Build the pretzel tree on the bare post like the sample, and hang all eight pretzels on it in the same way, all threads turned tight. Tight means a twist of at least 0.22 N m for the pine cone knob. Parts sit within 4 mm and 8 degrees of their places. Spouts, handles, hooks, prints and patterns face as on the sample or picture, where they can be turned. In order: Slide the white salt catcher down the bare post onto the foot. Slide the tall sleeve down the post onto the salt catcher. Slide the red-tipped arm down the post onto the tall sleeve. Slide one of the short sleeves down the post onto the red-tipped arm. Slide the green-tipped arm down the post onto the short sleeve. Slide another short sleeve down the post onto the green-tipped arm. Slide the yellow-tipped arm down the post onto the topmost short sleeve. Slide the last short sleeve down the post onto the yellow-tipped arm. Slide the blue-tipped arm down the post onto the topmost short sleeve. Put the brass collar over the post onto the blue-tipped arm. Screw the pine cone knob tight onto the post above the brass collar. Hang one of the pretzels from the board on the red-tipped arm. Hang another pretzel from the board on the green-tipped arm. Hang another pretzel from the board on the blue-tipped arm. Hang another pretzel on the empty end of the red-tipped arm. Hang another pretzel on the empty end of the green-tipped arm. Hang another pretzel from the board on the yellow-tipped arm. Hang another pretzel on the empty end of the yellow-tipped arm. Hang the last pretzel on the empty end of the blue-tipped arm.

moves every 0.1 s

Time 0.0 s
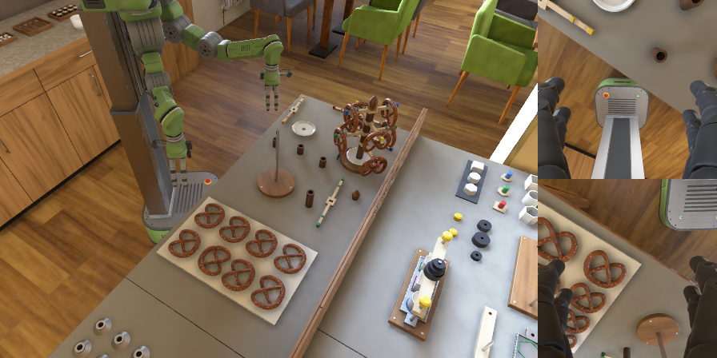C547 R418747488500600500496500600126t518426647i518574647m482574647r482426647e391703558 L502747601500600500504500400126t518574647i518426647m482426647r482574647e434700633

R499499501 L499499501t500499500i500501500m500501500r500499500
R496500498499501501500 L502500505501500499500t500494500i500506500m500506500r500494500
R492502493497501503500 L506501512502499498500t500488500i500512500m500512500r500488500
R484504486495502507500 L513503523505499496500t500489500i500512500m500512500r500488500
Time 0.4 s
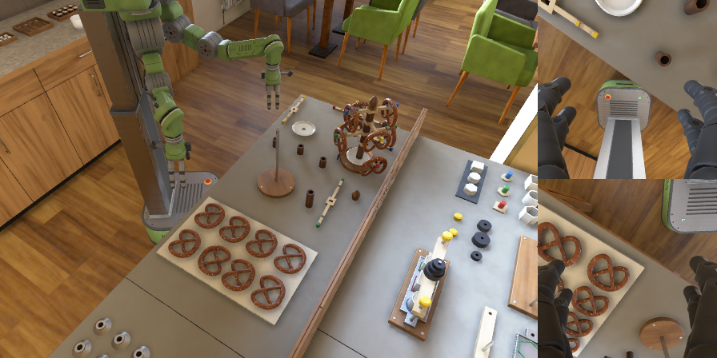C547 R416748486497600498497502600126t518426647i518574647m482574647r482426647e392703557 L504747605502600502505502400114t518565647i518435647m482435647r482565647e434700634

R476506478493504512500 L520504534509498493500t500491500i500511500m500511500r500489500
R471507472490505514500 L524505543511498492500t500494500i500511500m500511500r500489500
R469506469489504515500 L526504547511498491500t500495500i500511500m500511500r500489500
R468503468488503516500 L526502548512499491500t500495500i500511500m500511500r500489500
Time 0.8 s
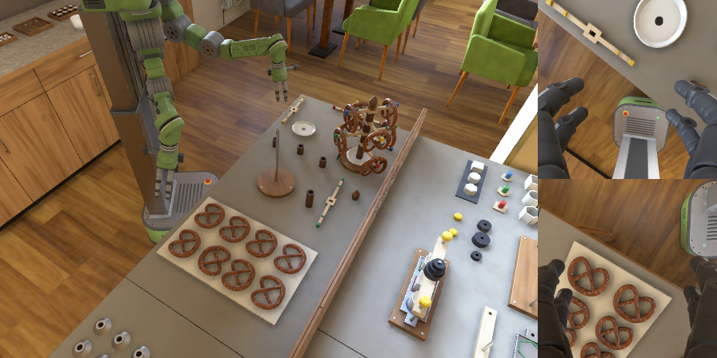C547 R404751473477596486501515599126t518426647i518574647m482574647r482426647e393706554 L515749623512598517509516402092t518557647i518448647m482448647r482552647e436701637

R469500467487503516500 L525501549513499491500t500493500i500511500m500511500r500489500
R471497467486503515500 L524499550513499491500t500492500i500511500m500511500r500489500
R472494467486502515500 L523498551513499491500t500491500i500512500m500512500r500488500
R474491467486500515500 L522496551513500491500t500491500i500512500m500512500r500488500
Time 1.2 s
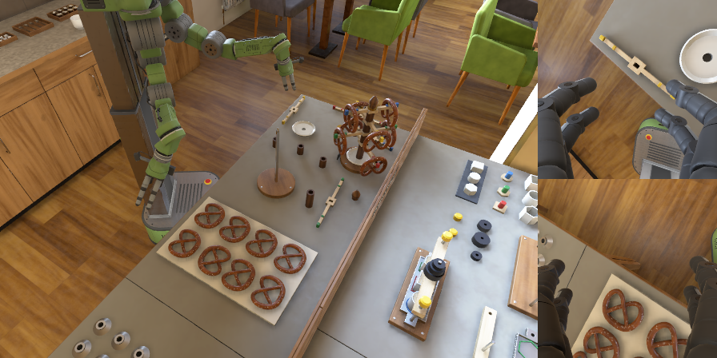C547 R392749458456585470499533594126t518426647i518574647m482574647r482426647e394709550 L526749644523591535513533406069t518547647i518461647m482461647r482539647e437703641

R476489466485499514500 L520495552513500491500t500491500i500512500m500512500r500488500
R479486466485498513500 L519493552514501491500t500492500i500512500m500512500r500488500
R481484466485497513500 L519491552514502492500t500490500i500513500m500513500r500487500
R484482466484496513500 L518490552515502492500t500488500i500511500m500511500r500489500
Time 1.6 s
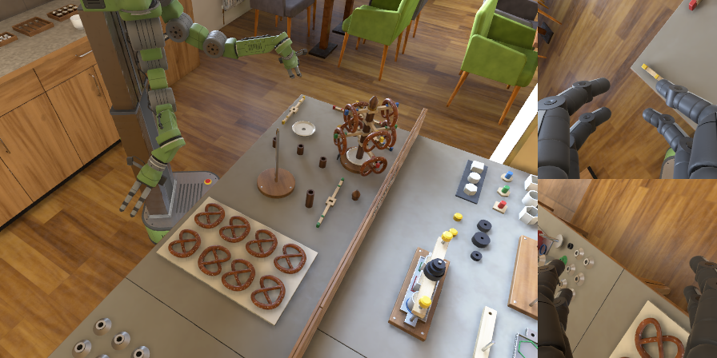C547 R383743443443567453489550586126t518426647i518574647m482574647r482426647e395712546 L534746666533580551515549414044t518535647i518476647m482476647r482524647e438705646

R488481466484495513500 L517488552515502492500t500488500i500506500m500506500r500494500
R492479466485493512500 L515487552515503492500t500487500i500504500m500504500r500496500
R496478466485492511500 L515485552515504492500t500496499i500507498m500507498r500493498
R500478467485490510500 L514484552516505492500t500488495i500520492m500520492r500480492
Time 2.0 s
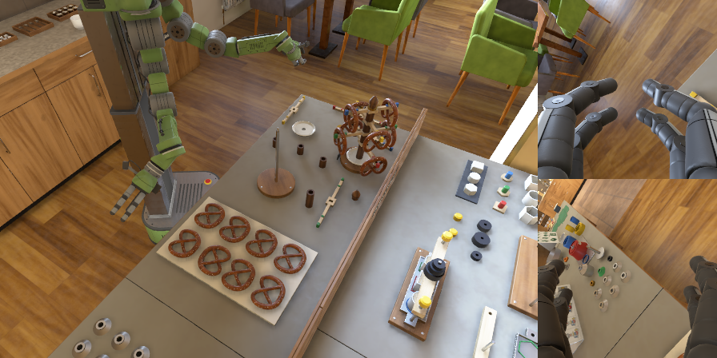C547 R381734428439546435472564572126t518426647i518574647m482574647r482426647e396715542 L541740687543563564518564425024t518523646i518483646m482483646r482517646e438707651

R503478468485489509500 L513482551517506493500t500496500i500499500m500499500r500501500
R508479469486488509500 L511482550517507493500t500492498i500506498m500506498r500494498
R512479470487486508500 L510481549517508494500t500502503i500489504m500489504r500511504
R516481472488485508500 L509481546517509494500t500502501
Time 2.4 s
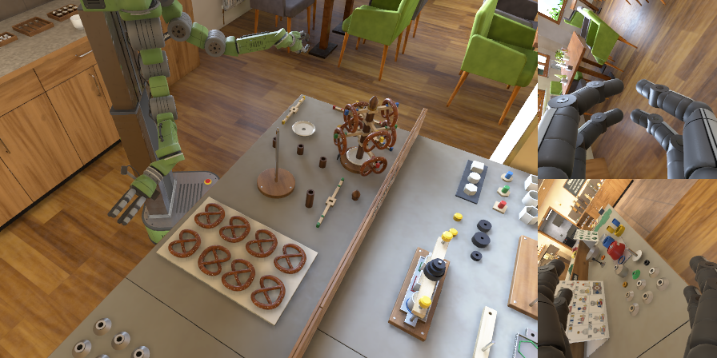C547 R384726416446528421455570555126t518426647i518574647m482574647r482426647e397717540 L546733705553545572517577439012t518516645i518488644m482488644r482512644e436709657

R519482474489484507500 L507482543517510495500
R523484475490483506500 L505484539517511496500
R526486477491482505500 L503484536517511497500
R529489480493482505500 L502486532516512499500
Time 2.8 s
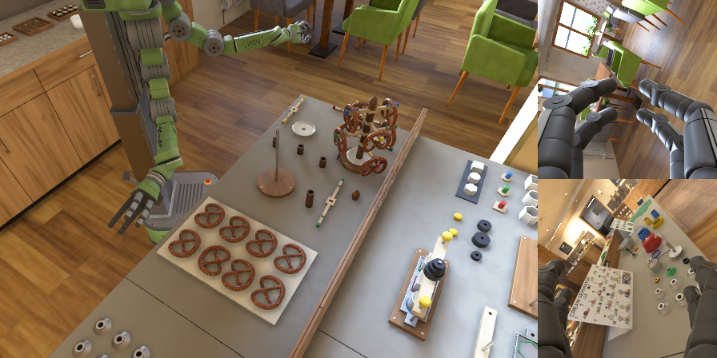C547 R395719404467510406437571530126t518426647i518574647m482574647r482426647e397718537 L550725723567523571513590459022t518519646i518481647m482481647r482519647e433712663

R531492483495481505500 L500489529515513500500
R533496486496480505500 L498492525514514501500
R534499488497480504500 L496496522514514502500
R534503491500480504500 L493499518513514503500
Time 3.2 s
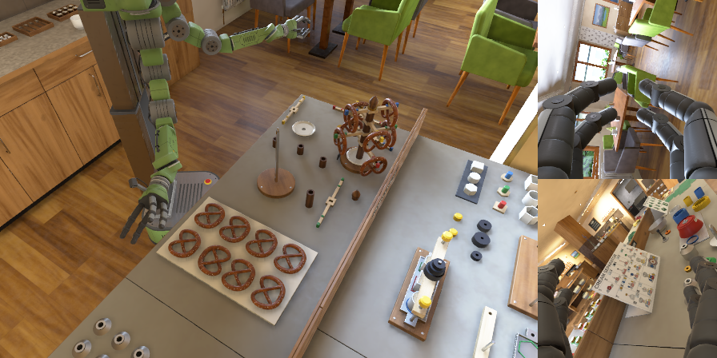C547 R410717398492504400427568508126t518426647i518574647m482574647r482426647e397718535 L550723733579512560503597476022t518519646i518481647m482481647r482519647e428713669

R534505494501480503500 L491502515512515504500
R531507497502482503500 L490504511510514504500
R526508500503485503500 L490505509509511504500
R522508501503487502500 L490505507507510504500
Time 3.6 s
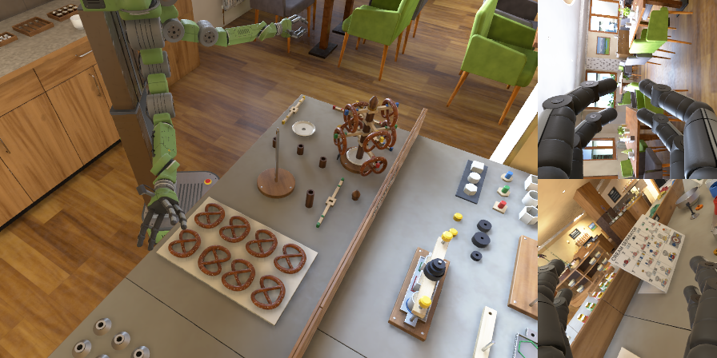C547 R423721397515507401424564493126t518426647i518574647m482574647r482426647e397709533 L546724737588510546494599490022t518519646i518481647m482481647r482519647e424705673

R519509502503488502500 L489506505506509505500
R518510504504488502500e501467492 L487509503506509506500e497476509
R518511506505488503500e500486497 L486512502505510507500e492496506
R520515507507487503500e500498498 L484514502504510507500e491501506
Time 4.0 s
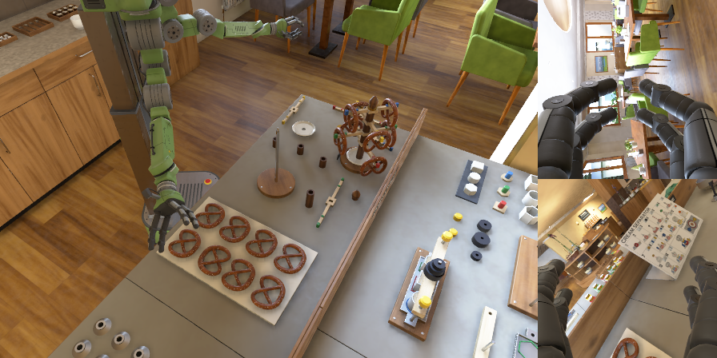C547 R431723398529511405423562484126t518426647i518574647m482574647r482426647e397697530 L541728738593514535485599500022t518519646i518481647m482481647r482519647e423693677

R522519509509485504500 L481515502505510508500e490499506
R520526511511485505500e500496496 L478519502505511509500e490501506
R518523512511486505500e500499497 L474522501505512511500e488501506
R516525514511487505500e500502498 L469526501505512513500e486504504
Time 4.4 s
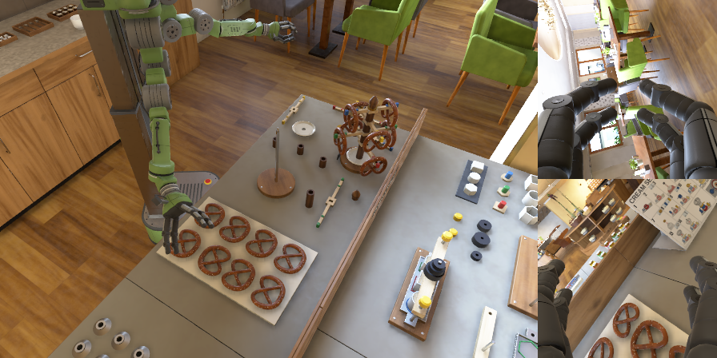C547 R439732402544525414423560478126t518426647i518574647m482574647r482426647e397696529 L534736738594523523474596509022t518519646i518481647m482481647r482519647e418693679

R513526517513487506500e500501497 L464527501505512514500e484507502
R509528519514487507500 L461528500504512514500e483510501
R504527520514488507500 L458529500503512515500e483512500
R501528522515490508500 L455529499502511516500e483513498
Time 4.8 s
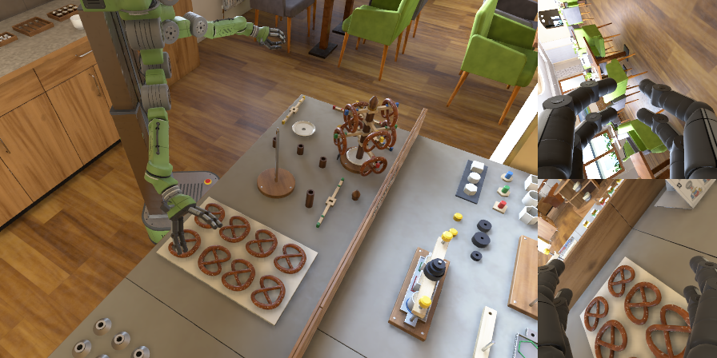C547 R444746411556547431421556475126t518426647i518574647m482574647r482426647e397695527 L515750737589544507455587522022t518519646i518481647m482481647r482519647e411697679

R498527523515491509500 L453528499502510516500e485509498
R494527523515492510500 L452526499502509516500
R489527524516493510500e499496496 L451525499501509516500
R486525524516494511500e499504498 L451524498500508516500
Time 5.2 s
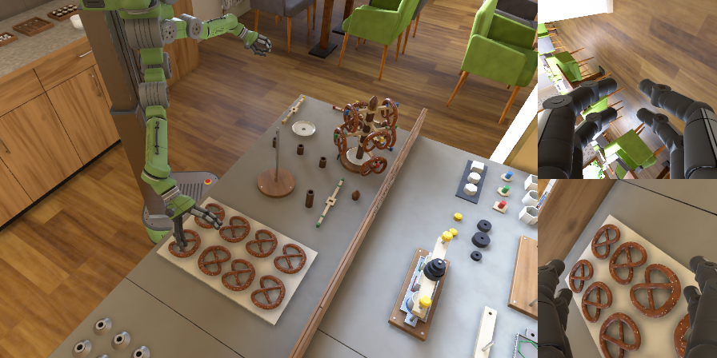C547 R442757420555565448417551477126t518426647i518574647m482574647r482426647e397692525 L497760736579561499442576529022t518519646i518481647m482481647r482519647e405699678

R482522524516496511500e499505500 L450521498500507515500e489500496
R479521524515497512500e499504500 L449519497500506515500e489502495
R476519524515497513500e499505500 L449518497500506516500e490499495
R473517524514498513500e499508500 L449516497500506516500e491502495
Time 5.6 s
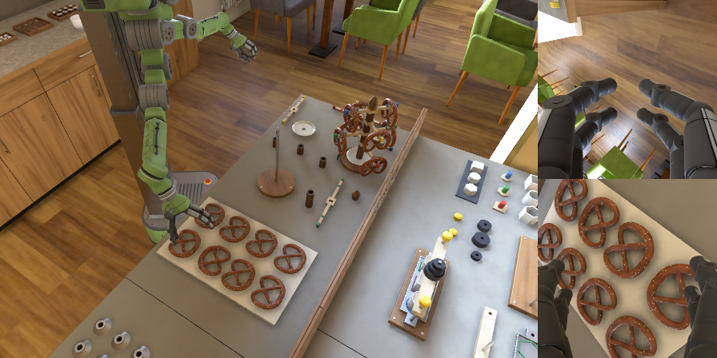C547 R433767431544583466410540483126t518426647i518574647m482574647r482426647e396694526 L476769735563577492429561534022t518519646i518481647m482481647r482519647e400699676

R470514523514499514500e499507500 L448514496499505516500e490504494
R469512523514500515500e499504499 L447511496499504516500
R467507521513501515500e499502499 L448508496499504515500
R465506521512502515500e499500499 L450508495498504514500
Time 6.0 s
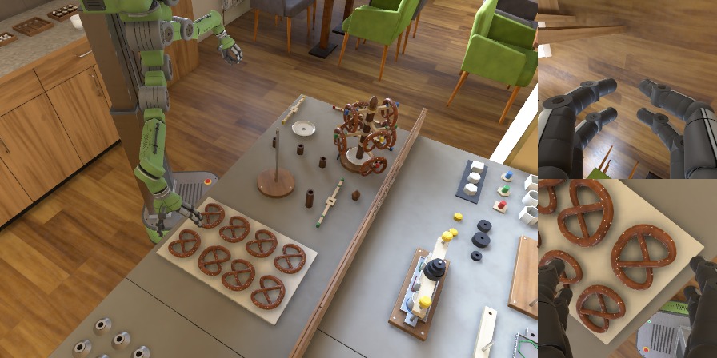C547 R417773442523596485403521490126t518426647i518574647m482574647r482426647e395696526 L450776733541590488418543539022t518519646i518481647m482481647r482519647e396699673

R464504520511502516500e499498498 L460506496498503512500
R465501519510503516500e500500498 L473503498499502509500
R472500515508503513500e500502499 L485502498
R481499511506502509500e500501498 L495501499
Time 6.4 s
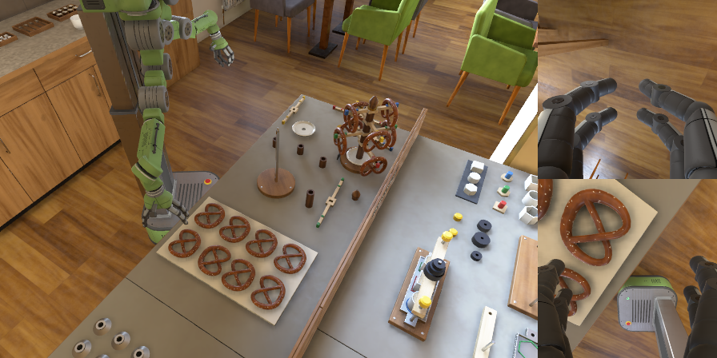C547 R404774450503600498400503496126t518426647i518574647m482574647r482426647e395697526 L439777731532594485415535540022t518519646i518481647m482481647r482519647e394697671

R490499505
R496500502502500502500 Le500519498
R499500501
R500499500500500500500
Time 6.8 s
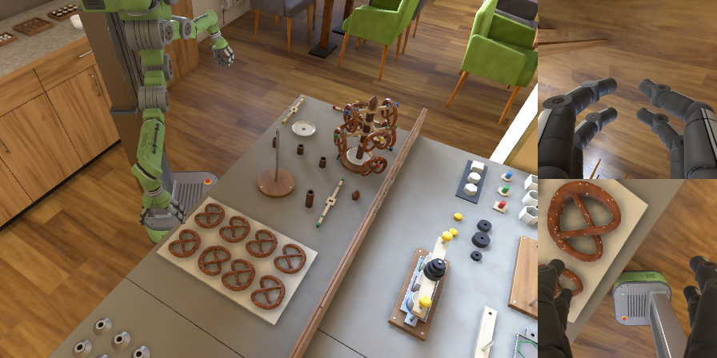C547 R402773450500600500400500496126t518426647i518574647m482574647r482426647e395696526 L439777731531594485415535540022t518519646i518481647m482481647r482519647e394697671

hold
hold
B501500497
B502501489
B504502478
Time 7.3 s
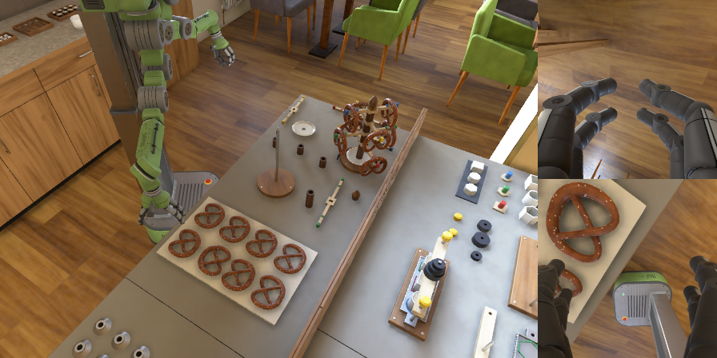C547 R400773450500600500400500497126t518426647i518574647m482574647r482426647e394696526 L441777731531594485416535541022t518519646i518481647m482481647r482519647e395697671

L500500500500500501500 B507503467
B509504457
B511505448
B512505439
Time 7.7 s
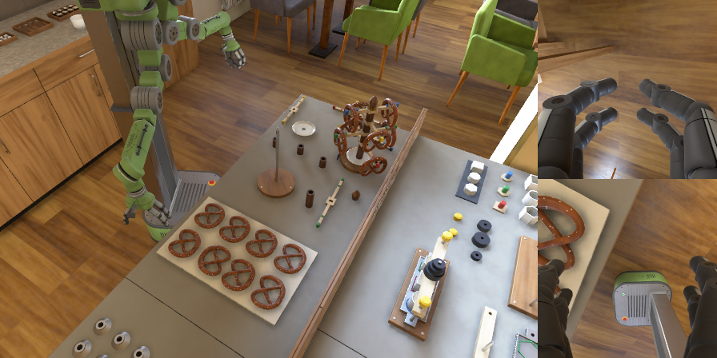C547 R385773449500600500400500509126t518426647i518574647m482574647r482426647e388696525 L459777723529594482421534551022t518519646i518481647m482481647r482519647e406697669

B514505433
B515506427
L500500500 B516506422
B517506418
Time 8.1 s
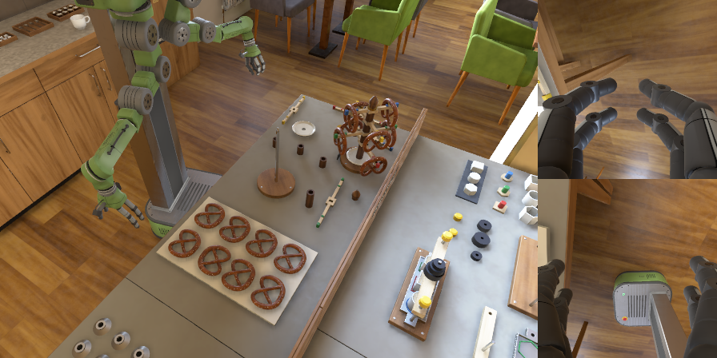C547 R363773451500600500404500527126t518426647i518574647m482574647r482426647e377696525 L484777708525594477431534564022t518519646i518481647m482481647r482519647e425697663

B517506417
B517507417
B517507418
B517506421
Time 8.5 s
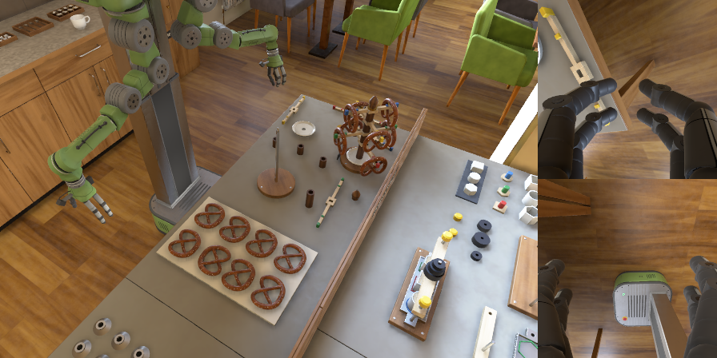C547 R330773462500600500414500551126t518426647i518574647m482574647r482426647e365696528 L516777676518594471451534580022t518519646i518481647m482481647r482519647e445697651

B516506425
B514506430
B513505436
B511504445
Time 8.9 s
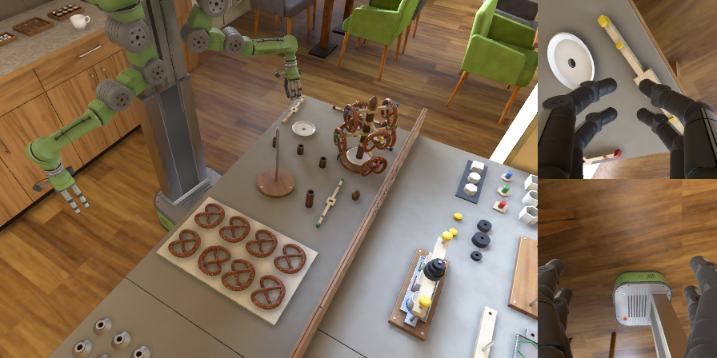C547 R308773475500600500427500568126t518426647i518574647m482574647r482426647e356696533 L534777647511594468468534589022t518519646i518481647m482481647r482519647e459697637

B510504454
B507504463
B506503473
B503501484
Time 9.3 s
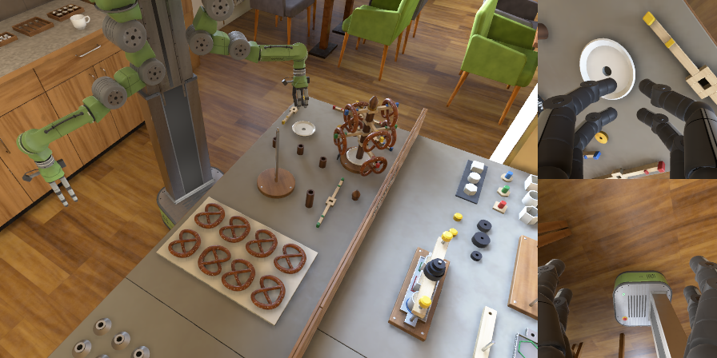C547 R297773485500600500435500576126t518426647i518574647m482574647r482426647e351696537 L541777629508594467478534592022t518519646i518481647m482481647r482519647e465697628

hold
hold
hold
hold
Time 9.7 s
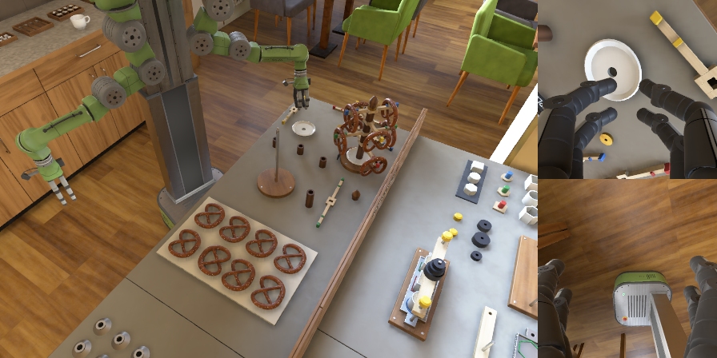C547 R296773485500600500436500577126t518426647i518574647m482574647r482426647e351696537 L541777628507594467479534592022t518519646i518481647m482481647r482519647e466697627

hold
hold
L501506500
Re500499500 L500512501e501510500
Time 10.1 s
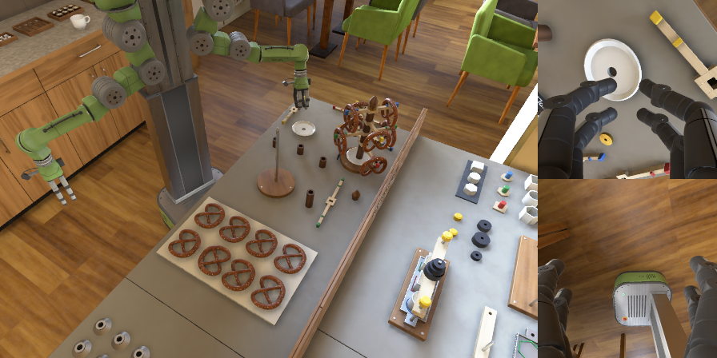C547 R296773485500600500436500577126t518426647i518574647m482574647r482426647e351696537 L541778628507594467479534592022t518519646i518481647m482481647r482519647e466697627

L500521501
L501526501
L501524500
L500518500
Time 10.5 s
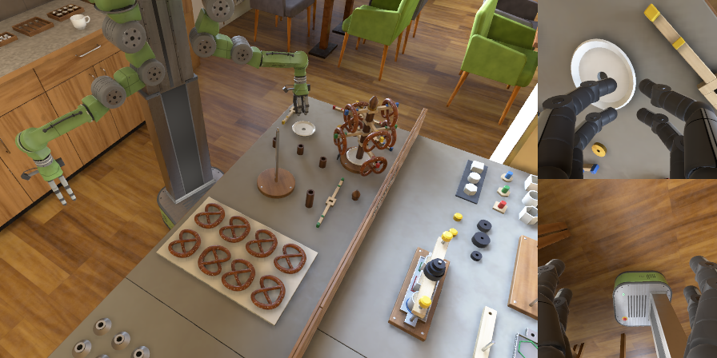C547 R296773486500600500436500577126t518426647i518574647m482574647r482426647e351696537 L541787628507594467479534592022t518519646i518481647m482481647r482519647e468702628

L500509500
L500502501
hold
hold
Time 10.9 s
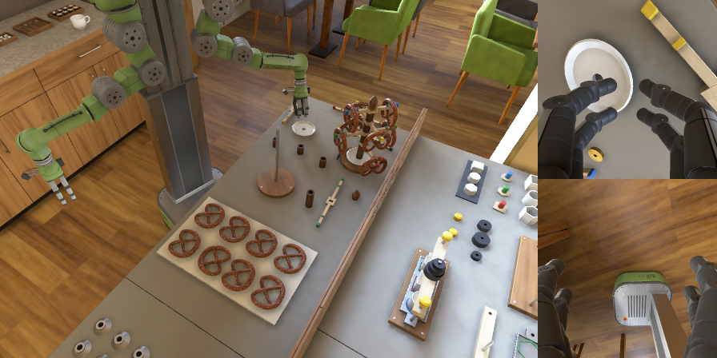C547 R296773485500600500436500577126t518426647i518574647m482574647r482426647e351696537 L541790628507594467479534592022t518519646i518481647m482481647r482519647e468703628

L500506498
L501513496
L501518494
L502519494
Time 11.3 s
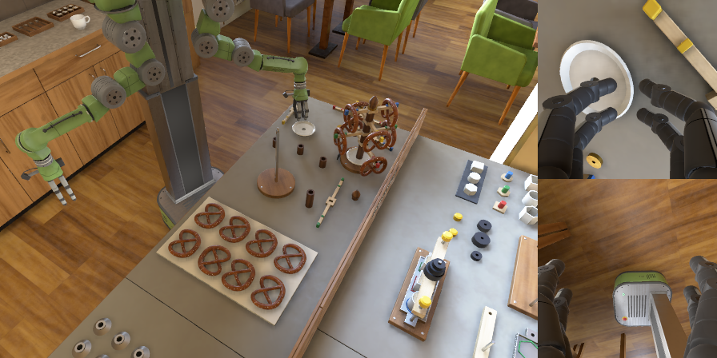C547 R296773485500600500436500577126t518426647i518574647m482574647r482426647e351696537 L541793627507594467479534592022t518519646i518481647m482481647r482519647e469705628

L501516495
L501510497
hold
hold
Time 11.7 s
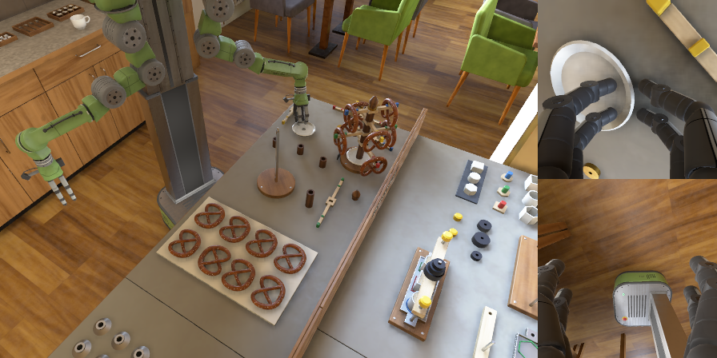C547 R296773485500600500436500577126t518426647i518574647m482574647r482426647e351696537 L542799625507594467479534592021t518518646i518481647m482481647r482519647e470707628

hold
Lt500501501
Lt500499501i500503500m500503500r500497500
Lt500496501i500505500m500505500r500495500
Lt500496500i500506500m500506500r500495500
Lt500495500i500506500m500506500r500495500
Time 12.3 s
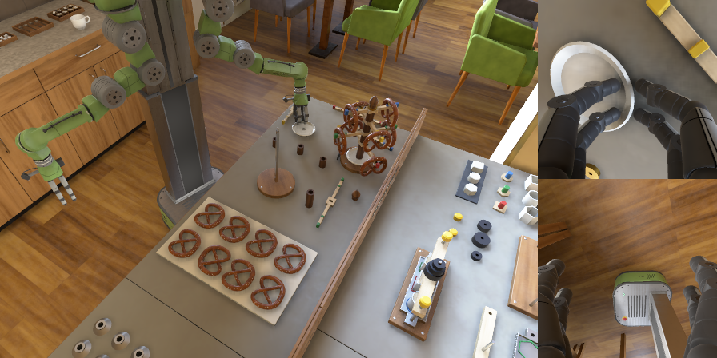C547 R296773486500600500436500577126t518426647i518574647m482574647r482426647e351696537 L542799625507594467479534592014t518515647i518485647m482485647r482515647e470707628

Lt500495500i500506500m500506500r500495500
Lt500495500i500506500m500506500r500495500
Lt500495500i500506500m500506500r500495500
Lt500499500i500506500m500506500r500494500
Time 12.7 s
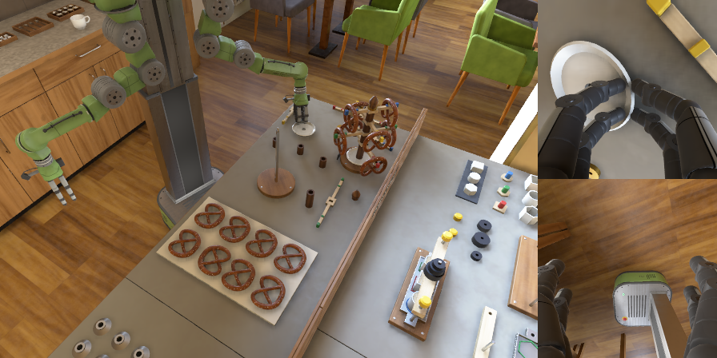C547 R296773485500600500436500577126t518426647i518574647m482574647r482426647e351696537 L542799625507594467479534592004t518510647i518490648m482491647r482511647e470707628

Lt500496498i500506497m500506497r500494497
L500501500500501500500t500489495i500515492m500514493r500485492
Lt500483491i500523486m500521487r500477486
Lt500483491i500523487m500522487r500475486
hold
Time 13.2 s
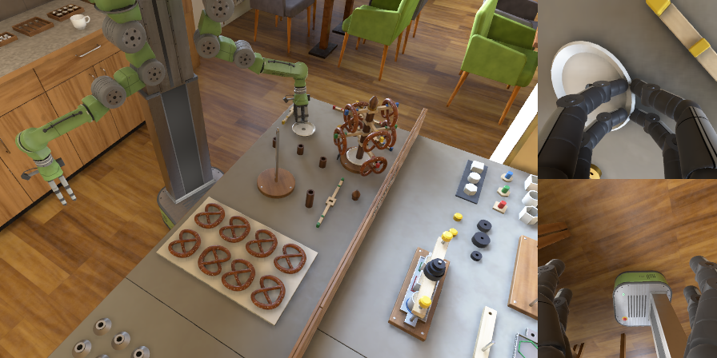C547 R296773485500600500436500577126t518426647i518574647m482574647r482426647e351696537 L542799625507594466480535592000t519509646i518493646m482493646r482510647e470707628

hold
hold
Lm500521488
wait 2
L500501501500500500500
L500501501498500499500
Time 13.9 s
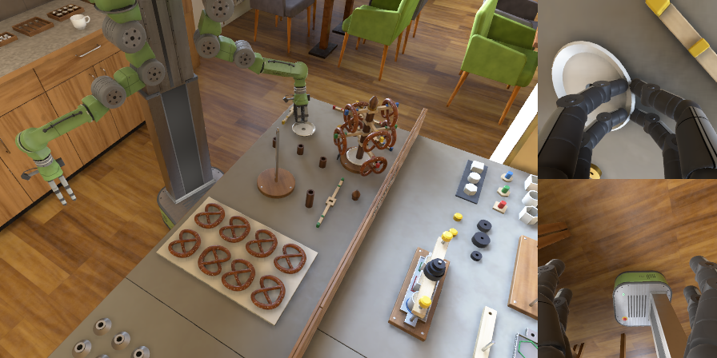C547 R296773485500600500436500577126t518426647i518574647m482574647r482426647e351696537 L542799625507594466480535591000t519509646i518493646m482493646r482509646e470707628

L500500501495500499500
L499500502490500498500
L499499503485500497500
L500499503482500496500
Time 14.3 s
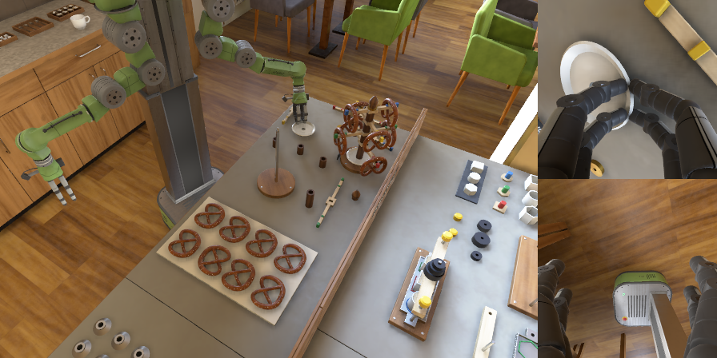C547 R296773485500600500436500577126t518426647i518574647m482574647r482426647e351696537 L541798625510587452481549585000t519508646i518493646m482493646r482508646e472708631

L501499503482500496500
L500498503482500496500i500523487r500479489
L499495503483500496500
L499486500487500497500
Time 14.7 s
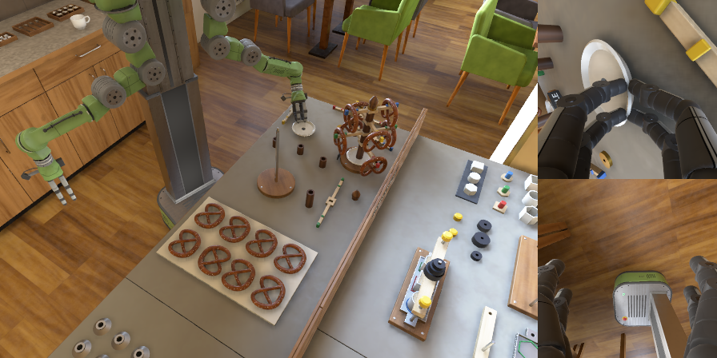C547 R296773486500600500436500577126t518426647i518574647m482574647r482426647e351696537 L542798625514574434485568572000t519507645i518493646m482493646r482507645e476710637

L499477495491501498500t500487493m500523487
L499466486495503499500e489495491
L498459477497504500500e485494485
L499454471498505501500
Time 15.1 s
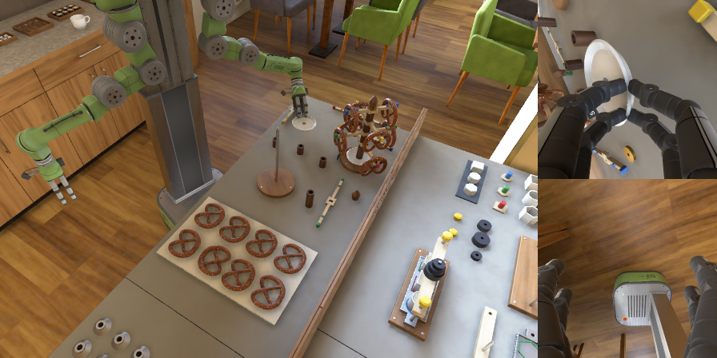C547 R296773486500600500436500577126t518426647i518574647m482574647r482426647e351696537 L542787621514566426488576564000t519507645i518492646m482493646r482507645e473707634

Re500503500 L499454468498505501500e495491492
L499454466499506501500t500487494i500524486
L498454466499506500500
L497454466498506501500e491490489
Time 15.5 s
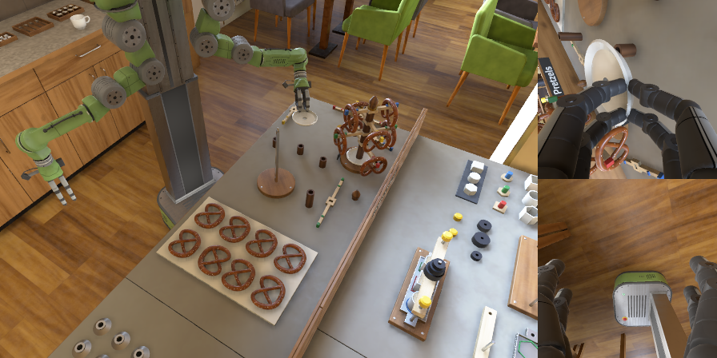C547 R296773485500600500436500577126t518426647i518574647m482574647r482426647e351696537 L541767608508566425492576565000t519507645i518492646m482493646r482507645e467702628

Re500500500 L497455465498507501500e493499491
L496456464499507501500
L495456463499508501500
L494457463499508501500
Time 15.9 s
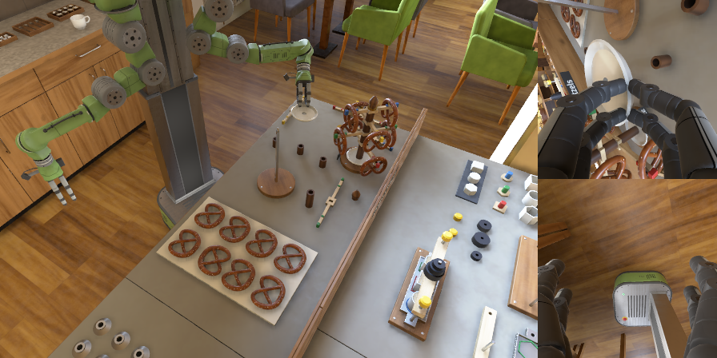C547 R296773485500600500436500577126t518426647i518574647m482574647r482426647e351696537 L539747591499565424498576565000t519507645i518493646m482493646r482507645e464699625

L493458463499508501500
L491460462499508501500
L489461461500508501500
L487462459500508501500
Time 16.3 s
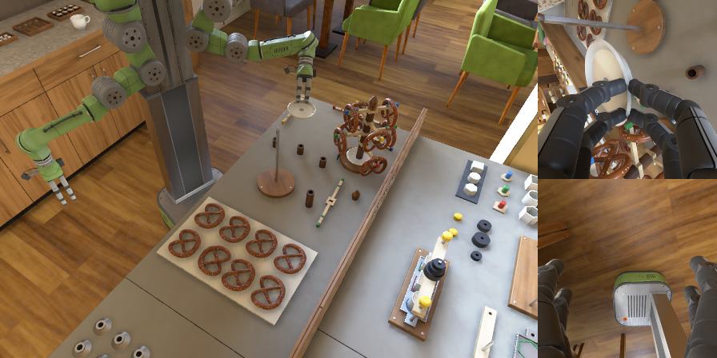C547 R296773485500600500436500577126t518426647i518574647m482574647r482426647e351696537 L535730575490566426505575566000t519507645i518493646m482493646r482507645e465696622

L484464458500509501500i500525485r500481490
L481468458500509501500
L479471457500509500500
L476478456499509500500
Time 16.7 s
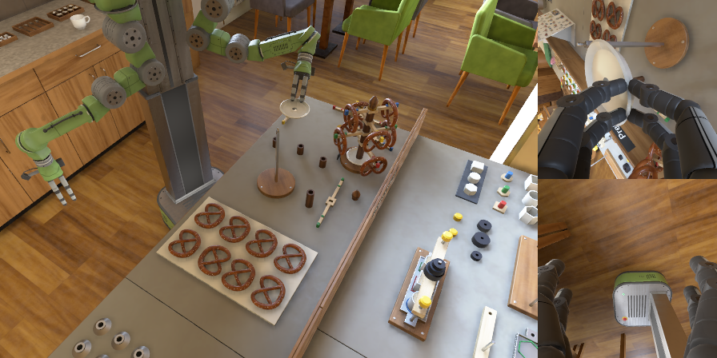C547 R296773485500600500436500577126t518426647i518574647m482574647r482426647e351696537 L527717557481567429512574566000t519507645i518493646m482493646r482507645e467695618

L473485455498509499500
L472494456498509499500
L474502459498507498500
L481506469497505498500
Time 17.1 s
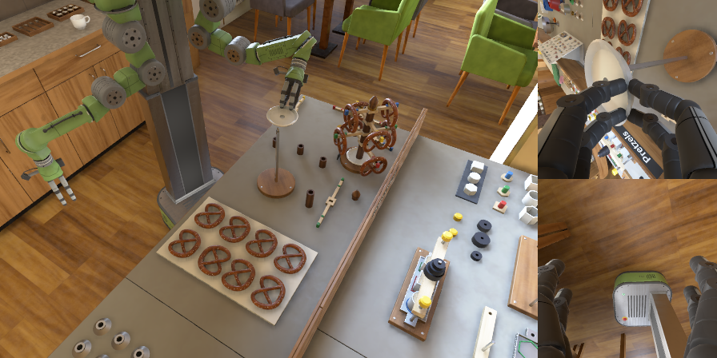C547 R296773485500600500436500577126t518426647i518574647m482574647r482426647e351696537 L517714540474567431521574564000t519507645i518493646m482493646r482507645e466696613

L488507480497503499500
L495504492
Lt499488495m501524486r501481491
L500500502
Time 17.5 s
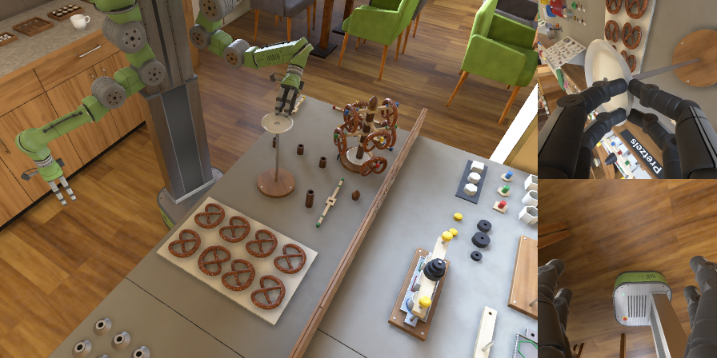C547 R296773485500600500436500577126t518426647i518574647m482574647r482426647e351696537 L512716532472566430524575561000t519507645i518493646m482493646r482507645e466698612

hold
hold
L501502502499500500500
L502506502498500501500
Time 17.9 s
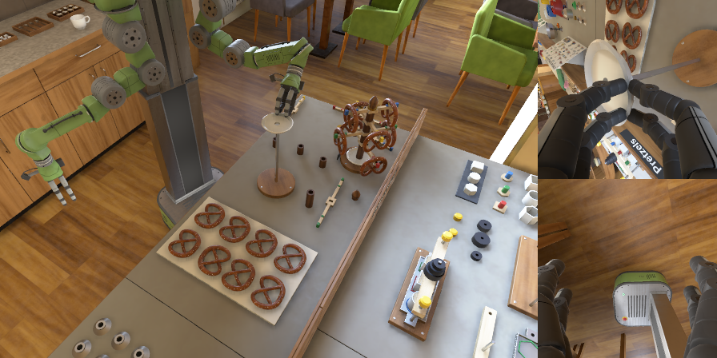C547 R296773485500600500436500577126t518426647i518574647m482574647r482426647e351696537 L512716532472566430524576561000t518507645i518493646m482493646r482507645e466698612

Re500499500 L503509502e502510500
L502511502498500501500
L501512502
L500511501
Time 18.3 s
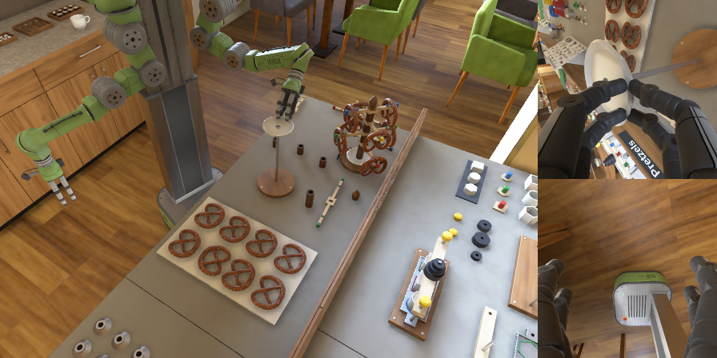C547 R296773485500600500436500577126t518426647i518574647m482574647r482426647e351696537 L513721533471564428523577559000t518507645i518493646m482493646r482507645e466702613

L500511501
L500511502
L500509502
L500506501
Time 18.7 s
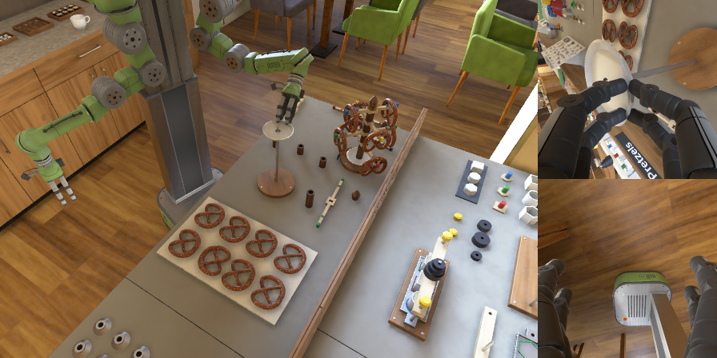C547 R296773485500600500436500577126t518426647i518574647m482574647r482426647e351696537 L513725533471564428523577559000t518507645i518493646m482493646r482507645e465704613

L500503501
Li500526484r501482491
hold
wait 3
L499498503
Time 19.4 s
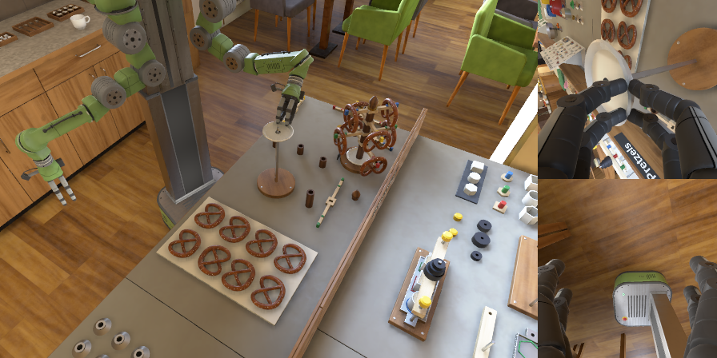C547 R296773485500600500436500577126t518426647i518574647m482574647r482426647e351696537 L513727533471564428523577559000t518507645i518493646m482493646r482507645e465704613

hold
hold
hold
L500499501t500494498i500514493m500513494r500491497
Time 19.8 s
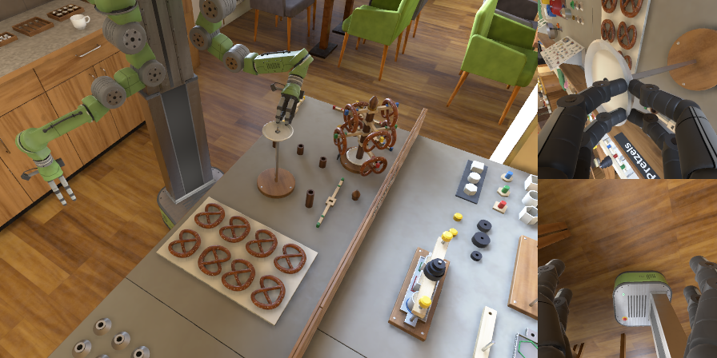C547 R296773485500600500436500577126t518426647i518574647m482574647r482426647e351696537 L513726533472564428523577559000t518507645i518493646m482493646r482507645e465704613

L499499499500500500500t500499500i500501500m500501500r500499500
L498499498501500500500t500501500i500499500m500499500r500501500
L498499497t500502500i500499500m500499500r500502500
L497499496501500499500t500502499i500498499m500499499r500502499
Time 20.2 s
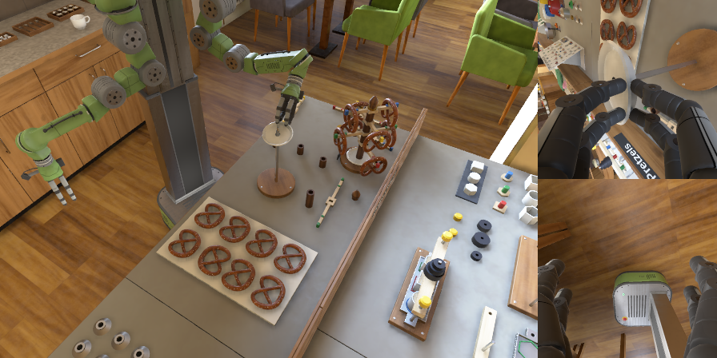C547 R296773485500600500436500576126t518426647i518574647m482574647r482426647e351696537 L513726532472565429523576560002t518510646i518491647m482491647r482509646e465704613

L496499495t500502499i500497499m500497499r500502499
L496500495t500506500i500492500m500493500r500506500
L497501495t500507501m500493500r500507501
L498506496t500507501r500506501
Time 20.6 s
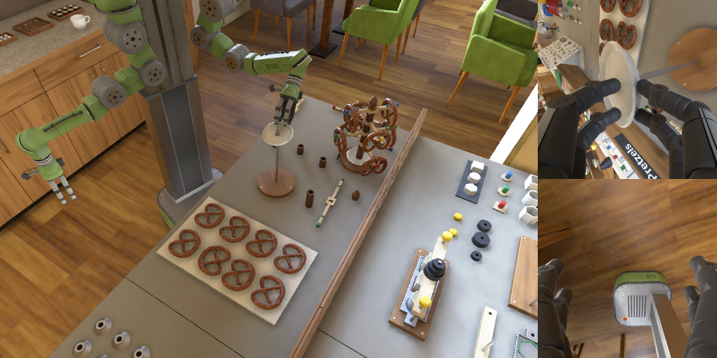C547 R296773486500600500436500576126t518426647i518574647m482574647r482426647e351696537 L512726531472565430524576561015t518516646i518485646m482486646r482516645e465704612

L499513499t500505501r500505501
L499524500r500503501
L500533501t500497499i500505498m500505498r500496499
L500540501t500490497i500514495m500513496r500486496
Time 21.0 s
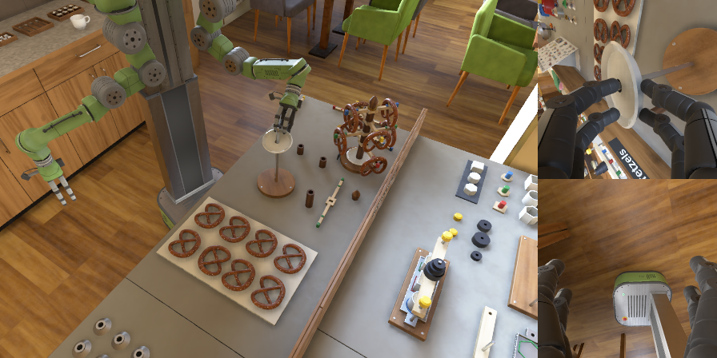C547 R296773485500600500436500577126t518426647i518574647m482574647r482426647e351696537 L512737530472565430524576561018t518519646i518485646m482486645r482519646e464707613

L500545501500500500500t500484494i500521491m500521491r500477491
L499547501t500485494i500520491m500519491r500479491
L499548500t500494497i500508496m500509496r500490496
L499548500t500498500i500503499m500504499r500496499
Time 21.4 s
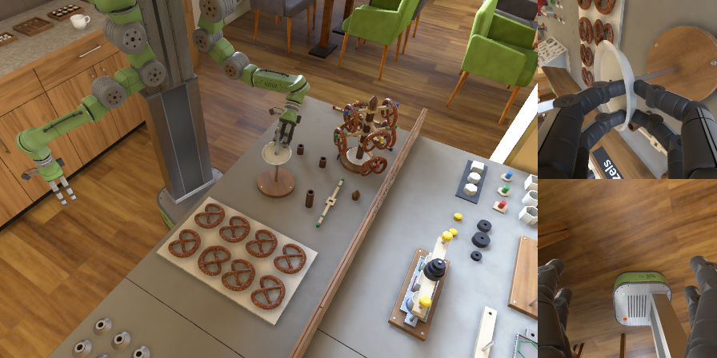C547 R296773485500600500436500577126t518426647i518574647m482574647r482426647e351696537 L512757530472565430524576561002t518512644i518494643m482493643r482511643e463713613

L499547500t500500501i500500501m500501500r500499500
L499547501t500502501i500498501m500498501r500501501
L499547501t500502500i500496501m500496501r500502501
L499547500t500503500i500495501m500495501r500503501
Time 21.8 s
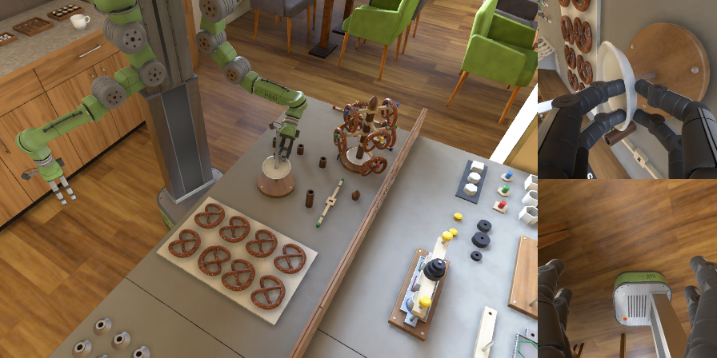C547 R296773485500600500436500577126t518426647i518574647m482574647r482426647e351696537 L512776530472565430524576561008t518515645i518491644m482491644r482514645e465718612

L499544500t500502501m500495502
L499537501t500502501i500496502m500496502r500502501
L500528501t500498500i500501500m500501500r500497500
L500517501t500497499i500503499m500504499r500495499
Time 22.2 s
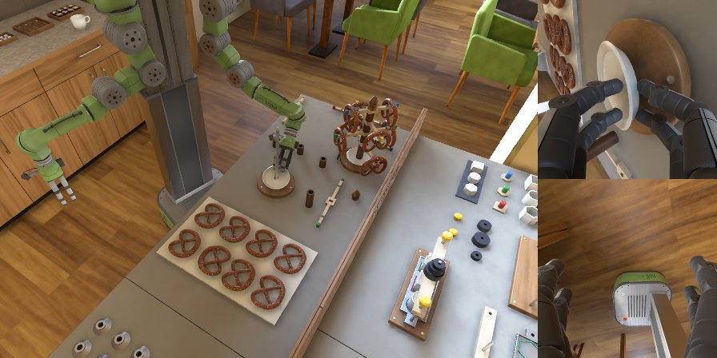C547 R296773485500600500436500577126t518426647i518574647m482574647r482426647e351696537 L512791530472565430524576561012t518516646i518488645m482488645r482516646e468721611

L499509501i500503499m500503499r500496499
hold
Lt500500501i500499501m500499501r500500501
Lt500501501m500498501r500501501
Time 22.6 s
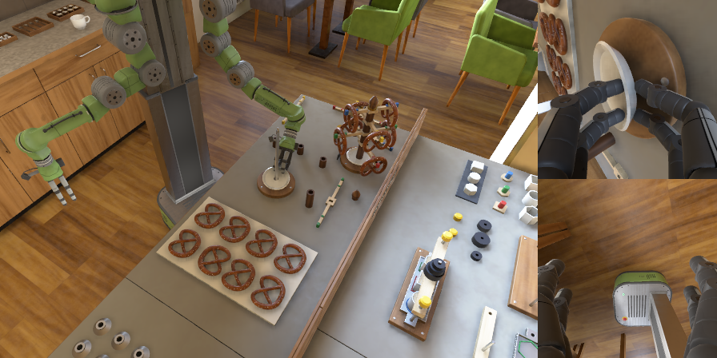C547 R296773485500600500436500577126t518426647i518574647m482574647r482426647e351696537 L512792530472565430524576561009t518514646i518490645m482490645r482515645e468722610

Li500498501
L500500501t500501500m500498500r500501500
L501500502t500507501i500491501m500491501r500507501
L501499504t500518501i500479502m500479502r500518501
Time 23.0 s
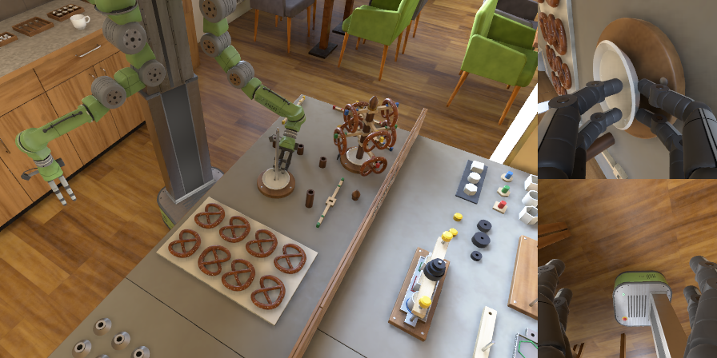C547 R296773485500600500436500577126t518426647i518574647m482574647r482426647e351696537 L512792530472565430524576561019t518519647i518485646m482484646r482518646e468722610

L503498508t500524501i500472501m500472501r500524501
L504497513t500519500i500477500m500477500r500524500
L505495517t500518499r500521499
L507492519501501500500t500517499r500519499
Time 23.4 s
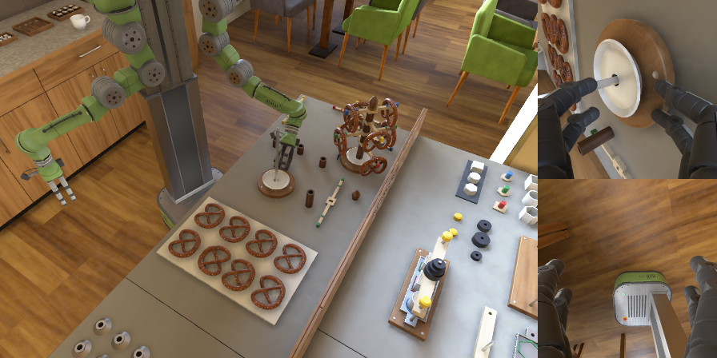C547 R295774485500600500436500577126t518426647i518574647m482574647r482426647e351696537 L514789535472566430524575561063t518538646i518459647m482459647r482540646e468721612

L511490514501503497500t500515500r500516499
L516486507502505494500t500503501r500503500
L517488497503507490500t500496501r500495501
L519491489504509487500r500493501
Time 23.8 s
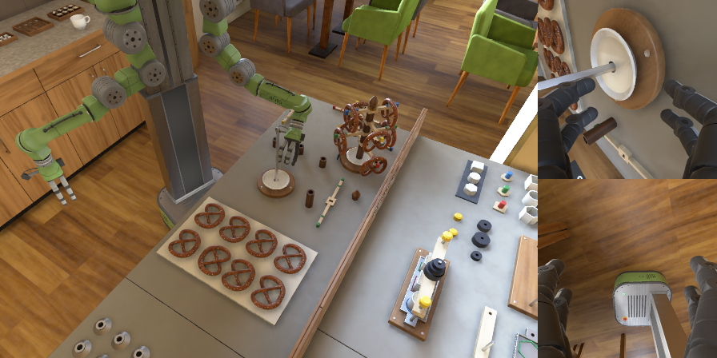C547 R296773485500600500436500577126t518426647i518574647m482574647r482426647e351696537 L520785537474571434537570561070t518545647i518458647m482458647r482546646e470720612

L518493484504511485500t500496500
L519494482503511485500r500497500
L518495481503511485500
L518494480503511485500
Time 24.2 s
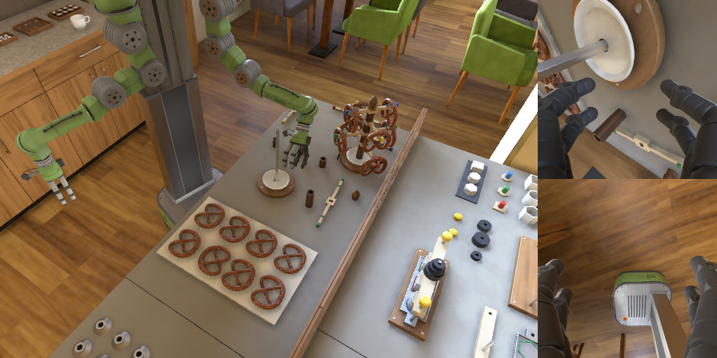C547 R296773485500600500436500577126t518426647i518574647m482574647r482426647e351696537 L528783529480579442560557556068t518542647i518458647m482458647r482542647e476718606

L517494479502511484500
L516494478502511484500
L514495477502511485500
L513494477501511485500
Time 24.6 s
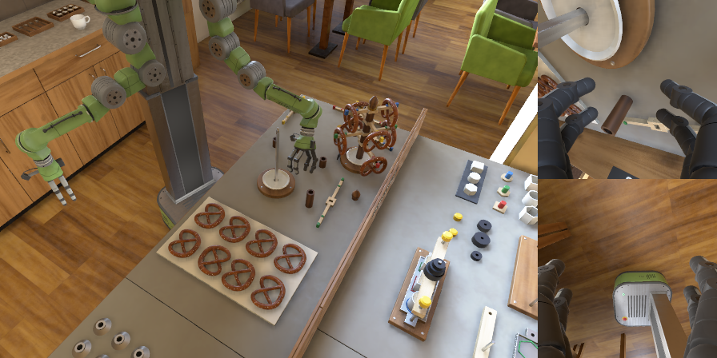C547 R296773485500600500436500577126t518426647i518574647m482574647r482426647e351696537 L535781519489584447579540546068t518542647i518458647m482458647r482542647e481715599

L512494477501511485500
L510494477501511485500
L508494476501511485500
L505494476501510484500
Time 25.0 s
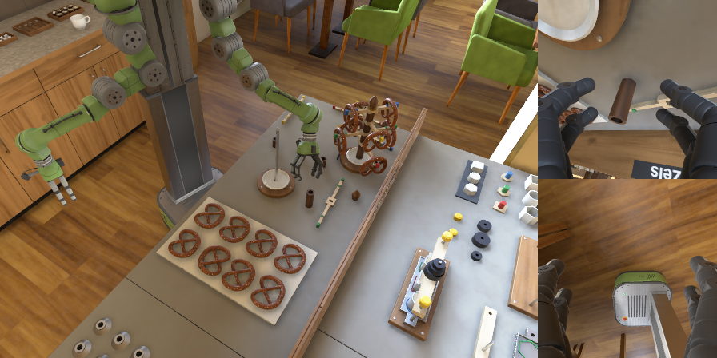C547 R296773485500600500436500577126t518426647i518574647m482574647r482426647e351696537 L540779509499586450592520532068t518542647i518458647m482458647r482542647e483713592

L502494476501509484500
L499495477502508486500
L499495482501506489500
L498497489501504493500
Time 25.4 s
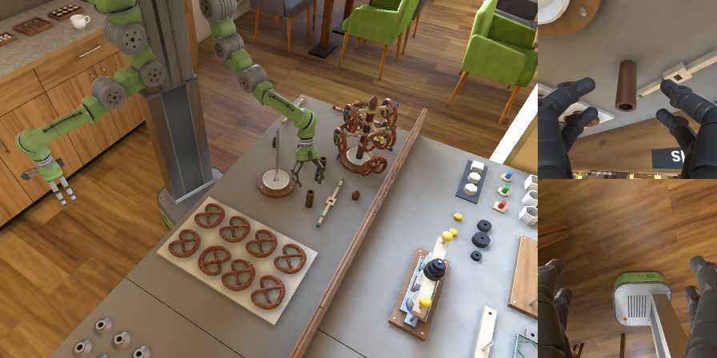C547 R296774485500600500436500577126t518426647i518574647m482574647r482426647e351696537 L540778500509587451597502522068t518542647i518458647m482458647r482542647e482712587

L499499495500502496500
hold
hold
hold
L500503499t500495500i500506500m500506500r500494500
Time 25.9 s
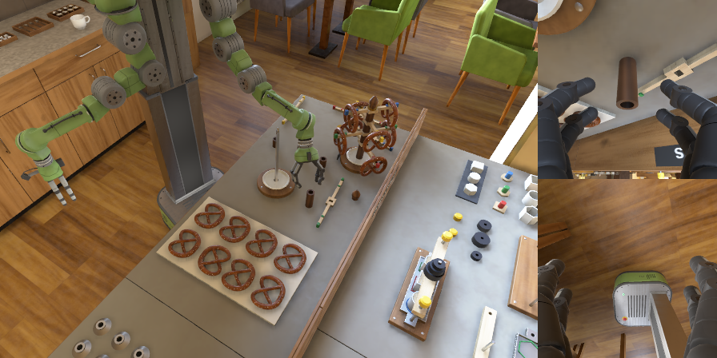C547 R296773485500600500436500577126t518426647i518574647m482574647r482426647e351696537 L540778499511587451598500521068t518542647i518458647m482458647r482542647e481712586

L501508496t500489500i500511500m500511500r500489500
L502515493t500488500i500512500m500512500r500488500
L503518491t500488500i500512500m500512500r500488500
L502517492t500488500i500512500m500512500r500488500
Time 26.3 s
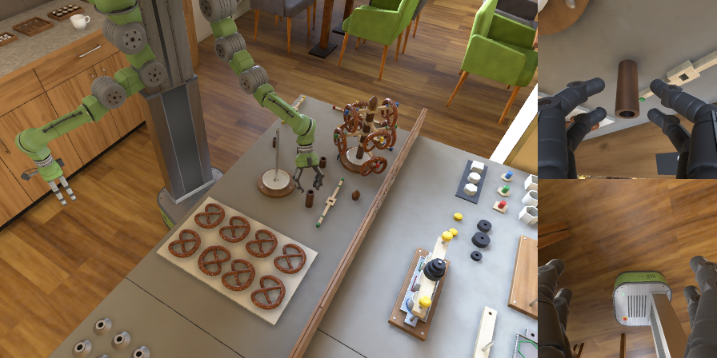C547 R296773485500600500436500577126t518426647i518574647m482574647r482426647e351696537 L540783496510587451598500521044t518529647i518470647m482470647r482530647e484711583

L502512494t500489500i500512500m500512500r500488500
L501506498t500497499i500505499m500505499r500495499
L500501500t500493498i500511497m500511497r500489497
Lt500489496i500516494m500517494r500483494
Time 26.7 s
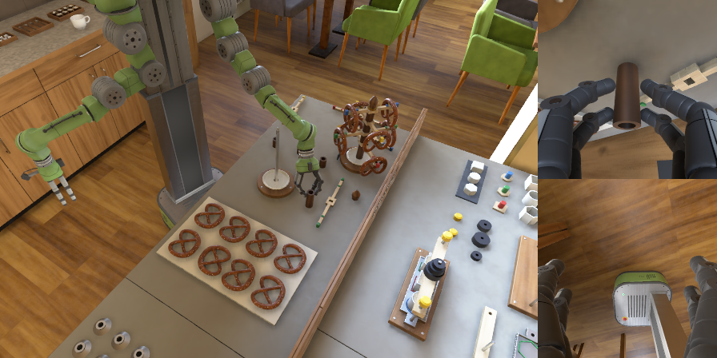C547 R296773485500600500436500577126t518426647i518574647m482574647r482426647e351696537 L541787494511587451598500521023t518520646i518481646m482478646r482522646e485710580

Lt500487496i500517494m500520493r500480493
L500498501
L500494501t500497499i500504498r500482493
L500486502t500509504i500487506m500503501r500497501
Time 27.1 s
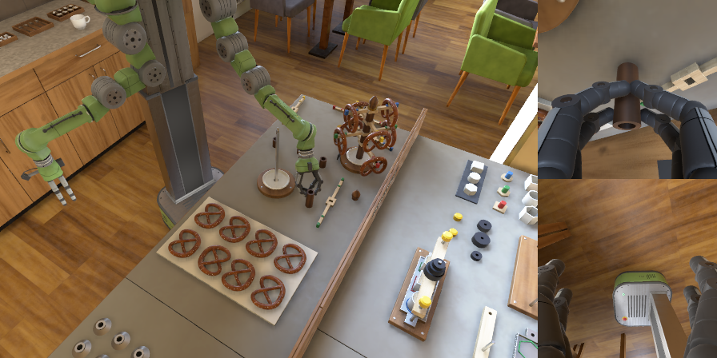C547 R296773485500600500436500577126t518426647i518574647m482574647r482426647e351696537 L541786494511587451598500521000t518509643i518495641m482479646r482521646e485710580

L498476502r500496501
L494465504501499500500m500505500
L491456505r500494499
L487450506501498500500m500507498r500493498
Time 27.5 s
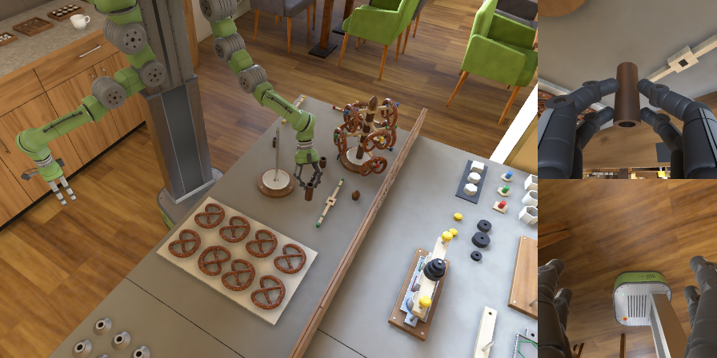C547 R296773485500600500436500577126t518426647i518574647m482574647r482426647e351696537 L539773495512587452597499522019t518517646i518483647m482478648r482522648e482710583

L484447507501498501500m500507498r500492498
L483446509501498501500m500508498
L482446511501497501500r500491497
L481447512501497501500m500509497
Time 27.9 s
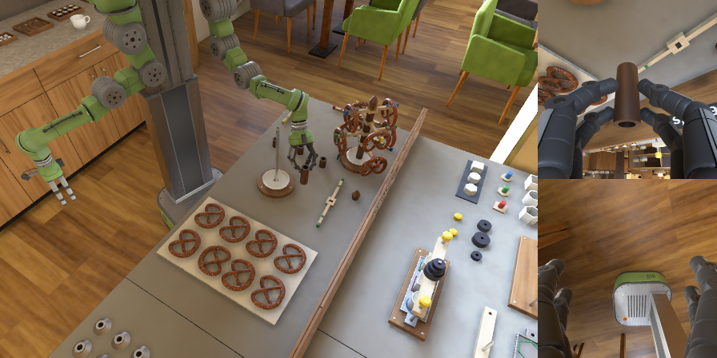C547 R296774485500600500436500577126t518426647i518574647m482574647r482426647e351696537 L533754498513587453597499525019t518518646i518482647m482478648r482522648e476708587

L480448513502498501500m500510497r500490497
L479449516503498501500r500490497
L478449517502498501500m500511496r500489496
L477451519502497500500r500488496
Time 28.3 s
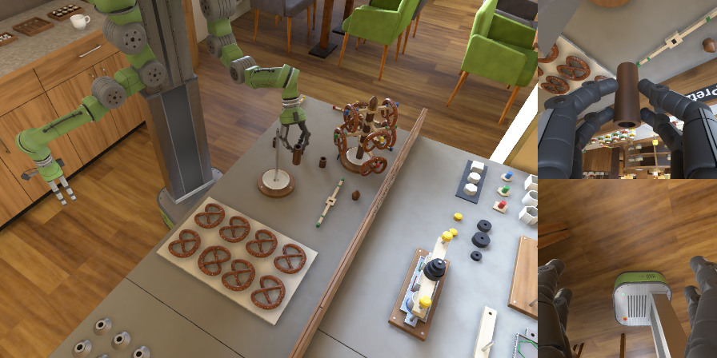C547 R296773485500600500436500577126t518426647i518574647m482574647r482426647e351696537 L523730504515588456596499530019t518518646i518482647m482479648r482521648e472703590

L477453522503497500500m500512496
L476454525502497500500r500487496
L475457527501497500500m500513496
L476465530499496500500m500514495r500486495
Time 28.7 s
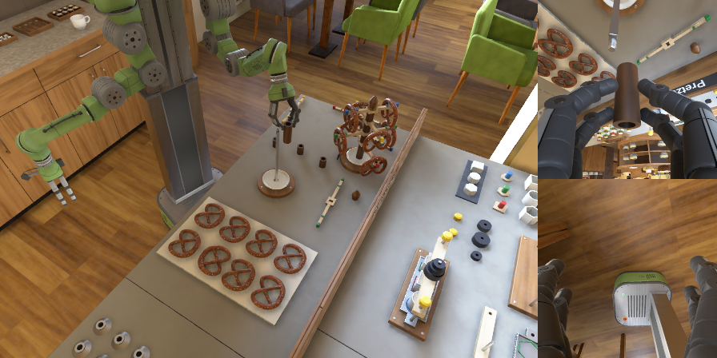C547 R296774485500600500436500577126t518426647i518574647m482574647r482426647e351696537 L513711513518589458594497534019t518518646i518482647m482479647r482521647e467697594

L478473531498496500500
L483485525496496501500m500515495r500485495
L490495517496497501500
L496501509m500516495
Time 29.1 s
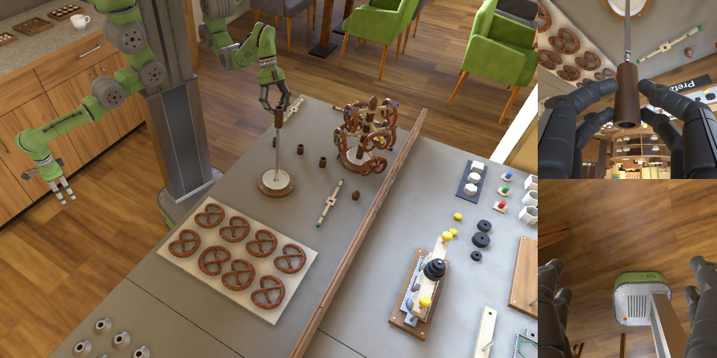C547 R296773485500600500436500577126t518426647i518574647m482574647r482426647e351696537 L506703523520587455592499540019t518518646i518482647m482479647r482521647e461697603

Lr500484494
Lm500517494r500483494
hold
L500499501m500518494
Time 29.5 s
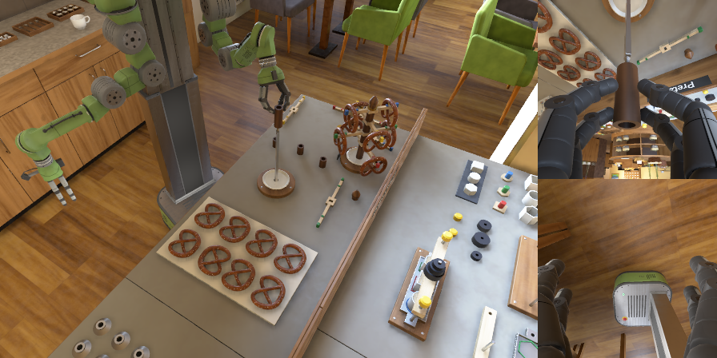C547 R296774485500600500436500577126t518426647i518574647m482574647r482426647e351696537 L506704524520587455592500540019t518518646i518482647m482479647r482521647e461697603

Lr500482493
L499503503
L499507503499500500500m500519493r500481493
L500511503m500520493
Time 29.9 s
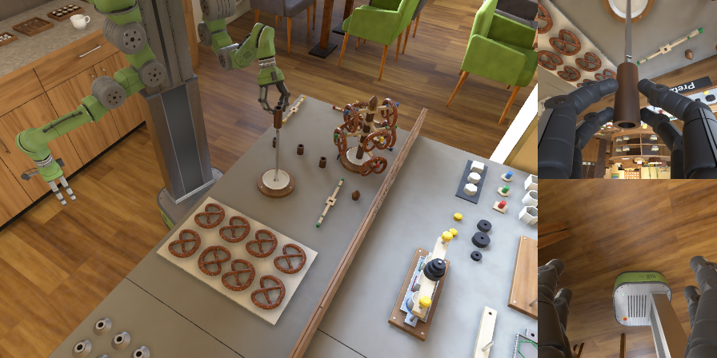C547 R296774485500600500436500577126t518426647i518574647m482574647r482426647e351696537 L506705524520587454592500540019t518518646i518482647m482479647r482521647e460698604

L500513503r500481493
L500513502m500521493r500480493
L500513501m500521492r500480492
L501511501r500479492
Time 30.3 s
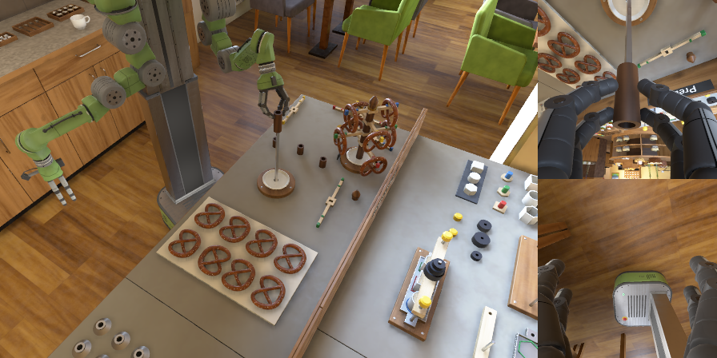C547 R296773485500600500436500577126t518426647i518574647m482574647r482426647e351696537 L506710524520586454592500540019t518518646i518482647m482479647r482521647e459701606

L501508502m500522492
L500504502r500478492
Lm500523491
Lr500478491
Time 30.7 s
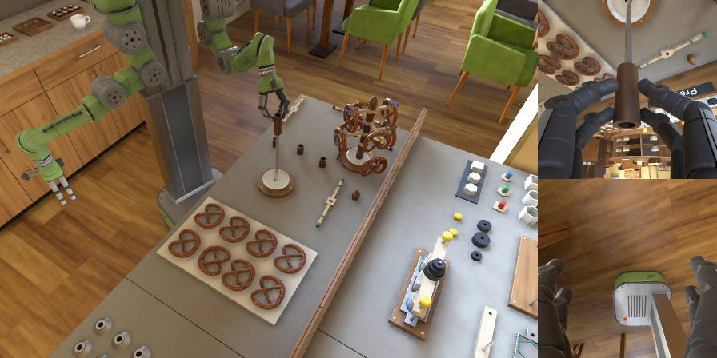C547 R296773485500600500436500577126t518426647i518574647m482574647r482426647e351696537 L506713524520586454592500540019t518518646i518482647m482479647r482521647e459702606

Lm500524491r500477491e502508497
Le502508497
hold
Lm500525490r500476490
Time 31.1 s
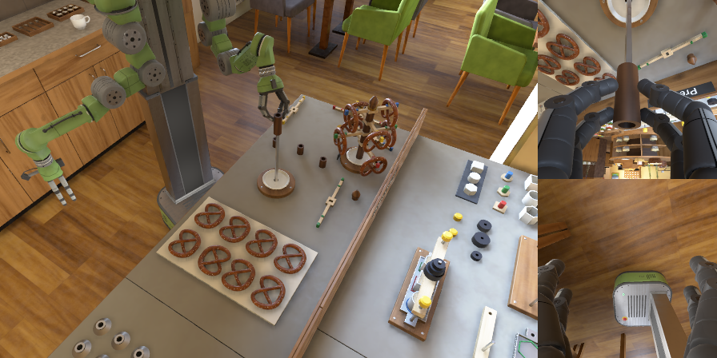C547 R296774485500600500436500577126t518426647i518574647m482574647r482426647e351696537 L506713524520586454592500540019t518518646i518482647m482479647r482521647e459704606

hold
L500504502m500526490r500475490
L500510502m500526489
L500522501
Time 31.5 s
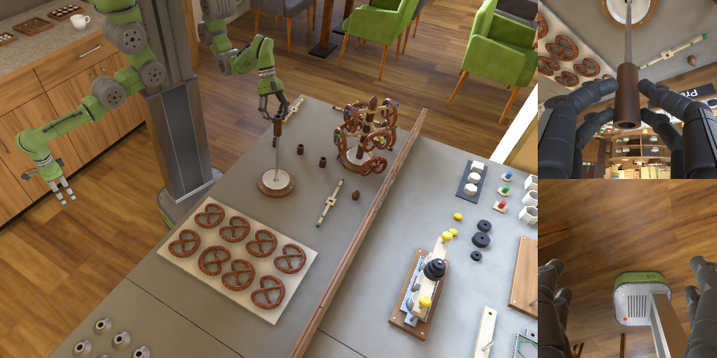C547 R296774485500600500436500577126t518426647i518574647m482574647r482426647e351696537 L506716524520586454592500540019t518518646i518482647m482480647r482521647e459705606

L501533501m500527489r500474489
L501541502
L501544502r500473489
L500545502m500528488
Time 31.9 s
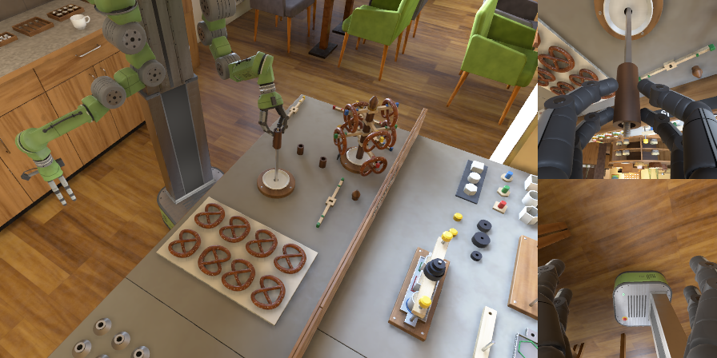C547 R296773485500600500436500577126t518426647i518574647m482574647r482426647e351696537 L506733524520587454592500540019t518518646i518482647m482480647r482521647e456712610

L500546502r500472488
L500546502
L500546501m500529488
L500546501m500529487r500471488
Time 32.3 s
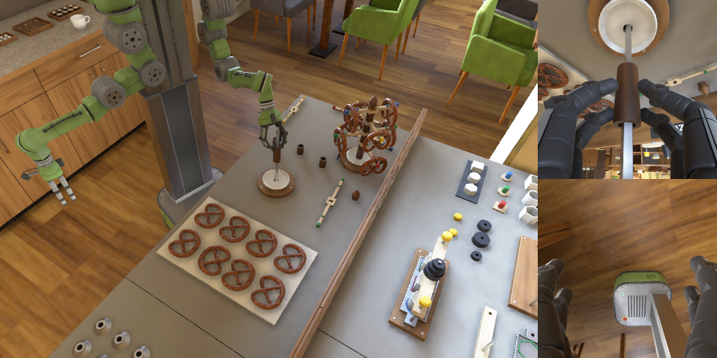C547 R296773485500600500436500577126t518426647i518574647m482574647r482426647e351696537 L506750524520587454592500540019t518518646i518482647m482480647r482521647e453718615

L500546501r500471487
L500546501m500530487
L500544502r500470487
L500539502m500530486
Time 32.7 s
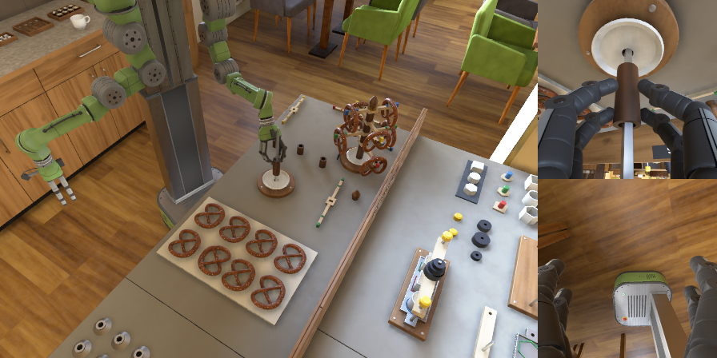C547 R296773485500600500436500577126t518426647i518574647m482574647r482426647e351696537 L506772524520587454592500540019t518518646i518482647m482480647r482521647e451722617

L500531501m500531486
L500521501r500469486
L500512501
Lm500531485r500468486
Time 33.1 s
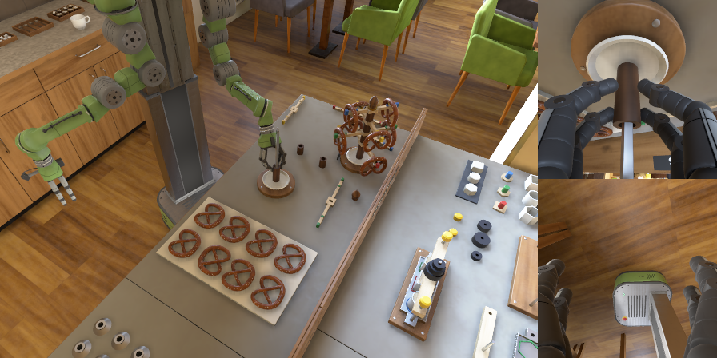C547 R296773485500600500436500577126t518426647i518574647m482574647r482426647e351696537 L506780524520586454592500540019t518518646i518482647m482480647r482521647e451724618

Lm500532485
Lr500468485
Lr500467485
Lt500503500i500497500m500530485r500470486
Lt500509500i500491500m500524487r500476487
Lt500513500i500487500m500519489r500481489
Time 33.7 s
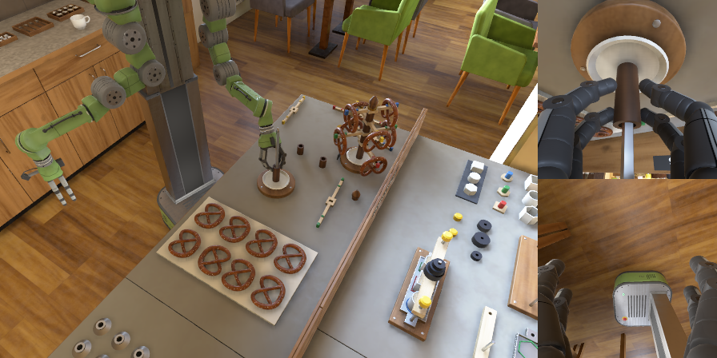C547 R296773485500600500436500577126t518426647i518574647m482574647r482426647e351696537 L506780524520586454592500540025t518521647i518480647m482480646r482521647e451724618

Lm500516490r500483490
Lm500514492r500484492
L500500502m500513494r500486493
Lm500511495r500488494
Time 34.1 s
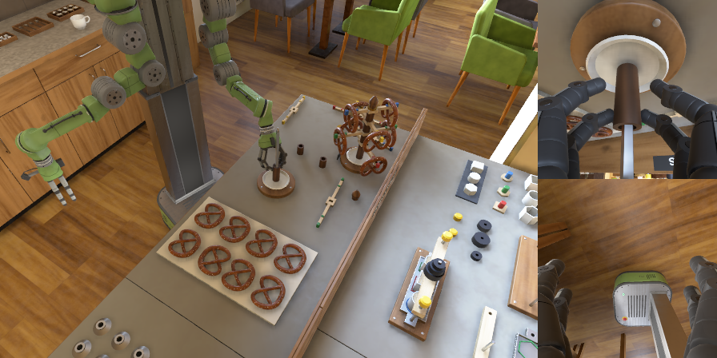C547 R296774485500600500436500577126t518426647i518574647m482574647r482426647e351696537 L506780524520586454592500540045t518531647i518469647m482479644r482521644e451724618

Lm500509496r500490496
Lm500507497r500491497
Lm500506498r500493498
L499497503m500504499r500495499
L498492506m500502500r500497500
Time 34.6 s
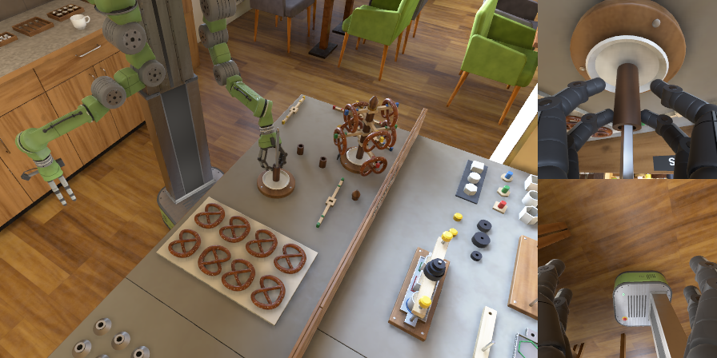C547 R296774485500600500436500577126t518426647i518574647m482574647r482426647e351696537 L506780524520586454592500540046t518531647i518469647m482479643r482522644e451724618

L497486509m500501501r500498500
L496480513m500499501r500499500
L497478518501500501500m500497502r500502501
L505484524504498504500m500493502r500508502
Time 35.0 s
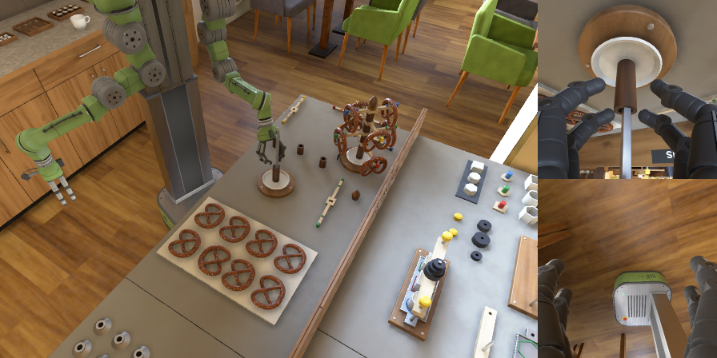C547 R296774485500600500436500577126t518426647i518574647m482574647r482426647e351696537 L504773529520587454592500540046t518531647i518469647m482478645r482521644e449723621

L515493529508496507500m500492502r500509502
L526503534510494508500r500508502
L536508537512491509500m500496500
L542510538511489508500m500498500
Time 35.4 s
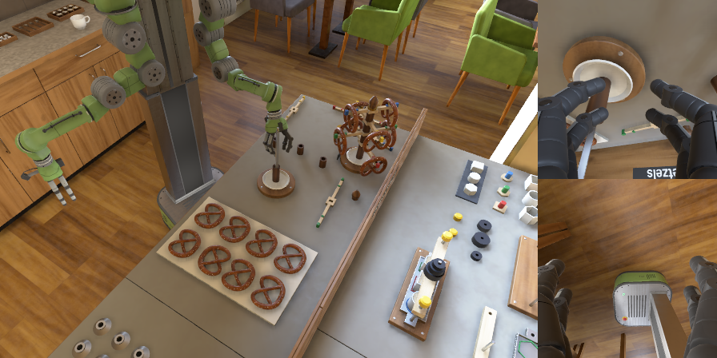C547 R296774485500600500436500577126t518426647i518574647m482574647r482426647e351696537 L513773543513594467588504548046t518531647i518469647m482470647r482530647e452721618

L545508537510488506500r500501500
L545508537509487504500
L545508537508486504500
Re500499500 L544509538507485504500e527500491
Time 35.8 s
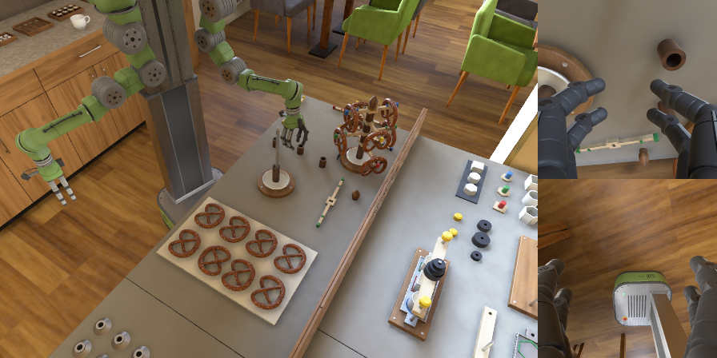C547 R296773485500600500436500577126t518426647i518574647m482574647r482426647e351696537 L529776556510597479579504561046t518531647i518469647m482469647r482531647e462719613

L543509539507485504500
L540512541507486504500
L538514542507487504500
L533518543507488505500
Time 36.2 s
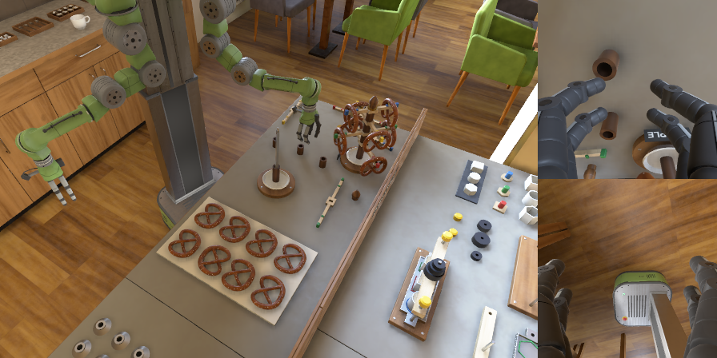C547 R296773485500600500436500577126t518426647i518574647m482574647r482426647e351696537 L548782575506600492563503578046t518531647i518469647m482469647r482531647e474718611

L528519540507489505500
L520517532505492503500
L512512522503495502500
L505506511502498501500
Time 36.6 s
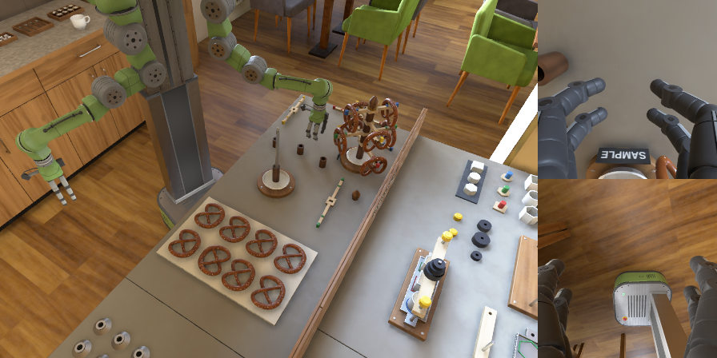C547 R296773485500600500436500577126t518426647i518574647m482574647r482426647e351696537 L557789589500600499553501585046t518531647i518469647m482469647r482531647e484716611

hold
hold
hold
hold
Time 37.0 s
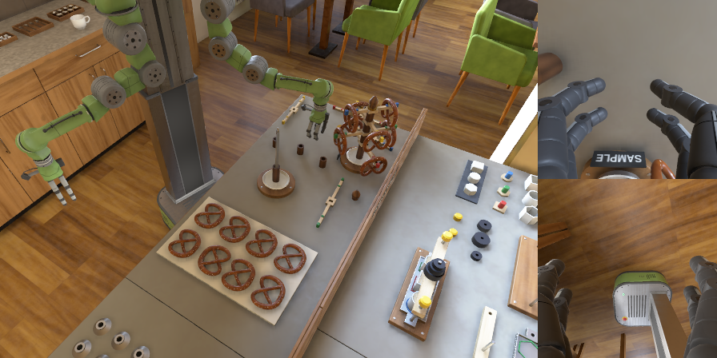C547 R296773485500600500436500577126t518426647i518574647m482574647r482426647e351696537 L557789589500600500553500585046t518531647i518469647m482469647r482531647e485716611

L500500501
hold
L500500501
L500500500
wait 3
R500498501e500499500 L500498501e499498501
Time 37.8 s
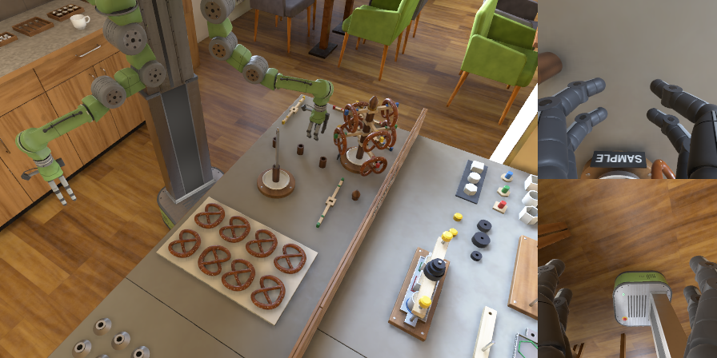C547 R296773485500600500436500577126t518426647i518574647m482574647r482426647e351696537 L558789589500600500553500585046t518531647i518469647m482469647r482531647e485716611

R500493501e500494500 L500493501e499494501
R499490501e500490500 L500490501e499490501
R499491501e499492499 L500492501e499491501
hold
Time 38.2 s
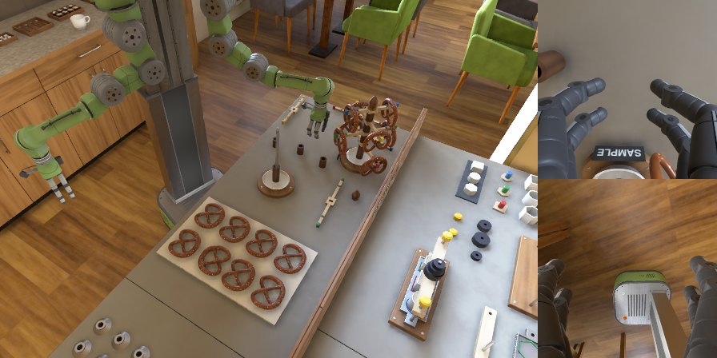C547 R296770485500600500436500577126t518426647i518574647m482574647r482426647e351693537 L558786589500600500553500585046t518531647i518469647m482469647r482531647e485713611

L499499501
R500500501
hold
hold
B500502500
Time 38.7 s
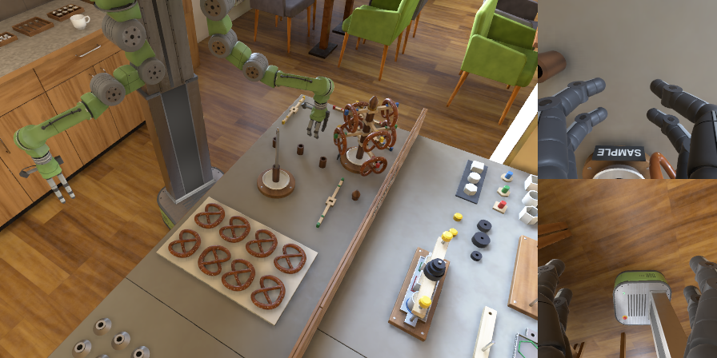C547 R296770485500600500436500577126t518426647i518574647m482574647r482426647e351693537 L558786589500600500553500585046t518531647i518469647m482469647r482531647e485713611

B498510500
B496521500
B495533500
B493542500
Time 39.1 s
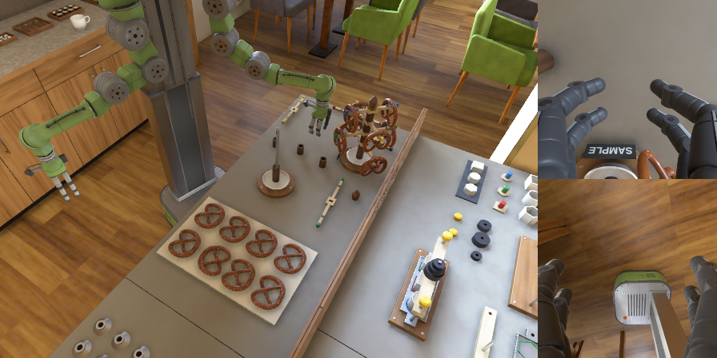C547 R300771490500600500436500577126t518426647i518574647m482574647r482426647e356693543 L562786594500600501553499585046t518531647i518469647m482469647r482531647e490713617

B492551500
B490557500
B490562500
B489564500
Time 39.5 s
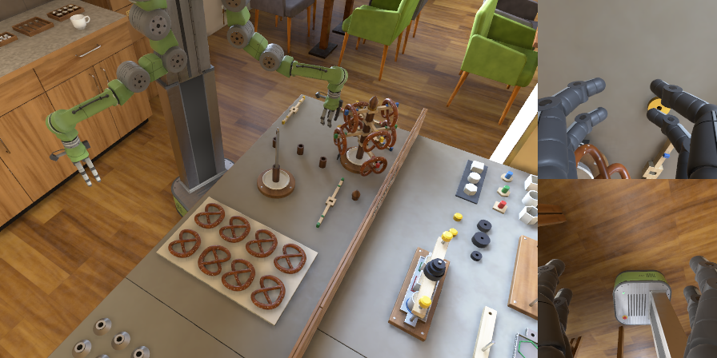C547 R316770509500600500436500577126t518426647i518574647m482574647r482426647e371693561 L578786613500600500553500585046t518531647i518469647m482469647r482531647e505713635

B490564499
B490562499
B490559500
B491553500
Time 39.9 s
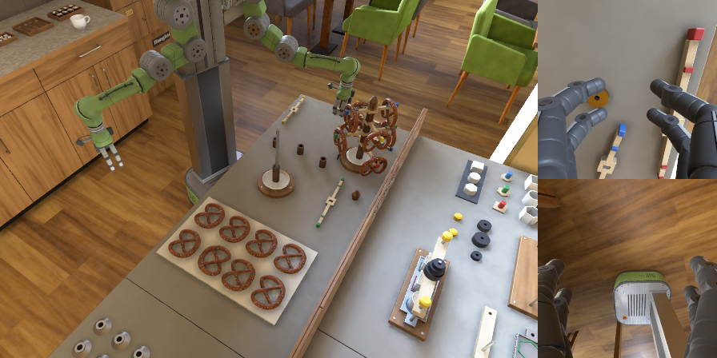C547 R333770530500600500436500577126t518426647i518574647m482574647r482426647e388693581 L595786633500600500553500585046t518531647i518469647m482469647r482531647e522713655

B492546500
B494537500
B495527500
B498515500
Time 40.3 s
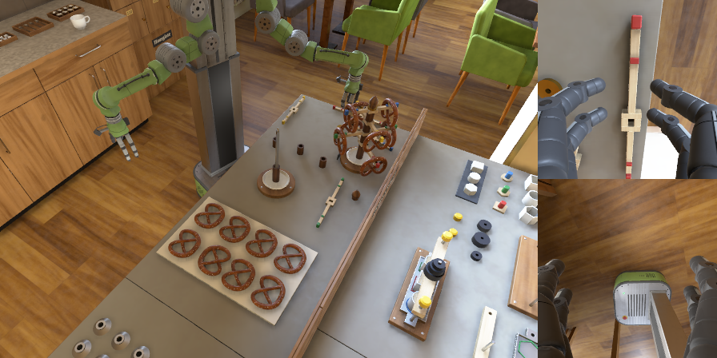C547 R344770542500600499436500577126t518426647i518574647m482574647r482426647e399693594 L605787645499600500553501585046t518531647i518469647m482469647r482531647e533713667

hold
hold
hold
hold
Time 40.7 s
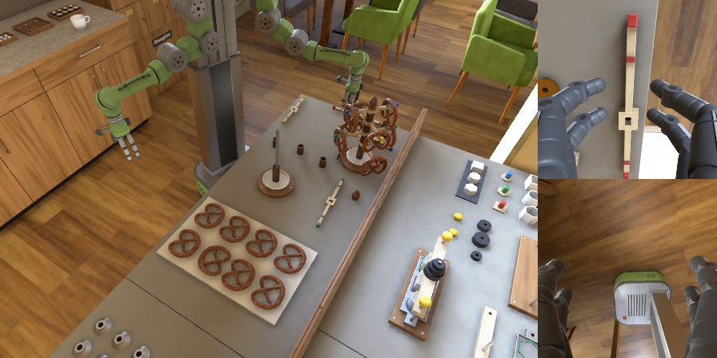C547 R344770543500600500436500577126t518426647i518574647m482574647r482426647e400693594 L606786646500600500553500585046t518531647i518469647m482469647r482531647e533713668

hold
hold
L501506503t500496500i500505500m500504500r500495500
L501512502t500490500i500511500m500510500r500490500
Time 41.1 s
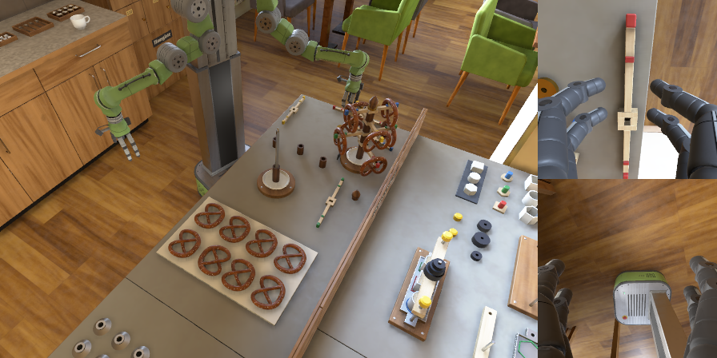C547 R345770543500600500436500577126t518426647i518574647m482574647r482426647e400693595 L606786646500600500553500585046t518531647i518469647m482469647r482531647e534713668

L500520502t500488500i500512500m500512500r500488500
L501525502t500488500i500513500m500512500r500488500
L500525502t500488500i500513500m500512500r500487500
L500519502t500496499i500506498m500506498r500494498
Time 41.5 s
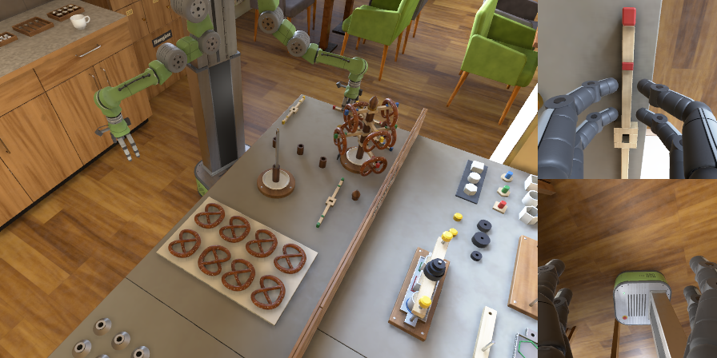C547 R344770543500600500436500577126t518426647i518574647m482574647r482426647e400693595 L607797647499600500553500585015t518516647i518484647m482483647r482516647e536715668

L499512502t500487495i500519492m500519492r500481492
L499506502t500499500i500501500m500503500r500497500
L500502501t500493498i500511497m500510497r500490497
Lt500483492i500525487m500524488r500476488
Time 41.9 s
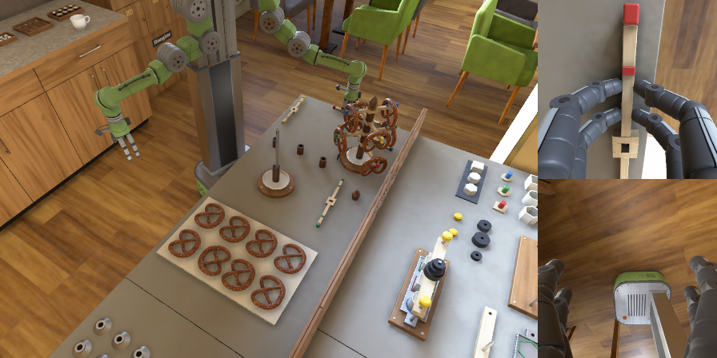C547 R344770543500600500436500577126t518426647i518574647m482574647r482426647e400693595 L607800647500600500553500585009t518512646i518488646m482487646r482512646e536715668

L500498500t500474485i500538475m500537476r500463476
L500493500t500475486i500535477m500535478r500465478
L499481499499500499500t500477487i500534479m500533480r500467479
L496470498499501498500
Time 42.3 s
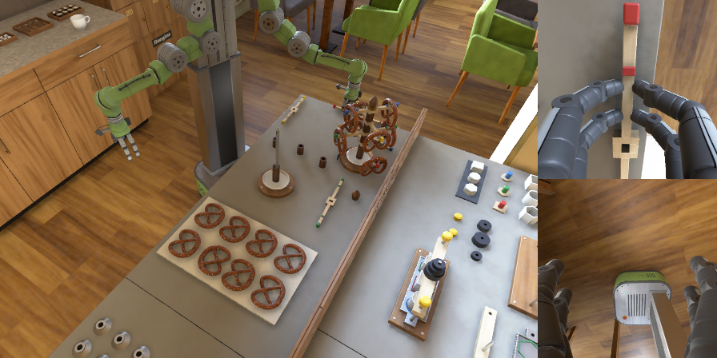C547 R345770543500600500436500577126t518426647i518574647m482574647r482426647e400693595 L607796647500600500553500585005t518511645i518489645m482489645r482511645e535715668

L491458495499502496500i500533479
L488450491498503495500
L486446487498503494500
L486446485498503494500
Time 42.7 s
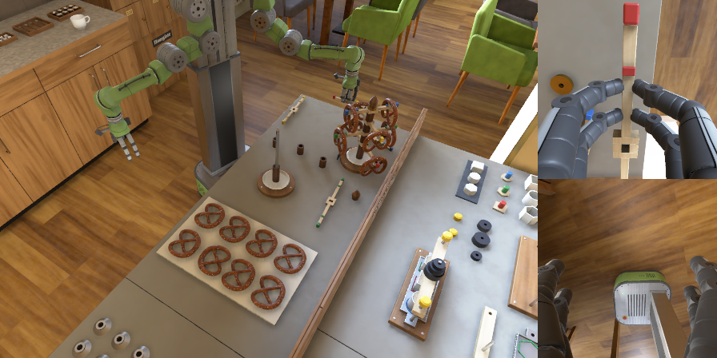C547 R344770543500600500436500577126t518426647i518574647m482574647r482426647e400693595 L603777643508600498556498583005t518511645i518489645m482489645r482511645e525714670

L486447483498504494500
L486447481498504494500
L486448478498505495500
L486449476498505495500
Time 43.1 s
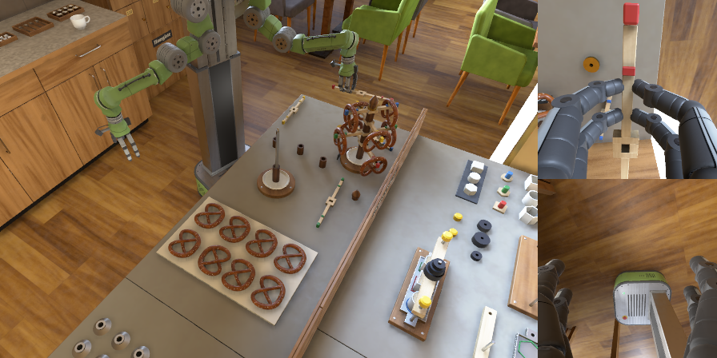C547 R345770543500600500436500577126t518426647i518574647m482574647r482426647e400693595 L598758636516599495559495580005t518511645i518489645m482489645r482511645e518710670

L486450473498505495500
L486453470498505495500
L485455467498506495500
L484457465499506496500
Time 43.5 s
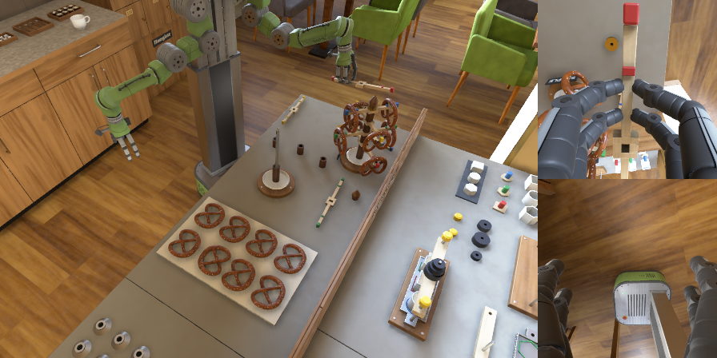C547 R344770543500600500436500577126t518426647i518574647m482574647r482426647e400693595 L592738624523597491564492576005t518511645i518489645m482489645r482511645e517704667

L482461462499506496500
L481465459499507497500
L479469457500507497500
L477472456500507498500e503486477
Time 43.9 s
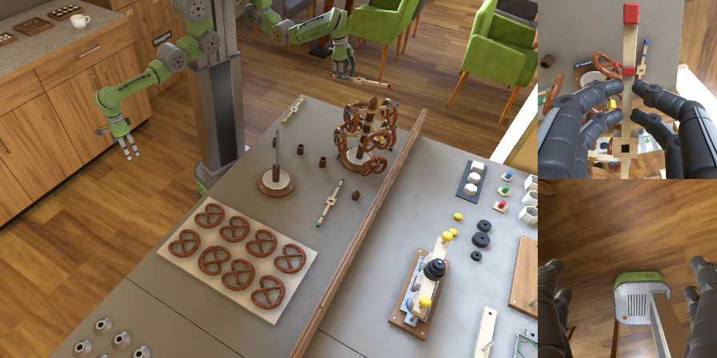C547 R344770543500600500436500577126t518426647i518574647m482574647r482426647e400693595 L584720605528595488571487569005t518511645i518489645m482489645r482510645e517697660

L474478455501507499500
L472482454501507499500
L469487455501507500500
L467490456502508501500
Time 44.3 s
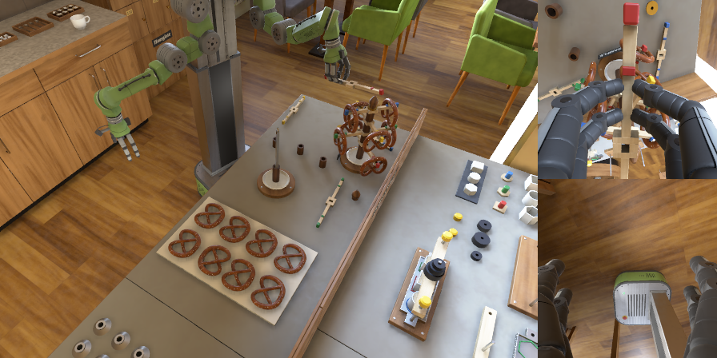C547 R345770543500600500436500577126t518426647i518574647m482574647r482426647e400693595 L572713585528595488578485561005t518511645i518489645m482489645r482510645e517691649

L464494458502508502500
L462497459502508502500
L459500461502507503500
L458501463503507504500
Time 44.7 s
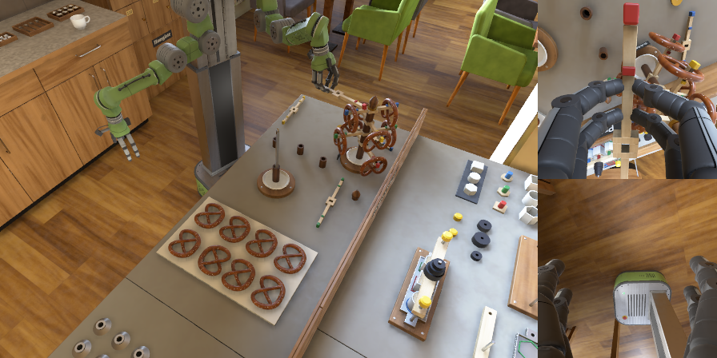C547 R344770543500600500436500577126t518426647i518574647m482574647r482426647e400693595 L556712567524596489584484552005t518511645i518489645m482489645r482510645e514684638

L456502466503508504500
L454504468503508505500e489490476
L453505470503508506500e488491475
L452504472503508506500
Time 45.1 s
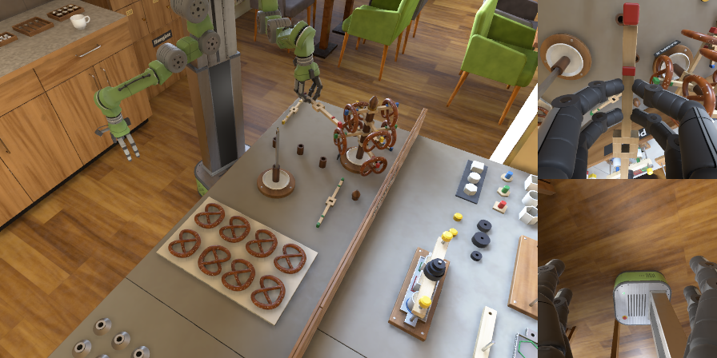C547 R344770543500600500436500577126t518426647i518574647m482574647r482426647e400693595 L537713553517598493590488541005t518511645i518489645m482489645r482510645e510679628

L451504474503508506500
L449505476503508507500
L449504479503508508500
L452503482503508508500
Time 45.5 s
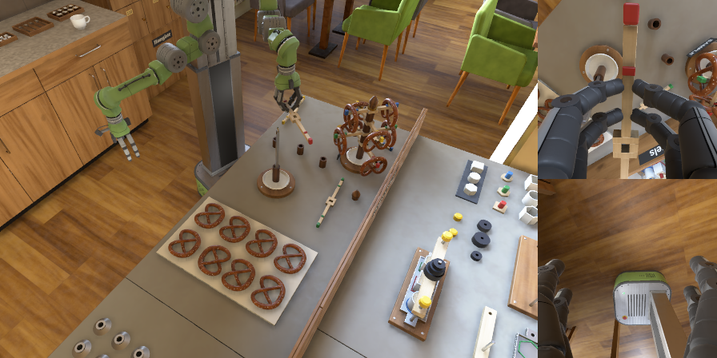C547 R344770543500600500436500577126t518426647i518574647m482574647r482426647e400693595 L518716543508600497595493531005t518511645i518489645m482489645r482510645e504673618

L463501487502506507500
L476500492501504505500
L489500497
L497499501500501501500
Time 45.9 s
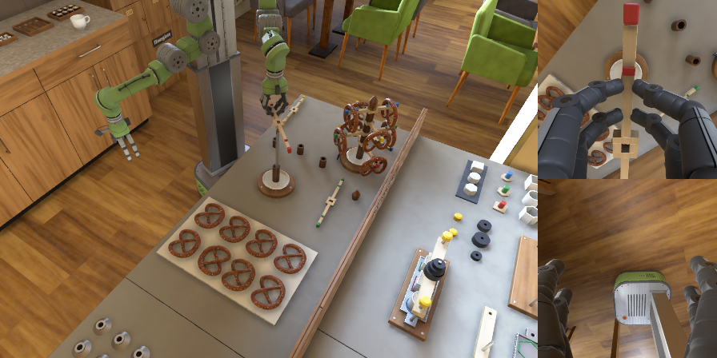C547 R344770543500600500436500577126t518426647i518574647m482574647r482426647e400693595 L504716537500600500597500524005t518511645i518489645m482489645r482510645e501669613

hold
hold
hold
hold
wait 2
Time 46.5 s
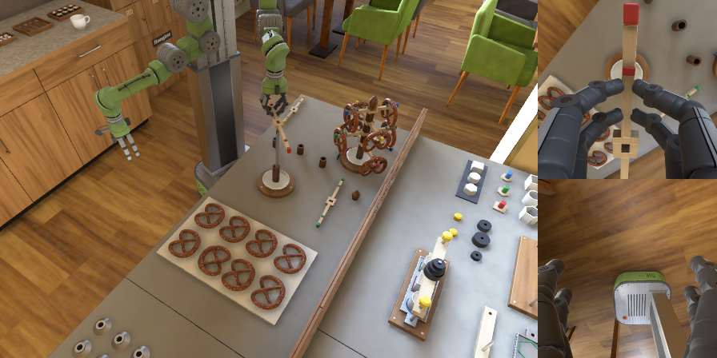C547 R344770543500600500436500577126t518426647i518574647m482574647r482426647e400693595 L504716537500600500597500523005t518511645i518489645m482489645r482510645e501669613

hold
L500502501499499500500
L500507500
L500511501499500500500
L500512501
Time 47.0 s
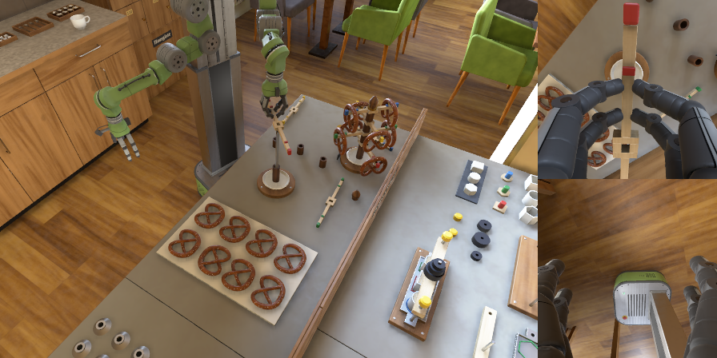C547 R344770543500600500436500577126t518426647i518574647m482574647r482426647e400693595 L504719537499600499597501524005t518511645i518489645m482489645r482510645e501671613

L500514502499500500500
L500513502
L500510502
L500507501
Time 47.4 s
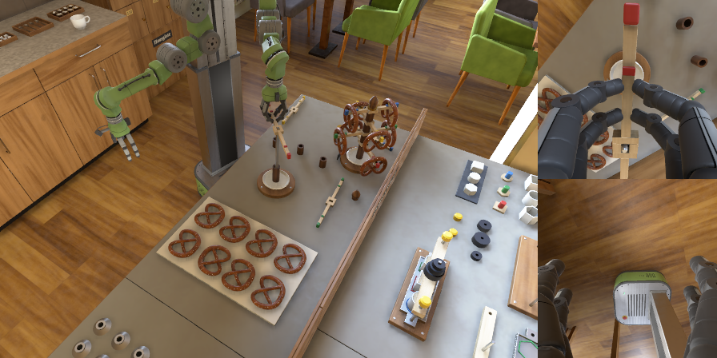C547 R344770543500600500436500577126t518426647i518574647m482574647r482426647e400693595 L504724537500600499597501524005t518511645i518489645m482489645r482510645e501675614

L500505501
hold
L500499502
hold
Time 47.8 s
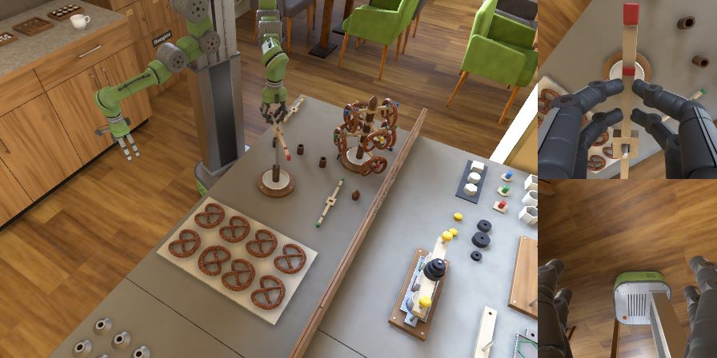C547 R344770543500600500436500577126t518426647i518574647m482574647r482426647e400693595 L504726537499600499597501524005t518511645i518489645m482489645r482510645e501676614

hold
L500503502
Re499499499 L500510502e500509499
Re499498499 L500521501e500516499
L500530501
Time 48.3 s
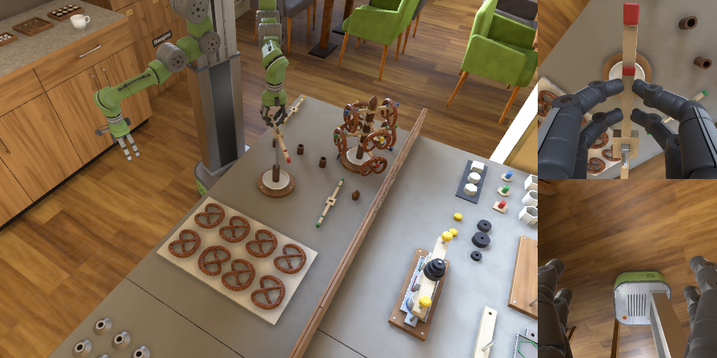C547 R344770543500600500436500577126t518426647i518574647m482574647r482426647e400692595 L504731537499600499597501524005t518511645i518489645m482489645r482510645e501679614

L500538501
L500543501499499500500
L500545502
L500545501
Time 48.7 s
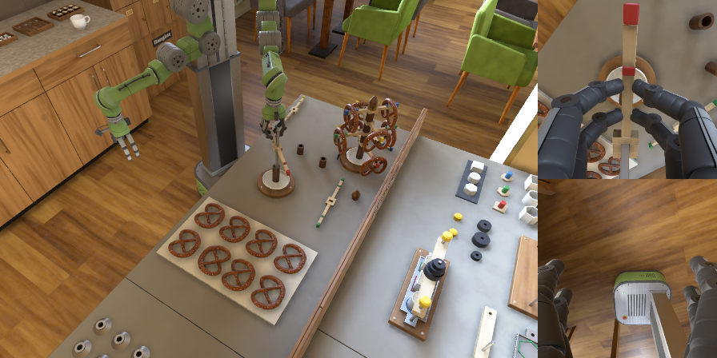C547 R344770543500600500436500577126t518426647i518574647m482574647r482426647e400692595 L504746537499600499597501525005t518511645i518489645m482489645r482510645e501688615

L500544501
L500543501
L500537501
L500529501
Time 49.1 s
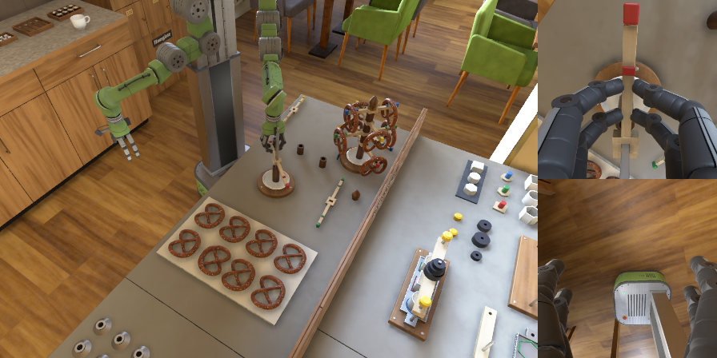C547 R344770543500600500436500577126t518426647i518574647m482574647r482426647e400692595 L504764537499600499597501525005t518511645i518489645m482489645r482510645e501694614

L500519501
L500510501
L500504501
hold
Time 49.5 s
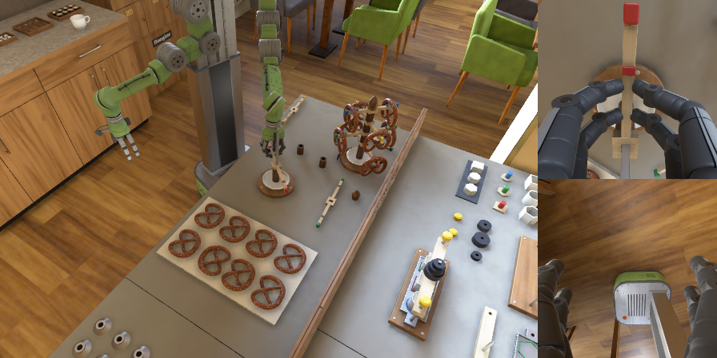C547 R344770543500600500436500577126t518426647i518574647m482574647r482426647e400692595 L503772537499600498597501525005t518511645i518489645m482489645r482510645e501695614

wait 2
Lt500488495i500518492m500518492r500482492
Lt500499500i500501500m500501500r500499500
Lt500501500i500499500m500499500r500501500
Lt500501500i500499500m500499500r500501500
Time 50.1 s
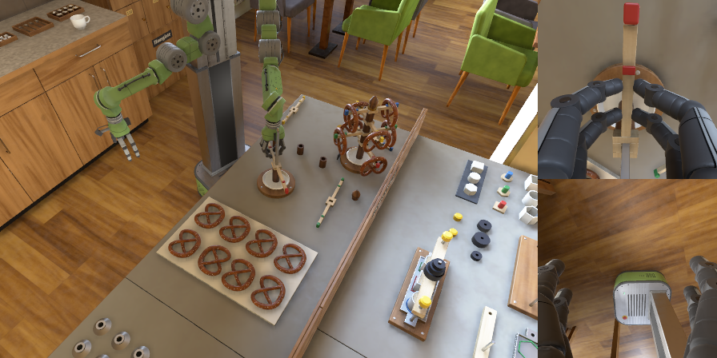C547 R344770543500600500436500577126t518426647i518574647m482574647r482426647e400692595 L503772537499600498597501525009t518513646i518488646m482487646r482512646e500695614

Lt500502499i500499499m500499499r500501499
Lt500502499i500498499m500498499r500502499
Lt500510500i500490500m500491500r500510500
Lt500515501i500484501m500485501r500516501
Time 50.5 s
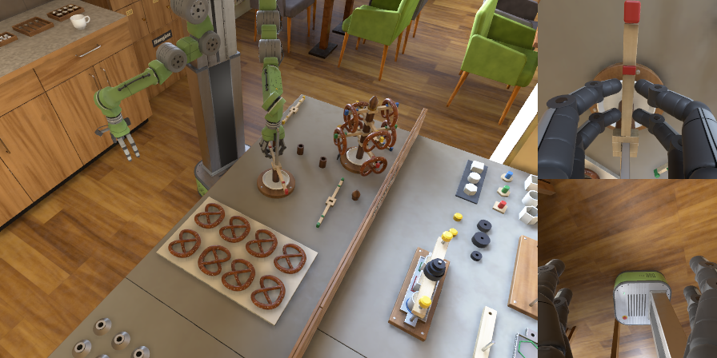C547 R344770543500600500436500577126t518426647i518574647m482574647r482426647e400692595 L503772537499600498597501525016t518517645i518485645m482484645r482515645e501695614

Lt500518501i500481501m500481501r500519501
Lt500518501i500481501m500480501r500519501
Lt500514500i500485500m500485500r500515500
hold
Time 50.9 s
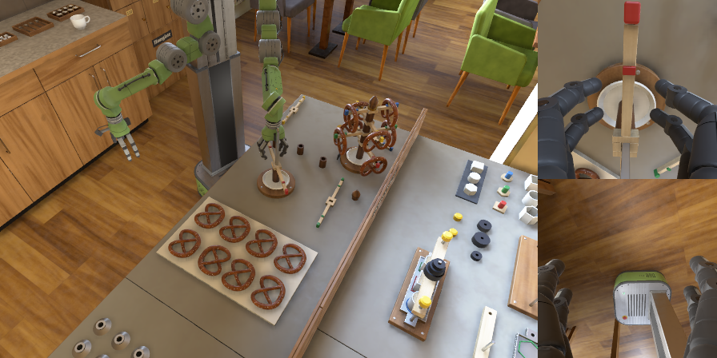C547 R344770543500600500436500577126t518426647i518574647m482574647r482426647e400692595 L503772537499600498597501525059t518538647i518463647m482463647r482537647e500695614

hold
Lm500498500
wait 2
L500496502
L501491502
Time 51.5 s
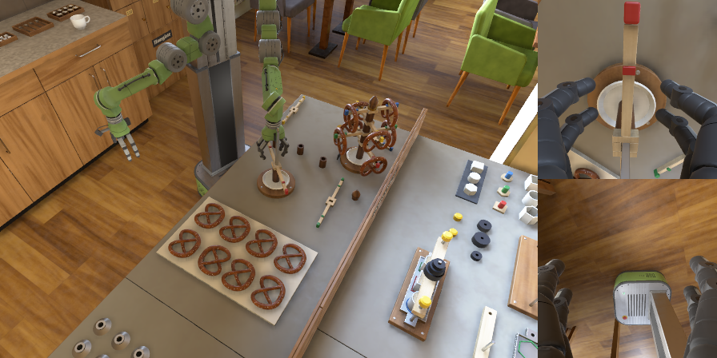C547 R344770543500600500436500577126t518426647i518574647m482574647r482426647e400692595 L503772537499600498597501525067t518542646i518459647m482459646r482541646e500695614

L499485506499501500500
L496481512497501500500
L492485524494502499500
L489493538491502498500
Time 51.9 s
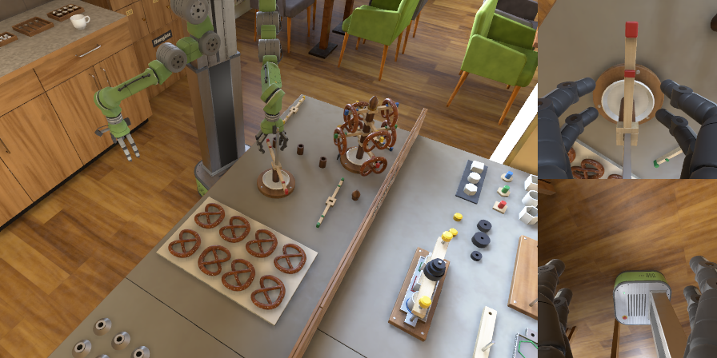C547 R344770543500600500436500577126t518426647i518574647m482574647r482426647e400692595 L502766539500600495597502524067t518542646i518459647m482458646r482541646e499700623

L488502549489502498500
L490510553489502499500
L495516554490502499500
L500521553491501499500
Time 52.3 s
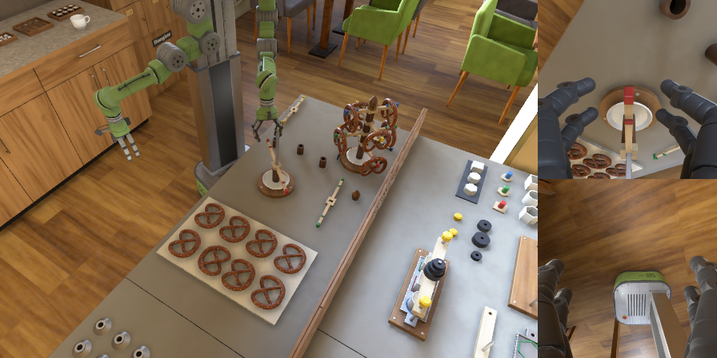C547 R344770543500600500436500577126t518426647i518574647m482574647r482426647e400692595 L498768561502598478598503520067t518542646i518459647m482458646r482541646e497713652

L506524551490500499500
L510527550489499498500
L514528547488499497500
L515528543487499496500
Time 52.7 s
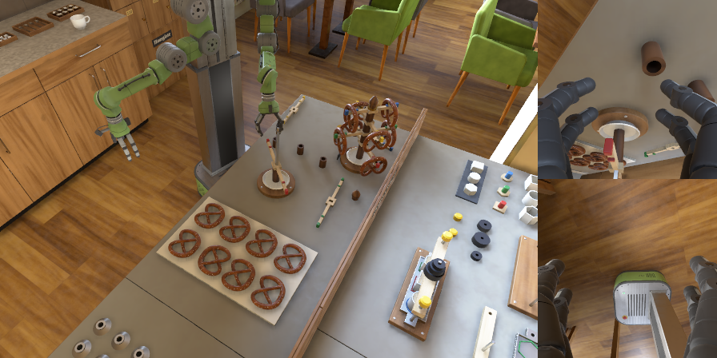C547 R344770543500600500436500577126t518426647i518574647m482574647r482426647e400692595 L501779581505593463598503520067t518542646i518459647m482458646r482541646e497720681

L514524536488499495500
L511518525491499496500
L507511514495499497500
hold
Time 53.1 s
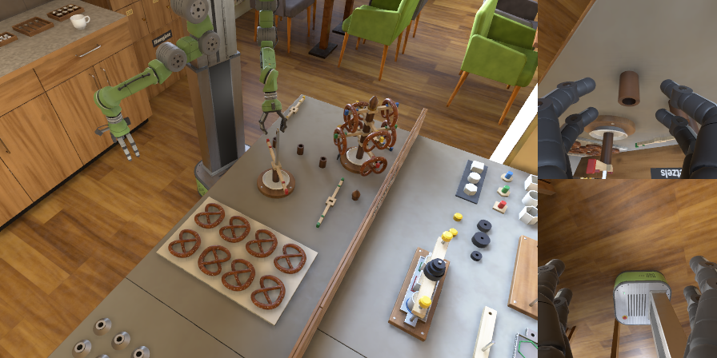C547 R344770543500600500436500577126t518426647i518574647m482574647r482426647e400692594 L506786592510587452598500521067t518542646i518459647m482458646r482541646e497720698

hold
hold
hold
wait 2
L501501501
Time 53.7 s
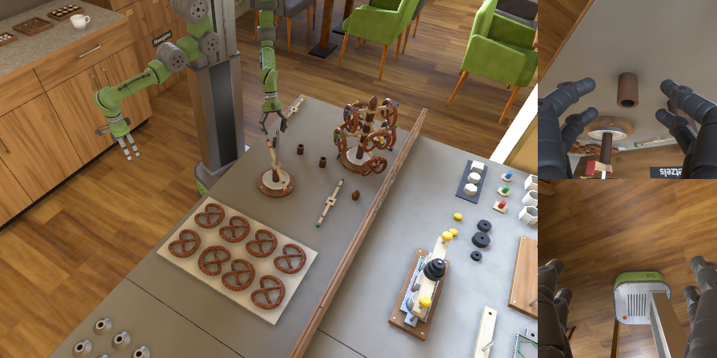C547 R344770543500600500436500577126t518426647i518574647m482574647r482426647e400692594 L506787592511587452598500522067t518542646i518459647m482458646r482541646e497720698

hold
hold
hold
L501504498t500494500i500506500m500506500r500494500
L502509495t500489500i500511500m500511500r500489500
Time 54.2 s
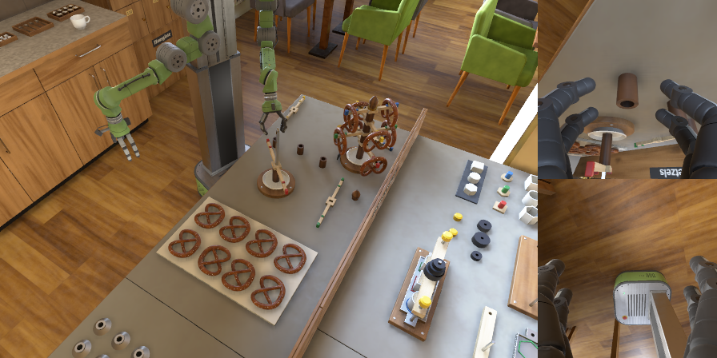C547 R344770543500600500436500577126t518426647i518574647m482574647r482426647e400692594 L506787592511587452598500522067t518542646i518459647m482459646r482541646e497721698

L503515492t500488500i500512500m500512500r500488500
L503518490t500488500i500512500m500512500r500488500
L503517491t500488500i500512500m500512500r500488500
L502512493t500489500i500512500m500512500r500488500
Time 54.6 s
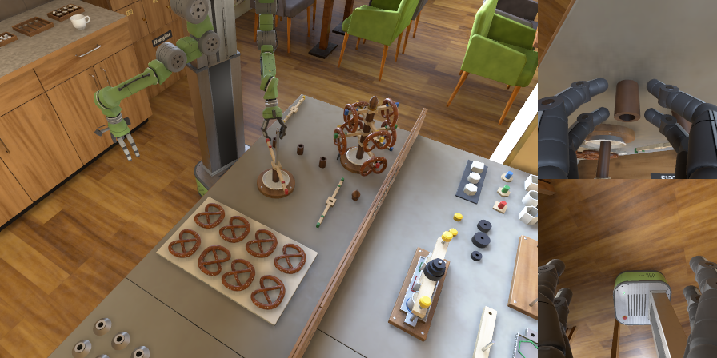C547 R344770543500600500436500577126t518426647i518574647m482574647r482426647e400692595 L507794587511587452598500522036t518525646i518474647m482474647r482526646e497723693

L501506497t500497499i500506499m500505499r500495499
L501502500t500499500i500501500m500501500r500499500
Lt500499500i500502499m500503499r500497499
Lt500493498i500509497m500511497r500489497
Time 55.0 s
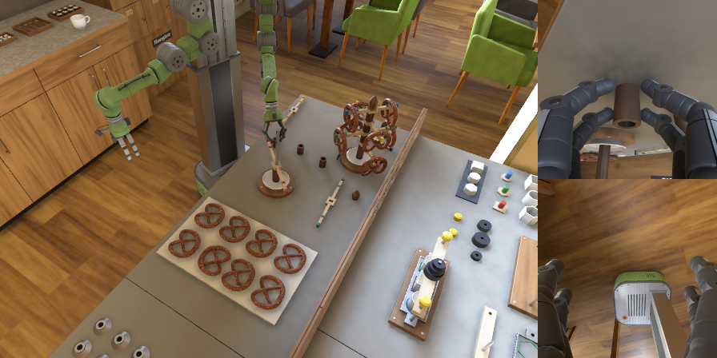C547 R344770543500600500436500577126t518426647i518574647m482574647r482426647e400692595 L508796587511587452598500522025t518521646i518480646m482477646r482522646e497723692

L500497500t500488496i500517494m500518494r500482494
L500492500t500487495i500518493m500521492r500479492
L500482498t500492497i500512495
L501473495t500497499i500505499m500519493r500481493
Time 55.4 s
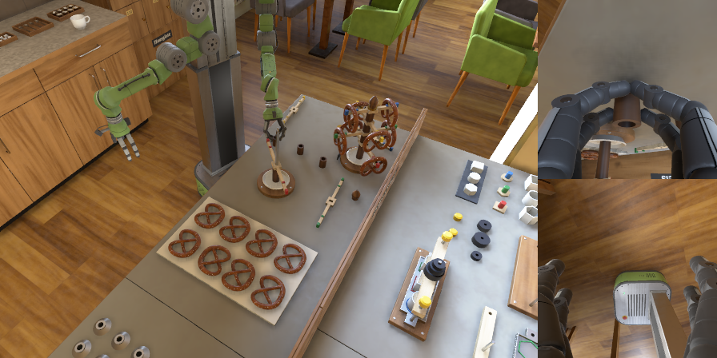C547 R344770543500600500436500577126t518426647i518574647m482574647r482426647e400692594 L507793586511587452598500522000t518509642i518496640m482479646r482521646e497723692

L501464487499500500500t500510504i500486506m500503500r500497500
L501457479m500504501r500496501
L501453472
L501452469500501500500m500506500r500494500
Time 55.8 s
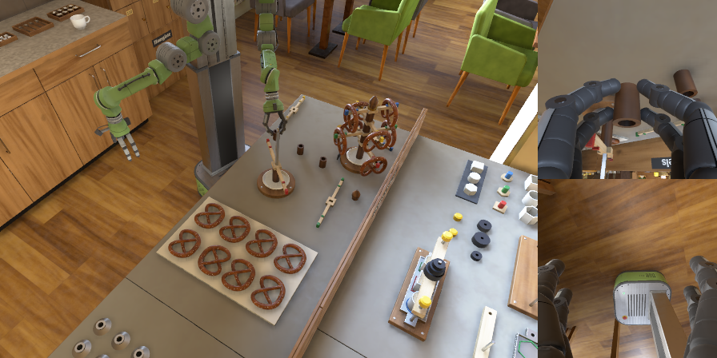C547 R344770543500600500436500577126t518426647i518574647m482574647r482426647e400692595 L508778580511586451598500522016t518517646i518485646m482478648r482522647e497721686

L501452468500501501500m500507499
L501452468m500507498r500493498
L500452468m500508497r500492497
L500453468499501500500m500508497
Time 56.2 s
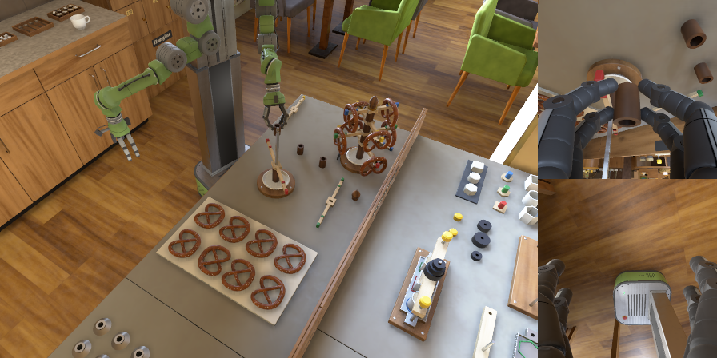C547 R344770543500600500436500577126t518426647i518574647m482574647r482426647e400692595 L508759566510586451598501521020t518518646i518482646m482479648r482522648e498717671

L500453467m500509497r500491497
L501453467500501501500m500510497
L500453466r500490497
L501454466500501500500m500511496r500489496
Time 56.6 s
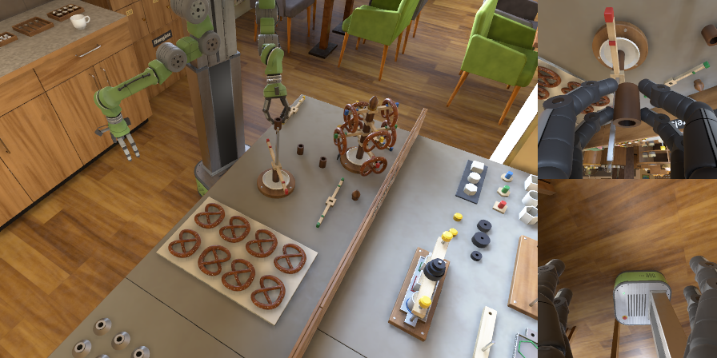C547 R344770543500600500436500577126t518426647i518574647m482574647r482426647e400692595 L508737550508586450598502519020t518518646i518482646m482479648r482521648e499709653

L501455465
L500456464501502500500m500512496r500488496
L499460463m500512496
L499467463500502499500m500513496r500487496
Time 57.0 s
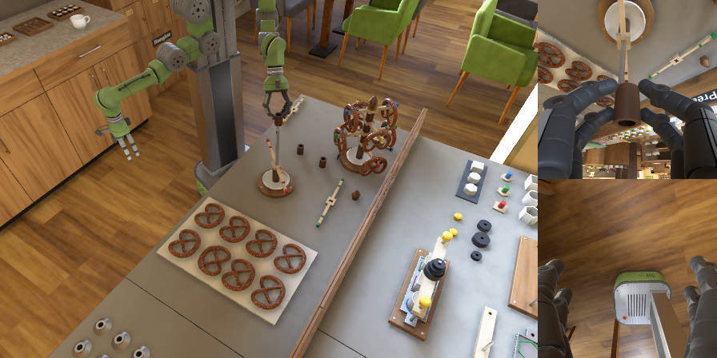C547 R344770543500600500436500577126t518426647i518574647m482574647r482426647e400692595 L508719534508587451598501517020t518518646i518482646m482479647r482521647e500697635

L499478470499502499500
L499488479m500514495r500486495
L499496491499501500500
Lm500515495r500485495
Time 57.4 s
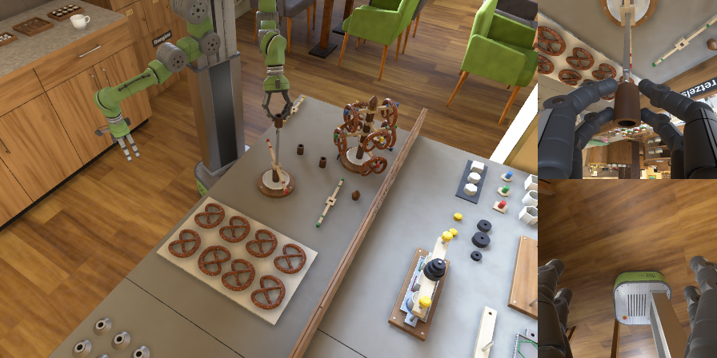C547 R344770543500600500436500577126t518426647i518574647m482574647r482426647e400692595 L508713524507587451599500515020t518518646i518482646m482479647r482521647e500690625

L500499502
Lm500516494r500484494
hold
L500501501m500517494r500483494
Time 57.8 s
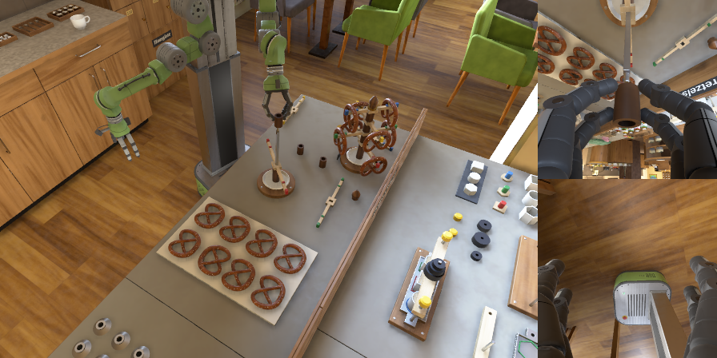C547 R344770543500600500436500577126t518426647i518574647m482574647r482426647e400692595 L507713524507587451599500515020t518518646i518482646m482479647r482521647e500690625

L500503502
L499506503501500500500r500482494
L499510503m500518493
L499512502
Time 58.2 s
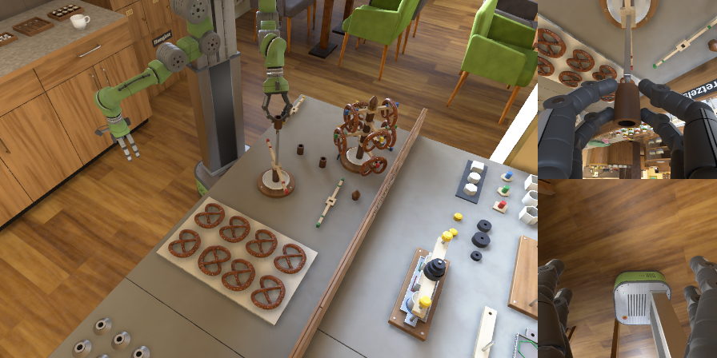C547 R344770543500600500436500577126t518426647i518574647m482574647r482426647e400692595 L507715524507587451599500515020t518518646i518482646m482479647r482521647e500691626

L500513502m500519493r500481493
L500513501m500519493
L501511501m500520493r500480493
L500508501r500479493
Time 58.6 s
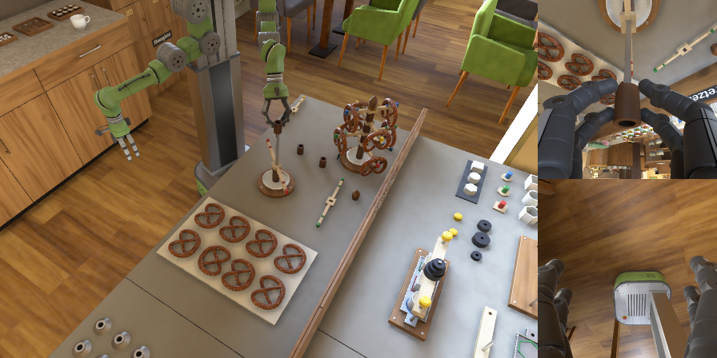C547 R344770543500600500436500577126t518426647i518574647m482574647r482426647e400692595 L507721524507587451599500515020t518518646i518482646m482479647r482521647e500694627

L500504502
Lm500521492
Lr500478492
Lm500522492
Lr500477491
Lm500523491
hold
L500498502r500476490
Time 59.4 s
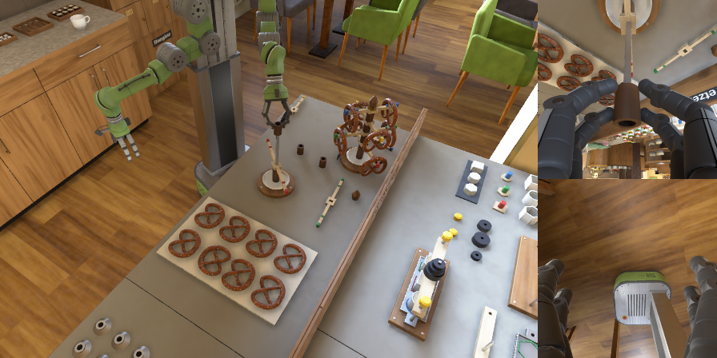C547 R344770543500600500436500577126t518426647i518574647m482574647r482426647e400692595 L507722524507587451599500515020t518518646i518482646m482479647r482521647e500694627

Lm500524491
Lr500475490
Lm500525490
Lr500475490
L500501502m500526490
L500505502r500474490
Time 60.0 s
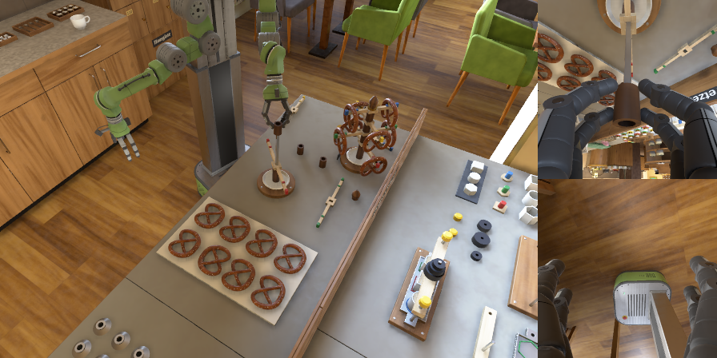C547 R344770543500600500436500577126t518426647i518574647m482574647r482426647e400692595 L507723524507587451599500515020t518518646i518482646m482479647r482520647e500694627

L500513502r500474489
L500522501m500527489r500473489
L500531501
L500537502
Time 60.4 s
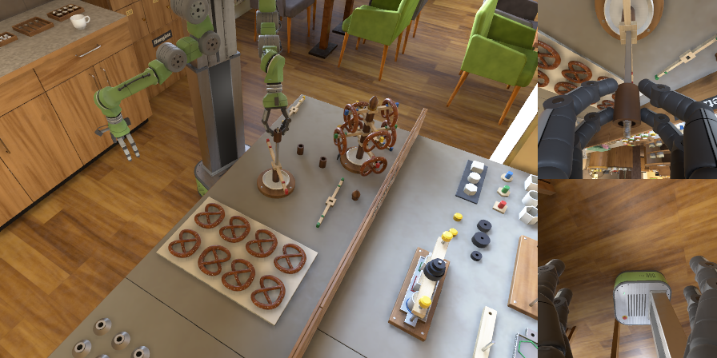C547 R344770543500600500436500577126t518426647i518574647m482574647r482426647e400692595 L507733524507587452599500515020t518518646i518482646m482480647r482520647e500698629

L500541502m500528488r500472488
L500542502
L501542501
L501542501m500529488r500471487
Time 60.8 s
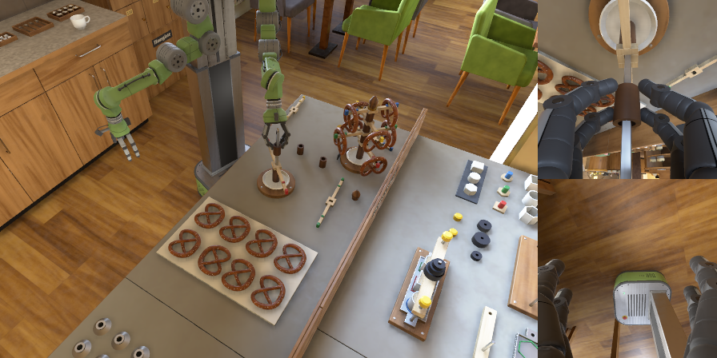C547 R344770543500600500436500577126t518426647i518574647m482574647r482426647e400692595 L507751524507587452599500515020t518518646i518482646m482480647r482520647e500704631

L500538502
L500532502m500530487
L500523502r500470487
L500513501
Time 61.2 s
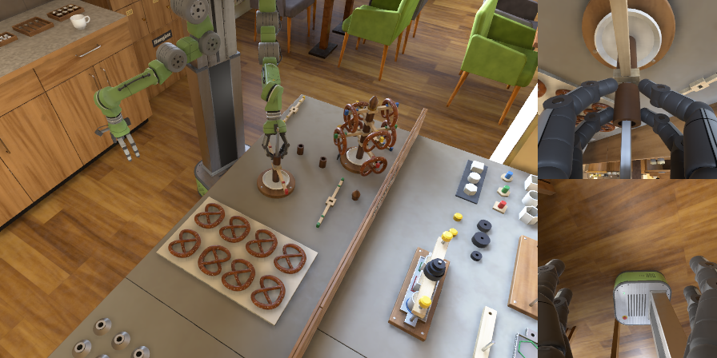C547 R344770543500600500436500577126t518426647i518574647m482574647r482426647e400692595 L507763524507587452599500515020t518518646i518482646m482480647r482520647e500708632

L500506501r500469486
Lm500531486
hold
hold
Lt500506500i500494500m500526487r500474487
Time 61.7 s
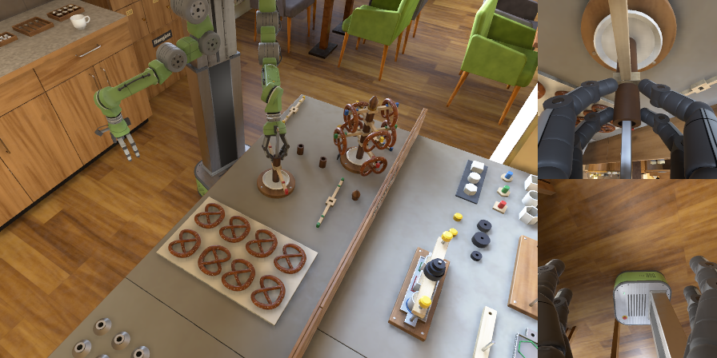C547 R344770543500600500436500577126t518426647i518574647m482574647r482426647e400692595 L507765524507587451599500515021t518519646i518482646m482480647r482520647e499708632

Lt500511500i500488500m500519489r500481489
Lt500511500i500488500m500516490r500484490
Lm500514491r500486491
Lm500513493r500487493
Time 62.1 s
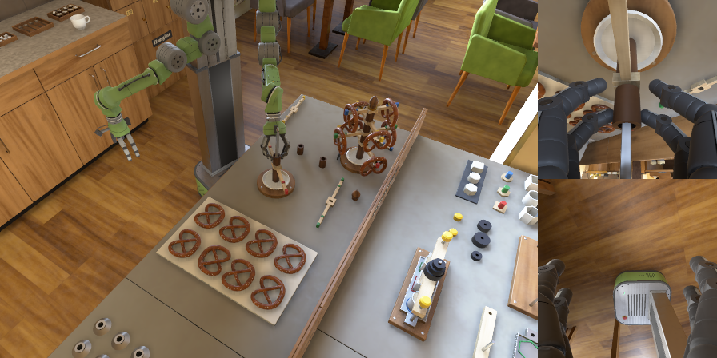C547 R344770543500600500436500577126t518426647i518574647m482574647r482426647e400692595 L507765524507587451599500515044t518530646i518470646m482479644r482521643e499708632

Lm500511495r500489495
Lm500509497r500491497
Lm500507498r500493498
L500497503m500506499r500494499
L500494505m500504500r500496500
L499488508m500502500r500498500
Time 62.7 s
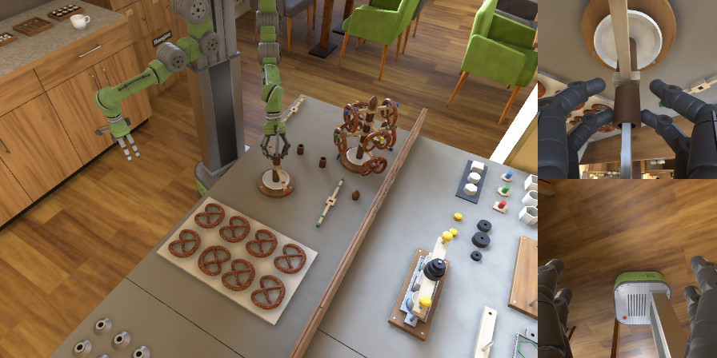C547 R344770543500600500436500577126t518426647i518574647m482574647r482426647e400692595 L507764524507587451599500515045t518530646i518469646m482478644r482522644e499708632

L498481512m500501500r500499500
L500479515500501500500m500499501r500501501
L505484519502502499500m500495502r500505502
L514493522504505499500m500492502r500508502
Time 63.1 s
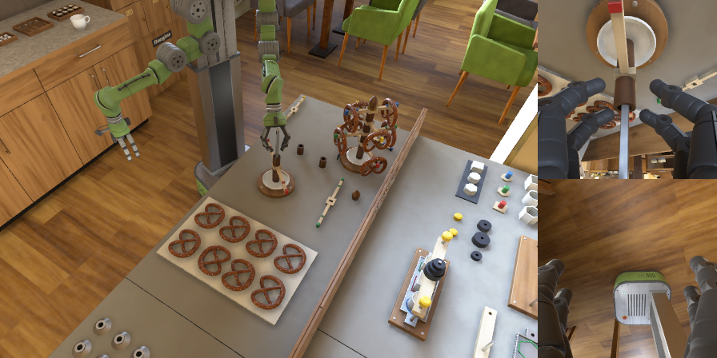C547 R344770543500600500436500577126t518426647i518574647m482574647r482426647e400692595 L507758529507587452599500514045t518530646i518469646m482478645r482522645e500709637

L524503525506508500500m500492501r500508501
L532513527509510500500r500506501
L537520527510511499500
L537524525510512498500
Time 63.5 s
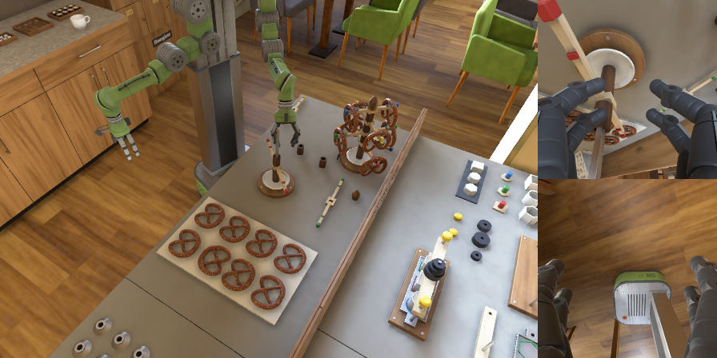C547 R344770543500600500436500577126t518426647i518574647m482574647r482426647e400692595 L519761541502592461600498500045t518530646i518469646m482470646r482531647e504710641

L534526522510512498500
L527523517509510498500
L519518512506507498500
L511511507503504498500
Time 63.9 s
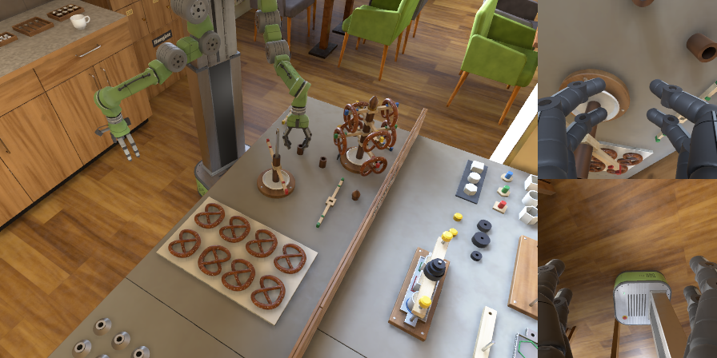C547 R344770543500600500436500577126t518426647i518574647m482574647r482426647e400692595 L531771548499596473599497485045t518530646i518469646m482469646r482531647e509710639

L505504504501502499500
hold
hold
hold
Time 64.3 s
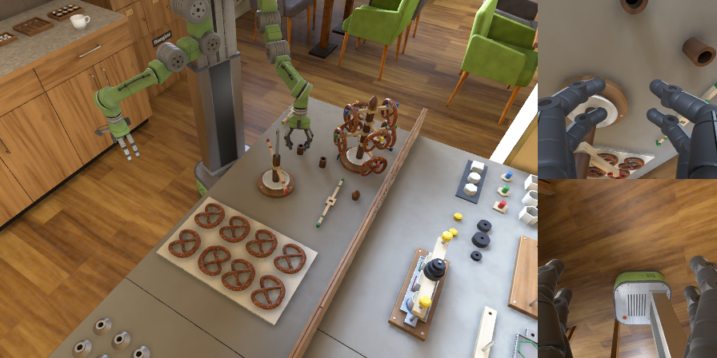C547 R344770543500600500436500577126t518426647i518574647m482574647r482426647e400692595 L532773549499597474599496483045t518530646i518469646m482469646r482531647e510710639

B502498500
B509495500
B520490500
B531485500
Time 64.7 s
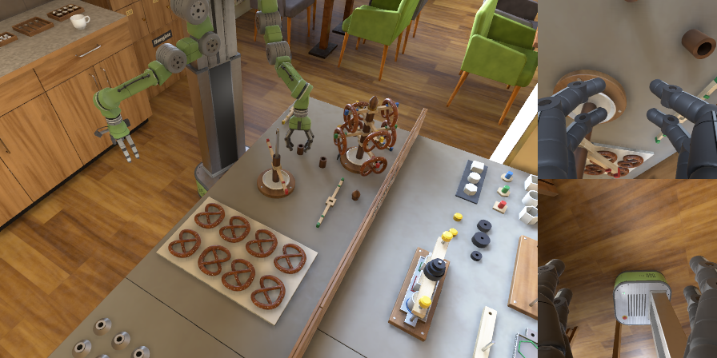C547 R345770538500600499436501577126t518426647i518574647m482574647r482426647e401692590 L533772544500596473599496483045t518530646i518469646m482469646r482531647e511710635

L502503496501500500500 B540480500
B548477500
B553474500
B556473501
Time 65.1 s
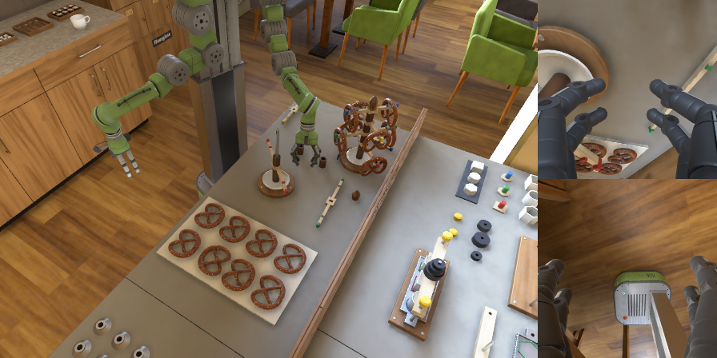C547 R351770515500600500436500577126t518426647i518574647m482574647r482426647e406692570 L539773521500597474599496483045t518530646i518469646m482469646r482531647e516710614

B555473501
B553474500
B549476500
B543479500
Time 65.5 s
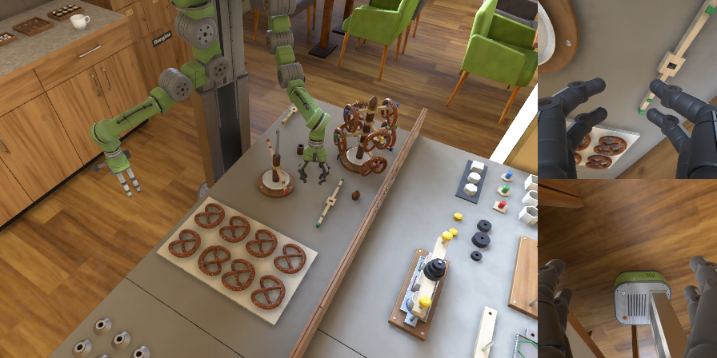C547 R357770491500600500436500576126t518426647i518574647m482574647r482426647e412692546 L545773497500597474599496483045t518530646i518469646m482469646r482531647e522710590

B534483500
B524488500
B513493501
hold
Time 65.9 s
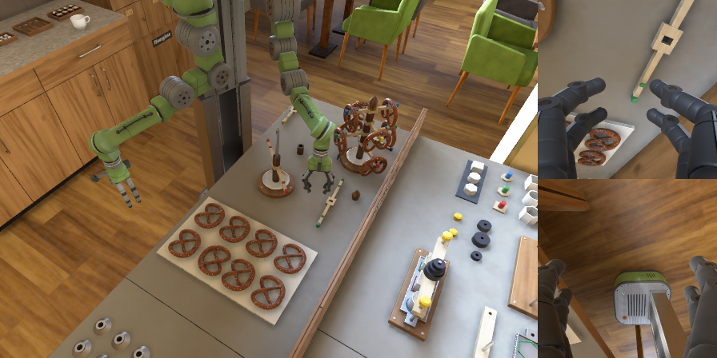C547 R360771481500600500436500576126t518426647i518574647m482574647r482426647e415692534 L547773487500597475599496484045t518530646i518469646m482469646r482531647e525710579

hold
hold
hold
hold
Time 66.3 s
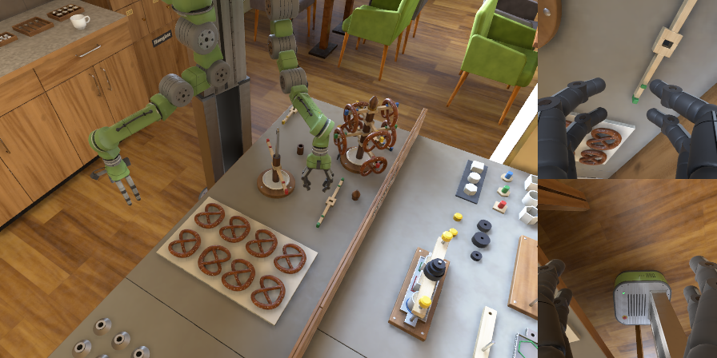C547 R359770483500600500435500576126t518426647i518574647m482574647r482426647e415692534 L547772489500597474599496484045t518530646i518469646m482469646r482531647e525710579

hold
hold
hold
hold
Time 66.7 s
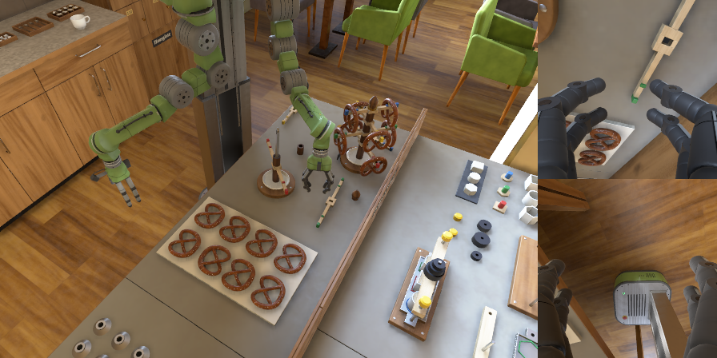C547 R360771481500600500435500576126t518426647i518574647m482574647r482426647e415692534 L547773488500597474599496484045t518530646i518469646m482469646r482531647e525710578

hold
L505502505501502500500
L511507508503504499500
L521514514506507499500
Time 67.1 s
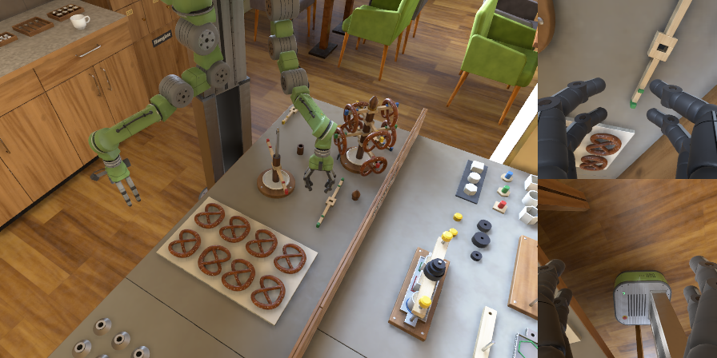C547 R360770482500600500435500576126t518426647i518574647m482574647r482426647e415692534 L549774490500597476598496481045t518530646i518469646m482469646r482531647e526710578

L528519520508509499500
L533522525509511498500
L535523526510512498500
L535522525510512498500
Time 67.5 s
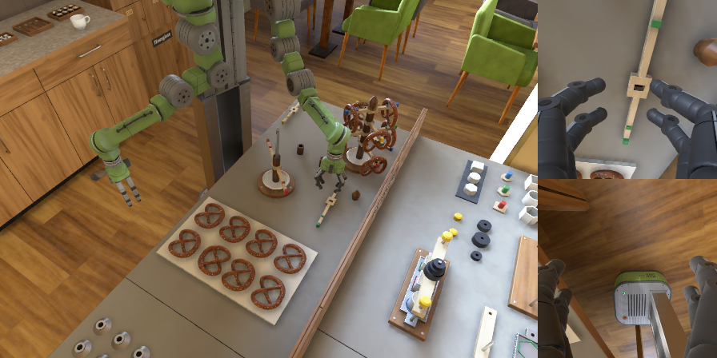C547 R360770482500600500435500576126t518426647i518574647m482574647r482426647e415692534 L564784500498600491593498464045t518530646i518469646m482469646r482531647e532709576

L532520523509511498500
L524515518507508498500
L515509511504505498500
L507504506502503499500
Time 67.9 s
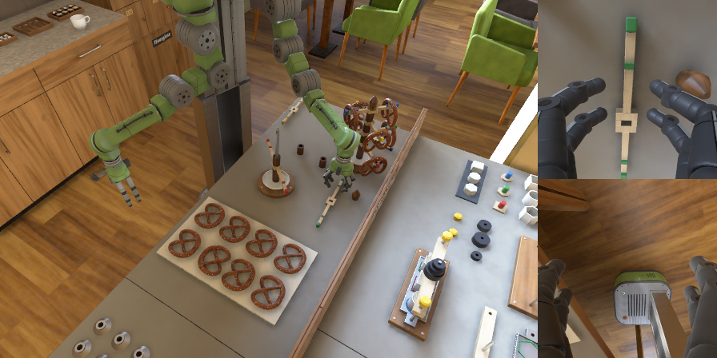C547 R360770482500600500435500576126t518426647i518574647m482574647r482426647e415692534 L572790506500600499589500454045t518530646i518469646m482469646r482531647e537708573

hold
hold
L500499501
L500500501t500498500i500503500m500502500r500497500
L500504501t500493500i500508500m500508500r500491500
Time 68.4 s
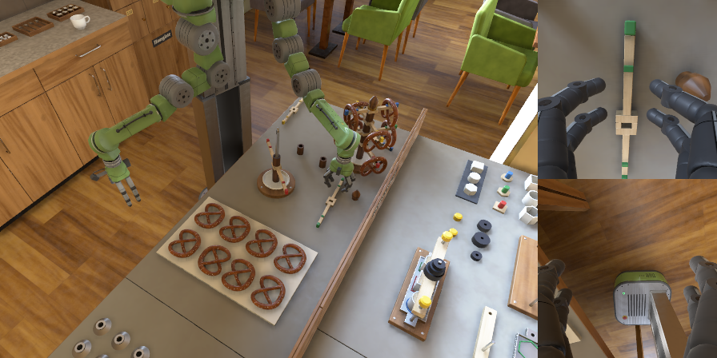C547 R360770482500600500435500576126t518426647i518574647m482574647r482426647e415692534 L573790507500600500588500453045t518530646i518469646m482469646r482531647e537708573

L500509501t500489500i500512500m500511500r500488500
L500515501t500489500i500512500m500511500r500488500
L500518500t500489500i500512500m500511500r500487500
L500517501t500490500i500511500m500511500r500492500
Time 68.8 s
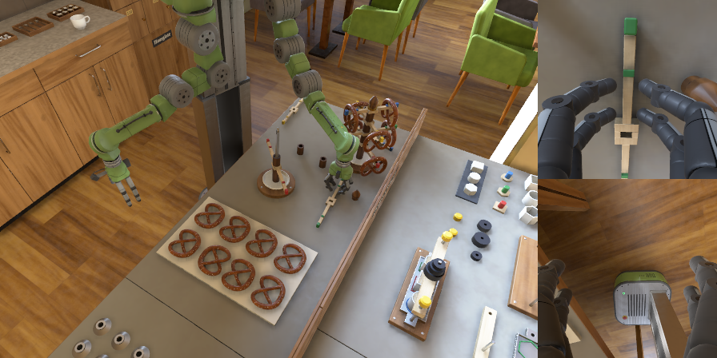C547 R360770482500600500435500576126t518426647i518574647m482574647r482426647e415692534 L573796507500600500588500453019t518517646i518482647m482481646r482517647e538708571

L500511501t500496500i500505500m500504500r500494500
L500506501t500496500i500504500m500505500r500496500
Lt500495498i500508496m500507497r500491496
Lt500485493i500523489m500521490r500478489
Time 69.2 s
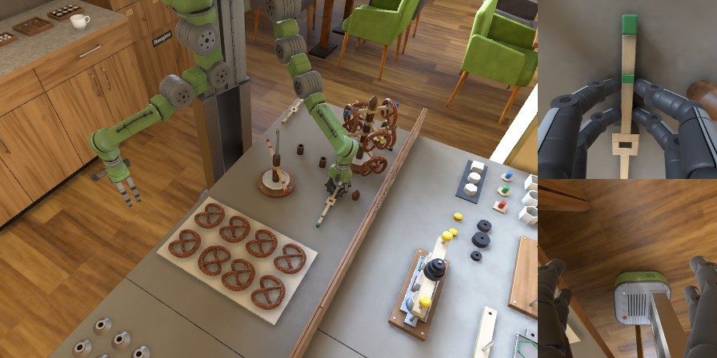C547 R360770482500600500435500576126t518426647i518574647m482574647r482426647e415692534 L573800507500600500588500453009t518512646i518487647m482487647r482512647e539708570

Lt500478488i500534480m500532481r500467480
L500498501t500479489i500531482m500530483r500470482
L500495501t500480489i500530483m500528484r500471483
L500488501t500481490i500529484r500472484
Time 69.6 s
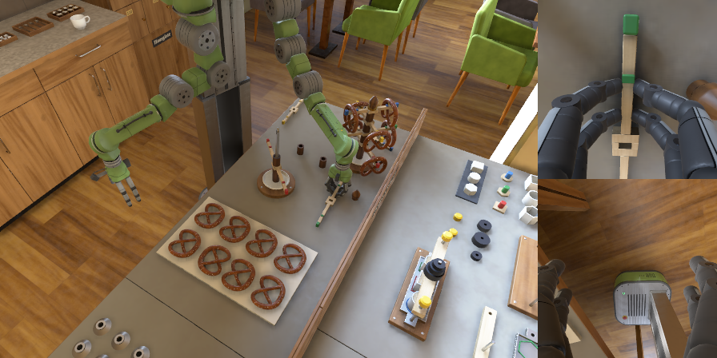C547 R360770482500600500435500576126t518426647i518574647m482574647r482426647e415692534 L573799507500600500588500453006t518511646i518489646m482489645r482510646e539708570

L500481501500501500500m500527485
L499469502500503500500
L499459503500505500500
L498451503500508500500
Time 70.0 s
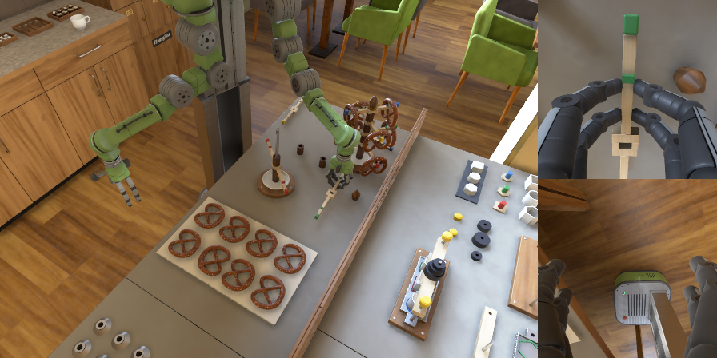C547 R360770482500600500435500576126t518426647i518574647m482574647r482426647e415692534 L573788507501600500586500450006t518511646i518489646m482489645r482510646e537708574

L498447503500510500500
L498445503500510501500
L498444503500510501500
L499444503501511501500
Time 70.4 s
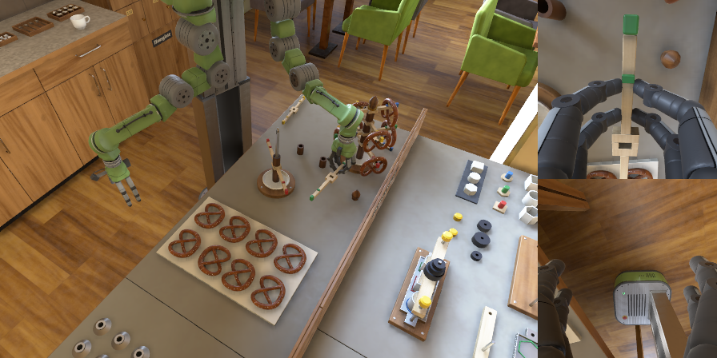C547 R360770482500600500435500576126t518426647i518574647m482574647r482426647e415692534 L572765508501600499579499438006t518511646i518489646m482489645r482510646e535703577

L498444503501511500500
L498444503501511500500
L498444503501511501500
L498444503501511501500
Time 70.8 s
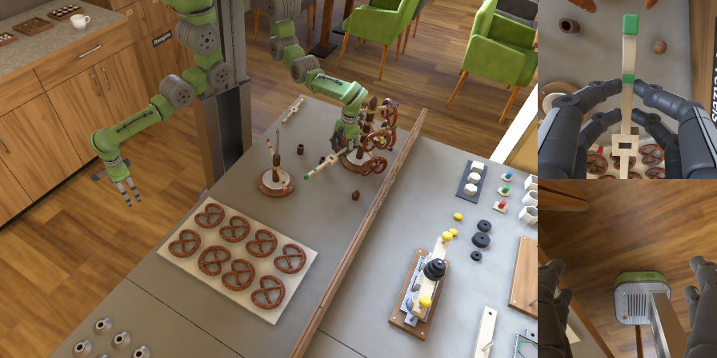C547 R360770482500600500435500576126t518426647i518574647m482574647r482426647e415692534 L571739509501600500566499425006t518511646i518489646m482489645r482510646e535694576

L498445503500510501500
L498446503500510501500
L499450503500510500500
L499461503501508500500
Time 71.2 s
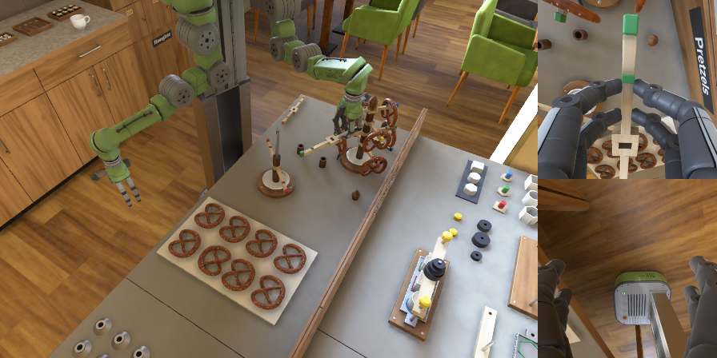C547 R360770482500600500435500576126t518426647i518574647m482574647r482426647e415692534 L570721509501600499556499417006t518511646i518489646m482489645r482510646e536681575

L499475502501505501500
Re500501500 L499487502e500484500
hold
hold
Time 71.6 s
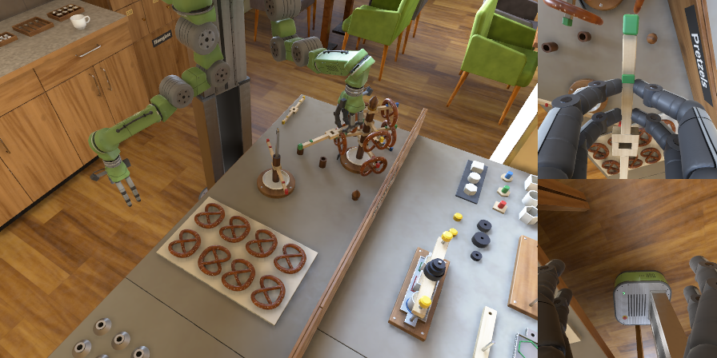C547 R360770482500600500435500576126t518426647i518574647m482574647r482426647e415693534 L570714510500600500553500415006t518511646i518489646m482489645r482510646e536675575

hold
hold
hold
B497501496
B487504486
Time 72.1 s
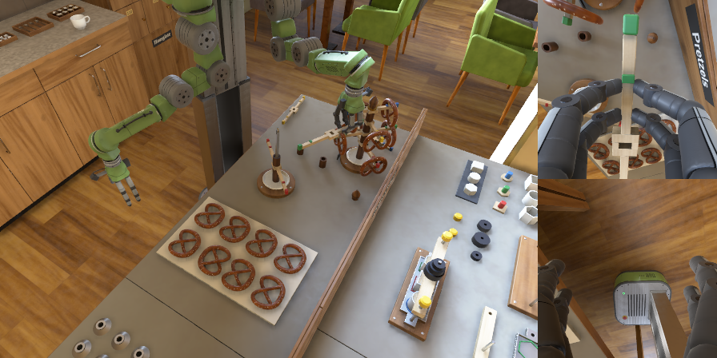C547 R359770483500600500436500577126t518426647i518574647m482574647r482426647e414693534 L569714509500600500552500415006t518511646i518489646m482489645r482510646e535675575

B472508471
B458512456
B448516445
B443518440
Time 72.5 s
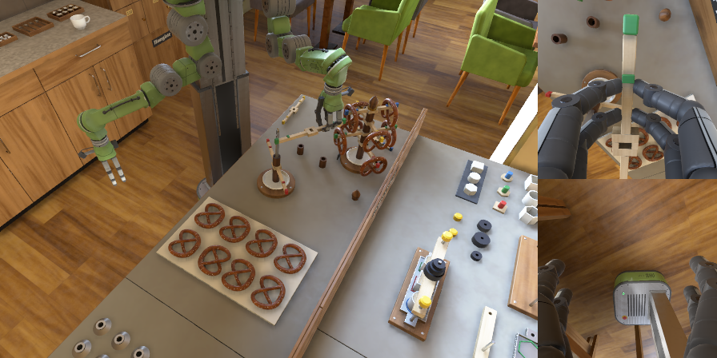C547 R336770515500600500447500585126t518426647i518574647m482574647r482426647e401693555 L548714513500600500540500408006t518511646i518489646m482489645r482510646e525675582

B442518440
B447517444
L505503496500500500500 B455514452
B468510464
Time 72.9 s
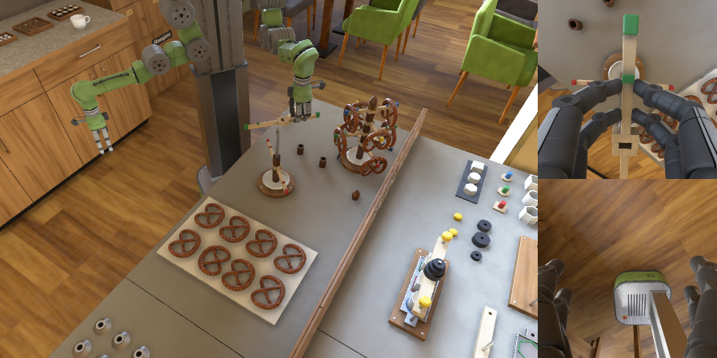C547 R317770557500600499460501592126t518426647i518574647m482574647r482426647e386693587 L526713523501600500526499403006t518511646i518489646m482489645r482510646e513675593

L503503495 B482505480
hold
hold
hold
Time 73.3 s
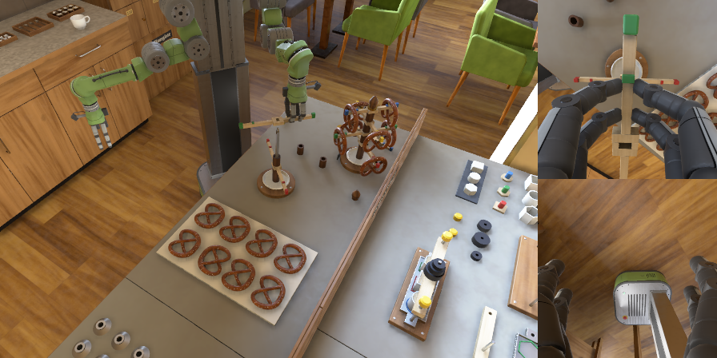C547 R315770562500600500462500593126t518426647i518574647m482574647r482426647e383693594 L523714523501600500524500403006t518511646i518489646m482489645r482510646e511675595

hold
hold
hold
hold
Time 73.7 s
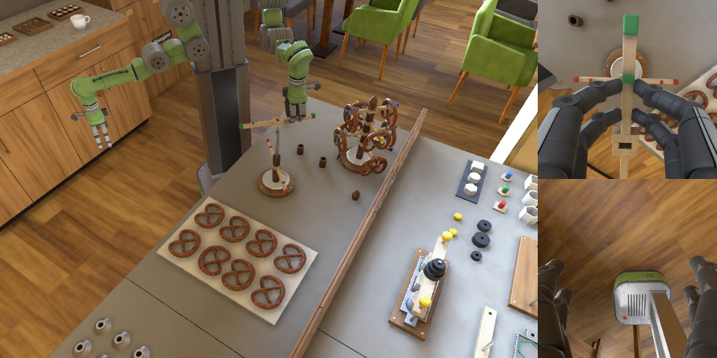C547 R315770562500600500462500593126t518426647i518574647m482574647r482426647e383693594 L523714523500600500524500403006t518511646i518489646m482489645r482510646e511675596

hold
hold
hold
L501503501
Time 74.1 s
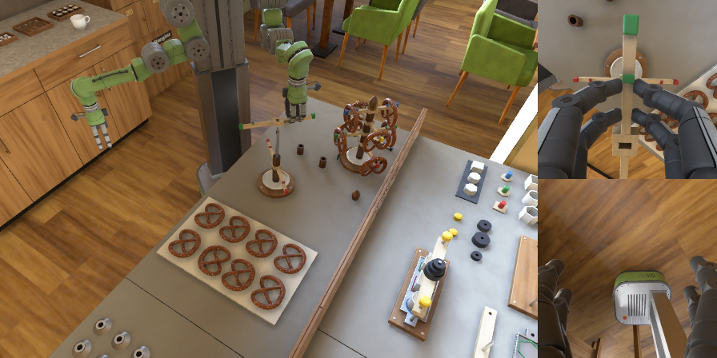C547 R315770562500600500462500593126t518426647i518574647m482574647r482426647e383693594 L523714523500600500524500403006t518511646i518489646m482489645r482510646e511675595

L501507503500499500500
L502511503
L502513502499499501500
L501515501499499501500e500509501
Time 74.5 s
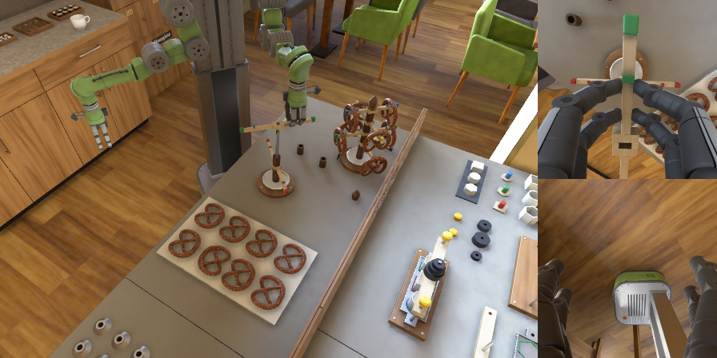C547 R315770562500600500462500593126t518426647i518574647m482574647r482426647e383693594 L524719523500600500525500403006t518511646i518489646m482489645r482510646e511678596

L500515501e499506503
L500513501
L501512502
L501510502
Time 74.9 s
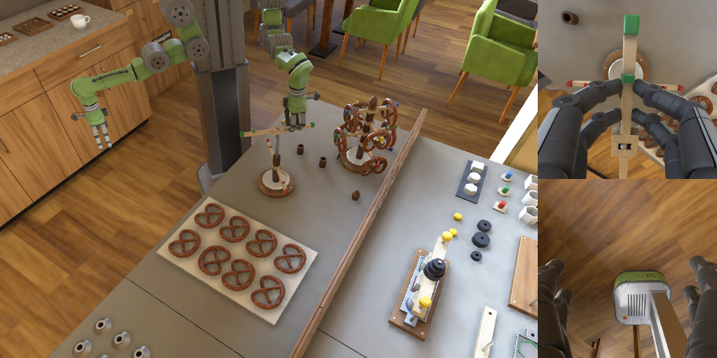C547 R315770562500600500462500593126t518426647i518574647m482574647r482426647e383692594 L524725523500600500525500403006t518511646i518489646m482488645r482510646e511681597

L501507502
L501505501t500480489i500529483r500473485
hold
hold
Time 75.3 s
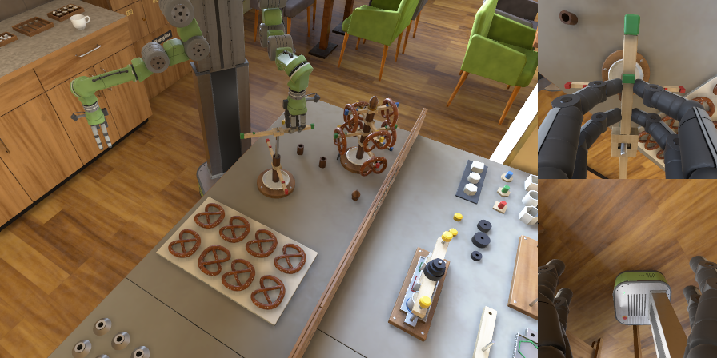C547 R315770562500600500462500593126t518426647i518574647m482574647r482426647e383692594 L524727523500600500525500403006t518511646i518489646m482488645r482510646e511683597

hold
L500503501i500530482m500529484r500472484
L500508501
L501517502500499500500
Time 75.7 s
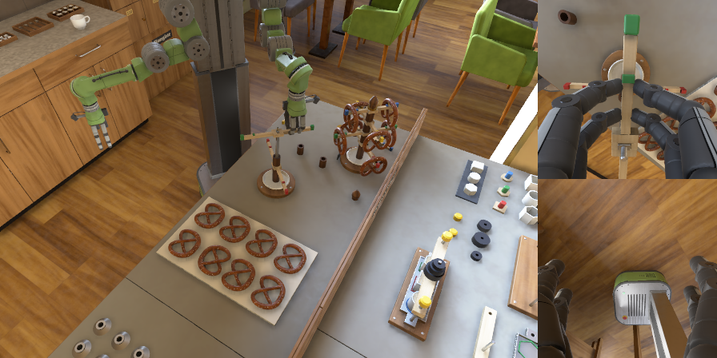C547 R315770562500600500462500593126t518426647i518574647m482574647r482426647e383692594 L524729523500600500525500403006t518511646i518489646m482488645r482510646e511684597

L501525502
L501534501
L500538501
L500539501
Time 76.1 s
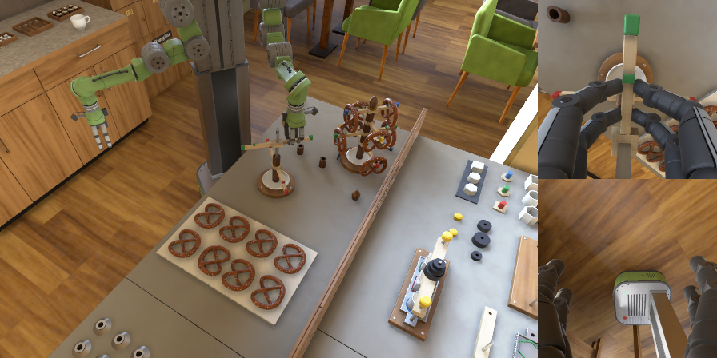C547 R315770562500600500462500593126t518426647i518574647m482574647r482426647e383692594 L524741523500600500526500403006t518511646i518489646m482488645r482510646e510691598

L500538501
L501532501499499500500t500479488
L501525502
L501515501
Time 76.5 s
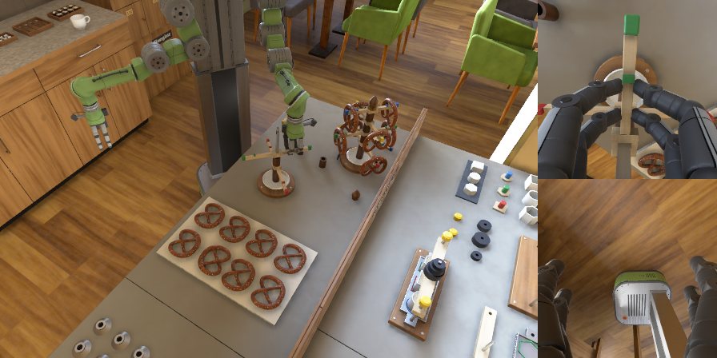C547 R315770562500600500462500593126t518426647i518574647m482574647r482426647e383692594 L524755523500600500526500403005t518511645i518489646m482488645r482510646e510698599

L500508501
hold
Lt500478488i500531481m500530483r500471483
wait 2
L501500501500500500500t500489495i500517492m500516493r500484493
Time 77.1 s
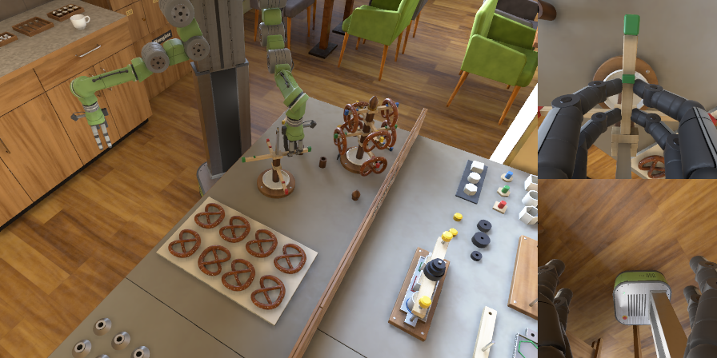C547 R315770562500600500462500593126t518426647i518574647m482574647r482426647e383692594 L523757523500600499526499403005t518511645i518489646m482488645r482510646e510699600

Lt500500499i500501500m500501500r500499500
Lt500501500i500499500m500499500r500501500
Lt500501500i500499500m500499500r500501500
Lt500501500i500498500m500499500r500501500
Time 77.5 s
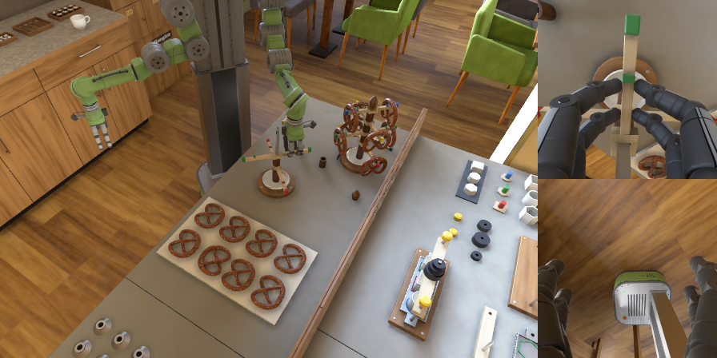C547 R315770562500600500462500593126t518426647i518574647m482574647r482426647e383692594 L524757523500600500526500403010t518513646i518487646m482486646r482512646e510699599

Lt500502500i500498500m500498500r500502500
Lt500510500i500490500m500491500r500511500
Lt500515500i500485500m500485500r500516500
Lt500518500i500481500m500481500r500520500
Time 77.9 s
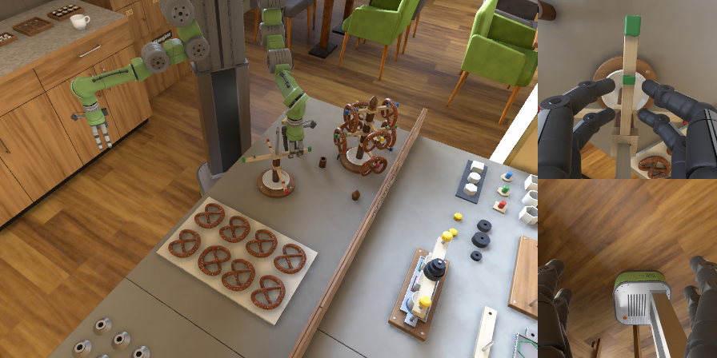C547 R315770562500600500462500593126t518426647i518574647m482574647r482426647e383692594 L524758523500600500526500404033t518525646i518476646m482476646r482523646e510699599

Lt500518500i500481500m500481500r500520500
Lt500514500i500485500m500485500r500515500
hold
Li500495500r500505500
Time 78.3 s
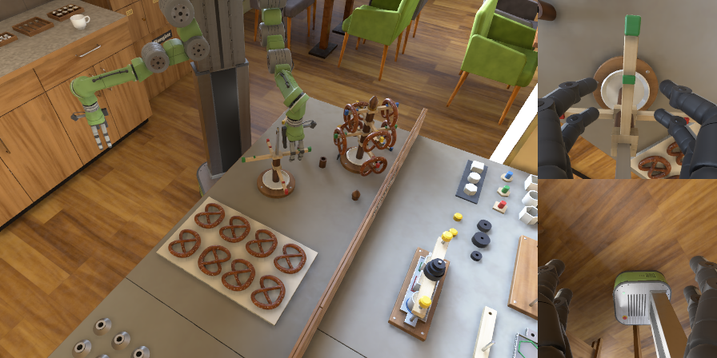C547 R315770562500600500462500593126t518426647i518574647m482574647r482426647e383692594 L524758523500600500526500404066t518542646i518459647m482459646r482541647e510699599

Lr500502500
hold
L500499501
L500496501
L500490501
L501484506499500501500
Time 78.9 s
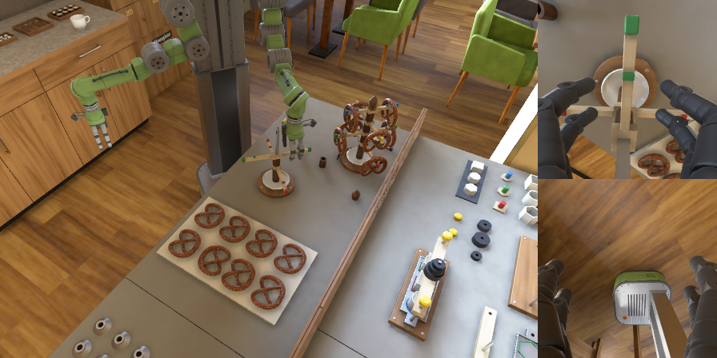C547 R315770562500600500462500593126t518426647i518574647m482574647r482426647e383692594 L523755523500600499526499404067t518542646i518458647m482458646r482541647e510698599

L502479513499500502500
L504479525497500505500
L507484538495499509500
L511497547494498513500
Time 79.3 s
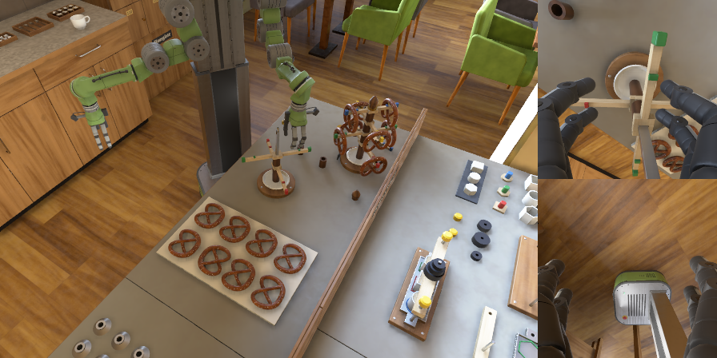C547 R315770562500600500462500593126t518426647i518574647m482574647r482426647e383692594 L525748534491599493527496404067t518542646i518458647m482458646r482541647e511698610

L515511549495496514500
L517524545496493514500
L518533540497491513500
L520539535497489512500
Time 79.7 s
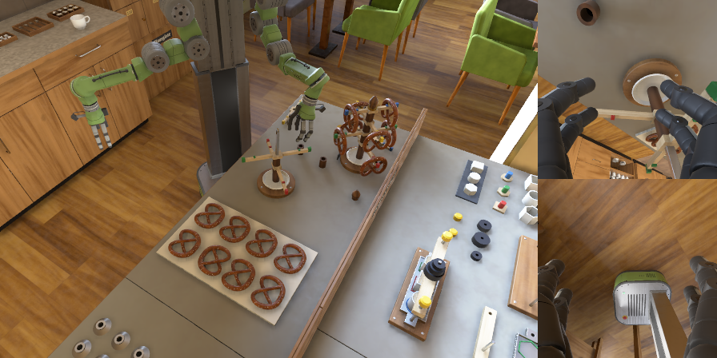C547 R315770562500600500462500593126t518426647i518574647m482574647r482426647e383692594 L530756550475596486536496407067t518542646i518458647m482458646r482541647e511704627

L521542532498488511500
L521542532498487510500
L521541533498486508500
L520539534497486507500
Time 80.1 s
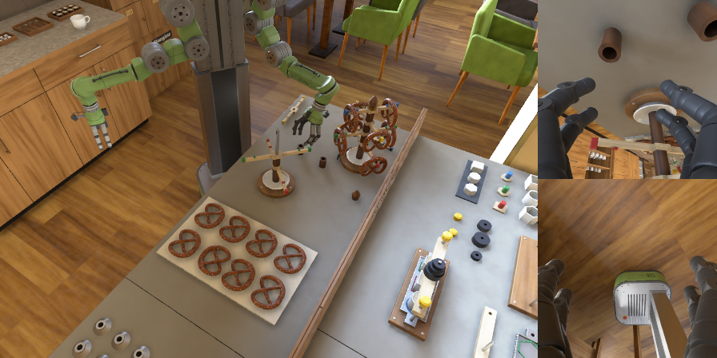C547 R315770562500600500462500593126t518426647i518574647m482574647r482426647e383692594 L539773563464591477553499415067t518542646i518458647m482458646r482541647e510711635

L518537535497487506500
L514530531497489504500
L509521523498492502500
L505512513499495501500
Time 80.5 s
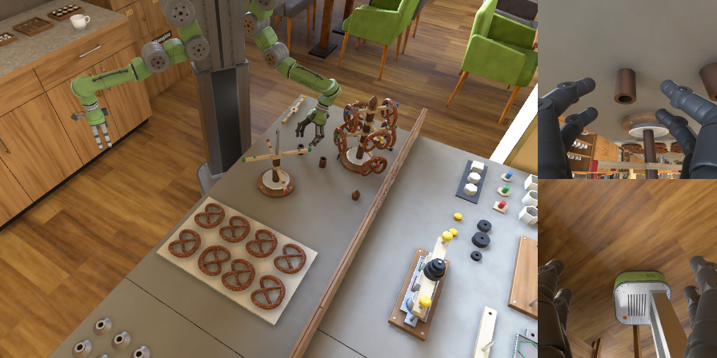C547 R315770562500600500462500593126t518426647i518574647m482574647r482426647e383692594 L544786575462587467566500425067t518542646i518458647m482458646r482541647e508715640

L502505506
hold
hold
hold
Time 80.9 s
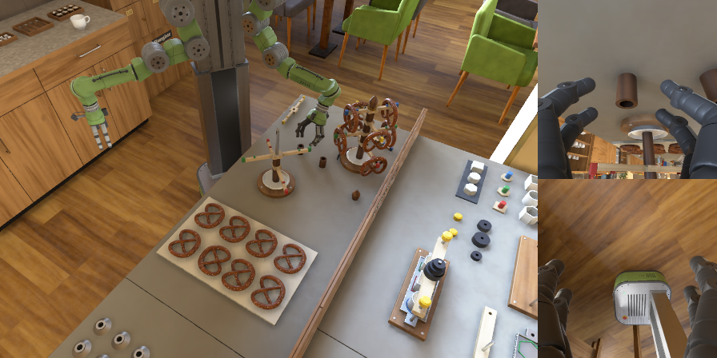C547 R315770562500600500462500593126t518426647i518574647m482574647r482426647e383692594 L545787576463586466567500426067t518542646i518458647m482458646r482541647e507715641

L499504499t500494500i500506500m500506500r500494500
L496509497t500489500i500511500m500511500r500489500
L493515495500500499500t500488500i500512500m500512500r500488500
L492518494t500489500i500512500m500512500r500488500
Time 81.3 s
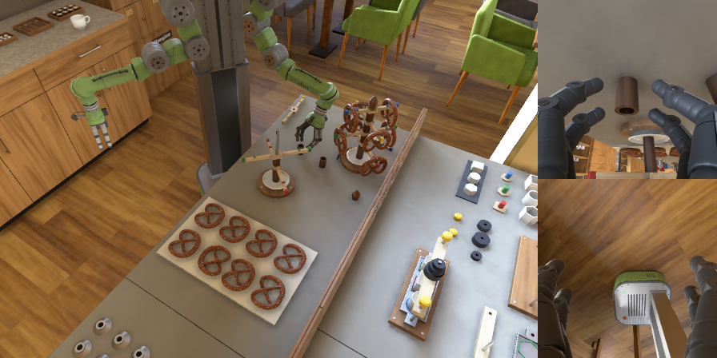C547 R315770562500600500462500593126t518426647i518574647m482574647r482426647e383692594 L543792574463587467567500426046t518531646i518468647m482468646r482531647e507717641

L493516494t500489500i500512500m500512500r500488500
L496512496t500489500i500512500m500512500r500488500
L498506498t500498500i500504499m500503499r500496499
Lt500495498i500510497m500509497r500490497
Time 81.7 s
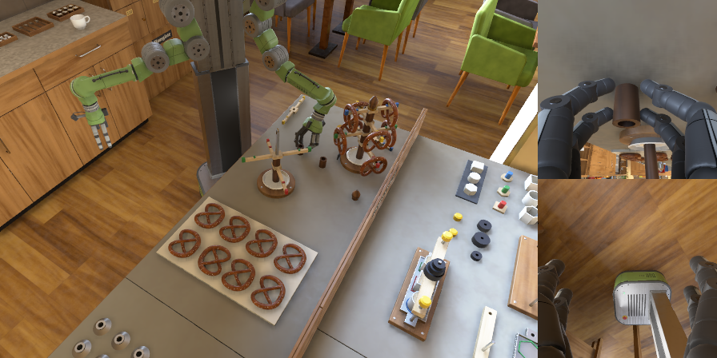C547 R315770562500600500462500593126t518426647i518574647m482574647r482426647e383692594 L541796573464587466567500426026t518522646i518479646m482477646r482522647e507718640

Lt500491497i500515494m500516494r500484494
Lt500488496i500517494m500519494r500481493
L501498501
L500494500t500497499i500505498m500518494
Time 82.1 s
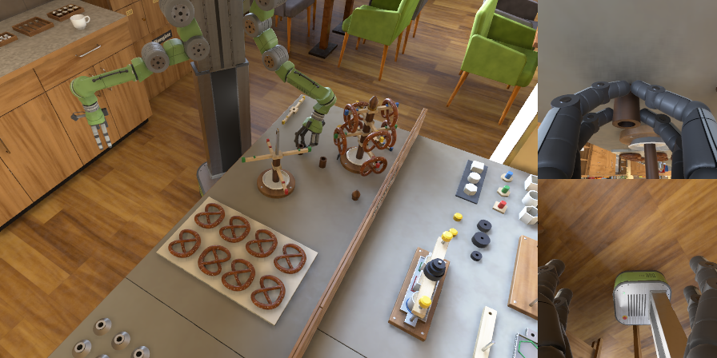C547 R315770562500600500462500593126t518426647i518574647m482574647r482426647e383692594 L541796573464587466567500426000t518511642i518495641m482479646r482521646e507718640

L499485498i500501500
L498476495
L495467488501500500500
L492461480
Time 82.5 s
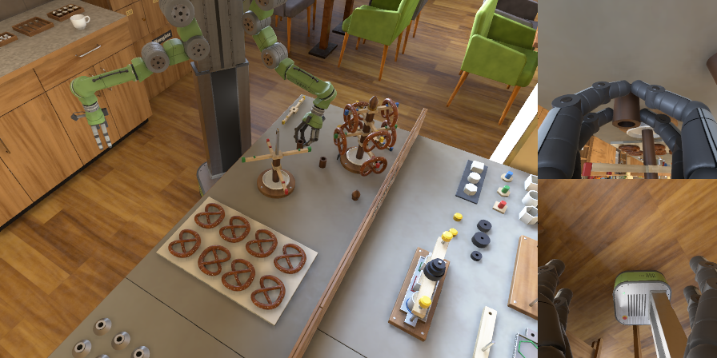C547 R315770562500600500462500593126t518426647i518574647m482574647r482426647e383692594 L540787570464587467568500426000t518511642i518495641m482479646r482521646e506716641

L488456474501500501500
L487454472m500517494
L486454472500501501500i500499500r500483494
L485453472500502502500
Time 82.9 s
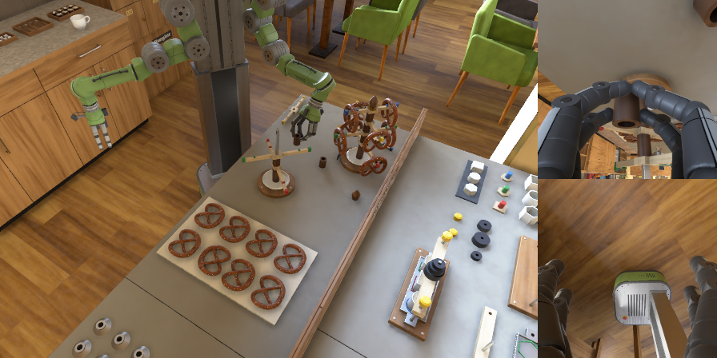C547 R315770562500600500462500593126t518426647i518574647m482574647r482426647e383692594 L534768559464588468567501426000t518511642i518495641m482479646r482521646e508710638

L485452473499502502500
L485452474499502502500
L485452475498502502500
L485451475498501502500i500501500
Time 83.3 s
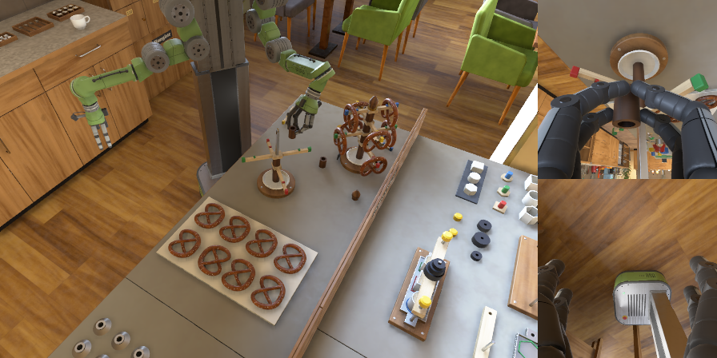C547 R315770562500600500462500593126t518426647i518574647m482574647r482426647e383692594 L527746546461586467565501424000t518510642i518495641m482479646r482521646e511704631

L485451476498501502500e506486481
L484451476498501502500e507490479
Re500500500 L483452475e507492475
L482454474499501500500t500501500i500499500e506487473
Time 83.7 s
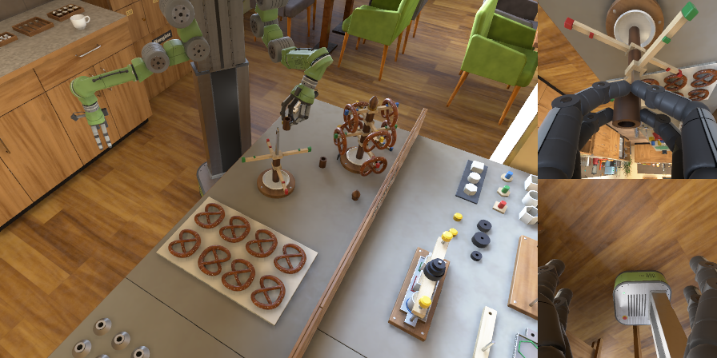C547 R315770562500600500462500593126t518426647i518574647m482574647r482426647e383693594 L520726535460585466565500424000t518510642i518495641m482479646r482521646e513699623

L481460471500502499500e504483470
L480467470501502499500
L482478475501501499500t500499500i500501500r500482494
L487487483501501498500m500518494
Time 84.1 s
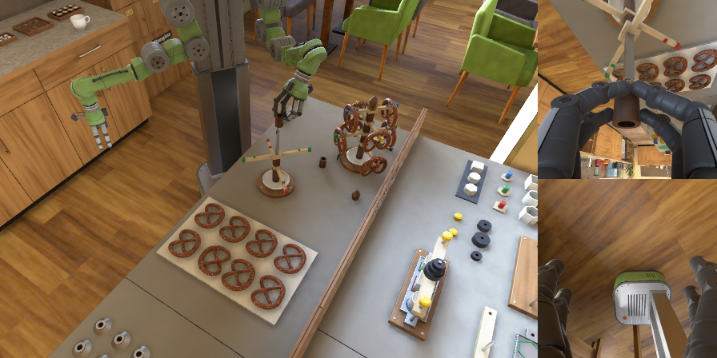C547 R315770562500600500462500593126t518426647i518574647m482574647r482426647e383692594 L512714523461586469563501422000t518511642i518495641m482479646r482520646e514691611

L494495493
hold
Lm500517494r500483494
L501499502t500501500i500499500m500516494
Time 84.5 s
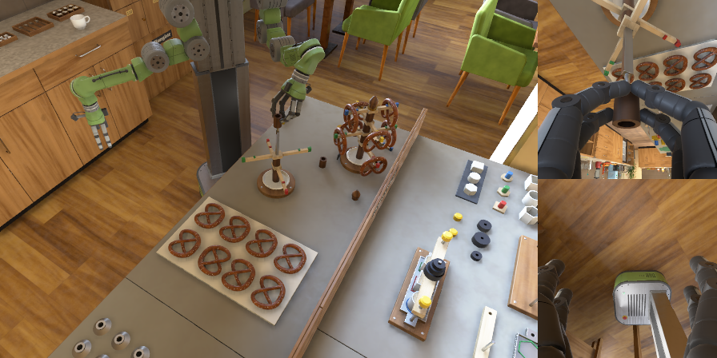C547 R315770562500600500462500593126t518426647i518574647m482574647r482426647e383692594 L511713522461587469562500422000t518510643i518495641m482479646r482520646e514690608

Lr500484494
Li500498501m500515495
Li500500499m500517494r500483494
L501502502t500499500i500501500m500518494r500482494
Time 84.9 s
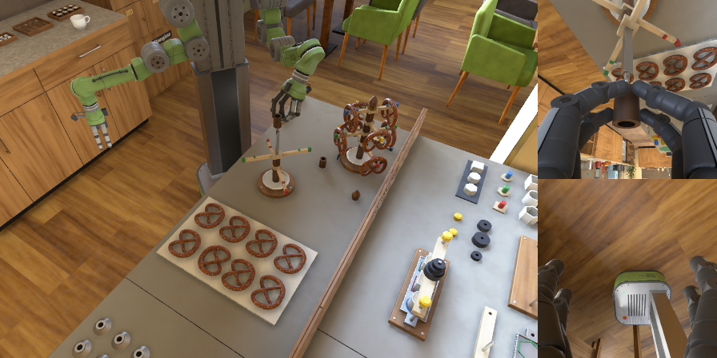C547 R315770562500600500462500593126t518426647i518574647m482574647r482426647e383692594 L511713522461587469562500422001t518511643i518494641m482479646r482520646e514690608

L502506503i500502499r500482493
L503510503
L502512502
L501513502i500499500m500517494r500483494
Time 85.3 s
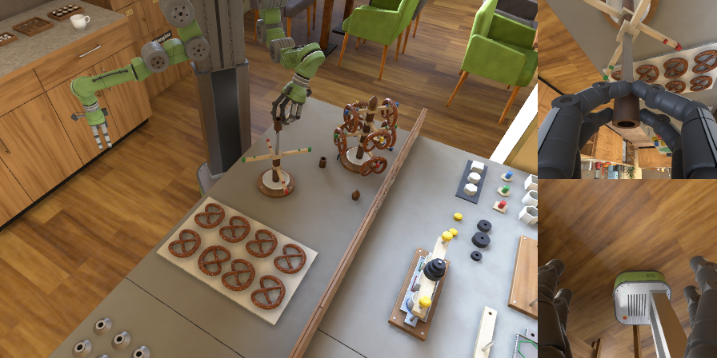C547 R315770562500600500462500593126t518426647i518574647m482574647r482426647e383692594 L512718522461587469562500422000t518511643i518495640m482479646r482520646e514692609

L500514501t500501500m500516494r500484494
L501511501i500499501m500516495
L501509502
L501504502t500499500i500501500m500518494r500483494
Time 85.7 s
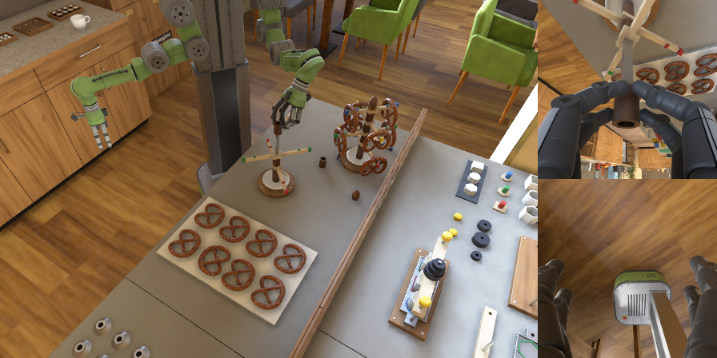C547 R315770562500600500462500593126t518426647i518574647m482574647r482426647e383692594 L512722522461587469562500422001t518511643i518494641m482478646r482520646e514695610

Li500502499r500482493
hold
Lr500483494
L500500501t500501500i500499500m500516494r500484494
L500504501t500502500i500498501m500515495r500485495
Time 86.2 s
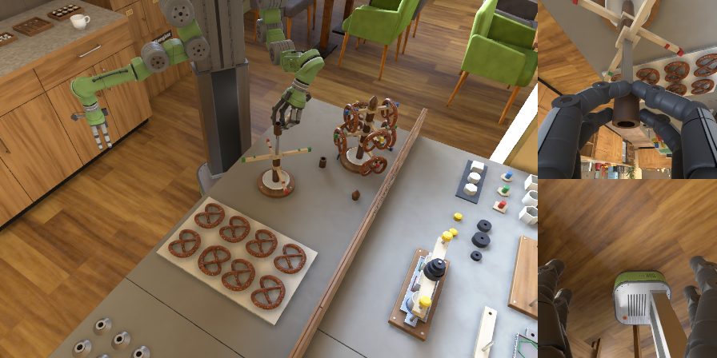C547 R315770562500600500462500593126t518426647i518574647m482574647r482426647e383692594 L512722522461587469562500422000t518511643i518495641m482478646r482520646e513695610

L501509502i500497501r500486495
L501519502t501500500i500499500m500517494r500484494
L501529501t500498499i500502499m500518493r500482493
L500538501
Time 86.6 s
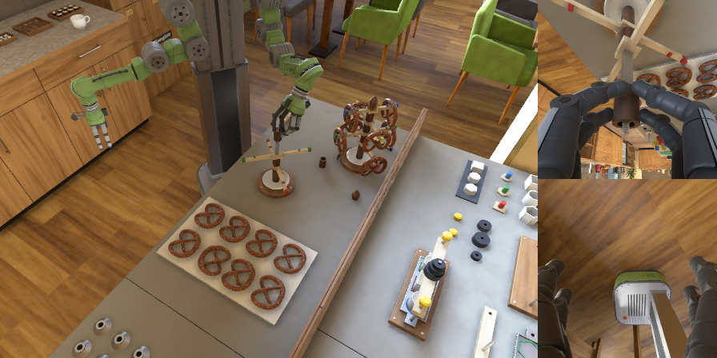C547 R315770562500600500462500593126t518426647i518574647m482574647r482426647e383692594 L512732522461587469562500422001t519511642i518494641m482478646r482520646e513699611

L501542501
L501540502
L501533502
L500522502
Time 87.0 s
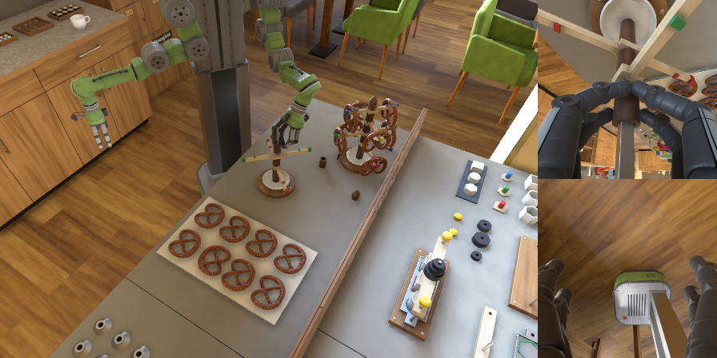C547 R315770562500600500462500593126t518426647i518574647m482574647r482426647e383692594 L512748522461587470562500422000t518510642i518495640m482479646r482520646e512706614

L500512501
L500504501
L501501501
hold
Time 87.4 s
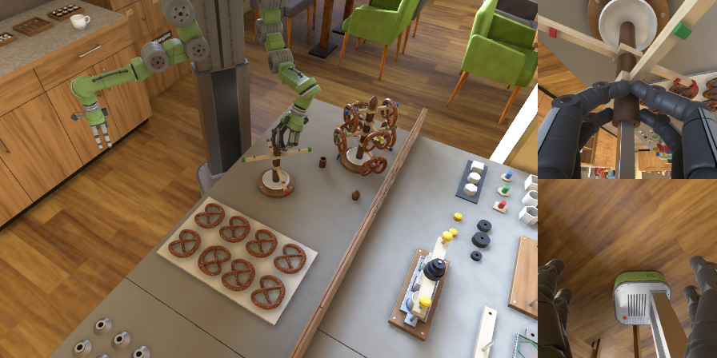C547 R315770562500600500462500593126t518426647i518574647m482574647r482426647e383692594 L512750522461587469562500422000t518510642i518495640m482479646r482520646e512707614

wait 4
L501500502
hold
hold
hold
Lt500501500i500499500m500517494r500483494
Lt500507502i500491503m500508497r500492497
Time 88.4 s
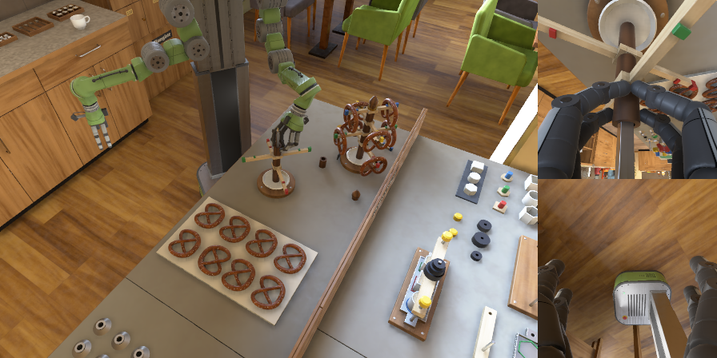C547 R315770562500600500462500593126t518426647i518574647m482574647r482426647e383692594 L512750522461587469562500422000t518511642i518495640m482479646r482520646e512707614

Lt500516504i500480505m500496500r500504500
Lt500519505i500476506m500491501r500510501
Lt500514503i500481504m500490501r500511501
hold
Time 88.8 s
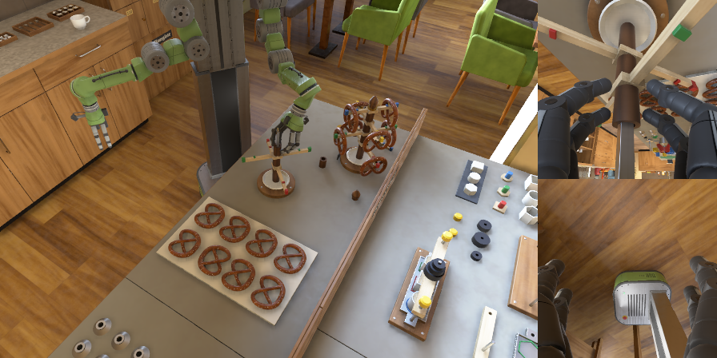C547 R315770562500600500462500593126t518426647i518574647m482574647r482426647e383692594 L512750522461587469562500422040t518529647i518473647m482472646r482528646e512707614

Lt500502500i500496500m500497500r500504500
Lr500501500
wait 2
L502496502
L504491504
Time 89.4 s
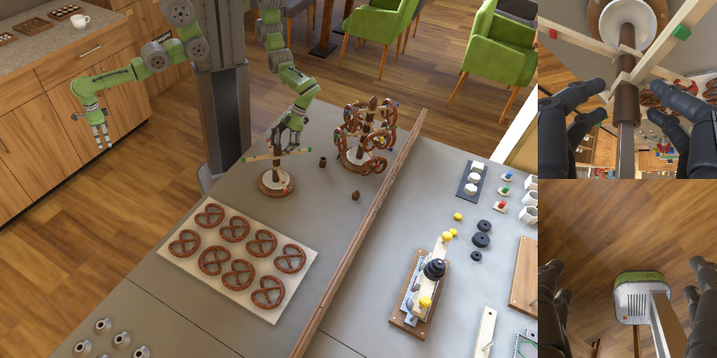C547 R315770562500600500462500593126t518426647i518574647m482574647r482426647e383692594 L512750522461587469562500422046t518531647i518469647m482469646r482532647e512707614

L507485507
L510478509
L514475511500497501500
L517475512501493502500
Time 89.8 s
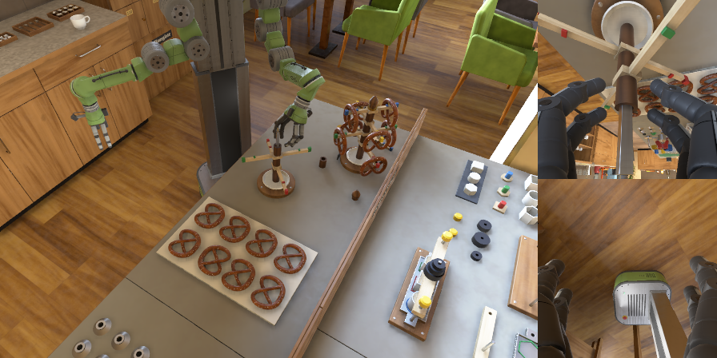C547 R315770562500600500462500593126t518426647i518574647m482574647r482426647e383692594 L515743525461587469563500422046t518531647i518469647m482469646r482532647e513705616

L519479513502489503500
L521480513503485504500
L522482513503482505500
L522483513503481506500
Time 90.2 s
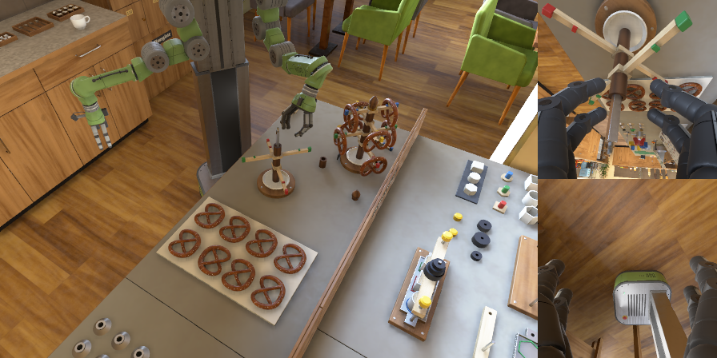C547 R315770562500600500462500593126t518426647i518574647m482574647r482426647e383692594 L524733530464586463578506438046t518531647i518469647m482469646r482532647e514702620

L521483513503481506500
L522484513503482506500
L522486513503482506500
L521487514503482506500e502498509
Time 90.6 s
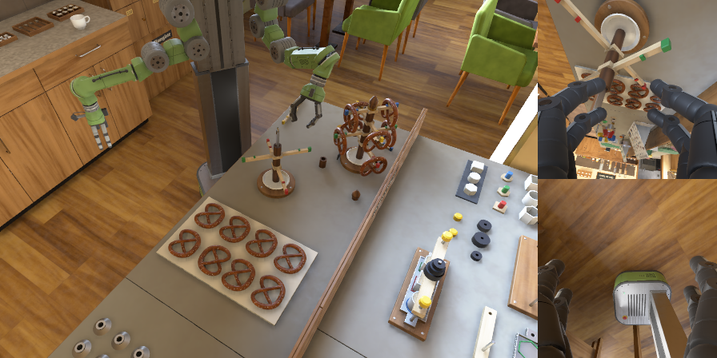C547 R315770562500600500462500593126t518426647i518574647m482574647r482426647e383692594 L533727535467584458591516461046t518531647i518469647m482469646r482532647e515699623

L520487514503481506500e502500508
Re500500500 L520488514503482507500e503503505
Re500498500 L520488513503482507500e504503504
L520490513503482507500e503499506
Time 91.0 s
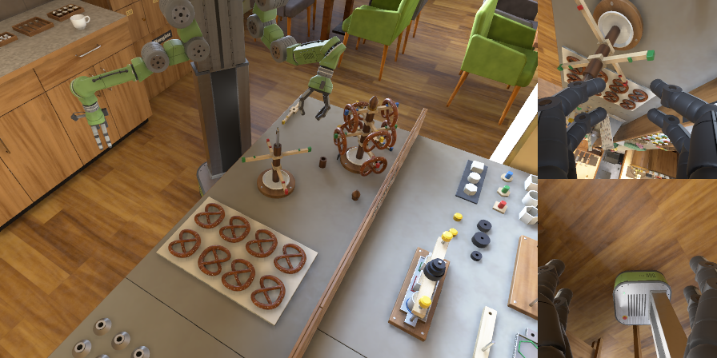C547 R315770562500600500462500593126t518426647i518574647m482574647r482426647e383692594 L542722540471583453596526487046t518531647i518469647m482469646r482532647e516700626

Re500502500 L520490514503482507500
L519491514503482508500
L519492514503482508500
L519493514503482508500
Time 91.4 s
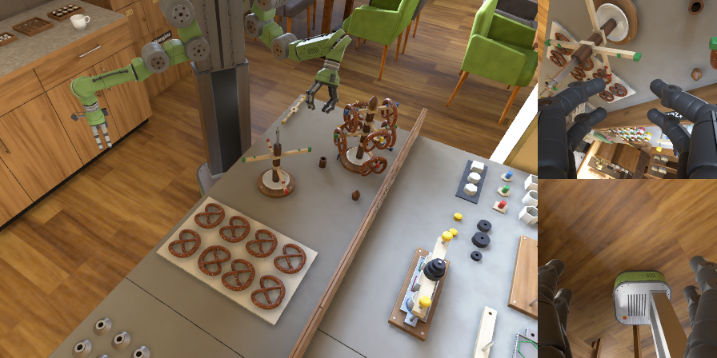C547 R315770562500600500462500593126t518426647i518574647m482574647r482426647e383693594 L550718546475582449592537514046t518531647i518469647m482469646r482532647e517697629

L518494514503483508500
L517494514503483508500
L517495514503482508500
L517496515503482508500
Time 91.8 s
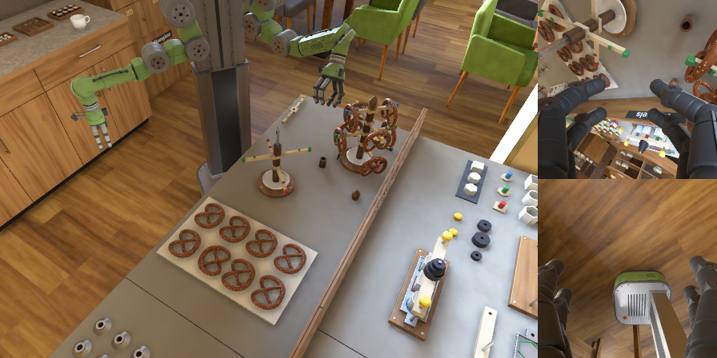C547 R315770562500600500462500593126t518426647i518574647m482574647r482426647e383693594 L557716551479582447580546538046t518531647i518469647m482469646r482532647e517695631

L517497515503483509500
L516498514503483509500
L515498514503483509500
L515499515503483508500
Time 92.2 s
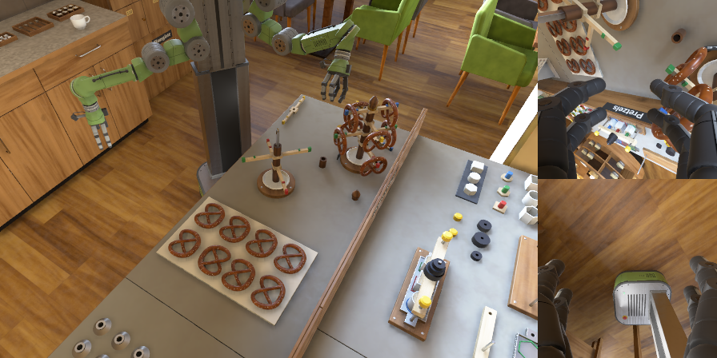C547 R315770562500600500462500593126t518426647i518574647m482574647r482426647e383693594 L564715557481581445562553558046t518531647i518469647m482469646r482532647e518694633

L515499515503483509500
L514500514502483509500
L513501515502483509500
L513502515503483509500
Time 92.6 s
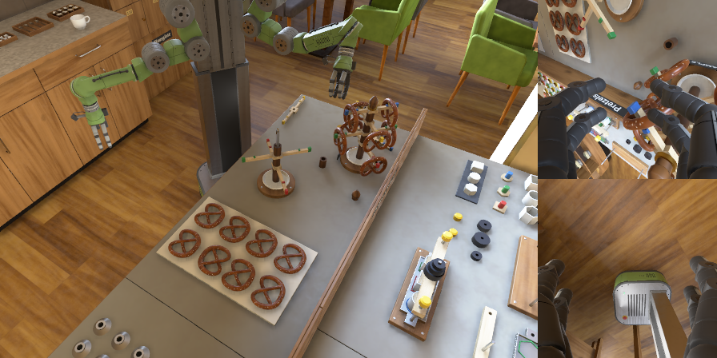C547 R315770562500600500462500593126t518426647i518574647m482574647r482426647e383693594 L570715562485581444538558573046t518531647i518469647m482469646r482532647e519694634

L513502515503483509500
L512503515503483510500
L511504515503483510500
L511505515503483510500
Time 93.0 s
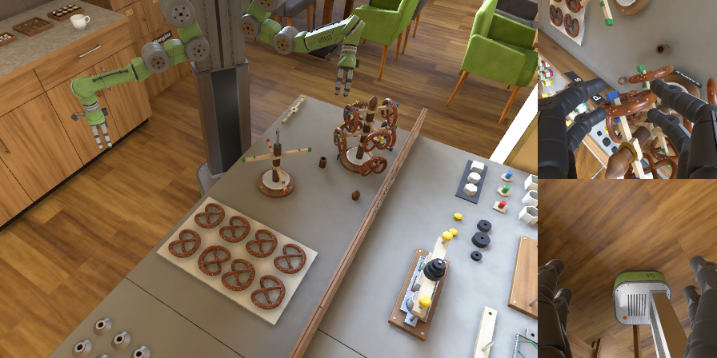C547 R315770562500600500462500593126t518426647i518574647m482574647r482426647e383693594 L575716568487582444510558581046t518531647i518469647m482469646r482532647e519694636

L511505515503483509500
L510505515503483509500
L509506515503483509500
L508507515503483510500
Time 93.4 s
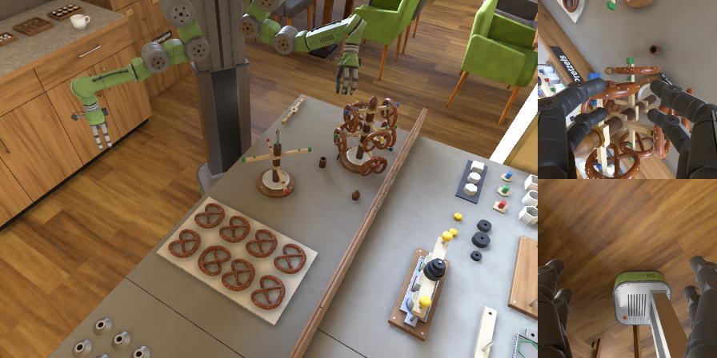C547 R315770562500600500462500593126t518426647i518574647m482574647r482426647e383693594 L579719574490582444482554582046t518531647i518469647m482469646r482532647e519695637

L508507515503483510500
L508507515503483510500
L507508515503483509500
L506509515503483509500
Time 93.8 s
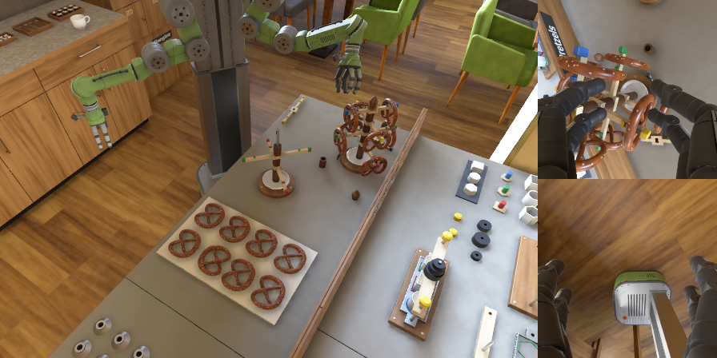C547 R315770562500600500462500593126t518426647i518574647m482574647r482426647e383693594 L582721579491583445458547578046t518531647i518469647m482469646r482532647e519695639

L506509515503483509500
L505509515503483510500
L504508513502485508500
L502505508501492504500
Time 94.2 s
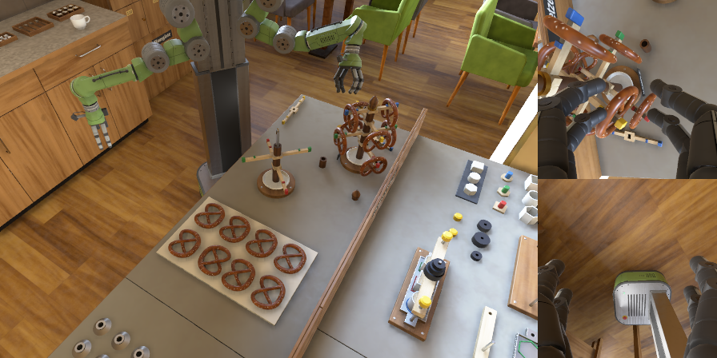C547 R315770562500600500462500593126t518426647i518574647m482574647r482426647e383693594 L584726586493584447433536565046t518531647i518469647m482469646r482532647e518696640

hold
hold
hold
hold
Re500499500 L502504506501493504500e501507500
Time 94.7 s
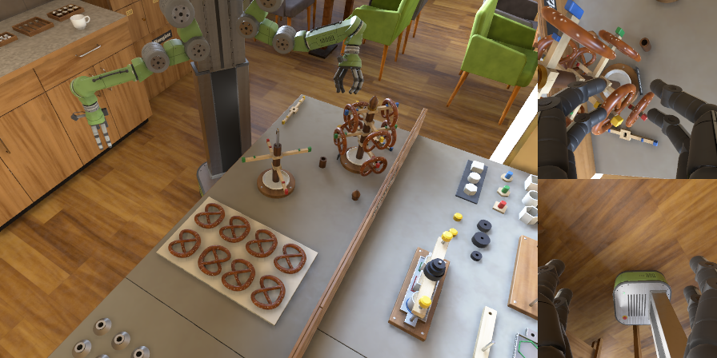C547 R315770562500600500462500593126t518426647i518574647m482574647r482426647e383693594 L584726587494584447431535563046t518531647i518469647m482469646r482532647e517696640

L503509512503486508500
L503512515503483510500
L502511516503483510500
L502512516503483509500
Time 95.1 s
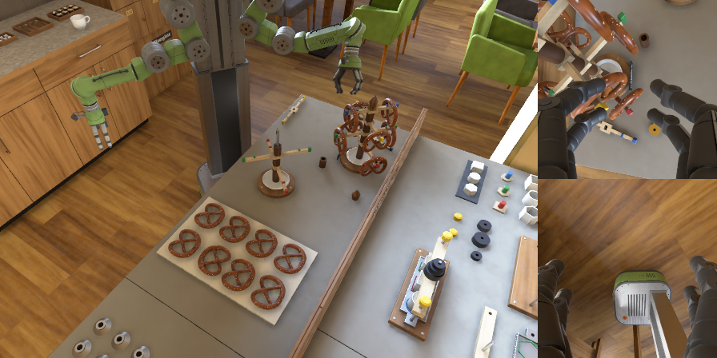C547 R315770562500600500462500593126t518426647i518574647m482574647r482426647e383692594 L585730592494586449415523548046t518531647i518469647m482469646r482532647e517697641

L501512515503483509500
L500513515503482509500
L500513515503482509500
L499513515503483509500
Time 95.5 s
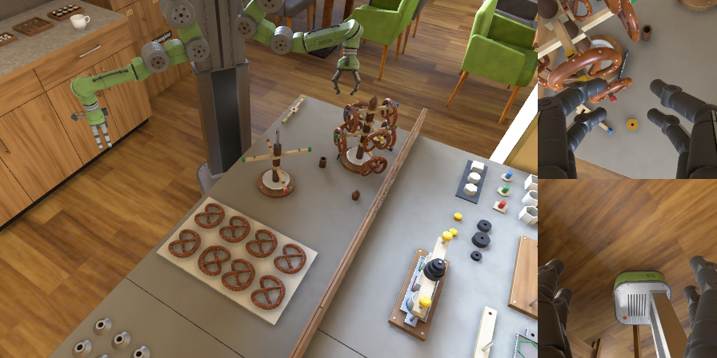C547 R315770562500600500462500593126t518426647i518574647m482574647r482426647e383692594 L585736598496587451404509525046t518531647i518469647m482469646r482532647e514698642

L499513515503483509500
L498514515503483508500
L498514516503482508500
L497514515503482508500
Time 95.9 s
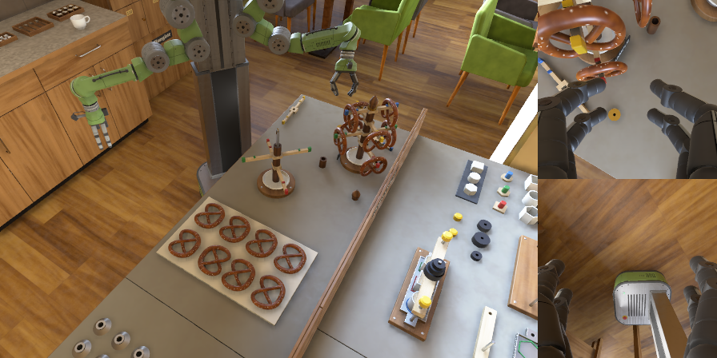C547 R315770562500600500462500593126t518426647i518574647m482574647r482426647e383692594 L585741603497588453400498503046t518531647i518469647m482469646r482532647e511698643

L497514515504482508500
L496514515504483508500
L495514515503483508500
L495514515503482508500
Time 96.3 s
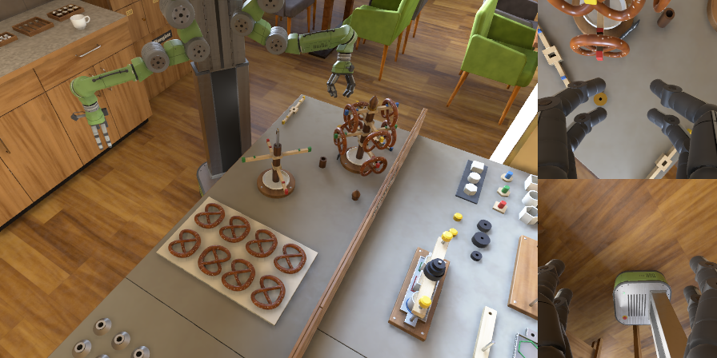C547 R315770562500600500462500593126t518426647i518574647m482574647r482426647e383692594 L583747610497590457405485474046t518531647i518469647m482469646r482532647e508699644

L495514515503482508500
L494514515504482508500
L493514515504482507500
L493515515504482507500
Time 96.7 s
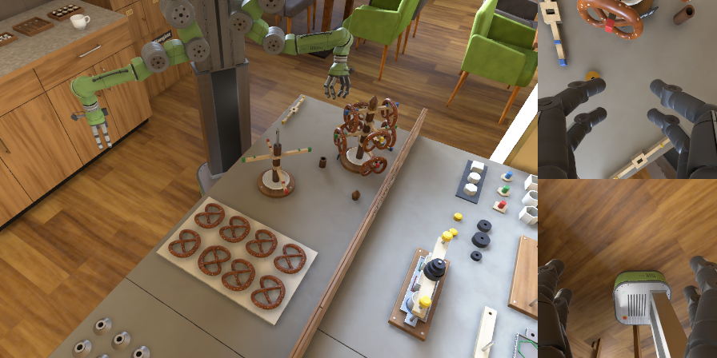C547 R315770562500600500462500593126t518426647i518574647m482574647r482426647e383692594 L580753616498592460415477452046t518531647i518469647m482469646r482532647e505699644

L492515515503482507500
L492514515503482507500
L491514515504482506500
L491514516504482506500
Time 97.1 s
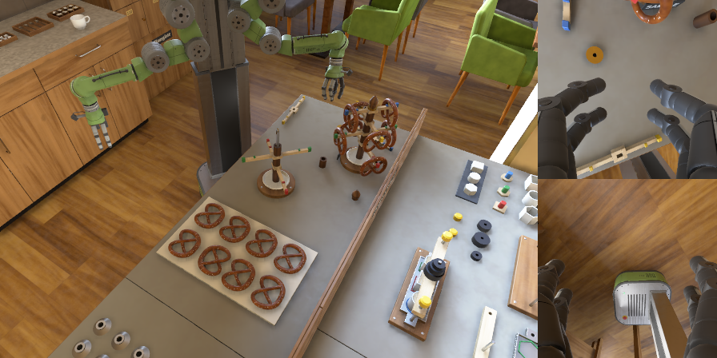C547 R315770562500600500462500593126t518426647i518574647m482574647r482426647e383692594 L576759623499594465436472429046t518531647i518469647m482469646r482532647e501699644

L491514516503482506500
L490514515503482506500
L490514515504481506500
L489514515504481506500
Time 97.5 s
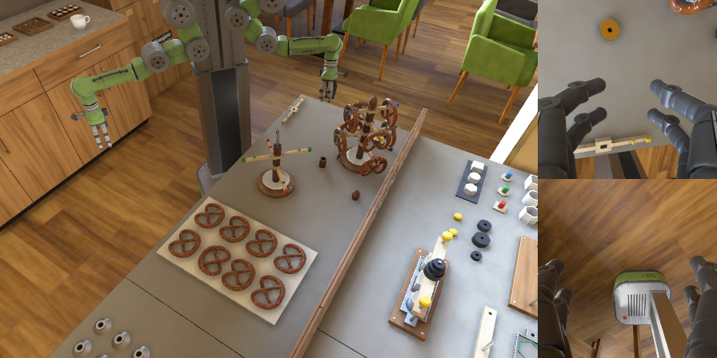C547 R315770562500600500462500593126t518426647i518574647m482574647r482426647e383692594 L572765629499595469460471413046t518531647i518469647m482469646r482532647e496699644

L489514515504482505500
L489514516504482505500
L488514516504481505500
L488513516504481505500
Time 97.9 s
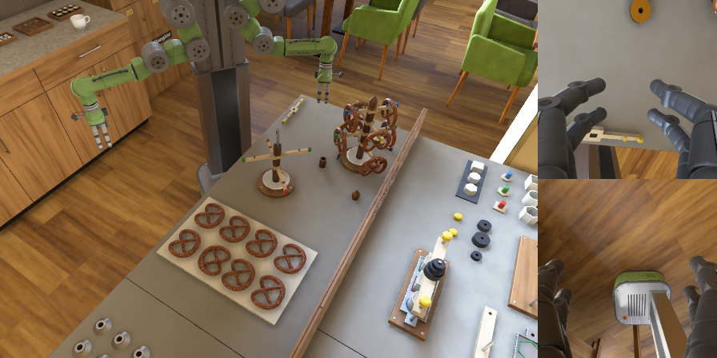C547 R315770562500600500462500593126t518426647i518574647m482574647r482426647e383692594 L567771636499597474487474404046t518531647i518469647m482469646r482532647e492699643

L488513515504481504500
L487513516504481504500
L488512516505481504500
L487512516505481504500
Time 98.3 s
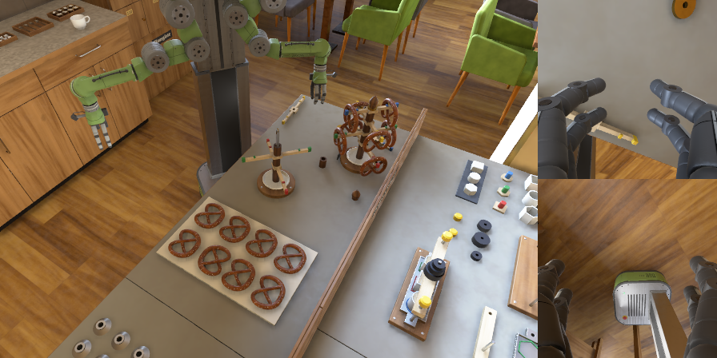C547 R315770562500600500462500593126t518426647i518574647m482574647r482426647e383692594 L562776642500598480515480403046t518531647i518469647m482469646r482532647e487701642

L487512516504482504500
L487512517504481503500
L487512517504481503500
L486511517505481503500
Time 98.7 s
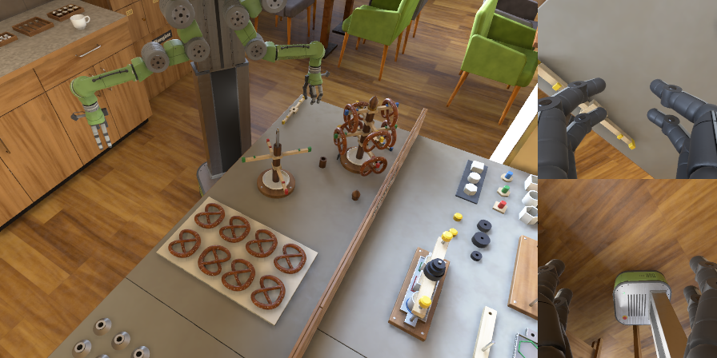C547 R315770562500600500462500593126t518426647i518574647m482574647r482426647e383692594 L556781649500599485542486410046t518531647i518469647m482469646r482532647e483704639

L486511517505481502500
L485511517505481502500
L485511517504481502500
L485510517504481502500
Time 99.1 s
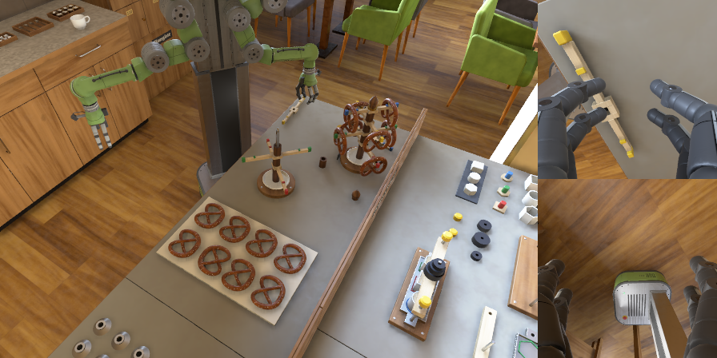C547 R315770562500600500462500593126t518426647i518574647m482574647r482426647e383692594 L549786656501600491566493425046t518531647i518469647m482469646r482532647e479706636

L486509518505481501500
L486509517505482501500
L487508516504483501500
L490507513503487501500
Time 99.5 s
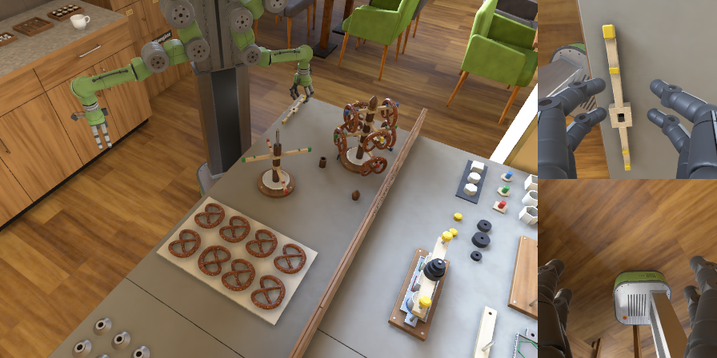C547 R315770562500600500462500593126t518426647i518574647m482574647r482426647e383692594 L543789663501600497583498444046t518531647i518469647m482469646r482532647e477707632

L494505509503491501500
L497502505
hold
L500500500500500500500
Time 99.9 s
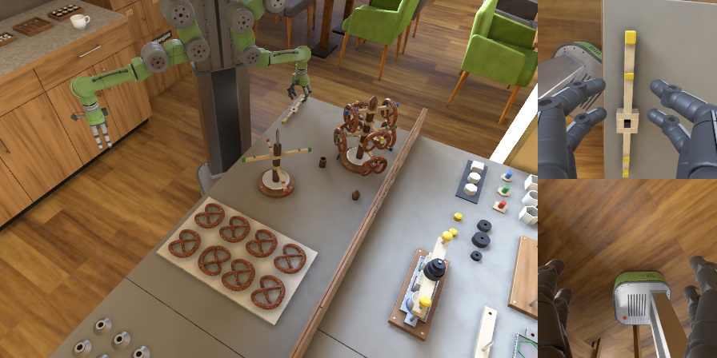C547 R315770562500600500462500593126t518426647i518574647m482574647r482426647e383692594 L541791666500600500587500451046t518531647i518469647m482469646r482532647e477707630

hold
hold
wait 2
L502501501
L502501500
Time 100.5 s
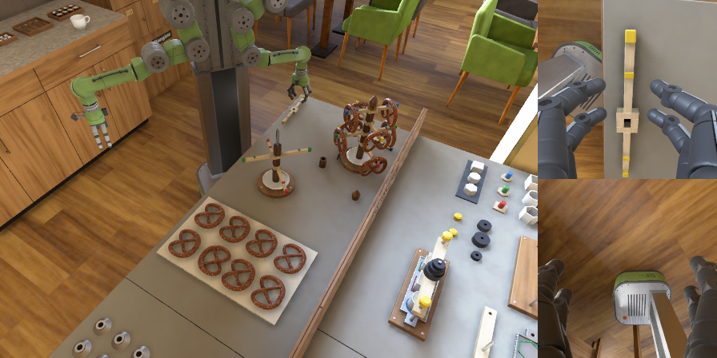C547 R315770562500600500462500593126t518426647i518574647m482574647r482426647e383692594 L541791666500600500587500451046t518531647i518469647m482469646r482532647e476707630

L501501500
hold
hold
hold
Re500499500 L501505500t500494500i500506500m500505500r500495500e499506500
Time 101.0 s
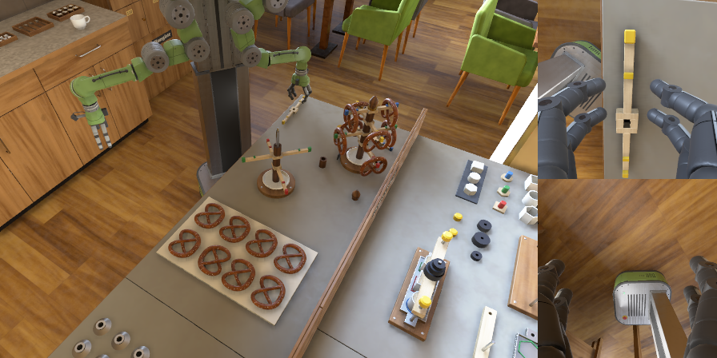C547 R315770562500600500462500593126t518426647i518574647m482574647r482426647e383692594 L541791665500600500587500451046t518531647i518469647m482469646r482532647e476707630

L501511500t500488500i500511500m500511500r500489500
L501517500t500488500i500512500m500512500r500488500
L501520500t500487500i500512500m500512500r500488500
L501517500t500489500i500512500m500512500r500488500
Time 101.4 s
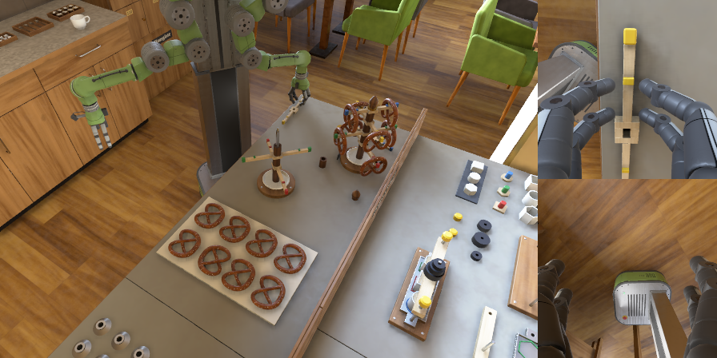C547 R315770562500600500462500593126t518426647i518574647m482574647r482426647e383692594 L541796665500600500587500451024t518520647i518479647m482479647r482522647e477711631

L501511500t500494500i500505500m500507500r500493500
L501505501t500496500i500506500m500505500r500495500
Lt500496498i500506498m500504498r500496498
Lt500489495i500515493m500514494r500486494
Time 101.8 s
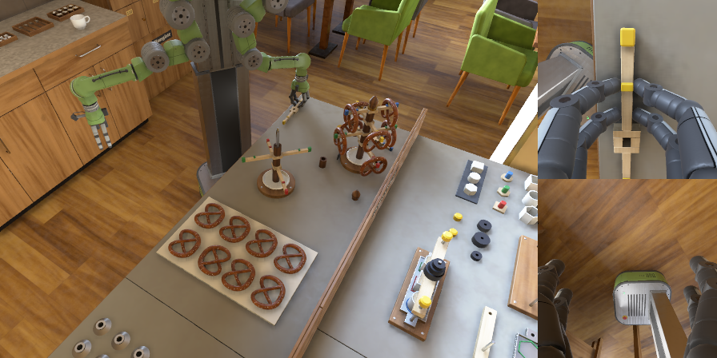C547 R315770562500600500462500593126t518426647i518574647m482574647r482426647e383692594 L541800665500600500587500451009t518512647i518487647m482487647r482513647e478712631

Lt500483491i500523488m500522489r500478489
L501497500t500484492m500520490
L502491500t500484492i500523489m500521490
L506484499499501500500t500483492i500524488m500522489r500478489
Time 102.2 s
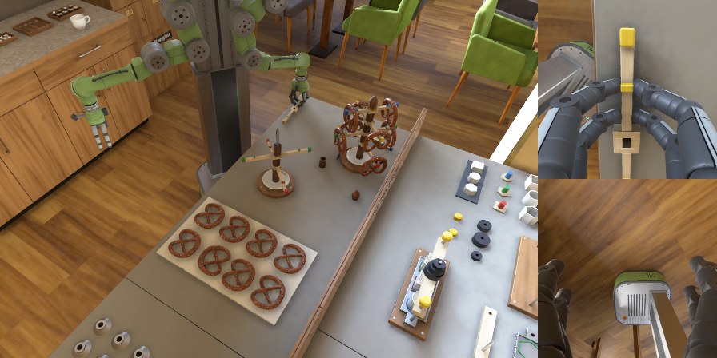C547 R315770562500600500462500593126t518426647i518574647m482574647r482426647e383692594 L541799665500600500587500451006t518510646i518488646m482489646r482511646e477711631

L513478497497503500500i500525487
L527475494493507500500
L539474490489510500500
L547474487488512499500
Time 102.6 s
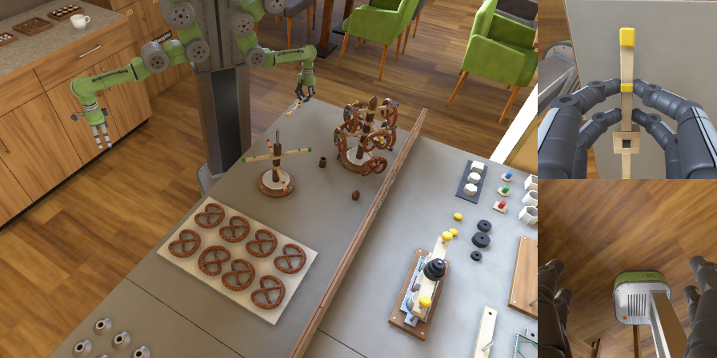C547 R314770562500600500462500593126t518426647i518574647m482574647r482426647e383692594 L551788662500600491583495444006t518510646i518488646m482489646r482511646e484710636

L549474485488513498500
L549472482488514498500
L547470479489514497500
L545469477490515496500
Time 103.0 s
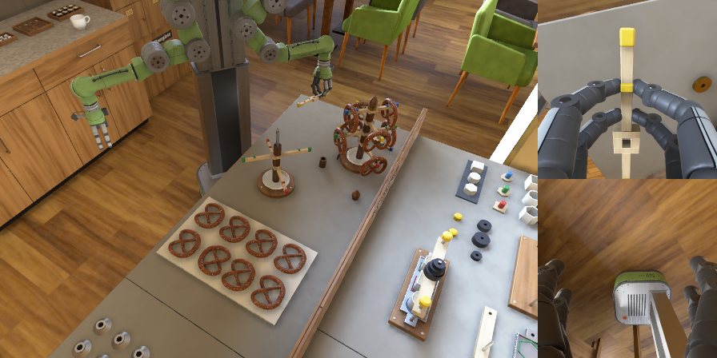C547 R315770562500600500462500593126t518426647i518574647m482574647r482426647e383692594 L571777654500597476570483431006t518510646i518488646m482489646r482511646e499709643

L542469476491515496500
L541468474492515495500
L539467472493514495500
L536466470494514495500
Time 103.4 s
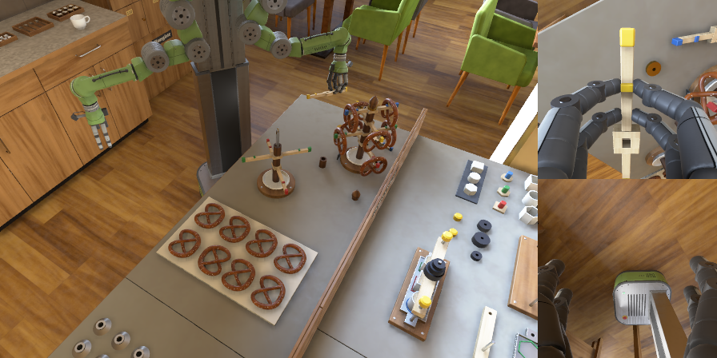C547 R315770562500600500462500593126t518426647i518574647m482574647r482426647e383692594 L586765645500594467555472421006t518510646i518488646m482489646r482511646e513705647

L534466468495515494500
L531465466495515494500
L528464464496515494500
L525464462497515493500
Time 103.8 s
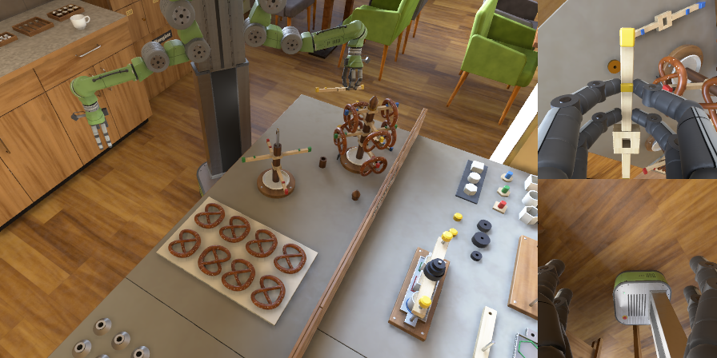C547 R315770562500600500462500593126t518426647i518574647m482574647r482426647e383692594 L601749629499592460531463413006t518510646i518488646m482489646r482511646e526699647

L522464461497515493500
L519464460498515493500
L515466461499514494500
L509479475499508496500
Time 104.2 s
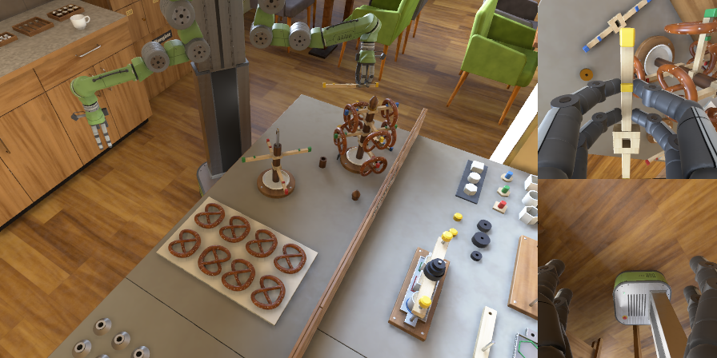C547 R315770562500600500462500593126t518426647i518574647m482574647r482426647e383692594 L609736614499591459511459409006t518510646i518488646m482489646r482511646e535692643

L503492491499503498500
hold
hold
hold
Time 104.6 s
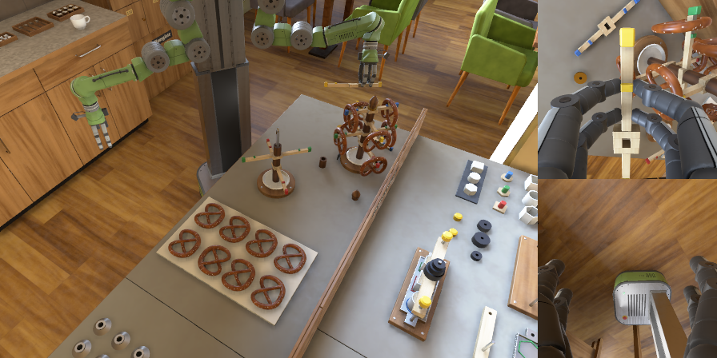C547 R315770562500600500462500593126t518426647i518574647m482574647r482426647e383692594 L610733610499591458505458409006t518510646i518488646m482489646r482511646e536692642

hold
hold
L499499501
hold
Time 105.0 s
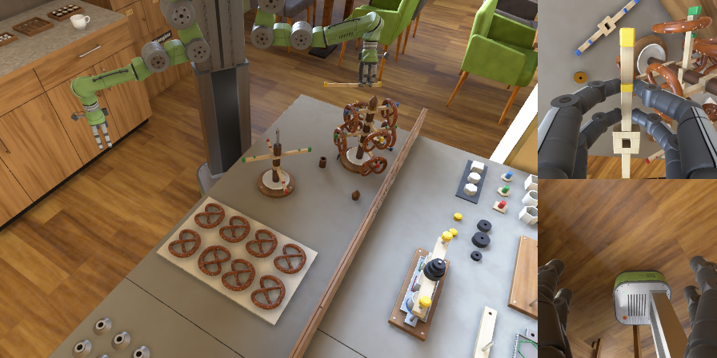C547 R315770562500600500462500593126t518426647i518574647m482574647r482426647e383692594 L610733610499591458505458409006t518510646i518488646m482489646r482511646e535692642

hold
hold
L503486483500506498500
L506472464500512495500r500479490
L505465453501515493500
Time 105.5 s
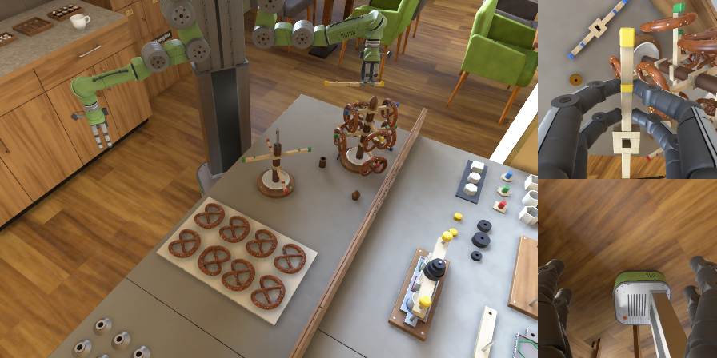C547 R315770562500600500462500593126t518426647i518574647m482574647r482426647e383692594 L611729605499591458499458409006t518510646i518488646m482489646r482511646e538689639

R500500500 L501467452501516493500
L496467451502516493500
L492468452502515493500
L488470452502515493500
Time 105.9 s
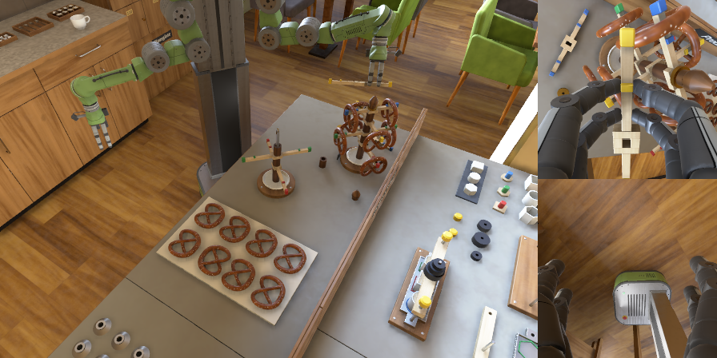C547 R315770562500600500462500593126t518426647i518574647m482574647r482426647e383692594 L610714582499592461472463412006t518510646i518488646m482489646r482511646e542681630

L484472453502515493500
L480474453503515493500
L476476453503515494500
L472480454503515494500
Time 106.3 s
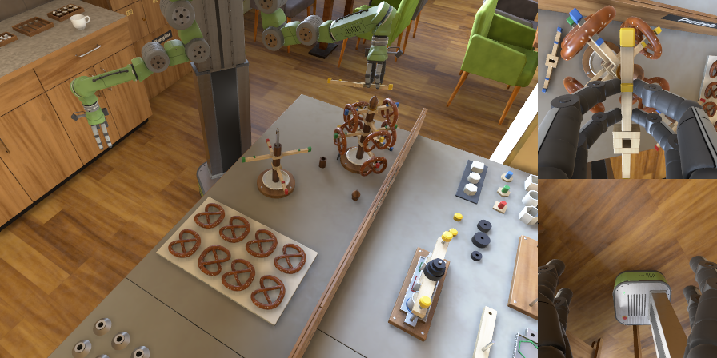C547 R315770562500600500462500593126t518426647i518574647m482574647r482426647e383692594 L603703562500594466450471419006t518510646i518488646m482489646r482511646e542675620

L469482455503515495500
L465485457504514495500
L462488459505514495500
L459492461505513496500
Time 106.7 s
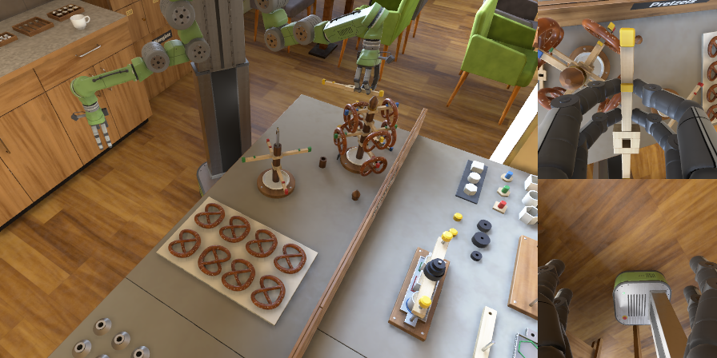C547 R315770562500600500462500593126t518426647i518574647m482574647r482426647e383692594 L589697543501596472432480430006t518510646i518488646m482489646r482511646e538670609

L457494463504513496500
L454497466504513497500
L453501468505512497500
L452504470505512497500
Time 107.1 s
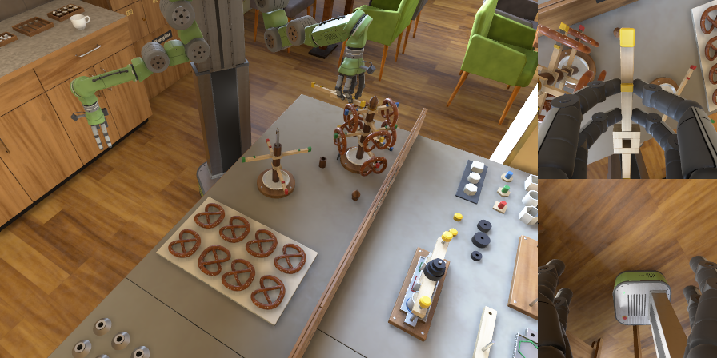C547 R315770562500600500462500593126t518426647i518574647m482574647r482426647e383692594 L572696530501598478420488441006t518510646i518488646m482489646r482511646e531667600

L451507472505512498500
L450509475505511499500
L449512477505510499500i500524487m500521490r500480490
L449515479505510499500
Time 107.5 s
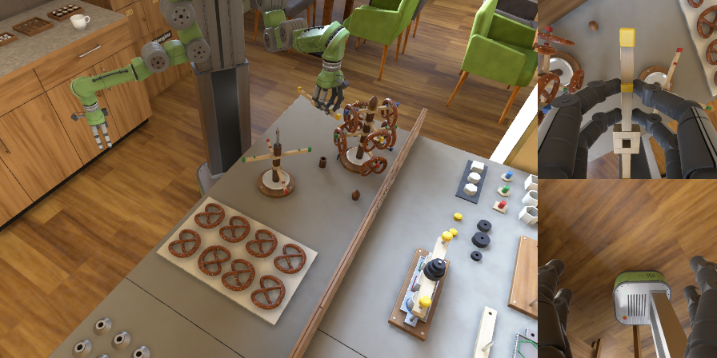C547 R315770562500600500462500593126t518426647i518574647m482574647r482426647e383692594 L549700517502599487411496456006t518510646i518488646m482489646r482511646e522665593

L449517481505510500500
L450519484505509500500
L450522486505508500500
L452522487504508501500
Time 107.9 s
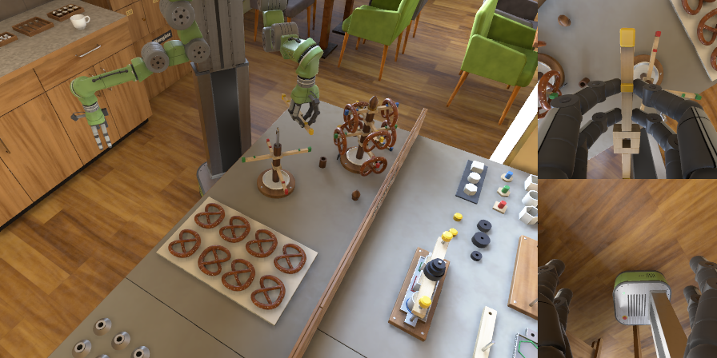C547 R315770562500600500462500593126t518426647i518574647m482574647r482426647e383692594 L530707510501600494406499466006t518510646i518488646m482489646r482511646e513666586

L455522489504508501500
L466517493503506501500
L478512496502503501500
L490505499
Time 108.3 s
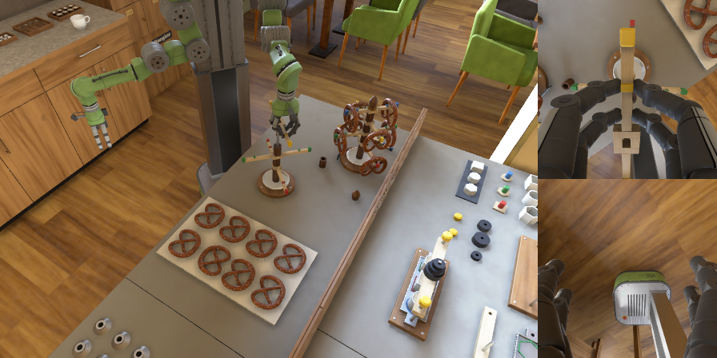C547 R314770562500600500462500593126t518426647i518574647m482574647r482426647e383692594 L513716505500600500403500475006t518510646i518488646m482489646r482511646e507666581

L497501501
hold
hold
hold
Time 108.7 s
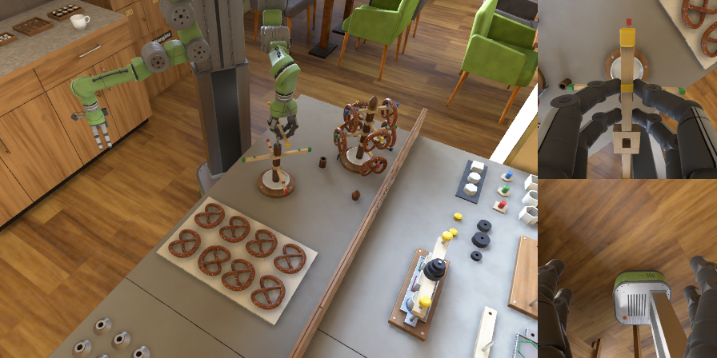C547 R315770562500600500462500593126t518426647i518574647m482574647r482426647e383692594 L511717505500600500403500476006t518510646i518488646m482489646r482511646e506667581

hold
L501498501
hold
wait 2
L501503503501501500500
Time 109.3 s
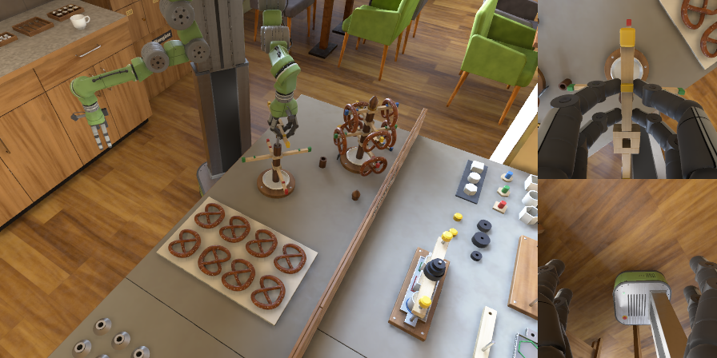C547 R315770562500600500462500593126t518426647i518574647m482574647r482426647e383692594 L511717505500600500403500476006t518510646i518488646m482489646r482511646e507666581

Re499499499 L500507503501502500500e500507498
Re499498499 L500511502e500512498
L500513502
L501513502
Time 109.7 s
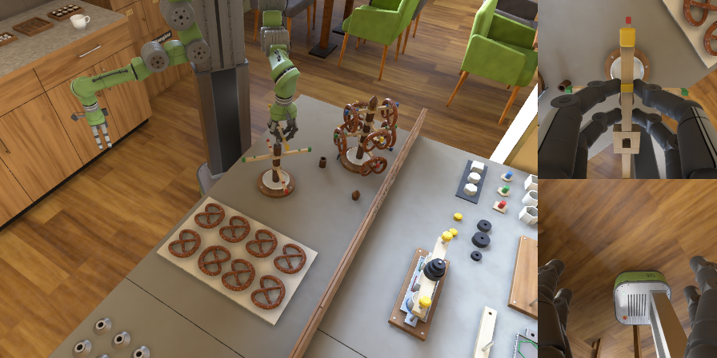C547 R315770562500600500462500593126t518426647i518574647m482574647r482426647e383692594 L511721505500600501403500477006t518510646i518488646m482489646r482511646e507670581

L501514502
L501511502
L501507502
L501504502
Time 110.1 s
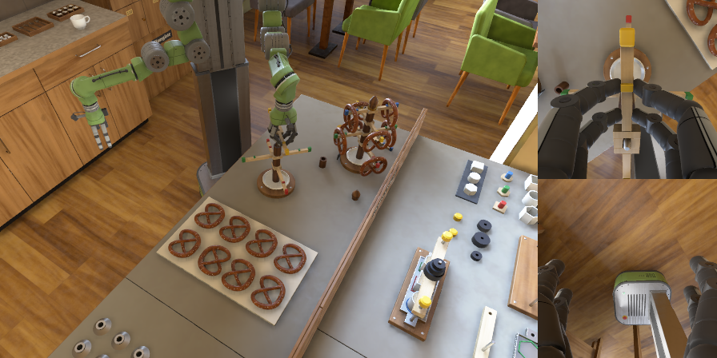C547 R315770562500600500462500593126t518426647i518574647m482574647r482426647e383692594 L511726505500600501403500477006t518510646i518488646m482489646r482511646e507673581

Le500511496
Le501510496
Le500507496
Le501504497
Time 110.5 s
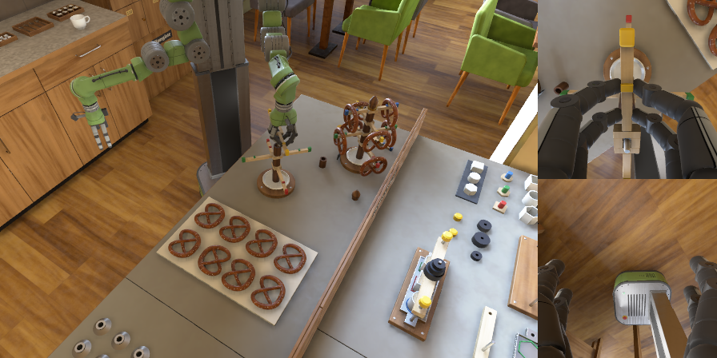C547 R315770562500600500462500593126t518426647i518574647m482574647r482426647e383692594 L511726505500600501403500477006t518510646i518488646m482489646r482511646e507675581

L500499501
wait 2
L501503502
L501509502
L500519502500501500500
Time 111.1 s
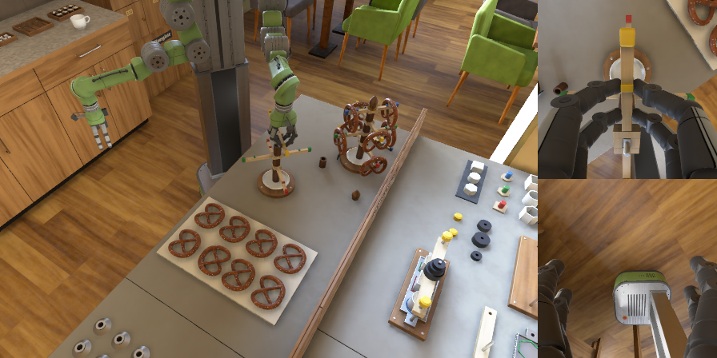C547 R315770562500600500462500593126t518426647i518574647m482574647r482426647e383692594 L511727505500600501403500477006t518510646i518488646m482489646r482511646e507676581

L500527501
L500529502
L501526502
L501517501
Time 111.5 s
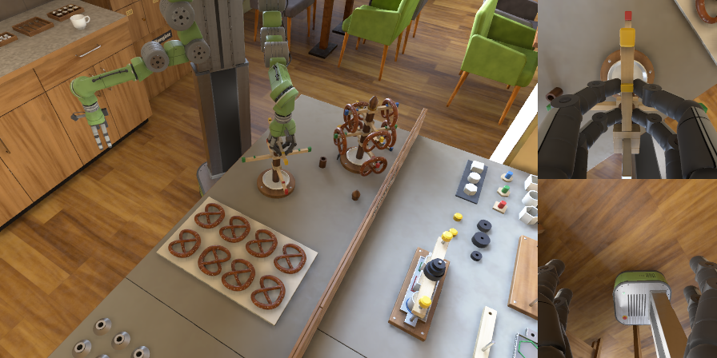C547 R315770562500600500462500593126t518426647i518574647m482574647r482426647e383692594 L511740505500600501402500478006t518510646i518488646m482489646r482511646e506682581

L500510501
hold
hold
L501499502
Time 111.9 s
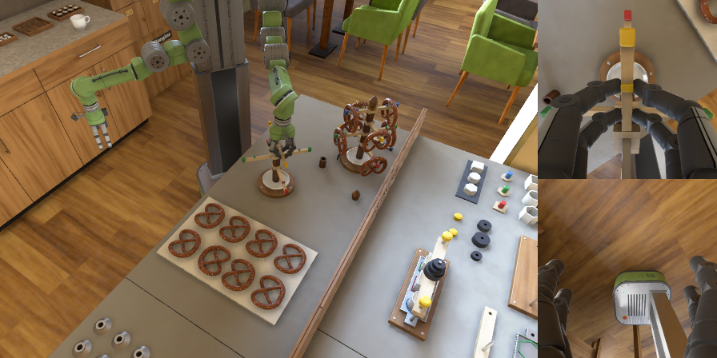C547 R315770562500600500462500593126t518426647i518574647m482574647r482426647e383692594 L511742505500600501402500478006t518510646i518488646m482489646r482511646e506684582

hold
Lt500487494i500519491m500516493r500484493
Lt500495498i500507497m500506498r500494498
Lt500501500i500499500m500499500r500501500
Lt500501500i500499500m500499500r500501500
Lt500502500i500499500m500499500r500502500
Lt500502500i500498500m500498500r500502500e501506497
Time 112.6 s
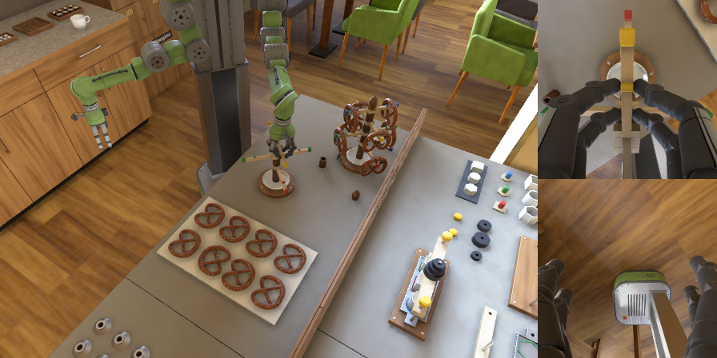C547 R315770562500600500462500593126t518426647i518574647m482574647r482426647e383692594 L511742505500600501402500478011t518513647i518486646m482486646r482514646e506684582

Lt500506500i500495500m500494500r500506500
Lt500512500i500489500m500488500r500511500
Lt500516500i500484500m500484500r500516500
Lt500518500i500482500m500482500r500519500
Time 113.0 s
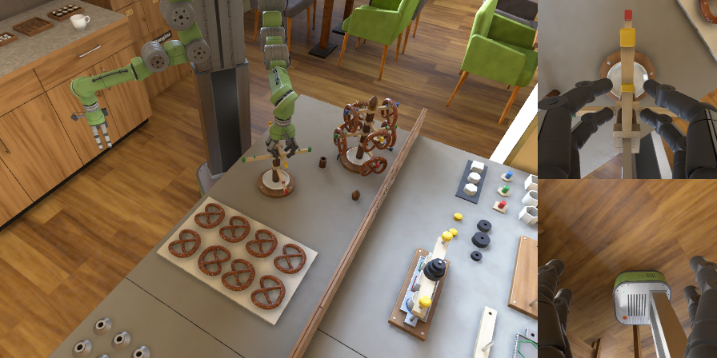C547 R315770562500600500462500593126t518426647i518574647m482574647r482426647e383692594 L511742505500600501402500478031t518524647i518476647m482476646r482523646e506685582

Lt500518500i500481500m500481500r500519500
Li500487500m500487500
hold
hold
hold
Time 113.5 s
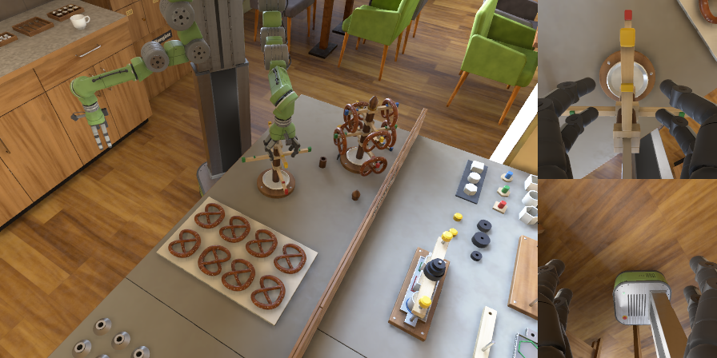C547 R315770562500600500462500593126t518426647i518574647m482574647r482426647e383692594 L511742505500600501402500478067t518542647i518458647m482459646r482541646e506685582

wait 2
L501496502
Re500499500 L501492502e500499498
L500487501e500495498
Re500502500 L500483501e500491497
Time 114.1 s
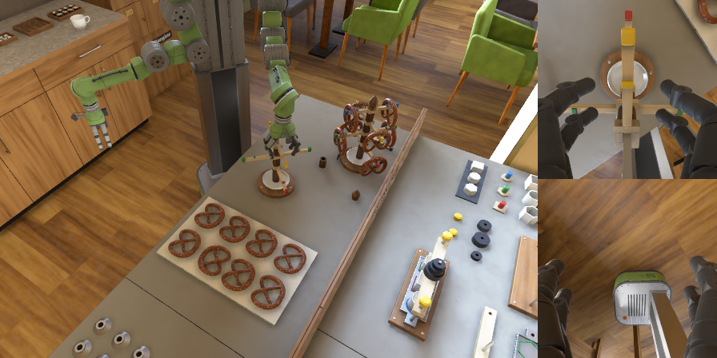C547 R315770562500600500462500593126t518426647i518574647m482574647r482426647e383691594 L511740505500600501402500478067t518542647i518458647m482458646r482542646e506684581

L501484501e500491498
L501489502e501494499
Le500496499
hold
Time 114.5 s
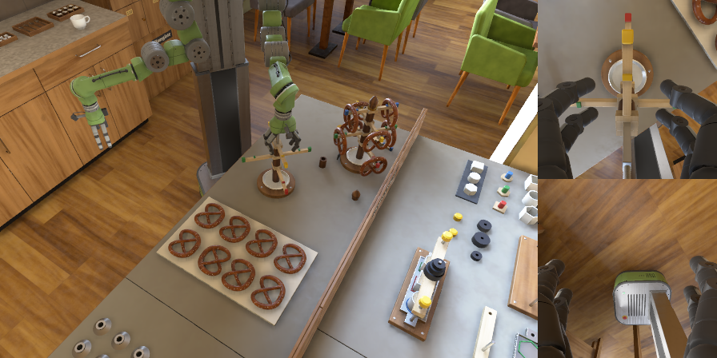C547 R315770562500600500462500593126t518426647i518574647m482574647r482426647e383692594 L511735505500600501402500478068t518542647i518458647m482458646r482542646e506681581

hold
L500498501
L500498502500501500500
L499497508499503500500
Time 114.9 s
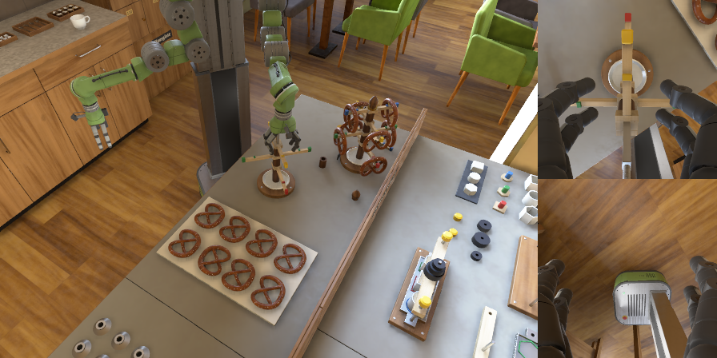C547 R315770562500600500462500593126t518426647i518574647m482574647r482426647e383692594 L511735505500600501402500479068t518542647i518458647m482458646r482542646e506681581

L498496515498505498500
L495493526495509496500
L494490536494513495500e492522541
Re500500500 L494488542493515494500e492524545
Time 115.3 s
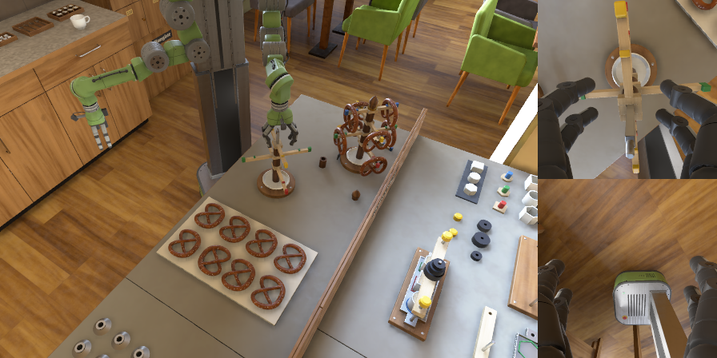C547 R315770562500600500462500593126t518426647i518574647m482574647r482426647e383692594 L509732514504600494400504491068t518542647i518458647m482458646r482542646e504687593

L496488543494516493500
L498490541495516492500
L501492539496517491500
L505493537496517491500
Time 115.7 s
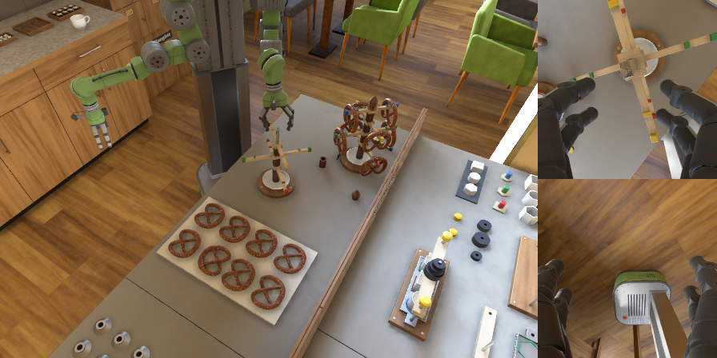C547 R315770562500600500462500593126t518426647i518574647m482574647r482426647e383692594 L508728531513598483402515513068t518542647i518458647m482458646r482542646e502696612

L507495536497516491500
L510497535498516490500
L513500533500516489500
L516503529501516489500
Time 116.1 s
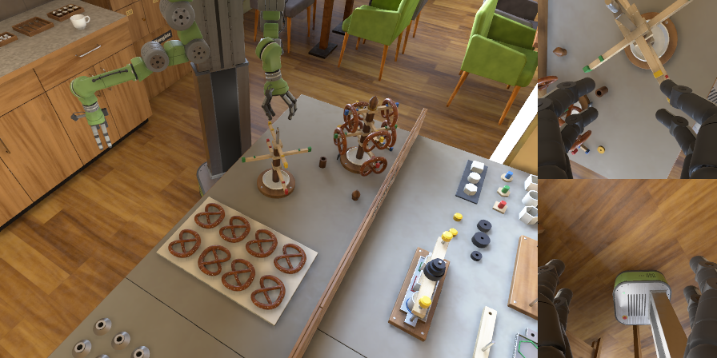C547 R315770562500600500462500593126t518426647i518574647m482574647r482426647e383692594 L512726543521595475409528532068t518542647i518458647m482458646r482542646e502702628

L519506526502516489500
L522510523503515489500
L523513520504515489500
L524517516506515489500
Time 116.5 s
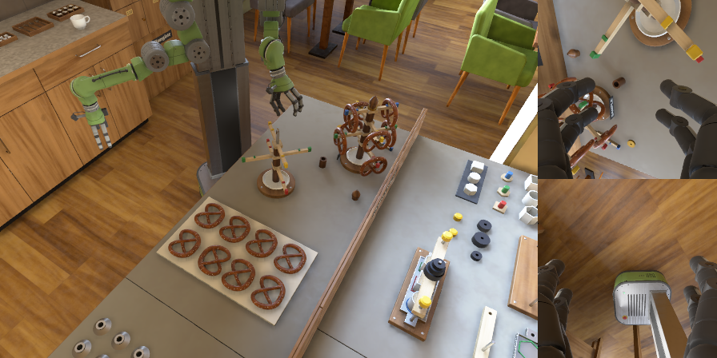C547 R315770562500600500462500593126t518426647i518574647m482574647r482426647e383692594 L521730554530591472427541554068t518542647i518458647m482458646r482542646e502709639

L525521513507514489500
L525525509508514490500
L525527506509514491500
L524530502510514492500
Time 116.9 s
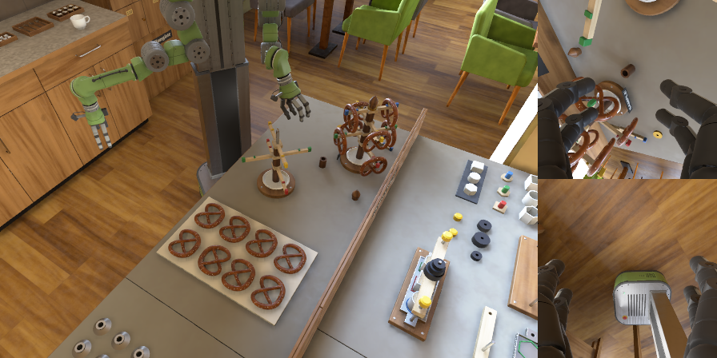C547 R315770562500600500462500593126t518426647i518574647m482574647r482426647e383692594 L530738557537590475444543571068t518542647i518458647m482458646r482542646e502715643

L523534500511513492500
L523536497512513492500
L521538495513513493500
L520540492513513494500
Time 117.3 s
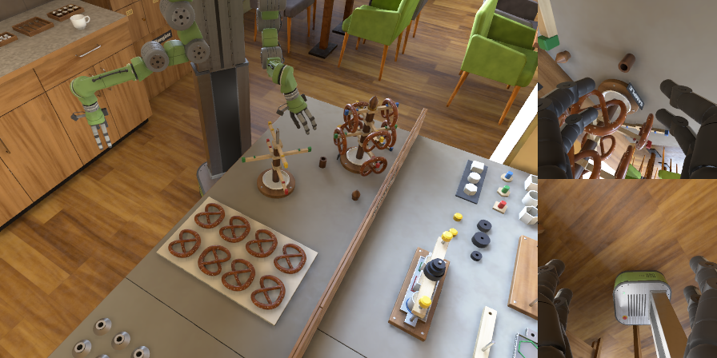C547 R315770562500600500462500593126t518426647i518574647m482574647r482426647e383692594 L540752557542589482463535586068t518542647i518458647m482458646r482542646e503719640

L518541490513512495500
L517543489514512495500
L516544488514512496500
L514544487514511497500
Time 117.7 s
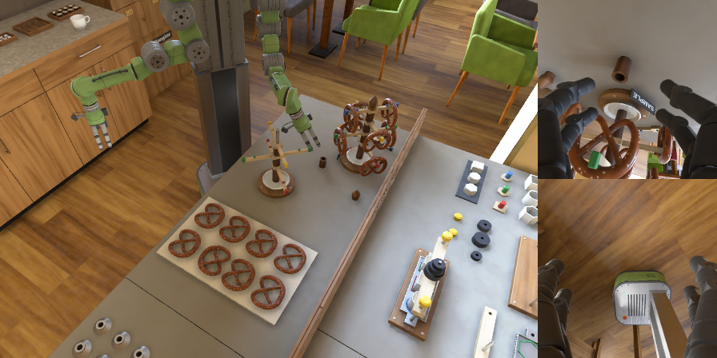C547 R315770562500600500462500593126t518426647i518574647m482574647r482426647e383692594 L548772552547588494484515597068t518542647i518458647m482458646r482542646e505722632

L512540487513510497500
L509531490510508498500
L506521493506506499500
L503510497503503499500
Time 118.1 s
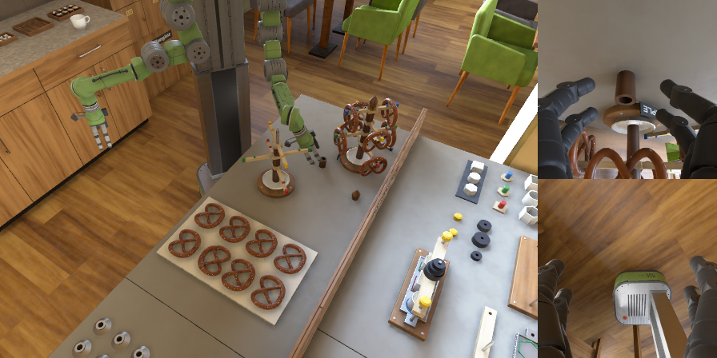C547 R315770562500600500462500593126t518426647i518574647m482574647r482426647e383692594 L552785548549587502494501600068t518542647i518458647m482458646r482542646e507723622

hold
hold
Le499508503
hold
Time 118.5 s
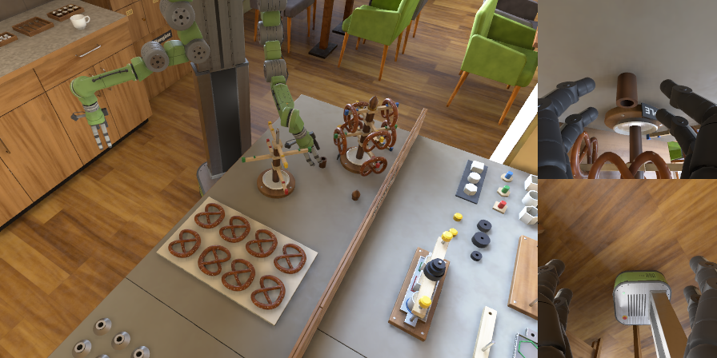C547 R315770562500600500462500593126t518426647i518574647m482574647r482426647e383692594 L552787548550587503496499600068t518542647i518458647m482458646r482542646e507724621

Le499506502
hold
hold
L503503502t500497500i500503500m500503500r500497500
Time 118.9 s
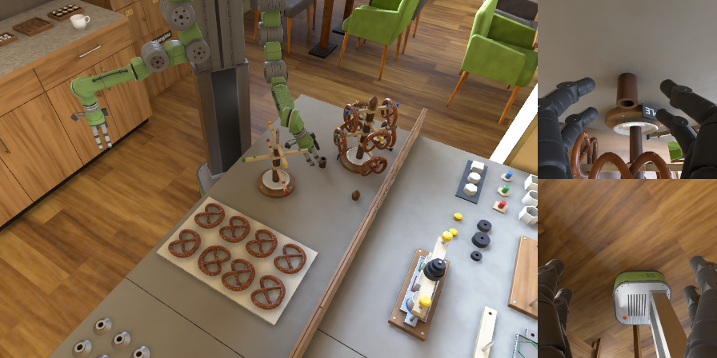C547 R315770562500600500462500593126t518426647i518574647m482574647r482426647e383692594 L552787547550587503496499600068t518542647i518458647m482458646r482542646e507725621

L506509502t500492500i500508500m500508500r500492500
L509515501499500500500t500488500i500512500m500512500r500488500
L511518501t500488500i500512500m500512500r500488500
L510517501t500488500i500512500m500512500r500488500
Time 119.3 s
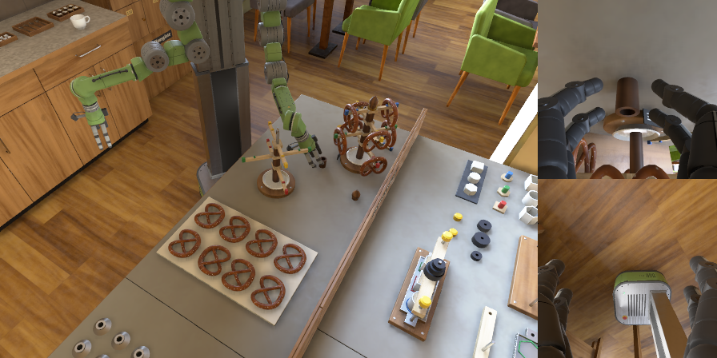C547 R315770562500600500462500593126t518426647i518574647m482574647r482426647e383692594 L555792547550587502496500600046t518531647i518468647m482468647r482532646e508725620

L508513502t500488500i500512500m500512500r500488500
L505506501t500498500i500502500m500502500r500499500
L502502502t500495498i500508498m500507498r500493498
Lt500491497i500514496m500514496r500486496
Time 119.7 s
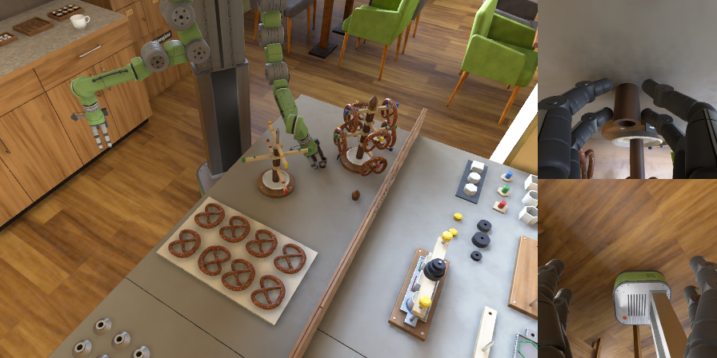C547 R315770562500600500462500593126t518426647i518574647m482574647r482426647e383692594 L558796548550587502496500600030t518522647i518476647m482476647r482524646e508726620

Lt500485495i500521493m500521493r500479493
L501497501
L500493501i500509496
L499485502t500499500i500502500
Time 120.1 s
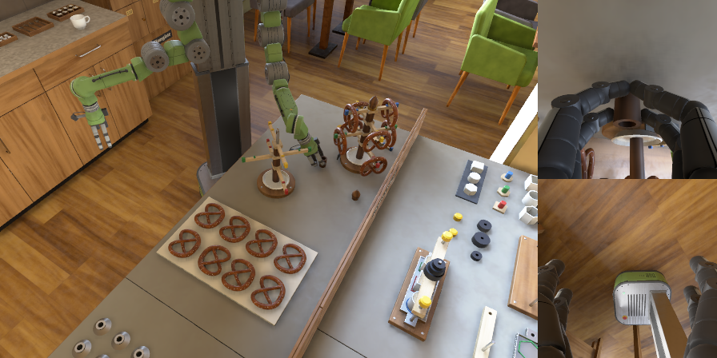C547 R315770562500600500462500593126t518426647i518574647m482574647r482426647e383692594 L558795548550587502496500600000t518509642i518495641m482479646r482521646e508726620

L497476504500502501500t500502501i500496502m500513496r500486496
L493464506500505502500t500509504i500487505m500503500r500497500
L489456508500508503500t500505502i500493503m500508498r500491498
L487450506499511504500t500499500i500501500m500514496r500486496
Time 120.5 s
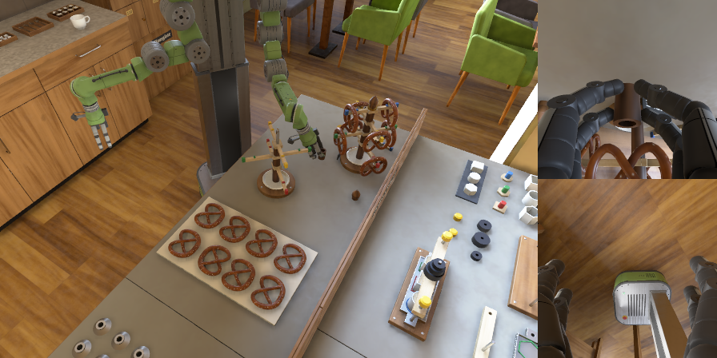C547 R315770562500600500462500593126t518426647i518574647m482574647r482426647e383692594 L555781549548588498503500600012t518515645i518487644m482479646r482522646e507725626

L486447502499513504500t500495498i500507497m500516495r500484495
L485446496499513503500t500495498i500508497m500517494r500483494
L484447490499513502500t500506502i500491503m500503500r500496500
L481450485500512500500t500508503
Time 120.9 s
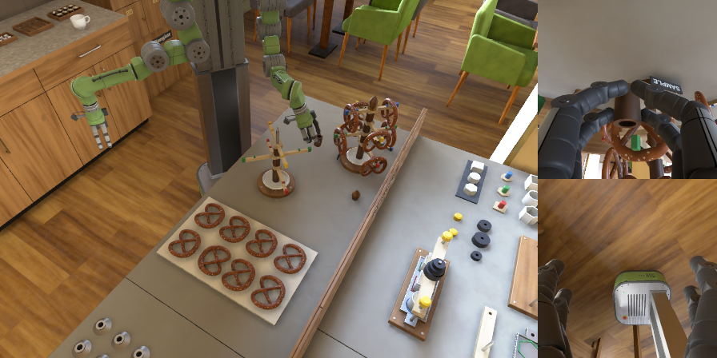C547 R315770562500600500462500593126t518426647i518574647m482574647r482426647e383692594 L549762548543590489519503598001t518510643i518493642m482479646r482521646e506721629

L476455481500511499500t500507503m500504500r500495500
L471461478500509497500m500506500r500493500
L469469478501507496500r500493499
L474479483501505496500m500507499r500492499
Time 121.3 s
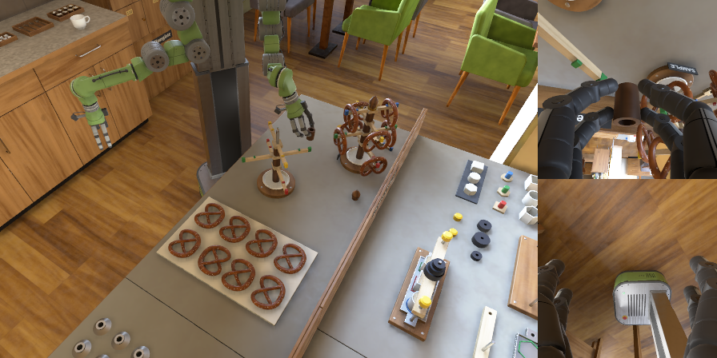C547 R315770562500600500462500593126t518426647i518574647m482574647r482426647e383692594 L536743539544588482535501594020t518518646i518482646m482478648r482522648e504716621

L481489489500503497500m500508498r500492498
L491495495m500509497r500491497
L498498499500501500500
Lm500510497r500490497
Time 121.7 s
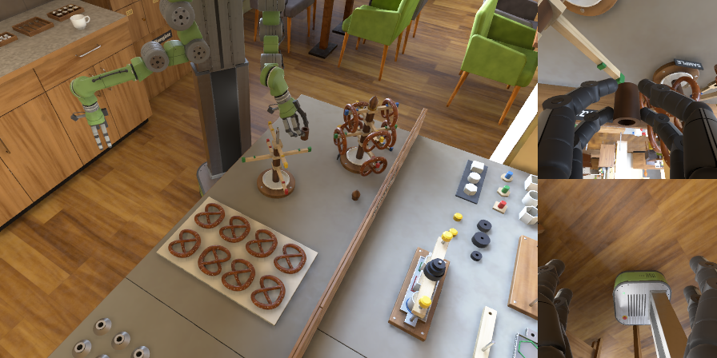C547 R315770562500600500462500593126t518426647i518574647m482574647r482426647e383692594 L531740535546587481537500593020t518518646i518482646m482478648r482521648e502714618

L501500502m500511496r500490496
Lr500489496
Lm500512496
Lr500488496
Lm500513496r500487496
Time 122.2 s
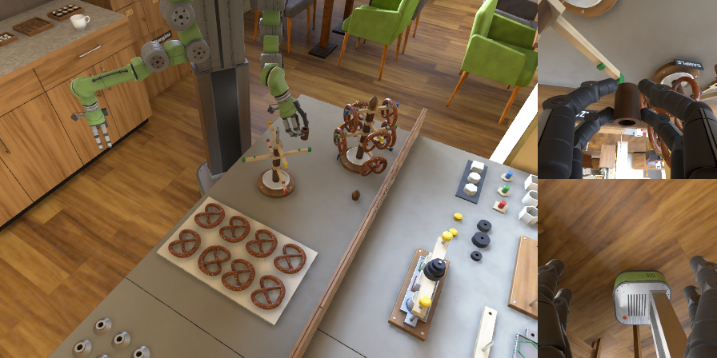C547 R315770562500600500462500593126t518426647i518574647m482574647r482426647e383692594 L531740535546587481538500593020t518518646i518482646m482479647r482521647e502714618

R501496501 L501497502r500487495
R501491501 L501492502r500486495
R501489501e501494501 L501489501m500514495e500499496
R500492501e499494499 L500492501m500515495r500485495e499499497
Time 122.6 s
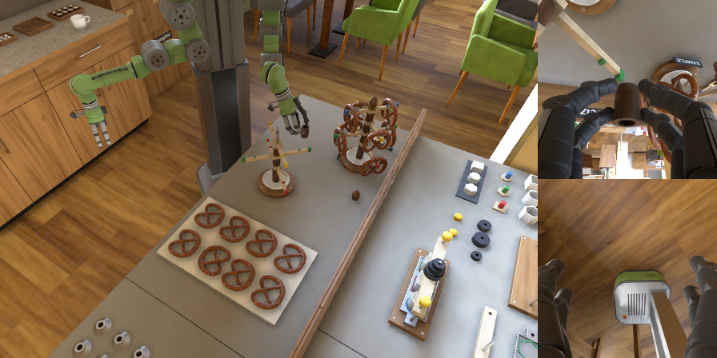C547 R315767562500600500462500593126t518426647i518574647m482574647r482426647e383690594 L531737535546587481538500593020t518518646i518482646m482479647r482521647e502714618

Re498495499 Le499498499
Re499498499 Lm500516494r500484494e499497501
Re500498500 Le500497501
R501499502 Lm500517494r500483494
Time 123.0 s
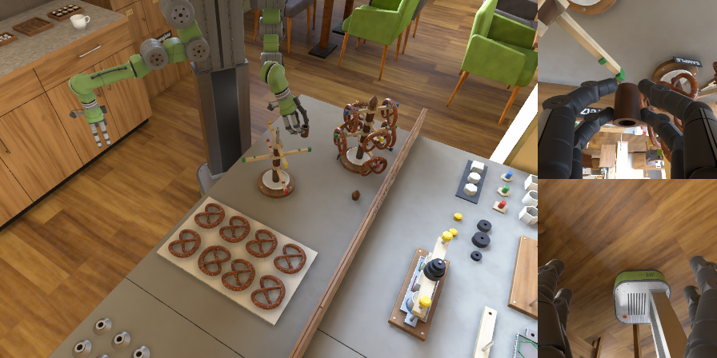C547 R315767562500600500462500593126t518426647i518574647m482574647r482426647e383689594 L531737535546587481538500593020t518518646i518482646m482479647r482521647e502713618

hold
Lm500518494r500482494
L501499501
L498495501500501500500r500481493
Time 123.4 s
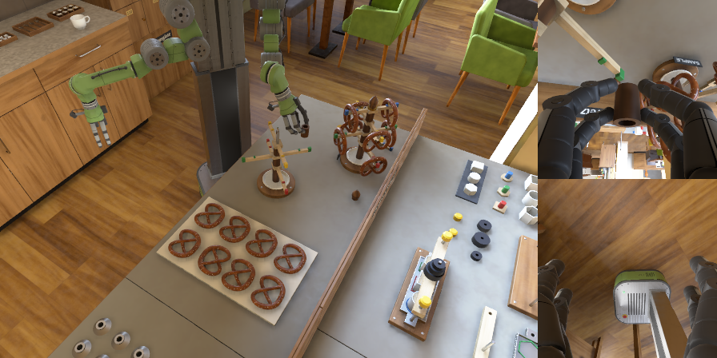C547 R315767562500600500462500593126t518426647i518574647m482574647r482426647e383689594 L531737535546587481538500593020t518518646i518482646m482479647r482521647e502713618

L494489501500504499500m500519493
L487478500499508498500r500480493
L479468497498512497500m500520493
L472463493498515497500r500479492
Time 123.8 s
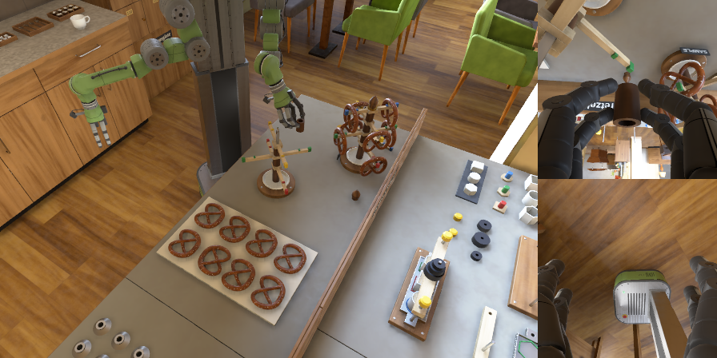C547 R315767562500600500462500593126t518426647i518574647m482574647r482426647e383689594 L524727534546585474550500587020t518518646i518482646m482479647r482521647e501711618

L467463487498516497500m500521492
L465468482499515499500r500478492
L464475479501515502500m500522492
L470482482502513504500r500477492
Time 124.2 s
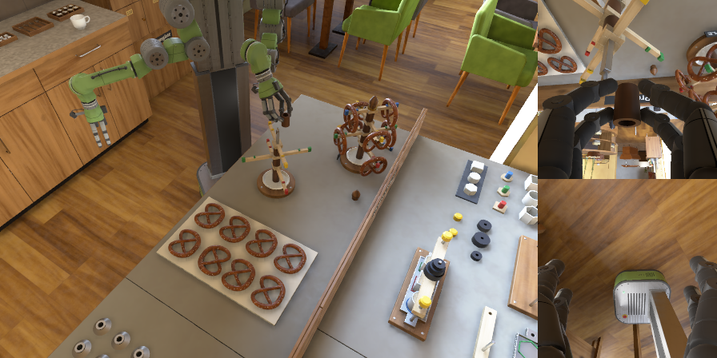C547 R315767562500600500462500593126t518426647i518574647m482574647r482426647e383689594 L509714525539585464567500574020t518518646i518482646m482479647r482521647e497705612

L479490488503509503500
L489495494502505502500m500523491r500477491
L496498499r500476491
Lm500524491
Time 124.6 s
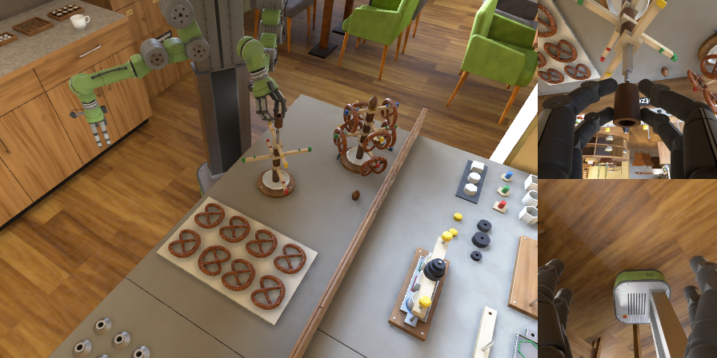C547 R315767562500600500462500593126t518426647i518574647m482574647r482426647e383689594 L505713523535587464572500569020t518518646i518482646m482479647r482521647e495702608

Lr500476490
Lm500525490r500475490
hold
L500502502m500526490r500474489
L500506503
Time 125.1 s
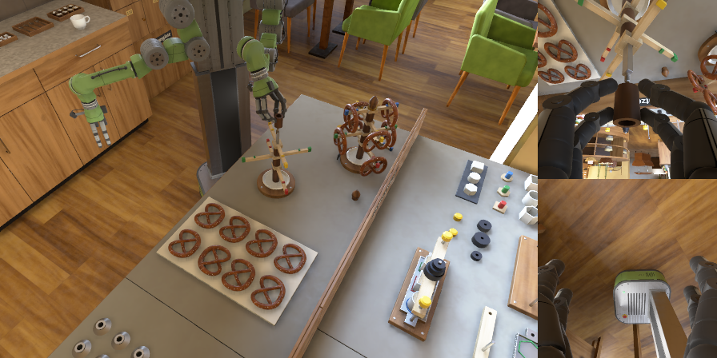C547 R315767562500600500462500593126t518426647i518574647m482574647r482426647e383689594 L505713523535587464572500569020t518518646i518482646m482479647r482521647e495702608

L500510503
L500512502m500527489
L500514502r500473488
L500514502
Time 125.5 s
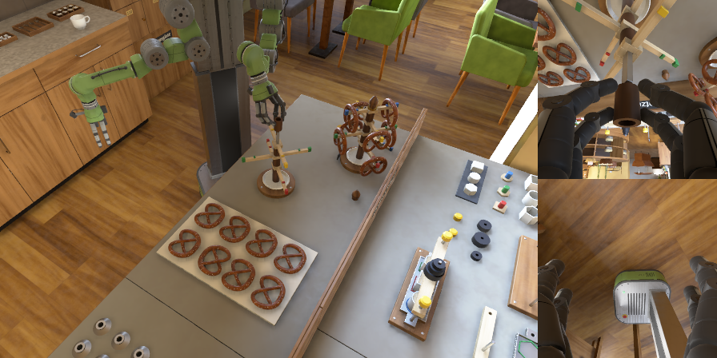C547 R315767562500600500462500593126t518426647i518574647m482574647r482426647e383689594 L504718523535587464572500569020t518518646i518482646m482479647r482521647e495705610

L501512501m500528489r500472488
L500508501m500528488
L501504501m500529488r500471487
hold
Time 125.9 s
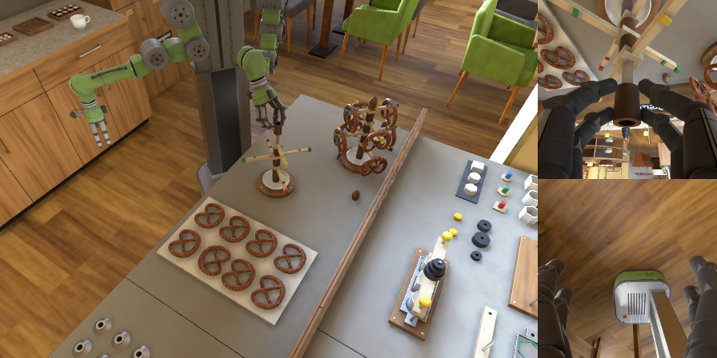C547 R315767562500600500462500593126t518426647i518574647m482574647r482426647e383689594 L504722523535587464572500569020t518518646i518482646m482479647r482520647e496707611

hold
Lm500530487
L500500502r500470486
L500502502
L501506502m500531486
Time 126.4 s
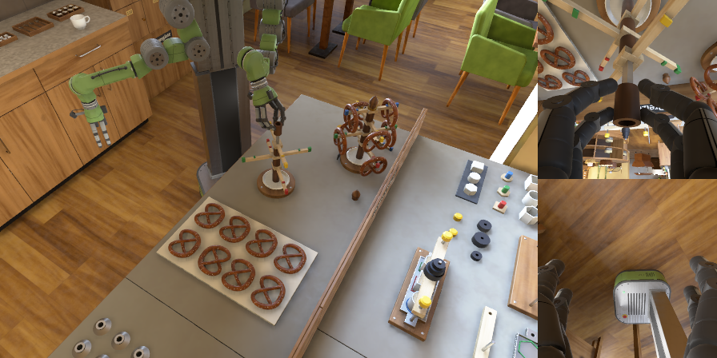C547 R315767562500600500462500593126t518426647i518574647m482574647r482426647e383689594 L504723523535586464572500569020t518518646i518482646m482480647r482520647e496707611

L501513501r500469485
L501520501
L501523502m500532486
Re499499500 L500521502m500532485r500468485e500512505
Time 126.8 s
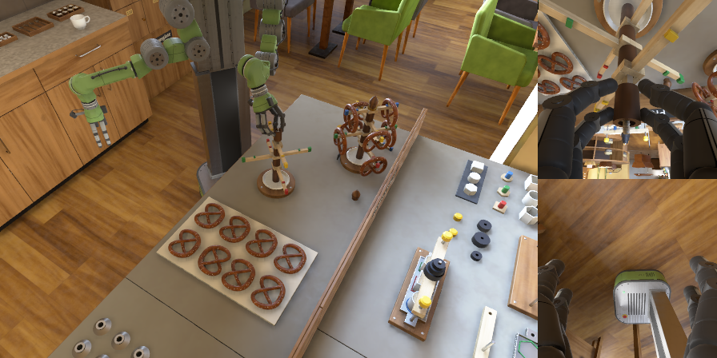C547 R315767562500600500462500593126t518426647i518574647m482574647r482426647e383689594 L505731523535587464572500570020t518518646i518482646m482480647r482520647e496710613

L500515502
L500508501m500533485
L501503501r500467484
Lm500533484
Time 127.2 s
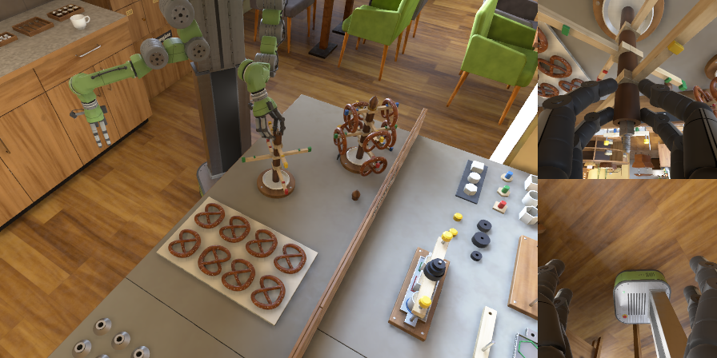C547 R315767562500600500462500593126t518426647i518574647m482574647r482426647e383688594 L504734523535587464572500569020t518518646i518482646m482480647r482520647e496713614

Lm500534484
hold
Lt500502500i500498500m500532484r500468484
Lt500508500i500492500m500526486r500474486
Lt500513500i500487500m500520488r500480488
Lt500510500m500518489r500482489
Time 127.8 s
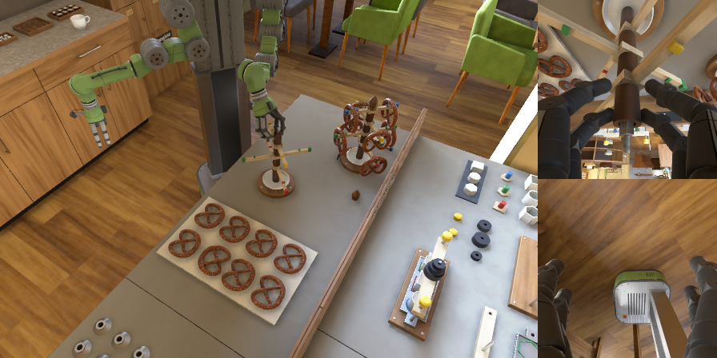C547 R315767562500600500462500593126t518426647i518574647m482574647r482426647e383688594 L505735523535587464572500569039t518528647i518473646m482479645r482521645e496713614

Lm500516491r500483490
Lm500515493r500485492
Lm500513494r500487494
Lm500512496r500489496
L500498502m500510497r500490497
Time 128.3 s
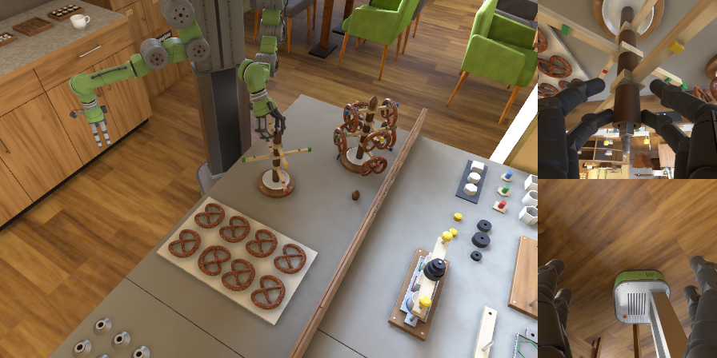C547 R315767562500600500462500593126t518426647i518574647m482574647r482426647e383688594 L505735523535587464572500569046t518531647i518469646m482479643r482521643e496713614

L498494504m500508498r500492498
L495488507m500506499r500494499
L493481511500500499500m500505499r500495499
L493475514m500503500r500497500
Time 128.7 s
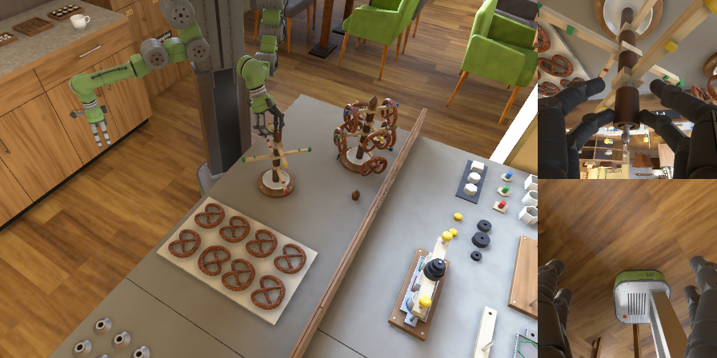C547 R315767562500600500462500593126t518426647i518574647m482574647r482426647e383688594 L503732524535587464572500569046t518531647i518469646m482479644r482520643e496711615

L503476519500501498500m500498501r500502501
L516480525501502497500m500490503r500511503
L530485531502503496500m500488503r500512503
L540488536502504496500
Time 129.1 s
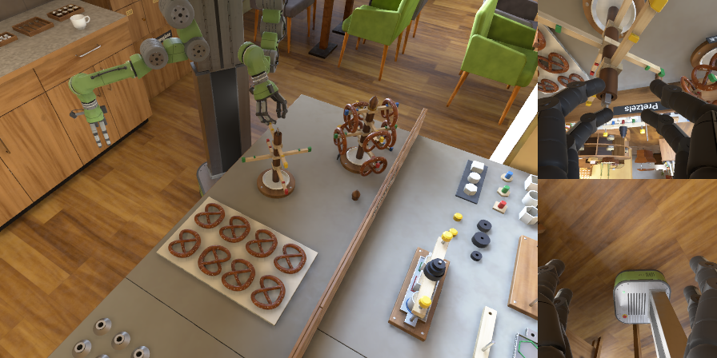C547 R314767562500600500462500593126t518426647i518574647m482574647r482426647e383688594 L508722534538585464574496567046t518531647i518469646m482474646r482526646e497710621

L544490537502504495500r500505501
L545491537502504494500
L546492536503503494500e508508525
Re500502500 L547492536503503495500e507509521
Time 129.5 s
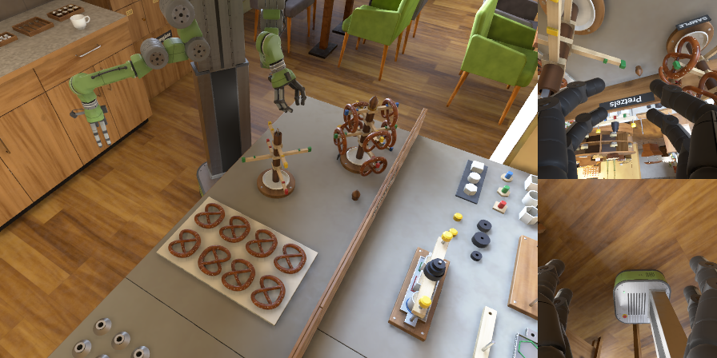C547 R315767562500600500462500593126t518426647i518574647m482574647r482426647e383689594 L526718550541583463577489562046t518531647i518469646m482470647r482531646e502713633

L548493535503503495500
L549494534503503495500
L549495533503503496500
L550496533503503496500
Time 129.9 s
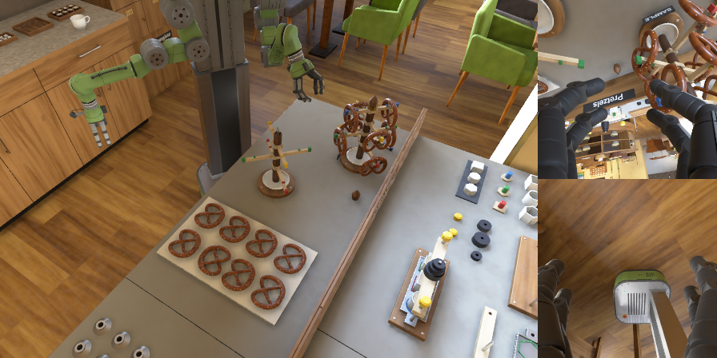C547 R315767562500600500462500593126t518426647i518574647m482574647r482426647e383689594 L543715562544582464580483558046t518531647i518469646m482470647r482531646e503716640

L550497532503502497500
L550498531503502497500
L551499530503502497500
Re500499500 L552501529503501498500e512504492
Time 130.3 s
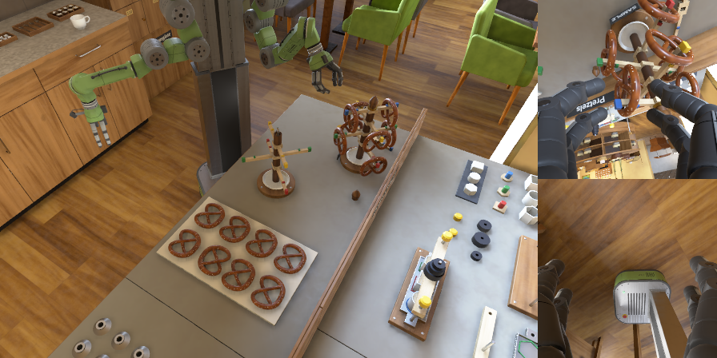C547 R315767562500600500462500593126t518426647i518574647m482574647r482426647e383689594 L566714576545582466581477553046t518531647i518469646m482470647r482531646e505717641

L553503528503501499500e516502490
L553505528503501499500e520500491
L552508527504500500500e523500492
L552510526504500501500e527499492
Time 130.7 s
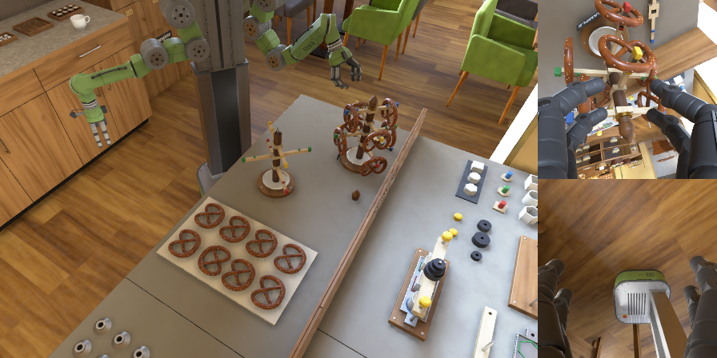C547 R315767562500600500462500593126t518426647i518574647m482574647r482426647e383689594 L585716586545583468582475551046t518531647i518469646m482470647r482531646e513717638

Re500499500 L551514525504500502500e530500494
L550518524504499502500
L548524522504498504500
L545530521504497505500
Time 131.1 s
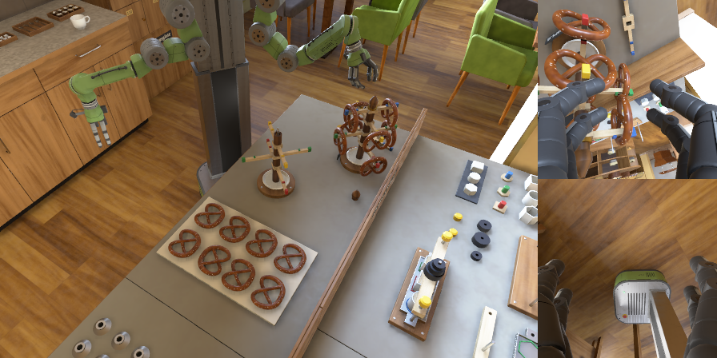C547 R315767562500600500462500593126t518426647i518574647m482574647r482426647e383688594 L608724598541587473583476550046t518531647i518469646m482470647r482531646e525716636

L540536519504496506500
L534542517504496507500
L527548514503495509500
L520552511503494509500
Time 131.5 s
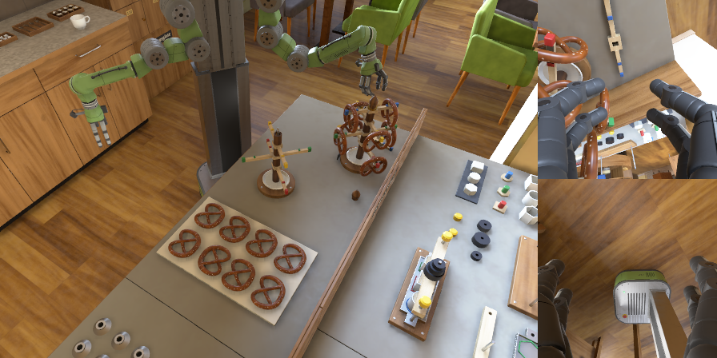C547 R315767562500600500462500593126t518426647i518574647m482574647r482426647e383688594 L622741605532593480583483553046t518531647i518469646m482470647r482531646e535716636

L512555508502494509500
L506557506501495509500
L500558504501495509500
L496558502501494509500
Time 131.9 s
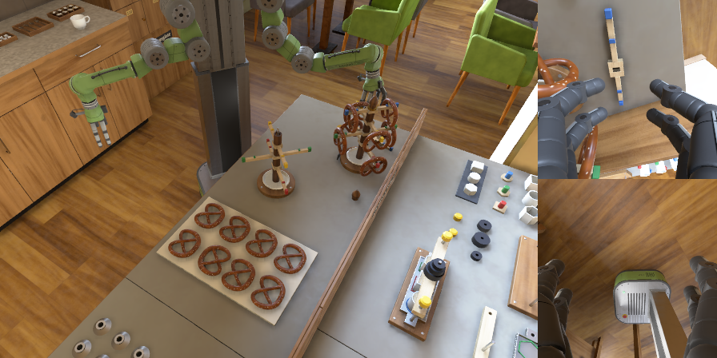C547 R315767562500600500462500593126t518426647i518574647m482574647r482426647e383688594 L625764608520597484580493559046t518531647i518469646m482470647r482531646e539718636

L492556501500494509500
L490553500499495508500
L491542500499496506500
L493529500500497504500
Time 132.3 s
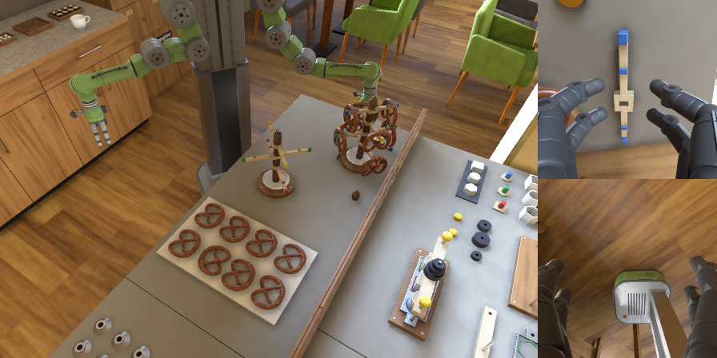C547 R315767562500600500462500593126t518426647i518574647m482574647r482426647e383688594 L621786608509598484576503565046t518531647i518469646m482470647r482531646e541720635

L496514500
hold
L499500501499500500500
L499500501
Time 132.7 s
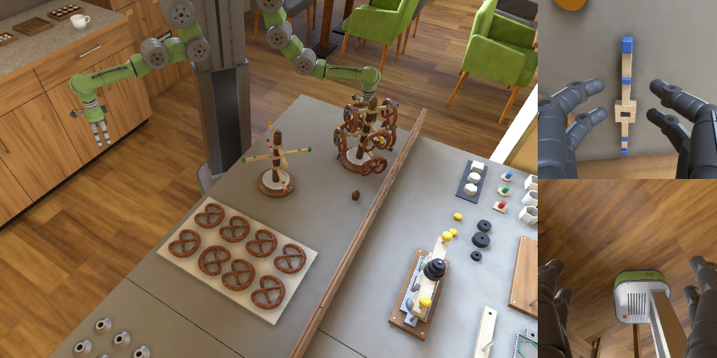C547 R315767562500600500462500593126t518426647i518574647m482574647r482426647e383688594 L621790608508598485575504566046t518531647i518469646m482470647r482531646e541720635

hold
hold
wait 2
L499500500
hold
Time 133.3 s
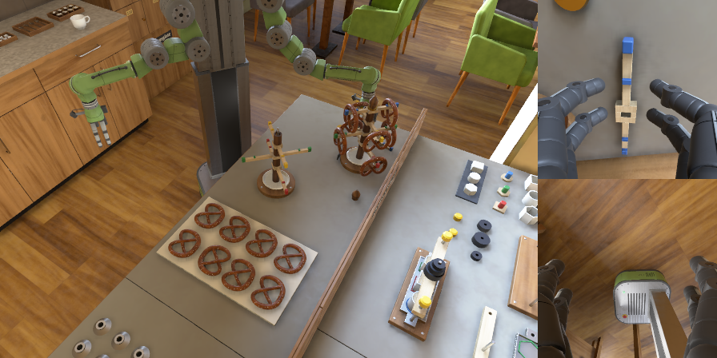C547 R315767562500600500462500593126t518426647i518574647m482574647r482426647e383688594 L620790608508598484575505566046t518531647i518469646m482470647r482531646e541720635

hold
hold
L499504500t500496500i500504501m500505500r500496500
L499510499t500490500i500509501m500510500r500490500
L500516497t500488500i500511500m500512500r500488500
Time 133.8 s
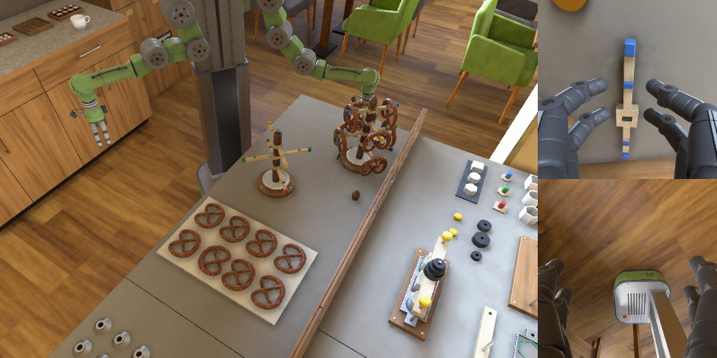C547 R315767562500600500462500593126t518426647i518574647m482574647r482426647e383688594 L620793607508598484575505566035t518524647i518474647m482475647r482525647e541720635

L501519497t500488500i500513500m500512500r500488500
L501517498t500488500i500513500m500513500r500488500
L500512499t500495500i500511500m500506500r500493500
Lt500495500i500506500m500506500r500495500
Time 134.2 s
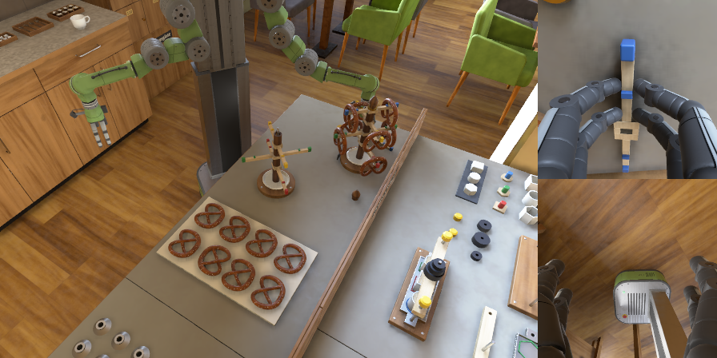C547 R315767562500600500462500593126t518426647i518574647m482574647r482426647e383688594 L621799606508598484575505566010t518513647i518487647m482487647r482513647e543720634

L499502500t500496499i500506498m500506498r500495498
Lt500488495i500516492m500518492r500483493
L499501501t500481490i500527485m500527485r500474486
L499498501t500483491i500524487m500524487r500477488
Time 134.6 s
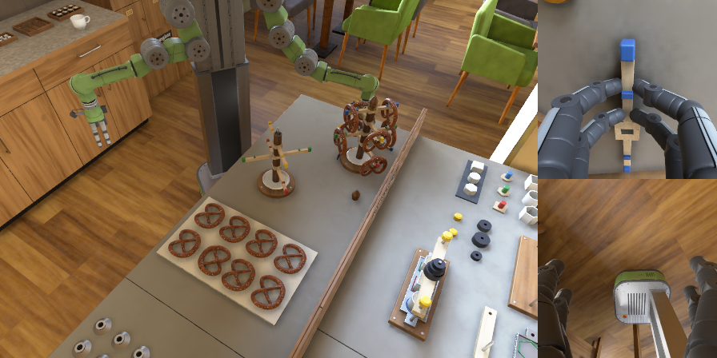C547 R315767562500600500462500593126t518426647i518574647m482574647r482426647e383689594 L621799606508598484575505566006t518511646i518489646m482492645r482509645e543720634

L500493501t500484492i500522488m500520490r500479489
L501483500500501501500m500517491r500483492
L503471499500502500500i500523488m500518491
L508459497498503499500
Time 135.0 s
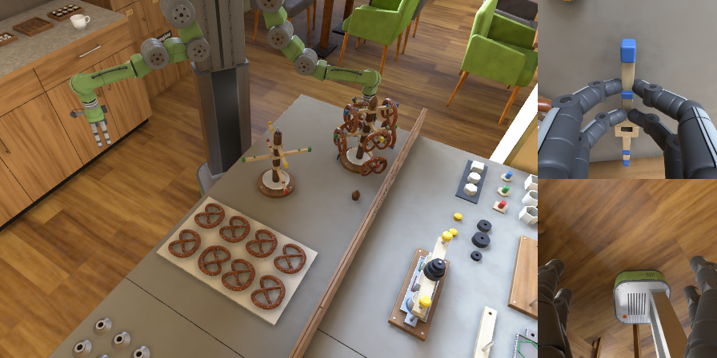C547 R315767562500600500462500593126t518426647i518574647m482574647r482426647e383688594 L621792605508598483576505565006t518511646i518489646m482492645r482508645e542720634

L510451494496504500500
L514445492495506499500
L515444492495507499500
L515444491495507499500
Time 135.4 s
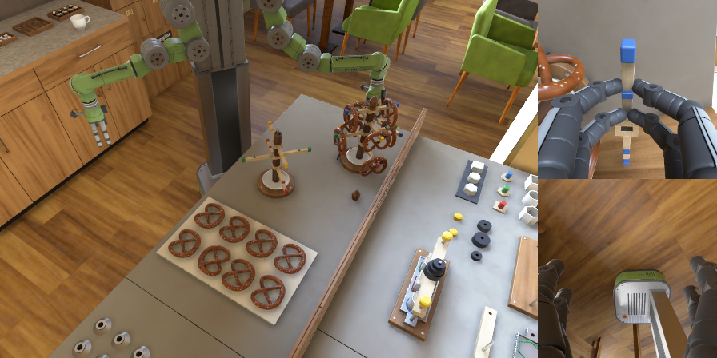C547 R315767562500600500462500593126t518426647i518574647m482574647r482426647e383689594 L626771602508597477581507558006t518511646i518489646m482492645r482508645e546715634

L514444490494507499500i500522489m500517492r500484492
L512444490494508498500e518481498
L511443490495508498500e519479497
L510444488495509498500e520477496
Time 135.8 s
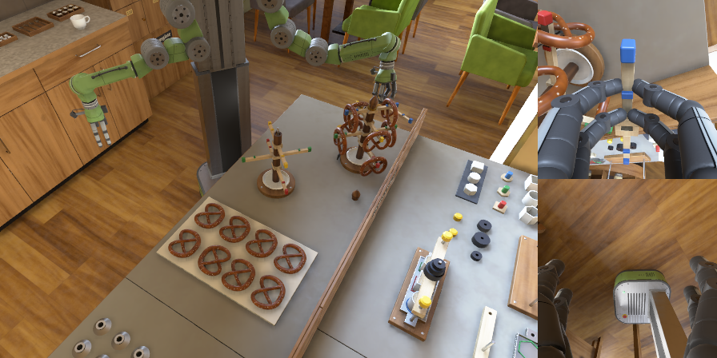C547 R315767562500600500462500593126t518426647i518574647m482574647r482426647e383689594 L632745597508594468588509547006t518511646i518489646m482492645r482508645e554706633

L509444486495510498500t500485493i500521490m500516492r500485493
L507445485495511498500t500490496i500514494m500509496r500492497
L504444484495512497500
L501445482495513497500t500489495m500508496r500493497
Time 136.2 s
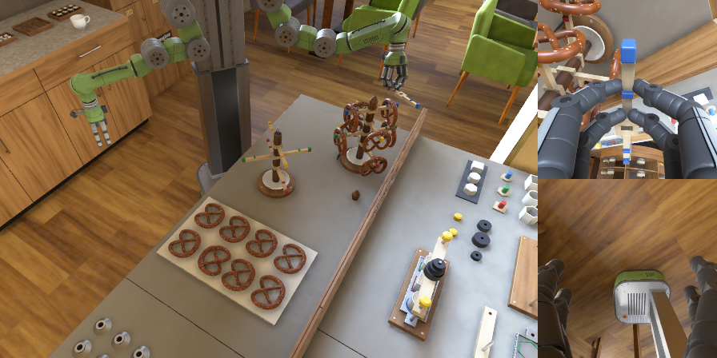C547 R315767562500600500462500593126t518426647i518574647m482574647r482426647e383688594 L635725591506592461594508534007t518511646i518489646m482492645r482508645e561695631

L498447479496514497500t500489495
L493450475496516496500
L488454472497518496500t500490495i500513494m500507497r500494497
L482461471498518496500
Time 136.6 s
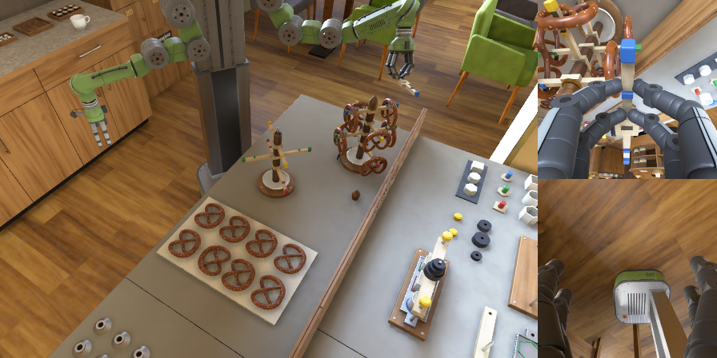C547 R315767562500600500462500593126t518426647i518574647m482574647r482426647e383688594 L632702579500590456600503508007t518511646i518488646m482492645r482508645e565682627

L477468469498519496500m500506497
L471477467499520496500t500489495i500514493m500507496
L467484467500520496500i500516493m500509496r500492497
L463491467501519497500t500488494i500516492r500492496
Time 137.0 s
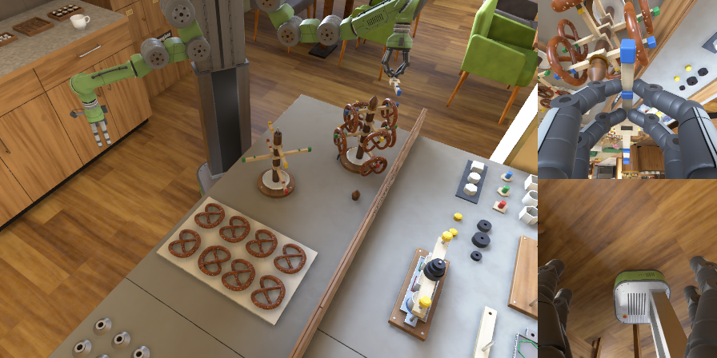C547 R315767562500600500462500593126t518426647i518574647m482574647r482426647e383688594 L621694566494590456599498483007t518511646i518488646m482492645r482508645e563675620

L460496467501519497500t500487494i500517492m500511495r500491496
L457501466502519497500
L454506467502519497500r500490496
L453509469503519497500
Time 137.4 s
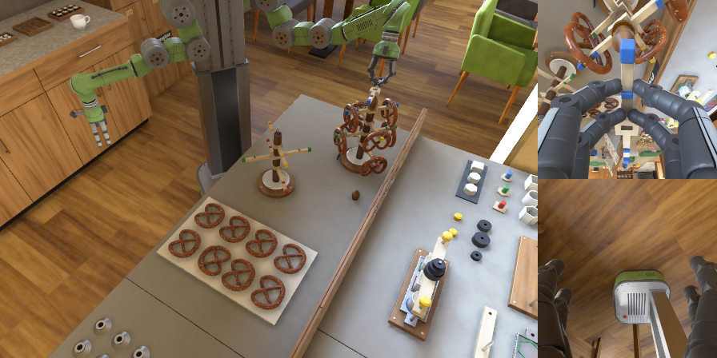C547 R315767562500600500462500593126t518426647i518574647m482574647r482426647e383688594 L601695550487592462589494454006t518511646i518488646m482492645r482508645e555675612

L452510471503518497500t500486493i500519491m500512494r500489495
L451512472503518498500t500487494i500517492m500511495r500491496
L451513474503517498500
L450514476504517498500
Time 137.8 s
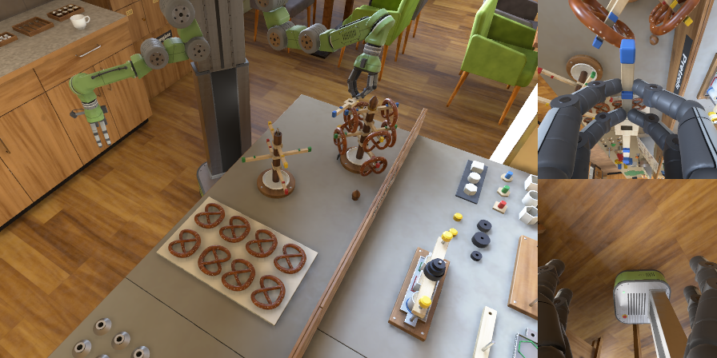C547 R315767562500600500462500593126t518426647i518574647m482574647r482426647e383688594 L581700538482594471574493433006t518511646i518488646m482492645r482508645e545677605

L450514477504517498500
L448515479504516498500
L448514481504515498500i500518492
L447515484504516498500i500517492m500510495
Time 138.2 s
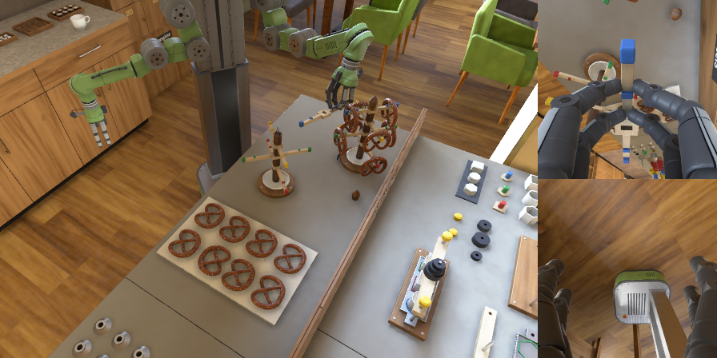C547 R315767562500600500462500593126t518426647i518574647m482574647r482426647e383688594 L559706529480596482556496417006t518511646i518488646m482492645r482508645e534679600

L447514485504516498500
L446514488505515498500
L446513490505515498500
L446512492505514497500
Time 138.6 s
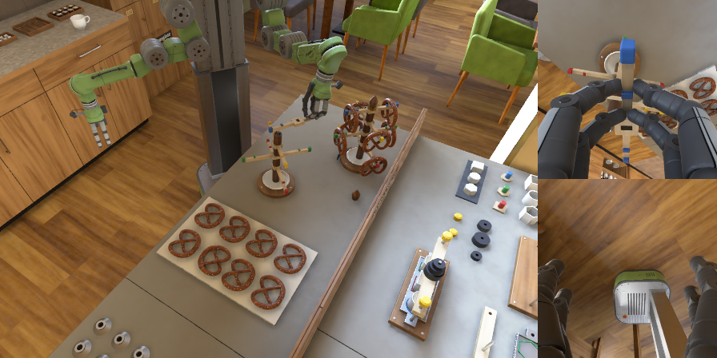C547 R315767562500600500462500593126t518426647i518574647m482574647r482426647e383688594 L539712525480598492539500408006t518511646i518488646m482492645r482508645e523680596

L449511494505513497500
L461508497504510499500
L475505499502507500500
L489502501501504500500i500518491m500511495
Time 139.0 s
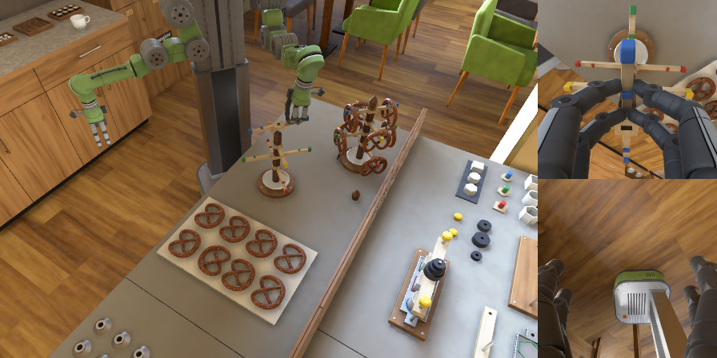C547 R315767562500600500462500593126t518426647i518574647m482574647r482426647e383688594 L521716522483599501523505403006t518511646i518488646m482492645r482508645e515679593

L497500502i500517492m500510496r500492496
hold
hold
hold
hold
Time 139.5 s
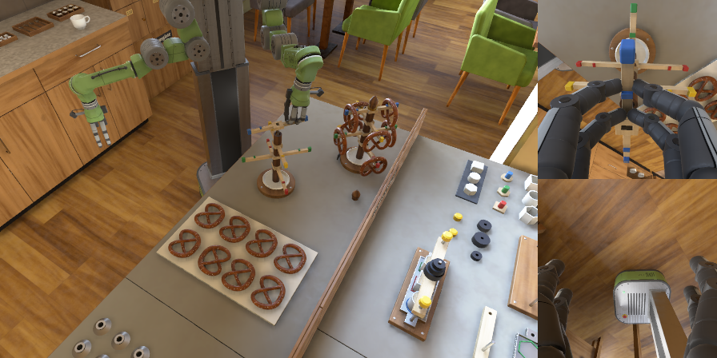C547 R315767562500600500462500593126t518426647i518574647m482574647r482426647e383688594 L521716523483599501523505403006t518511646i518488646m482492646r482508645e515679593

hold
L502499502
Le499488505
hold
hold
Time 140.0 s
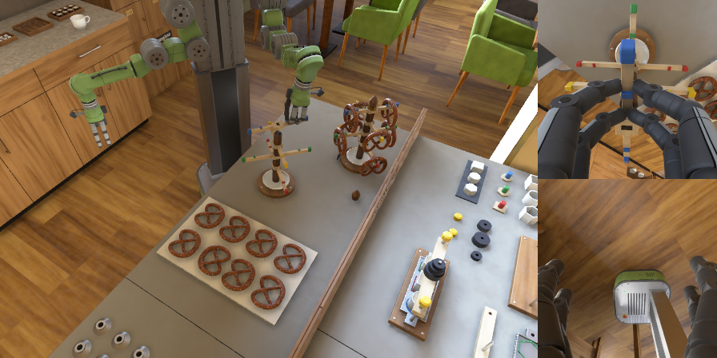C547 R315767562500600500462500593126t518426647i518574647m482574647r482426647e383688594 L521716523483599501523505403006t518511646i518488646m482492646r482508645e515679593

L501501502498500503500
L501503502497500506500
L502507502498500507500e506505503
L503509502498501506500e505505503
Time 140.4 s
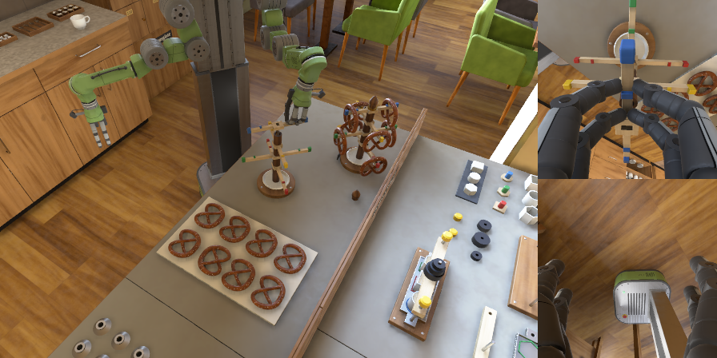C547 R315767562500600500462500593126t518426647i518574647m482574647r482426647e383688594 L521717523478598499523504403006t518511646i518488646m482492646r482508645e516681594

L502512502e502506503
L501512502e500506503
L500512502500499500500
L500511502
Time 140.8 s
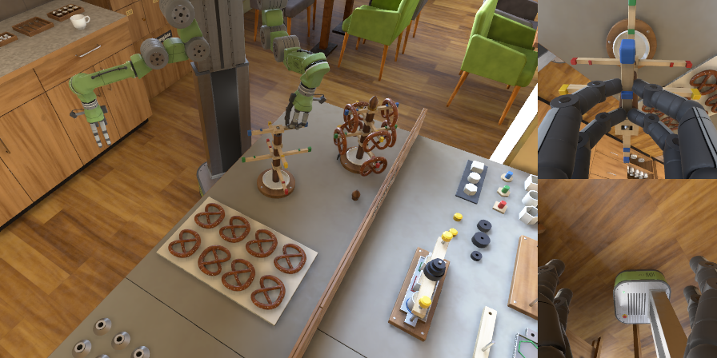C547 R315767562500600500462500593126t518426647i518574647m482574647r482426647e383688594 L522723523474597498522504403006t518511646i518488646m482492646r482508645e517683596

L500509502500499500500
L500506502e500503501
L501503502499499500500e500500501
Re500503500
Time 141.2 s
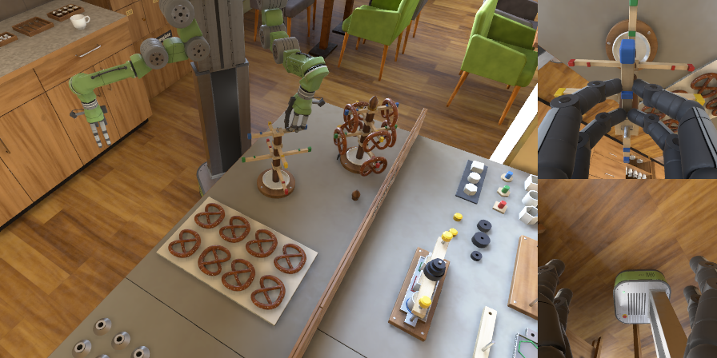C547 R315767562500600500462500593126t518426647i518574647m482574647r482426647e383688594 L522726523474597497523504403006t518511646i518488646m482492646r482508645e517685596

hold
hold
Lt500488494i500515493m500508496r500493497
Lt500495498i500507498m500504499r500497499
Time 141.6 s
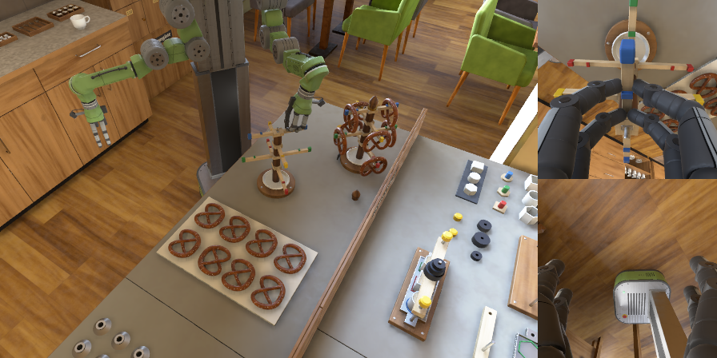C547 R315767562500600500462500593126t518426647i518574647m482574647r482426647e383689594 L522726523474597497523503403006t518511646i518488646m482492646r482508645e517685597

Lt500501500i500499500m500499500r500501500
Lt500501500
Lt500502500i500499500m500498500r500502500
Lt500502500i500498500m500497500r500503500
Lt500504500i500496500m500495500r500505500
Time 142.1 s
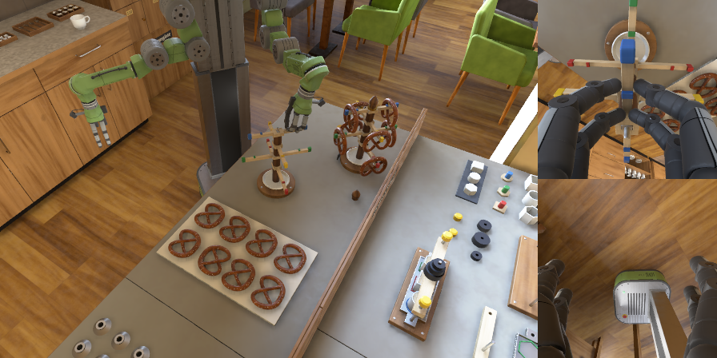C547 R315767562500600500462500593126t518426647i518574647m482574647r482426647e383689594 L522726523474597497523503403012t518514646i518486646m482491646r482510645e517685597

Lt500507500i500493500m500490501r500509501
Lm500490501r500509501
Lr500507501
hold
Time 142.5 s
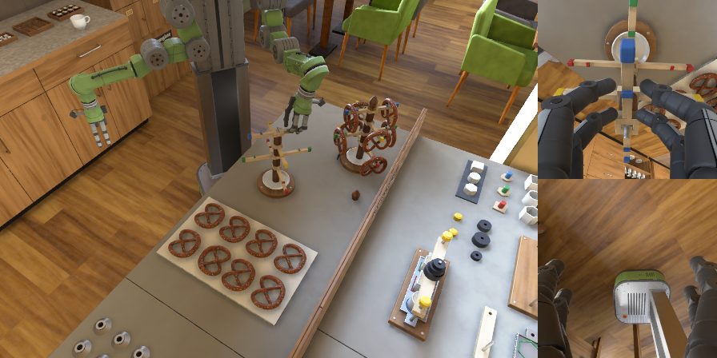C547 R315767562500600500462500593126t518426647i518574647m482574647r482426647e383689594 L522726523474597497523503403025t518520646i518480646m482481647r482519646e517685597

hold
Lm500499500
L501498502
L502495502
L503489502
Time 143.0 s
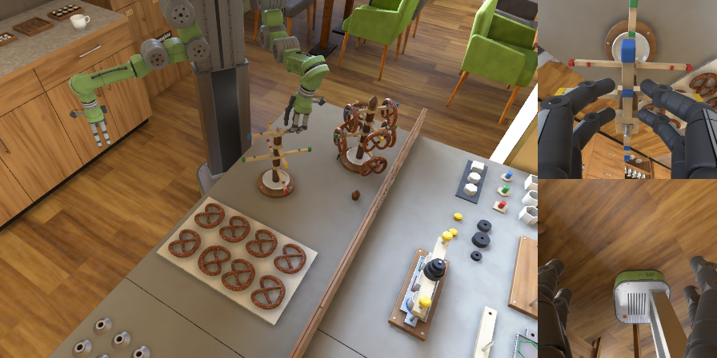C547 R315767562500600500462500593126t518426647i518574647m482574647r482426647e383689594 L522724523474597497524503403025t518521646i518479646m482479647r482520646e517685597

L504484502
L505484502
L504488502
Re500501500 L502493501e501487499
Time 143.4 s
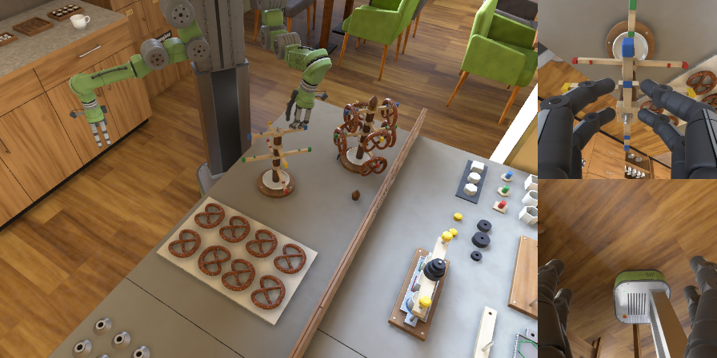C547 R315767562500600500462500593126t518426647i518574647m482574647r482426647e383689594 L523719523474597497524503403025t518521646i518479646m482479647r482520646e517680596

L501497501e500491499
hold
hold
hold
Lt500505502i500496502m500496502r500505502
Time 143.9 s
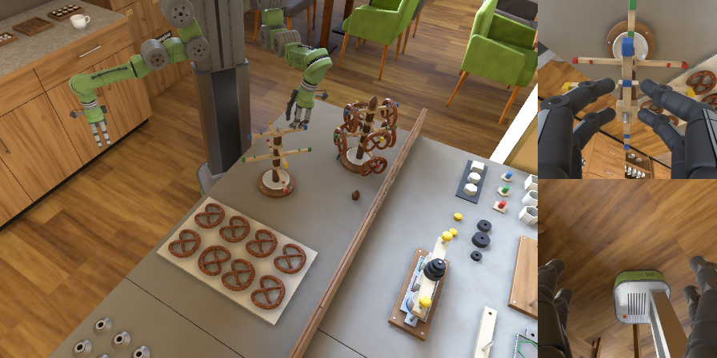C547 R315767562500600500462500593126t518426647i518574647m482574647r482426647e383689594 L523719523474597497523503403025t518521646i518479646m482479647r482520646e517678596

Lt500519505i500481504m500481504r500520504
Lt500534505i500462504m500462504r500538504
Lt500541500i500456499m500454499r500546499
Lt500533496i500464496m500464496r500536496
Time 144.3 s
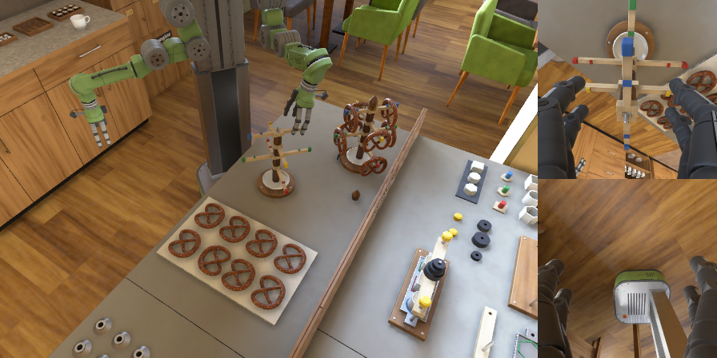C547 R315767562500600500462500593126t518426647i518574647m482574647r482426647e383689594 L523719523474597497523503403104t518560651i518440650m482439651r482561650e517678596

Lt500521495i500480495m500480495
Lt500511497
hold
hold
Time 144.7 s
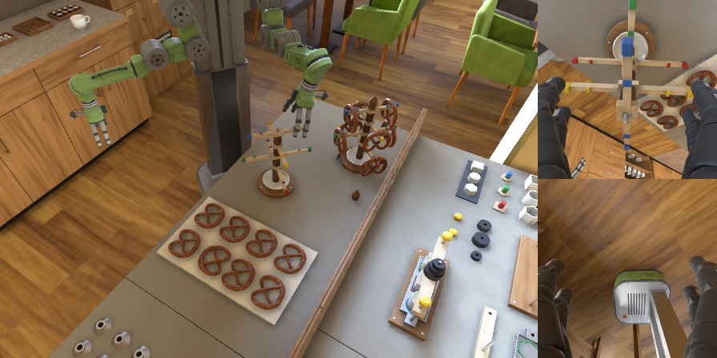C547 R315767562500600500462500593126t518426647i518574647m482574647r482426647e383689594 L523719523474597497523503403126t519575647i518427647m482426647r482574647e517678596

L504499506499498501500t500497500i500501500m500501500r500499500
L509499510498495503500t500491500i500507500m500507500r500494500
L516499518497490505500t500487500i500512500m500512500r500488500
L522500525495487506500t500489500i500511500m500511500
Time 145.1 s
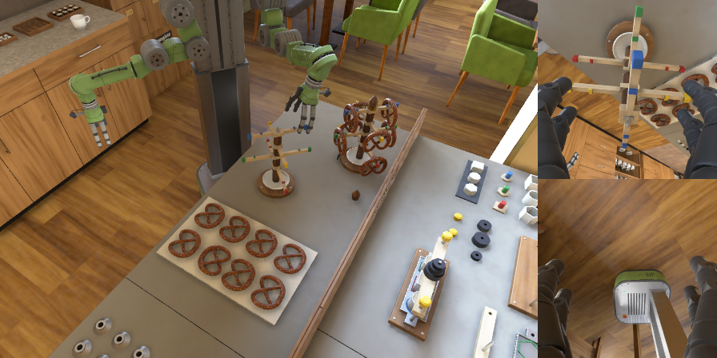C547 R315767562500600500462500593126t518426647i518574647m482574647r482426647e383689594 L527718526471595492531502405117t518567647i518433647m482433647r482567647e519680601

Re500499500 L526505532494485508500t500491499i500511499m500510499r500490499e506520534
Re500498500 L527509535494485509500t500494500i500511500m500510500r500490500e505527535
Re500498500 L527514539495485509500t500495500i500511500m500511500r500489500e504532535
Re500498500 L526518541495486508500t500495500i500512500m500511500r500488500e500531535
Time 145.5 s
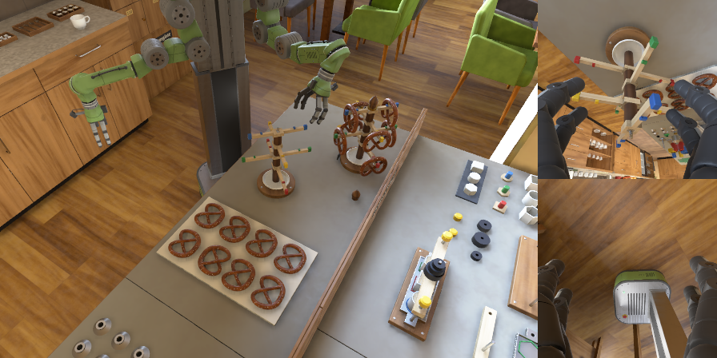C547 R315767562500600500462500593126t518426647i518574647m482574647r482426647e383689594 L539723542463589475553498415091t518556647i518449647m482448647r482553647e521690616

L524525543496488508500t500494500i500512496m500511499r500489499
L523528543497490508500t500492500i500512492m500511494r500489494
L521530544497491507500t500492500i500513485m500512488r500488488
L519531543498492506500t500491497i500511487m500512485r500488485
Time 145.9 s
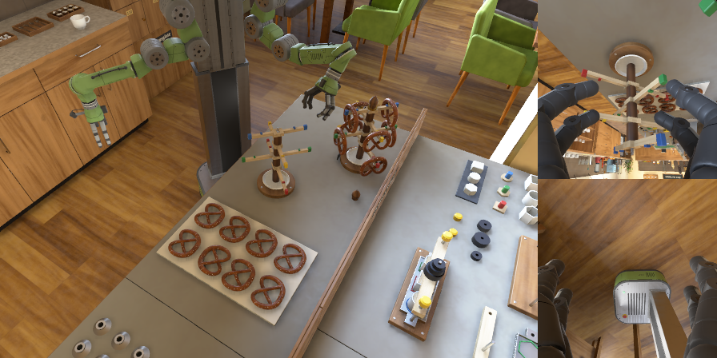C547 R315767562500600500462500593126t518426647i518574647m482574647r482426647e383689594 L547734560458583464565500424065t518547647i518466636m482463639r482537639e518700630

L518533543499494505500t500491494i500510492m500511489r500489489
L517534542499495505500t500491490i500503497m500505494r500495494
L515535541499495504500t500490488i500504500m500503499r500497499
L514535541500495503500t500489490i500502500m500503500r500497500
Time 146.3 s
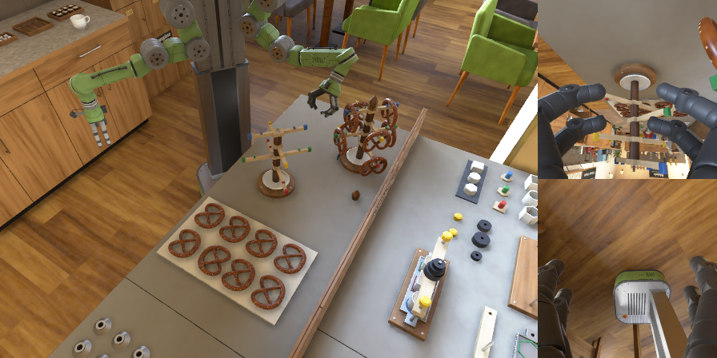C547 R315767562500600500462500593126t518426647i518574647m482574647r482426647e383689594 L553746575456580459570503429048t518536637i518472631m482471631r482529630e514706638

L514535541501496502500t500491494i500502500m500503500r500497500
L514535541502497501500t500497502i500504499m500504499r500496499
L514536541503497500500t500498502i500513495m500513495r500487495
L515535540504496499500t500503499i500500499m500501500r500499500
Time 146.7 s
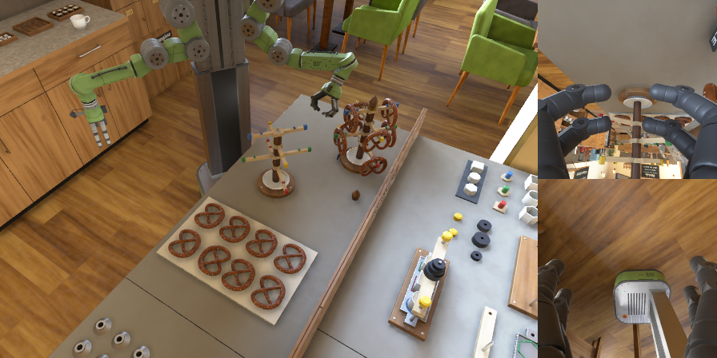C547 R315767562500600500462500593126t518426647i518574647m482574647r482426647e383689594 L559761592456579458574506433035t518528634i518477630m482476629r482524629e513711641

L516535539505496498500t500499497i500497501r500503501
L517535538506495497500t500498497m500494502
L519536537508494495500t500497499r500503501
L521535534510493493500
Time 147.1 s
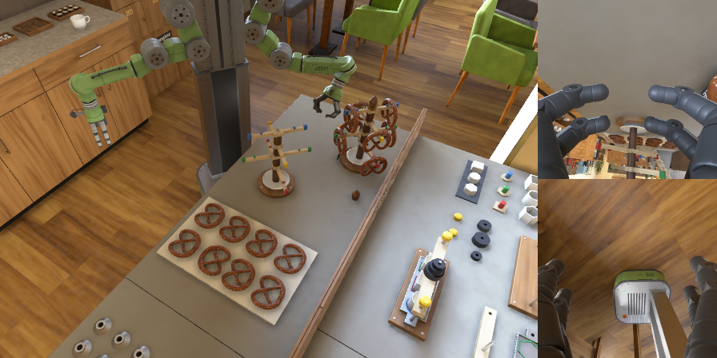C547 R315767562500600500462500593126t518426647i518574647m482574647r482426647e383689594 L567778609463585462580508440036t518527630i518475630m482474630r482526630e514717643

L523531529512493491500
L525527523513492490500
L527522515514491490500
L527518508514491489500
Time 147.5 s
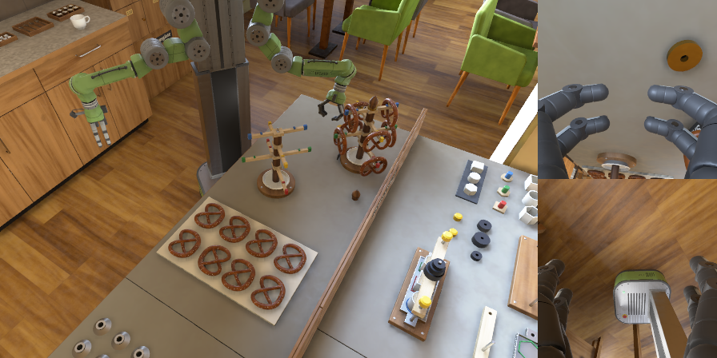C547 R315767562500600500462500593126t518426647i518574647m482574647r482426647e383689594 L576789618476593473586508450036t518526631i518474630m482474630r482526630e515722643

L527514502514491489500
L526511498515491489500
L525509494514491489500
L524507492513491490500
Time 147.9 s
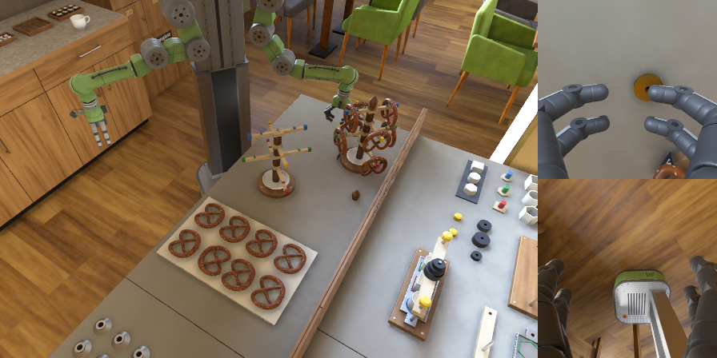C547 R315767562500600500462500593126t518426647i518574647m482574647r482426647e383689594 L588795618493599492593504464036t518526631i518474630m482474630r482526630e517724641

L518504493509493492500
L512502495506496494500
L506501498
hold
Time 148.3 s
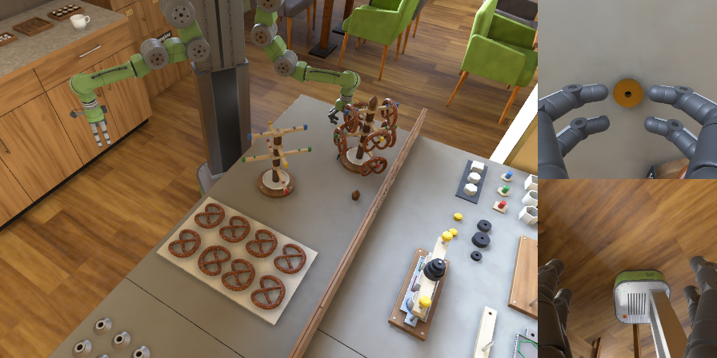C547 R315767562500600500462500593126t518426647i518574647m482574647r482426647e383689594 L593796617500600500595500470036t518526631i518474630m482474630r482526630e520724639

L500499500
hold
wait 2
L500501500
hold
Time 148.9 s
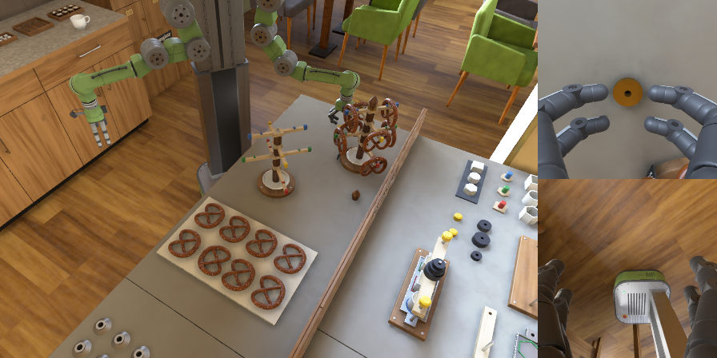C547 R315767562500600500462500593126t518426647i518574647m482574647r482426647e383689594 L593796616500600500595500469036t518526631i518474630m482474630r482526630e520724639

hold
L500500501
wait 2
L500505500
L500511500
L500517500
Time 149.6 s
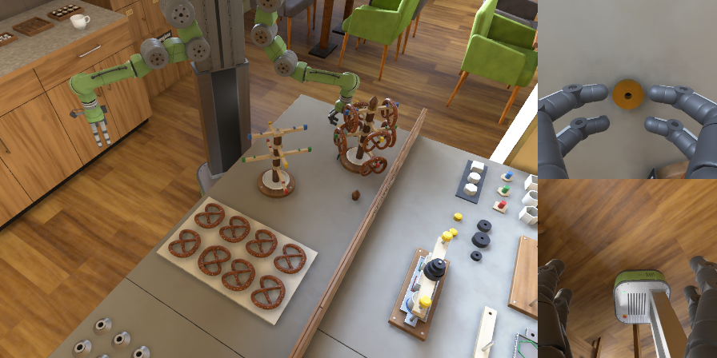C547 R315767562500600500462500593126t518426647i518574647m482574647r482426647e383689594 L592797616500600500595500469036t518526631i518474630m482474630r482526630e520724639

L501519500500499500500
L500515501
L500508501
L500504501
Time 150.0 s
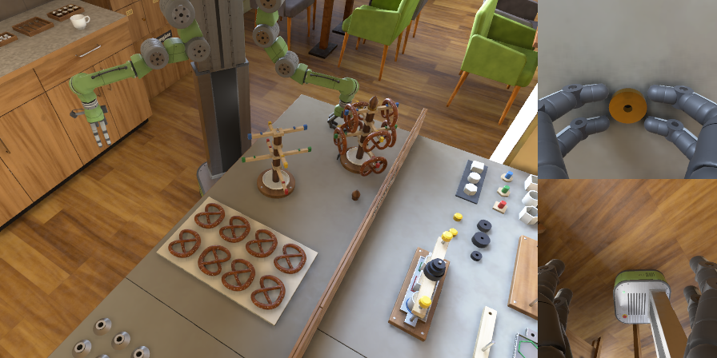C547 R315767562500600500462500593126t518426647i518574647m482574647r482426647e383689594 L593804616500600500595500470036t518526631i518474630m482474630r482526630e521725639

hold
hold
hold
Lt500496500i500502500m500502500r500498500
Lt500490500i500508500m500508500r500492500
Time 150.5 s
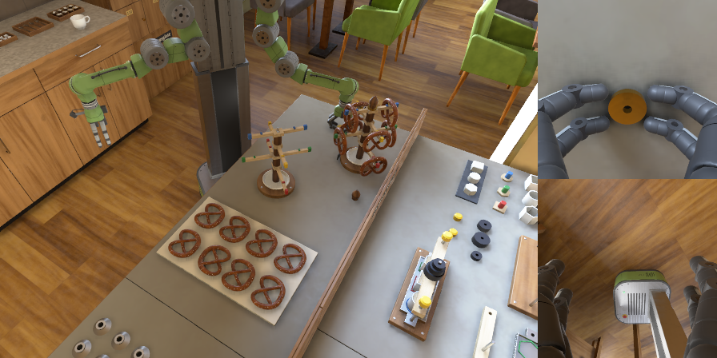C547 R315767562500600500462500593126t518426647i518574647m482574647r482426647e383689594 L593804616500600500595500470035t518525631i518474630m482474630r482525630e521725639

Lt500488500i500512500m500512500r500488500
Lt500493500i500508500m500508500r500492500
Lt500502499i500502499m500502499r500498499
Lt500500498i500503497m500504497r500498497
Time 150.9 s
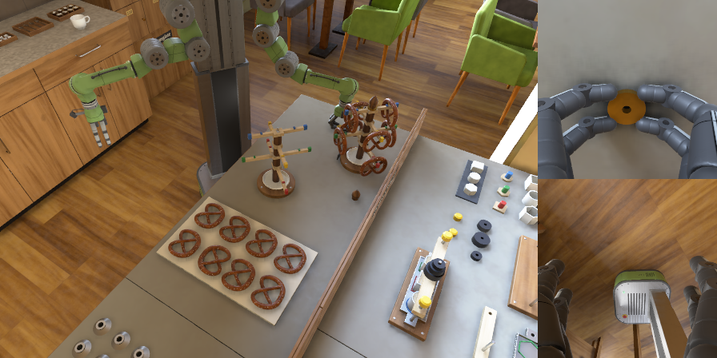C547 R315767562500600500462500593126t518426647i518574647m482574647r482426647e383689594 L593804616500600500595500470018t518517631i518483630m482482631r482517631e521725639

Lt500499497i500505496m500506496r500495496
Lt500499499i500503498m500504498r500496498
Li500502499m500502499r500497499
hold
L500498500
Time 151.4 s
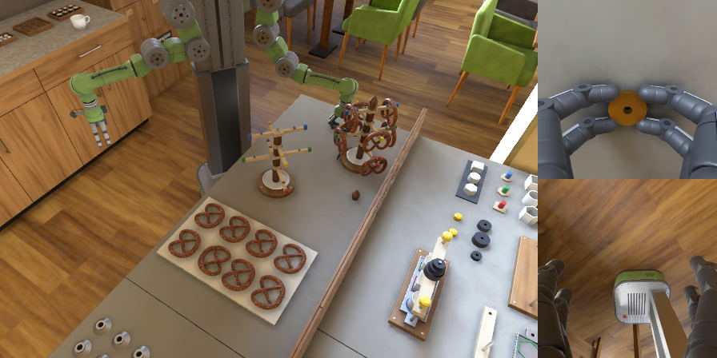C547 R315767562500600500462500593126t518426647i518574647m482574647r482426647e383689594 L593805616500600500595500470019t518518629i518483629m482482629r482518629e521725639

L500494500
L499489500
L494484498500500501500
L485479494500499503500
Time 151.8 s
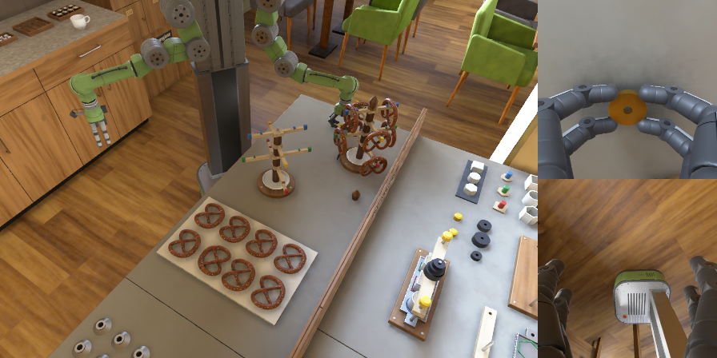C547 R315767562500600500462500593126t518426647i518574647m482574647r482426647e383689594 L592801616500600500595500470019t518518629i518483629m482482629r482518629e520725639

L475477488500498506500m500503499
L464479482499498508500i500503498m500504498r500495498
L459479477499498509500t500498499i500504498m500505498
L458478473499498508500r500494497
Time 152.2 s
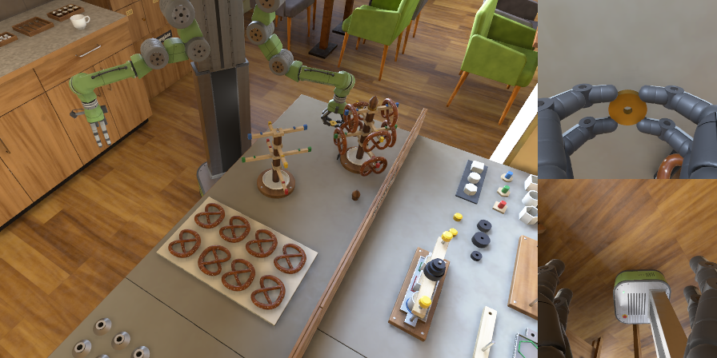C547 R315767562500600500462500593126t518426647i518574647m482574647r482426647e383689594 L578791609491600499596509473019t518518629i518483629m482483629r482518629e514723639

L460476470499499508500
L461475469498500507500
L463474468498500506500
L464473467498501506500
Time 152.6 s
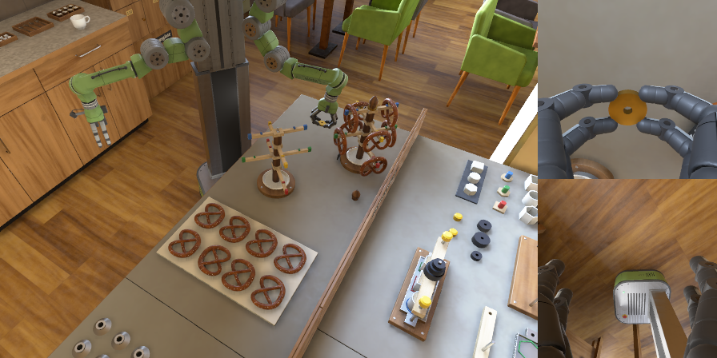C547 R315767562500600500462500593126t518426647i518574647m482574647r482426647e383689594 L562781596483599498595516473019t519518629i518483629m482483629r482518629e509719640

L466472466498501505500
L467471466498502504500
L468470465498502504500
L468470465498502503500
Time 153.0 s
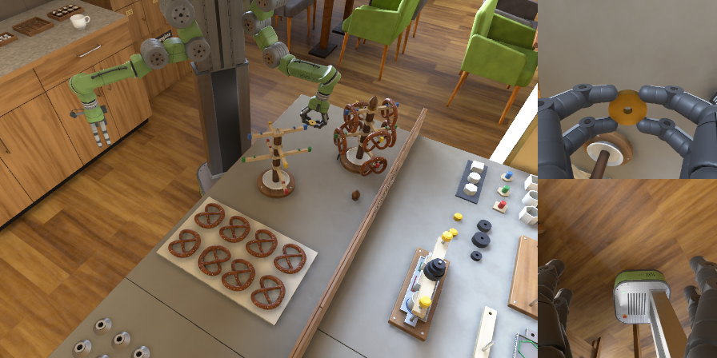C547 R315767562500600500462500593126t518426647i518574647m482574647r482426647e383689594 L549771583479598496594519471019t519518629i518483629m482483629r482518629e508713639

L469469465498503503500
L469468465498503502500
L470467465498504501500
L470468465498504501500
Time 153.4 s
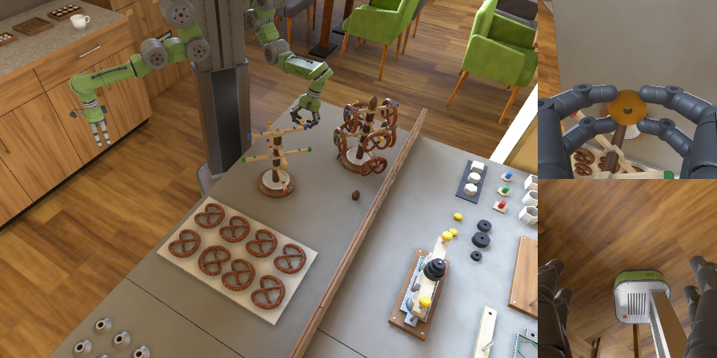C547 R315767562500600500462500593126t518426647i518574647m482574647r482426647e383689594 L535756566477597495592520466019t519518629i518483629m482483629r482518629e509707634

L471468465498504500500
L471467466498504500500
L471466466498505499500
L471466466499505498500e500483473
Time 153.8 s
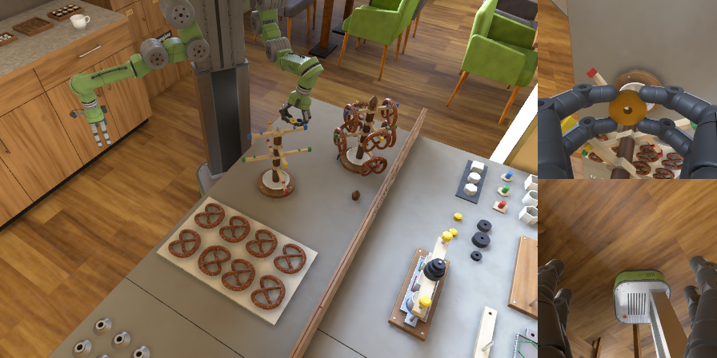C547 R315767562500600500462500593126t518426647i518574647m482574647r482426647e383689594 L523743551478597494590518460019t519518629i518483629m482483629r482518629e510700625

L472467465499505497500e499484468
L473467464499506497500
L475468463499507495500
L478470462500508493500
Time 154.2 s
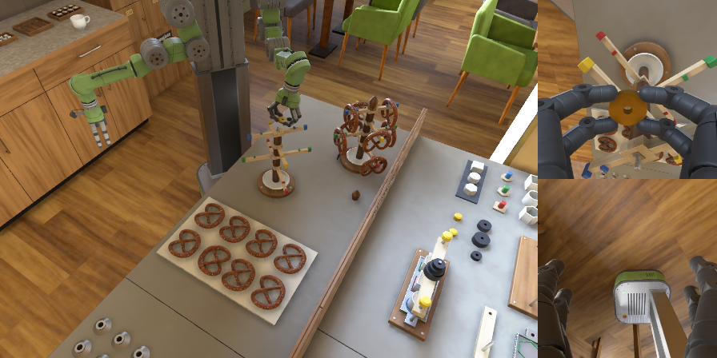C547 R315767562500600500462500593126t518426647i518574647m482574647r482426647e383688594 L511729536483598496587513452019t519518629i518483629m482483629r482518629e509691610

L484476462501508491500
Re500501500 L492482465501508489500e491477462
L498489474501507490500e492483471
L503495485501504493500e495491482
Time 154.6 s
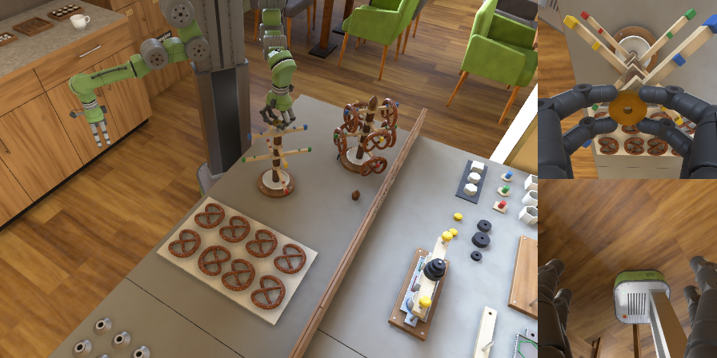C547 R315767562500600500462500593126t518426647i518574647m482574647r482426647e383688594 L507721521497600500582503443019t519518629i518483629m482483629r482518629e505682595

L504499495500502496500e498498491
Le499500498
L501499502
hold
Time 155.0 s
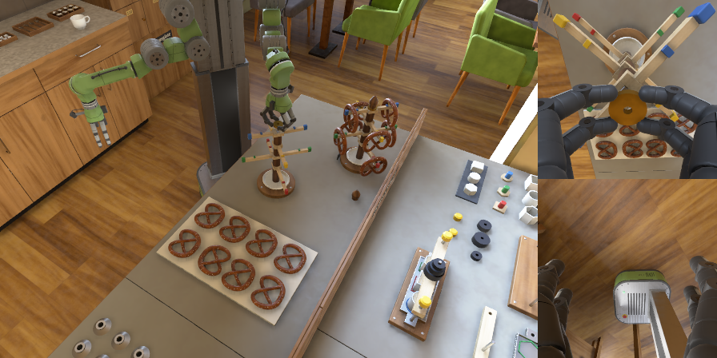C547 R315767562500600500462500593126t518426647i518574647m482574647r482426647e383688594 L508721519500600500581500441019t519518629i518483629m482483629r482518629e505681593

hold
hold
L501502502499500500500
L501505503
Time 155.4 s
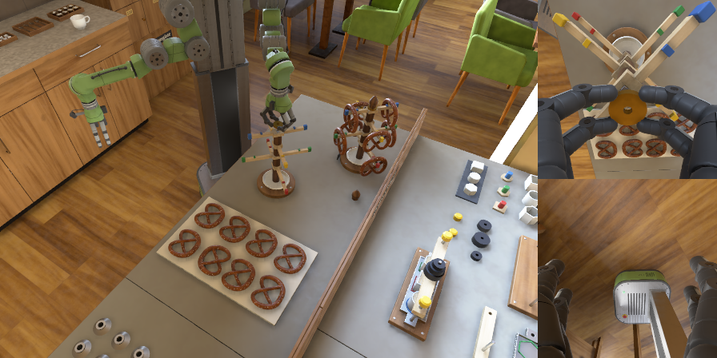C547 R315767562500600500462500593126t518426647i518574647m482574647r482426647e383688594 L508721519500600500581500441019t519518629i518483629m482483629r482518629e505681593

L501508503
L501509502
L500510502
L500510501
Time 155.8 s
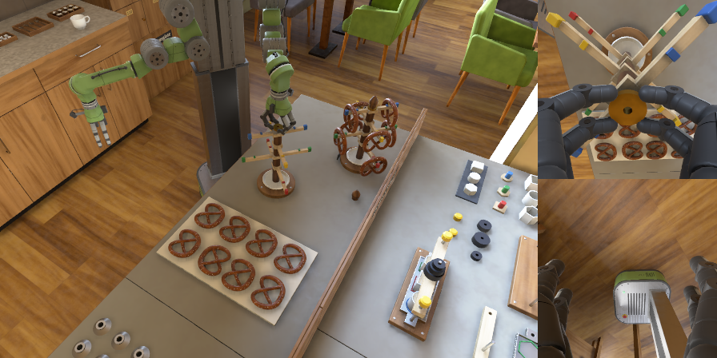C547 R315767562500600500462500593126t518426647i518574647m482574647r482426647e383688594 L508726520500600500581500441019t519518629i518483629m482483629r482518629e504684594

L501508501
L501505501499500500500
hold
Lm500505497
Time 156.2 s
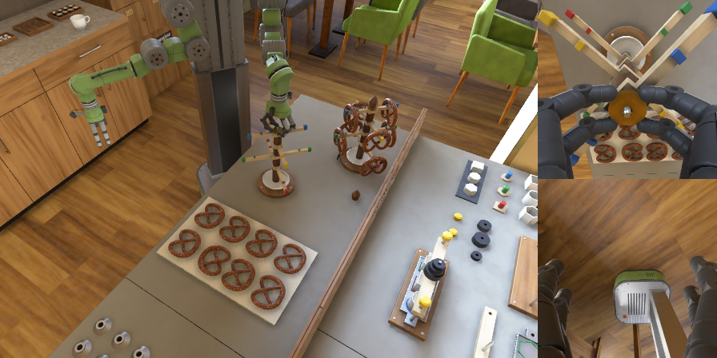C547 R315767562500600500462500593126t518426647i518574647m482574647r482426647e383688594 L508728519500600499581499441019t519518629i518483629m482483629r482518629e504687594

hold
hold
L500499502
L500500502t500499500i500503499m500504498r500496498
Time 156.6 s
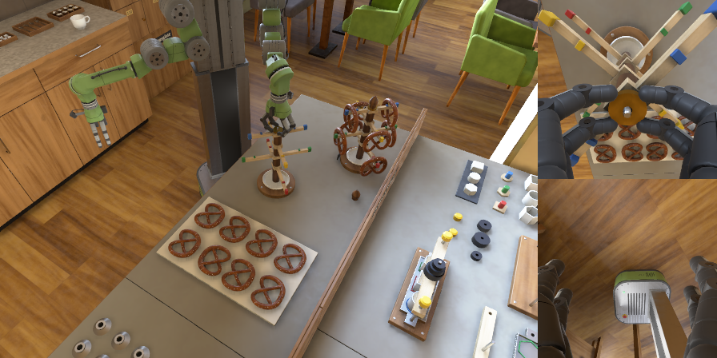C547 R315767562500600500462500593126t518426647i518574647m482574647r482426647e383688594 L508728520500600499581499441019t519518629i518483629m482483629r482518629e504687595

Li500501500m500501500r500498500
Lt500501500i500499500m500499500r500501500e500491500
Lt500502500i500498500m500498500
Lt500503500i500497500m500498500r500502500
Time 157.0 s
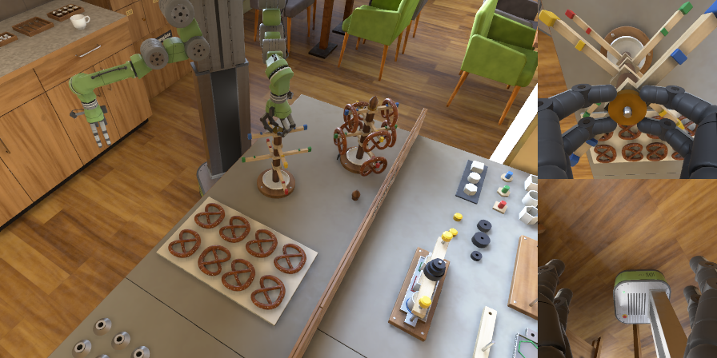C547 R315767562500600500462500593126t518426647i518574647m482574647r482426647e383688594 L508728520500600499581499441021t519519629i518482629m482481629r482519629e504686595

Lt500503500i500497500m500497500r500503500
Lt500506500i500494500m500494500r500506500
Lt500505501i500494501m500493501r500506501
Lt500504501m500495501
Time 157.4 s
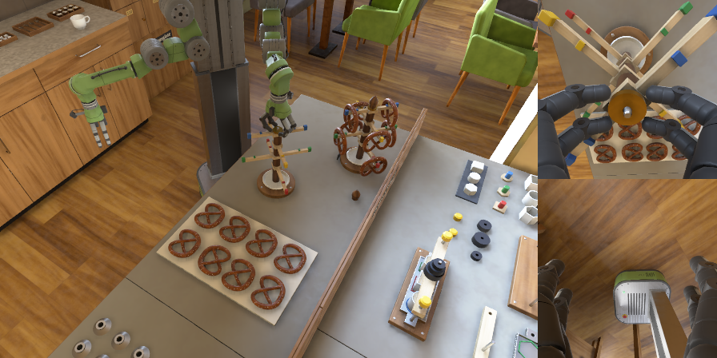C547 R315767562500600500462500593126t518426647i518574647m482574647r482426647e383688594 L508728520500600499581499441031t519524629i518477629m482477629r482523630e504686595

Lt500502501m500496501
Lm500497501
Lt500501501r500501500
Lt500501501m500498502
Lm500498502
hold
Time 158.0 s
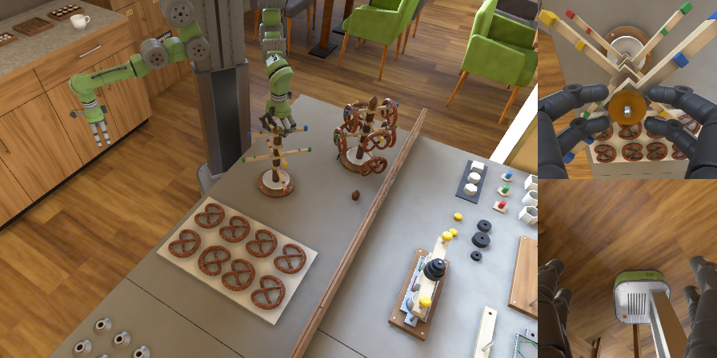C547 R315767562500600500462500593126t518426647i518574647m482574647r482426647e383688594 L508728520500600499581499441035t519526630i518475630m482474630r482526630e504685595

L501498502
L501495501
L501490501m500498501
L500485501m500501500
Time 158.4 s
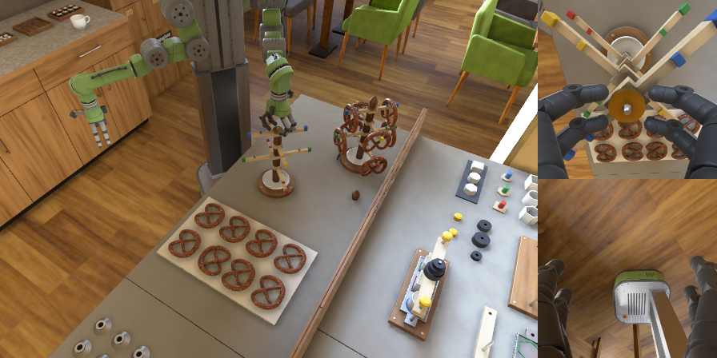C547 R315767562500600500462500593126t518426647i518574647m482574647r482426647e383688594 L508727520500600499581499441036t519527631i518475630m482473632r482526630e504684595

L500486502m500501499
L501490502
L501494502
Lt500499500
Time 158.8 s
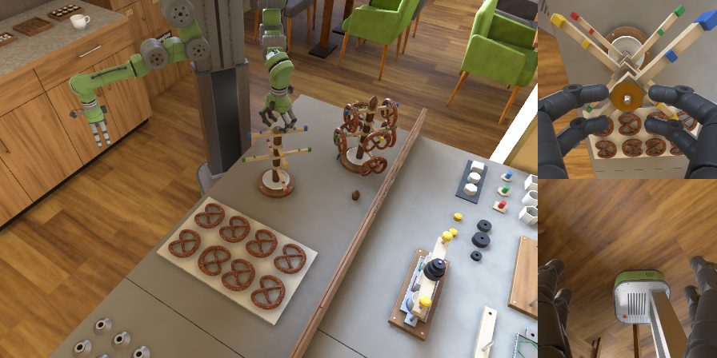C547 R315767562500600500462500593126t518426647i518574647m482574647r482426647e383688594 L508722520500600499581499441036t519527631i518475630m482474631r482526630e504681594

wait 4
L501499502
hold
hold
hold
Lt500502502i500497503m500498502r500502502
Lt500511509i500487511m500488510r500512510
Lt500526516i500470517m500471517r500529517
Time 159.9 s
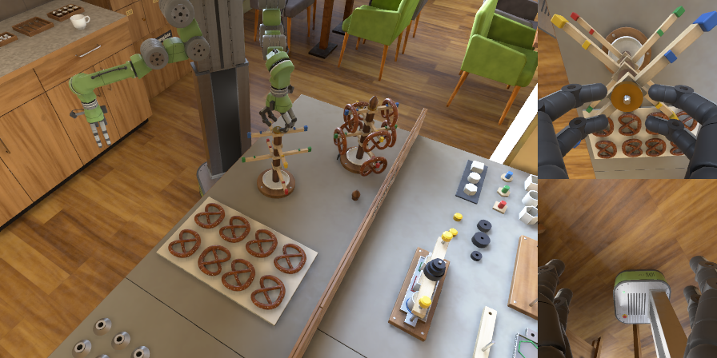C547 R315767562500600500462500593126t518426647i518574647m482574647r482426647e383688594 L508722520500600499581499441042t519529634i518471634m482470634r482529634e505681595

Lt500541513i500464514m500464514r500536514
Li500469507m500469507r500531507
Lt500521500i500479500m500479500r500522500
Lt500509499r500511499
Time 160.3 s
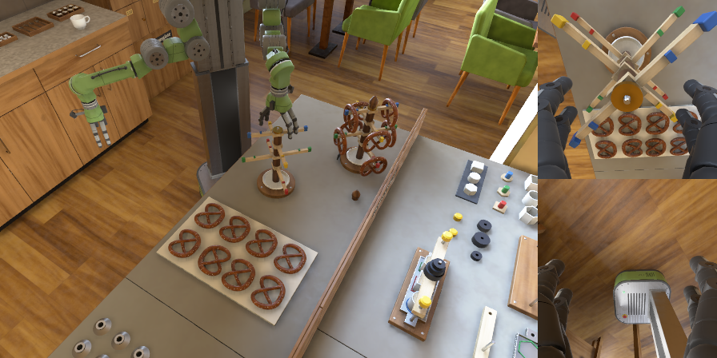C547 R315767562500600500462500593126t518426647i518574647m482574647r482426647e383688594 L508722520500600499581499441123t519569647i518431648m482431648r482569648e505681595

hold
hold
L500493500t500490500i500505500m500505500r500494500
L501486499501500499500t500487500i500511500m500511500r500489500
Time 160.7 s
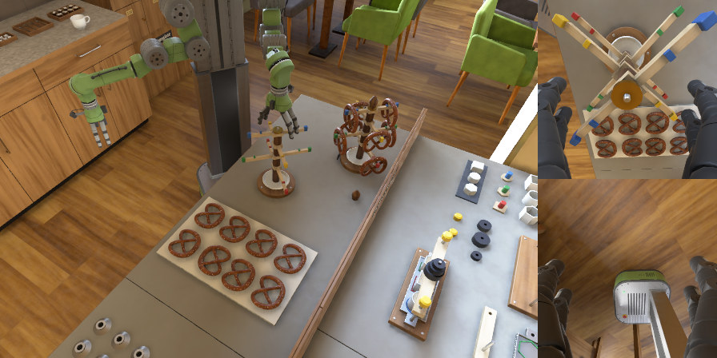C547 R315767562500600500462500593126t518426647i518574647m482574647r482426647e383688594 L508720519500600499581499441122t519568647i518430647m482429647r482570647e504681594

L501478500i500511500m500511500r500489500
L500473501t500493499i500510499m500510499r500490499
L500475503499500501500t500495499i500510499m500510499r500490499
L501482504t500495500i500510500m500511500r500489500
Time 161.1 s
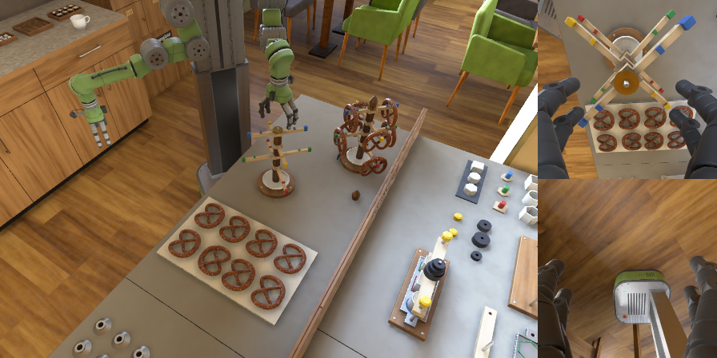C547 R315767562500600500462500593126t518426647i518574647m482574647r482426647e383688594 L508711519501600499581499441098t519558646i518444647m482444647r482556646e504673593

L501491504t500495500i500511500m500512500r500488500
Lt500493500i500512500m500512500r500488500
Lt500492500i500511500m500512500r500488500
Lt500492500i500512500m500512500r500488500
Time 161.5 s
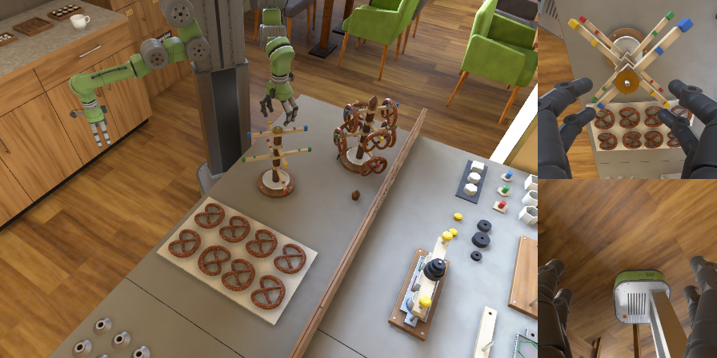C547 R315767562500600500462500593126t518426647i518574647m482574647r482426647e383688594 L508710520500600499581499441076t519549647i518457647m482458647r482542647e504672594

Lt500492500i500512500m500512500r500488500
Lt500492500i500512500m500512500r500488500 B503499500
Lt500491500i500511500m500510500r500490500 B512496500
Lt500489500i500505500m500505500r500495500 B523493500
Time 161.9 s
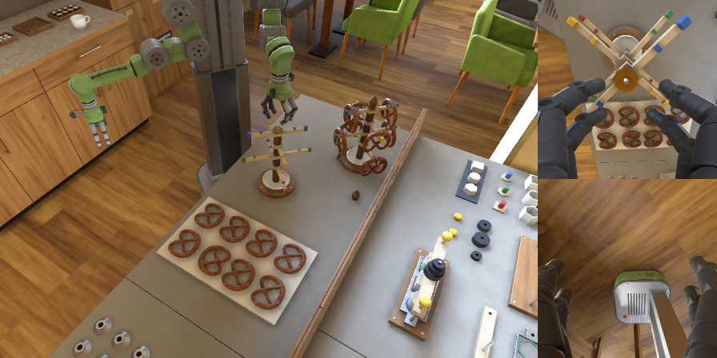C547 R315767560500600499462501593126t518426647i518574647m482574647r482426647e383688592 L508709518501600499581499441053t519539647i518470647m482471647r482529647e505672592

Lt500488500i500504500m500504500r500496500 B534490499
Lt500499500i500503500m500503500r500497500 B542487499
Lt500497499i500509498m500509498r500491498 B549485499
Lt500497500i500501500m500501500r500499500 B553483500
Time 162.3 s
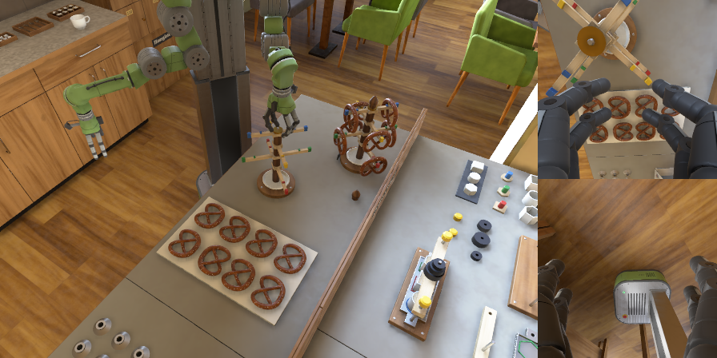C547 R316767540500600500463500593126t518426647i518574647m482574647r482426647e385689575 L510710498500600499581499441040t519532646i518476646m482476646r482524646e506672574

Lt500497499i500503499m500502499r500498499 B555483500
Lt500500501i500497501m500496501r500504501 B554483499
Lt500498500i500497500 B550485499
Lt500497501 B544487499
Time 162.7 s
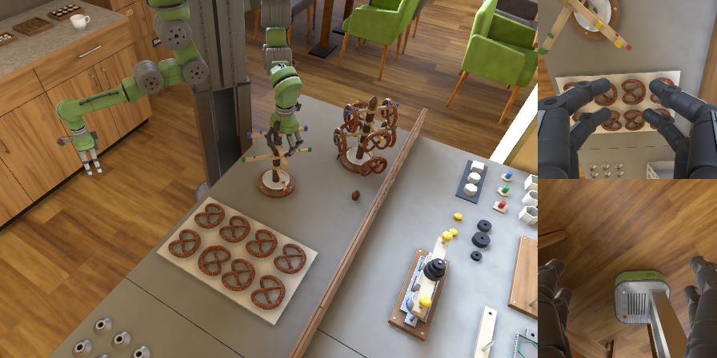C547 R318767520500600500463500593126t518426647i518574647m482574647r482426647e387688552 L511710477500600499581499441039t519530647i518475646m482474646r482526646e508672551

Lt500497500 B536489500
B527491500
B517495500
hold
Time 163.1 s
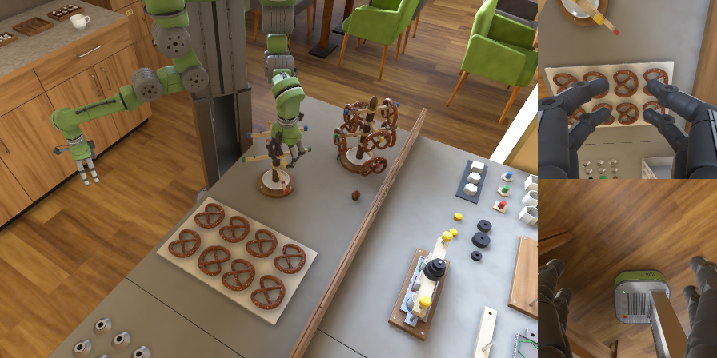C547 R319767507500600500463500593126t518426647i518574647m482574647r482426647e388688540 L512710464500600500581499441038t519527647i518473646m482473647r482527647e509672539

hold
hold
hold
hold
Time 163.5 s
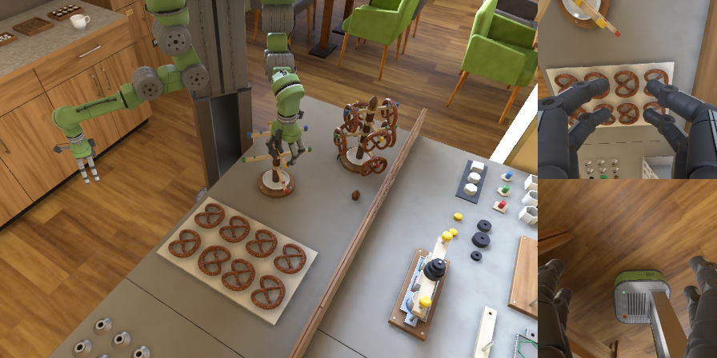C547 R319767508500600500463500593126t518426647i518574647m482574647r482426647e388688540 L512709466500600499580499441038t519527647i518473646m482473647r482527647e509672539

hold
hold
hold
hold
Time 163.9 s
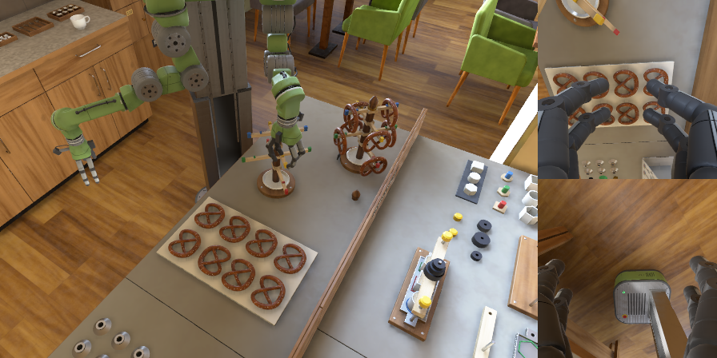C547 R319767507500600500463500593126t518426647i518574647m482574647r482426647e388688539 L512710464500600499580499441038t519527647i518473646m482473647r482527647e509672538

L503500504500497500500
L505503504500493500500
L508508504500488501500
L511511505501484501500
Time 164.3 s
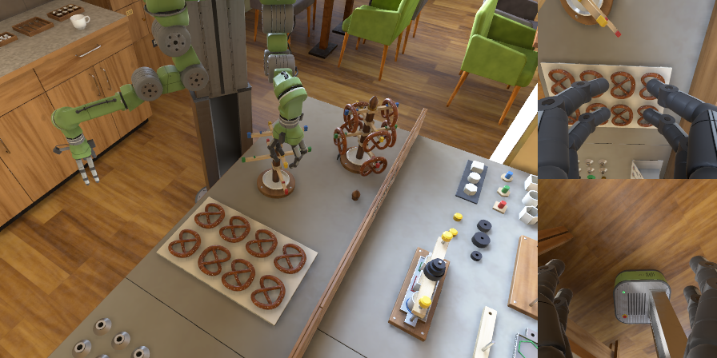C547 R319767507500600500463500593126t518426647i518574647m482574647r482426647e388688539 L514712465500600500587500451038t519527647i518473646m482473647r482527647e510672539

L514512506501481501500
L514512507501480500500
Re500499500 L514512507501480500500e505510503
L514512507501480501500e506510503
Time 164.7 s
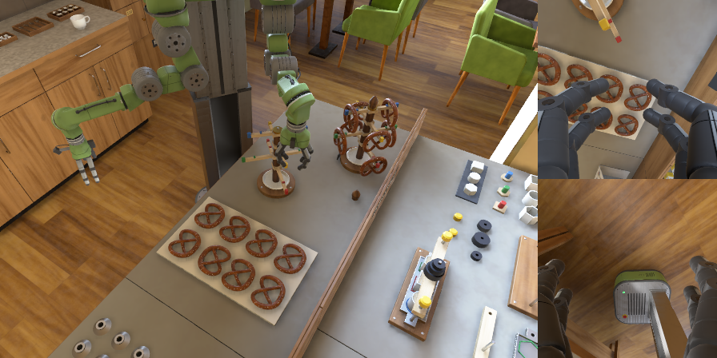C547 R319767507500600500463500593126t518426647i518574647m482574647r482426647e388688539 L519717467499600501597501474038t519527647i518473646m482473647r482527647e512675541

Re499499500 L514512507501480501500e506509503
L514512507501480500500e505505505
L513513507501481500500e505505506
L513513507500481500500e505505506
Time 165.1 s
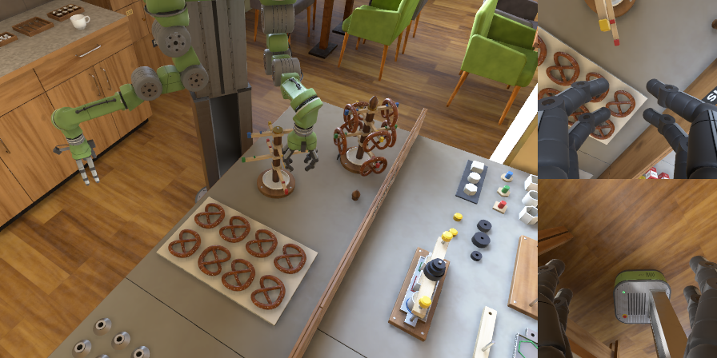C547 R319767507500600500463500593126t518426647i518574647m482574647r482426647e388688539 L525723470498600502600502506038t519527647i518473646m482473647r482527647e514677542

L514512507500480500500e505505505
L514512507501480500500e505504505
L513512507501480500500e505504504
L513513507501480500500e505506504
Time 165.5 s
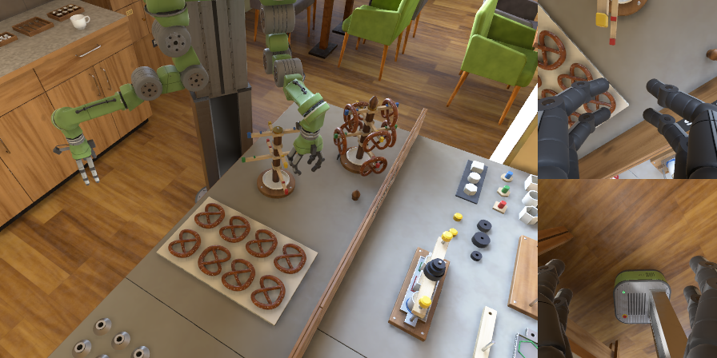C547 R319767507500600500463500593126t518426647i518574647m482574647r482426647e388688539 L531728472497600503594502535038t519527647i518473646m482473647r482527647e516679545

Re500500500 L514512506500480500500e505511503
L514512506500480500500e505511503
L513512507500480500500e505508504
L513513508501480500500e505505504
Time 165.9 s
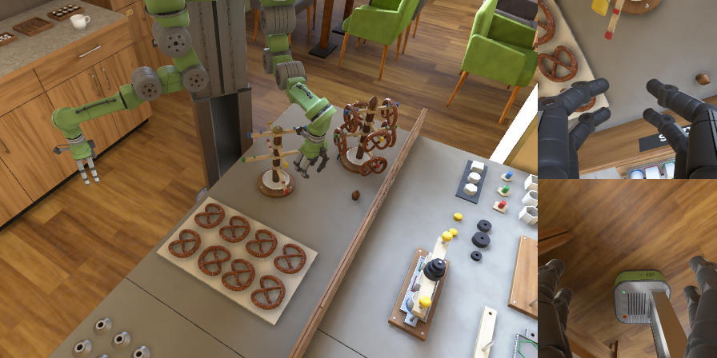C547 R319767507500600500463500593126t518426647i518574647m482574647r482426647e388688539 L535733474496600503582502558038t519527647i518473646m482473647r482527647e518683546

L514512507501480500500e505504504
L514512507500481500500e505504504
L514512507500480500500e504505505
L513512507500480500500e504504504
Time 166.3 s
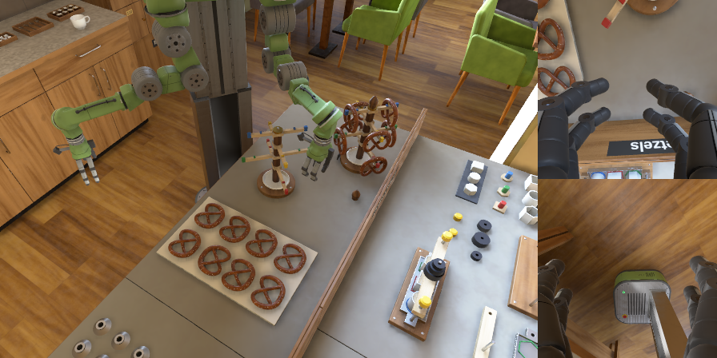C547 R319767507500600500463500593126t518426647i518574647m482574647r482426647e388688539 L541738477496600502562501579038t519527647i518473646m482473647r482527647e520685548

L514512508501480500500e504504504
L514512508501481500500e504504504
L514512507500480500500e504504504
L514512507500480499500e504504504
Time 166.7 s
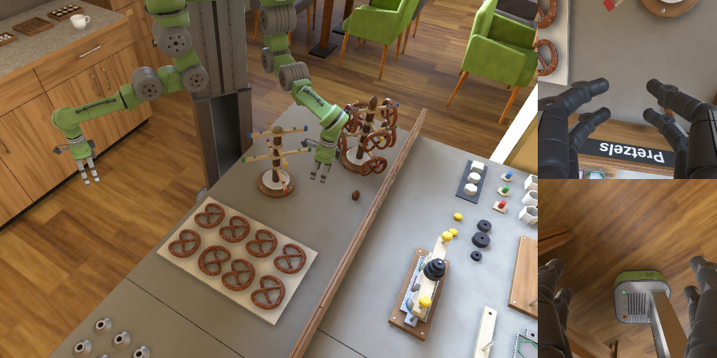C547 R319767507500600500463500593126t518426647i518574647m482574647r482426647e388688539 L547744479495600502533500594038t519527647i518473646m482473647r482527647e522687550

L514512507500480499500e504504503
L513513508501480500500e504504503
L513512508501480500500e504504503
L514512507500480500500
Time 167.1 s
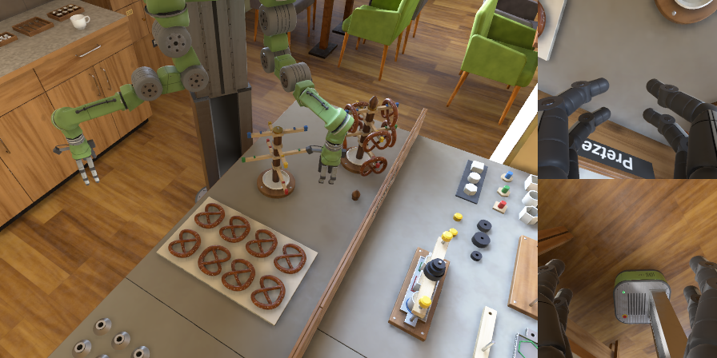C547 R319767507500600500463500593126t518426647i518574647m482574647r482426647e388688539 L552749482495600502508499600038t519527647i518473646m482473647r482527647e524688551

L514512507500481499500
L514512508500481499500
L514511508500480499500
L514511508500480500500
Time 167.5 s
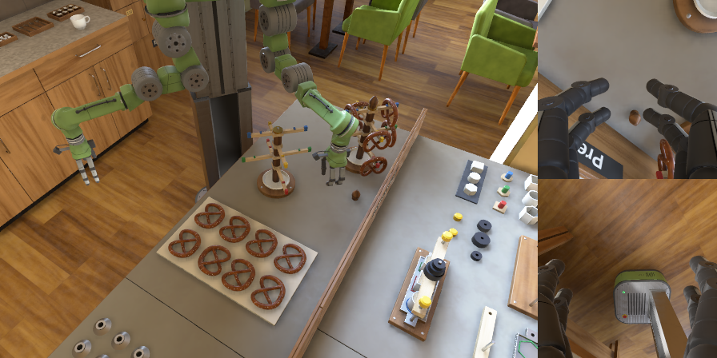C547 R319767507500600500463500593126t518426647i518574647m482574647r482426647e388688539 L558755485495600500476498597038t519527647i518473646m482473647r482527647e526690553

L514512507500480500500
L514512507500480500500
L515512507501480499500
L514511508501480499500
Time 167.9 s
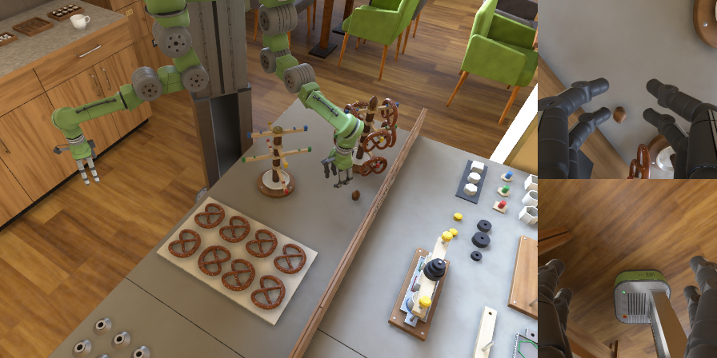C547 R319767507500600500463500593126t518426647i518574647m482574647r482426647e388688539 L564760487496600500449497586038t519527647i518473646m482473647r482527647e528691553

L514511508500480499500
L514512508500480499500
Re500499500 L514512507500481499500e505510502
L514511507500481500500e505511502
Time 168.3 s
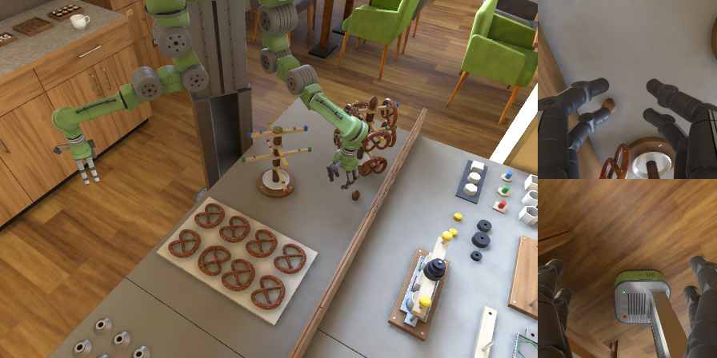C547 R319767507500600500463500593126t518426647i518574647m482574647r482426647e388688539 L570765490496600500426498568038t519527647i518473646m482473647r482527647e530693554

Re500500500 L514511508500480500500e505508502
L514512508500480499500
L514511507500480499500
L514512507500480499500
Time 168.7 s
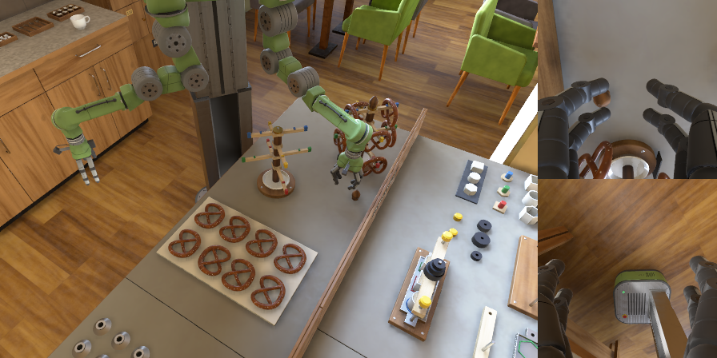C547 R319767507500600500463500593126t518426647i518574647m482574647r482426647e388688539 L576770493497600499410498543038t519527647i518473646m482473647r482527647e532695555

L514511507500480499500
L513512507501480499500
L514511507500480499500
Re500499500 L514512507500481500500e506509500
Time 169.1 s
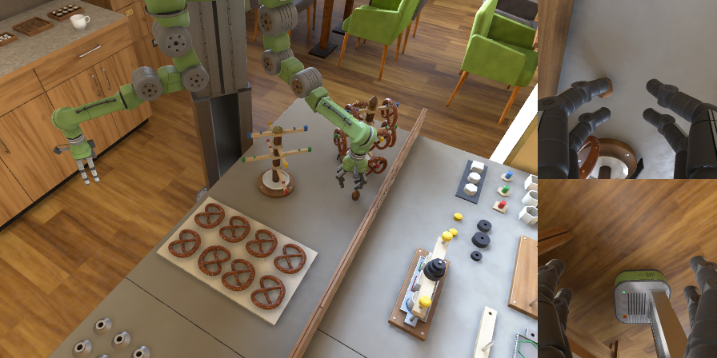C547 R319767507500600500463500593126t518426647i518574647m482574647r482426647e388688539 L582775495498600499401498516038t519527647i518473646m482473647r482527647e535696554

L514512507500481500500e506509500
L514511506500480499500e507505499
Re500500500 L514511506500480499500e507503499
L513511506500480499500
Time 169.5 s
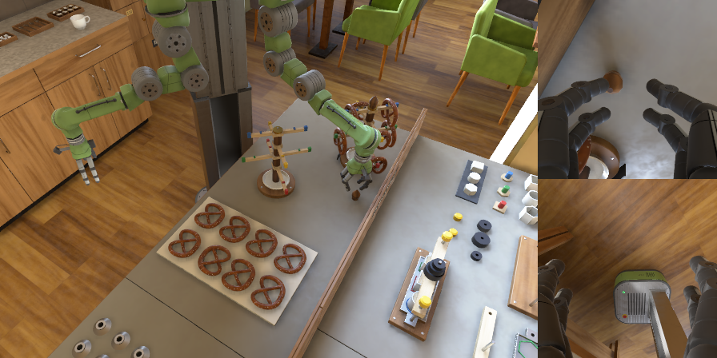C547 R319767507500600500463500593126t518426647i518574647m482574647r482426647e388688539 L587780497499600499401498487038t519527647i518473646m482473647r482527647e538699554

L513512507501481499500
L512511506501482499500
Re500499500 L510508504500486499500e505506499
L507505503500490499500e502507501
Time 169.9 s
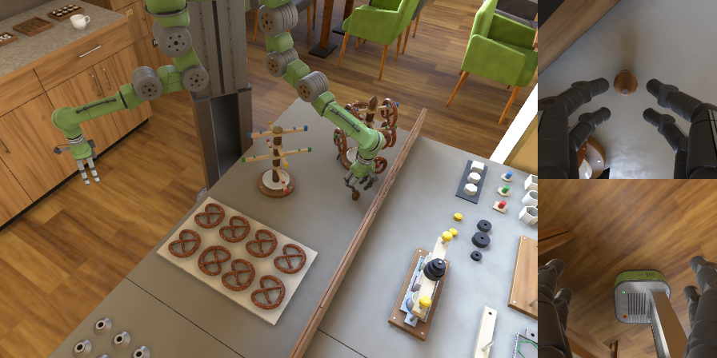C547 R319767507500600500463500593126t518426647i518574647m482574647r482426647e388688539 L592785499500600500407500464038t519527647i518473646m482473647r482527647e541700553

L503502503e501504501
R500500501 Le500501500
hold
hold
hold
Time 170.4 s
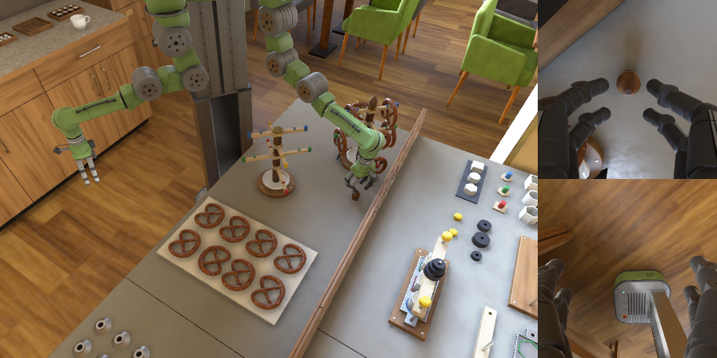C547 R319767507500600500463500593126t518426647i518574647m482574647r482426647e388688539 L592785500500600500408500462038t519527647i518473646m482473647r482527647e541701553

L500500500
L500500499
hold
hold
hold
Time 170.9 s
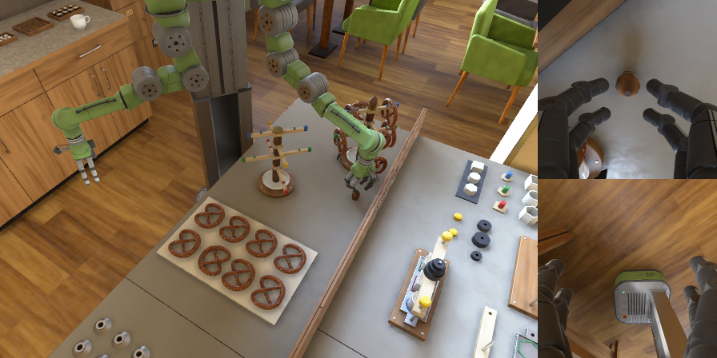C547 R319767507500600500463500593126t518426647i518574647m482574647r482426647e388688539 L592785499500600500407500462038t519527647i518473646m482473647r482527647e541700553

L499504501t500495500i500504500m500505500r500495500
L499511501
L500518501t500495500i500504500m500505500r500495500
L501522500t500495500i500504500m500505500r500495500
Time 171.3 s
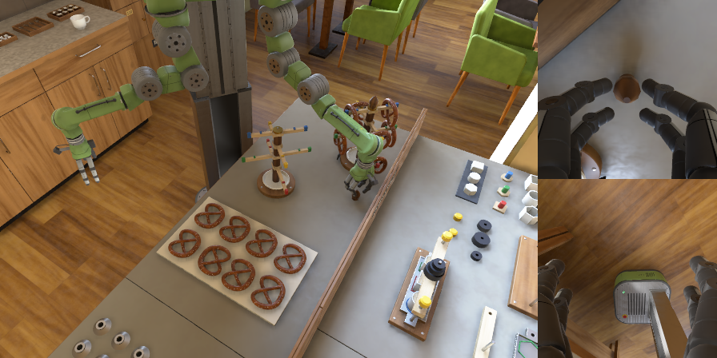C547 R319767507500600500463500593126t518426647i518574647m482574647r482426647e388688539 L592790499500600500407500462029t519522647i518477646m482478647r482522647e542702552

L500521501t500495500i500504500m500505500r500495500
L499516501499500500500t500495500i500504500m500505500r500495500
L500508501t500495500i500504500m500505500r500495500
L500503501t500495500i500504500m500505500r500495500
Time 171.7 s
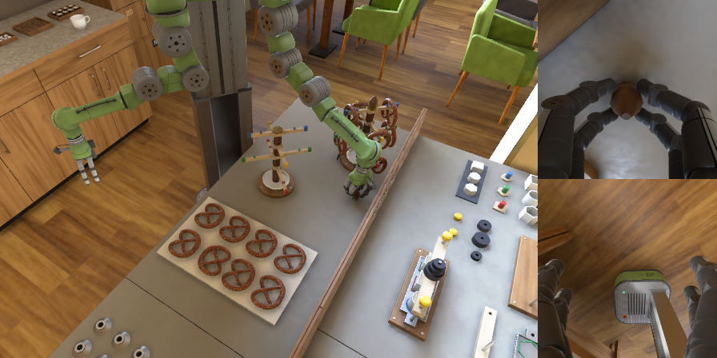C547 R319767507500600500463500593126t518426647i518574647m482574647r482426647e388688539 L592796499500600500407500462020t519516647i518481646m482483647r482517647e543703551

Lt500498500i500504500m500502500r500495500
Lt500501500i500500501m500500499r500494500
Lt500495498i500505498m500507497r500494497
L500497501t500488495i500515494m500517493r500486493
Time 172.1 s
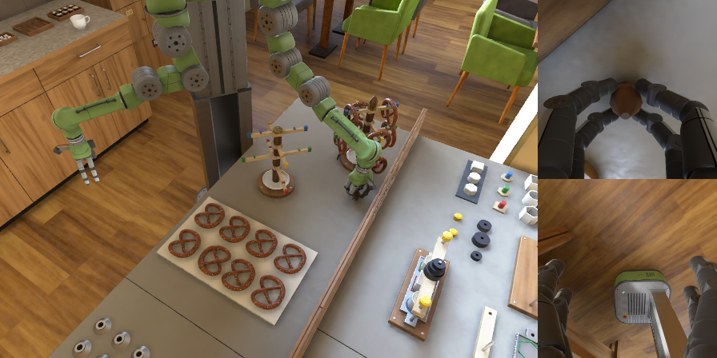C547 R319767507500600500463500593126t518426647i518574647m482574647r482426647e388688539 L592796499500600500407500462016t519514646i518482647m482484646r482513647e543703551

L500490501t500486494i500518492m500520492r500484492
L499481499i500517493m500517493r500486494
L494471494500499500500t499488495i500517493
L489462488t499487495i500518493m500517493r500485493
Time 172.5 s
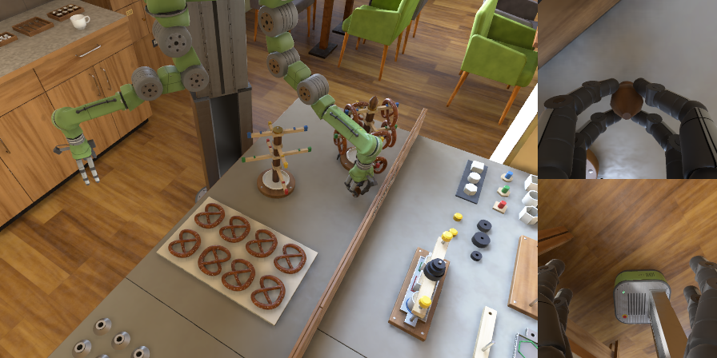C547 R319767507500600500463500593126t518426647i518574647m482574647r482426647e388688539 L591789498500600500408500462013t519513646i518484646m482487646r482511645e542702552

L484456482500499500500t499486494i500519492m500518492r500483492
L480453478500499501500t499485493i500522490m500520490r500481491
L478452476501498501500t499484493i500523490m500522490r500480490
L478452475e492481488
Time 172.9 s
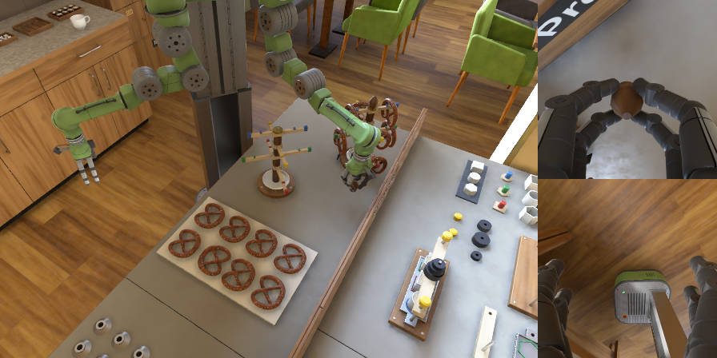C547 R319767507500600500463500593126t518426647i518574647m482574647r482426647e388688539 L582768488500600500409500460012t520513646i518484646m482488645r482511645e537694550

L478452475500498500500e493486488
L478452475e494484486
L478451475500499501500e495480484
L478451475500498501500e496480482
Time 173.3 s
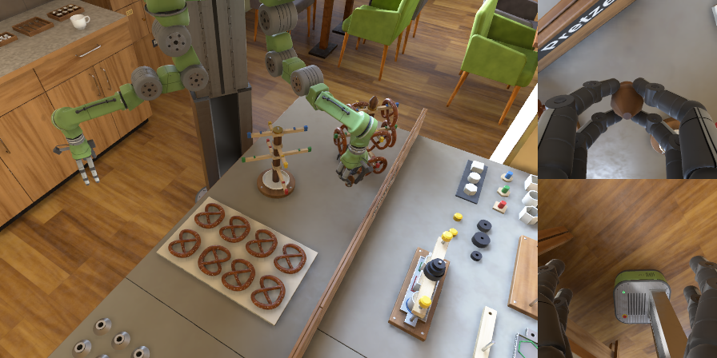C547 R319767507500600500463500593126t518426647i518574647m482574647r482426647e388688539 L574751478500600500409500458012t520513646i518484645m482488645r482511645e534687545

L479451476e496480481
L479452476500498501500e497479479
L479452476e497475478
Re501504500 L479452476500499500500e496473478
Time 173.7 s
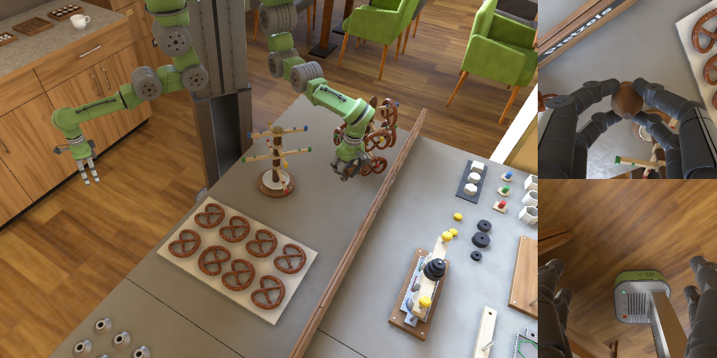C547 R319767507500600500463500593126t518426647i518574647m482574647r482426647e387688539 L564728466500600500410500456012t520513646i518485645m482488645r482511645e532679537

L479453477500499500500i501522490m501520491r501480491e496471477
Re500503500 L480457479500498501500e496471479
L485465484e497478482
L491478490
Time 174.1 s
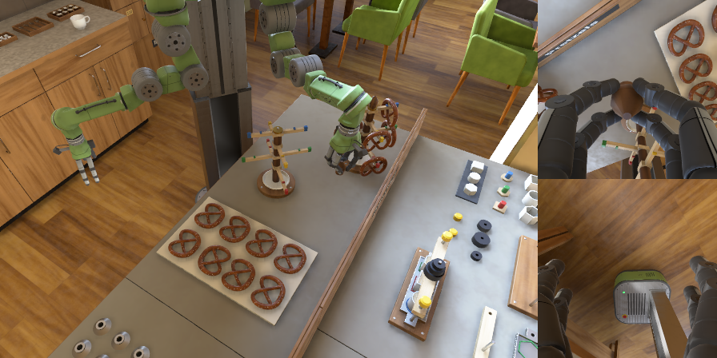C547 R319767507500600500463500593126t518426647i518574647m482574647r482426647e388689539 L557712458500600500411500454012t520512646i518484645m482488646r482511645e530668529

L497489496
hold
hold
Lt498484492i501523489m501520490r501480490
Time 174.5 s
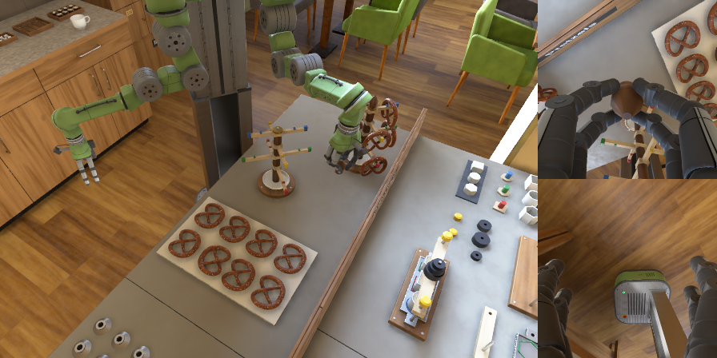C547 R319767507500600500463500593126t518426647i518574647m482574647r482426647e388689539 L556710457500600500411499454012t520512646i518484645m482488646r482511646e530666527

Li501523489m501520490r501480490
Li501523489m501520490r501480490
L500500502i501522489m501520490r501481490
L501500503i501523489m501520490r501481490
Li501523490m501520491r501481491
L501499502i501523490m501520491r501481491
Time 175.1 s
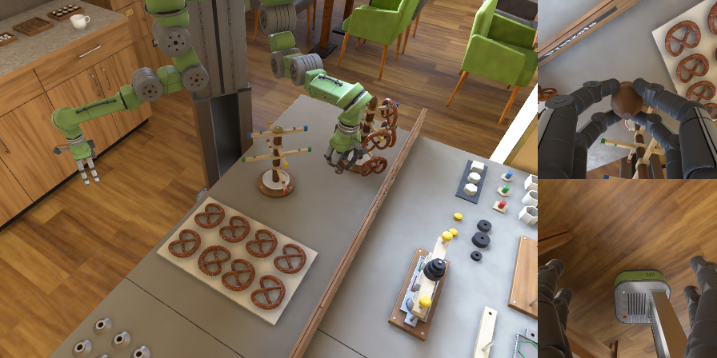C547 R319767507500600500463500593126t518426647i518574647m482574647r482426647e388689539 L556710457500600500411499454012t519512646i518485645m482488646r482511645e530666528

Li501523490m501520491r501481491
Li501523489m501521490r501481491
Li502523489m502521490r502481491 B499498502
Li502523489m502521490r502481491 B496493506
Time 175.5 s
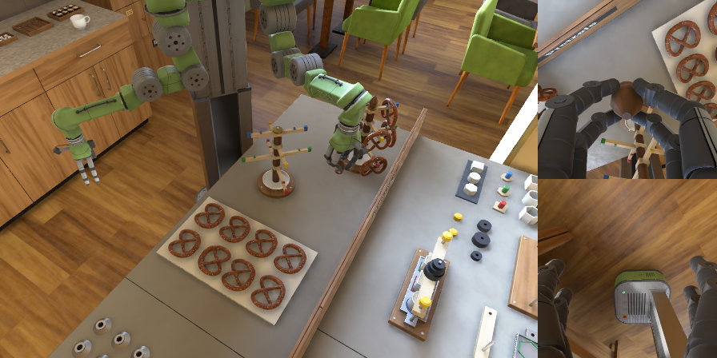C547 R319767507500600500463500593126t518426647i518574647m482574647r482426647e388689539 L556710457499600500411499454012t519512646i518484646m482488646r482511645e530666528

Li502523489m502520490r502481491 B492485514
Li502523489m502520490r502481491 B488477521
Li502523489m502520490r502481491 B484469529
Li502523489m502520490r502481491 B481461535
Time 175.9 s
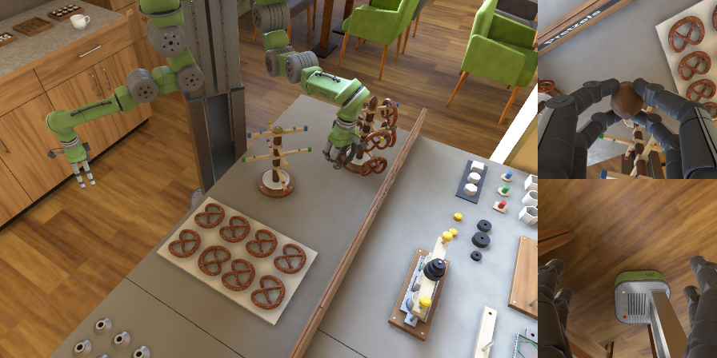C547 R315766501499600500458500591126t518426647i518574647m482574647r482426647e381689537 L555711464499600500414499449012t519512646i518484646m482488646r482511645e524666533

Li502523489m502520491r502481491 B478454541
Li502523489m502520491r502481491 B475449545
Li502523489m502520491r502481491 B473445549
Li502523489m502520490r502481491 B472442553
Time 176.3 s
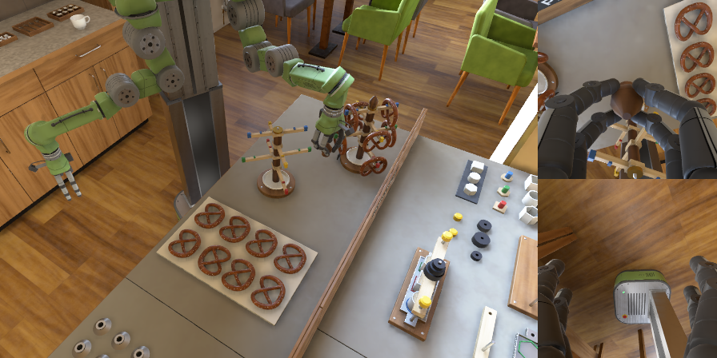C547 R304767485500600500446500584126t518426647i518574647m482574647r482426647e365689529 L546710479499600500421499438012t519512646i518484646m482488646r482511645e507666543

Li502523489m502520490r502481491 B471439556
Li502523489m502520490r502481491 B470437557
Li502523488m502520490r502481491 B470436557
Li502523488m502520490r502481491 B471437557
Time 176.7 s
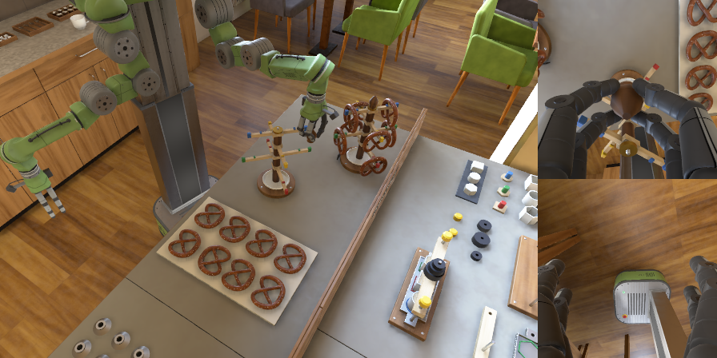C547 R294767462500600500433500574126t518426647i518574647m482574647r482426647e347689516 L534710497500600499432499426012t519512646i518485645m482488646r482511645e485666554

Li502523489m502520491r502481491 B471439555
Li502523489m502520491r502481491 B472442552
Li502523489m502520491r502481491 B474447549
Li502523489m502520491r502481491 B477452544
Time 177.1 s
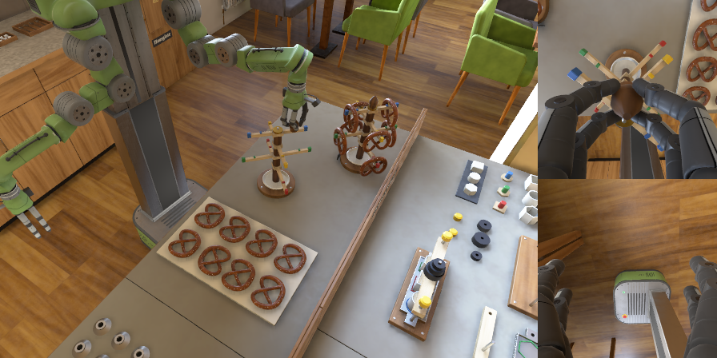C547 R288767440500600500423500563126t518426647i518574647m482574647r482426647e333689501 L520710510500600500445500417012t519512646i518485645m482488646r482511645e464666560

Li502523489m502520491r502481491 B479457539
Lt498484492i502523489m502520491r502481491 B482464533
Li502523489m502520491r502481491 B486472527
Li502523489m502520491r502481491 B489479519
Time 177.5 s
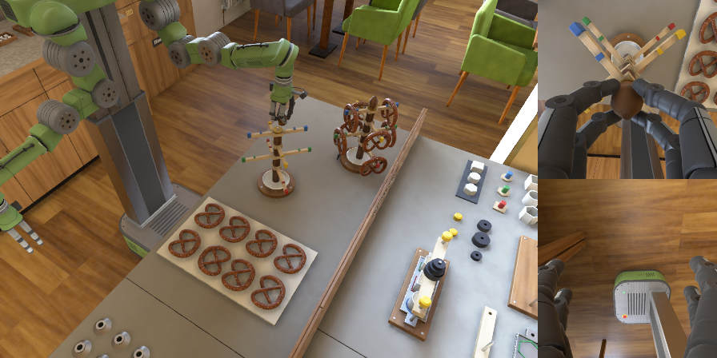C547 R286767425500600500417500555126t518426647i518574647m482574647r482426647e325689491 L510710519500600500453500412012t519512646i518485645m482488646r482511645e449666562

Li502523489m502520491r502481491 B493487512
Li502523489m502520491r502481491
Li502523489m502520491r502481491
Li502523489m503520491r503481491
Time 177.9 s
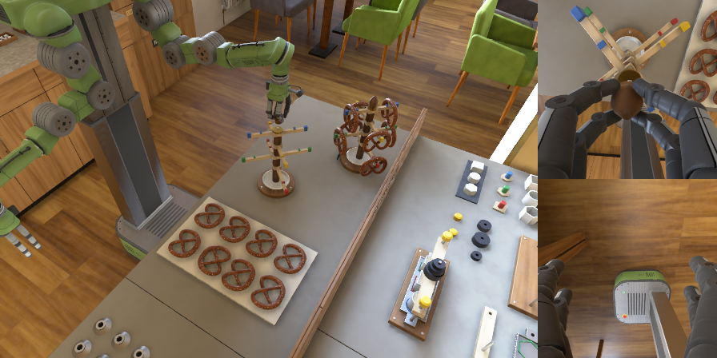C547 R286767422500600500415500553126t518426647i518574647m482574647r482426647e324689489 L508710521500600499455499411012t519512646i518485645m482488646r482511645e446666563

Li502523489m503520491r503481491
Li503523489m503520491r503481491
Li503523489m503520491r503481491
Li503523489m503520491r503481491
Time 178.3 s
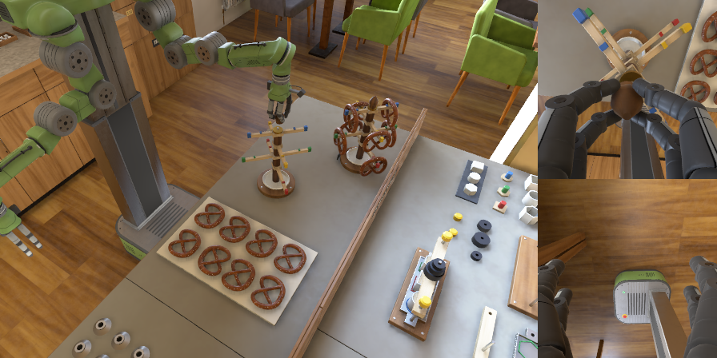C547 R287767423500600500415500553126t518426647i518574647m482574647r482426647e324689489 L509711521500600499455499411012t519512646i518485645m482488646r482511645e446666563

Li503523489m503520491r503481491
Li503523489m503520491r503481491
Li503523489m503520491r503481491
Li503523489m503520491r503481491
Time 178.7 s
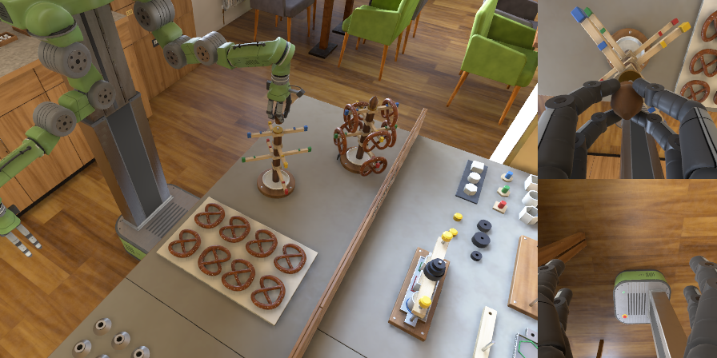C547 R287767422500600500415500553126t518426647i518574647m482574647r482426647e323689489 L508710521500600500455499411012t519512646i518485645m482488646r482511645e446666563

L499501501i503523489m503520491r503481491
L498504500i503523489m503520491r503481491
L497508500i503523489m503520491r503481491
L497512500499500499500i503523489m503520491r503482491
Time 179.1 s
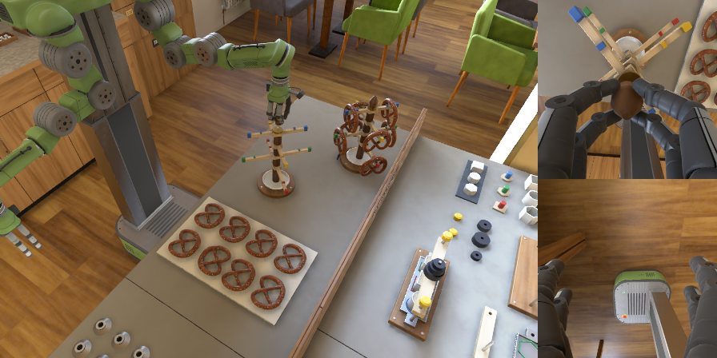C547 R287767422500600500415500553126t518426647i518574647m482574647r482426647e323689489 L508712520500600500455500411012t519512646i518485645m482488646r482511645e446667562

L498513500i503523489m503520491r503482491
L499511501i503523489m503520491r503482491
L499507501i503523489m503520491r503482492
L499505501i503523489m503520491r503482492
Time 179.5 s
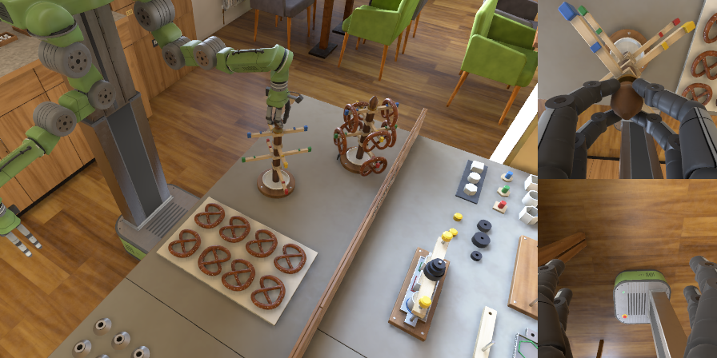C547 R287767422500600500415500553126t518426647i518574647m482574647r482426647e324689489 L508716520501600499455499411012t519512646i518485645m482488646r482511645e445671563

L499506501500514500500i503523489m503520491r503482492
L500506501500536500500i503523489m503520491r503482492
Re500499500 L500506502501552501500i503523489m503520491r503482492e504513498
L501502503500557500500i503523489m503520491r503481491
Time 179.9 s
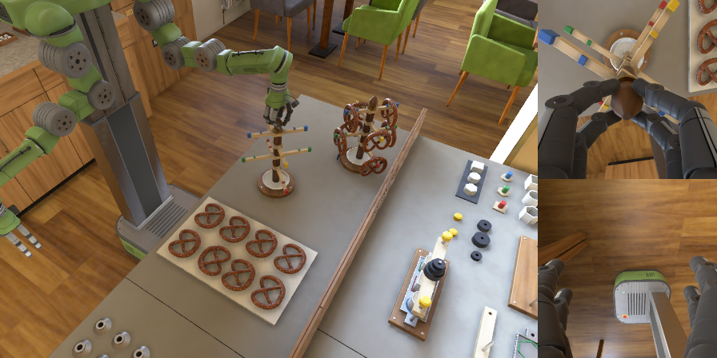C547 R286767422500600500415500553126t518426647i518574647m482574647r482426647e323689488 L507717520500600499422499437011t519512646i518485645m482488646r482511646e445673562

L501502503500558500500i503523489m503520491r503481491
L501502502500558500500i503522489m503520491r503481491
L501502502500558500500i503523489m503520491r503481491e503501498
L501502502500557500500i503523489m503520491r503481491
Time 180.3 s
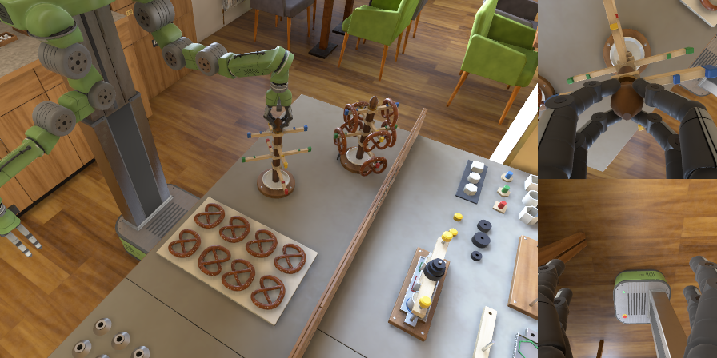C547 R287767422500600500415500553126t518426647i518574647m482574647r482426647e323688488 L508717520499600499401500515011t519512646i518485645m482488646r482511645e447676562

Re500500499 L501502502500557500500i503523489m503520491r503481491e501497499
L501502502501558500500i503522489m503519491r503481491
Re500502500 L501502502501558500500i503523489m503519491r503481491e501499498
L501502502500558500500t497484492i503522489m503519491r503481491e502500499
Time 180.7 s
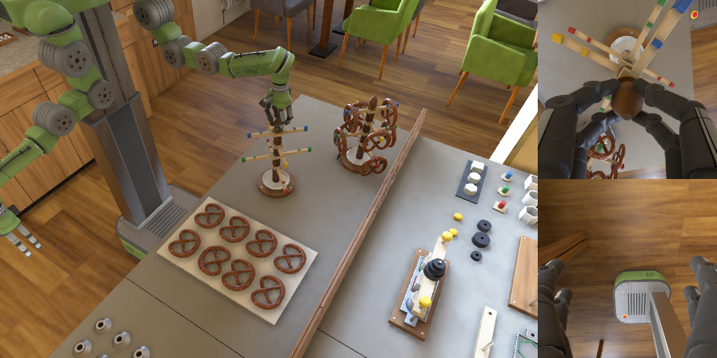C547 R287767422500600500415500553126t518426647i518574647m482574647r482426647e323689488 L508717520499600500443499582011t519512646i518485645m482488646r482511646e447675561

L501502502500558500500i503522489m503519491r503481491e501500499
L500501502500557500500i503522489m504519491r504481491
L500502501500557500500i503523489m504520491r504482491
L500502501500558500500i503522489m504520491r504482491
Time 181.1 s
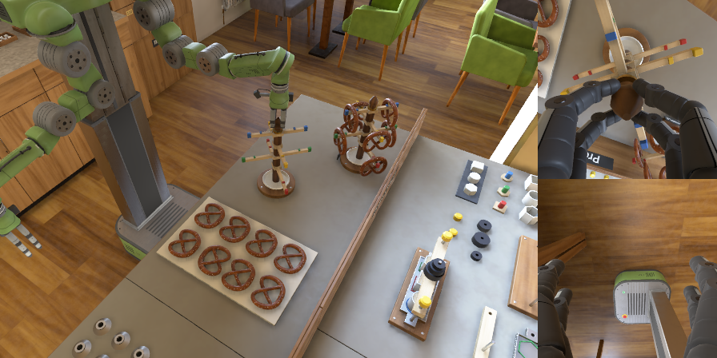C547 R287767422500600500415500553126t518426647i518574647m482574647r482426647e324689489 L508718520500600501521499598012t519513646i518485645m482488646r482511645e447676561

L500501501501558500500i503522489m504520491r504482491
L500502501501558500500i503522489m504520491r504482492
L500502502500557500500i503522489m504520491r504482492
L500501502500557500500i503522489m504520491r504482492
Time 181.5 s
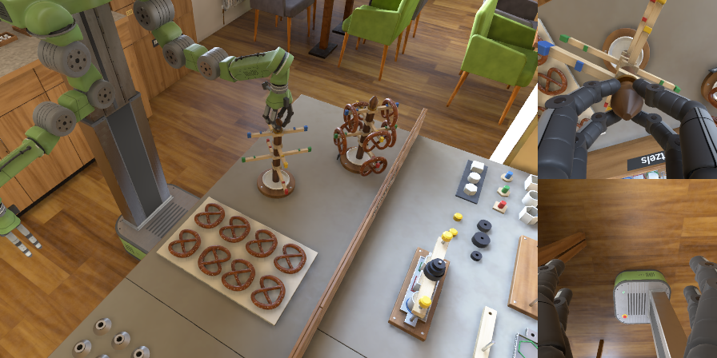C547 R287767422500600500415500553126t518426647i518574647m482574647r482426647e324689489 L508718519501600501580499560011t519513646i518485645m482488646r482511645e448680560

L500502502501558500500i503522489m504520491r504482491
L499502502501558500500i503522489m504520491r504482491
L499502502500558500500i503523489m504520491r504482491
L500502502500557500500i504522489m504520491r504482491
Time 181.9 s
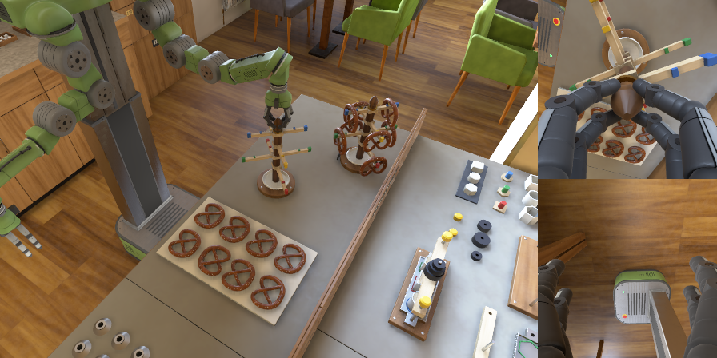C547 R287767422500600500415500553126t518426647i518574647m482574647r482426647e324689489 L508718519502600500596499472011t519513646i518485645m482488646r482511645e448684560

L500501503500557500500i504522489m504520491r504482492
L500501503501558500500i504522489m504520491r504482492
L500502503501558500500i504522490m504520491r504482492
L500502503501557500500i504522489m504520491r504482492
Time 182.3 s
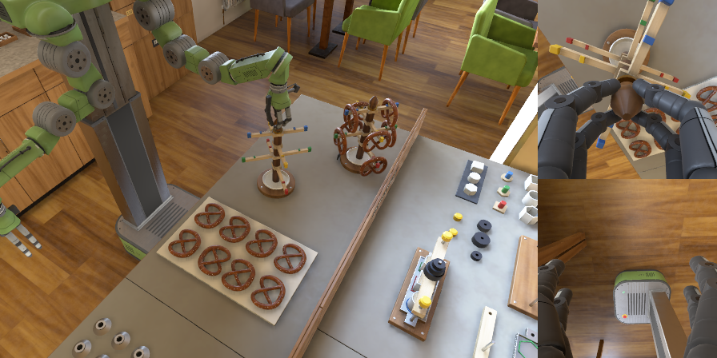C547 R287767422500600500415500553126t518426647i518574647m482574647r482426647e324689489 L508718519501600500545499411011t519513646i518485645m482488646r482511645e448684560

L500501503500543500500i504522489m504520491r504482492
L500501503500522500500i504522489m504520491r504482492
Li504522489m504520491r504482491
Li504522489m504520491r504482491
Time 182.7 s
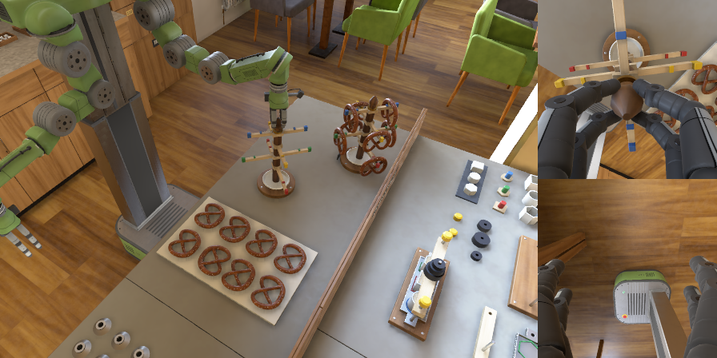C547 R287767422500600500415500553126t518426647i518574647m482574647r482426647e324689489 L508718519501600499507499400011t519513646i518485645m482488646r482511645e448684560

Lt498484492i503521490m503519491r503483492
Lt499492497i502511496m502509497r502491497
Lt500501500i500500501m500500501r500500501
Li500499500m500499500r500501500
Lt500501500i500499500m500498500r500501500
Lt499502499i500498499m500498499r500502499
Lt499503500i500497500m500497500r500503500
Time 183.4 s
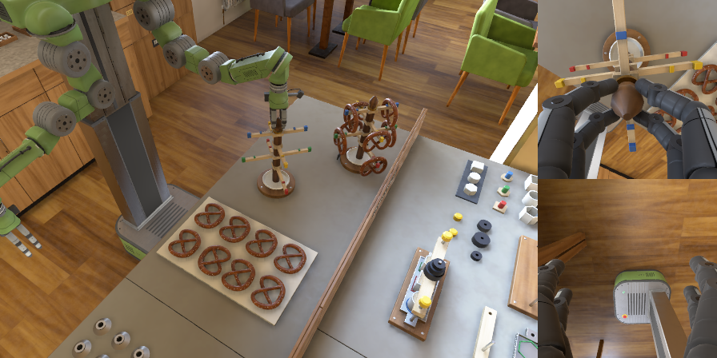C547 R287767422500600500415500553126t518426647i518574647m482574647r482426647e324689489 L508718519501600499507499400018t519516646i518482645m482485646r482514646e448684560

Lt499508500i500492500m500491500r500510500
Lt499508501i500491501m500490501r500511501
L500500502i500495501r500511501
Lt500502501i500500501m500498501r500504501
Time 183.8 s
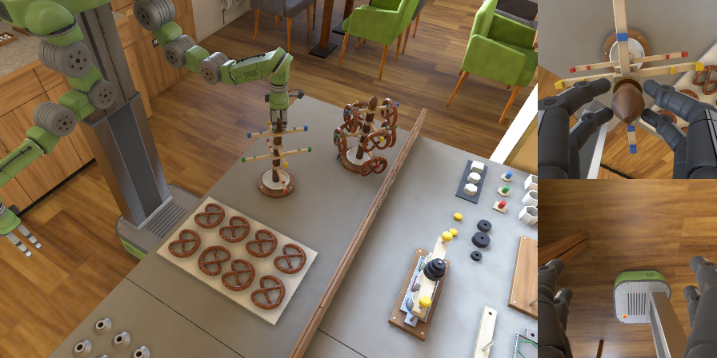C547 R287767422500600500415500553126t518426647i518574647m482574647r482426647e324689489 L508718520501600499507499400033t518524646i518474646m482476647r482525647e448684560

L499499501500486500500r500499500
L499499501500463500500t500499500i500502500m500501500
L499499501500448500500
L499499502499443500500
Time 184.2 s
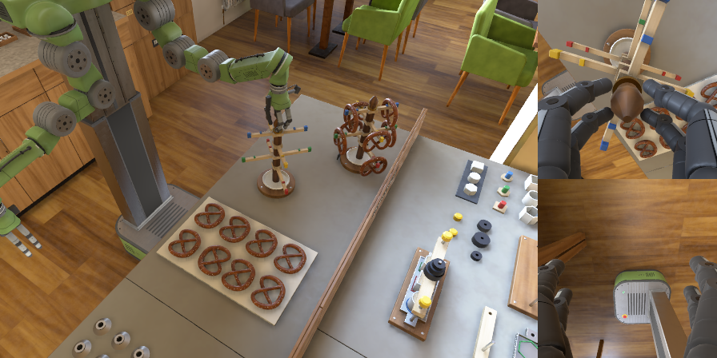C547 R287767422500600500415500553126t518426647i518574647m482574647r482426647e323689488 L508718519501600500558500418031t518523647i518476647m482477647r482523646e447682560

L500499502499443500500
L500500502500443500500
L500499502500443500500
L499499501500443500500
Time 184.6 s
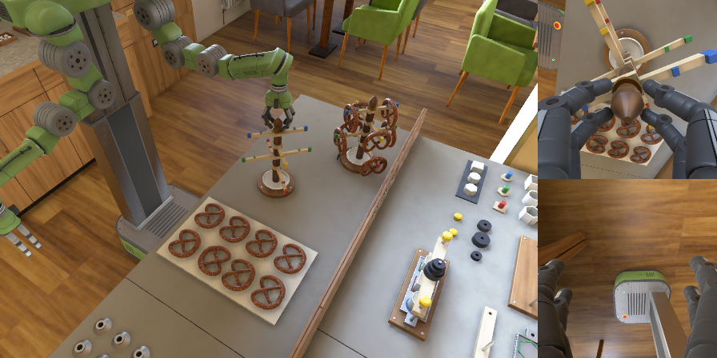C547 R287767422500600500415500553126t518426647i518574647m482574647r482426647e323689489 L508718520501600501599499487031t518523647i518476646m482477647r482523646e446677561

L499499501500442500500
L499499501500443500500
L500499502500443500500
L500499502500443500500
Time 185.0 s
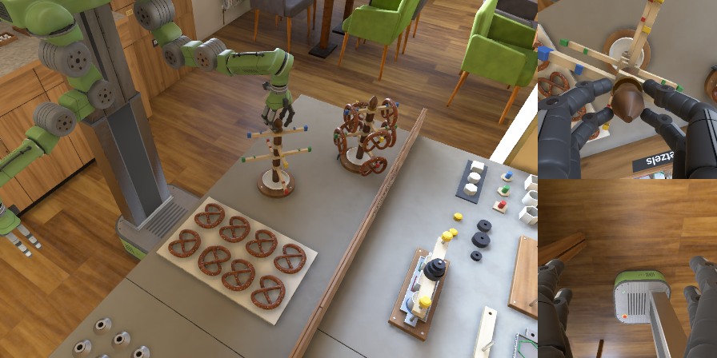C547 R287767422500600500415500553126t518426647i518574647m482574647r482426647e323689488 L508718519500600502577499564031t518523647i518476646m482477647r482523646e445672561

L500499502500442500500e499493500
L499499502500442500500e500500500
L499500502499443500500e500501500
L500499502499443500500e500500500
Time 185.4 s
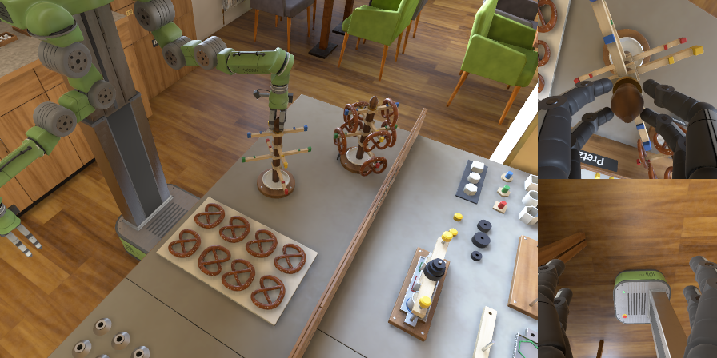C547 R287767422500600500415500553126t518426647i518574647m482574647r482426647e324689489 L508718520499600501505499600031t518523647i518476646m482477647r482523646e445670562

L500500502500442500500e501501500
L500500501500443500500e500500499
L500499501500443500500e500499500
L499499502500442500500e500501500
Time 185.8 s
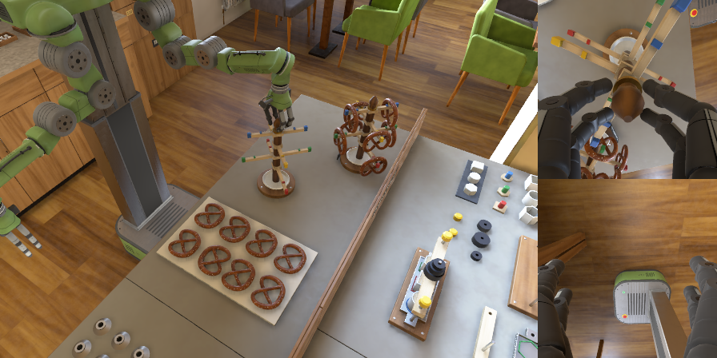C547 R287767422500600500415500553126t518426647i518574647m482574647r482426647e323689489 L508718519499600500429499571031t518523647i518476646m482477647r482523646e446670562

L499500502500442500500e499501501
L499499502499443500500e499500501
L500499502499443500500e499502501
L500500502500443500500e499501500
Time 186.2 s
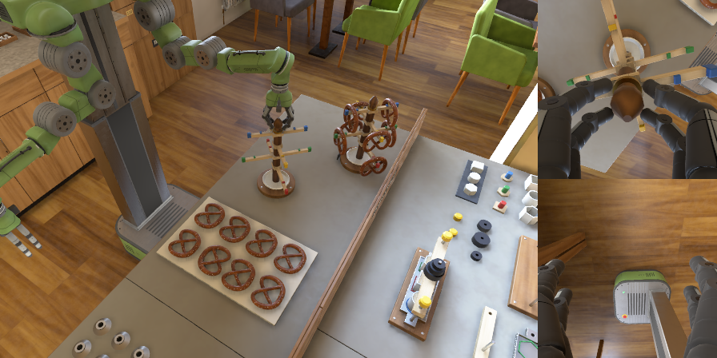C547 R287767422500600500415500553126t518426647i518574647m482574647r482426647e323689489 L508718520499600499400499496031t518523647i518476646m482477647r482523646e445670563

L499500501500442500500e499501500
L499499501500442500500e498502500
L499500502500442500500e499501500
L500499502500443500500e498499500
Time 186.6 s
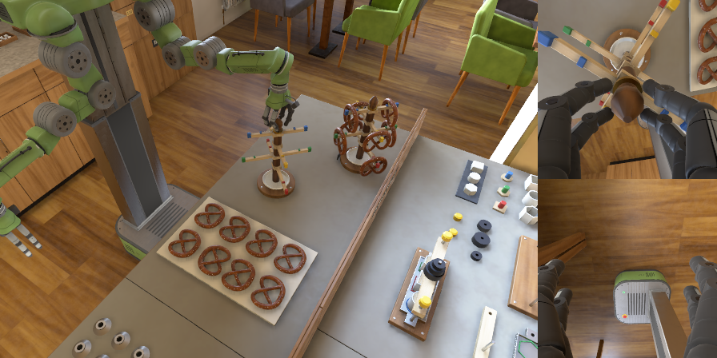C547 R287767422500600500415500553126t518426647i518574647m482574647r482426647e323689489 L508718520500600499436499424031t518523647i518476646m482477647r482523646e445670563

L499499502500457500500
L499500501500479500500
hold
hold
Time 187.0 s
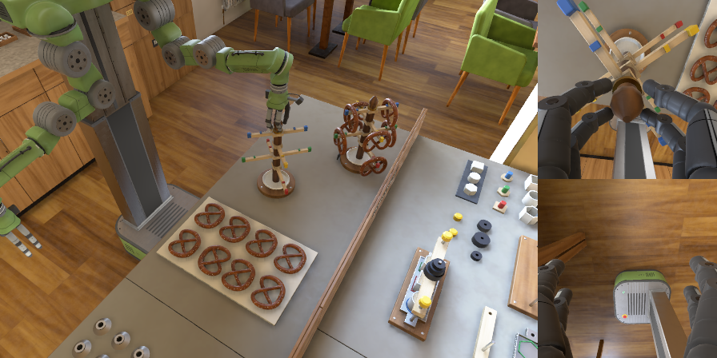C547 R287767422500600500415500553126t518426647i518574647m482574647r482426647e323689489 L508718519500600499460499408031t518523647i518476646m482477647r482523646e444669563

Lt500499500m500501500
Lt500495500i500505500m500505500r500495500
hold
Lt500495500i500505500m500505500
Lt500495500i500505500m500505500r500495500
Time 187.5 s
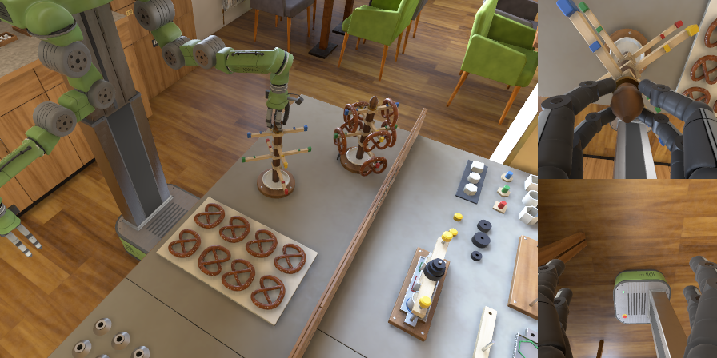C547 R287767422500600500415500553126t518426647i518574647m482574647r482426647e323689489 L508718519500600499460499409021t518518647i518481646m482481647r482519646e444669563

Lt500495500i500505500m500505500r500495500
Lt500499500i500505500m500505500
Li500500499m500501500r500498500
Lt500492497i500510496m500511496r500491496
Lt500485494i500517492m500519491r500482492
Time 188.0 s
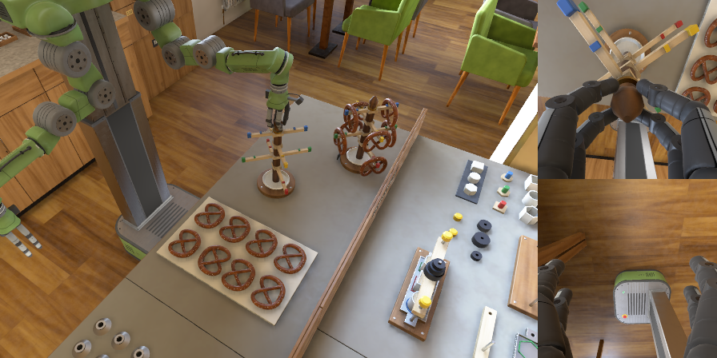C547 R287767422500600500415500553126t518426647i518574647m482574647r482426647e323689488 L508718519501600499460499409017t518517647i518483647m482484647r482516647e444669563

Li500517493
Re500499500 L500499502499514500500t500488495e502507499
L500498502500536500500m500517493r500485494
L500498502500551500500i500516494m500516493
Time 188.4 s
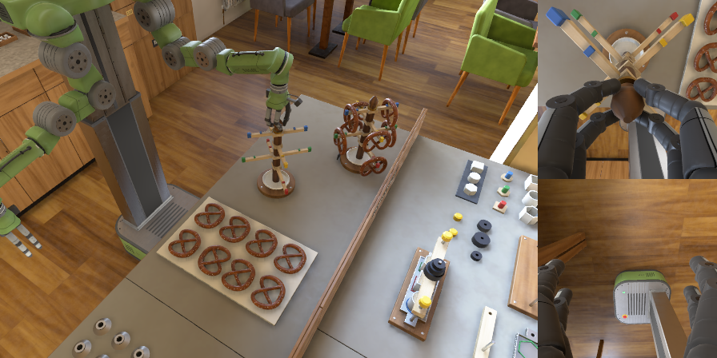C547 R287767422500600500415500553126t518426647i518574647m482574647r482426647e323689488 L508719520500600499447499415012t519514646i518485646m482487646r482514646e445672563

L500498501500556500500t499487495i500519493m500517493r500483493
L499498501499557500500t499485493i500521491m500519491r500481491
L499498501500557500500t499484493i500523490m500521490r500478490
L499499501500557500500i500523489m500522489
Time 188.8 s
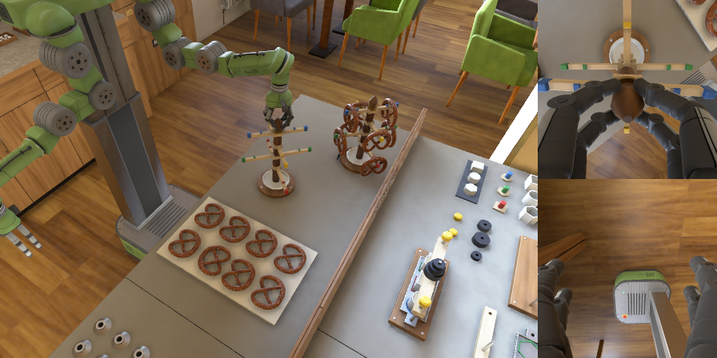C547 R287767422500600500415500553126t518426647i518574647m482574647r482426647e323689488 L508719520499600499401499489011t519513646i518486646m482487646r482513645e446675562

L499498501500557500500
L499498501500557500500e502500498
L499498501500556500500
L499498501500556500500e502498499
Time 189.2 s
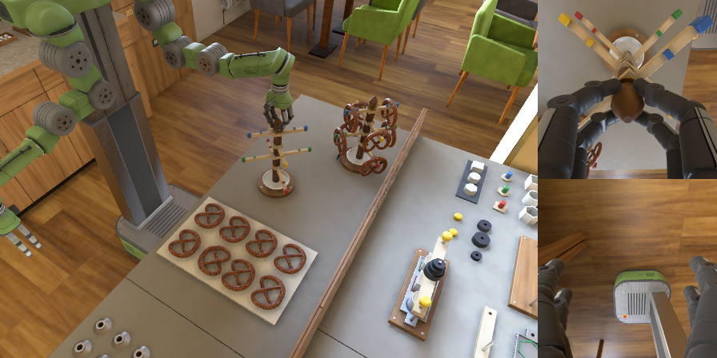C547 R287767422500600500415500553126t518426647i518574647m482574647r482426647e323688488 L508719520499600500424499565011t520513646i518486646m482487646r482513645e447676561

L499498501500557500500e501498499
L499498501500557500500e501498499
L499498502500557500500e501499499
L499498502500557500500e500499499
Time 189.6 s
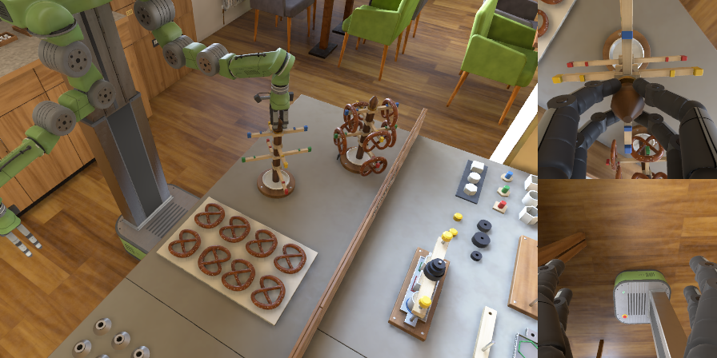C547 R287767422500600500415500553126t518426647i518574647m482574647r482426647e323688488 L508719519499600501485499599011t520513646i518486646m482487646r482513645e447676561

L499499502500557499500e500499500
Re501504500 L499498502500557499500e499498500
L499498502500557500500
L499498502500557500500e501502499
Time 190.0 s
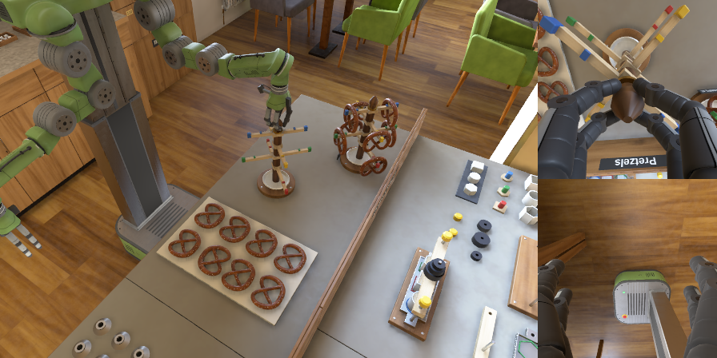C547 R287767422500600500415500553126t518426647i518574647m482574647r482426647e323689489 L508719519500600501569499572011t520513646i518486646m482487646r482513645e446676561

L499498502500556500500t498485493i501523489m501521490r501479490e500501500
L499498502500556500500i501523489m501521490r501479490
L499498502500557500500i501523489m501521490r501479490e501503500
L499498502500557499500i501523489m501521490r501479490e500502501
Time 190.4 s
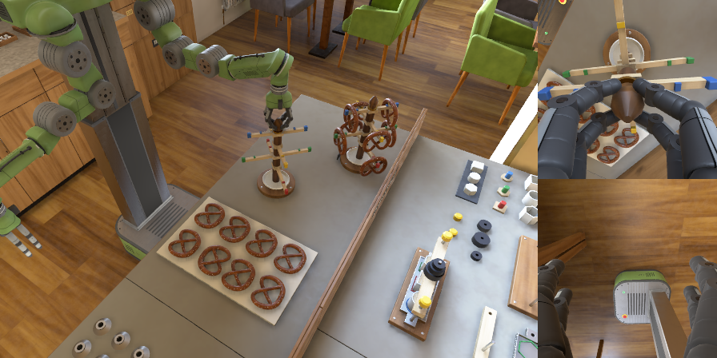C547 R287767422500600500415500553126t518426647i518574647m482574647r482426647e323689489 L508719519500600501600500509011t519513646i518486646m482487646r482513645e446677561

L499499502500557499500i501523489m502521490r501479490e500501501
L499499502500557500500i502523489m502521489r502480490e501501501
L500498502500557500500i502523489m502521490r502479490
L500498502500557500500i502523489m502521490r502479490
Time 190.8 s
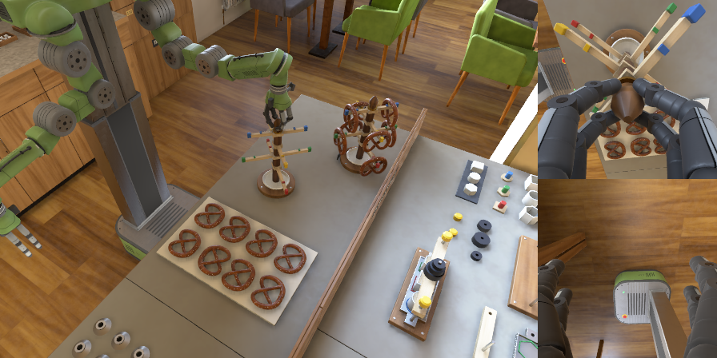C547 R287767422500600500415500553126t518426647i518574647m482574647r482426647e323689489 L508719519501600500568499426011t519513646i518486646m482487646r482513645e446679561

L500498502500556500500i502523489m502521490r502479490
L500498502500542500500i502523489m502521490r502479490
L500498502499521500500i502523489m502521490r502479490
Li502523489m502521490r502479490
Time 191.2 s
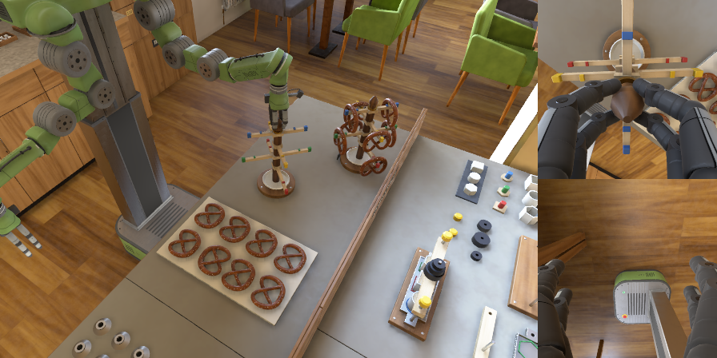C547 R287767422500600500415500553126t518426647i518574647m482574647r482426647e323689489 L508719519501600499516499401011t519513646i518486646m482487646r482513645e447681561

Lt498486494i502521491m502519491r502482492
Lt498485493i502522490m502520490r502480491
Lt499493497i501511496m501510496r501490496
Lt501500500i500501500m500501500r500499500
Lt500501500i500499500m500499500r500501500
L500499502500500500500t500501500i500499500m500499500r500501500
Lt499502499i500498499m500498499r500502499
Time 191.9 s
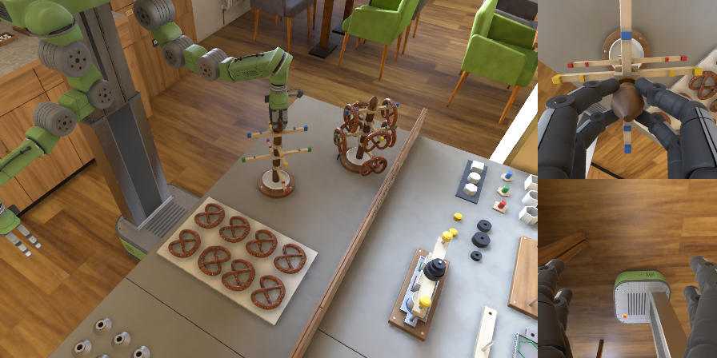C547 R287767422500600500415500553126t518426647i518574647m482574647r482426647e323689489 L508718520501600499515499401015t520515647i518484646m482486647r482515646e447681561

Lt499503499i500497499m500497499r500503499
Lt499508500i500493500m500492500r500508500
Lt499509500i500493500m500491500r500509500
Lt499505501i500496501m500493501r500507501
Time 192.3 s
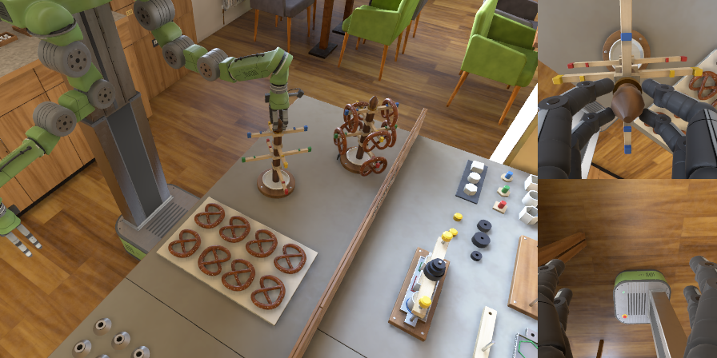C547 R287767422500600500415500553126t518426647i518574647m482574647r482426647e324689489 L508718520501600499515499401030t519523646i518477646m482477646r482523646e447681561

Lm500498501r500502501
L499499501500486500500
L499499501500465500500t500499500m500501500
L499499501500451500500r500499500
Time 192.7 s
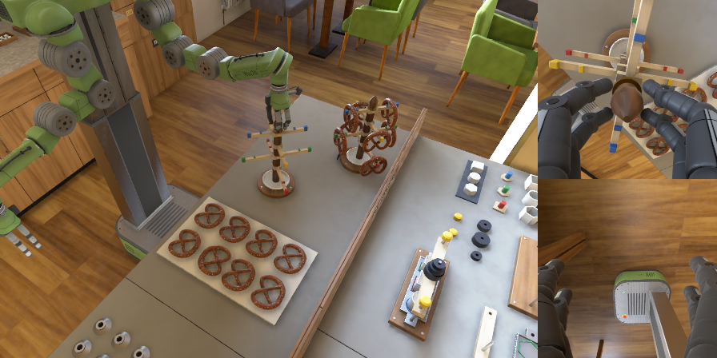C547 R287767422500600500415500553126t518426647i518574647m482574647r482426647e323689488 L508718519501600500545499411031t518523647i518477647m482477647r482524647e446680561

L499500502500446500500
L499500502500446500500
L499500502500446500500
L500499502500445500500
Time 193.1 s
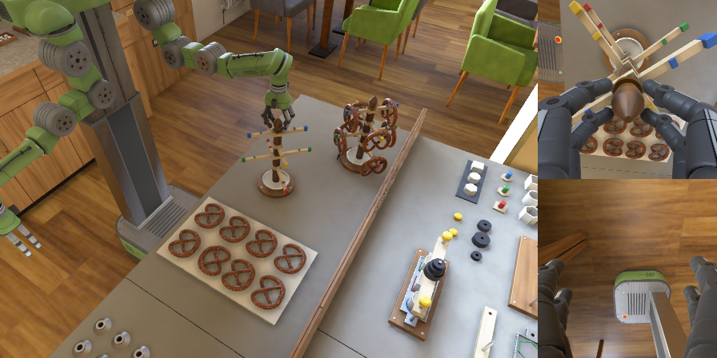C547 R287767422500600500415500553126t518426647i518574647m482574647r482426647e323689488 L508719520501600501595499469030t518523647i518477647m482477647r482523647e445675562

L500499502500445500500
L500499501500446500500
L499499501500446500500e500492500
L499499502500446499500e502498500
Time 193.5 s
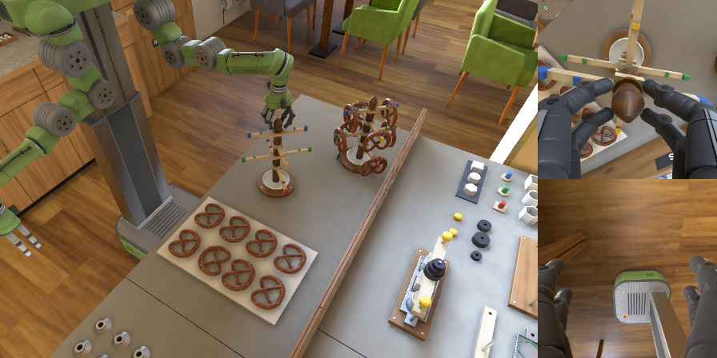C547 R287767422500600500415500553126t518426647i518574647m482574647r482426647e323689488 L508719519500600502589499545030t518523647i518477647m482477647r482523647e445670562

L500499502499446499500e501501500
L500499502499446500500e503499500
L500499502499445500500e503499499
L500500501500445500500e502499499
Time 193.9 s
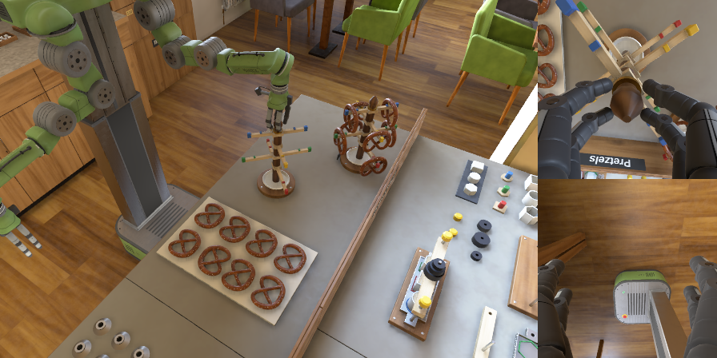C547 R287767422500600500415500553126t518426647i518574647m482574647r482426647e323689489 L508718520500600501531499595030t518523647i518477647m482477647r482523647e445670562

L499500501500446500500e502500499
L499499501500446500500e501499500
L499499502499446500500e501500501
L500499502499445500500e502500501
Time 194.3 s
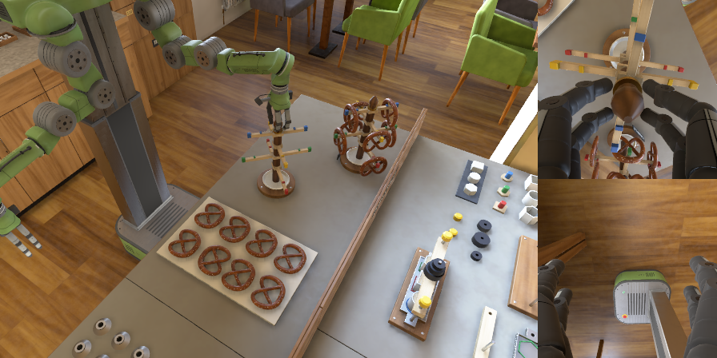C547 R287767422500600500415500553126t518426647i518574647m482574647r482426647e323689489 L508719519499600500455499590030t518523647i518477647m482477647r482523647e445670562

L500500502500445500500e501500501
L500499502500446500500e501501500
L499499502500446500500
Re500500500 L499499502499446500500e499500501
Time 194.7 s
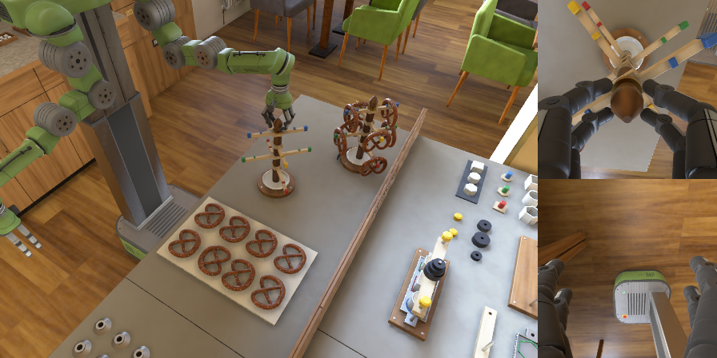C547 R287767422500600500415500553126t518426647i518574647m482574647r482426647e323689489 L508719520499600500409499541030t518523647i518477647m482477647r482523647e445670562

L499499501499445500500e499502501
L499500502500446500500e499501500
L500499502500446500500e499500500
L500500502500445500500e498500500
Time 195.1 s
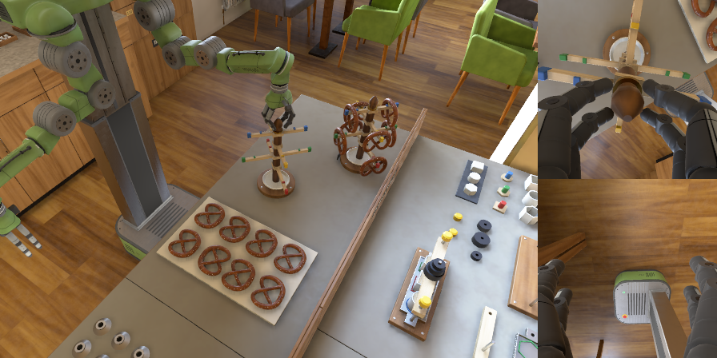C547 R287767422500600500415500553126t518426647i518574647m482574647r482426647e323689488 L508719520500600499410499456030t518523647i518477647m482477647r482523647e445670563

L499500502500445500500e499501500
L499499501500446500500e499500500
L499500501500446500500e499501500
L500499501500459500500
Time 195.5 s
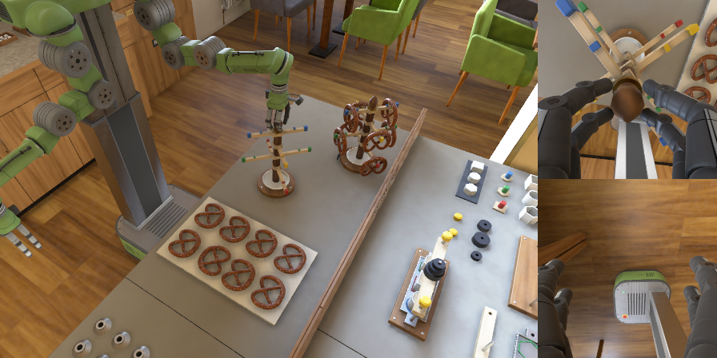C547 R287767422500600500415500553126t518426647i518574647m482574647r482426647e323689488 L508719520500600499467499406030t518523647i518477647m482477647r482523647e445670563

L500499502500480500500
hold
L499500502
Lt500499500m500501500r500499500
Lt500495500i500505500m500505500r500495500
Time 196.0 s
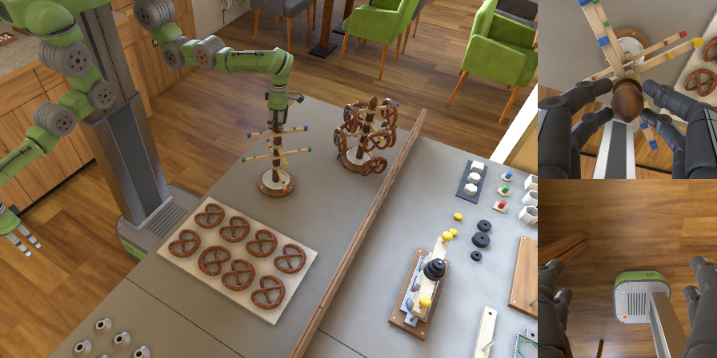C547 R287767422500600500415500553126t518426647i518574647m482574647r482426647e323689488 L508719520500600499476499403030t518522647i518477647m482477647r482523647e444670563

hold
Lt500495500i500505500m500505500r500495500
Lt500495500i500505500m500505500r500495500
Lt500495500i500505500m500505500r500495500
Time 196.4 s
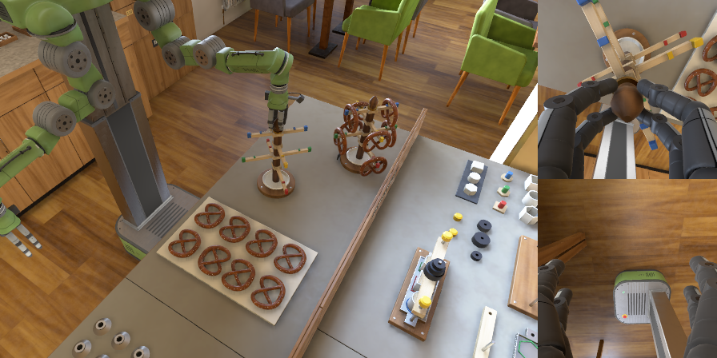C547 R287767422500600500415500553126t518426647i518574647m482574647r482426647e323689488 L508718519500600499475499403018t518517647i518483647m482483647r482517647e444670563

Lt501500500i500505500m500505500r500495500
Lt500498499i500502499m500502499r500498499
Lt500491496i500511495m500511495r500489495
Lt500486494i500517492m500518492r500482492
Li500517493
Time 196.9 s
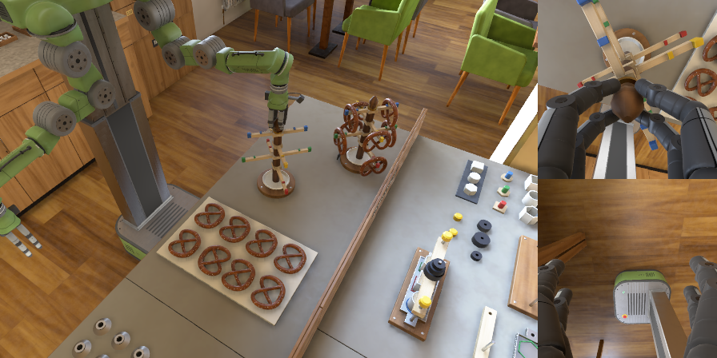C547 R287767422500600500415500553126t518426647i518574647m482574647r482426647e323689488 L508719520500600499475500403013t519514646i518485646m482486646r482514646e444670563

L499499502499514499500
L500498502499535500500
L500498502500549500500t499490496m500515494
L500499501500554500500t499489496i500517493m500516493r500483493
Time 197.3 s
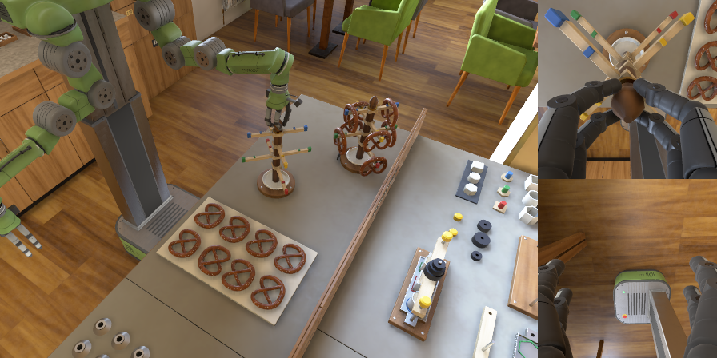C547 R287767422500600500415500553126t518426647i518574647m482574647r482426647e323689488 L508719520500600499438499421011t520513646i518486646m482487646r482514646e445671563

L499499501500554499500t499487495i500519492m500518492r500481491
L499498501500554500500t499486494i500521491m500520491r500478490
L499499501500555500500t499485493i500523489m500521490r500477489
L500499501500555500500
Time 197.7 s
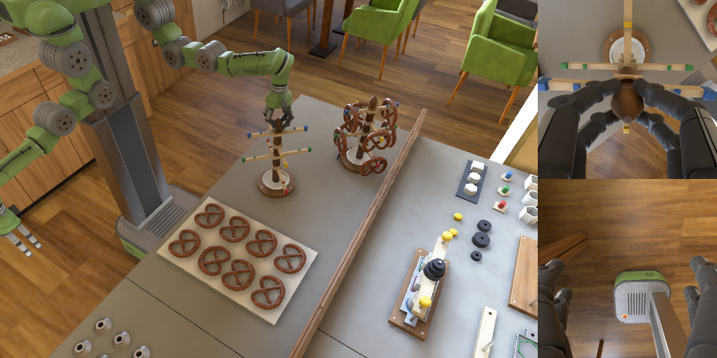C547 R287767422500600500415500553126t518426647i518574647m482574647r482426647e323689488 L508719520500600499401499488010t520513646i518486646m482487646r482513646e446674562

L499498502500554500500r501478489
L499498502500554500500
L499499501500555500500e503501498
L499498501500555500500e502498499
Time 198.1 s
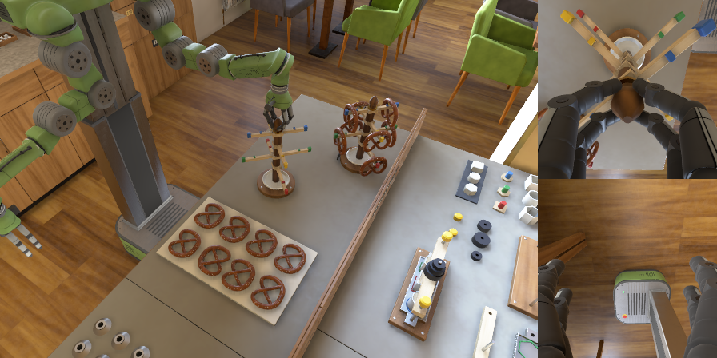C547 R287767422500600500415500553126t518426647i518574647m482574647r482426647e323688488 L508719520499600500421499561010t520512646i518486646m482487646r482513646e446677562

L499498502500554500500e502498499
L499499502500554500500e501499499
L499499502500555500500
Re500501500 L499498502500555500500e500498499
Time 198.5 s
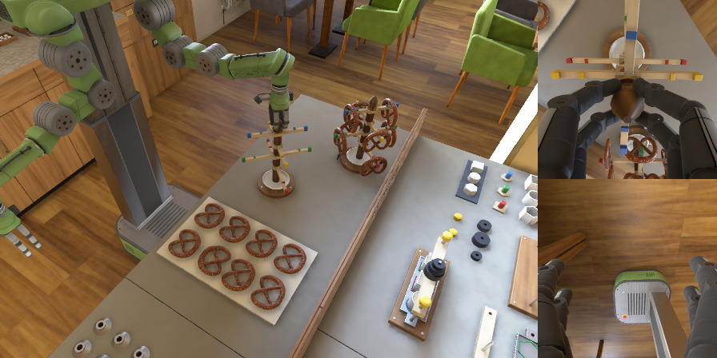C547 R287767422500600500415500553126t518426647i518574647m482574647r482426647e323688488 L508719519499600500488500599010t520512646i518486646m482487646r482513646e447677561

L499498502500554499500t498486493i501523489m501521489r501478489e500498499
L499499502500554499500i501523489m501521489r501478489
Re500502500 L499498502500555500500i501523489m501521490r501478490e500500499
L499498502501555500500i501522489m501521489r501478489
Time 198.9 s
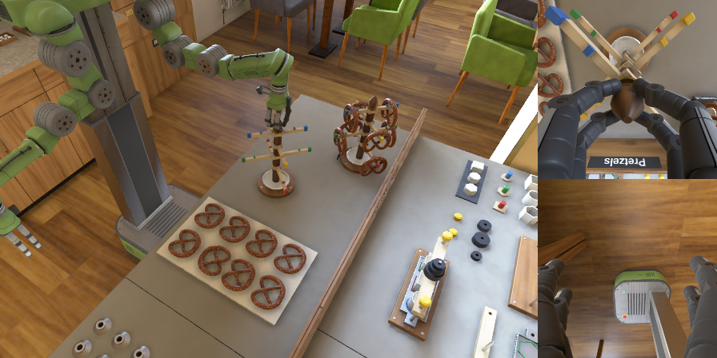C547 R287767422500600500415500553126t518426647i518574647m482574647r482426647e323689489 L508719519500600501561500579010t519512646i518486646m482487646r482513646e446677561

L499499502500555500500i501522489m501521489r501478489
L499499502500554499500i501522489m501521490r501478489
L499498502500554500500i502522489m502521490r502478489
L499498502500555500500i502522489m502521490r502478489
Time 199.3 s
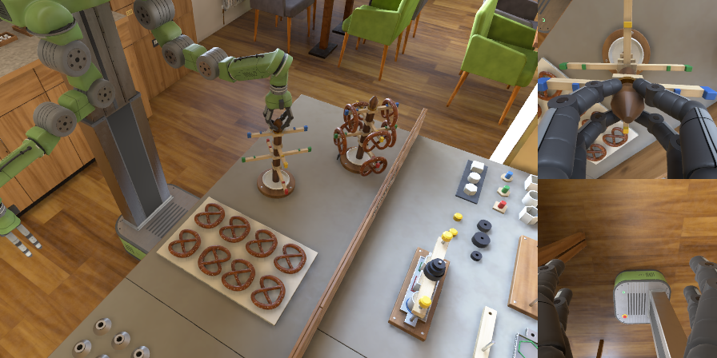C547 R287767422500600500415500553126t518426647i518574647m482574647r482426647e323689489 L508719519501600501599499513010t519513646i518487645m482487645r482513646e447680561

L500498502500555500500i502522489m502521490r502478489
L499498502500554499500i502522489m502521490r502478489
L499498502500554500500i502522490m502521490r502478490
L500498502500554500500i502522489m502521490r502478489
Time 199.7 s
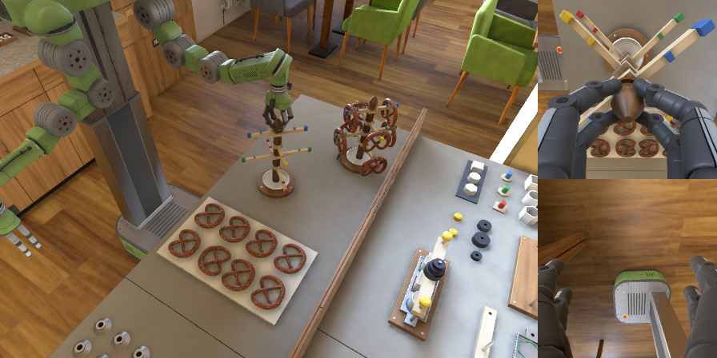C547 R287767422500600500415500553126t518426647i518574647m482574647r482426647e323689489 L508719519502600500585499447010t519513646i518487646m482487645r482513646e447684560

L500498502500554500500i502522489m502521490r502478489
L500498502500554500500i502522490m502521490r502478490
L500498502500541500500i502522489m502521490r502478489
L500498502500520500500i502522489m502521490r502478489
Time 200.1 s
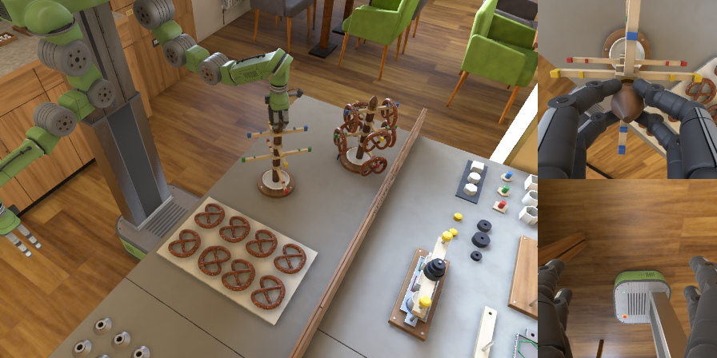C547 R287767422500600500415500553126t518426647i518574647m482574647r482426647e323689489 L508719520501600500519500402010t519513646i518486646m482487645r482513646e448685560

Li502522489m502521490r502478489
Li502522489m502521490r502478489
Lt499486494i502521490m502520491r502479490
Lt499493497i501511496m501510496r501490496
Lt500501500i500500501m500501500r500500501
Li500499500m500499500r500501500
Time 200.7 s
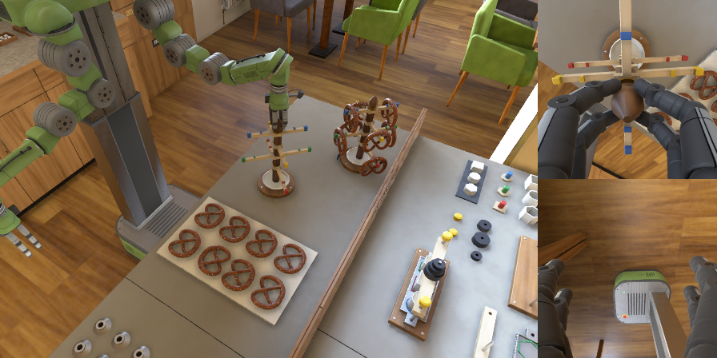C547 R287767422500600500415500553126t518426647i518574647m482574647r482426647e324689489 L508719520501600500514500401012t519514646i518486646m482486646r482514646e448685560

Lt500501500i500499500m500499500r500501500
Lt500502499i500498499m500498499r500502499
Lt500503499i500497499m500497499r500503499
Lt499507500i500493500m500493500r500507500
L499500502t499507501i500492500m500492500r500508500
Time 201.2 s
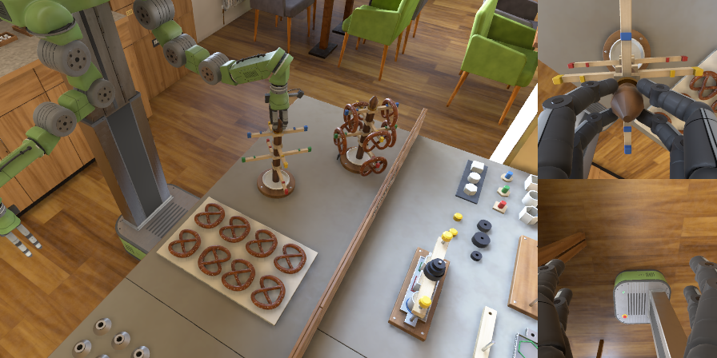C547 R287767422500600500415500553126t518426647i518574647m482574647r482426647e324689489 L508719520501600500515499401021t519518645i518481646m482482646r482518646e448685560

Lt499505501i500495501m500494501
Lm500498501r500502501
L499499501499487500500
L499499501499466500500i500501500
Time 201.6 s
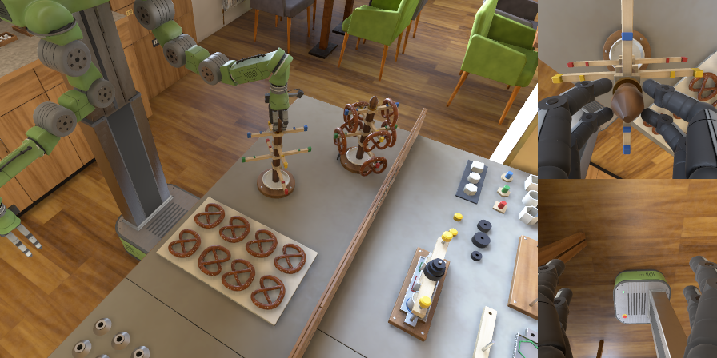C547 R287767422500600500415500553126t518426647i518574647m482574647r482426647e324689489 L508719520501600500516499401031t518523646i518476647m482476647r482524646e448685560

L499499502500451500500r500499500
L499500502500446500500
L500499502500446500500
L500500502500446500500
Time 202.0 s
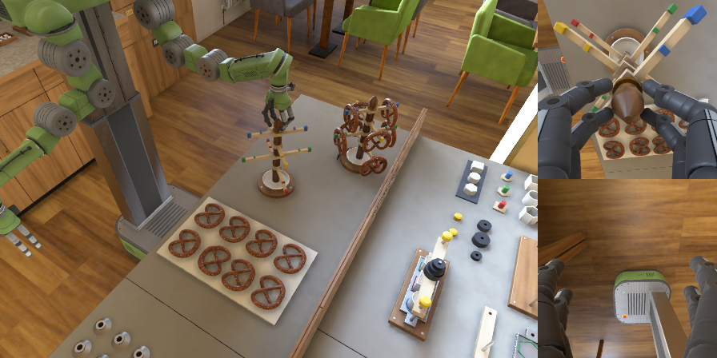C547 R287767422500600500415500553126t518426647i518574647m482574647r482426647e324689489 L508719520501600500582499442030t518523646i518477647m482477647r482523647e447681561

L500499501500446500500
L499499501500446500500
L499499502499446500500
L499499502499446500500
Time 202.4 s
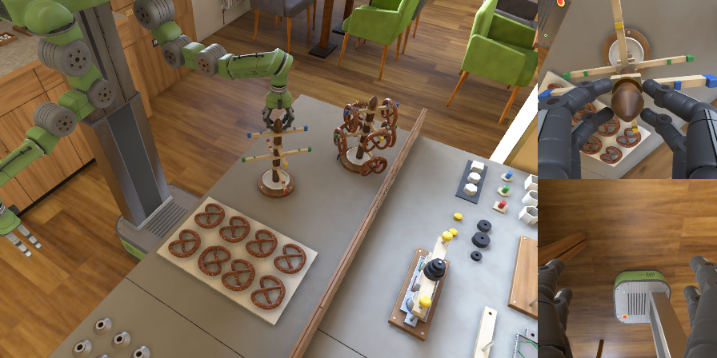C547 R287767422500600500415500553126t518426647i518574647m482574647r482426647e323689489 L508719519501600501599499516030t518523646i518477647m482477647r482523647e446676561

L500499502500446500500
L500499502500446500500
L500500502500446500500
L499500502499446500500e500493500
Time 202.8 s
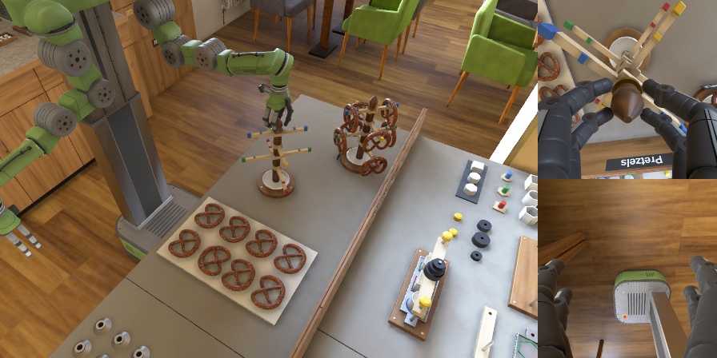C547 R287767422500600500415500553126t518426647i518574647m482574647r482426647e323689489 L508719520500600501566499575030t518523646i518477647m482477647r482523647e445671562

L499499501499446500500e502497500
L499499502500446500500e502499500
L500499502500446500500e503499500
L500500501499446500500e501500500
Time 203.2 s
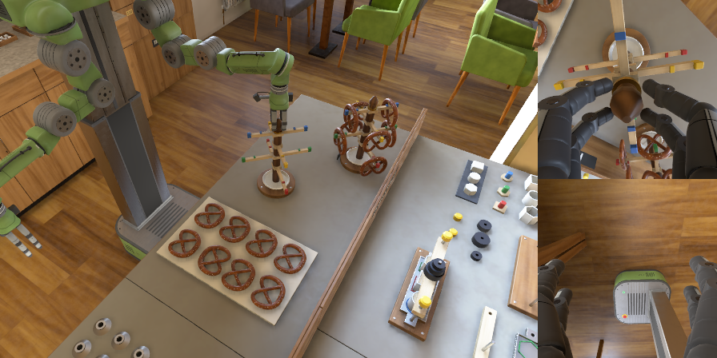C547 R287767422500600500415500553126t518426647i518574647m482574647r482426647e323689489 L508719520500600501485499599030t518523646i518477647m482477647r482523647e445670562

L500499501499460500500
L499499502500480500500
hold
hold
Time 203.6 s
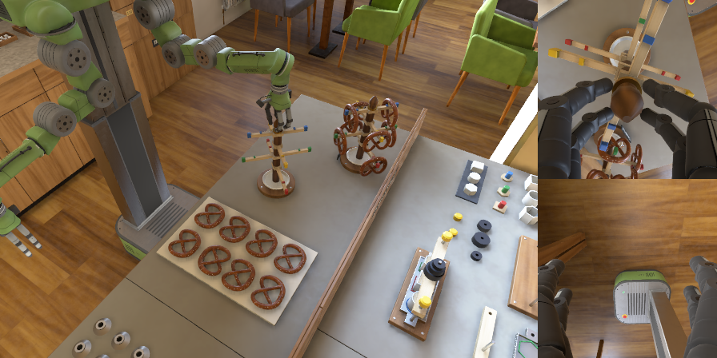C547 R287767422500600500415500553126t518426647i518574647m482574647r482426647e323689489 L508719520499600500450499586030t518523646i518477647m482477647r482523647e445669562

Lm500501500r500499500
Lt500496500i500505500m500506500r500494500
hold
Lt500496500i500505500m500506500r500494500
Lt500496500i500505500m500506500r500494500
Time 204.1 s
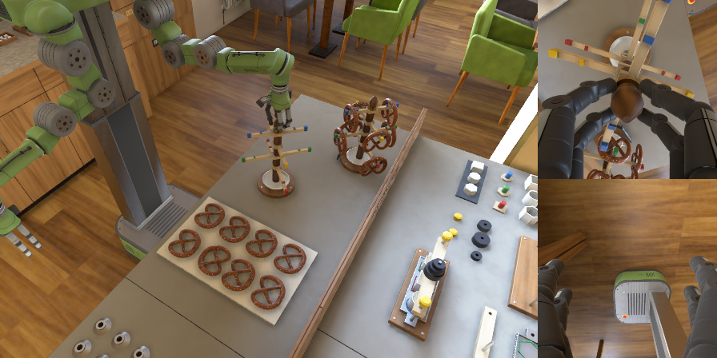C547 R287767422500600500415500553126t518426647i518574647m482574647r482426647e323689489 L508719520499600500450499587023t518519646i518481647m482482647r482519647e445669562

Lt500496501i500505500m500506500r500494500
Lt500496501i500505500m500501500r500499500
Lt500499500i500502499m500503499r500497499
Lt500494497i500511496m500513495r500488495
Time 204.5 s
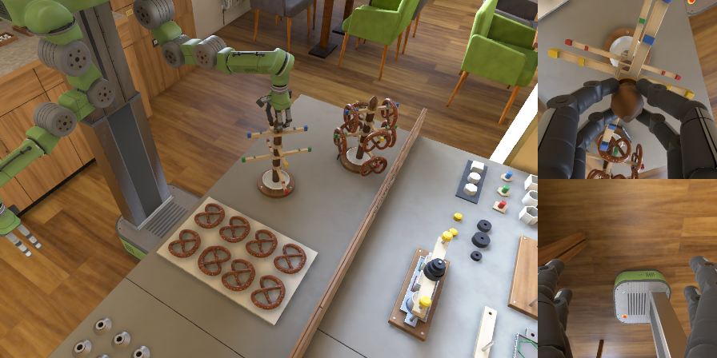C547 R287767422500600500415500553126t518426647i518574647m482574647r482426647e323689489 L508719520499600500450499587016t518516647i518484647m482483648r482516647e445669562

Lt500489494i500518492m500520491r500480491
Lt500489495i500518492m500520491
L499499502500514500500
Re500499500 L499499502500535500500i500516493e503510498
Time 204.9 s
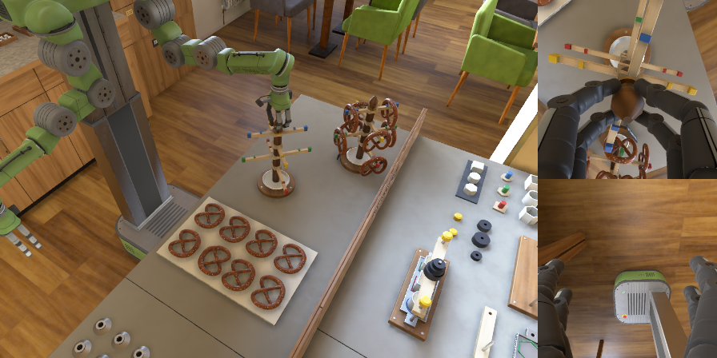C547 R287767422500600500415500553126t518426647i518574647m482574647r482426647e323689489 L508719519499600500456499590012t519514646i518486646m482487646r482514646e445670562

L499499502500549500500
L499499502500553500500t499490496i500517493m500518492r500481492
L499498502500554500500t499488495i500520491m500521491r500479491
L499498502500554500500t499487494i500522490m500523489r500477489
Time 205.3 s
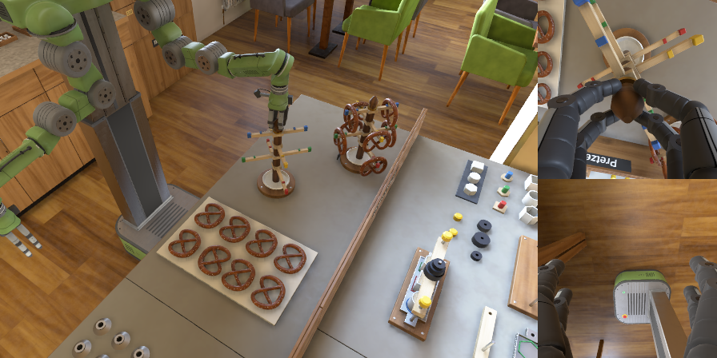C547 R287767422500600500415500553126t518426647i518574647m482574647r482426647e323689489 L508719519500600501537499593011t519513645i518486646m482487646r482513646e446675562

L499499502500554500500t499486494i500523489m500524488r500476488
L499499502500554500500
L499498502500554500500e501502499
L499498502500555500500
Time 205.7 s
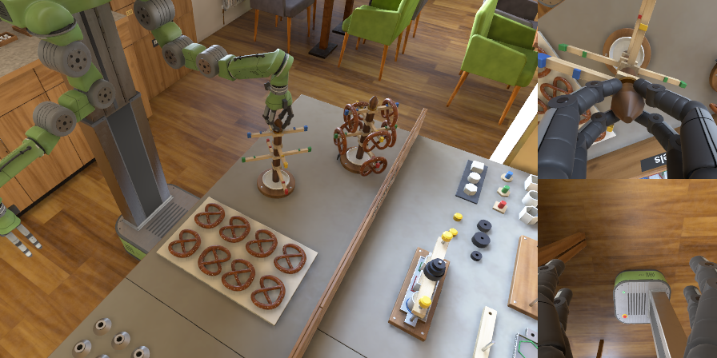C547 R287767422500600500415500553126t518426647i518574647m482574647r482426647e323689488 L508719519500600501592500540011t519513645i518486646m482487646r482513646e446678561

L499499502500554500500e501502500
L499499502500554499500t499489495i500519492m500520491r500479491e501501500
Re501503500 L499499502500554499500t499488494i500522490m500521490r500477489e499499501
L500498502500555500500t498487494i500523489m500522489r500475488
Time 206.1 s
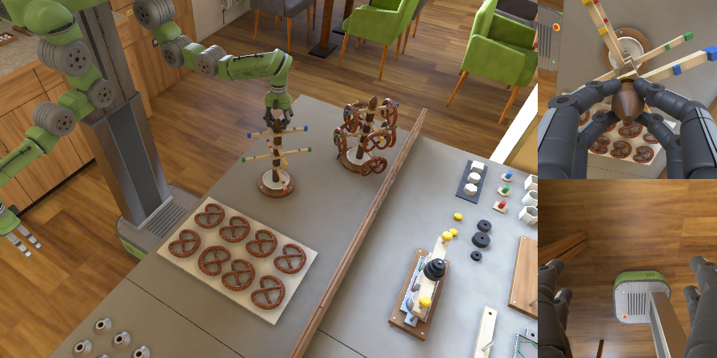C547 R287767422500600500415500553126t518426647i518574647m482574647r482426647e323689488 L507719519501600500594499465010t520513645i518486646m482489646r482513646e446678561

L500498502500541500500
L500498502500520500500t498488494i501521490m501519491r501478490
Lt498487494i501523489m501521490r501476489
Lm500522489r500476488
hold
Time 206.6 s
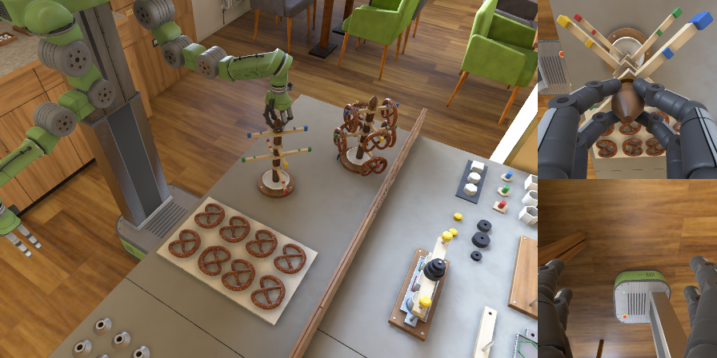C547 R287767422500600500415500553126t518426647i518574647m482574647r482426647e324689489 L508719519501600500581500441010t520512645i518486646m482489646r482513646e446679561

L500498502500510500500e501498501
L500498502500524500500e501498501
L500498502500534499500
L501498502499537499500
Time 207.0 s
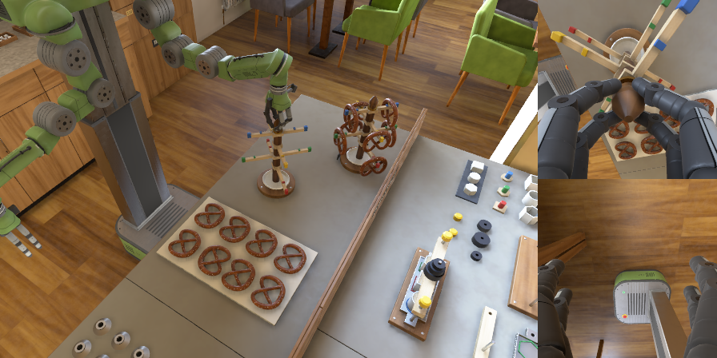C547 R287767422500600500415500553126t518426647i518574647m482574647r482426647e323689489 L507719519501600500567500426010t521512645i518486646m482490646r482513646e446679561

L501498502499528500500
L501498502500515500500
hold
hold
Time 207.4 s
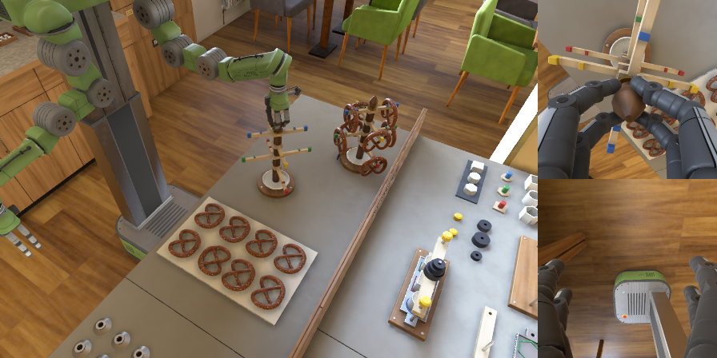C547 R287767422500600500415500553126t518426647i518574647m482574647r482426647e324689489 L507719520501600500541499409008t522510645i518486646m482493645r482512646e446681561

Lt498490495i500522489m500517490r500478489
Lt498496497i500514494m500508495r500487494
Lt498507501i500499499m500492500r500503499
Lt497515502i500489501m500482502r500513501
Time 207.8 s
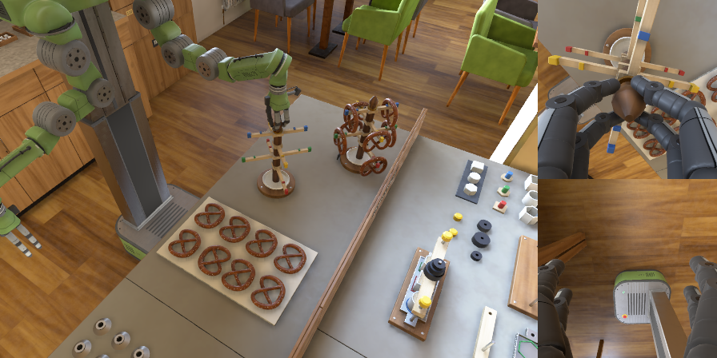C547 R287767422500600500415500553126t518426647i518574647m482574647r482426647e324689489 L507719520501600500540499409013t522513645i518484646m482490645r482514645e446681561

Lt497517502i500488501m500480502r500515501
Lt496514501i500489500m500483501r500514501
Lt498505500i500495500m500493500r500506500
Lt499500500i500499500m500499500r500501500
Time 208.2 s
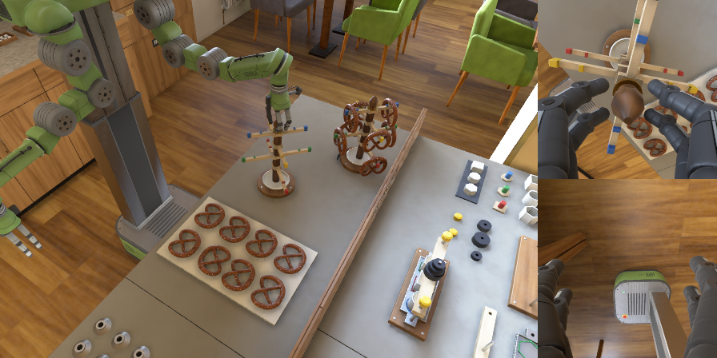C547 R287767422500600500415500553126t518426647i518574647m482574647r482426647e324689489 L508719520501600500540499408040t518529646i518473646m482472646r482528646e446680561

hold
Li500501500
L500499501m500501500
L500495501
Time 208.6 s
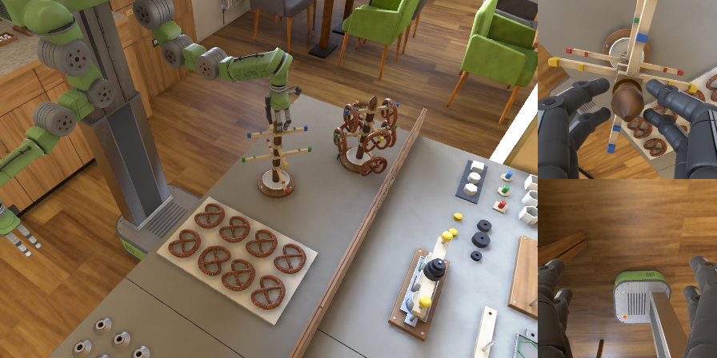C547 R287767422500600500415500553126t518426647i518574647m482574647r482426647e323689488 L508719520501600500540499408037t519527646i518473646m482473646r482527646e446680561

L500490502
L499481502
L497476501
L491474498501502500500
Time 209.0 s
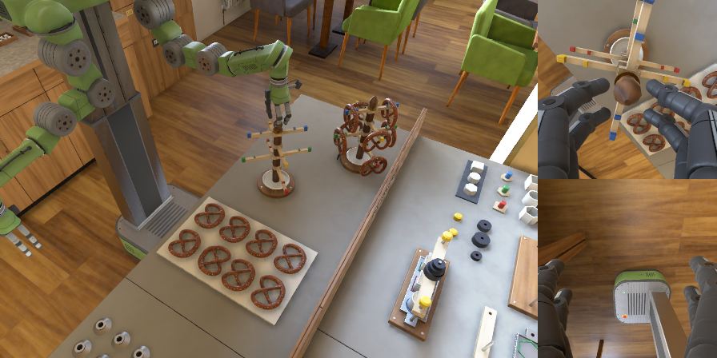C547 R287767422500600500415500553126t518426647i518574647m482574647r482426647e323689489 L507711519501600500539499408037t519527646i518473646m482474646r482527646e446675561

L482480496502505501500
L473492494502508502500
L466506493500510502500
L466521495499509501500
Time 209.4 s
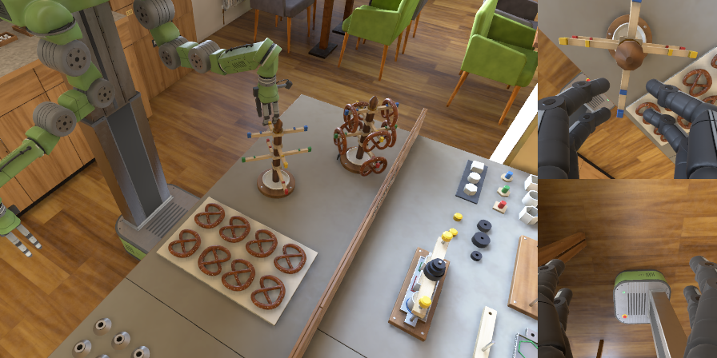C547 R287767422500600500415500553126t518426647i518574647m482574647r482426647e323689488 L495710516500600501528501404037t519527646i518473646m482474646r482527646e440673560

L471528497498507501500
L479525499499504500500
L488517500
L495508500500501500500
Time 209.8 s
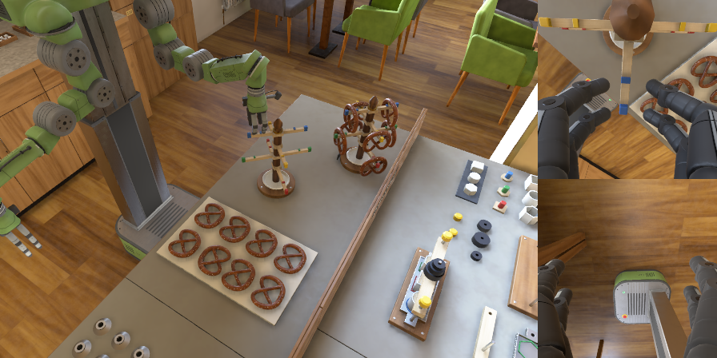C547 R287767422500600500415500553126t518426647i518574647m482574647r482426647e324689489 L488719515500600500524500403037t519527646i518473646m482474646r482527646e433683562

hold
hold
L499500502
hold
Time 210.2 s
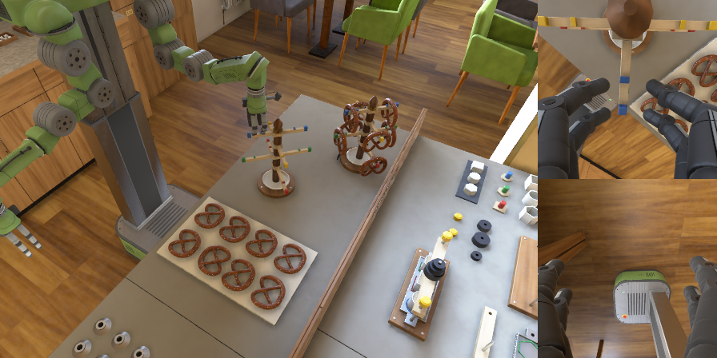C547 R287767422500600500415500553126t518426647i518574647m482574647r482426647e324689489 L488719515500600500523500403037t519527646i518473646m482474646r482527646e433683562

L500501502
L500504501500499500500
L500509501
L499515500
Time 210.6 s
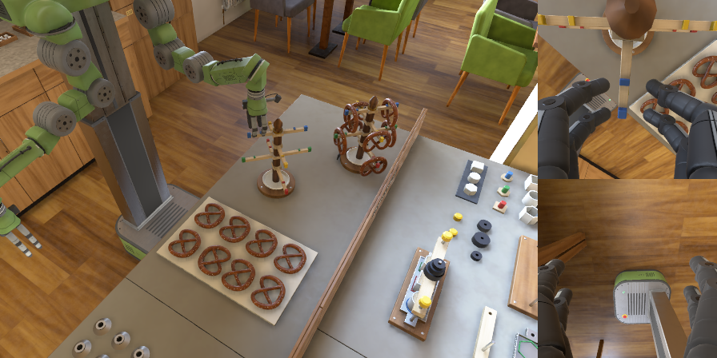C547 R287767422500600500415500553126t518426647i518574647m482574647r482426647e324689489 L488722515500600500524500403037t519527646i518473646m482474646r482527646e433685562

L499518501
L499515501
L500510502
hold
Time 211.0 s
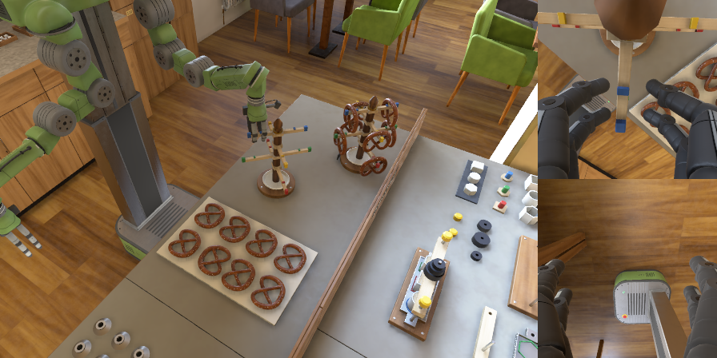C547 R287767422500600500415500553126t518426647i518574647m482574647r482426647e324689489 L488728515500600500524500403037t519527646i518473646m482474646r482527646e433689563

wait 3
Lt500497500i500503500m500503500r500497500
Lt500496500i500505500m500505500r500496500
L499500501500499500500t500496500r500496500
Lt500496500i500505500m500505500r500496500
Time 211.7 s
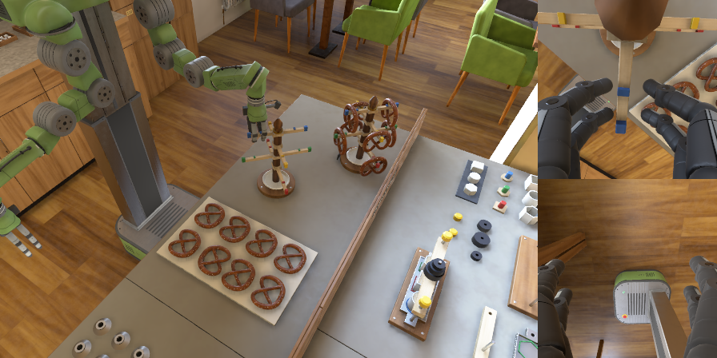C547 R287767422500600500415500553126t518426647i518574647m482574647r482426647e324689489 L488728515500600500524500403031t519524646i518477646m482477646r482524646e433690563

Lt500496500i500505500m500505500r500496500
L500499502t500496500i500505500m500505500r500496500
Lt500496500i500505500m500505500r500496500
Lt500496500i500505500m500505500r500496500
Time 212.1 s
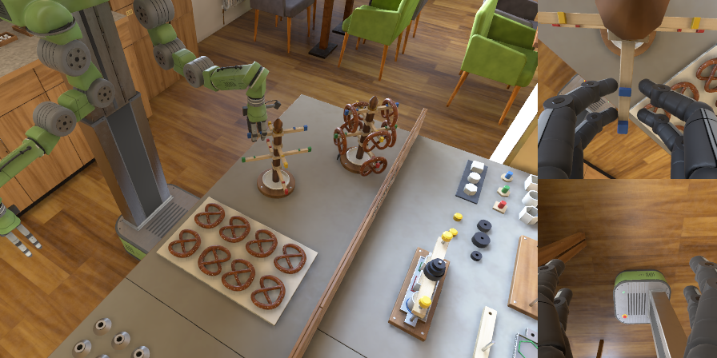C547 R287767422500600500415500553126t518426647i518574647m482574647r482426647e324689489 L488728515500600500525500403019t519518646i518483646m482483646r482519646e433690563

Lt500496500i500505500m500505500r500496500
Lt500496500i500505500m500505500r500496500
Lt500496500i500505500m500505500r500496500
Lt500496500i500505500m500505500r500496500
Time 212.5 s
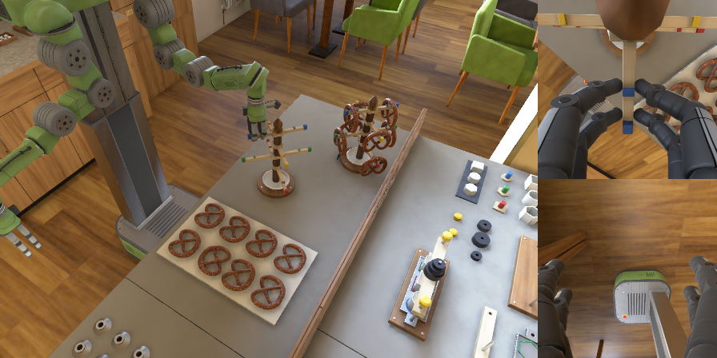C547 R287767422500600500415500553126t518426647i518574647m482574647r482426647e324689489 L488728515500600500525500403011t519514646i518487647m482487647r482515646e433690563

Lt500501500i500501500m500501500r500496500
Lt500494497i500510495m500510495r500491496
Lt500483491i500525486m500525486r500476487
Lt500473485i500537476m500537476r500464477
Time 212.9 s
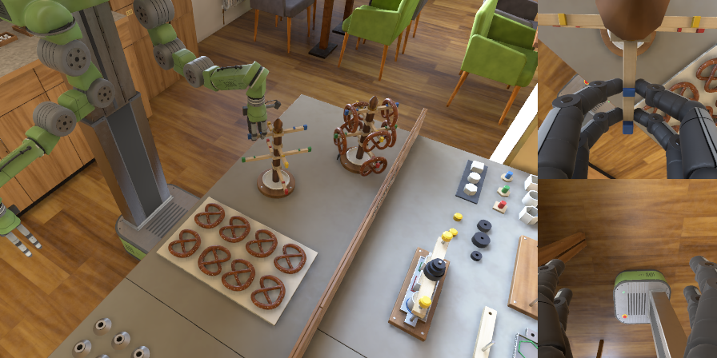C547 R287767422500600500415500553126t518426647i518574647m482574647r482426647e324689489 L488728515500600500525500403008t519513646i518489646m482490646r482513646e433690563

Lt500473484i500537475m500537475r500463476
Lt500474485r500464477
hold
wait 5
R508501501500498500500e504506501 Lt500481491i500528485m500527485r500473486
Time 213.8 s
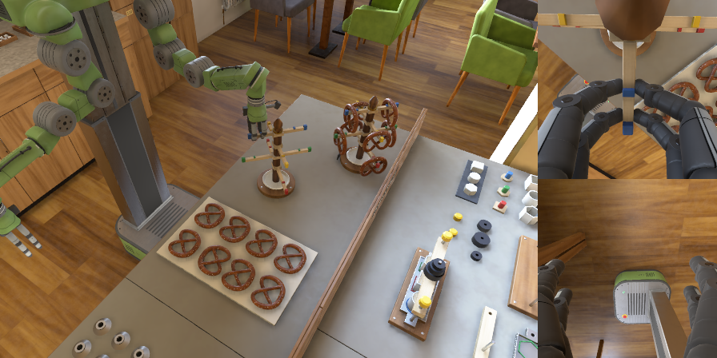C547 R287767422500600500415500553126t518426647i518574647m482574647r482426647e324689489 L488728515500600500525500403005t519512645i518490646m482491646r482512645e433690563

R518502500501496500500 Lt500494498i500509497m500509497r500491497
R534505499502492500500e514516505 L500498501t500501500i500499500m500499500r500501500e497488502
R546506499503489501500 L500496501t500501500r500501500
R554510502503486501500 L500490502499500500500t500502499i500499499m500499499r500501499
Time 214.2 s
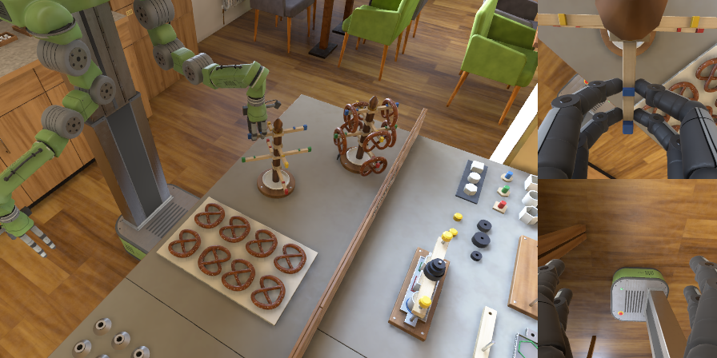C547 R300769422499600503410498544126t518426647i518574647m482574647r482426647e329694491 L488727514500600500525500403010t519514646i518488647m482488646r482514646e432686563

R556509503503486500500 L500482504498499499500t500502499i500499499m500499499r500501499
R557509505503486499500 L503471509496497498500t500506500i500492500m500492500r500506500
R556508507503485499500 L505465514494495497500t500511501i500486501m500486501r500511501
R555508510503485498500 L511463522491492495500t500509501
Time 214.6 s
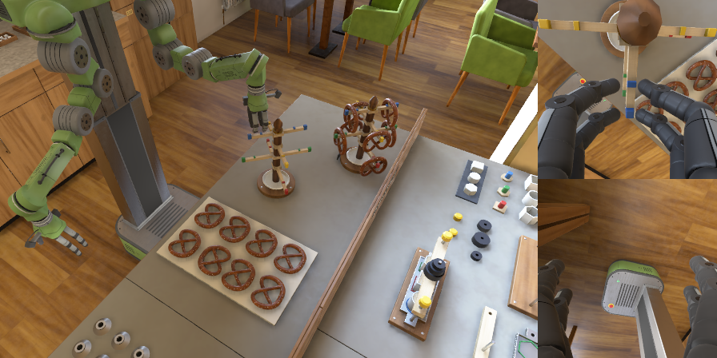C547 R323773423497600507403495524126t518426647i518574647m482574647r482426647e335694494 L489717517503600495528494404022t519520646i518482646m482482646r482519646e431682566

R555508511502485498500 L515466530489489495500
R556507513502485498500 L519477538490486496500
R556507514502485498500 L521491542492485497500t500501500r500502500
R556507515501485498500 L522506544494484499500m500499500
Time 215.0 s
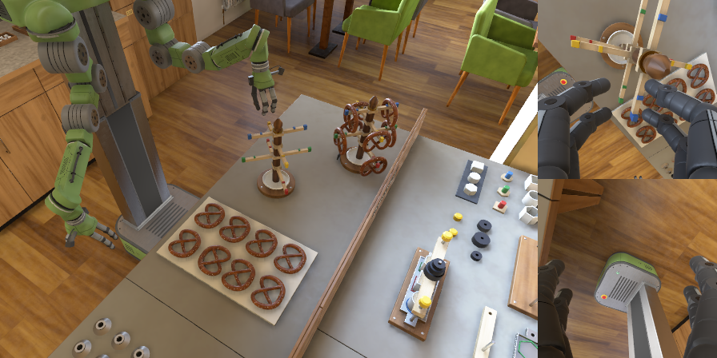C547 R343776428497600509400496505126t518426647i518574647m482574647r482426647e340695497 L496707528511598483542480412035t519525646i518474647m482475647r482525646e431682576

R555507517501485497500 L521517545497484501500
R554507518501485497500 L518526544500485502500
R554506518501484497500 L514531543502486503500
R553506520501484497500 L510534542504486504500
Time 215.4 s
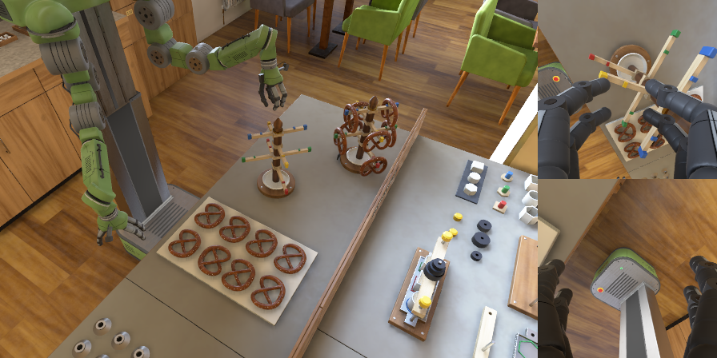C547 R369780436497599510402499480126t518426647i518574647m482574647r482426647e345695498 L505717549513598483563479425036t519526646i518474647m482474647r482526646e431688584

R553505521500485497500 L508536541505486504500
R552505523500485497500 L504536541506487505500
R552505524499484497500 L501535542506488506500
R552505524499484497500 L497532542506489506500
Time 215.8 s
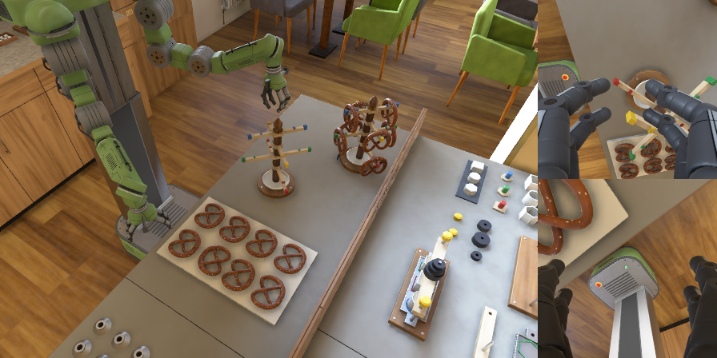C547 R389782444497600510408501461126t518426647i518574647m482574647r482426647e350696499 L507730564509599491576488436036t519526646i518474647m482474647r482526646e431694589

R551505526499485497500 L494527540506490506500
R550504527499485497500 L493519531505493505500
R549504529498484497500 L494511521503495503500
R549503530497484497500 L496505510
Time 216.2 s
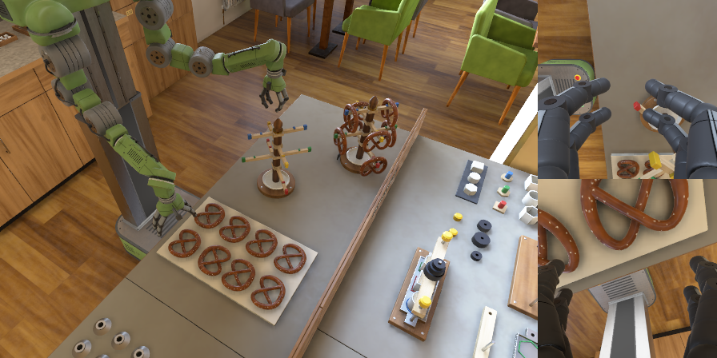C547 R413784456498600506421502439126t518426647i518574647m482574647r482426647e357698499 L505741580501600499584499446036t519526646i518474647m482474647r482526646e430697592

R547503531497485498500
R545503531497485498500 L499499500
R542503530498486498500
R532502524498489498500
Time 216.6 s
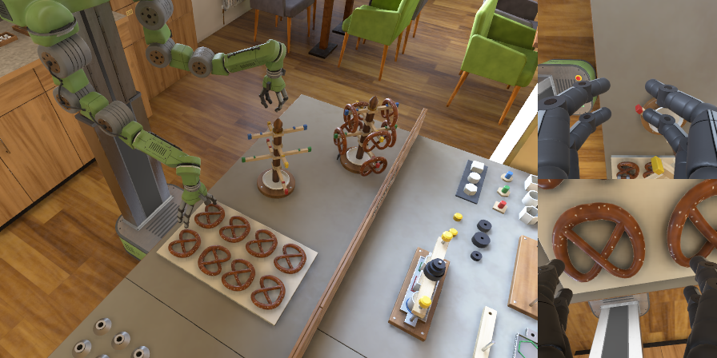C547 R432786469499600501436500423126t518426647i518574647m482574647r482426647e367698501 L505742580501600499585499447036t519526646i518474647m482474647r482526646e430697593

R521501516498493498500
R509500508499497499500
hold
hold
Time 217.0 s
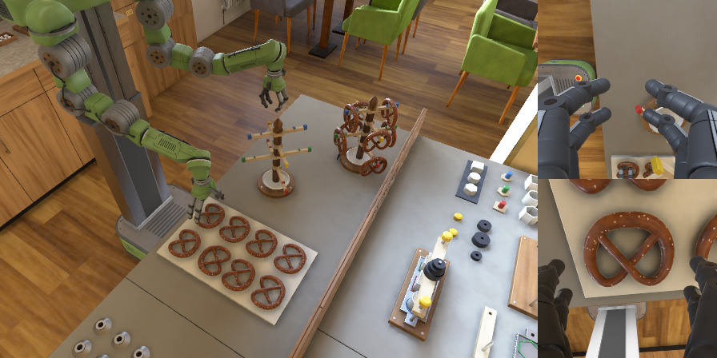C547 R438786474499600499441499419126t518426647i518574647m482574647r482426647e370698502 L505742581501600499585499447036t519526646i518474647m482474647r482526646e430697593

hold
hold
hold
R498499500
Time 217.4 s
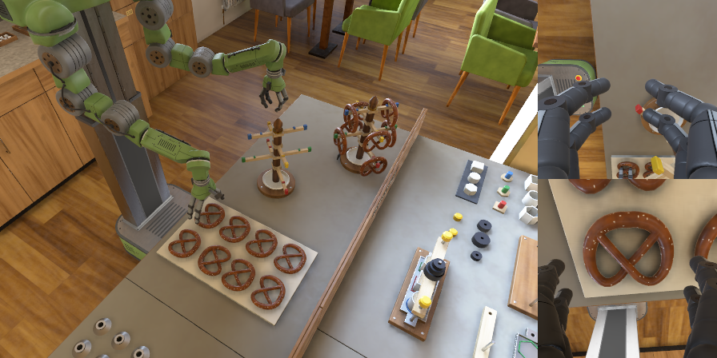C547 R438786474500600500441500419126t518426647i518574647m482574647r482426647e370698502 L505742580501600499585499447036t519526646i518474647m482474647r482526646e430697593

L498499499
hold
hold
hold
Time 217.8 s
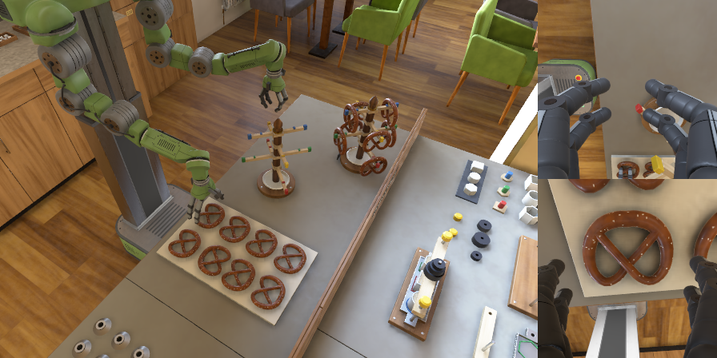C547 R437786474500600500441500419126t518426647i518574647m482574647r482426647e370698502 L504741580501600499585499447036t519526646i518474647m482474647r482526646e430697592

R499506499e501506499 Le501499500
R499514499
R499520499
R500521499
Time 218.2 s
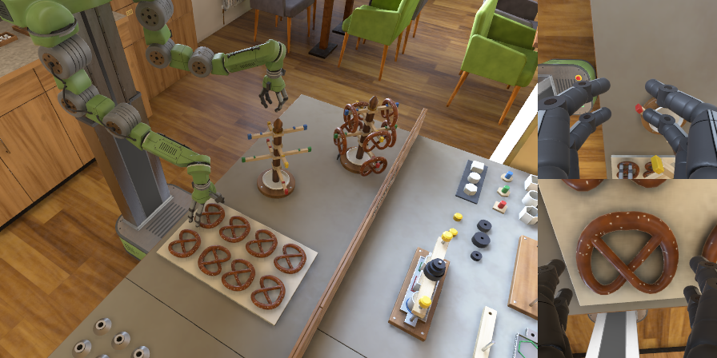C547 R437793473499600500441499419126t518426647i518574647m482574647r482426647e371701501 L505741580501600499585499447036t519526646i518474647m482474647r482526646e430697592

R499518500
R498511500500499499500
R499504500
hold
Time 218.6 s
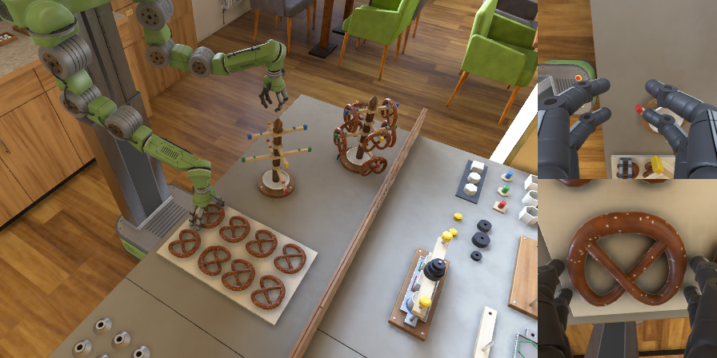C547 R437797473500600500442500419126t518426647i518574647m482574647r482426647e372703501 L505742580501600499585499447036t519526646i518474647m482474647r482526646e430697592

hold
hold
R499500501t500503500i500497500m500497500r500503500e500503500 L501494494499499501500t500503500i500497500m500497500r500503500
Rt500508500i500492500m500492500r500508500e500503500 L503488487497496501500t500509500i500491500m500491500r500508500
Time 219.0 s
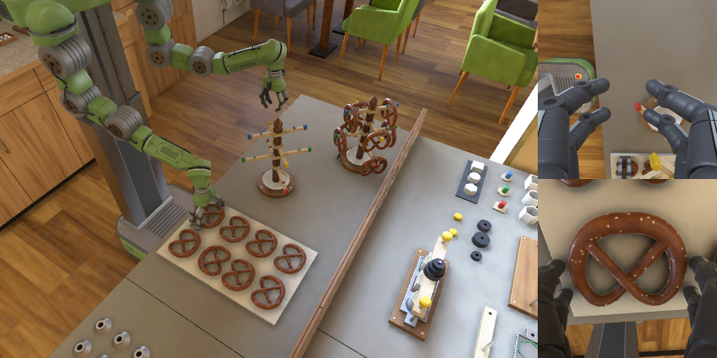C547 R438797473500600500442500419126t518428647i518572647m482572647r482428647e372703501 L505740579500600498585499448039t519527646i518473647m482473647r482528646e430696592

Rt500512500i500488500m500488500r500512500 L506479477495493501500t500509500m500491500r500509500
Rt500511500i500489500m500489500r500511500 L508472469493491502500
Rt500508500i500489500m500489500r500511500 L508468463491489503500
Rt500497500i500498500m500499500r500501500 L507466461490487503500
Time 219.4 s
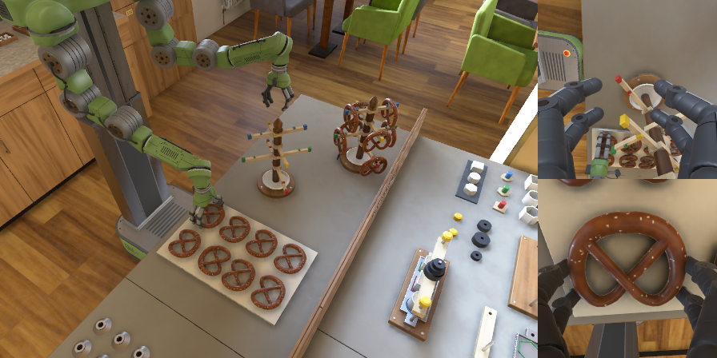C547 R438797473500600500442500419110t518437646i518563646m482562647r482438647e372704501 L508731567498599490591498458053t519535646i518465647m482465647r482535646e436687589

R499498500t500499502i500493502m500494502r500506502 L505465459490486504500
R498496500t500503502i500490502m500490502r500510502 L502465459491486506500
R498491500i500490502r500511502 L498466459491486507500
R499486499 L495468459492485507500
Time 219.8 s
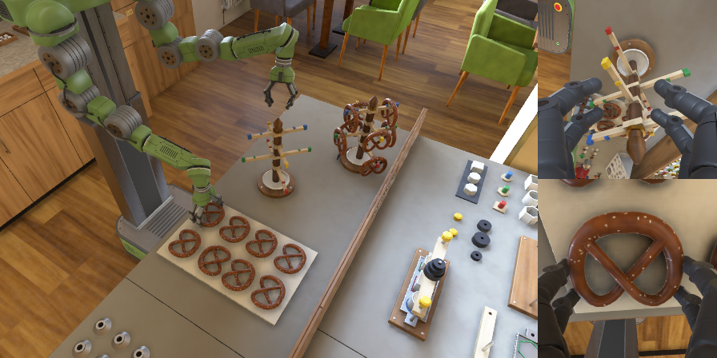C547 R437795473500600500442500419108t518436648i518560647m482560647r482438647e371703501 L510715547493596474598502480054t519535646i518465647m482465647r482535646e441675585

R498480497501499496500r500511502 L491471459492485508500e508485488
R495477494503498493500e492497501 L487473459492485509500e506491488
R493477491504496489500e476502502 L483477460493486510500e503495488
R493479489505495485500e474504502 L480480460494485510500e500497487
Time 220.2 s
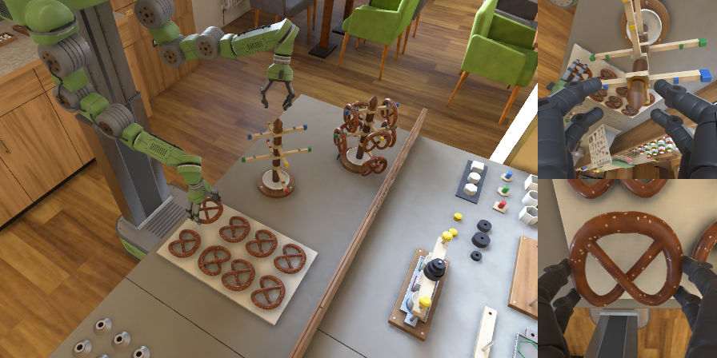C547 R436786471512599504446510417107t518437648i518560647m482559647r482438647e364702502 L504705530487592463599514501054t519535646i518465647m482465647r482535646e443669580

R495479489505494483500 L475484460496485510500
R500477490504493483500 L471487459496486511500
R503476492504491483500 L468494460497486511500e488505487
R506474494503491484500e490499499 L466499460498486510500e487511487
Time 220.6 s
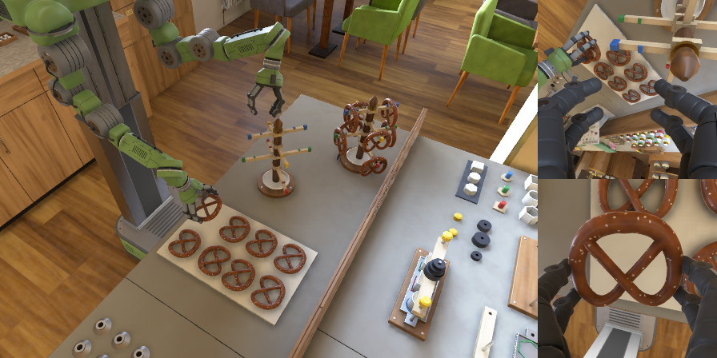C547 R437777467532594512458526413107t518437648i518560647m482559647r482438647e355703503 L494700515483588456594527518054t519535646i518465647m482465647r482535646e439669575

R508473495503490484500 L464504462499488509500e483511488
R511471496502490484500 L462507463500489509500e482508489
R511472498502489485500e499500498 L461514465501489508500e482512489
R512470499502488485500e502496493 L461515466502490507500e483512489
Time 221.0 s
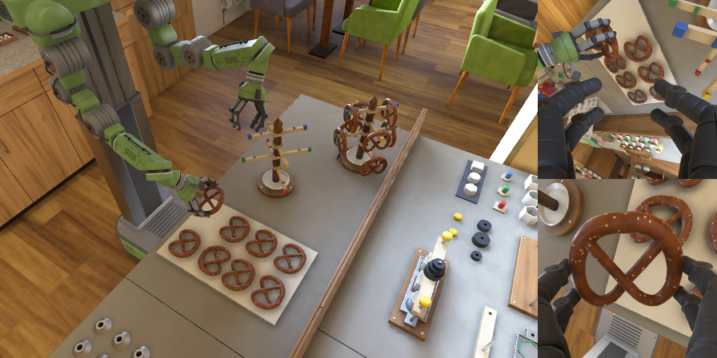C547 R443764466552583523481537409107t518437648i518560647m482559647r482438647e353702503 L477705496480586454585539536054t519535646i518465647m482465647r482535646e432673570

R512469499502488485500 L462518468502491506500
R511470500502488485500 L462521469503492506500
R509472501503488485500 L464523472503493505500
R508472501503489485500 L467522475503494504500
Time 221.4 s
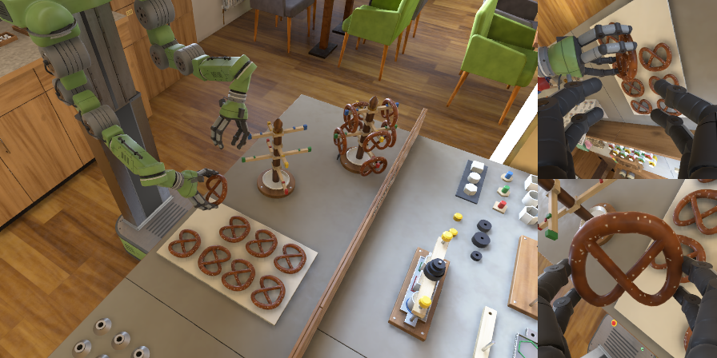C547 R448752466563569535506541409107t518437648i518560647m482559647r482438647e354701499 L462714484478587455577544547054t519535646i518465647m482465647r482535646e424678566

R506473502503489485500 L474518481502495503500
R503476503502490484500 L483511488501497502500
R500479504502491484500 L492505495
R499483504502492485500 L497501500500500501500
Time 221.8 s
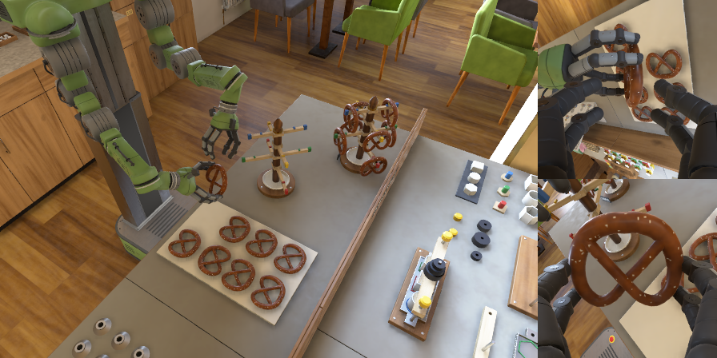C547 R449742467571552547527540413107t518437648i518560647m482559647r482438647e354701497 L456718478477587456574545551054t519535646i518465647m482465647r482535646e421681563

R498488504502494489500
R498492503501496492500
R499496502501498496500
hold
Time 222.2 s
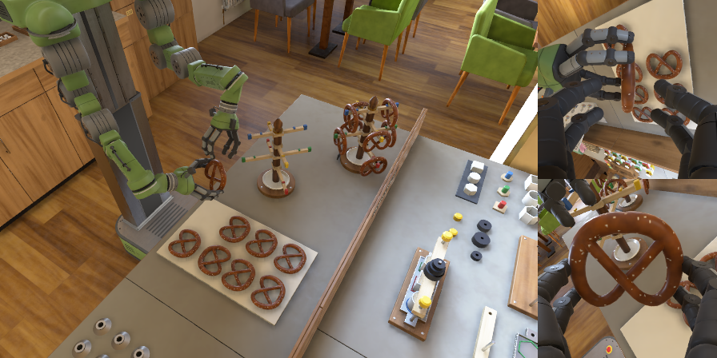C547 R449739468574545551536539415107t518437648i518560647m482559647r482439647e354701496 L456718479477587456573545551054t519535646i518465647m482465647r482535646e421681563

hold
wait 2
R499499502 L500499502
R500499503 L500499503
hold
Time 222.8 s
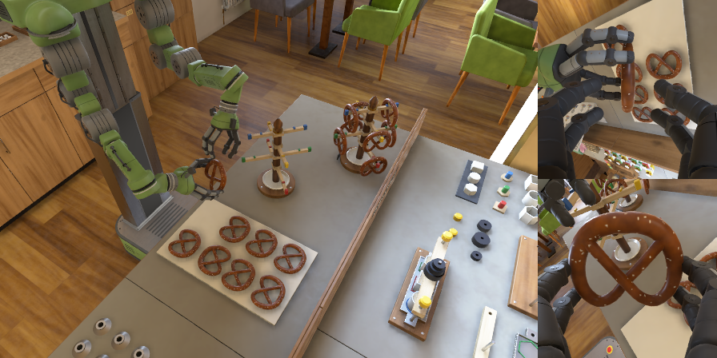C547 R449739468574545551535539415107t518437648i518560647m482559647r482439647e354701496 L456718479477587456573545551054t519535646i518465647m482465647r482535646e421681564

hold
hold
B503500500
B511500500
B523499501
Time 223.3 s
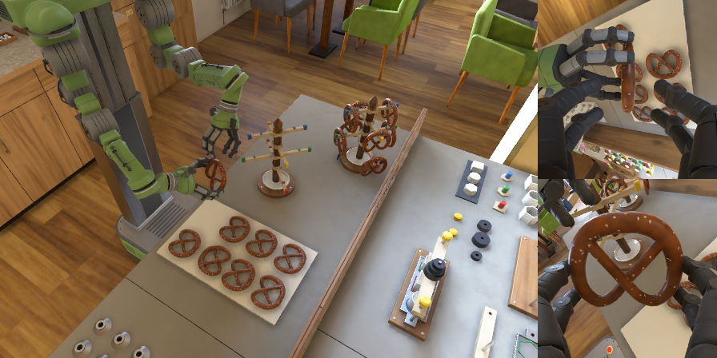C547 R449739468574545551535539415107t518437648i518560647m482559647r482439647e356701495 L456718479477587456574545551054t519535646i518465647m482465647r482535646e423681563

B535498501
R504502498 B543498501
B547498501
B546498502
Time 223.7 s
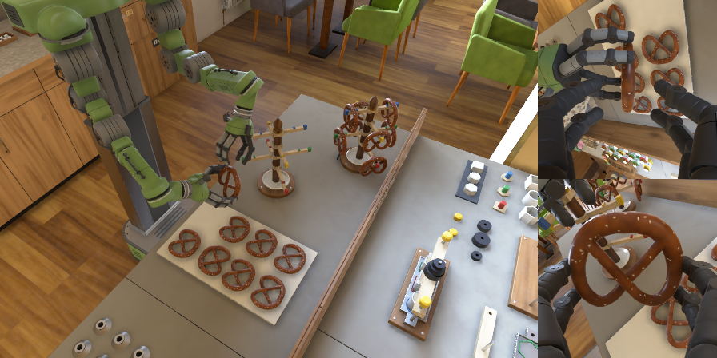C547 R462739460573545551536539415107t518437648i518560647m482559647r482439647e370701485 L469718471477587456573545551054t519535646i518465647m482465647r482535646e436681553

B542499502
L495497504 B534499501
B523499500
B511499500
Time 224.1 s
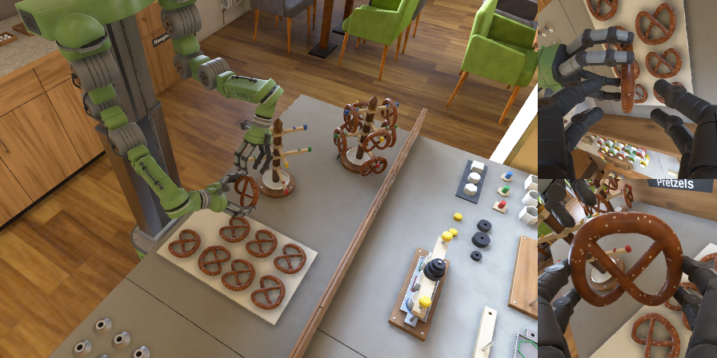C547 R477739450573545552536539415107t518437648i518560647m482559647r482439647e381701478 L485719461477587456573545551054t519535646i518465647m482465647r482535646e448681546

hold
hold
Rm500492502
hold
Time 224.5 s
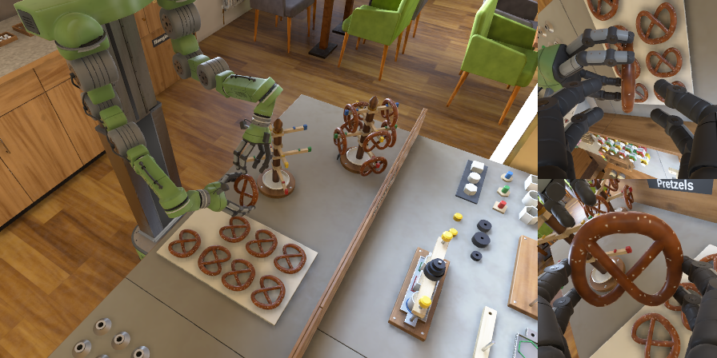C547 R476738450573544551536539415107t518437648i518560647m482559647r482438647e382701477 L483718461477587456573545551054t519535646i518465647m482465647r482535646e449681545

hold
Rm500492501
hold
hold
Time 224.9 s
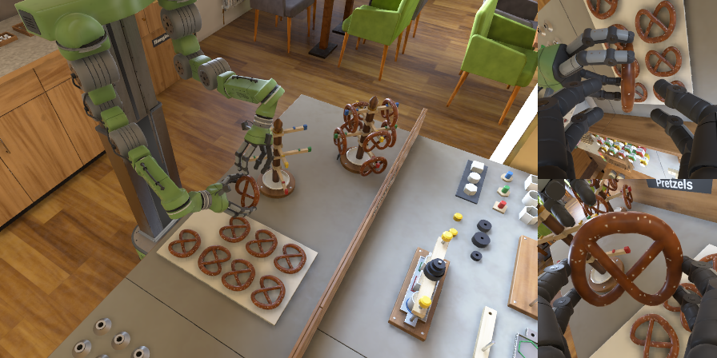C547 R478739449573545552536539415107t518437648i518560647m482559648r482438647e382701477 L485719460477587456573545551054t519535646i518465647m482465647r482535646e449681545

hold
hold
L499506500498500501500t500496500i500505500m500505500r500496500
L499513498496499503500t500490500i500510500m500510500r500490500
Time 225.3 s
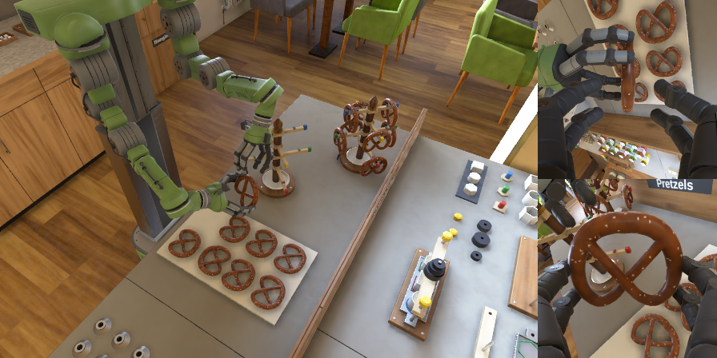C547 R477739450573545552536539415107t518437648i518560648m482559648r482438647e382701477 L484719461477586455573546551053t519534646i518466647m482465647r482535646e449682545

L497518495496499503500t500489500i500512500m500512500r500488500
L495517493t500489500i500513500m500512500r500488500
L495513495t500489500i500513500m500512500r500488500
L496506498t500489500i500513500m500512500r500488500
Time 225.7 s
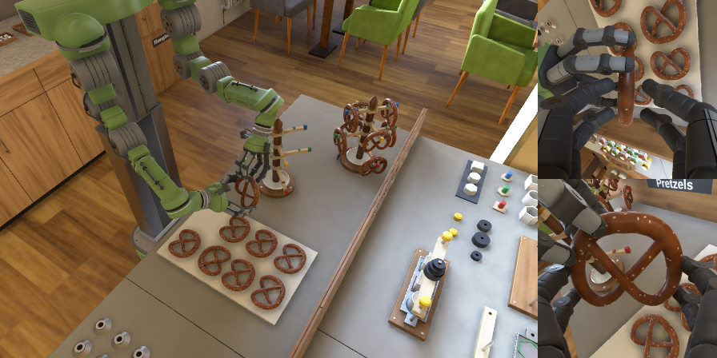C547 R477739450573545552536539415107t518437648i518560648m482559648r482438647e382701477 L483726458475584452571550550024t519521646i518480647m482479647r482521646e448686545

Lt500490500i500506499m500506499r500489500
Lt500496500i500500499m500506500r500495500
Lt500499499i500505498m500504499r500498499
Lt500496498i500512496m500510496r500494497
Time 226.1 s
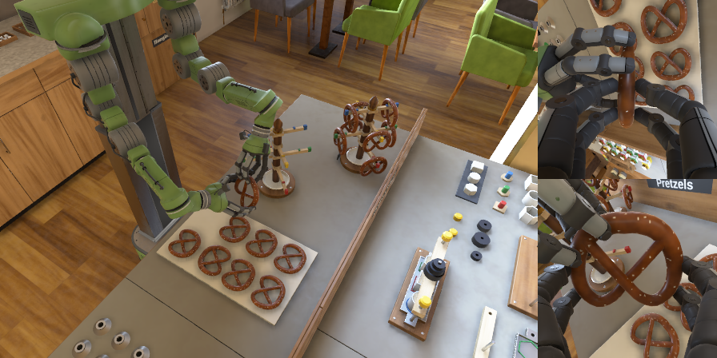C547 R477739450573545552536539415107t518437648i518560647m482559648r482438647e382701477 L482726457475584452571549550015t519514647i518483647m482484648r482515647e448686545

Lt500494497i500515495m500513495r500491496
Li500513496m500511496r500490496
Li500511496
Rm500492501
Rt500503501i500494501m500494501r500508502
Rt500501500i500498500m500498500r500503500
Rt500501500i500500501m500500501r500501500
Rt500499500i500501500m500501500r500499500
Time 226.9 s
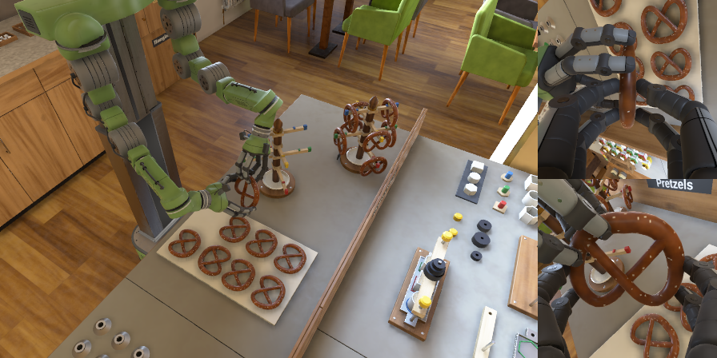C547 R477739450573545551536539415111t518435647i518562647m482562647r482436647e382701477 L482727457475584452571550550012t519514646i518486647m482486646r482515646e448686545

Rt500498500i500501500m500501500
Rt500497500i500502500m500502500r500498500
Rt500495500i500506500m500506500r500495500
Rt500493499i500510500m500510500r500492500
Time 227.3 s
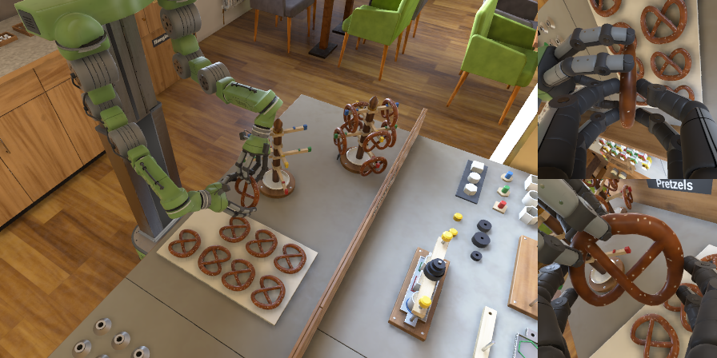C547 R477739450573545552536539415121t518430647i518567647m482566647r482432647e382701477 L482727457475584452571549550012t519514646i518486647m482486646r482515646e448686545

Rr500493500
Rm500505499
Ri500501500
hold
Rm500501500
hold
R498498500
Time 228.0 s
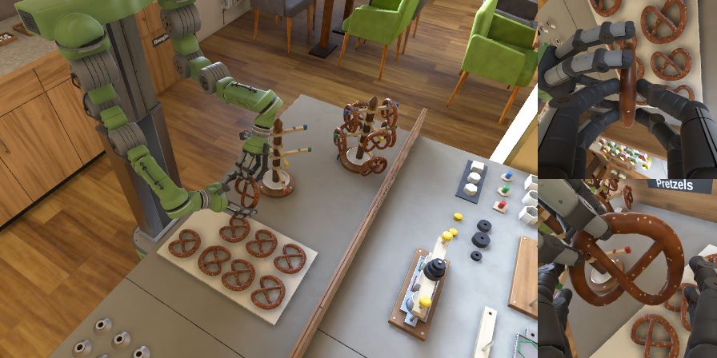C547 R477739450573545552536539415126t518426646i518573647m482574647r482426647e382701477 L482727457475584452571549550012t519514646i518486647m482486646r482515646e448686545

R494496497
R488491493 L500500501
R481483489500501500500 L501502502500497499500
R477475486500502501500 L503505504501494497500
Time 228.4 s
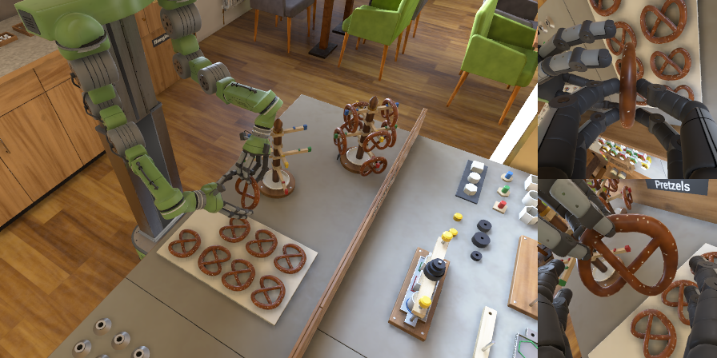C547 R474737447573545551536539415126t518426646i518573647m482574647r482426647e381700477 L483727457475584452571549550012t519514646i518486647m482486646r482515646e448686546

R477464487500504503500e493494501 L505510506503490495500e497503503
R480455489501505504500 L508515507504487494500e491510506
R481450490501507506500 L510517507504485492500
R481449491501508507500 L511519508504484491500
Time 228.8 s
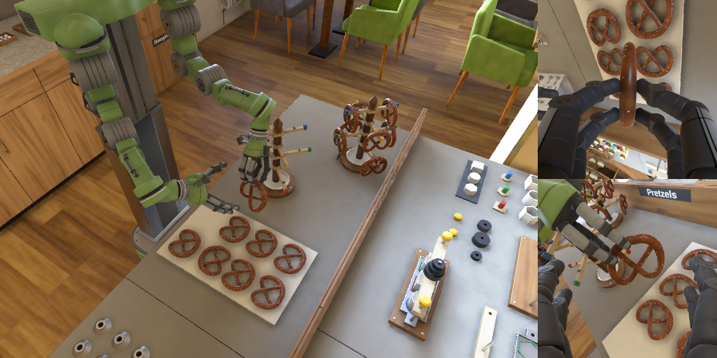C547 R464719441575548546526541413126t518426646i518573647m482574647r482426647e377695478 L486733460491588454565540565012t519514646i518486647m482486646r482515646e444690548

R478455490501510510500 L510518507504483491500
R476464489500510512500 L510518507505483492500
R476478489500510514500 L510518507505483492500
R476492489500510516500 L511519507504483491500
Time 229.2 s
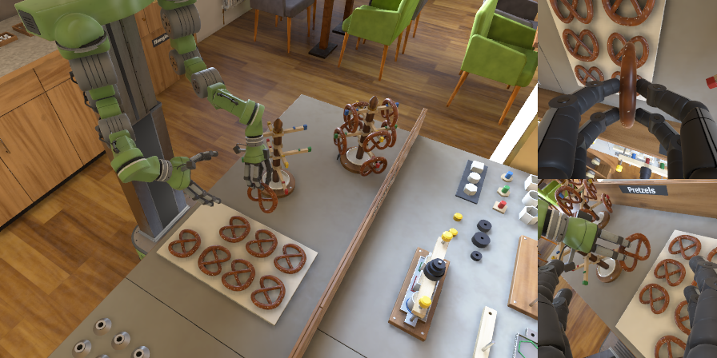C547 R456705436573558536509544411126t518426646i518573647m482574647r482426647e376693478 L491740462510591460553530579012t519515646i518486647m482486646r482515646e440694550

R476508491499509517500 L510519507504484491500
R477520492498508517500 L511518507505484492500
R478531494498508518500 L510518507505483492500t500493497i500510497r500490496
R479539496497507518500 L510518507504483491500
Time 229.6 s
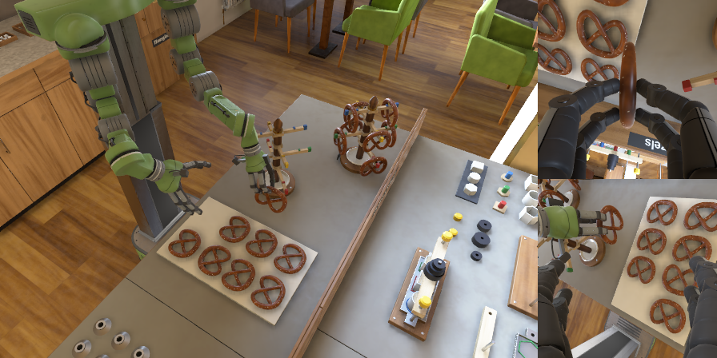C547 R445712431559577525484541410126t518426646i518573647m482574647r482426647e375693479 L497749465531591472532517593012t519514646i518486647m482486646r482515646e438697549

R480545498497506517500 L510519507504484491500
R480549500497506516500 L511519507505484492500
R481551501497505515500 L511519506505484492500
R482551503496504514500 L511518506504484491500
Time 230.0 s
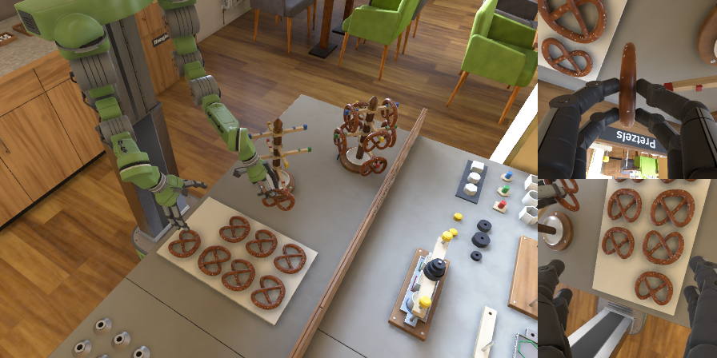C547 R436733430541590517468532411126t518426646i518573647m482574647r482426647e374699483 L502758468546588488511508599012t519514646i518486647m482486647r482514646e437699544

R483551505496504514500 L511519506504484491500
R483551507496504513500 L511518506504483492500
R483551509496504513500 L510518506504484492500
R483550511495504512500 L509516506504485492500
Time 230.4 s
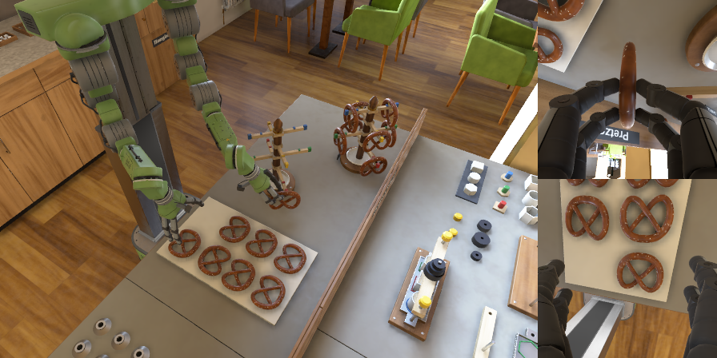C547 R428755432524597511458520412126t518426646i518573647m482574647r482426647e371707489 L507766470557582506488501599012t519514646i518486647m482486647r482514646e439699536

R483550513495504512500 L507513505503489494500
R482550515495503511500 L505507504502493496500
R482548516496503510500 L502503503
R484543517496503509500
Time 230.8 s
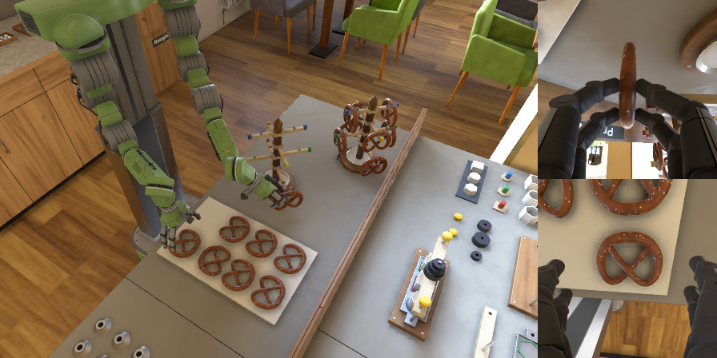C547 R421776437508600504451507413126t518426646i518573647m482574647r482426647e367713495 L510770472561577516477499597012t519514646i518486647m482486647r482514646e441698530

R488532514496502507500
R492521510497501505500
R496510505
hold
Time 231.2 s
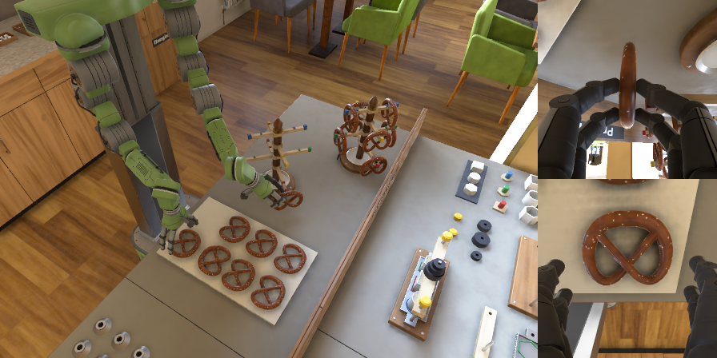C547 R417786441500600500449500414126t518426646i518573647m482574647r482426647e365716498 L510769472561578515477499597012t519514646i518486647m482486647r482514646e441698530

hold
hold
R499499501
hold
R500503501 L499499504
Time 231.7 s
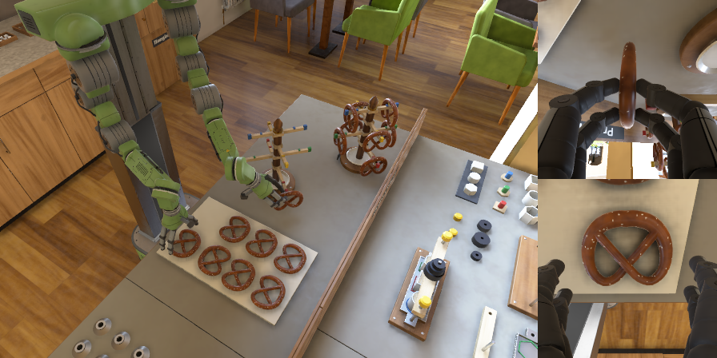C547 R417786441500600500449500414126t518426646i518573647m482574647r482426647e365716498 L510769472561578515477499597012t519514646i518486647m482486647r482514646e441698530

R501509501 L498500509498501499500
R501516501 L497500516498502499500
R500521501 L495499522
R499520502 L494498525499501500500
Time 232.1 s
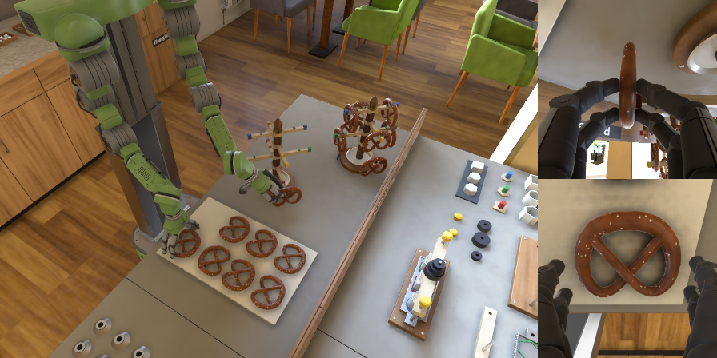C547 R417793441500600500449500414126t518426646i518573647m482574647r482426647e366717497 L509770477562577513479501598012t519514646i518486647m482486647r482514646e438702537

R500513501 L494500525
R500507501 L495502521
L497505514
L498507508
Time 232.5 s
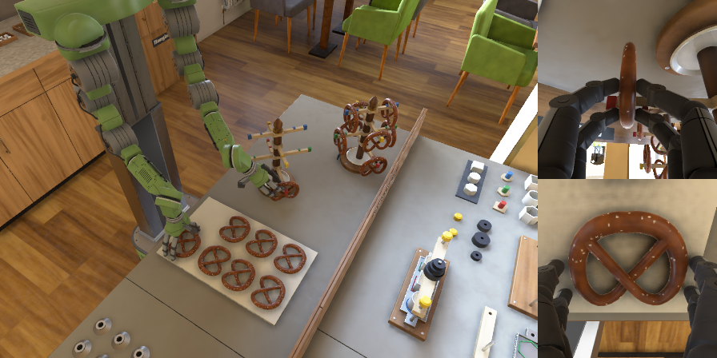C547 R417797441500600500449500414126t518426646i518573647m482574647r482426647e366718496 L507771486562578512479502598012t519514646i518486647m482486647r482514646e435705546

L499507504
L499505502
R499499501
hold
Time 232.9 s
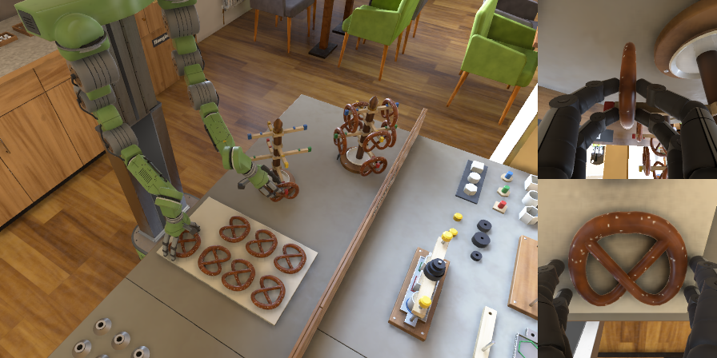C547 R417797441500600500449500414126t518426646i518573647m482574647r482426647e366718497 L507773486562578512479502598012t519514646i518486647m482486647r482514646e435705546

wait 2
Rt500506500i500495499m500494500r500506500 Lt500497499i500505498m500505498r500495498
Rt500512500i500489499m500489500r500511500 Lt500499500i500501500m500501500r500499500
Rt500512500i500489500m500489500r500511500 Lt500501500i500499500m500499500r500501500
Rt500510500i500489500m500490500r500511500 Lt500502500i500498500m500498500r500502500
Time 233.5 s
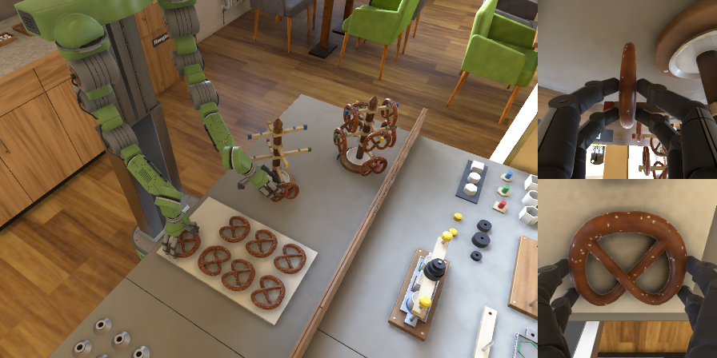C547 R417797441500600500449500414114t518435647i518565647m482566647r482435647e366718497 L506773486562578512479502598014t519515646i518485647m482485647r482515647e435705546

Rt500502501i500501500m500489500r500511500 Lt500502500i500498500m500498500r500502500
Rt500498501i500495501m500496501r500503501 Lt500503500i500497500m500497500r500503500
Rt500502502i500488502m500491502r500508502 Lt500508500i500491500m500491500r500508500
Rm500490502r500510502 Lt500513500i500486499m500486500r500513500
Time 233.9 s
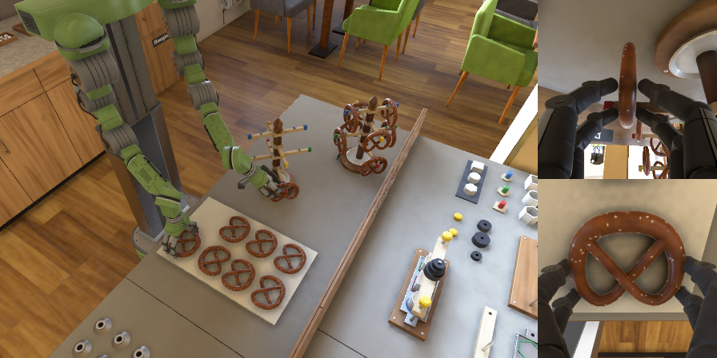C547 R417797441500600500449500414110t518436647i518562647m482561647r482438647e366718497 L506773486562578512479502598023t519520646i518481647m482481647r482519647e435705546

Rt500504501r500511502 Lt500516500i500484499m500484500r500516500
Ri500492501m500493501 Lt500511500
Li500493500
hold
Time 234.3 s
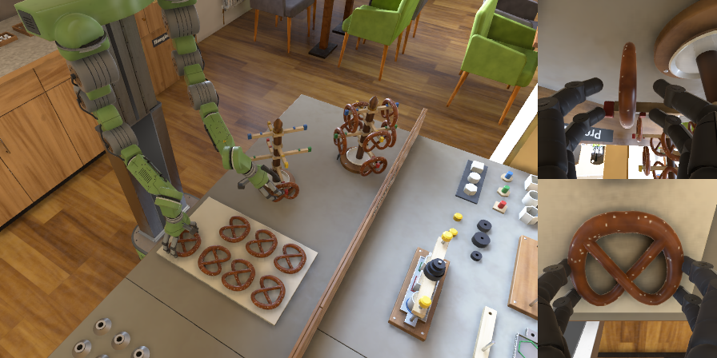C547 R417797441500600500449500414107t518437648i518560647m482560647r482438647e366718497 L506773486562578512479502598052t519534647i518466647m482467647r482534647e435705546

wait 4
L499499501
L497497501
L493492500
L489485499
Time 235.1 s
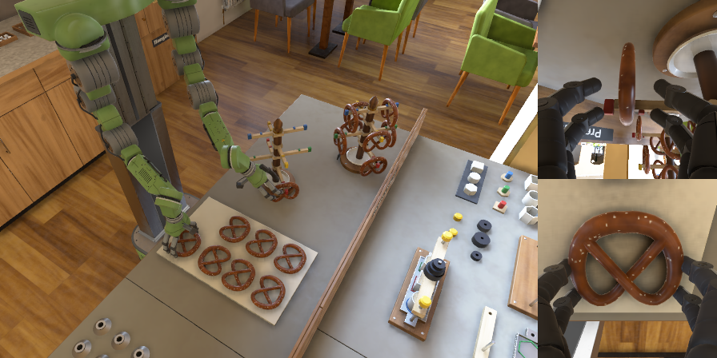C547 R417797441500600500449500414107t518437648i518560647m482560647r482439647e366718497 L505771486562578512479502598054t519535647i518465647m482465647r482535647e434705547

Ri500492502 L486481498500501500500
R500498501 L485480497500503502500
R500493501 L488482497499507505500
R501487501i500492501 L493485498498511507500
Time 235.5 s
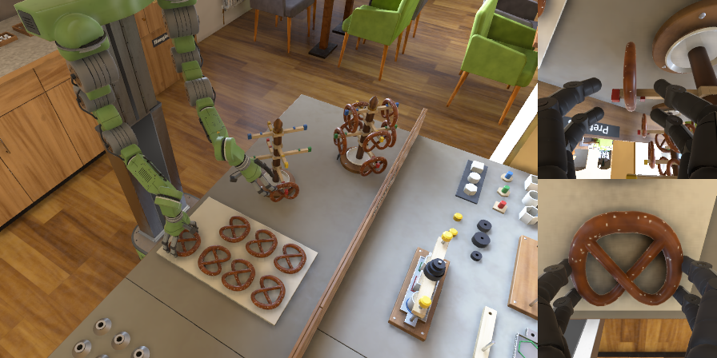C547 R417796441500600500449500414107t518437648i518560648m482560647r482439647e366718497 L500764484560580508484502599054t519535647i518465647m482465647r482535647e432703549

R507482501501499498500 L497487499497515508500
R515478502502498495500 L499486498497516509500
R525478504504495490500 L499486498497517510500
R534480505505493486500 L499486498497517510500
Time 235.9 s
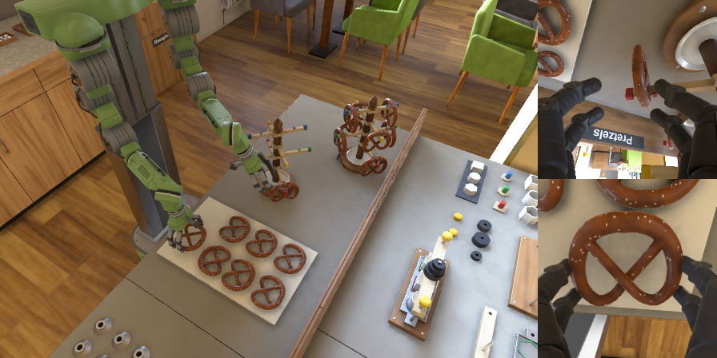C547 R425787442510599504454509412107t518437648i518560648m482559647r482439647e367716496 L498758483548587490509506599054t519535647i518465647m482465647r482535647e431702556

R539482507506492484500 L499485497497518509500
R539483510506492484500 L499485497497518508500
R538482512506492483500 L498485498497518508500
R536482514505492483500 L498485498497518509500
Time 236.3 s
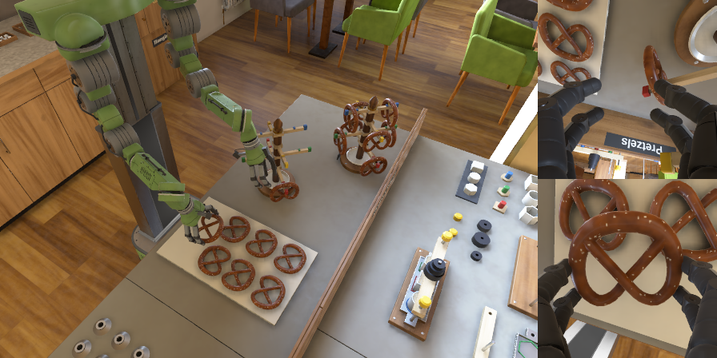C547 R440781445529595513466523409107t518437648i518560648m482559647r482439647e369716493 L498753481534591478531512594054t519535647i518465647m482465647r482535647e433700559

R534481516504491483500 L497485498498518509500
R533481516504491483500 L497485497497517508500
R532481516504492482500 L497486496497517508500
R531482516504493482500 L497487496497518508500
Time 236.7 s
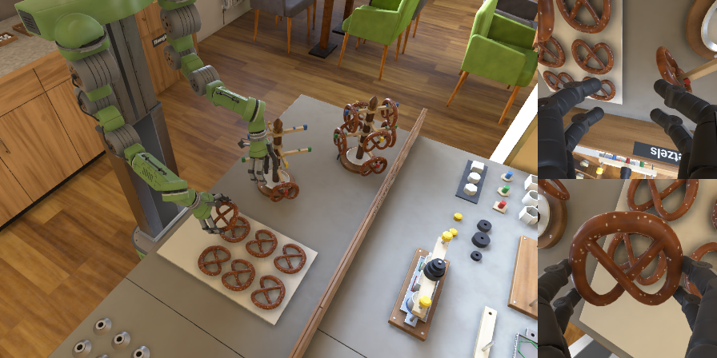C547 R455773452548584524485534407107t518437648i518560648m482559647r482439647e370716492 L496747479516593467551520583054t519535647i518465647m482465647r482535647e437697558

R530481516504493482500 L495487496497518508500
R529481516503493482500 L494488496497518509500
R527482515503493481500 L494488495496518509500
R526483513503493481500 L493489495496518508500
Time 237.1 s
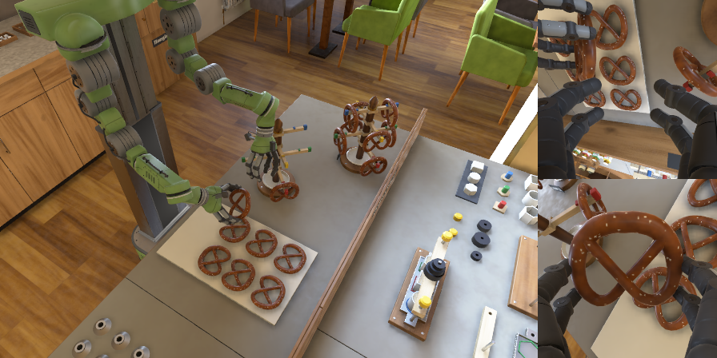C547 R470764459567566534507541409107t518437648i518560648m482559647r482439647e371717491 L493742476493592461570533563054t519535647i518465647m482465647r482535647e442693556

R525485511503494482500 L491489495496517508500
R523487510502495482500 L490490495497517508500
R518491507502497484500 L491492495497514507500
R512494504501498489500 L494494496497510505500
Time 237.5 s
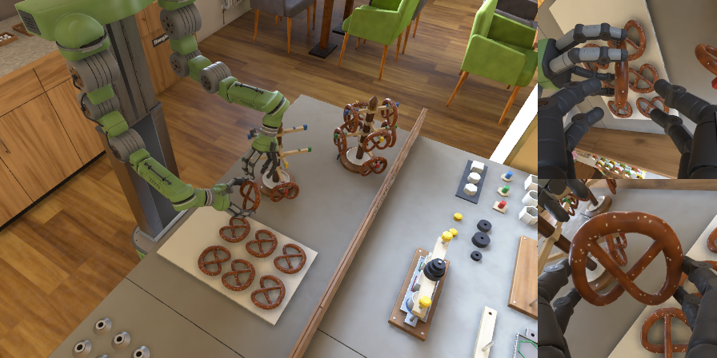C547 R479759463578548541522540411107t518437648i518560648m482559647r482439647e374719489 L489738474475588460578543545054t519535647i518465647m482465647r482535647e448689552

R506496503501499494500 L496496499498506503500
R502497502500500497500
hold
L499499501
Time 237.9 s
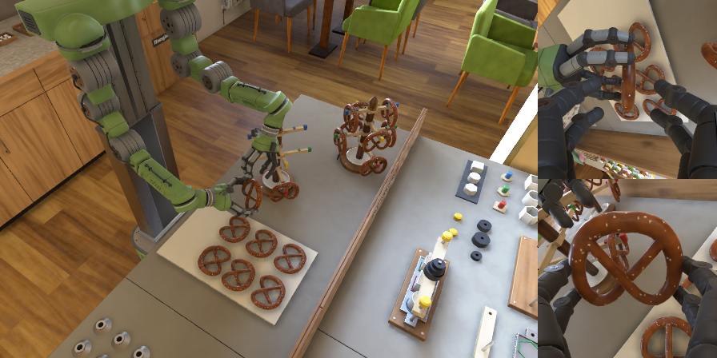C547 R480758463579545541524539411107t518437648i518560648m482559647r482439647e374720489 L488737473472587460579545542054t519535647i518465647m482465647r482535647e450689551

hold
hold
hold
L500500500
hold
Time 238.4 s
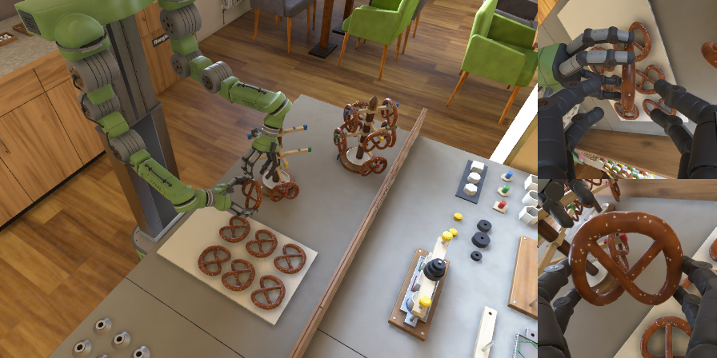C547 R480758463579545541524540411107t518437648i518560648m482559647r482439647e374720489 L489737473472587460579545542054t519535647i518465647m482465647r482535647e450689551

hold
hold
L499504500498501502500t500495500i500506500m500506500r500494500
L499509499497501503500t500489500i500511500m500512500r500489500
L497515497497501503500t500488500i500512500m500513500r500488500
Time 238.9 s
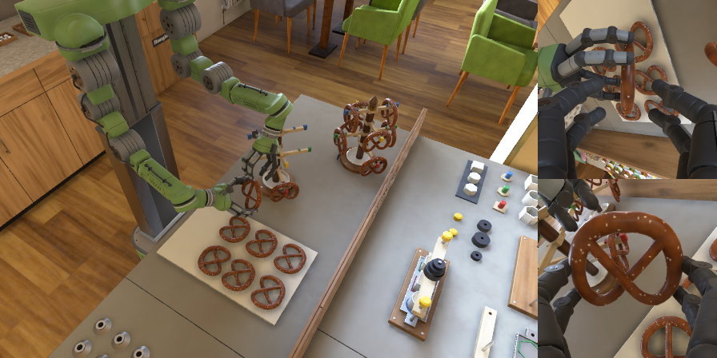C547 R480758463579545541524539411107t518437648i518560648m482559647r482439647e374720489 L488739473470586459578547541050t519533647i518467647m482468647r482533647e451689551

L495516495497501502500t500488500i500512500m500513500r500488500
L494514495t500488500i500512500m500513500r500488500
L495510496t500488500i500512500m500512500r500488500
L497505498t500495500i500506500m500506500r500495500
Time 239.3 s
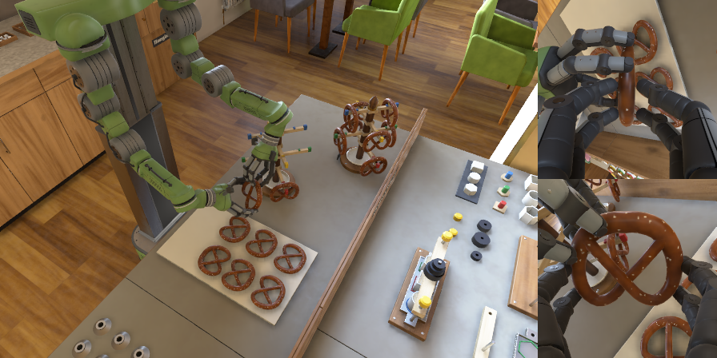C547 R480758463579545541524540411107t518437648i518560648m482559647r482439647e374720489 L487745470467584457578550538019t519517647i518482647m482483647r482518647e450692550

L498502500t500499500i500501500m500501499r500494500
Rm500492502 Lt500496498i500506498m500507497r500495498
Lt500492497i500511496m500513495r500490496
Li500512495m500514495
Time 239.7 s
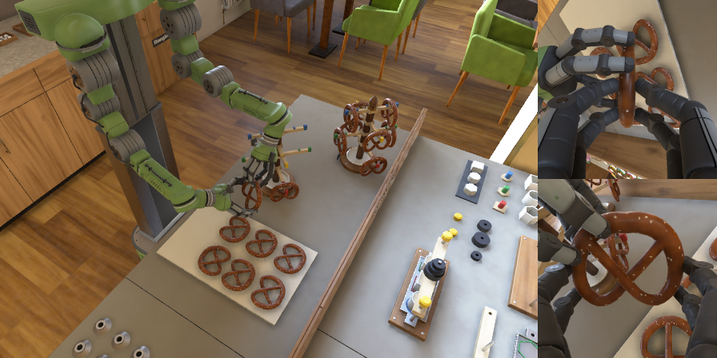C547 R480758463579545541524540411108t518437648i518561647m482561648r482439647e374720489 L487746470468584456578550538012t519514647i518485647m482486647r482514647e450692550

hold
Lr500491496
Li500510496
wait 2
Rt500502501i500495501m500495501r500505501
Rt500501500i500499500m500499500r500501500
Rt500499500i500501500m500501500r500499500
Rt500498500i500501500m500501500r500499500
Rt500497500i500502500m500502500r500498500
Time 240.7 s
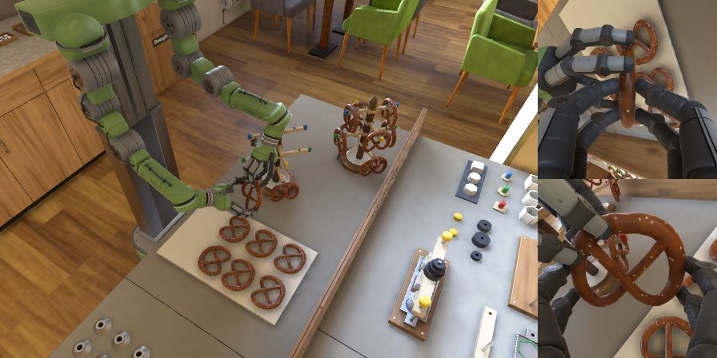C547 R480758463579545541524539411113t518435648i518564647m482564647r482436647e374720489 L486746470468584456578550538012t519514647i518485646m482487647r482515646e450693550

Rt500497500i500502501m500502501r500497501 Lt500493497m500511496
Rt500492499i500508500m500509500r500491500
Ri500508500m500509500r500492500
Rm500506499
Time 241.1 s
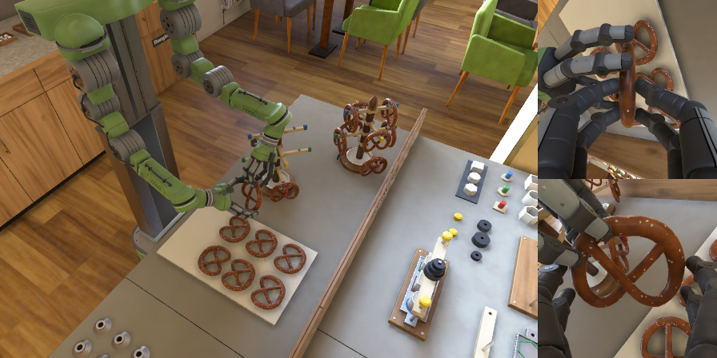C547 R480758463580545541524539411125t518429647i518570647m482570647r482430647e374720489 L486746470468584456578550538012t519514646i518485646m482487647r482515646e450693550

Rr500498500
Ri500501500
hold
Rm500501500
hold
R495497498
R487493495 L500498501
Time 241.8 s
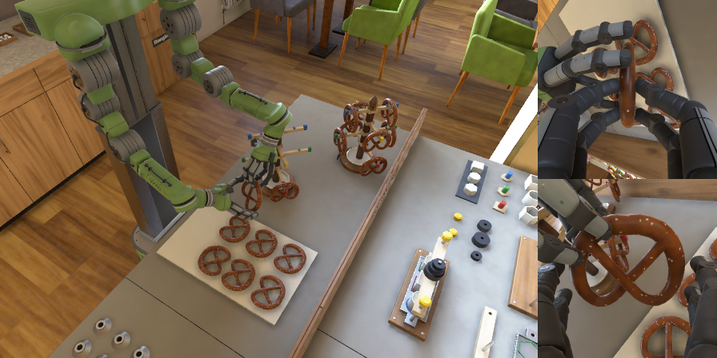C547 R480758463580545541524540411126t518426647i518574647m482574647r482426647e374720489 L486746470468584456578550538012t519514646i518485646m482487647r482515646e450693550

R481491492500500501500 L504493503499501500500
R479492490500502504500 L511486507498502499500
R481497492499504508500 L520476511497504499500
R488506497498506513500 L528467514496505498500
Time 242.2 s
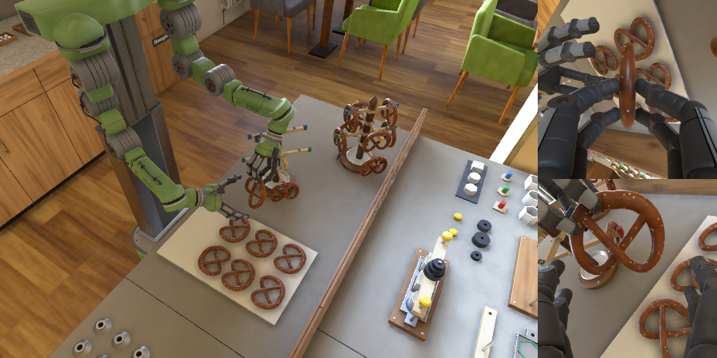C547 R472755459579548539520540411126t518426647i518574647m482574647r482426647e371718491 L490742471467583456579550536012t519514646i518485646m482487647r482515646e453690550

R493513500497508516500 L535461517495506498500
R496515500497509517500 L539461520495506498500
R496516501497509518500 L540463521494505497500
R497516501497509518500 L540466522494505497500e528484504
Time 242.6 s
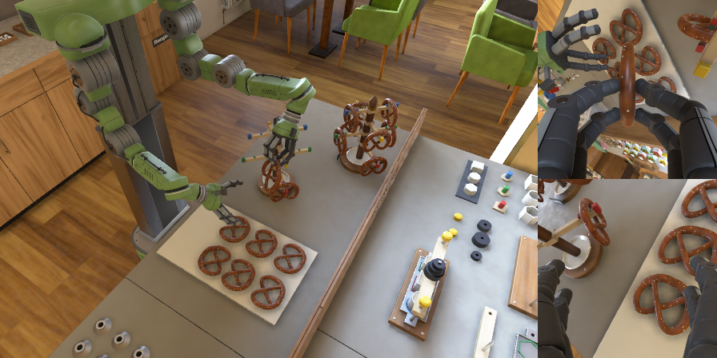C547 R469761458570566529501539408126t518426647i518574647m482574647r482426647e370717493 L505727478466581453583550526012t519514646i518485646m482487647r482515646e463681551

R496516501496509518500 L541469524494504497500e530485505
R496516501497509518500e507499496 L543472526495504497500e532484506
R497516501497509518500e506499497 L544476528494503496500e532487509
R496518501497509518500 L545482530494502495500
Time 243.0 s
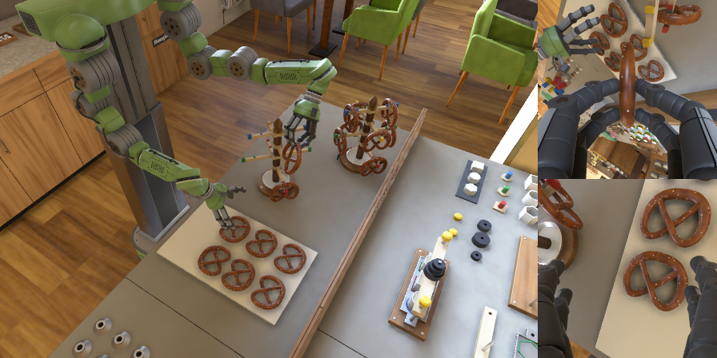C547 R467770458551585516477531408126t518426647i518574647m482574647r482426647e372716492 L525713490466578447587548515012t519514646i518485646m482487647r482515646e476675554

R497516500497508518500 L545487532494501495500
R497516501497508518500 L543494534494501494500
R497517501497509518500 L540503537494500493500
R496517500497509518500 L537511539495499492500
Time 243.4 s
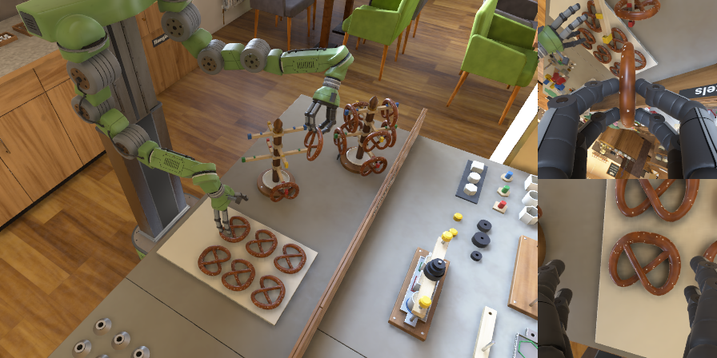C547 R466778458528596507459519411126t518426647i518574647m482574647r482426647e379714489 L544711504472575441590542510012t519514646i518485646m482487647r482515646e487671561

R496517500497509517500 L531519540495498490500
R497517500497509517500 L523527540496498489500
R497514500498507514500 L513536538497497488500
R497509500498505510500 L505541535498496488500
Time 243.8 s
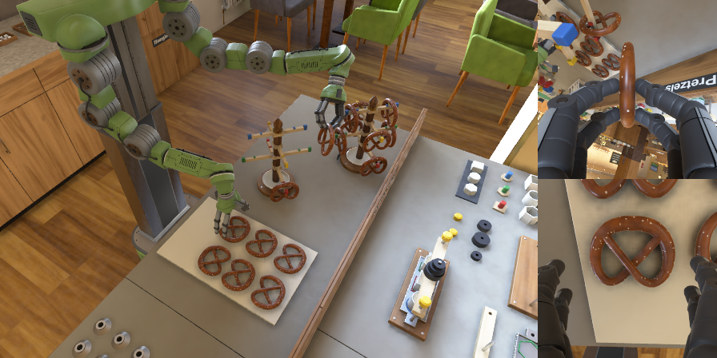C547 R464785457505600501445504416126t518426647i518574647m482574647r482426647e390712486 L555722520484575436595529510012t519514646i518485646m482487647r482515646e488680571

R497505500499503506500 L496545532499496488500
R498501500 L489546529501496488500
L483546526502495488500
L480545523502495488500
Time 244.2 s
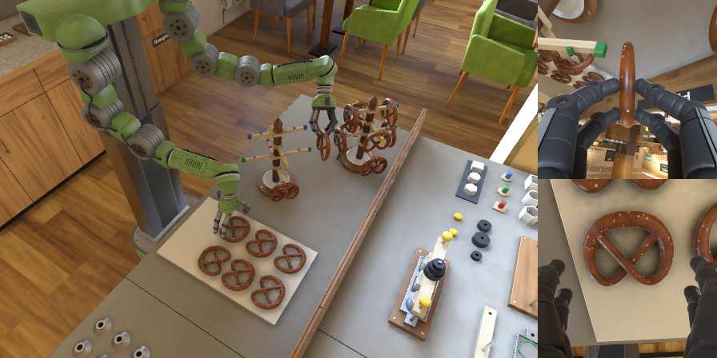C547 R464786457500600500443500418126t518426647i518574647m482574647r482426647e393712486 L554739532499576435598514515012t519514646i518485646m482487647r482515646e475700577

L481539518501496490500
L485527512501497493500
L491516507501498496500
L496506502
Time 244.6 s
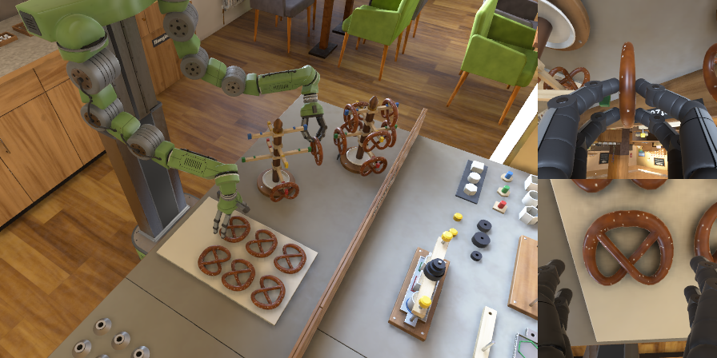C547 R464786457500600500443500418126t518426647i518574647m482574647r482426647e393712486 L547754539513577437598501521012t519514646i518485646m482487647r482515646e462711579

hold
hold
hold
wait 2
R498499499 L498498499
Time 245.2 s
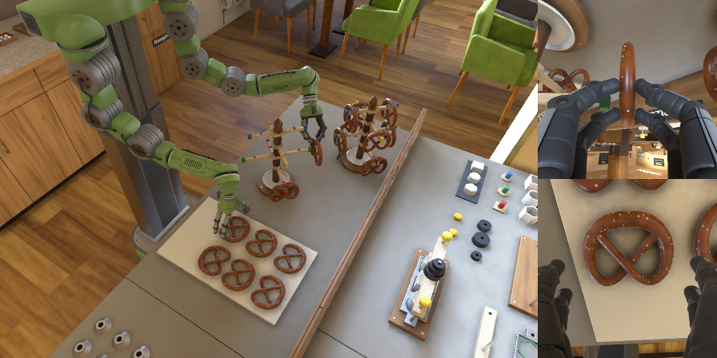C547 R464786457500600500443500418126t518426647i518574647m482574647r482426647e393712486 L547755539513577437598501521012t519514646i518485646m482487647r482515646e462711579

L498498499m500510496r500490496
hold
hold
R499507500 L494498499500501499500
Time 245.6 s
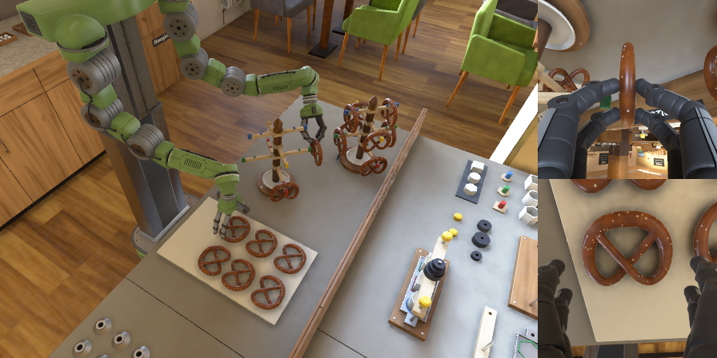C547 R464786457500600500443500418126t518426647i518574647m482574647r482426647e393712485 L547754539513577437598501521012t519514646i518485646m482487647r482515646e462711579

R499514499 L488498497
R499520499 L481498495500501499500
R499522499 L477499495
R499518500 L476499495
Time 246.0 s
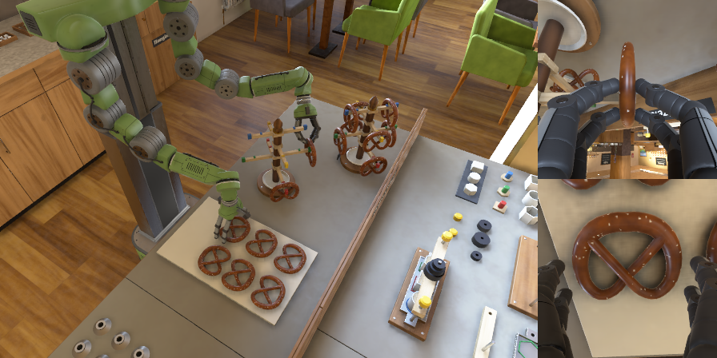C547 R464794457500600500443500418126t518426647i518574647m482574647r482426647e394713485 L541754537513577437598499520012t519514646i518485646m482487647r482515646e455714579

R498511500 L477500495
L483503496
L490507498
L495507499
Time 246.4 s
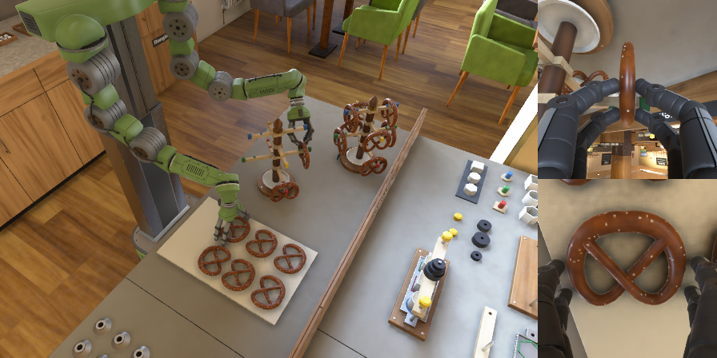C547 R463797457500600500443500418126t518426647i518574647m482574647r482426647e394714485 L533756535513577437598499520012t519514646i518485646m482487647r482515646e449716578

L498505499
L499503500
hold
L498499500
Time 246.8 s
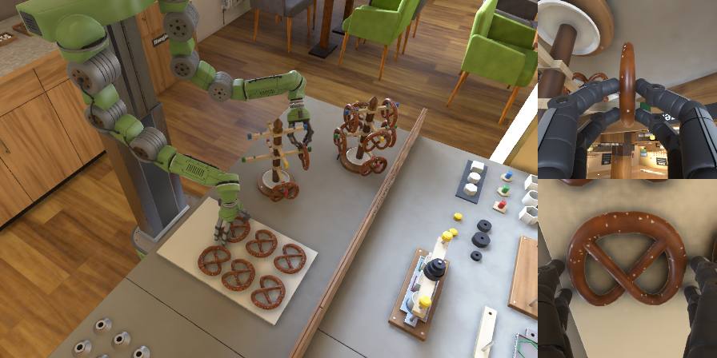C547 R464797457500600500443500418126t518426647i518574647m482574647r482426647e394714485 L534757535513577437598500519012t519514646i518485646m482487647r482515646e449717578

hold
Rt500503500i500497500m500497500r500503500 Lt500494498i500507498m500507498r500492498
Rt500508500i500491500m500491500r500508500 Lt500498499i500502499m500502499r500497499
Rt500512500i500489500m500488500r500511500 Lt500501500i500499500m500499500r500501500
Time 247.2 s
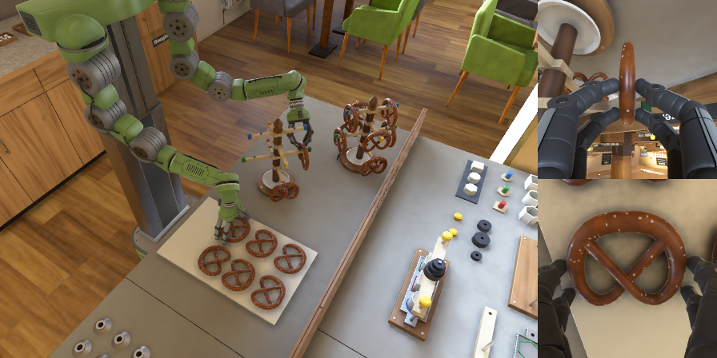C547 R464797457500600500443500418125t518430647i518570647m482570647r482430647e394714485 L533757535513577437598500519013t519514646i518485647m482486647r482515647e448717578

Rt500510499i500489499m500489499r500510499 Lt500502500i500499500m500499500r500501500
Rt500508499i500489499m500490499r500510499 Lt500502500i500499500m500499500r500502500
Rt500498500i500499500m500499500r500499500 Lt500502500i500498500m500498500r500502500
Rt500499502i500494502m500495502r500505502 Lt500505500i500495500m500493500r500506500
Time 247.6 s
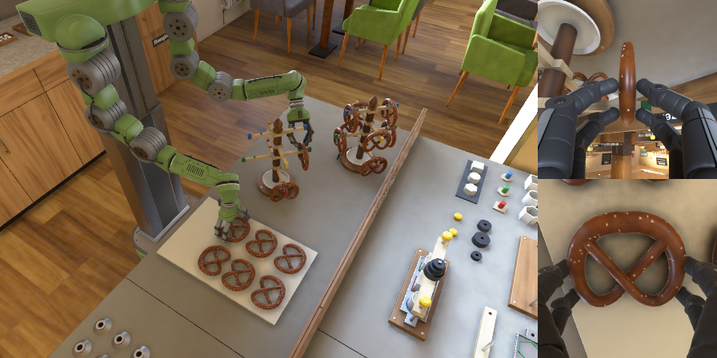C547 R464797457500600500443500418111t518436646i518563646m482562646r482436646e394714485 L533757535513577437598500519018t519517647i518482647m482484647r482518647e448717578

Rt500504503i500490503m500490503r500511503 Lt500511500i500489500m500489500r500511500
Rt500505502i500489502 Lt500515500i500485500m500485500r500515500
Lt500514500i500486500m500486500r500514500
Lt500509500
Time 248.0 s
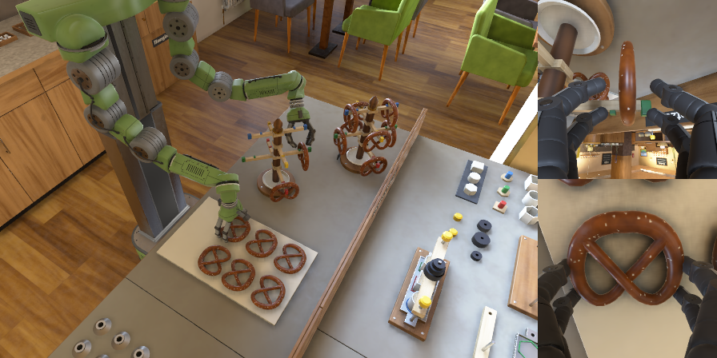C547 R464797457500600500443500418108t518436648i518560647m482559648r482438647e394714485 L533757535513577437598500519049t519533647i518468647m482468647r482533647e448717578

hold
Lm500498499
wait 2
Lm500499500
hold
L499498501
L498496503
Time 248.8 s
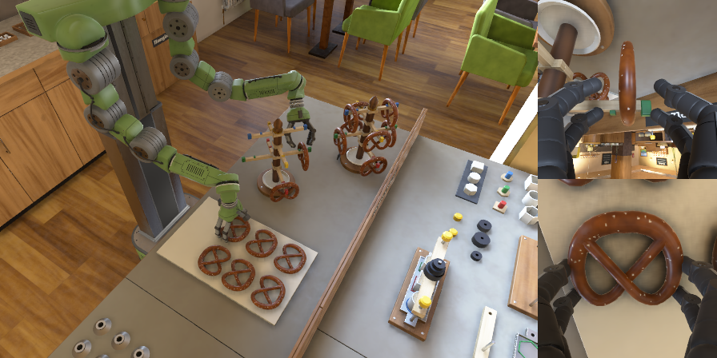C547 R464797457500600500443500418107t518437648i518560647m482559648r482438647e394714485 L533757535513577437598500519054t519535647i518465647m482465647r482535647e449717578

L497491507
R499497500 L497485511
R500491500 L497478513
R501484501499500499500 L496472512499500500500
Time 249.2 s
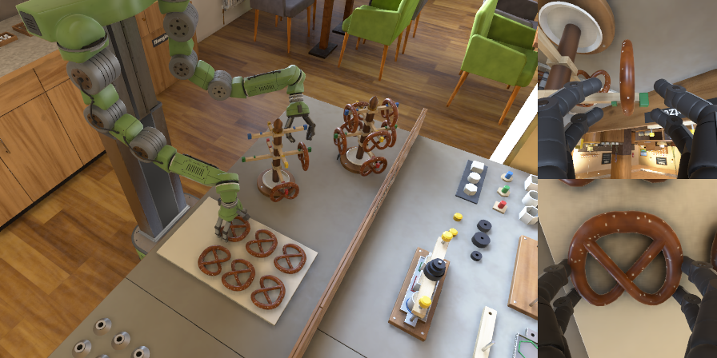C547 R464796457500600500443500418107t518437648i518559647m482559648r482438647e394714485 L533752539513577437598499520054t519535647i518465647m482465647r482535647e448716580

R504474501498498497500 L495464507498500501500
R506465501497496494500 L495455502497500501500
R512457501495493490500 L495449496496500501500
R516455502493492487500 L495448492495501502500
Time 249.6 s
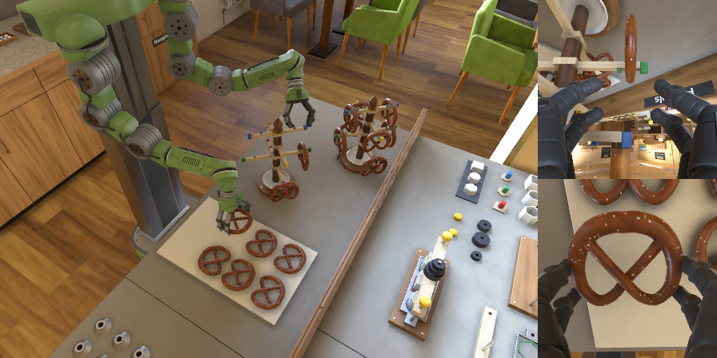C547 R467782457509600496448501415107t518437648i518559647m482559648r482438647e390712487 L531734540513574434598501520054t519535647i518465647m482465647r482535647e449710580

R519453502492491486500 L495447488495502503500
R519453502493490485500e488500506 L495448485495502505500
R519453502493490485500e489502505 L495451479494502507500
R519454502493491485500 L494455473494503509500e519476493
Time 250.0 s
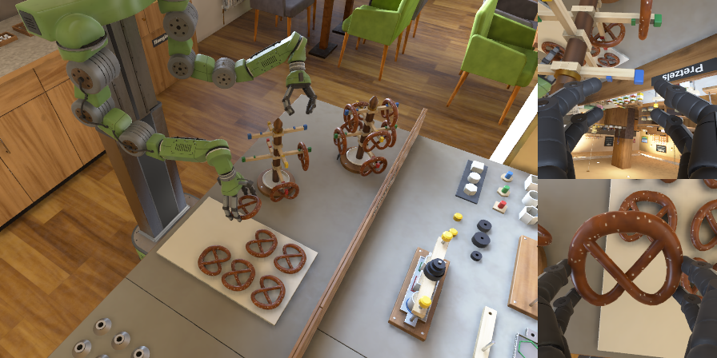C547 R476762458531594488460501408107t518437648i518559647m482559648r482438647e384711490 L529713534506570429598509518054t519535647i518465647m482465647r482535647e455700580

R519453502492491485500 L492463465494505511500
R518453502492490485500 L490473459494506513500
R519453502492490485500 L487485454495507515500
R519454502493491485500t500503501 L486494451496508516500
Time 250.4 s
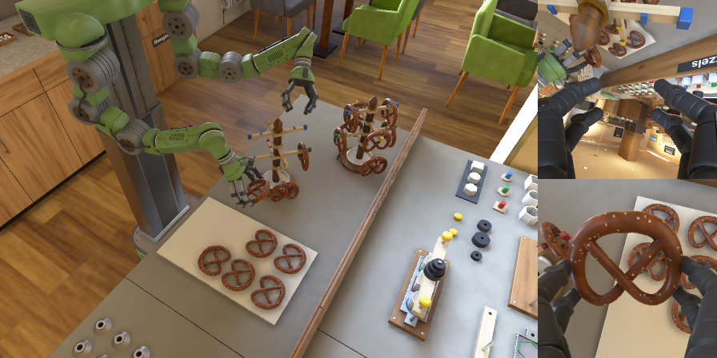C547 R485743459552584484473498404107t518437648i518559647m482559648r482438647e381711491 L525701517488564424596528508054t519535647i518465647m482465647r482535647e462692574

R519453501493491485500 L485501449497509515500
R518453501493491485500 L484504448498509514500
R518455501493491485500 L483505448500509512500
R517458501493491486500 L483503449501509511500
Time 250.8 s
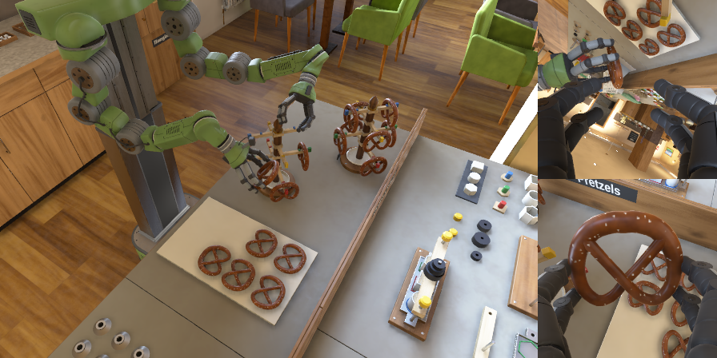C547 R494723459570569484485492401107t518437648i518559647m482559648r482438647e382710491 L519702496465557426588548495054t519535647i518465647m482465647r482535647e469687564

R513467501495493489500 L484499451502509510500
R508478501497496493500 L487494454503509508500
R503489500498498496500 L490493465502507505500
Rr500511502 L494494477502504503500
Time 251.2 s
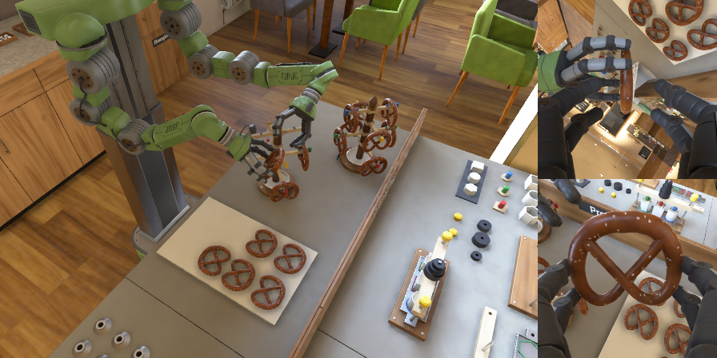C547 R499713459578560485491488401107t518437648i518559647m482559648r482438647e383710490 L514701478450554433580558487054t519535647i518465647m482465647r482535647e476679552

R498500501 L496496490
L498497498500500500500
hold
hold
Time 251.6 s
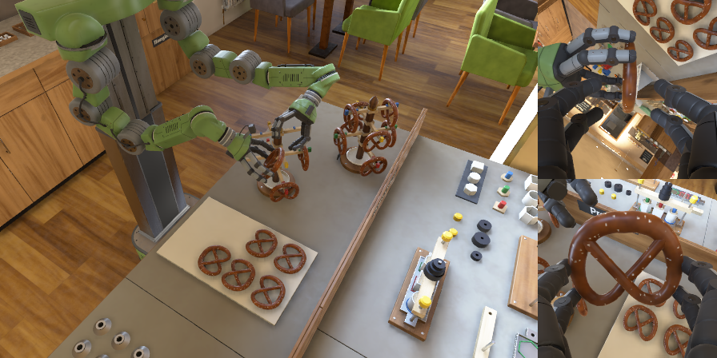C547 R498713459579560485491488401107t518437648i518559647m482559648r482439648e383710490 L512700474447554435579560486054t519535647i518465647m482465647r482535647e477677550

hold
hold
L499500500
R499500500 L499500501
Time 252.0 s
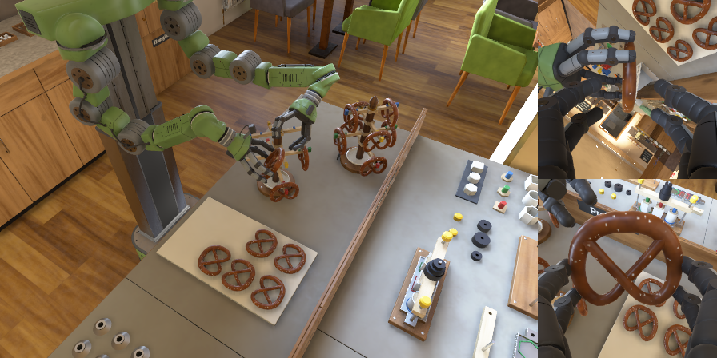C547 R499713459579560485491488401107t518437648i518559647m482559648r482439648e383710490 L513700474447554435579560486054t519535647i518465647m482465647r482535647e477677550

hold
hold
hold
Rt500502500 L497504497499501501500t500494500i500506500m500506500r500494500
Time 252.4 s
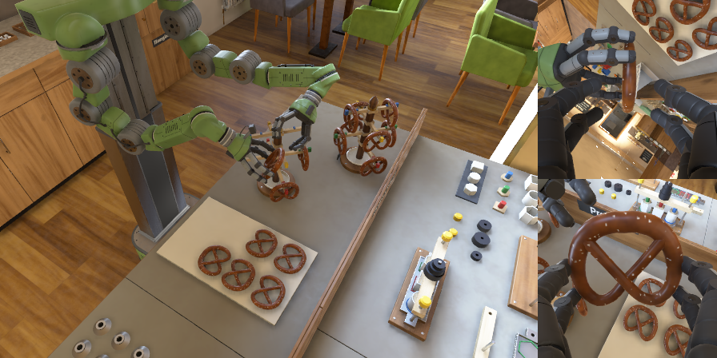C547 R499713459579560485491488401107t518437648i518559647m482559648r482439648e383710490 L513700475447554434579560486054t519535647i518465647m482465647r482535647e477677550

L494509492498503502500t500489500i500511500m500511500r500489500
L491512489t500488500i500512500m500512500r500488500
L489512488499501501500t500488500i500513500m500512500r500487500
L490508491t500488500i500513500m500512500r500487500
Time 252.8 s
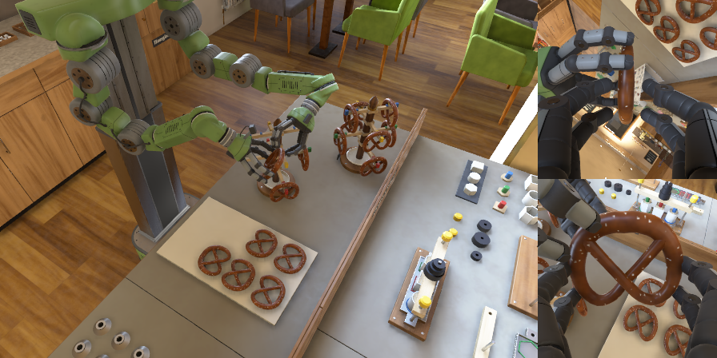C547 R499713459579560485491488401107t518437648i518559647m482559648r482439648e383710490 L510705470444551435577561482026t519521647i518479647m482478647r482522647e477679548

L493503496t500488500i500513500m500512500r500487500
Lt500497499i500504499m500504499r500496499
Lt500496497i500508496m500507497r500493496
L499500500t500495497i500510495m500508496r500492496
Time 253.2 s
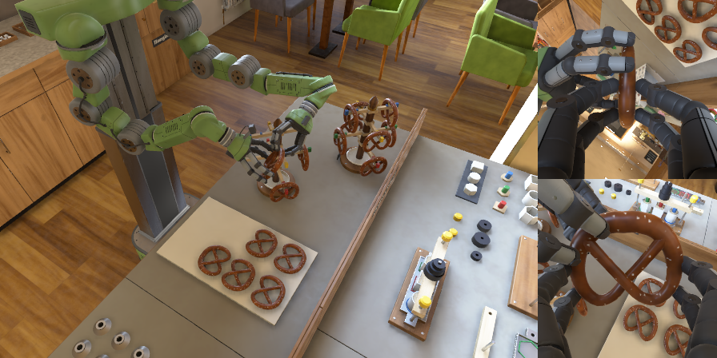C547 R499713459579560485491488401107t518437648i518559647m482559648r482438648e383710490 L509706469444551435577561482014t519515646i518485646m482485646r482515646e476681548

Li500509496
hold
Lm500506498
hold
Rm500493501
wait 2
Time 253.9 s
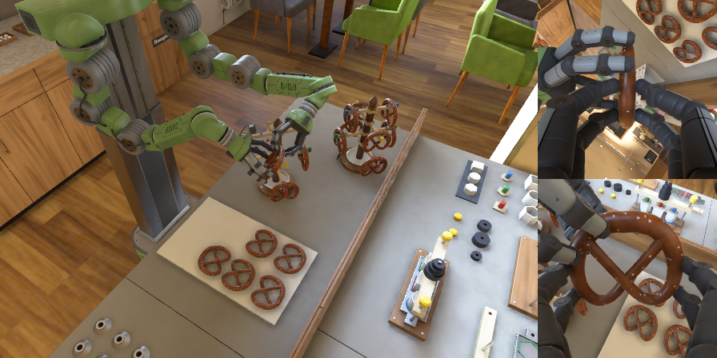C547 R499713459579560485491488401108t518436648i518560647m482559648r482438647e383710490 L509706469444551435577561482013t519514646i518485646m482485646r482514646e476681548

L498499501
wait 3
Rt500502501i500496501m500496501r500506501
Rt500501500i500500501m500500501r500501500
Rt500499500i500501500m500501500r500499500
Rt500498500i500501500m500501500r500499500
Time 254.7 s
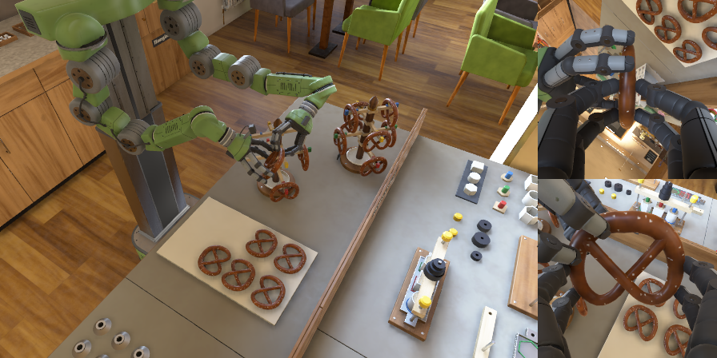C547 R499713459579560485491488401111t518435648i518562647m482561648r482436647e383710490 L508706469444551435577561482013t519514646i518485646m482485646r482514646e476681548

Rt500498500i500501500m500501500r500498501
Rt500497500i500502500m500502500r500498501
Rt500493499i500510500m500509500r500492500
Rt500493499i500510499m500511499
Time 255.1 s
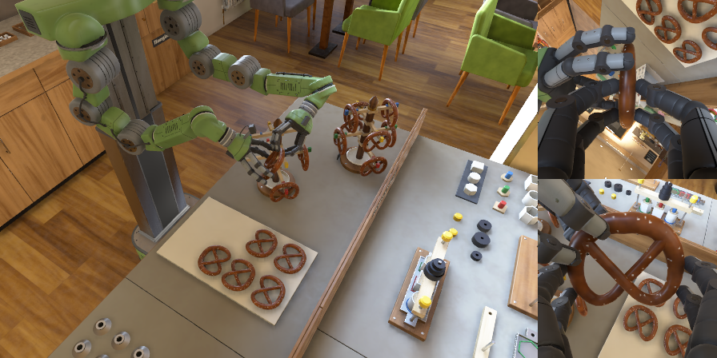C547 R499713459579560485491488401124t518429647i518569647m482568648r482430648e383710490 L508706469444551435577561482013t519514646i518485646m482485646r482514646e476681548

Ri500508499
hold
Rr500499500
Rm500501500
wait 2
R494496501
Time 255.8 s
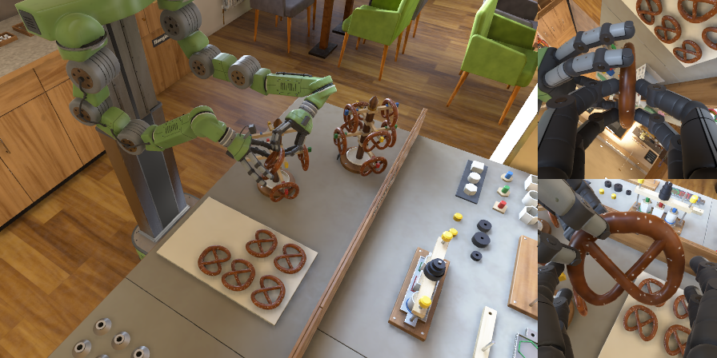C547 R499713459579560485491488401126t518426646i518574646m482574647r482426647e383710490 L508706469444551435577561482013t519514646i518485646m482485646r482514646e476681548

R487490503 L499499501
R481487503499499500500 L504499503500499499500
R477488502498496501500 L512500506500497497500
R478496498496492502500 L523502513499494494500
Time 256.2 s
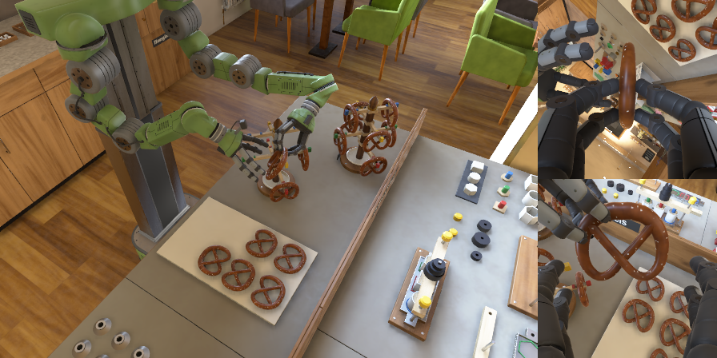C547 R491709460579560487495486401126t518426646i518574646m482574647r482426647e379709492 L512706470447553433579559484013t519514646i518485646m482485646r482514646e477680548

R483506494494487503500 L534503521499492490500
R487515491493484503500 L539503529501492488500
R489519489492483504500 L540502535502493487500
R490520489492482504500 L537501540503495486500
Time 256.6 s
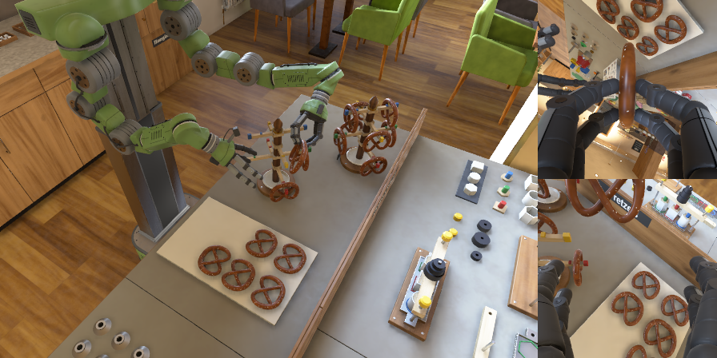C547 R486715456578563499518476405126t518426646i518574646m482574647r482426647e376710491 L529708483464561429589545494013t519514646i518485646m482485646r482514646e480682554

R490519489492482504500 L533499543504497486500
R489519489491482504500 L528498546505498485500
R489519488491482504500 L524498548506498484500
R490519488492482504500 L519501550507497484500
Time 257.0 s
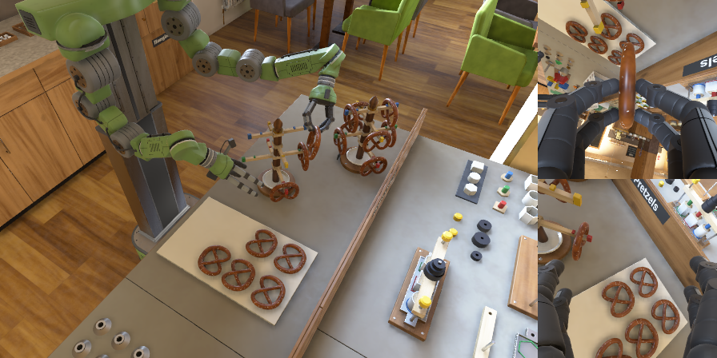C547 R482723453574567509541467415126t518426646i518574646m482574647r482426647e378711488 L540708500479571433596527499013t519514646i518485646m482485646r482514646e481682562

R490520489492483504500 L514504551507495484500
R489520489491483504500 L507511551506494486500
R489520489491482504500 L499518550504492487500
R490519489492482504500 L492524546503490490500
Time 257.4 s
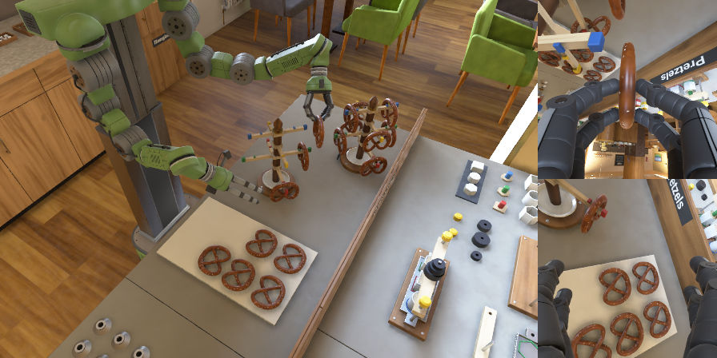C547 R478732448566573519563460433126t518426646i518574646m482574647r482426647e381711484 L545713521501579438599506509013t519514646i518485646m482485646r482514646e474692571

R490519489492482504500 L487528541501488494500
R490519489491483504500 L486526532500490497500
R490519488491483504500e510503487 L488520522500493498500t500495498i500507498m500507498r500494498e485513506
R490520489492483504500e507502492 L493511512500496499500e488512505
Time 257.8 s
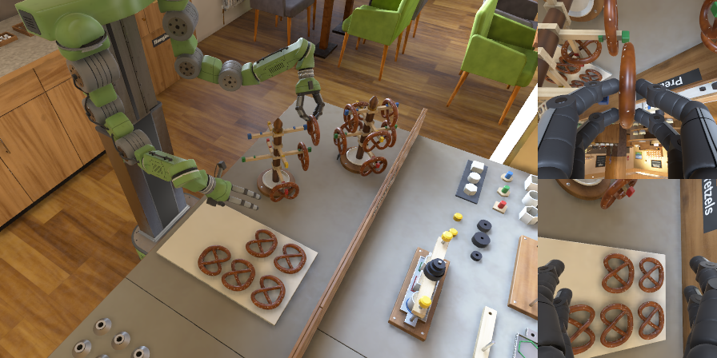C547 R473741443555579526581457459126t518426646i518574646m482574647r482426647e385711479 L540724536515579440597499524013t519514646i518485646m482485646r482514646e461703577

R490520489492482504500 L496505505
R491519489491482504500
R491518489491482504500 L499499500
R490519490491483504500
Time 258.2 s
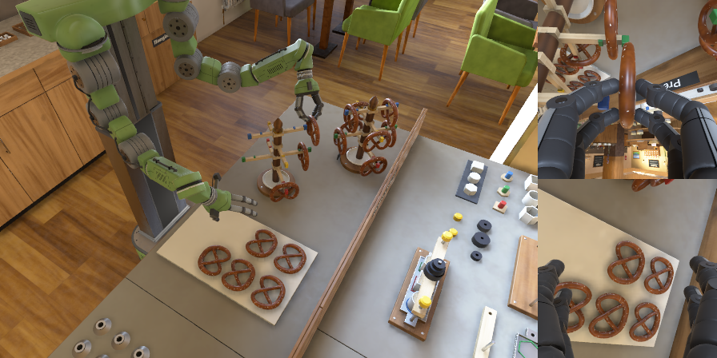C547 R470750438543585529590459487126t518426646i518574646m482574647r482426647e388711474 L540725537516579440597499525013t519514646i518485646m482485646r482514646e459705578

R490519490491483504500
R490519490491483504500
R490520490492482504500
R490519490492482504500
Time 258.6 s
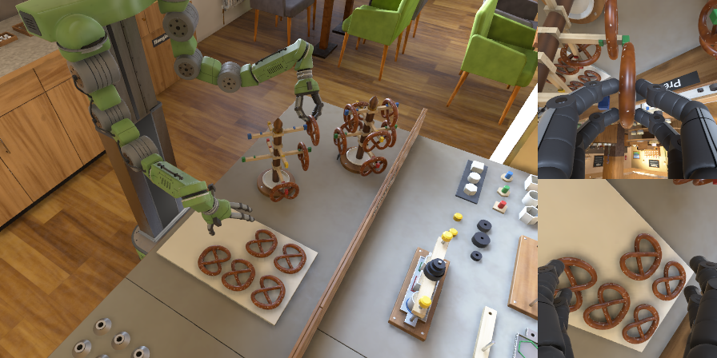C547 R466758434531591528592464516126t518426646i518574646m482574647r482426647e391711471 L540725537516579440597499524013t519514646i518485646m482485646r482514646e459705578

R490519490491482504500
R490519490491483504500
R490519490491483504500
R490519491491482504500
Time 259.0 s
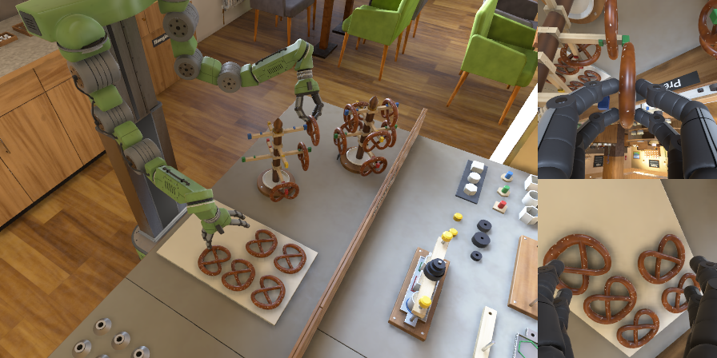C547 R461767429519595523586473543126t518426646i518574646m482574647r482426647e394713469 L540725537516579440597499524013t519514646i518485646m482485646r482514646e459705578

R490519491491482504500
R490519490491483503500
R490520490491483503500
R491520491491483504500
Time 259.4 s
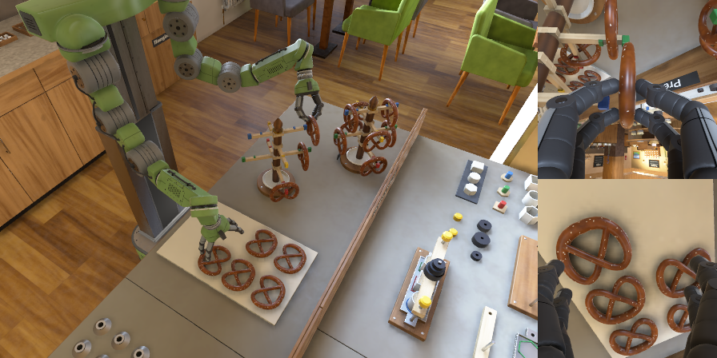C547 R457775425509599514573483566126t518426646i518574646m482574647r482426647e395715469 L540725537516579440597499524013t519514646i518485646m482485646r482514646e459705578

R490519491491482504500
R490518491491482504500
R490519491491483503500
R492516492493486503500
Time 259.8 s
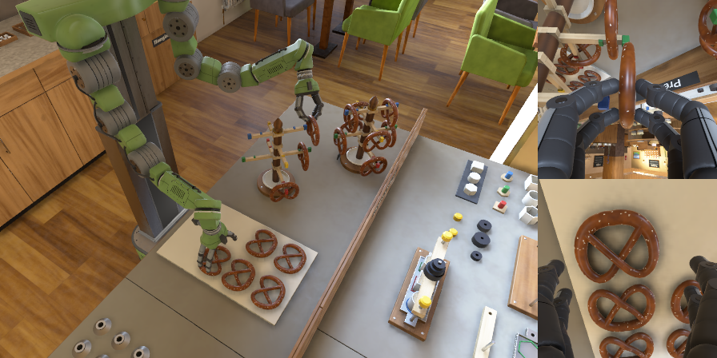C547 R454784421502600504554496584126t518426646i518574646m482574647r482426647e395718470 L540725537516579440597499524013t519514646i518485646m482485646r482514646e459705578

R494511495495490502500
R496506497497494501500
hold
hold
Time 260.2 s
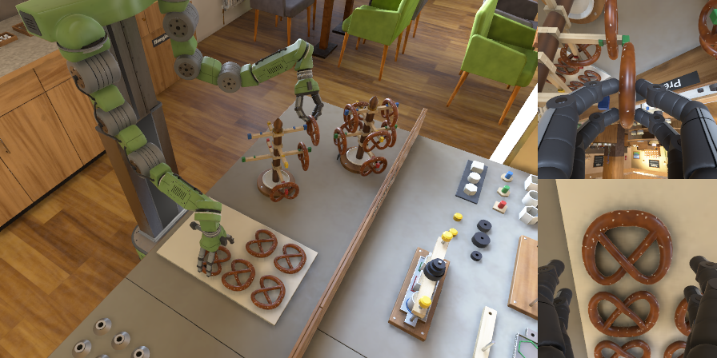C547 R452786419500600500548500588126t518426646i518574646m482574647r482426647e395719471 L540725537516579440597499524013t519514646i518485646m482485646r482514646e459705578

hold
hold
hold
R499499501
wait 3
R498506501 L494498500499501500500
R498514501 L489498499499502501500
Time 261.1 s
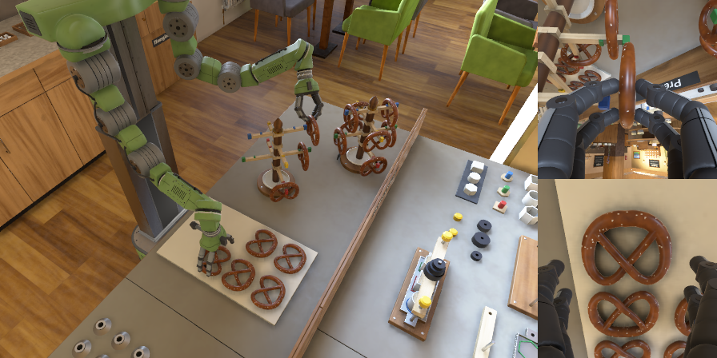C547 R452786419500600500548500588126t518426646i518574646m482574647r482426647e395719471 L540724537516579440597499524013t519514646i518485646m482485646r482514646e459705578

R498520501 L482498497499502501500
R499522500 L478498495
R499518500 L476499495500501500500
R499511500 L478500495
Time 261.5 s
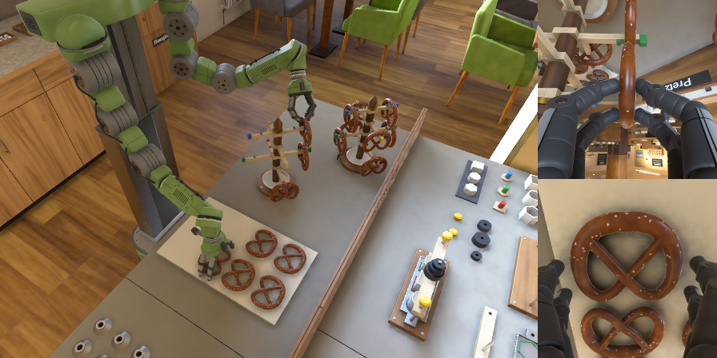C547 R452796420500600501548500588126t518426646i518574646m482574647r482426647e395720470 L532724535514578439597500522013t519514646i518485646m482485646r482514646e453707578

L483504497
L490507498
L495507500
L498506500
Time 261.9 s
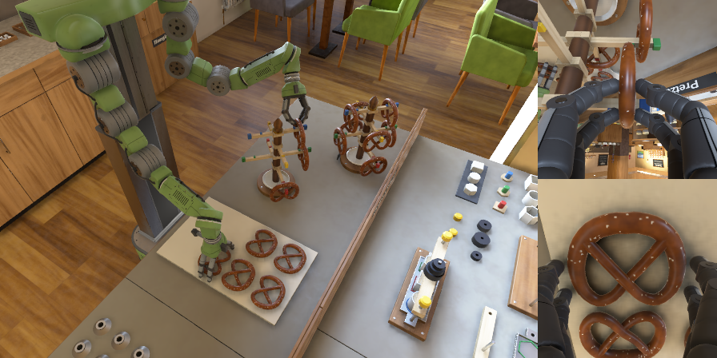C547 R452797420500600500548500588126t518426646i518574646m482574647r482426647e395720470 L527727534513578439598500522013t519514646i518485646m482485646r482514646e448709578

hold
hold
hold
hold
Rt500506500i500494500m500494500r500506500 Lt500497499i500504499m500504499r500497499
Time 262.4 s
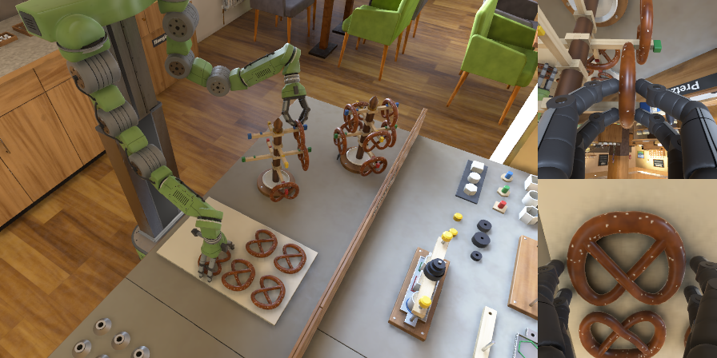C547 R452797420500600500548500588126t518426646i518574646m482574647r482426647e395720470 L527727534513578439598500522013t519514646i518485646m482485646r482514646e448710578

Rt500512500i500488500m500489500r500511500 Lt500501500i500501500m500501500r500499500
Rt500512500i500488500m500489499r500511499 Li500499500m500499500r500501500
Rt500510500i500489500m500490499r500509499 Lt500502500i500498500m500498500r500502500
Rt500500501i500501500m500489499r500510499 Lt500502500i500497500m500498500r500502500
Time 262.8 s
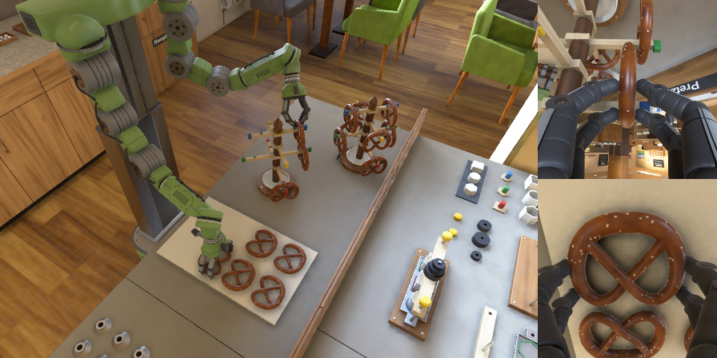C547 R452797420500600500548500588110t518437646i518563646m482563646r482437647e395720470 L527727534513578439598501522016t519516646i518483646m482484646r482516646e448710578

Rt500498501i500494501m500496501r500503501 Lt500503500i500497500m500497500r500503500
Rt500502502i500488503m500492503r500508503 Lt500508500i500492500m500491500r500509500
Rt500504501i500487502m500490503r500509503 Lt500514500i500487500m500486500r500514500
Rm500491502r500511502 Lt500516500i500485500m500484500r500516500
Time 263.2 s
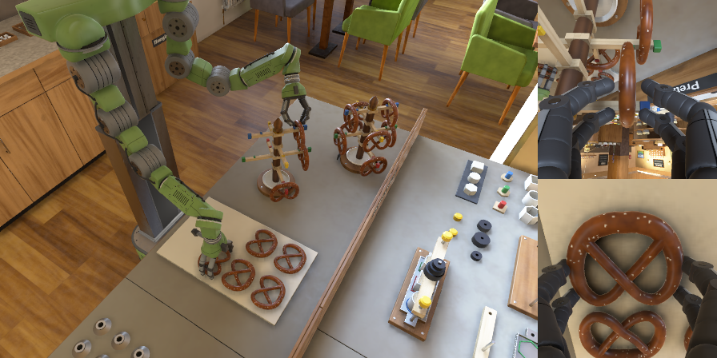C547 R452797420500600500548500588109t518435648i518560647m482560647r482437647e395720470 L527727534513578439598500522027t519521646i518478646m482478646r482521646e448710578

Ri500491501m500493501r500511502
Rt500504501i500492501 Li500493500
Li500497500
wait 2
L499498501
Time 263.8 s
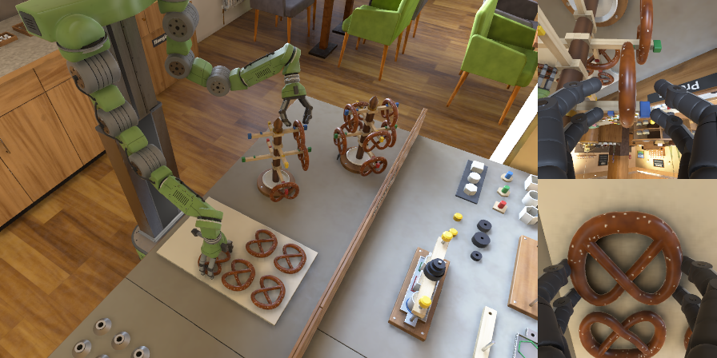C547 R452797420500600500548500588107t518437648i518559647m482559647r482438647e395720470 L527727534513578439598500522054t519535646i518465647m482465646r482535646e448710578

L498497503
L497492507
R499498500 L496486511
R499494500 L494479512500499500500
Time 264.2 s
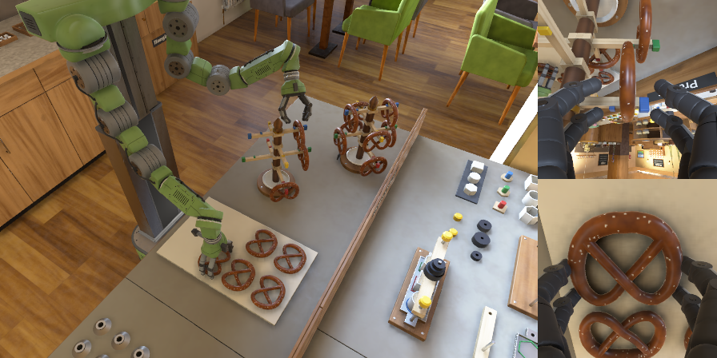C547 R452797420500600500548500588107t518437648i518559647m482559647r482438647e395720470 L526724536513578439598500522054t519535646i518465647m482465646r482535646e448708578

R499488500 L491474508499497501500
R498483499501501499500i500491501 L486468498499494503500
R496480498504504497500 L480464485499489506500
R494481495507508496500 L475462473499486507500
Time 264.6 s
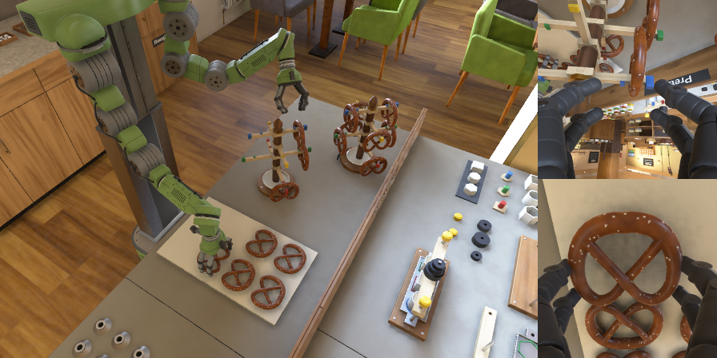C547 R452792419501600501549498587107t518437648i518559647m482559647r482438647e394719470 L522714537515578439596503529054t519535646i518465647m482465646r482535646e445703578

R493484492510511494500 L473464466498484508500
R492488491512512494500i500492501 L472468461496483508500
R493489491513513494500 L472472458495483508500
R494489491512514494500 L472478456495483508500
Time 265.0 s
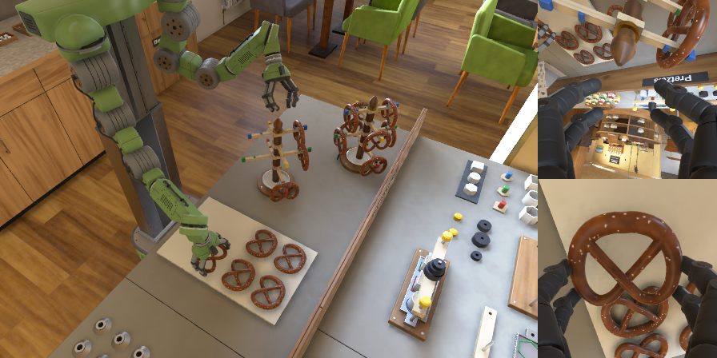C547 R449785416512598517563479575107t518437648i518559647m482559647r482438647e393717465 L510699519522578441583516553054t519535646i518465647m482465646r482535646e439699574

R495489492512514495500 L472484454494484508500
R495489493512514495500 L471490453493485507500
R497488493512514496500 L471496452492486506500
R498488493512515497500 L471501452491487505500
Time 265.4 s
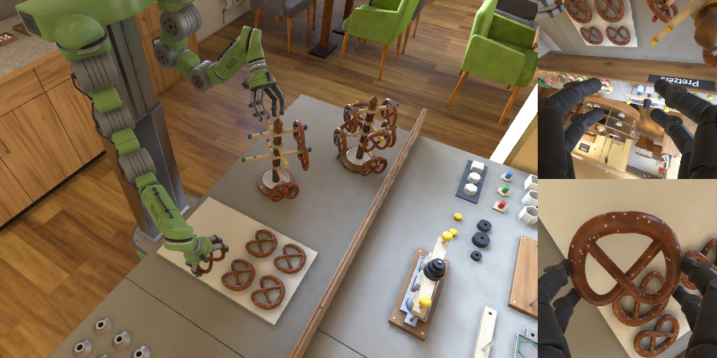C547 R448780413524592530575463555107t518437648i518559647m482559647r482438647e391714458 L499694499528575440567529568054t519535646i518465647m482465646r482535646e435699569

R499488494511515498500t500504501 L471505452491489504500
R501487494510515498500m500494501 L470509454490491503500
R502486495510516499500 L469512455489492503500
R504483496510516499500 L469514456489493503500
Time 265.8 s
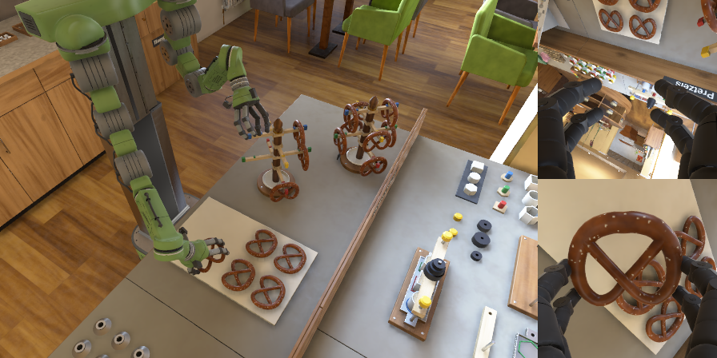C547 R449776410532587537582455534106t518437648i518559647m482559647r482438647e390710453 L488697481533569436556540572054t519535646i518465647m482465646r482535646e430705566

R506481497510516500500 L468516457489495502500
R507478497510516501500 L467519459488496502500
R508475498509517502500 L467520460488497502500
R510470500509517502500i500491501 L466521462488498502500
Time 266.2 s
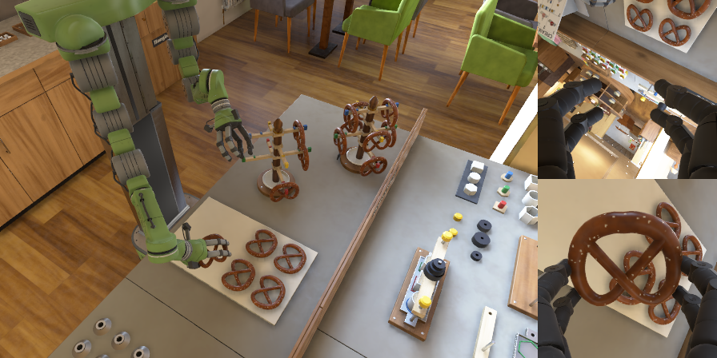C547 R452768409541582540588453507106t518437648i518559647m482559647r482438647e390706451 L475704462536560429549553569054t519535646i518465647m482465646r482535646e425710565

R511466502509516503500 L465523463488500502500
R511461503510515504500 L465524465488500502500
R511458505511515505500 L465524468488501502500
R510455508512514505500 L470521474490501502500
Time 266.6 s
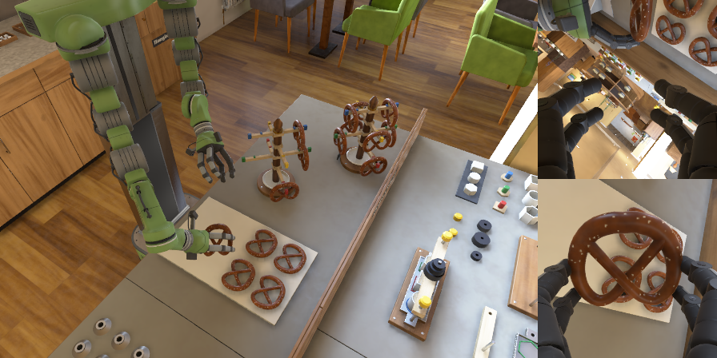C547 R456753409546579541589458480106t518437648i518559647m482559647r482438647e391700451 L461713446536548420546565560054t519535646i518465647m482465646r482535646e422716564

R508455512513512506500 L478516482493501501500
R505457514514510506500 L488510490496501500500e499508497
R503461516515508506500 L495504498
R501470515513506505500
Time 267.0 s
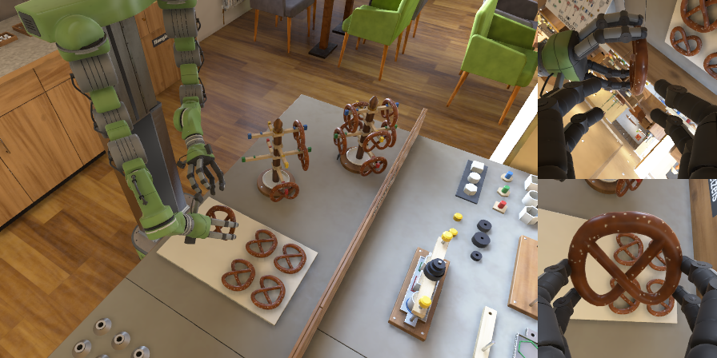C547 R459736413547575547586472458106t518437648i518559647m482559647r482438647e392690451 L453718438534542416546571554054t519535646i518465647m482465646r482535646e421719563

R501479512510504504500 L500500502
R500488508506502502500
R499494504503501501500
R499498501
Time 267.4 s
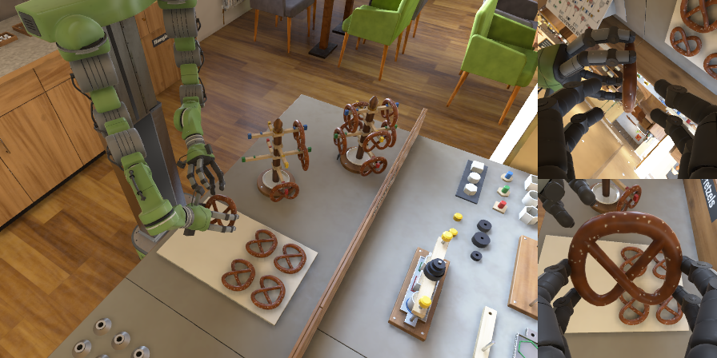C547 R460728417546571553585482450106t518437648i518559647m482559647r482438647e392686451 L453718438534542416546571554054t519535646i518465647m482465646r482535646e421719563

hold
hold
hold
hold
R500499503 L501499503
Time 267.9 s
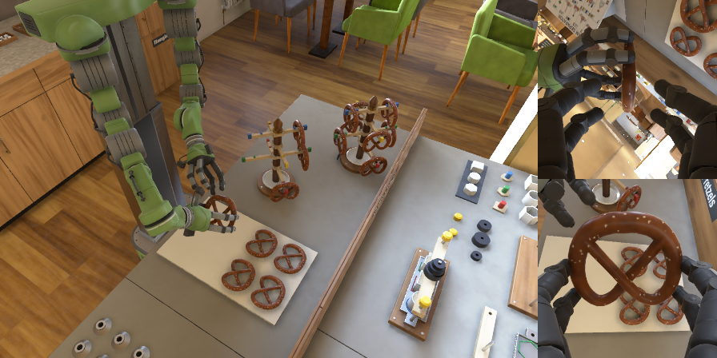C547 R460728417546571554585482450106t518437648i518559647m482559647r482438647e392685451 L453718438534542416546571554054t519535646i518465647m482465646r482535646e421719563

hold
L500499502
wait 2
Rm500495501 B500499503
B501498512
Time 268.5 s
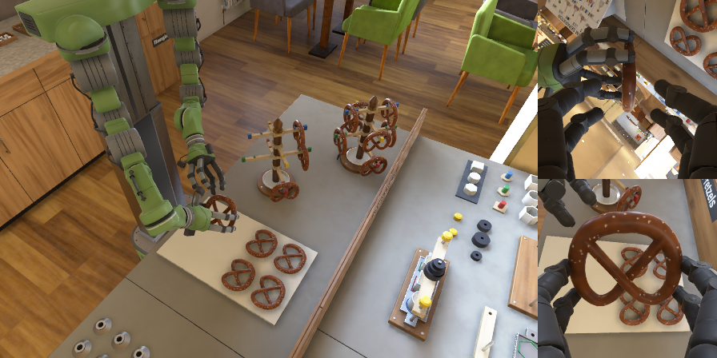C547 R460728418546571554585482451106t518437648i518559647m482559647r482438647e392685451 L453718439534542416546571554054t519535646i518465647m482465646r482535646e421719564

B502495526
B503492540
Rr500509502 B504489551
B505488561
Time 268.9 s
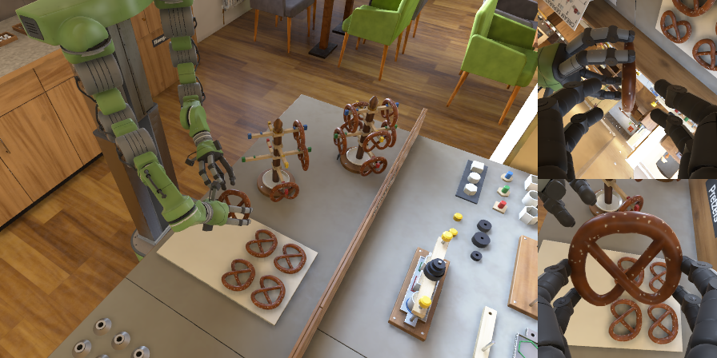C547 R472728424540571558590482460106t518437648i518559647m482559647r482438647e402685450 L463718444543542420540571558054t519535646i518465647m482465646r482535646e418719565

B506487569
Rr500509501 B506486575
B506485578
B506484579
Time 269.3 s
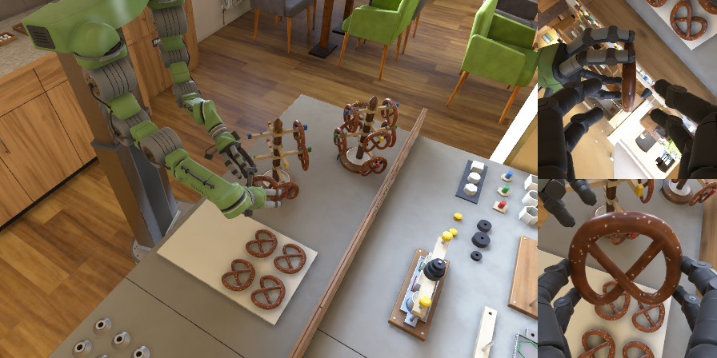C547 R493728438529571565596482477106t518437648i518559647m482559647r482438648e421685452 L480718457557542429529571565054t519535646i518465647m482465646r482535646e413719567

Rm500494501 B507485576
B506486572
R499499501 B505488564
B504489555
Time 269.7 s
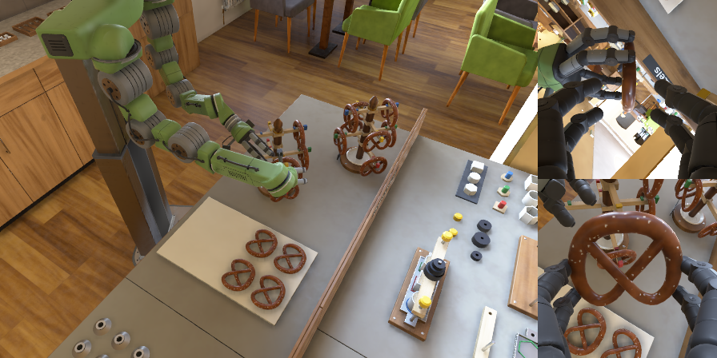C547 R515728462513571570598482500106t518437648i518559647m482559647r482438647e440685457 L498719477572542445513571570054t519535646i518465647m482465646r482535646e408719569

B504491543
B502494531
B501497517
hold
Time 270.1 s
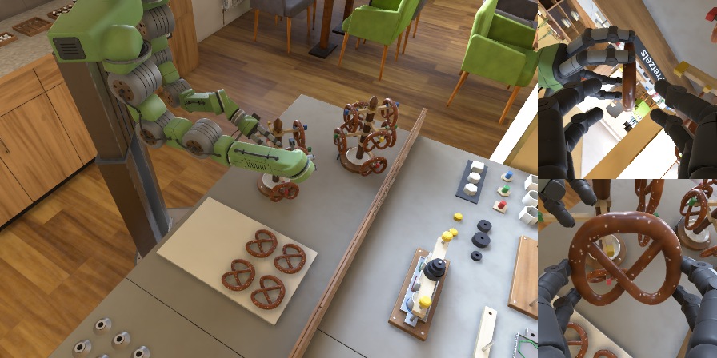C547 R522728473506571570598482510106t518437648i518559647m482559647r482438647e448685461 L504718486577542452506571571054t519535646i518465647m482465646r482535646e405719569

hold
hold
hold
hold
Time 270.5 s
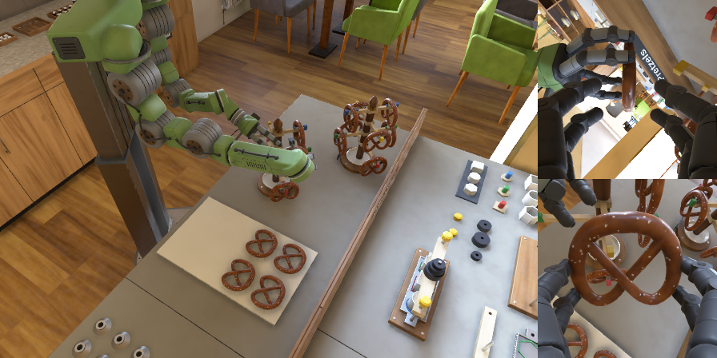C547 R522728473506571570598482510106t518437648i518559647m482559647r482438647e448685461 L504718486577542452506571571054t519535646i518465647m482465646r482535646e405719569

L499501502499501499500
L498502502498501498500
L497503503498501497500
L496503504498502496500
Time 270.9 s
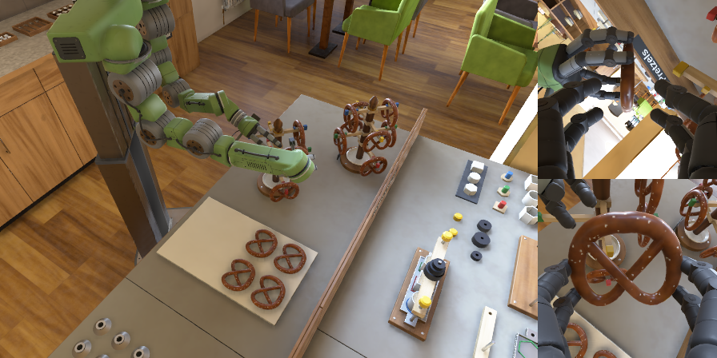C547 R522728473506571570598482510106t518437648i518559647m482559647r482438647e448685461 L504719487577539450508572569054t519535646i518465647m482465646r482535646e404719570

L497503504497502496500
L498503503498501497500
Ri500490502 L499501502499501498500
hold
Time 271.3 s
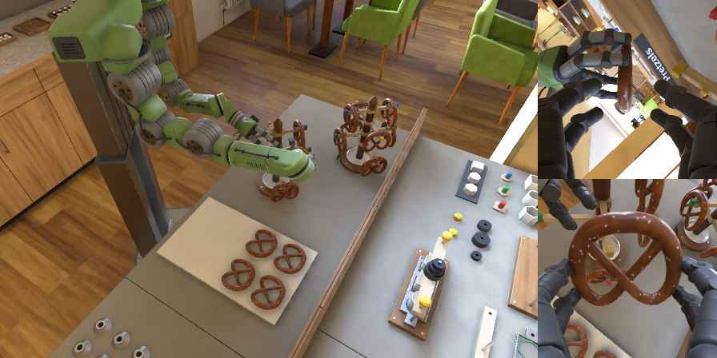C547 R522728473506571570598482510106t518437648i518559647m482559648r482438647e448685461 L503721487578534448513573567054t519535646i518465647m482465646r482535646e402721572

L499499501
hold
L499500500t500498500i500503500m500502500r500497500
L504501497t500492500i500508500m500508500r500492500
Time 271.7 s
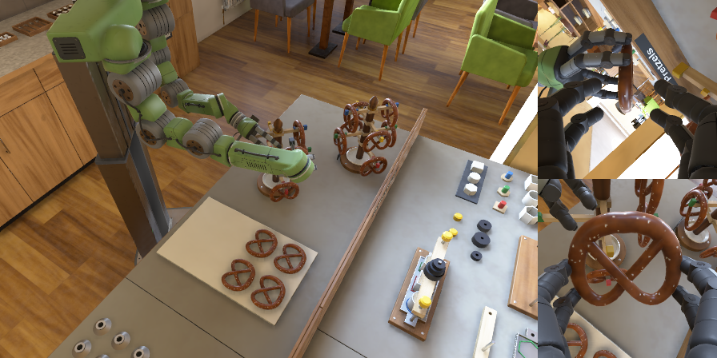C547 R522728473506571570598482510106t518437648i518559648m482559648r482438647e448685461 L504721487578534447513573567052t519534646i518466647m482465646r482534646e402721572

L509504494t500489500i500512500m500512500r500488500
L513506492t500489500i500512500m500512500r500488500
Ri500491501 L515506490t500489500i500512500m500512500r500488500
L511503493t500489500i500512500m500512500r500488500
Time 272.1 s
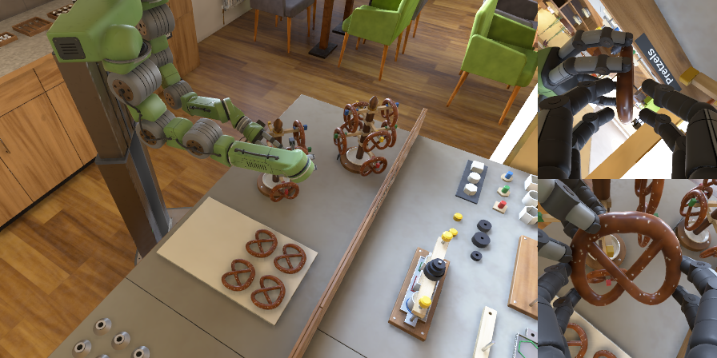C547 R522728473506571570598482510106t518437648i518559648m482559648r482438647e448685461 L510723483578534447513573567024t519520646i518480647m482479647r482520647e406720569

L504502497t500489500i500511500m500512500r500489500
Lt500500499i500503499m500502499r500498499
Lt500500499i500506497m500504497r500495497
Ri500490501 Lt500499498i500508496m500506496r500493496
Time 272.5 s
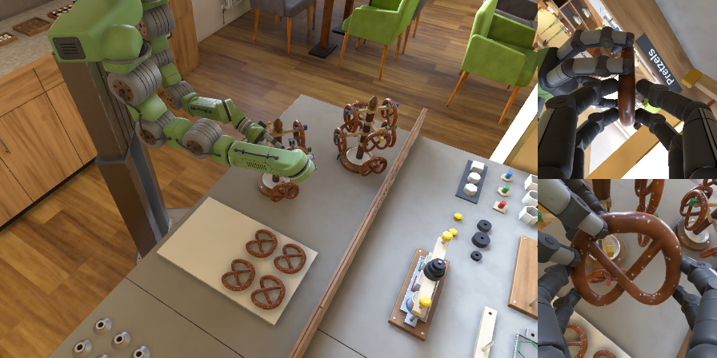C547 R522728473506571570598482510106t518437648i518559648m482559648r482438647e448686461 L510723483578534447513573567016t519516645i518484646m482485646r482515646e407720568

Rt501504501 Lt500495499i500511496m500509497r500491497
Li500510497
Ri500491501 Lr500491497
hold
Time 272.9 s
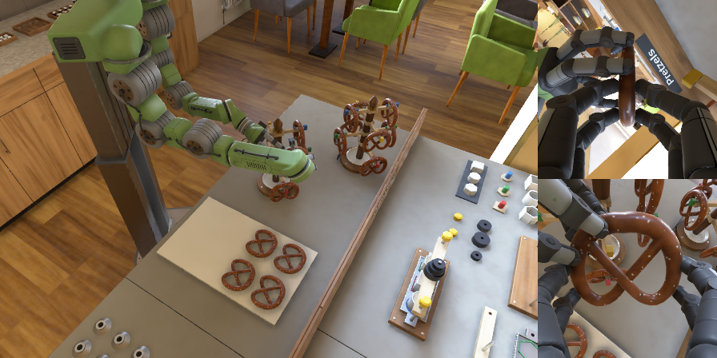C547 R522728473506571570598482510107t519436648i518559648m482559648r482437647e448686461 L510724483578534447513573567013t519514646i518485646m482486646r482515646e407720568

hold
Rt500504501i500493501m500496501r500507502
Rt500501500i500498500m500499500r500502500 L499499501
Rt500499500i500501500m500501500r500499500
Rt500499500i500501500m500501500
Rt500499500i500501500m500501500r500499500
Rt500498500i500502500m500502500r500498500
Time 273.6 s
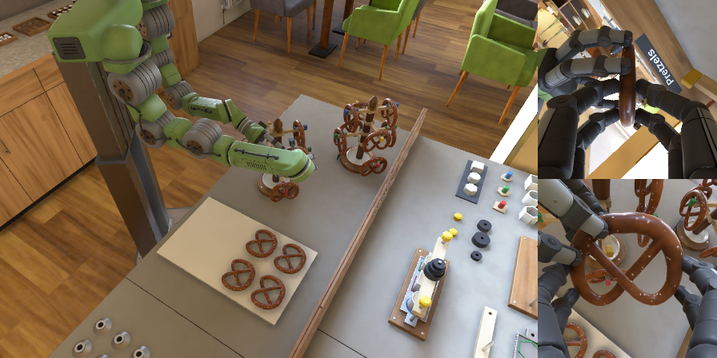C547 R522728473506571570598482510112t518434648i518562647m482562647r482435647e448686461 L510724483578534447513573567013t519514646i518485646m482486645r482515646e407720568

Rt500495499i500506500m500507500r500495500 Lt500496498i500508497
Rt500492499i500511500m500511500r500491500
Rt500494499r500493500
Rm500505499
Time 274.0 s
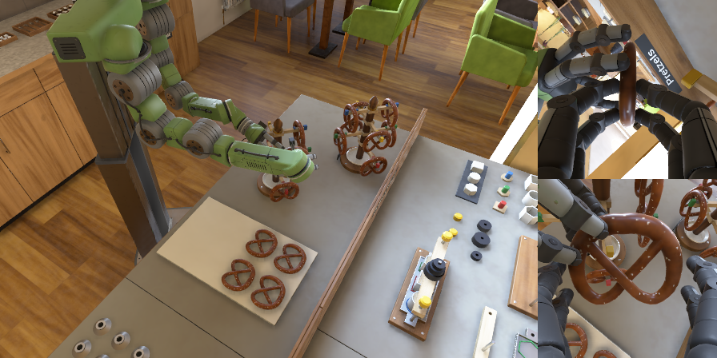C547 R522728473506571570598482510126t518426647i518573647m482573647r482426647e448685461 L510724483578534447513573567013t519514645i518486646m482486646r482515646e407720568

hold
Ri500501500m500501500
Ri500501499m500501500
hold
R498497499
R498492494
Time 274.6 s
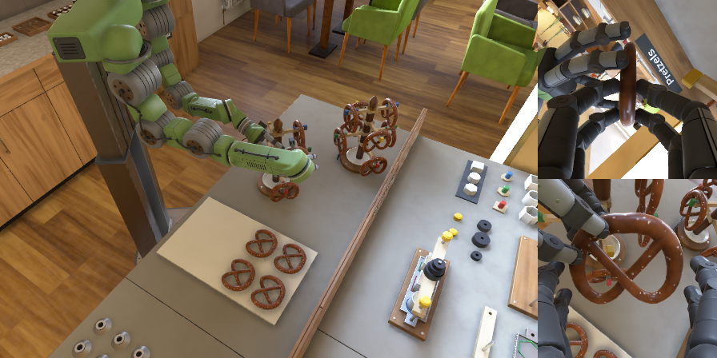C547 R522727472506571570598482510126t518426647i518574646m482574647r482426647e448685461 L510724483578534447513573567013t519514645i518486646m482486646r482515646e407720568

R497487488 L496498502500499500500
R494488483498498499500 L488494506502499501500
R491494479495495498500e502496492 L478489511505500503500
R486510481492492498500 L466483518509500505500
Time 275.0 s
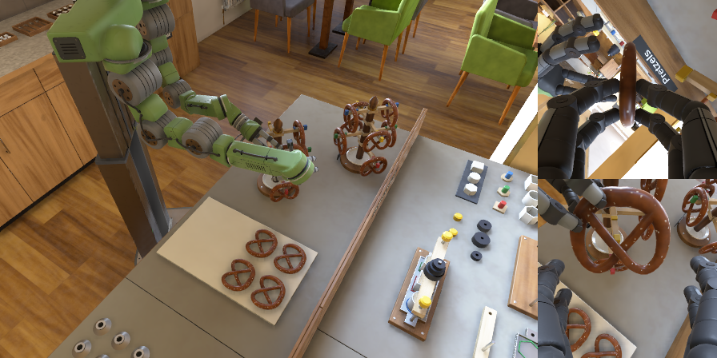C547 R520724464504574568597481515126t518426647i518574646m482574647r482426647e448682458 L504721485577539449511570571013t519515645i518486646m482486646r482515646e405720569

R482526484489489497500 L459477524511500506500
R480537486486487496500 L457473529512500507500
R480539487485486495500e490522507 L460472533513499507500e494492506
R479540488486486496500e488523509 L465470537514499507500e493487506
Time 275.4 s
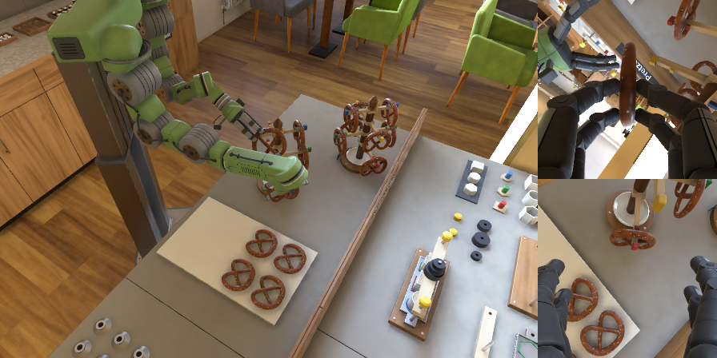C547 R512740458498585553591480536126t518426647i518574646m482574647r482426647e445689459 L487711498573554458504557582013t519515645i518486646m482486646r482515646e399716574

R480540487486486496500e486527509 L471470540514499506500e494483506
R480540487485486495500e484531510 L476470543513499505500e494481506
R479541487485486495500 L480474547513499505500e495483507
R479540487486487495500 L485475551513499504500
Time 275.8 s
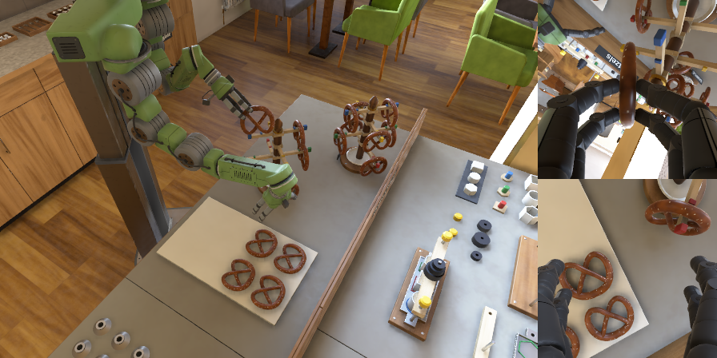C547 R504758451495594534580484557126t518426647i518574646m482574647r482426647e439702463 L478699516569566470500542591013t519515645i518486646m482486646r482515646e396710578

R479540487486487496500 L489480554513498504500
R479541487485487496500 L494487556512498503500
R479540487485486495500e486519509 L498495556512498503500e494498506
R480540488486486495500e486507508 L502505555511497502500e493506505
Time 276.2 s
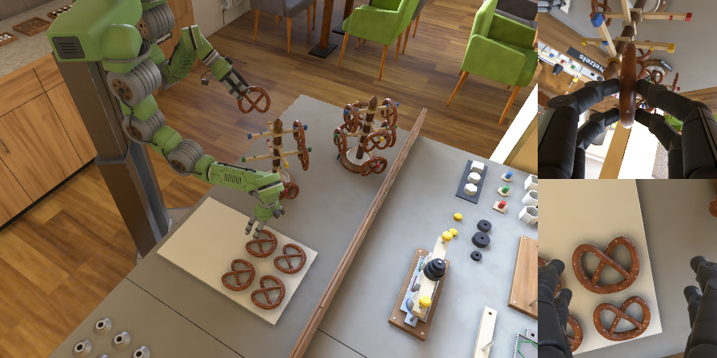C547 R496773446495599516568491572126t518426647i518574646m482574647r482426647e429714468 L476695536567572481497528596013t519515645i518486646m482486646r482515646e393706581

R481537489487487495500 L505515553511496502500e489509506
R484529491489491495500 L506528547510496502500
R489519494492494497500 L507537541509496501500
R495507497 L508544532508495501500
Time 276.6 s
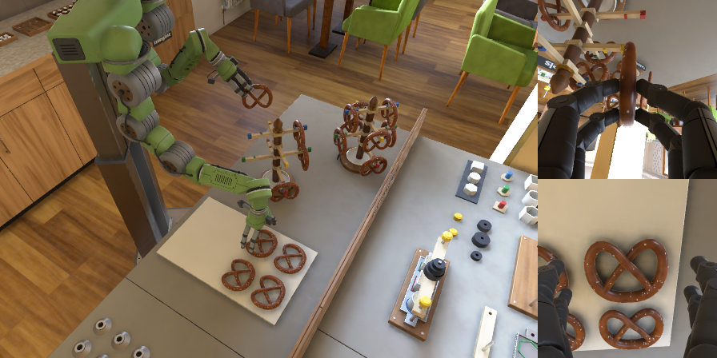C547 R490785441500600501557499582126t518426647i518574646m482574647r482426647e421719473 L478705556566575494492515599013t519515645i518486646m482486646r482515646e387711584

R498503500 L509550525507495501500
L509553517506496501500
L508555511505496501500
L507557506504496501500
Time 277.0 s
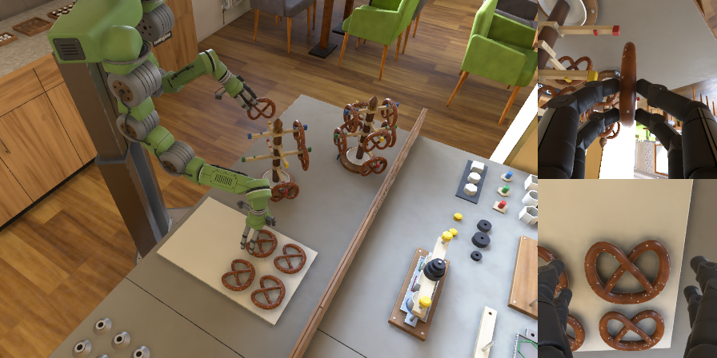C547 R490786441500600500556500583126t518426647i518574646m482574647r482426647e420719473 L483730564564577505485506599013t519515645i518486646m482486646r482515646e380717586

L506557503504496501500
L506557499503496501500
L506557495503496501500
L506556494503496501500
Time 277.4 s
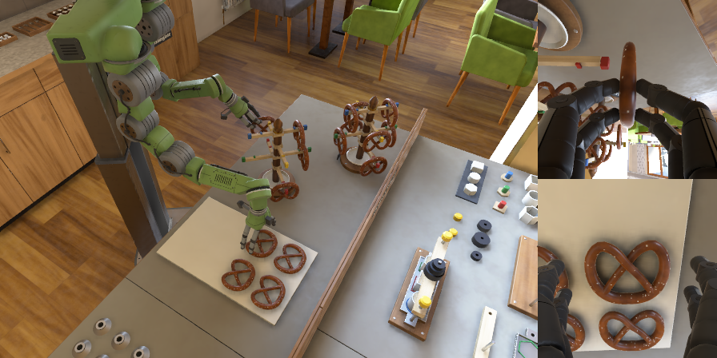C547 R490786441500600500556500583126t518426647i518574646m482574647r482426647e420719473 L486751564562578512480501598013t519515645i518486646m482486646r482515646e379721587

L506552493502496501500
L504540494501497500500
L502526496501498500500
L500512498
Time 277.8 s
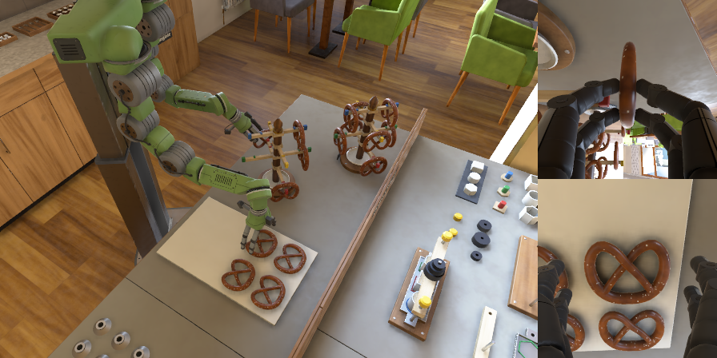C547 R490786441500600500556500583126t518426647i518574646m482574647r482426647e420719473 L488769562560578517475498597013t519515645i518486646m482486646r482515646e382724587

L499504500i500507498
hold
hold
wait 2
L500499499
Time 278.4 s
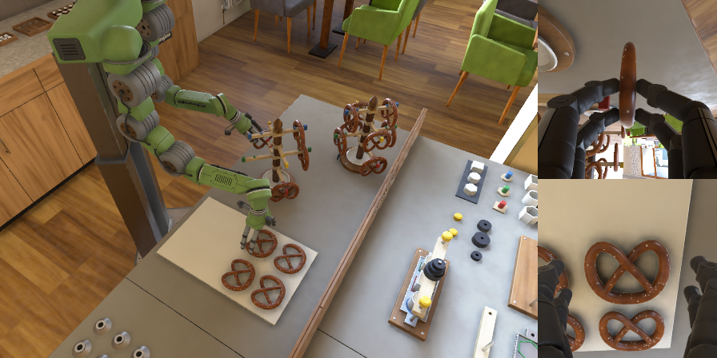C547 R490786441500600500556500583126t518426647i518574646m482574647r482426647e420719473 L488770562560578517475498597013t519515645i518485646m482486646r482515646e382724587

R499500500
hold
hold
hold
R499506500 L500499496499502499500
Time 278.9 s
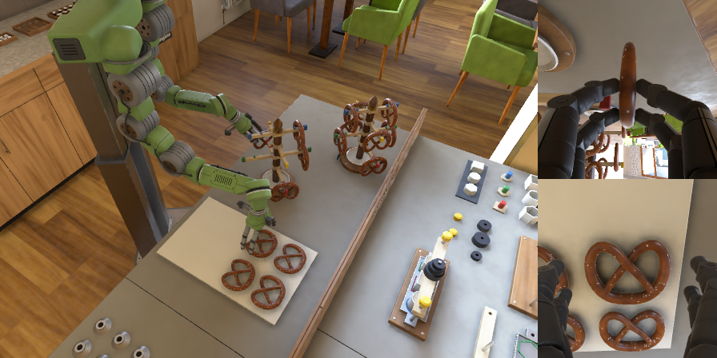C547 R490786441500600500556500583126t518426647i518574646m482574647r482426647e420719473 L488769562560578517475498597013t519515645i518485646m482486646r482515646e382724587

R499513501 L501498491497503498500
R499519501 L503498485
R499521500 L504499480498502499500
R499518500 L505500478499501500500
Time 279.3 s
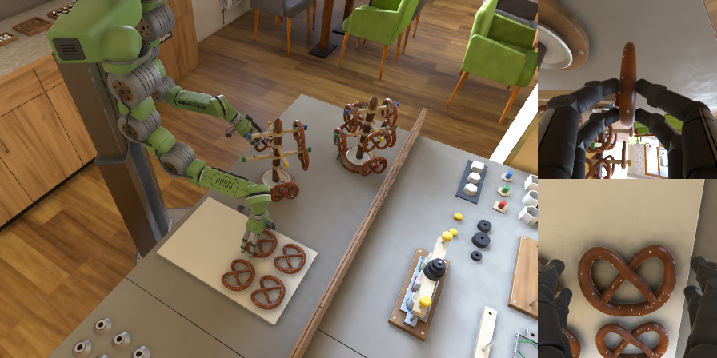C547 R490794441499600500556500583126t518426647i518574646m482574647r482426647e421721473 L490769556562577513479501598013t519515645i518485646m482486646r482515646e384725586

R499510500 L504501479
R499504501 L502503486
L500506492
L499507497
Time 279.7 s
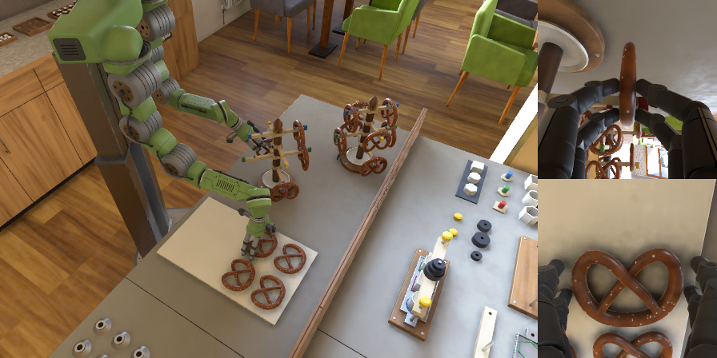C547 R490797441500600500556500583126t518426647i518574646m482574647r482426647e421721473 L491771549562578513479501598013t519515645i518485646m482486646r482515646e388725584

L500505499
hold
L499501501
hold
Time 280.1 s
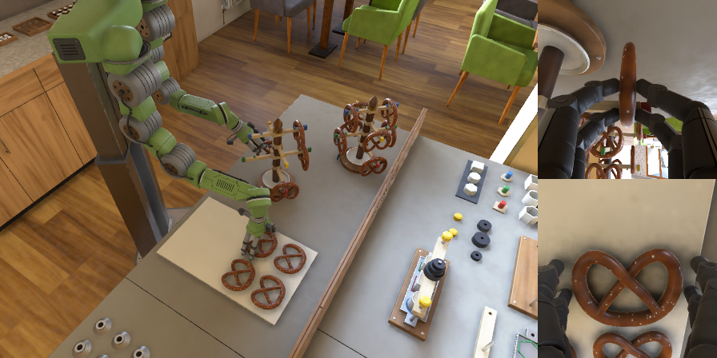C547 R490797441500600500556500583126t518426647i518574646m482574647r482426647e421721473 L491772549562578512479502598013t519515645i518485646m482486646r482515646e389726584

hold
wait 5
Rt500506500i500494500m500494500r500506500 Lt500498500i500503499m500504499r500496499
Rt500511500i500488500m500489500r500511500 Lt500501500i500501500m500501500r500499500
Rt500512500i500488500m500489500r500511500 Li500499500m500499500r500501500
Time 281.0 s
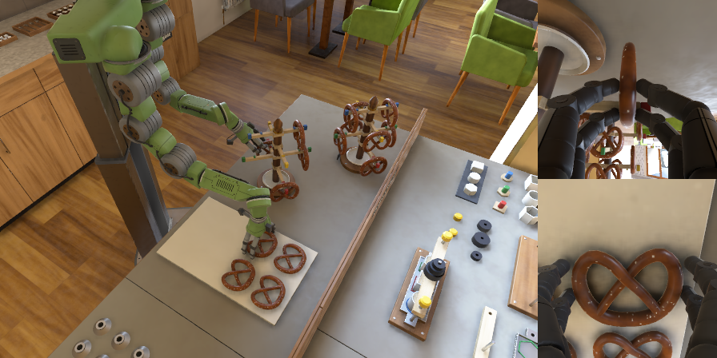C547 R490797441500600500556500583115t518434647i518565647m482566647r482434647e421721473 L491772549562578512479502598015t519516646i518485647m482485646r482516646e388726584

Rt500509500i500488500m500489500r500511500 Lt500502500i500498500m500498500r500502500
Rt500507500i500490500r500507500 Lt500502500i500497500m500498500r500502500
Rt500497501i500495501m500496501r500504501 Lt500503500i500497500m500497500r500503500
Rt500501502i500491502m500491502r500510502 Lt500509500i500490500m500491500r500509500
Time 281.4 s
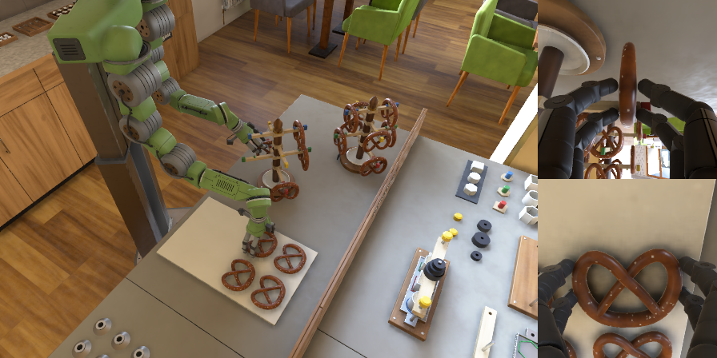C547 R490797441500600500556500583109t518436647i518561646m482562647r482437646e421721473 L491772549562578512479502598021t519519646i518482647m482482646r482518646e388726584

Rt500502502i500490502m500490502r500511502 Lt500514501i500485500m500485501r500514500
Lt500515501i500484500m500484501r500515500
Lr500511500
hold
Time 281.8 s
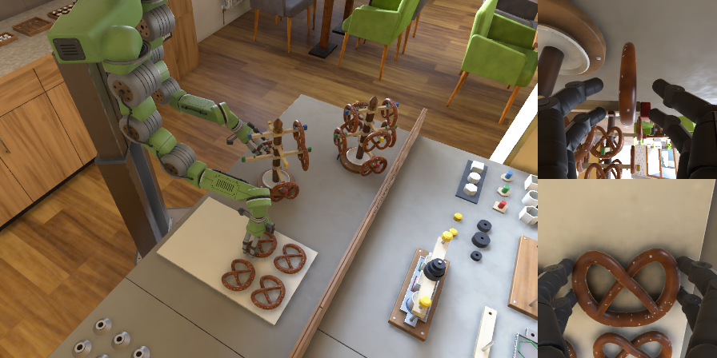C547 R490797441500600500556500583106t518437648i518559647m482560647r482437647e421721473 L491772549562578512479502598051t519534647i518467647m482468647r482533646e388726584

Rr500511502 Lm500497500
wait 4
L498499501
L497498501
L494494500
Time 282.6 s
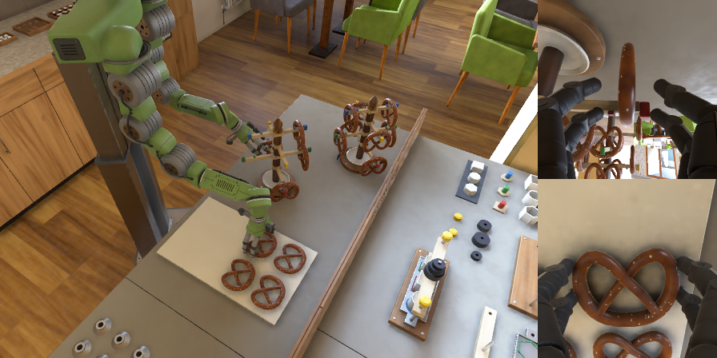C547 R490797441500600500556500583105t518437648i518558647m482560647r482438647e421721473 L491772549562578512479501598054t519535647i518465647m482465647r482535646e388726584

R499498500 L490488498
R499494500 L485481497500501500500
R499488501500499499500 L481477496499502500500
R497482500500498498500 L477472493498506501500
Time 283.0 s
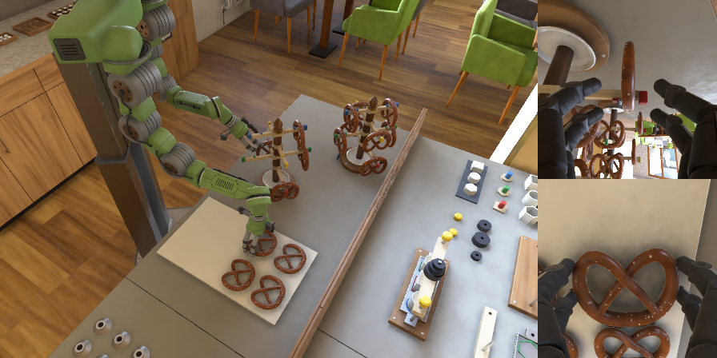C547 R490795441500600500556500583105t518437648i518558647m482560647r482438647e421721473 L486765547562578511480502598054t519535647i518465647m482465647r482535646e385724587

R495476498500497495500 L474468489497510502500
R493473495501494492500 L474465485495514504500
R492472493502491488500 L476463482494516504500
R494472493503489486500 L479462479494517504500
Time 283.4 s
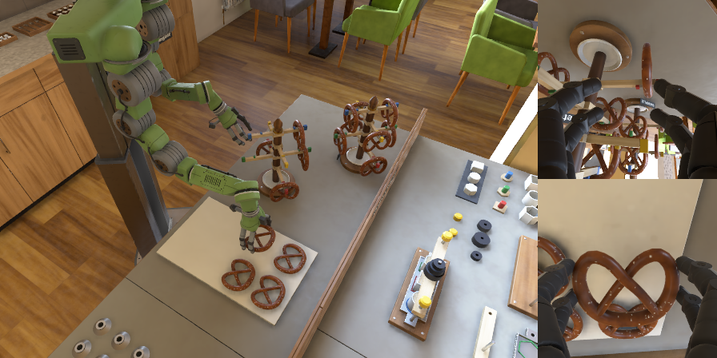C547 R488783438514599503546491588105t518437648i518558647m482560647r482438647e414721475 L474749540559581492501509600054t519535647i518465647m482465647r482535646e380720591

R496471494502489486500 L483462477493518505500
R498470494502489486500 L487462475493518505500
R499470496502488486500r500511502 L491462473493518505500
R501468497501488485500 L494461471493517505500
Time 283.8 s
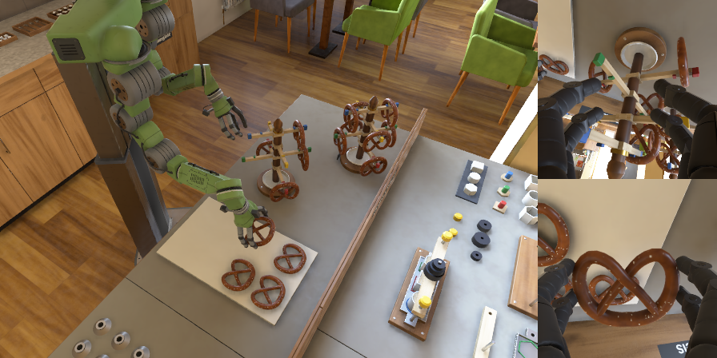C547 R488770436533594510528481594105t518437648i518558647m482559647r482438647e407720477 L469734528548582471525519595054t519535647i518465647m482465647r482535646e383717589

R501467498501488485500 L497461469493517505500
R501465499500488485500 L500461468493517505500
R501464501500488486500 L502462467492518506500
R500462502500489485500 L504462466492518506500
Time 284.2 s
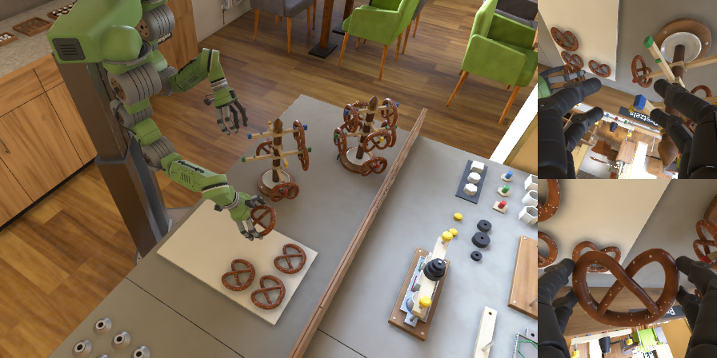C547 R489755436550585517506477597105t518437648i518558647m482560647r482438647e404719478 L469718514532582452545531584054t519535647i518465647m482465647r482535646e394712580

R499461503499489485500 L506463464493517505500
R498460505498489485500 L509465462493517504500
R496460507498489485500 L511467460493517505500
R494459509498489484500 L514470459493517505500e544479473
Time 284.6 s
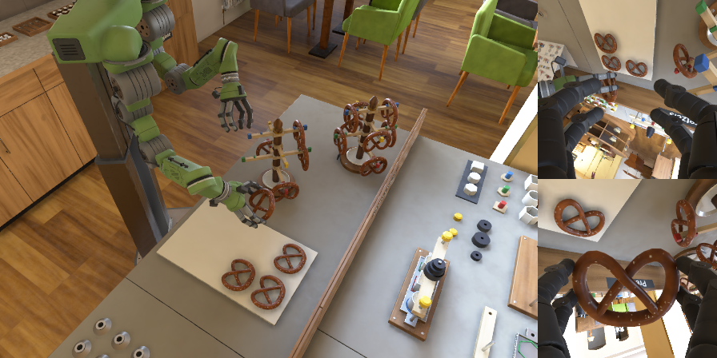C547 R489740438563575523489480597105t518437648i518558647m482560647r482438647e402717480 L472705499516579440560541569054t519535647i518465647m482465647r482535646e410702570

R492458511498489484500 L516474457493517504500
R489459513498490485500 L518480455493517503500
R486460514498491485500 L520487452494517503500
R485466513498493487500 L522496453495515503500
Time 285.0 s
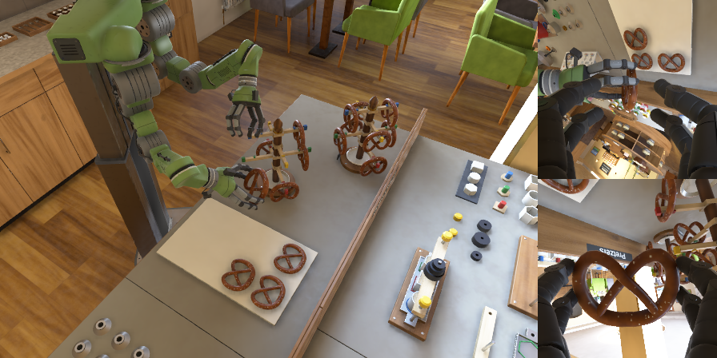C547 R484721444575559531470489595105t518437648i518558647m482560647r482438647e400715484 L481696477492573432573550546054t519535647i518465647m482465647r482535646e429693558

R488475510498495490500 L522503455496514502500
R492486506499497494500 L518508463497511501500
R496494503 L513509474498507500500
R498498502 L507507485498503499500
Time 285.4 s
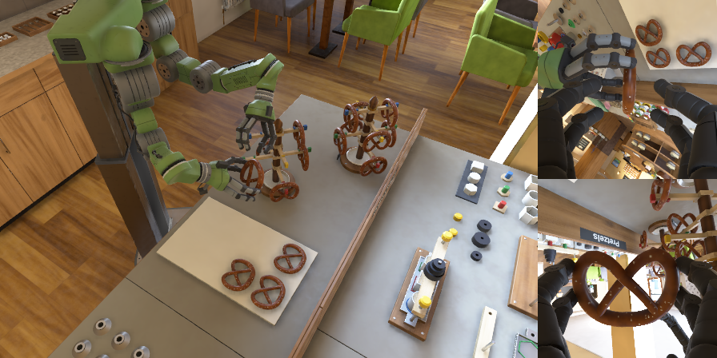C547 R482716446578554532466493594105t518437648i518558647m482559647r482438647e398714487 L487698464481571432578553534054t519535647i518465647m482465647r482535646e441686547

hold
L499501500
hold
hold
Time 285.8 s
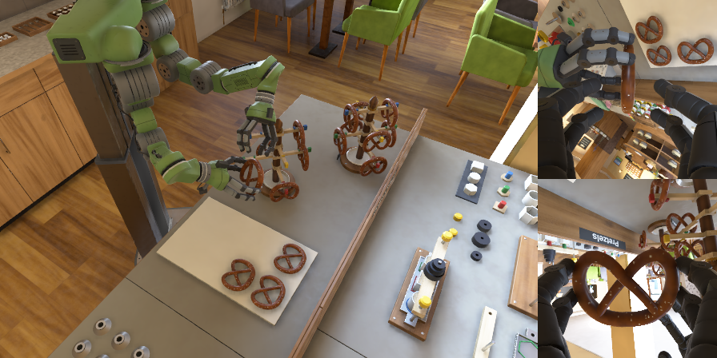C547 R482716446578553533466493594105t518437648i518558647m482559647r482438647e398714487 L488699463481570431578553533054t519535647i518465647m482465647r482535646e442686547

L500505498499501500500t500494500i500506500m500506500r500495500
L500509495498502499500t500489500i500511500m500512500r500489500
L498513491498502499500t500488500i500512500m500512500r500488500
L496513488498501499500t500488500i500512500m500513500r500488500
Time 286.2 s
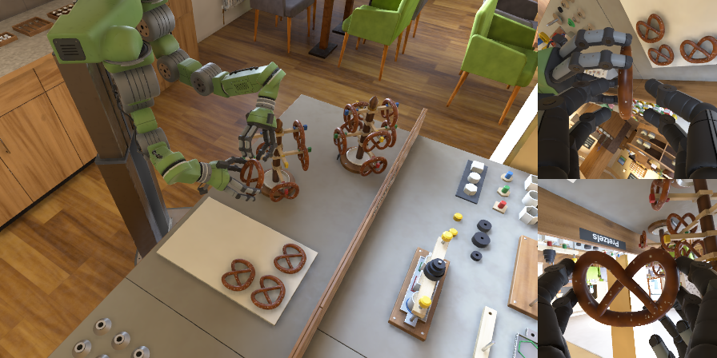C547 R482716446578554533466492594105t518437648i518558647m482559647r482438647e398714486 L488704459480569430579553530033t519524647i518475647m482475647r482525646e442687546

L496511489t500488500i500512500m500513500r500488500
L496507493t500488500i500512500m500513500r500488500
L497504497500500500500t500494500i500505500m500506500r500493500
Lt500496500i500499500m500500499r500495500
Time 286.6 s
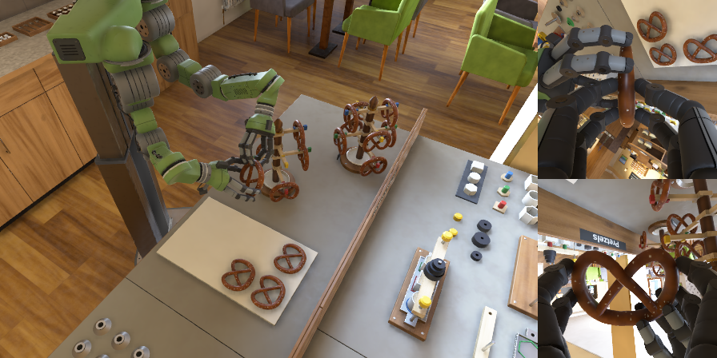C547 R482716446578554532466492594105t519436648i518558647m482559648r482437647e398714486 L487706456480568430580553529015t519514647i518483647m482485648r482515647e441689544

Ri500494501m500494501 Lt500496498i500506498m500507497r500496498
Lt500493497i500512496m500513495r500492496
Lt500493497i500514495m500515495r500491496
Lm500513495
Ri500493501 Lm500512496
Li500511496
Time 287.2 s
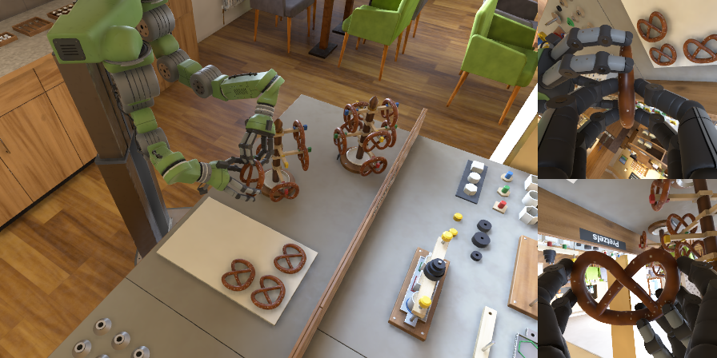C547 R482716446578554533466493594109t519435648i518560647m482561647r482435646e398714486 L487706456480568430579553529012t519512647i518484647m482486647r482514646e441689544

Lm500511496
hold
Rt500503501i500494501m500494501r500510502
Rt500501500i500498500m500498500r500503500
Rt500499500i500501500m500501500r500499500
Rt500499500i500501500m500501500r500499500
Rt500498500i500502500m500502500r500499500
Rt500498500i500503500m500502500r500499500
Rt500495499i500508500m500506500r500495500
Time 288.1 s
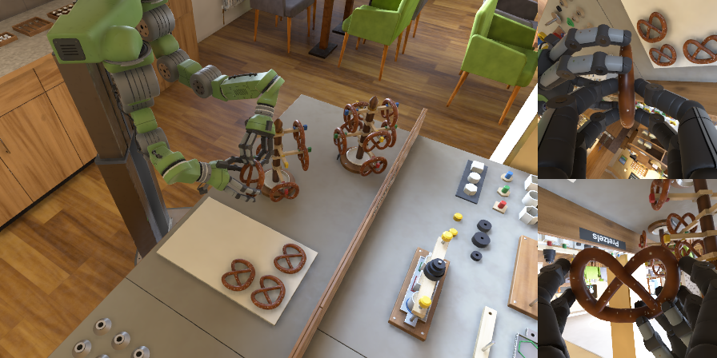C547 R482716446578554533466492594114t519432647i518562647m482563647r482433646e398714486 L487707456480568430579553529012t519512647i518484647m482486647r482514646e441689544

Rt500493500i500512500m500510500r500493501
Rt500495500
Rm500505500
hold
Rm500501500
R498499501
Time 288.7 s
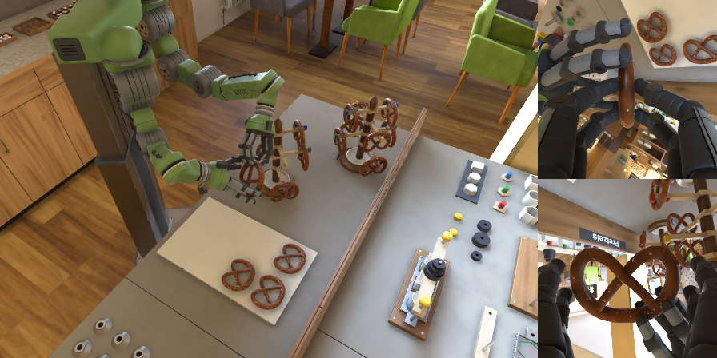C547 R482716446578554533466492594126t519426647i518574647m482574647r482426647e398714486 L487707456480569430579553529012t519512647i518484647m482486647r482514646e441689544

R493495499 L499499502
R487492496 L499499504499500500500
R482491492500501501500 L499497514497498499500
R479494489500502503500 L498494526494496498500
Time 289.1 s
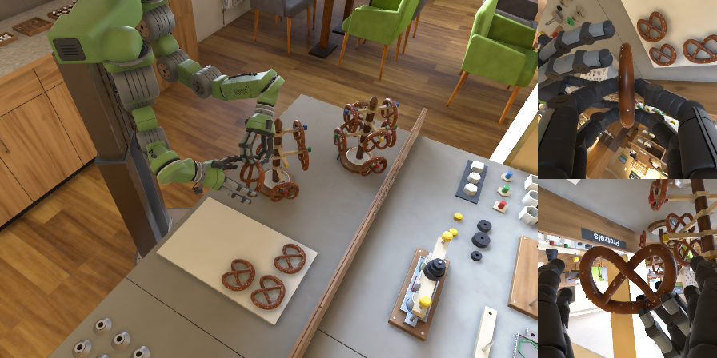C547 R478714444578554532467492594126t519426647i518574647m482574647r482426647e398713487 L487706458481567429579553529012t519512647i518484647m482486647r482514646e440690546

R482506488500505507500 L497490541492495498500
R488519487500507511500 L494487551490494497500
R494530485500509513500 L490485556490494497500
R497535484500511515500 L485485555492495496500
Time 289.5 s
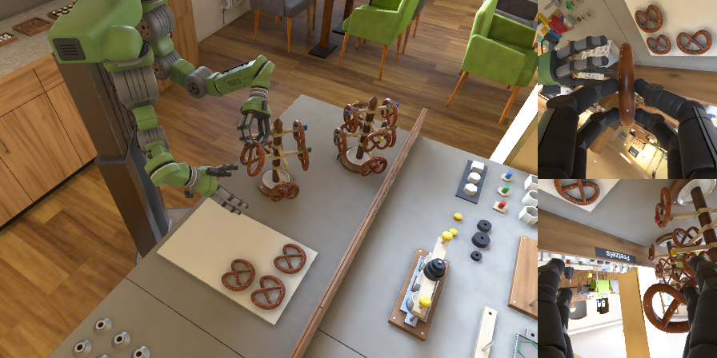C547 R473721438573564526477488596126t519426647i518574647m482574647r482426647e399712486 L485701477491558419579554529012t519512647i518484647m482486647r482514646e431700560

R498537483500512516500 L480486553495496496500
R498537483500511516500 L476489551497497496500
R498538483499511515500 L472495550500499495500
R498538484499511515500 L469502547503501494500
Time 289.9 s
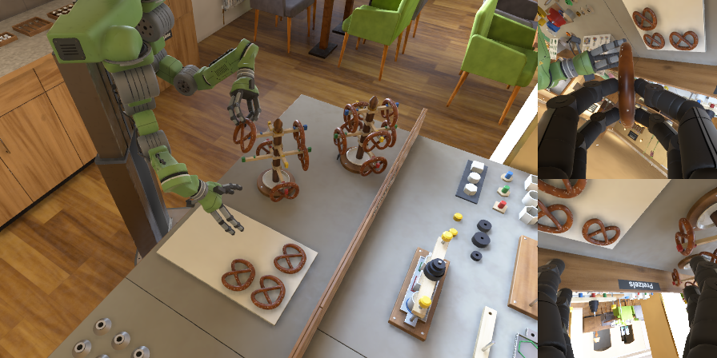C547 R472735431561577517493484598126t519426647i518574647m482574647r482426647e400715483 L478697496498554416580551531012t519512647i518484647m482486647r482514646e416705572

R498538484499512515500 L470514543506503492500
R499537484500512516500 L472526537508505491500
R499537484500511516500 L478538528510506490500
R499537483499511515500 L484547520510506489500
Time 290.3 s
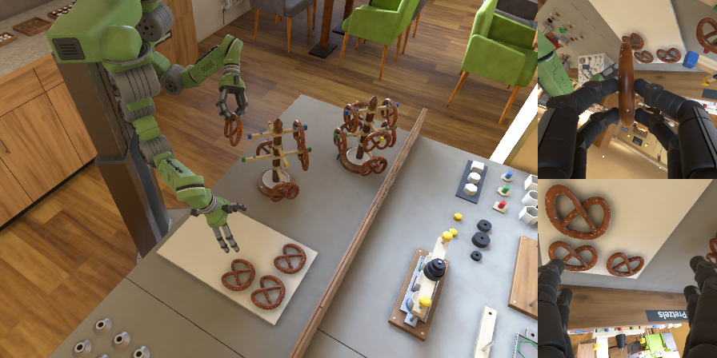C547 R471754423542590507515485598126t519426647i518574647m482574647r482426647e403718479 L465706514503562422588535532012t519512647i518484647m482486647r482514646e401710579

R499539483499511515500 L490554514510506488500
R499538483499512515500 L494556509510506488500
R499538483500512515500 L497557505510506489500
R499538484500511515500 L499557503509506489500
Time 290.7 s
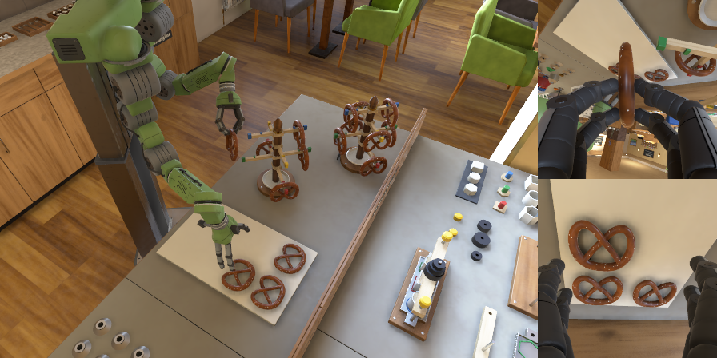C547 R470770415522597502533490594126t519426647i518574647m482574647r482426647e408720473 L463730518508572431595516527012t519512647i518484647m482486647r482514646e391718581

R500537484500511515500 L501556502508505489500
R499534485499510514500 L502551501507504489500
R499525488499507510500 L502539501505503491500
R499516493499505506500 L501525501503502494500
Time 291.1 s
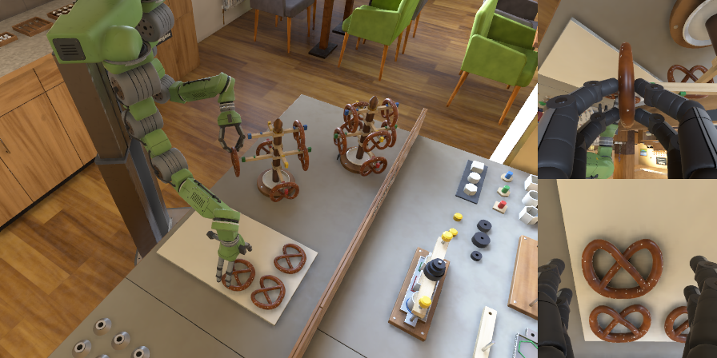C547 R470785409503600501546498589126t519426647i518574647m482574647r482426647e416720465 L464751518514577438598500522012t519512647i518484647m482486647r482514646e385723584

R499507497499503503500 L499512501502501497500
hold
R499498501
L499499501
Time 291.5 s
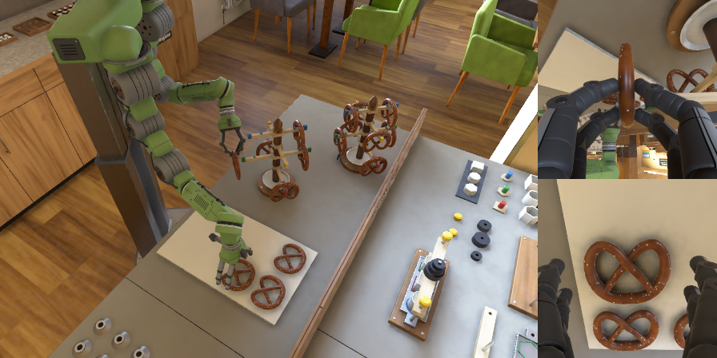C547 R470787408500600500549500587126t519426647i518574647m482574647r482426647e417720464 L464754519516578439598497521012t519512647i518484647m482486647r482514646e385724584

hold
Lt500492497m500510497
R499503501 L502499501
R499509501 L507498502
R498516501 L513498504
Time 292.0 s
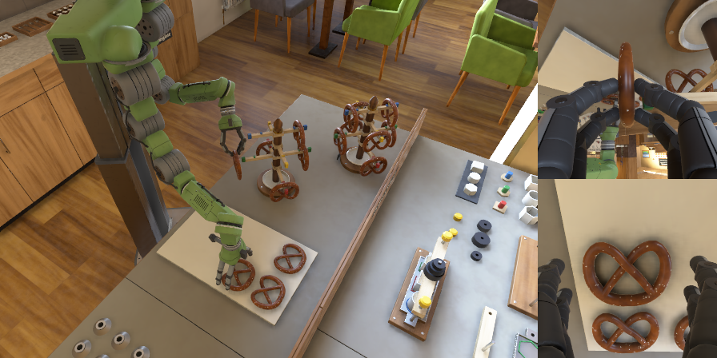C547 R470788408500600500549500587126t519426647i518574647m482574647r482426647e417721464 L465754519516578439598497521012t519512647i518484647m482486647r482514646e386724583

R499520500500500500500 L518498506
R499520501 L522499506500501500500
R499513501 L522500506
R499507501 L519502506
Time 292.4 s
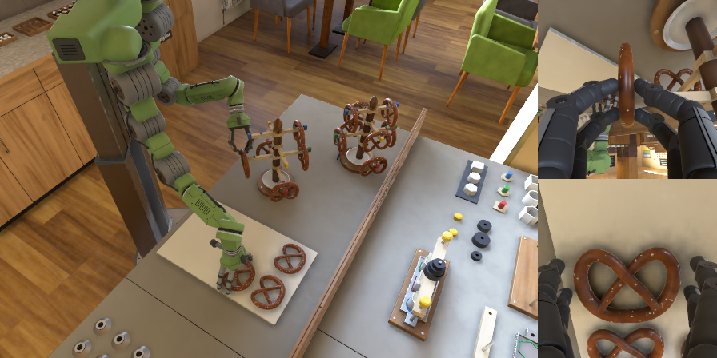C547 R469796408500600500549500587126t519426647i518574647m482574647r482426647e417722464 L474754521515578439598497520012t519512647i518484647m482486647r482514646e393724581

L511505504
R499499501 L505506503
L501506502
L500504501
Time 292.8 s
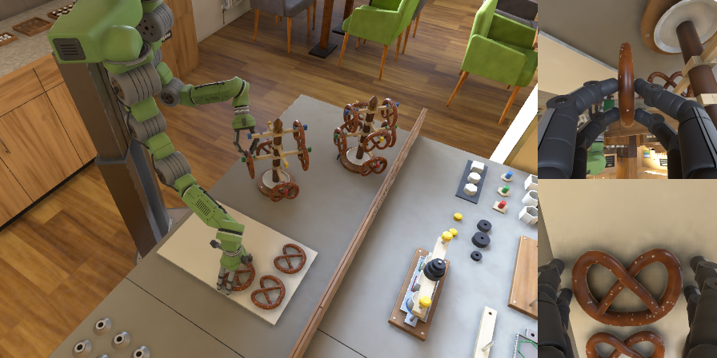C547 R469797408500600500549500587126t519426647i518574647m482574647r482426647e417722464 L478757522515578439598497520012t519512647i518484647m482486647r482514646e396725580

hold
hold
hold
Rt499506500i500494500m500494500r500506500 Lt500496498i500505498m500505498r500495498
Rt499511500i500489500m500489500r500511500 Lt500499500i500501500m500501500r500499500
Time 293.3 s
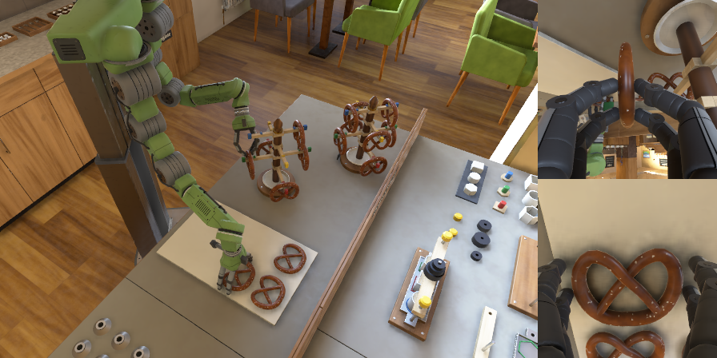C547 R470797408500600500549500587126t519427647i518573647m482573647r482427647e418722464 L478757522515578439598497520012t519512647i518484647m482486647r482514646e396725580

Rt500511499i500489499m500489499r500511499 Lt500501500i500499500m500499500r500501500
Rt500508499i500490499m500491499r500509499 Lt500502500i500499500m500498500r500502500
Rt500506499i500490499m500498499r500501499 L499500501t500502500i500498500m500498500r500502500
Rt500497501i500497501m500496501r500503501 Lt500503500i500497500m500497500r500503500
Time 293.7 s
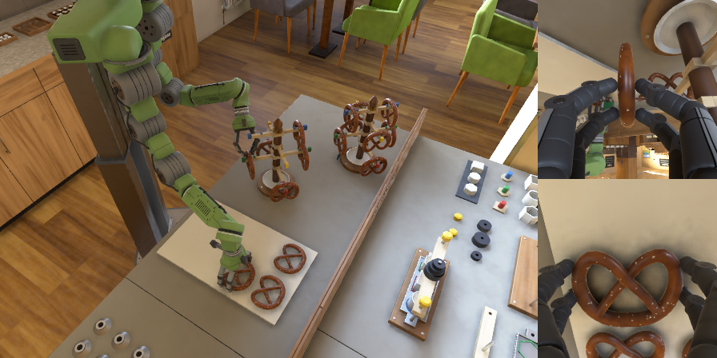C547 R469797408500600500549500587108t518438646i518561646m482563646r482436646e417722464 L478757522515578439598497520017t519515647i518482647m482483647r482517647e396725580

Rt500501502i500492502m500491502r500510502 Lt500509500i500492500m500492500r500508500
Rt500503503i500492503m500490503r500512503 Lt500514500i500487500m500488500r500513500
Rt500504501i500491502 Lt500517499i500484499m500484499r500517500
Lm500487499
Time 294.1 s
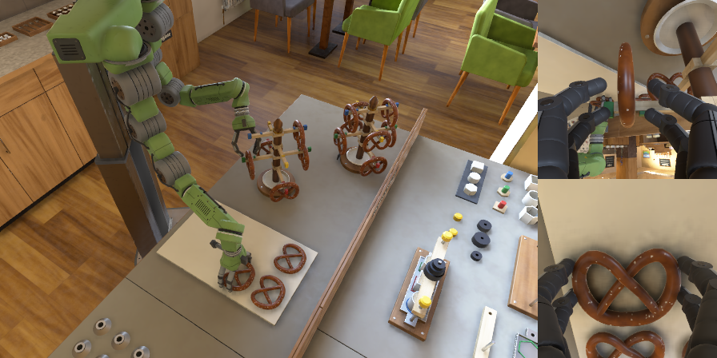C547 R469797408500600500549500587107t518437648i518560647m482561648r482437647e417722464 L478757522515578439598497520047t519531647i518468647m482470647r482531647e396725580

Rm500491501 Lt500507500i500494500r500507500
Rm500492501
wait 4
L499499501
L498497502
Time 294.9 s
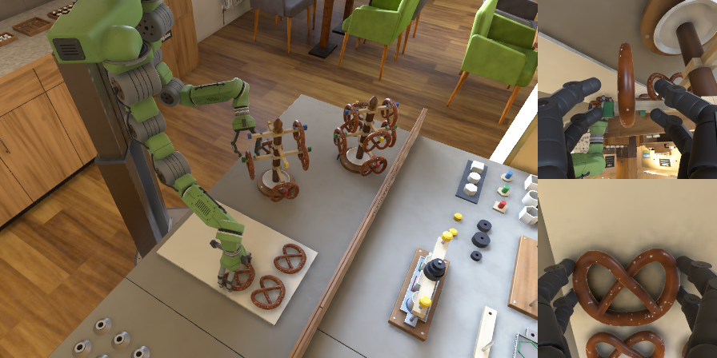C547 R469797408500600500549500587105t518437648i518559648m482560648r482438647e417722464 L478757522515578439598497520055t519535647i518464647m482464646r482535647e396725580

L498493505
R499497501 L497488510
R499493501 L497482514
R500486501 L498476515
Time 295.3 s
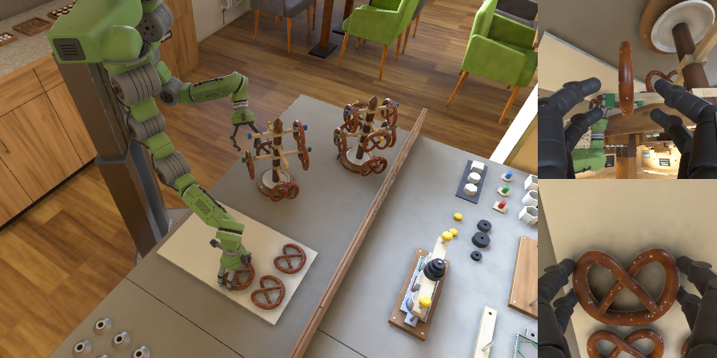C547 R470795408500600500549500587105t518437648i518559648m482560648r482438647e417722464 L477751526515578439598497520055t519535647i518464647m482464646r482535647e395724580

R502478504501500497500 L503469513499499501500
R506471508502500492500 L509461510499498501500
R511466512504500488500e491501508 L514455507499497502500
R515464516505499484500e490500509 L518451504499497502500e517492497
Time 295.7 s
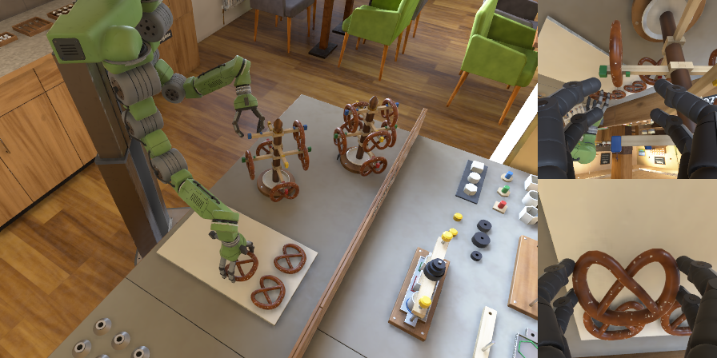C547 R472785411510599503548493587105t518437648i518559648m482560648r482438647e415721466 L481737529516577438597498523055t519535647i518464647m482464646r482535647e401720579

R517463518506498482500t500502501 L521450501499497503500
R516461519506497481500 L523450499499497504500
R515460520506496481500 L524451496499496506500
R513458521506494482500 L525451493499495506500
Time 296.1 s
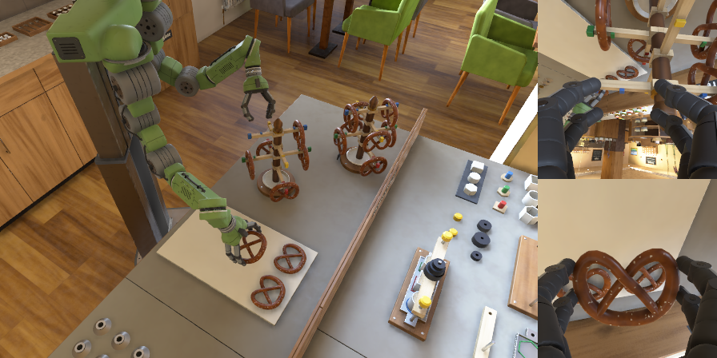C547 R480769419535593511541474588106t518437648i518559648m482560648r482438647e410720471 L491717529514577438596504528055t519535647i518464647m482464646r482535647e417710577

R511456522506493482500 L525453487500494507500
R509455522505492482500 L525456481501494509500
R507455524505491482500 L523461473502494512500
R505454525505490483500 L520466466503494513500
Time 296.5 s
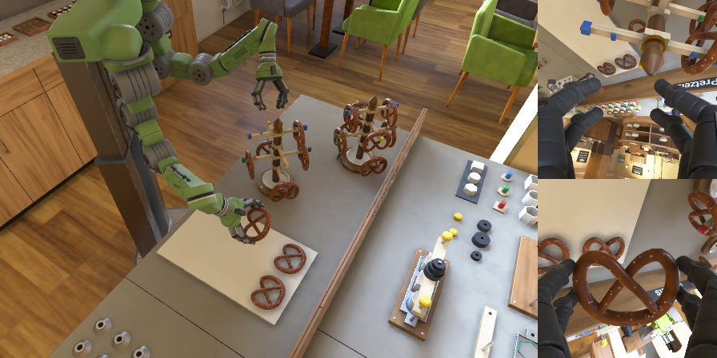C547 R485748430557578524520459589106t518437648i518559648m482560648r482438647e406718475 L502697519507580441591519536055t519535647i518464647m482464646r482535647e434693572

R503454527505489484500 L515472458505493514500
R502454529505488484500 L509479453506494515500
R500454531505488484500 L503485449507495515500
R499455533505487484500 L497490447508496514500
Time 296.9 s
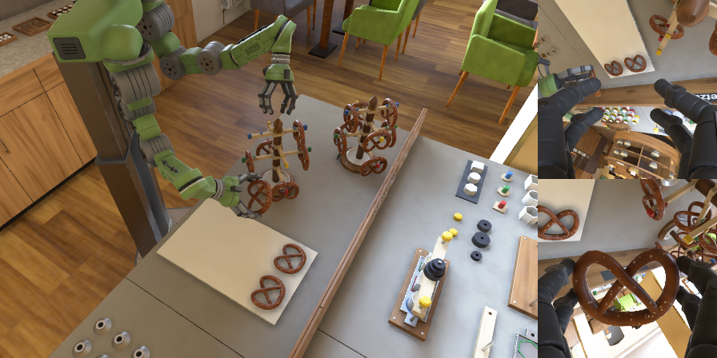C547 R487728442568563538496452587106t518437648i518559648m482560648r482438647e403715478 L506689499493586449582534546055t519535647i518464647m482464646r482535647e447674560

R498457535505487485500 L490494446508497513500
R498459536505487485500e498497503 L486497446508498513500e514472462
R498466532504489488500e497497505 L483500448509498512500e509488477
R498475523503492491500 L481502452509499510500
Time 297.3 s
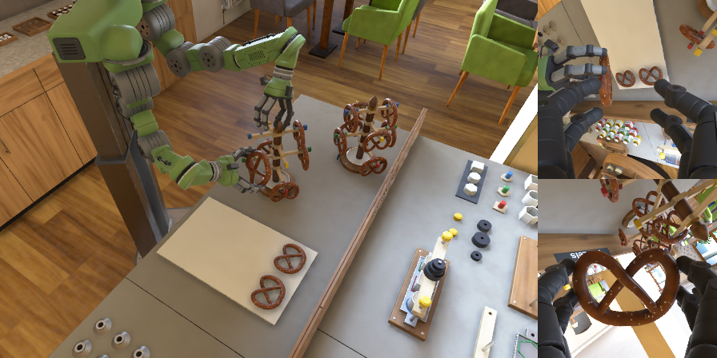C547 R486713455571547552473450582106t518437648i518559648m482560648r482438647e401713481 L500688478478589459573543553055t519535647i518464647m482464646r482535647e453661544

R498485515502495494500 L482503460508501508500
Rm500493501 L486502471505501505500
L491503484502500503500
R499499502501499500500 L496501495
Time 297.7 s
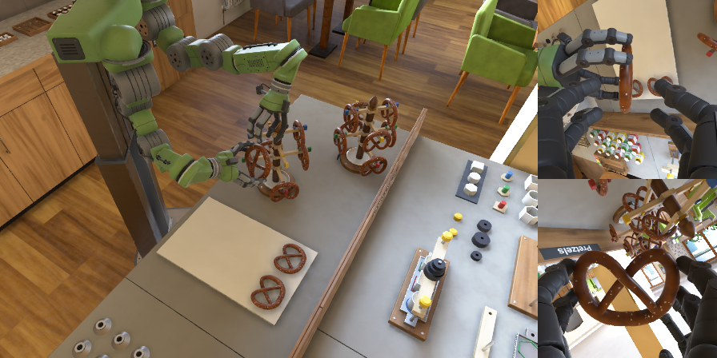C547 R486710458571544555469450581106t518437648i518559648m482560648r482438647e401712482 L495689466470589466571544555055t519535647i518464647m482464646r482535647e455654534

L498500501
hold
hold
hold
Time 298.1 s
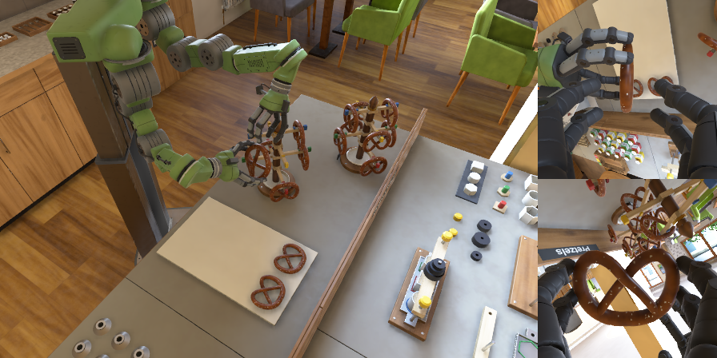C547 R486710458571544556468450580106t518437648i518559648m482560648r482438647e401712482 L495689467471589466571545555055t519535647i518464647m482464646r482535647e455654534

hold
R498499500
hold
hold
hold
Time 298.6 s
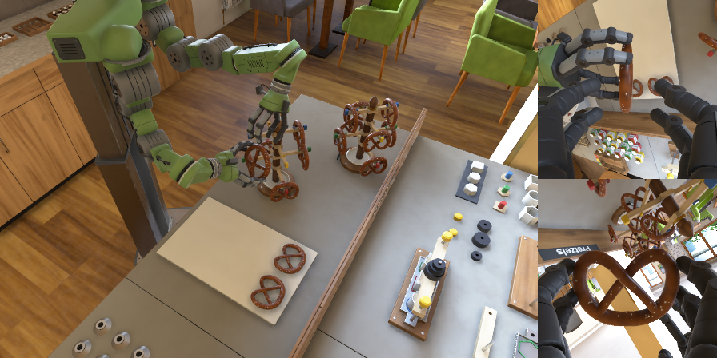C547 R486710458571544556468449580106t518437648i518559648m482560648r482438647e401712482 L495689467471589466571544555055t519535647i518464647m482464646r482535647e455654534

L497503499t500494500i500506500m500505500r500494500
L494508497500500499500t500488500i500512500m500511500r500489500
L492514495t500487500i500512500m500512500r500488500
L492517494499500499500t500487500i500513500m500512500r500488500
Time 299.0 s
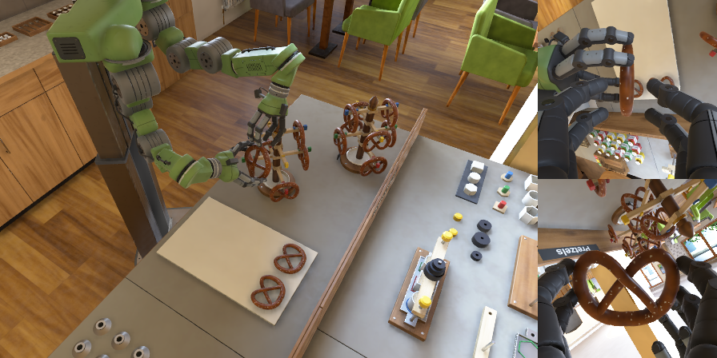C547 R486710458571544556468449580106t518437648i518559648m482560648r482438647e401712482 L494692465471589466571544555036t519525647i518473647m482473647r482527647e453657533

L493515495t500487500i500513500m500512500r500488500
L494511497t500489500i500513500m500512500r500487500
Lt500494500i500506500m500510500r500494500
L498501501t500499499i500501499m500505500r500494500
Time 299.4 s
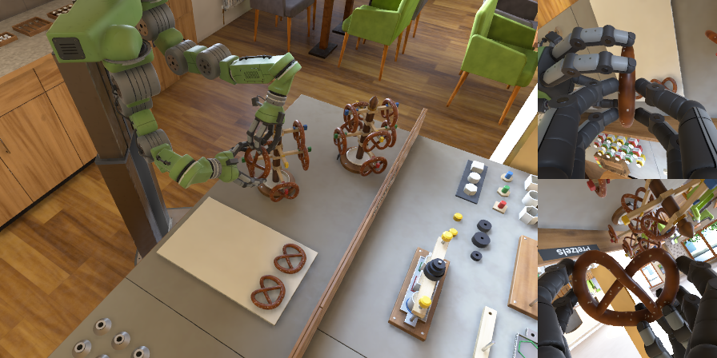C547 R486710458571544556468450580106t518437648i518558648m482559648r482437647e401712482 L492697463472589465571544554014t519514648i518484648m482484647r482515647e452662533

Ri500494501m500494501 Lt500495498i500507497m500504498r500495498
Lt500491496i500512495m500508496r500490495
Lt500490497i500513496m500510496r500489495
Li500513496m500510496
Lt500492497i500512496
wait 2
Rt500502500i500497500m500496500r500506501
Rt500501500i500499500m500499500r500501500
Rt500499500i500501500m500501500r500499500
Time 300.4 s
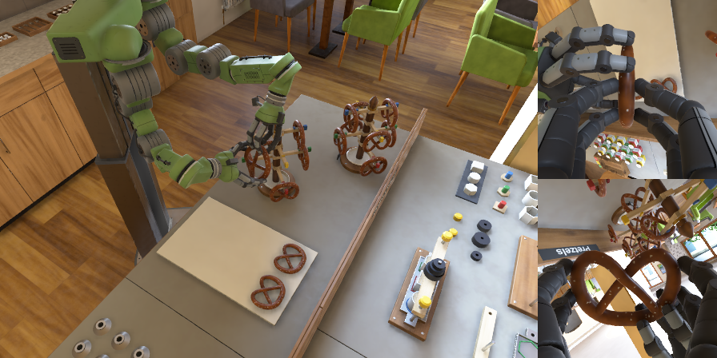C547 R486710458571544556468450580109t519435648i518560647m482561647r482435647e401712482 L492697463471589465571544554012t519513647i518485647m482485646r482514646e452662533

Rt500499500i500501500m500501500r500499500
Rt500498501i500502501m500502501r500499501
Rt500498501i500503501m500503501r500498501
Rt500493499i500510500m500509500r500493500
Rt500493498i500510499m500509499
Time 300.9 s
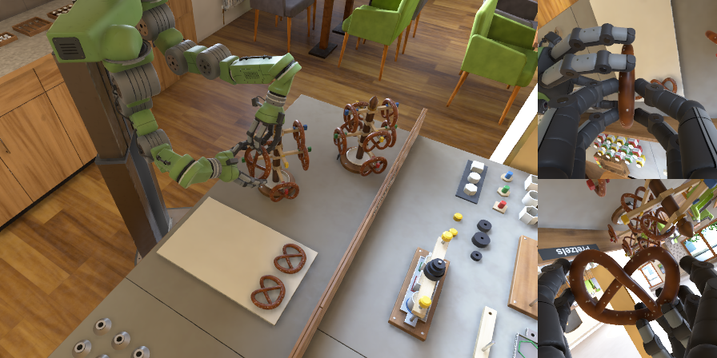C547 R486710458571544556468449580116t519431648i518564648m482565648r482432647e401712482 L492698463472589465571544555012t519513647i518485647m482485646r482514646e452662533

Rt500495499i500508499m500507499
hold
Rm500502500
Rt500501500m500501500
R496498499
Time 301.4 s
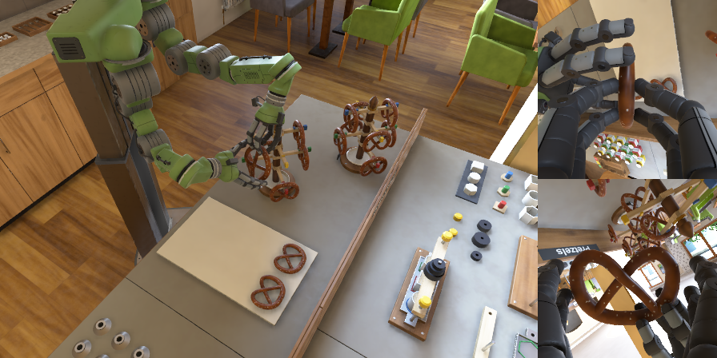C547 R486710458571544556468450580126t519425647i518574647m482574647r482426647e401712482 L492698463472589465571544555012t519513647i518485647m482485646r482514646e452662533

R491495495
R487493490499501501500 L502497506499499499500
R484494486499501502500 L508495515498497498500
R489502485498503505500 L516493526496495498500
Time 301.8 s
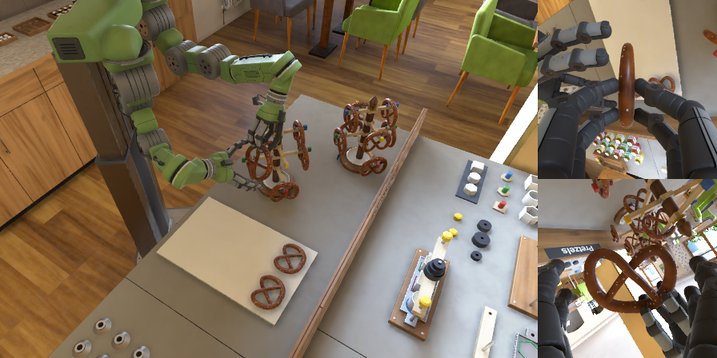C547 R482708453571545555470450581126t519426647i518574647m482574647r482426647e401710481 L494697465474589464571544555012t519513647i518485647m482485646r482514646e452663534

R499515486497505509500 L524490537494493497500
R509528487495507513500 L528488545493491496500
R516535488494508515500 L529488548493490496500
R519538488494508516500 L527490549494490497500
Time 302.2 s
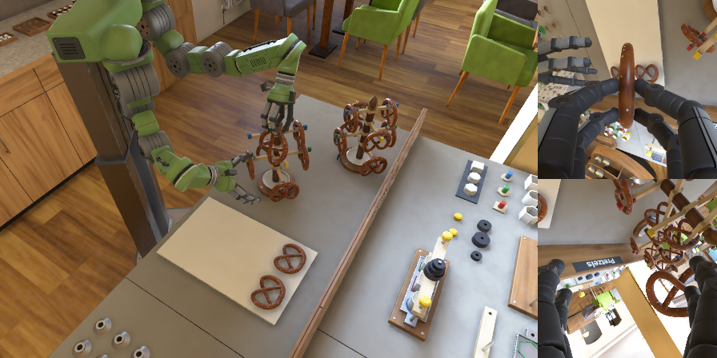C547 R484719447566559546485451586126t519426647i518573647m482574647r482426647e403712478 L506692482483586453566546560012t519513647i518485647m482485646r482514646e454668547

R519539487494509516500 L525491550494489497500
R519540487494509516500 L522493552495489498500
R519540487493509515500 L519494553497489498500
R519540488493509516500 L516495554498488499500
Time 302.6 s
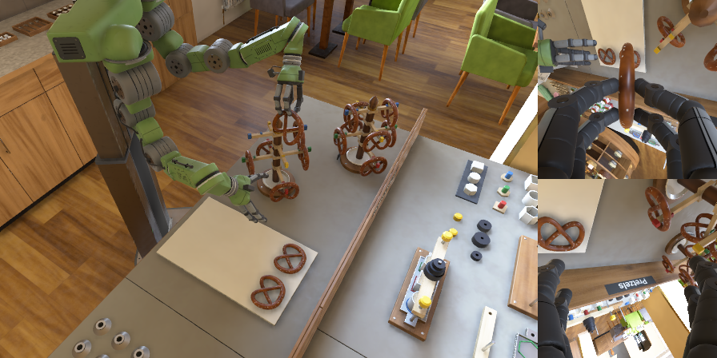C547 R492734442557575535504455589126t519426647i518573647m482574647r482426647e409715473 L515690500493583445559548565012t519513647i518485647m482485646r482514646e453671560

R519539488493509516500 L514498555499487499500
R520539488494509516500 L511501556500486499500
R520540488494509515500 L507502556501486500500
R520540487493510515500e514503494 L503505556503486500500e490511523
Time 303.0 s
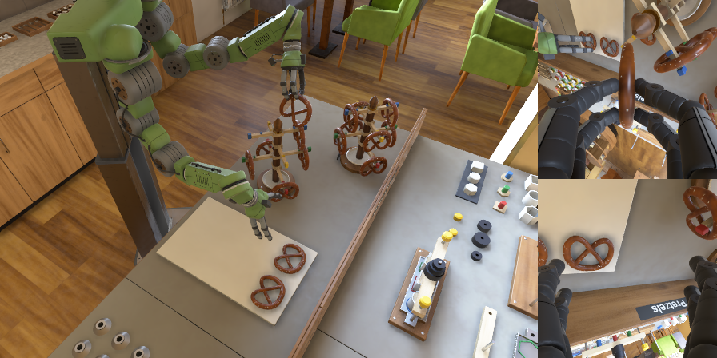C547 R500751436541588523524466591126t519426647i518573647m482574647r482426647e417716469 L521689523506583444546548575012t519513647i518485647m482485646r482514646e450675572

R520540487493509516500e530501489 L499508555504485500500
R520540487493509516500 L494513553506484499500
R521540487493509516500 L490517550508484499500
R520539488494509515500 L486521544509484498500
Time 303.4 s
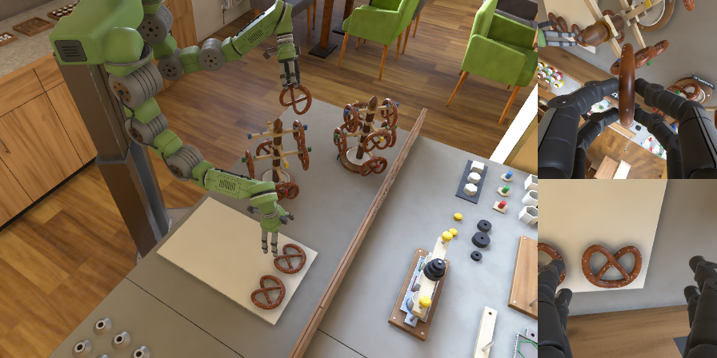C547 R508769430522597510541482589126t519426647i518573647m482574647r482426647e431715464 L521694546518586452528542586012t519513647i518485647m482485646r482514646e442682579

R520538488494508514500 L481526537510484497500
R516532490494507512500 L477529529511484496500
R511522493495505509500 L475532521512485495500
R506512497497503504500 L472535512512486493500
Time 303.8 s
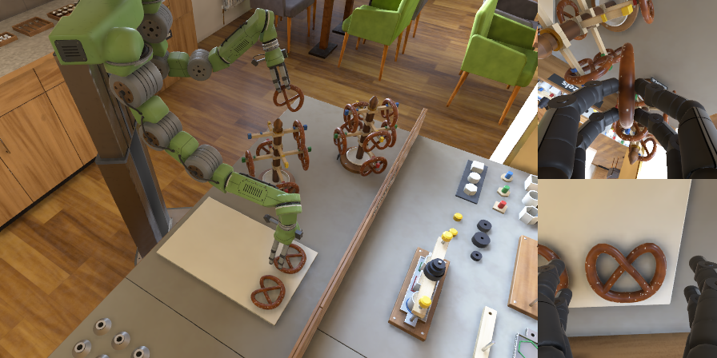C547 R515785425501600501553499585126t519426647i518573647m482574647r482426647e446710459 L513707562534590473506527596012t519513647i518485647m482485646r482514646e428695580

L470539505512487492500
L468540499511487491500
L468541493511488490500
R499499501500500500500 L468542488511489489500
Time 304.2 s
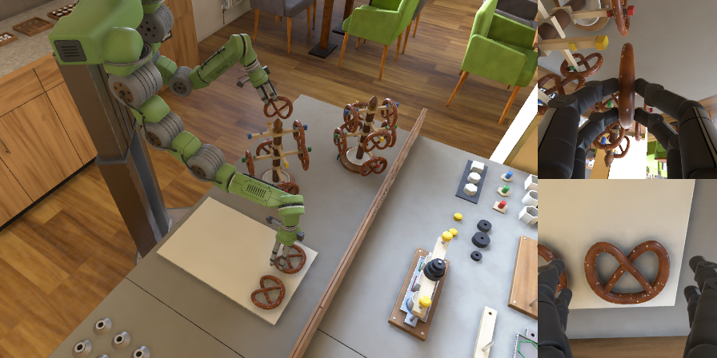C547 R516786424500600500554500584126t519426647i518573647m482574647r482426647e448710459 L500723562549587495490511599012t519513647i518485647m482485646r482514646e408712578

L470541485510490489500
L474534486508492490500
L481524490506494492500
L489514494503497495500
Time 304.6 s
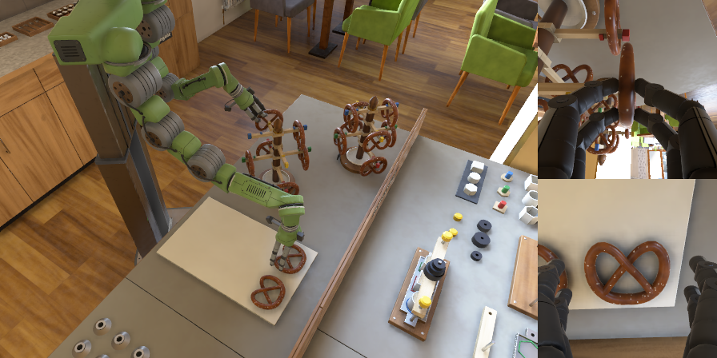C547 R516786424500600500554500584126t519426647i518573647m482574647r482426647e448710458 L491736557559580511480501598012t519513647i518485647m482485646r482514646e391721582

L495506498501499498500
hold
hold
hold
R499506500 L500499496
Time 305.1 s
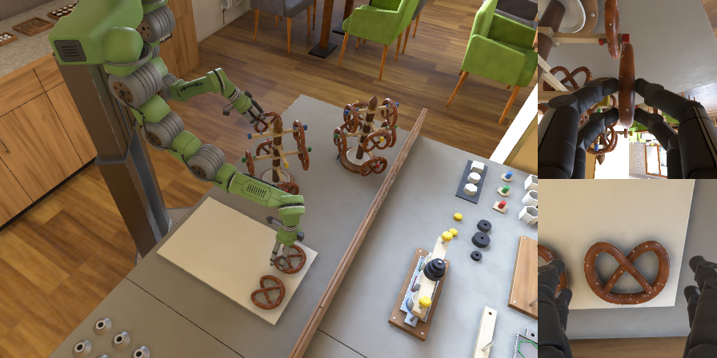C547 R516786425500600500554500584126t519426647i518573647m482574647r482426647e448710458 L489739556561578513478500598012t519513647i518485647m482485646r482514646e390721583

R499513500 L501499491500501501500
R499519500 L503499484
R499521500 L505499479500500501500
R499517501 L505500477
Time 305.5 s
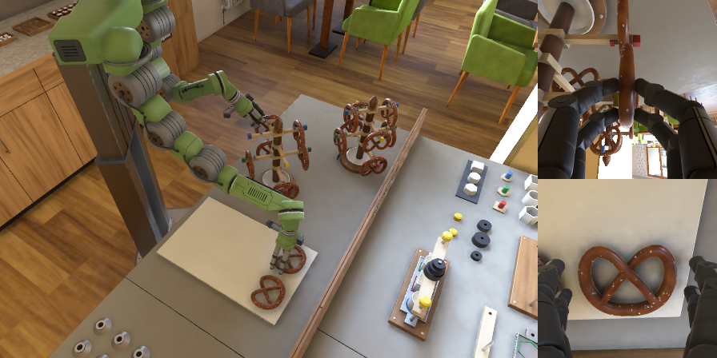C547 R516794424500600500554500584126t519426647i518573647m482574647r482426647e450710457 L491739549560579513479500598012t519513647i518485647m482485646r482514646e394721580

R499510501 L504500479
R499504501 L502503485
L501506492
L499507497
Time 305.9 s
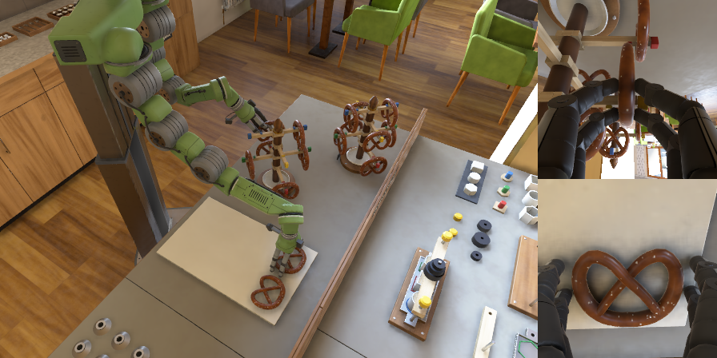C547 R516797424500600500554500584126t519426647i518573647m482574647r482426647e450710457 L493740543560579514479499598012t519513647i518485647m482485646r482514646e398721577

L499506500
hold
Lr500491497
hold
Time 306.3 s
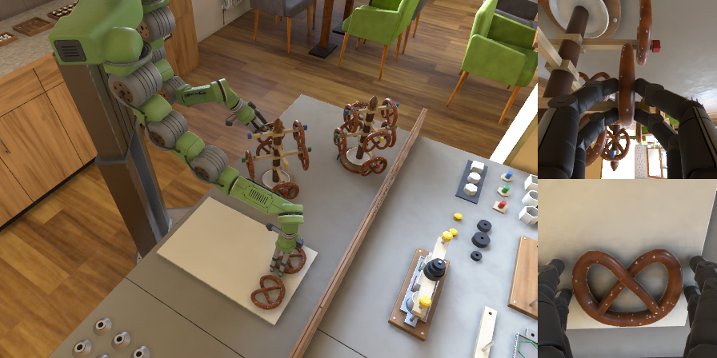C547 R516797424500600500554500584126t519426647i518573647m482574647r482426647e450710457 L493742542560579513479500598012t519513647i518485647m482485646r482514646e398721577

hold
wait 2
R500498502
hold
hold
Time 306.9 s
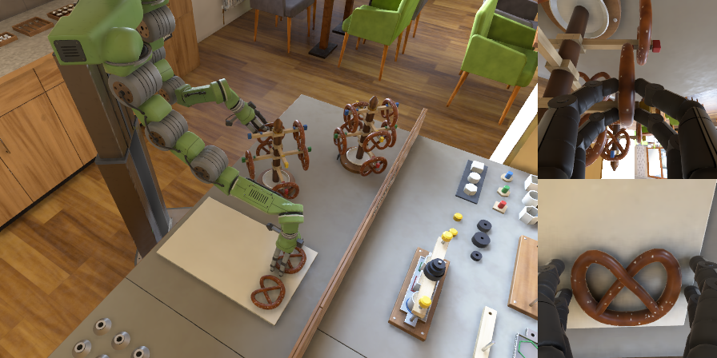C547 R516797424500600500554500584126t519426647i518573647m482574647r482426647e450710457 L493742542560579513479500598012t519513647i518485647m482485646r482514647e398721577

hold
Rt500505500i500495500m500494500r500506500 Lt500496498i500506498m500505498r500496498
Rt500511500i500489500m500489500r500511500 Lt500501500i500501500m500501500r500499500
Rt500511500i500489500m500489500r500511500 Li500499500m500499500r500501500
Rt500509499i500490499m500490499r500511499 Lt500501500i500498500m500498500r500501500
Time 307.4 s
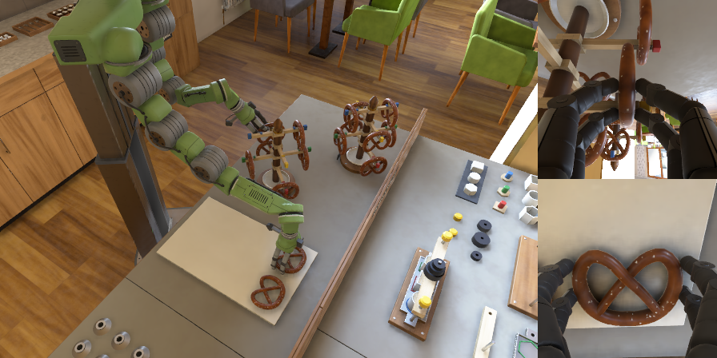C547 R516797424500600500554500584110t519437647i518563647m482564647r482436647e450710457 L493742542560579513479500598015t519515647i518483647m482484647r482515647e398721577

Rt500506499i500490499m500490499r500507500 Lt500501500i500498500m500498500r500502500
Rt500496501i500498501m500497501r500503501 Lt500503500i500497500m500497500r500503500
Rt500500503i500493503m500492503r500509503 Lt500509500i500493500m500492500r500508500
Rt500503503i500492503m500492503r500512503 Lt500513500i500488500m500487500r500513500
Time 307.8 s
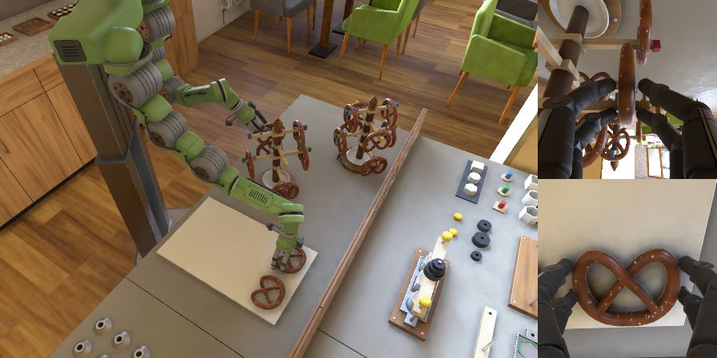C547 R516797424500600500554500584109t519436648i518561648m482561647r482437647e450710457 L493742542560579513479500598026t519521647i518479647m482479647r482520647e398721577

Rt500504501i500491502m500491502 Lt500516500i500484500m500483500r500516500
Lt500512499i500488499r500513500
Rm500491501 Lm500493499
Lm500498500
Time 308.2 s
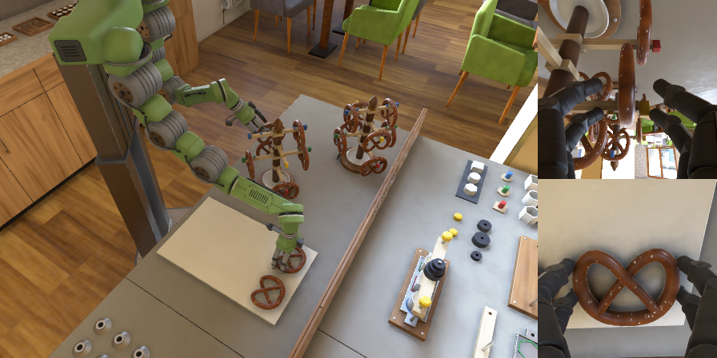C547 R516797424500600500554500584106t519437648i518560648m482560648r482438647e450710457 L493742542560579513479500598053t519534647i518466647m482465647r482534647e398721577

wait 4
Rm500493502 L498499500
L497497500
R499498501 L494492500
R499497501m500493501 L489486499
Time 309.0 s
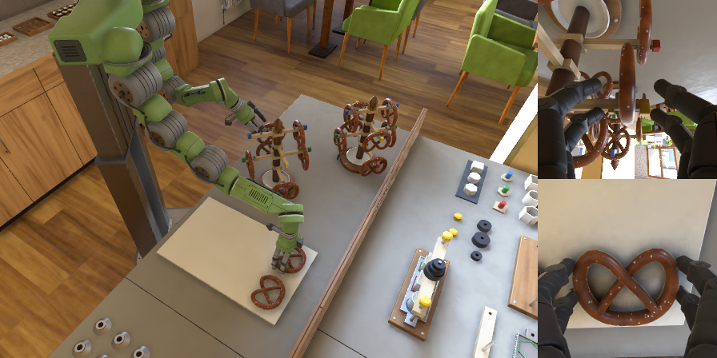C547 R516797424500600500554500584106t519437648i518559648m482560648r482438647e450710457 L492741542560579513479500598054t519535646i518465646m482465647r482535647e398721577

R498493501 L486479497499501500500
R498485501 L486473493498503500500
R498477503499498498500 L490466489495506501500
R497469505499494496500 L497460483492510502500e512491490
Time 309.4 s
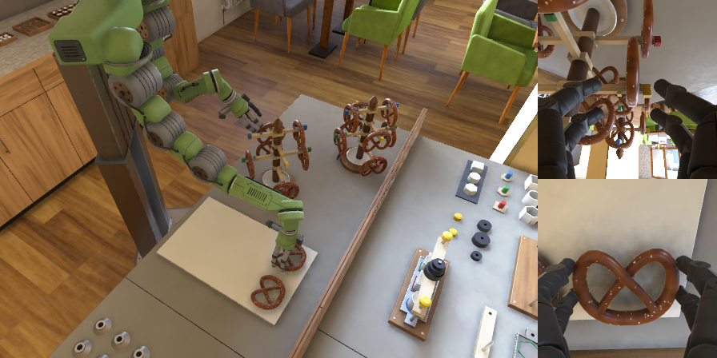C547 R516791425501600500553500585106t519437648i518559648m482560648r482438647e448711459 L487730538560579508483503599054t519535646i518465646m482465647r482535647e398718577

R496465508499490493500e490501505 L504457478490513502500e520490486
R496463510498486491500e474512513 L509458475489514502500
R494464512497484489500t500503501e471516515 L513462473488515502500e516494490
R493464513497484489500 L515467473488516502500
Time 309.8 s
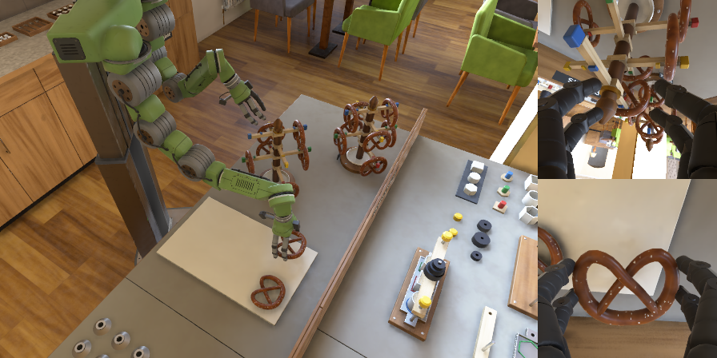C547 R515777429514599498537497593106t519437648i518559648m482560648r482438647e437715464 L491714527557580484503518598054t519535646i518465646m482465647r482535647e407713571

R494461512498484489500 L516471472488516503500
R494463512498484490500 L516476471488516503500
R495462512498483489500t500502500 L517480470487515503500
R495463512498483489500 L518485470487515503500
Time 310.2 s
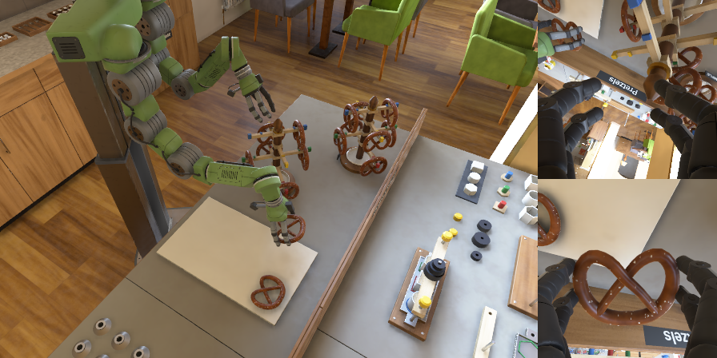C547 R513761433529596500513496599105t519438649i518559648m482560648r482438647e428717468 L498703514547578458523535591054t519535646i518465646m482465647r482535647e418707567

R494463512498484489500 L518489470488515503500
R494463511498484490500 L517492469488516503500
R494463511497484489500 L516496469487516503500
R495463512498484489500 L515499469487515503500
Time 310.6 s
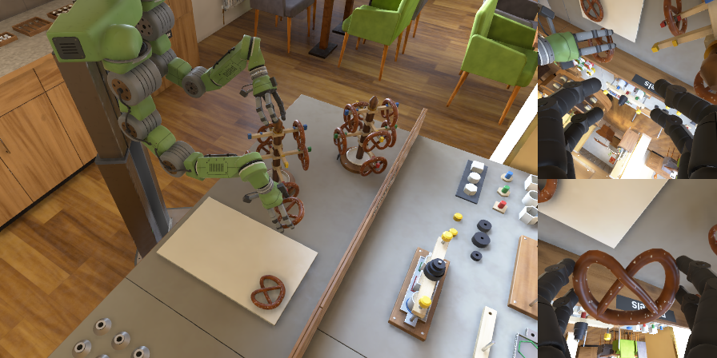C547 R512746438544590505489500599105t519437648i518559648m482560648r482438647e421717470 L505699500531571436540551576054t519535646i518465646m482465647r482535647e429702565

R495463512498484489500 L513501469487515503500
R495463511498484489500 L512503469487515502500
R494463511498483489500 L510506468487515501500
R494463511498483489500 L508508468487515501500
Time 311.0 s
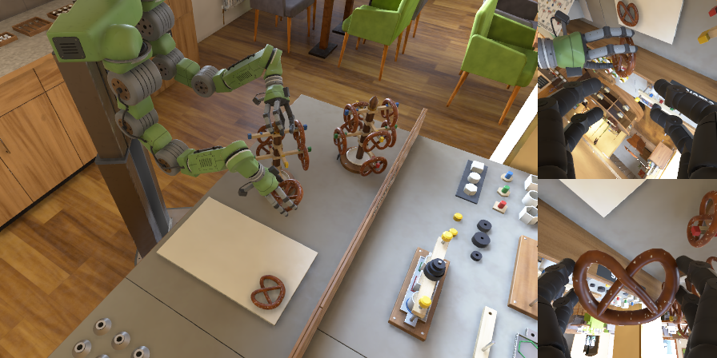C547 R510732442554583512470506595105t519437648i518559648m482560648r482438647e418715471 L509699488515560422551563558054t519535646i518465646m482465647r482535647e439700562

R495464511498484490500 L506509469488515500500
R495465511498485490500 L504509470488514499500
R496469510498487491500 L503509475490512499500
R497478507499490494500 L501507482493508499500
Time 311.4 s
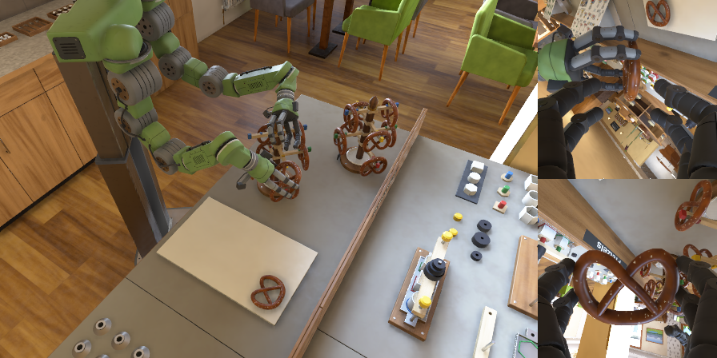C547 R509716447563574524449516585105t519437648i518559648m482560648r482438647e418713470 L512703473496544411562571532054t519535646i518465646m482465647r482535647e447698558

R497487505500494496500t500503501 L499504490496505499500
hold
L498500501499500500500
R499499501
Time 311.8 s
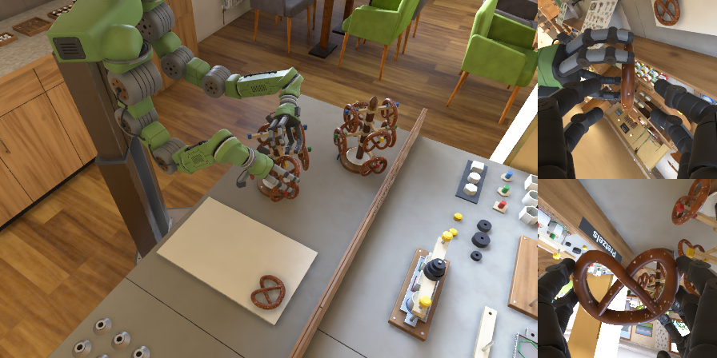C547 R508713448564572527445518582105t519438649i518559648m482560648r482438647e418712469 L512703470492541409564572527054t519535646i518465646m482465647r482535647e448697557

L499500501
L499501498t500495500i500505500m500506500r500494500
R499499501 L498504494501500499500t500489500i500511500m500511500r500488500
L497506489t500488500i500512500m500512500r500487500
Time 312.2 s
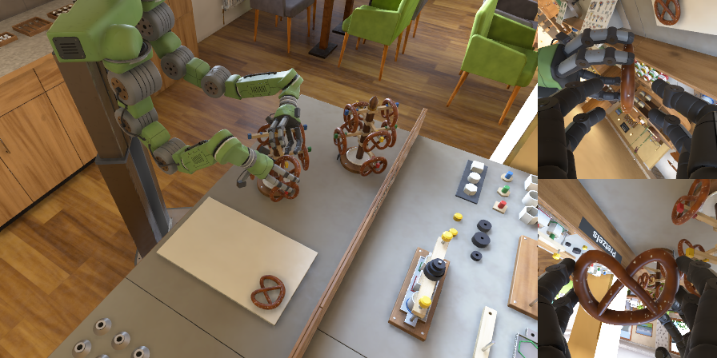C547 R508713448564572527445518582105t519438649i518559648m482560648r482438647e418712469 L512704470492541409564572527050t519533646i518467647m482467647r482533647e448697556

L497508485500499499500t500488500i500512500m500512500r500487500
L497507484500499499500t500488500i500512500m500512500r500487500
L498505488t500489500i500512500m500513500r500488499
L498502493t500495500i500507500m500506500r500493499
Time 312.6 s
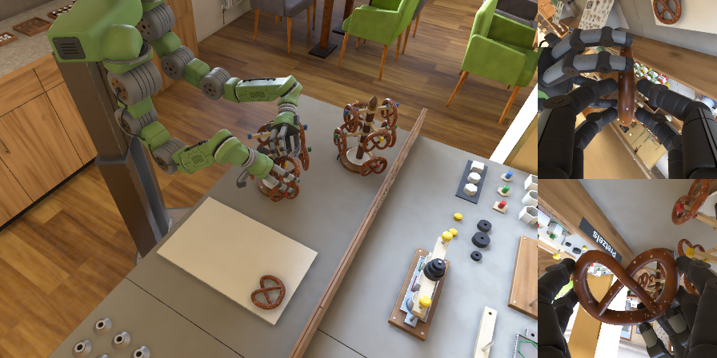C547 R508713448564572527445518582105t519438649i518559648m482560648r482438647e418712469 L512707463493542409565571528016t519515646i518483647m482483647r482515647e448697554

L498501498t500495500i500501500m500501500r500498500
Rm500494501 Lt500497499i500505498m500506498r500494498
Ri500494501 Lt500494497i500510496m500511495r500489496
Lt500494497i500512495m500513495r500488495
Rr500512502 Li500511496m500511496r500489496
Rr500511502
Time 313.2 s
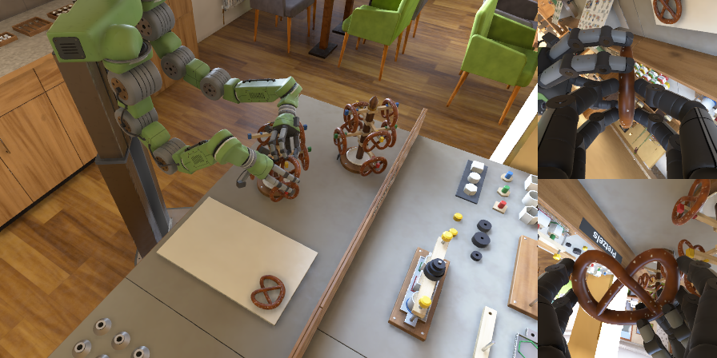C547 R508713448564572527446518582106t519437648i518559648m482560648r482437647e418712469 L512708462493542409565571528012t519513646i518485646m482485646r482513646e448697553

Rr500512502
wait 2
Rt500502500i500496500m500496500r500506501
Rt500501500i500499500m500499500r500501500
Rt500499500i500501500m500501500r500499500
Rt500499500i500502500m500502500r500499500
Rt500498501i500502501m500502501r500499501
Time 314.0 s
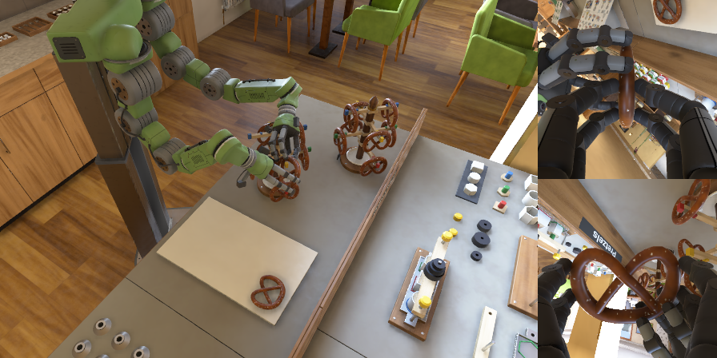C547 R508713448564572527446518582112t519434648i518562648m482563648r482434646e418712469 L512708462493542409565571528012t519513646i518485646m482485646r482514647e448697553

Rt500498501i500503501m500503501r500498501
Rt500493499i500509500m500508500r500493500
Rt499493498i500509499m500508499
Rm500507499
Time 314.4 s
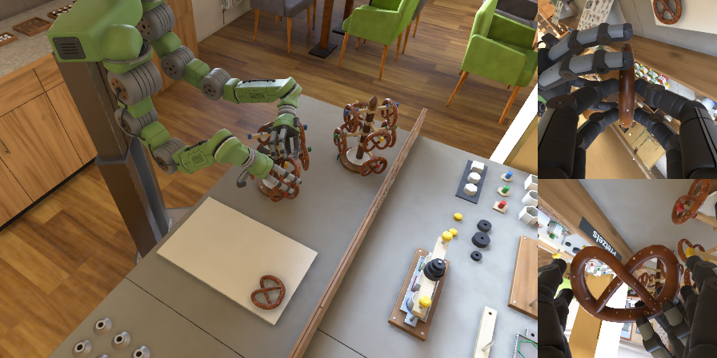C547 R508713448564572527445518582126t519428647i518570648m482570648r482428647e418712469 L511708462493542409565571528012t519513646i518485646m482485647r482513647e448697553

Ri500503499
Ri500502499m500502499
hold
R496495500
R490489497
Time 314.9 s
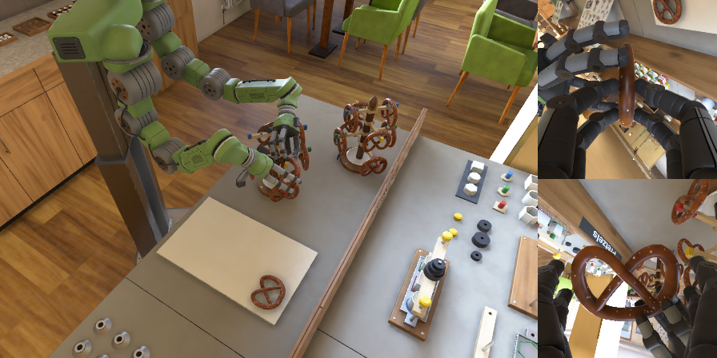C547 R508712448564572527445518582126t518426646i518574647m482574647r482426646e418712469 L512708462493542409565571528012t519513646i518485646m482485647r482513647e448697553

R485487493499501501500 L499498502500498500500
R481489489500503503500 L501498503499496500500
R483500483501506505500 L502497504499491500500
R488518477501510508500 L504496506500486500500
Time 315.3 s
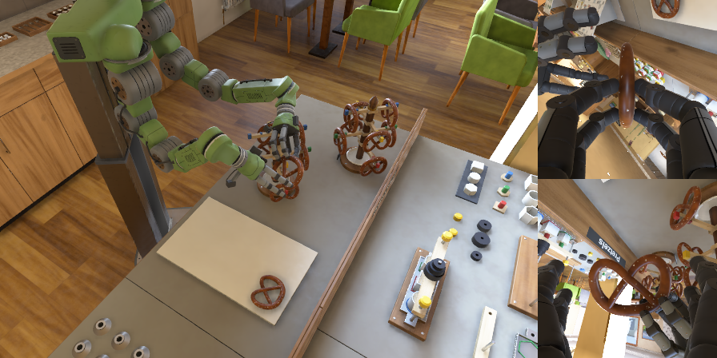C547 R501710441562575523450515585126t518426646i518574647m482574646r482426646e416709468 L513707463502542409562571534012t519513646i518485646m482485647r482513647e446699554

R493532474502514510500 L505496507501483500500
R495538473502516511500 L507497508501482501500
R496540473501516512500 L506500508502482502500
R497540474501516512500 L505503507504482503500
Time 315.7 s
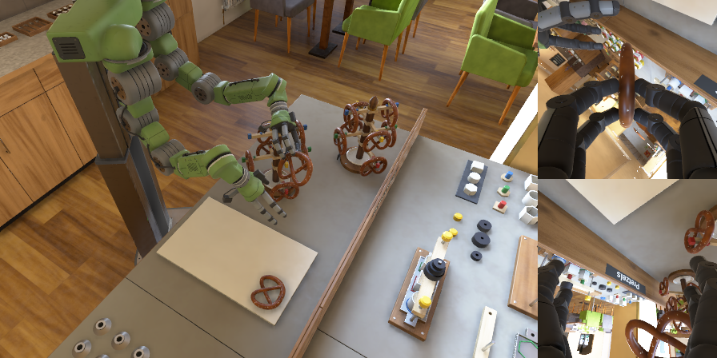C547 R499727429552584513468505595126t518426646i518574647m482574646r482426646e417712467 L516707466523545414549571550012t519513646i518485646m482485647r482513647e439704556

R497540475501516511500 L505506507507482503500
R496540475501516511500 L504508508508483503500
R497539475501516511500 L503511508510484503500
R497539476501517512500 L502514507512486503500
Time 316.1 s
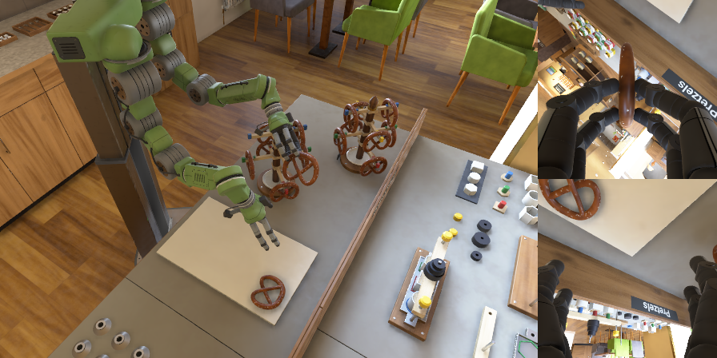C547 R498742420542591506487499599126t518426646i518574647m482574646r482426646e419714465 L519711469539554426534567566012t519513646i518485646m482485647r482513647e434705555

R498539476501517512500 L500517507513487503500
R498539476501516511500 L498518508514487503500
R498539476501516511500 L496520508515488502500
R498539476501516511500 L495520507515488501500
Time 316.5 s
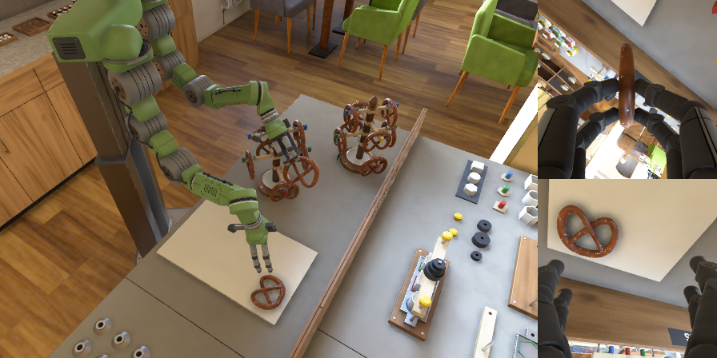C547 R497759409526596501511496599126t518426646i518574647m482574646r482426646e425714460 L519719472548569446518553583012t519513646i518485646m482485647r482513647e432703551

R498538475501517511500e519500483 L492519507515488500500
R498538475501517511500e521498480 L490519506515489500500
R498538475501516511500 L489518506516489499500
R499537476501515510500 L489516506516489498500
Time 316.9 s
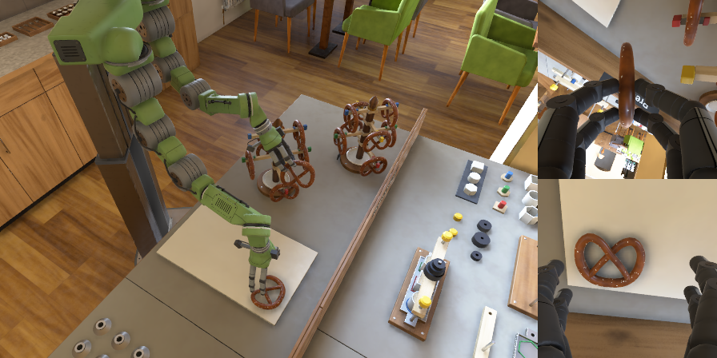C547 R496778397508600499537498593126t518426646i518574647m482574646r482426646e433713452 L516729476556579474501530595012t519513646i518485646m482485647r482513647e429703545

R499531480501513509500 L487517505515488498500
R499521486500510506500 L486517505515488498500
R499511492500506503500 L486515505514489498500
L485514505514489497500
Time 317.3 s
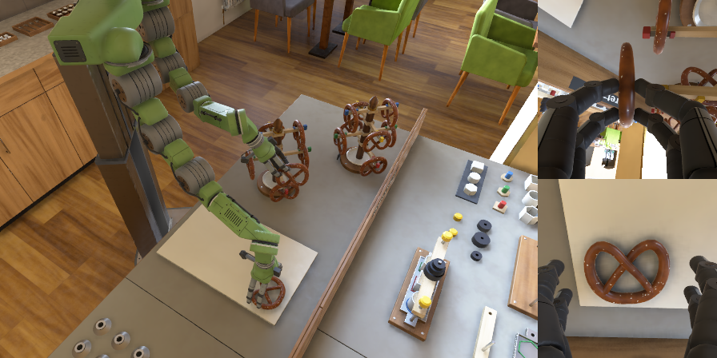C547 R496787391500600501548500588126t518426646i518574647m482574646r482426646e440709444 L511736478560580501486510598012t519513646i518485646m482485647r482513647e427702539

L487512504512491497500
L490508503509493498500
L494504502505496499500
hold
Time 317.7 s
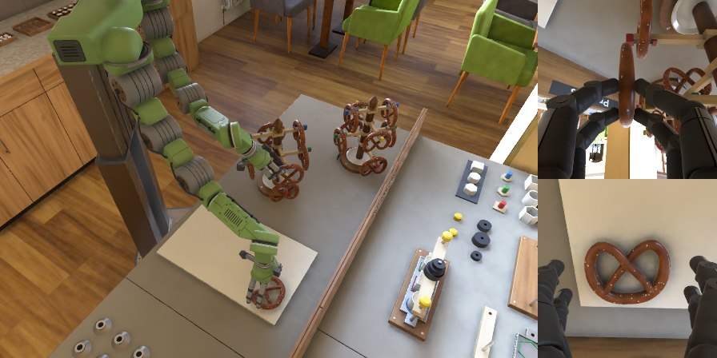C547 R496786391500600500548500588126t518426646i518574647m482574646r482426646e441709444 L508739479562577515477499597012t519513646i518485646m482485647r482513647e426700533

hold
L499499502i500509497
hold
R498502501 L498498504500499500500
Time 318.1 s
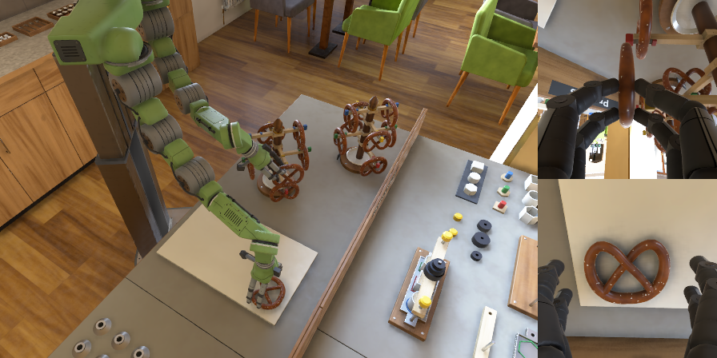C547 R496786391500600500548500588126t518426646i518574647m482574646r482426646e441709444 L508740479561577515477499597012t519513646i518485646m482485647r482513647e426700533

R499509501 L498498508501498500500
R499516501 L497498515
R499521501 L496498521501499501500
R498519501 L494499524
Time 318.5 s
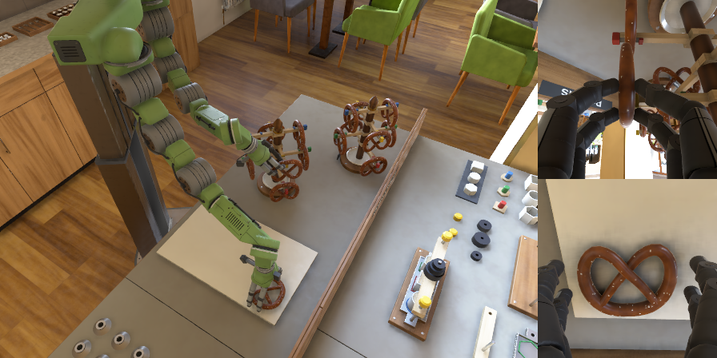C547 R496794391500600501548500588126t518426646i518574647m482574646r482426646e442709443 L507739486560578517475497597012t519513646i518485646m482485647r482513647e425702537

R498513501499499500500 L493499524
R499506501 L494501521
L496504514
L497507508
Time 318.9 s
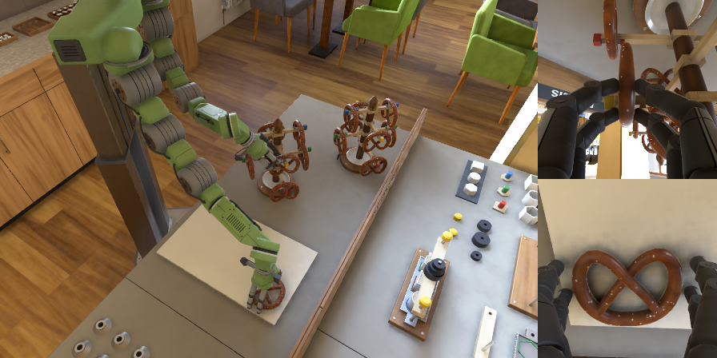C547 R496797391500600500547500588126t518426646i518574647m482574646r482426646e443708442 L505740493560578517475497597012t519513646i518485646m482485647r482513647e422706543

L498507503
L499505501
L499501501
hold
hold
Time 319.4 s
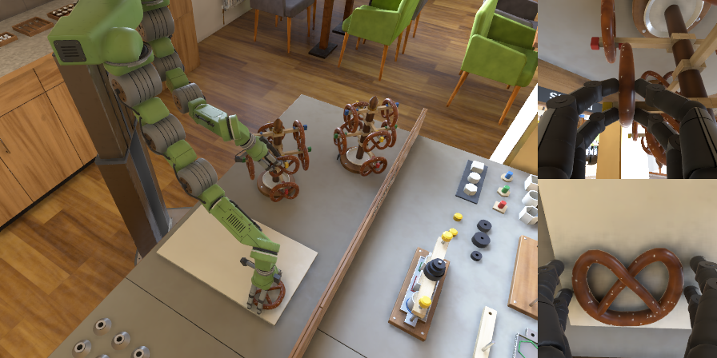C547 R496797391500600500547500588126t518426646i518574647m482574646r482426646e443709442 L505742493560578518475497597012t519513646i518485646m482485647r482513647e421707543

hold
Rt500503500i500497500m500497500r500503500 Lt500495498i500507498m500508497r500492497
Rt500509500i500492500m500491500r500509500 Lt500498499i500502499m500503499r500497499
Rt500512500i500488500m500488500r500512500 Lt500501500i500499500m500499500r500501500
Rt500511500i500489500m500488500r500511500 Lt500502500i500499500m500499500r500501500
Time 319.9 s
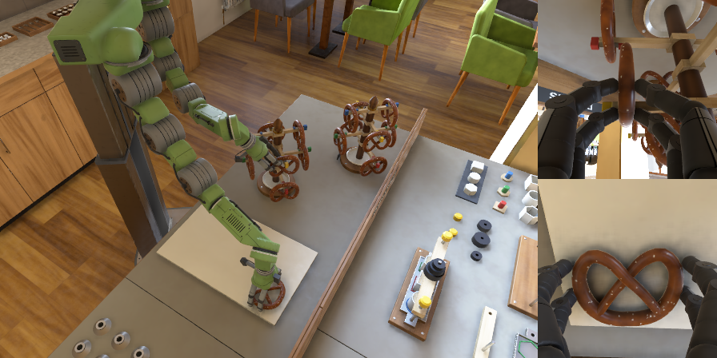C547 R496797391500600500547500588112t518436647i518564647m482564647r482436647e443709442 L505742493560578518475497597015t519514646i518483647m482484647r482515647e421707543

Rt500508500i500489500m500489500r500511500 Lt500502500i500498500m500498500r500502500
Rt500500501i500499501m500498501r500502501 Lt500502500i500498500m500498500r500502500
Ri500494502m500492502r500508502 Lt500505500i500495500m500495500r500507500
Rt500502502i500490502m500488502r500512502 Lt500511500i500489500m500490500r500512500
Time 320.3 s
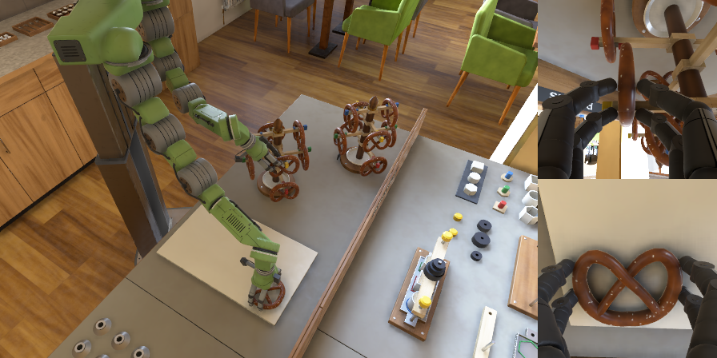C547 R496797391500600500547500588109t518436647i518561647m482562647r482437647e443709442 L505742493560578518475497597023t519519646i518480647m482480647r482519647e421707543

Rr500512502 Lt500516500i500485500m500485500r500516500
Rm500490502 Lt500515500i500486500m500486500r500514500
Rt500503501i500493501r500512502
Rm500492502 Li500496500
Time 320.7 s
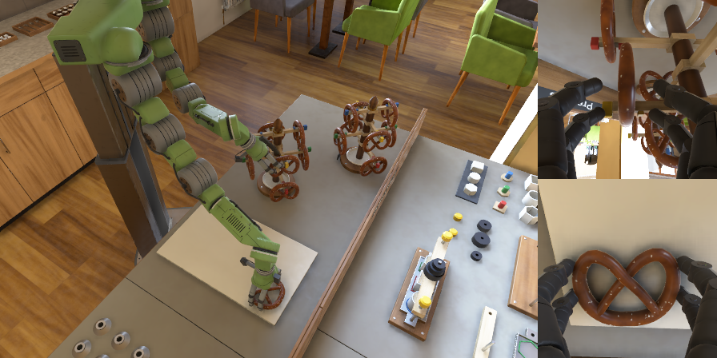C547 R496797391500600500547500588106t518437648i518559648m482560647r482438647e443709442 L505742493560578518475497597052t519534646i518466647m482466647r482533647e421707543

hold
Rm500492501
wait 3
L497497501
L495495500
R499497501 L491489498
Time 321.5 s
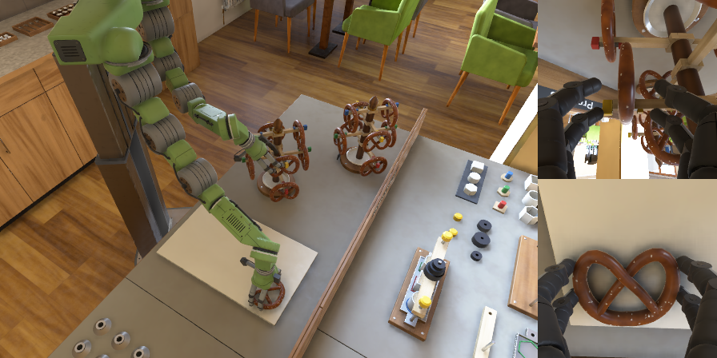C547 R496797391500600500547500588106t518437648i518559648m482560647r482438647e443709442 L504741493560578518475497597054t519535646i518465647m482465647r482535647e421706543

R498494501 L486483497
R498487502 L484478496499502500500
R498480504500499498500 L485476495498505501500
R497471510500497495500r500512502 L488474493495510503500
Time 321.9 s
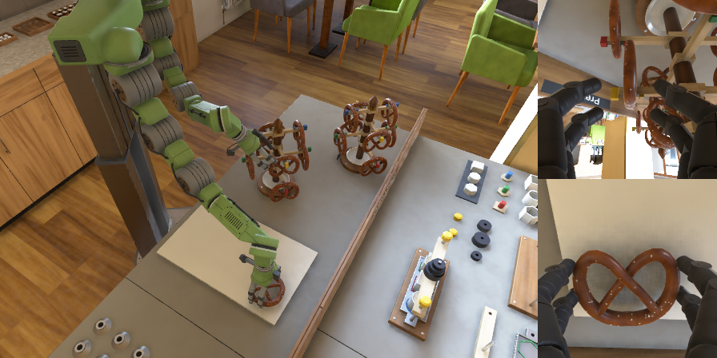C547 R496792392501600500547500588106t518437648i518559648m482560647r482438647e441710444 L499733491561578514479499598055t519535646i518465647m482465647r482535647e419705544

R494465517500494491500i500493501 L491474492493514504500
R492461523500491488500 L494474491493516504500
R491460528500488486500 L494475491493517504500
R491460529500488484500 L494477491493518504500
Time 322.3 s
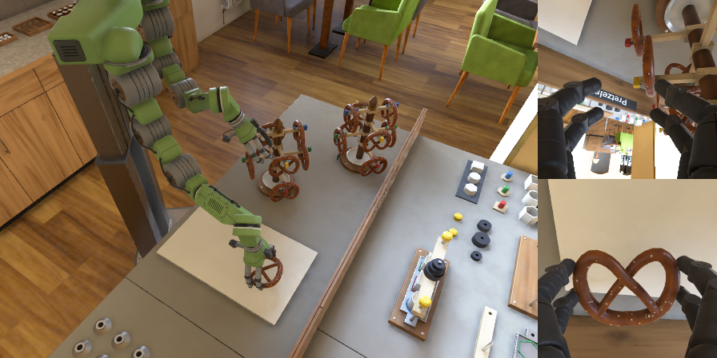C547 R493775402519598500533493594105t518438648i518559648m482560647r482438647e428716455 L495722485556582491504509600055t519535646i518465647m482465647r482535647e418703547

R491460529500488484500 L495478491492518504500
R491460529501488484500 L495479490492518504500
R491461529501487484500 L495479491493518504500
R491461529501487484500 L495481491493518505500
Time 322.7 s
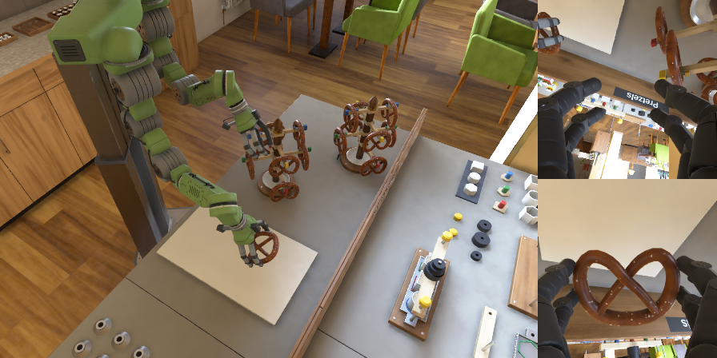C547 R490759414541591506514488598105t518438648i518559648m482560647r482438647e416718465 L493713480546583469528520594055t519535646i518465647m482465647r482535647e421702549

R491461529500487484500 L495481491493518505500
R491461529500488484500 L496482491493518504500
R491461529501488484500 L496483491493518504500
R492461529501487484500 L496486490493518505500
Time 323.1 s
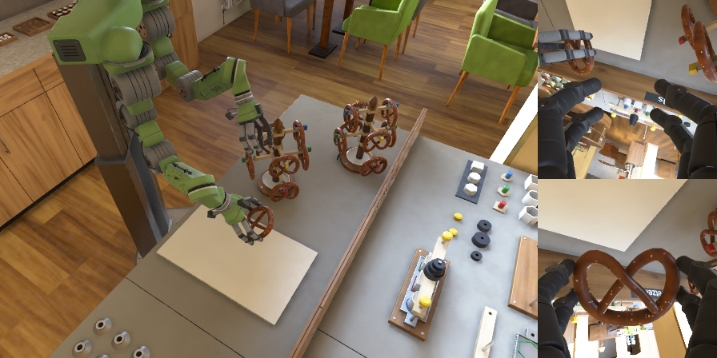C547 R487744424557581512497487599105t518438648i518559648m482560647r482438647e407718474 L492707476532582453547530583055t519535646i518465647m482465647r482535647e425698550

R492461529501487484500t500502500 L496486489493518505500
R492462529501488484500 L496488489493518504500
R492461529500488484500 L496489489492518504500
R492462528500487484500 L495491488492518504500
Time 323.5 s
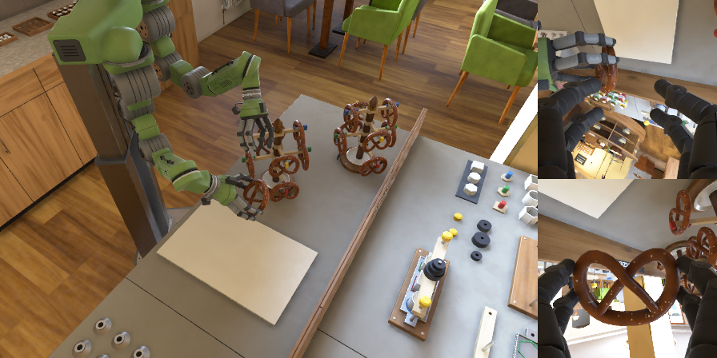C547 R484726438572565525475491596105t518438648i518559648m482560647r482438647e402716481 L490702470510577437566542562055t519535646i518465647m482465647r482535647e431694550

R492465526501488485500 L496493488493518504500
R494473520501491488500 L497496487493518504500
R496481514500494492500 L497497487493516504500
R498490507500496496500 L497498490495512504500
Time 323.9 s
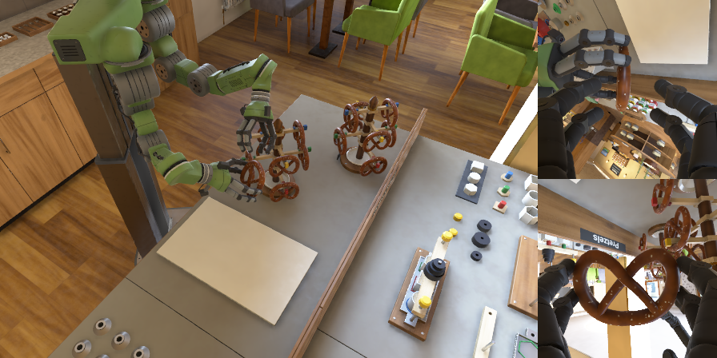C547 R483716445577555533463496593105t518438648i518559648m482560647r482438647e399715484 L488700464489571430576551540055t519535646i518465647m482465647r482535647e438690548

R499496503 L498498494496508502500
L498499498498504501500
Re501507498
hold
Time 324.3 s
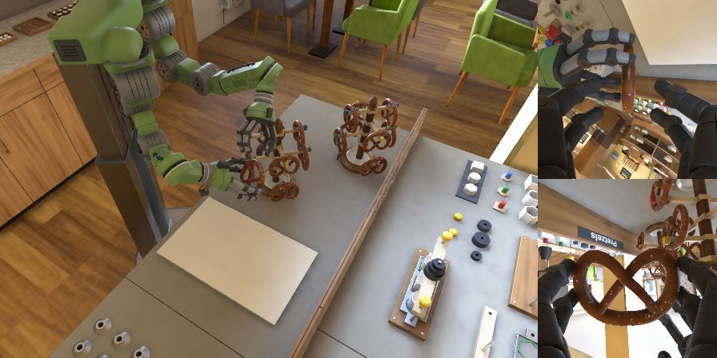C547 R483716445577554534462495592105t518438648i518559648m482560647r482438647e399715484 L488700463484569429577554535055t519535646i518465647m482465647r482535647e440688548

hold
L499505497499501499500t500498500i500503500m500503500r500497500
L498511492498502499500t500492500i500508500m500509500r500491500
L497514487498501499500t500488500i500512500m500512500r500488500
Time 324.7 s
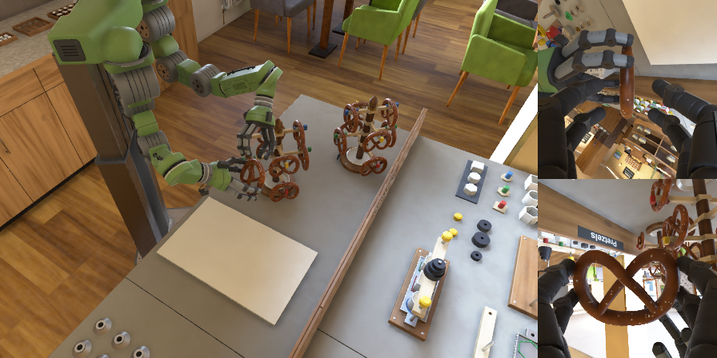C547 R483716445577554534462495592105t518438648i518559648m482560647r482438647e400716484 L488703460483568428578554533046t519531646i518469647m482470647r482530647e440690547

L496514486t500488500i500512500m500513500r500487500
L496509490499500499500t500488500i500512500m500513500r500487500
L497504496t500488500i500512500m500513500r500487500
Lt500494500i500506499m500505499r500498499
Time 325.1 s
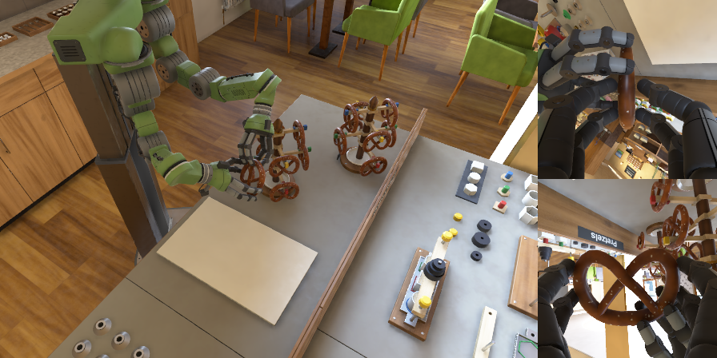C547 R483716445577554534462495592105t518438648i518559648m482560647r482438647e400716484 L487706456484567428578553532020t519517647i518481647m482483647r482517647e440692545

L499500501t500496498i500507497m500508497r500492497
Lt500495497i500511496m500511495r500488495
Li500510497m500510496r500488496
Lm500509497
L499499502500500500500t500496499r500490497
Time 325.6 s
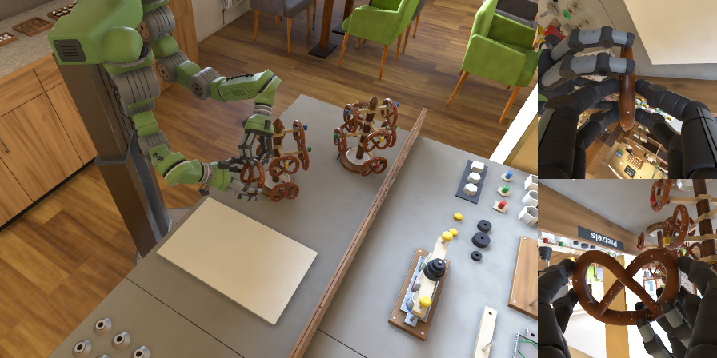C547 R483716445577554534462495593106t518437648i518560648m482560647r482438647e400716484 L487706456484567428578553532013t519514645i518485646m482486646r482515646e440692545

hold
R498499501
Rt500501500i500494501m500494501r500509501
Ri500498500m500498500r500503500
Rt500499500i500501500m500501500r500499500 L499499501
Rt500499500i500501500m500501500
Rt500498500i500501500m500501500r500499500
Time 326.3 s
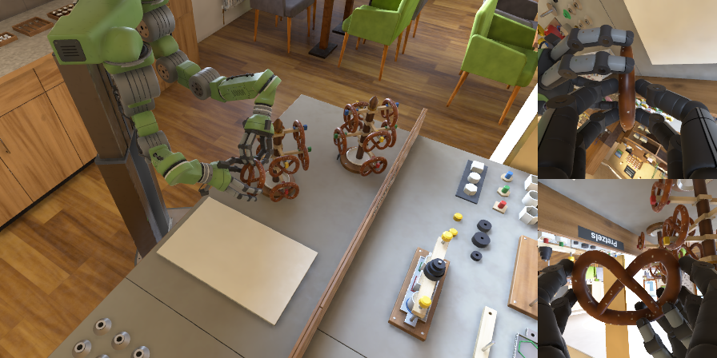C547 R483716445577554534462495593110t518435647i518562647m482563647r482435647e400716484 L487706456484567428578553532013t519514646i518485646m482486646r482514646e440692545

Rt500498500i500502500m500502500r500498500
Rt500495500i500506500m500506500r500494500
Rt500492499i500511500m500510500r500491500
hold
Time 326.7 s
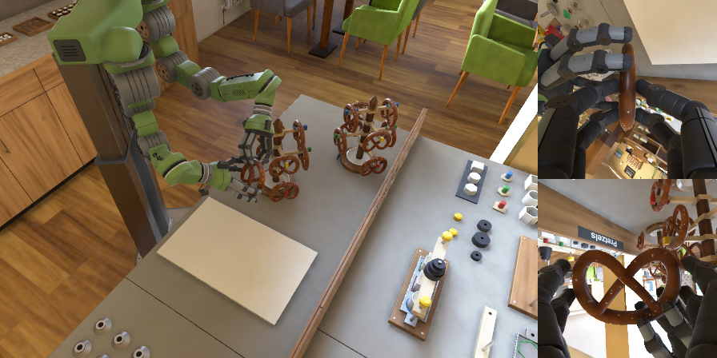C547 R483716445577554534462495592119t518432647i518566647m482567647r482431646e400716484 L487706456484567428578553532013t519514646i518485646m482486646r482514646e440692545

hold
Rm500501500
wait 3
R498499501
R495497499
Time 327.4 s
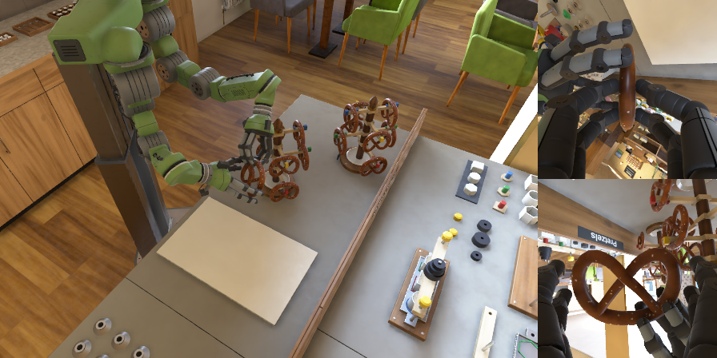C547 R483716445577554534462495592126t518426646i518574647m482574647r482426646e400716484 L487706456484567428578553532013t519514646i518485646m482486646r482514646e440692545

R490493497 L498499502
R484488495 L497496508500502499500
R480486493 L496492516501503497500
R483487494e502495498 L493488529501505495500
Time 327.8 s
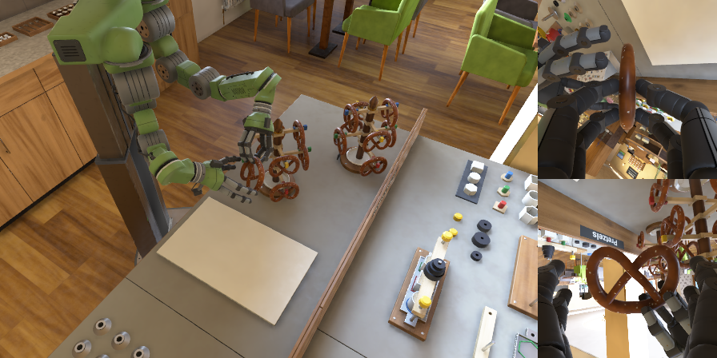C547 R477712443577554534462495593126t518426646i518574647m482574647r482426646e400713484 L486705459484568429580552531013t519514646i518485646m482486646r482514646e439692547

R487491496e502498496 L490488541502507493500
R493495499 L488493549504508492500
L486499552505507491500e485509522
L485505552505506490500e480513524
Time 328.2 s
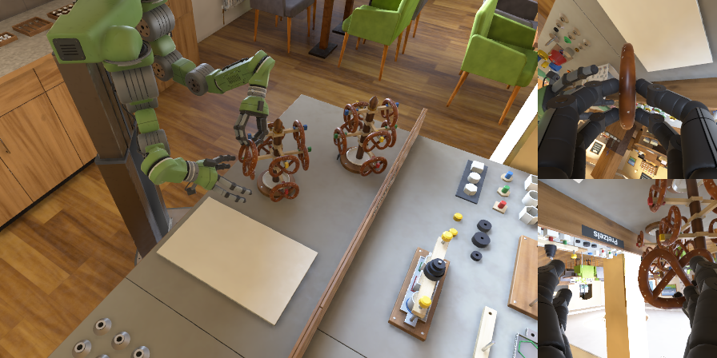C547 R474710441577554534462495593126t518426646i518574647m482574647r482426646e400713483 L483702475485572432587543526013t519514646i518485646m482486646r482514646e434694555

L484510552504505489500e475515525
Re500499500 L484514551504504488500e472518526
L483518550504503488500
L484522547503503487500
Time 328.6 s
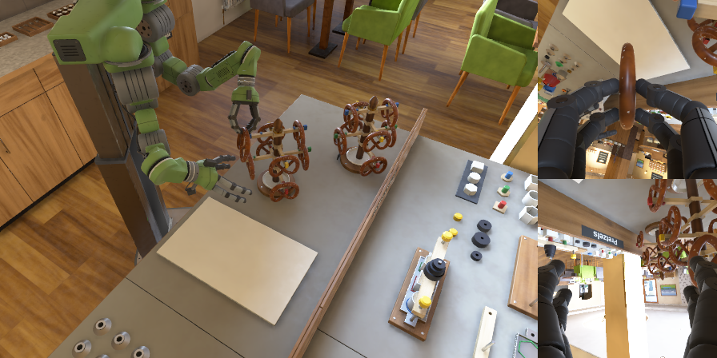C547 R474710441577554534462495592126t518426646i518574647m482574647r482426646e400713483 L476708499495578438595524522013t519514646i518485646m482486646r482514646e422702566

L486526545502502486500
R499499501 L488531542501501486500
L490532537501501487500
L493526527500500490500
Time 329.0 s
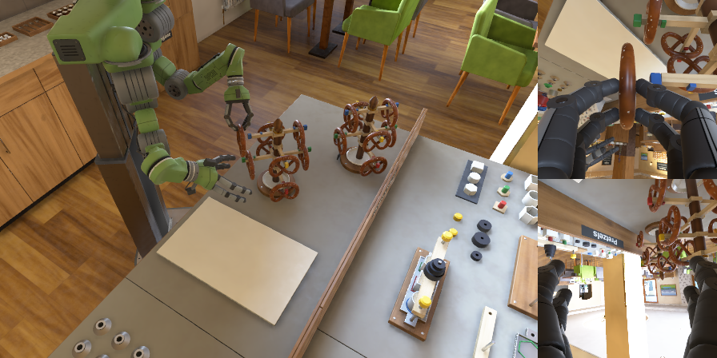C547 R474710442577554534462495592126t518426646i518574647m482574647r482426646e400713483 L472718514508579439598506521013t519514646i518485646m482486646r482514646e406714576

L496518517500500493500
L498509508
L499503502
hold
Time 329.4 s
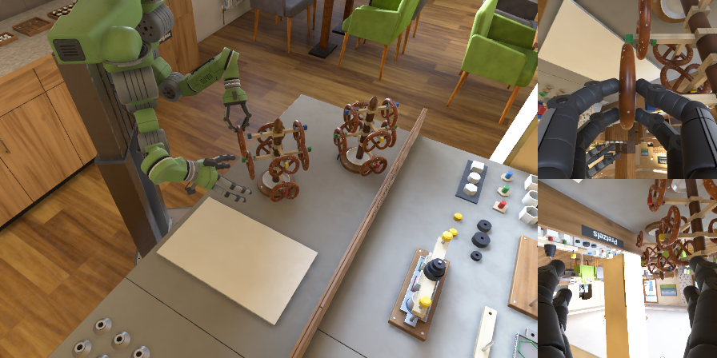C547 R474710442577554534462495592126t518426646i518574647m482574647r482426646e400713483 L471725520515578439598498521013t519514646i518485646m482486646r482514646e400717578

hold
L504499501500499500500
L510499502
L516499503500499500500
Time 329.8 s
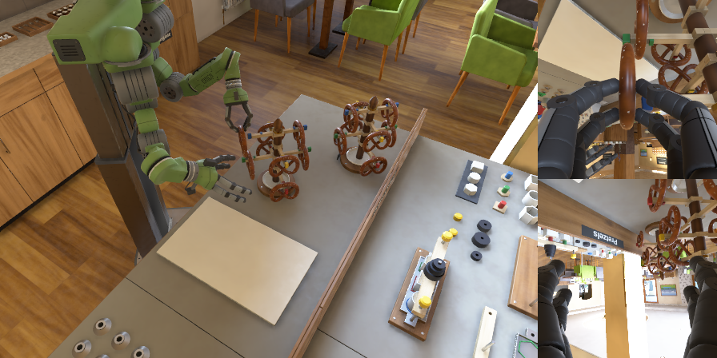C547 R474710442577554534462495592126t518426646i518574647m482574647r482426646e400713483 L473725520515578439598498522013t519514646i518485646m482486646r482514646e402717578

L521499505500499500500
L523499506
L521500506
L515504504
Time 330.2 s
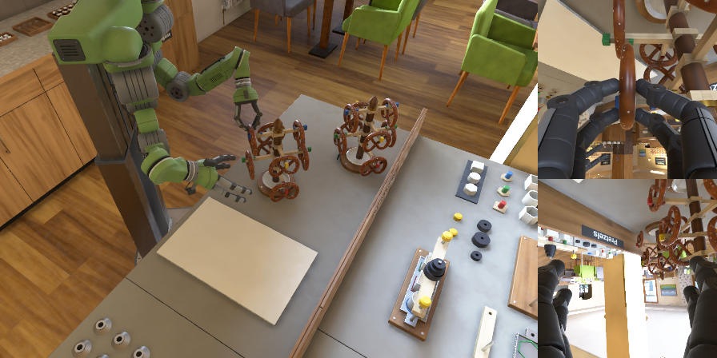C547 R474710442577554534462495592126t518426646i518574647m482574647r482426646e400713483 L482725522515578439597498522013t519514646i518485646m482486646r482514646e409716577

L508506503
L502507502
L500505501
L499503500
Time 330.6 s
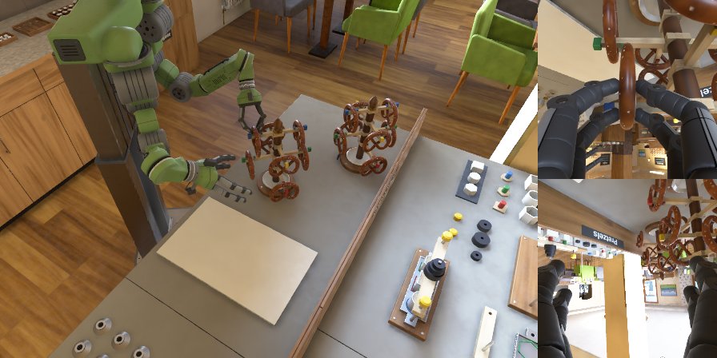C547 R474710442577554534462495592126t518426646i518574647m482574647r482426646e400713483 L485727523515578439597499523013t519514646i518485646m482486646r482514646e410717577

hold
hold
L499499501
Li500506497m500506498r500493497
Lt500499499i500502499m500502499r500498499
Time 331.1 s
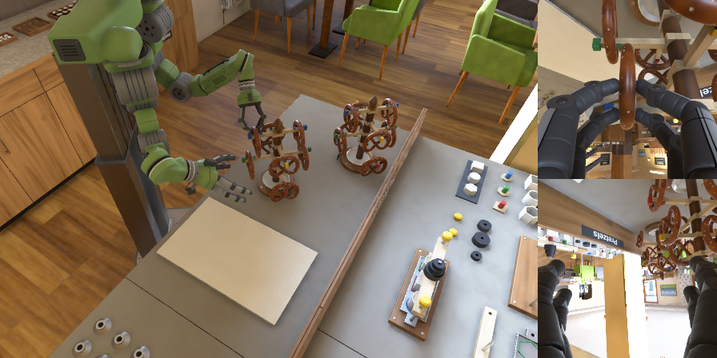C547 R474710442577554534462495592126t518426646i518574647m482574647r482426646e400713483 L485728523516578439597498523013t519514646i518485646m482486646r482514646e410717577

Lt500501500i500499500m500499500r500501500
Lt500501500i500499500m500499500r500501500
Lt500502500i500498500m500498500r500502500
Lt500503500i500498500m500498500r500502500
Lt500506500i500494500m500494500r500506500
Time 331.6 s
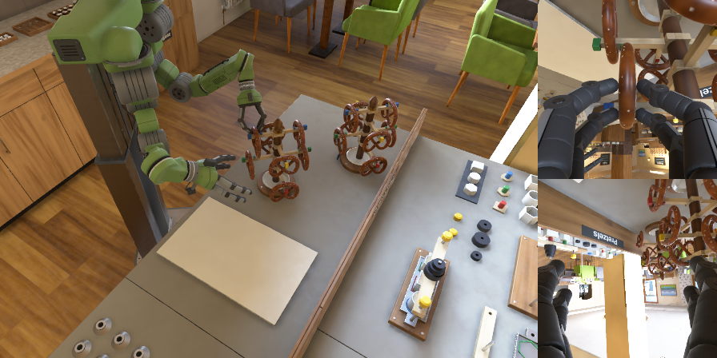C547 R474710442577554534462495592126t518426646i518574647m482574647r482426646e400713483 L485728523516578439597498523019t519517646i518482646m482483646r482517647e410717577

Lt500511500i500489500m500489500r500511500
Lt500512501i500488500m500487500r500513500
hold
hold
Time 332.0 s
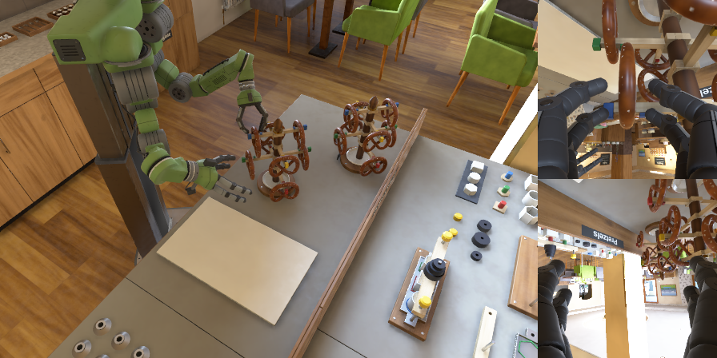C547 R474710442577554534462495592126t518426646i518574647m482574647r482426646e400713483 L485728523516578439597498523043t519530647i518471646m482470647r482530647e410717577

Lt500502500
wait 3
L499499501
L499497502
L498493506
L496488510
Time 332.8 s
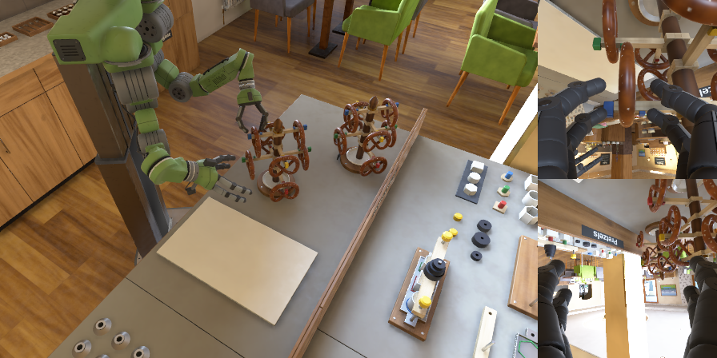C547 R474710442577554534462495592126t518426646i518574647m482574647r482426646e400713483 L485727524516578439597498523045t519531647i518470646m482469646r482531647e410716577

L495483514
L495479517
L494475520
L494472522
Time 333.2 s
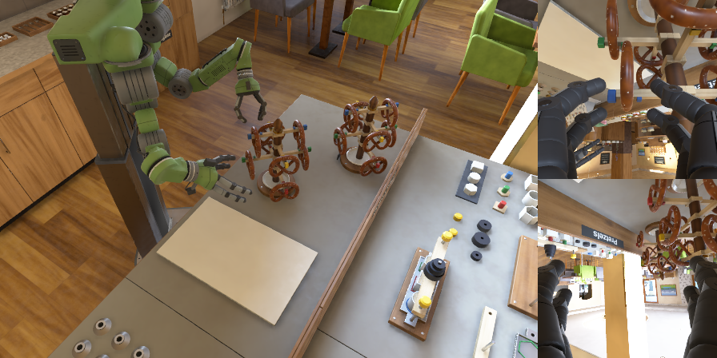C547 R474710442577554534462495592126t518426646i518574647m482574647r482426646e400713483 L483718530516578439597498523045t519531647i518470646m482469646r482531647e410712578

L494471523
L494472522
L494478517
L496485511
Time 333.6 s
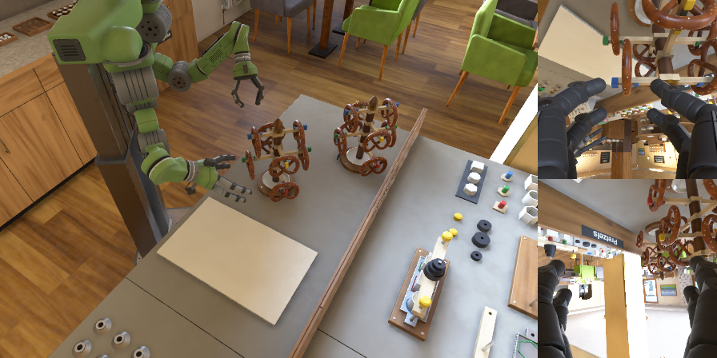C547 R474710442577554534462495592126t518426646i518574647m482574647r482426646e400713483 L481707539516578439597498523045t519531647i518470646m482469646r482531647e409705580

L498493506
hold
hold
hold
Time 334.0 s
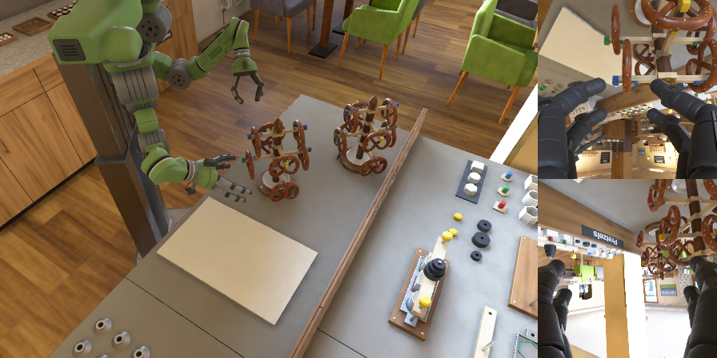C547 R474710442577554534462495592126t518426646i518574647m482574647r482426646e400713483 L480706540516578439597498523045t519531647i518470646m482469646r482531647e409703580

hold
hold
hold
hold
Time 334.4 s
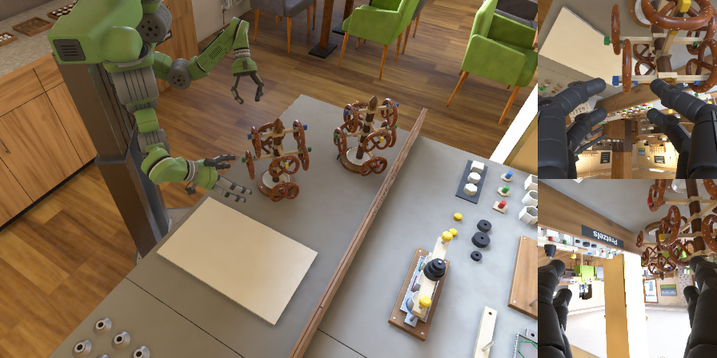C547 R474710442577554534462495592126t518426646i518574647m482574647r482426646e400713483 L480706540516578439597498523045t519531647i518470646m482469646r482531647e409703580

hold
hold
hold
hold
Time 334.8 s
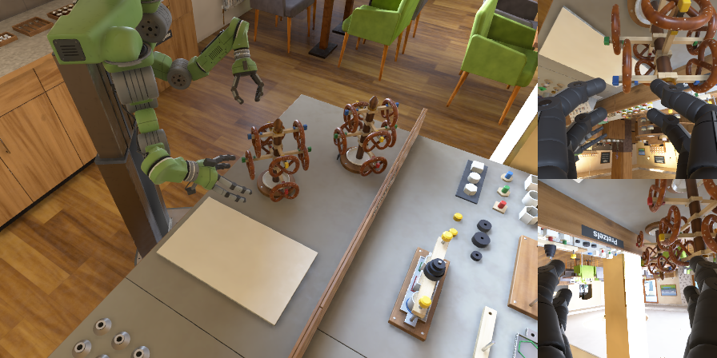C547 R474710442577554534462495592126t518426646i518574647m482574647r482426646e400713483 L480706540516578439597498523045t519531647i518470646m482469646r482531647e409703580

done
